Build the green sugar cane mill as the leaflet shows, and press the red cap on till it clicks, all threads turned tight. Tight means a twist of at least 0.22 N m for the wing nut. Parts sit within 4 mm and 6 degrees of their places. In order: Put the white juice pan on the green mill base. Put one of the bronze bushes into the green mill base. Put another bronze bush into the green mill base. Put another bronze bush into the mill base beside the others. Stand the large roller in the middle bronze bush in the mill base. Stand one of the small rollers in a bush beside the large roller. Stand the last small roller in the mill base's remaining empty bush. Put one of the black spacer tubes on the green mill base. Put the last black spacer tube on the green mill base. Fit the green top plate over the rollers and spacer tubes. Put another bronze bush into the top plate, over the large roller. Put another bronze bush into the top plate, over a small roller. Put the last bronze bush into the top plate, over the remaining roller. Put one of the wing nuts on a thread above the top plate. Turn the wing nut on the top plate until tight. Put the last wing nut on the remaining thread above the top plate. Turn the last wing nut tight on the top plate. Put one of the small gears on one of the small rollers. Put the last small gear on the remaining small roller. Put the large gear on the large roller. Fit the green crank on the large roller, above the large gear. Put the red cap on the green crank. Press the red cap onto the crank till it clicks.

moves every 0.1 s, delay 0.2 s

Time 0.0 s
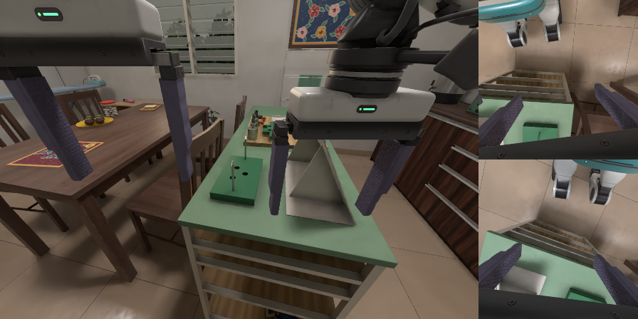C530 R534551297500600500400500502128e603497268 L468534296500600500400500502128e406484259 E500531

hold
R500498500 L500498500
R500494500e500494500 L500494500e500494500
R500488500e500487500 L500488500e500487500
R500483500e500482500 L500483500e500482500
R500478500e500480500 L500478500e500480500
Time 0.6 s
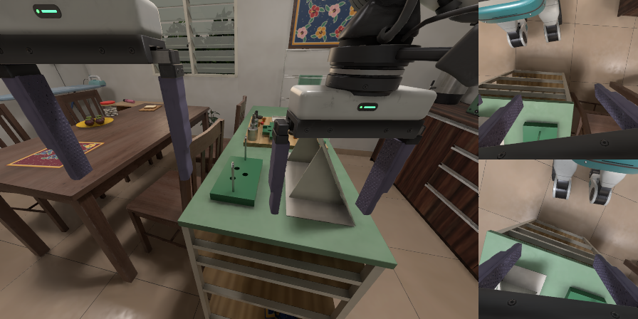C530 R534551297500600500400500502128e603496268 L468534296500600500400500502128e406484259 E500531

R500473500e499478500 L500473500e501478500
R500476500e499478500 L500476500e501478500
R500479500e500479500 L500478500e501479500
R500481500e500480500 L500481500e500480500
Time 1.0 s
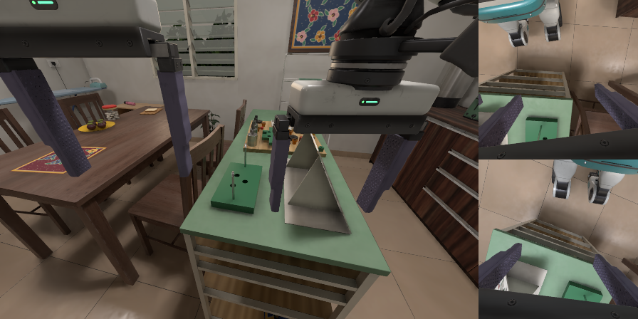C530 R534550297500600500400500502128e602496268 L468532296500600500400500502128e406484259 E500531

R500480500e500480500 L500481500e500480500
R500480500e500480500 L500480500e500480500
R500481500e500480500 L500480500e500480500
R500481500e500480500 L500481500e500480500
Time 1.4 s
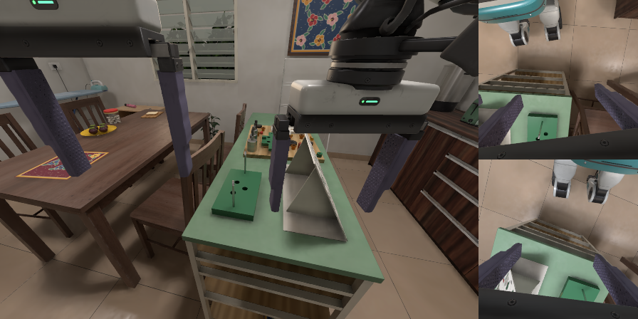C530 R534550297500600500400500502128e602496268 L468532296500600500400500502128e406484259 E500531

R500480500e500480500 L500481500e500480500
R500480500e500480500 L500480500e500480500
R500480500e500480500 L500479500e500480500
R500480500e500480500 L500480500e500480500
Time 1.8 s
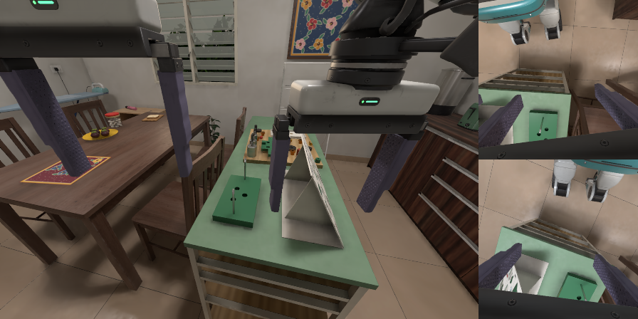C530 R534550297500600500400500502128e602496268 L468532296500600500400500502128e406484259 E500531

R500480500e500480500 L500480500e500480500
R500480500e500480500 L500481500e500480500
R500482500e500480500 L500482500e499480500
R500486500e501481501 L500486500e498481501
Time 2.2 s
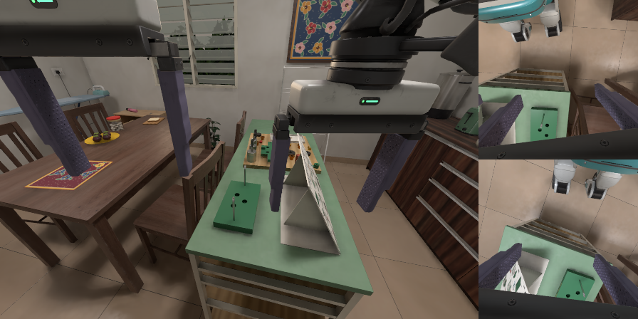C530 R534550297500600500400500502128e602496268 L468532296500600500400500502128e406484259 E500531

R500492500e501488501 L500492500e498488501
hold
hold
hold
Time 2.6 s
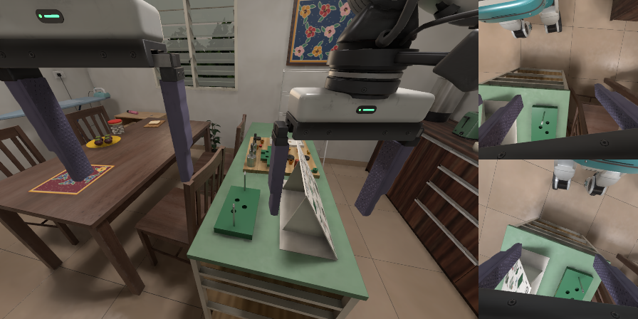C530 R534552297500600500400500502128e603497268 L468534296500600500400500502128e406484259 E500530

hold
hold
B500500499
B500500495
B500500489
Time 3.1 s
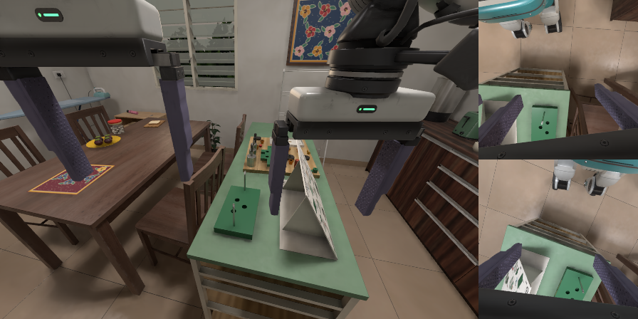C530 R534551297500600500400500502128e603497268 L468534296500600500400500502128e406484259 E500531

B500500481
B500500474
R501500500 B500500468
B500500462
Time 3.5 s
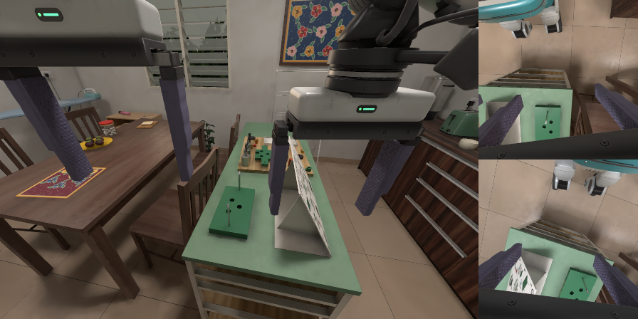C530 R534551297500600500400500502128e603497268 L468534296500600500400500502128e406484259 E500531

B500500456
B500500450
L501500500 B500500445
B500500440
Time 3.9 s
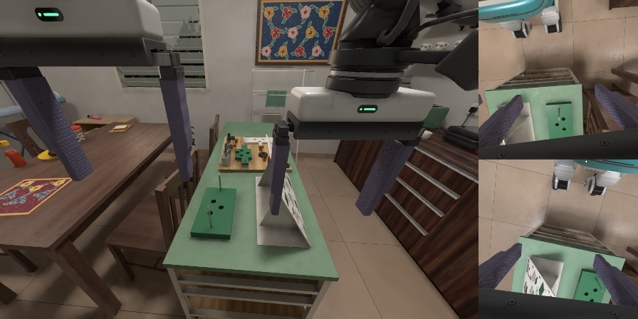C530 R534551297500600500400500502128e603497268 L468534296500600500400500502128e406484259 E500531

B500500435
B500500431
R501500499 B500500428
B500500425
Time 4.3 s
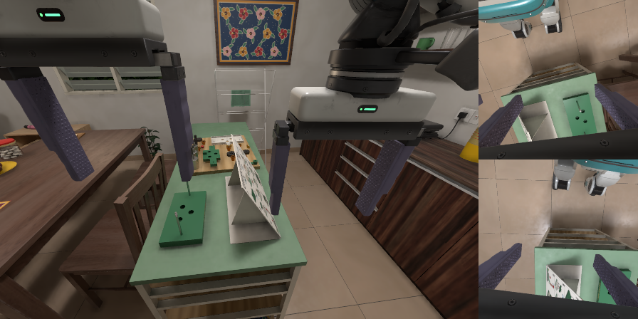C530 R534551297500600500400500502128e603497268 L469534296500600500400500502128e406484259 E500531

B500500421
B500500419
B500500418
B500500417
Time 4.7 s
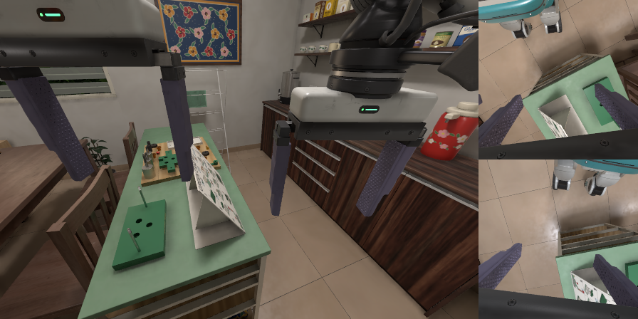C530 R535552296500600500400500502128e603497268 L469534296500600500400500502128e406484259 E500531

B500500417
B500500417
B500500417
B500500419
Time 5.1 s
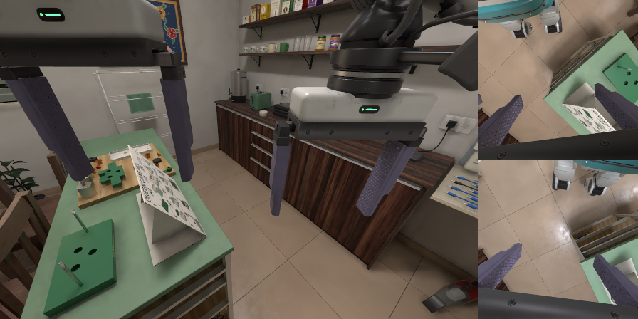C530 R535552296500600500400500502128e603497268 L469534296500600500400500502128e406484259 E500531

B500500421
L500500500 B500500423
B500500426
B500500429
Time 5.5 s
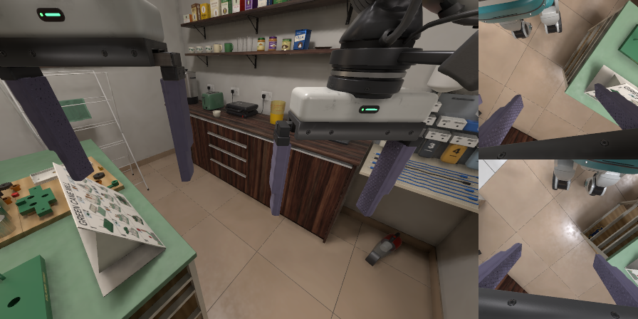C530 R535552296500600500400500502128e603497268 L469534296500600500400500502128e406484259 E500531

B500500433
B500500438
B500500443
B500500447
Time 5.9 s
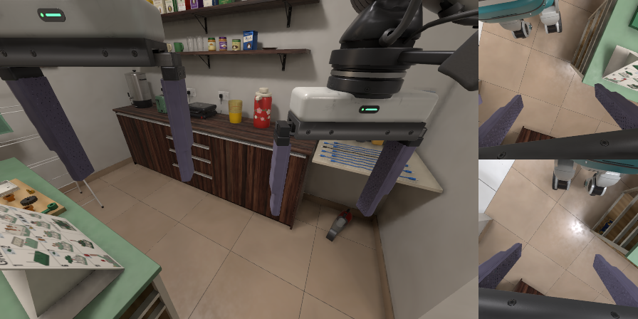C530 R535552296500600500400500502128e603497268 L469534296500600500400500502128e406484259 E500531

B500500453
R499500500 B500500459
B500500465
L499500500 B500500472
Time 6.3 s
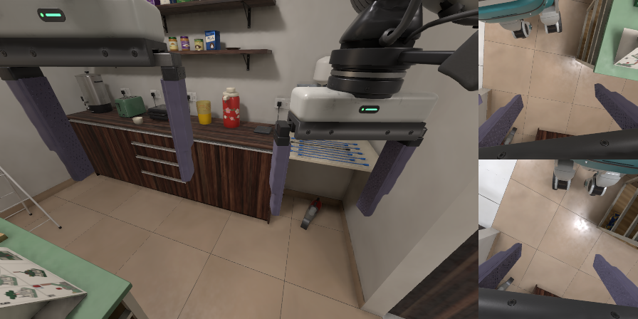C530 R534552296500600500400500502128e603497268 L469534296500600500400500502128e406484259 E500531

B500500479
B500500485
R499500501 L499500500 B500500491
B502500497
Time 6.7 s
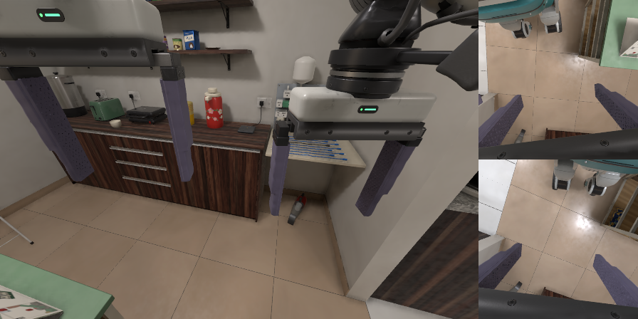C530 R534552296500600500400500502128e603497268 L469534296500600500400500502128e406484259 E500531

B509500500
B520500501
B531500500
B540500500
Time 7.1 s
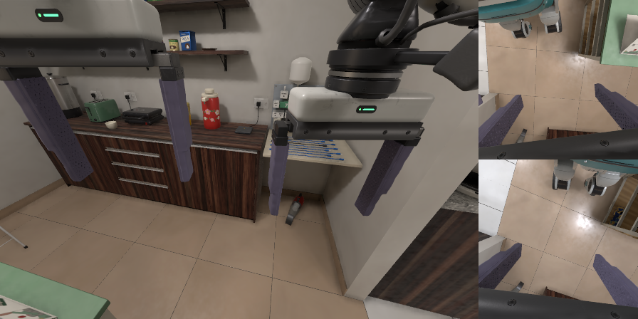C530 R534551297500600500400500502128e603497269 L468534296500600501400500502128e406484260 E500530

B549500500
B556500500
B561500500
B564500500
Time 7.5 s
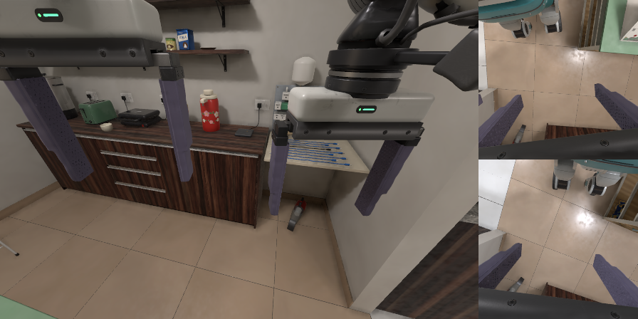C530 R534551297500600500400500502128e603497269 L468534296500600500400500502128e406484259 E500530

R500500500 B566500500
B565500500
B563500500
B559500500
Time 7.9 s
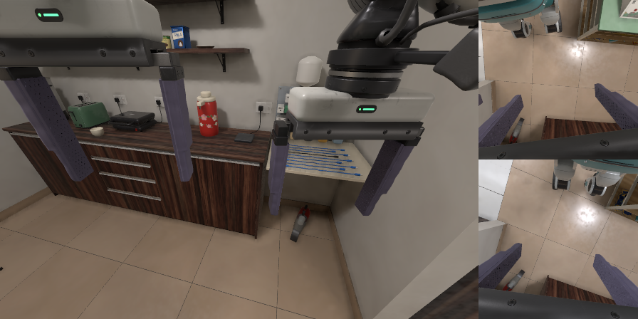C530 R534552297500600500400500502128e603497268 L468534296500600500400500502128e406484259 E500531

B554500500
B546500500
B538500500
L500499498 B528500500
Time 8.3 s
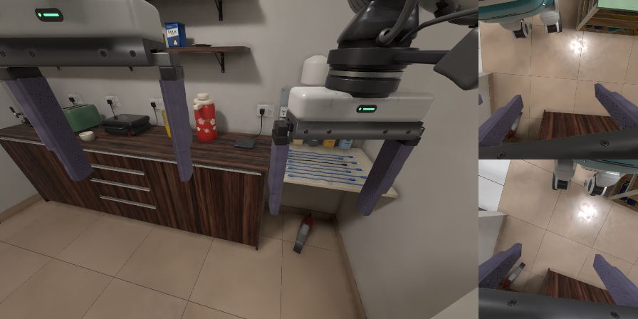C530 R534552296500600500400500502128e603496268 L468534296500600500400500502128e406484259 E500531

B517500500
hold
hold
hold
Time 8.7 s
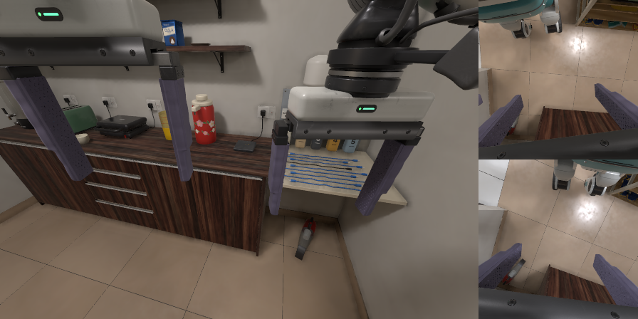C530 R534552296500600500400500502128e603496268 L468534296500600500400500502128e406484259 E500531

hold
hold
hold
hold
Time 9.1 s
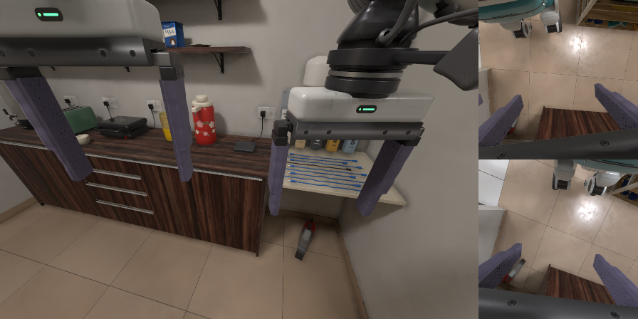C530 R534552296500600500400500502128e603497268 L468534296500600500400500502128e406484259 E500531

hold
B502500504
B506500511
B511500519
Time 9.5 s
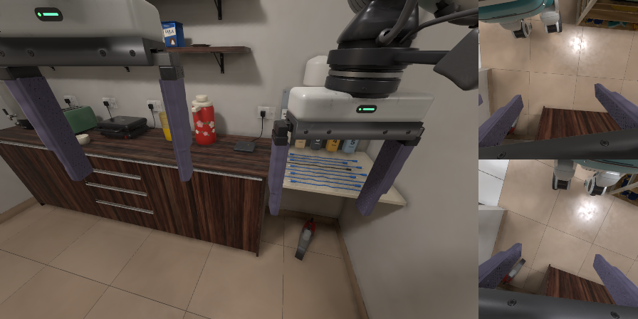C530 R534551297500600500400500502128e603497268 L468534296500600500400500502128e405484259 E500530

B516500527
B520501535
R499500501 B524501542
L499500500 B528501548
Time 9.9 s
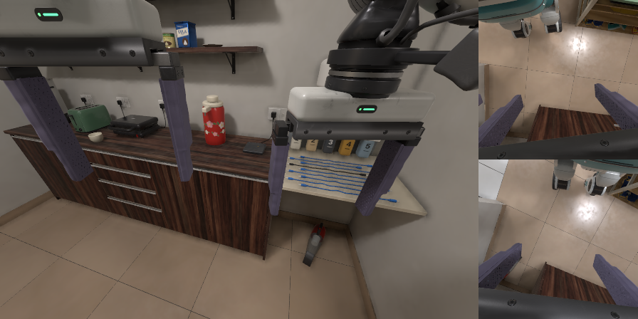C530 R534551297500600500400500502128e603497266 L468534296500600500400500502128e406484259 E500530

B532501554
B535502560
B537503566
L498500500 B540503570
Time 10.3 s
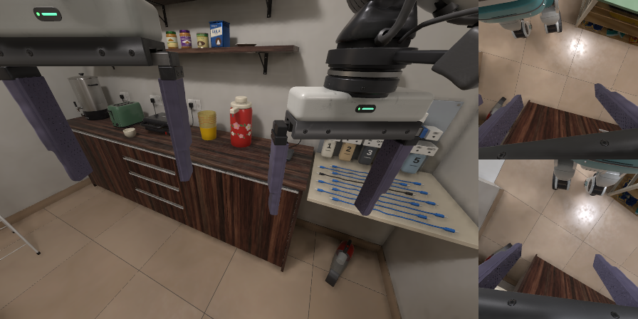C530 R534551297500600500400500502128e602497268 L468534296500600500400500502128e405484259 E500530

B542503574
B544503577
B546503580
R499500500 B547503581
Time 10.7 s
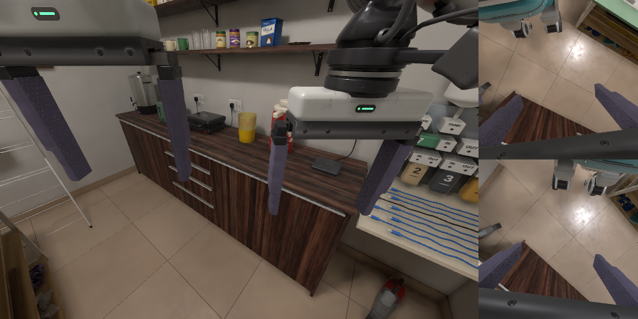C530 R534551297500600500400500502128e602497268 L468534296500600500400500502128e405484259 E500530

B547504582
R499500500 B547504582
B547504582
B546503580
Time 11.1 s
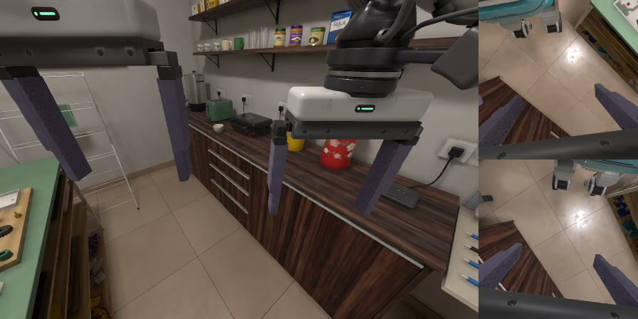C530 R534551297500600500400500502128e602496268 L468534296500600500400500502128e405484259 E500531

B545503578
B543503575
B541503571
B538503567
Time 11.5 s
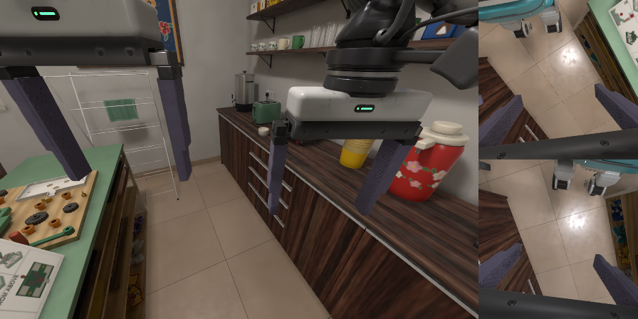C530 R534551297500600500400500502128e602496268 L468534296500600500400500502128e405484259 E500531

B535502562
B532501557
B529501551
L501500500 B526501544
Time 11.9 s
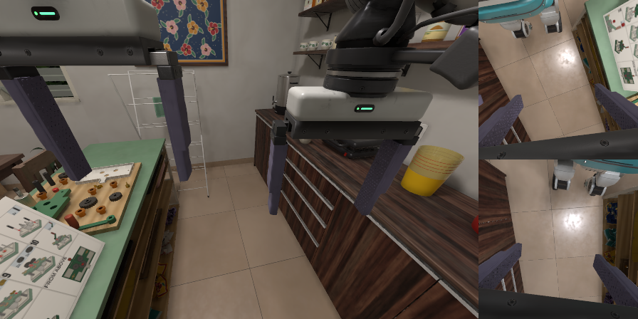C530 R534551297500600500400500502128e602496268 L468534296500600500400500502128e405484259 E500531

R500500499 B522501537
B517501530
R501500499 B512500522
B508500514
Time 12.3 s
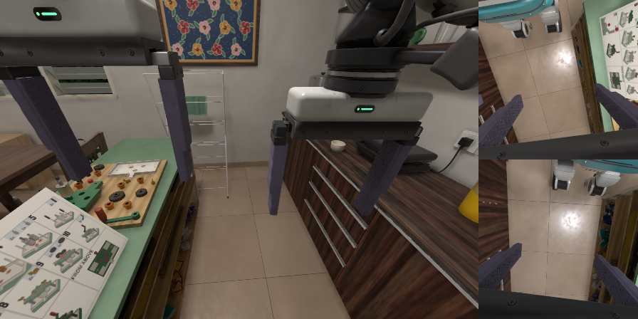C530 R534552296500600500400500502128e602496268 L468534296500600500400500502128e405484259 E500531

L501500499
B505500501
B512500500
B522500501
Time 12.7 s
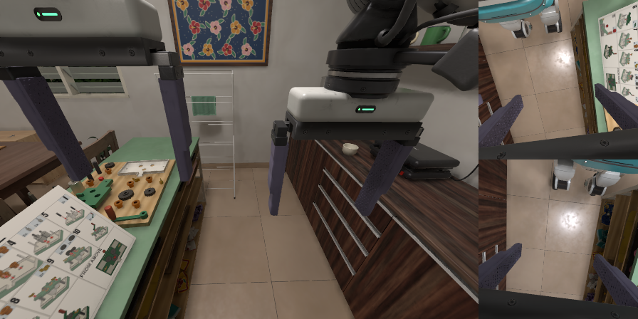C530 R534552297500600500400500502128e603497269 L468534296500600500400500502128e405484259 E500531

R500501503 B531500501
B540500501
B548500501
B555500502
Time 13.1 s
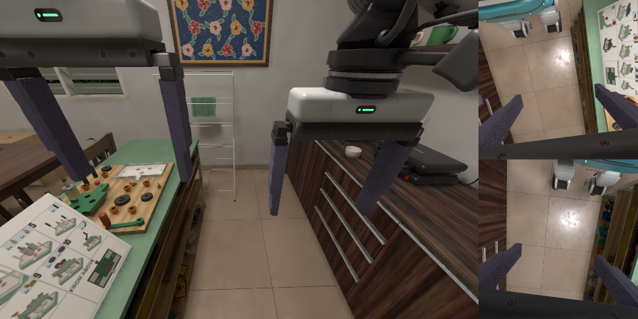C530 R534552297500600500400500502128e603497269 L468534296500600500400500502128e405484259 E500530

B560500502
B564500502
B567500501
B568500501
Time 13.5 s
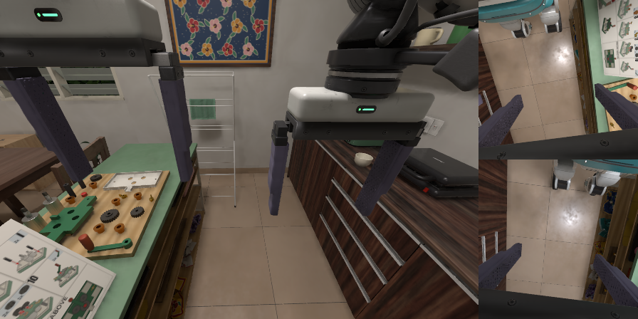C530 R534552297500600500400500502128e603497268 L468534296500600500400500502128e405484259 E500530

B567500502
B565500502
B561500502
B557500502
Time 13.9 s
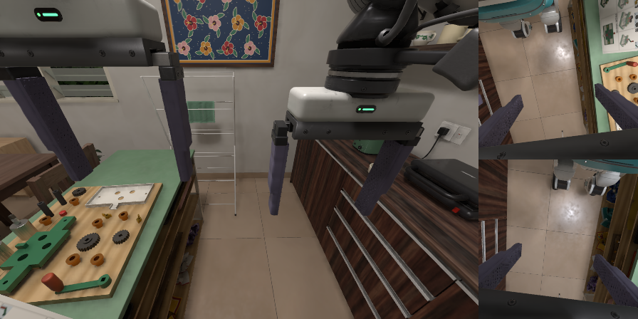C530 R534552297500600500400500502128e603497264 L468534296500600500400500502128e405484255 E500531

B551500501
B544500501
B536500501
B527500501
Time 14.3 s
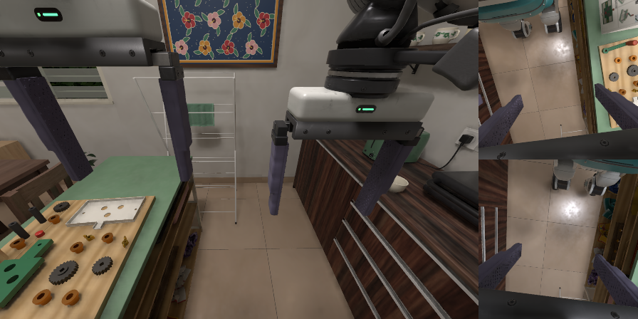C530 R534552296500600500400500502128e603497268 L468534296500600500400500502128e405484259 E500531

B517500500
B508500500
hold
hold
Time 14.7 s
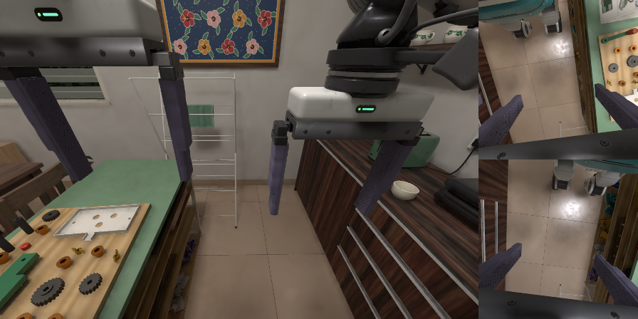C530 R534552296500600500400500502128e603497268 L468534296500600500400500502128e405484259 E500531

hold
hold
hold
E513502
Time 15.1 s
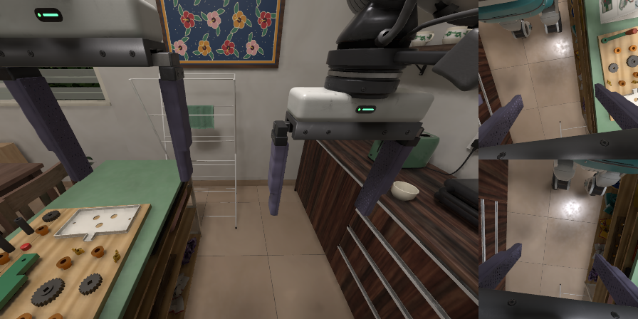C530 R534552297500600500400500502128e603497268 L468534296500600500400500502128e405484259 E500530

E538507
E572512
E604518
E627522
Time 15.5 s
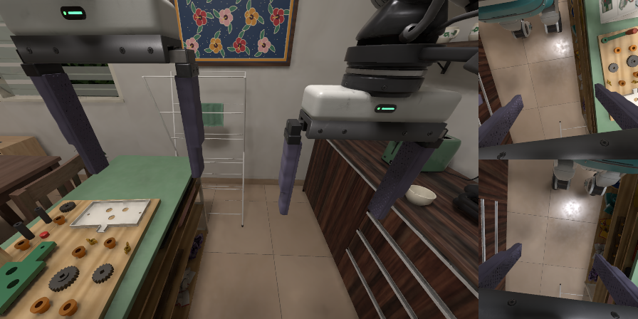C531 R543551292500600500401500516128e607496255 L478534300500600500401500516128e411484272 E508532

E637524
E633523
E615520
E584514
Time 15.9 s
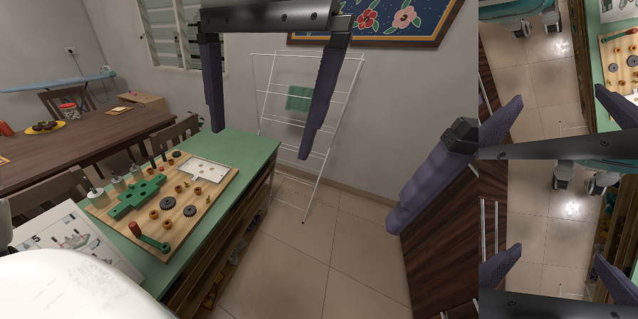C537 R572549261500600500425500566128e606494195 L521531303500600500425500566128e449481315 E540537

hold
hold
hold
hold
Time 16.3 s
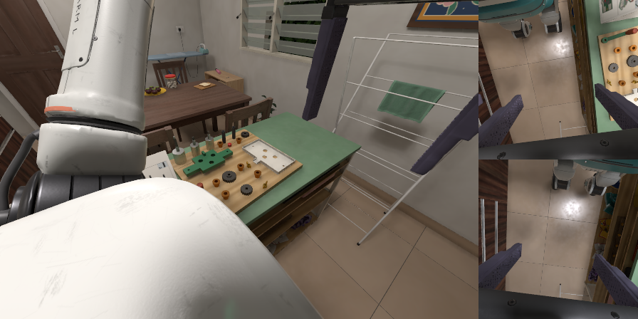C540 R578548240500600500447500585128e592493167 L541530295500600500447500585128e476480327 E557540

hold
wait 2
L497508510500503500460
L494517522500506500460
L492526533500508500460
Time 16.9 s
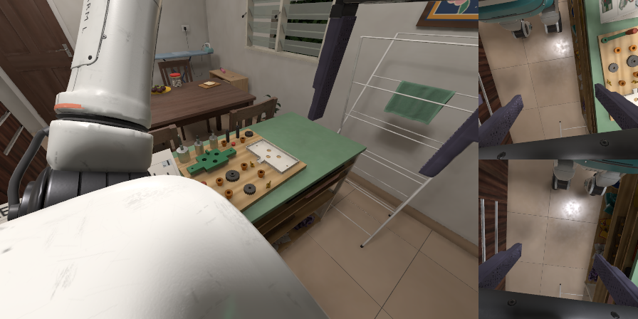C540 R578548240500600500447500585128e592493167 L542531295500600500448500585128e476481328 E557540

L490531539500510500500
L489533542500512500460e481526523
L489532542500514500460e480526520
L489532542500515500460e481528518
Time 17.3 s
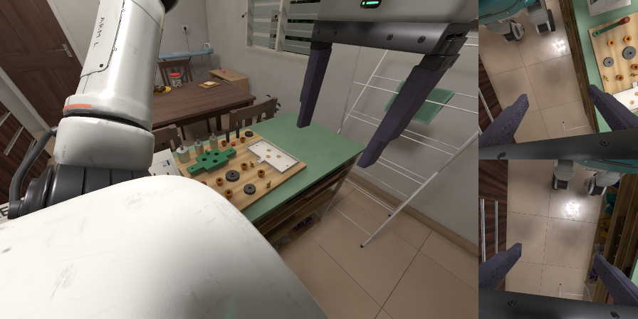C540 R578548240500600500447500585128e592493167 L538542310500600500460500592087e469492339 E557540

L489533542501516500462e482529516
L489532541501518500500e483527514
L490530539501519500500
L490529537501519500500
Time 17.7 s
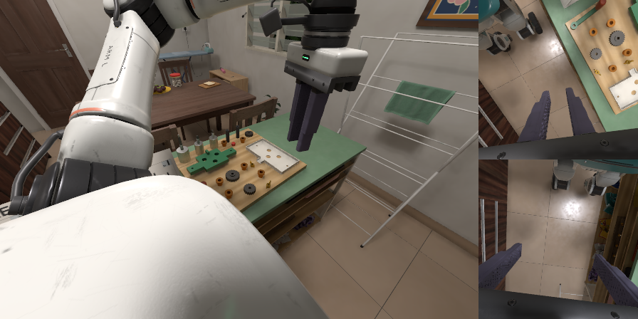C540 R578548240500600500447500585128e592493167 L534557328500600499483501598020e461504346 E557540

L491528536501518500500
L491527535500518500500
L491526535500519500500
L491527535501519500500
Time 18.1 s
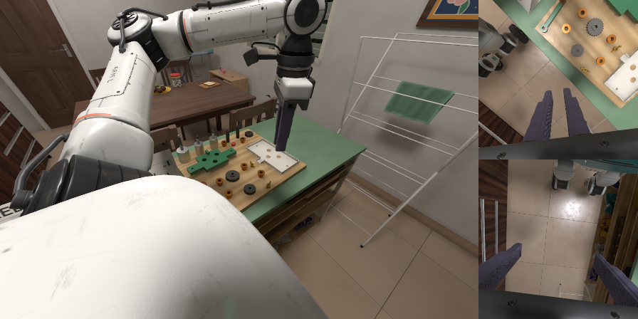C540 R578548240500600500447500585128e592493167 L530568343500600499507501600020e456513349 E557540

L491527535501519500500e491511501
L491528537501519500500
L491529539501519499500
L490532540501518500500
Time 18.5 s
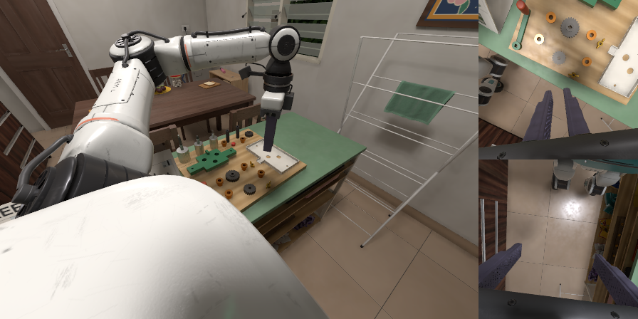C540 R578548240500600500447500585128e592493167 L526582360500600499539501592020e452521351 E557540

L489532541501517500500
L489532542501516500500
L490532542501515499500
L490533542501514499500
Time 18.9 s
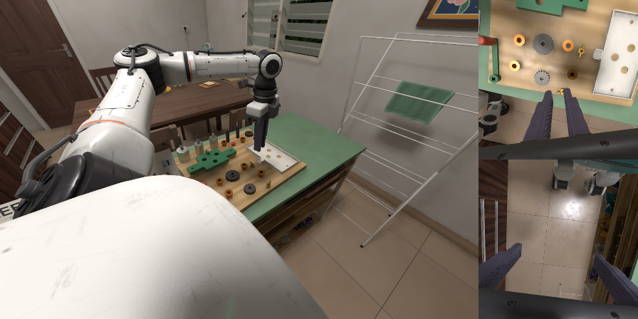C540 R578548240500600500447500585128e592493167 L521595378499600499562501579020e452526352 E557540

L490532541501512500500
L492527535501509500500
L495520527501507500500
L497511515501504499500
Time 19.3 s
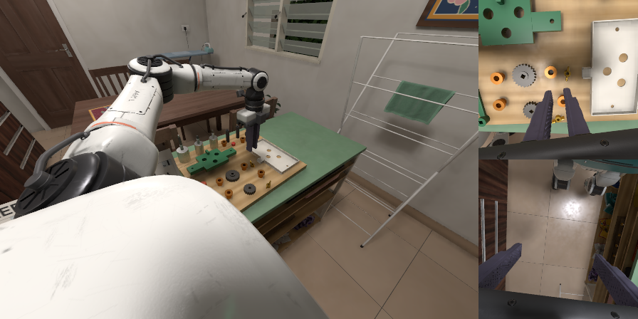C540 R578548240500600500447500585128e592493167 L517610396499600499576501565020e458530353 E557540

hold
L500500501
hold
hold
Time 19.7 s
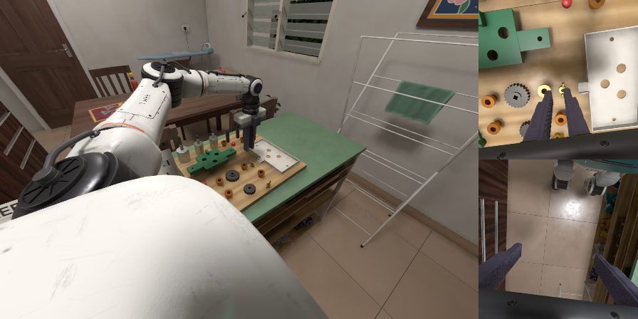C540 R578548240500600500447500585128e592493167 L516614401500600500579500562020e460532354 E557540

hold
B507500500
B520500501
B535500502
B547500503
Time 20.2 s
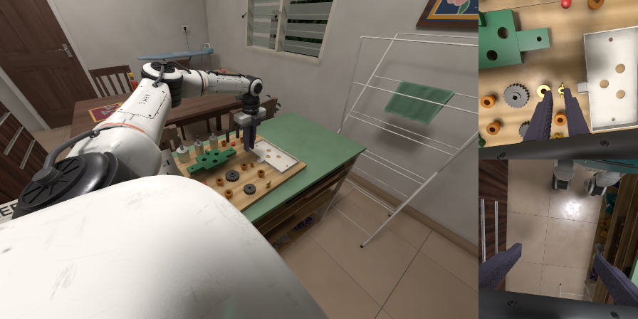C540 R578547240500600500447500585128e594493168 L516614402501600500579499562020e462532355 E557540

B555500503
B558500503
B558500503
B555500503
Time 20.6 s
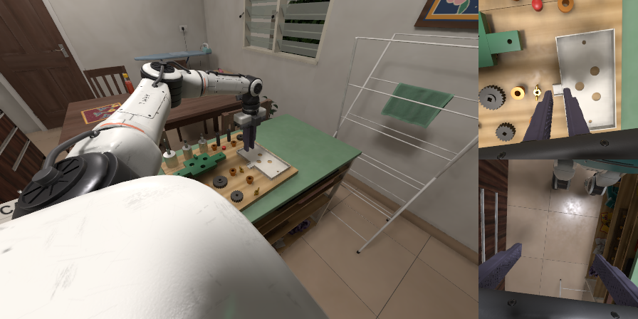C540 R578548240500600500447500585128e592493167 L516614402500600500579499562020e460532354 E557540

B547500502
B536500502
L499499499500500500500 B523500501
hold
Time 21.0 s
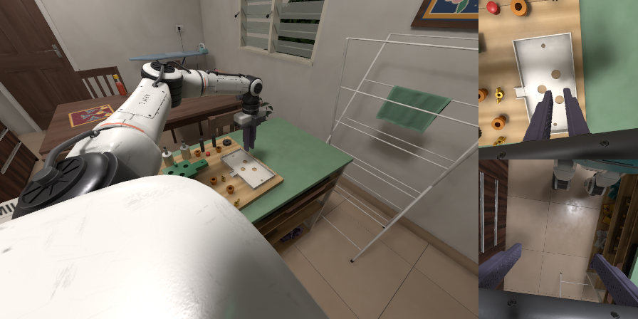C540 R578548239500600500447500585128e593493167 L516614402500600500579500562020e460532354 E557540

hold
hold
hold
hold
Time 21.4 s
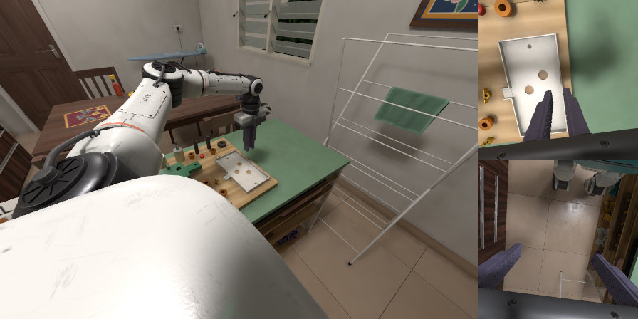C540 R578548240500600500447500585128e592493167 L516614402500600500579500562020e460532354 E557540

hold
hold
L503510499
L507522499500501500500
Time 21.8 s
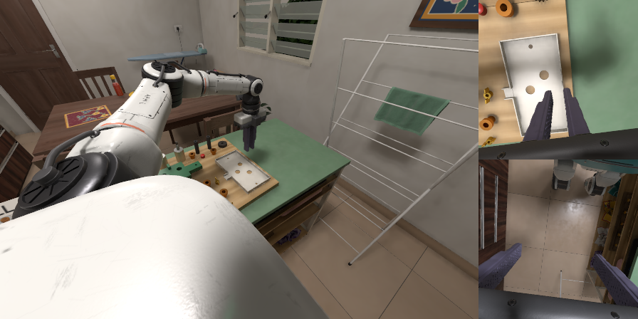C540 R578548240500600500447500585128e592493167 L516614402500600500579500562020e460532354 E557540

L508529499
L508530499500501500500
L505531499
L503529500500501500500
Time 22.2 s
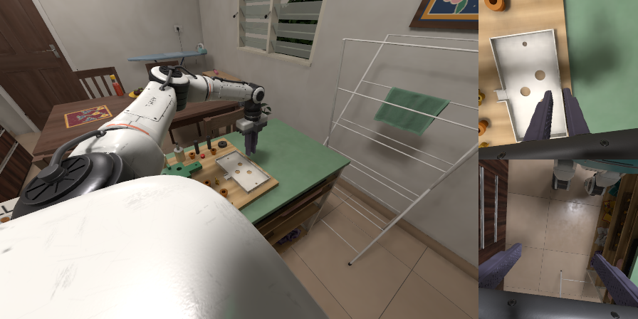C540 R578548240500600500447500585128e592493167 L518622401500600500579500561020e463534354 E557540

L501522500
L500515500
L500508500
hold
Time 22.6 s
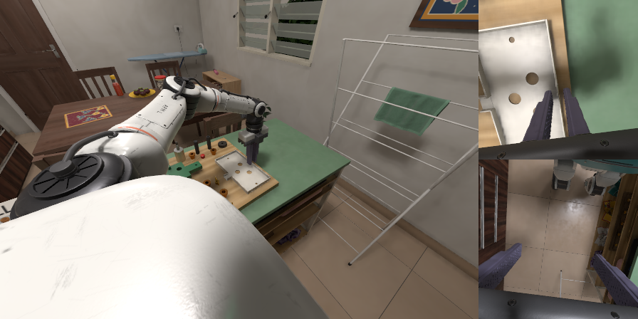C540 R578548240500600500447500585128e592493167 L520635401499600499580501560020e468540354 E557540

hold
L500499500501500500480
hold
hold
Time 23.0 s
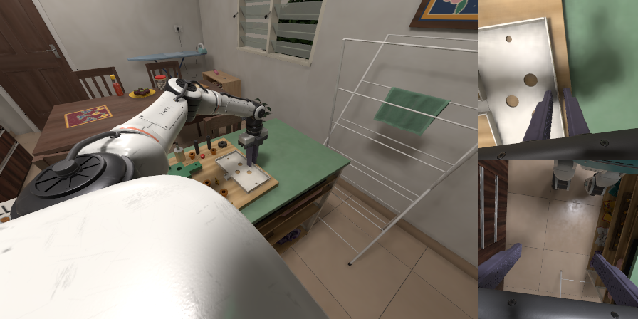C540 R578548240500600500447500585128e592493167 L520636401500600500580500560020e468540354 E557540

hold
hold
hold
L500495500e500494501
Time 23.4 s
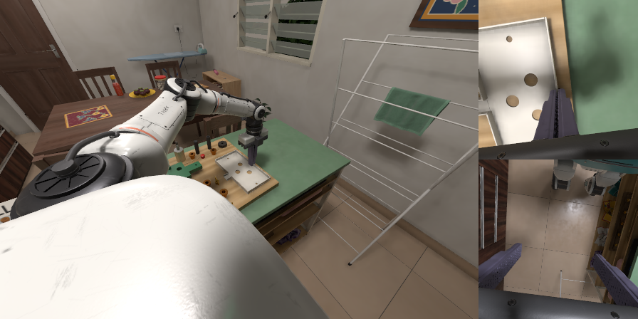C540 R578548240500600500447500585128e592493167 L520636401500600500580500560003e468540354 E557540

L499488500
L496478499499498500500
L489472498499496500500
L476469495499493500500
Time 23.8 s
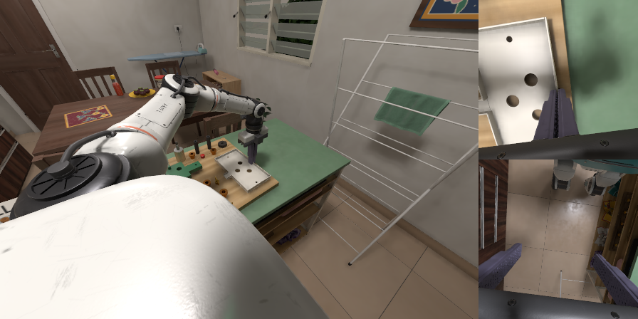C540 R578548240500600500447500585128e592493167 L519632401500600501580500560003e467538354 E557540

L463469492500490500500
L454474490499487500500
L451480489499485501500
L449485489499484501500
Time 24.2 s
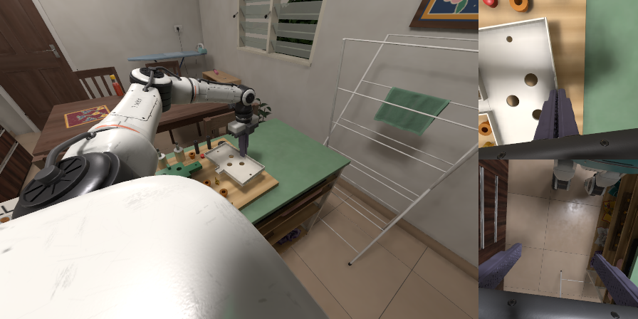C540 R578548240500600500447500585128e592493167 L505618398501600501570499572003e447535352 E557540

L449487489499483501500
L450490490499482501500
L453491491499482501500
L456492491499482501500e471518478
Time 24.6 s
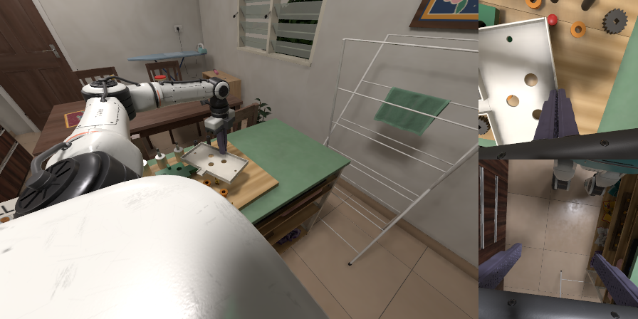C540 R578548240500600500447500585128e592493167 L482613394500600501549499587003e426540343 E557540

L458493491499481501500e475518479
L459495491499481500500e478517479
L459494491499482501500e480516478
L460494491499482501500e482514478
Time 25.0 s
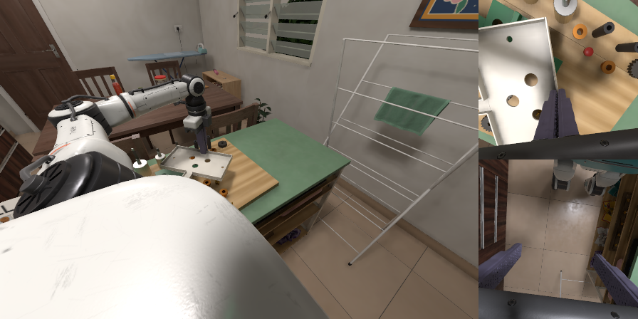C540 R578547239500600500447500585128e592493167 L463610391500600500522499598003e414548333 E557540

L459494492499482501500
L457494491499482501500e483504478
L456493491499482500500e482497477
L453492490500482500500e482491477
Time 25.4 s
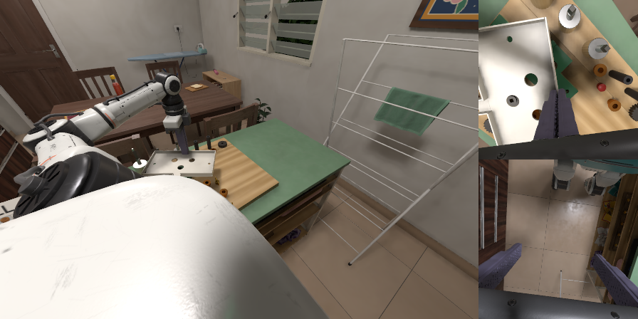C540 R578548240500600500447500585128e592493167 L445607387500600500494500600003e406553324 E557540

L450492490499482501500e483489476
L449492490499483501500e485488477
L448492489500484500500e487492478
L448492489500486500500e488486479
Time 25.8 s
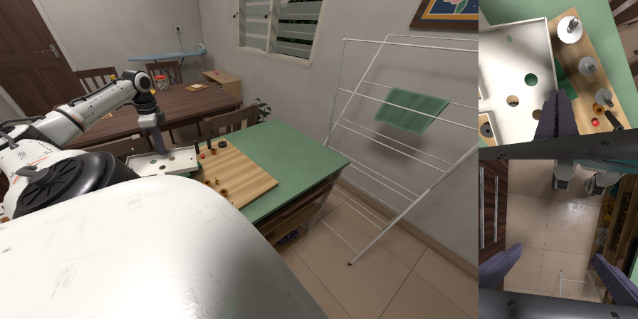C540 R578548240500600500447500585128e592493167 L423604383500600500468500595003e399549313 E557540

L448492489499488500500
L456493491499490501500
L466495493500493501500
L481497496500496501500
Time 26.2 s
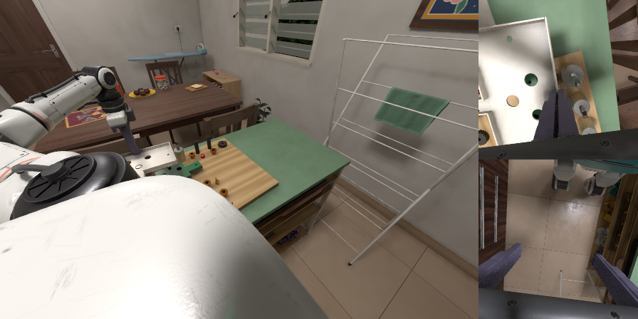C540 R578547240500600500447500585128e592493167 L402601379500600500450500587003e394545305 E557540

hold
hold
hold
B497500500
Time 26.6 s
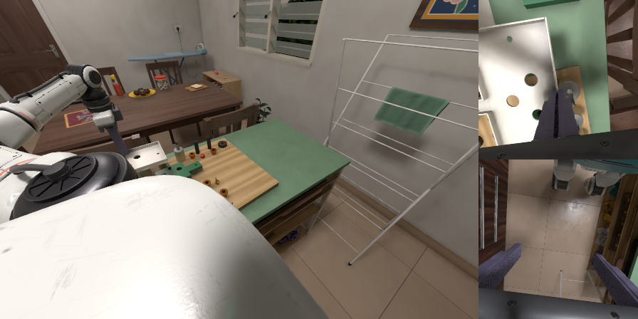C540 R578547240500600500447500585128e592493167 L397600378499600500447500585003e394544304 E557540

B488500500
B476500500
B464500500
L498499499500500498500 B455500500
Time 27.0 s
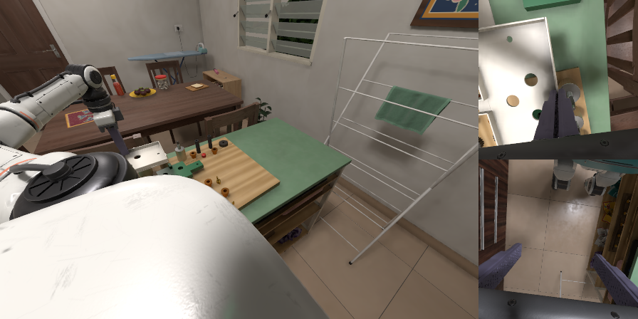C540 R578548239500600500447500585128e592493167 L396600378499600500447500585003e394544304 E557540

B447500500
B440500499
L500499499 B437500499
B436500500
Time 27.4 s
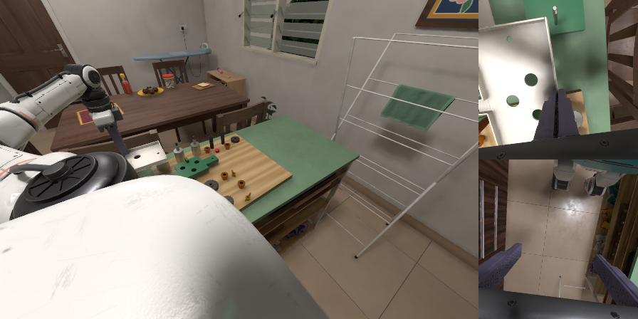C540 R578548239500600500447500585128e592493166 L396600378500600500447500585003e393544304 E557540

B438500500
B442500500
B448500500
B456500500
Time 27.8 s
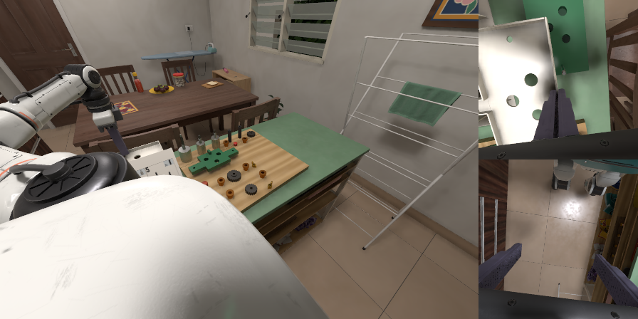C540 R578547240500600500447500585128e592493167 L397600378500600500447500585003e394544304 E557540

B467500499
B479500499
L502499501499500501500 B491500500
hold
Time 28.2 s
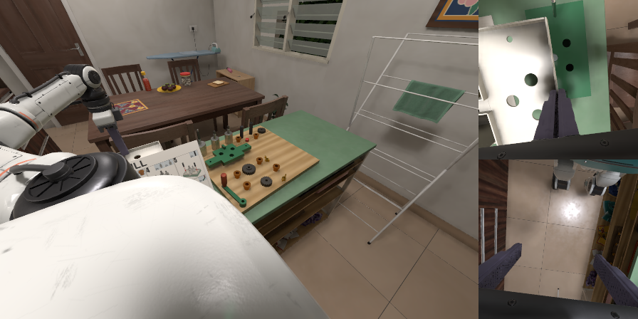C540 R578547240500600500447500585128e594493168 L397600378500600500447500585003e395544305 E557540

hold
hold
hold
hold
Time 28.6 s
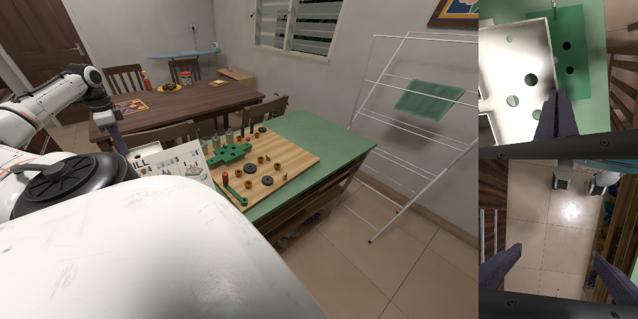C540 R578548240500600500447500585128e592493167 L397600378499600500447500585003e394544304 E557540

hold
L492500503
L484500507
L479500509
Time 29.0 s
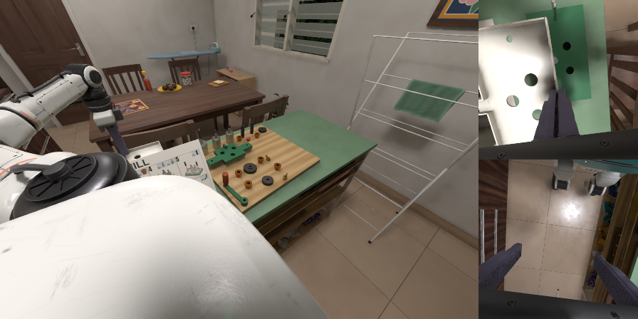C540 R578548240500600500447500585128e592493167 L395600379499600500447500585003e394544305 E557540

L477500511
L476500511499499500500
L476501511
L476501511
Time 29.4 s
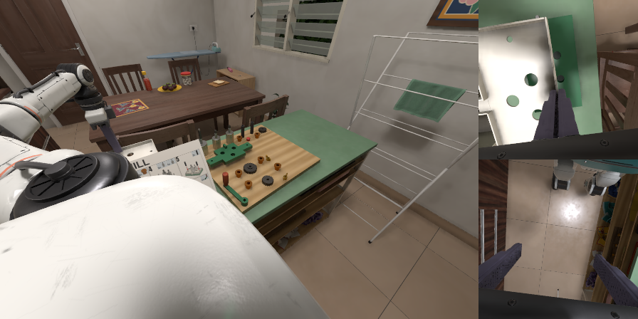C540 R578548240500600500447500585128e592493167 L386601383500600499447501585003e396542311 E557540

L478502510500500500500
L483505507
L489508504
L495508501
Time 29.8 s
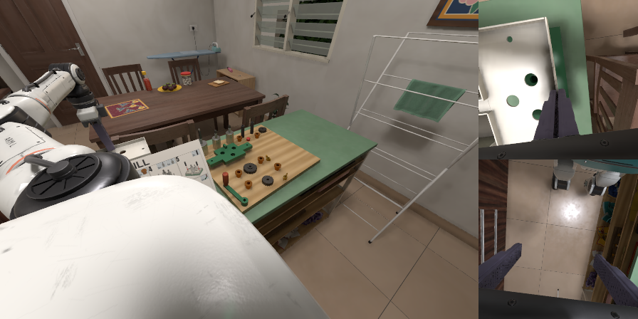C540 R578547240500600500447500585128e592493167 L376602388501600498447502585003e401541318 E557540

L499505500
L501503500
L501503500
hold
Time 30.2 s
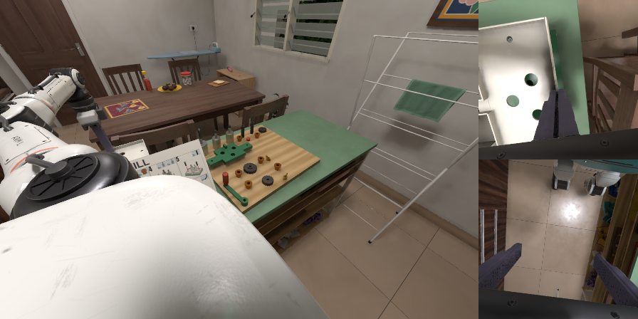C540 R578547240500600500447500585128e592493167 L375605388500600499447501585003e401542319 E557540

hold
L500499499
hold
L500500499
L500504500
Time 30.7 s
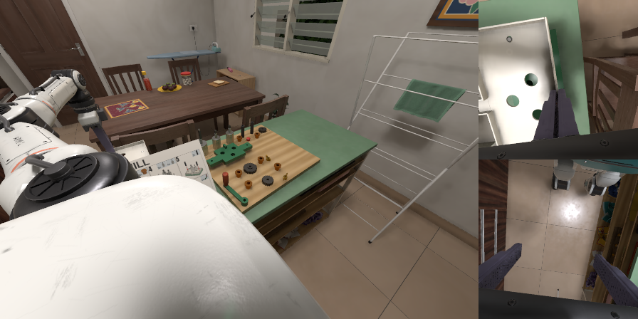C540 R578547240500600500447500585128e592493167 L375606388500600499447501585003e401542319 E557540

L500508500
L501508500
L500506500
L500504499
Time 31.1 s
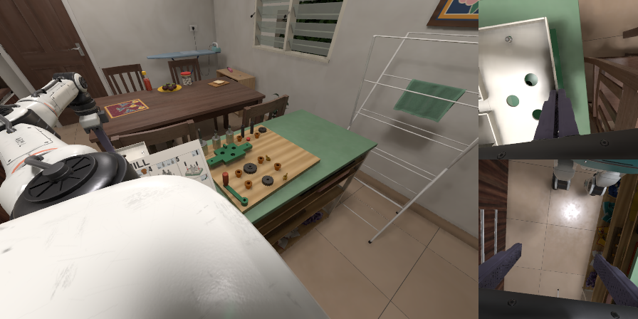C540 R578548240500600500447500585128e592493167 L375608388500600499447501585003e401543319 E557540

L500503499
L500502500
hold
hold
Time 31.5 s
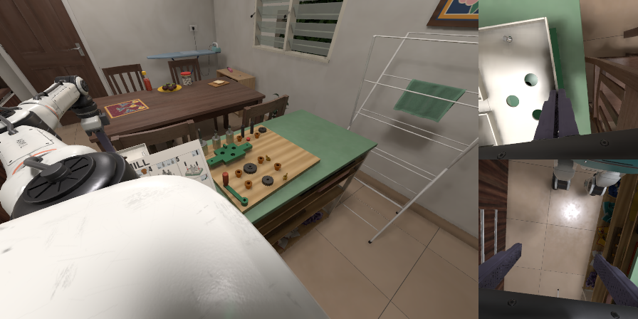C540 R578548240500600500447500585128e592493167 L375610388500600499447501585003e401544319 E557540

L500503500
L500508499
L500515499
L500520499
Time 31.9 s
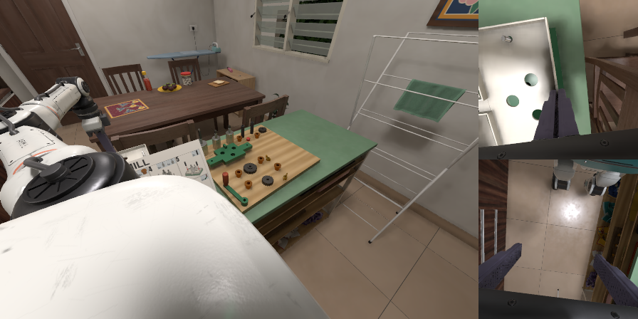C540 R578548240500600500447500585128e592493167 L375612388500600499447501585003e401545319 E557540

L500523500
L500523500
L500524500
L500524499
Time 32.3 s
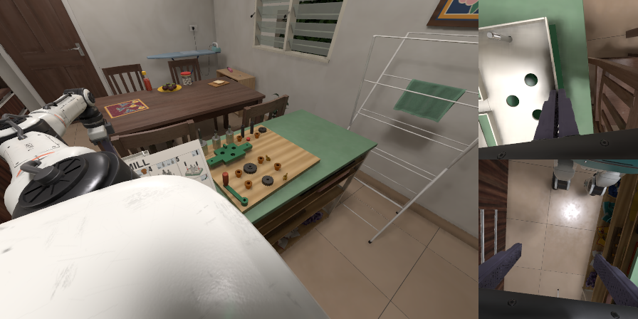C540 R578547240500600500447500585128e592493167 L375621388500600499447501585003e402548319 E557540

L500520500
L500516500
L500511500
L500506499500500500511
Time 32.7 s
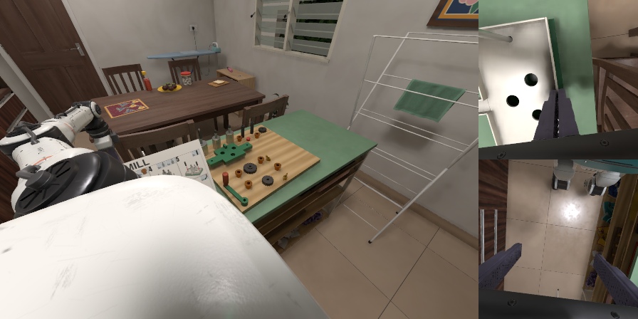C540 R578547240500600500447500585128e592493167 L375632388500600499447501585003e404553321 E557540

L500502499
hold
hold
hold
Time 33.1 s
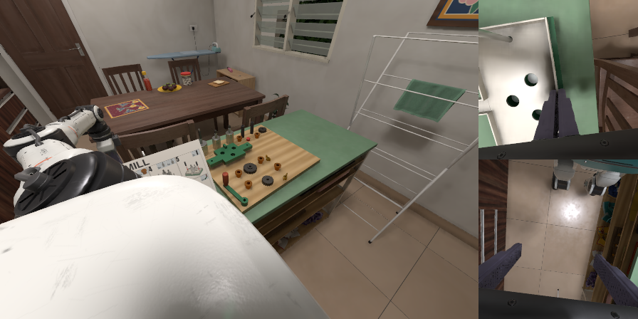C540 R578548240500600500447500585128e592493167 L375633388500600499447501585003e404554321 E557540

hold
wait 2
L501487500
L502473500500500500532
L507461500
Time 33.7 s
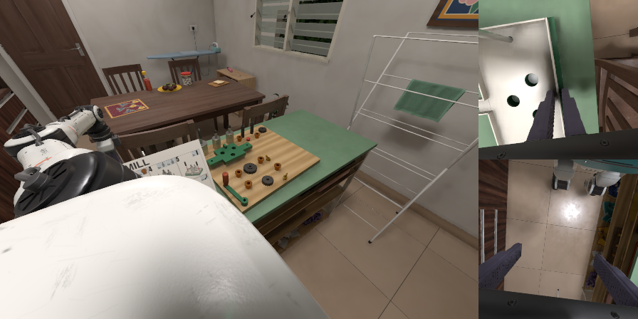C540 R578548240500600500447500585128e592493167 L375633388500600499447501585014e404553320 E557540

L515455500
L526456499
L536461498
L543469498
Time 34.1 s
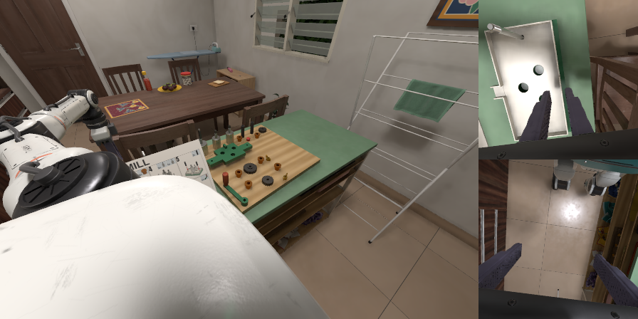C540 R578548240500600500447500585128e592493167 L379618388500600499447501585037e400547317 E557540

L548476499500501499500
L550481499
L552485498
L553489498e504503507
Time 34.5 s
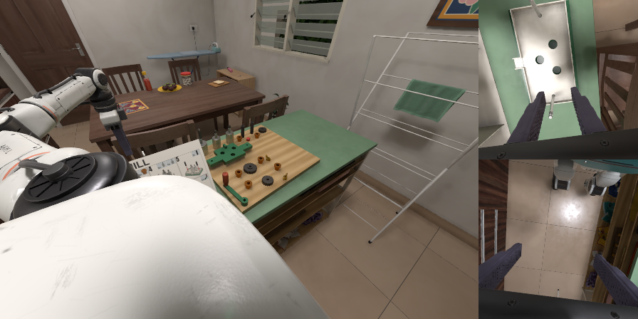C540 R578548240500600500447500585128e592493167 L396603387500600500447500585046e398543313 E557540

L554491498499501500500e506500511
L554493499e506492511
L554495499500501499500e508492514
L554497499
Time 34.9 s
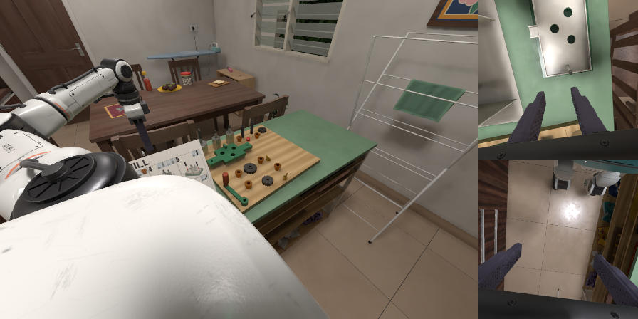C540 R578548240500600500447500585128e592493167 L422597386499600499448500586046e400542317 E557540

L554498498500501499500
L553500498
L554502499
L554504499500501499500
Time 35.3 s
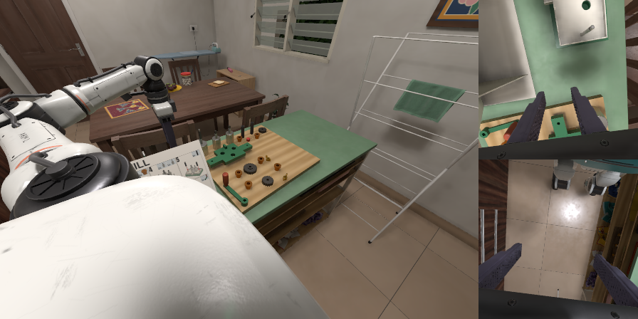C540 R578548240500600500447500585128e592493167 L446596385500600500449500586046e405540325 E557540

L553506499
L552507498
L553509498
L553511499500501500500
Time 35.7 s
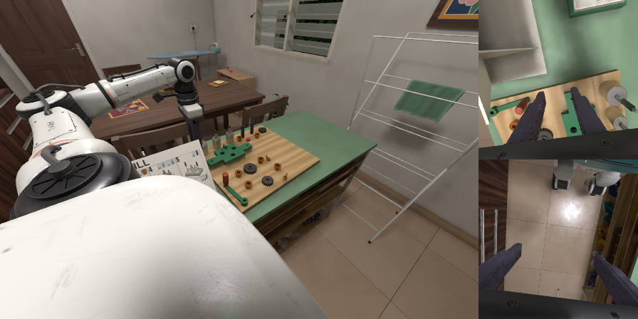C540 R578548240500600500447500585128e592493167 L469598384500600500450500587046e415539335 E557540

L552513499
L550517499
L545522499
L531526500501500499500
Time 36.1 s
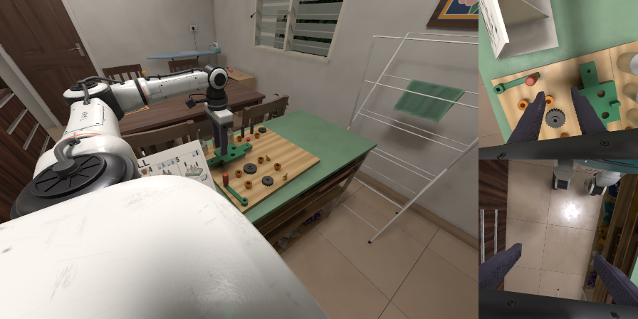C540 R578548240500600500447500585128e592493167 L492604383499600499451500587046e430539346 E557540

L516527500
L505517500
L501505500
L500500500
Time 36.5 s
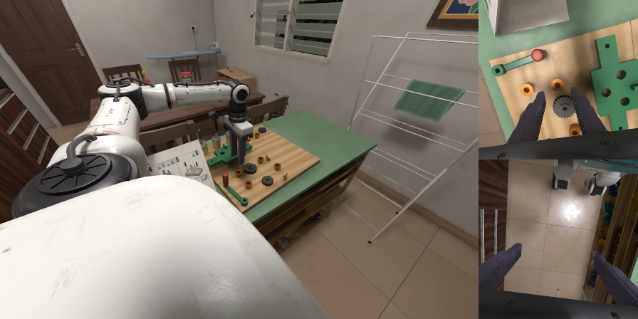C540 R578548240500600500447500585128e592493167 L504615383500600500451500587046e437540349 E557540

hold
L500501500
L500509500
L500517500
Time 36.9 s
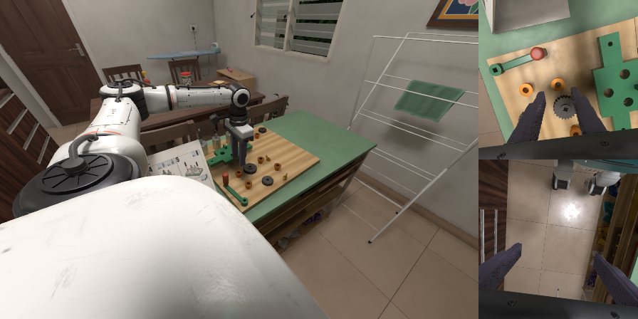C540 R578548240500600500447500585128e592493167 L504615383500600500451500587046e437540349 E557540

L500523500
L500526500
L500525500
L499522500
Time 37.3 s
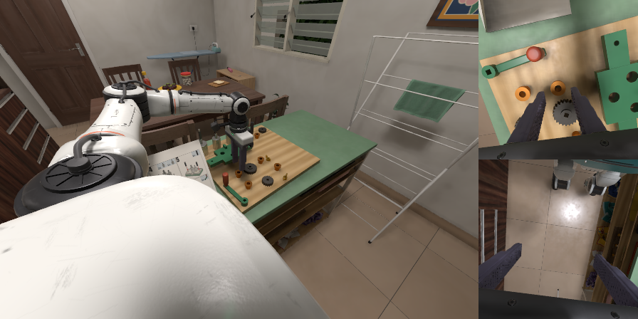C540 R578548240500600500447500585128e592493167 L504625383500600500451500587046e439542349 E557540

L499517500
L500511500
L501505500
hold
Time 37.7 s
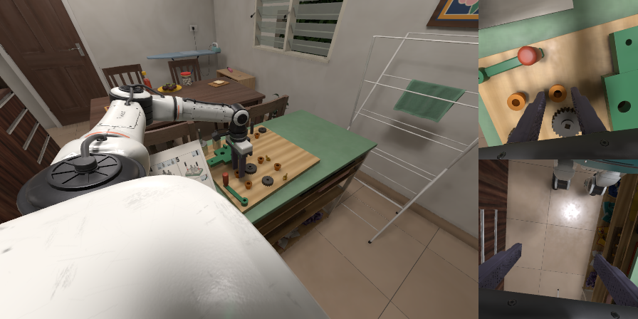C540 R578548240500600500447500585128e592493167 L504632383500600500451500587046e440543349 E557540

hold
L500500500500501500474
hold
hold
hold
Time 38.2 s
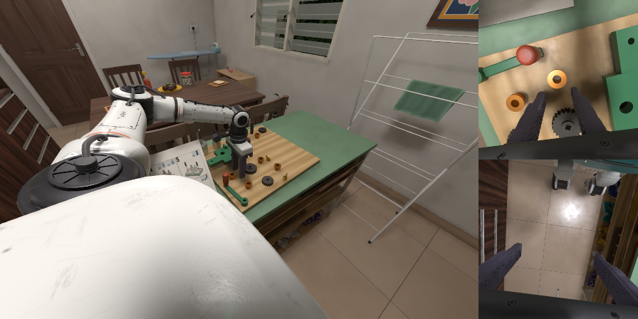C540 R578548240500600500447500585128e592493167 L504633383500600500451500587046e440543350 E557540

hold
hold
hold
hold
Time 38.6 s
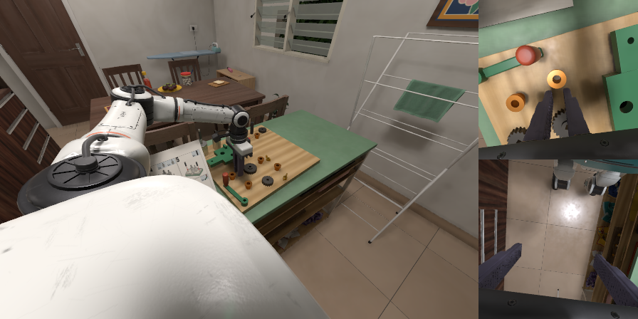C540 R578548240500600500447500585128e592493167 L504633383500600500451500587020e440543350 E557540

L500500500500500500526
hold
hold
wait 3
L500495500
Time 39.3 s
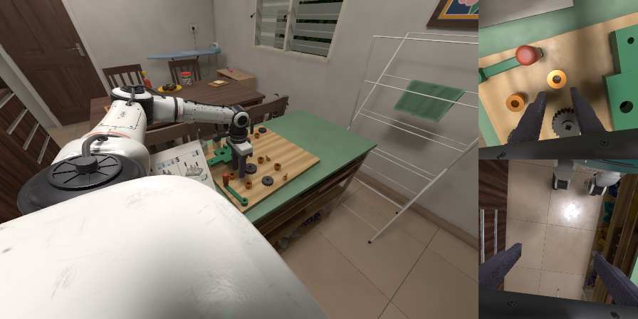C540 R578548240500600500447500585128e592493167 L504633383500600500451500587046e440543350 E557540

L499486500
L500479500
L500477500
L500482500
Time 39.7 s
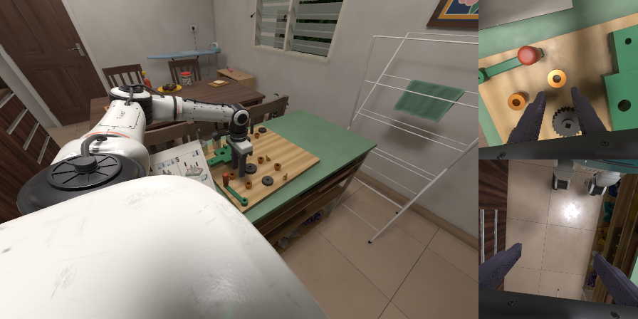C540 R578548240500600500447500585128e592493167 L504629383500600500451500587046e439542349 E557540

hold
L500499500
hold
hold
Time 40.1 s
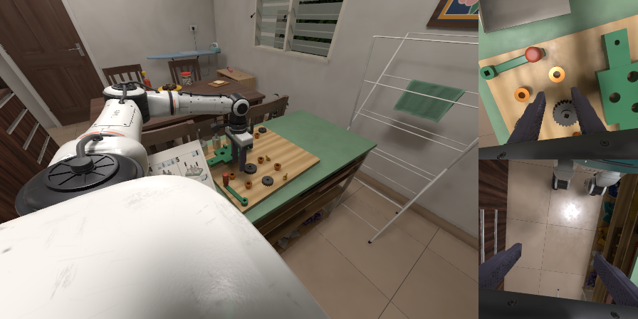C540 R578548240500600500447500585128e592493167 L504623383500600500451500587046e438541349 E557540

L490502495
L482506490499499500500
L483515491
L489522495
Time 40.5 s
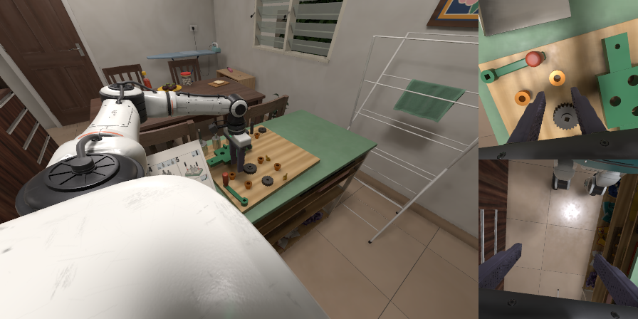C540 R578548240500600500447500585128e592493167 L500624381500600500451500587046e434541347 E557540

L495521498
L498515499
L500508500
hold
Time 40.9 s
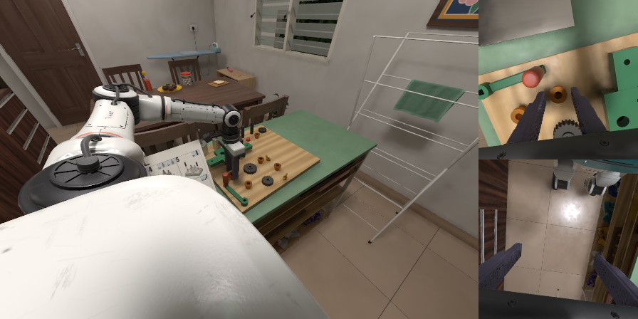C540 R578548240500600500447500585128e592493167 L497632379500600499451501587046e433541347 E557540

hold
L500500500500500500474
hold
hold
hold
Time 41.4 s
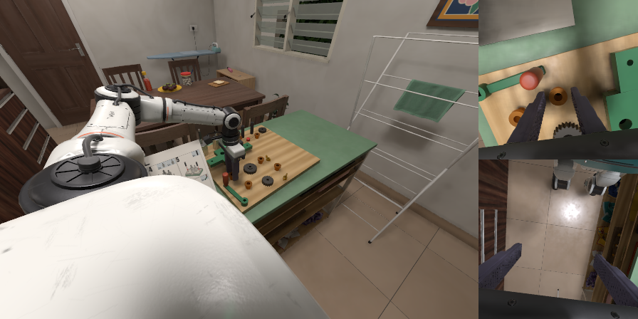C540 R578548240500600500447500585128e592493167 L497633379500600499451501587041e434542347 E557540

hold
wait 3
L500493500
L500483500
L500470500
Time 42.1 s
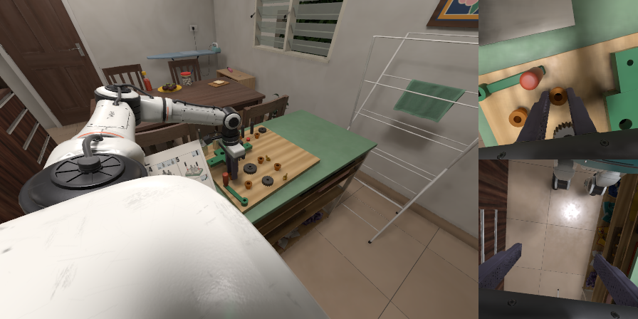C540 R578548240500600500447500585128e592493167 L497632379500600499451501587031e433541347 E557540

L498459500
L496452500
L494448500
L490448500
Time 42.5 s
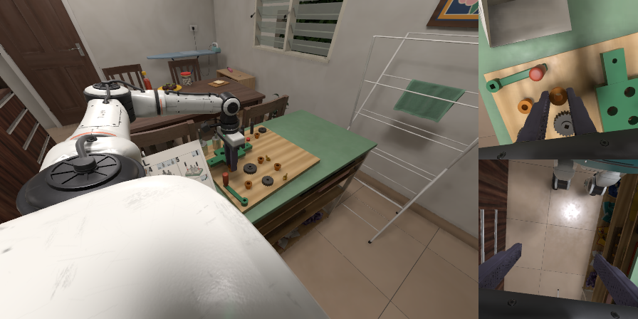C540 R578548240500600500447500585128e592493167 L496615379501600500451501587031e430539345 E557540

L486450500500499500500
L478453500
L470458500
L461468501
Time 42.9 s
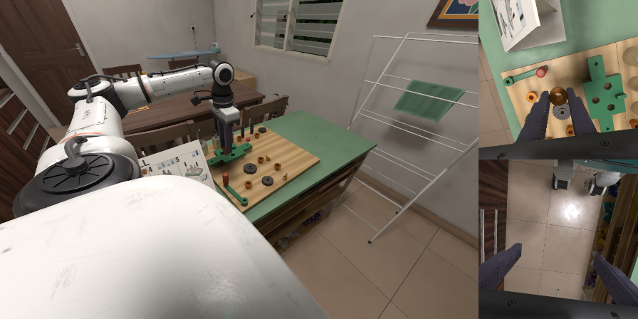C540 R578548240500600500447500585128e592493167 L490593380501600500450500586031e425537342 E557540

L454479502e476501483
L449489501500499501500e474504479
L447495501e475503477
L447500501e475495473
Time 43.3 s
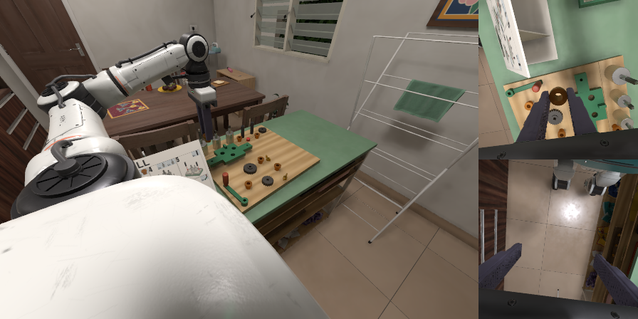C540 R578548240500600500447500585128e592493167 L473583380501600500450501586031e417537337 E557540

L447503501e475485470
L447505502500499500500e478479470
L448505502e482484472
L448507502
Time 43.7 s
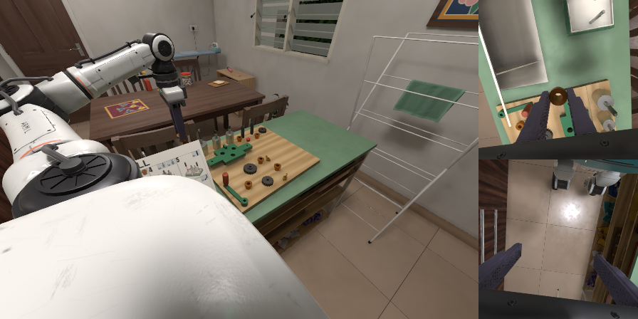C540 R578548240500600500447500585128e592493167 L450584381500600500449501586031e406535325 E557540

L448509502500499501500
L448511501
L449514501
L450518501
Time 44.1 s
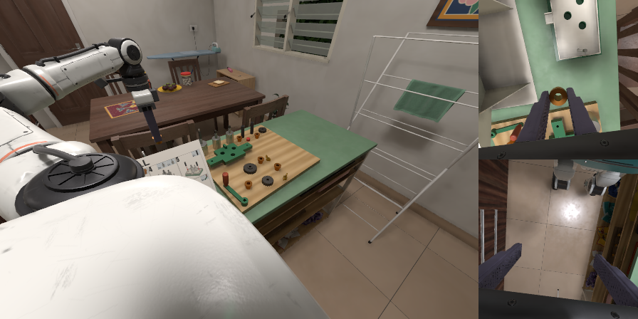C540 R578548240500600500447500585128e592493167 L424587382501600499448501585031e398530313 E557540

L452521502
L455526502
L458531501
L464537501501499501500
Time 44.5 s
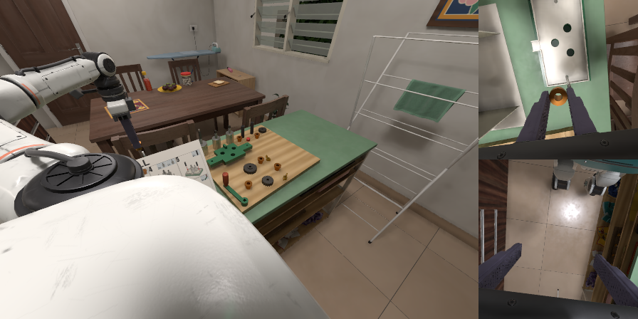C540 R578548240500600500447500585128e592493167 L403597383501600499448501585031e396532309 E557540

L471542501
Re500500501 L479546501e501520504
L487546501
L494537501
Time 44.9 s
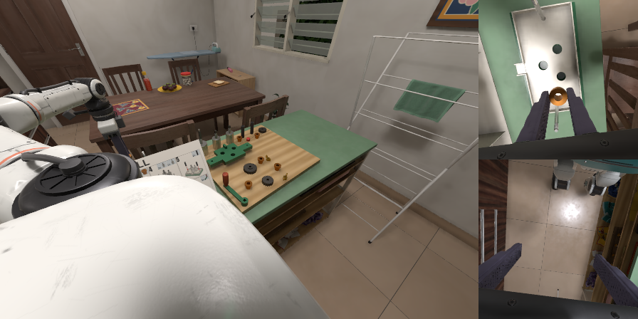C540 R578548240500600500447500585128e592493167 L390615384500600499447501585031e396539310 E557540

L498525500
L500513500
L500505500
hold
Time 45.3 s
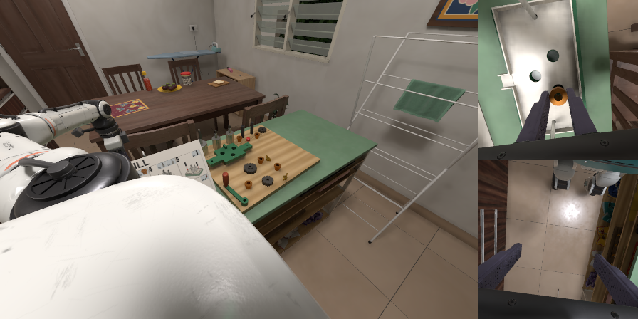C540 R578548240500600500447500585128e592493167 L388628384500600500447500585031e397544311 E557540

hold
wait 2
L500502499
L499505499499500499500
L500505500
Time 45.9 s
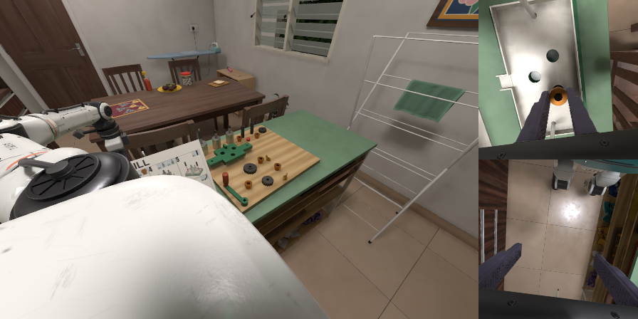C540 R578548240500600500447500585128e592493167 L388628384500600500447500585031e397544311 E557540

L501503500
L500501500
hold
hold
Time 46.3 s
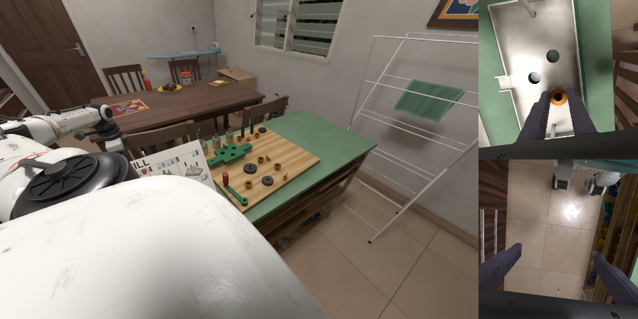C540 R578548240500600500447500585128e592493167 L388630384501600499447501585031e397544312 E557540

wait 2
L500501500
L500502500
L501502500
L501502500
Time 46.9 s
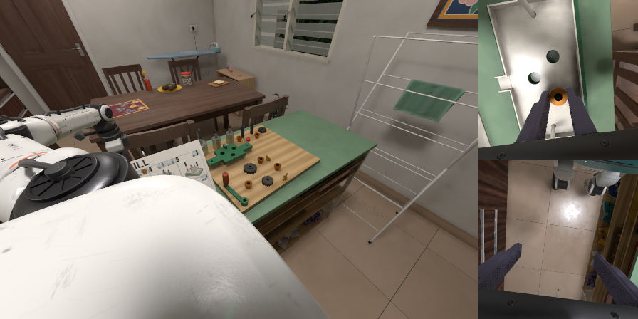C540 R578548240500600500447500585128e592493167 L388630384501600499447501585031e397545312 E557540

hold
L500502500
hold
hold
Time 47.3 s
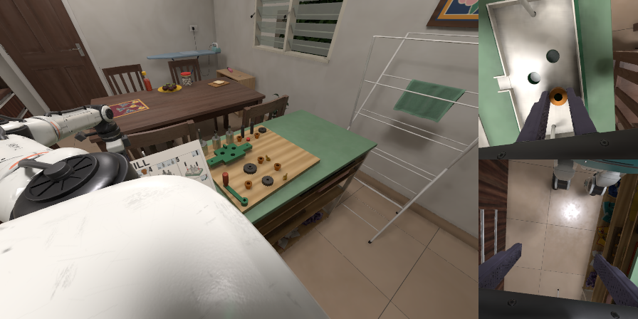C540 R578548240500600500447500585128e592493167 L388631384500600499447501585031e397545312 E557540

L499501500
L499500499
hold
hold
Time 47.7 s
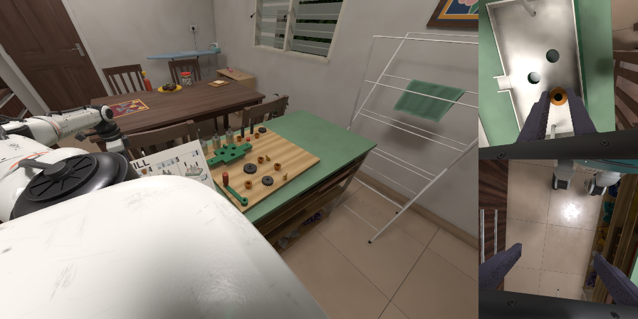C540 R578548240500600500447500585128e592493167 L388631384501600499447501585031e397545312 E557540

hold
L499501500
L500501500
hold
L500502500
hold
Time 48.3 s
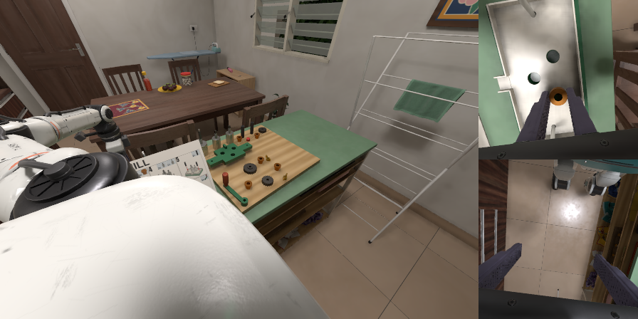C540 R578548240500600500447500585128e592493167 L388631384501600499447501585031e397545312 E557540

hold
L500501501
L500500501
hold
L499500499
L500500499
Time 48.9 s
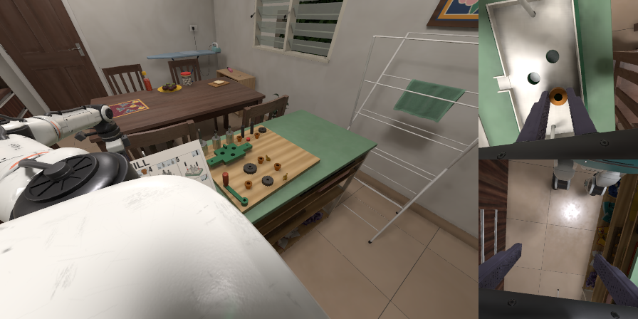C540 R578548240500600500447500585128e592493167 L388631384501600499447501585031e397545312 E557540

L500501498
L501501499
hold
L501501501
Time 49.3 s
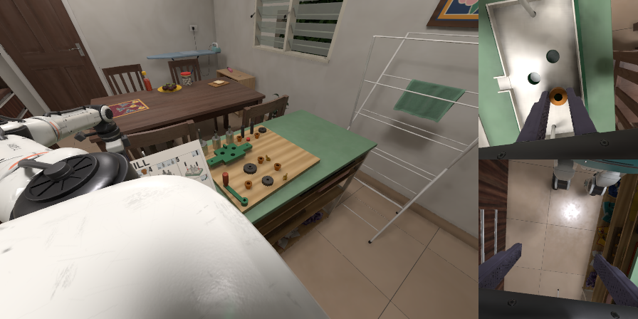C540 R578548240500600500447500585128e592493167 L388631384501600499447501585031e397545312 E557540

hold
L500501502
L499500501
hold
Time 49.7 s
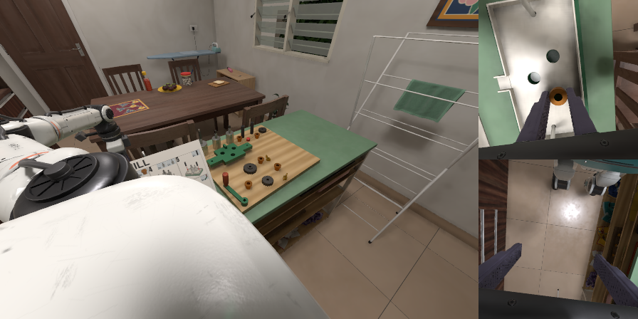C540 R578548240500600500447500585128e592493167 L388631384501600499447501585031e397545313 E557540

L499500499
hold
L500501499
hold
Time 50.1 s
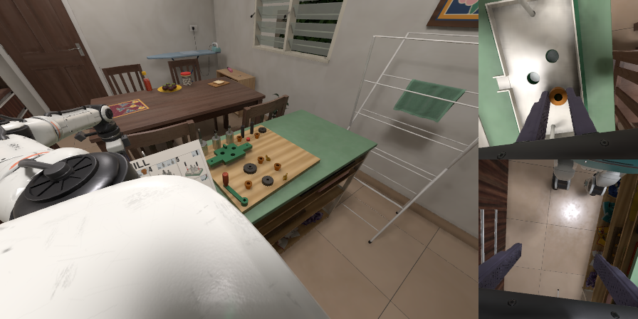C540 R578548240500600500447500585128e592493167 L388631384501600499447501585031e397545312 E557540

L500502499
hold
hold
L500501499
L499500498
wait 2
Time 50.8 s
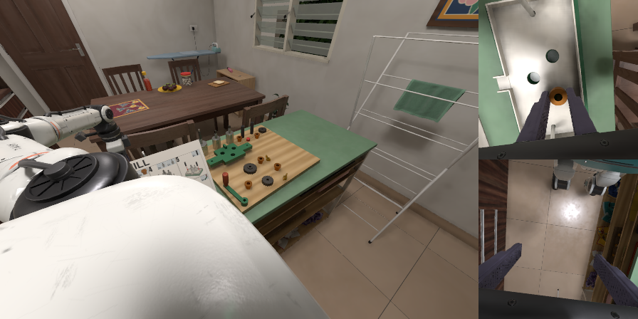C540 R578548240500600500447500585128e592493167 L388631384501600499447501585031e397545312 E557540

L500501500
L501501501
L502501501
hold
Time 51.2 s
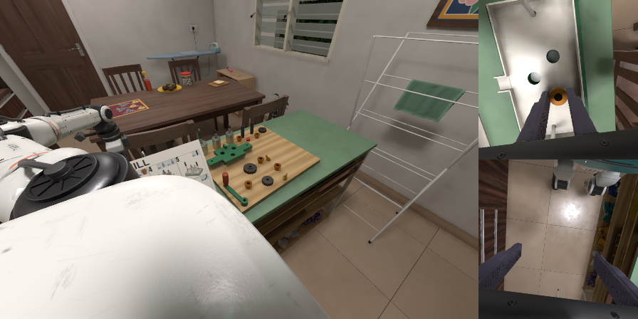C540 R578548240500600500447500585128e592493167 L388631384501600499447501585031e397545312 E557540

L500501501500500500500
L498501500
hold
L498501500
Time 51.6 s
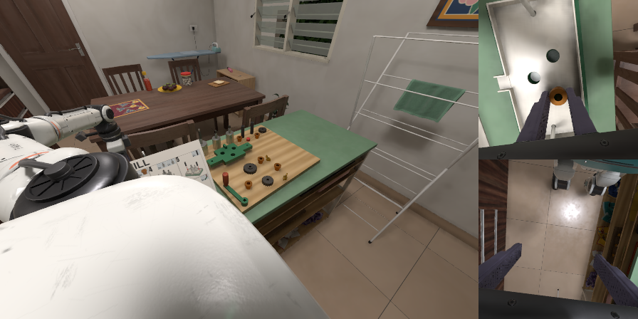C540 R578548240500600500447500585128e592493167 L388631384500600499447501585031e397545312 E557540

L499501499
L501501499
L501501498
hold
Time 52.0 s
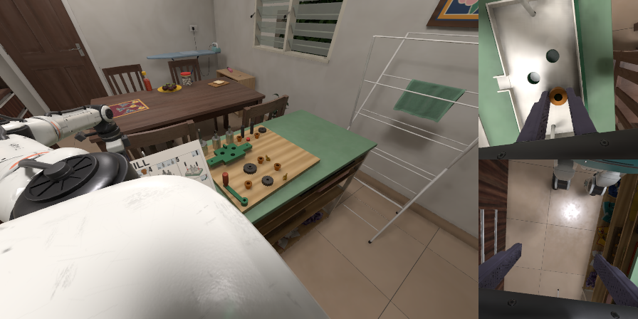C540 R578548240500600500447500585128e592493167 L388631384500600499447501585031e397545312 E557540

L500500500
L499501501
L499501502
hold
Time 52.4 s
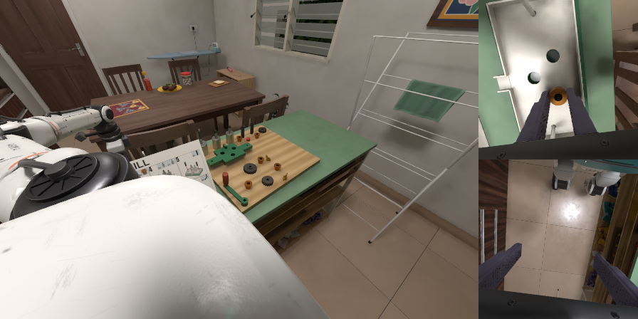C540 R578548240500600500447500585128e592493167 L388631384500600499447501585031e397545312 E557540

L500501500
L500501499
L500502499
hold
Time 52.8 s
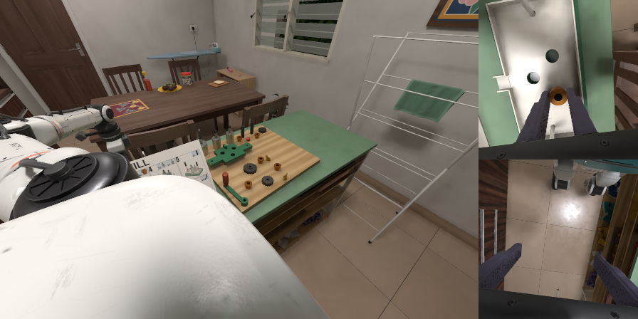C540 R578548240500600500447500585128e592493167 L388631384500600499447501585031e397545312 E557540

hold
L500498499
L500494499
L500492500
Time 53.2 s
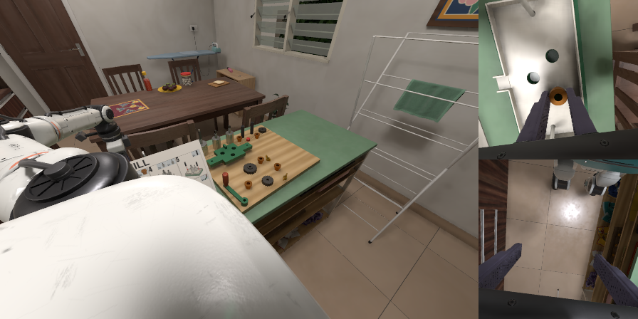C540 R578548240500600500447500585128e592493167 L388631384500600499447501585031e397545312 E557540

L500494500
L500497500
L500498500
hold
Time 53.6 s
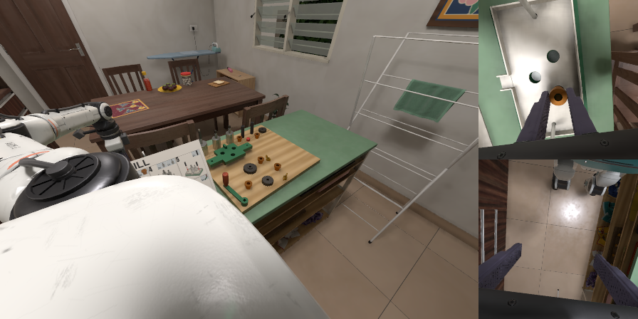C540 R578548240500600500447500585128e592493167 L388628384500600499447501585031e397544312 E557540

hold
hold
L500503500502500498500
L501505500503500496500
L500506500502500497500
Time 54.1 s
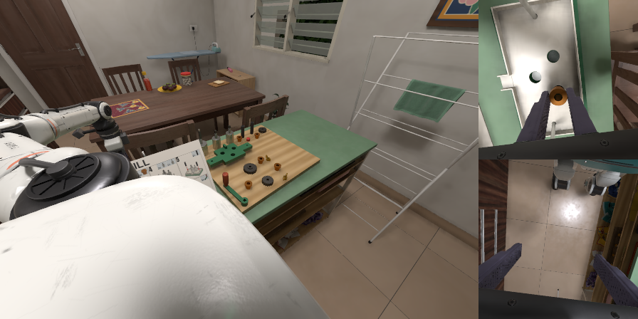C540 R578548240500600500447500585128e592493167 L388628384501600499447501585031e397544311 E557540

L500505500501500499500
L500504501
L500503500
L500501500
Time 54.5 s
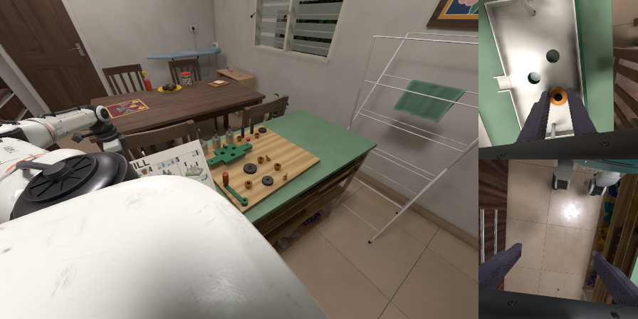C540 R578548240500600500447500585128e592493167 L388630384504600502447501585031e396545310 E557540

hold
hold
L500500500
hold
L499501500
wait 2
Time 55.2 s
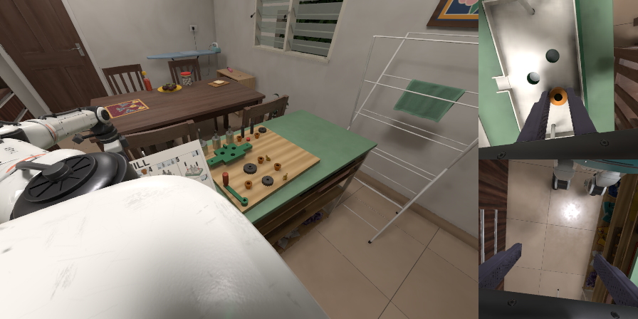C540 R578548240500600500447500585128e592493167 L388631384504600502447500585031e396546310 E557540

hold
L500501500
hold
hold
L500500499
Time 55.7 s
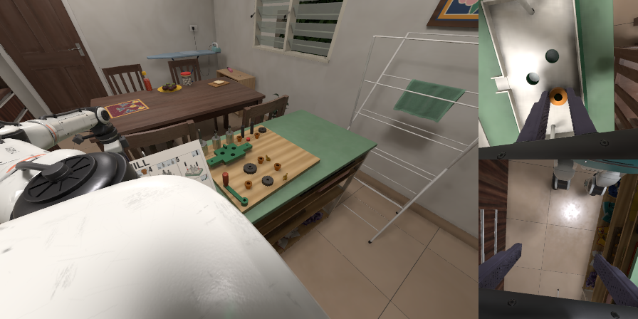C540 R578548240500600500447500585128e592493167 L388632384504600502447501585031e397546310 E557540

hold
L500500500
hold
hold
L500500499
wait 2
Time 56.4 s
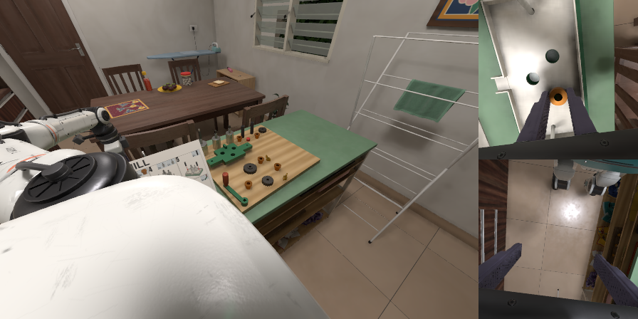C540 R578548240500600500447500585128e592493167 L388632384504600502447501585031e396546310 E557540

L501500500
hold
L501501501
L500500502
L499500502
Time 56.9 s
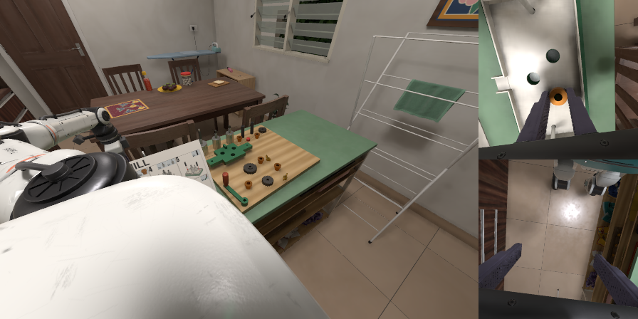C540 R578548240500600500447500585128e592493167 L388632384504600502447500585031e397546310 E557540

L499500500
L498500499
hold
L500499498
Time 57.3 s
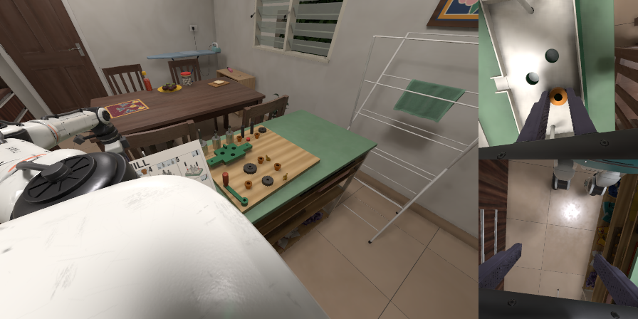C540 R578548240500600500447500585128e592493167 L388632384504600502447501585031e397546311 E557540

L501499498
L501500499
hold
L500501501
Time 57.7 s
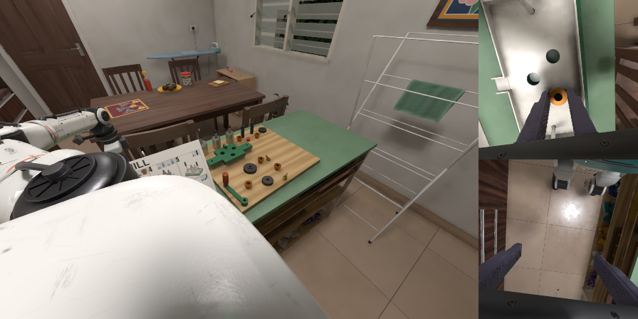C540 R578548240500600500447500585128e592493167 L388632383504600502447500585030e396546310 E557540

hold
L500501500
hold
hold
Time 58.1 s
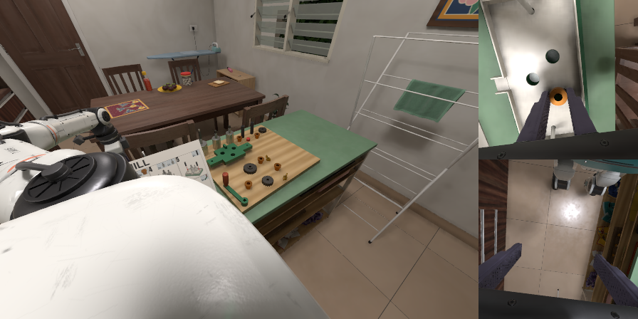C540 R578548240500600500447500585128e592493167 L388632384504600502447501585030e397546310 E557540

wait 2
L500502500
L500503500
L500503500
L500503500500500500512
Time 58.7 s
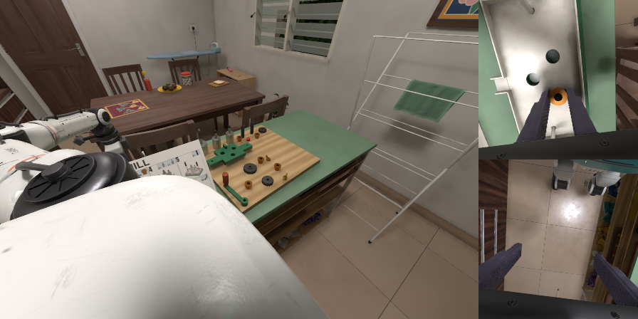C540 R578548240500600500447500585128e592493167 L388633383504600502447500585030e397547310 E557540

hold
hold
hold
hold
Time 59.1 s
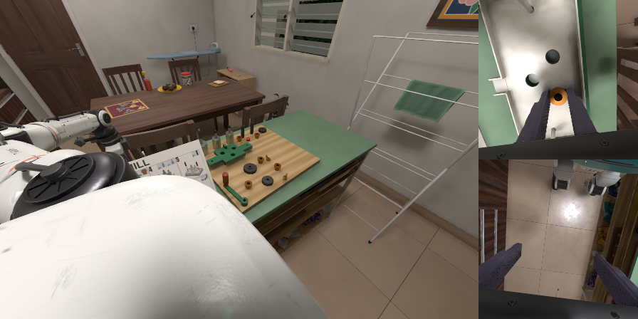C540 R578548240500600500447500585128e592493167 L388634384504600502447500585030e397547310 E557540

hold
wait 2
L500488500
L501474501500500500504
L505462501
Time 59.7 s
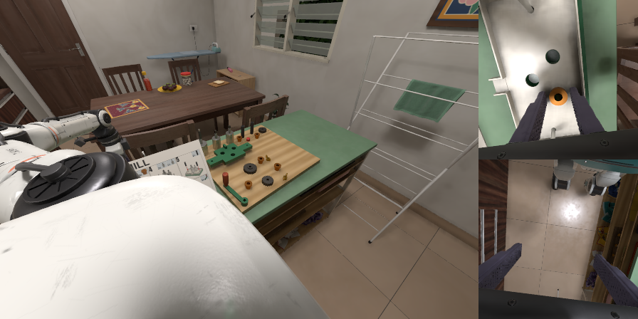C540 R578548240500600500447500585128e592493167 L388634383504600502447500585042e396546310 E557540

L511455501
L519454502
L527458504499500500500
L537467506499501500500
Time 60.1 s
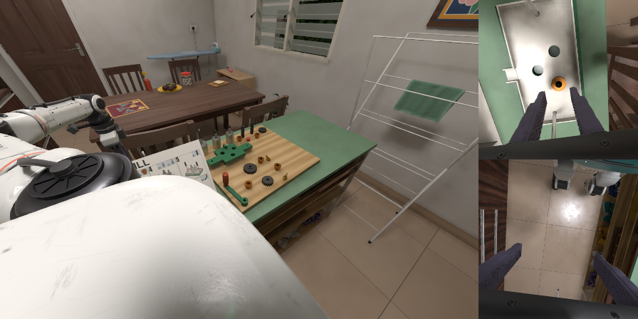C540 R578548240500600500447500585128e592493167 L390619384504600502447500585043e395541308 E557540

L544476507
L548485507
L550493507499500500500e507501514
L552498507
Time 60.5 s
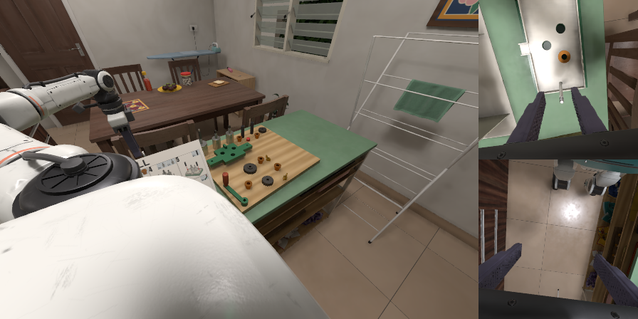C540 R578548240500600500447500585128e592493167 L408603386503600502448500585046e397534311 E557540

L552501507500501500500
L551502504500501501500
L552502502
L552502499499501500500
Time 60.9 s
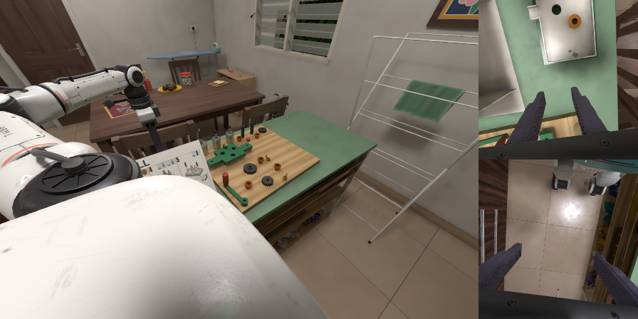C540 R578548240500600500447500585128e592493167 L430602389502600501448500586046e401535319 E557540

L551502497
L551502494
L551502492500501500500e516506519
L550502489
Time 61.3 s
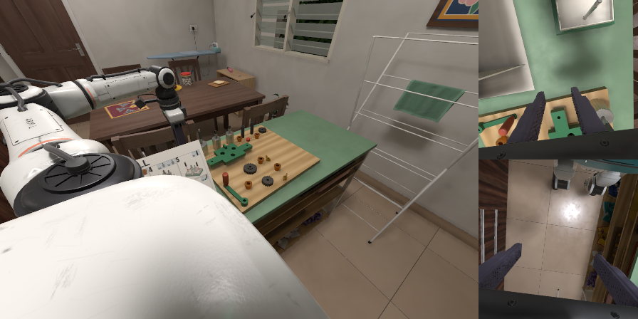C540 R578548240500600500447500585128e592493167 L453603388501600501449500586046e408535328 E557540

L550502487
L549502485
L548503483499501500500
L547504482
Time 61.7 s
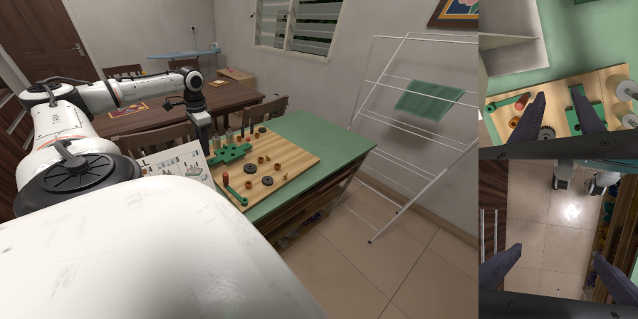C540 R578548240500600500447500585128e592493167 L475604382501600501450500586046e417537336 E557540

L547505481
L547509481500500500500
L546514481
L541522483500501500500
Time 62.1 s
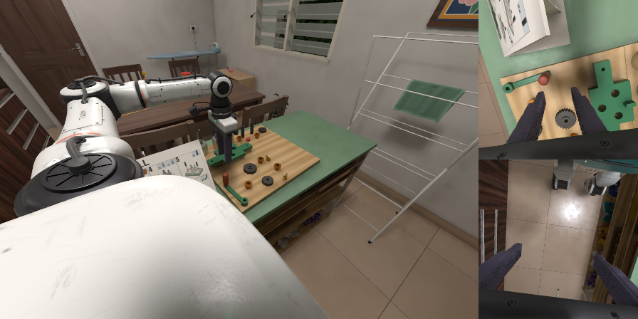C540 R578548240500600500447500585128e592493167 L496606374500600500450500587046e429539345 E557540

L534529486
L522531491
L510529496
L502518499
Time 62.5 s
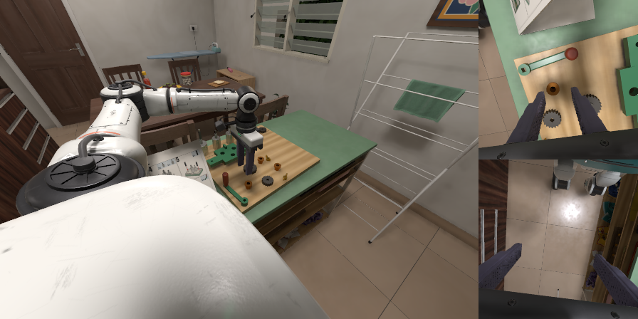C540 R578548240500600500447500585128e592493167 L511615367500600500451500587046e439541349 E557540

hold
hold
hold
hold
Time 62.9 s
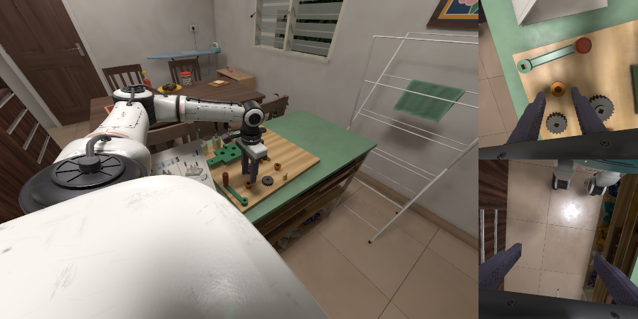C540 R578548240500600500447500585128e592493167 L514623366500600500451500587046e441543350 E557540

hold
hold
L501499501
hold
L500500500
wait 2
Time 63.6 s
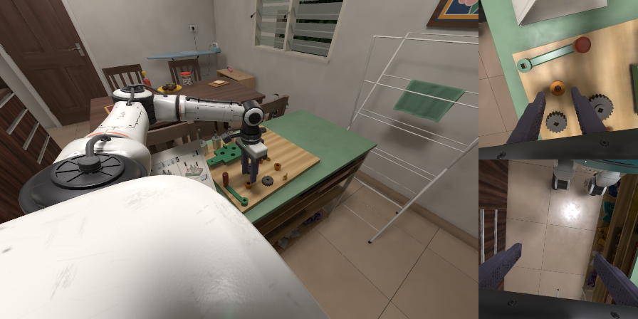C540 R578548240500600500447500585128e592493167 L514622366500600500451500587046e441543350 E557540

L500508499
L499516499
L499519499
L500519500499500500500e505500502
L500515500
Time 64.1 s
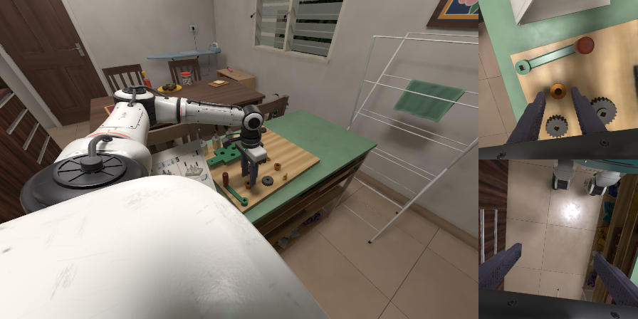C540 R578548240500600500447500585128e592493167 L514628366500600500451500587046e442544350 E557540

L501509500
L499505500
hold
L500500500
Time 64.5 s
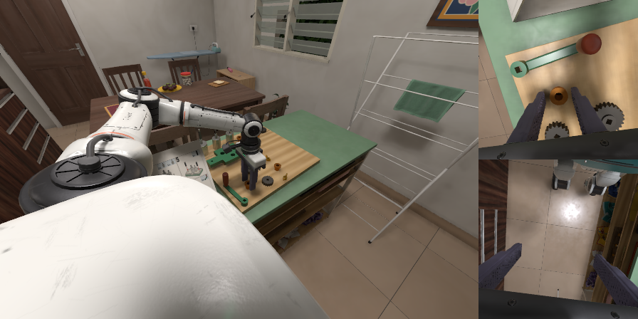C540 R578548240500600500447500585128e592493167 L514633366500600499451501587046e443544351 E557540

L500500500500500500474
hold
hold
hold
hold
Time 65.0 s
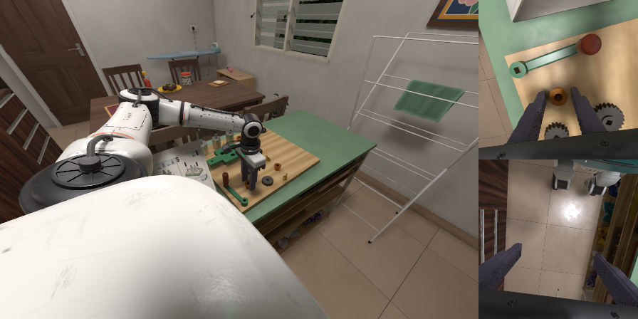C540 R578548240500600500447500585128e592493167 L514633366500600499451501587031e443545351 E557540

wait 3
L500492500
L499482500
L494469502
L488460504
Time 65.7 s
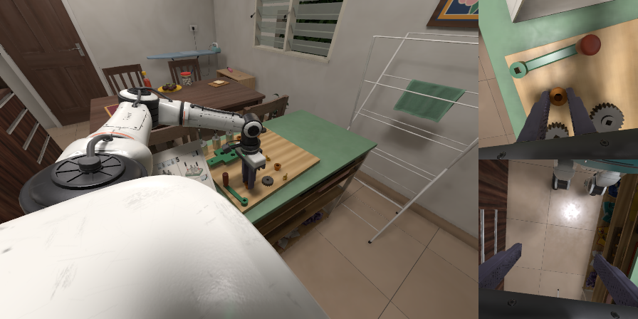C540 R578548240500600500447500585128e592493167 L514630366500600499451501587030e442544350 E557540

L478458509
L468460512500499500500
L460466515
L456473516
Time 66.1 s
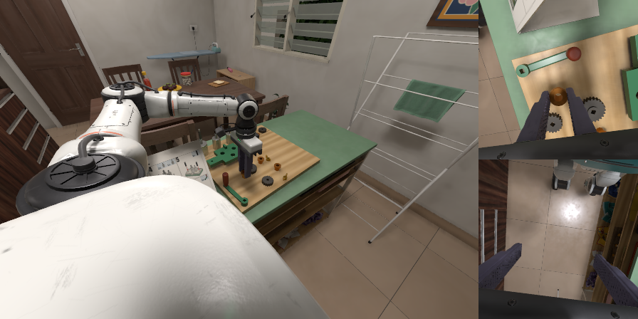C540 R578548240500600500447500585128e592493167 L506614369500600500451501587030e432540347 E557540

L453479518
L451484518
L449487518500499501500
L448489516e477499481
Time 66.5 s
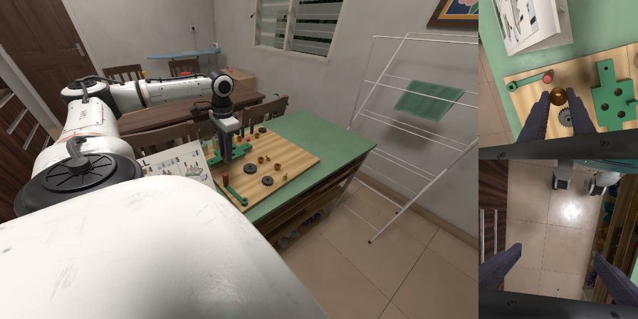C540 R578548240500600500447500585128e592493167 L489603376501600500450501587030e422537341 E557540

L447491513e478502480
L447493510e479498478
L446495507500499501500e481497479
L445496504
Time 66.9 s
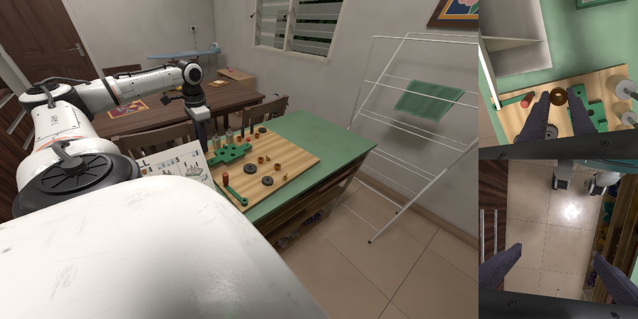C540 R578548240500600500447500585128e592493167 L464598383500600499450501586030e409536330 E557540

L445499500
L445501496500499500500
L446502492
L446504489e484500471
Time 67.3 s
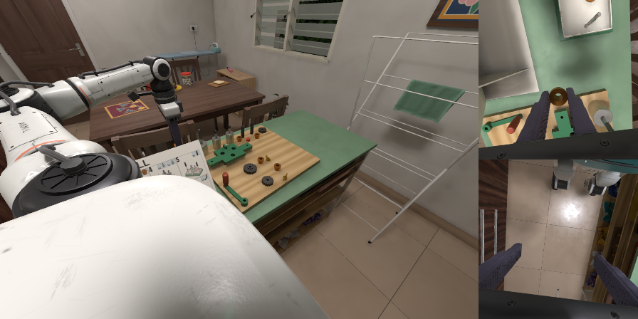C540 R578548240500600500447500585128e592493167 L443597385500600499449501586030e403535322 E557540

L447506486e486504473
L448509484500499501500
L449513484
L451517484
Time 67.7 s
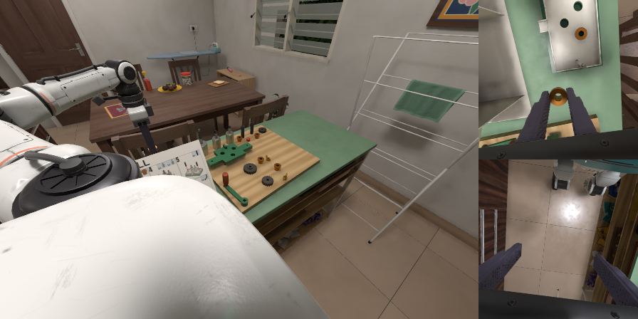C540 R578548240500600500447500585128e592493167 L416599380500600499448501585030e395536307 E557540

L454523485
L459530486
L467539489
L477543493
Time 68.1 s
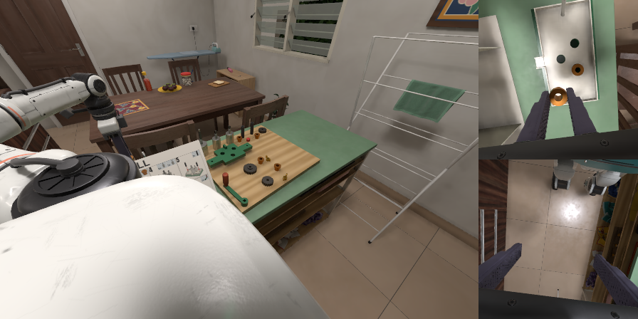C540 R578548240500600500447500585128e592493167 L397607374500600499447501585030e392537300 E557540

L487537496e500517498
Re499500500 L495527499
L499515500500499500500
L500506500
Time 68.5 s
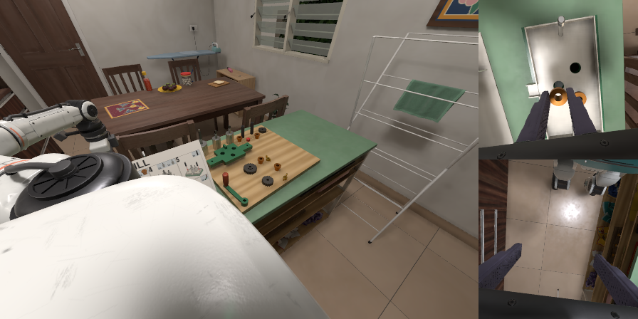C540 R578547239500600500447500585128e592492167 L386624370500600499447501585030e392543297 E557540

hold
L501500500
hold
hold
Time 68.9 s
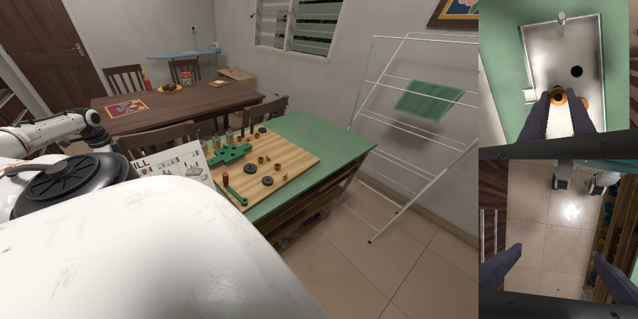C540 R578548240500600500447500585128e592493167 L386628371500600499447501585030e392545298 E557540

hold
L500502500
L499504500
L499504500
L500503500
hold
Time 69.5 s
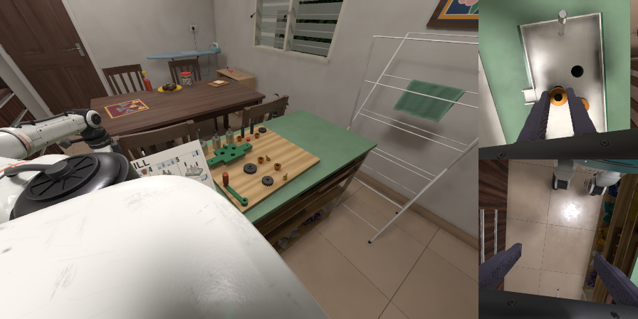C540 R578548240500600500447500585128e592493167 L386629371500600499447501585030e392545298 E557540

hold
L500500500
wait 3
L501501500
L501502499
L500502500
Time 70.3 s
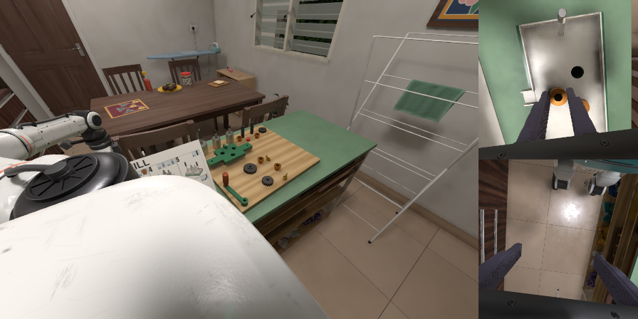C540 R578548240500600500447500585128e592493167 L386630371500600499447501585030e392546298 E557540

L500502500
Le500503498
L500500500
hold
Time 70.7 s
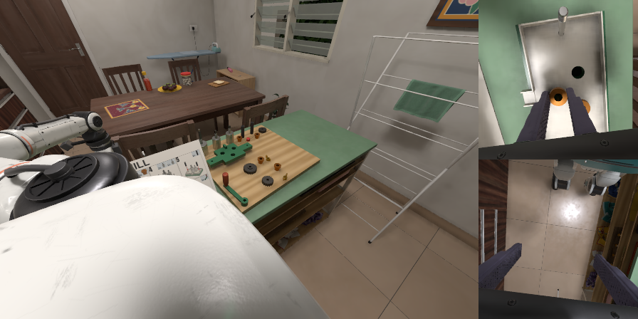C540 R578548240500600500447500585128e592493167 L386631370500600499447501585030e392546298 E557540

hold
hold
L500502500
L500504500
L500504500
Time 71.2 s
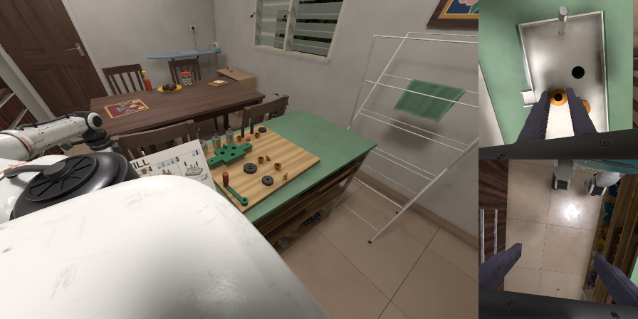C540 R578547240500600500447500585128e592493167 L386631370500600499447501585030e392546298 E557540

L500504500
L500504500
L500504500500500500512
hold
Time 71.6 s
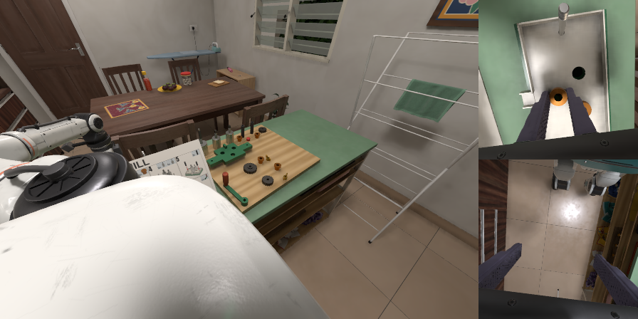C540 R578547240500600500447500585128e592493167 L386633370500600499447501585030e392547298 E557540

hold
hold
L500500500
hold
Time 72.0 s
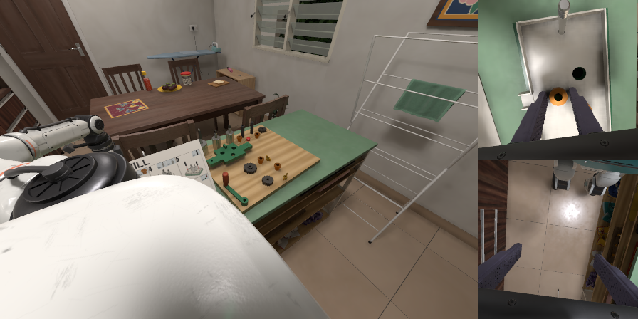C540 R578547240500600500447500585128e592493167 L386633370500600499447501585042e392547299 E557540

hold
L500487500
L501473501500500500504
L507462501
L513455503
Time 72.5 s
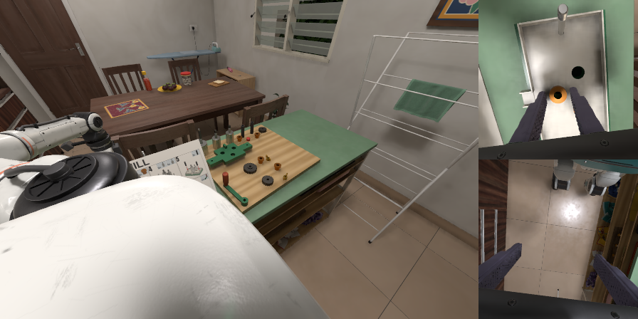C540 R578547240500600500447500585128e592493167 L386628371500600499447501585042e392545298 E557540

L522456505
L532461508500501500500e501490505
Re500498500 L540469511e503493511
L545477512
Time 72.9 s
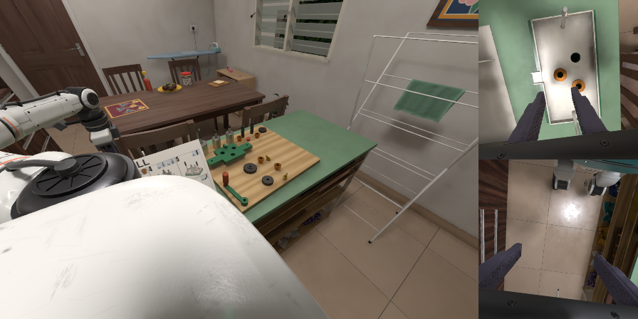C540 R578548240500600500447500585128e592493167 L394611372500600499447500585046e391539298 E557540

L548484512
L550489513
L551493513
L551495513500501500500
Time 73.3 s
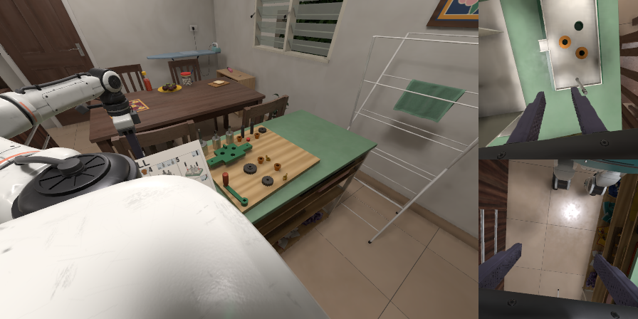C540 R578548240500600500447500585128e592493167 L416601378499600500447500585046e394536306 E557540

L551497513e514503528
L551500513e517505530
L551502513500501499500
L550503513
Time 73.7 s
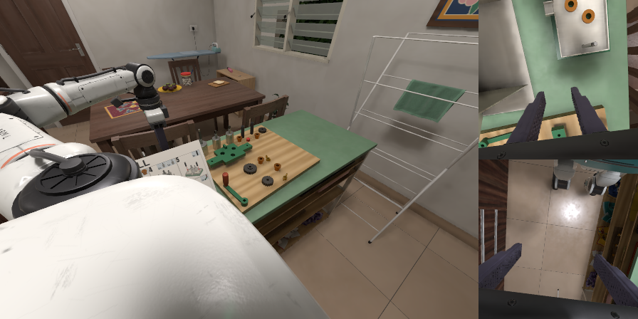C540 R578548240500600500447500585128e592493167 L436600382499600500448500586046e399536316 E557540

L550504513
L551506513
L551507513
L551507514501501499500
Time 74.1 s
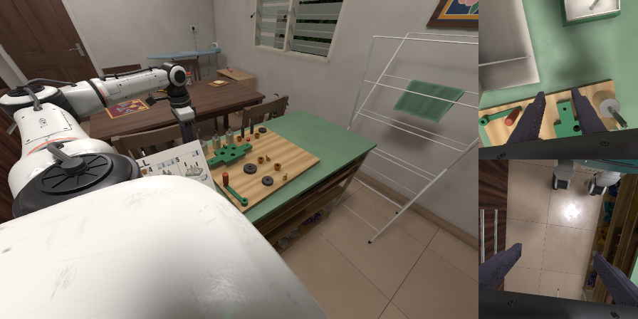C540 R578548240500600500447500585128e592493167 L461602388499600499449500586046e412536332 E557540

L550507514
L550507513
L550507513
L550507513500501500500
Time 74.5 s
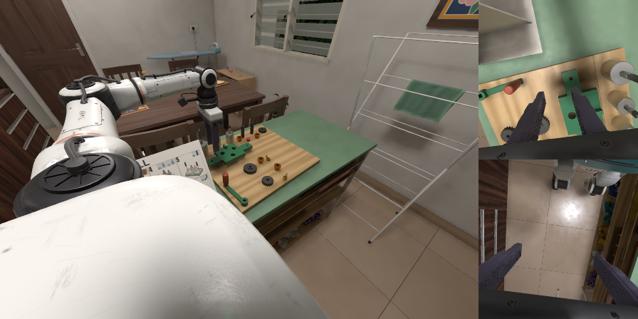C540 R578548240500600500447500585128e592493167 L484605394500600500450500586046e428538344 E557540

L550507513
L551508513e547502516
L550509513
L550510513
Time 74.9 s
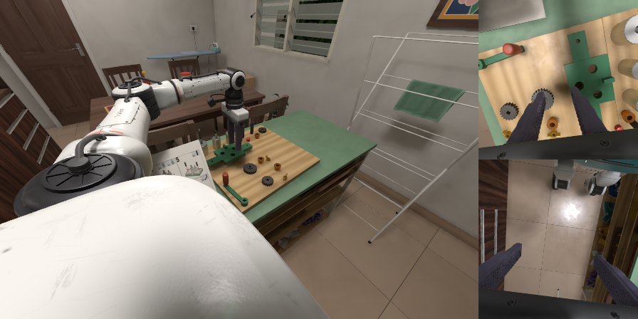C540 R578548240500600500447500585128e592493167 L506609399499600499450501587046e448541352 E557540

L548517512
L543522511
L529526508
L514527505
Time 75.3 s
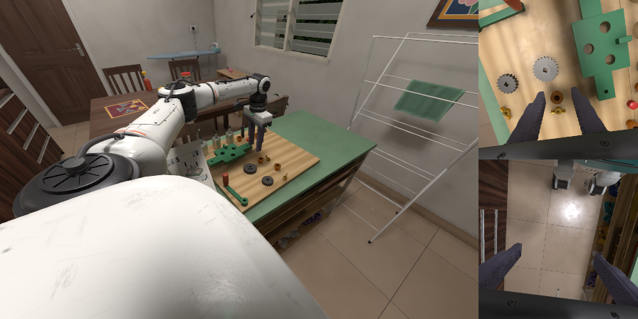C540 R578548240500600500447500585128e592493167 L527615404500600499450501587046e472544354 E557540

L504517503
hold
hold
L500500500
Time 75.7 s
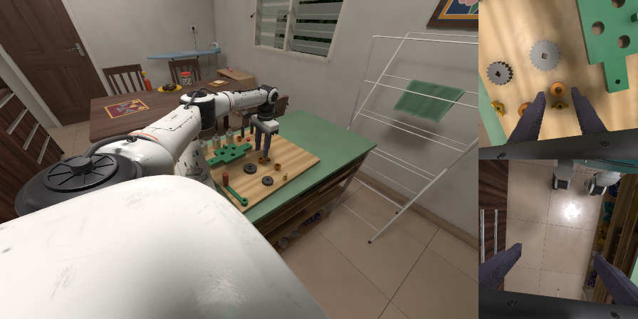C540 R578548240500600500447500585128e592493167 L531623405500600499450500587046e478547353 E557540

hold
hold
L500508500501501500500
L500516500
L500519501
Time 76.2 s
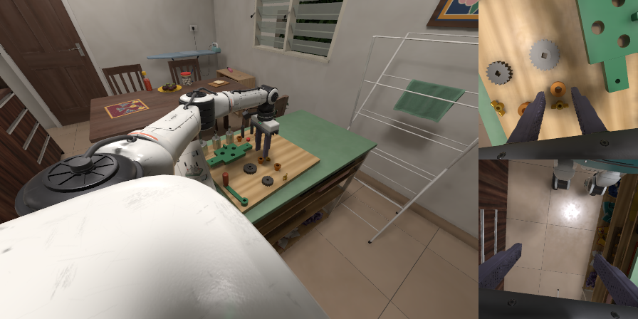C540 R578548240500600500447500585128e592493167 L531624405500600500451500587046e478548353 E557540

L501518501
L501514500
L500509500
L500505500
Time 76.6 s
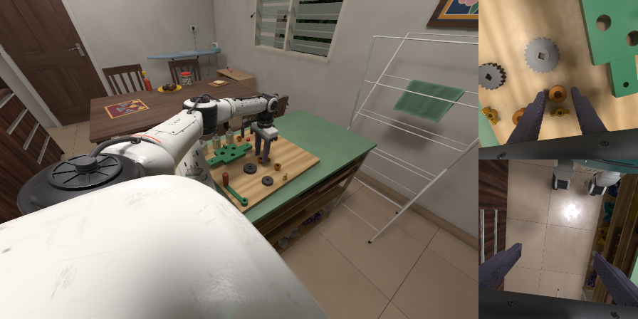C540 R578548240500600500447500585128e592493167 L531632405500600500451500587046e479551352 E557540

L500502500
hold
L500500500500500500474
hold
hold
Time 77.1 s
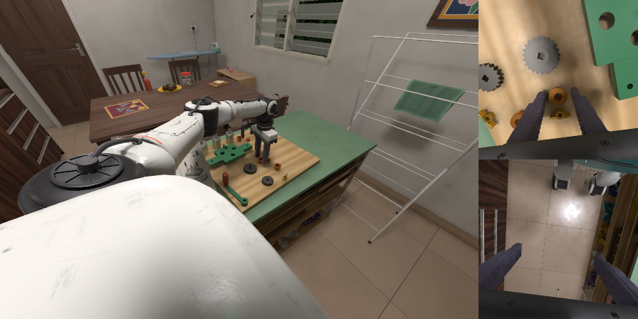C540 R578548240500600500447500585128e592493167 L531633405500600500451500587046e480552352 E557540

hold
hold
hold
hold
hold
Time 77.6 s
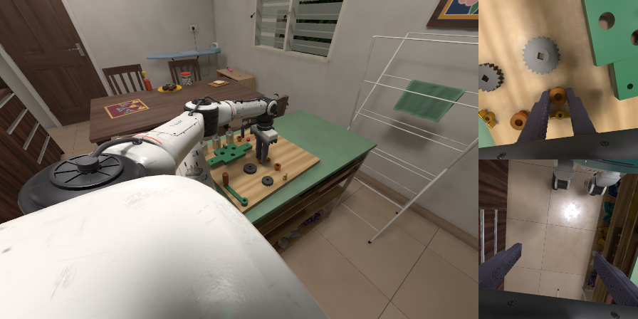C540 R578548240500600500447500585128e592493167 L531633405500600500451500587029e480552352 E557540

L499492500
L496484499
L485476497
L473472494e460484504
L461473492e451484502
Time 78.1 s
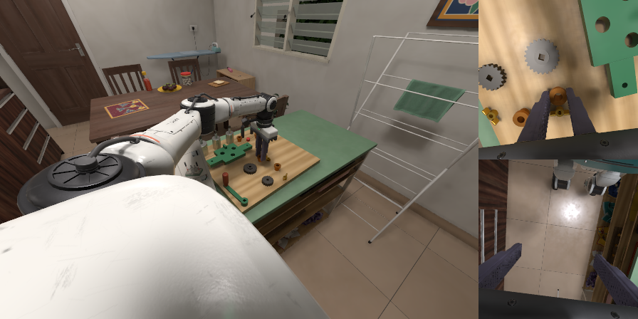C540 R578548240500600500447500585128e592493167 L529628405500600501451499587029e478550352 E557540

L454478490e448487498
L451482489499499500500
L450484489
L450485489
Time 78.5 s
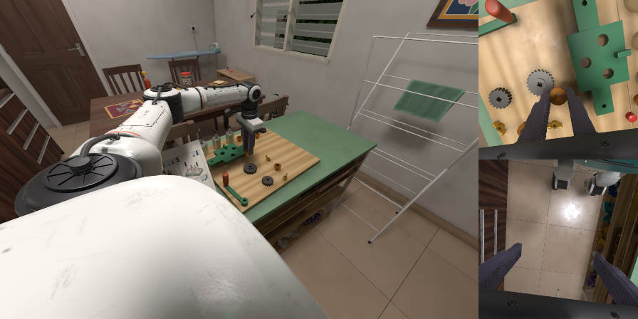C540 R578548239500600500447500585128e592493167 L509617401500600501451499587029e451543353 E557540

L450486489
L450486490
L450486490
L449488489499499500500
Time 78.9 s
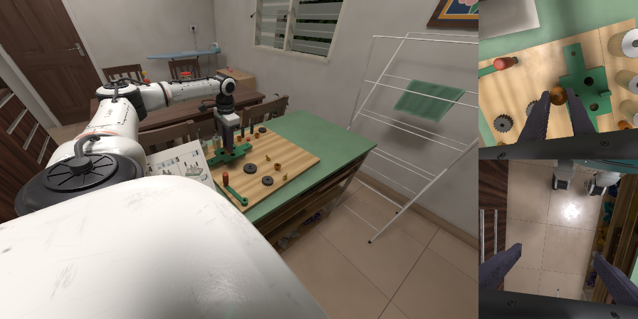C540 R578548240500600500447500585128e592493167 L487610397500600501450499587029e431539346 E557540

L449489489
L449490489
L449491489e470496473
L448492489500499501500e473500473
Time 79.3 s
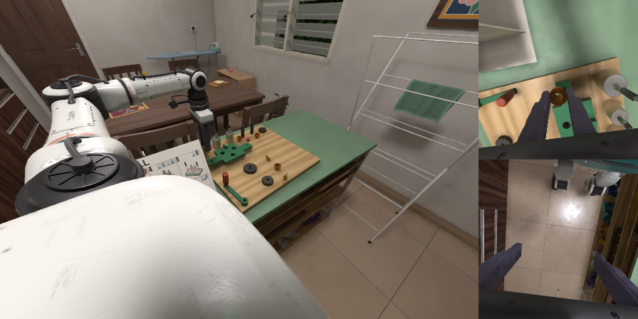C540 R578548240500600500447500585128e592493167 L465605392501600500450500586029e415536335 E557540

L448494489
L448495489
L448496489
L448497489500499500500
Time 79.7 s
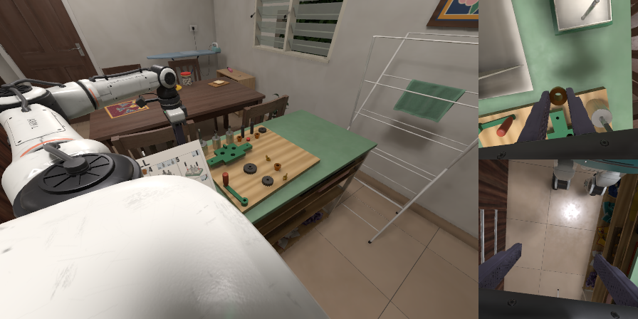C540 R578548240500600500447500585128e592493167 L445603388500600501449500586029e406535326 E557540

L448499489
L448501489500499501500e488502478
L448502490e490501479
L449503490e492499482
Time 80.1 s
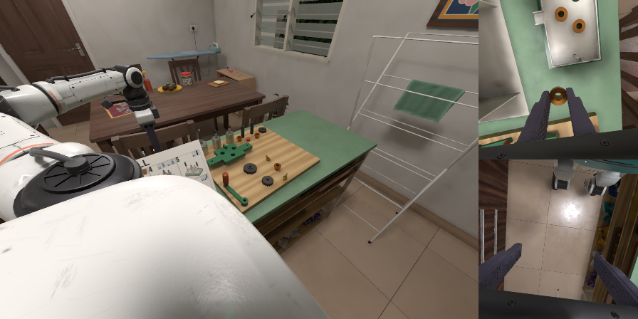C540 R578548240500600500447500585128e592493167 L419602383500600501448500585029e397534311 E557540

L449505489e493501483
L449509489e494505485
L450513490
L452520490500499501500
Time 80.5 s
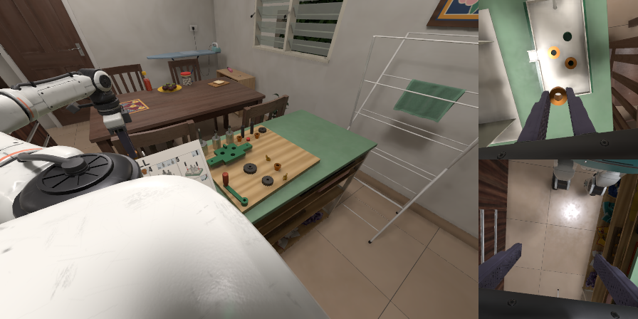C540 R578548240500600500447500585128e592493167 L396605379500600501448500585029e393535304 E557540

L456526491
L465534493
L475539495
L487534498
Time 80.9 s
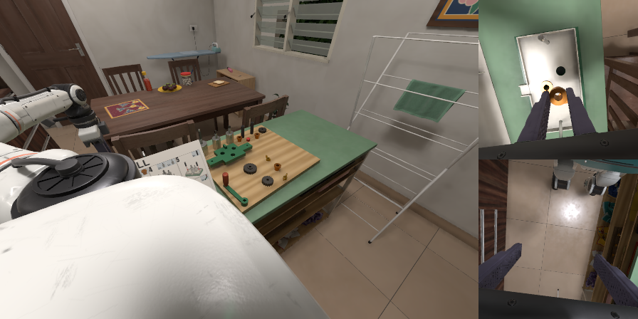C540 R578548240500600500447500585128e592493167 L379614376500600500447500585029e393538302 E557540

L495524499
L499513500
L501506500
hold
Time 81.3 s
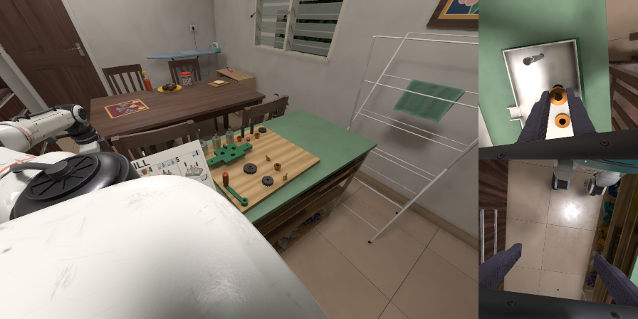C540 R578548240500600500447500585128e592493167 L373628375499600500447499585029e393545303 E557540

hold
hold
L499502500500500499500
L499504500
L500505500
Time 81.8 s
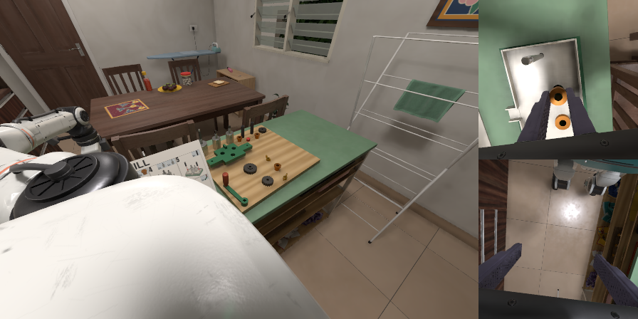C540 R578548240500600500447500585128e592493167 L374628375499600501447499585029e394545304 E557540

L500503500
L500501500
hold
hold
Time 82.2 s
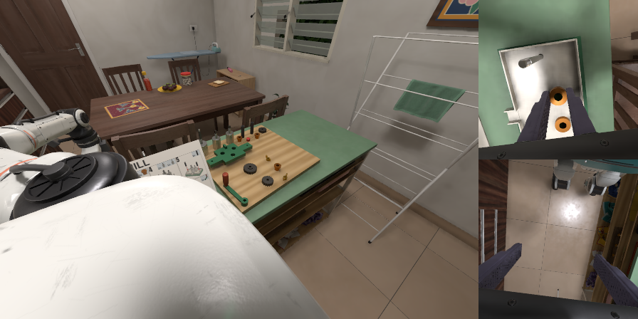C540 R578548240500600500447500585128e592493167 L373630375500600501447500585029e394546304 E557540

L501501500
L501502500
L500502500
L500502500
hold
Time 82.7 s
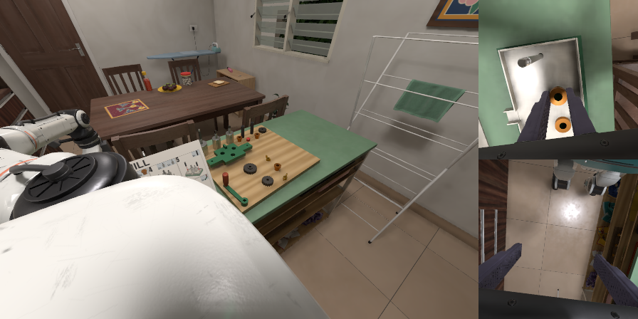C540 R578548240500600500447500585128e592493167 L374631375500600501447500585029e394547304 E557540

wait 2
L500501500
L499503500
L499504500
L500504500
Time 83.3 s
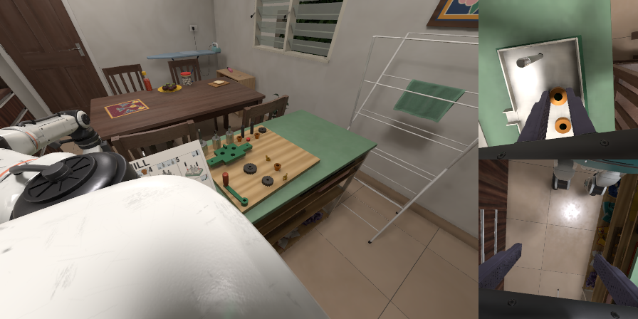C540 R578548240500600500447500585128e592493167 L374632375500600500447500585029e394547304 E557540

L500504500
L500504500
L500503500500500500513
hold
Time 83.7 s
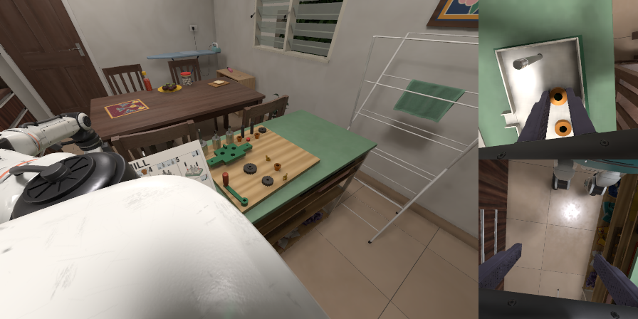C540 R578548240500600500447500585128e592493167 L374633375500600500447500585029e394548305 E557540

hold
hold
hold
hold
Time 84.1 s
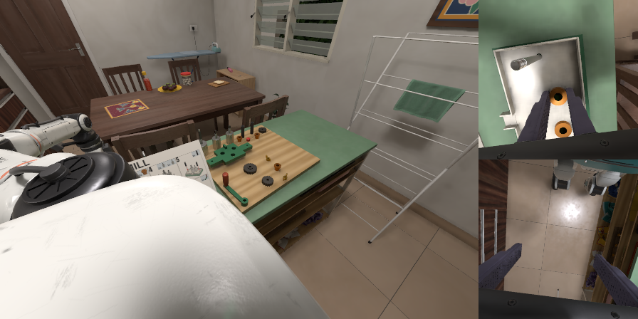C540 R578548240500600500447500585128e592493167 L374634375500600500447500585042e394548305 E557540

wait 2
L500488500
L502475501500501500530
L509464505500504499500
L517459510501507498500
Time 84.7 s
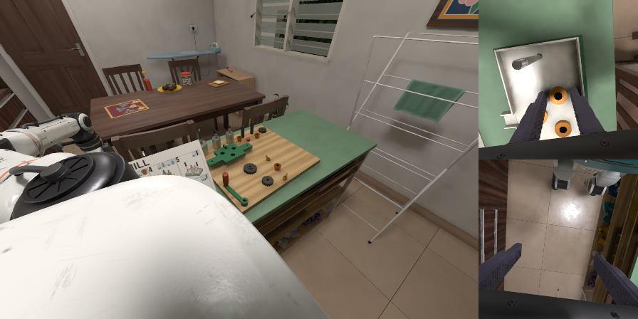C540 R578548240500600500447500585128e592493166 L374630375500600501447500585042e394545304 E557540

L526461515501509498500
L532466519501510498500
L537471522501512497500
L539476523501514497500
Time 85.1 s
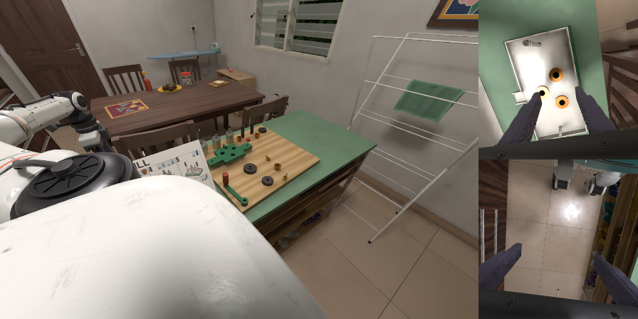C540 R578548240500600500447500585128e592493167 L382614380502600502457499590072e394539306 E557540

L541481524501515496500
L543486525501515496500
L544493526501514496500
L543503525500512497500
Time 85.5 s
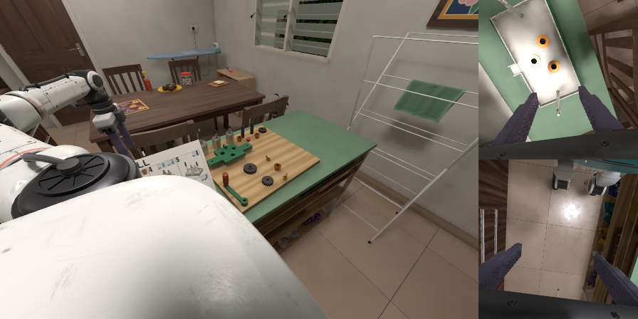C540 R578548240500600500447500585128e592493167 L397604388507600502474500597072e397537312 E557540

L538517522500510497500
L531529518501509498500
L520532512501507498500
L510529506500505498500
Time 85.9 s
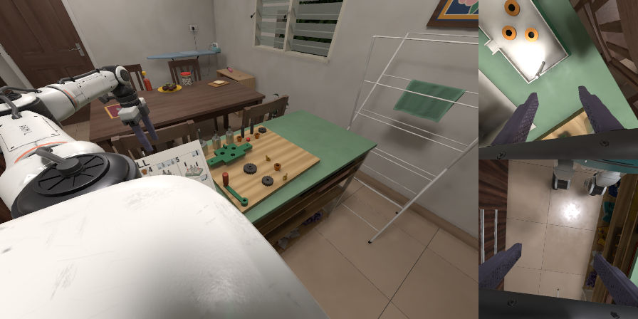C540 R578548240500600500447500585128e592493167 L418608399512599500495501600072e406539325 E557540

L503517502
hold
L500500500501500500500
hold
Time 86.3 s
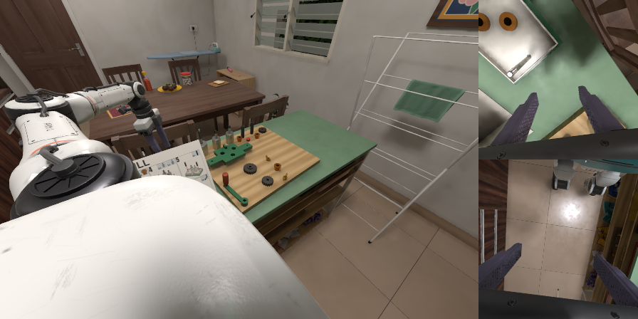C540 R578548240500600500447500585128e592493166 L422618402514599499501501600072e408540328 E557540

hold
B502500500
B510500500
B524500500
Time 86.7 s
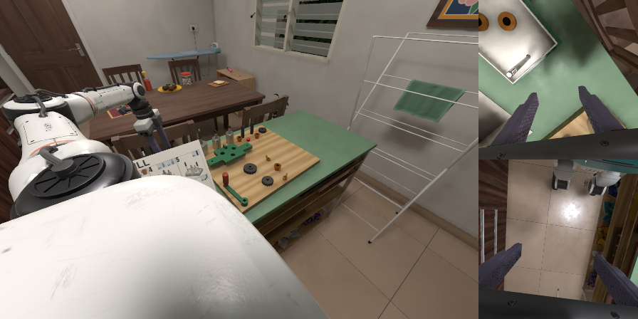C540 R578548240500600500447500585128e592493167 L422617402514599500501500600072e408540328 E557540

B538500500
B548500500
B550500501
B545500501
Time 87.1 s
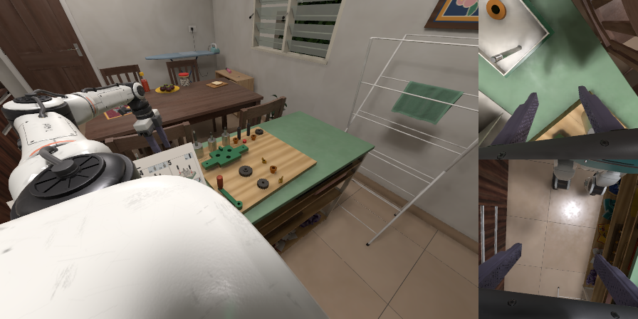C540 R578548240500600500447500585128e594493168 L422617402514599500501500600072e410540329 E557540

B533500500
B516500500
hold
hold
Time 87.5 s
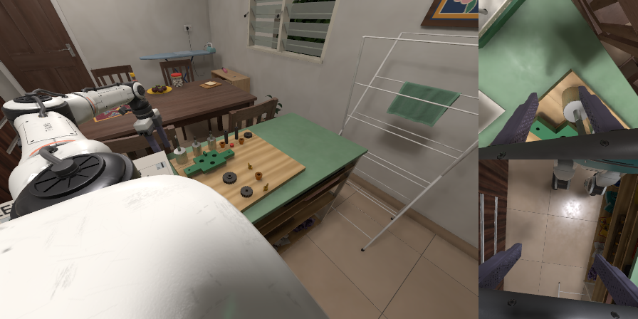C540 R578548239500600500447500585128e591492166 L422617402514599500501500600072e407540327 E557540

hold
hold
hold
hold
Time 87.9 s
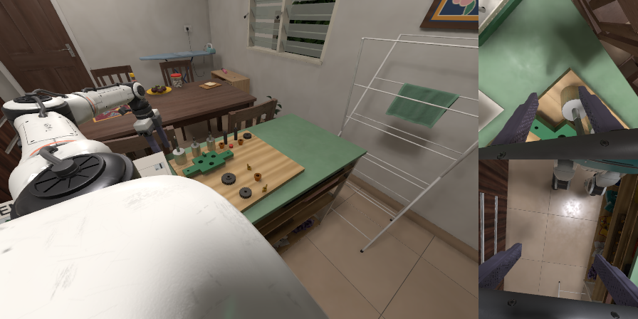C540 R578548240500600500447500585128e592493167 L422617402514599500501500600072e408540328 E557540

L500487500
L501472501500501500500
L503459501500503500500
L507451503500504499500
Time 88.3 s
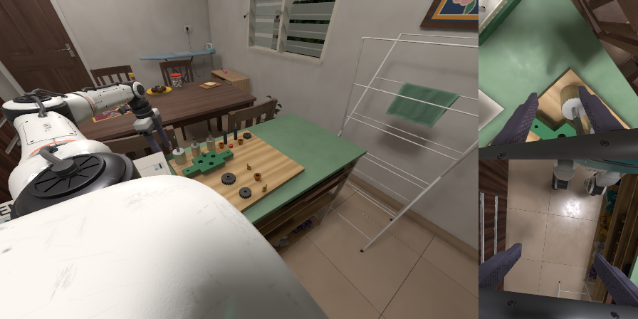C540 R578548240500600500447500585128e592493166 L422615402514599500501500600072e408540327 E557540

L515451508500504499500
L522460512499505499500
L524493514499505499500
L522527513500505499500
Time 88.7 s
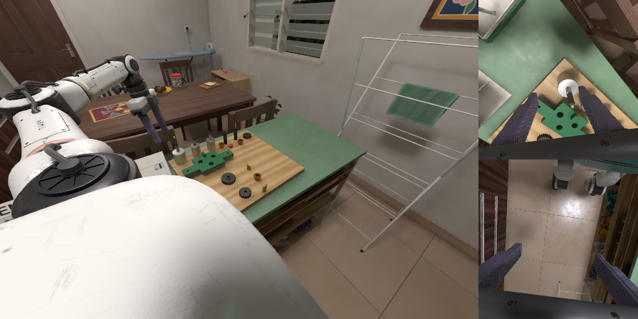C540 R578548240500600500447500585128e592493167 L425595404515599500506499600072e409537329 E557540

L514546508500504499500
L507550504500503499500
L502545501
L500535501
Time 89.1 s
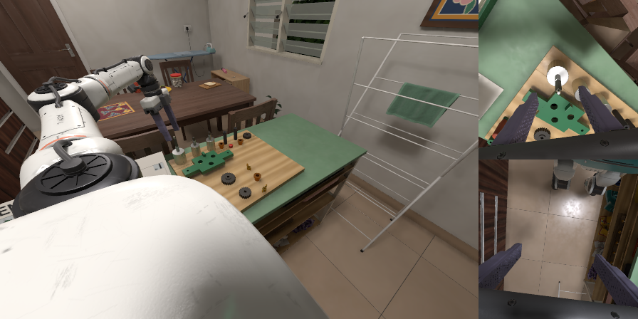C540 R578548240500600500447500585128e592493166 L434605409517599497514500599072e416538336 E557540

L500519500
L500506500500501500500
hold
hold
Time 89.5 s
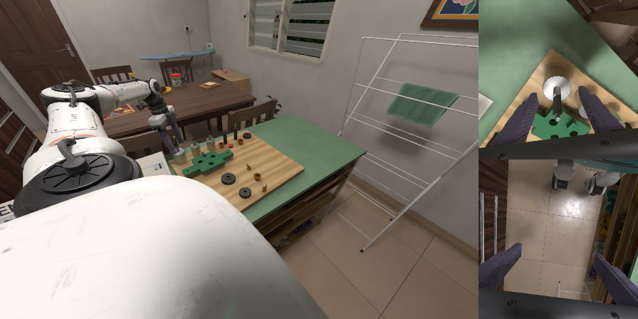C540 R578548240500600500447500585128e592493166 L435617409517598497515500599072e417538337 E557540

hold
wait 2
L500500499
hold
hold
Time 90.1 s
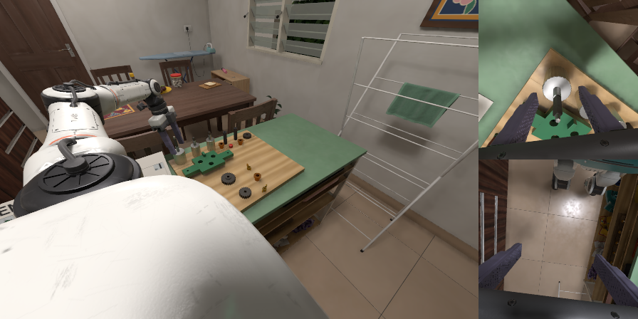C540 R578548240500600500447500585128e592493167 L435617409517598497515500599072e417538337 E557540

hold
L499505500501500507500
L498511499502500514500
L499517500502500512500
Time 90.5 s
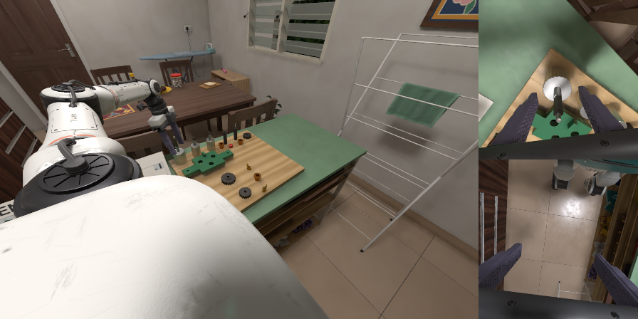C540 R578548240500600500447500585128e592493167 L434618409513599498515500599072e417538337 E557540

L499520500502500507500
L499519500501500503500
L499514500500500501500
hold
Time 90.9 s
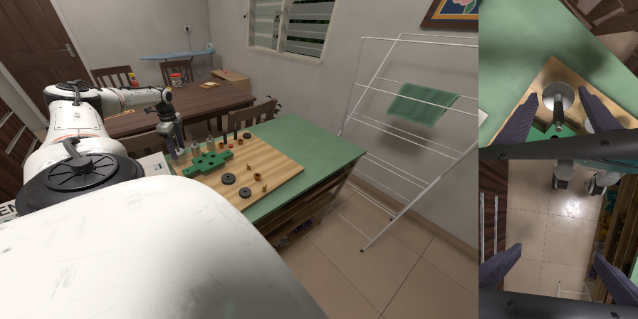C540 R578548240500600500447500585128e592493167 L434626408500600500515499599072e418538338 E557540

hold
L500500500
L500500500500500500472
hold
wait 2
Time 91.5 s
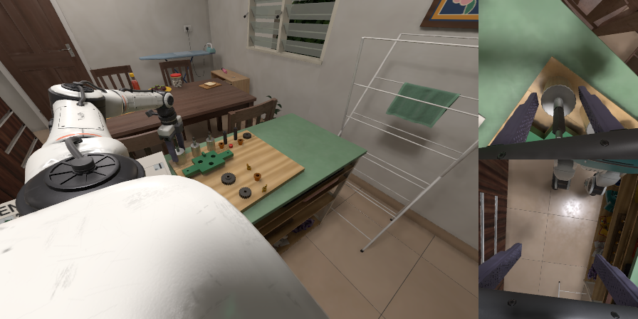C540 R578548240500600500447500585128e592493167 L434628408500600500515500599072e419538338 E557540

hold
hold
hold
hold
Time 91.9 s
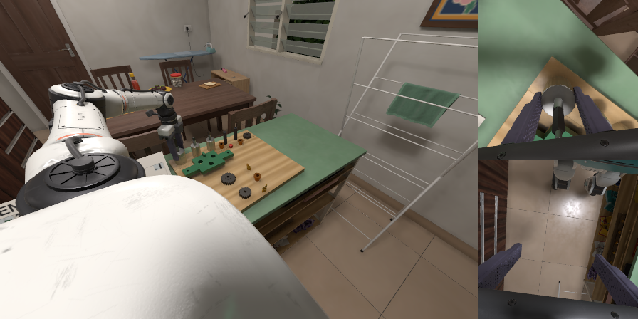C540 R578548240500600500447500585128e592493167 L434628409500600500515500599055e419538338 E557540

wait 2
L500493500
L500486500
L500480500
L498476497
L490475491e485498487
L481476485500501500500e480499481
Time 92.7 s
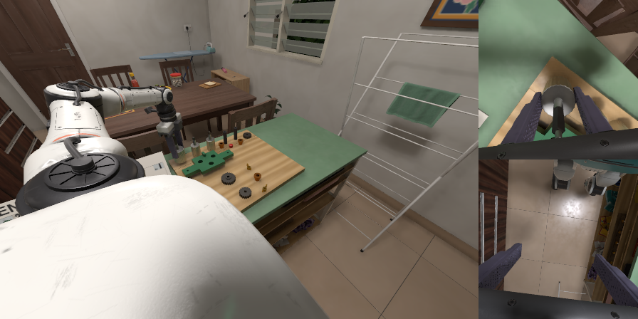C540 R578548239500600500447500585128e592493166 L434622408500600500515500599055e417537336 E557540

L479481482
L483486484
L491491491
L497495497
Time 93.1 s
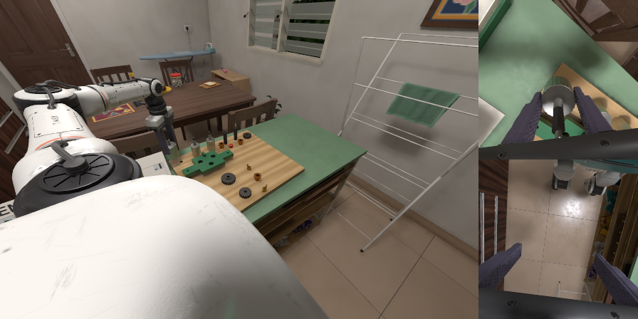C540 R578548240500600500447500585128e592493166 L426614402500600500516500599055e409536329 E557540

hold
hold
B498500500
B490500500
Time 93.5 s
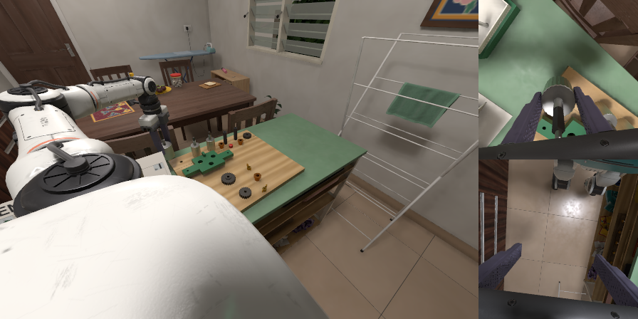C540 R578548239500600500447500585128e592493166 L424613401500600500516500599055e408536328 E557540

B476500500
B461500501
B452500501
B449500501
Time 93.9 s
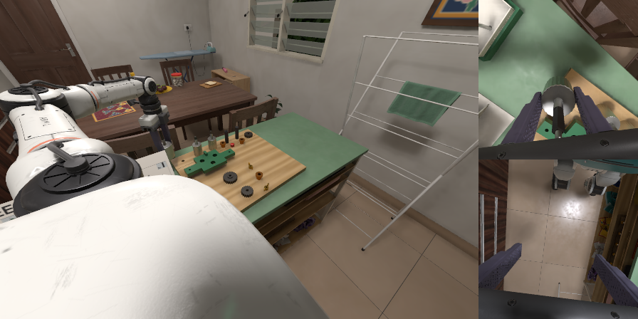C540 R578548239500600500447500585128e589492165 L424613401500600500516500599055e405536326 E557540

B454500501
B466500500
B483500500
L503498501500501500500
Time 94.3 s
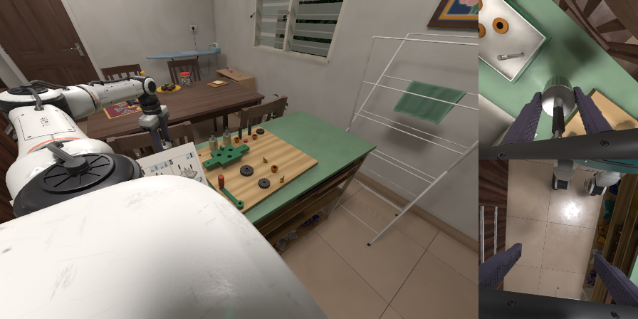C540 R578548240500600500447500585128e591493166 L425613401500600500516500599055e407536327 E557540

hold
hold
hold
hold
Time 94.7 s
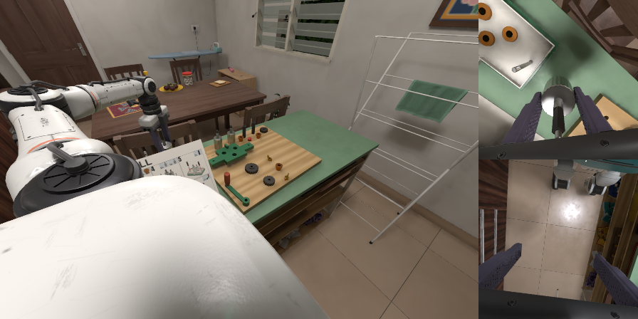C540 R578548239500600500447500585128e592492166 L424613401500600500517500599055e408536328 E557540

hold
hold
hold
L499496497
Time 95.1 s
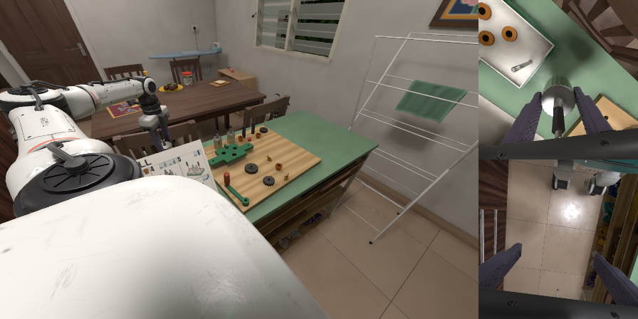C540 R578548239500600500447500585128e592493166 L424613401500600500517500599055e408536328 E557540

L497494487
L493492474
L486489461500501500500
L480487454500502500500
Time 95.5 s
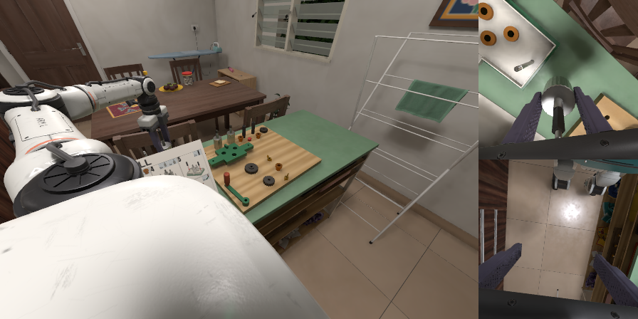C540 R578548239500600500447500585128e592493166 L424613399500600500517500599055e406536326 E557540

L474486454
L468485458499502499500
L459486469499503500500
L453488481e493500477
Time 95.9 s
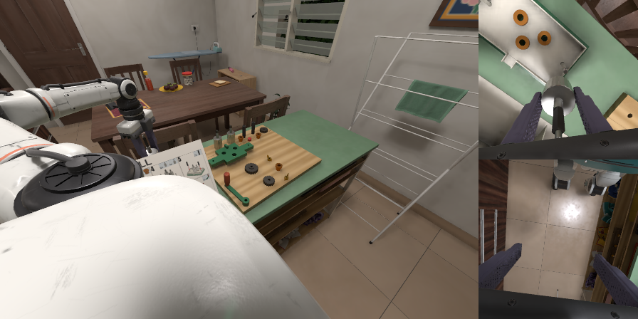C540 R578548240500600500447500585128e592493166 L415609381500600501519499598055e396533308 E557540

L450496490500502500500
L454506495
L470514498
L487517500
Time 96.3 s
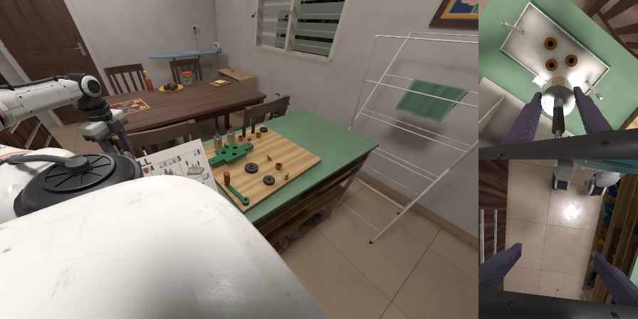C540 R578547239500600500447500585128e592492166 L393605371501600500523500597055e391532296 E557540

L498512500
L501504500
L501499500
hold
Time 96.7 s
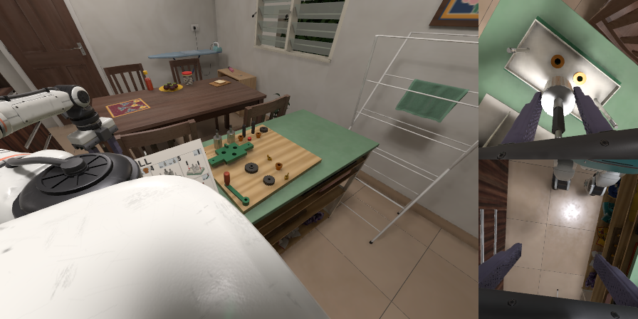C540 R578547239500600500447500585128e592492166 L387612371501600500523500597055e391535296 E557540

hold
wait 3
L501497499
hold
L501496500
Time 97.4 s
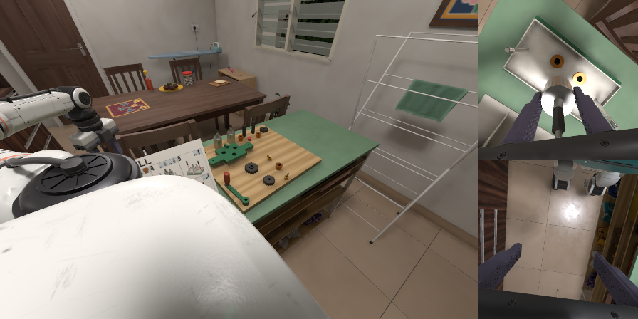C540 R578547239500600500447500585128e592492166 L388612371501600500523500597055e391535296 E557540

hold
hold
L500502499
L499506500
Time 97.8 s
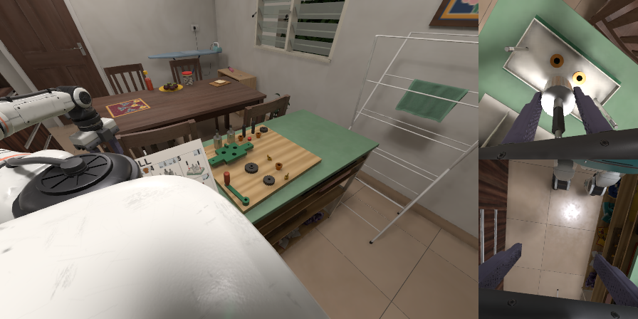C540 R578547239500600500447500585128e592492166 L388612371500600500523500597055e391535296 E557540

L500507500
L501505500500501500500
L501503499
L500501500
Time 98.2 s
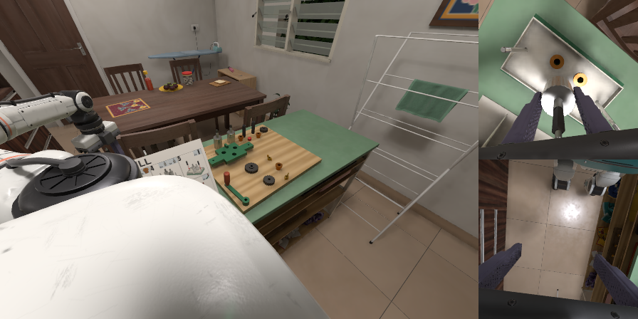C540 R578547239500600500447500585128e592492166 L388616371501600500523500597055e391536297 E557540

hold
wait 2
L500498499
L500500499
L500502499
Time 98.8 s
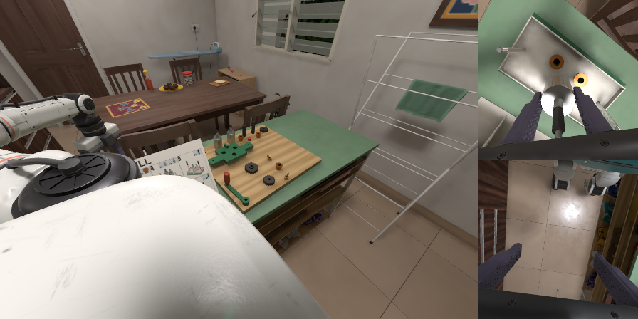C540 R578547239500600500447500585128e592492166 L388617371501600500524500597055e391537297 E557540

L500502499
L500502500
L500502500
L500503500
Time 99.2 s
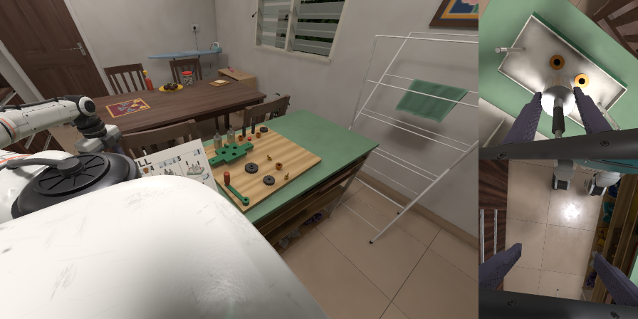C540 R578547239500600500447500585128e592492166 L388619371501600500524500597055e391537297 E557540

L500503499
L501503499500500500513
hold
L500499500
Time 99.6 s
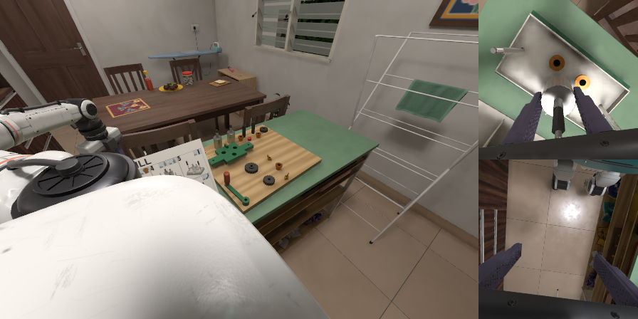C540 R578547239500600500447500585128e592492166 L388622371501600500524500597055e392538298 E557540

L500499500
hold
hold
hold
hold
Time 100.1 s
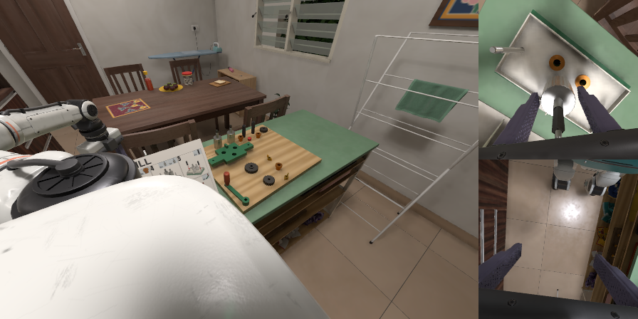C540 R578547240500600500447500585128e592492167 L388622371501600500524500597068e391538298 E557540

hold
hold
L500501500
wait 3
L500487501
L502473500500500500490
L513466498500503501500
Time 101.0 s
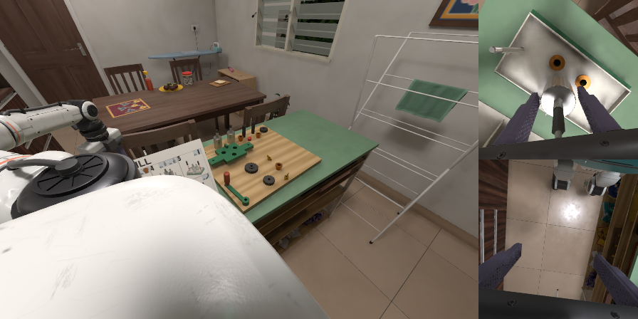C540 R578547240500600500447500585128e592492167 L388621371501600500524500597068e391538298 E557540

L527467498500507502500
L540478498500510502500
L548490499500512502500
L550497507500515502500
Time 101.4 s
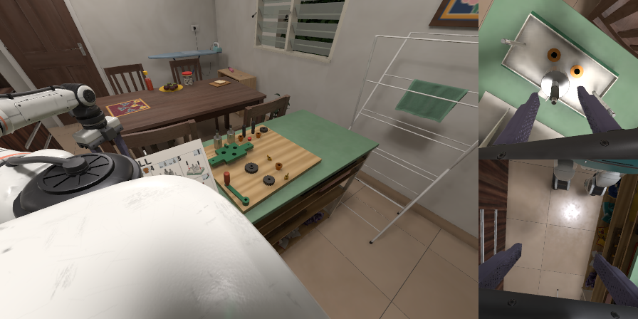C540 R578547240500600500447500585128e592492167 L396607371498600501530500595058e391531296 E557540

L549499516501517502500e507501525
L543500524501517502500e509503529
L536500529502518502500e512503532
L531500532502518502500e514504532
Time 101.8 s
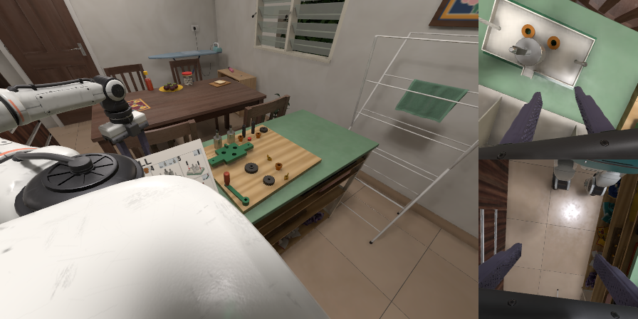C540 R578548240500600500447500585128e592492167 L417606375495600503551500586058e394531305 E557540

L529499534502518502500e517505534
L527499537503518502500
L526500540503518502500
L527500543503517501500
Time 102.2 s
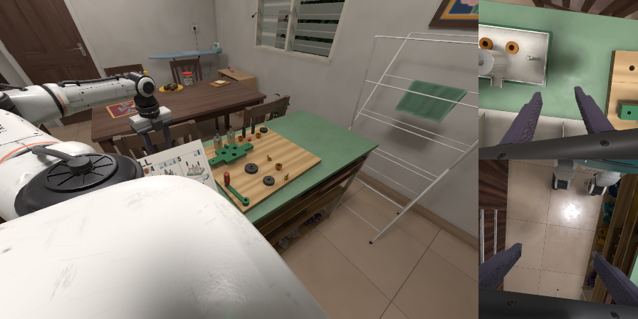C540 R578548240500600500447500585128e592493167 L431606389493599507573501569058e402533320 E557540

L527499546503516501500
L526499547503515502500
L526500546503513501500
L523500540503509501500
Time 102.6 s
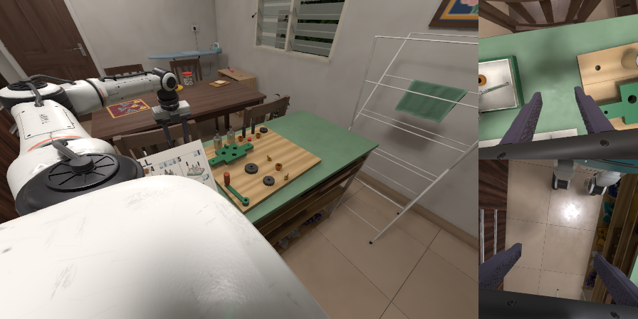C540 R578548240500600500447500585128e592493167 L443606408493599512588500548058e415536335 E557540

L517499531503506501500
L509499517502504500500
L502499506501501500500
hold
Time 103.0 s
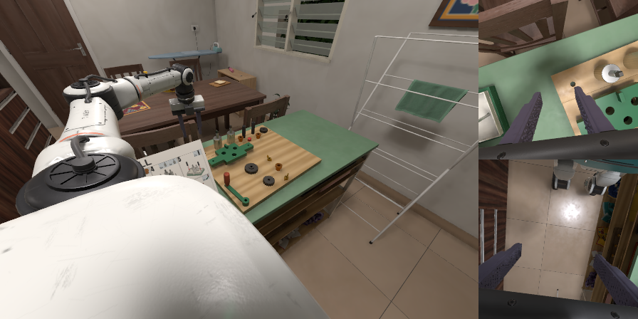C540 R578548240500600500447500585128e592493166 L452606423494599516593500536058e427538344 E557540

hold
B501500500
B508500500
B521500500
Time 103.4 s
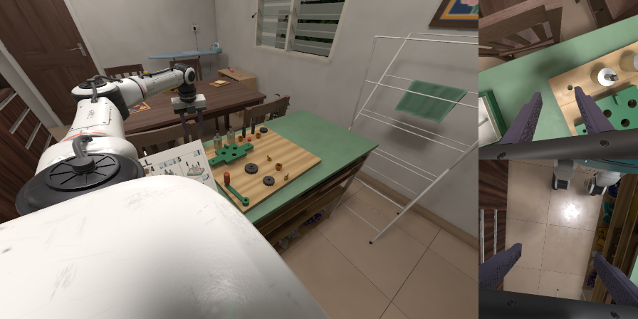C540 R578548240500600500447500585128e592493167 L452606424494598516593500536058e427538344 E557540

B535500500
B547500499
B555500499
B559500499
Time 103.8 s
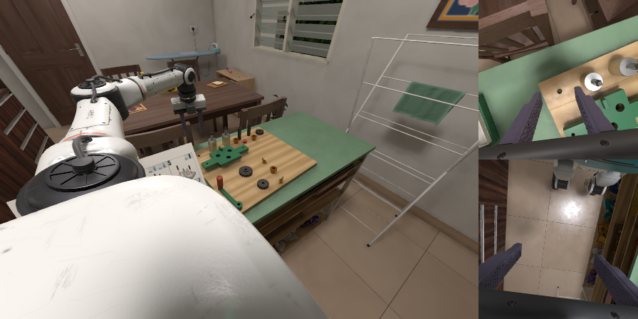C540 R578548240500600500447500585128e590493165 L452606424494598516593500536058e425538342 E557540

B559500500
B556500500
B548500499
B537500499
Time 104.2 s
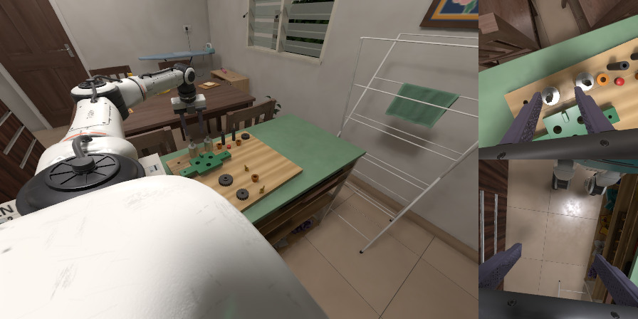C540 R578548240500600500447500585128e589493165 L452606424494598516593500536058e424538342 E557540

B524500500
B511500500
hold
hold
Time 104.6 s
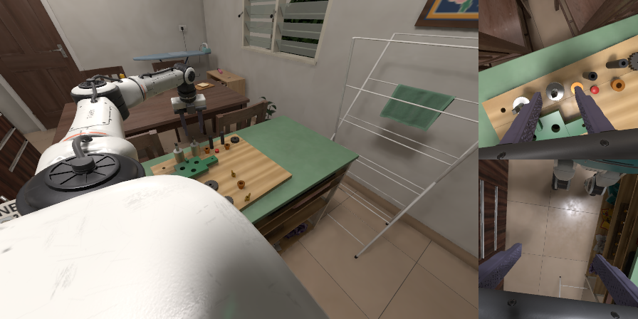C540 R578548239500600500447500585128e591493166 L452606424493598516593501536058e427538343 E557540

hold
hold
hold
hold
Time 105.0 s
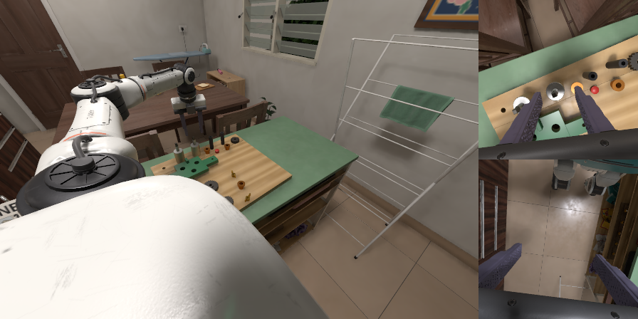C540 R578548240500600500447500585128e592493167 L452606424494598516593500536058e427538344 E557540

hold
L498510499
L496521498
L495528498
L495530498
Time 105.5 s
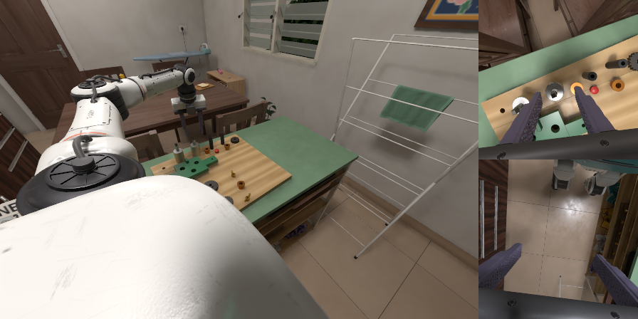C540 R578548240500600500447500585128e592493167 L452609424494598516593500536058e427538343 E557540

L497530499500499500500
L499528500
L500522500
L500514500
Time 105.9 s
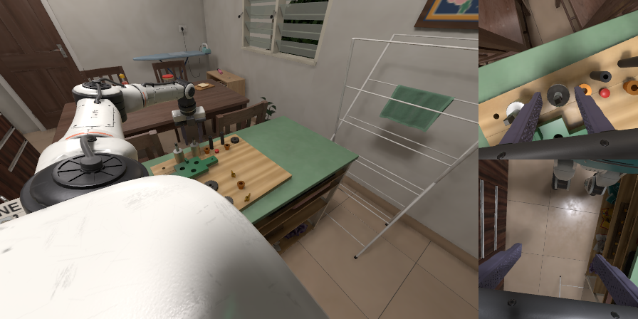C540 R578548240500600500447500585128e592493167 L450622423493598516593500537058e428540344 E557540

L500507500
hold
hold
L500499500500500500474
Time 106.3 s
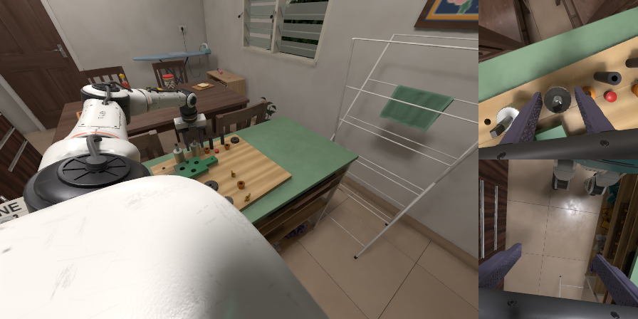C540 R578548240500600500447500585128e592493167 L450627423493599516593500537058e429540345 E557540

hold
hold
hold
hold
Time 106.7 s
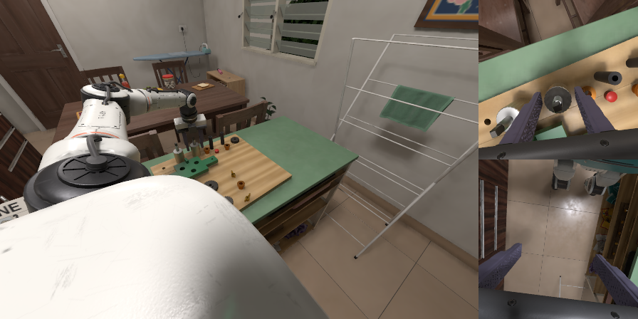C540 R578548240500600500447500585128e592493167 L450627423493598516593500537044e429540345 E557540

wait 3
L500492500
L500483500
L500476500
L499471500501499499500
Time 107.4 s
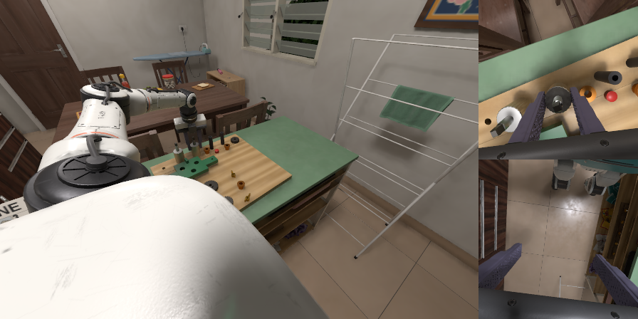C540 R578548239500600500447500585128e592493166 L450626423493599516593500536044e428540344 E557540

L493463499501496500500
L486456498500493500500
L475458496500491500500
L465464494500490500500
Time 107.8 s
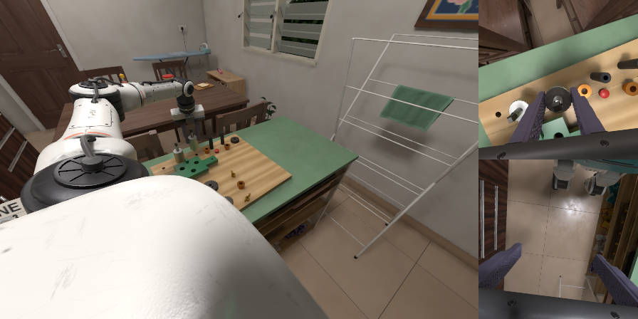C540 R578548239500600500447500585128e592493166 L448612423493598516591500540044e424537342 E557540

L456473493500489500500
L451481493500488500500
L449488491500487500500e485501488
L449492490500486500500e487501488
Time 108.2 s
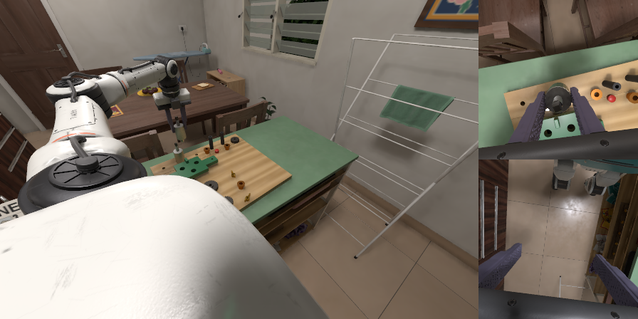C540 R578548240500600500447500585128e592493166 L431598420491598514584500554044e418535337 E557540

L450494486500485500500
L450494482500484501500
L452494479500483501500
L455494476500483500500
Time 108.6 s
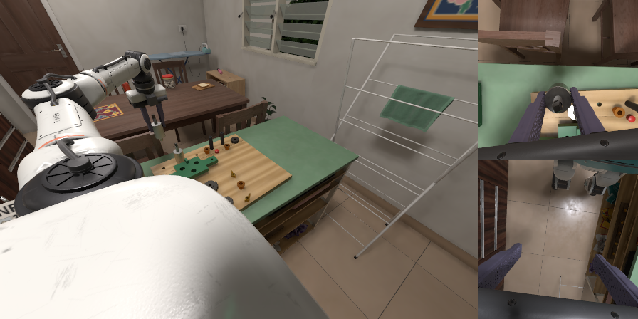C540 R578548240500600500447500585128e592493166 L412596416489599512572500569044e414535333 E557540

L457494473500482500500
L459494471500482500500
L462494470500482500500
L464494468500482500500
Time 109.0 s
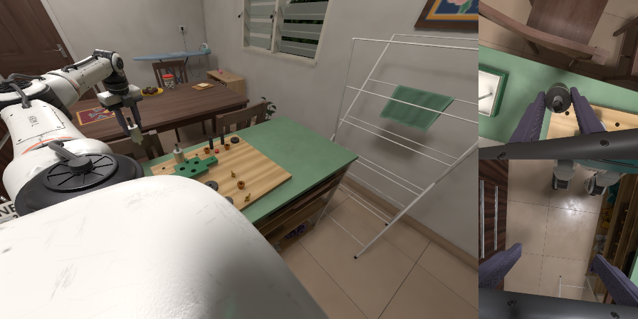C540 R578548239500600500447500585128e592493166 L389594405485599508548500588044e405533323 E557540

L464494465500483501500
L464494463499483501500
L464493462499483500500
L465494462500483500500
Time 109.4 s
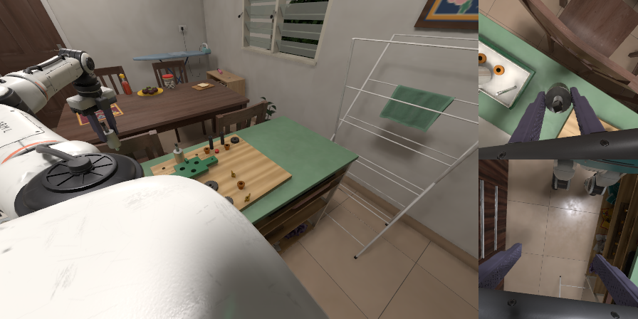C540 R578548239500600500447500585128e592493166 L374592393483599505527500596044e400532316 E557540

L464495461500484500500
L464495461500486500500
L465497461500487500500
L465499461500488501500
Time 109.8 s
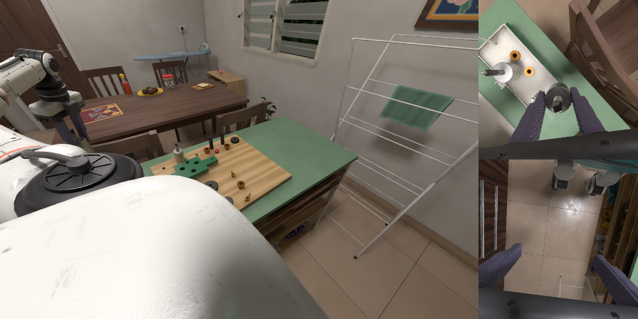C540 R578548240500600500447500585128e592493166 L358591376483599500501500600044e395531306 E557540

L465502461500489501500
L466507462500490500500
L469516466499491500500
L474523473499492500500
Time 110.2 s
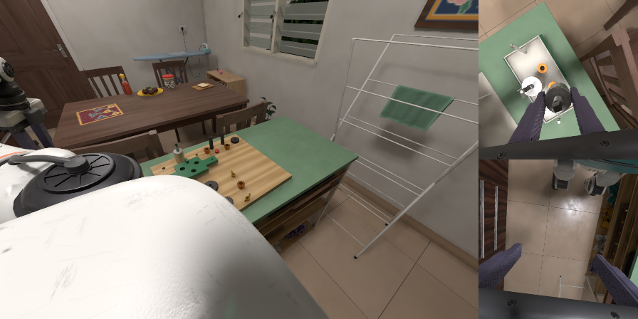C540 R578548240500600500447500585128e592493166 L340592358483599497481500598044e391533295 E557540

L484523484500494501500
L494519494
L500510498
L501503500
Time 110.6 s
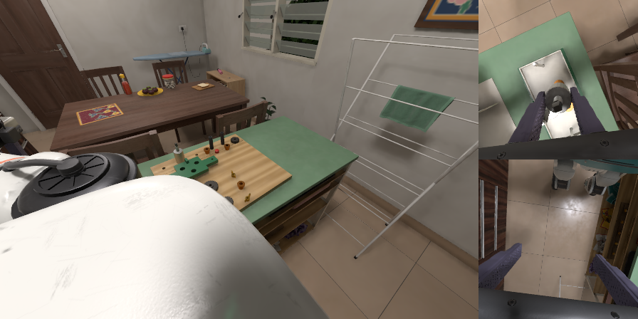C540 R578548240500600500447500585128e592493166 L331601348484599495471500596044e391537294 E557540

hold
hold
L501498500
hold
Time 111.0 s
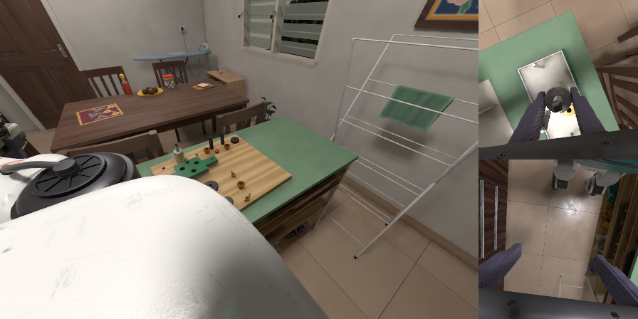C540 R578548240500600500447500585128e592493166 L331604348483598495471500596044e390539294 E557540

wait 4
L500497499
hold
hold
L500498500
hold
hold
L500502501
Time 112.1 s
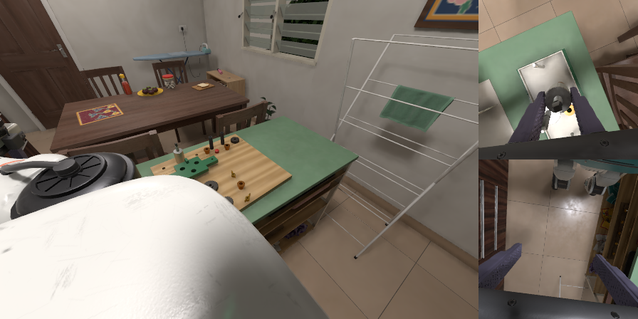C540 R578548240500600500447500585128e592493166 L330604347484599495471500596044e390539294 E557540

L500507501500500499500
L500513501
L500518500
L501519500
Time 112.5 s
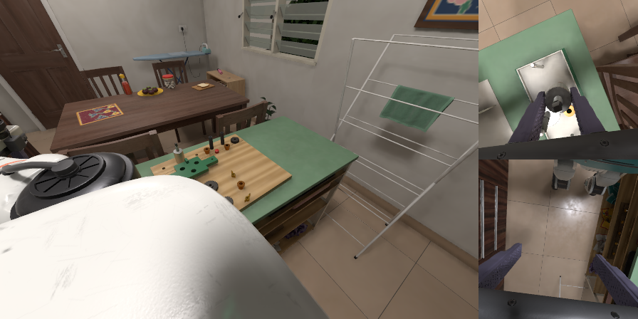C540 R578548240500600500447500585128e592493166 L330608348485599495471500596044e391541295 E557540

L501517499
L500511500
L500506500
L501503500
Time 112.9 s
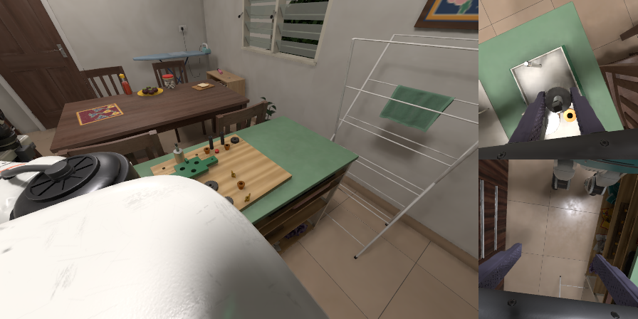C540 R578548240500600500447500585128e592493166 L330615348484599495471500596044e391544295 E557540

L500502499
hold
hold
hold
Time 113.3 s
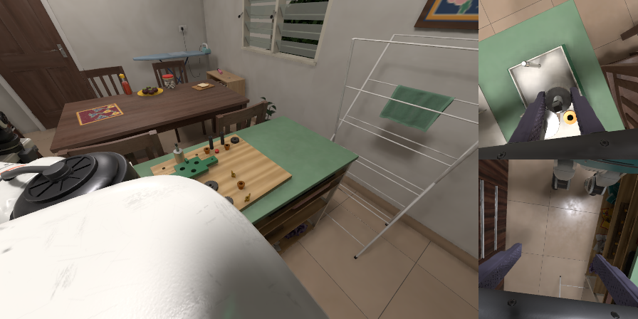C540 R578548240500600500447500585128e592493166 L330618348485599495471500596044e391546296 E557540

L501499500
L501501500
L500503500
L500503500
L500503500
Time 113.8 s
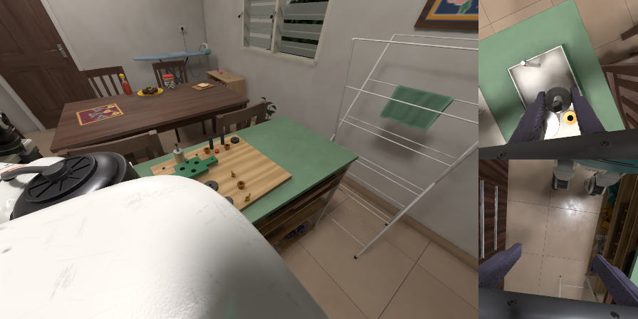C540 R578548240500600500447500585128e592493166 L330619348484599495471500596044e391547296 E557540

L501503500
L501503500
L500503500
L500504499500500500511
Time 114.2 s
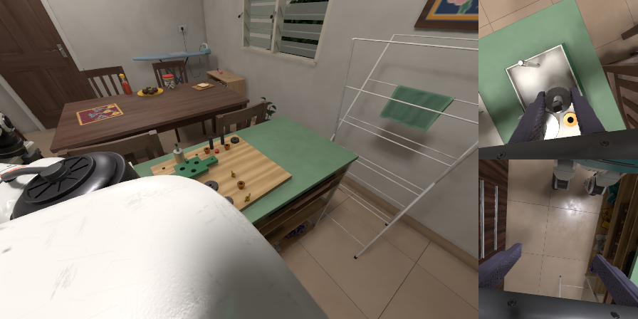C540 R578548240500600500447500585128e592493166 L330621348484599495471500596044e392548296 E557540

hold
hold
L500499500
hold
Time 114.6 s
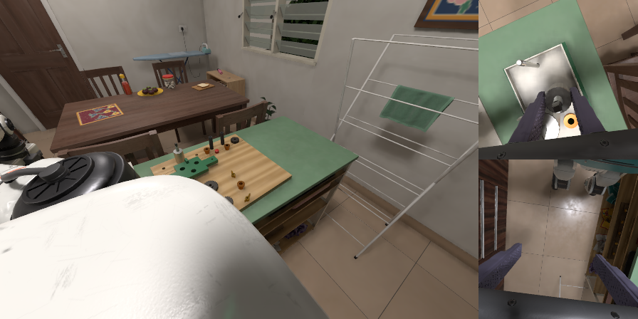C540 R578548240500600500447500585128e592493167 L330622348484599495471500596055e392548296 E557540

hold
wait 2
L500488500
L500474500
L501460500500498500500
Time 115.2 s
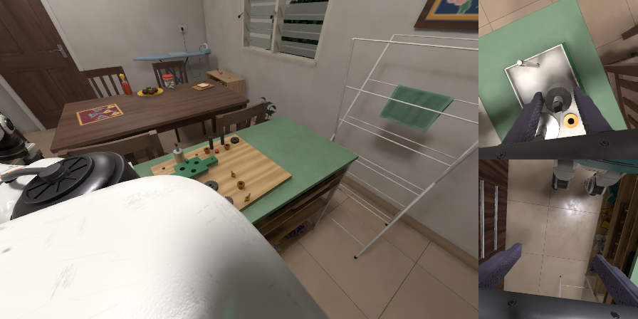C540 R578548240500600500447500585128e592493166 L330620348484599495471500596055e391547296 E557540

L503453501500496500504
L507450504500495499500
L511451506500494498500
L517454511500494498500e504473506
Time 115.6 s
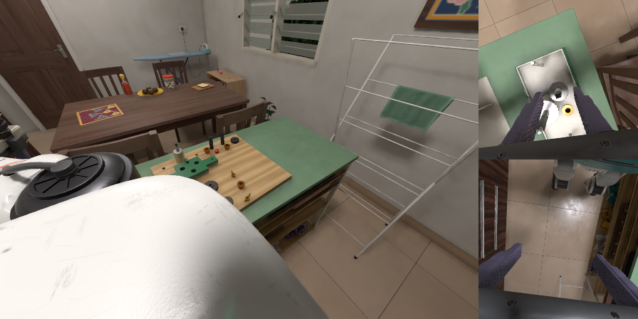C540 R578548240500600500447500585128e592493167 L332601349485599494466500594055e391538295 E557540

L524459515501493499500e503474504
L533470520501492499500e503482503
L540481524501492498500e502492507
L543492527501491498500
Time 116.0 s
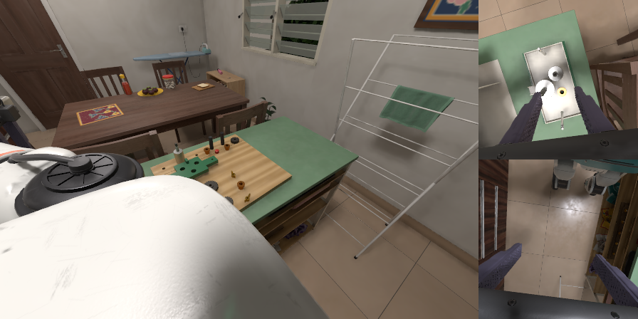C540 R578548240500600500447500585128e592493167 L342583355487599494456500590059e392527297 E557540

L544500528501490498500
L544504527501489497500
L544507528501489497500
L544510527501489498500
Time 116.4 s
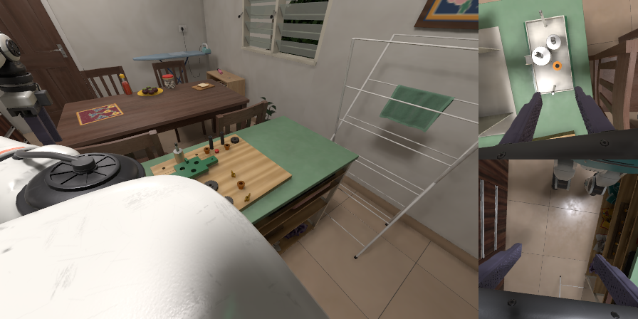C540 R578548240500600500447500585128e592493167 L359581365490599494445500584059e393527300 E557540

L544512527501488498500
L543514527502488498500
L543515527502488498500
L543516527502489498500
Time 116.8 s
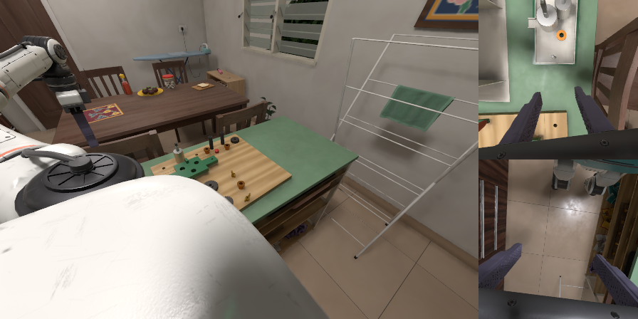C540 R578548240500600500447500585128e592493167 L381586378494600495430500571059e396531308 E557540

L542516527502489498500
L541516527502490498500
L541517527502491498500
L542517526502491499500
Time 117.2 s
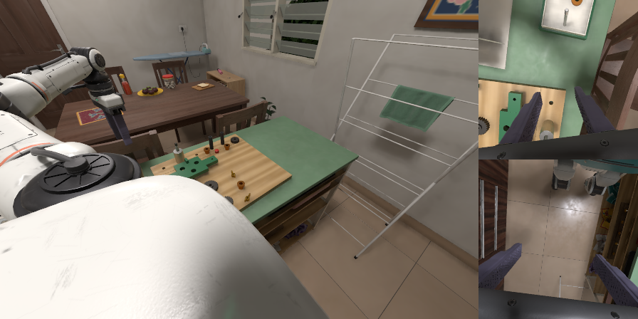C540 R578548240500600500447500585128e592493167 L400593390498600497419500559059e400534317 E557540

L542517526502492499500
L541518526501493499500
L540521526501493499500
L538525524502494499500
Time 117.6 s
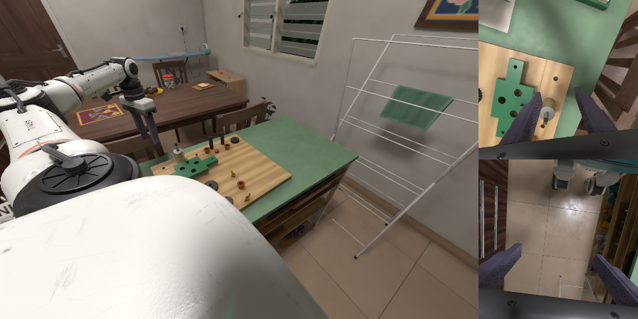C540 R578548240500600500447500585128e592493167 L418601401499600498412500548059e408536328 E557540

L533529521502495499500
L522530514501496500500
L511527508
L503516503
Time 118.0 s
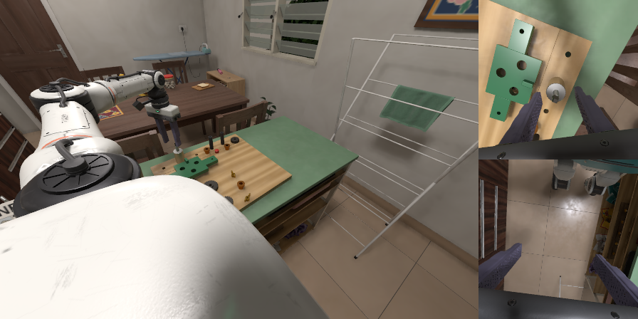C540 R578548240500600500447500585128e592493167 L432612409500600500409500541059e415537335 E557540

L500505500
hold
hold
L500507499
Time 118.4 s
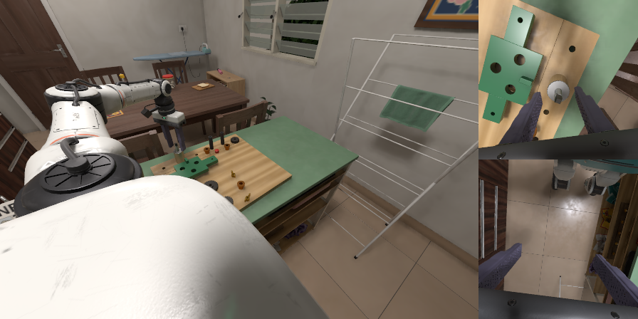C540 R578548240500600500447500585128e592493167 L433618410500600500409500540059e418538338 E557540

L499515499500499499500
L499519499
L499519500
L500515500
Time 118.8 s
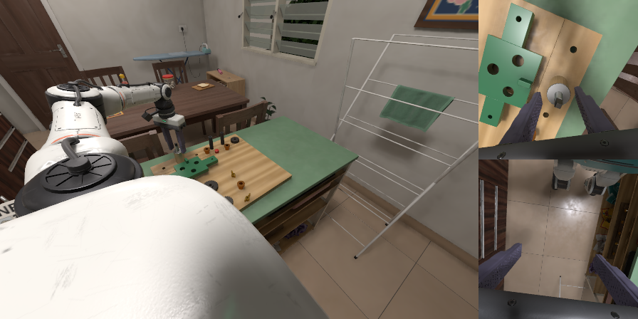C540 R578548240500600500447500585128e592493167 L433623410501600500408501540059e419538338 E557540

L501509500
L500504500
hold
hold
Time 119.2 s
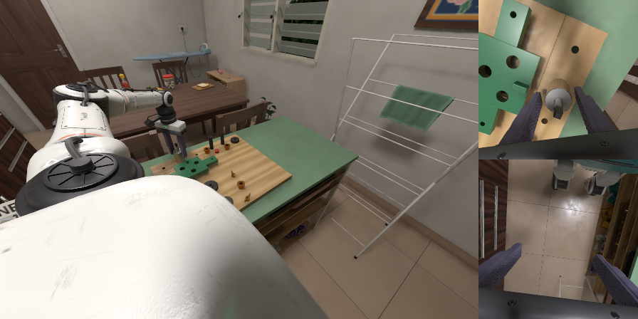C540 R578548240500600500447500585128e592493167 L433628410501600500408501540059e420539339 E557540

L500500500501500500474
hold
hold
hold
hold
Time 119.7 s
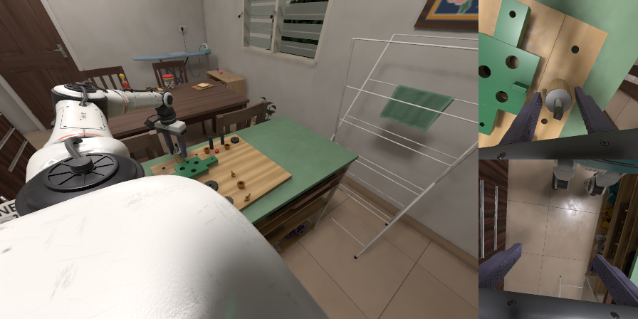C540 R578548240500600500447500585128e592493167 L433628410501600501408500540055e419539339 E557540

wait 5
L500501500
hold
hold
L500493500
L500484500
L498475500500500500500
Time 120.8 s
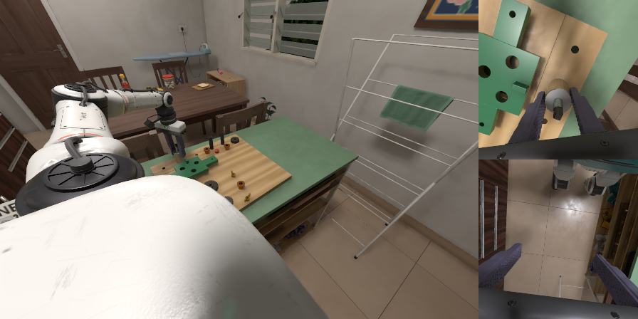C540 R578548240500600500447500585128e592493167 L433628410501600500408500540044e419538338 E557540

L493471498
L478471495
L464472492500501500500
L454477489e483500484
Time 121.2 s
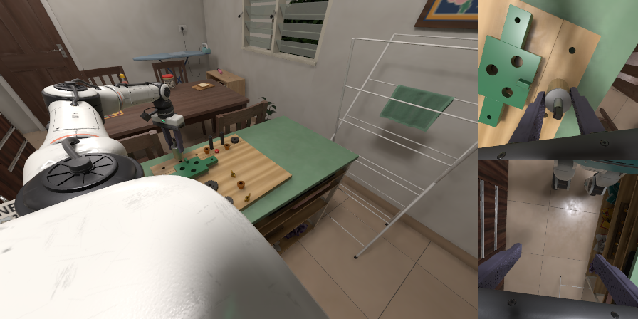C540 R578548240500600500447500585128e592493166 L432619409500600500408500540044e417538337 E557540

L450482488
L449486487500501500500
L449488486
L449489483500501500500
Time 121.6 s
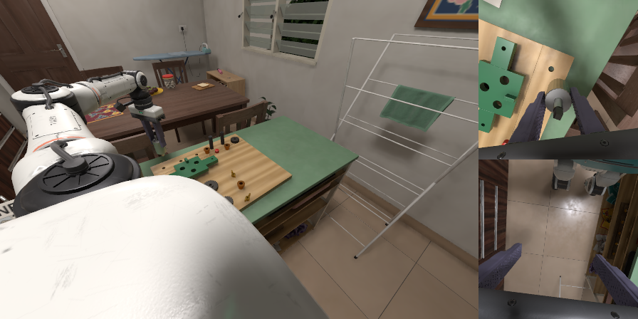C540 R578548239500600500447500585128e592492166 L410609405501600500409501541043e409536329 E557540

L450489480
L452488476501501501500
L454488473501502501500
L457488469
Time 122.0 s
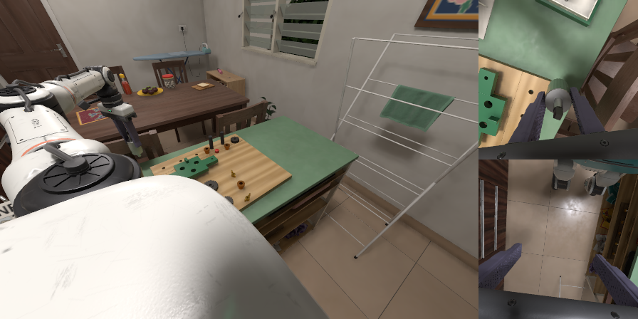C540 R578548240500600500447500585128e592493166 L388604397501600500409501542043e404535323 E557540

L459488467500501500500
L461488464
L464489461500501500500
L466490458
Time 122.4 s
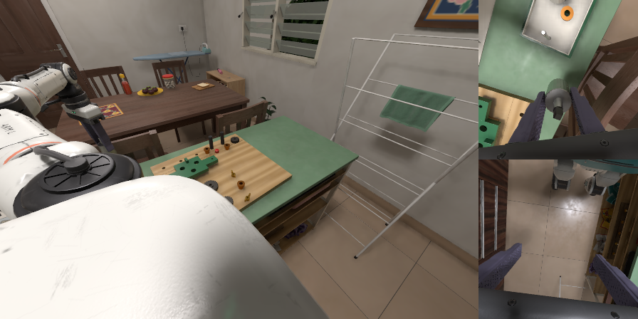C540 R578548239500600500447500585128e592493166 L369600384501600501410501544043e398534313 E557540

L467492458
L467499459500501500500
L470506463
L480513475
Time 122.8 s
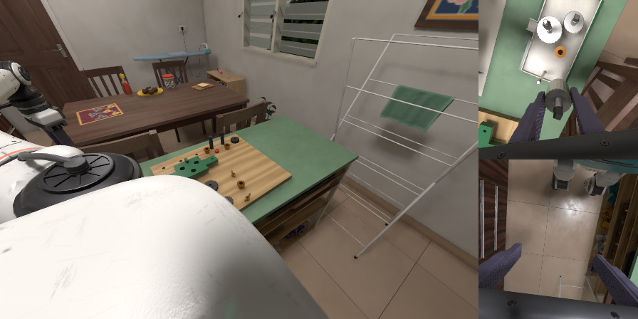C540 R578548240500600500447500585128e592493167 L353597366501600501411501545043e393533301 E557540

L491516488
L498512497
L500505499
hold
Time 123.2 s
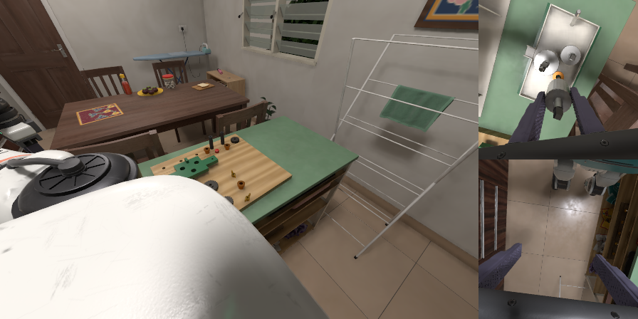C540 R578548240500600500447500585128e592493166 L346603357501600501411501546043e391537297 E557540

L500498500
hold
hold
hold
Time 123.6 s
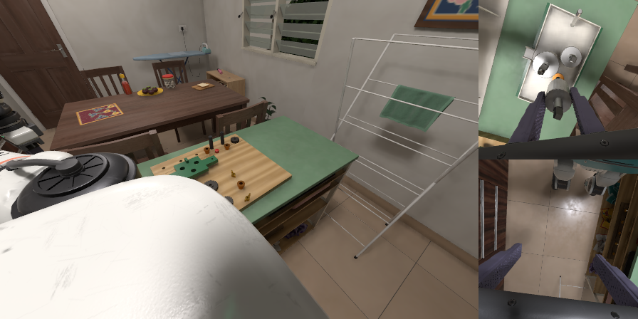C540 R578548240500600500447500585128e592493166 L345604357501600501411501546043e391537297 E557540

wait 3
L501497499
hold
hold
L500498500
L500499500
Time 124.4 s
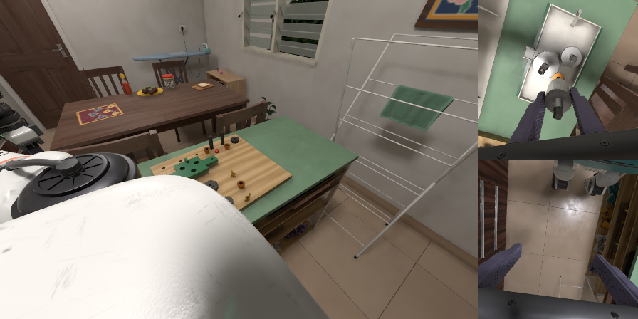C540 R578548240500600500447500585128e592493166 L346604357501600501411501546043e391537297 E557540

L500503500
L500507499
L500514499499500501500
L500518500
L501519501
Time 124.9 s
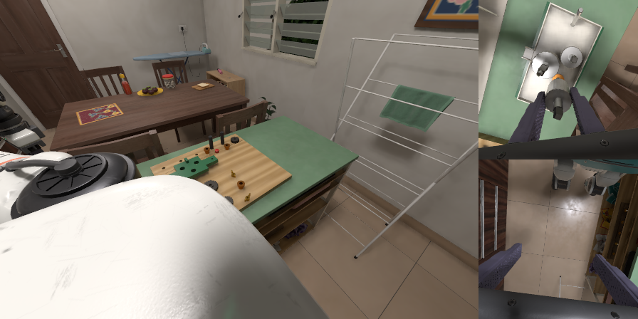C540 R578548240500600500447500585128e592493166 L345607357501600501411500546043e391538297 E557540

L500517500e501506500
L500511499e500503502
L500505499e500502501
L501502500e500502500
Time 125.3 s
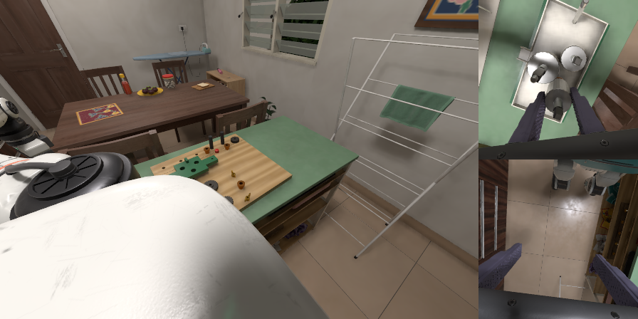C540 R578548239500600500447500585128e592492166 L345616357500600500411500546043e392542298 E557540

L500501500e500501501
L500500500
hold
hold
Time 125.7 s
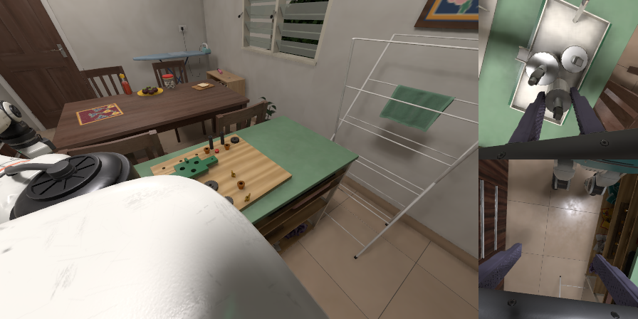C540 R578548239500600500447500585128e592493166 L345618357500600500411500546043e392543298 E557540

hold
L500499499
L500501499
L500503500
L500503500
L500503500
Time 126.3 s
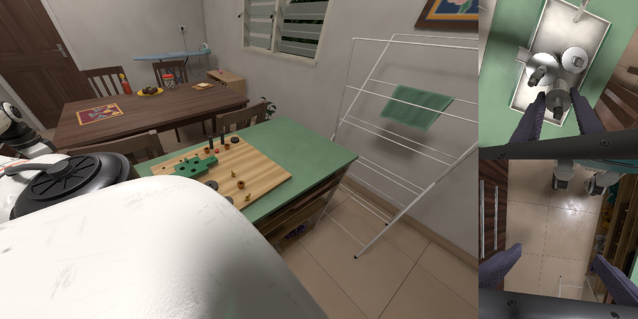C540 R578548240500600500447500585128e592493166 L345619357500600500411500546043e392544298 E557540

L501503500
L501503500
L500503499
L500504499500500500511
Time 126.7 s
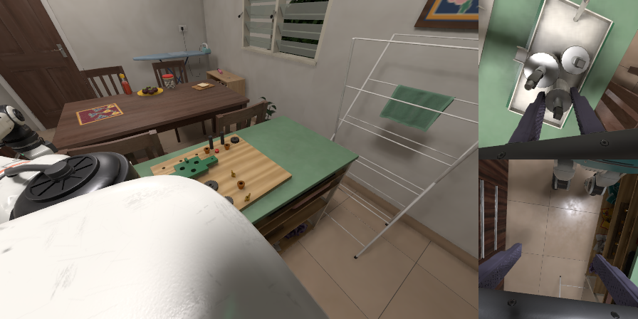C540 R578548240500600500447500585128e592493166 L346621357500600500411500546043e392545298 E557540

hold
hold
hold
hold
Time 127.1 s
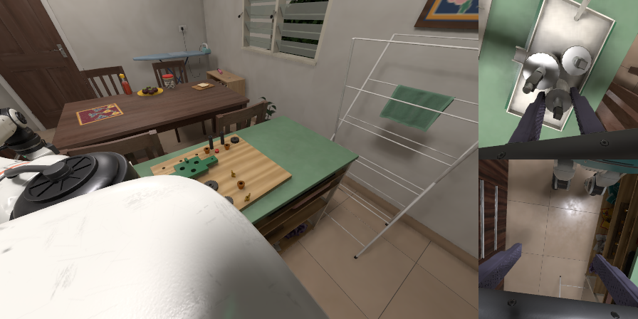C540 R578548240500600500447500585128e592493167 L345622357500600500411500546044e392546299 E557540

hold
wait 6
L499488501
L500474502
L506463507501499499500
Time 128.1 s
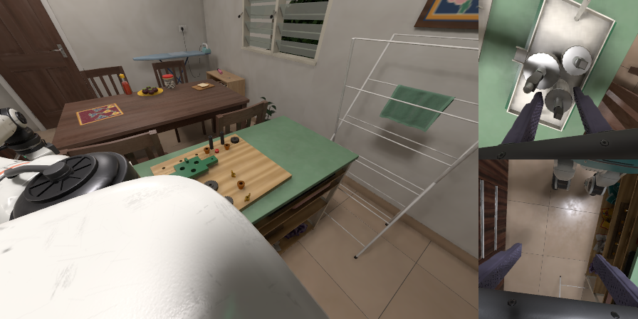C540 R578548240500600500447500585128e592493167 L345620357500600500411500546054e392545299 E557540

L512460516502498499482
L519467528502498499500
L526478538503497499500
L530489542503496498500
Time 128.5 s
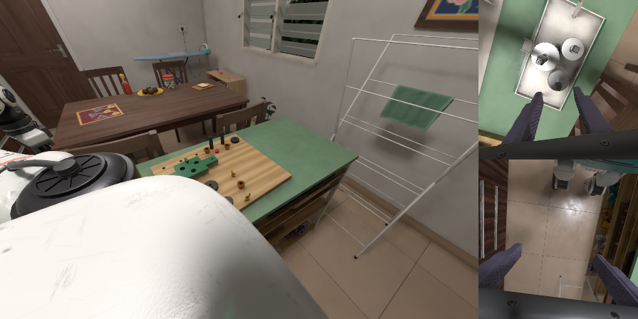C540 R578548240500600500447500585128e592493167 L350605364501600503410500544054e392537301 E557540

L531495543503496498500e510496525
L531498544504496498500
L532500543504495499500
L534501542505495499500
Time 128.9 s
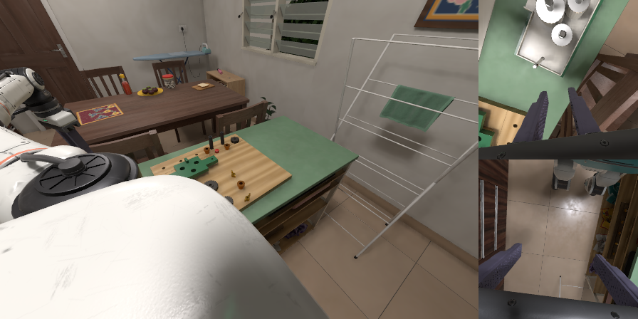C540 R578548240500600500447500585128e592493167 L362601380503600506408501539036e395536308 E557540

L536501540505495498500
L538501538505494498500
L540502536505494499500
L542502533506494499500
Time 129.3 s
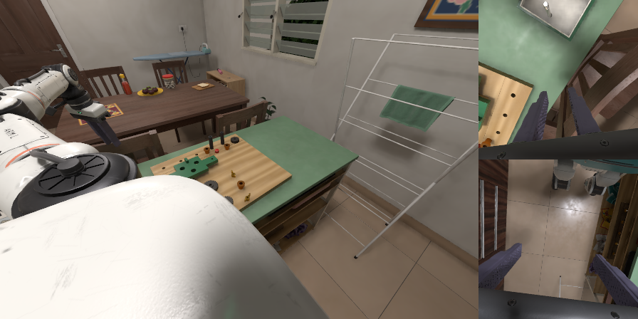C540 R578548240500600500447500585128e592493167 L378602398505599513405501532036e400537318 E557540

L543501531506493498500
L545500529506493498500
L546501527507493499500
L547501524507493499500
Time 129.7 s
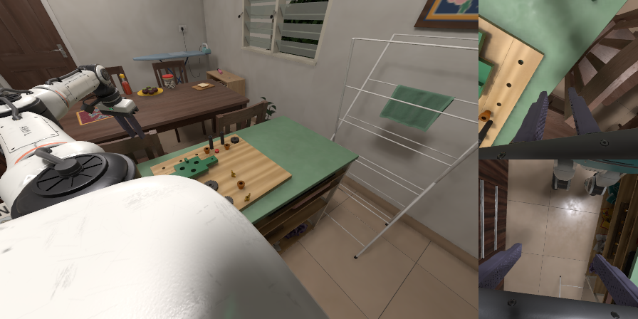C540 R578548240500600500447500585128e592493167 L399602414505597523402500520036e404538323 E557540

L547501522506493499500
L548501522506493499500
L549501521506494499500
L549500521506494499500
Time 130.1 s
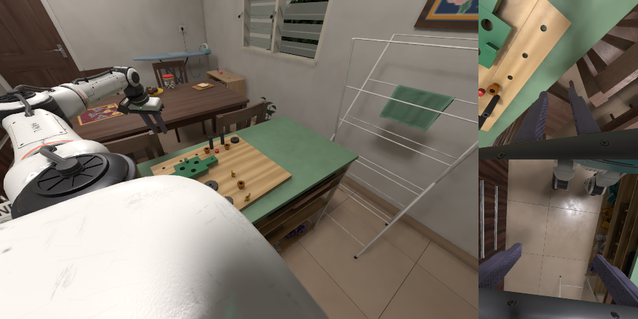C540 R578548240500600500447500585128e592493167 L420603423503594533400500510036e407538327 E557540

L548500521505494499500
L548501520505494500500
L548501520505495500500
L548501520504496500500
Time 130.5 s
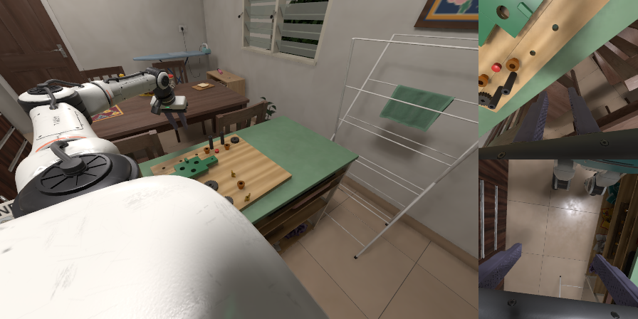C540 R578548240500600500447500585128e592493167 L439603431501592539400500502036e412537333 E557540

L548501521504496500500
L548503520504496500500
L548505519504496500500
L546509519504496500500
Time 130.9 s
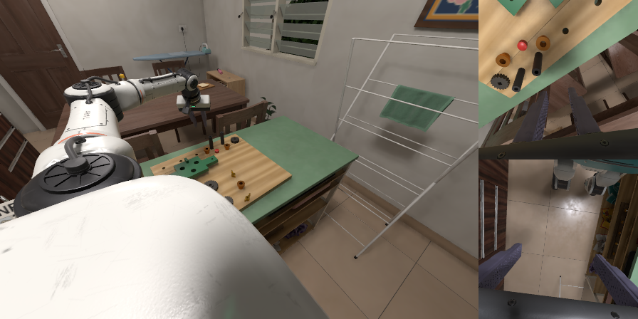C540 R578548240500600500447500585128e592493167 L463604441497589545400500494036e428539344 E557540

L543515518503497500500
L529522512502498500500e531504512
L515525506502499500500
L504515503
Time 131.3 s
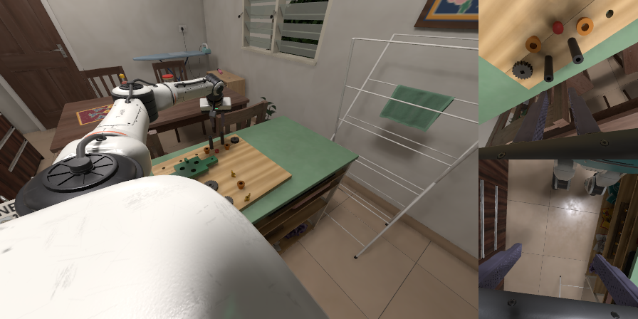C540 R578548240500600500447500585128e592493167 L480609447495587548401500490036e442542350 E557540

L501506500
L500500500
hold
L500501500
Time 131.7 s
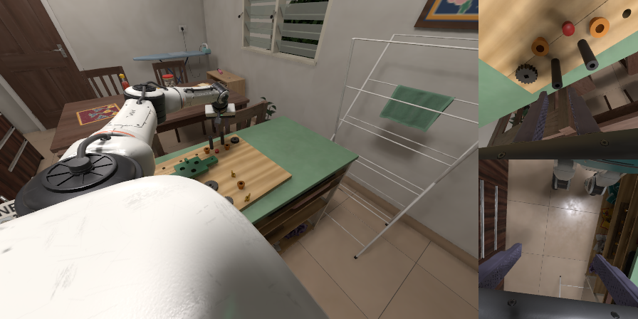C540 R578548240500600500447500585128e592493167 L482615448495587550401500489036e447543352 E557540

L500507499
L500514498
L499518499500500501500
L499518500
L500515500
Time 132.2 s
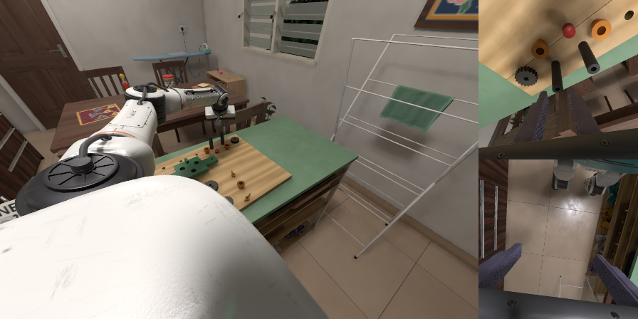C540 R578548240500600500447500585128e592493167 L482619448495587550401500489036e448544352 E557540

L500510500
L500505499
hold
hold
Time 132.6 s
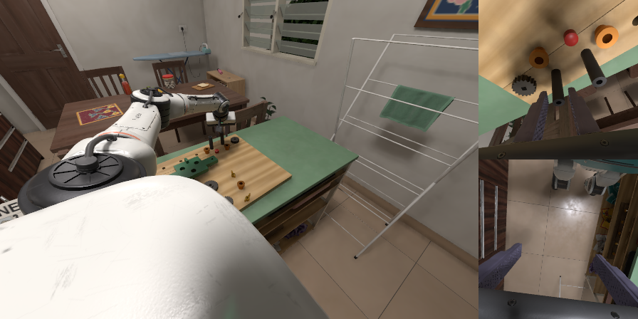C540 R578548240500600500447500585128e592493167 L482625448494587550401500489036e449546352 E557540

L500500501500500500473
hold
L500500500
hold
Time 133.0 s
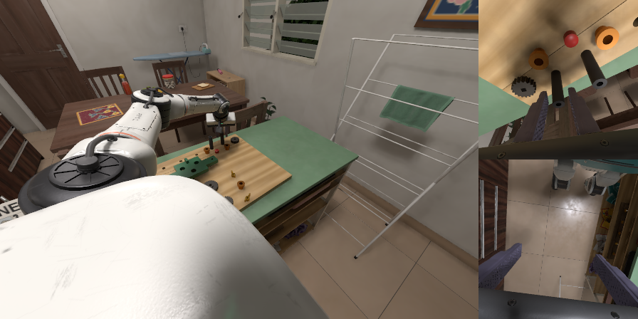C540 R578548240500600500447500585128e592493167 L482625448494587550401500489036e449546352 E557540

hold
hold
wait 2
L500491500
L500483500
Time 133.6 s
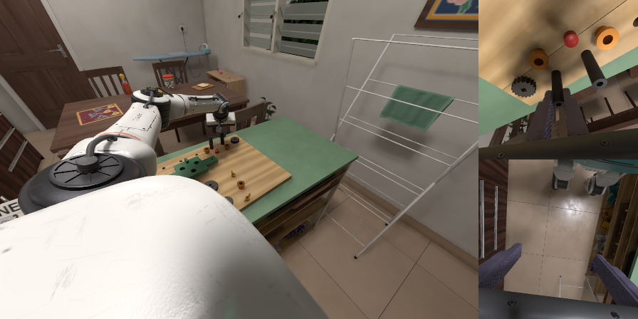C540 R578548240500600500447500585128e592493167 L482625448494587550401500489018e449546352 E557540

L500480500
L500480500
L498477499500499500500
L494474496500497500500
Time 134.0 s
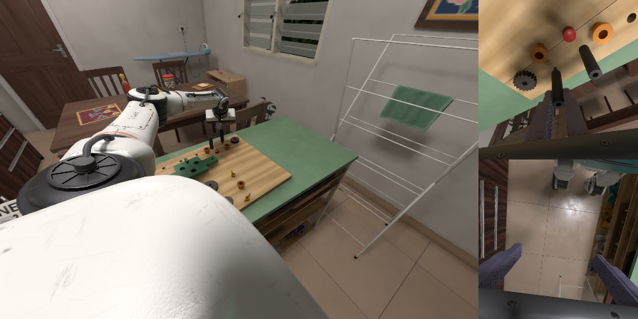C540 R578548240500600500447500585128e592493167 L482618448494587550401500489018e447544352 E557540

L483470488500493500500
L472469481500490500500
L463473475500488500500
L459479472499487500500
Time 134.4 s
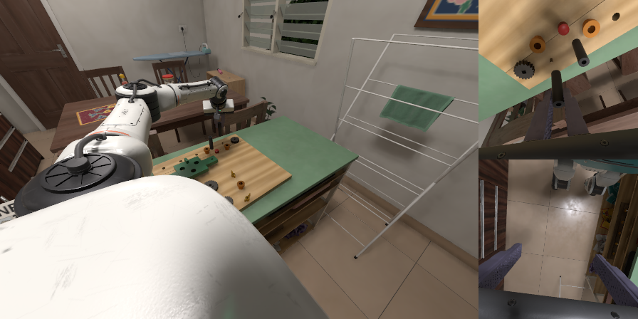C540 R578548240500600500447500585128e592493167 L477606444491586550402500482018e438540349 E557540

L457483470499485500500
L456487469499484500500
L456490469500483500500
L457492470499482500500e476502482
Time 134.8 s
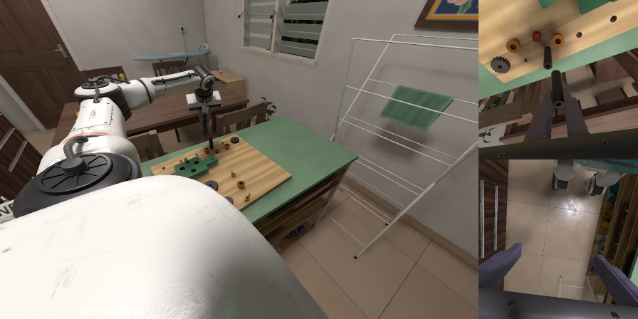C540 R578548240500600500447500585128e592493167 L459597432481586547407500462018e423538341 E557540

L459494471499481500500e480503484
L462494473499481500500e482501485
L464495474499482501500e486499486
L465495475500482501500e487500487
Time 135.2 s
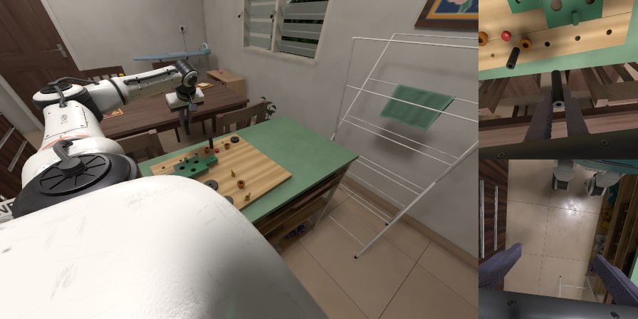C540 R578547239500600500447500585128e592492167 L443593421471587541419501442018e415538335 E557540

L466495475500482500500e488501488
L467494475499482500500
L467495475499481500500
L467495475500481500500
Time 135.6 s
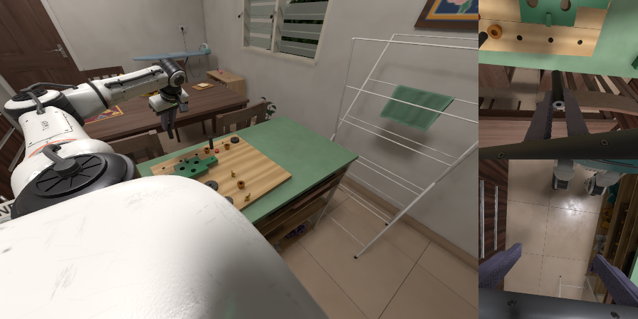C540 R578548240500600500447500585128e592493167 L427591410461586532438501422018e408538329 E557540

L467495475500482501500
L466494474500482501500
L465494473500482500500e489493483
L464495472500482500500e489482481
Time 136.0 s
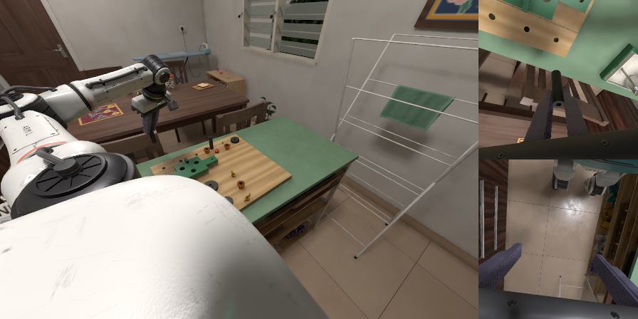C540 R578548240500600500447500585128e592493167 L410588398453586518465500406018e403538321 E557540

L462494470499482500500e490473479
L460493469499482500500e492472479
L459492469500483500500e492478477
L458492468500484500500e491489476
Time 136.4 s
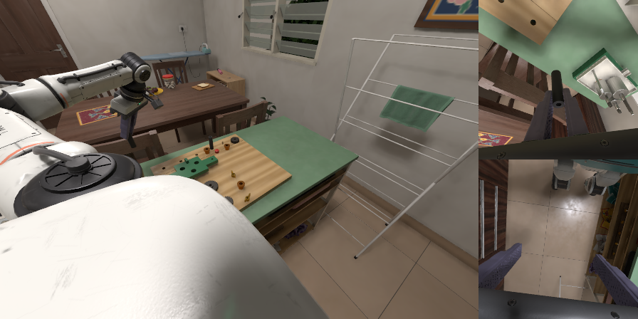C540 R578548240500600500447500585128e592493167 L394586385450586504492500400018e398528312 E557540

L457495468500485500500e491497476
L457498468500486500500
L459504469500488501500
L464510472500490501500
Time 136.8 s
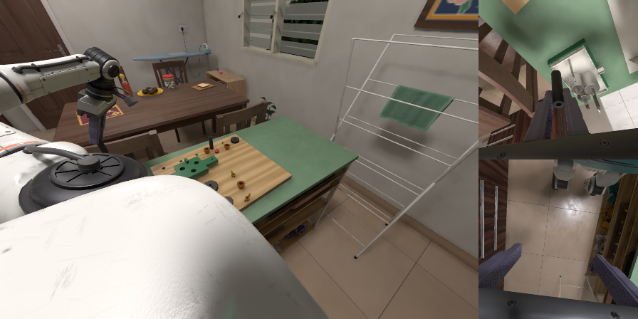C540 R578548240500600500447500585128e592493167 L377583373451587493514500401018e395525304 E557540

L477516482500494500500
L490518492499497500500
L497513498
L500506500
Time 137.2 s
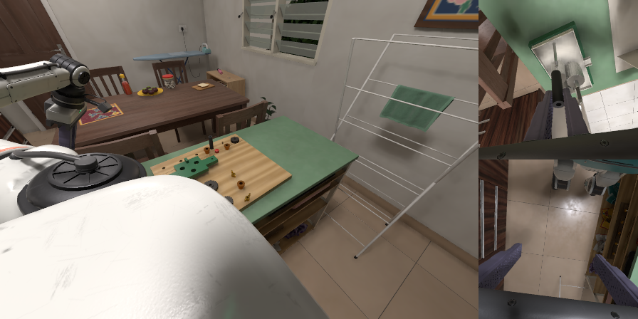C540 R578548240500600500447500585128e592493167 L362588362452587486528500404018e392527297 E557540

L500502500
hold
hold
hold
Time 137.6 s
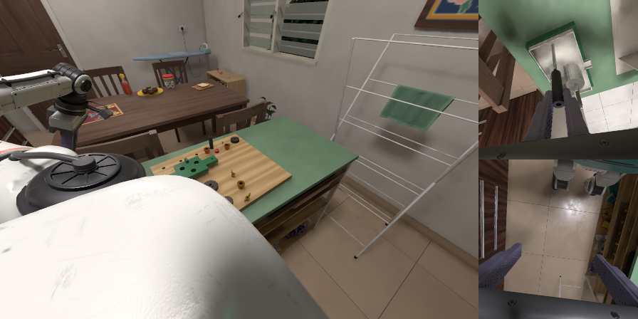C540 R578548240500600500447500585128e592493167 L361591361452586485529500404018e392527297 E557540

L500503500501500500500
L501507501
L501507501
L500506500
L500504500
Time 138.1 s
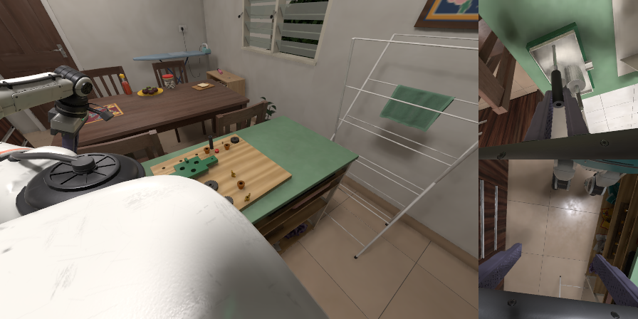C540 R578548240500600500447500585128e592493167 L362593362452586486529500404018e392528297 E557540

L500503500
hold
hold
hold
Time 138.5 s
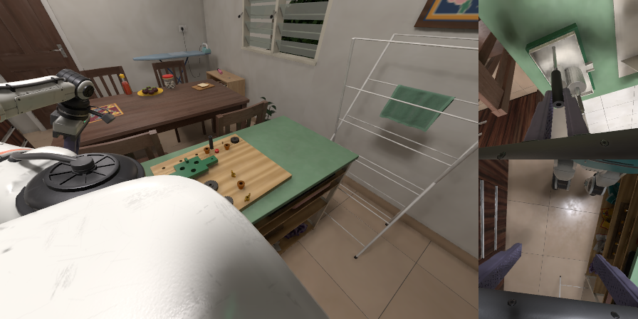C540 R578548240500600500447500585128e592493167 L361594362452586486529500404018e392528297 E557540

L500505500
L500509500
L500509500
L500507500
L500505500
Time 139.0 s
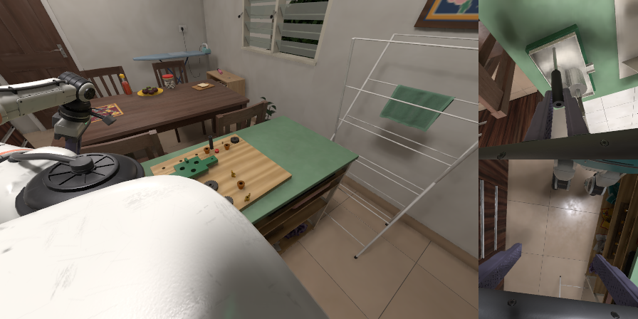C540 R578548240500600500447500585128e592493167 L361597362452586486529500404018e392529297 E557540

L500503500
L500503500
L500503500500500500500
hold
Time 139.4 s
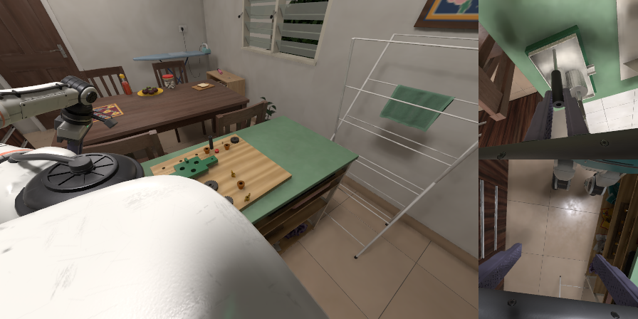C540 R578548240500600500447500585128e592493167 L361598362451586486529501404018e392530297 E557540

hold
L500502500
L500500500
hold
L501500499
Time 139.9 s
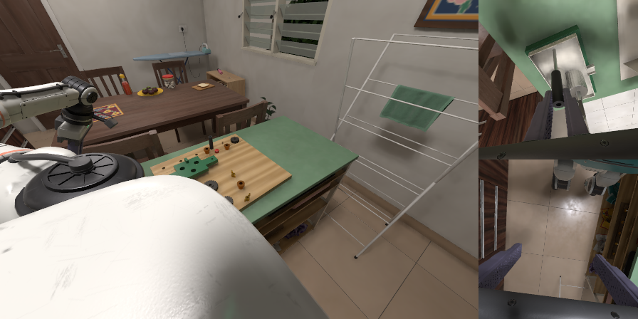C540 R578548240500600500447500585128e592493167 L362598362451586486529501404018e392530297 E557540

L500500499
hold
L499501500
L500501501
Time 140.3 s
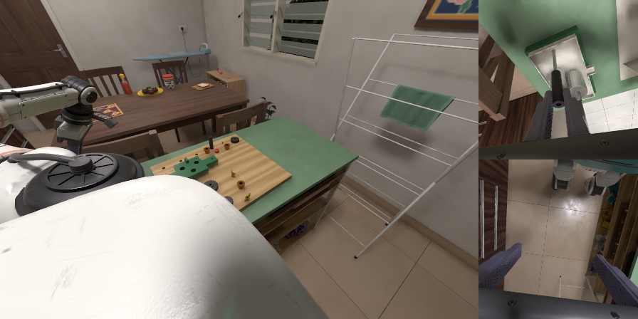C540 R578548240500600500447500585128e592493167 L362598361451586486529501404018e392530297 E557540

L500501501
hold
hold
hold
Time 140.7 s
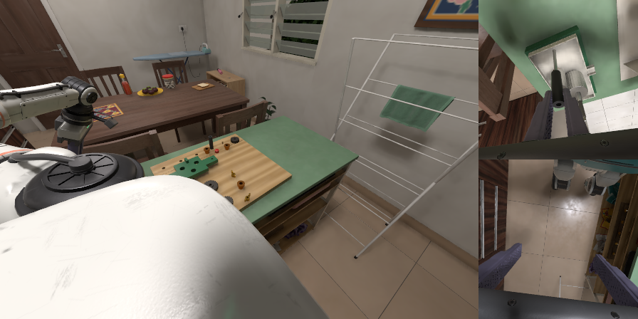C540 R578548240500600500447500585128e592493167 L361599362452586486529501404018e392530297 E557540

L500506500
L500513500
L500521500
L500526500
L500529500
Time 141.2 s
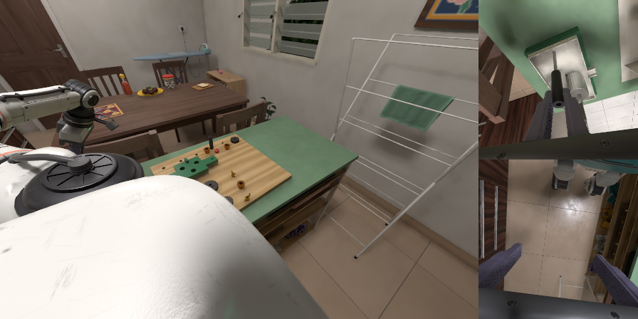C540 R578548240500600500447500585128e592493167 L361601362451586486529501404018e392531297 E557540

L500529500
L500527500
L500523500
L500516500
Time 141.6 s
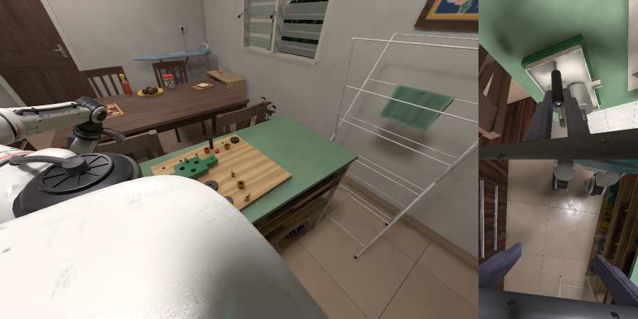C540 R578548240500600500447500585128e592493167 L361614362451586486529501404018e392535299 E557540

L500509500500500500514
L500504500
hold
hold
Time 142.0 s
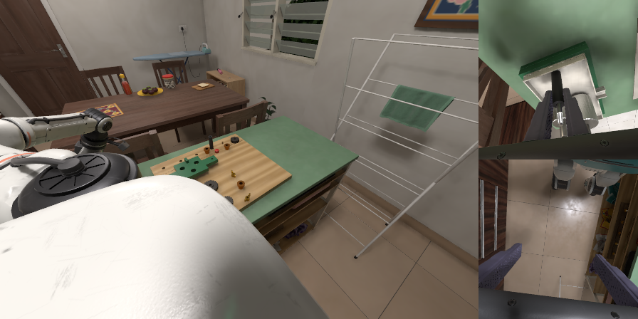C540 R578548240500600500447500585128e592493167 L362621362451586486529501404018e392538300 E557540

hold
hold
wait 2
L500488500e499498496
L501474501e498494492
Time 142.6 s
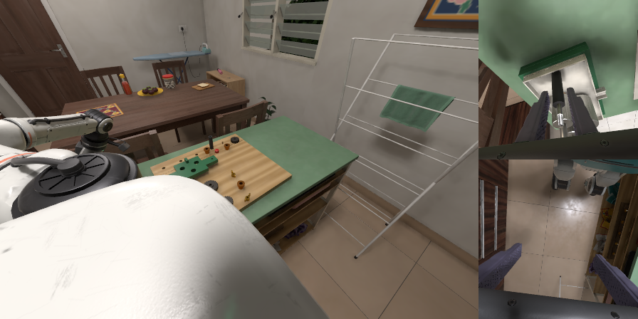C540 R578548240500600500447500585128e592493167 L362621362451586486529501404032e392538301 E557540

L505462503500502499500e499487494
L511458508500506499504e500482497
L521462517500509499500e502486503
L531470524500511499500e504491512
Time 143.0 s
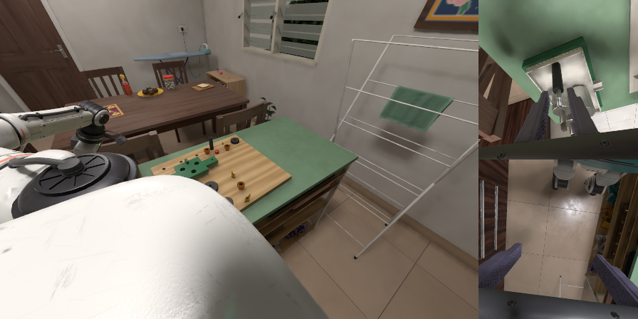C540 R578548240500600500447500585128e592493167 L363609363452587487527501404032e392533298 E557540

L538482529500512499500
L541488531500513499500
L542493532500515498500
L542496532500517498500
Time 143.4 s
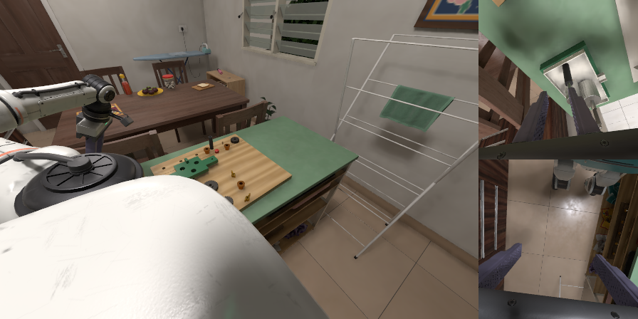C540 R578548240500600500447500585128e592493167 L377598373452588496510501400036e394530304 E557540

L540499531500517498500
L538501529500517498500
L536502527500518498500
L535503526499518498500e508505515
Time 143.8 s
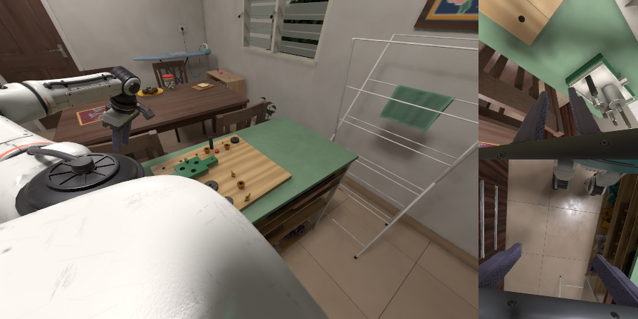C540 R578548240500600500447500585128e592493167 L395596387455589507485500401036e398531313 E557540

L534503526499517497500e509506516
L534503526500517497500e510507517
L534504525500517498500
L534505525499518498500
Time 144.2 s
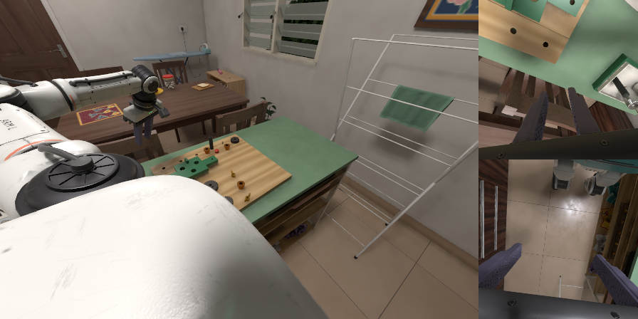C540 R578548240500600500447500585128e592493167 L411597398461590517459500409036e403533321 E557540

L534505525499518498500
L536504526499517498500
L538504527499517498500
L540505528499518499500
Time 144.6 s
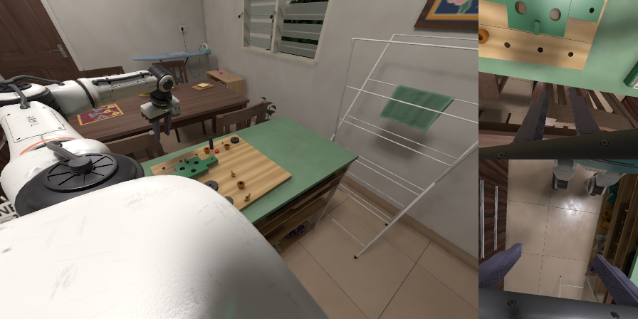C540 R578548240500600500447500585128e592493167 L424599407468592525439500421036e407534327 E557540

L541506529499517499500
L542506530499516499500
L543507530499514499500
L543509530499513499500
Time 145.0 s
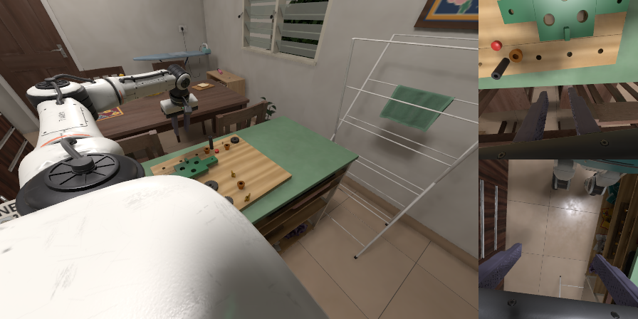C540 R578548240500600500447500585128e592493167 L444602421478593530419500442036e420537339 E557540

L541514529500512499500
L537520526500511499500
L525525517500507500500
L512525509500504500500
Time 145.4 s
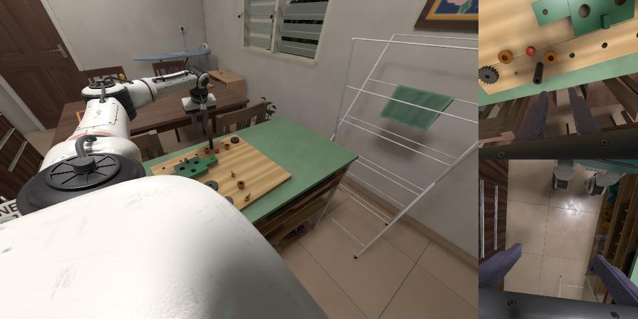C540 R578548240500600500447500585128e592493167 L463607434486594531409500459036e437541348 E557540

L503516503
hold
L500500500
hold
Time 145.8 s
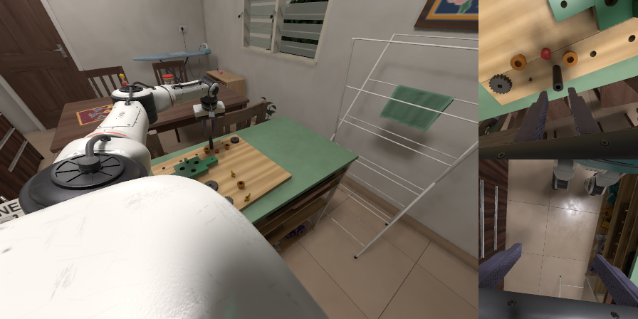C540 R578548240500600500447500585128e592493166 L468615437488594531407500464036e441543350 E557540

L500501500
L499507500
L498514499
L499519499
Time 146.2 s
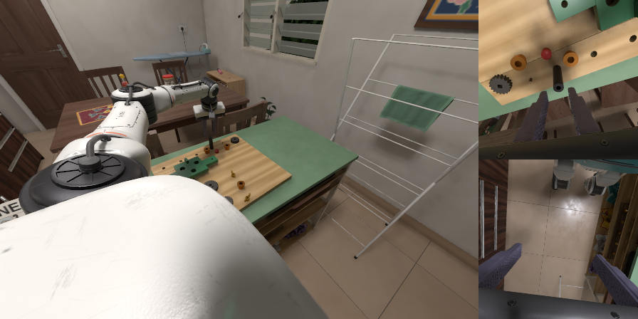C540 R578548240500600500447500585128e592493167 L468616437488594532407500464036e441543350 E557540

L500519499
L500515500
L500510500
L500505500
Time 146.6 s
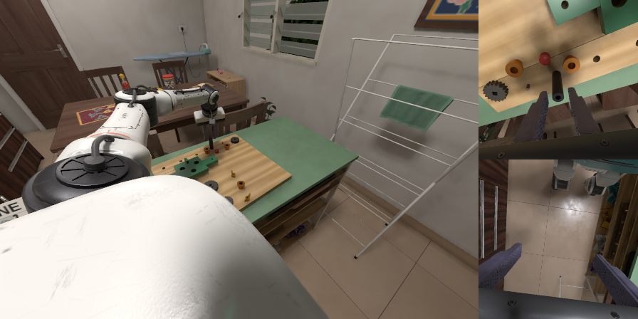C540 R578548240500600500447500585128e592493167 L468624437488594532407500464036e442545350 E557540

hold
hold
L501500500501500500473
hold
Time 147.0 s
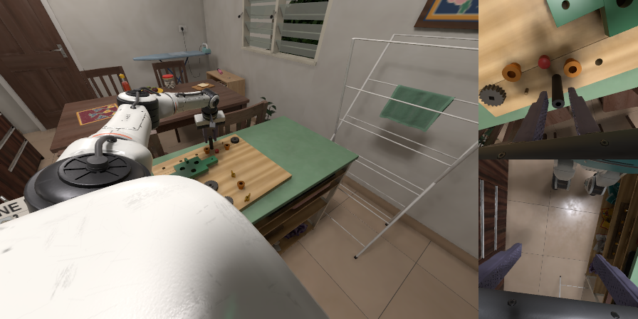C540 R578548240500600500447500585128e592493167 L468626437488594532407500464036e442546350 E557540

L500500500500500500500
hold
hold
hold
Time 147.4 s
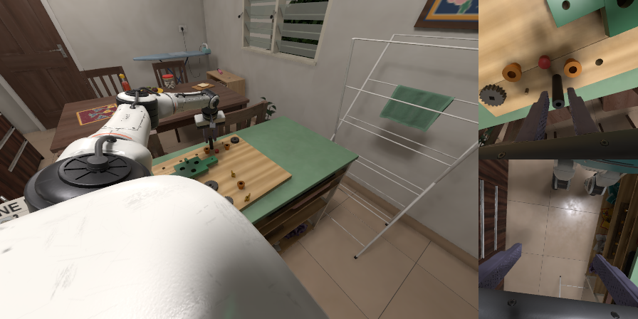C540 R578548240500600500447500585128e592493167 L468626437488594532407500464022e442545350 E557540

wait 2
L500491500
L500482500
L500479500
L499479499
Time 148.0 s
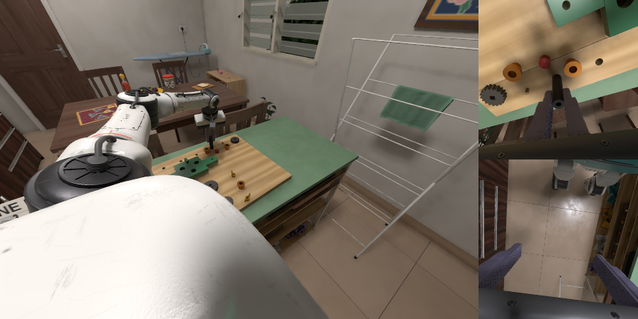C540 R578548240500600500447500585128e592493166 L468623437488594532407500464018e441544350 E557540

L496476497500498500500
L490473493500496500500
L478471485500492500500
L466472477500488500500
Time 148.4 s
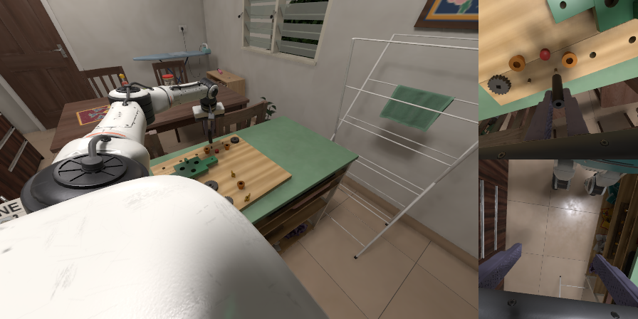C540 R578548240500600500447500585128e592493167 L467613436487594532408500462018e437542349 E557540

L461476472499485500500
L460481472499482500500
L461485472499481500500e474496483
L461487472499481500500e476498483
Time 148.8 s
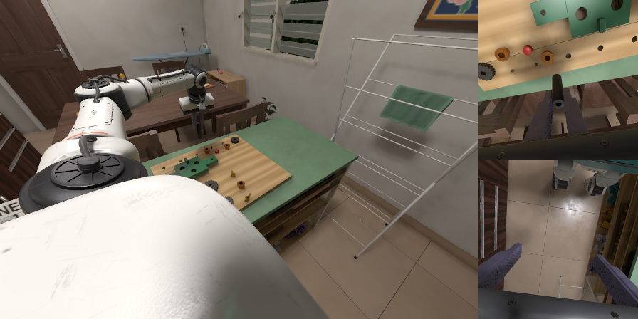C540 R578548240500600500447500585128e592493167 L454602428482594530415501448018e427538343 E557540

L459486470499482500500e475497479
L458486470500484500500e475498478
L463488473500487500500e479497479
L472490479499491500500e485498484
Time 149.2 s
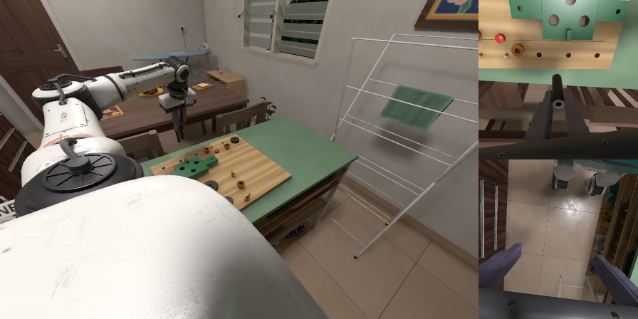C540 R578548240500600500447500585128e592493167 L434595414474594523435501424018e412536332 E557540

L485494489e493499492
L495498497
hold
hold
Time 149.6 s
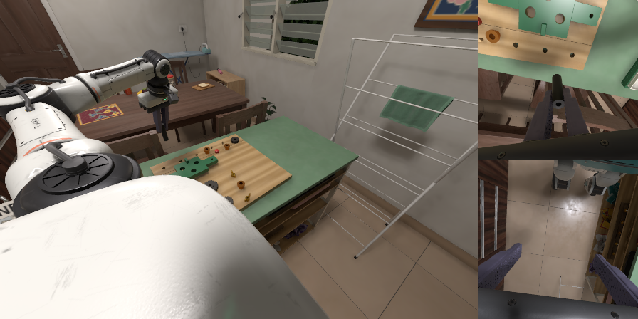C540 R578548240500600500447500585128e592493167 L424591407472594520443501418018e408535327 E557540

B499500500
B492500500
B479500500
B465500500
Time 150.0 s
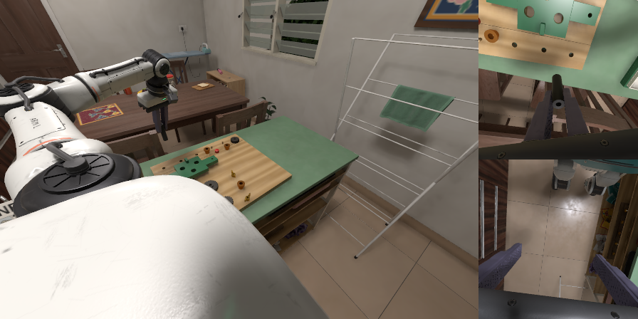C540 R578548240500600500447500585128e592493167 L424591407472594520443500418018e408535327 E557540

B454500501
B446500501
B441500501
B440500500
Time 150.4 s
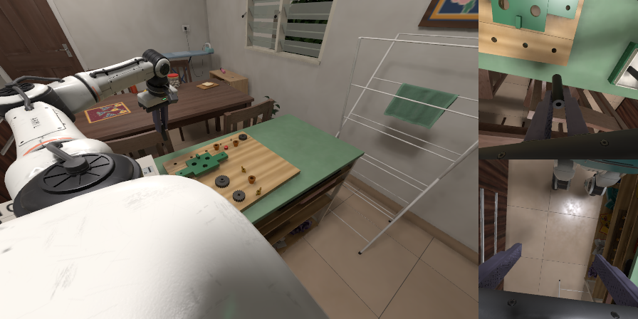C540 R578548240500600500447500585128e592493167 L424591407472594520443500418018e407535327 E557540

B444500500
B452500501
B463500501
B476500500
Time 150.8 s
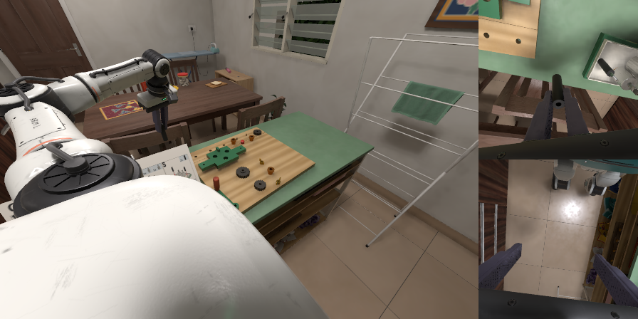C540 R578548240500600500447500585128e592493167 L424591407472594520443501418018e408535328 E557540

B490500500
hold
hold
hold
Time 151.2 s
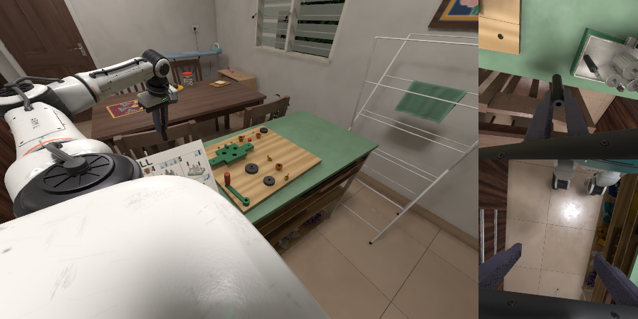C540 R578548240500600500447500585128e592493167 L424591407472594520443501418018e408535327 E557540

hold
hold
hold
hold
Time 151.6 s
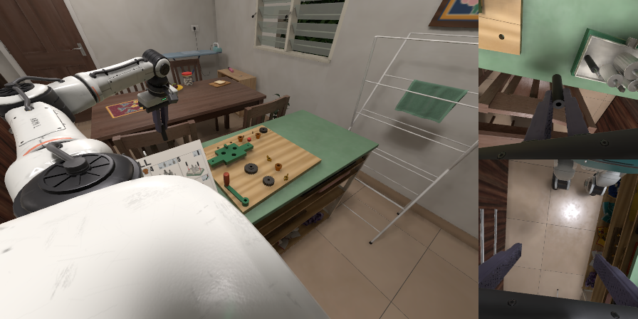C540 R578548240500600500447500585128e592493167 L424591407472594520443500418018e408535327 E557540

hold
L490498493500497500500
L479496485500494500500
L468495477500491500500
L462494471500488500500
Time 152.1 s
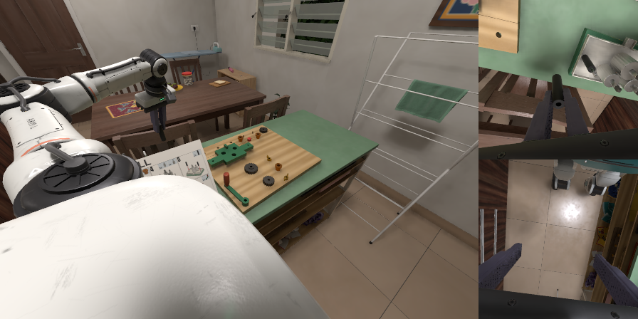C540 R578548240500600500447500585128e592493166 L419590404471594519447500415018e405535324 E557540

L460493470499485500500
L461493471499483500500e488500479
L464494473499483500500
L466494475500483501500
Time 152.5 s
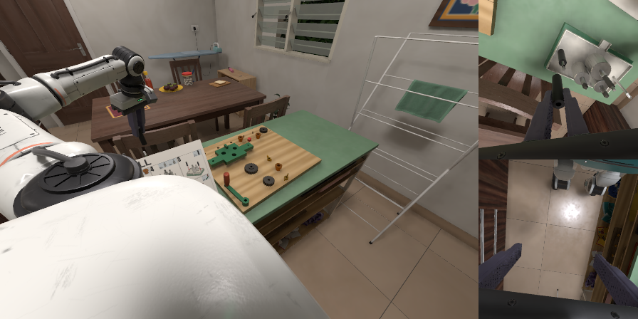C540 R578548240500600500447500585128e592493167 L402587391468594512466500406018e398533314 E557540

L468494476500482501500
L468495476500482500500e495487485
L467495475500482500500
L466494474500483501500
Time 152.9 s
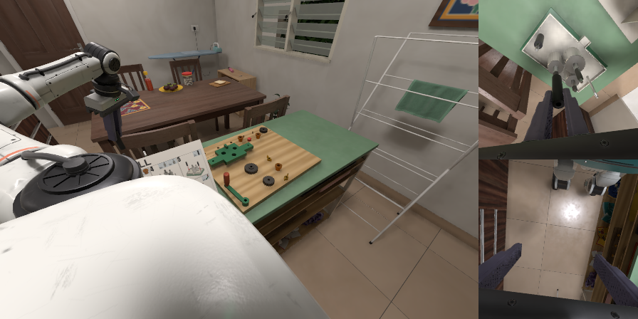C540 R578548240500600500447500585128e592492167 L388585381466594503492500400018e395531306 E557540

L463495472500484501500
L460498470499484500500
L461505471499486500500
L466512475500489501500
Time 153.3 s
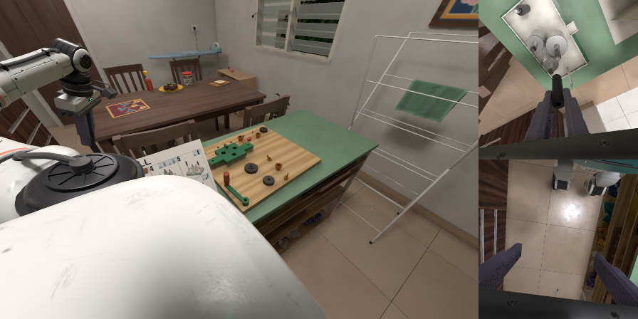C540 R578547240500600500447500585128e592492167 L371583369466594494518500402018e392528298 E557540

L478516484500494501500
L491517493500497500500
L498512499
L500506500
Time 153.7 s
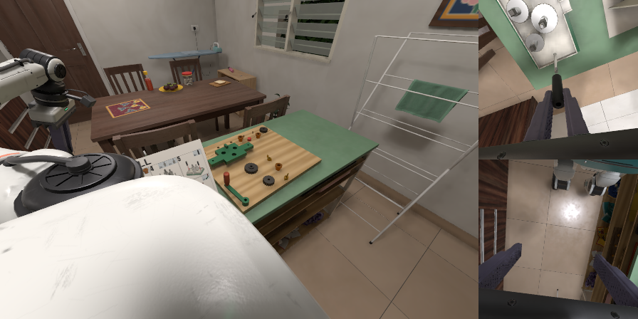C540 R578547240500600500447500585128e592492167 L361588361467594490528500404018e391530294 E557540

hold
hold
hold
hold
hold
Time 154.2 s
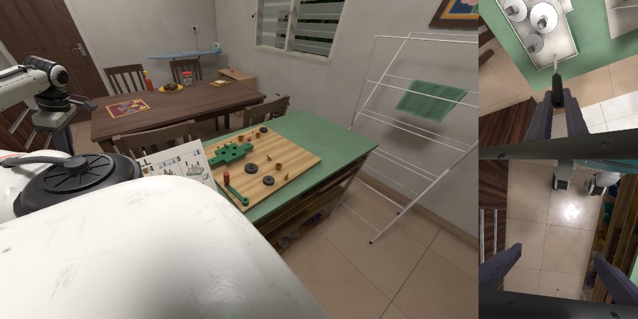C540 R578547240500600500447500585128e592492167 L361591361467594490529500404018e391531293 E557540

hold
L501500501
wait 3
L500504499
L499507499
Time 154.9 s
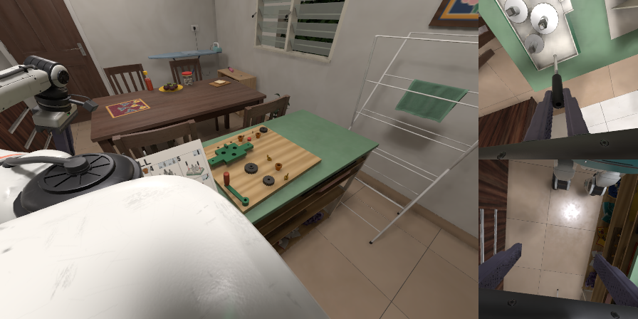C540 R578547240500600500447500585128e592492167 L361591361467594490529500404018e391531294 E557540

L499507500
L500506500
L500505500
L500503500
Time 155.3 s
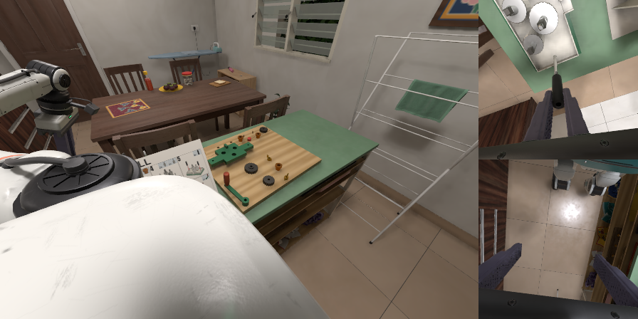C540 R578547240500600500447500585128e592492167 L361593361467594490529500404018e391532293 E557540

L500502500
hold
hold
hold
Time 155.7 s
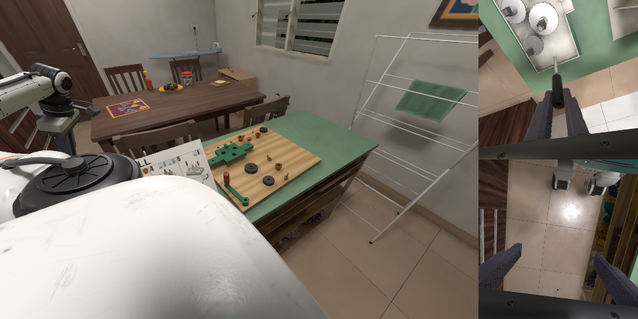C540 R578547240500600500447500585128e592492167 L361595361467594490529500404018e390533293 E557540

L500504500
L500509500
L500509500
L500507500
L501505500
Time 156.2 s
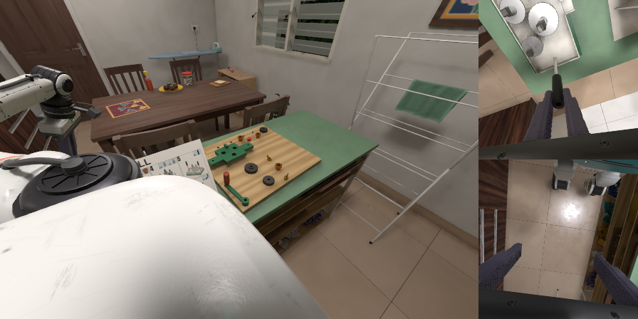C540 R578547240500600500447500585128e592492167 L361597361467594490529500404018e390534293 E557540

L500503500
L500503500
hold
hold
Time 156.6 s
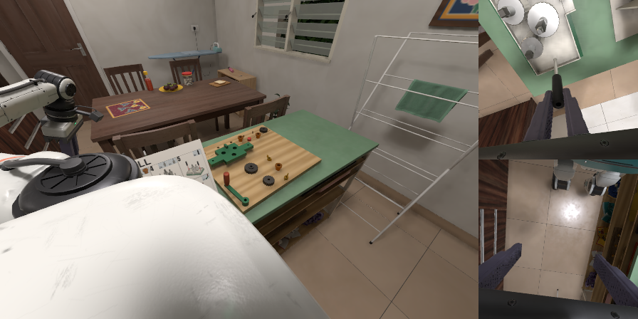C540 R578548240500600500447500585128e592492167 L361599361466594490529500404018e390534294 E557540

L501501500
L501500501
L500500501
L499500500
L499500499
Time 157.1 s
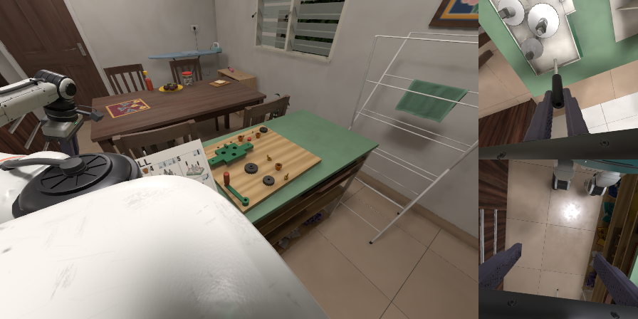C540 R578547240500600500447500585128e592492167 L361598361467594490529500404018e390534294 E557540

hold
L500500499
L501500498
L501500499
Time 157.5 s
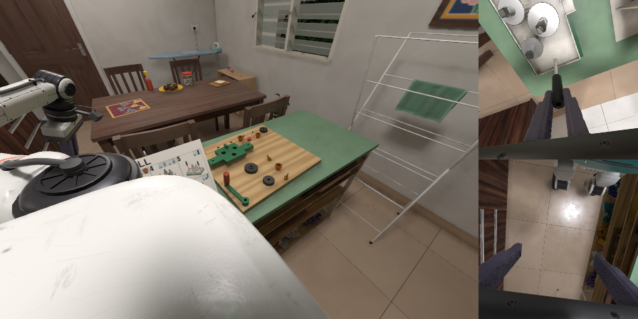C540 R578547240500600500447500585128e592492167 L361599361467594490529500404018e390534293 E557540

L502500500500500500500
L501500501
hold
L499500501
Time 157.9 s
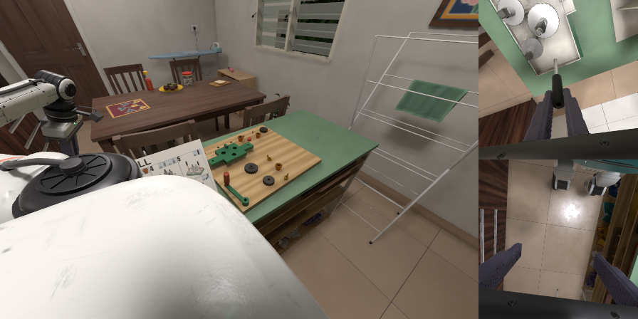C540 R578547240500600500447500585128e592492167 L361599361466594490529501404018e390534293 E557540

hold
L499500500
L500500499
L500501499
hold
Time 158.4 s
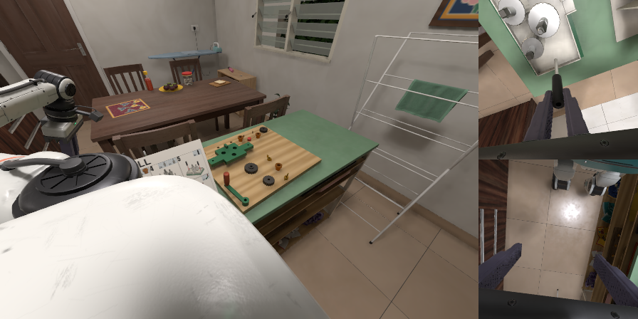C540 R578547240500600500447500585128e592492167 L361599362467594490529500404018e390534293 E557540

hold
hold
L500504500
L500509500
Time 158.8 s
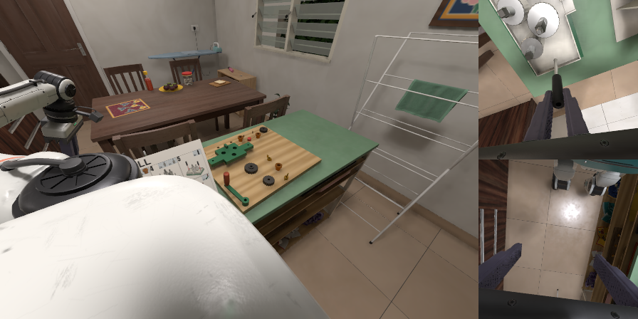C540 R578547240500600500447500585128e592492167 L361599361467594490529500404018e390535293 E557540

L500515500
L500520500
L500523500
L500524500
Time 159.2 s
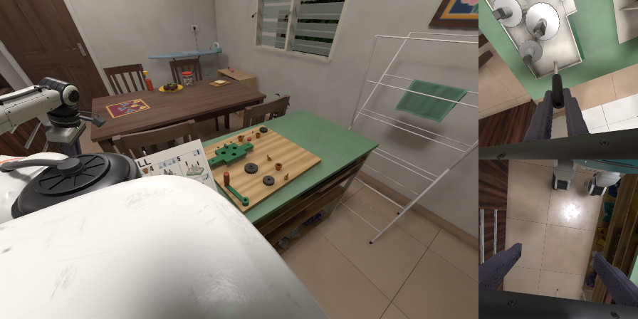C540 R578547240500600500447500585128e592492167 L361604361467594490529500404018e390536293 E557540

L500525500
L500524500
L500520500
L500516500
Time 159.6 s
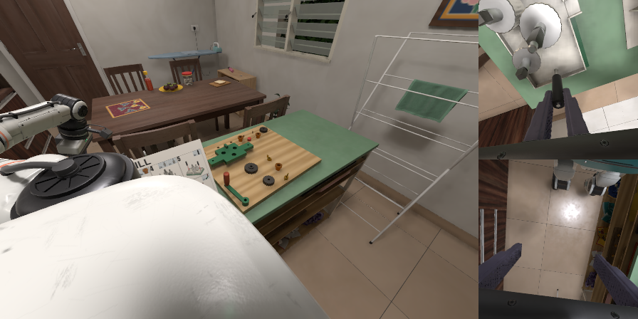C540 R578547240500600500447500585128e592492167 L361616361467594490529500404018e390541294 E557540

L500511500
L500507500500500500514
hold
hold
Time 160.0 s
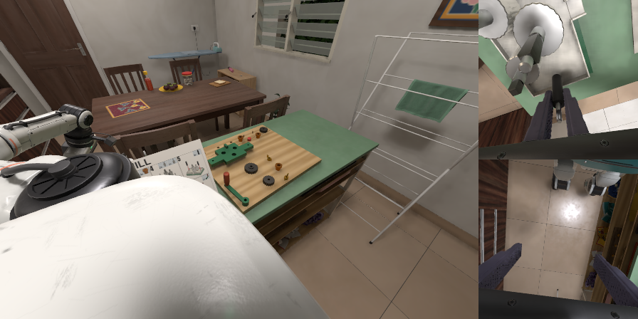C540 R578547240500600500447500585128e592492167 L361621361467594490529500404018e391543295 E557540

hold
hold
hold
hold
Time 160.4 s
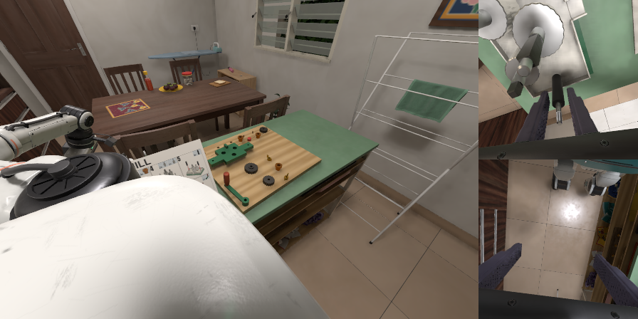C540 R578547240500600500447500585128e592492167 L361622361467594490529500404032e391543295 E557540

hold
L500487500
L501472500
L506460502
L513454505500499499540
L525457511500498498540e502489507
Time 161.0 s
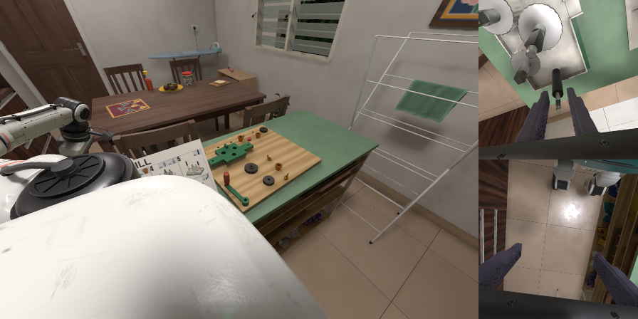C540 R578547240500600500447500585128e592492167 L362611362467594490529501404032e390539294 E557540

L536465516501498497540e504492516
L544475519501497497540e505492520
L548482520500497497540e508485524
L550488522501497497540e510480525
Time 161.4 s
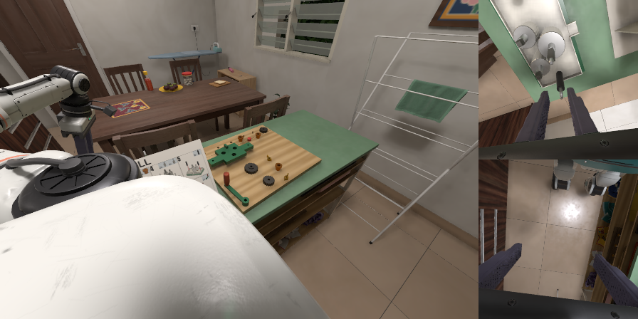C540 R578547240500600500447500585128e592492167 L374596366470595491531501405032e391534297 E557540

L551494522501497497540e512485527
L552496522501496496540e512493526
L552499522502496496540e514492527
L551502522502496495540
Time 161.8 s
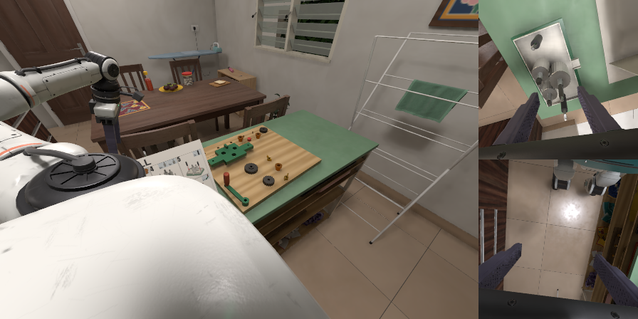C540 R578548240500600500447500585128e592493167 L396592376474596491536500407073e395529307 E557540

L551504522502496495540
L552505523502496495522
L551507522502496495500
L551508522503495495500
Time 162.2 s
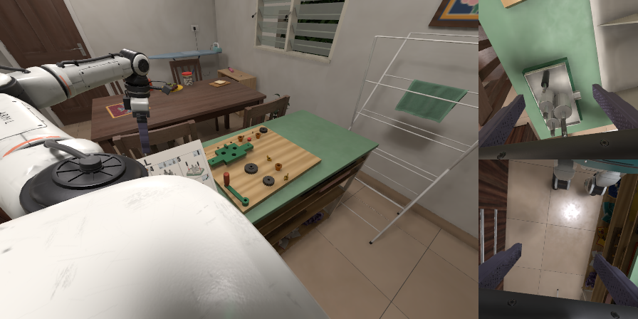C540 R578548240500600500447500585128e592493167 L422593386482598492543500410124e404529323 E557540

L551509522503495496500
L551509523502496496500
L550509523502496496500
L550510522503496496500
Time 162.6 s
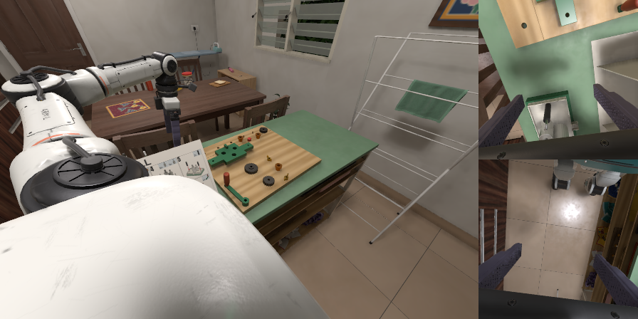C540 R578548240500600500447500585128e592493167 L445597396489599493549500413124e415533335 E557540

L550511522503497496500
L550512522503497497500
L550514522503497497500
L549517521502497497500
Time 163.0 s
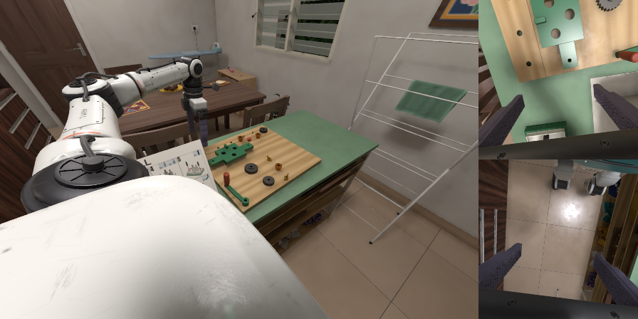C540 R578548240500600500447500585128e592493167 L467601405495600496554500416124e429538345 E557540

L547520521502497497500
L543526520503498498500e540510514
L537531517502498498500
L524533511
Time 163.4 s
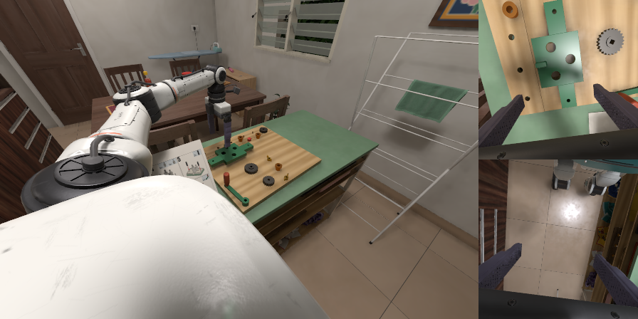C540 R578548240500600500447500585128e592493167 L488611413499600498557499418124e447544352 E557540

L511532506
L503519503502500500500
L501506501
hold
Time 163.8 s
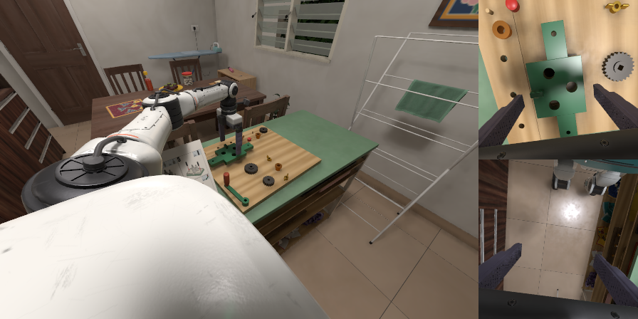C540 R578548240500600500447500585128e592493166 L495623416500600500558500419124e456548353 E557540

L500499500500500499500
hold
L500500500
L500501500
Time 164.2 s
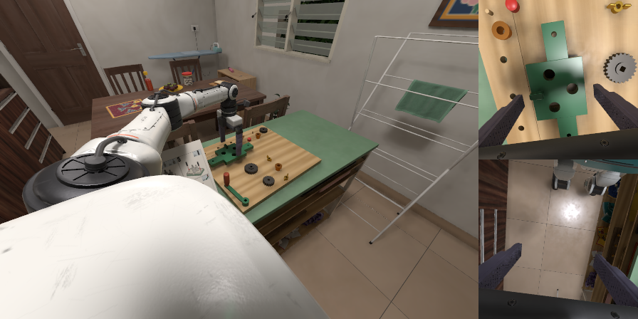C540 R578548240500600500447500585128e592493167 L495623417500600500558500419124e455548353 E557540

L500508500
L500515500
L500519500
L500519500
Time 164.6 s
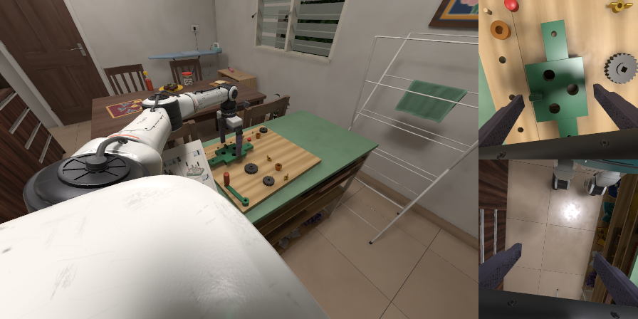C540 R578548240500600500447500585128e592493167 L495626417500600500558500419124e456550353 E557540

L500515500
L500510500
L500505500
hold
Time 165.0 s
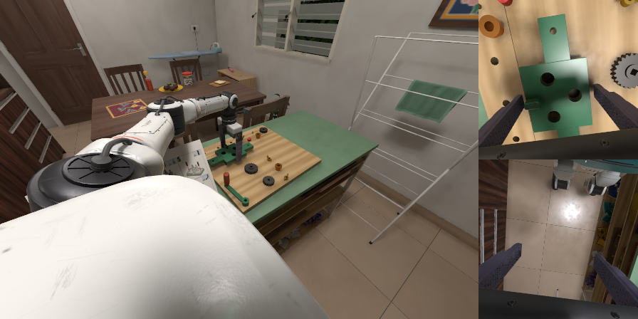C540 R578548240500600500447500585128e592493167 L495632417500600500558500419124e457552353 E557540

hold
L500499500500500501471
hold
L500500500500500500500
hold
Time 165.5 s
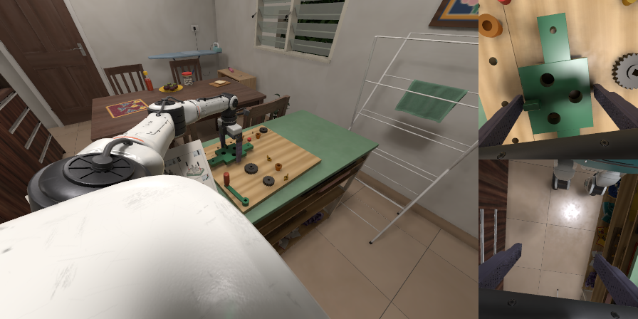C540 R578548240500600500447500585128e592493167 L495633417500600500558500419124e458552353 E557540

hold
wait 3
L499494500
L498487499
L495475498
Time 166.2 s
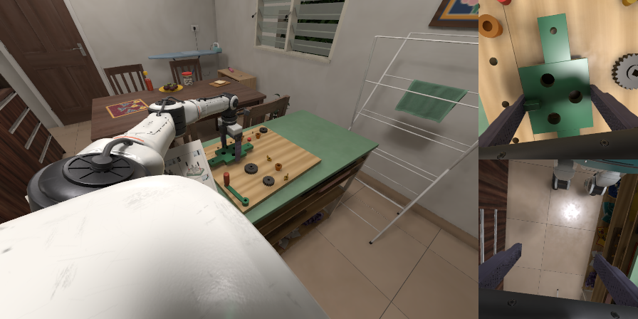C540 R578548240500600500447500585128e592493167 L495633417500600500558500419107e457552352 E557540

L489465495
L475459491
L464461486
L457466483500501500500
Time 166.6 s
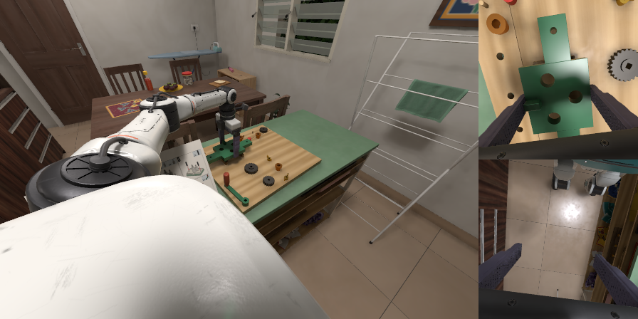C540 R578548239500600500447500585128e592492166 L490623415500600500558501419107e448547351 E557540

L455472482
L453475482499501500500
L452478482
L451480481500501500500e464484476
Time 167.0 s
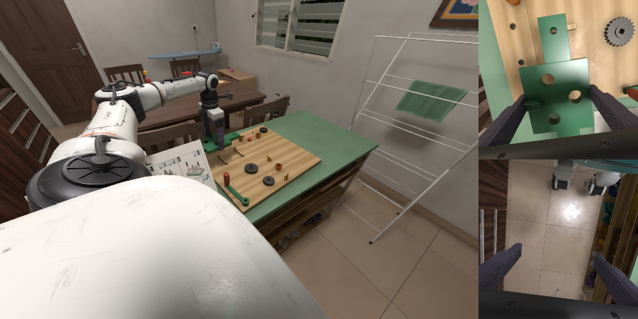C540 R578548239500600500447500585128e592493166 L472610408500600501557501418107e428538344 E557540

L451481481500501500500
L451481481499501499500
L450482481499501500500
L451482481500501501500
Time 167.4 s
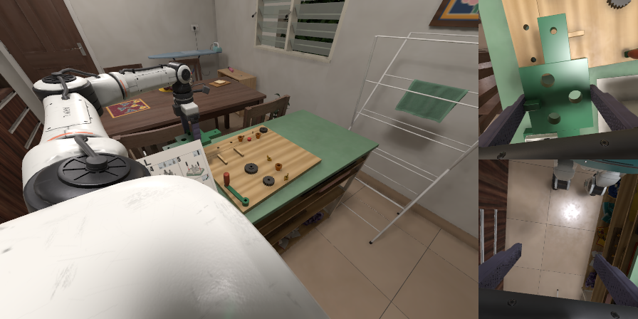C540 R578548239500600500447500585128e592493166 L453603402500600501556501417107e416533335 E557540

L451482481500501501500
L451482481500501500500
L451482482500501500500
L451482482
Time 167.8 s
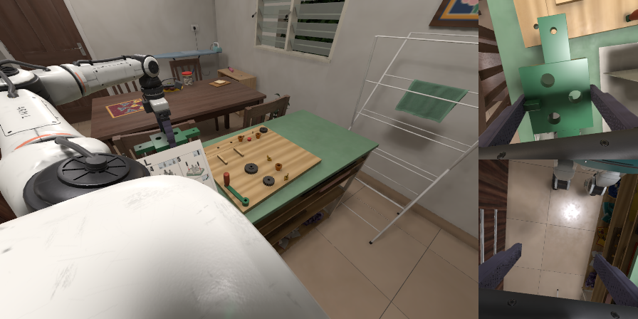C540 R578548239500600500447500585128e592493166 L428596393500600500554500416107e403526320 E557540

L451482481
L451483480500501500500e489499478
L450486481
L451492481
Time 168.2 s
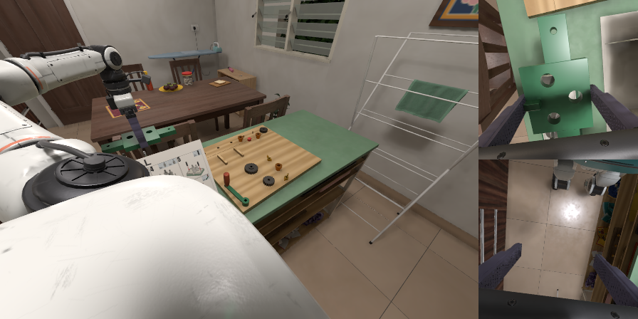C540 R578548239500600500447500585128e592493166 L406589385500600500553500415107e397524309 E557540

L455499483
L470508488
L485514494
L496511498
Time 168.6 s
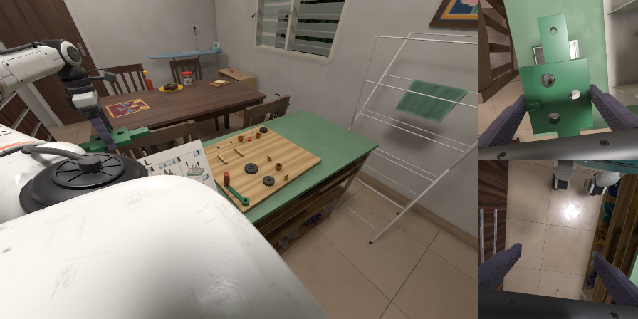C540 R578548240500600500447500585128e592493166 L386588378501600500553500415107e394525303 E557540

L500503500
L501498500
hold
hold
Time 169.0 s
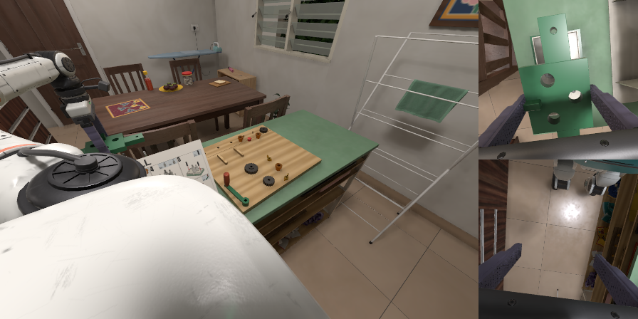C540 R578548239500600500447500585128e592493166 L384593377500600500553500415107e394527302 E557540

L500502499
L500507499
L500514500
L501518500
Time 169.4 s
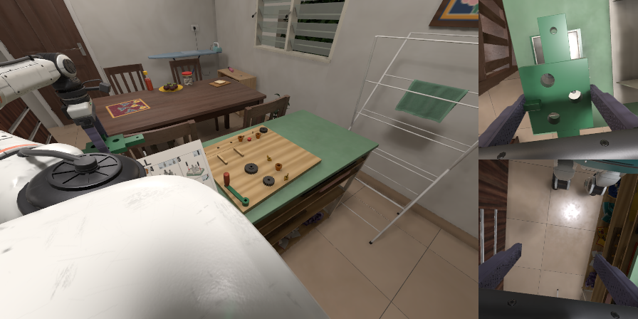C540 R578548239500600500447500585128e592493166 L384595377500600500553500415107e394527302 E557540

L501518500
L501516499
L500510499
L500505499
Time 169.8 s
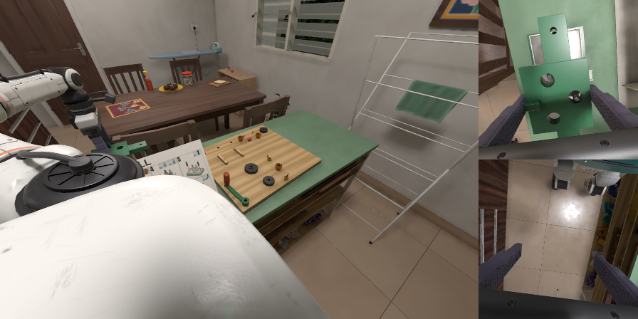C540 R578548239500600500447500585128e592493166 L384604377500600500553500415107e394531302 E557540

L500501500
L501500499
L500499499
hold
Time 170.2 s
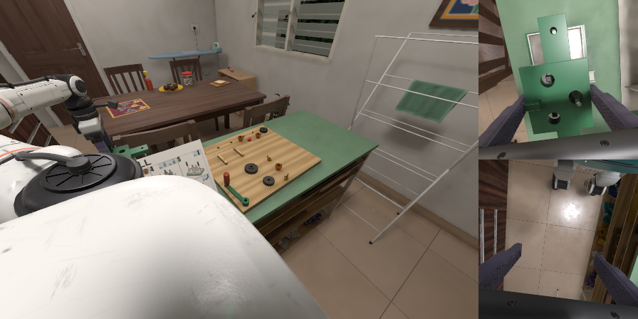C540 R578548239500600500447500585128e592493166 L384607377500600500553500415107e393532303 E557540

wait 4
L501496499
hold
hold
hold
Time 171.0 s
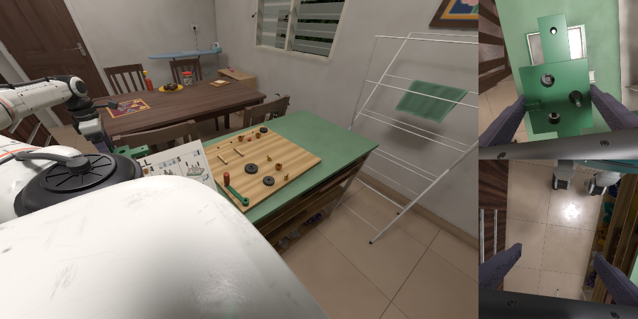C540 R578548239500600500447500585128e592493166 L384607377500600500553500415107e393532302 E557540

L500501499
L500506499
L500506500
L500504500
L500502499
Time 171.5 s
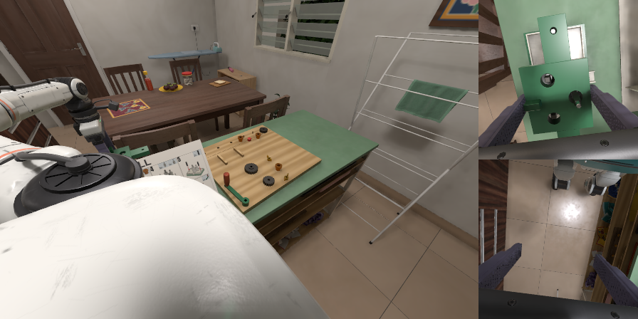C540 R578548239500600500447500585128e592493166 L384609377500600500553500415107e393532302 E557540

L501500499
L501500499
hold
hold
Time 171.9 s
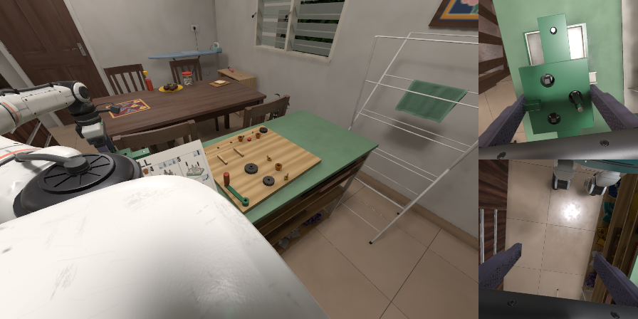C540 R578548240500600500447500585128e592493167 L384611377500600501553500415107e393533303 E557540

L500499500
L499498501
hold
hold
L499498499
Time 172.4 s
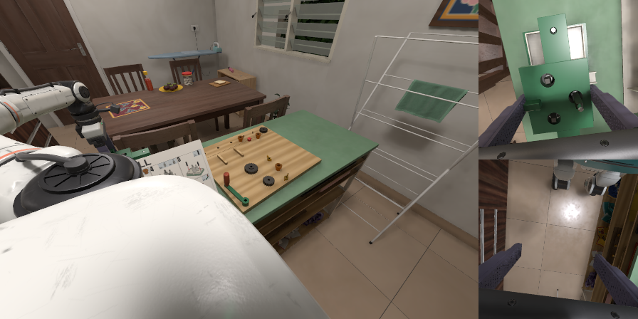C540 R578548239500600500447500585128e592493166 L384610377500600500553500415107e393533303 E557540

L500498498
hold
L500498497
L501498497
L502498497
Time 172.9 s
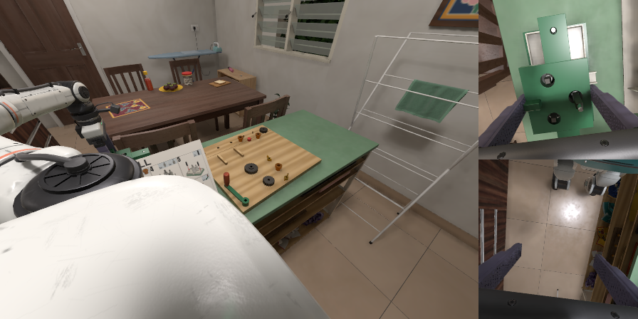C540 R578548239500600500447500585128e592493166 L384610377500600500553500415107e393533303 E557540

hold
L502498498
L502498499
L501498500
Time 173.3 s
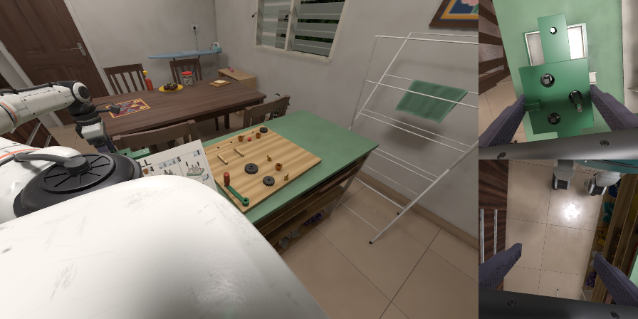C540 R578548239500600500447500585128e592492166 L384610377500600501552501415107e393533302 E557540

L501498501
hold
L500498500
L500498499
L500499499
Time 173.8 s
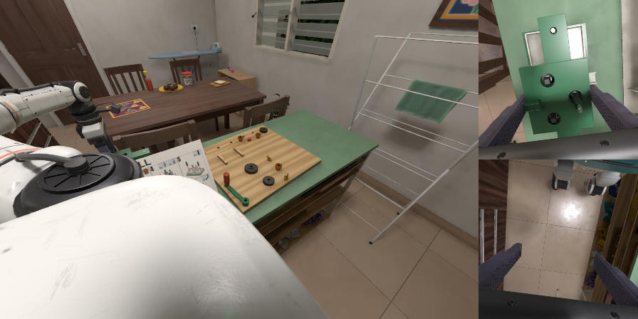C540 R578548239500600500447500585128e592493166 L384611377500600500553500415107e393533303 E557540

hold
hold
hold
L500498499
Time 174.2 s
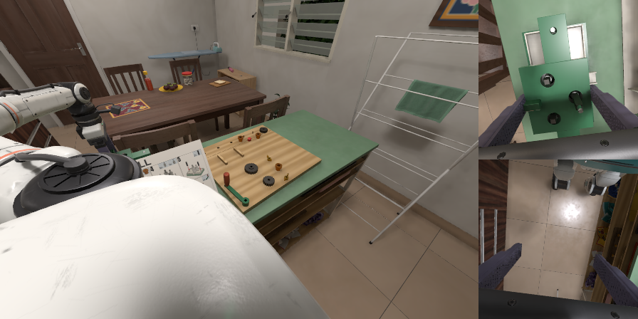C540 R578548239500600500447500585128e592493166 L384611377500600500553500415107e393533303 E557540

L501500499
L501502499500501500500
L501503499
L501503499
L501502499
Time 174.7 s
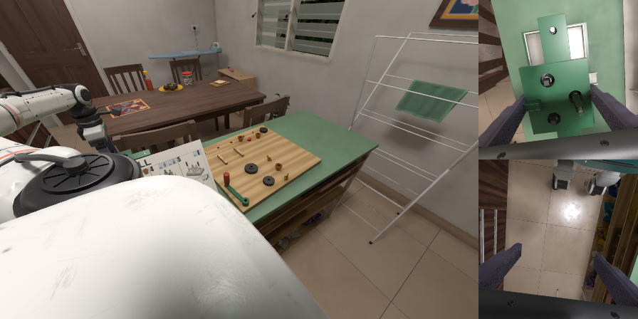C540 R578548239500600500447500585128e592492166 L384613377500600501552500415107e393534303 E557540

L501503499500501500515
hold
hold
hold
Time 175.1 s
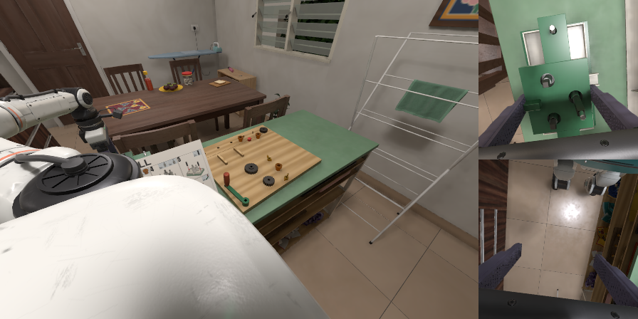C540 R578548240500600500447500585128e592493166 L384615377500600501552500415107e393535303 E557540

L500499499
hold
hold
hold
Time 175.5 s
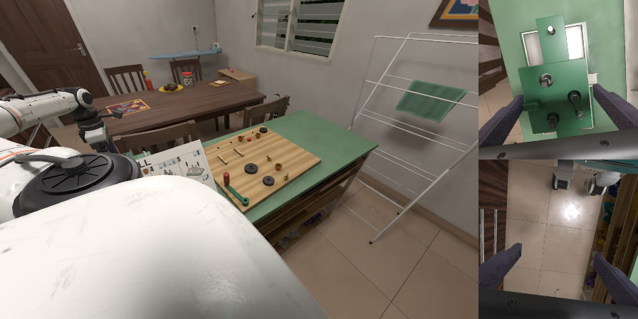C540 R578548240500600500447500585128e592493167 L384615377500600501552500414122e393535303 E557540

hold
hold
hold
L500501501
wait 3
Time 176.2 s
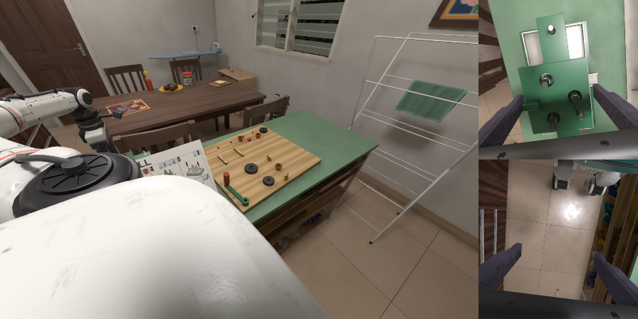C540 R578548240500600500447500585128e592493167 L384615377500600501552500414122e393535303 E557540

L501486500
L503473502500500500460
L515467508500503500460
L529468517500507500460
L539477523499509500500
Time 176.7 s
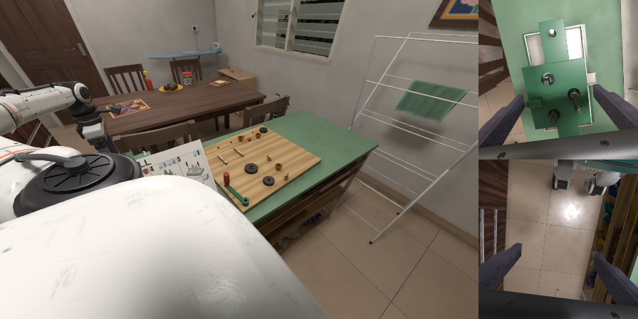C540 R578548240500600500447500585128e592493167 L385607378500600501551500414122e394531304 E557540

L545488526499510500460
L547495528500510500464
L547499528500511500500
L547502528500512500500
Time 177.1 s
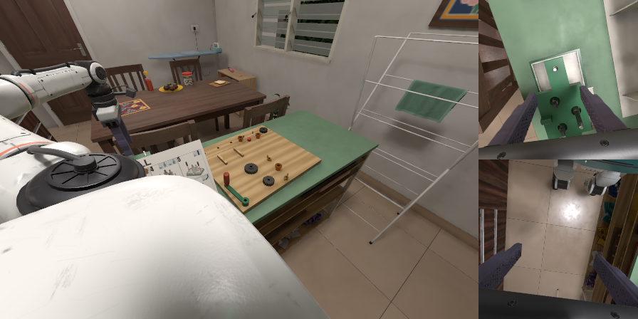C540 R578548240500600500447500585128e592493167 L403599388500600500539500408055e399529314 E557540

L547503528501513500500
L547504528501514500500
L547505527500515500500
L548505526500516500500
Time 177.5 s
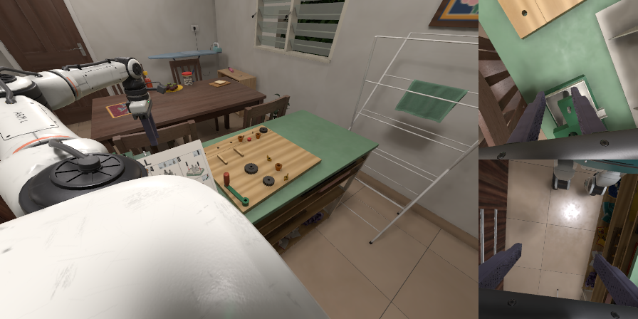C540 R578548240500600500447500585128e592493167 L424599400500600500521500402046e409531328 E557540

L549505524500516500500
L550505520501517500500
L552505516501518500500
L552505513501519500500
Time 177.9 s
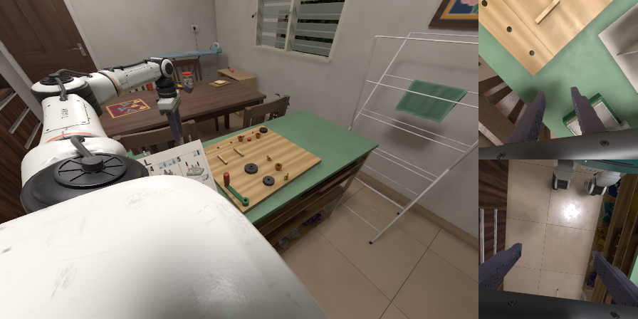C540 R578548240500600500447500585128e592493167 L446602410500600499496499400046e423536341 E557540

L553506509500519500500
L554506504500518500500
L554505500500518500500
L554505496501518499500e526504511
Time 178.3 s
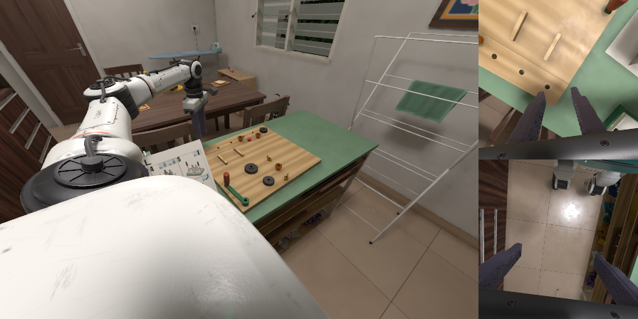C540 R578548240500600500447500585128e592493167 L469604415500600499468499405046e437541348 E557540

L554505492501518499500e525502509
L553505489500517500500
L552505485500516500500
L552505484500514500500
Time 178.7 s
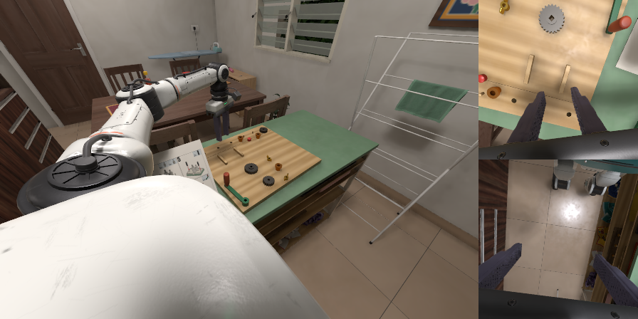C540 R578548240500600500447500585128e592493167 L493606412500600500444500417046e449543352 E557540

L552505484500513500500
L552505483500513499500
L552505483500512499500
L552506483500511500500
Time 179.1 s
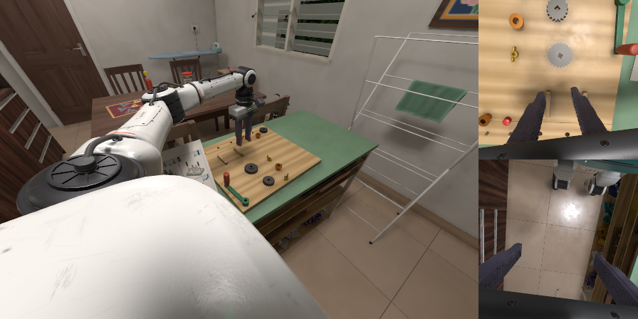C540 R578548240500600500447500585128e592493167 L515609405499600500427500431046e462545354 E557540

L552508484500510500500e540500498
L550514484500509500500e539501495
L545519486500509499500e537507493
L531525490500506499500
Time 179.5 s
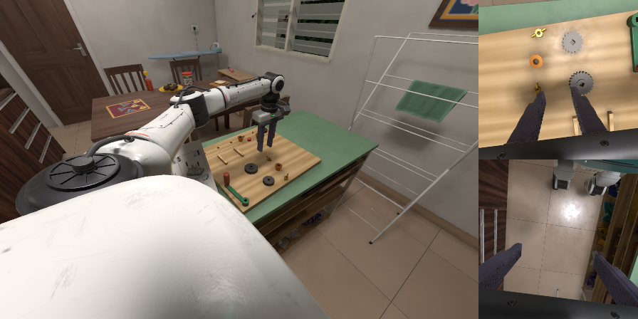C540 R578548240500600500447500585128e592492167 L538612397500600500417500444046e480546353 E557540

L516527495501503500500
L506518499
hold
hold
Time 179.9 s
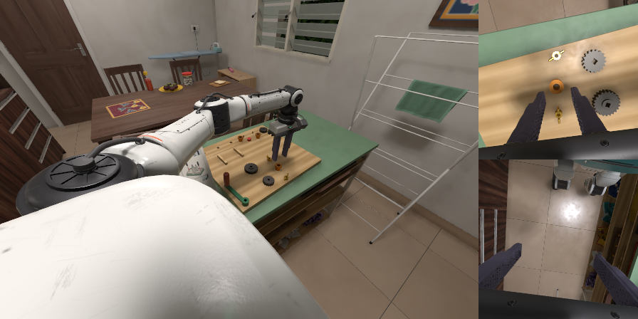C540 R578548240500600500447500585128e592492167 L549621393500600500413500451046e488550350 E557540

hold
L500507500499500499500
L500515500
L500519500
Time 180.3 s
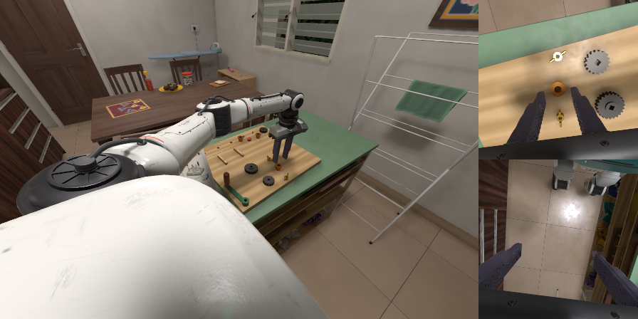C540 R578548240500600500447500585128e592492167 L550623393500600501413500451046e488551350 E557540

L501518500
L501514500
L500510500
hold
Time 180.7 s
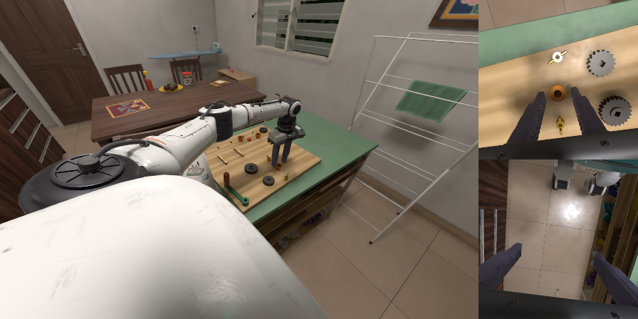C540 R578548240500600500447500585128e592493167 L550631393500600499413500451046e490555349 E557540

L500501500
L501500500500500500474
hold
hold
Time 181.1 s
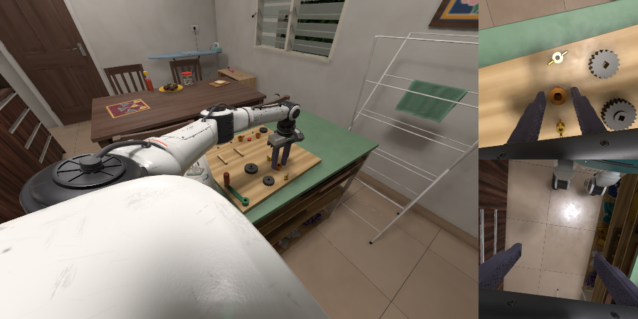C540 R578548240500600500447500585128e592493167 L550633393501600500413500451046e490555349 E557540

hold
hold
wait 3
L499493500
L496484500
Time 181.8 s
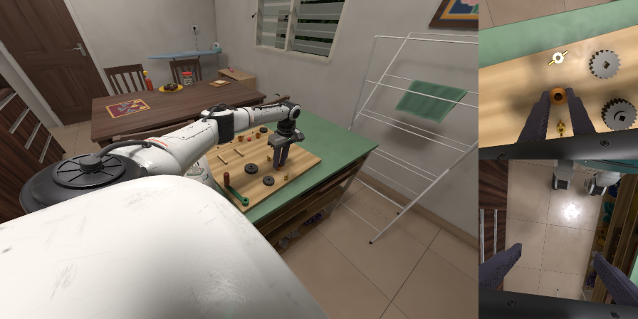C540 R578548240500600500447500585128e592493167 L550633393500600499413500451029e490555348 E557540

L485476498
L473472496
L461474494
L455478493e448487506
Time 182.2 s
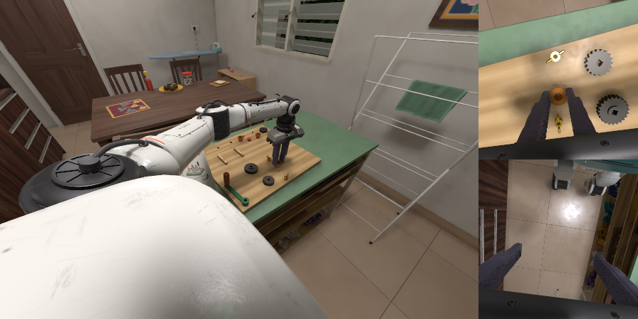C540 R578548240500600500447500585128e592493167 L547627393501600500413500451029e485553350 E557540

L451482492
L450484492
L449486492
L449486492
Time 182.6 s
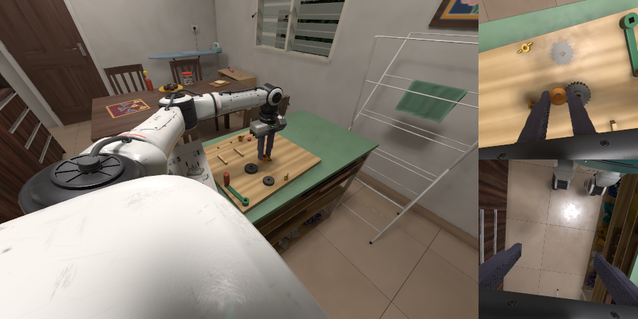C540 R578548240500600500447500585128e592493167 L526616390501600500413501451029e457547353 E557540

L449486492
L450486492499499500500
L450486492
L449487492
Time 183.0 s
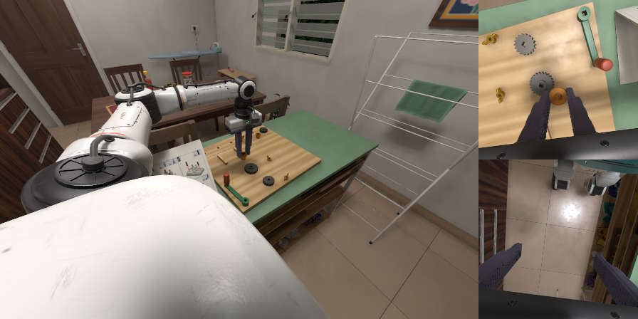C540 R578548240500600500447500585128e592493167 L504609387501600500413501451029e436541348 E557540

L450486493
L450486493500499501500
L450486493e468488473
L450486492e471490472
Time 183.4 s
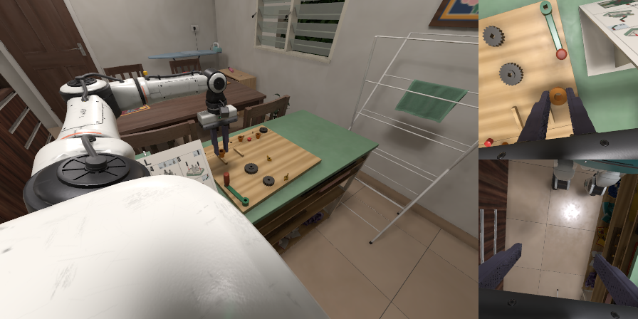C540 R578548240500600500447500585128e592493167 L482603384501600500413501450029e418534338 E557540

L450486492e473492471
L449486492499499500500
L450486493
L450487493
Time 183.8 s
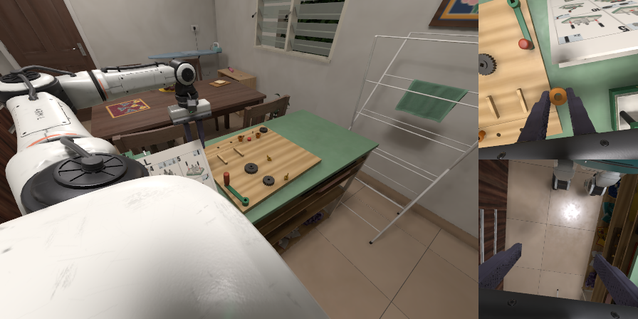C540 R578548240500600500447500585128e592492167 L459597381501600500414501449029e406530324 E557540

L450487493500499501500
L450486492
L450486492e488498475
L449486493e490499477
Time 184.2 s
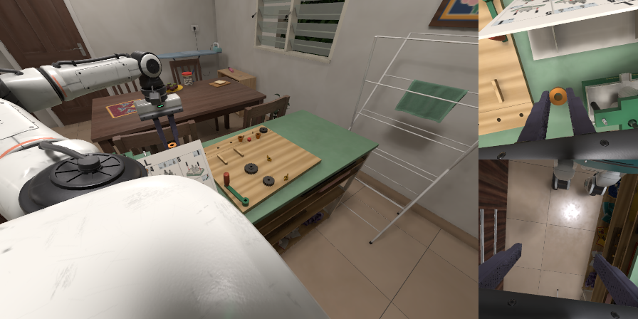C540 R578548240500600500447500585128e592493167 L440592378501600500414501448029e399527315 E557540

L449486493e492498479
L450486493
L450487492500499501500
L449490492
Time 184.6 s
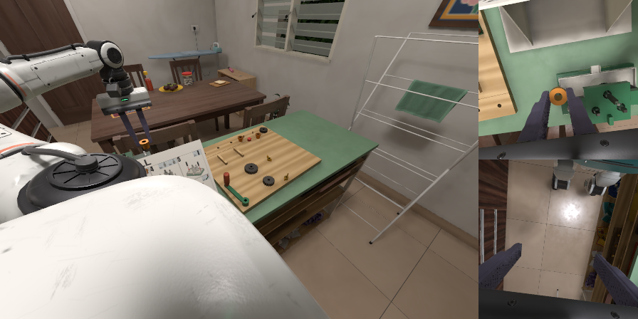C540 R578548240500600500447500585128e592493167 L415585375501600499414501448029e394526302 E557540

L450497493
L455505493
L471513496
L487516499
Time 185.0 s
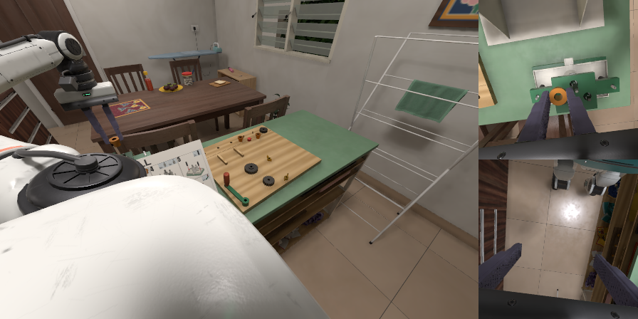C540 R578548240500600500447500585128e592493167 L393583372501600499415500448029e392525298 E557540

L497512500
L500506500
hold
hold
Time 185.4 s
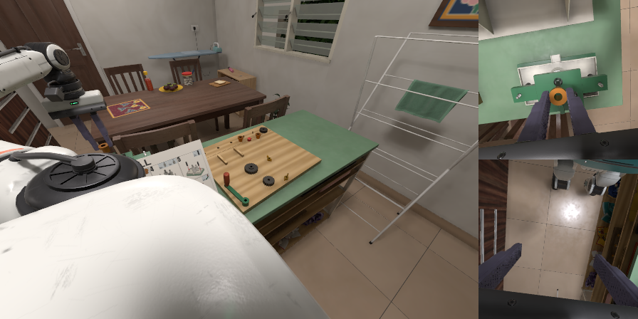C540 R578548240500600500447500585128e592493166 L387588371500600499415500448029e392527297 E557540

hold
L500505499
L500509499
L500511500
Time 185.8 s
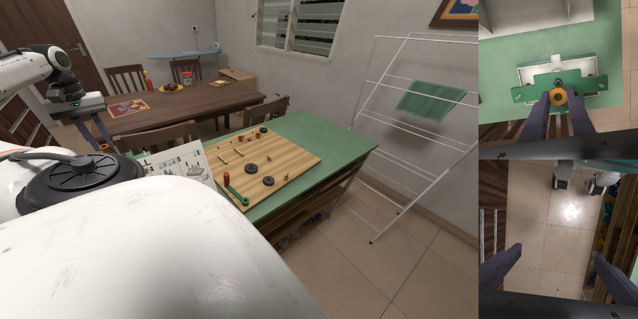C540 R578548240500600500447500585128e592493167 L387588371500600499415500448029e392527297 E557540

L500510500
L500508500
L500504500
hold
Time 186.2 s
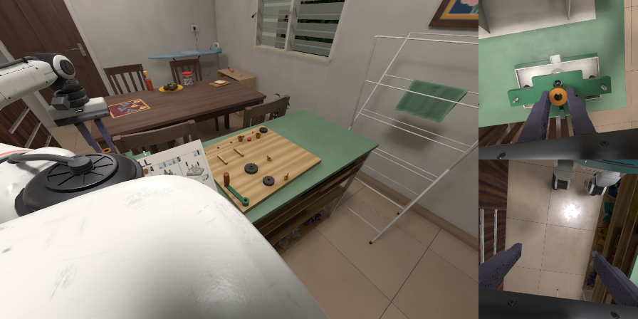C540 R578548240500600500447500585128e592493167 L387594371500600499415500448029e392529296 E557540

L500500500
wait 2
L500504500
L500508500
L500514500
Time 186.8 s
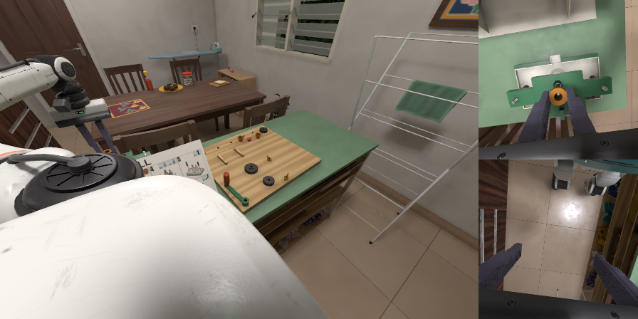C540 R578548240500600500447500585128e592493167 L387595371500600499415500448029e392530296 E557540

L500518500
L500519500
L501518500
L501513500
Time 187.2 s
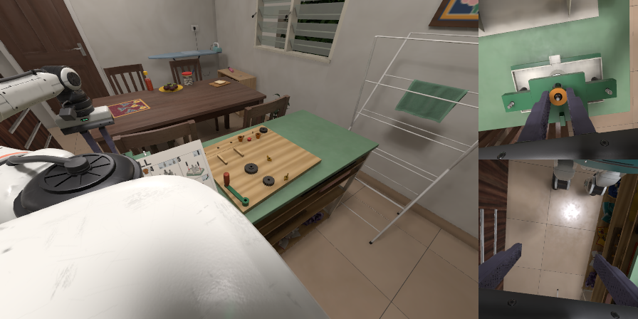C540 R578548240500600500447500585128e592493167 L387602371500600499415500448029e391532296 E557540

L500508500
L500505500
L500503500
L500502500
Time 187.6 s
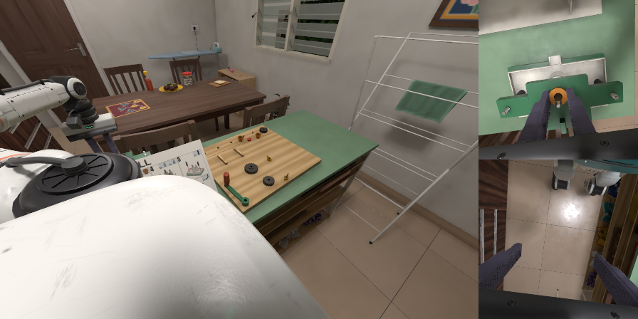C540 R578548240500600500447500585128e592493167 L387606371500600499415500448029e391534296 E557540

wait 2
L500501500
L500500501
hold
L500501501
hold
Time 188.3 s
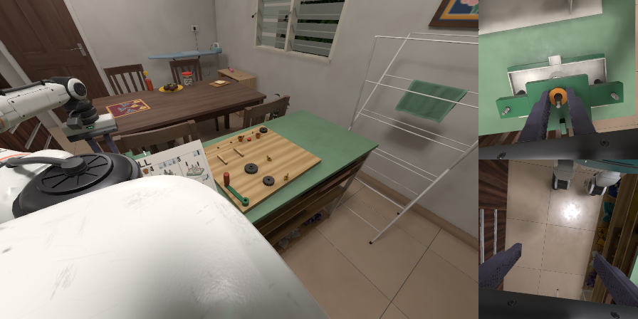C540 R578548240500600500447500585128e592493167 L387606371500600499415500448029e391534297 E557540

L501500500
hold
L500500500
L499501500
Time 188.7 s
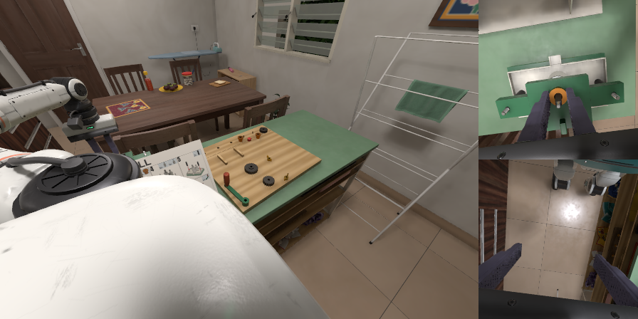C540 R578548240500600500447500585128e592493167 L388607371500600499415500448029e391534297 E557540

L500501500
hold
hold
L500501500
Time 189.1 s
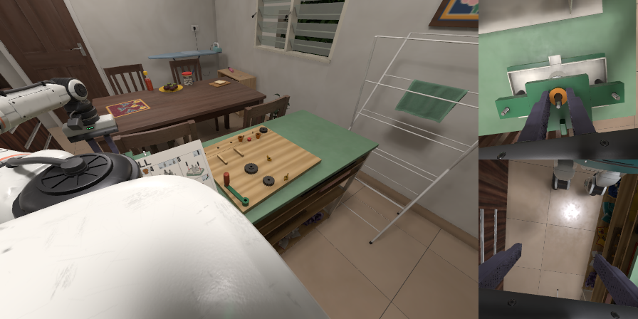C540 R578548240500600500447500585128e592493167 L387607371500600499415500448029e391534297 E557540

L500503500
L500505500
L500506500
L500506500
L500505500
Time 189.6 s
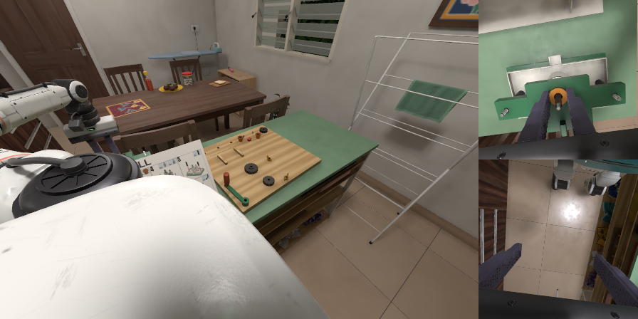C540 R578548240500600500447500585128e592493167 L387609371500600499415500448029e391535297 E557540

L500504500500500500513
hold
hold
hold
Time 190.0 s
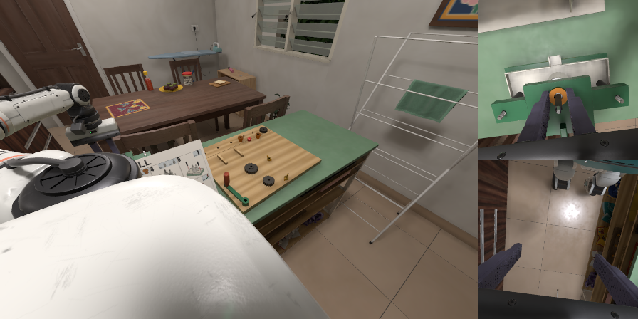C540 R578548240500600500447500585128e592493167 L387611371500600499415500448029e391536297 E557540

hold
hold
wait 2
L500487500
L501471501500500500504
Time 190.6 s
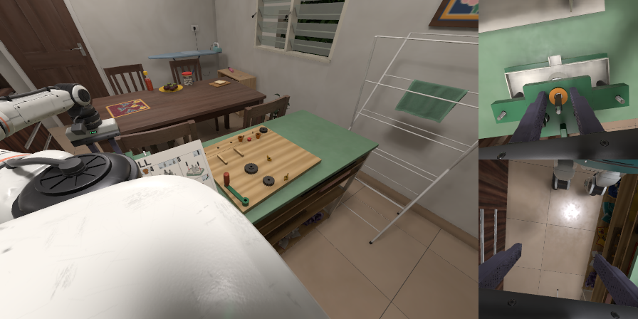C540 R578548240500600500447500585128e592493167 L387611371500600499415500448042e391536297 E557540

L505459503
L511453507501500501500
L521457516502501501500
L530467523502501501500e507493520
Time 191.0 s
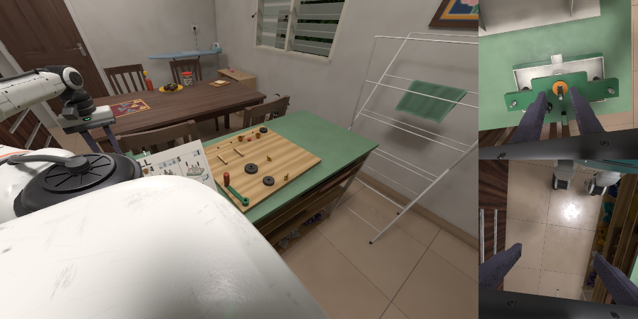C540 R578548240500600500447500585128e592493167 L390594373500600500415500448042e392529297 E557540

L538484528e510498528
L542499532502500501500
L543510533503501502500
L542516532503501502500
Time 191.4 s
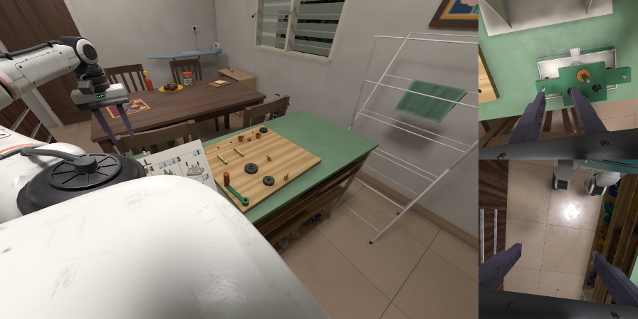C540 R578548240500600500447500585128e592492167 L405586384498600503414500448046e396527308 E557540

L541520531503501501500
L540522530503501501500
L539524530503501501500
L539525529503500502500
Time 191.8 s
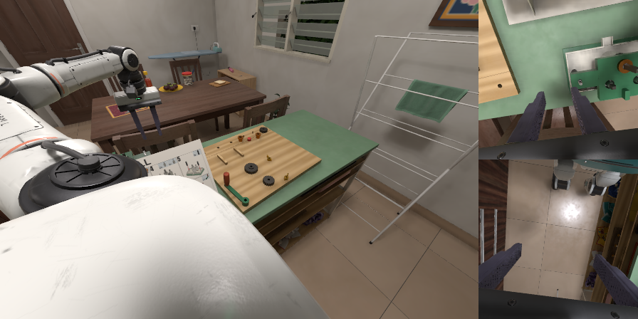C540 R578548240500600500447500585128e592492167 L422593396496600506414500450046e401528318 E557540

L538526529503500502500
L538527529503501501500
L538527529503501501500
L538527529503501501500
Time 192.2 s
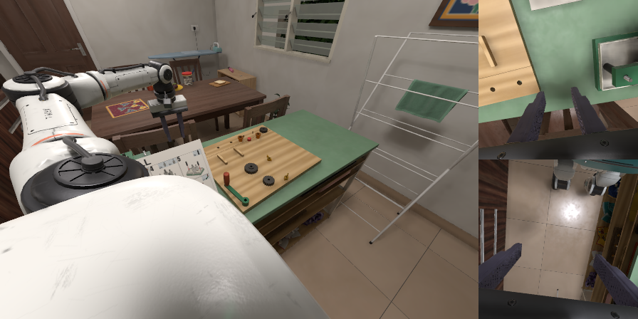C540 R578548240500600500447500585128e592492167 L439604408493599510413499450046e412532331 E557540

L538527529503501501500
L537526527
L532522523502500501500
L525517519
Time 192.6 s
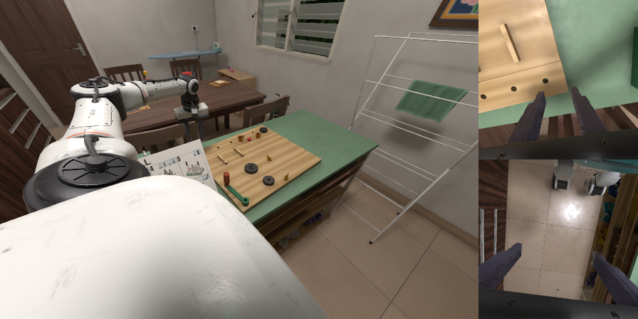C540 R578548240500600500447500585128e592492167 L458617422492599513413500451046e431540346 E557540

L513509511
L504502503
hold
hold
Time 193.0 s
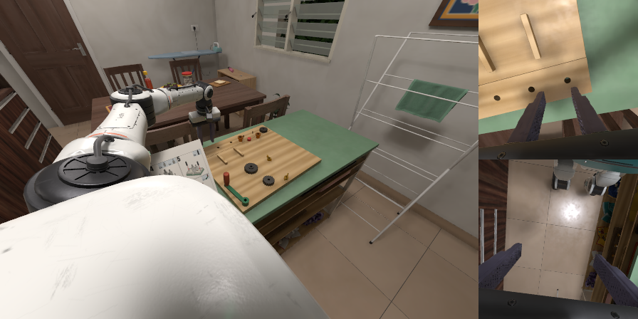C540 R578548240500600500447500585128e592492167 L465622427491599514413499451046e440544349 E557540

B501500500
B508500500
B521500500
B535500500
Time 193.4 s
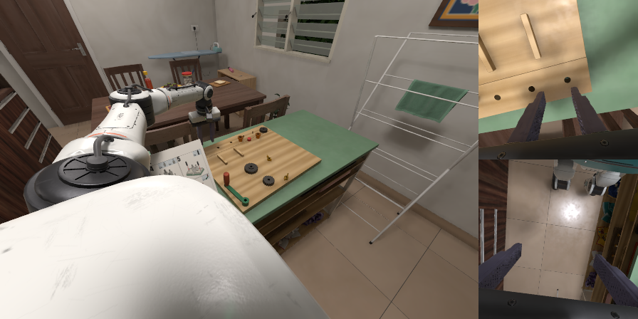C540 R578547240500600500447500585128e592493167 L465622427492599515413500451046e440544350 E557540

B547500500
B555500500
B559500501
B559500501
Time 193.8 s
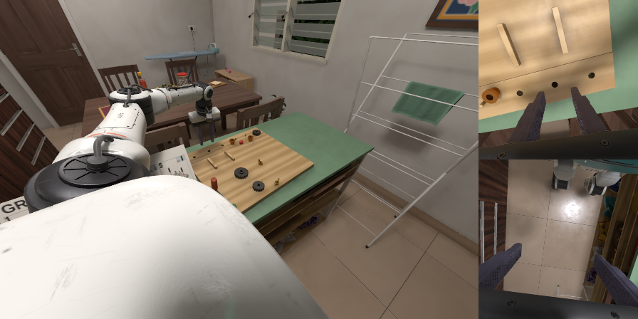C540 R578548240500600500447500585128e589492165 L465622427492599515413500451046e437544348 E557540

B555500500
B547500500
B536500500
B523500500
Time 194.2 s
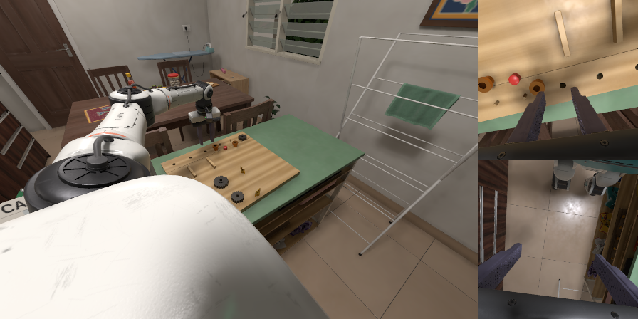C540 R578548239500600500447500585128e591492166 L464622427491599515413499451046e439544349 E557540

B509500500
hold
hold
L498507499 B501500500
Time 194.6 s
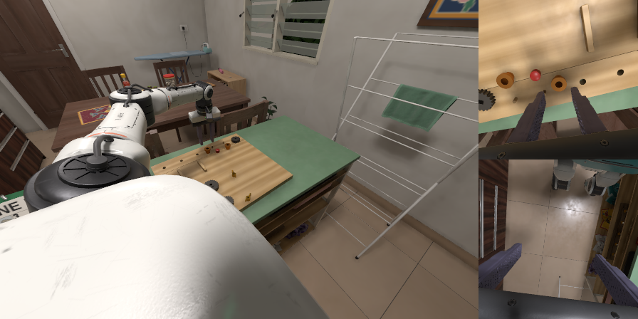C540 R578548240500600500447500585128e591492166 L464622427491599515413499451046e439544349 E557540

L499516499
L499519499
L499518499501500499500
L499513500
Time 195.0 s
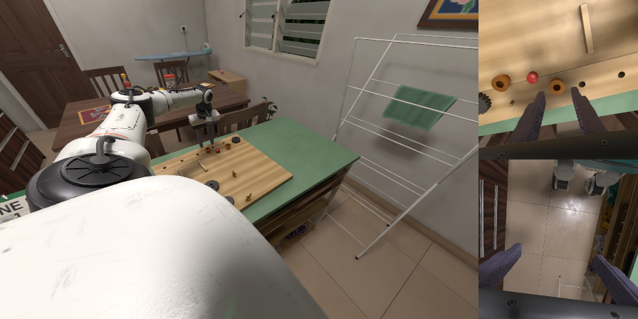C540 R578548240500600500447500585128e591492166 L464627426491599515413500451046e440545349 E557540

L500509500
L501505500
hold
L500500500
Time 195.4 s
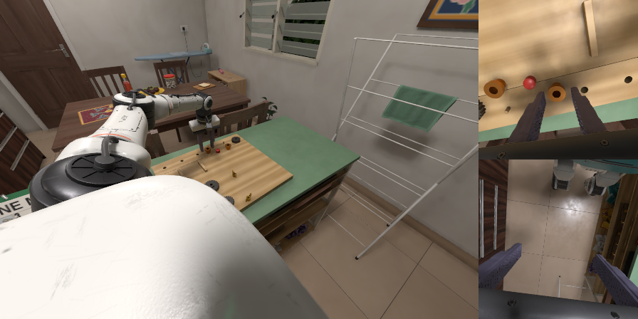C540 R578548240500600500447500585128e592492167 L464632426492598516413501451046e440546349 E557540

L500500500500500500474
hold
hold
hold
hold
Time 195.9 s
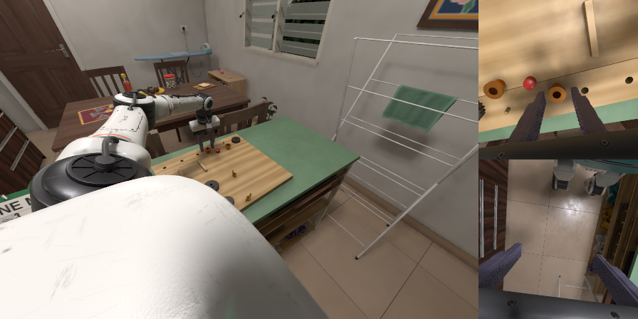C540 R578548240500600500447500585128e592492167 L464632426492598516413501451032e440546349 E557540

hold
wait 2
L499492500
L496484498500499500500
L485476491500495500500
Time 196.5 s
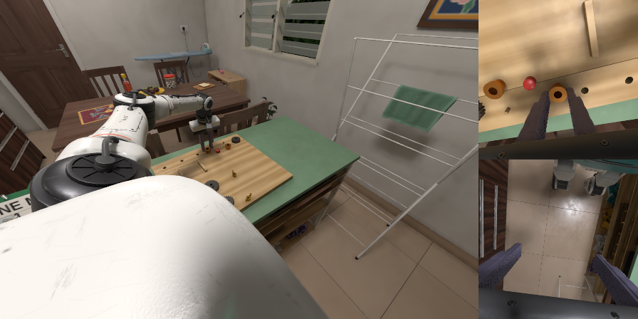C540 R578548240500600500447500585128e592492166 L464631426492598515413501451031e440546349 E557540

L474472484500491500500
L464473478499487500500
L458477474499485500500
L455482473499484500500
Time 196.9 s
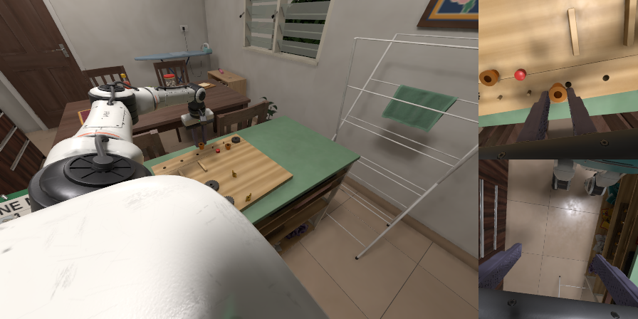C540 R578548240500600500447500585128e592492167 L453619420490598515420501440031e428539344 E557540

L454485473499483500500
L457487474499482500500e474486476
L460488475500481500500e477489477
L463489477500481500500
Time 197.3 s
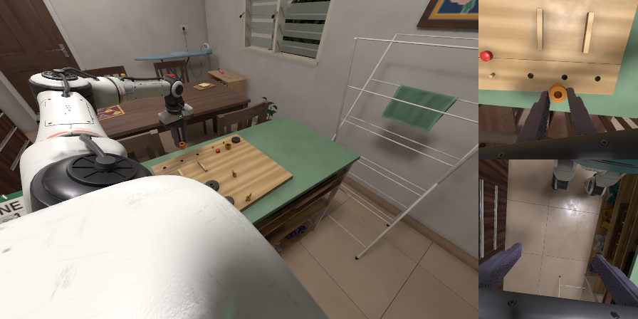C540 R578548240500600500447500585128e592492167 L436613411487598512435501424031e417532336 E557540

L465489479499481500500
L467490480499481500500
L467491480500481500500
L468491480500481500500
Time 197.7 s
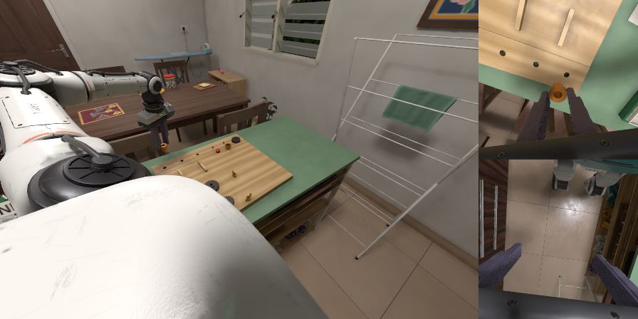C540 R578548240500600500447500585128e592492167 L418608400484599507463500407031e407526325 E557540

L469490481500482500500
L470490482500482500500
L470491481499481500500
L469491481499481500500
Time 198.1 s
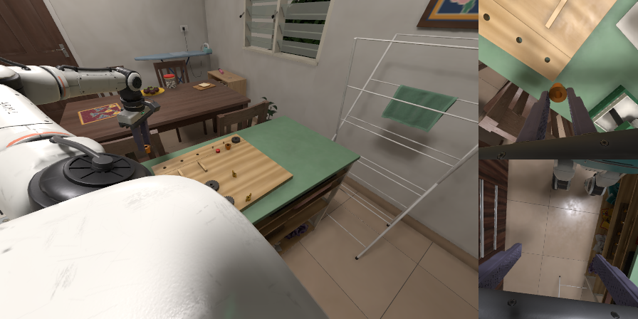C540 R578548240500600500447500585128e592492167 L404604392483599503490501400031e402522317 E557540

L469490481500481500500e492498484
L468490480500481501500
L466490479500482501500
L465489478500482500500
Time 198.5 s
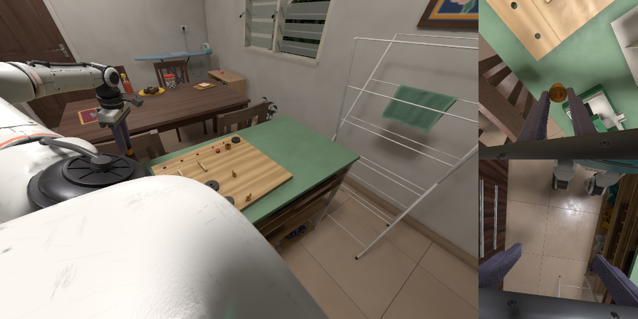C540 R578548240500600500447500585128e592492167 L390600383483599497520501402031e399521311 E557540

L463488477500481500500
L460487476500481500500
L458487474500482500500
L456488473500483501500
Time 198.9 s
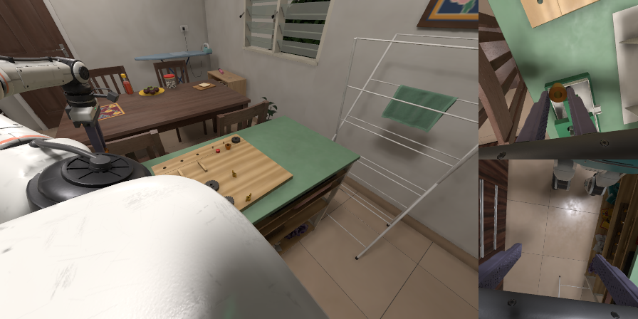C540 R578548240500600500447500585128e592492167 L373594373485599493547501412031e396519305 E557540

L454489472499484501500
L455495472499486500500
L459503475500488500500
L471512483500492501500
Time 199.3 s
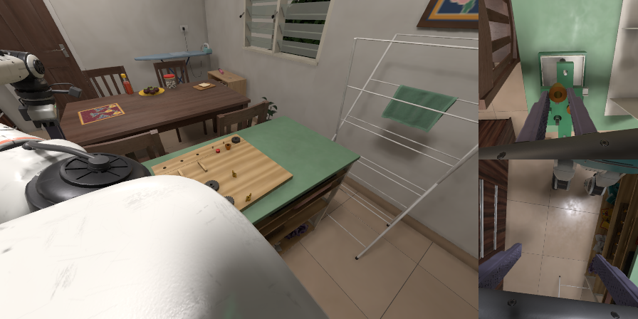C540 R578548240500600500447500585128e592492167 L356590363487599489565500424031e395519302 E557540

L486517492500496501500
L496514498
L499506500500499501500
hold
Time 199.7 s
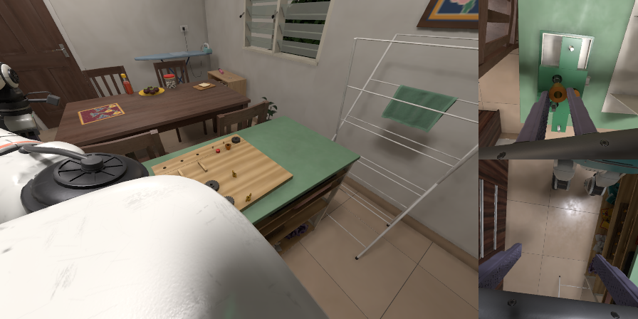C540 R578548240500600500447500585128e592492166 L346596357488599488573500431031e394524301 E557540

L500500500
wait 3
L500503500
L501506501
L501506501
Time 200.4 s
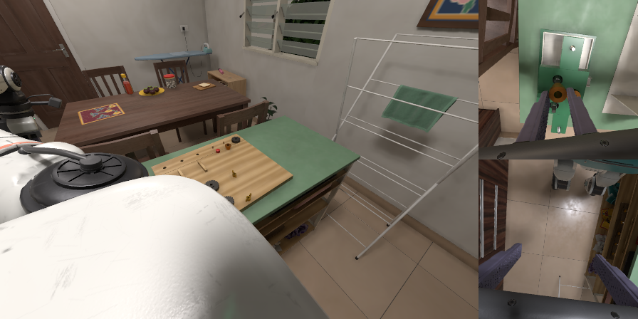C540 R578548240500600500447500585128e592492167 L345597357488598488573501432031e394525301 E557540

L500505501
L500504500
L500503500
hold
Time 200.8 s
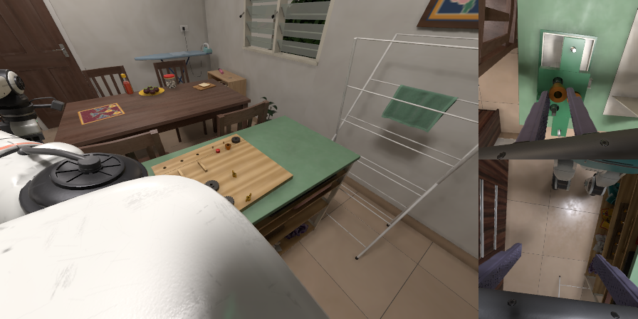C540 R578548240500600500447500585128e592492167 L345599357488599488573501432031e394526302 E557540

hold
hold
L501504500
L502509500
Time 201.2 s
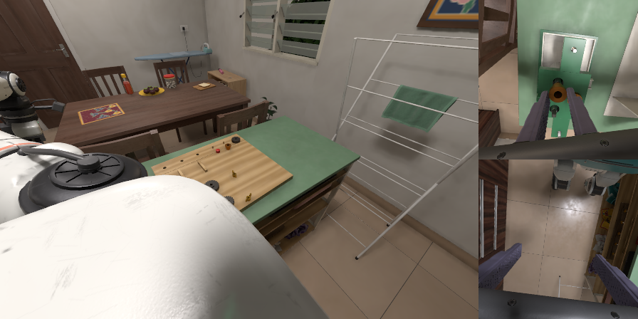C540 R578548240500600500447500585128e592492167 L345600357488598488573501432031e394526302 E557540

L501511500
L500510500
L500508500
L500505500
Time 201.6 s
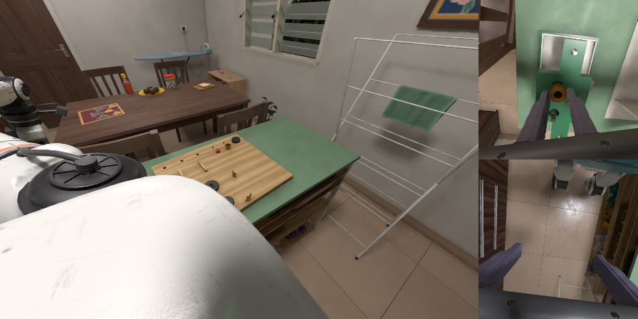C540 R578548240500600500447500585128e592492167 L346604357488598488573501432031e393528301 E557540

hold
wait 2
L500501500
L500503500
L500504500
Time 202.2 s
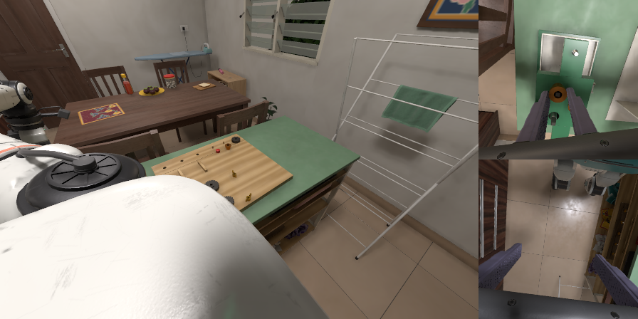C540 R578548240500600500447500585128e592492167 L346606357488598488573501432031e393529302 E557540

L501504500
L501504500
L500504500
L500504500
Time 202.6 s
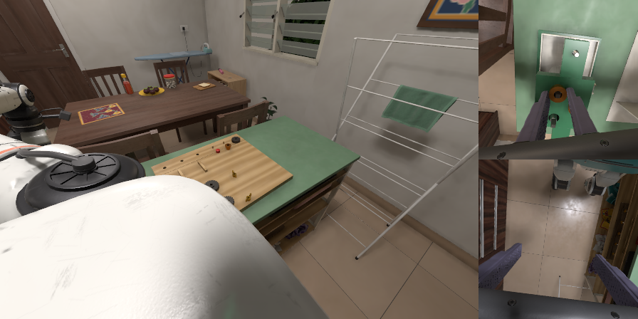C540 R578548240500600500447500585128e592492167 L346607357488598488573501432031e393530302 E557540

L500504500
L500503500500500500511
hold
hold
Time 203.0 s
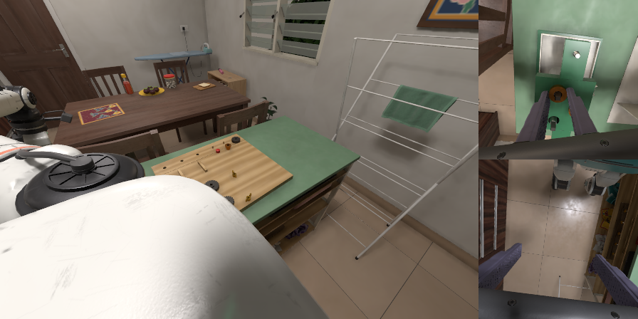C540 R578548240500600500447500585128e592492167 L346609357488598488573501432031e393531302 E557540

hold
hold
hold
hold
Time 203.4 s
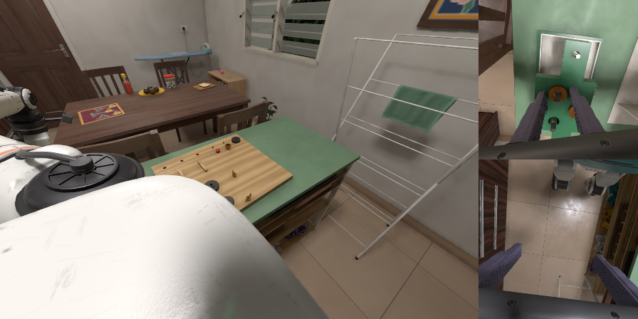C540 R578548240500600500447500585128e592492167 L346609357488598488573501432042e393531302 E557540

hold
L503488501500501500500
L509477504500503500504
L523477513500507500500
L537484521499511500500
L545492525499513501500e504486505
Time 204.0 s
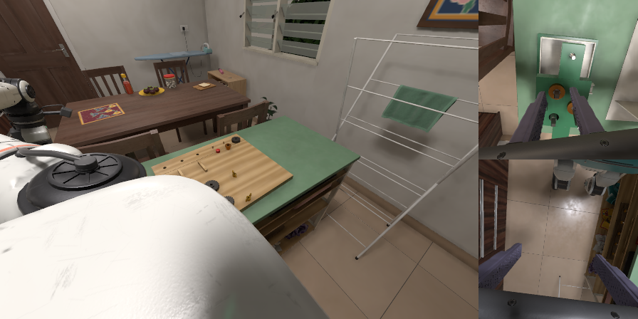C540 R578548240500600500447500585128e592492167 L351602360487598489569501428045e393526301 E557540

L547499526499515501500e505489508
L547502526499516500500e506493511
L546503526499517500500
L544504525499517501500
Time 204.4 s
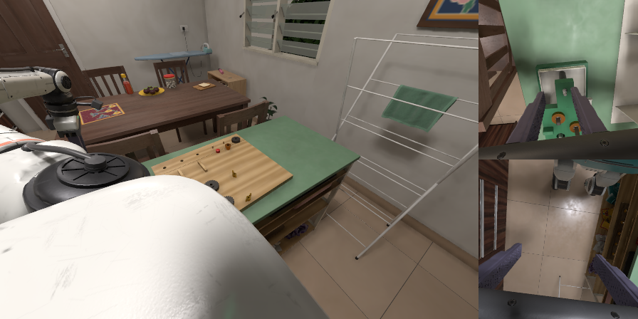C540 R578548240500600500447500585128e592492167 L371600370483598490551501414046e396521304 E557540

L542504524500518501500
L540504522500518501500
L538504521500518501500
L535503521500519501500
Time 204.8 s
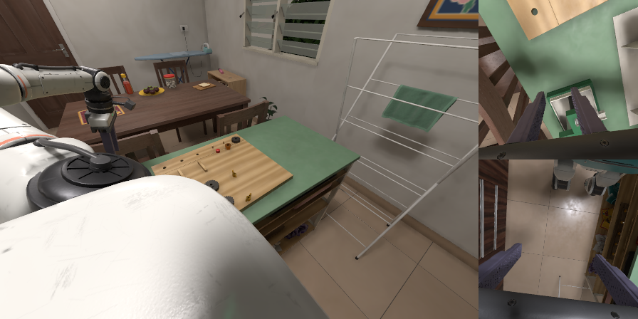C540 R578547240500600500447500585128e592492167 L390602380479598495526501404046e399520311 E557540

L534503520500518501500
L533503519500518501500
L532503519500518501500
L532503518500518501500
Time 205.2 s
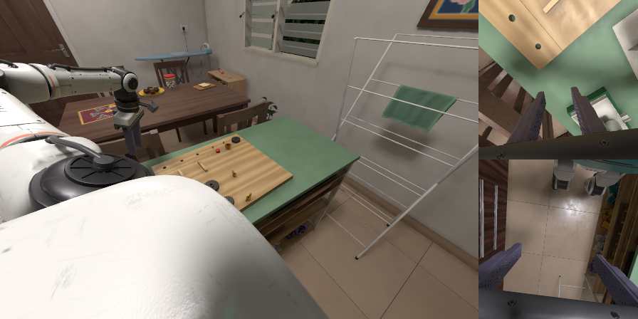C540 R578547240500600500447500585128e592492167 L404603388476597500502501400046e401521316 E557540

L532503518500518501500
L531502519500519501500
L531503518501519502500
L532503518501518502500
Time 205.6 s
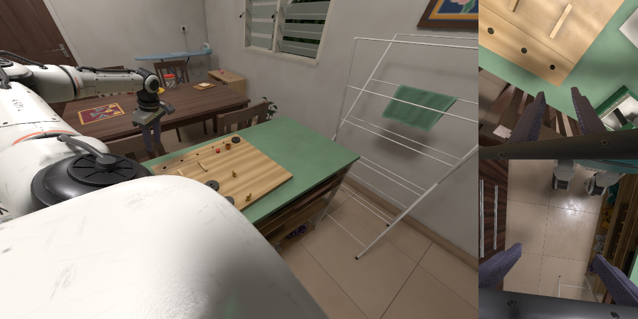C540 R578548240500600500447500585128e592492167 L419604397475597508471500404046e407524324 E557540

L533503519501518501500
L533503520501518501500
L534502520501518501500
L536503520501518501500
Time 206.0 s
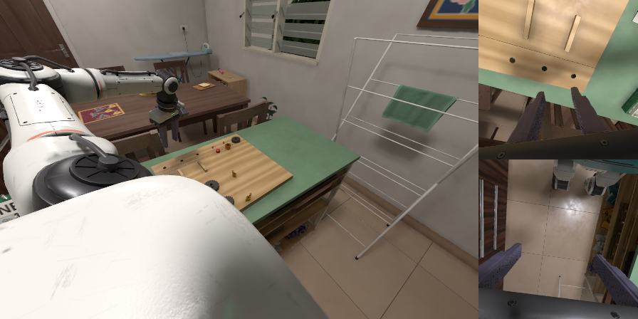C540 R578548240500600500447500585128e592492167 L432606404476596515448500414046e410526329 E557540

L538503521501518501500
L540503523502518501500
L542504524502519501500
L545504525501518501500
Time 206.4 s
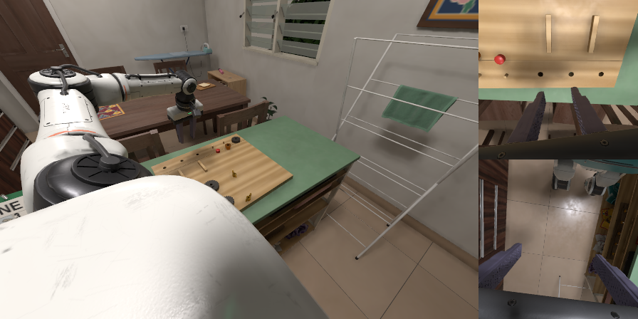C540 R578548240500600500447500585128e592492167 L451607414480595523425500434046e420533339 E557540

L547504526501517500500
L548505526502516500500
L548507526502516501500
L547513525502515501500e540516515
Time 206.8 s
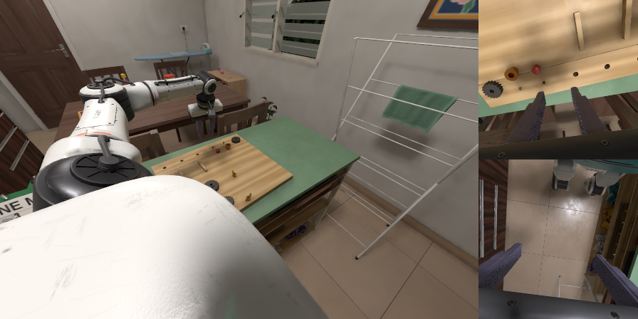C540 R578547240500600500447500585128e592492167 L471609425486595529410500456046e433541347 E557540

L543518524502512500500e539512511
L529523517502508500500
L515526509501505500500
L505518503
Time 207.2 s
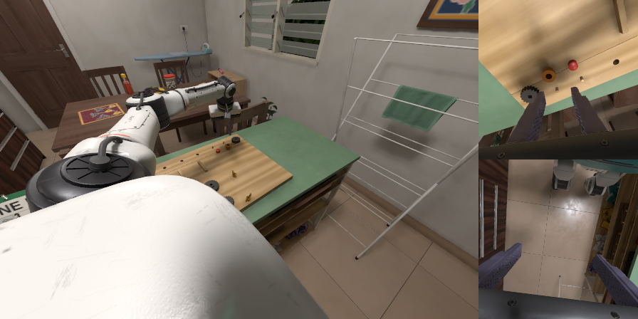C540 R578548240500600500447500585128e592492167 L489617434491594532404500474046e450548352 E557540

L501506501
L500500500501500500500
hold
L499500500
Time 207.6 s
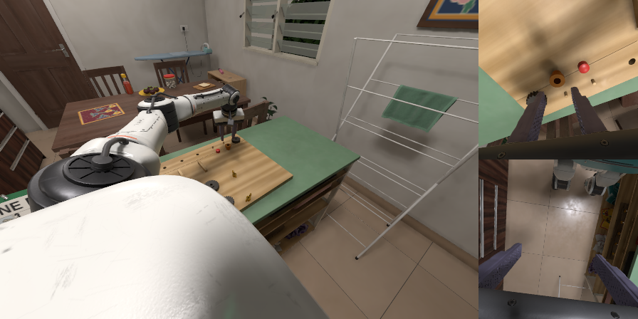C540 R578548240500600500447500585128e592492167 L491621435492594533403500476046e452550352 E557540

hold
hold
L499508500
L499516500
L500519501
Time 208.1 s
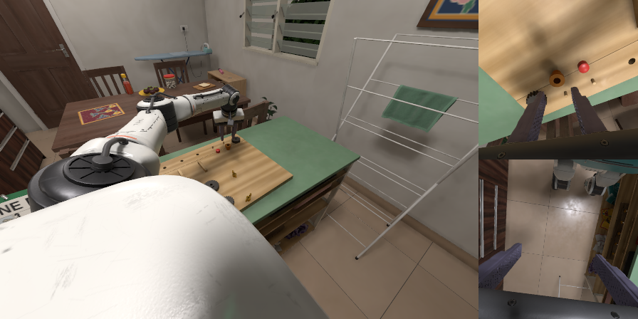C540 R578548240500600500447500585128e592492167 L490621435492594533403500476046e452550352 E557540

L500518500
L500515500
L500511500
hold
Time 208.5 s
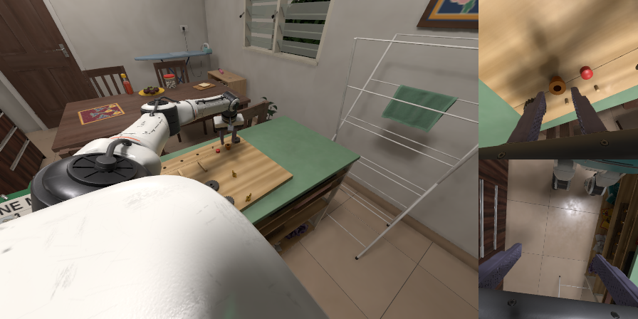C540 R578548240500600500447500585128e592492167 L490629435491594533403500475046e454553352 E557540

L500501500
L499500500500500499474
hold
hold
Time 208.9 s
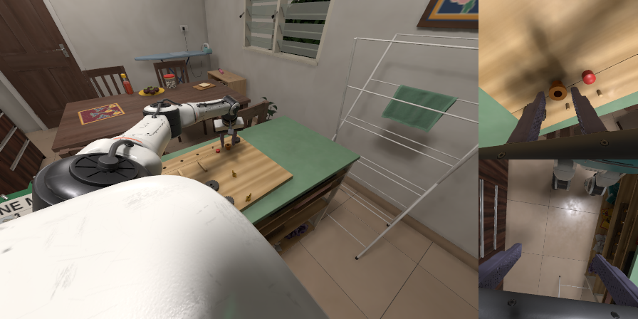C540 R578548240500600500447500585128e592492167 L490632435492594533403500476046e454554352 E557540

hold
hold
hold
hold
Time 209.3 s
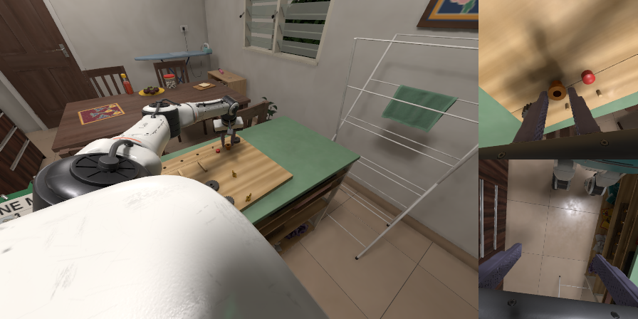C540 R578548240500600500447500585128e592492167 L490632435492594533403501476031e454554352 E557540

hold
L500492499
L497484498
L485476492500496500500
L472473486500493500500
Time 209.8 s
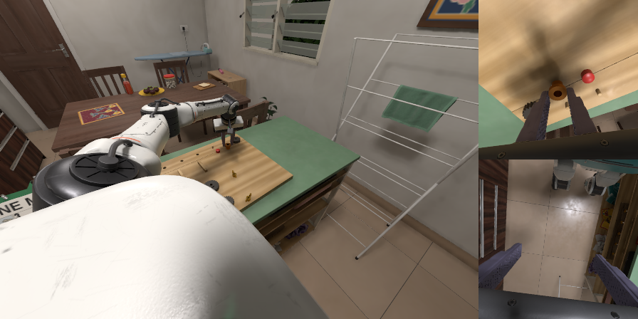C540 R578548240500600500447500585128e592492167 L490628435492594533403501476031e452552352 E557540

L461476480500491500500
L455481476499489500500
L453485474499488500500
L452487473499487500500
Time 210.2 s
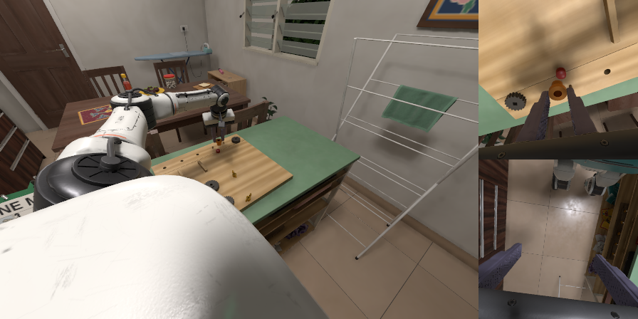C540 R578548240500600500447500585128e592492167 L474618427488594533407501463031e435543348 E557540

L451489473499486500500
L451489473499485500500e470478478
L452490473499484500500
L452490473499483500500
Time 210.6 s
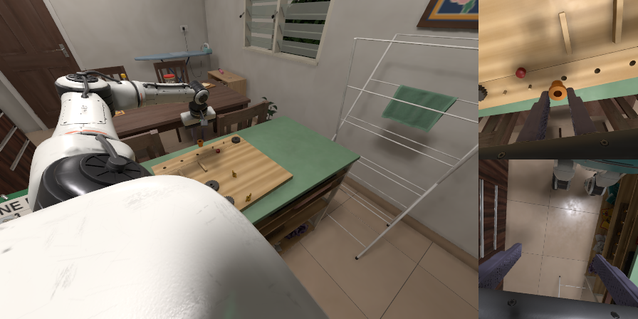C540 R578548240500600500447500585128e592492167 L453613416482594529417501445031e420532339 E557540

L452490473499482500500
L453489474500481500500
L455489475500481500500
L457490476499482500500
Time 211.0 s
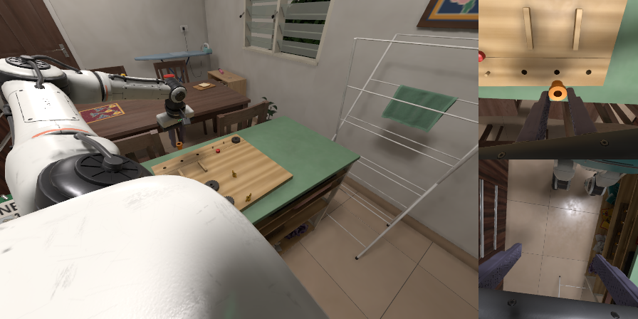C540 R578548240500600500447500585128e592492167 L434609406476594524432501427031e412525331 E557540

L458491476499482500500
L459491476499481501500e489492480
L460491477500481501500
L459491477500481500500
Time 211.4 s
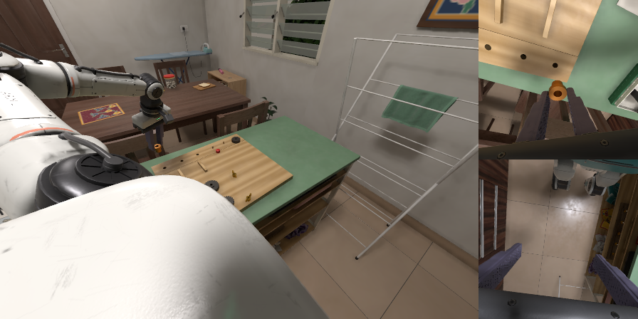C540 R578548240500600500447500585128e592492167 L413604394470594515458501409031e404518318 E557540

L459490476500482500500
L458490476499482500500
L457490475499481500500
L457490474500481501500
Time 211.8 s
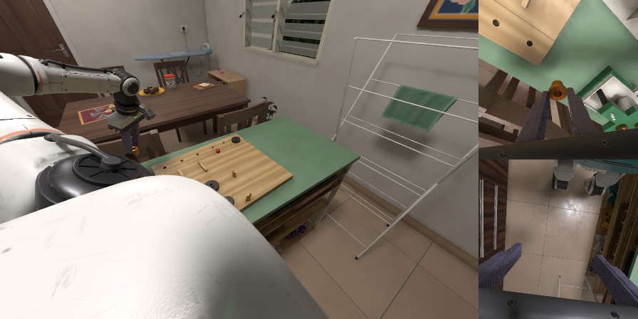C540 R578547240500600500447500585128e592492167 L395600384467594505486501401031e400514310 E557540

L455489474500482501500
L454489473500483500500
L454489473500484500500
L453489473500484501500
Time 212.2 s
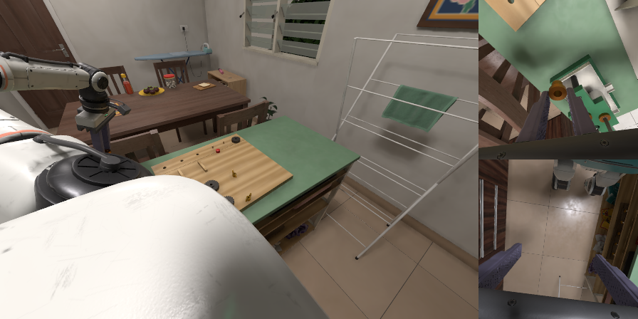C540 R578548240500600500447500585128e592492167 L377596374466594497510500401031e399512305 E557540

L453489473500485501500
L454489473500487501500
L454490474500488500500
L453493474500489500500
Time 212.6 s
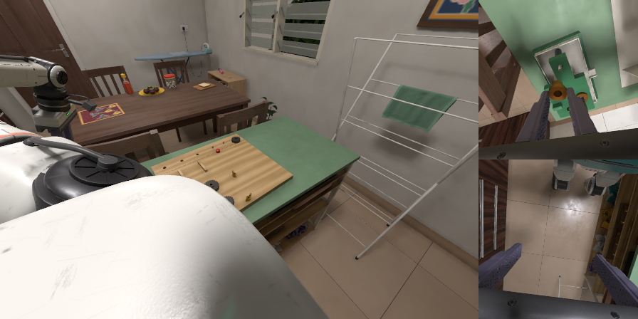C540 R578548240500600500447500585128e592492167 L354591361468594489535501406031e396512298 E557540

L454499474500490501500
L458506476500491501500
L472514485499494501500
L487518493499497501500
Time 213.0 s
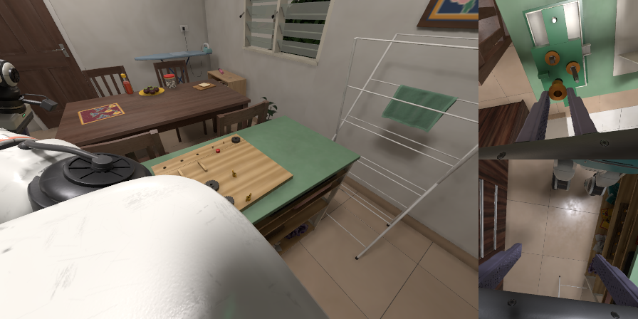C540 R578547240500600500447500585128e592492167 L336590351471594485548501412031e395516297 E557540

L496514499500499501500
L499506500
hold
hold
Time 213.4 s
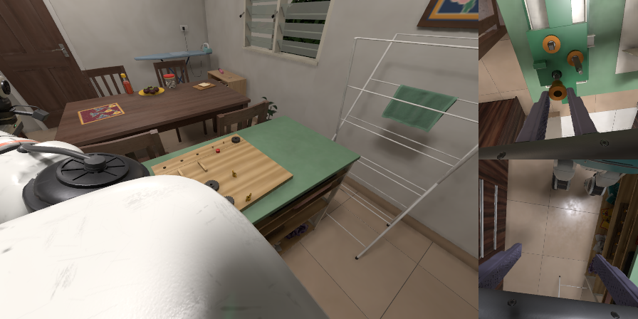C540 R578547240500600500447500585128e592492166 L330596348471594483552501415031e394522299 E557540

hold
L500503500
L500507500
L500507500
L500506500
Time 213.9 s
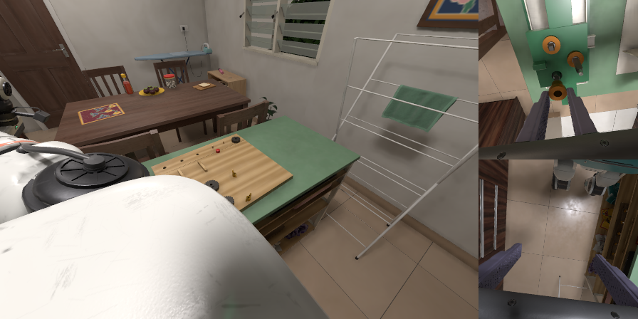C540 R578548240500600500447500585128e592492167 L330597348471594483552501415031e394522299 E557540

L501504500
L501503500
L500501500
hold
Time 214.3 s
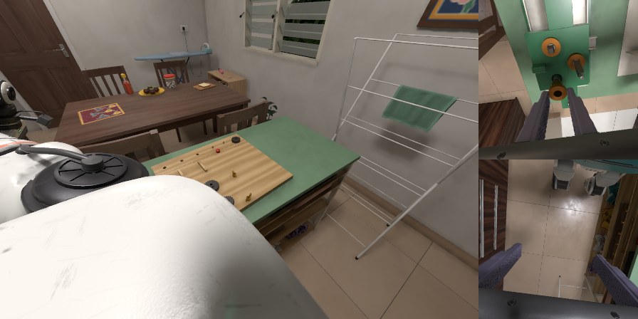C540 R578547240500600500447500585128e592492167 L331600348471594483552501415031e393524299 E557540

hold
L500505500
L500510500
L500511500
L501510500
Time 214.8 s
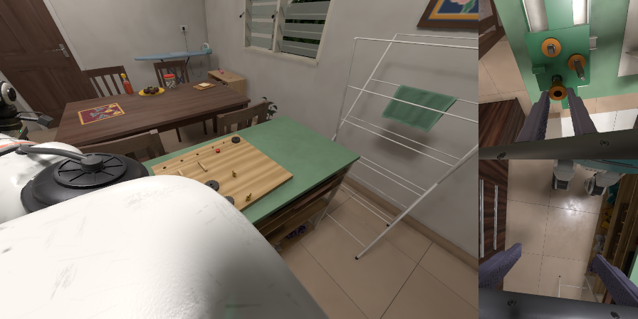C540 R578548240500600500447500585128e592492167 L331600348471594483552501415031e393524299 E557540

L501508500
L500505500
hold
hold
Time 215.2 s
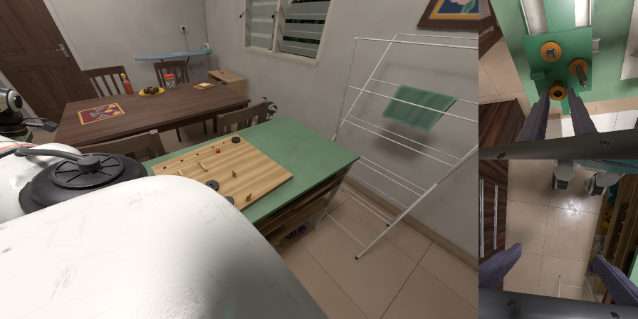C540 R578547240500600500447500585128e592492167 L331605348471594483552501415031e393526299 E557540

hold
L500500500
L500502500
L501504500
L501505500
L500504500
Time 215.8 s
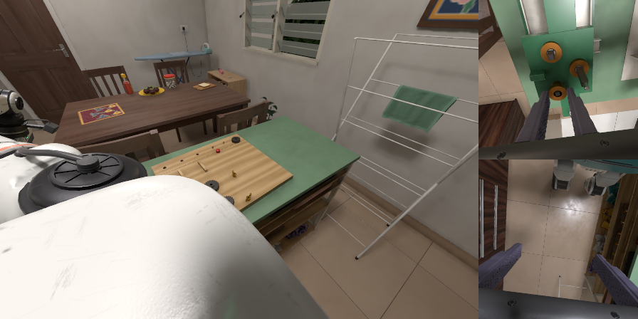C540 R578548240500600500447500585128e592492167 L331606348471594483552501415031e393527299 E557540

L500504500
L500504500
L500504500
L500503500500500500511
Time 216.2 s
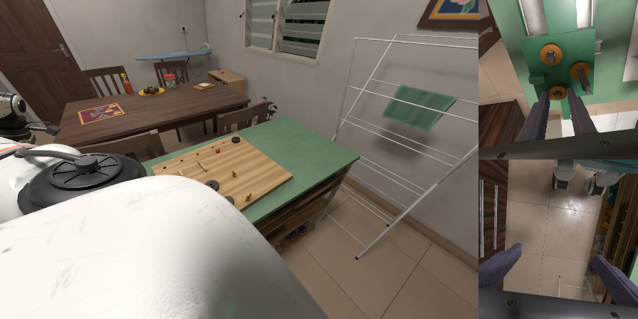C540 R578547240500600500447500585128e592492167 L331608348471594483552501415031e393528300 E557540

hold
hold
hold
hold
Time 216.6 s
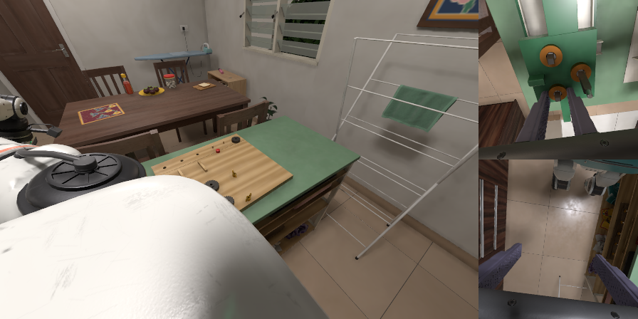C540 R578547240500600500447500585128e592492167 L331609348471594483552501415032e393529300 E557540

hold
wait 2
L501488500
L502474501500502499490
L509463506500505499500
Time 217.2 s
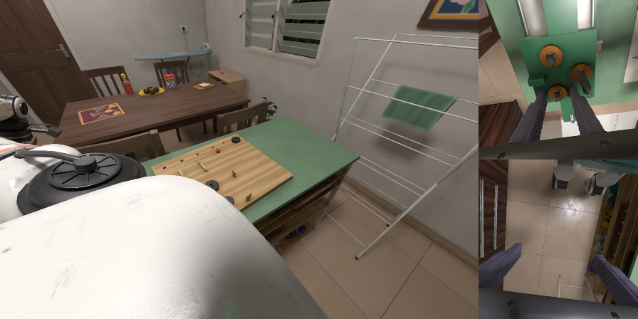C540 R578547240500600500447500585128e592492167 L331607348471594483552501415042e393528299 E557540

L518460512501508499500
L529467519501509498500
L538479525501509497500
L542491530500510498500
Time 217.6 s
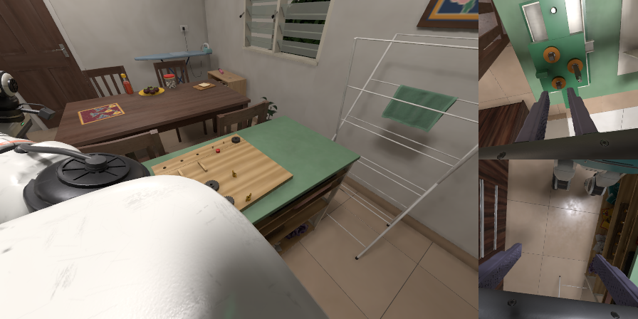C540 R578548240500600500447500585128e592492167 L338591353471595487543501410032e394518296 E557540

L544499530500511498500
L545505530501512497500
L545508528501513497500
L545510526501514497500e503499510
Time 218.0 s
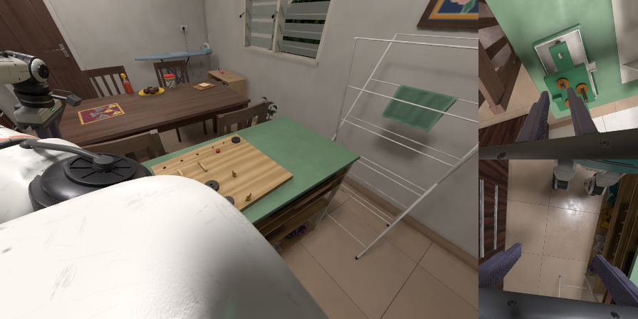C540 R578548240500600500447500585128e592492167 L358590366472596493527501404032e396515299 E557540

L547510525501515496500e503500510
L549510522500516496500e503501509
L549509519500517496500
L549509516500517496500
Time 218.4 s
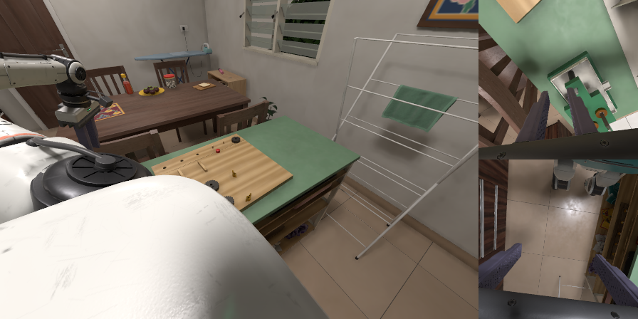C540 R578548240500600500447500585128e592492167 L376594375475597498508500400032e397514302 E557540

L549509514500517496500
L549510511500517496500
L549509509499518496500
L549509506499518496500
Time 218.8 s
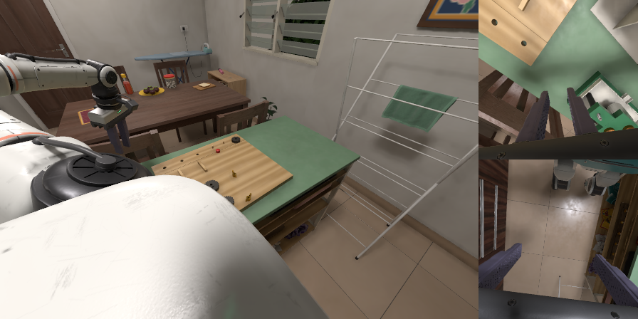C540 R578548240500600500447500585128e592492167 L400598382481598504479500402032e398516307 E557540

L549509504499517496500
L550509503498517496500
L550509502498518496500
L551509501498518497500
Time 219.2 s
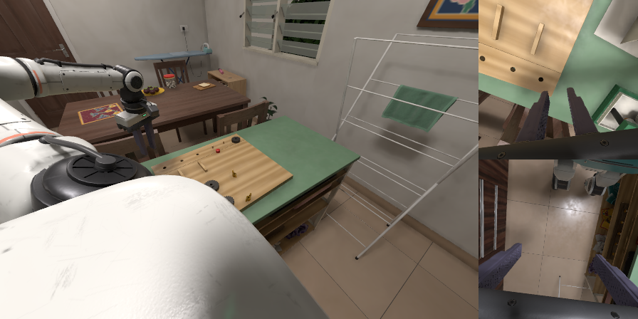C540 R578548240500600500447500585128e592492167 L422602384488599506454500411032e400518313 E557540

L552509501498517497500e509511520
L553510501498516497500e511514523
L553510500498515497500
L553509500498514497500
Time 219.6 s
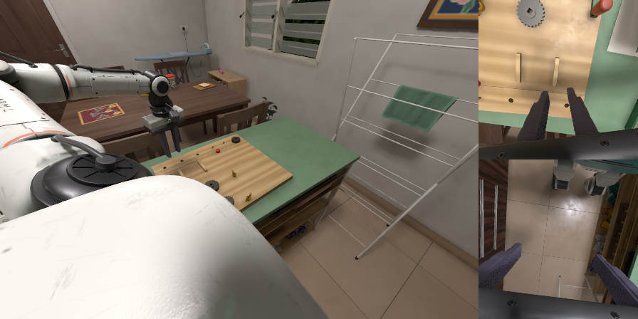C540 R578548240500600500447500585128e592492167 L445606384493600506432500427032e405523322 E557540

L552509500498513498500
L552509501498513498500
L552510500498512498500
L552511500498511499500
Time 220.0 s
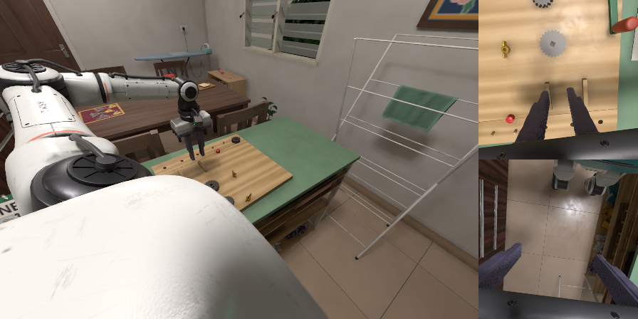C540 R578548240500600500447500585128e592492167 L468611383497600503418500442032e414529333 E557540

L551513501499510499500
L549518501499509499500
L544523501499508499500
L530527500499506499500
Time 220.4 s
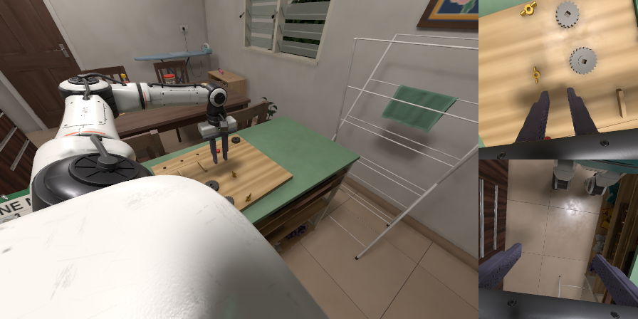C540 R578548240500600500447500585128e592492167 L491617383499600501410500456032e428538344 E557540

L515527499500503499500
L505517500500501499500
hold
hold
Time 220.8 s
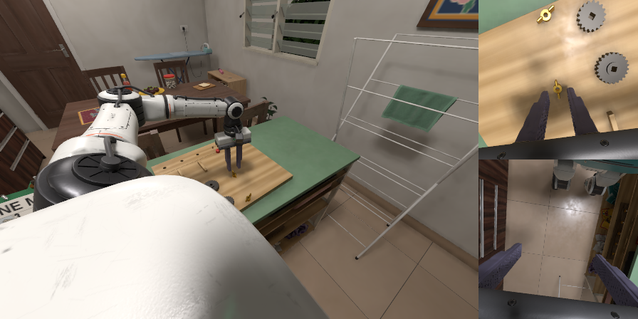C540 R578548240500600500447500585128e592492167 L499627383500600500408500461032e435544348 E557540

hold
hold
L500508500501499500500
L500515500501497500500
L500519500
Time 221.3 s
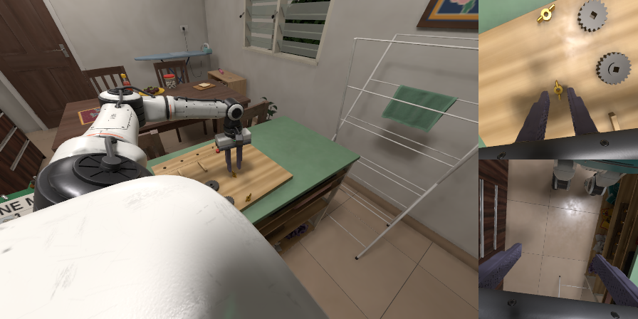C540 R578548240500600500447500585128e592492167 L499627383500600500408500461032e435544348 E557540

L500518500
L500515500
L500510500
L500505500
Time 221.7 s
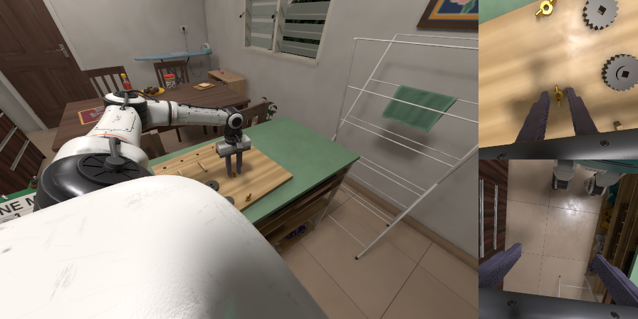C540 R578548240500600500447500585128e592493167 L499635383500600500409500459032e436545348 E557540

hold
hold
L500500500500500500476
hold
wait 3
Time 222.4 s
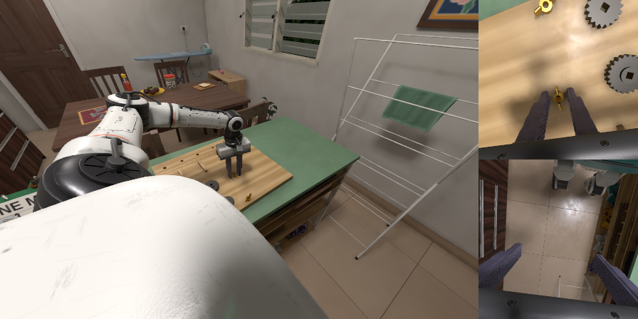C540 R578548240500600500447500585128e592492167 L499637383500600500409500459032e437546348 E557540

hold
hold
hold
L499493500
L496485500
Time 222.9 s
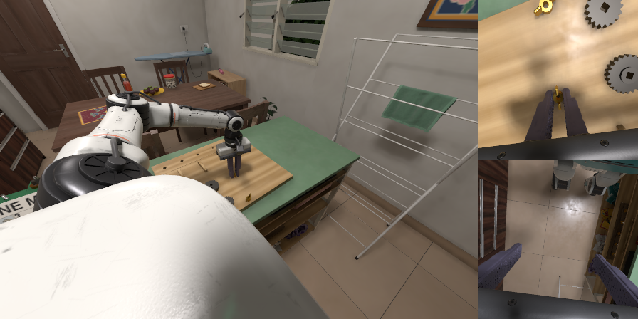C540 R578548240500600500447500585128e592492167 L499637383500600500409500459017e437546348 E557540

L486477500
L474472500
L463473499500501500500
L456477499499502500500
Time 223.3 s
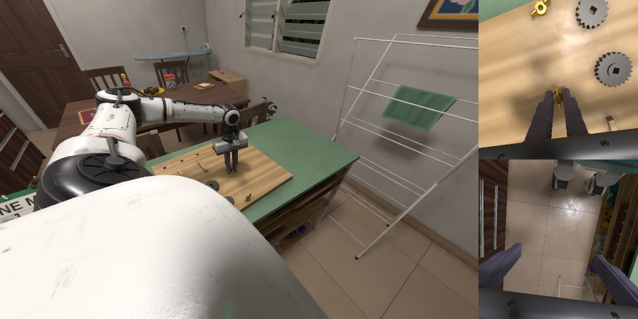C540 R578548240500600500447500585128e592492167 L493628383500600501409501459017e430541346 E557540

L452481499499502500500e469480478
L450484500e471482476
L450486500500502500500e475481476
L450486499500503501500
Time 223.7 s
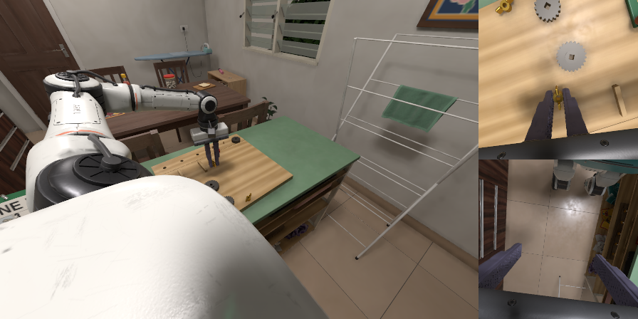C540 R578548240500600500447500585128e592492167 L473619383501600501408501461017e417531336 E557540

L450486499500503501500
L450486500
L450486500500502500500
L450486499499503500500
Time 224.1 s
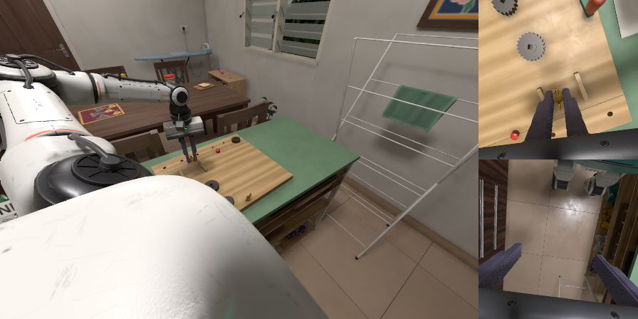C540 R578548240500600500447500585128e592492167 L451613383500600501407501465017e408523325 E557540

L450485500499503501500
L450486500500502501500e489495480
L450486499500502501500e489498480
L450486499500502500500
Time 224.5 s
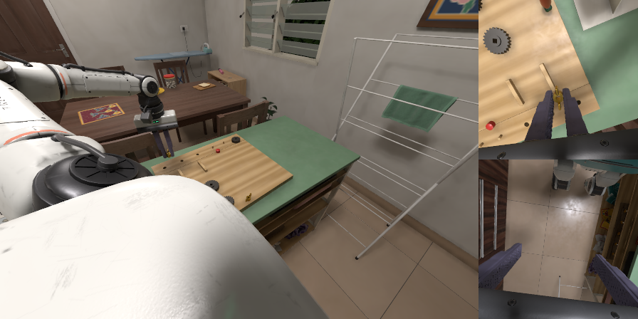C540 R578548240500600500447500585128e592492167 L431607384500600500405500468017e403520318 E557540

L450486500
L452486500500501501500
L459488500
L468491500500501501500
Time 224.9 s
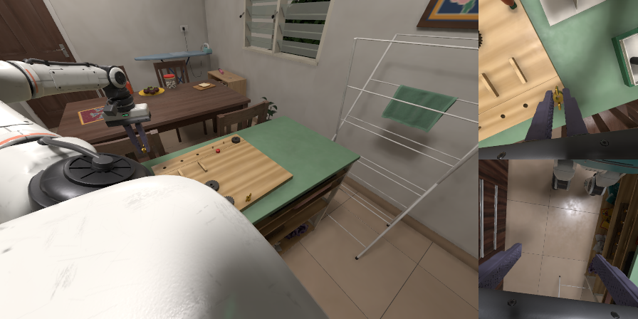C540 R578548240500600500447500585128e592492167 L407600384501600500404501470017e399519310 E557540

L482495500
hold
hold
L500500500
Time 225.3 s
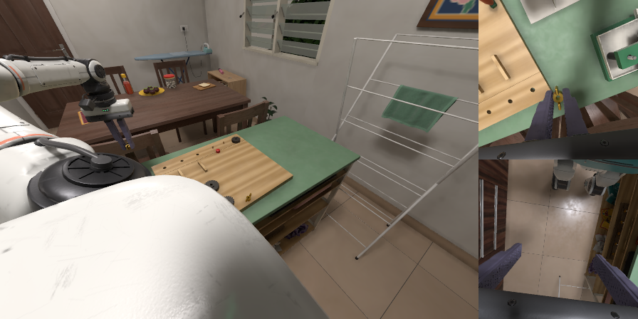C540 R578548240500600500447500585128e592492167 L398598384500600500404500471017e398519309 E557540

B499500500
B492500500
B478500500
B462500499
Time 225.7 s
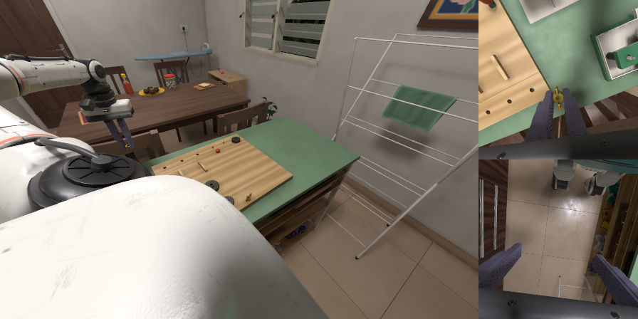C540 R578548239500600500447500585128e591492166 L398598384500600500404500471017e398519309 E557540

B451500499
L498500499501500499500 B445500499
L500500500 B445500500
B450500500
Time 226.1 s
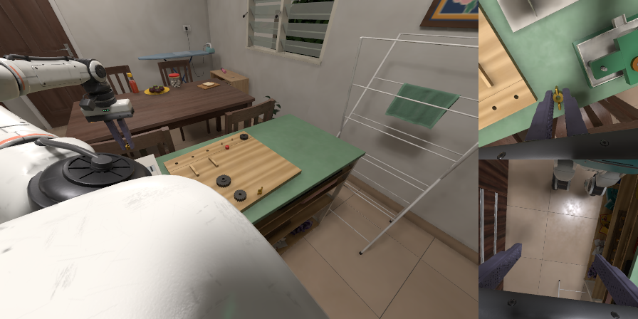C540 R578548240500600500447500585128e592492167 L398598384500600501404500471017e398520309 E557540

B461500500
B475500499
B490500499
hold
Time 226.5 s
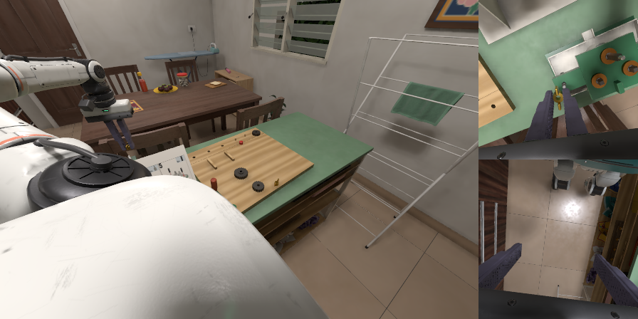C540 R578547240500600500447500585128e594493168 L398598384501600501404501471017e400520310 E557540

hold
hold
hold
hold
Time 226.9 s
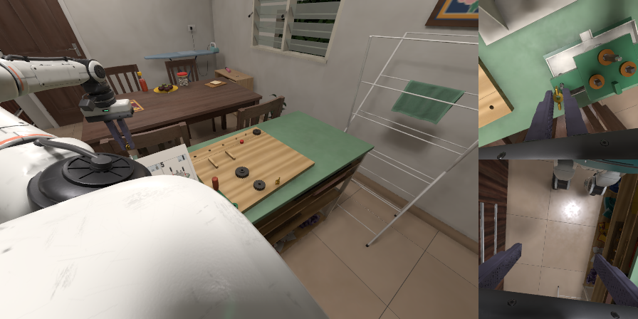C540 R578548240500600500447500585128e591492166 L398598384500600501404500471017e398519309 E557540

hold
hold
L497504498
L494509496
L495514497
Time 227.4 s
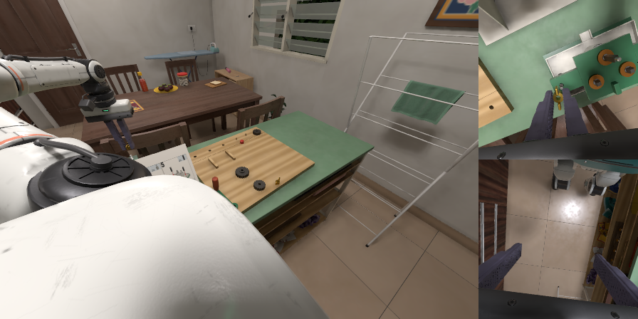C540 R578548240500600500447500585128e592492167 L398598384500600501404500471017e398520309 E557540

L499516499
L501513501
L500509501
L500505500
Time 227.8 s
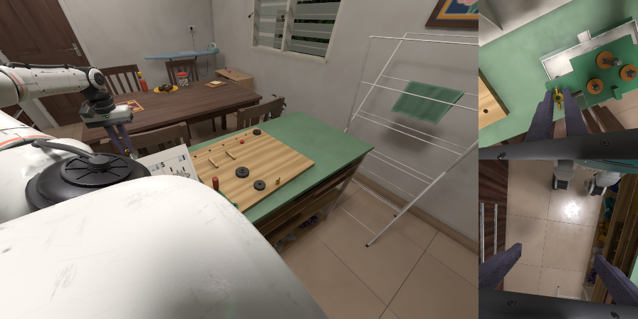C540 R578548240500600500447500585128e592492167 L397604383500600501404500471017e398522309 E557540

L500503500
L500502500
hold
hold
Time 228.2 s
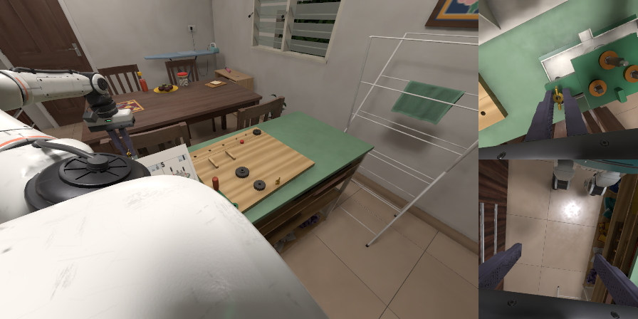C540 R578548240500600500447500585128e592492167 L396606383500600501404500471017e397522309 E557540

hold
L500502500
L500504499
L500505499
L500504500
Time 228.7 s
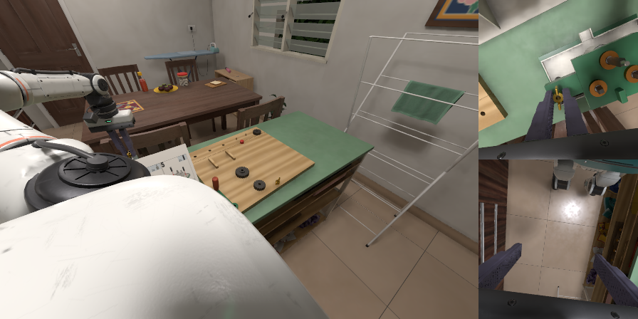C540 R578548240500600500447500585128e592492167 L396607383500600501404500471017e397523309 E557540

L500504500
L500504500499504500500
L499502499500522500500
L499501499500541500500
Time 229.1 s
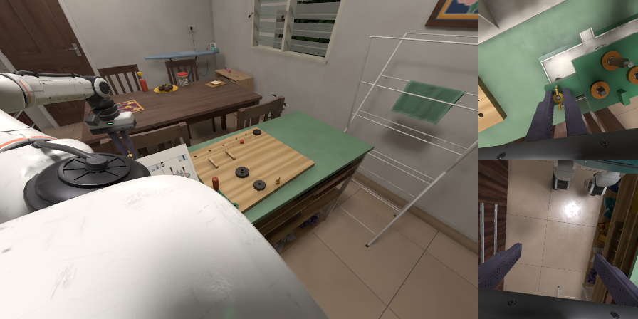C540 R578548240500600500447500585128e592492167 L397609383500600500404500472017e398523310 E557540

L499501499500550500500
L499501499500549500521
L499501499500531501500
hold
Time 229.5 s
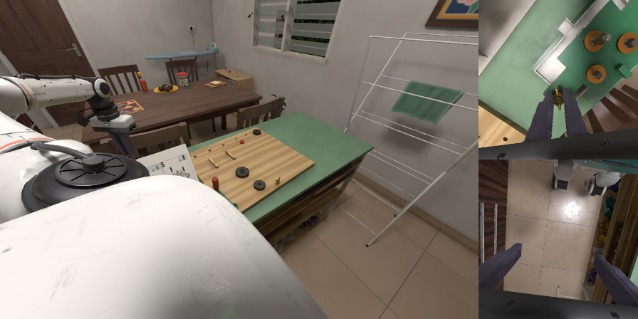C540 R578548240500600500447500585128e592492167 L397609383501600501405500531017e397526309 E557540

hold
hold
hold
hold
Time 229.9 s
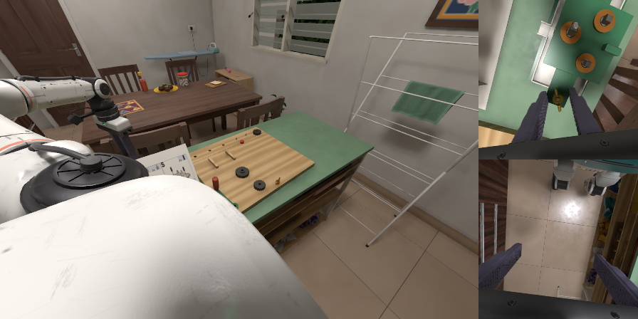C540 R578548240500600500447500585128e592492167 L396609383500600500412500547038e397526309 E557540

hold
L507496507
L514493513
L515495511499498500500
L512499506500496500500
L515500499500495499500
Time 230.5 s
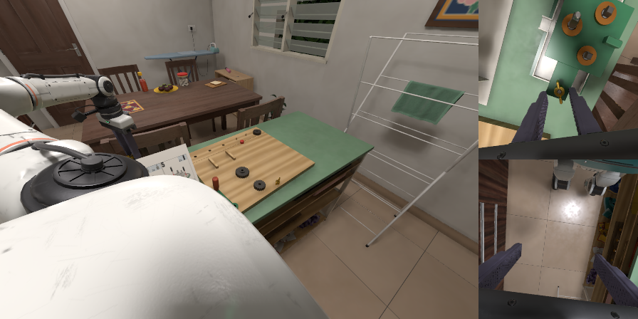C540 R578548240500600500447500585128e592492167 L400608386500600500412500547038e398526312 E557540

L518500494500495499500
L515499491500495500500
L509499488500495500500
L499500479500495500500
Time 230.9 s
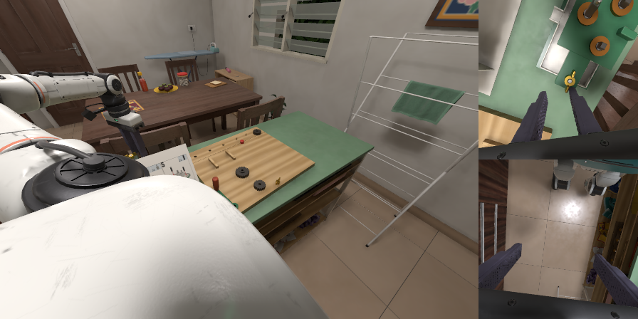C540 R578548240500600500447500585128e592492167 L407608385500600500408500540039e398524311 E557540

L490501471500494500500
L488500476499494499500
L488500489499495499500
L485500500499495500500
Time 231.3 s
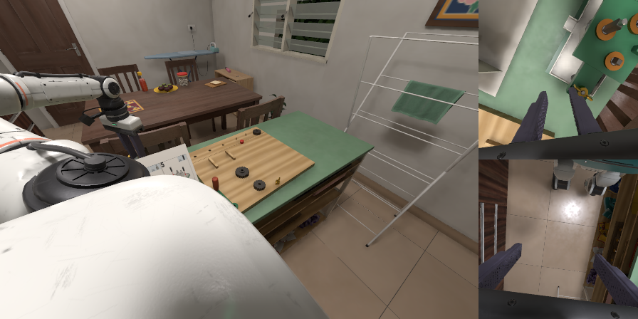C540 R578548240500600500447500585128e592492167 L405608376500600501405500533038e395522302 E557540

L480501505500495501500
L483500508500495501500
L490500512500494500500
L500500524500495500500
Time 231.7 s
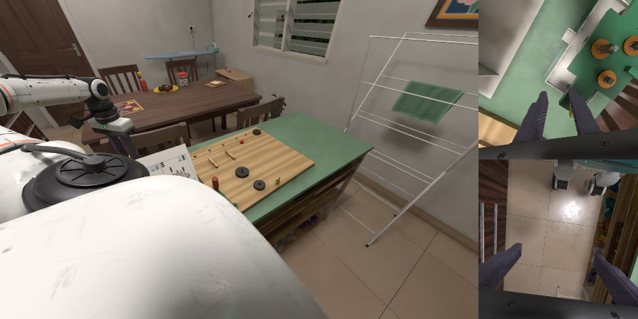C540 R578548240500600500447500585128e592492167 L399608376500600500403500526038e395523303 E557540

L505500533500495501500
L509500527500495500500
L511501515501495500500
L515500505501495500500
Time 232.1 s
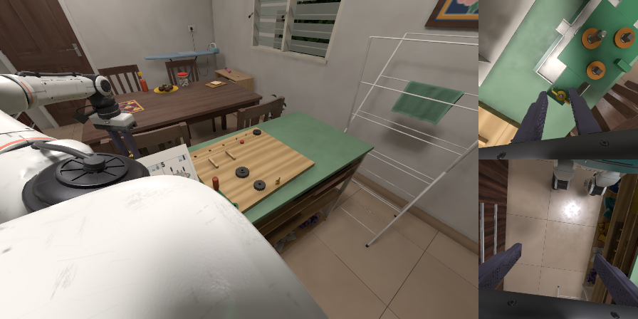C540 R578548240500600500447500585128e592492166 L399608386500600499402500517038e399525314 E557540

L520499500501495500500
L518499496500495500500
L512500491500495500500
L504500479500495500500
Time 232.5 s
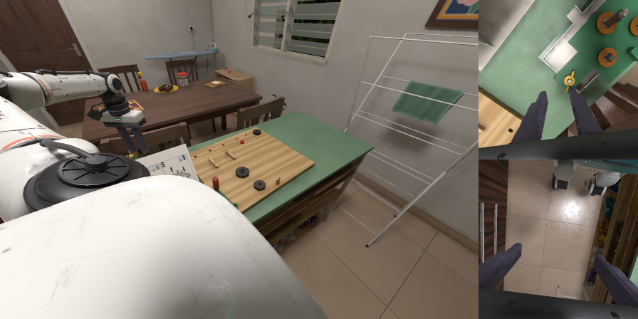C540 R578548240500600500447500585128e592492167 L406608388500600500400500510039e400524314 E557540

L499500469500495499500
L496500474499494499500
L493499486499494500500
L486500495499495500500
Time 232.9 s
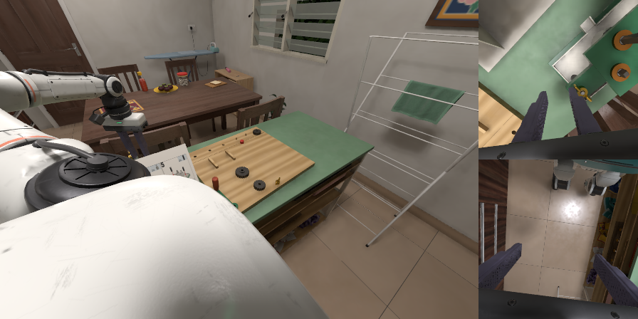C540 R578548240500600500447500585128e592492167 L407608379500600501400500502038e396521306 E557540

L480501499500495500500
L481501503500495500500
L486500509500495500500
L492500522500495500500
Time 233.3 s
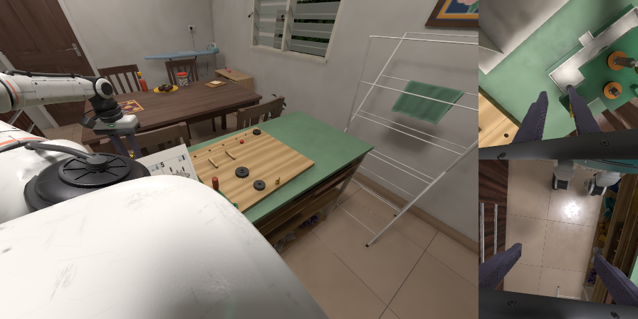C540 R578548240500600500447500585128e592492167 L402608377501600500400501495038e395521304 E557540

L495500533500495501500
L499500529500495501500
L505501517500495500500
L513500509501495500500
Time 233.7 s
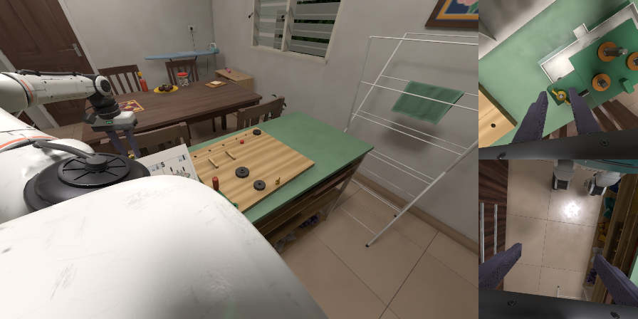C540 R578548240500600500447500585128e592492167 L398608387501600500401500486038e400525315 E557540

L520499507501495500500
L519500502500495500500
L515500496500495500500
L511499482500495500500
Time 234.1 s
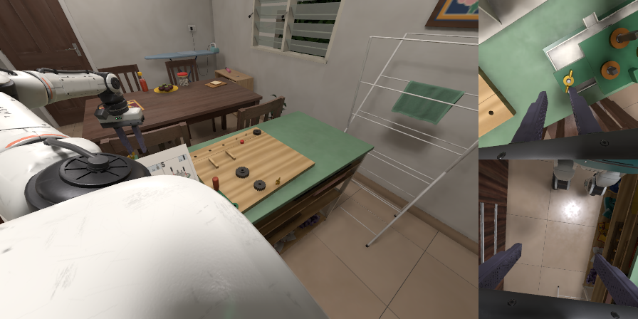C540 R578548240500600500447500585128e592492167 L403608391500600500402500478039e402524317 E557540

L509499471500495500500
L505499474500494499500
L497500484500494499500
L488501491500495499500
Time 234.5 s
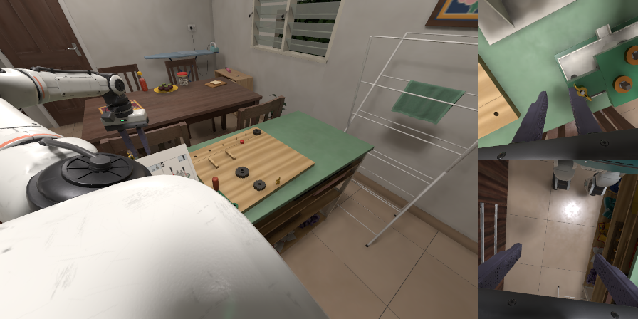C540 R578548240500600500447500585128e592492167 L408608382500600500404500471038e398521309 E557540

L481501493499495500500
L481501497499495500500
L484500504499495500500
L486500518500495500500
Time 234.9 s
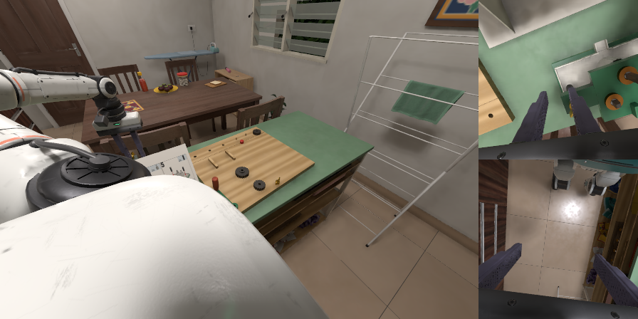C540 R578548240500600500447500585128e592492167 L404608379501600501407501464038e397520306 E557540

L485500529500495501500
L491500527500495501500
L500501518500495500500
L510500513501495500500
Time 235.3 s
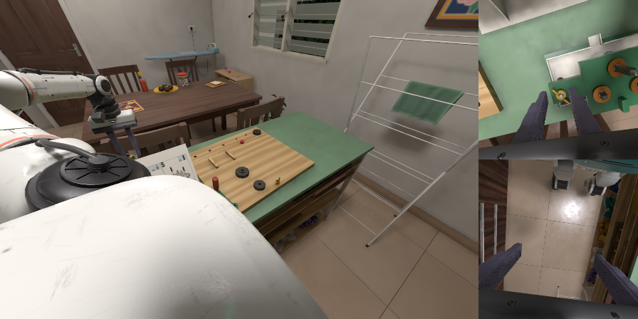C540 R578548240500600500447500585128e592492167 L396608387501600499410500456038e400524315 E557540

L516499512501495501500
L517499508501495501500
L516500501501495500500
L517500486500495499500
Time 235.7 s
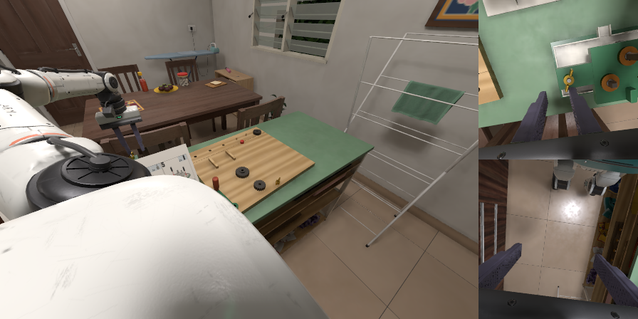C540 R578548240500600500447500585128e592492167 L400608392500600500414500449039e403524319 E557540

L518500475500495499500
L513500477500495499500
L502499484500494500500
L491500487499494500500
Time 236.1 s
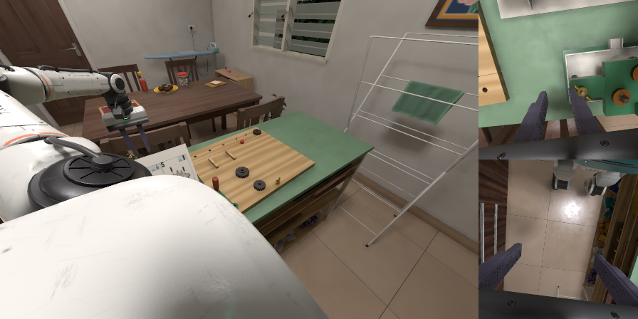C540 R578548240500600500447500585128e592492167 L408608386500600500418500443038e400520312 E557540

L484501488499495500500
L483500492500495500500
L483500499500495500500
L480500513
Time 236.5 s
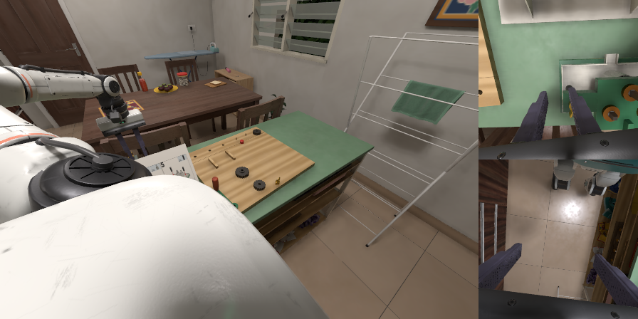C540 R578548240500600500447500585128e592492167 L404608381500600500423500437038e398519308 E557540

L478500522
L486500514
L498501499
L503500491
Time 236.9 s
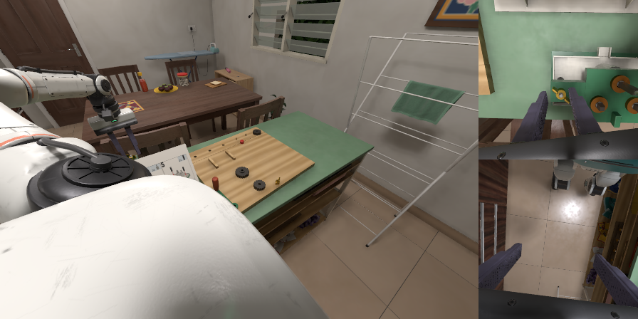C540 R578548240500600500447500585128e592492167 L396607385501600500425501434038e399522312 E557540

L504499490
L503500494
hold
hold
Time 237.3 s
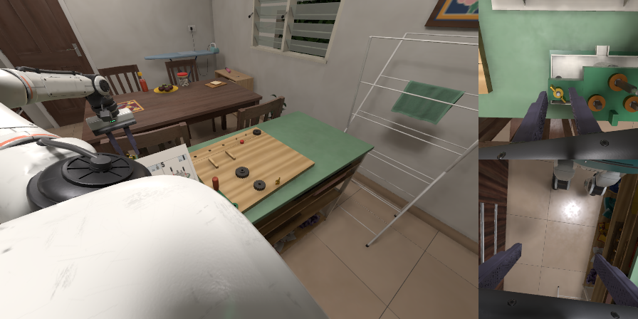C540 R578548240500600500447500585128e592492167 L396608383500600500425500434038e398521310 E557540

L500504500
L500508500500499500470
L500507501
hold
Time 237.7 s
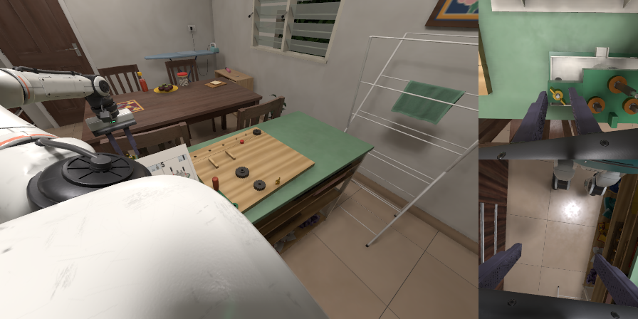C540 R578548240500600500447500585128e592492167 L396609383500600500425500434038e398521310 E557540

hold
L500499500500502500500
L500499500500508500500
L500499500500515500500
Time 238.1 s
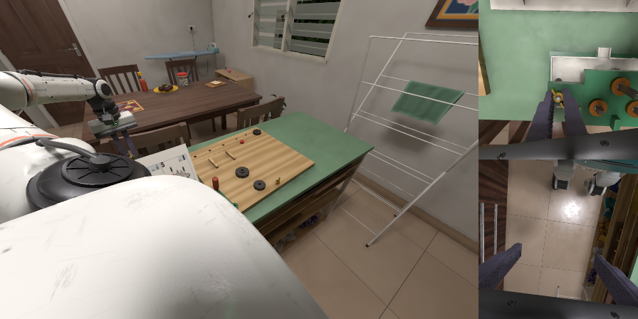C540 R578548240500600500447500585128e592492167 L397610383500600500425500433016e398522310 E557540

L500499500500519500500
L500499500500519500500
L500499500500519500500
L500499500500519500500
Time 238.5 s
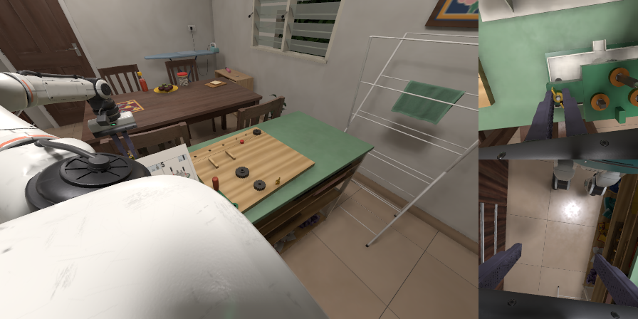C540 R578548240500600500447500585128e592492167 L397610383500600500414500449016e398522310 E557540

L500499500500519500500
L500499500500518500500
L500499500500518500500
L500499500500519500500
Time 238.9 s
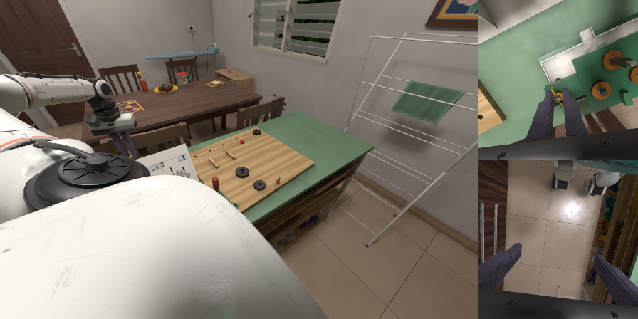C540 R578548240500600500447500585128e592492167 L397610383500600500402500479016e398524310 E557540

L500499500500519500500
L500499500500519500500
L500499500500519500500
L500499500500519500500
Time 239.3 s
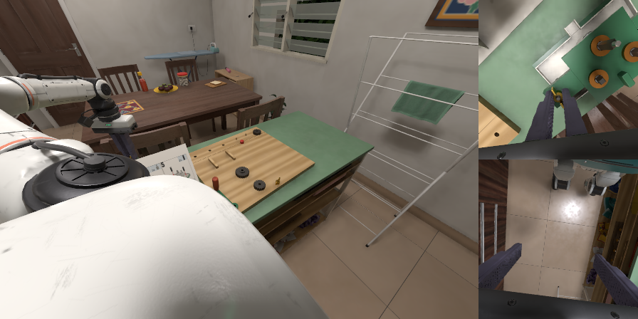C540 R578548240500600500447500585128e592492167 L397610383500600500400500507016e397525310 E557540

L500499500500519500500
L500499500500519500500
L500499500500519500500
L500499500500519500500
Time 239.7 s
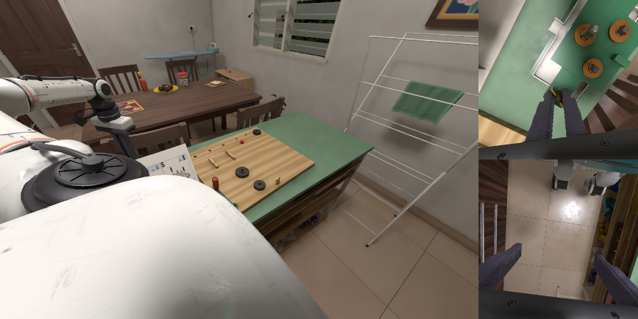C540 R578548240500600500447500585128e592492167 L397610383500600500406500535016e397526310 E557540

L500499500501515500500
L500499500501510500500
L500499500500508500500
L500500500500498500500
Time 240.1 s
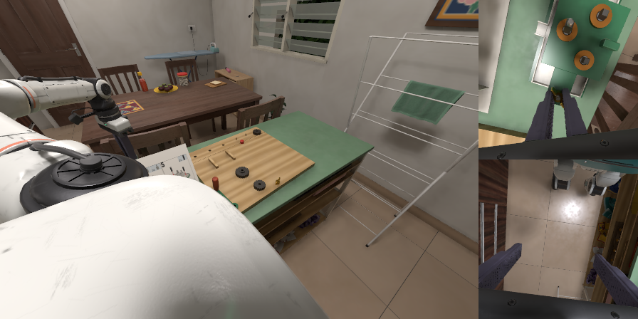C540 R578548240500600500447500585128e592492167 L397610383500600500416500554016e397526309 E557540

hold
hold
hold
hold
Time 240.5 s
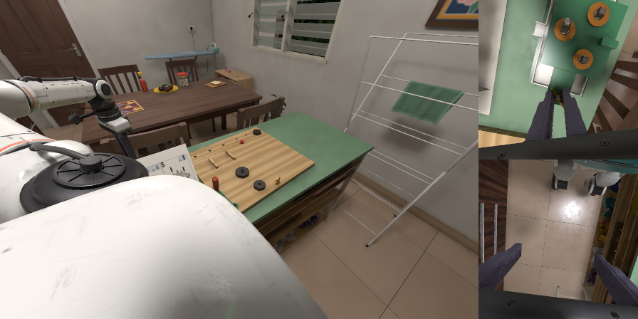C540 R578548240500600500447500585128e592492167 L397610383500600500416500555016e397526309 E557540

L500500500500508500500
L500500500500515500500
L500500500500512500500
L500500500500506500500
hold
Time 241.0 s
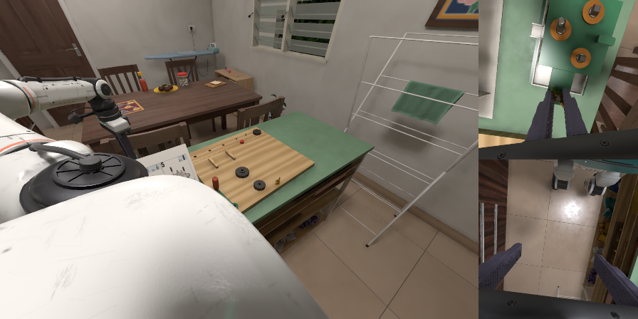C540 R578548240500600500447500585128e592492167 L397610383500600500423500563016e397527309 E557540

hold
hold
L500500500500502500522
hold
hold
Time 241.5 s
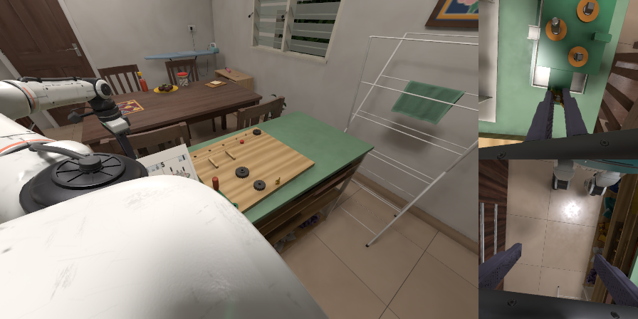C540 R578548240500600500447500585128e592492167 L397610383500600500424500565016e397527309 E557540

hold
hold
hold
L500493500
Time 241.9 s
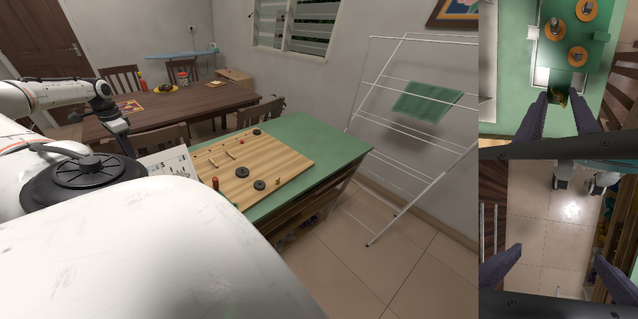C540 R578548240500600500447500585128e592492167 L397610383500600500425500566038e397527309 E557540

L501481500
L511474499500500500494
L528474498
L542482497
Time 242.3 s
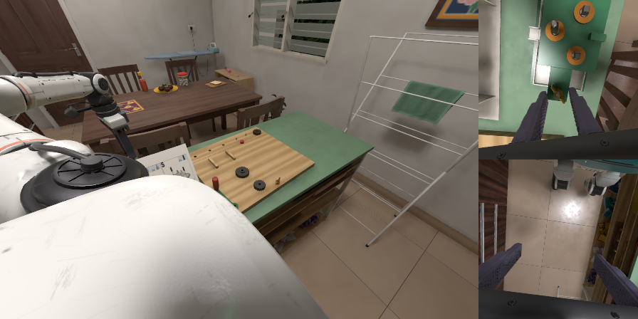C540 R578548240500600500447500585128e592492167 L399603383500600500425500566038e397524308 E557540

L549493497500499500500
L552501497
L553505497500499499500
L553507497
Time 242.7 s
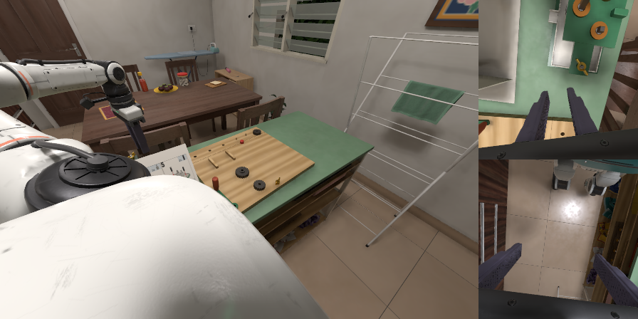C540 R578548240500600500447500585128e592492167 L419599381500600500424499565032e398521310 E557540

L553507498499499499500
L553507498
L552508497500499500500
L552507497500498500500
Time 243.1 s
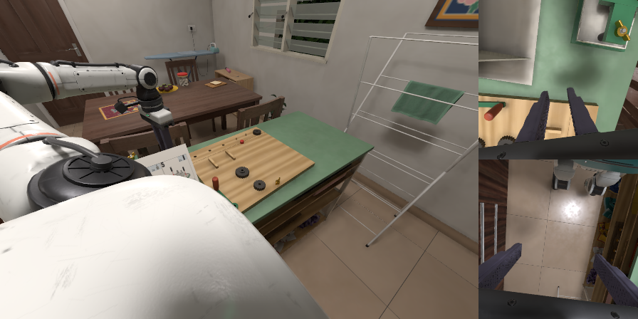C540 R578548240500600500447500585128e592492167 L442602380500600500423500564032e402522317 E557540

L553507497
L552507497500499499500
L552507497500499499500
L552507497500498499500
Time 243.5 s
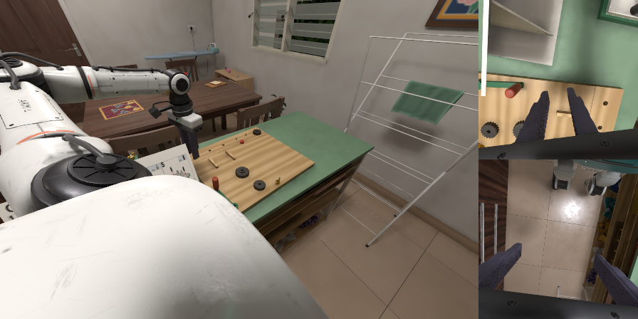C540 R578548240500600500447500585128e592492167 L465605378500600500422500563032e410526329 E557540

L553508497
L552507497500499500500
L552507498500498500500
L552507498
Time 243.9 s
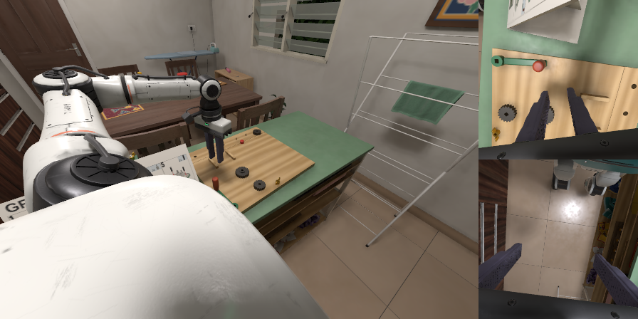C540 R578548240500600500447500585128e592492167 L488608376500600500421500561032e422534341 E557540

L553507497
L553507497501499500500e543520518
L552507497
L552507497501499499500
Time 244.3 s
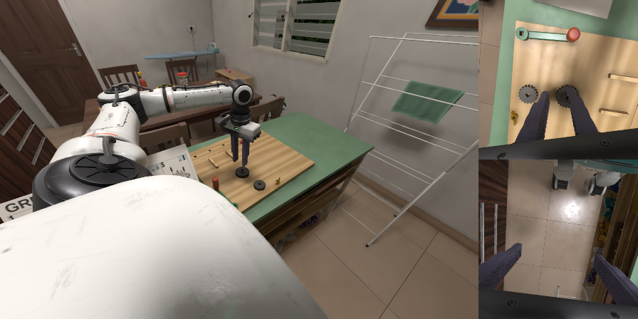C540 R578548240500600500447500585128e592492167 L511611375499600500419500559032e441545350 E557540

L552510497500499499500
L551514498
L549519497
L538524498501499500500
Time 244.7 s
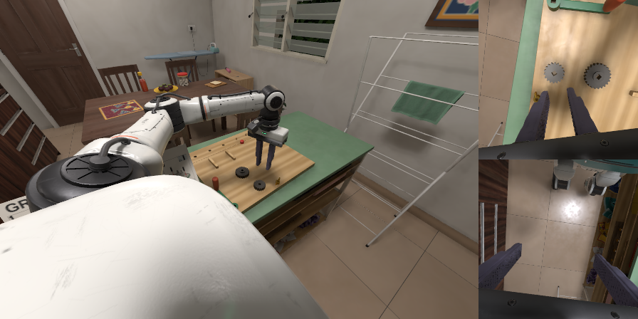C540 R578548240500600500447500585128e592492167 L534616373500600499418500558032e462552353 E557540

L522527499
L509523500
hold
L500502500500500499500
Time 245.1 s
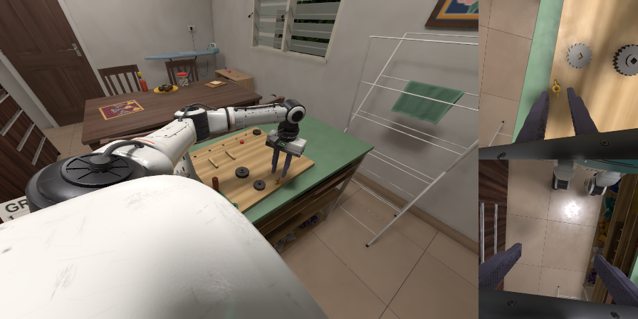C540 R578548240500600500447500585128e592492167 L545626372499600500418499557032e474557352 E557540

L500500500
hold
L500504500
L500511499
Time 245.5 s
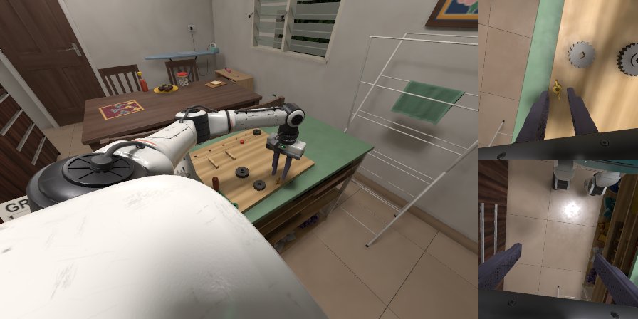C540 R578548240500600500447500585128e592492167 L545627372500600500418500557032e473558352 E557540

L500517498
L500519499
L500517500
L500513500
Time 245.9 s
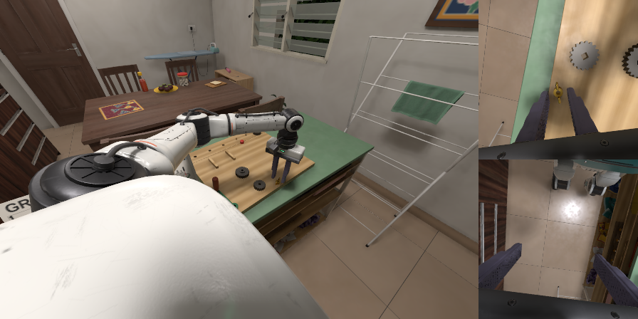C540 R578548240500600500447500585128e592492167 L546633372500600500418500557032e474560351 E557540

L500507500500500499500
L500503500
hold
hold
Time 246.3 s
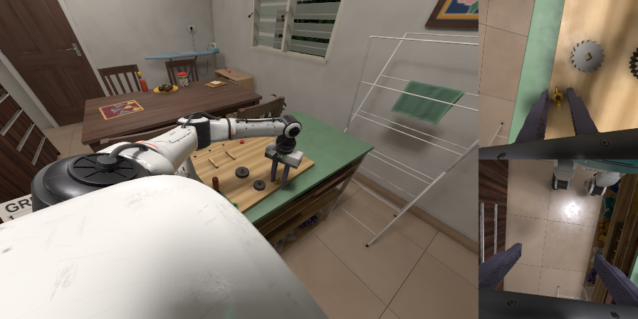C540 R578548240500600500447500585128e592492167 L545637372500600500418500557032e474561350 E557540

L500500500500500500476
hold
hold
hold
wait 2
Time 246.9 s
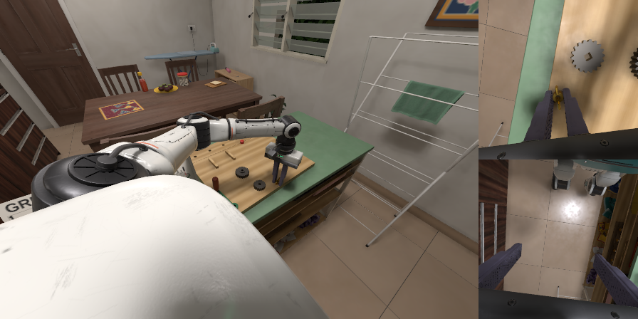C540 R578548240500600500447500585128e592492167 L545637372501600500418501557017e473561350 E557540

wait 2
L499493500e499494502
L497485500
L486477503
L472475507500499500500
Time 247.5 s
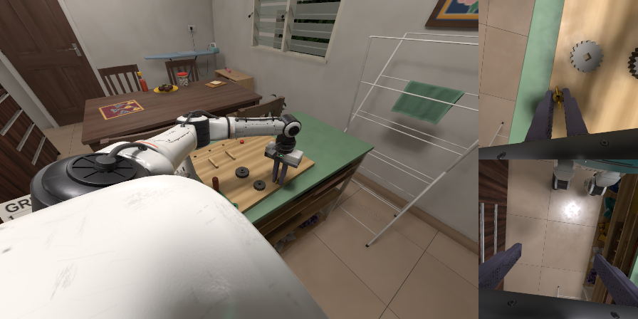C540 R578548240500600500447500585128e592492167 L545634372501600500418501557017e472559351 E557540

L460477510
L454482511
L451487511
L450490511499499501500
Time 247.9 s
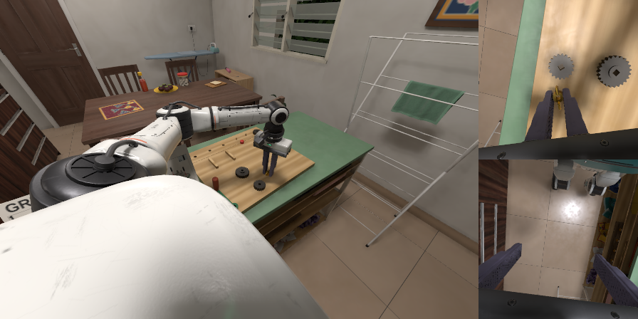C540 R578548240500600500447500585128e592493167 L532625375501600500417501556017e462555352 E557540

L450491512
L450490512500499500500
L450491511500499500500
L449491511500498500500
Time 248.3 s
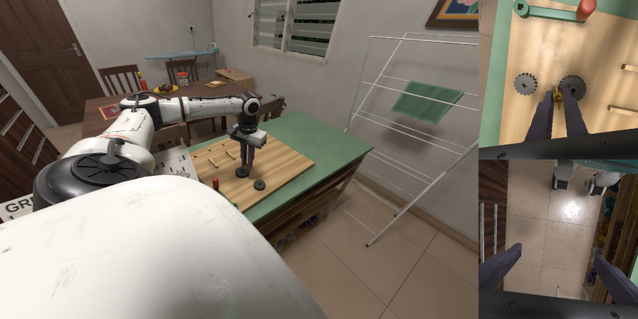C540 R578548240500600500447500585128e592493167 L510620381501600500417501556017e444548350 E557540

L449491511
L449491510500499501500
L449491507500499501500
L449491505e474483480
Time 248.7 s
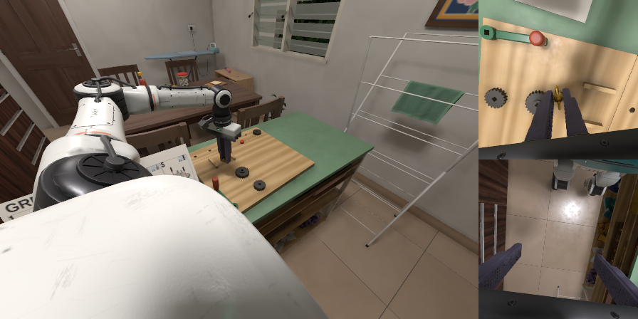C540 R578548240500600500447500585128e592493167 L485616386501600500416501554017e425536342 E557540

L449491502500498500500e475484478
L449491499e477480476
L448491495500499501500e479480475
L449491492499499501500e480484474
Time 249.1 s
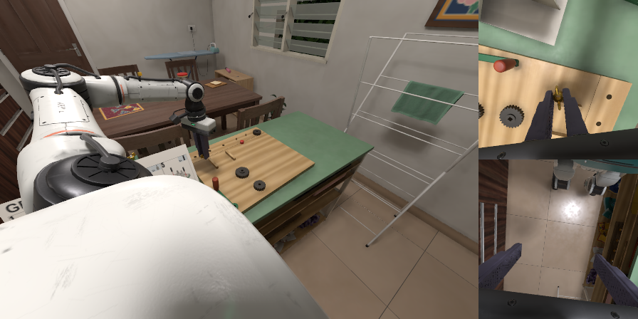C540 R578548240500600500447500585128e592492167 L465613388501600500415501552017e416530335 E557540

L450491489
L450491487500499500500
L451491484500499500500
L452491481
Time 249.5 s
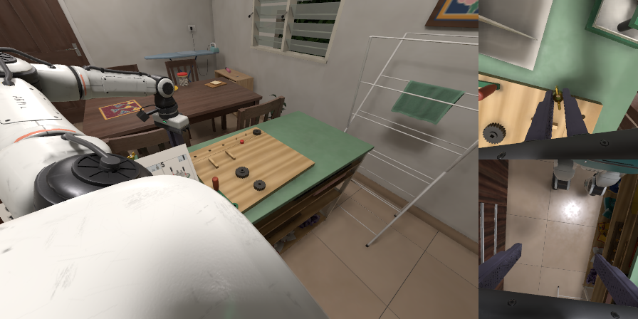C540 R578548240500600500447500585128e592492166 L440608384501600500414501551017e405520320 E557540

L453491479500499501500
L455492478
L462493481
L470495485499499500500
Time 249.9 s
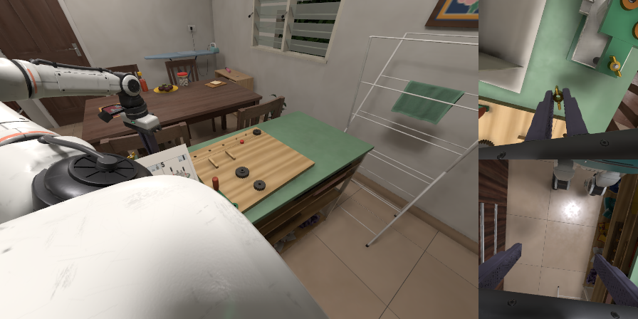C540 R578548240500600500447500585128e592492167 L419604375500600501413500550017e398515306 E557540

L484497492
L495499498
hold
L500500500
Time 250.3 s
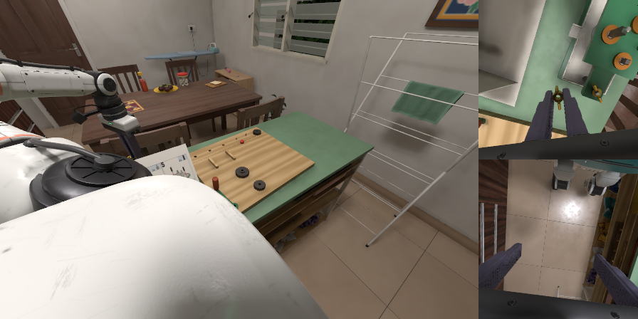C540 R578548240500600500447500585128e592492167 L411603371501600500413501549017e396515300 E557540

B499500500
B491500500
B476500500
B460500500
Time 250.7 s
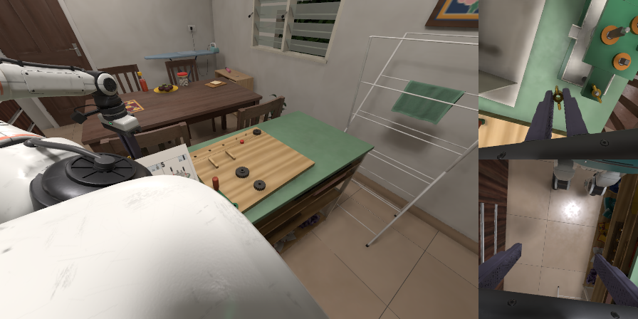C540 R578548239500600500447500585128e591492166 L411603371500600499413500549017e396514300 E557540

L497500498501500499500 B451500501
B449500501
B455500500
L502500501 B467500500
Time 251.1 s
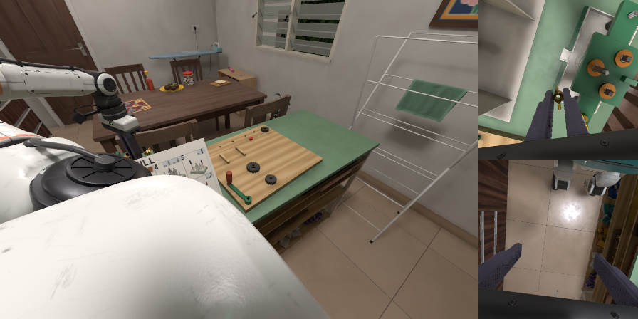C540 R578548240500600500447500585128e592493167 L411603371501600500413501549017e396515300 E557540

B484500500
hold
hold
hold
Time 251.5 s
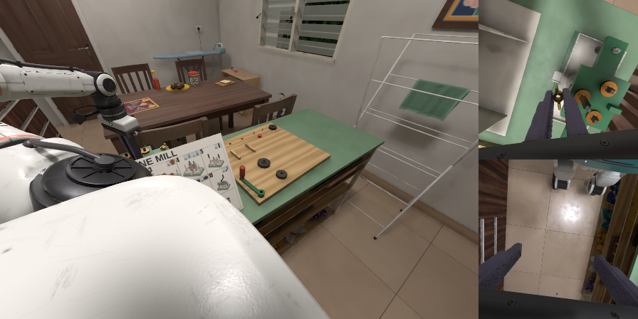C540 R578548240500600500447500585128e592492167 L411603371501600500413501549017e396515300 E557540

hold
hold
hold
hold
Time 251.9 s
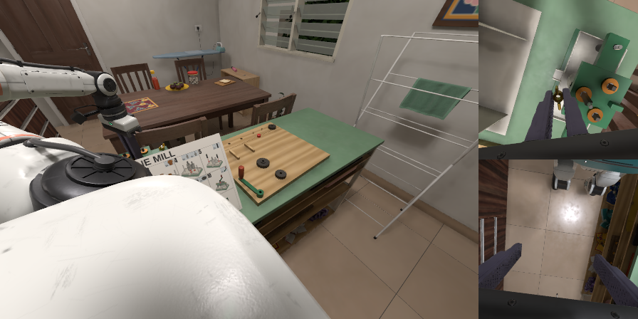C540 R578548240500600500447500585128e592492167 L411603371501600500413501549017e396515300 E557540

hold
L497487500
L493474500
L478469499
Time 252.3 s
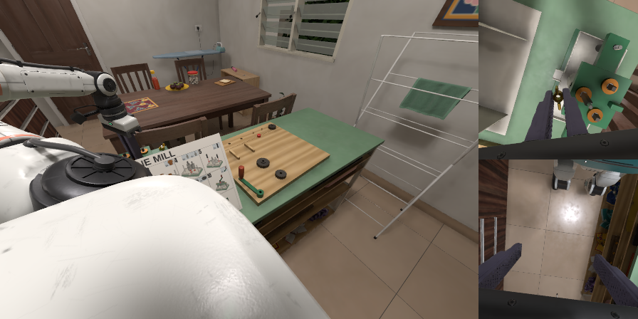C540 R578548240500600500447500585128e592492166 L411601371501600500413501549017e396514300 E557540

L463473499500499500500
L452486499
L448501499500499500500
L449514499
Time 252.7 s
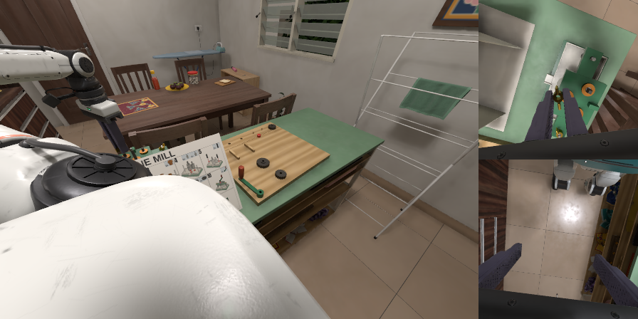C540 R578548240500600500447500585128e592492167 L399590371501600500412501548017e396512297 E557540

L456523500
L472526500
L488523500
L497515500
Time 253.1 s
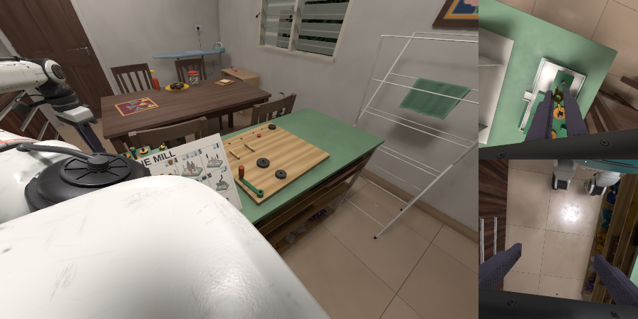C540 R578548240500600500447500585128e592492166 L378599371502600500412502548017e394520298 E557540

L500507500
hold
hold
L500500500500499500500
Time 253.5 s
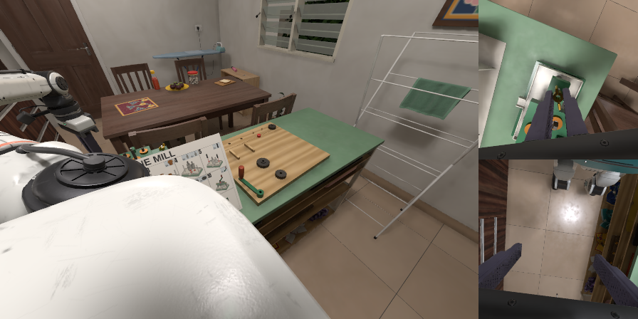C540 R578548240500600500447500585128e592492167 L377603371501600500412501548017e394522299 E557540

hold
hold
L500503500
L500507500
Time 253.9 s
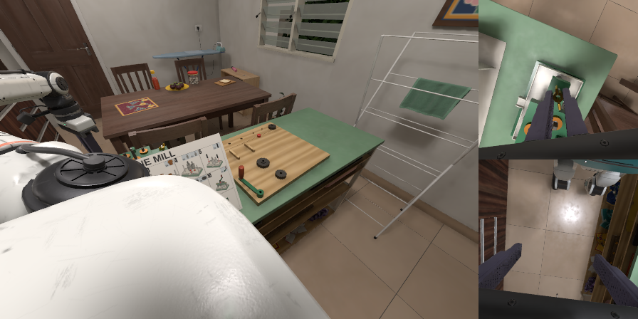C540 R578548240500600500447500585128e592492167 L377603371501600500412501547017e394522299 E557540

L500507501
L500506501
L500504500
L500503500
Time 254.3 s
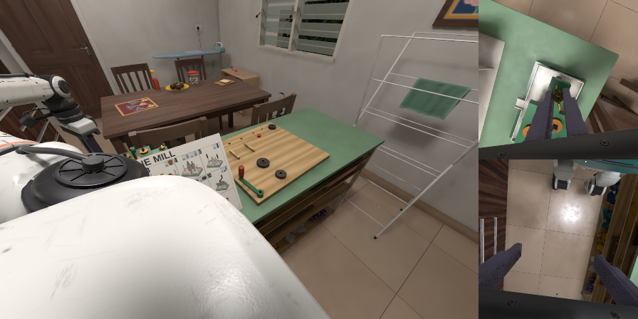C540 R578548240500600500447500585128e592492167 L377606371501600500412501547017e394523299 E557540

hold
hold
hold
hold
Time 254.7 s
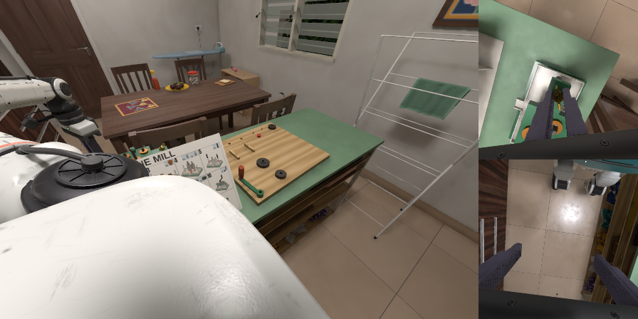C540 R578548240500600500447500585128e592492167 L377606371501600500412501547017e393523299 E557540

L500502500
L500504500
L500505499
L500505499
L499504500
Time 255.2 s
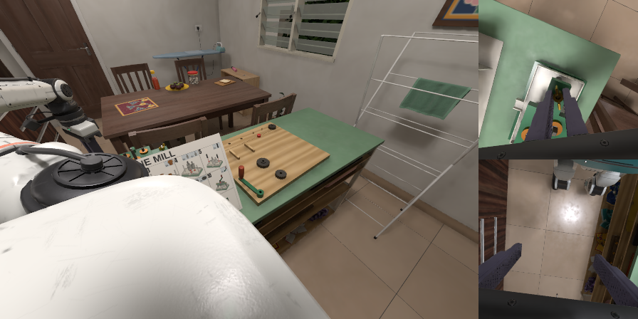C540 R578548240500600500447500585128e592492167 L377608371501600500412501547017e393524299 E557540

L499503500499504500500
L500502500500522500500
L499501500500541501500
L499501500500550500500
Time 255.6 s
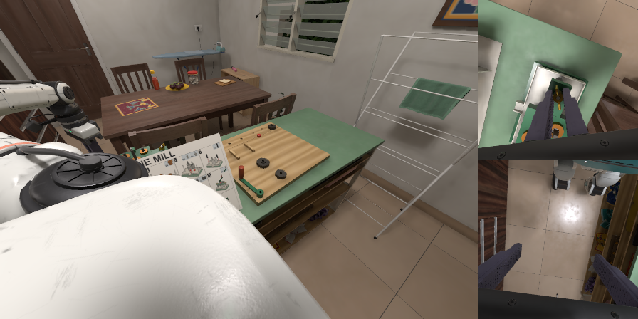C540 R578548240500600500447500585128e592492167 L377609371501600500419501559017e393525300 E557540

L499501499500548500521
L499501500500530500500
L499501500500511500500
hold
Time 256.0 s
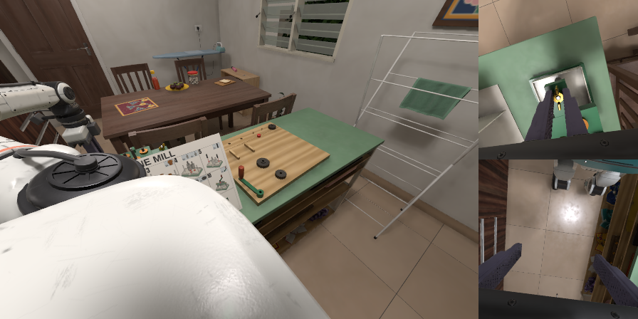C540 R578548240500600500447500585128e592492167 L377609371500600499470501595018e393528299 E557540

L501500500
hold
hold
hold
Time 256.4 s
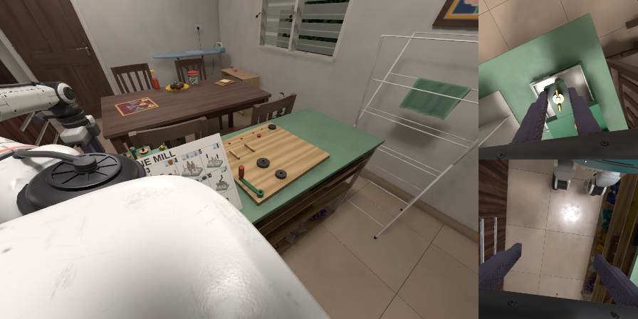C540 R578548240500600500447500585128e592492167 L377609371500600499471501596038e393528299 E557540

L491496500
L483493501501499500500
L483495502501498500500
L487499505500496500500
L490500512500495501500
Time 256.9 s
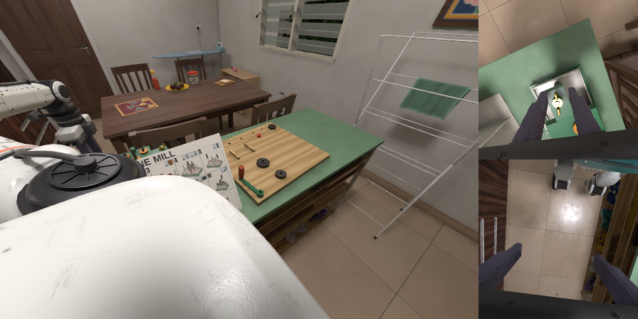C540 R578548240500600500447500585128e592492167 L373608371501600500470500595038e393528300 E557540

L492500517500495501500
L496500517500495500500
L502501514500494500500
L515500514500494501500
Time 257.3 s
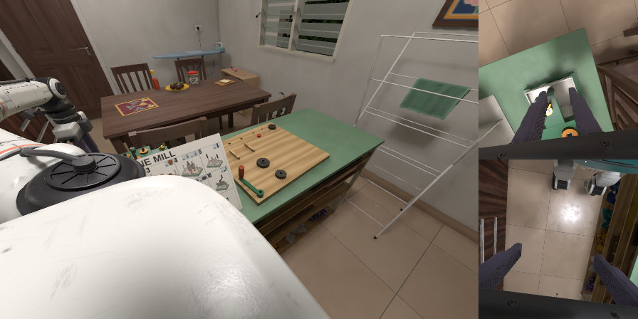C540 R578548240500600500447500585128e592492167 L369607376501600500463500593039e396530308 E557540

L527500514500495501500
L526500509501495500500
L517500500501495500500e498492495
L510499489500495500500
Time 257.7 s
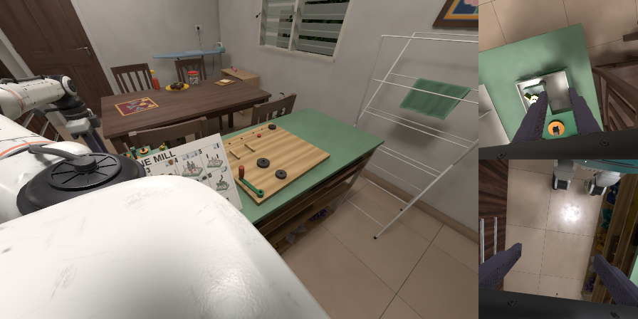C540 R578548240500600500447500585128e592492167 L376608382500600500456500590038e397529310 E557540

L510499482500495499500
L506499482500495499500
L498500484499495499500
L484501483499495500500
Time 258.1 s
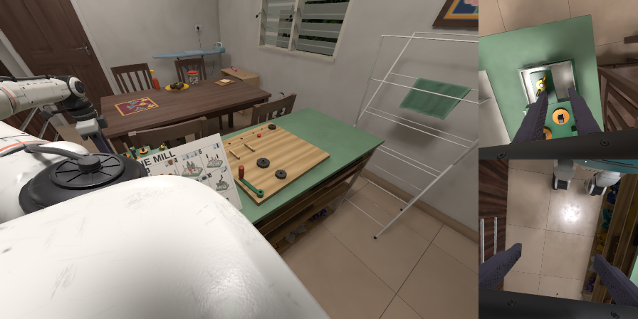C540 R578548240500600500447500585128e592492167 L381608377500600501449499586038e394526303 E557540

L473501481499494500500
L474500486500494500500
L482499496500495500500
L486500507500495500500
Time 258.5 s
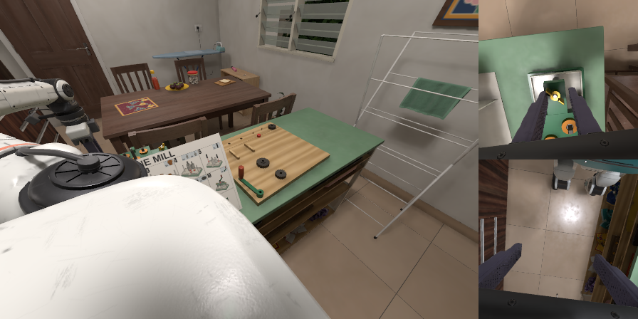C540 R578548240500600500447500585128e592492167 L373608370500600500442500581038e393526299 E557540

L486500514500495501500
L490500515500495501500
L498501514500495500500
L511501518500495500500
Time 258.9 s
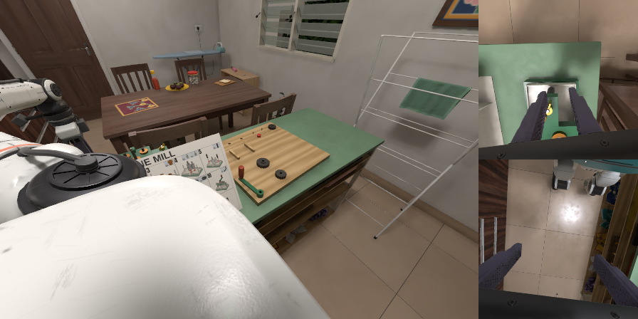C540 R578548240500600500447500585128e592492167 L367607373500600500436500577038e395528305 E557540

L522500523501495501500
L522500517501495500500
L516500505500495500500
L514499493500495500500
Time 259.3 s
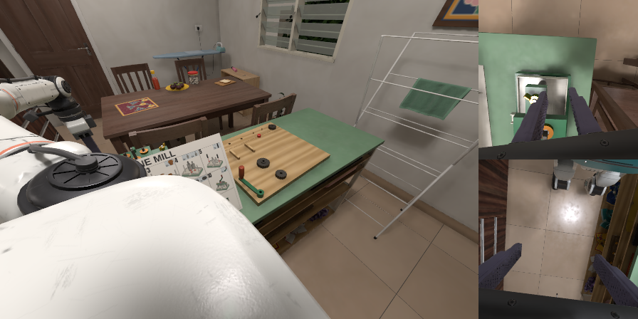C540 R578548240500600500447500585128e592492167 L373608381500600500430500572038e397529311 E557540

L515499487500495500500
L511499486500495499500
L503500485500495499500
L490501478500494500500
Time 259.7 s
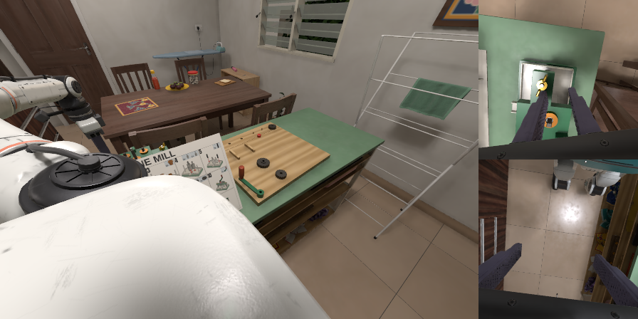C540 R578548240500600500447500585128e592492167 L378608379499600500426499567038e396527307 E557540

L481500473499494500500
L480500478499495500500
L484500491500495500500
L484500503500495500500
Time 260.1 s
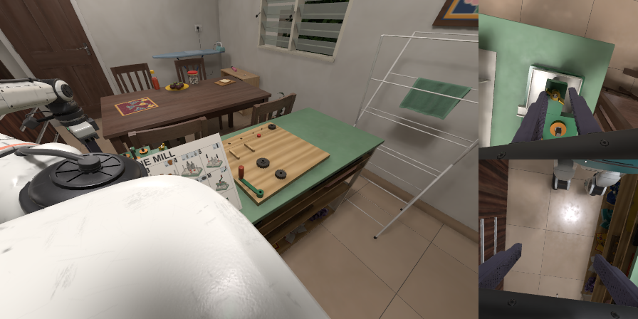C540 R578548240500600500447500585128e592492167 L375608370500600500420500560038e393525298 E557540

L482500509500495500500
L486500511500495500500
L494500513500495500500
L505500521500495501500
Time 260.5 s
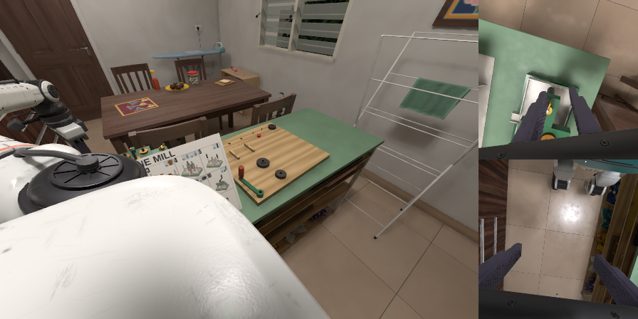C540 R578548240500600500447500585128e592492167 L367608370500600500415500553038e393527302 E557540

L514500528500495501500
L515500522501495500500
L514501510501495500500
L515500498500495500500e499491493
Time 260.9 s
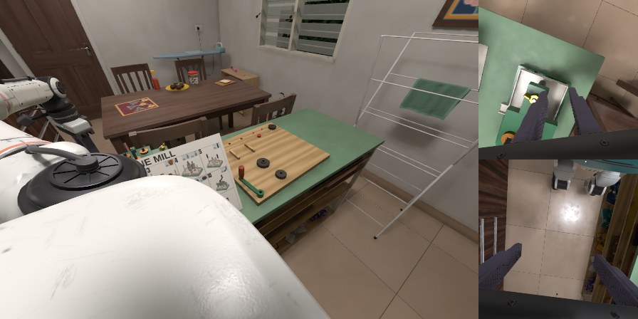C540 R578548240500600500447500585128e592492167 L370608379500600500412500547038e397529310 E557540

L519499492500495500500
L515499490500494500500
L508500487500495499500
L497500477500495499500
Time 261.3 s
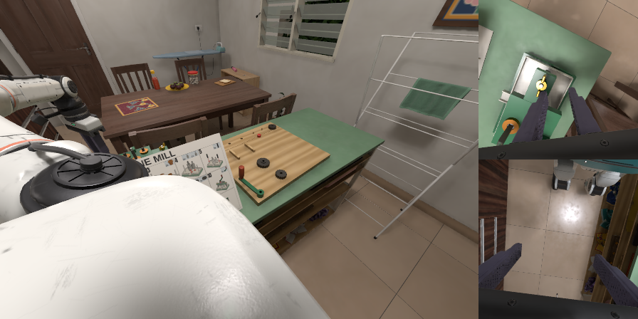C540 R578548240500600500447500585128e592492167 L376607378499600500408499540038e396525306 E557540

L490500468499495499500
L488500473499495500500
L488500486500495500500
L484500498500495500500
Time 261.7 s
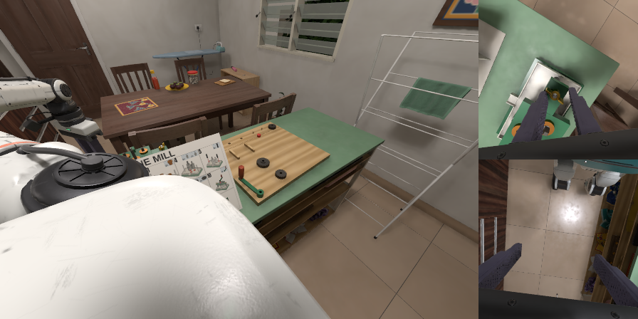C540 R578548240500600500447500585128e592492166 L375607369500600500406500533038e393523298 E557540

L479500503499495500500
L483500507500495500500
L490500510500494500500
L499500521500495501500
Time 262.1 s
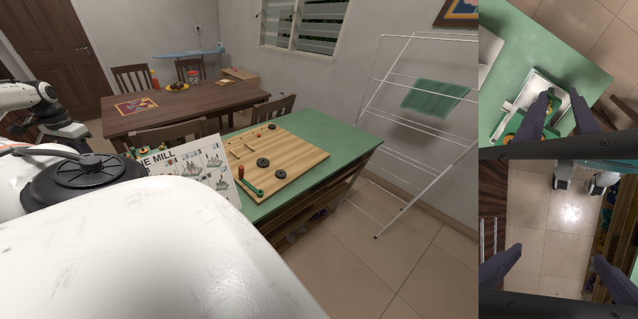C540 R578548240500600500447500585128e592492167 L368607367500600500403500525038e393525299 E557540

L505501530500495501500
L509501526500495500500
L510501514500495500500
L514499503501495501500
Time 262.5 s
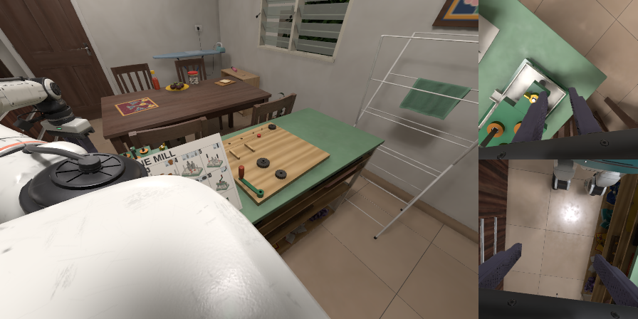C540 R578548240500600500447500585128e592492167 L368607376500600500401500517038e396528309 E557540

L520499498501495500500
L518499494500495499500
L512499490500495499500
L504500477500497500500
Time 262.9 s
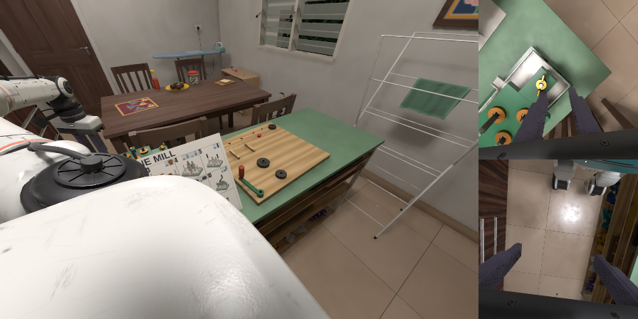C540 R578547240500600500447500585128e592492167 L374608377500600500400500509038e396525306 E557540

L500500468
L501500479
L503500498
L504501510
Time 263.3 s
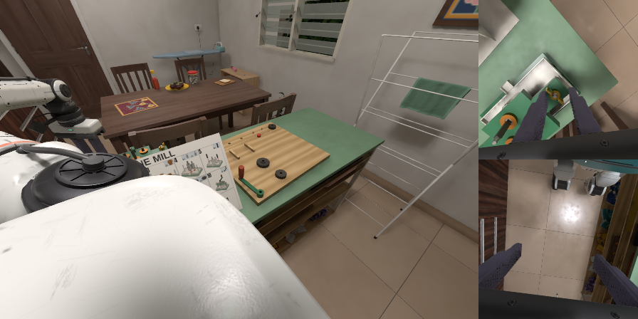C540 R578548240500600500447500585128e592492167 L376607369500600501400500506038e393522298 E557540

L503500510
L502500505
hold
L500500500
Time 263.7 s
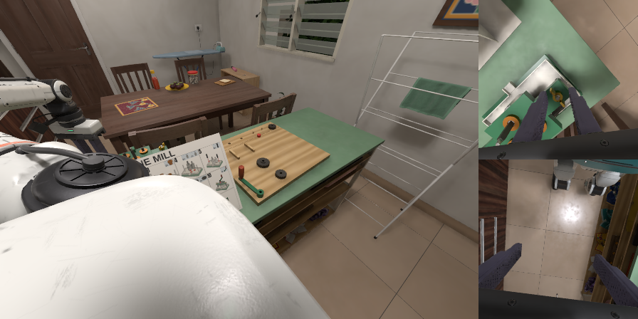C540 R578548240500600500447500585128e592492166 L377607371500600500400500506038e394522299 E557540

hold
L499500499
L496500492e499496494
L494500485e498494488
L492500485
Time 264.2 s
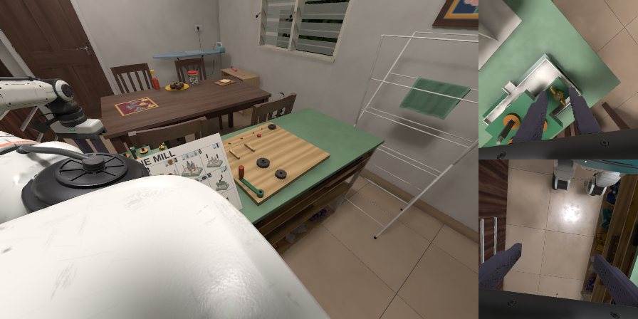C540 R578548240500600500447500585128e592492167 L377608370500600500400500506038e393522298 E557540

L490500490
L484500495
L479500499
L481500504
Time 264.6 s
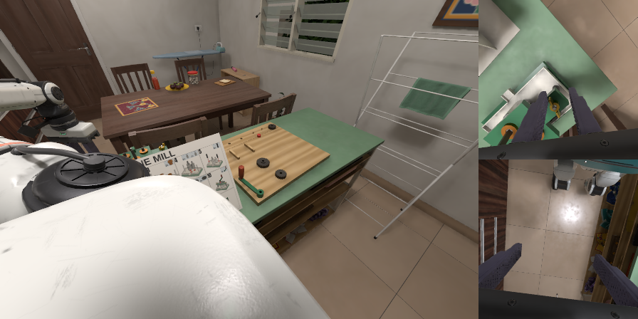C540 R578548240500600500447500585128e592492167 L374607365500600500400500506038e393521295 E557540

L484500510
L486500524
L489500537
L496500539
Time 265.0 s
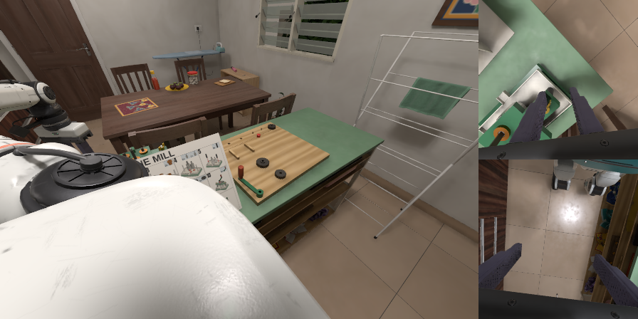C540 R578548240500600500447500585128e591492167 L369608367503600497400503507043e393525302 E557540

L509501530
L519501514
L528501513
L525501506
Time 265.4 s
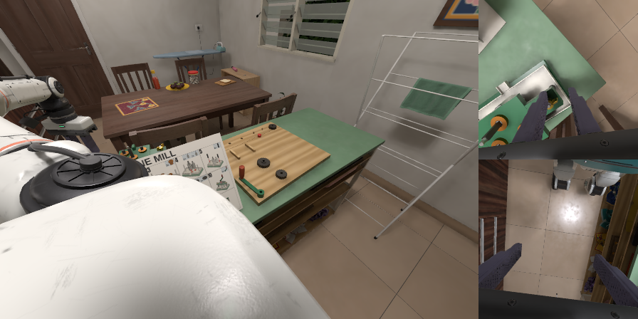C540 R578547240500600500447500585128e592492167 L367607375499600497400499506036e396526308 E557540

L516500495
L515500480501500497500
L514500468
R503501498 L517500478
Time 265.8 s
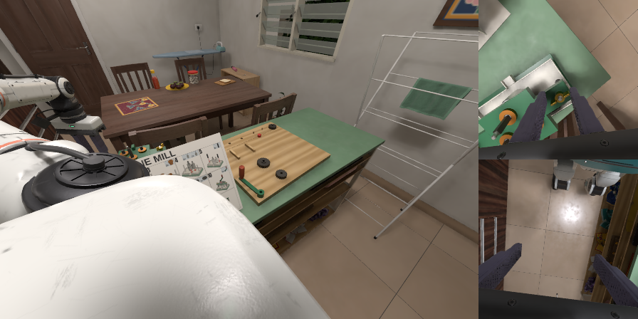C540 R578547239500600500447500585128e593492166 L373607374497600501400497505043e395523301 E557540

L508499498
L504501510
L503502510
R500500500 L503500505
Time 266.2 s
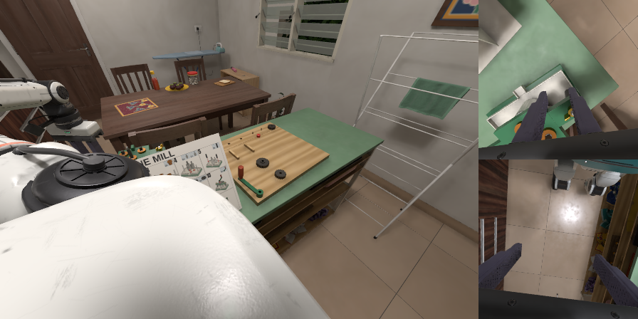C540 R578548239500600500447500585128e592492167 L377607369500600500400500505038e393522298 E557540

L501499501
hold
hold
L500501500500507500500
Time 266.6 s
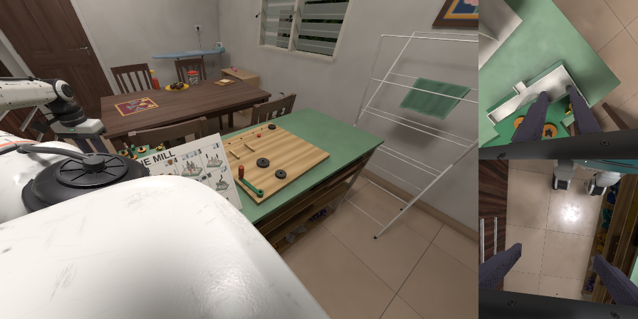C540 R578548239500600500447500585128e592492167 L377607371500600500400500505038e394522300 E557540

L500501500500514500500
L500501500500517500500
L500502501500518500500
L500502500500517500500
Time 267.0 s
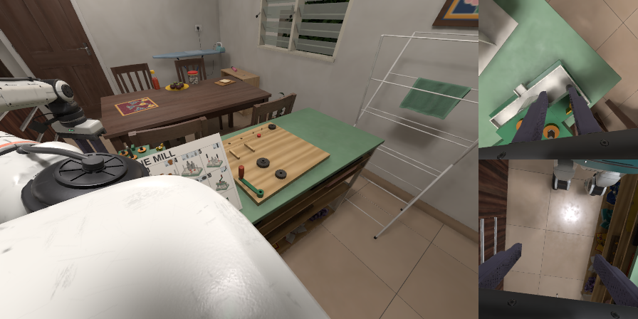C540 R578547239500600500447500585128e592492167 L377608371500600500402500519038e393523300 E557540

L501502501500517500500
L502503502500517500500
L503503503501517500500
L504503505501514499500
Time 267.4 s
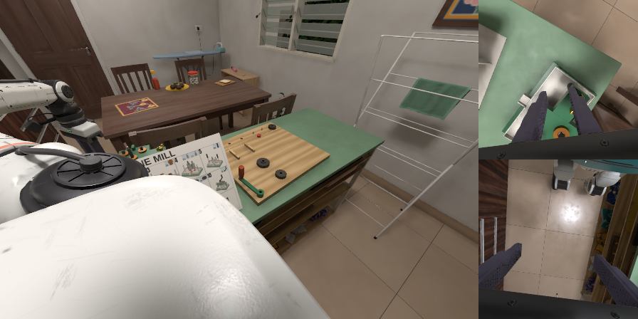C540 R578548240500600500447500585128e592492167 L377608370500600499408500540038e393524300 E557540

L505503506501509498500
L506504506501507498500
L507504507501507498500
L507504507501508498500
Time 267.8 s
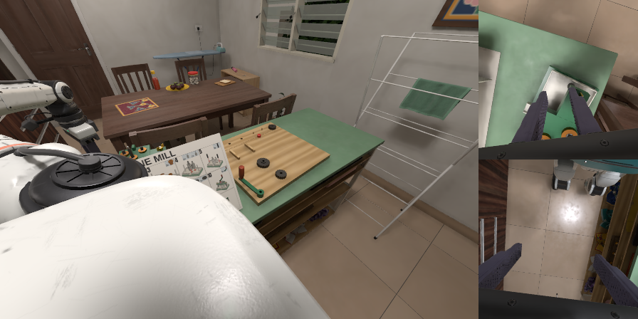C540 R578548240500600500447500585128e592492167 L376608370499600499418499557038e393525299 E557540

L508504508501508498500
L501501502500498500500
hold
hold
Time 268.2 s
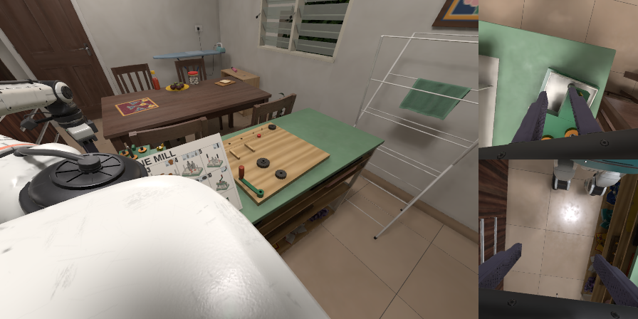C540 R578548240500600500447500585128e592493167 L375608369498600498422499562038e393525299 E557540

hold
L501501502
L501501502501504499470
L500501503501511499500
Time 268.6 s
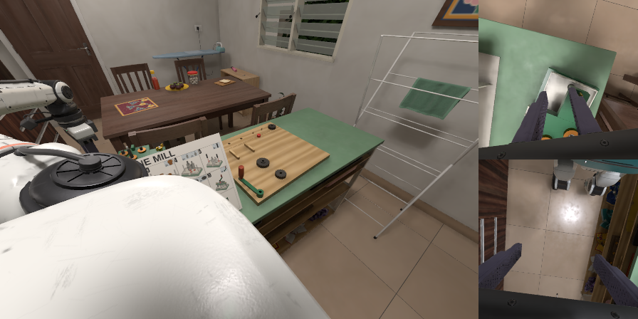C540 R578547240500600500447500585128e592492167 L375608369497600498419499559038e393525299 E557540

L500501503501513500500
L502501505501508500500
L504501504
hold
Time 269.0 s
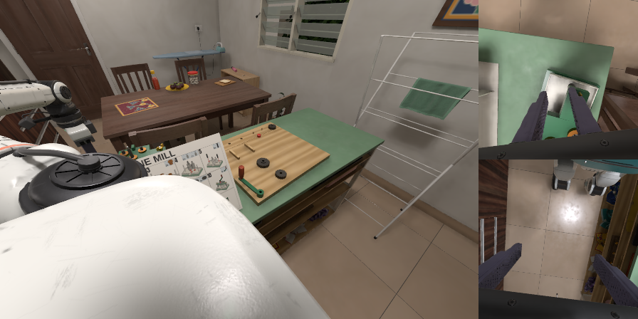C540 R578547240500600500447500585128e592492167 L375608369497600499428499569021e393525299 E557540

L499500499500500500500
hold
hold
hold
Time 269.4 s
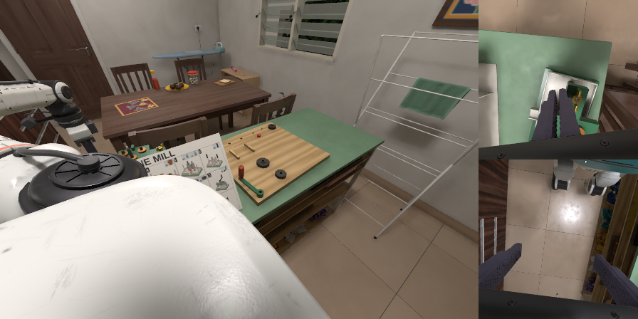C540 R578547239500600500447500585128e592492167 L375608370498600499429499570006e393525299 E557540

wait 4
L499500499
hold
L500500500
hold
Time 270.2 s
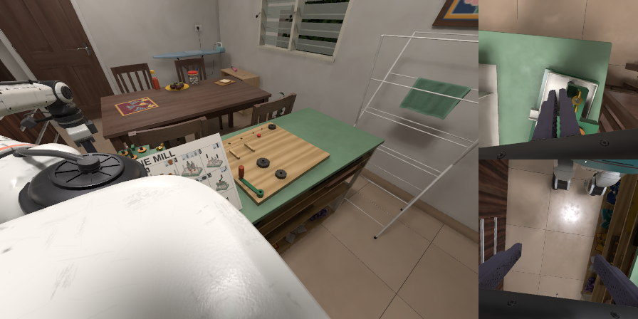C540 R578547239500600500447500585128e592492167 L375608370498600499429499570006e393525298 E557540

L500500500500501500500
L500500500500504500500
L500500501500507500500
hold
hold
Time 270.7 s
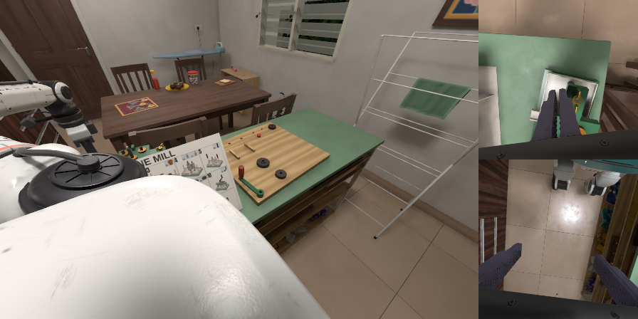C540 R578547239500600500447500585128e592492167 L375608370498600499433499574006e393526299 E557540

L500500500
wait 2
L499500500500504500500
L499500500500508500500
hold
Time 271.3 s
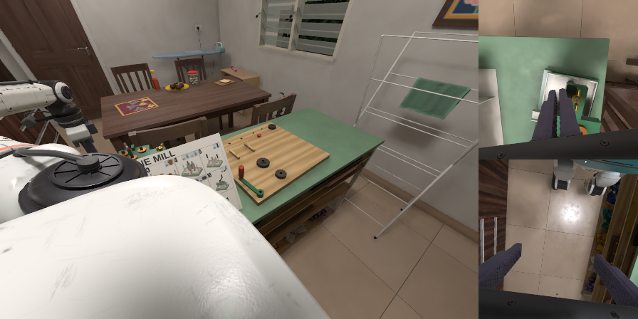C540 R578547239500600500447500585128e592492167 L375608370498600499436499577006e393526299 E557540

hold
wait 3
L500500501500500500532
hold
hold
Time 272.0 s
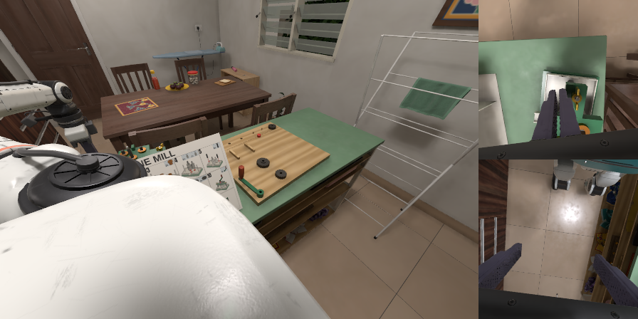C540 R578547239500600500447500585128e592492167 L375608370498600499439499579006e393526299 E557540

hold
hold
L498500502
hold
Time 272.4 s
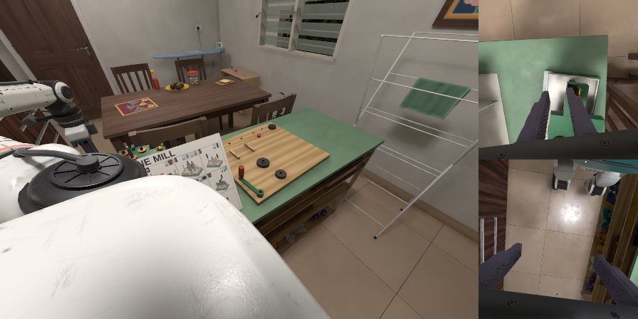C540 R578548240500600500447500585128e591492167 L375608369498600498439500580036e392526299 E557540

hold
L497495504
L496485504
L496481505502489501500
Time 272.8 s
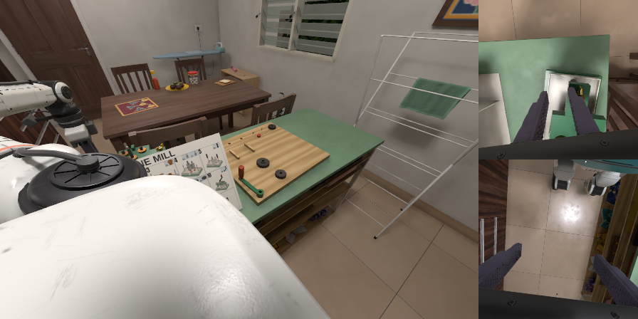C540 R578548240500600500447500585128e592492167 L375608369499600498440501580036e393526299 E557540

L498487501501469501500
L500497500500456500500
L500501500500452500500
L500501500499451500500
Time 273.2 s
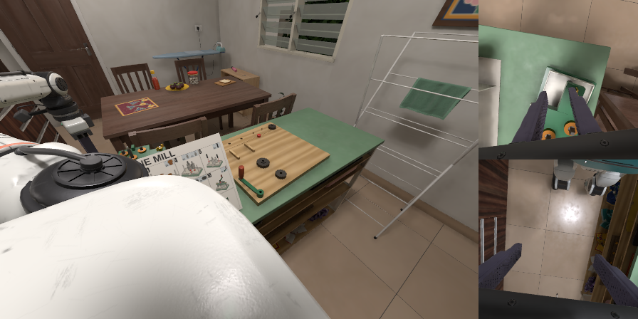C540 R578548240500600500447500585128e592492167 L375603370499600498414500550038e393523299 E557540

L501500499499451499500
L501500500500451500500
L501500500500451500500e502493503
L501500500499451499500
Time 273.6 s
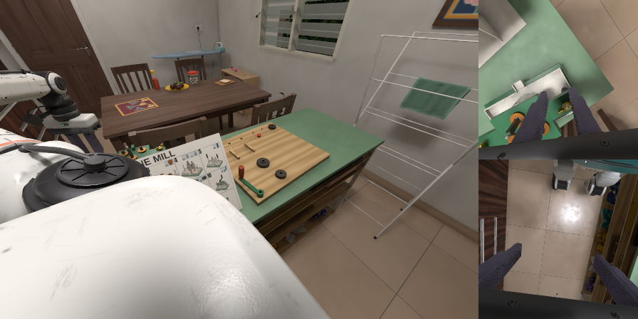C540 R578547239500600500447500585128e592492167 L375603370501600497402500479038e394521301 E557540

L500500500499451499500
L500500501500451500500
L500500500500451500500e503490501
L501500500499451499500
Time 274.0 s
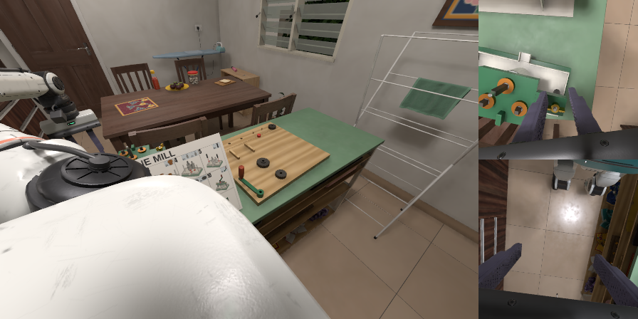C540 R578547239500600500447500585128e592492166 L375603370503600498442500418038e395518302 E557540

L500500500499451499500
L500500501500451500500
L500500500500451500500
L500499500500463499500
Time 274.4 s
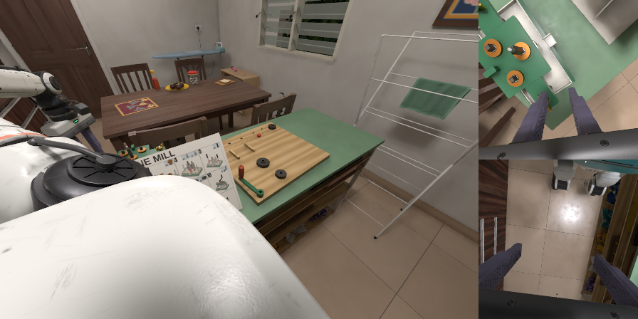C540 R578547239500600500447500585128e592492166 L375603370505600500504500400038e397515302 E557540

L500499501500482499500
hold
L500501500
hold
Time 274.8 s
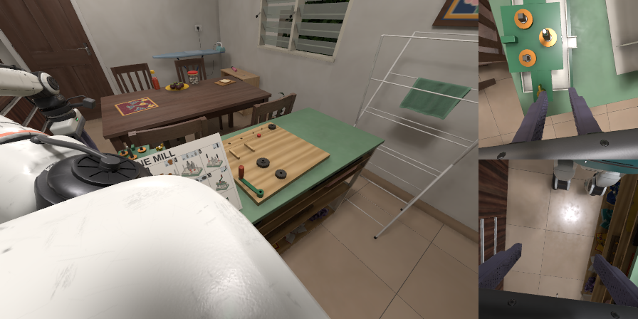C540 R578547239500600500447500585128e592492167 L375603370505600502546499411038e398512302 E557540

L500501500500496501500
L501503500499489501500
L502505500499485501500
L502506501499483501500
L502505501499483500500
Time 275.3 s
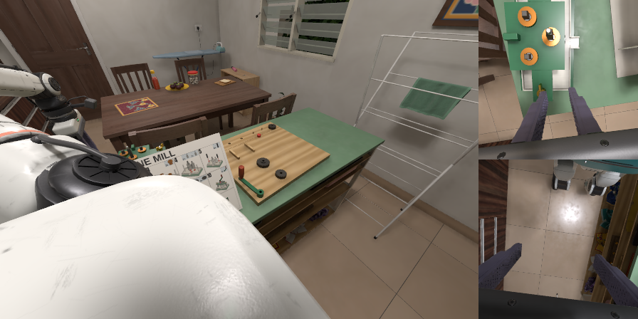C540 R578547239500600500447500585128e592492167 L375604370504600502555499417038e398512303 E557540

L502505501499483500500
L501505501500483501500
L502505501500483501500
L501507500499483501500
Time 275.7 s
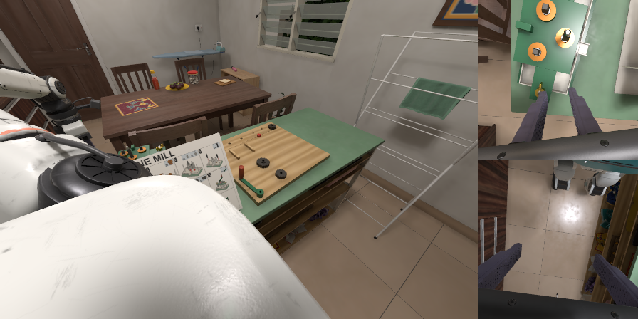C540 R578547239500600500447500585128e592492167 L376606371503600501573499431038e399511304 E557540

L501509499498483501500
L500512498497483500500e506497509
L500514497497483500500
L499515496496486500471
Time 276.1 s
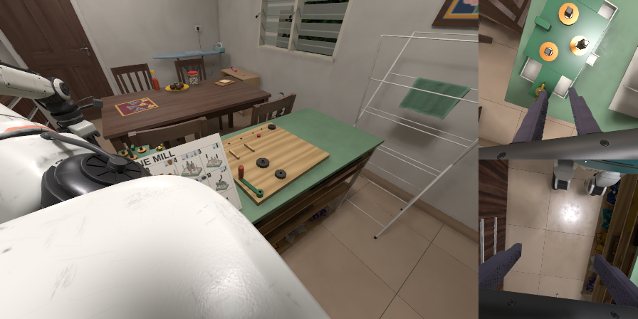C540 R578548240500600500447500585128e591492167 L377606372500600503589501455037e401508307 E557540

L498515494496492499500
hold
R497499502 L498503501500500500500
hold
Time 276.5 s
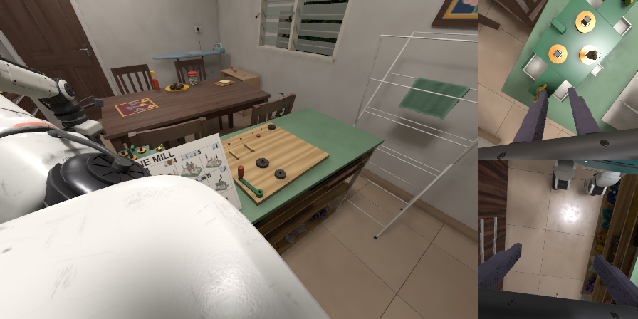C540 R578548240500600500447500585128e591493167 L377607373499600505595503470037e402506308 E557540

hold
L502499500
R501500499
L500500501499501500500
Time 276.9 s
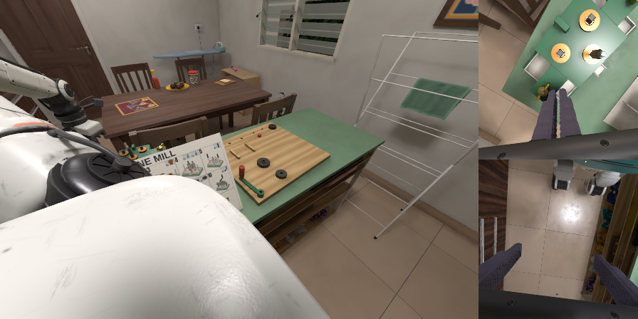C540 R578548240500600500447500585128e592492167 L378607373498600504595503470006e403506307 E557540

L500500500499507500500
L501500500500514499500
L500500499501512499500
L499500499500505500500
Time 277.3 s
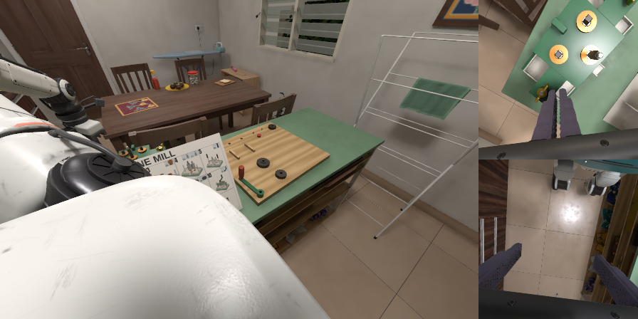C540 R578548239500600500447500585128e592492166 L378607373499600504593502463006e402507307 E557540

hold
hold
hold
hold
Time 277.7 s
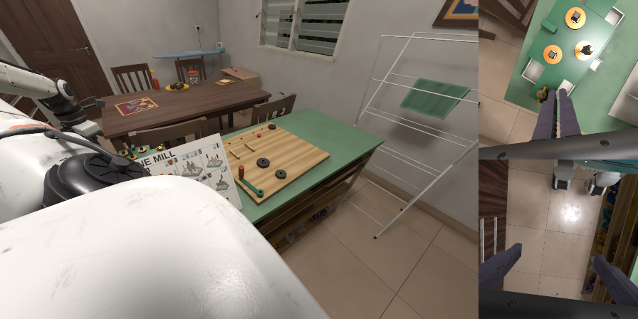C540 R578548239500600500447500585128e592493166 L378607373500600504589502455006e401508307 E557540

hold
hold
L501500500
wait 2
L500500501500504500500
L501500501500507500500
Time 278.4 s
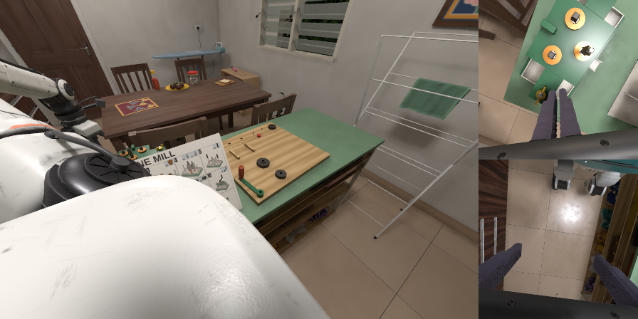C540 R578548239500600500447500585128e592493166 L378607373500600504590502456006e402508307 E557540

L501501500500505500500
hold
hold
hold
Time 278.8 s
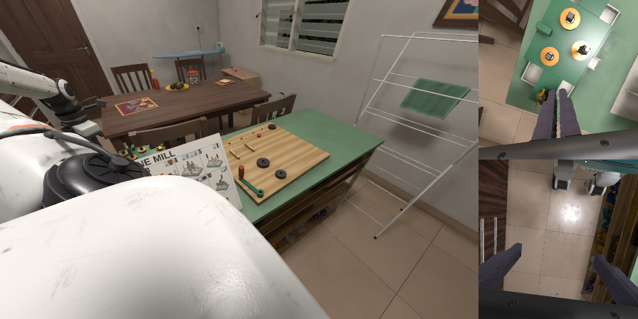C540 R578548239500600500447500585128e592493166 L378607373500600504586502450006e401508306 E557540

hold
L500500500500504500500
L500500500500507500500
L500500500500505500500
hold
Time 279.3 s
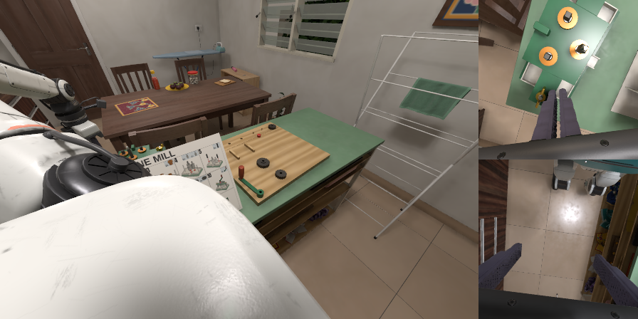C540 R578548239500600500447500585128e592493166 L378607373500600504584502446006e401508306 E557540

hold
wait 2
L500500500500501500532
hold
hold
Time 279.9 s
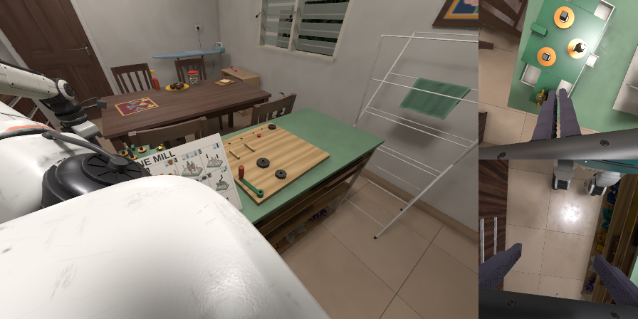C540 R578548239500600500447500585128e592493166 L378607373500600504583502444006e401509306 E557540

hold
hold
L497500502501499501500
hold
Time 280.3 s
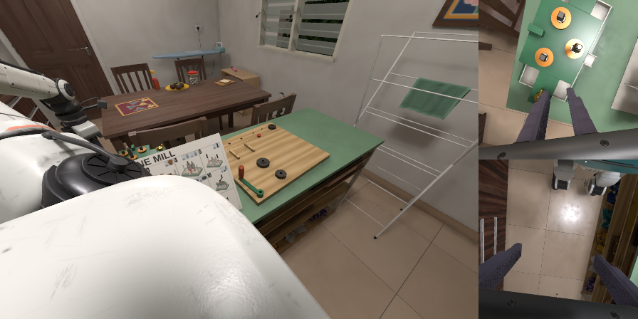C540 R578548239500600500447500585128e591493167 L379607373501600503582501443036e400509306 E557540

hold
L496494503
L496485503
L495480504502489501500
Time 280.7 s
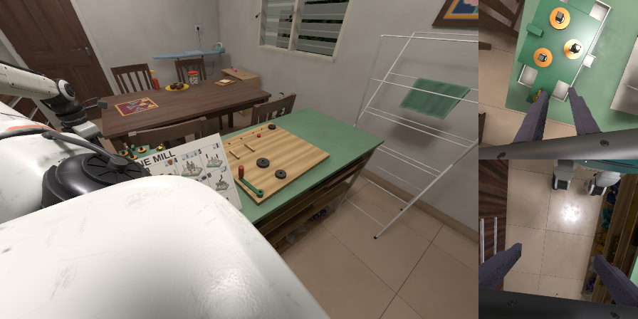C540 R578548239500600500447500585128e592493167 L380607372501600502582500443036e401508306 E557540

L495485505502469502500
L499496501501455501500
L499501500500452501500
L499501499500456501500e514487513
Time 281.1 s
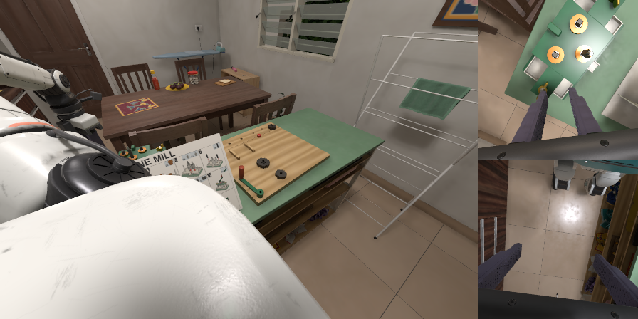C540 R578548239500600500447500585128e592493167 L378602373499600503596502471038e402505306 E557540

R500500500 L500500499500464500500e523483521
L499500499500471500500e531482530
L498500500500481500500e524490524
L498500500500492500500
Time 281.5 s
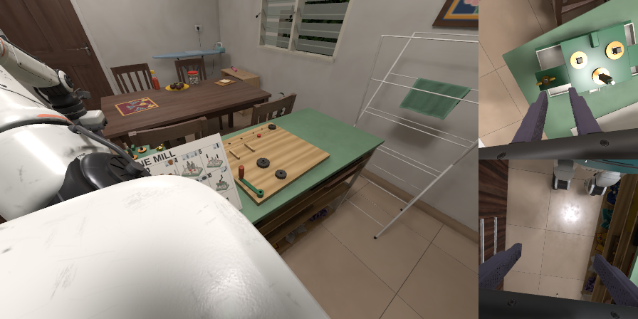C540 R578548239500600500447500585128e592493167 L378602373497600502593502536038e414497316 E557540

hold
hold
hold
L495500505499507498500
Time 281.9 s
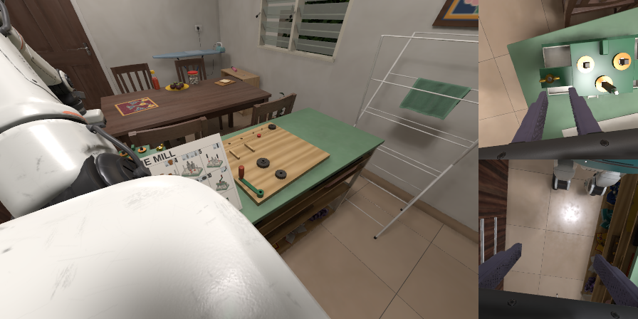C540 R578548239500600500447500585128e592493167 L378602373497600501590502543038e416496318 E557540

L489500509499515496500e483522500
L486502511499518497500e481526498
L487502509500520500500e482523497
L492500506500532501500e484518492
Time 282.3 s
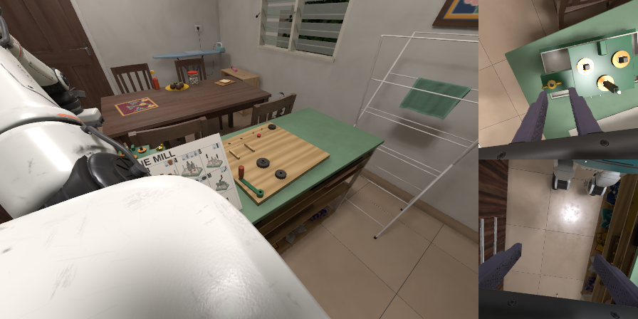C540 R578548239500600500447500585128e592493166 L374602375500600501596499529038e413501318 E557540

L497499502500544500500e486514489
L500500500500549500500e486514487
L500500500501550500500
L500500500501551500500
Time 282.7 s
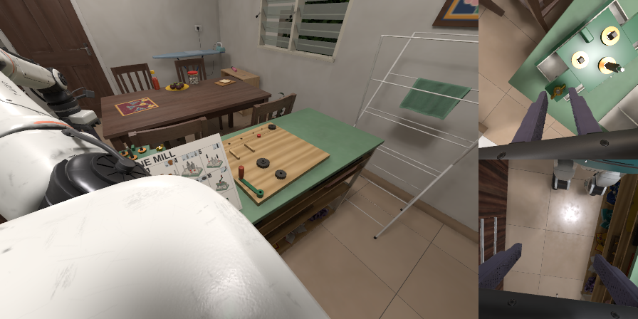C540 R578548239500600500447500585128e592493167 L372602378501600500597499476038e405510316 E557540

L500501500500548501500
L500505500500534501500
L500510500500519500500
L500512500500510500500
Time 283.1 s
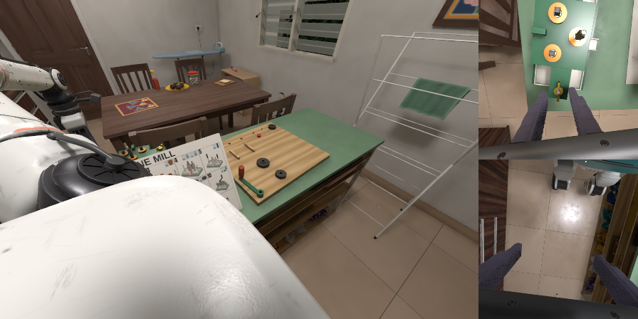C540 R578548239500600500447500585128e592493167 L372603378500600501557500418038e401514311 E557540

L501512500500505500500
L501507500500502500500
L500502500
hold
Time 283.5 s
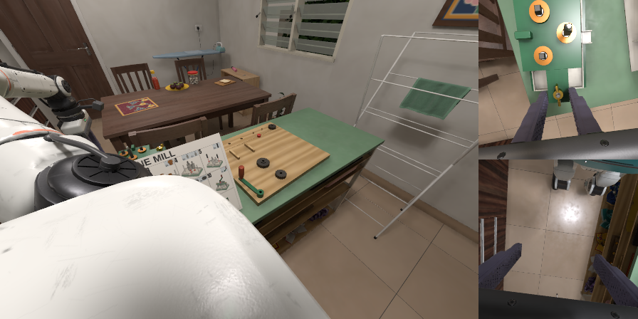C540 R578548239500600500447500585128e592493167 L372607377500600501545500411038e400517311 E557540

hold
L500505500
L499509500499500500470
hold
L500502500
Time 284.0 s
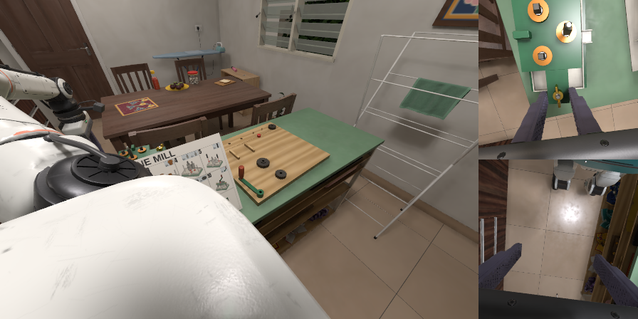C540 R578548239500600500447500585128e592493167 L372609378500600500545500411038e400518312 E557540

hold
hold
hold
L500500500500501500500
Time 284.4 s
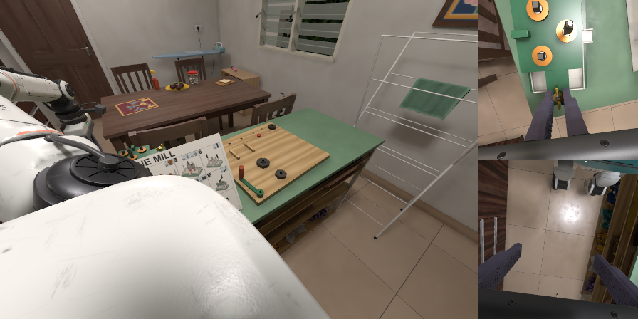C540 R578548239500600500447500585128e592493167 L372610378500600500545500411017e400519313 E557540

L500500500500508500500
L500500500500515500500
L500500500500519500500
L500500500500520500500
L500500500500519500500
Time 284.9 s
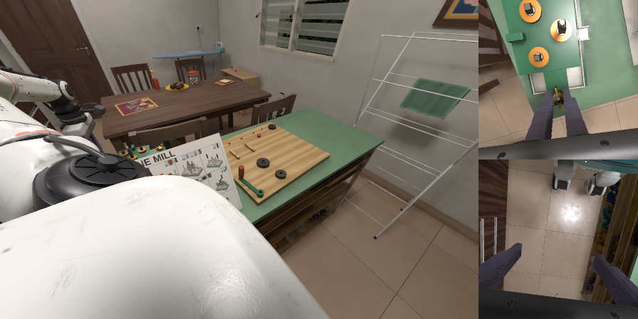C540 R578548239500600500447500585128e592493167 L372610377500600500531500405017e400519312 E557540

L500500500500518500500
L500500500500519500500
L500500500500520500500e500500499
L500500500500520500500
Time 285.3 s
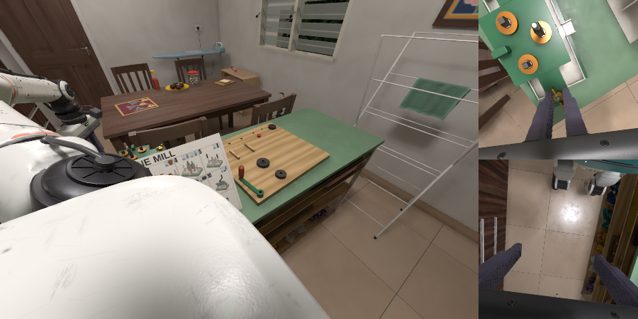C540 R578548239500600500447500585128e592493167 L371610378500600500503500400017e399521311 E557540

L500500500500520500500
L500500500500521500500
L500500500500522500500
L500500500500522500500
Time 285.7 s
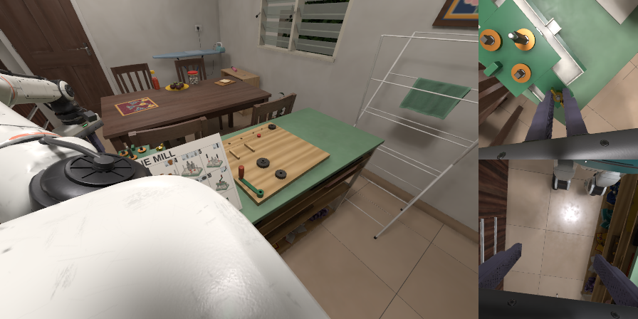C540 R578548239500600500447500585128e592492167 L372610378500600500476500403017e399521311 E557540

L500500500500522500500
L500500500500523500500
L500500500500523500500
L500500500500523500500
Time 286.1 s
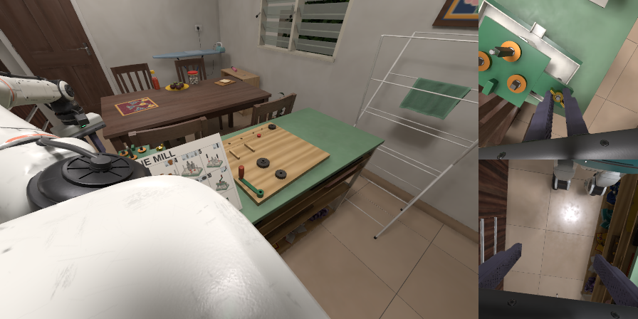C540 R578548239500600500447500585128e592492167 L371610377500600500454500411018e398522310 E557540

L501500500500524500500
L501500500500524500500
L501500499500524500500
L501500499500524500500
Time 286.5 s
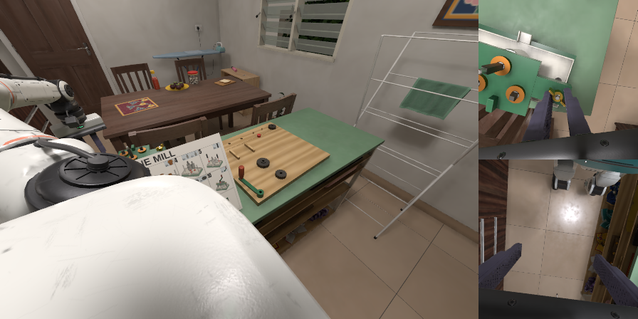C540 R578548239500600500447500585128e592492166 L371610378500600500429500430023e397524309 E557540

L501500499500525500500
L500500499500525500500
L500500499500525500500
L501500499500526500500
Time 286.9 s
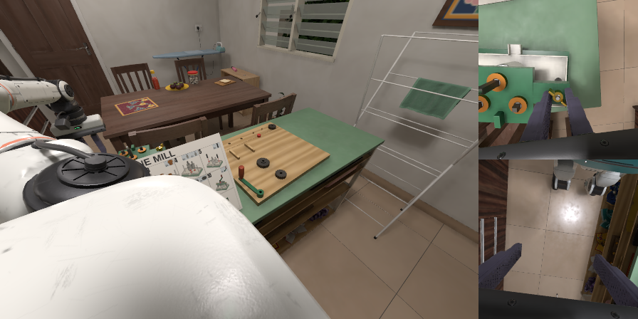C540 R578548239500600500447500585128e592492166 L371610378500600500412500452026e397525309 E557540

L501500499500527500500
L500500499500527500500e500499501
L500500499500526500500
L500500499500526500500
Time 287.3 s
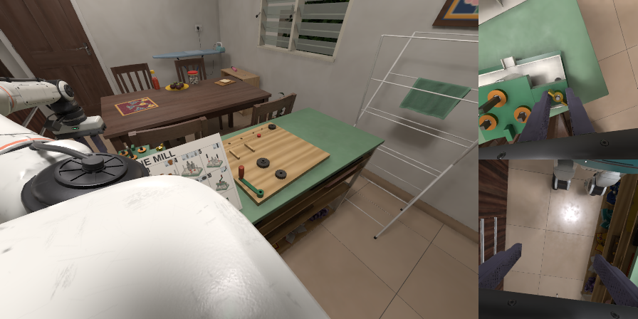C540 R578548239500600500447500585128e592492166 L372610378500600500402500478029e397525309 E557540

L501500498499525500500
L501500496499524500500
L500500495499523500500
L500500494499523500500
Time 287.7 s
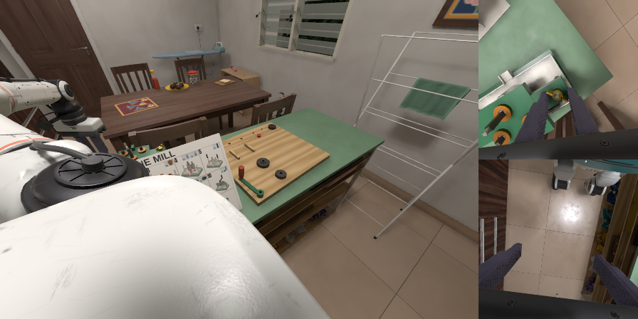C540 R578548239500600500447500585128e592493166 L372610379500600501400500510035e397526309 E557540

L499500493498521500500
L499500491498514500500
hold
hold
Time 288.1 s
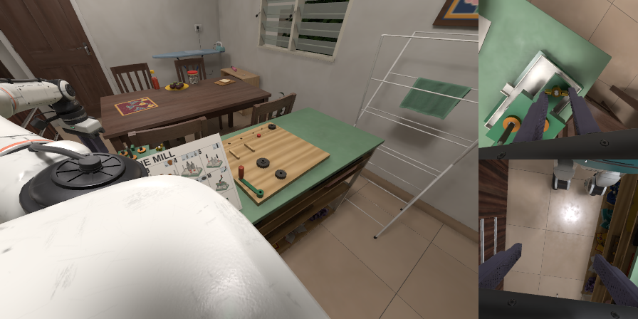C540 R578548239500600500447500585128e592493166 L372610380500600502406499535036e396527308 E557540

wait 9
L498500488
hold
L500498499500500500500
hold
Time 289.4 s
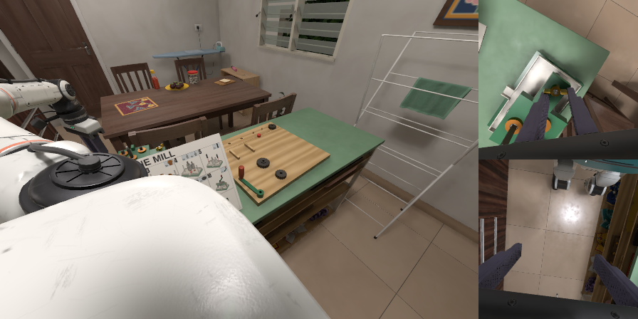C540 R578548239500600500447500585128e592492166 L372610380500600503408499539033e396527308 E557540

L502499495
hold
L501499499500500500500
hold
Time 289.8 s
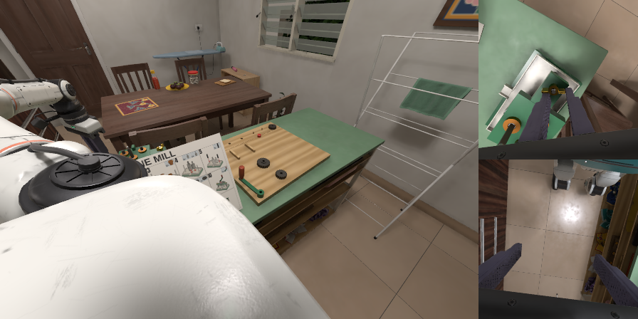C540 R578548239500600500447500585128e592493166 L372610381500600504408498539027e396528308 E557540

hold
hold
L500500500
hold
hold
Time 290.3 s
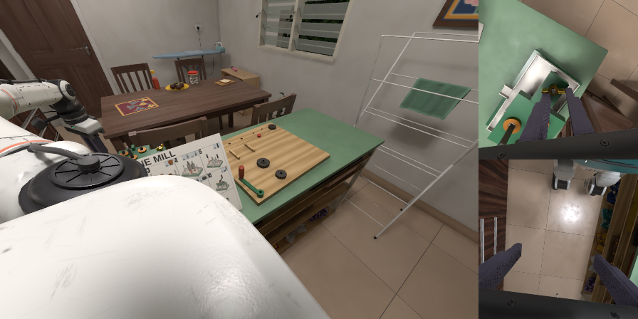C540 R578548239500600500447500585128e592493166 L372610381500600504408498539027e396528308 E557540

hold
hold
L501499500500500500531
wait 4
L499500500
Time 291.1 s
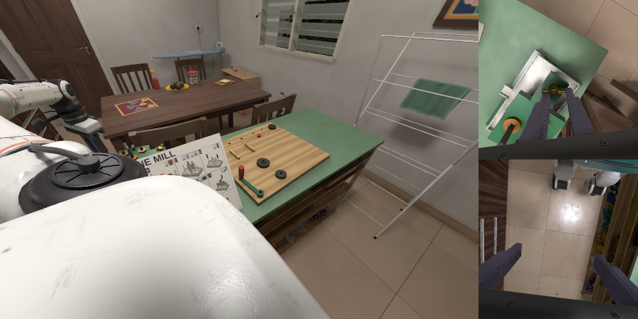C540 R578548239500600500447500585128e592493166 L372610381500600504408498539041e396528309 E557540

hold
hold
L500495496498501500500
L500484490496501500500
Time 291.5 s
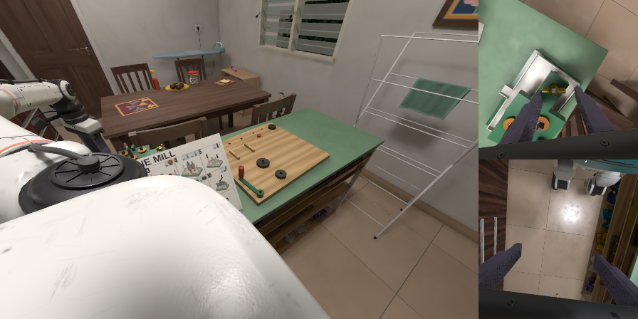C540 R578548239500600500447500585128e592493166 L372610381500600504408498539058e396528309 E557540

L500481489
L501489493499500500500
hold
hold
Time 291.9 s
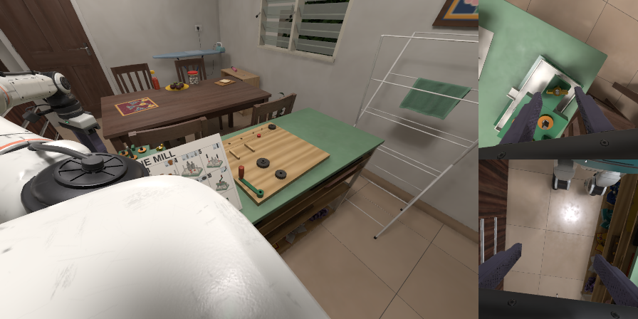C540 R578548240500600500447500585128e592493167 L372604378500600501408499540058e396525307 E557540

hold
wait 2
L499500500
hold
L499501499
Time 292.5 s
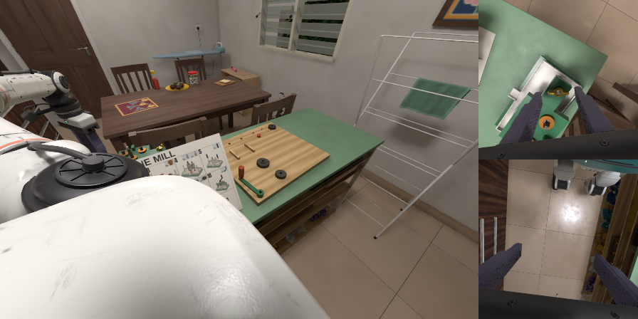C540 R578548239500600500447500585128e592493167 L372604378500600500408500540058e396525307 E557540

hold
hold
L503487501
L508475503500500499504
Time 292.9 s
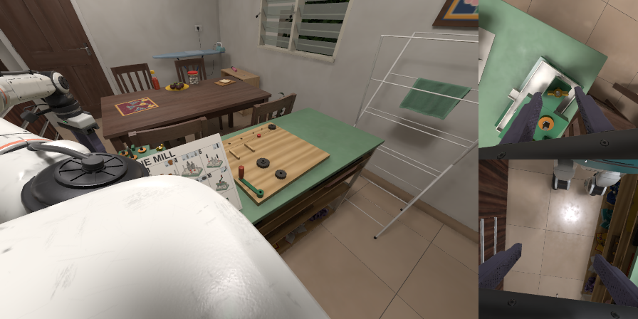C540 R578548239500600500447500585128e592493167 L371604377500600500408500540058e396525307 E557540

L521472509
L534476515
L544486518499501500500
L548495519
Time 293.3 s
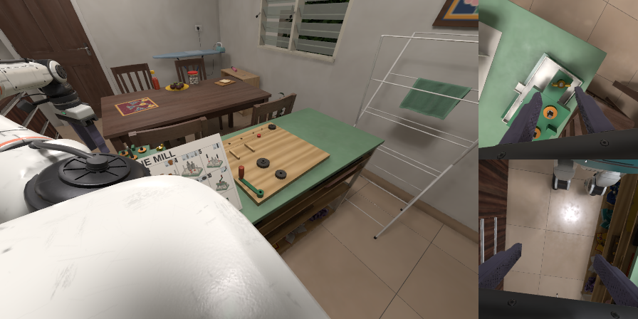C540 R578548239500600500447500585128e592493167 L378595380500600500408500540062e398520308 E557540

L549501520
L548504520
L549506519
L550508517501501500500
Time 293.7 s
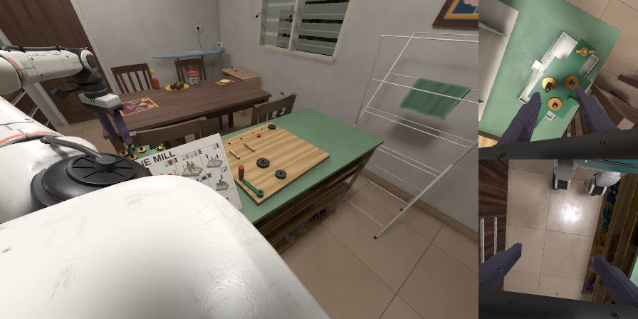C540 R578548239500600500447500585128e592493167 L399593388500600500409500540062e402518315 E557540

L550508515
L550508513
L551508510500501499500
L551508508
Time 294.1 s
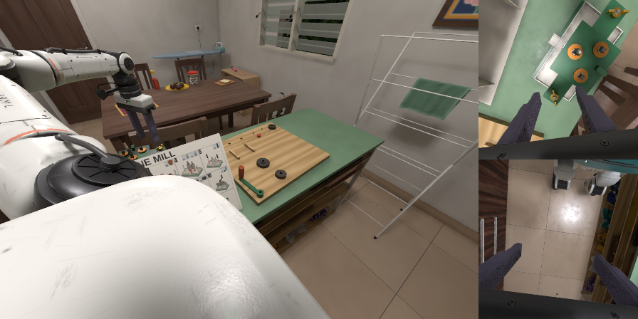C540 R578548239500600500447500585128e592493167 L421596395500600500409499541062e407520323 E557540

L552508505
L552508503500501500500
L552507501
L552508499500501499500
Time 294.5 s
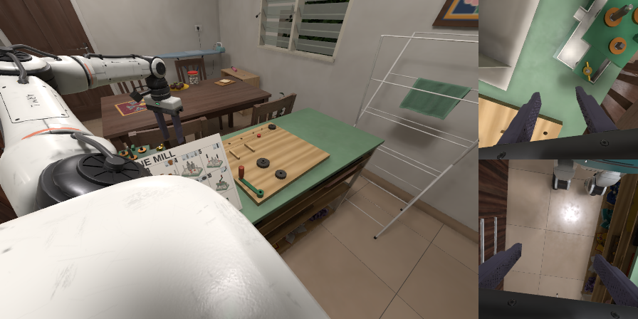C540 R578548239500600500447500585128e592493167 L444599398500600500409500542062e413524331 E557540

L552508496
L551508494500501500500
L551508493
L551508493500501499500
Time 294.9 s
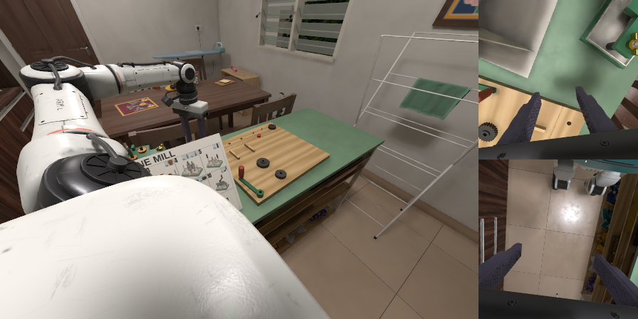C540 R578548239500600500447500585128e592493167 L464602397500600500410500543062e418529337 E557540

L552508493500501499500
L552507493
L552507493500501500500
L551508493
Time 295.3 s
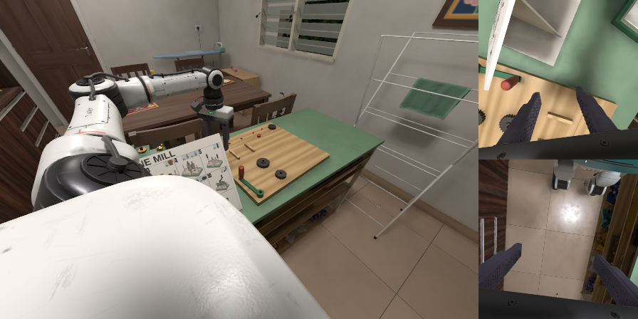C540 R578548239500600500447500585128e592493167 L486606393500600500410500544062e429538345 E557540

L551508492
L551508492
L552508492
L552508493500501499500
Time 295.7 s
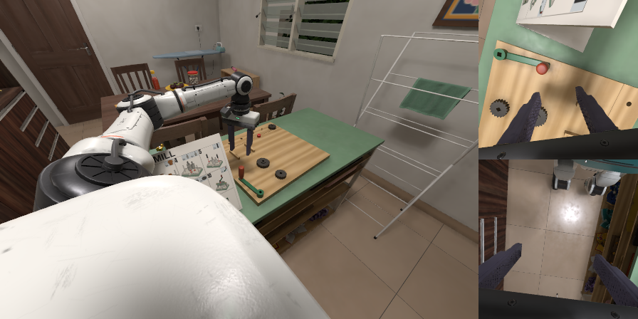C540 R578548239500600500447500585128e592493167 L512609389500600500411500545062e450551351 E557540

L551510493
L550512493
L549516493501501500500
L545521494
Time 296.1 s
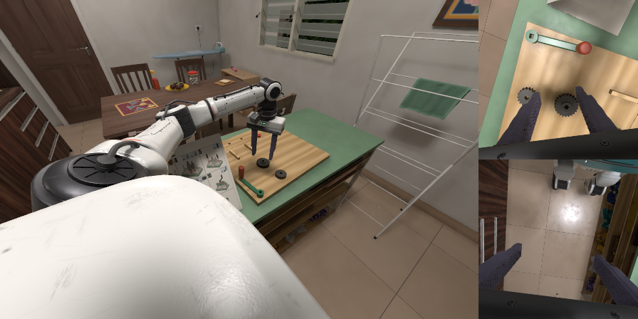C540 R578548239500600500447500585128e592493167 L534614385500600499411501546062e470557352 E557540

L531526496
L515527498
L504518499
hold
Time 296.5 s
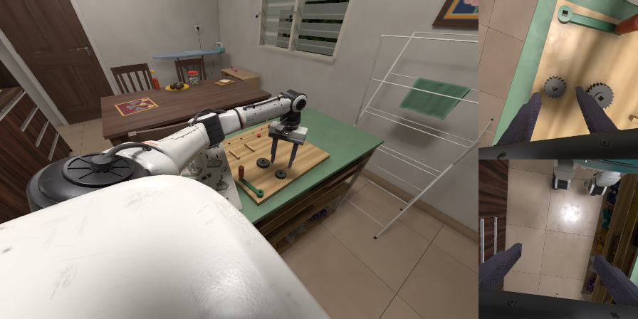C540 R578548239500600500447500585128e592493167 L550623383500600500411500546062e484561349 E557540

hold
hold
hold
hold
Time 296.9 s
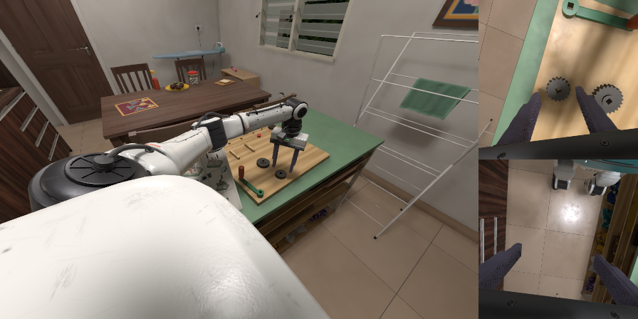C540 R578548239500600500447500585128e592493167 L551626383500600500411500546062e484562349 E557540

L500508500
L500516500e501501500
L500520500e503504499
L500519501e502506498
L500516500
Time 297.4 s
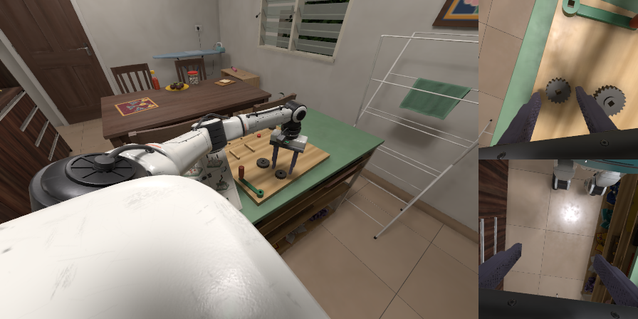C540 R578548239500600500447500585128e592493167 L551631383500600500411500546062e484563348 E557540

L500510500
L500505500
hold
hold
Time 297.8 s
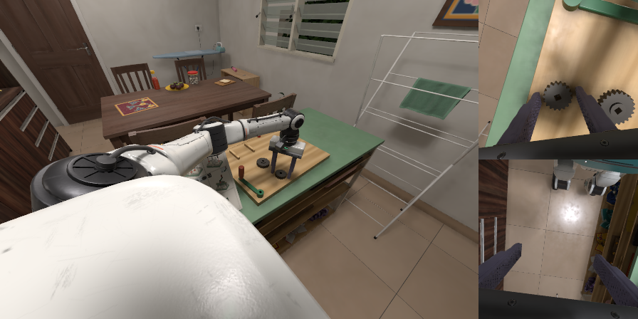C540 R578548239500600500447500585128e592493167 L551637383500600500411500547062e485565347 E557540

L500500499500500500471
hold
L500500500
hold
hold
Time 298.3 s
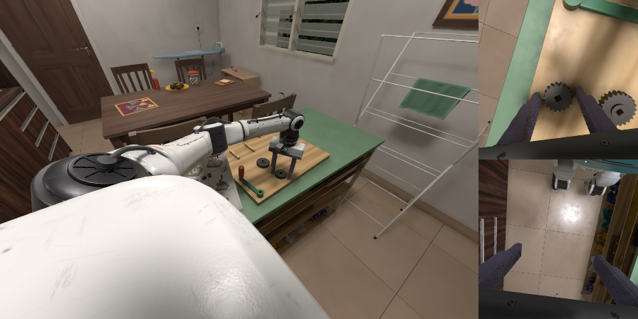C540 R578548239500600500447500585128e592493167 L551637383500600500411500547062e485565347 E557540

hold
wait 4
L501499500
hold
hold
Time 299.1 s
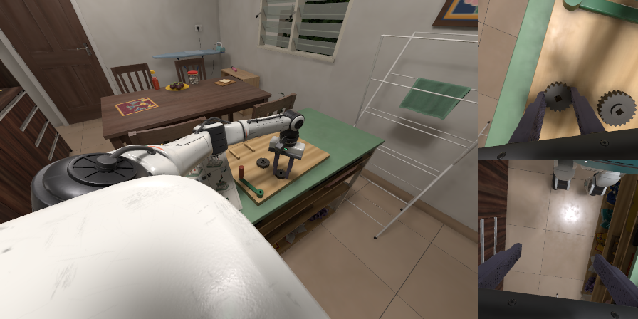C540 R578548239500600500447500585128e592493167 L551637383500600500411500546044e485565347 E557540

hold
L499492501
L496485502
L486477504500502500500
L474472508500504500500
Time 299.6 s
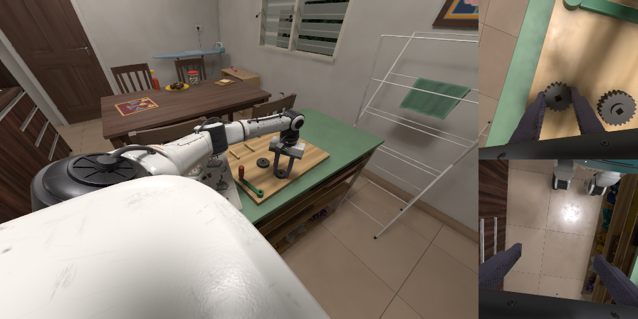C540 R578548239500600500447500585128e592493166 L551635383500600500411500547044e484564348 E557540

L463473512500505500500
L456479513499506500500
L453484514499507500500
L452486515500507500500
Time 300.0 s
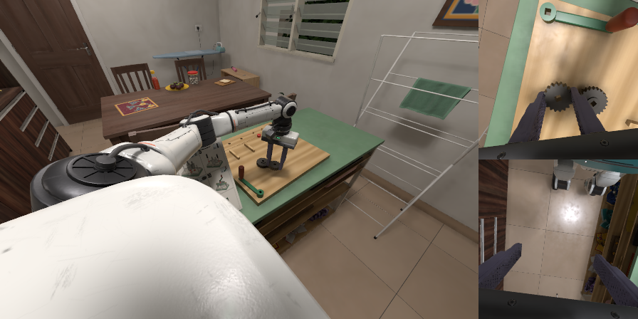C540 R578548239500600500447500585128e592493167 L538624387500600501415500552044e470559351 E557540

L451487515500508501500
L451488514500509501500
L452488514500509500500
L451487514500510500500
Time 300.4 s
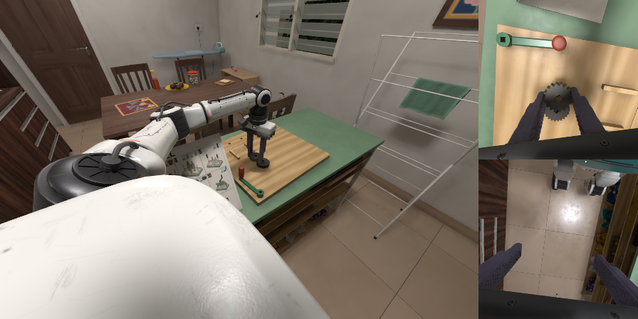C540 R578548239500600500447500585128e592493166 L517618394500600500421500562044e453554352 E557540

L450487511499511501500
L450487510500511501500
L450488509500511500500
L450488506500512500500
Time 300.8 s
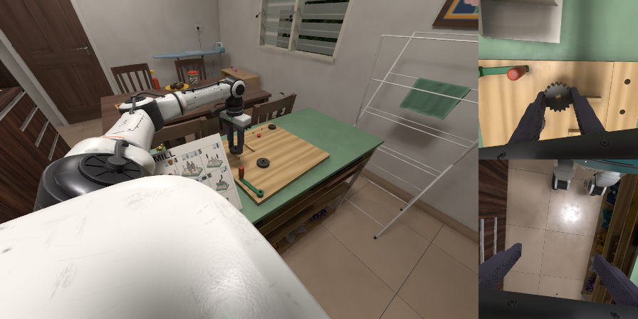C540 R578548239500600500447500585128e592493166 L496613400500600500432500573044e438546349 E557540

L449487504500512501500
L449487502500512501500
L450487501500512500500
L449487499500512500500e478478483
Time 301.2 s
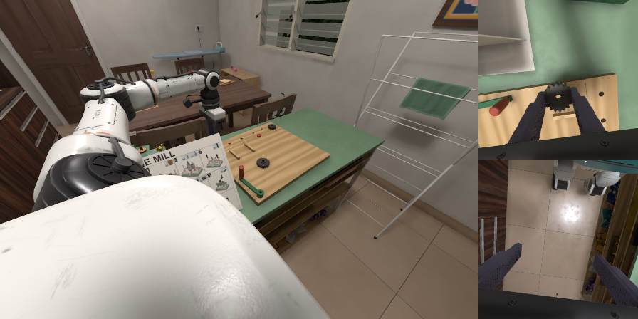C540 R578548239500600500447500585128e592493166 L473607403500600500446500584044e426535343 E557540

L449487497500512501500
L450488496500511500500
L449488494500510501500
L449487493500509501500
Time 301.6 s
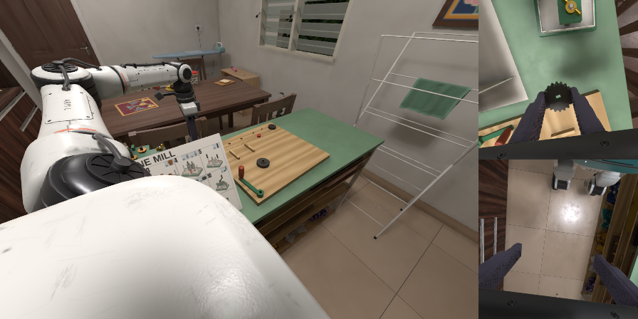C540 R578548239500600500447500585128e592493166 L451602402500600500463500593044e416526335 E557540

L450487492500509500500
L450488492500508500500
L449490492500507501500
L450492491500507501500
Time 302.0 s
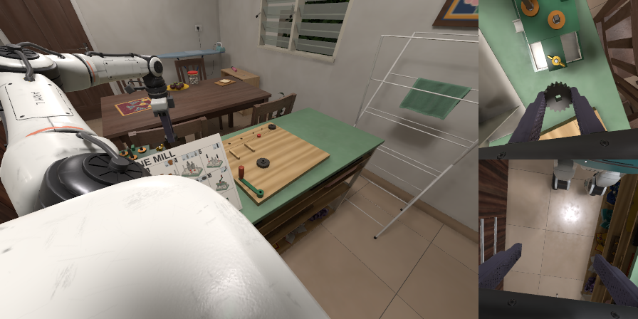C540 R578548239500600500447500585128e592493166 L429597400500600500476500597044e410520326 E557540

L452499491500506500500
L456506493500505500500
L471513496500503501500
L488516498
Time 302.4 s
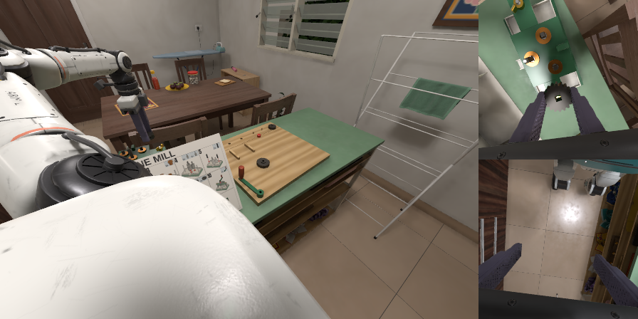C540 R578548239500600500447500585128e592493167 L407596396500600500485500599044e406520321 E557540

L497512500500501501500
L500505500
L500501500
hold
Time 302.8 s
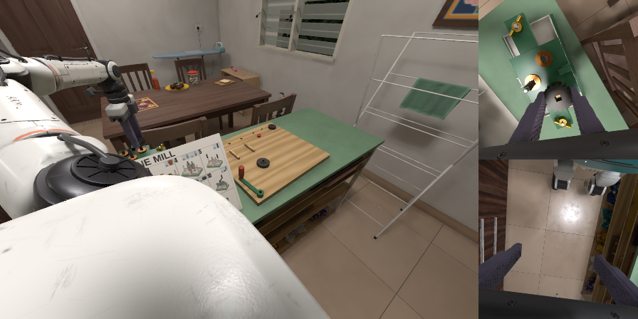C540 R578548239500600500447500585128e592493166 L402601396500600500488500599044e405521321 E557540

hold
L500503500
L500506499500500499500
L501506499
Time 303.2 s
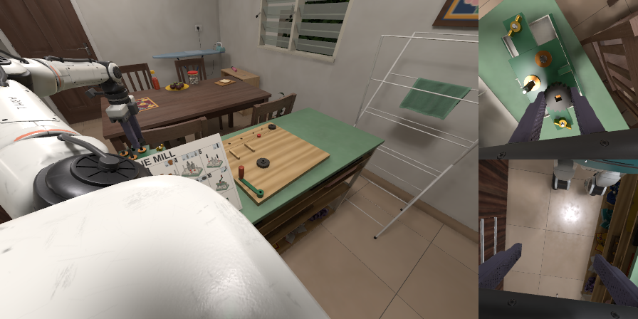C540 R578548239500600500447500585128e592493166 L401602396499600500488500599044e405522322 E557540

L500504500
L500503500
L500503500
hold
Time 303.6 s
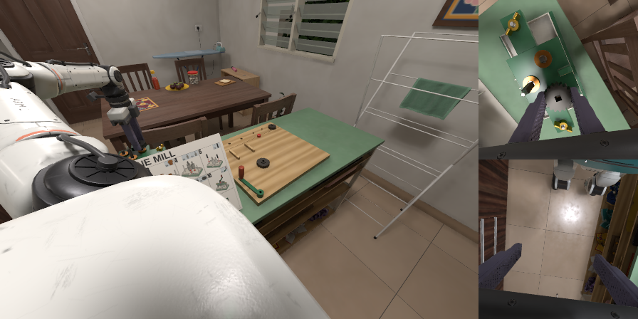C540 R578548239500600500447500585128e592493167 L402604395500600500488500599044e405522322 E557540

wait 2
L500500500
L500502500
L500503500500499500500
L500504500
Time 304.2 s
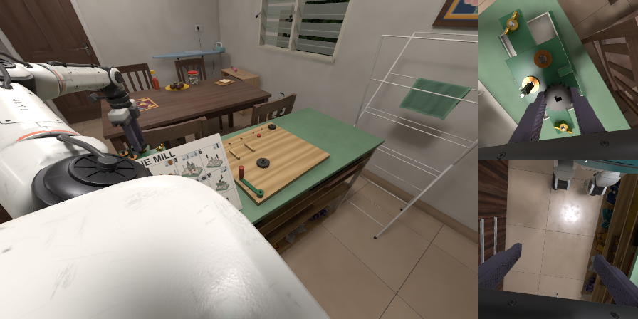C540 R578548239500600500447500585128e592493166 L402605395500600500488500599044e405523322 E557540

L500504500
L500504500
L500504500500500500513
hold
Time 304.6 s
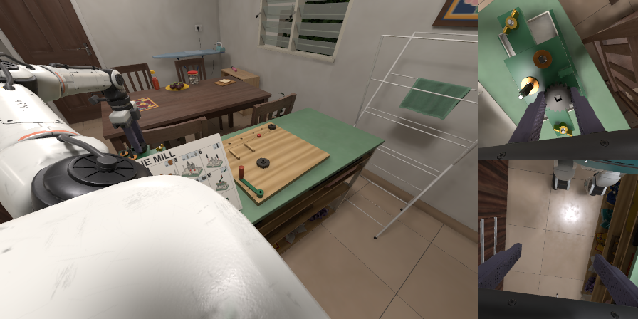C540 R578548239500600500447500585128e592493166 L402607395500600500487500599044e405524322 E557540

hold
hold
hold
hold
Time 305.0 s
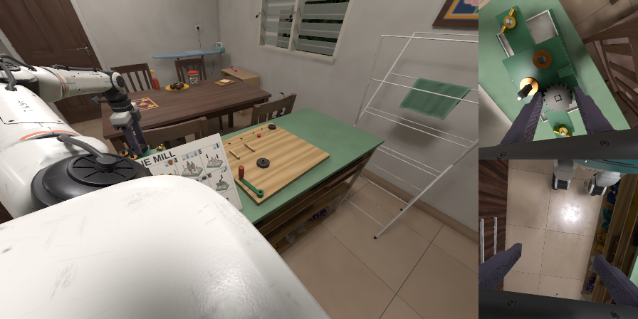C540 R578548239500600500447500585128e592493167 L402608396500600500487500599057e405524323 E557540

L501489500
L504478502500500500506
L516476508500499500500
L530482516500497500500
L540493521500495500500
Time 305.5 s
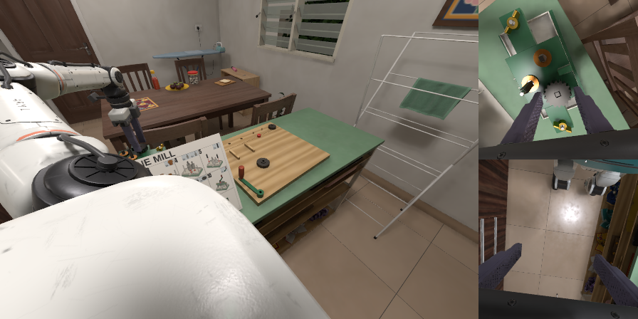C540 R578548239500600500447500585128e592493167 L403602396500600500486500599057e406522323 E557540

L543503522500494500500
L543510521500494500500
L542515521500493500500
L538523520500492500500
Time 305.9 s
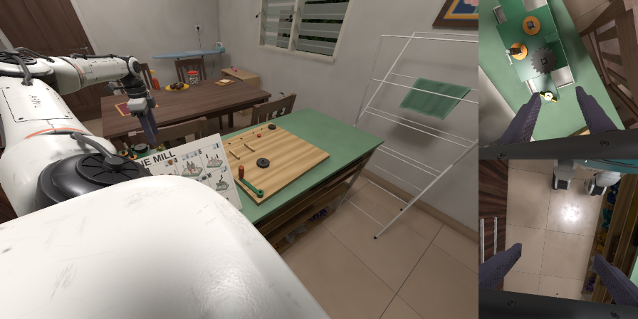C540 R578548239500600500447500585128e592493167 L418599404500600500480500598063e411524329 E557540

L533531517500493500500
L524538513501494500500
L516542509501495500500
L509538505500496500500
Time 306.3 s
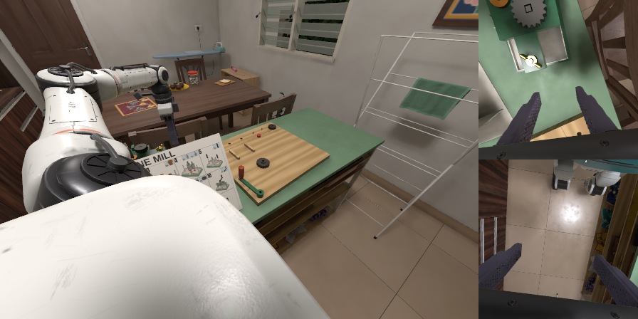C540 R578548239500600500447500585128e592493166 L436611412500600499469501595063e422534341 E557540

L505530502500498500500
L501516501501499500500
hold
hold
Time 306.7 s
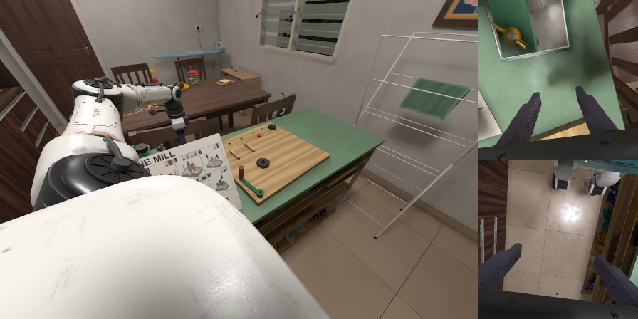C540 R578548239500600500447500585128e592493166 L440626414500600499464501593063e427538343 E557540

hold
L500500500
B504500500
B511500500
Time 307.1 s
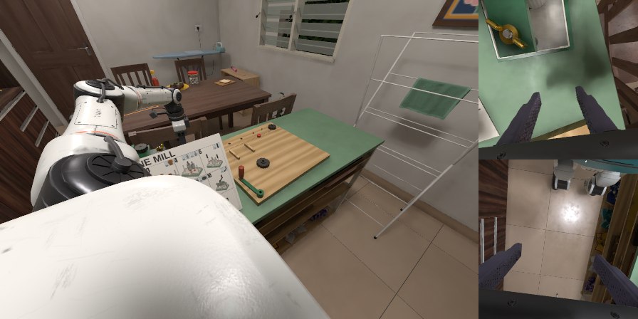C540 R578548239500600500447500585128e592493166 L440627414500600500464500593063e426538343 E557540

B519500500
B527500500
B534500500
B541500501
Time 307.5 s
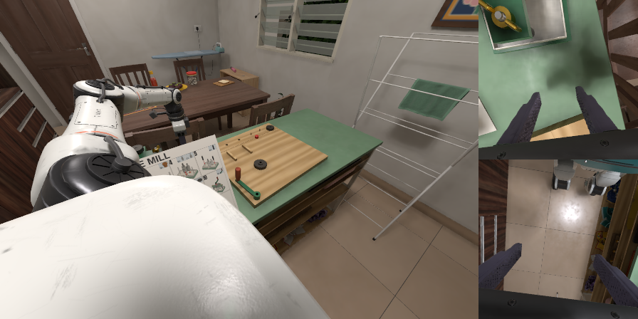C540 R578548239500600500447500585128e591493166 L440627414500600500464500593063e425538343 E557540

B547500501
B552500500
B557500500
B562500500
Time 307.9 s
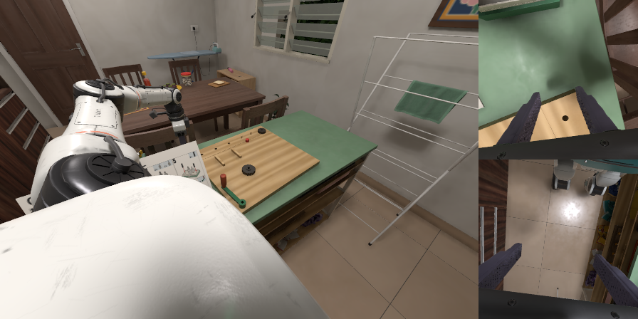C540 R578548239500600500447500585128e592493167 L440627414500600500464500593063e427538343 E557540

B565500500
B567500500
B569500501
B571500501
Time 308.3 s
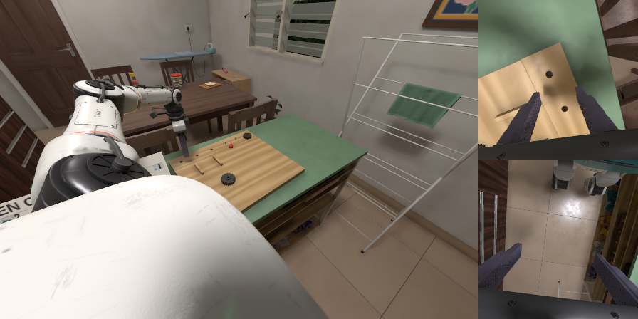C540 R578548239500600500447500585128e592493166 L440627414500600500464500593063e426538343 E557540

B571500500
B569500500
B567500500
B565500500
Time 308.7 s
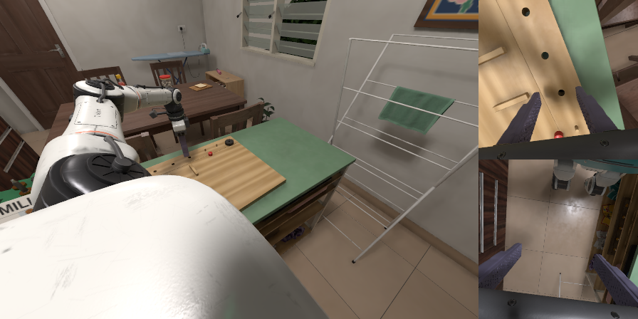C540 R578548239500600500447500585128e592493166 L440627414500600500464500593063e426538343 E557540

B562500500
B558500501
B552500501
B547500500
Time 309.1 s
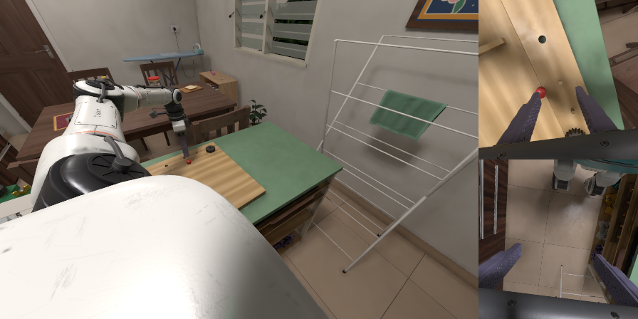C540 R578548239500600500447500585128e592493166 L440627414500600500464500593063e426538343 E557540

B541500500
B534500500
B526500500
B519500500
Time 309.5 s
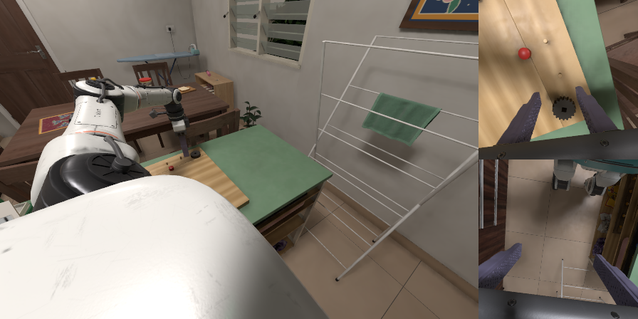C540 R578548239500600500447500585128e590493165 L440627414500600500464500593063e425538342 E557540

B512500500
hold
hold
hold
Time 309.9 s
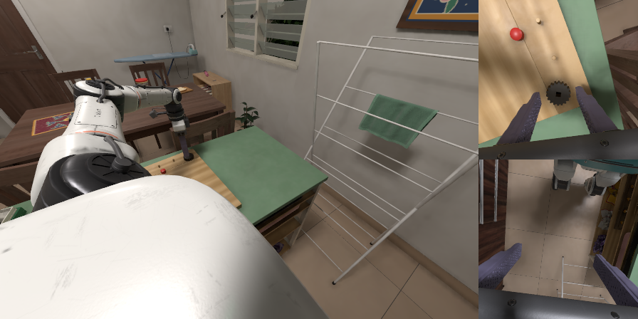C540 R578548239500600500447500585128e591493166 L440627414500600500464500593063e426538343 E557540

hold
hold
L504507502
L508513503
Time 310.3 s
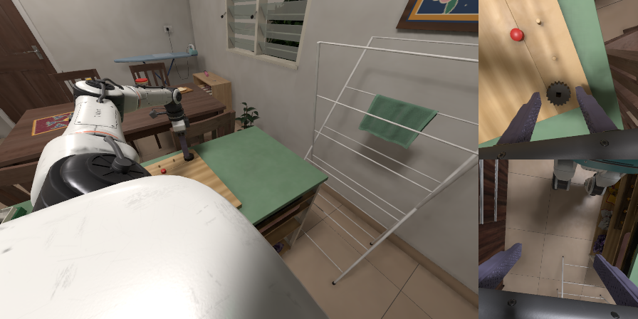C540 R578548239500600500447500585128e592493166 L440627414500600500464500593063e426538343 E557540

L507518502500501500500
L503520501
L500516500
L500511500
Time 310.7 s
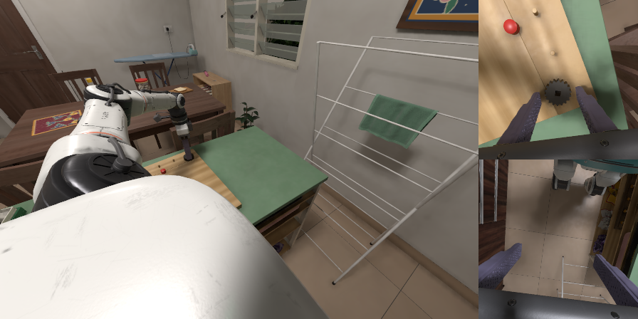C540 R578548239500600500447500585128e592493166 L442634415500600500464500593063e430542345 E557540

hold
L500502500
hold
L500500500500500500471
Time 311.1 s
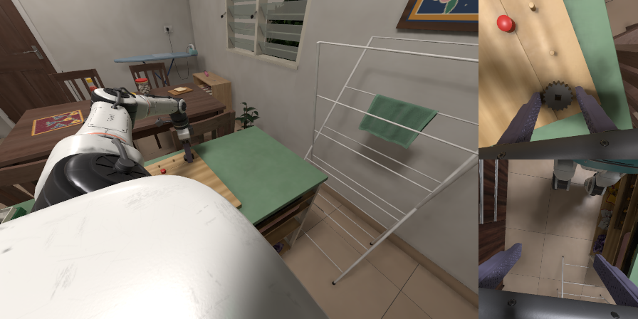C540 R578548239500600500447500585128e592493167 L442637415500600500465500593063e431543346 E557540

hold
hold
hold
hold
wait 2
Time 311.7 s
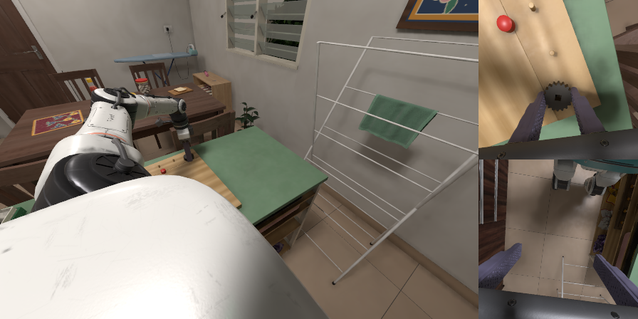C540 R578548239500600500447500585128e592493167 L442637415500600500465500594044e431543346 E557540

hold
L500494500
L498486499
L493476496500499500500
L487469493500498500500
L480465490500497500500
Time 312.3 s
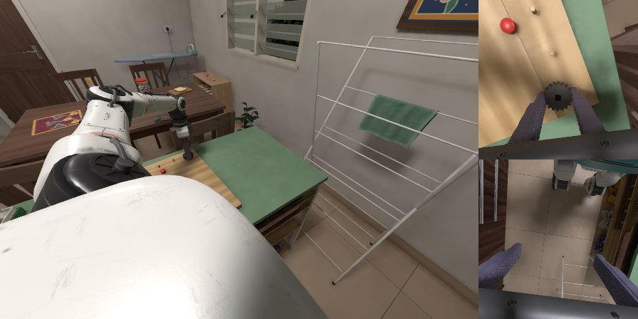C540 R578548239500600500447500585128e592493166 L441631414500600500464500593044e428540344 E557540

L474464486499497500500
L470465484499496499500
L468467484500496499500
L467469483500496500500
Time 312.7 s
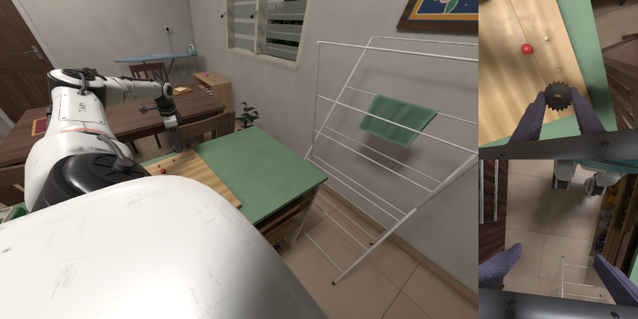C540 R578548239500600500447500585128e592493167 L430616409500600500459500591044e419529337 E557540

L468471483500496500500
L473476486
L480482490499499500500
L490490494499499501500
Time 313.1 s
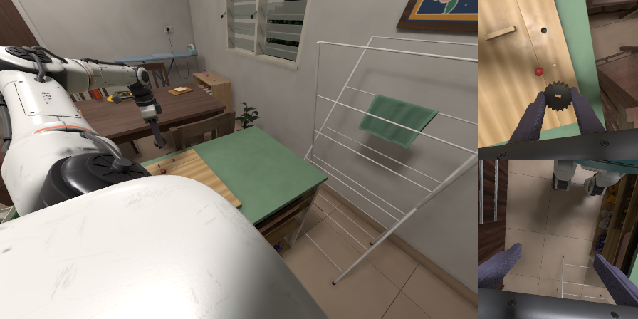C540 R578548239500600500447500585128e592493167 L417604402501600501455500589044e412521329 E557540

hold
L499499500
hold
B499500500
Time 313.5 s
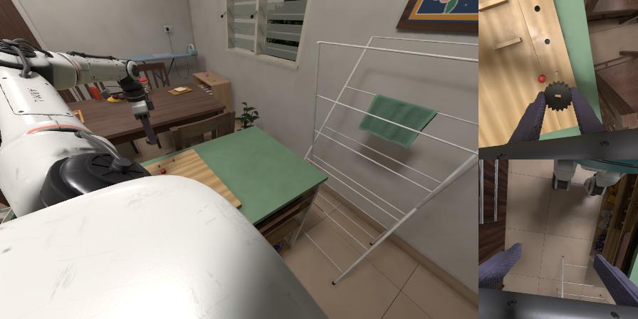C540 R578548239500600500447500585128e592493167 L414601401500600500454500589044e411519327 E557540

B495500500
B488500500
B479500500
L499499499 B471500500
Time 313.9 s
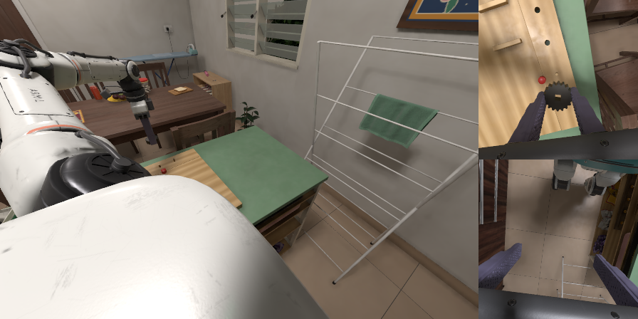C540 R578548239500600500447500585128e592492167 L414601401500600500454500589044e411519328 E557540

B463500500
B456500500
B449500500
B444500500
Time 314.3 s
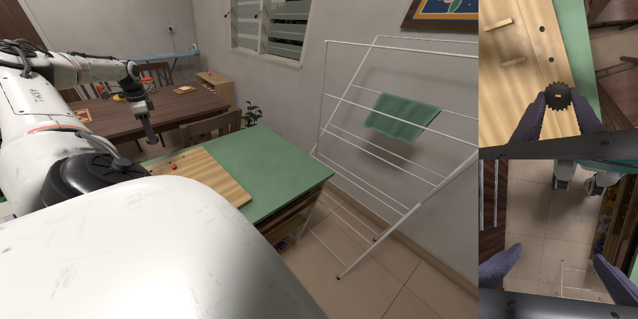C540 R578548239500600500447500585128e592493166 L414601401500600500454500589044e410519327 E557540

B440500499
B436500499
B433500500
B431500500
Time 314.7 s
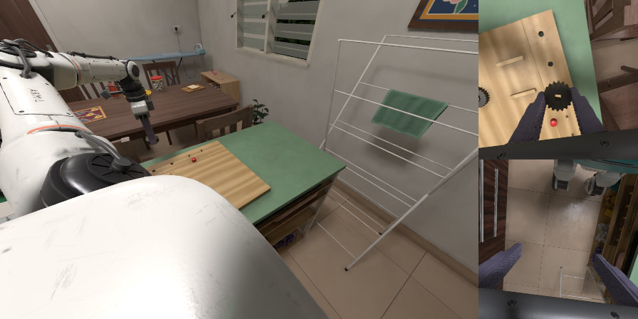C540 R578548239500600500447500585128e592493166 L414601401500600500454500589044e411519327 E557540

B430500500
B431500500
B433500500
B436500499
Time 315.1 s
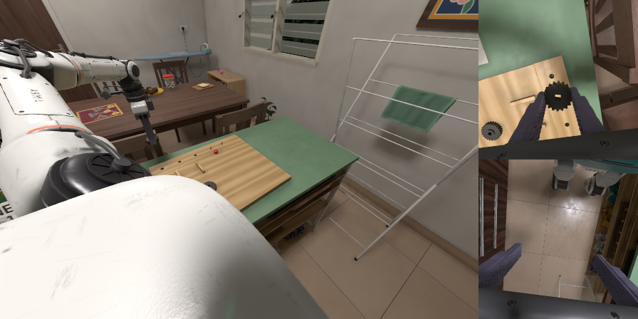C540 R578548239500600500447500585128e595493169 L414601401500600500454500589044e414519329 E557540

B439500499
B443500500
B449500500
B455500500
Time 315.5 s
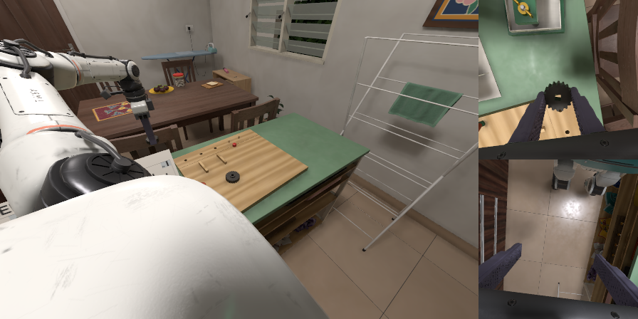C540 R578548239500600500447500585128e595493168 L414601401500600500454500589044e414519329 E557540

B462500500
B470500500
B479500500
B487500500
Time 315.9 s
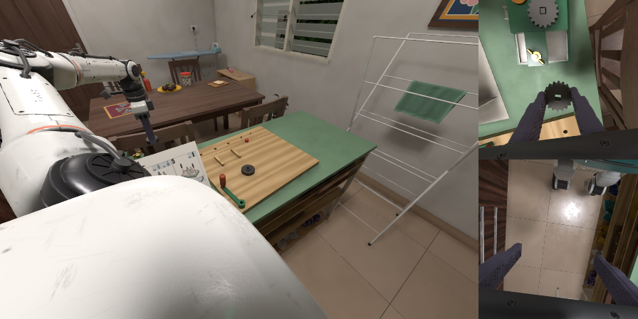C540 R578548239500600500447500585128e593493168 L414601401500600500454500589044e412519328 E557540

hold
hold
hold
hold
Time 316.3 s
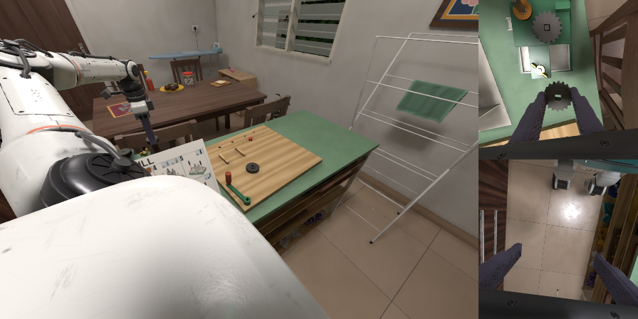C540 R578548239500600500447500585128e592493166 L414601401500600500454500589044e411519327 E557540

hold
L494488497500499500500
L487477493500498500500
L474473486500497500500
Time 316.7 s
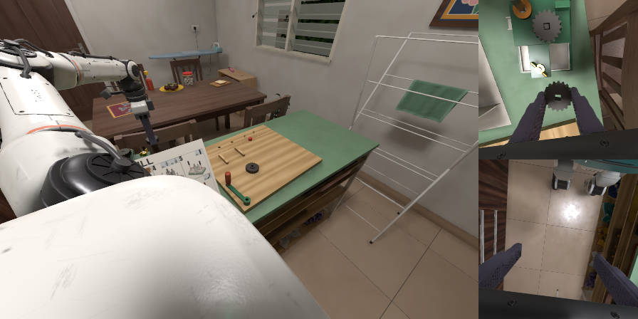C540 R578548239500600500447500585128e592493166 L413600400500600500454500589044e410519327 E557540

L462476480500496500500
L455482477500495500500
L453487476500494500500
L452493475500494500500
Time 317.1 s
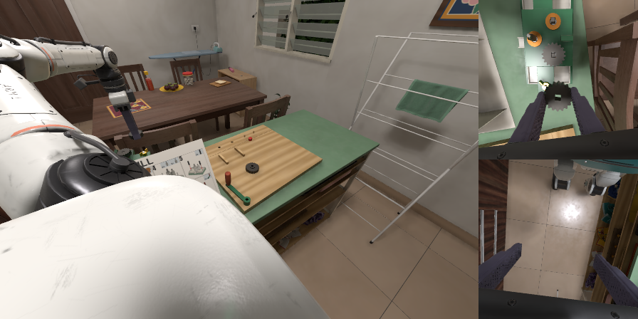C540 R578548239500600500447500585128e592493167 L401590394500600500449500586044e407515321 E557540

L453500476500494500500
L458513479500495500500
L466525483500497501500e493510493
L480528490500498501500
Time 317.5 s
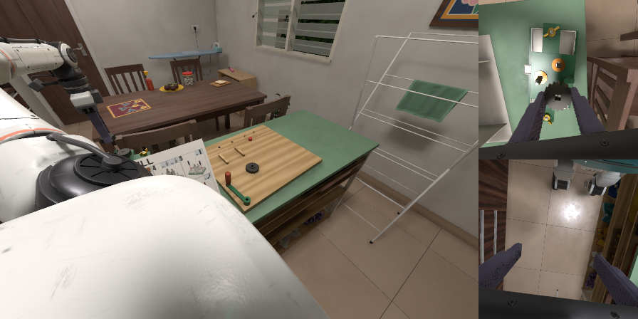C540 R578548239500600500447500585128e592493167 L378591383501600500441500581044e401517312 E557540

L492523496
L499514499
L500506500
hold
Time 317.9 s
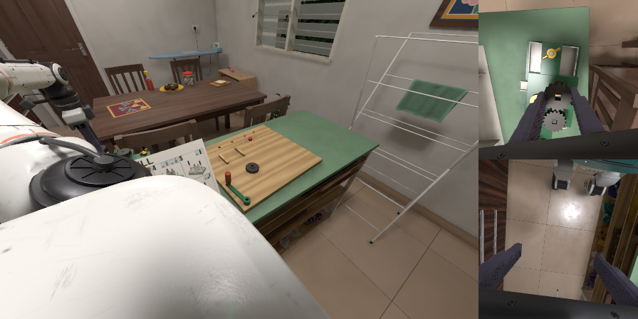C540 R578548239500600500447500585128e592493166 L372601381500600500440500580044e399520311 E557540

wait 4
L501499500
hold
hold
hold
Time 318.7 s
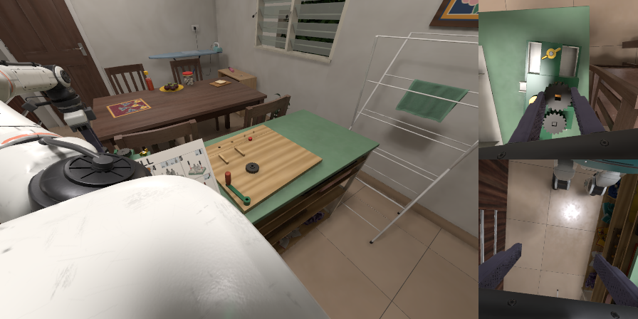C540 R578548239500600500447500585128e592493166 L373601381500600500440500580044e399521311 E557540

L500503500
L500506501500499500500
L500507501
L500505500
L500504500
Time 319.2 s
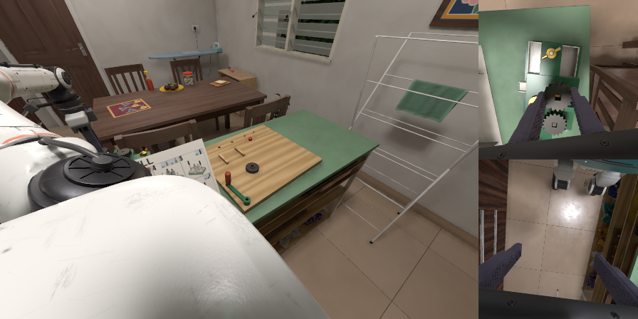C540 R578548239500600500447500585128e592493166 L372603381500600500439500579044e399522312 E557540

L500503500
hold
hold
hold
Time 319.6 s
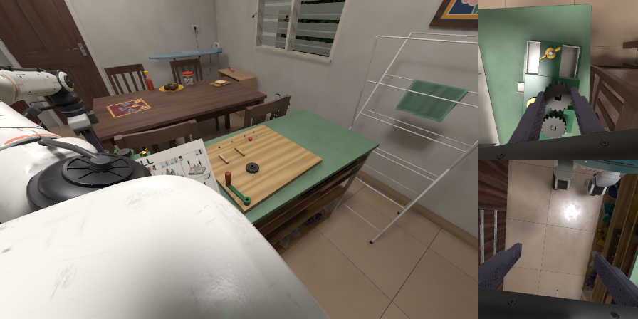C540 R578548239500600500447500585128e592493166 L372605381500600500439500579044e399522312 E557540

L500500500
L500502500
L500504500
L500504500
L500504500
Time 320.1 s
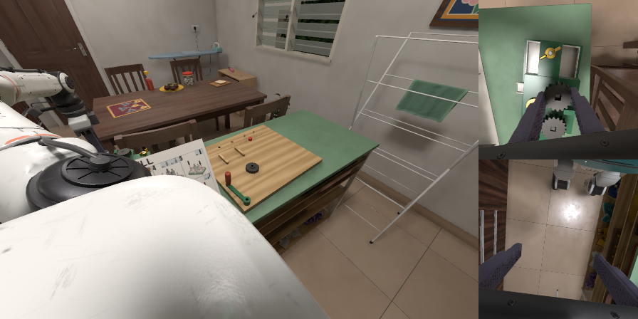C540 R578548239500600500447500585128e592493166 L372606381500600500439500579044e399523312 E557540

L500504500
L500504500500500500513
hold
hold
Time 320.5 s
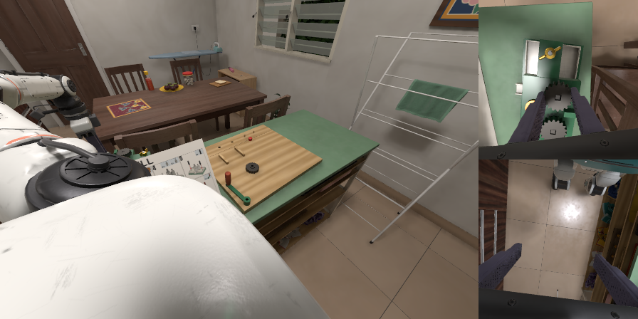C540 R578548239500600500447500585128e592493166 L373608381500600500439500579044e399524312 E557540

hold
hold
hold
hold
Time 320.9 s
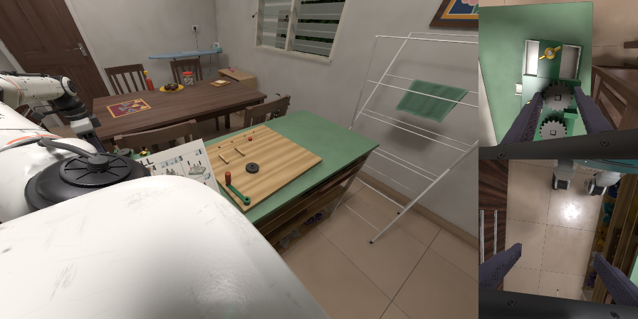C540 R578548239500600500447500585128e592493167 L372608381500600500439500579057e399524312 E557540

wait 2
Le497507497
Le494516494
Le494519494
Le496518495
Le497519496
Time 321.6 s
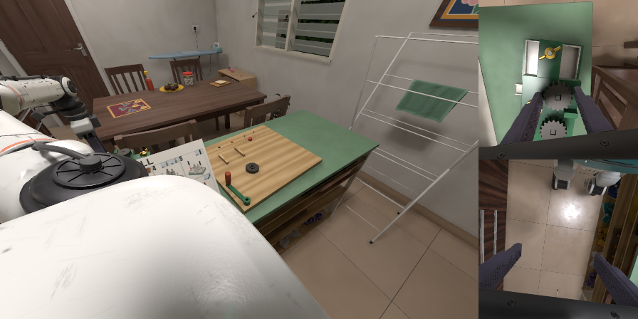C540 R578548239500600500447500585128e592493167 L372608381500600500439500579057e397528311 E557540

Le497521498
hold
hold
hold
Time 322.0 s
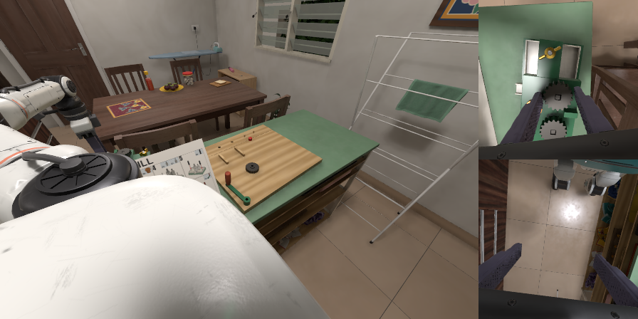C540 R578548240500600500447500585128e592493166 L373609381500600500439500579057e396537309 E557540

hold
hold
L501487500
L502472500500500500517
L506460500500497501500
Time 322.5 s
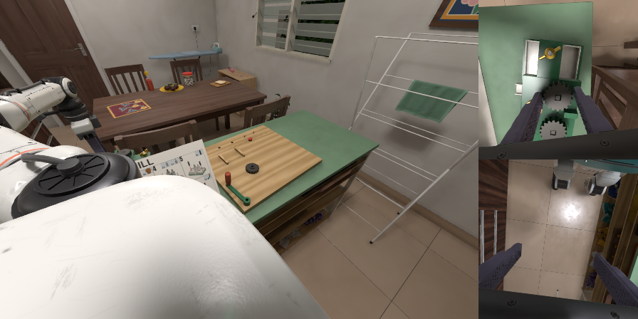C540 R578548239500600500447500585128e592493166 L372609381500600500439500579057e396537310 E557540

L513454501500495500500
L525457502499494500500
L536465503499494500500
L546477505500493500500
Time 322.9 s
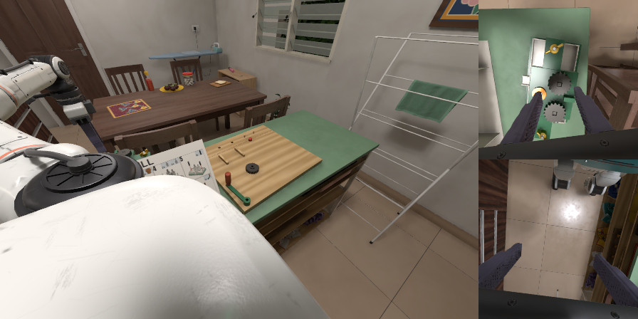C540 R578548239500600500447500585128e592493167 L375593381500600501436499577062e396530309 E557540

L551487505500492499500
L553496505500492499500
L554501505500491499500
L554505506499490499500
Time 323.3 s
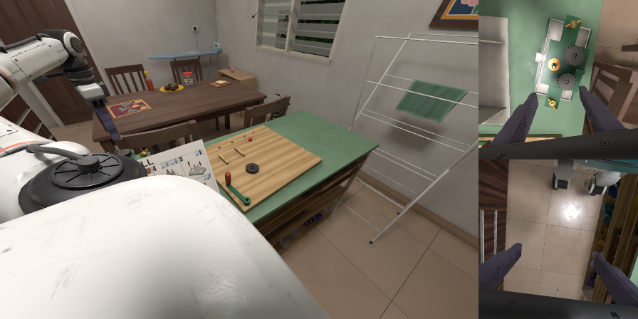C540 R578548239500600500447500585128e592493167 L397581383499600501427499568074e397525309 E557540

L553508506499489499500
L552510506500489499500e508506517
L552512505500488499500e509508518
L552513505500488500500
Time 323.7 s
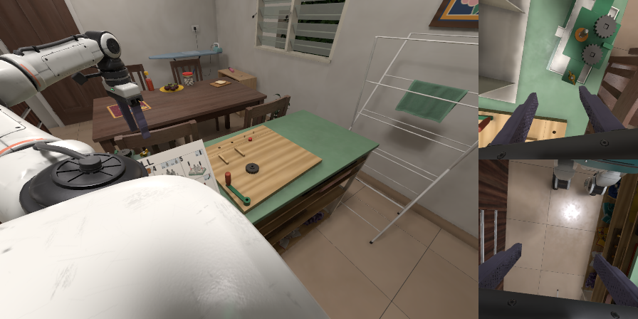C540 R578548239500600500447500585128e592493167 L418583385499600500419499558074e399526313 E557540

L552514505500487500500
L551516505500487499500
L550517505500487499500
L550518506500488499500
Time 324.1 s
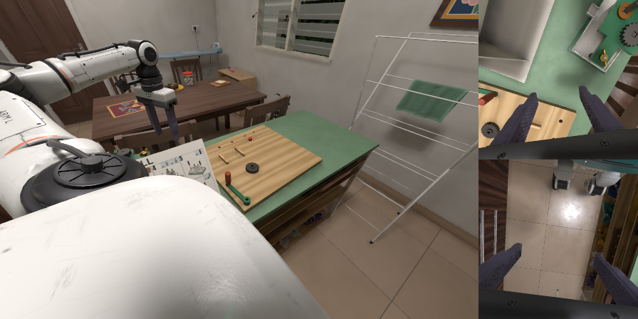C540 R578548239500600500447500585128e592493167 L443589387499600500408499540074e406528324 E557540

L551518506500488500500
L551518505500488500500
L550518505500489499500
L550518505501490499500
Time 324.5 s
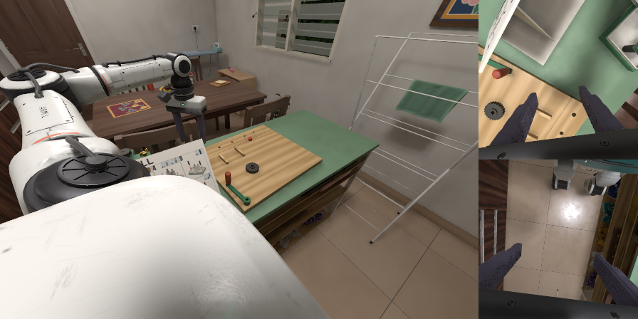C540 R578548239500600500447500585128e592493167 L466597389499600499403499522074e416532336 E557540

L550518505501490500500
L550518505500491500500
L550518506500492500500
L550519506501492499500
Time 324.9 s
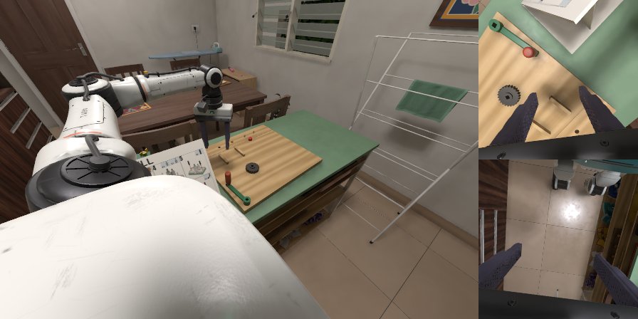C540 R578548239500600500447500585128e592493167 L485604390499600500400499509074e427537344 E557540

L549521505501493499500
L546526504500494500500e541512511
L541530504500495500500e538513507
L528530504501496499500e525512503
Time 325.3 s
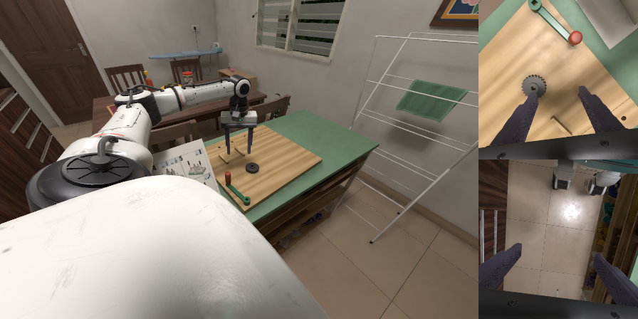C540 R578548239500600500447500585128e592493167 L507613392499600500400499496074e445546351 E557540

L513530501
L504517501501499500500
L501506500
hold
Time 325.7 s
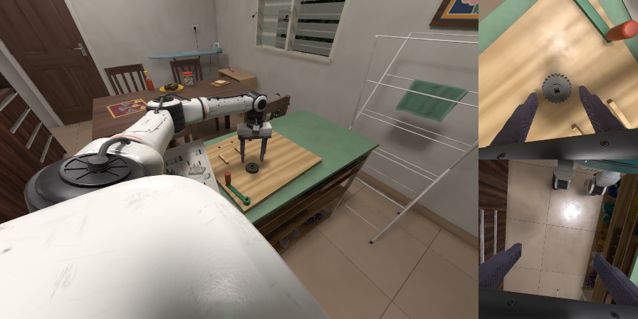C540 R578548239500600500447500585128e592493167 L520626393499600499400499490074e458551353 E557540

hold
hold
hold
L500507501500500499500
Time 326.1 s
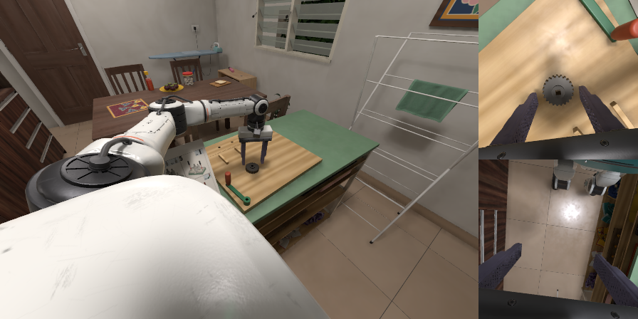C540 R578548239500600500447500585128e592493167 L520627393499600500401499490074e458551353 E557540

L500514501
L500517500500500499500
L500516500
L500513500
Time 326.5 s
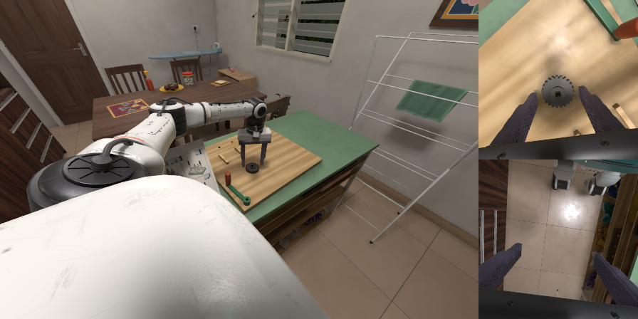C540 R578548239500600500447500585128e592493166 L520631394500600500401500490074e458552353 E557540

L500509500
L500505500
hold
hold
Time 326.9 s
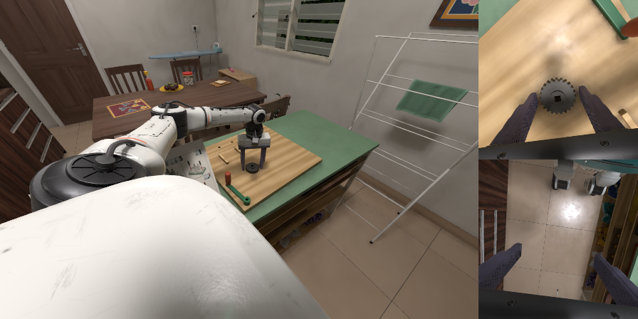C540 R578548239500600500447500585128e592493166 L520636394501600500401501490074e459555352 E557540

L500500500500500500472
hold
hold
hold
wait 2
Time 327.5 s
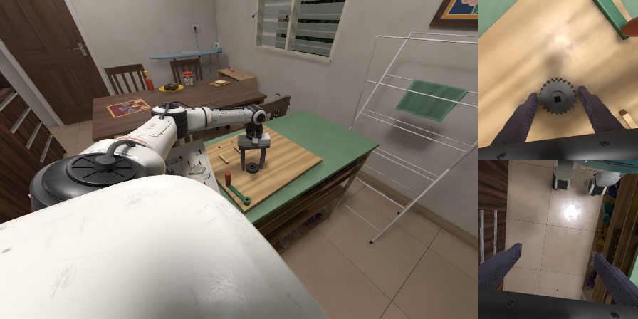C540 R578548239500600500447500585128e592493167 L520637394501600500401501490057e459555352 E557540

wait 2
L500493500
L497485499
L487475498500499500500
L475469496
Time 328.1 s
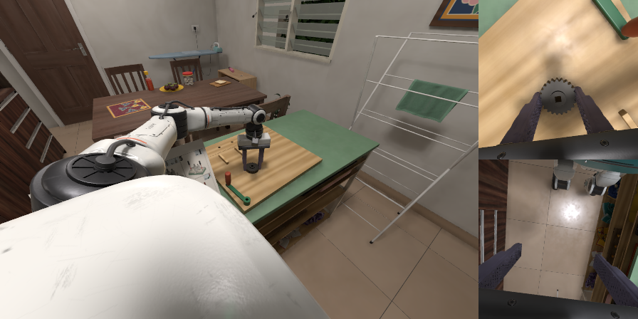C540 R578548239500600500447500585128e592493166 L520635393500600500400500490057e457554352 E557540

L464470495500498500500
L457474493500498500500
L453479492499498500500
L452481492499497500500
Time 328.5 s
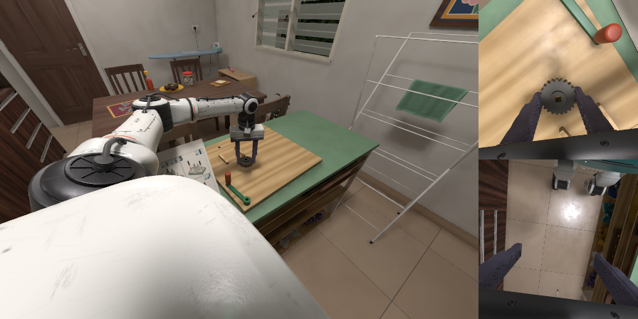C540 R578548239500600500447500585128e592493166 L507623392501600501401501488057e442546350 E557540

L451482492499497500500
L451483492500497500500
L451483492500497500500
L451483492499497500500e470481476
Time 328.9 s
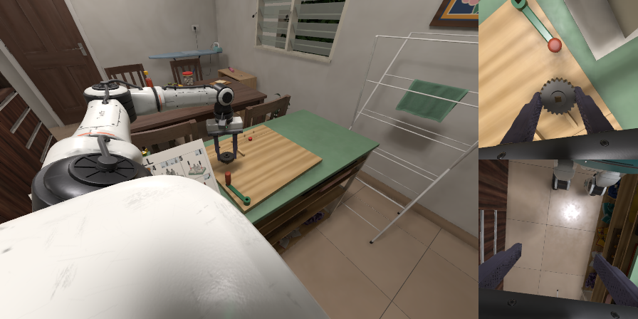C540 R578548239500600500447500585128e592493166 L486615389501600500401501484057e424536342 E557540

L451483492499496501500e473483475
L452483492500496501500e475485474
L451483492500496501500
L451483492499496500500
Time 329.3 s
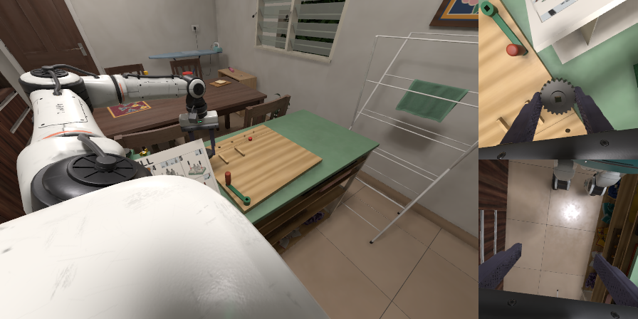C540 R578548239500600500447500585128e592493166 L467609386501600500402501479057e414530334 E557540

L451483492499496500500
L451483493500496500500
L452483493500496501500
L452483492500496501500
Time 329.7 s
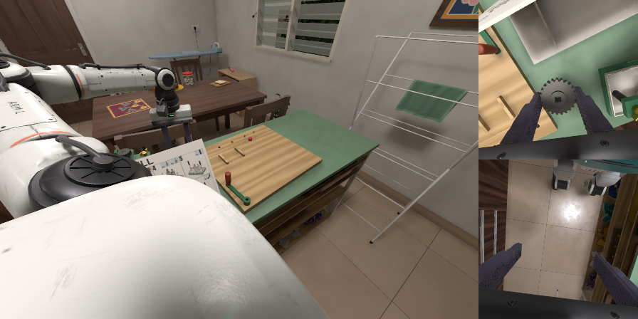C540 R578548239500600500447500585128e592493166 L443601383501600500404501473057e403522318 E557540

L451483492500497500500
L451483492500497500500
L451483493500497501500
L451484493500497501500
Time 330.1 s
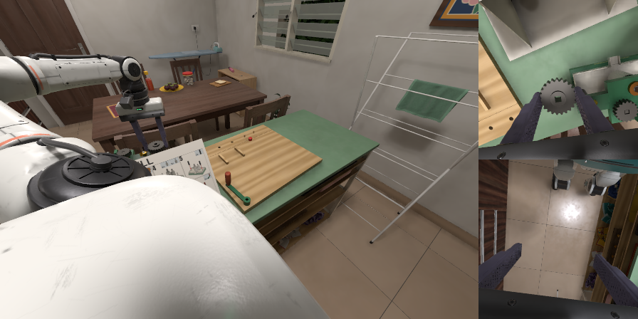C540 R578548239500600500447500585128e592493166 L422594380501600500405501468057e398519307 E557540

L451485492
L451487492500498500500
L452494492500497501500
L456502493500498501500
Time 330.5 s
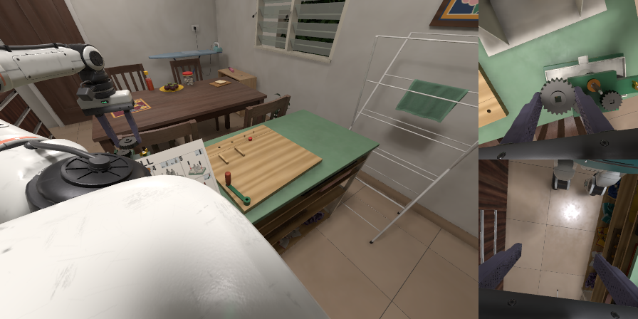C540 R578548239500600500447500585128e592493166 L400588377501600500406501465057e395518301 E557540

L472510496
L488515498
L498511500
L501505500
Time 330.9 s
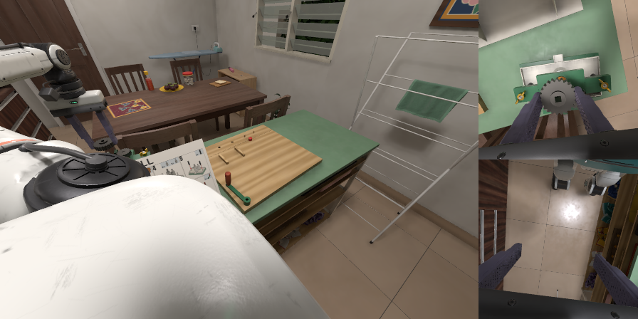C540 R578548239500600500447500585128e592493166 L385589375501600500407501462057e395520300 E557540

hold
hold
L500499500
hold
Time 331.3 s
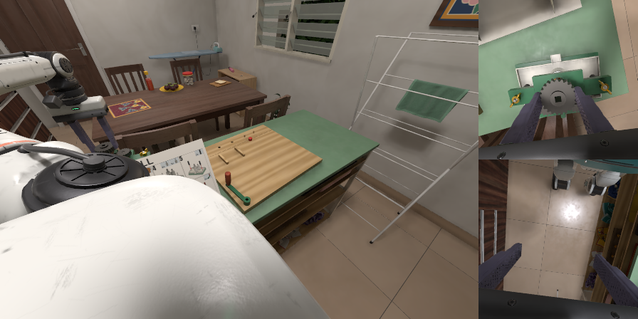C540 R578548239500600500447500585128e592493166 L384593375501600500407501462057e394521300 E557540

hold
L500503500500499500500
L500508499
L500510499
L500509500
L500506500
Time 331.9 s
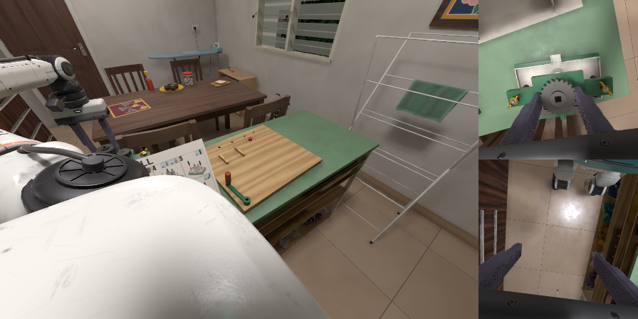C540 R578548239500600500447500585128e592493166 L384595374501600500408501462057e394522300 E557540

L500503500
hold
hold
hold
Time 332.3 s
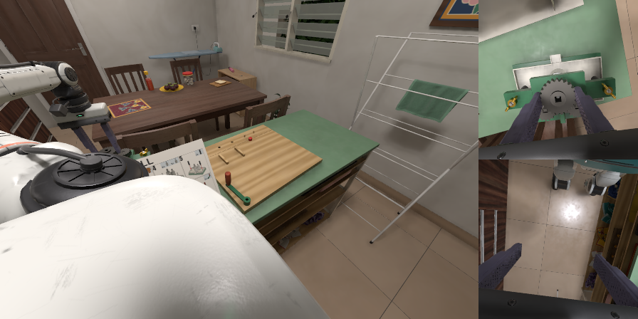C540 R578548239500600500447500585128e592493166 L384598374501600500408501462057e394523300 E557540

L500500500
L500502500
L500504500
L500504500
L500504500
L500503500
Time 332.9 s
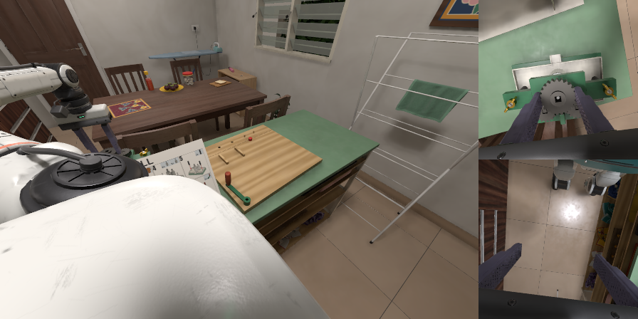C540 R578548239500600500447500585128e592493166 L384600374501600500408501462057e394524301 E557540

L501503500
L501504499
L500505499
L500504500
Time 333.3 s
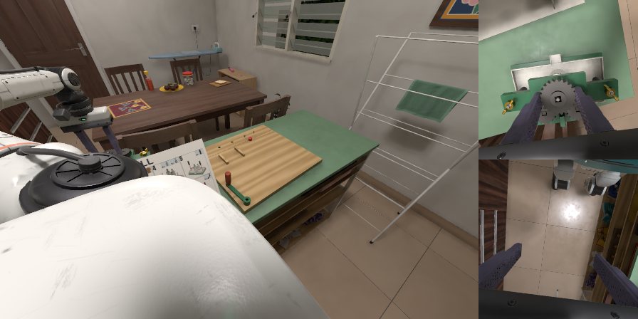C540 R578548239500600500447500585128e592493166 L384602375501600500408501462057e394525301 E557540

L500503500
L500504500
L500504500
L500504500
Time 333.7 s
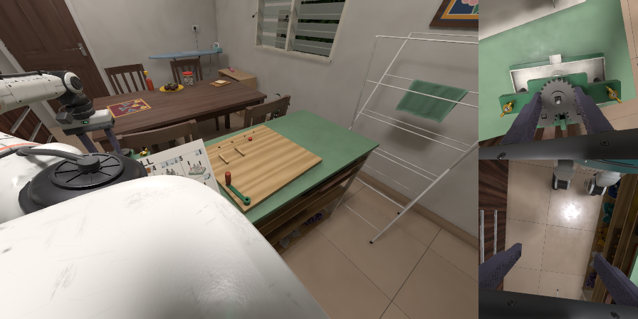C540 R578548239500600500447500585128e592493166 L384604374501600500408501462057e394526301 E557540

L500504500
L500504499
L500503499
L500503500
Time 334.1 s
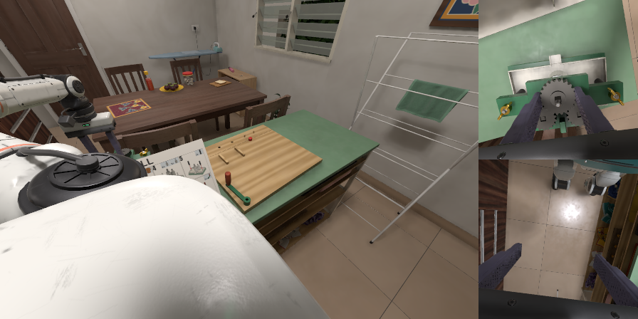C540 R578548239500600500447500585128e592493166 L384606375501600500408501462057e393527301 E557540

L500504500500500500511
hold
hold
hold
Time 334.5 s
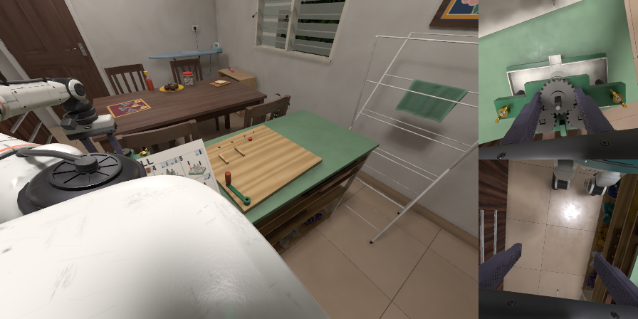C540 R578548239500600500447500585128e592493166 L384608374501600500408501462057e393527301 E557540

hold
hold
L500487500
L502474501500500500468
L509464505500499500500
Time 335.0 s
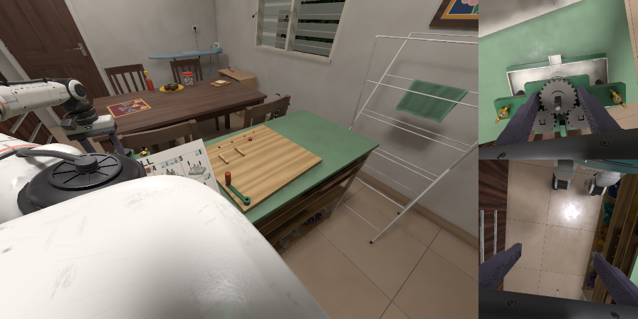C540 R578548239500600500447500585128e592493166 L384606375501600500408501462068e393526301 E557540

L517460511500498500500
L527465519
L536475525500498500500
L542486528
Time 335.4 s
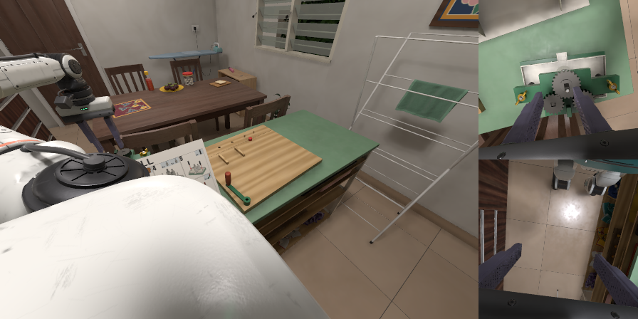C540 R578548240500600500447500585128e592493167 L391590379500600500408500460036e396520304 E557540

L543493528500498500500
L543498529500497500500
L543502529500497499500
L544505529500498499500
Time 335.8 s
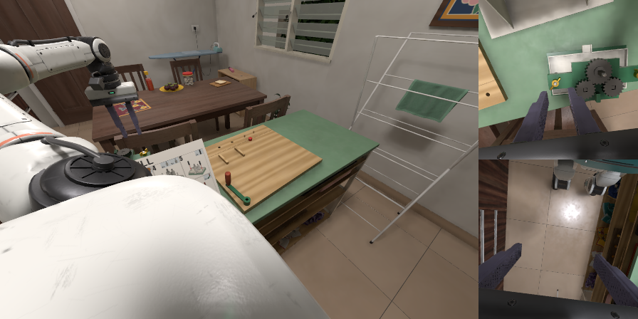C540 R578548239500600500447500585128e592493167 L410586391500600500410500457036e402519316 E557540

L544506529500497500500
L544507526500497500500
L545507523501497500500
L548507518501497500500
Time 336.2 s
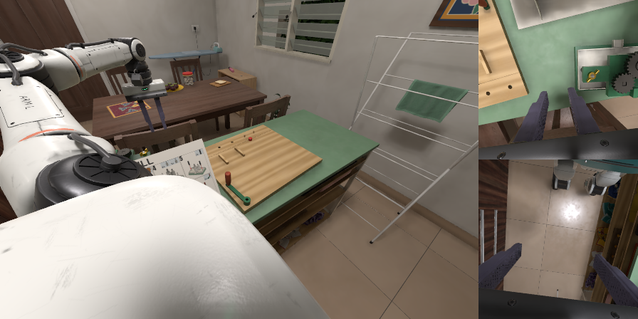C540 R578548239500600500447500585128e592493167 L427588402500600499412500453036e410523327 E557540

L550508511501497500500
L550508503501496500500
L550508494500496500500
L548508485500497500500
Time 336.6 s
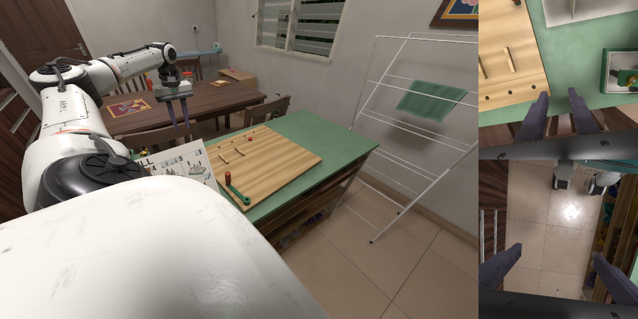C540 R578548239500600500447500585128e592493166 L451592408500600500415500448036e421531339 E557540

L545508477500497500500
L541507470500497499500
L538507465500496499500
L535507462
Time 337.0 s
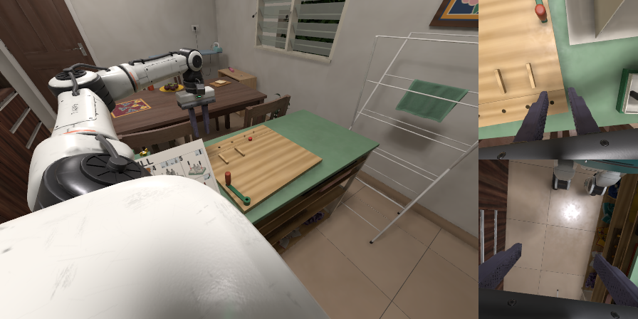C540 R578548239500600500447500585128e592493167 L471595398500600500417500444036e423532340 E557540

L533507460499497500500
L531509460499497500500
L531511460499497499500
L531514461499497499500
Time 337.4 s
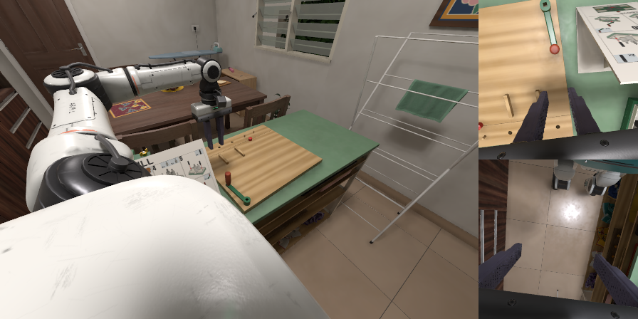C540 R578548239500600500447500585128e592493167 L485599381499600501420500440036e422532340 E557540

L530517462
L529522463500498500500
L528527465500498500500
L523534471499498499500
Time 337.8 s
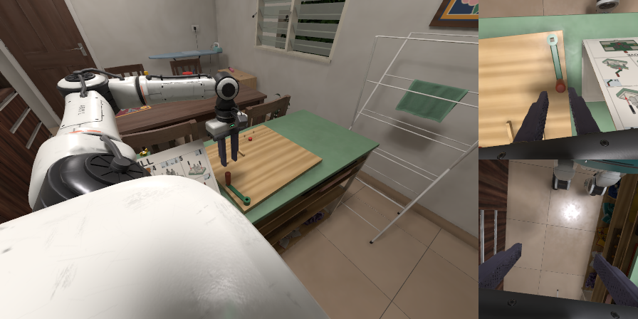C540 R578548239500600500447500585128e592493167 L498606364500600501422500437036e426536343 E557540

L518540478499498499500
L510538487
L504531494
L501518498
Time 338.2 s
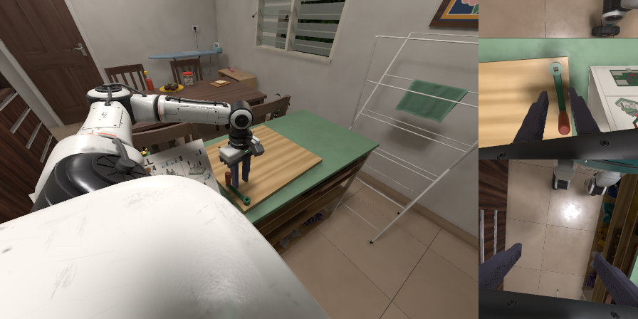C540 R578548239500600500447500585128e592493166 L506622353500600500424500435036e432543346 E557540

hold
hold
hold
L500507501500499500500
L500515501
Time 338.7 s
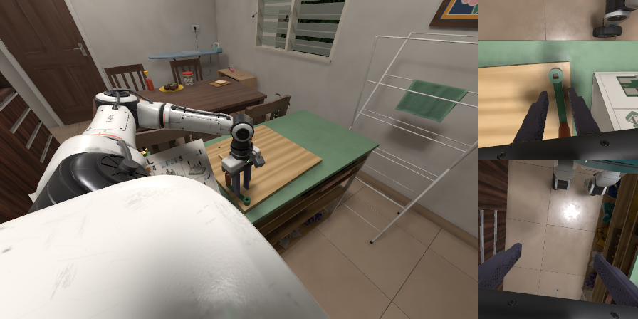C540 R578548239500600500447500585128e592493167 L506627353500600500424500435036e433544347 E557540

L499519500
L500518500
L500515500
L500510500
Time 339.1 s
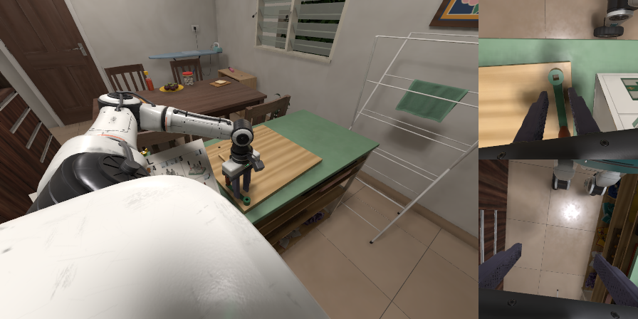C540 R578548239500600500447500585128e592493166 L506632353500600500424500435036e434546347 E557540

L500505500
hold
hold
L500500500500500500472
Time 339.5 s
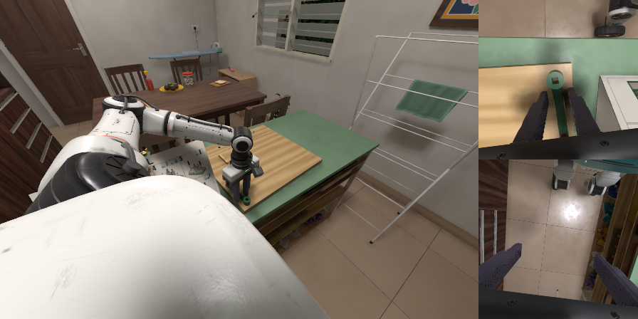C540 R578548239500600500447500585128e592493167 L506637353500600500424500435036e434548347 E557540

hold
hold
hold
hold
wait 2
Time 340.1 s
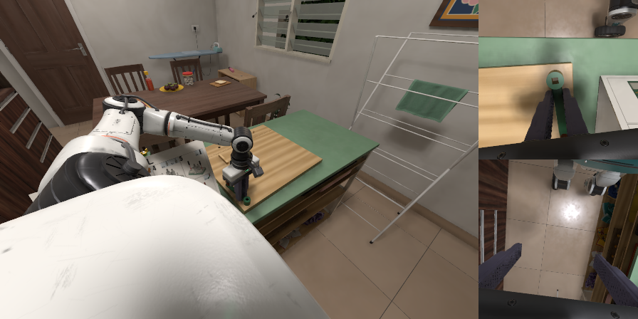C540 R578548239500600500447500585128e592493167 L506637353500600500424500435018e434548347 E557540

hold
L500492500
L500483500
L498470502
L494460505501501500500
L489454510500502500500
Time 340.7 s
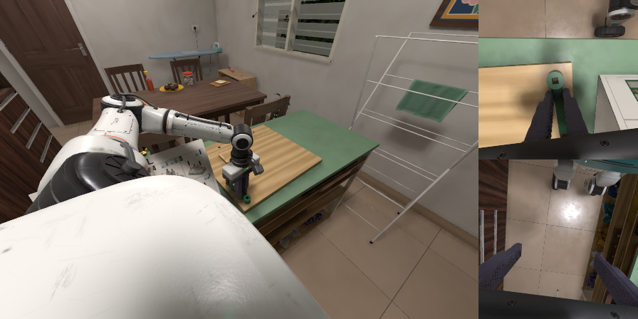C540 R578548239500600500447500585128e592493166 L506632353500600500424500435018e433545346 E557540

L483454515500503501500
L477459521500503501500
L472464526500502500500e482482488
L468471530500502500500
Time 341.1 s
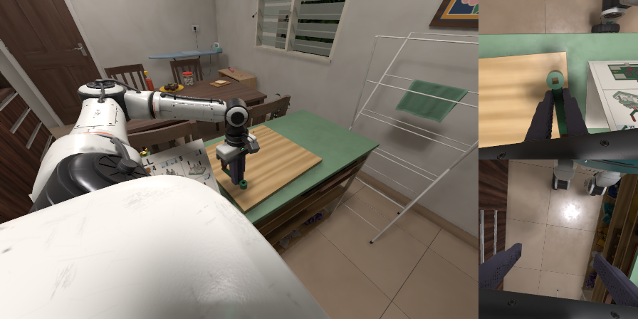C540 R578548239500600500447500585128e592493167 L502615357500600500422501437018e428538344 E557540

L465477532500503500500
L462483533500503501500
L462487534500503501500
L460490533501504501500
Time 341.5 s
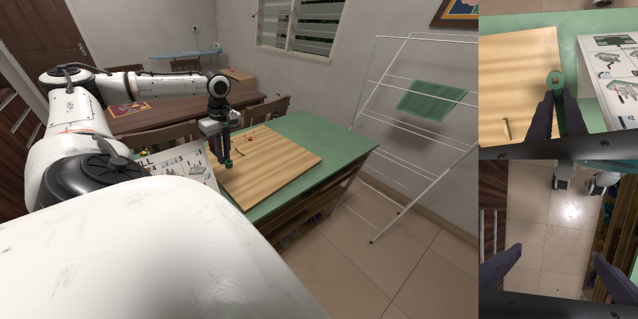C540 R578548239500600500447500585128e592493166 L486600372501600500420500440018e418528337 E557540

L458492532501504501500
L457492529501504500500
L455491526501504500500
L452490521501504501500
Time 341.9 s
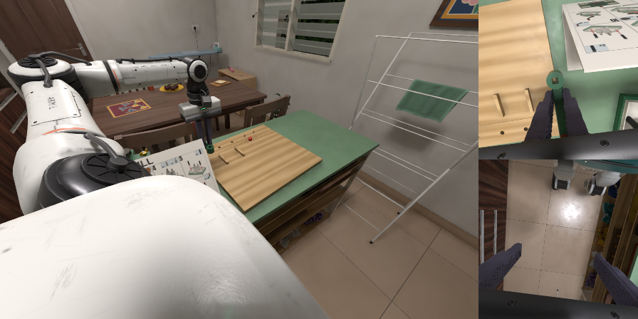C540 R578548239500600500447500585128e592493166 L469596386500600499417500445018e415525333 E557540

L450490516500504501500e491495489
L449491510500504501500e490496488
L448491505501504501500
L448491500501504501500
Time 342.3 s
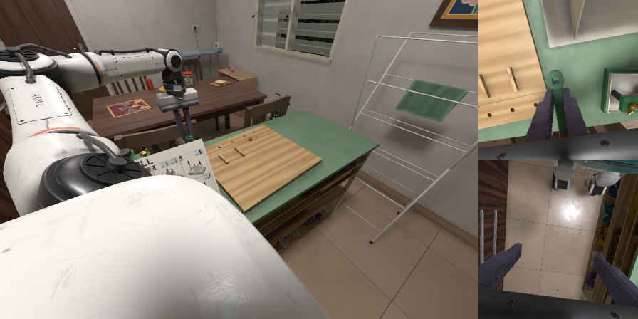C540 R578548239500600500447500585128e592493166 L448592395501600499413500450018e411522329 E557540

L449490495500504501500
L449491490500503501500
L449492487500503500500
L450492485500503500500
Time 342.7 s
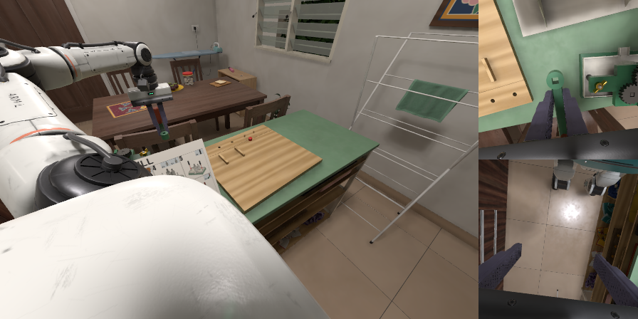C540 R578548239500600500447500585128e592493166 L425588395500600500410500455018e405519321 E557540

L450492484500503501500
L450493484500502501500
L451496484500502501500
L452503484500502501500
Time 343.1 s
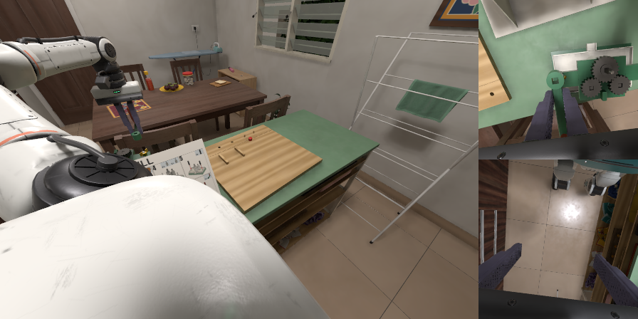C540 R578548239500600500447500585128e592493166 L402585389500600500409500459018e401518313 E557540

L457510486
L472515491500501500500
L487517496
L496512499
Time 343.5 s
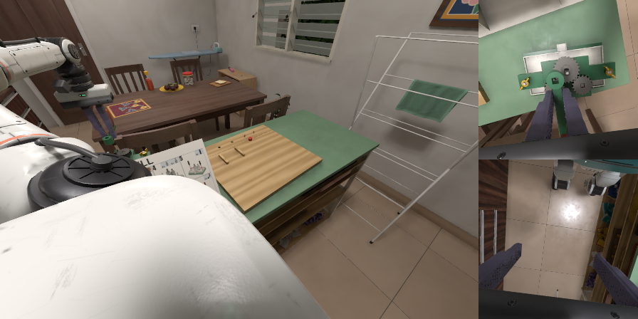C540 R578548239500600500447500585128e592493167 L383588382501600500408500461018e398521309 E557540

L500506500
hold
hold
hold
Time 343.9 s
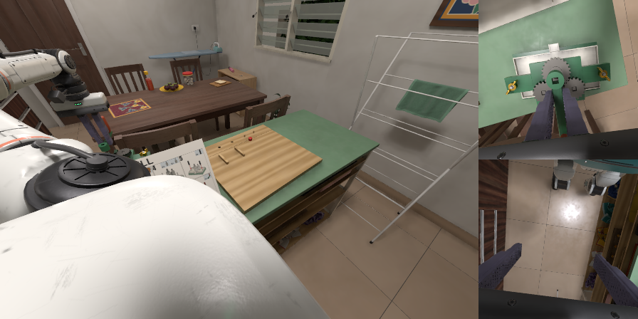C540 R578548239500600500447500585128e592493166 L381592382500600500408500462018e397522309 E557540

L500504500501500501500
L500509499
L500511499
L500509500
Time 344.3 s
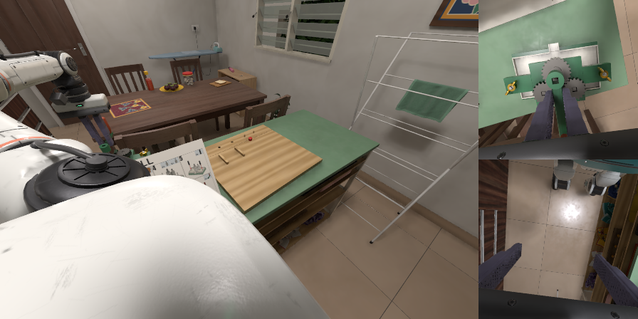C540 R578548239500600500447500585128e592493167 L381595382499600500407500462018e397523308 E557540

L500507501
L500504500
L500502500
hold
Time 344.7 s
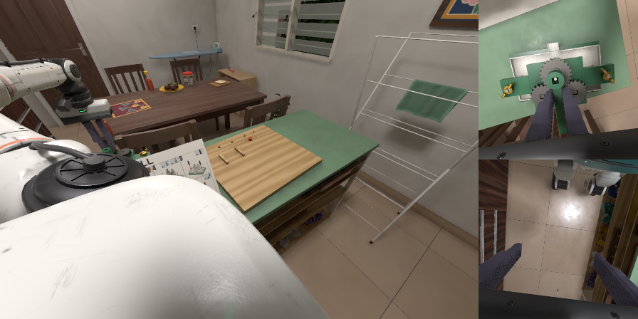C540 R578548239500600500447500585128e592493166 L381598382500600500408500462018e397524308 E557540

hold
L500499500
hold
L500501500
L500504500
L500505500
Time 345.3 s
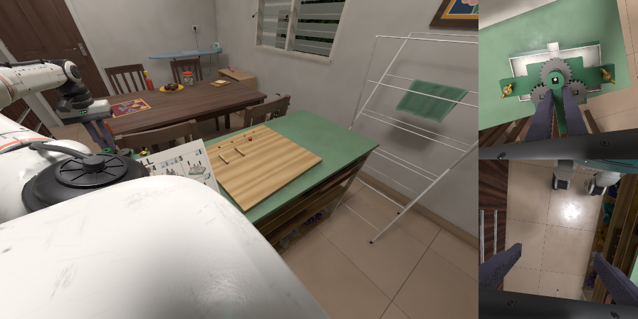C540 R578548239500600500447500585128e592493167 L381598382500600500408500462018e397524308 E557540

L500505500
L500505500
L500505500
L500505500
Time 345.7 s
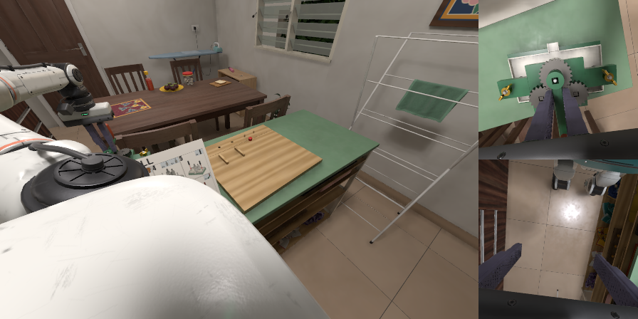C540 R578548239500600500447500585128e592493167 L381601382500600500408500462018e397525308 E557540

L500505500500500500513
hold
hold
hold
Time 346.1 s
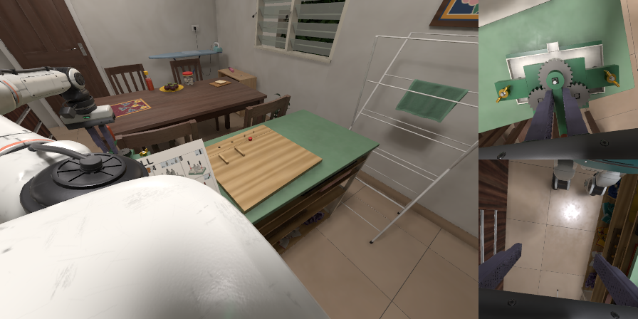C540 R578548239500600500447500585128e592493166 L381603382500600500408500462018e397526309 E557540

L500500500
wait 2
L502489501
L506479503500500500508
L520480509
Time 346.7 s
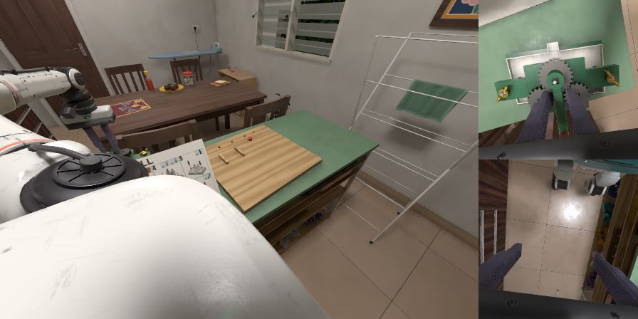C540 R578548239500600500447500585128e592493167 L381602382500600500408500462031e397525308 E557540

L535489517501499501500
L543499522502499501500
L545506522502499501500
L544511522502498500500
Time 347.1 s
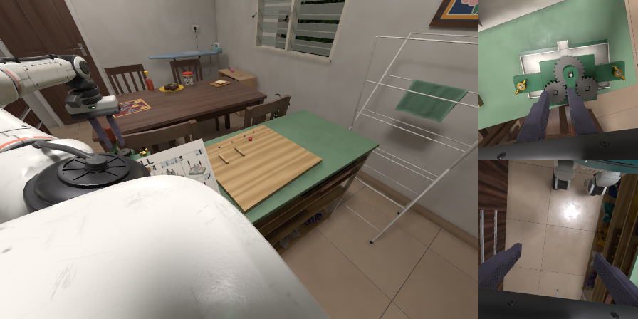C540 R578548239500600500447500585128e592493167 L392595387499600502408499461039e399522312 E557540

L544512522502498500500
L544513521502498501500
L544513522503498501500
L543512522503498501500
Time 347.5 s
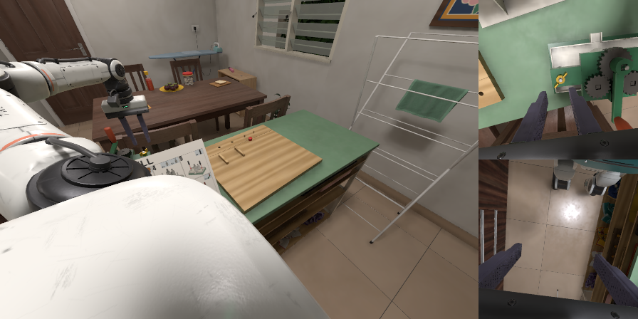C540 R578548239500600500447500585128e592493167 L412600396497600504409499459039e404524321 E557540

L543513522503498501500
L544513522503498501500
L544513522503498501500
L543512521503498501500
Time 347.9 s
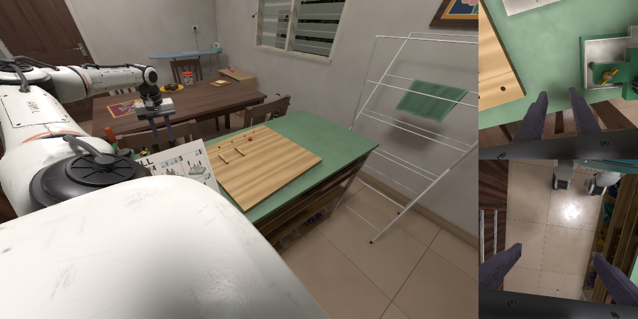C540 R578548239500600500447500585128e592493167 L431606405495600508410499456039e412528331 E557540

L543513522503498501500
L543514522503499501500
L542516521503499501500
L540519520
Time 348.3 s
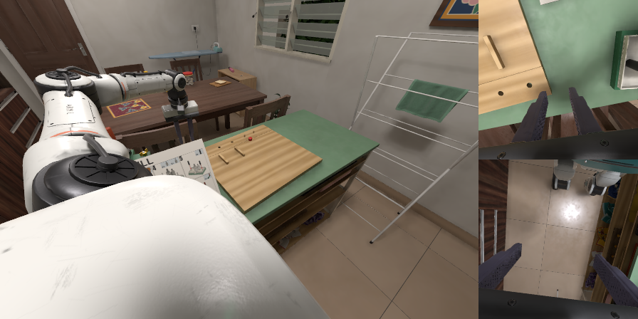C540 R578548239500600500447500585128e592493167 L450611415493599512412500453039e424536341 E557540

L537523518502499501500
L527525514
L516524508502499500500
L506514503
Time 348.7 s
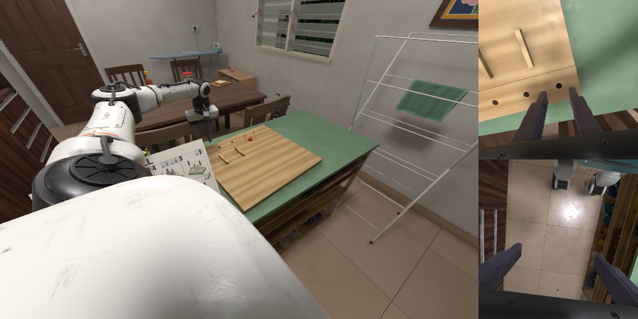C540 R578548239500600500447500585128e592493166 L467620423492599514412499452039e438545349 E557540

L502504501
hold
hold
B504500500
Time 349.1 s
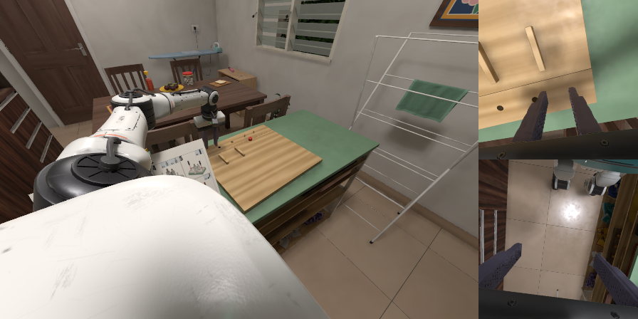C540 R578548239500600500447500585128e592493167 L470626424492598515413500451039e440546349 E557540

B513500500
B526500500
B538500500
B549500500
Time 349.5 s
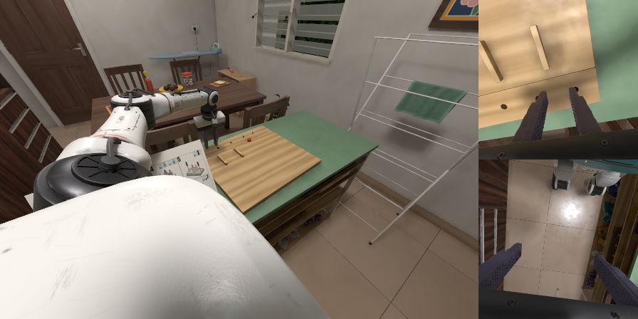C540 R578548240500600500447500585128e592493167 L470625424492598515413501451039e440546350 E557540

B556500500
B561500500
B562500500
B560500500
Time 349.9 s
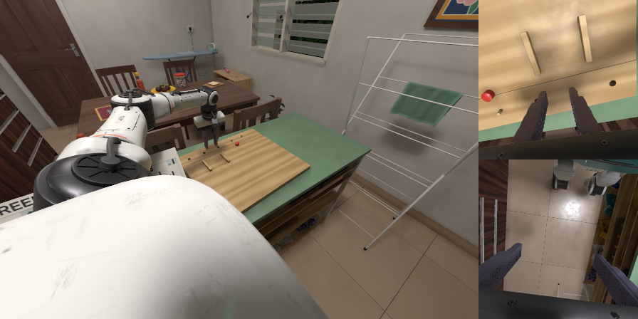C540 R578548239500600500447500585128e592493167 L470625424492598515413500451039e440546349 E557540

B555500500
B548500500
B537500500
B525500500
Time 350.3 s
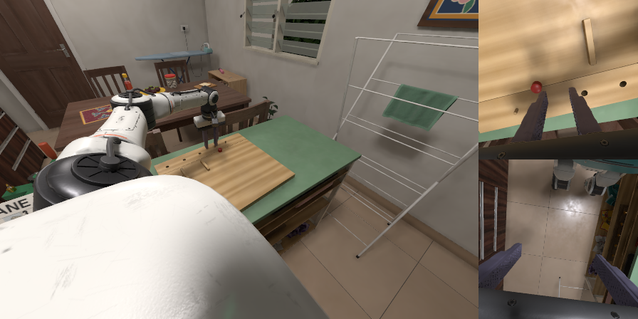C540 R578548239500600500447500585128e591493166 L470626424492598515413500451039e439546349 E557540

B512500500
hold
hold
hold
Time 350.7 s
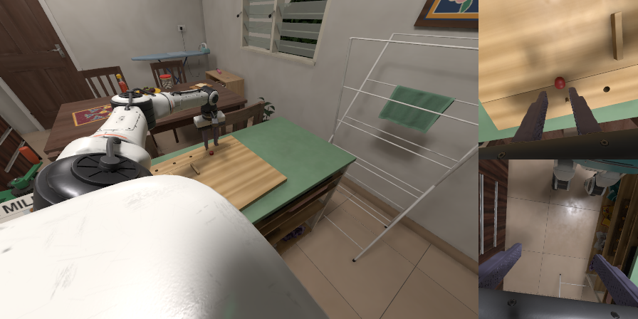C540 R578548239500600500447500585128e592493166 L470626424491598515413500451039e439546349 E557540

hold
hold
hold
L499508499
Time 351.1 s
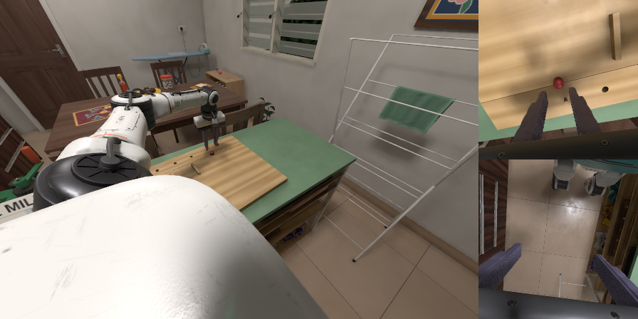C540 R578548239500600500447500585128e592493166 L470626424492598515413500451039e439546349 E557540

L499516498
L499519498
L499518500
L500515500
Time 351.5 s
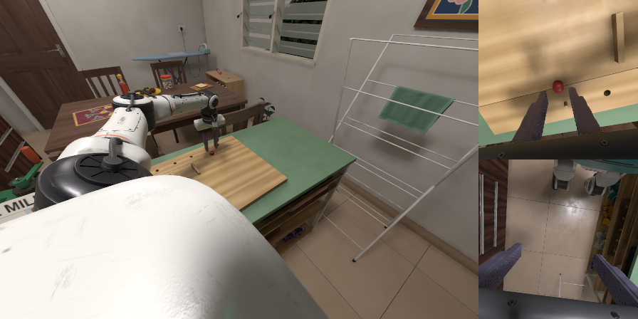C540 R578548239500600500447500585128e592493166 L470630424492598515413500451039e440547349 E557540

L500511500
L500505500
hold
L500500500
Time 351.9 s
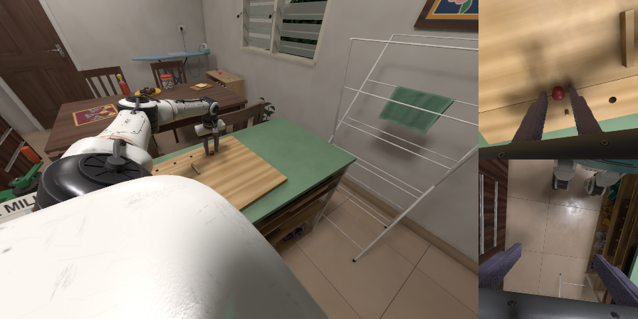C540 R578548239500600500447500585128e592493166 L470636424492599515413500451039e441549349 E557540

L500500500500500500472
hold
hold
hold
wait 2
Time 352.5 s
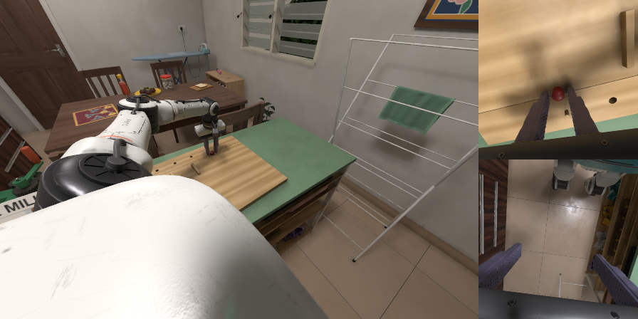C540 R578548239500600500447500585128e592493167 L470636424492598515413500451023e441549349 E557540

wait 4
L499500500
hold
hold
hold
L499493499
L496485498
L487477492500497500500
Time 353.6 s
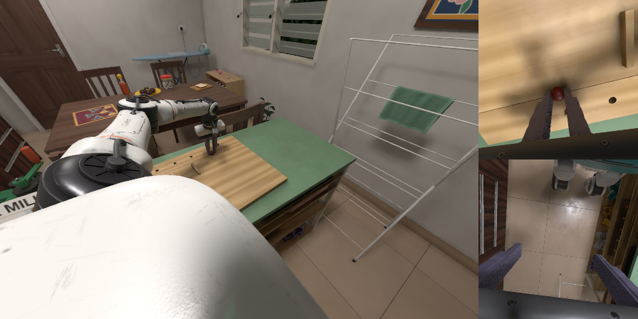C540 R578548239500600500447500585128e592493166 L469636423492599515413500451021e441549349 E557540

L477473485500493500500
L467473480500490500500
L460477476499489500500
L457481474499488500500
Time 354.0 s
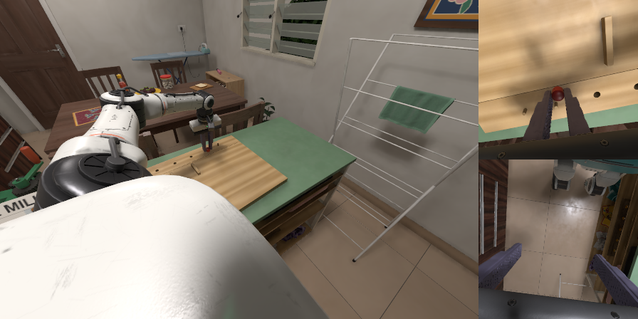C540 R578548239500600500447500585128e592493166 L464627420491598515415500447021e433543347 E557540

L456484473499488499500
L456486472499487499500e473476475
L456486473499485500500
L456486473499484500500
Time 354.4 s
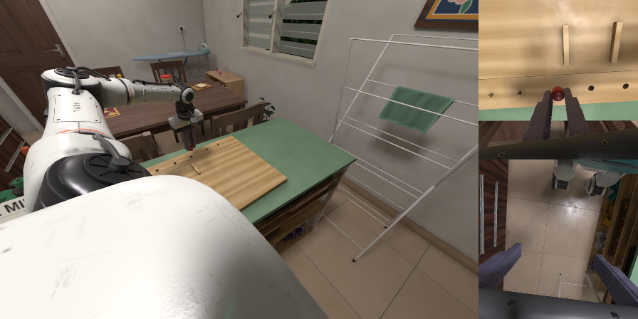C540 R578548239500600500447500585128e592493167 L443617408488598513428501431021e415527334 E557540

L455486473499483500500
L457486474499482500500
L459486475499482500500
L461487475500482501500
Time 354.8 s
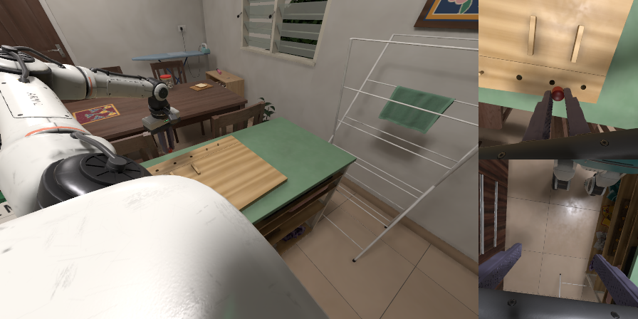C540 R578548239500600500447500585128e592493167 L423611397486599510447501415021e407518323 E557540

L462488476500482501500
L462488477499482500500
L462488477499482500500
L463488477500482500500
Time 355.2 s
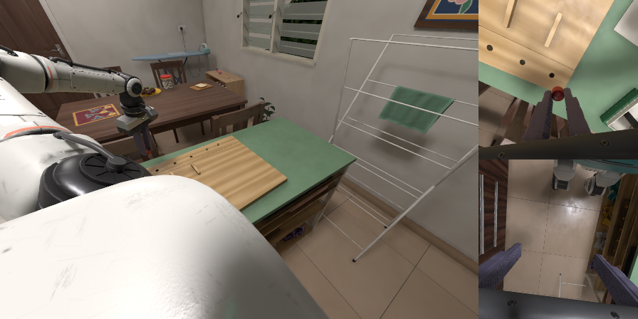C540 R578548239500600500447500585128e592493167 L406605386483598505472500404021e402512312 E557540

L463487476500482500500
L461487476500482500500
L460487476499482501500e494498482
L459487474499482501500e494500483
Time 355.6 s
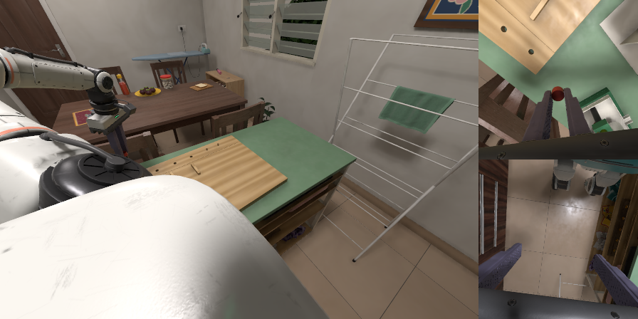C540 R578548239500600500447500585128e592493167 L391600377483599501496500400021e400509305 E557540

L458486474500482500500e496497483
L457486473500483500500
L456486473500485500500
L456486473500486501500
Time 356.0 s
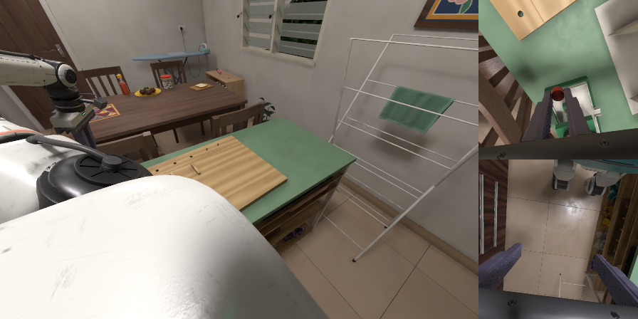C540 R578548239500600500447500585128e592493167 L371594365484599496527500404021e397508296 E557540

L456485473499486501500
L457487473499488501500
L456490473500489501500
L456496474500490501500
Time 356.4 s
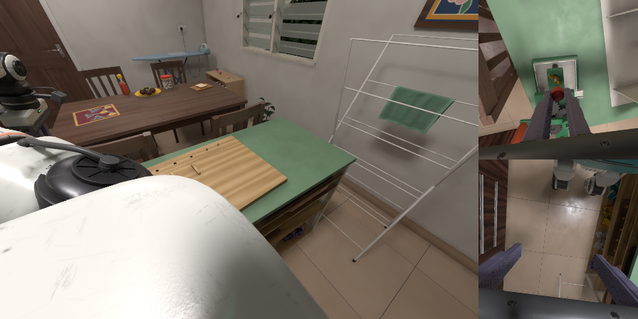C540 R578548239500600500447500585128e592493167 L351588353485599492547500412021e396510293 E557540

L460504476500491500500
L474513485500494501500
L488517493499497501500
L496512498
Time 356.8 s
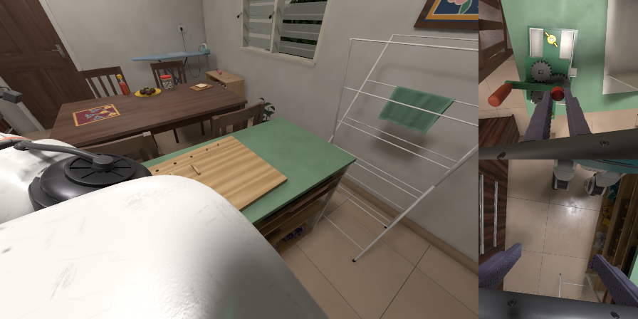C540 R578548239500600500447500585128e592493166 L334587342487599490560500420021e394517294 E557540

L499506500
hold
hold
hold
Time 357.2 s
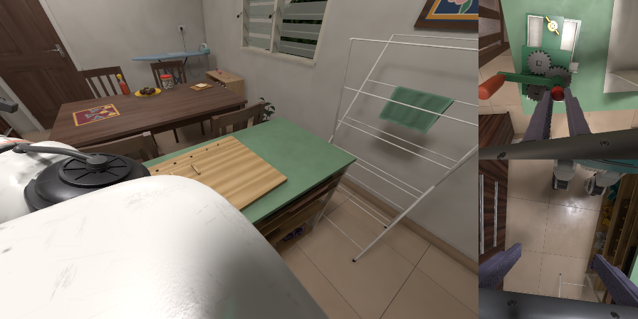C540 R578548239500600500447500585128e592493166 L332592342486598489561500421021e393519295 E557540

L500502500501500500500
L501505500
L501505500501500500500
L500504500
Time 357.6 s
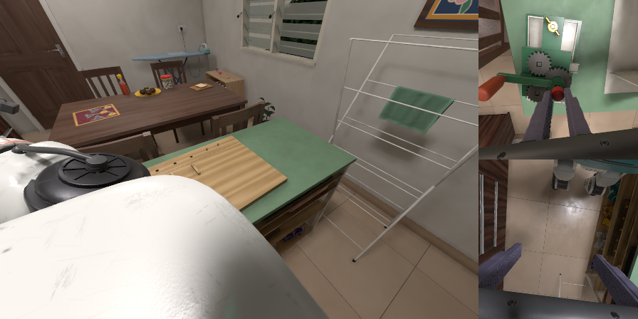C540 R578548239500600500447500585128e592493167 L332593342486599490561500421021e393520294 E557540

L500503500
L500503500
hold
hold
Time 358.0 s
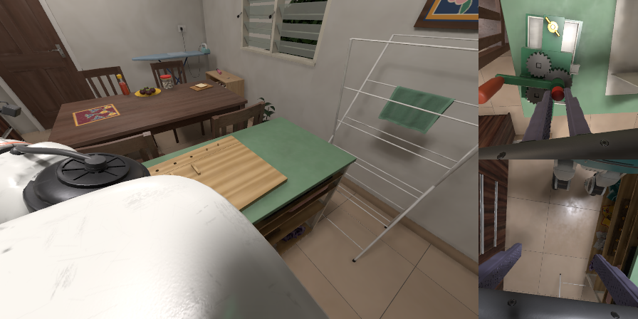C540 R578548239500600500447500585128e592493167 L332594342486599490561501421021e393520294 E557540

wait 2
L500501500
L500503500
L500504500
L500504500
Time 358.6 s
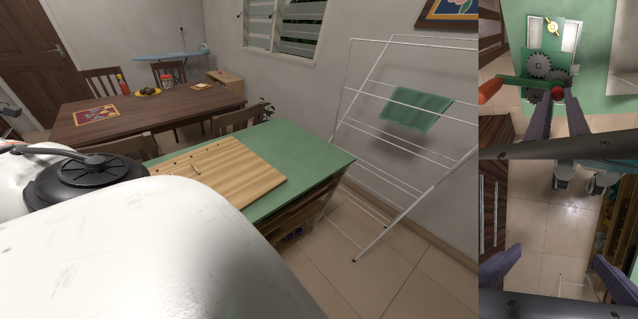C540 R578548239500600500447500585128e592493167 L332595342486599490561501421021e393521294 E557540

L500503500
L500502500
L500502500
L500503500
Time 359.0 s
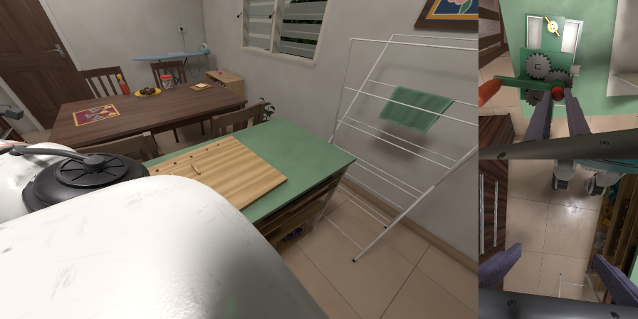C540 R578548240500600500447500585128e592493167 L332596342486599490561501420021e392521294 E557540

L500504500
L500505500
L500506500
L500507500
L500508501
L500509501
L499502501
hold
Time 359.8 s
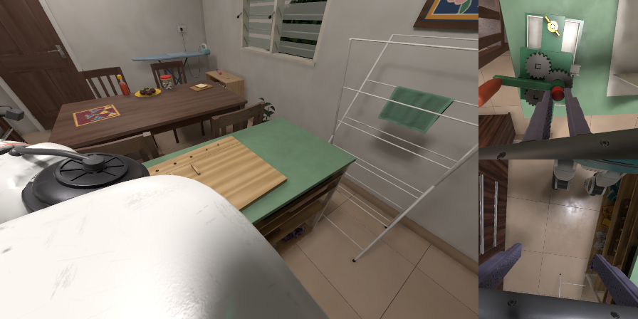C540 R578548240500600500447500585128e591493167 L331596342486599491561501421021e392522294 E557540

L499502500
hold
hold
hold
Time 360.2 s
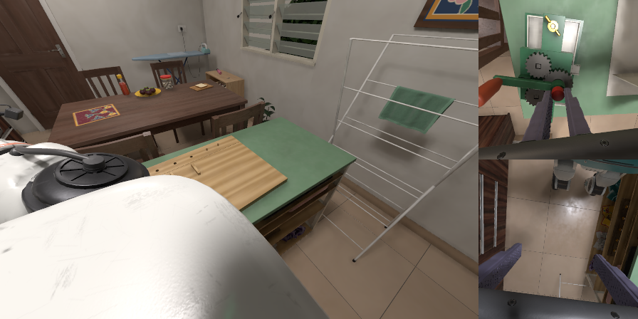C540 R578548239500600500447500585128e592493167 L332596342486599490561501420021e392522294 E557540

L500501500500500500513
L500499500
L500492500
L501486500500500500490
L502489501500500500469
L504496503
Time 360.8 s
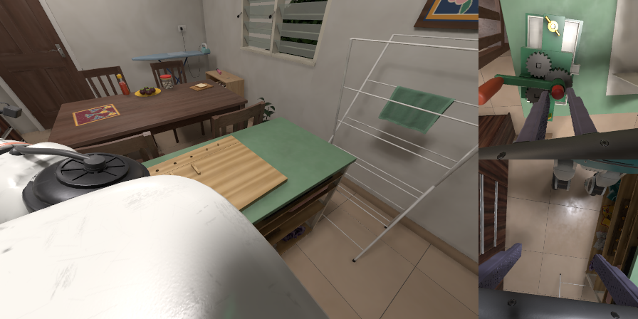C540 R578548239500600500447500585128e592493166 L332594342486599490561501420034e393521294 E557540

hold
hold
hold
hold
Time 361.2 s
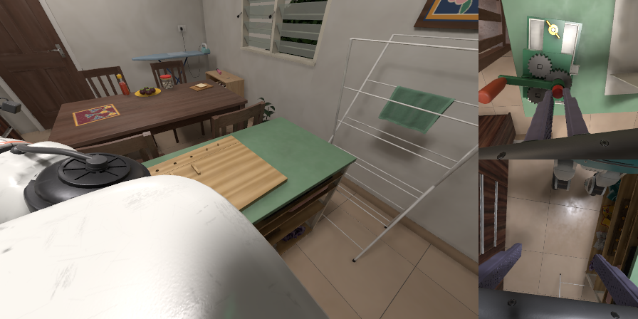C540 R578548239500600500447500585128e592493166 L333592342486599490561501420000e393519294 E557540

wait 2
L500501500
L500502500
L501503501
L501503501
L500504500
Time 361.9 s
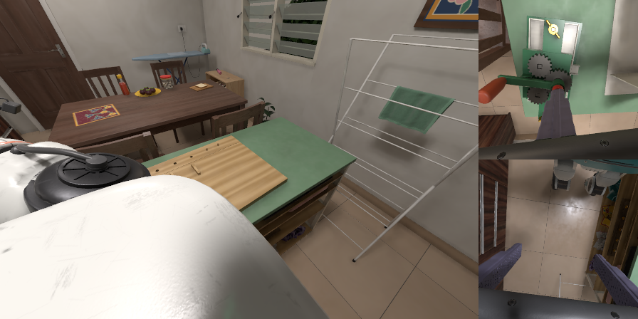C540 R578548239500600500447500585128e592493167 L333593342486599490561501420000e393519294 E557540

L500504500
L500505500
L500506500
L500507500
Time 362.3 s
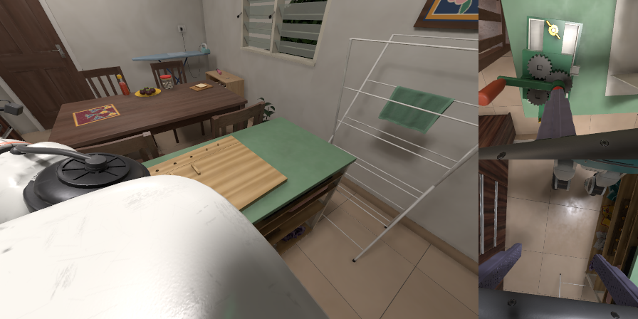C540 R578548240500600500447500585128e592493167 L333593343486599491561501421000e392520294 E557540

L499508500
L499510500
L499511500
L499512500
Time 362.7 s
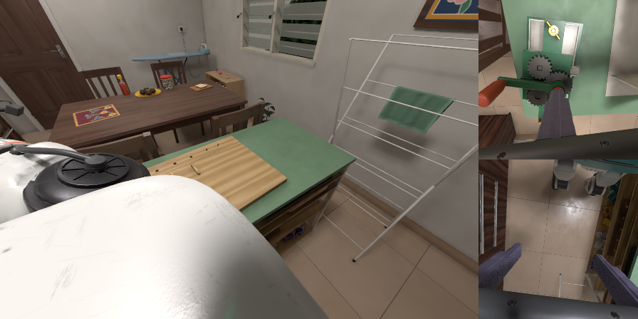C540 R578548240500600500447500585128e591493167 L333594343486599491561501421000e392520294 E557540

L499514500499500499500
L499515500
L499517500
L499518500
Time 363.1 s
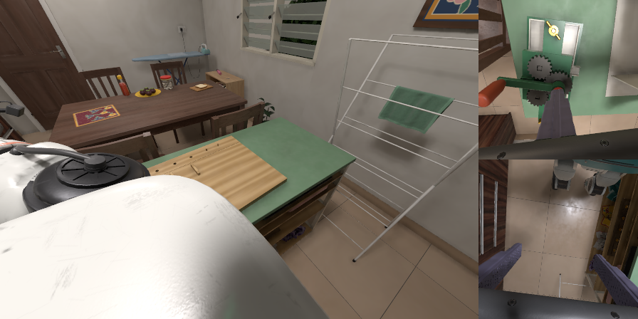C540 R578548240500600500447500585128e591493167 L332594343486599491561502421000e392521295 E557540

L499519500
L499520500
L497504502500500500500
L498504501499500499500
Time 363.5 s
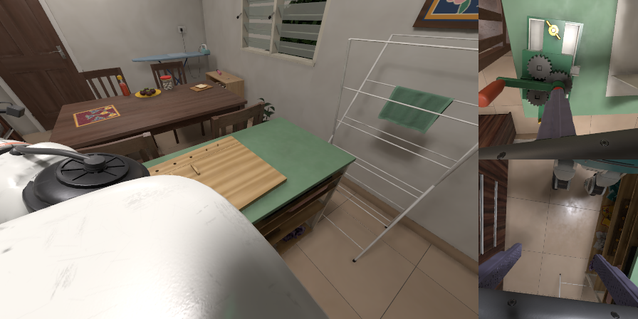C540 R578549240500600500447499585128e591493167 L332594343485599491561502421000e391521295 E557540

hold
R500500500
hold
hold
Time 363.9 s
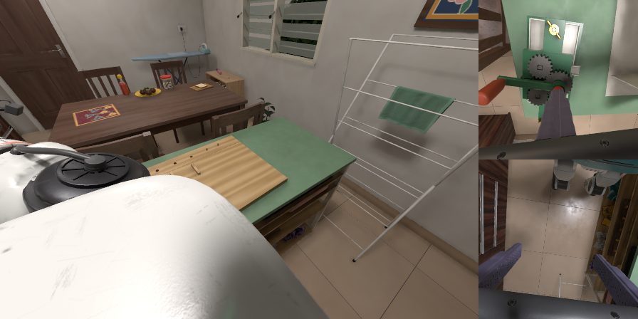C540 R578548240500600500447500585128e591493167 L333594343486599490561501421000e392520294 E557540

L500504500
L500501499
L500497499500500499538
hold
L500498500
hold
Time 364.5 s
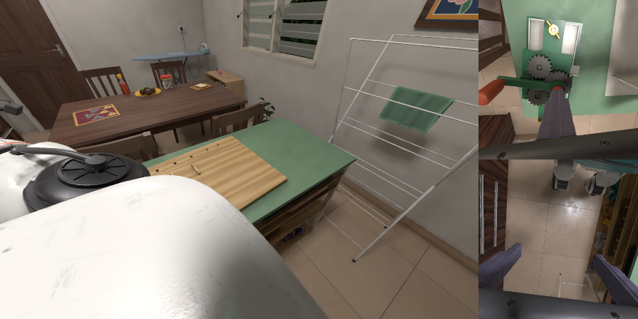C540 R578548239500600500447500585128e592493166 L333593342487599490561500421000e393520294 E557540

hold
hold
hold
hold
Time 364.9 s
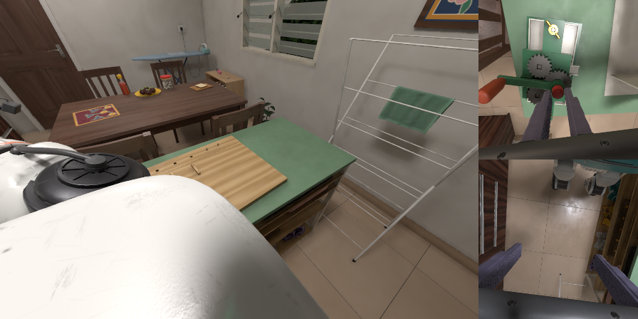C540 R578548239500600500447500585128e592493166 L333593342487599490561500421038e393520294 E557540

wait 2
L498505499
L497509498
L498510499
L499507499
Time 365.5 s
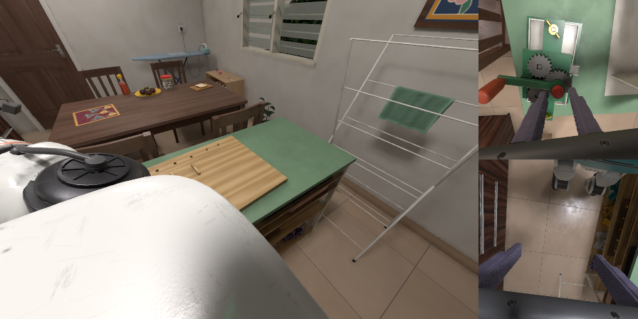C540 R578548239500600500447500585128e592493167 L332594342487599490561500421038e392521294 E557540

L500504500
hold
L500500500
L500500500500501501472
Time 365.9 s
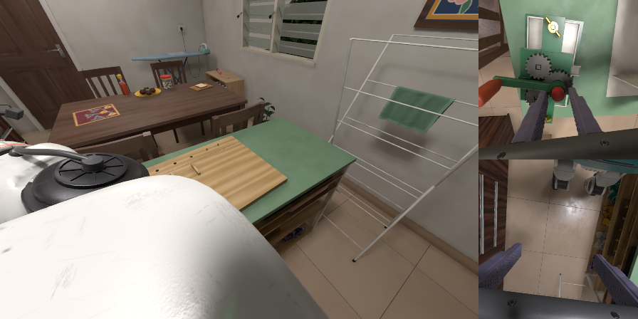C540 R578548239500600500447500585128e592493167 L332597342487599490561500421038e392522294 E557540

hold
L500500500500500500500
L500500500
L500500500
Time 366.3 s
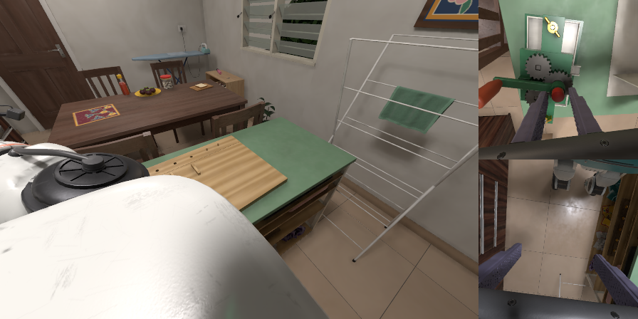C540 R578548239500600500447500585128e592493167 L332597342486599490560501420033e392522293 E557540

hold
hold
hold
L500499500
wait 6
L500499499499500500513
hold
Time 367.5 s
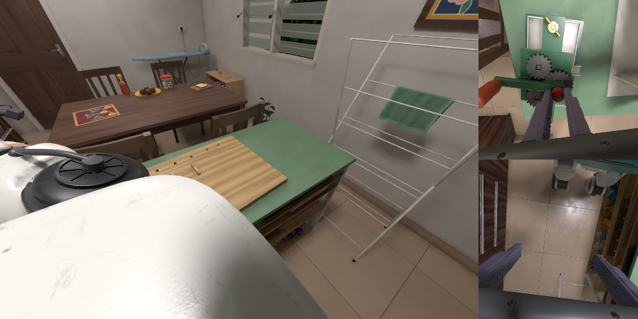C540 R578548239500600500447500585128e592493166 L332597342486599491560501420021e392522293 E557540

hold
hold
hold
L501500501
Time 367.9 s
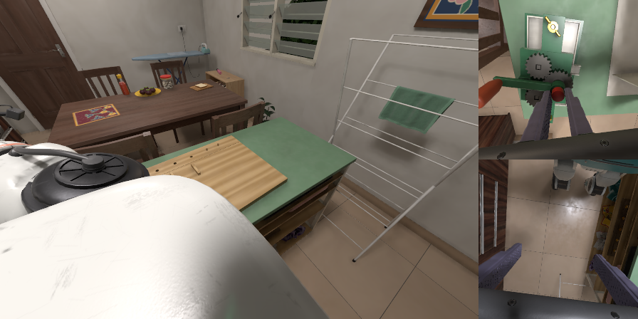C540 R578548239500600500447500585128e592493167 L332596342486598490560501420034e392522294 E557540

L501494501
L501484501
L509476504500500500536
L522475511
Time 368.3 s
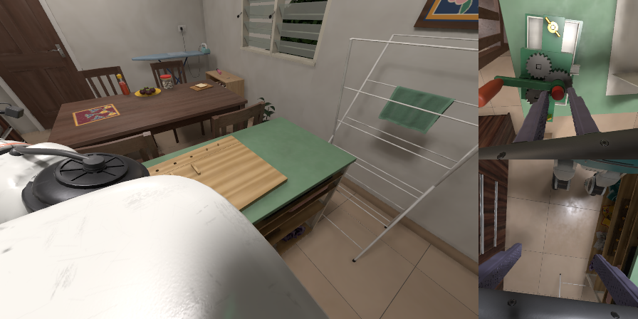C540 R578548239500600500447500585128e592493166 L332593342486598490560500420034e393520294 E557540

L533480518
L539488522e507480499
L537494520e506484501
L530498517e505489502
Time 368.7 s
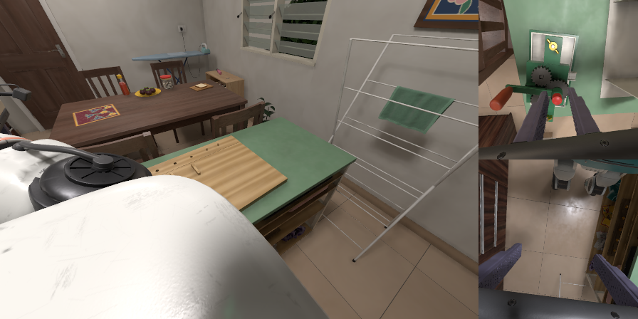C540 R578548239500600500447500585128e592493167 L343585348486598490560501420046e394514293 E557540

L520500511
L509500505
L502500501
hold
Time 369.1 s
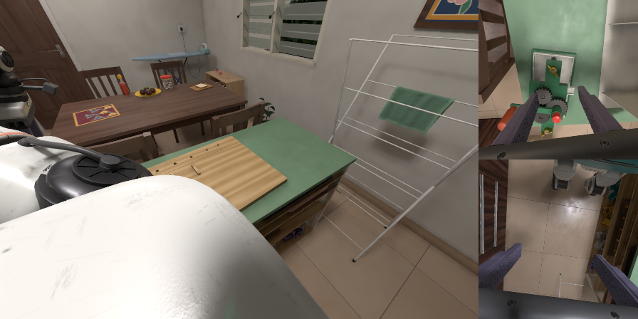C540 R578548239500600500447500585128e592493166 L354584354486598490560500420070e397508293 E557540

hold
hold
hold
hold
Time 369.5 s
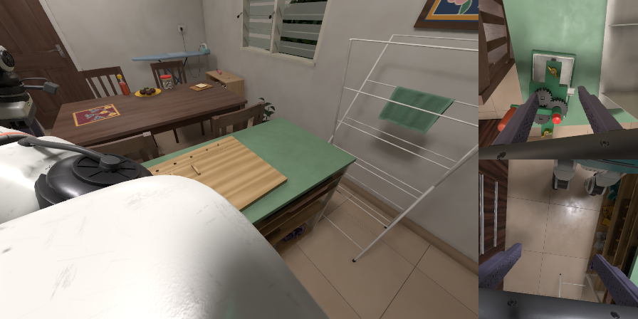C540 R578548239500600500447500585128e592493166 L354584354486598490560500420070e397509293 E557540

hold
hold
hold
hold
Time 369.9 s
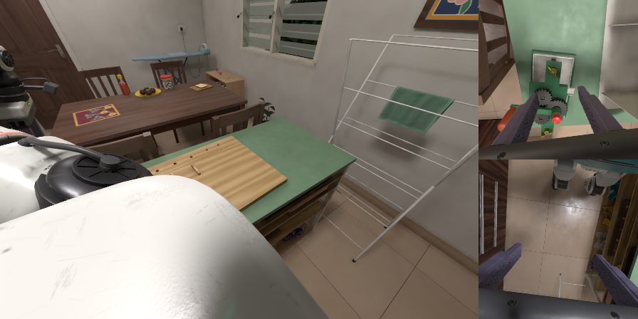C540 R578548239500600500447500585128e592493166 L354584354486598490560500420070e397509293 E557540

done
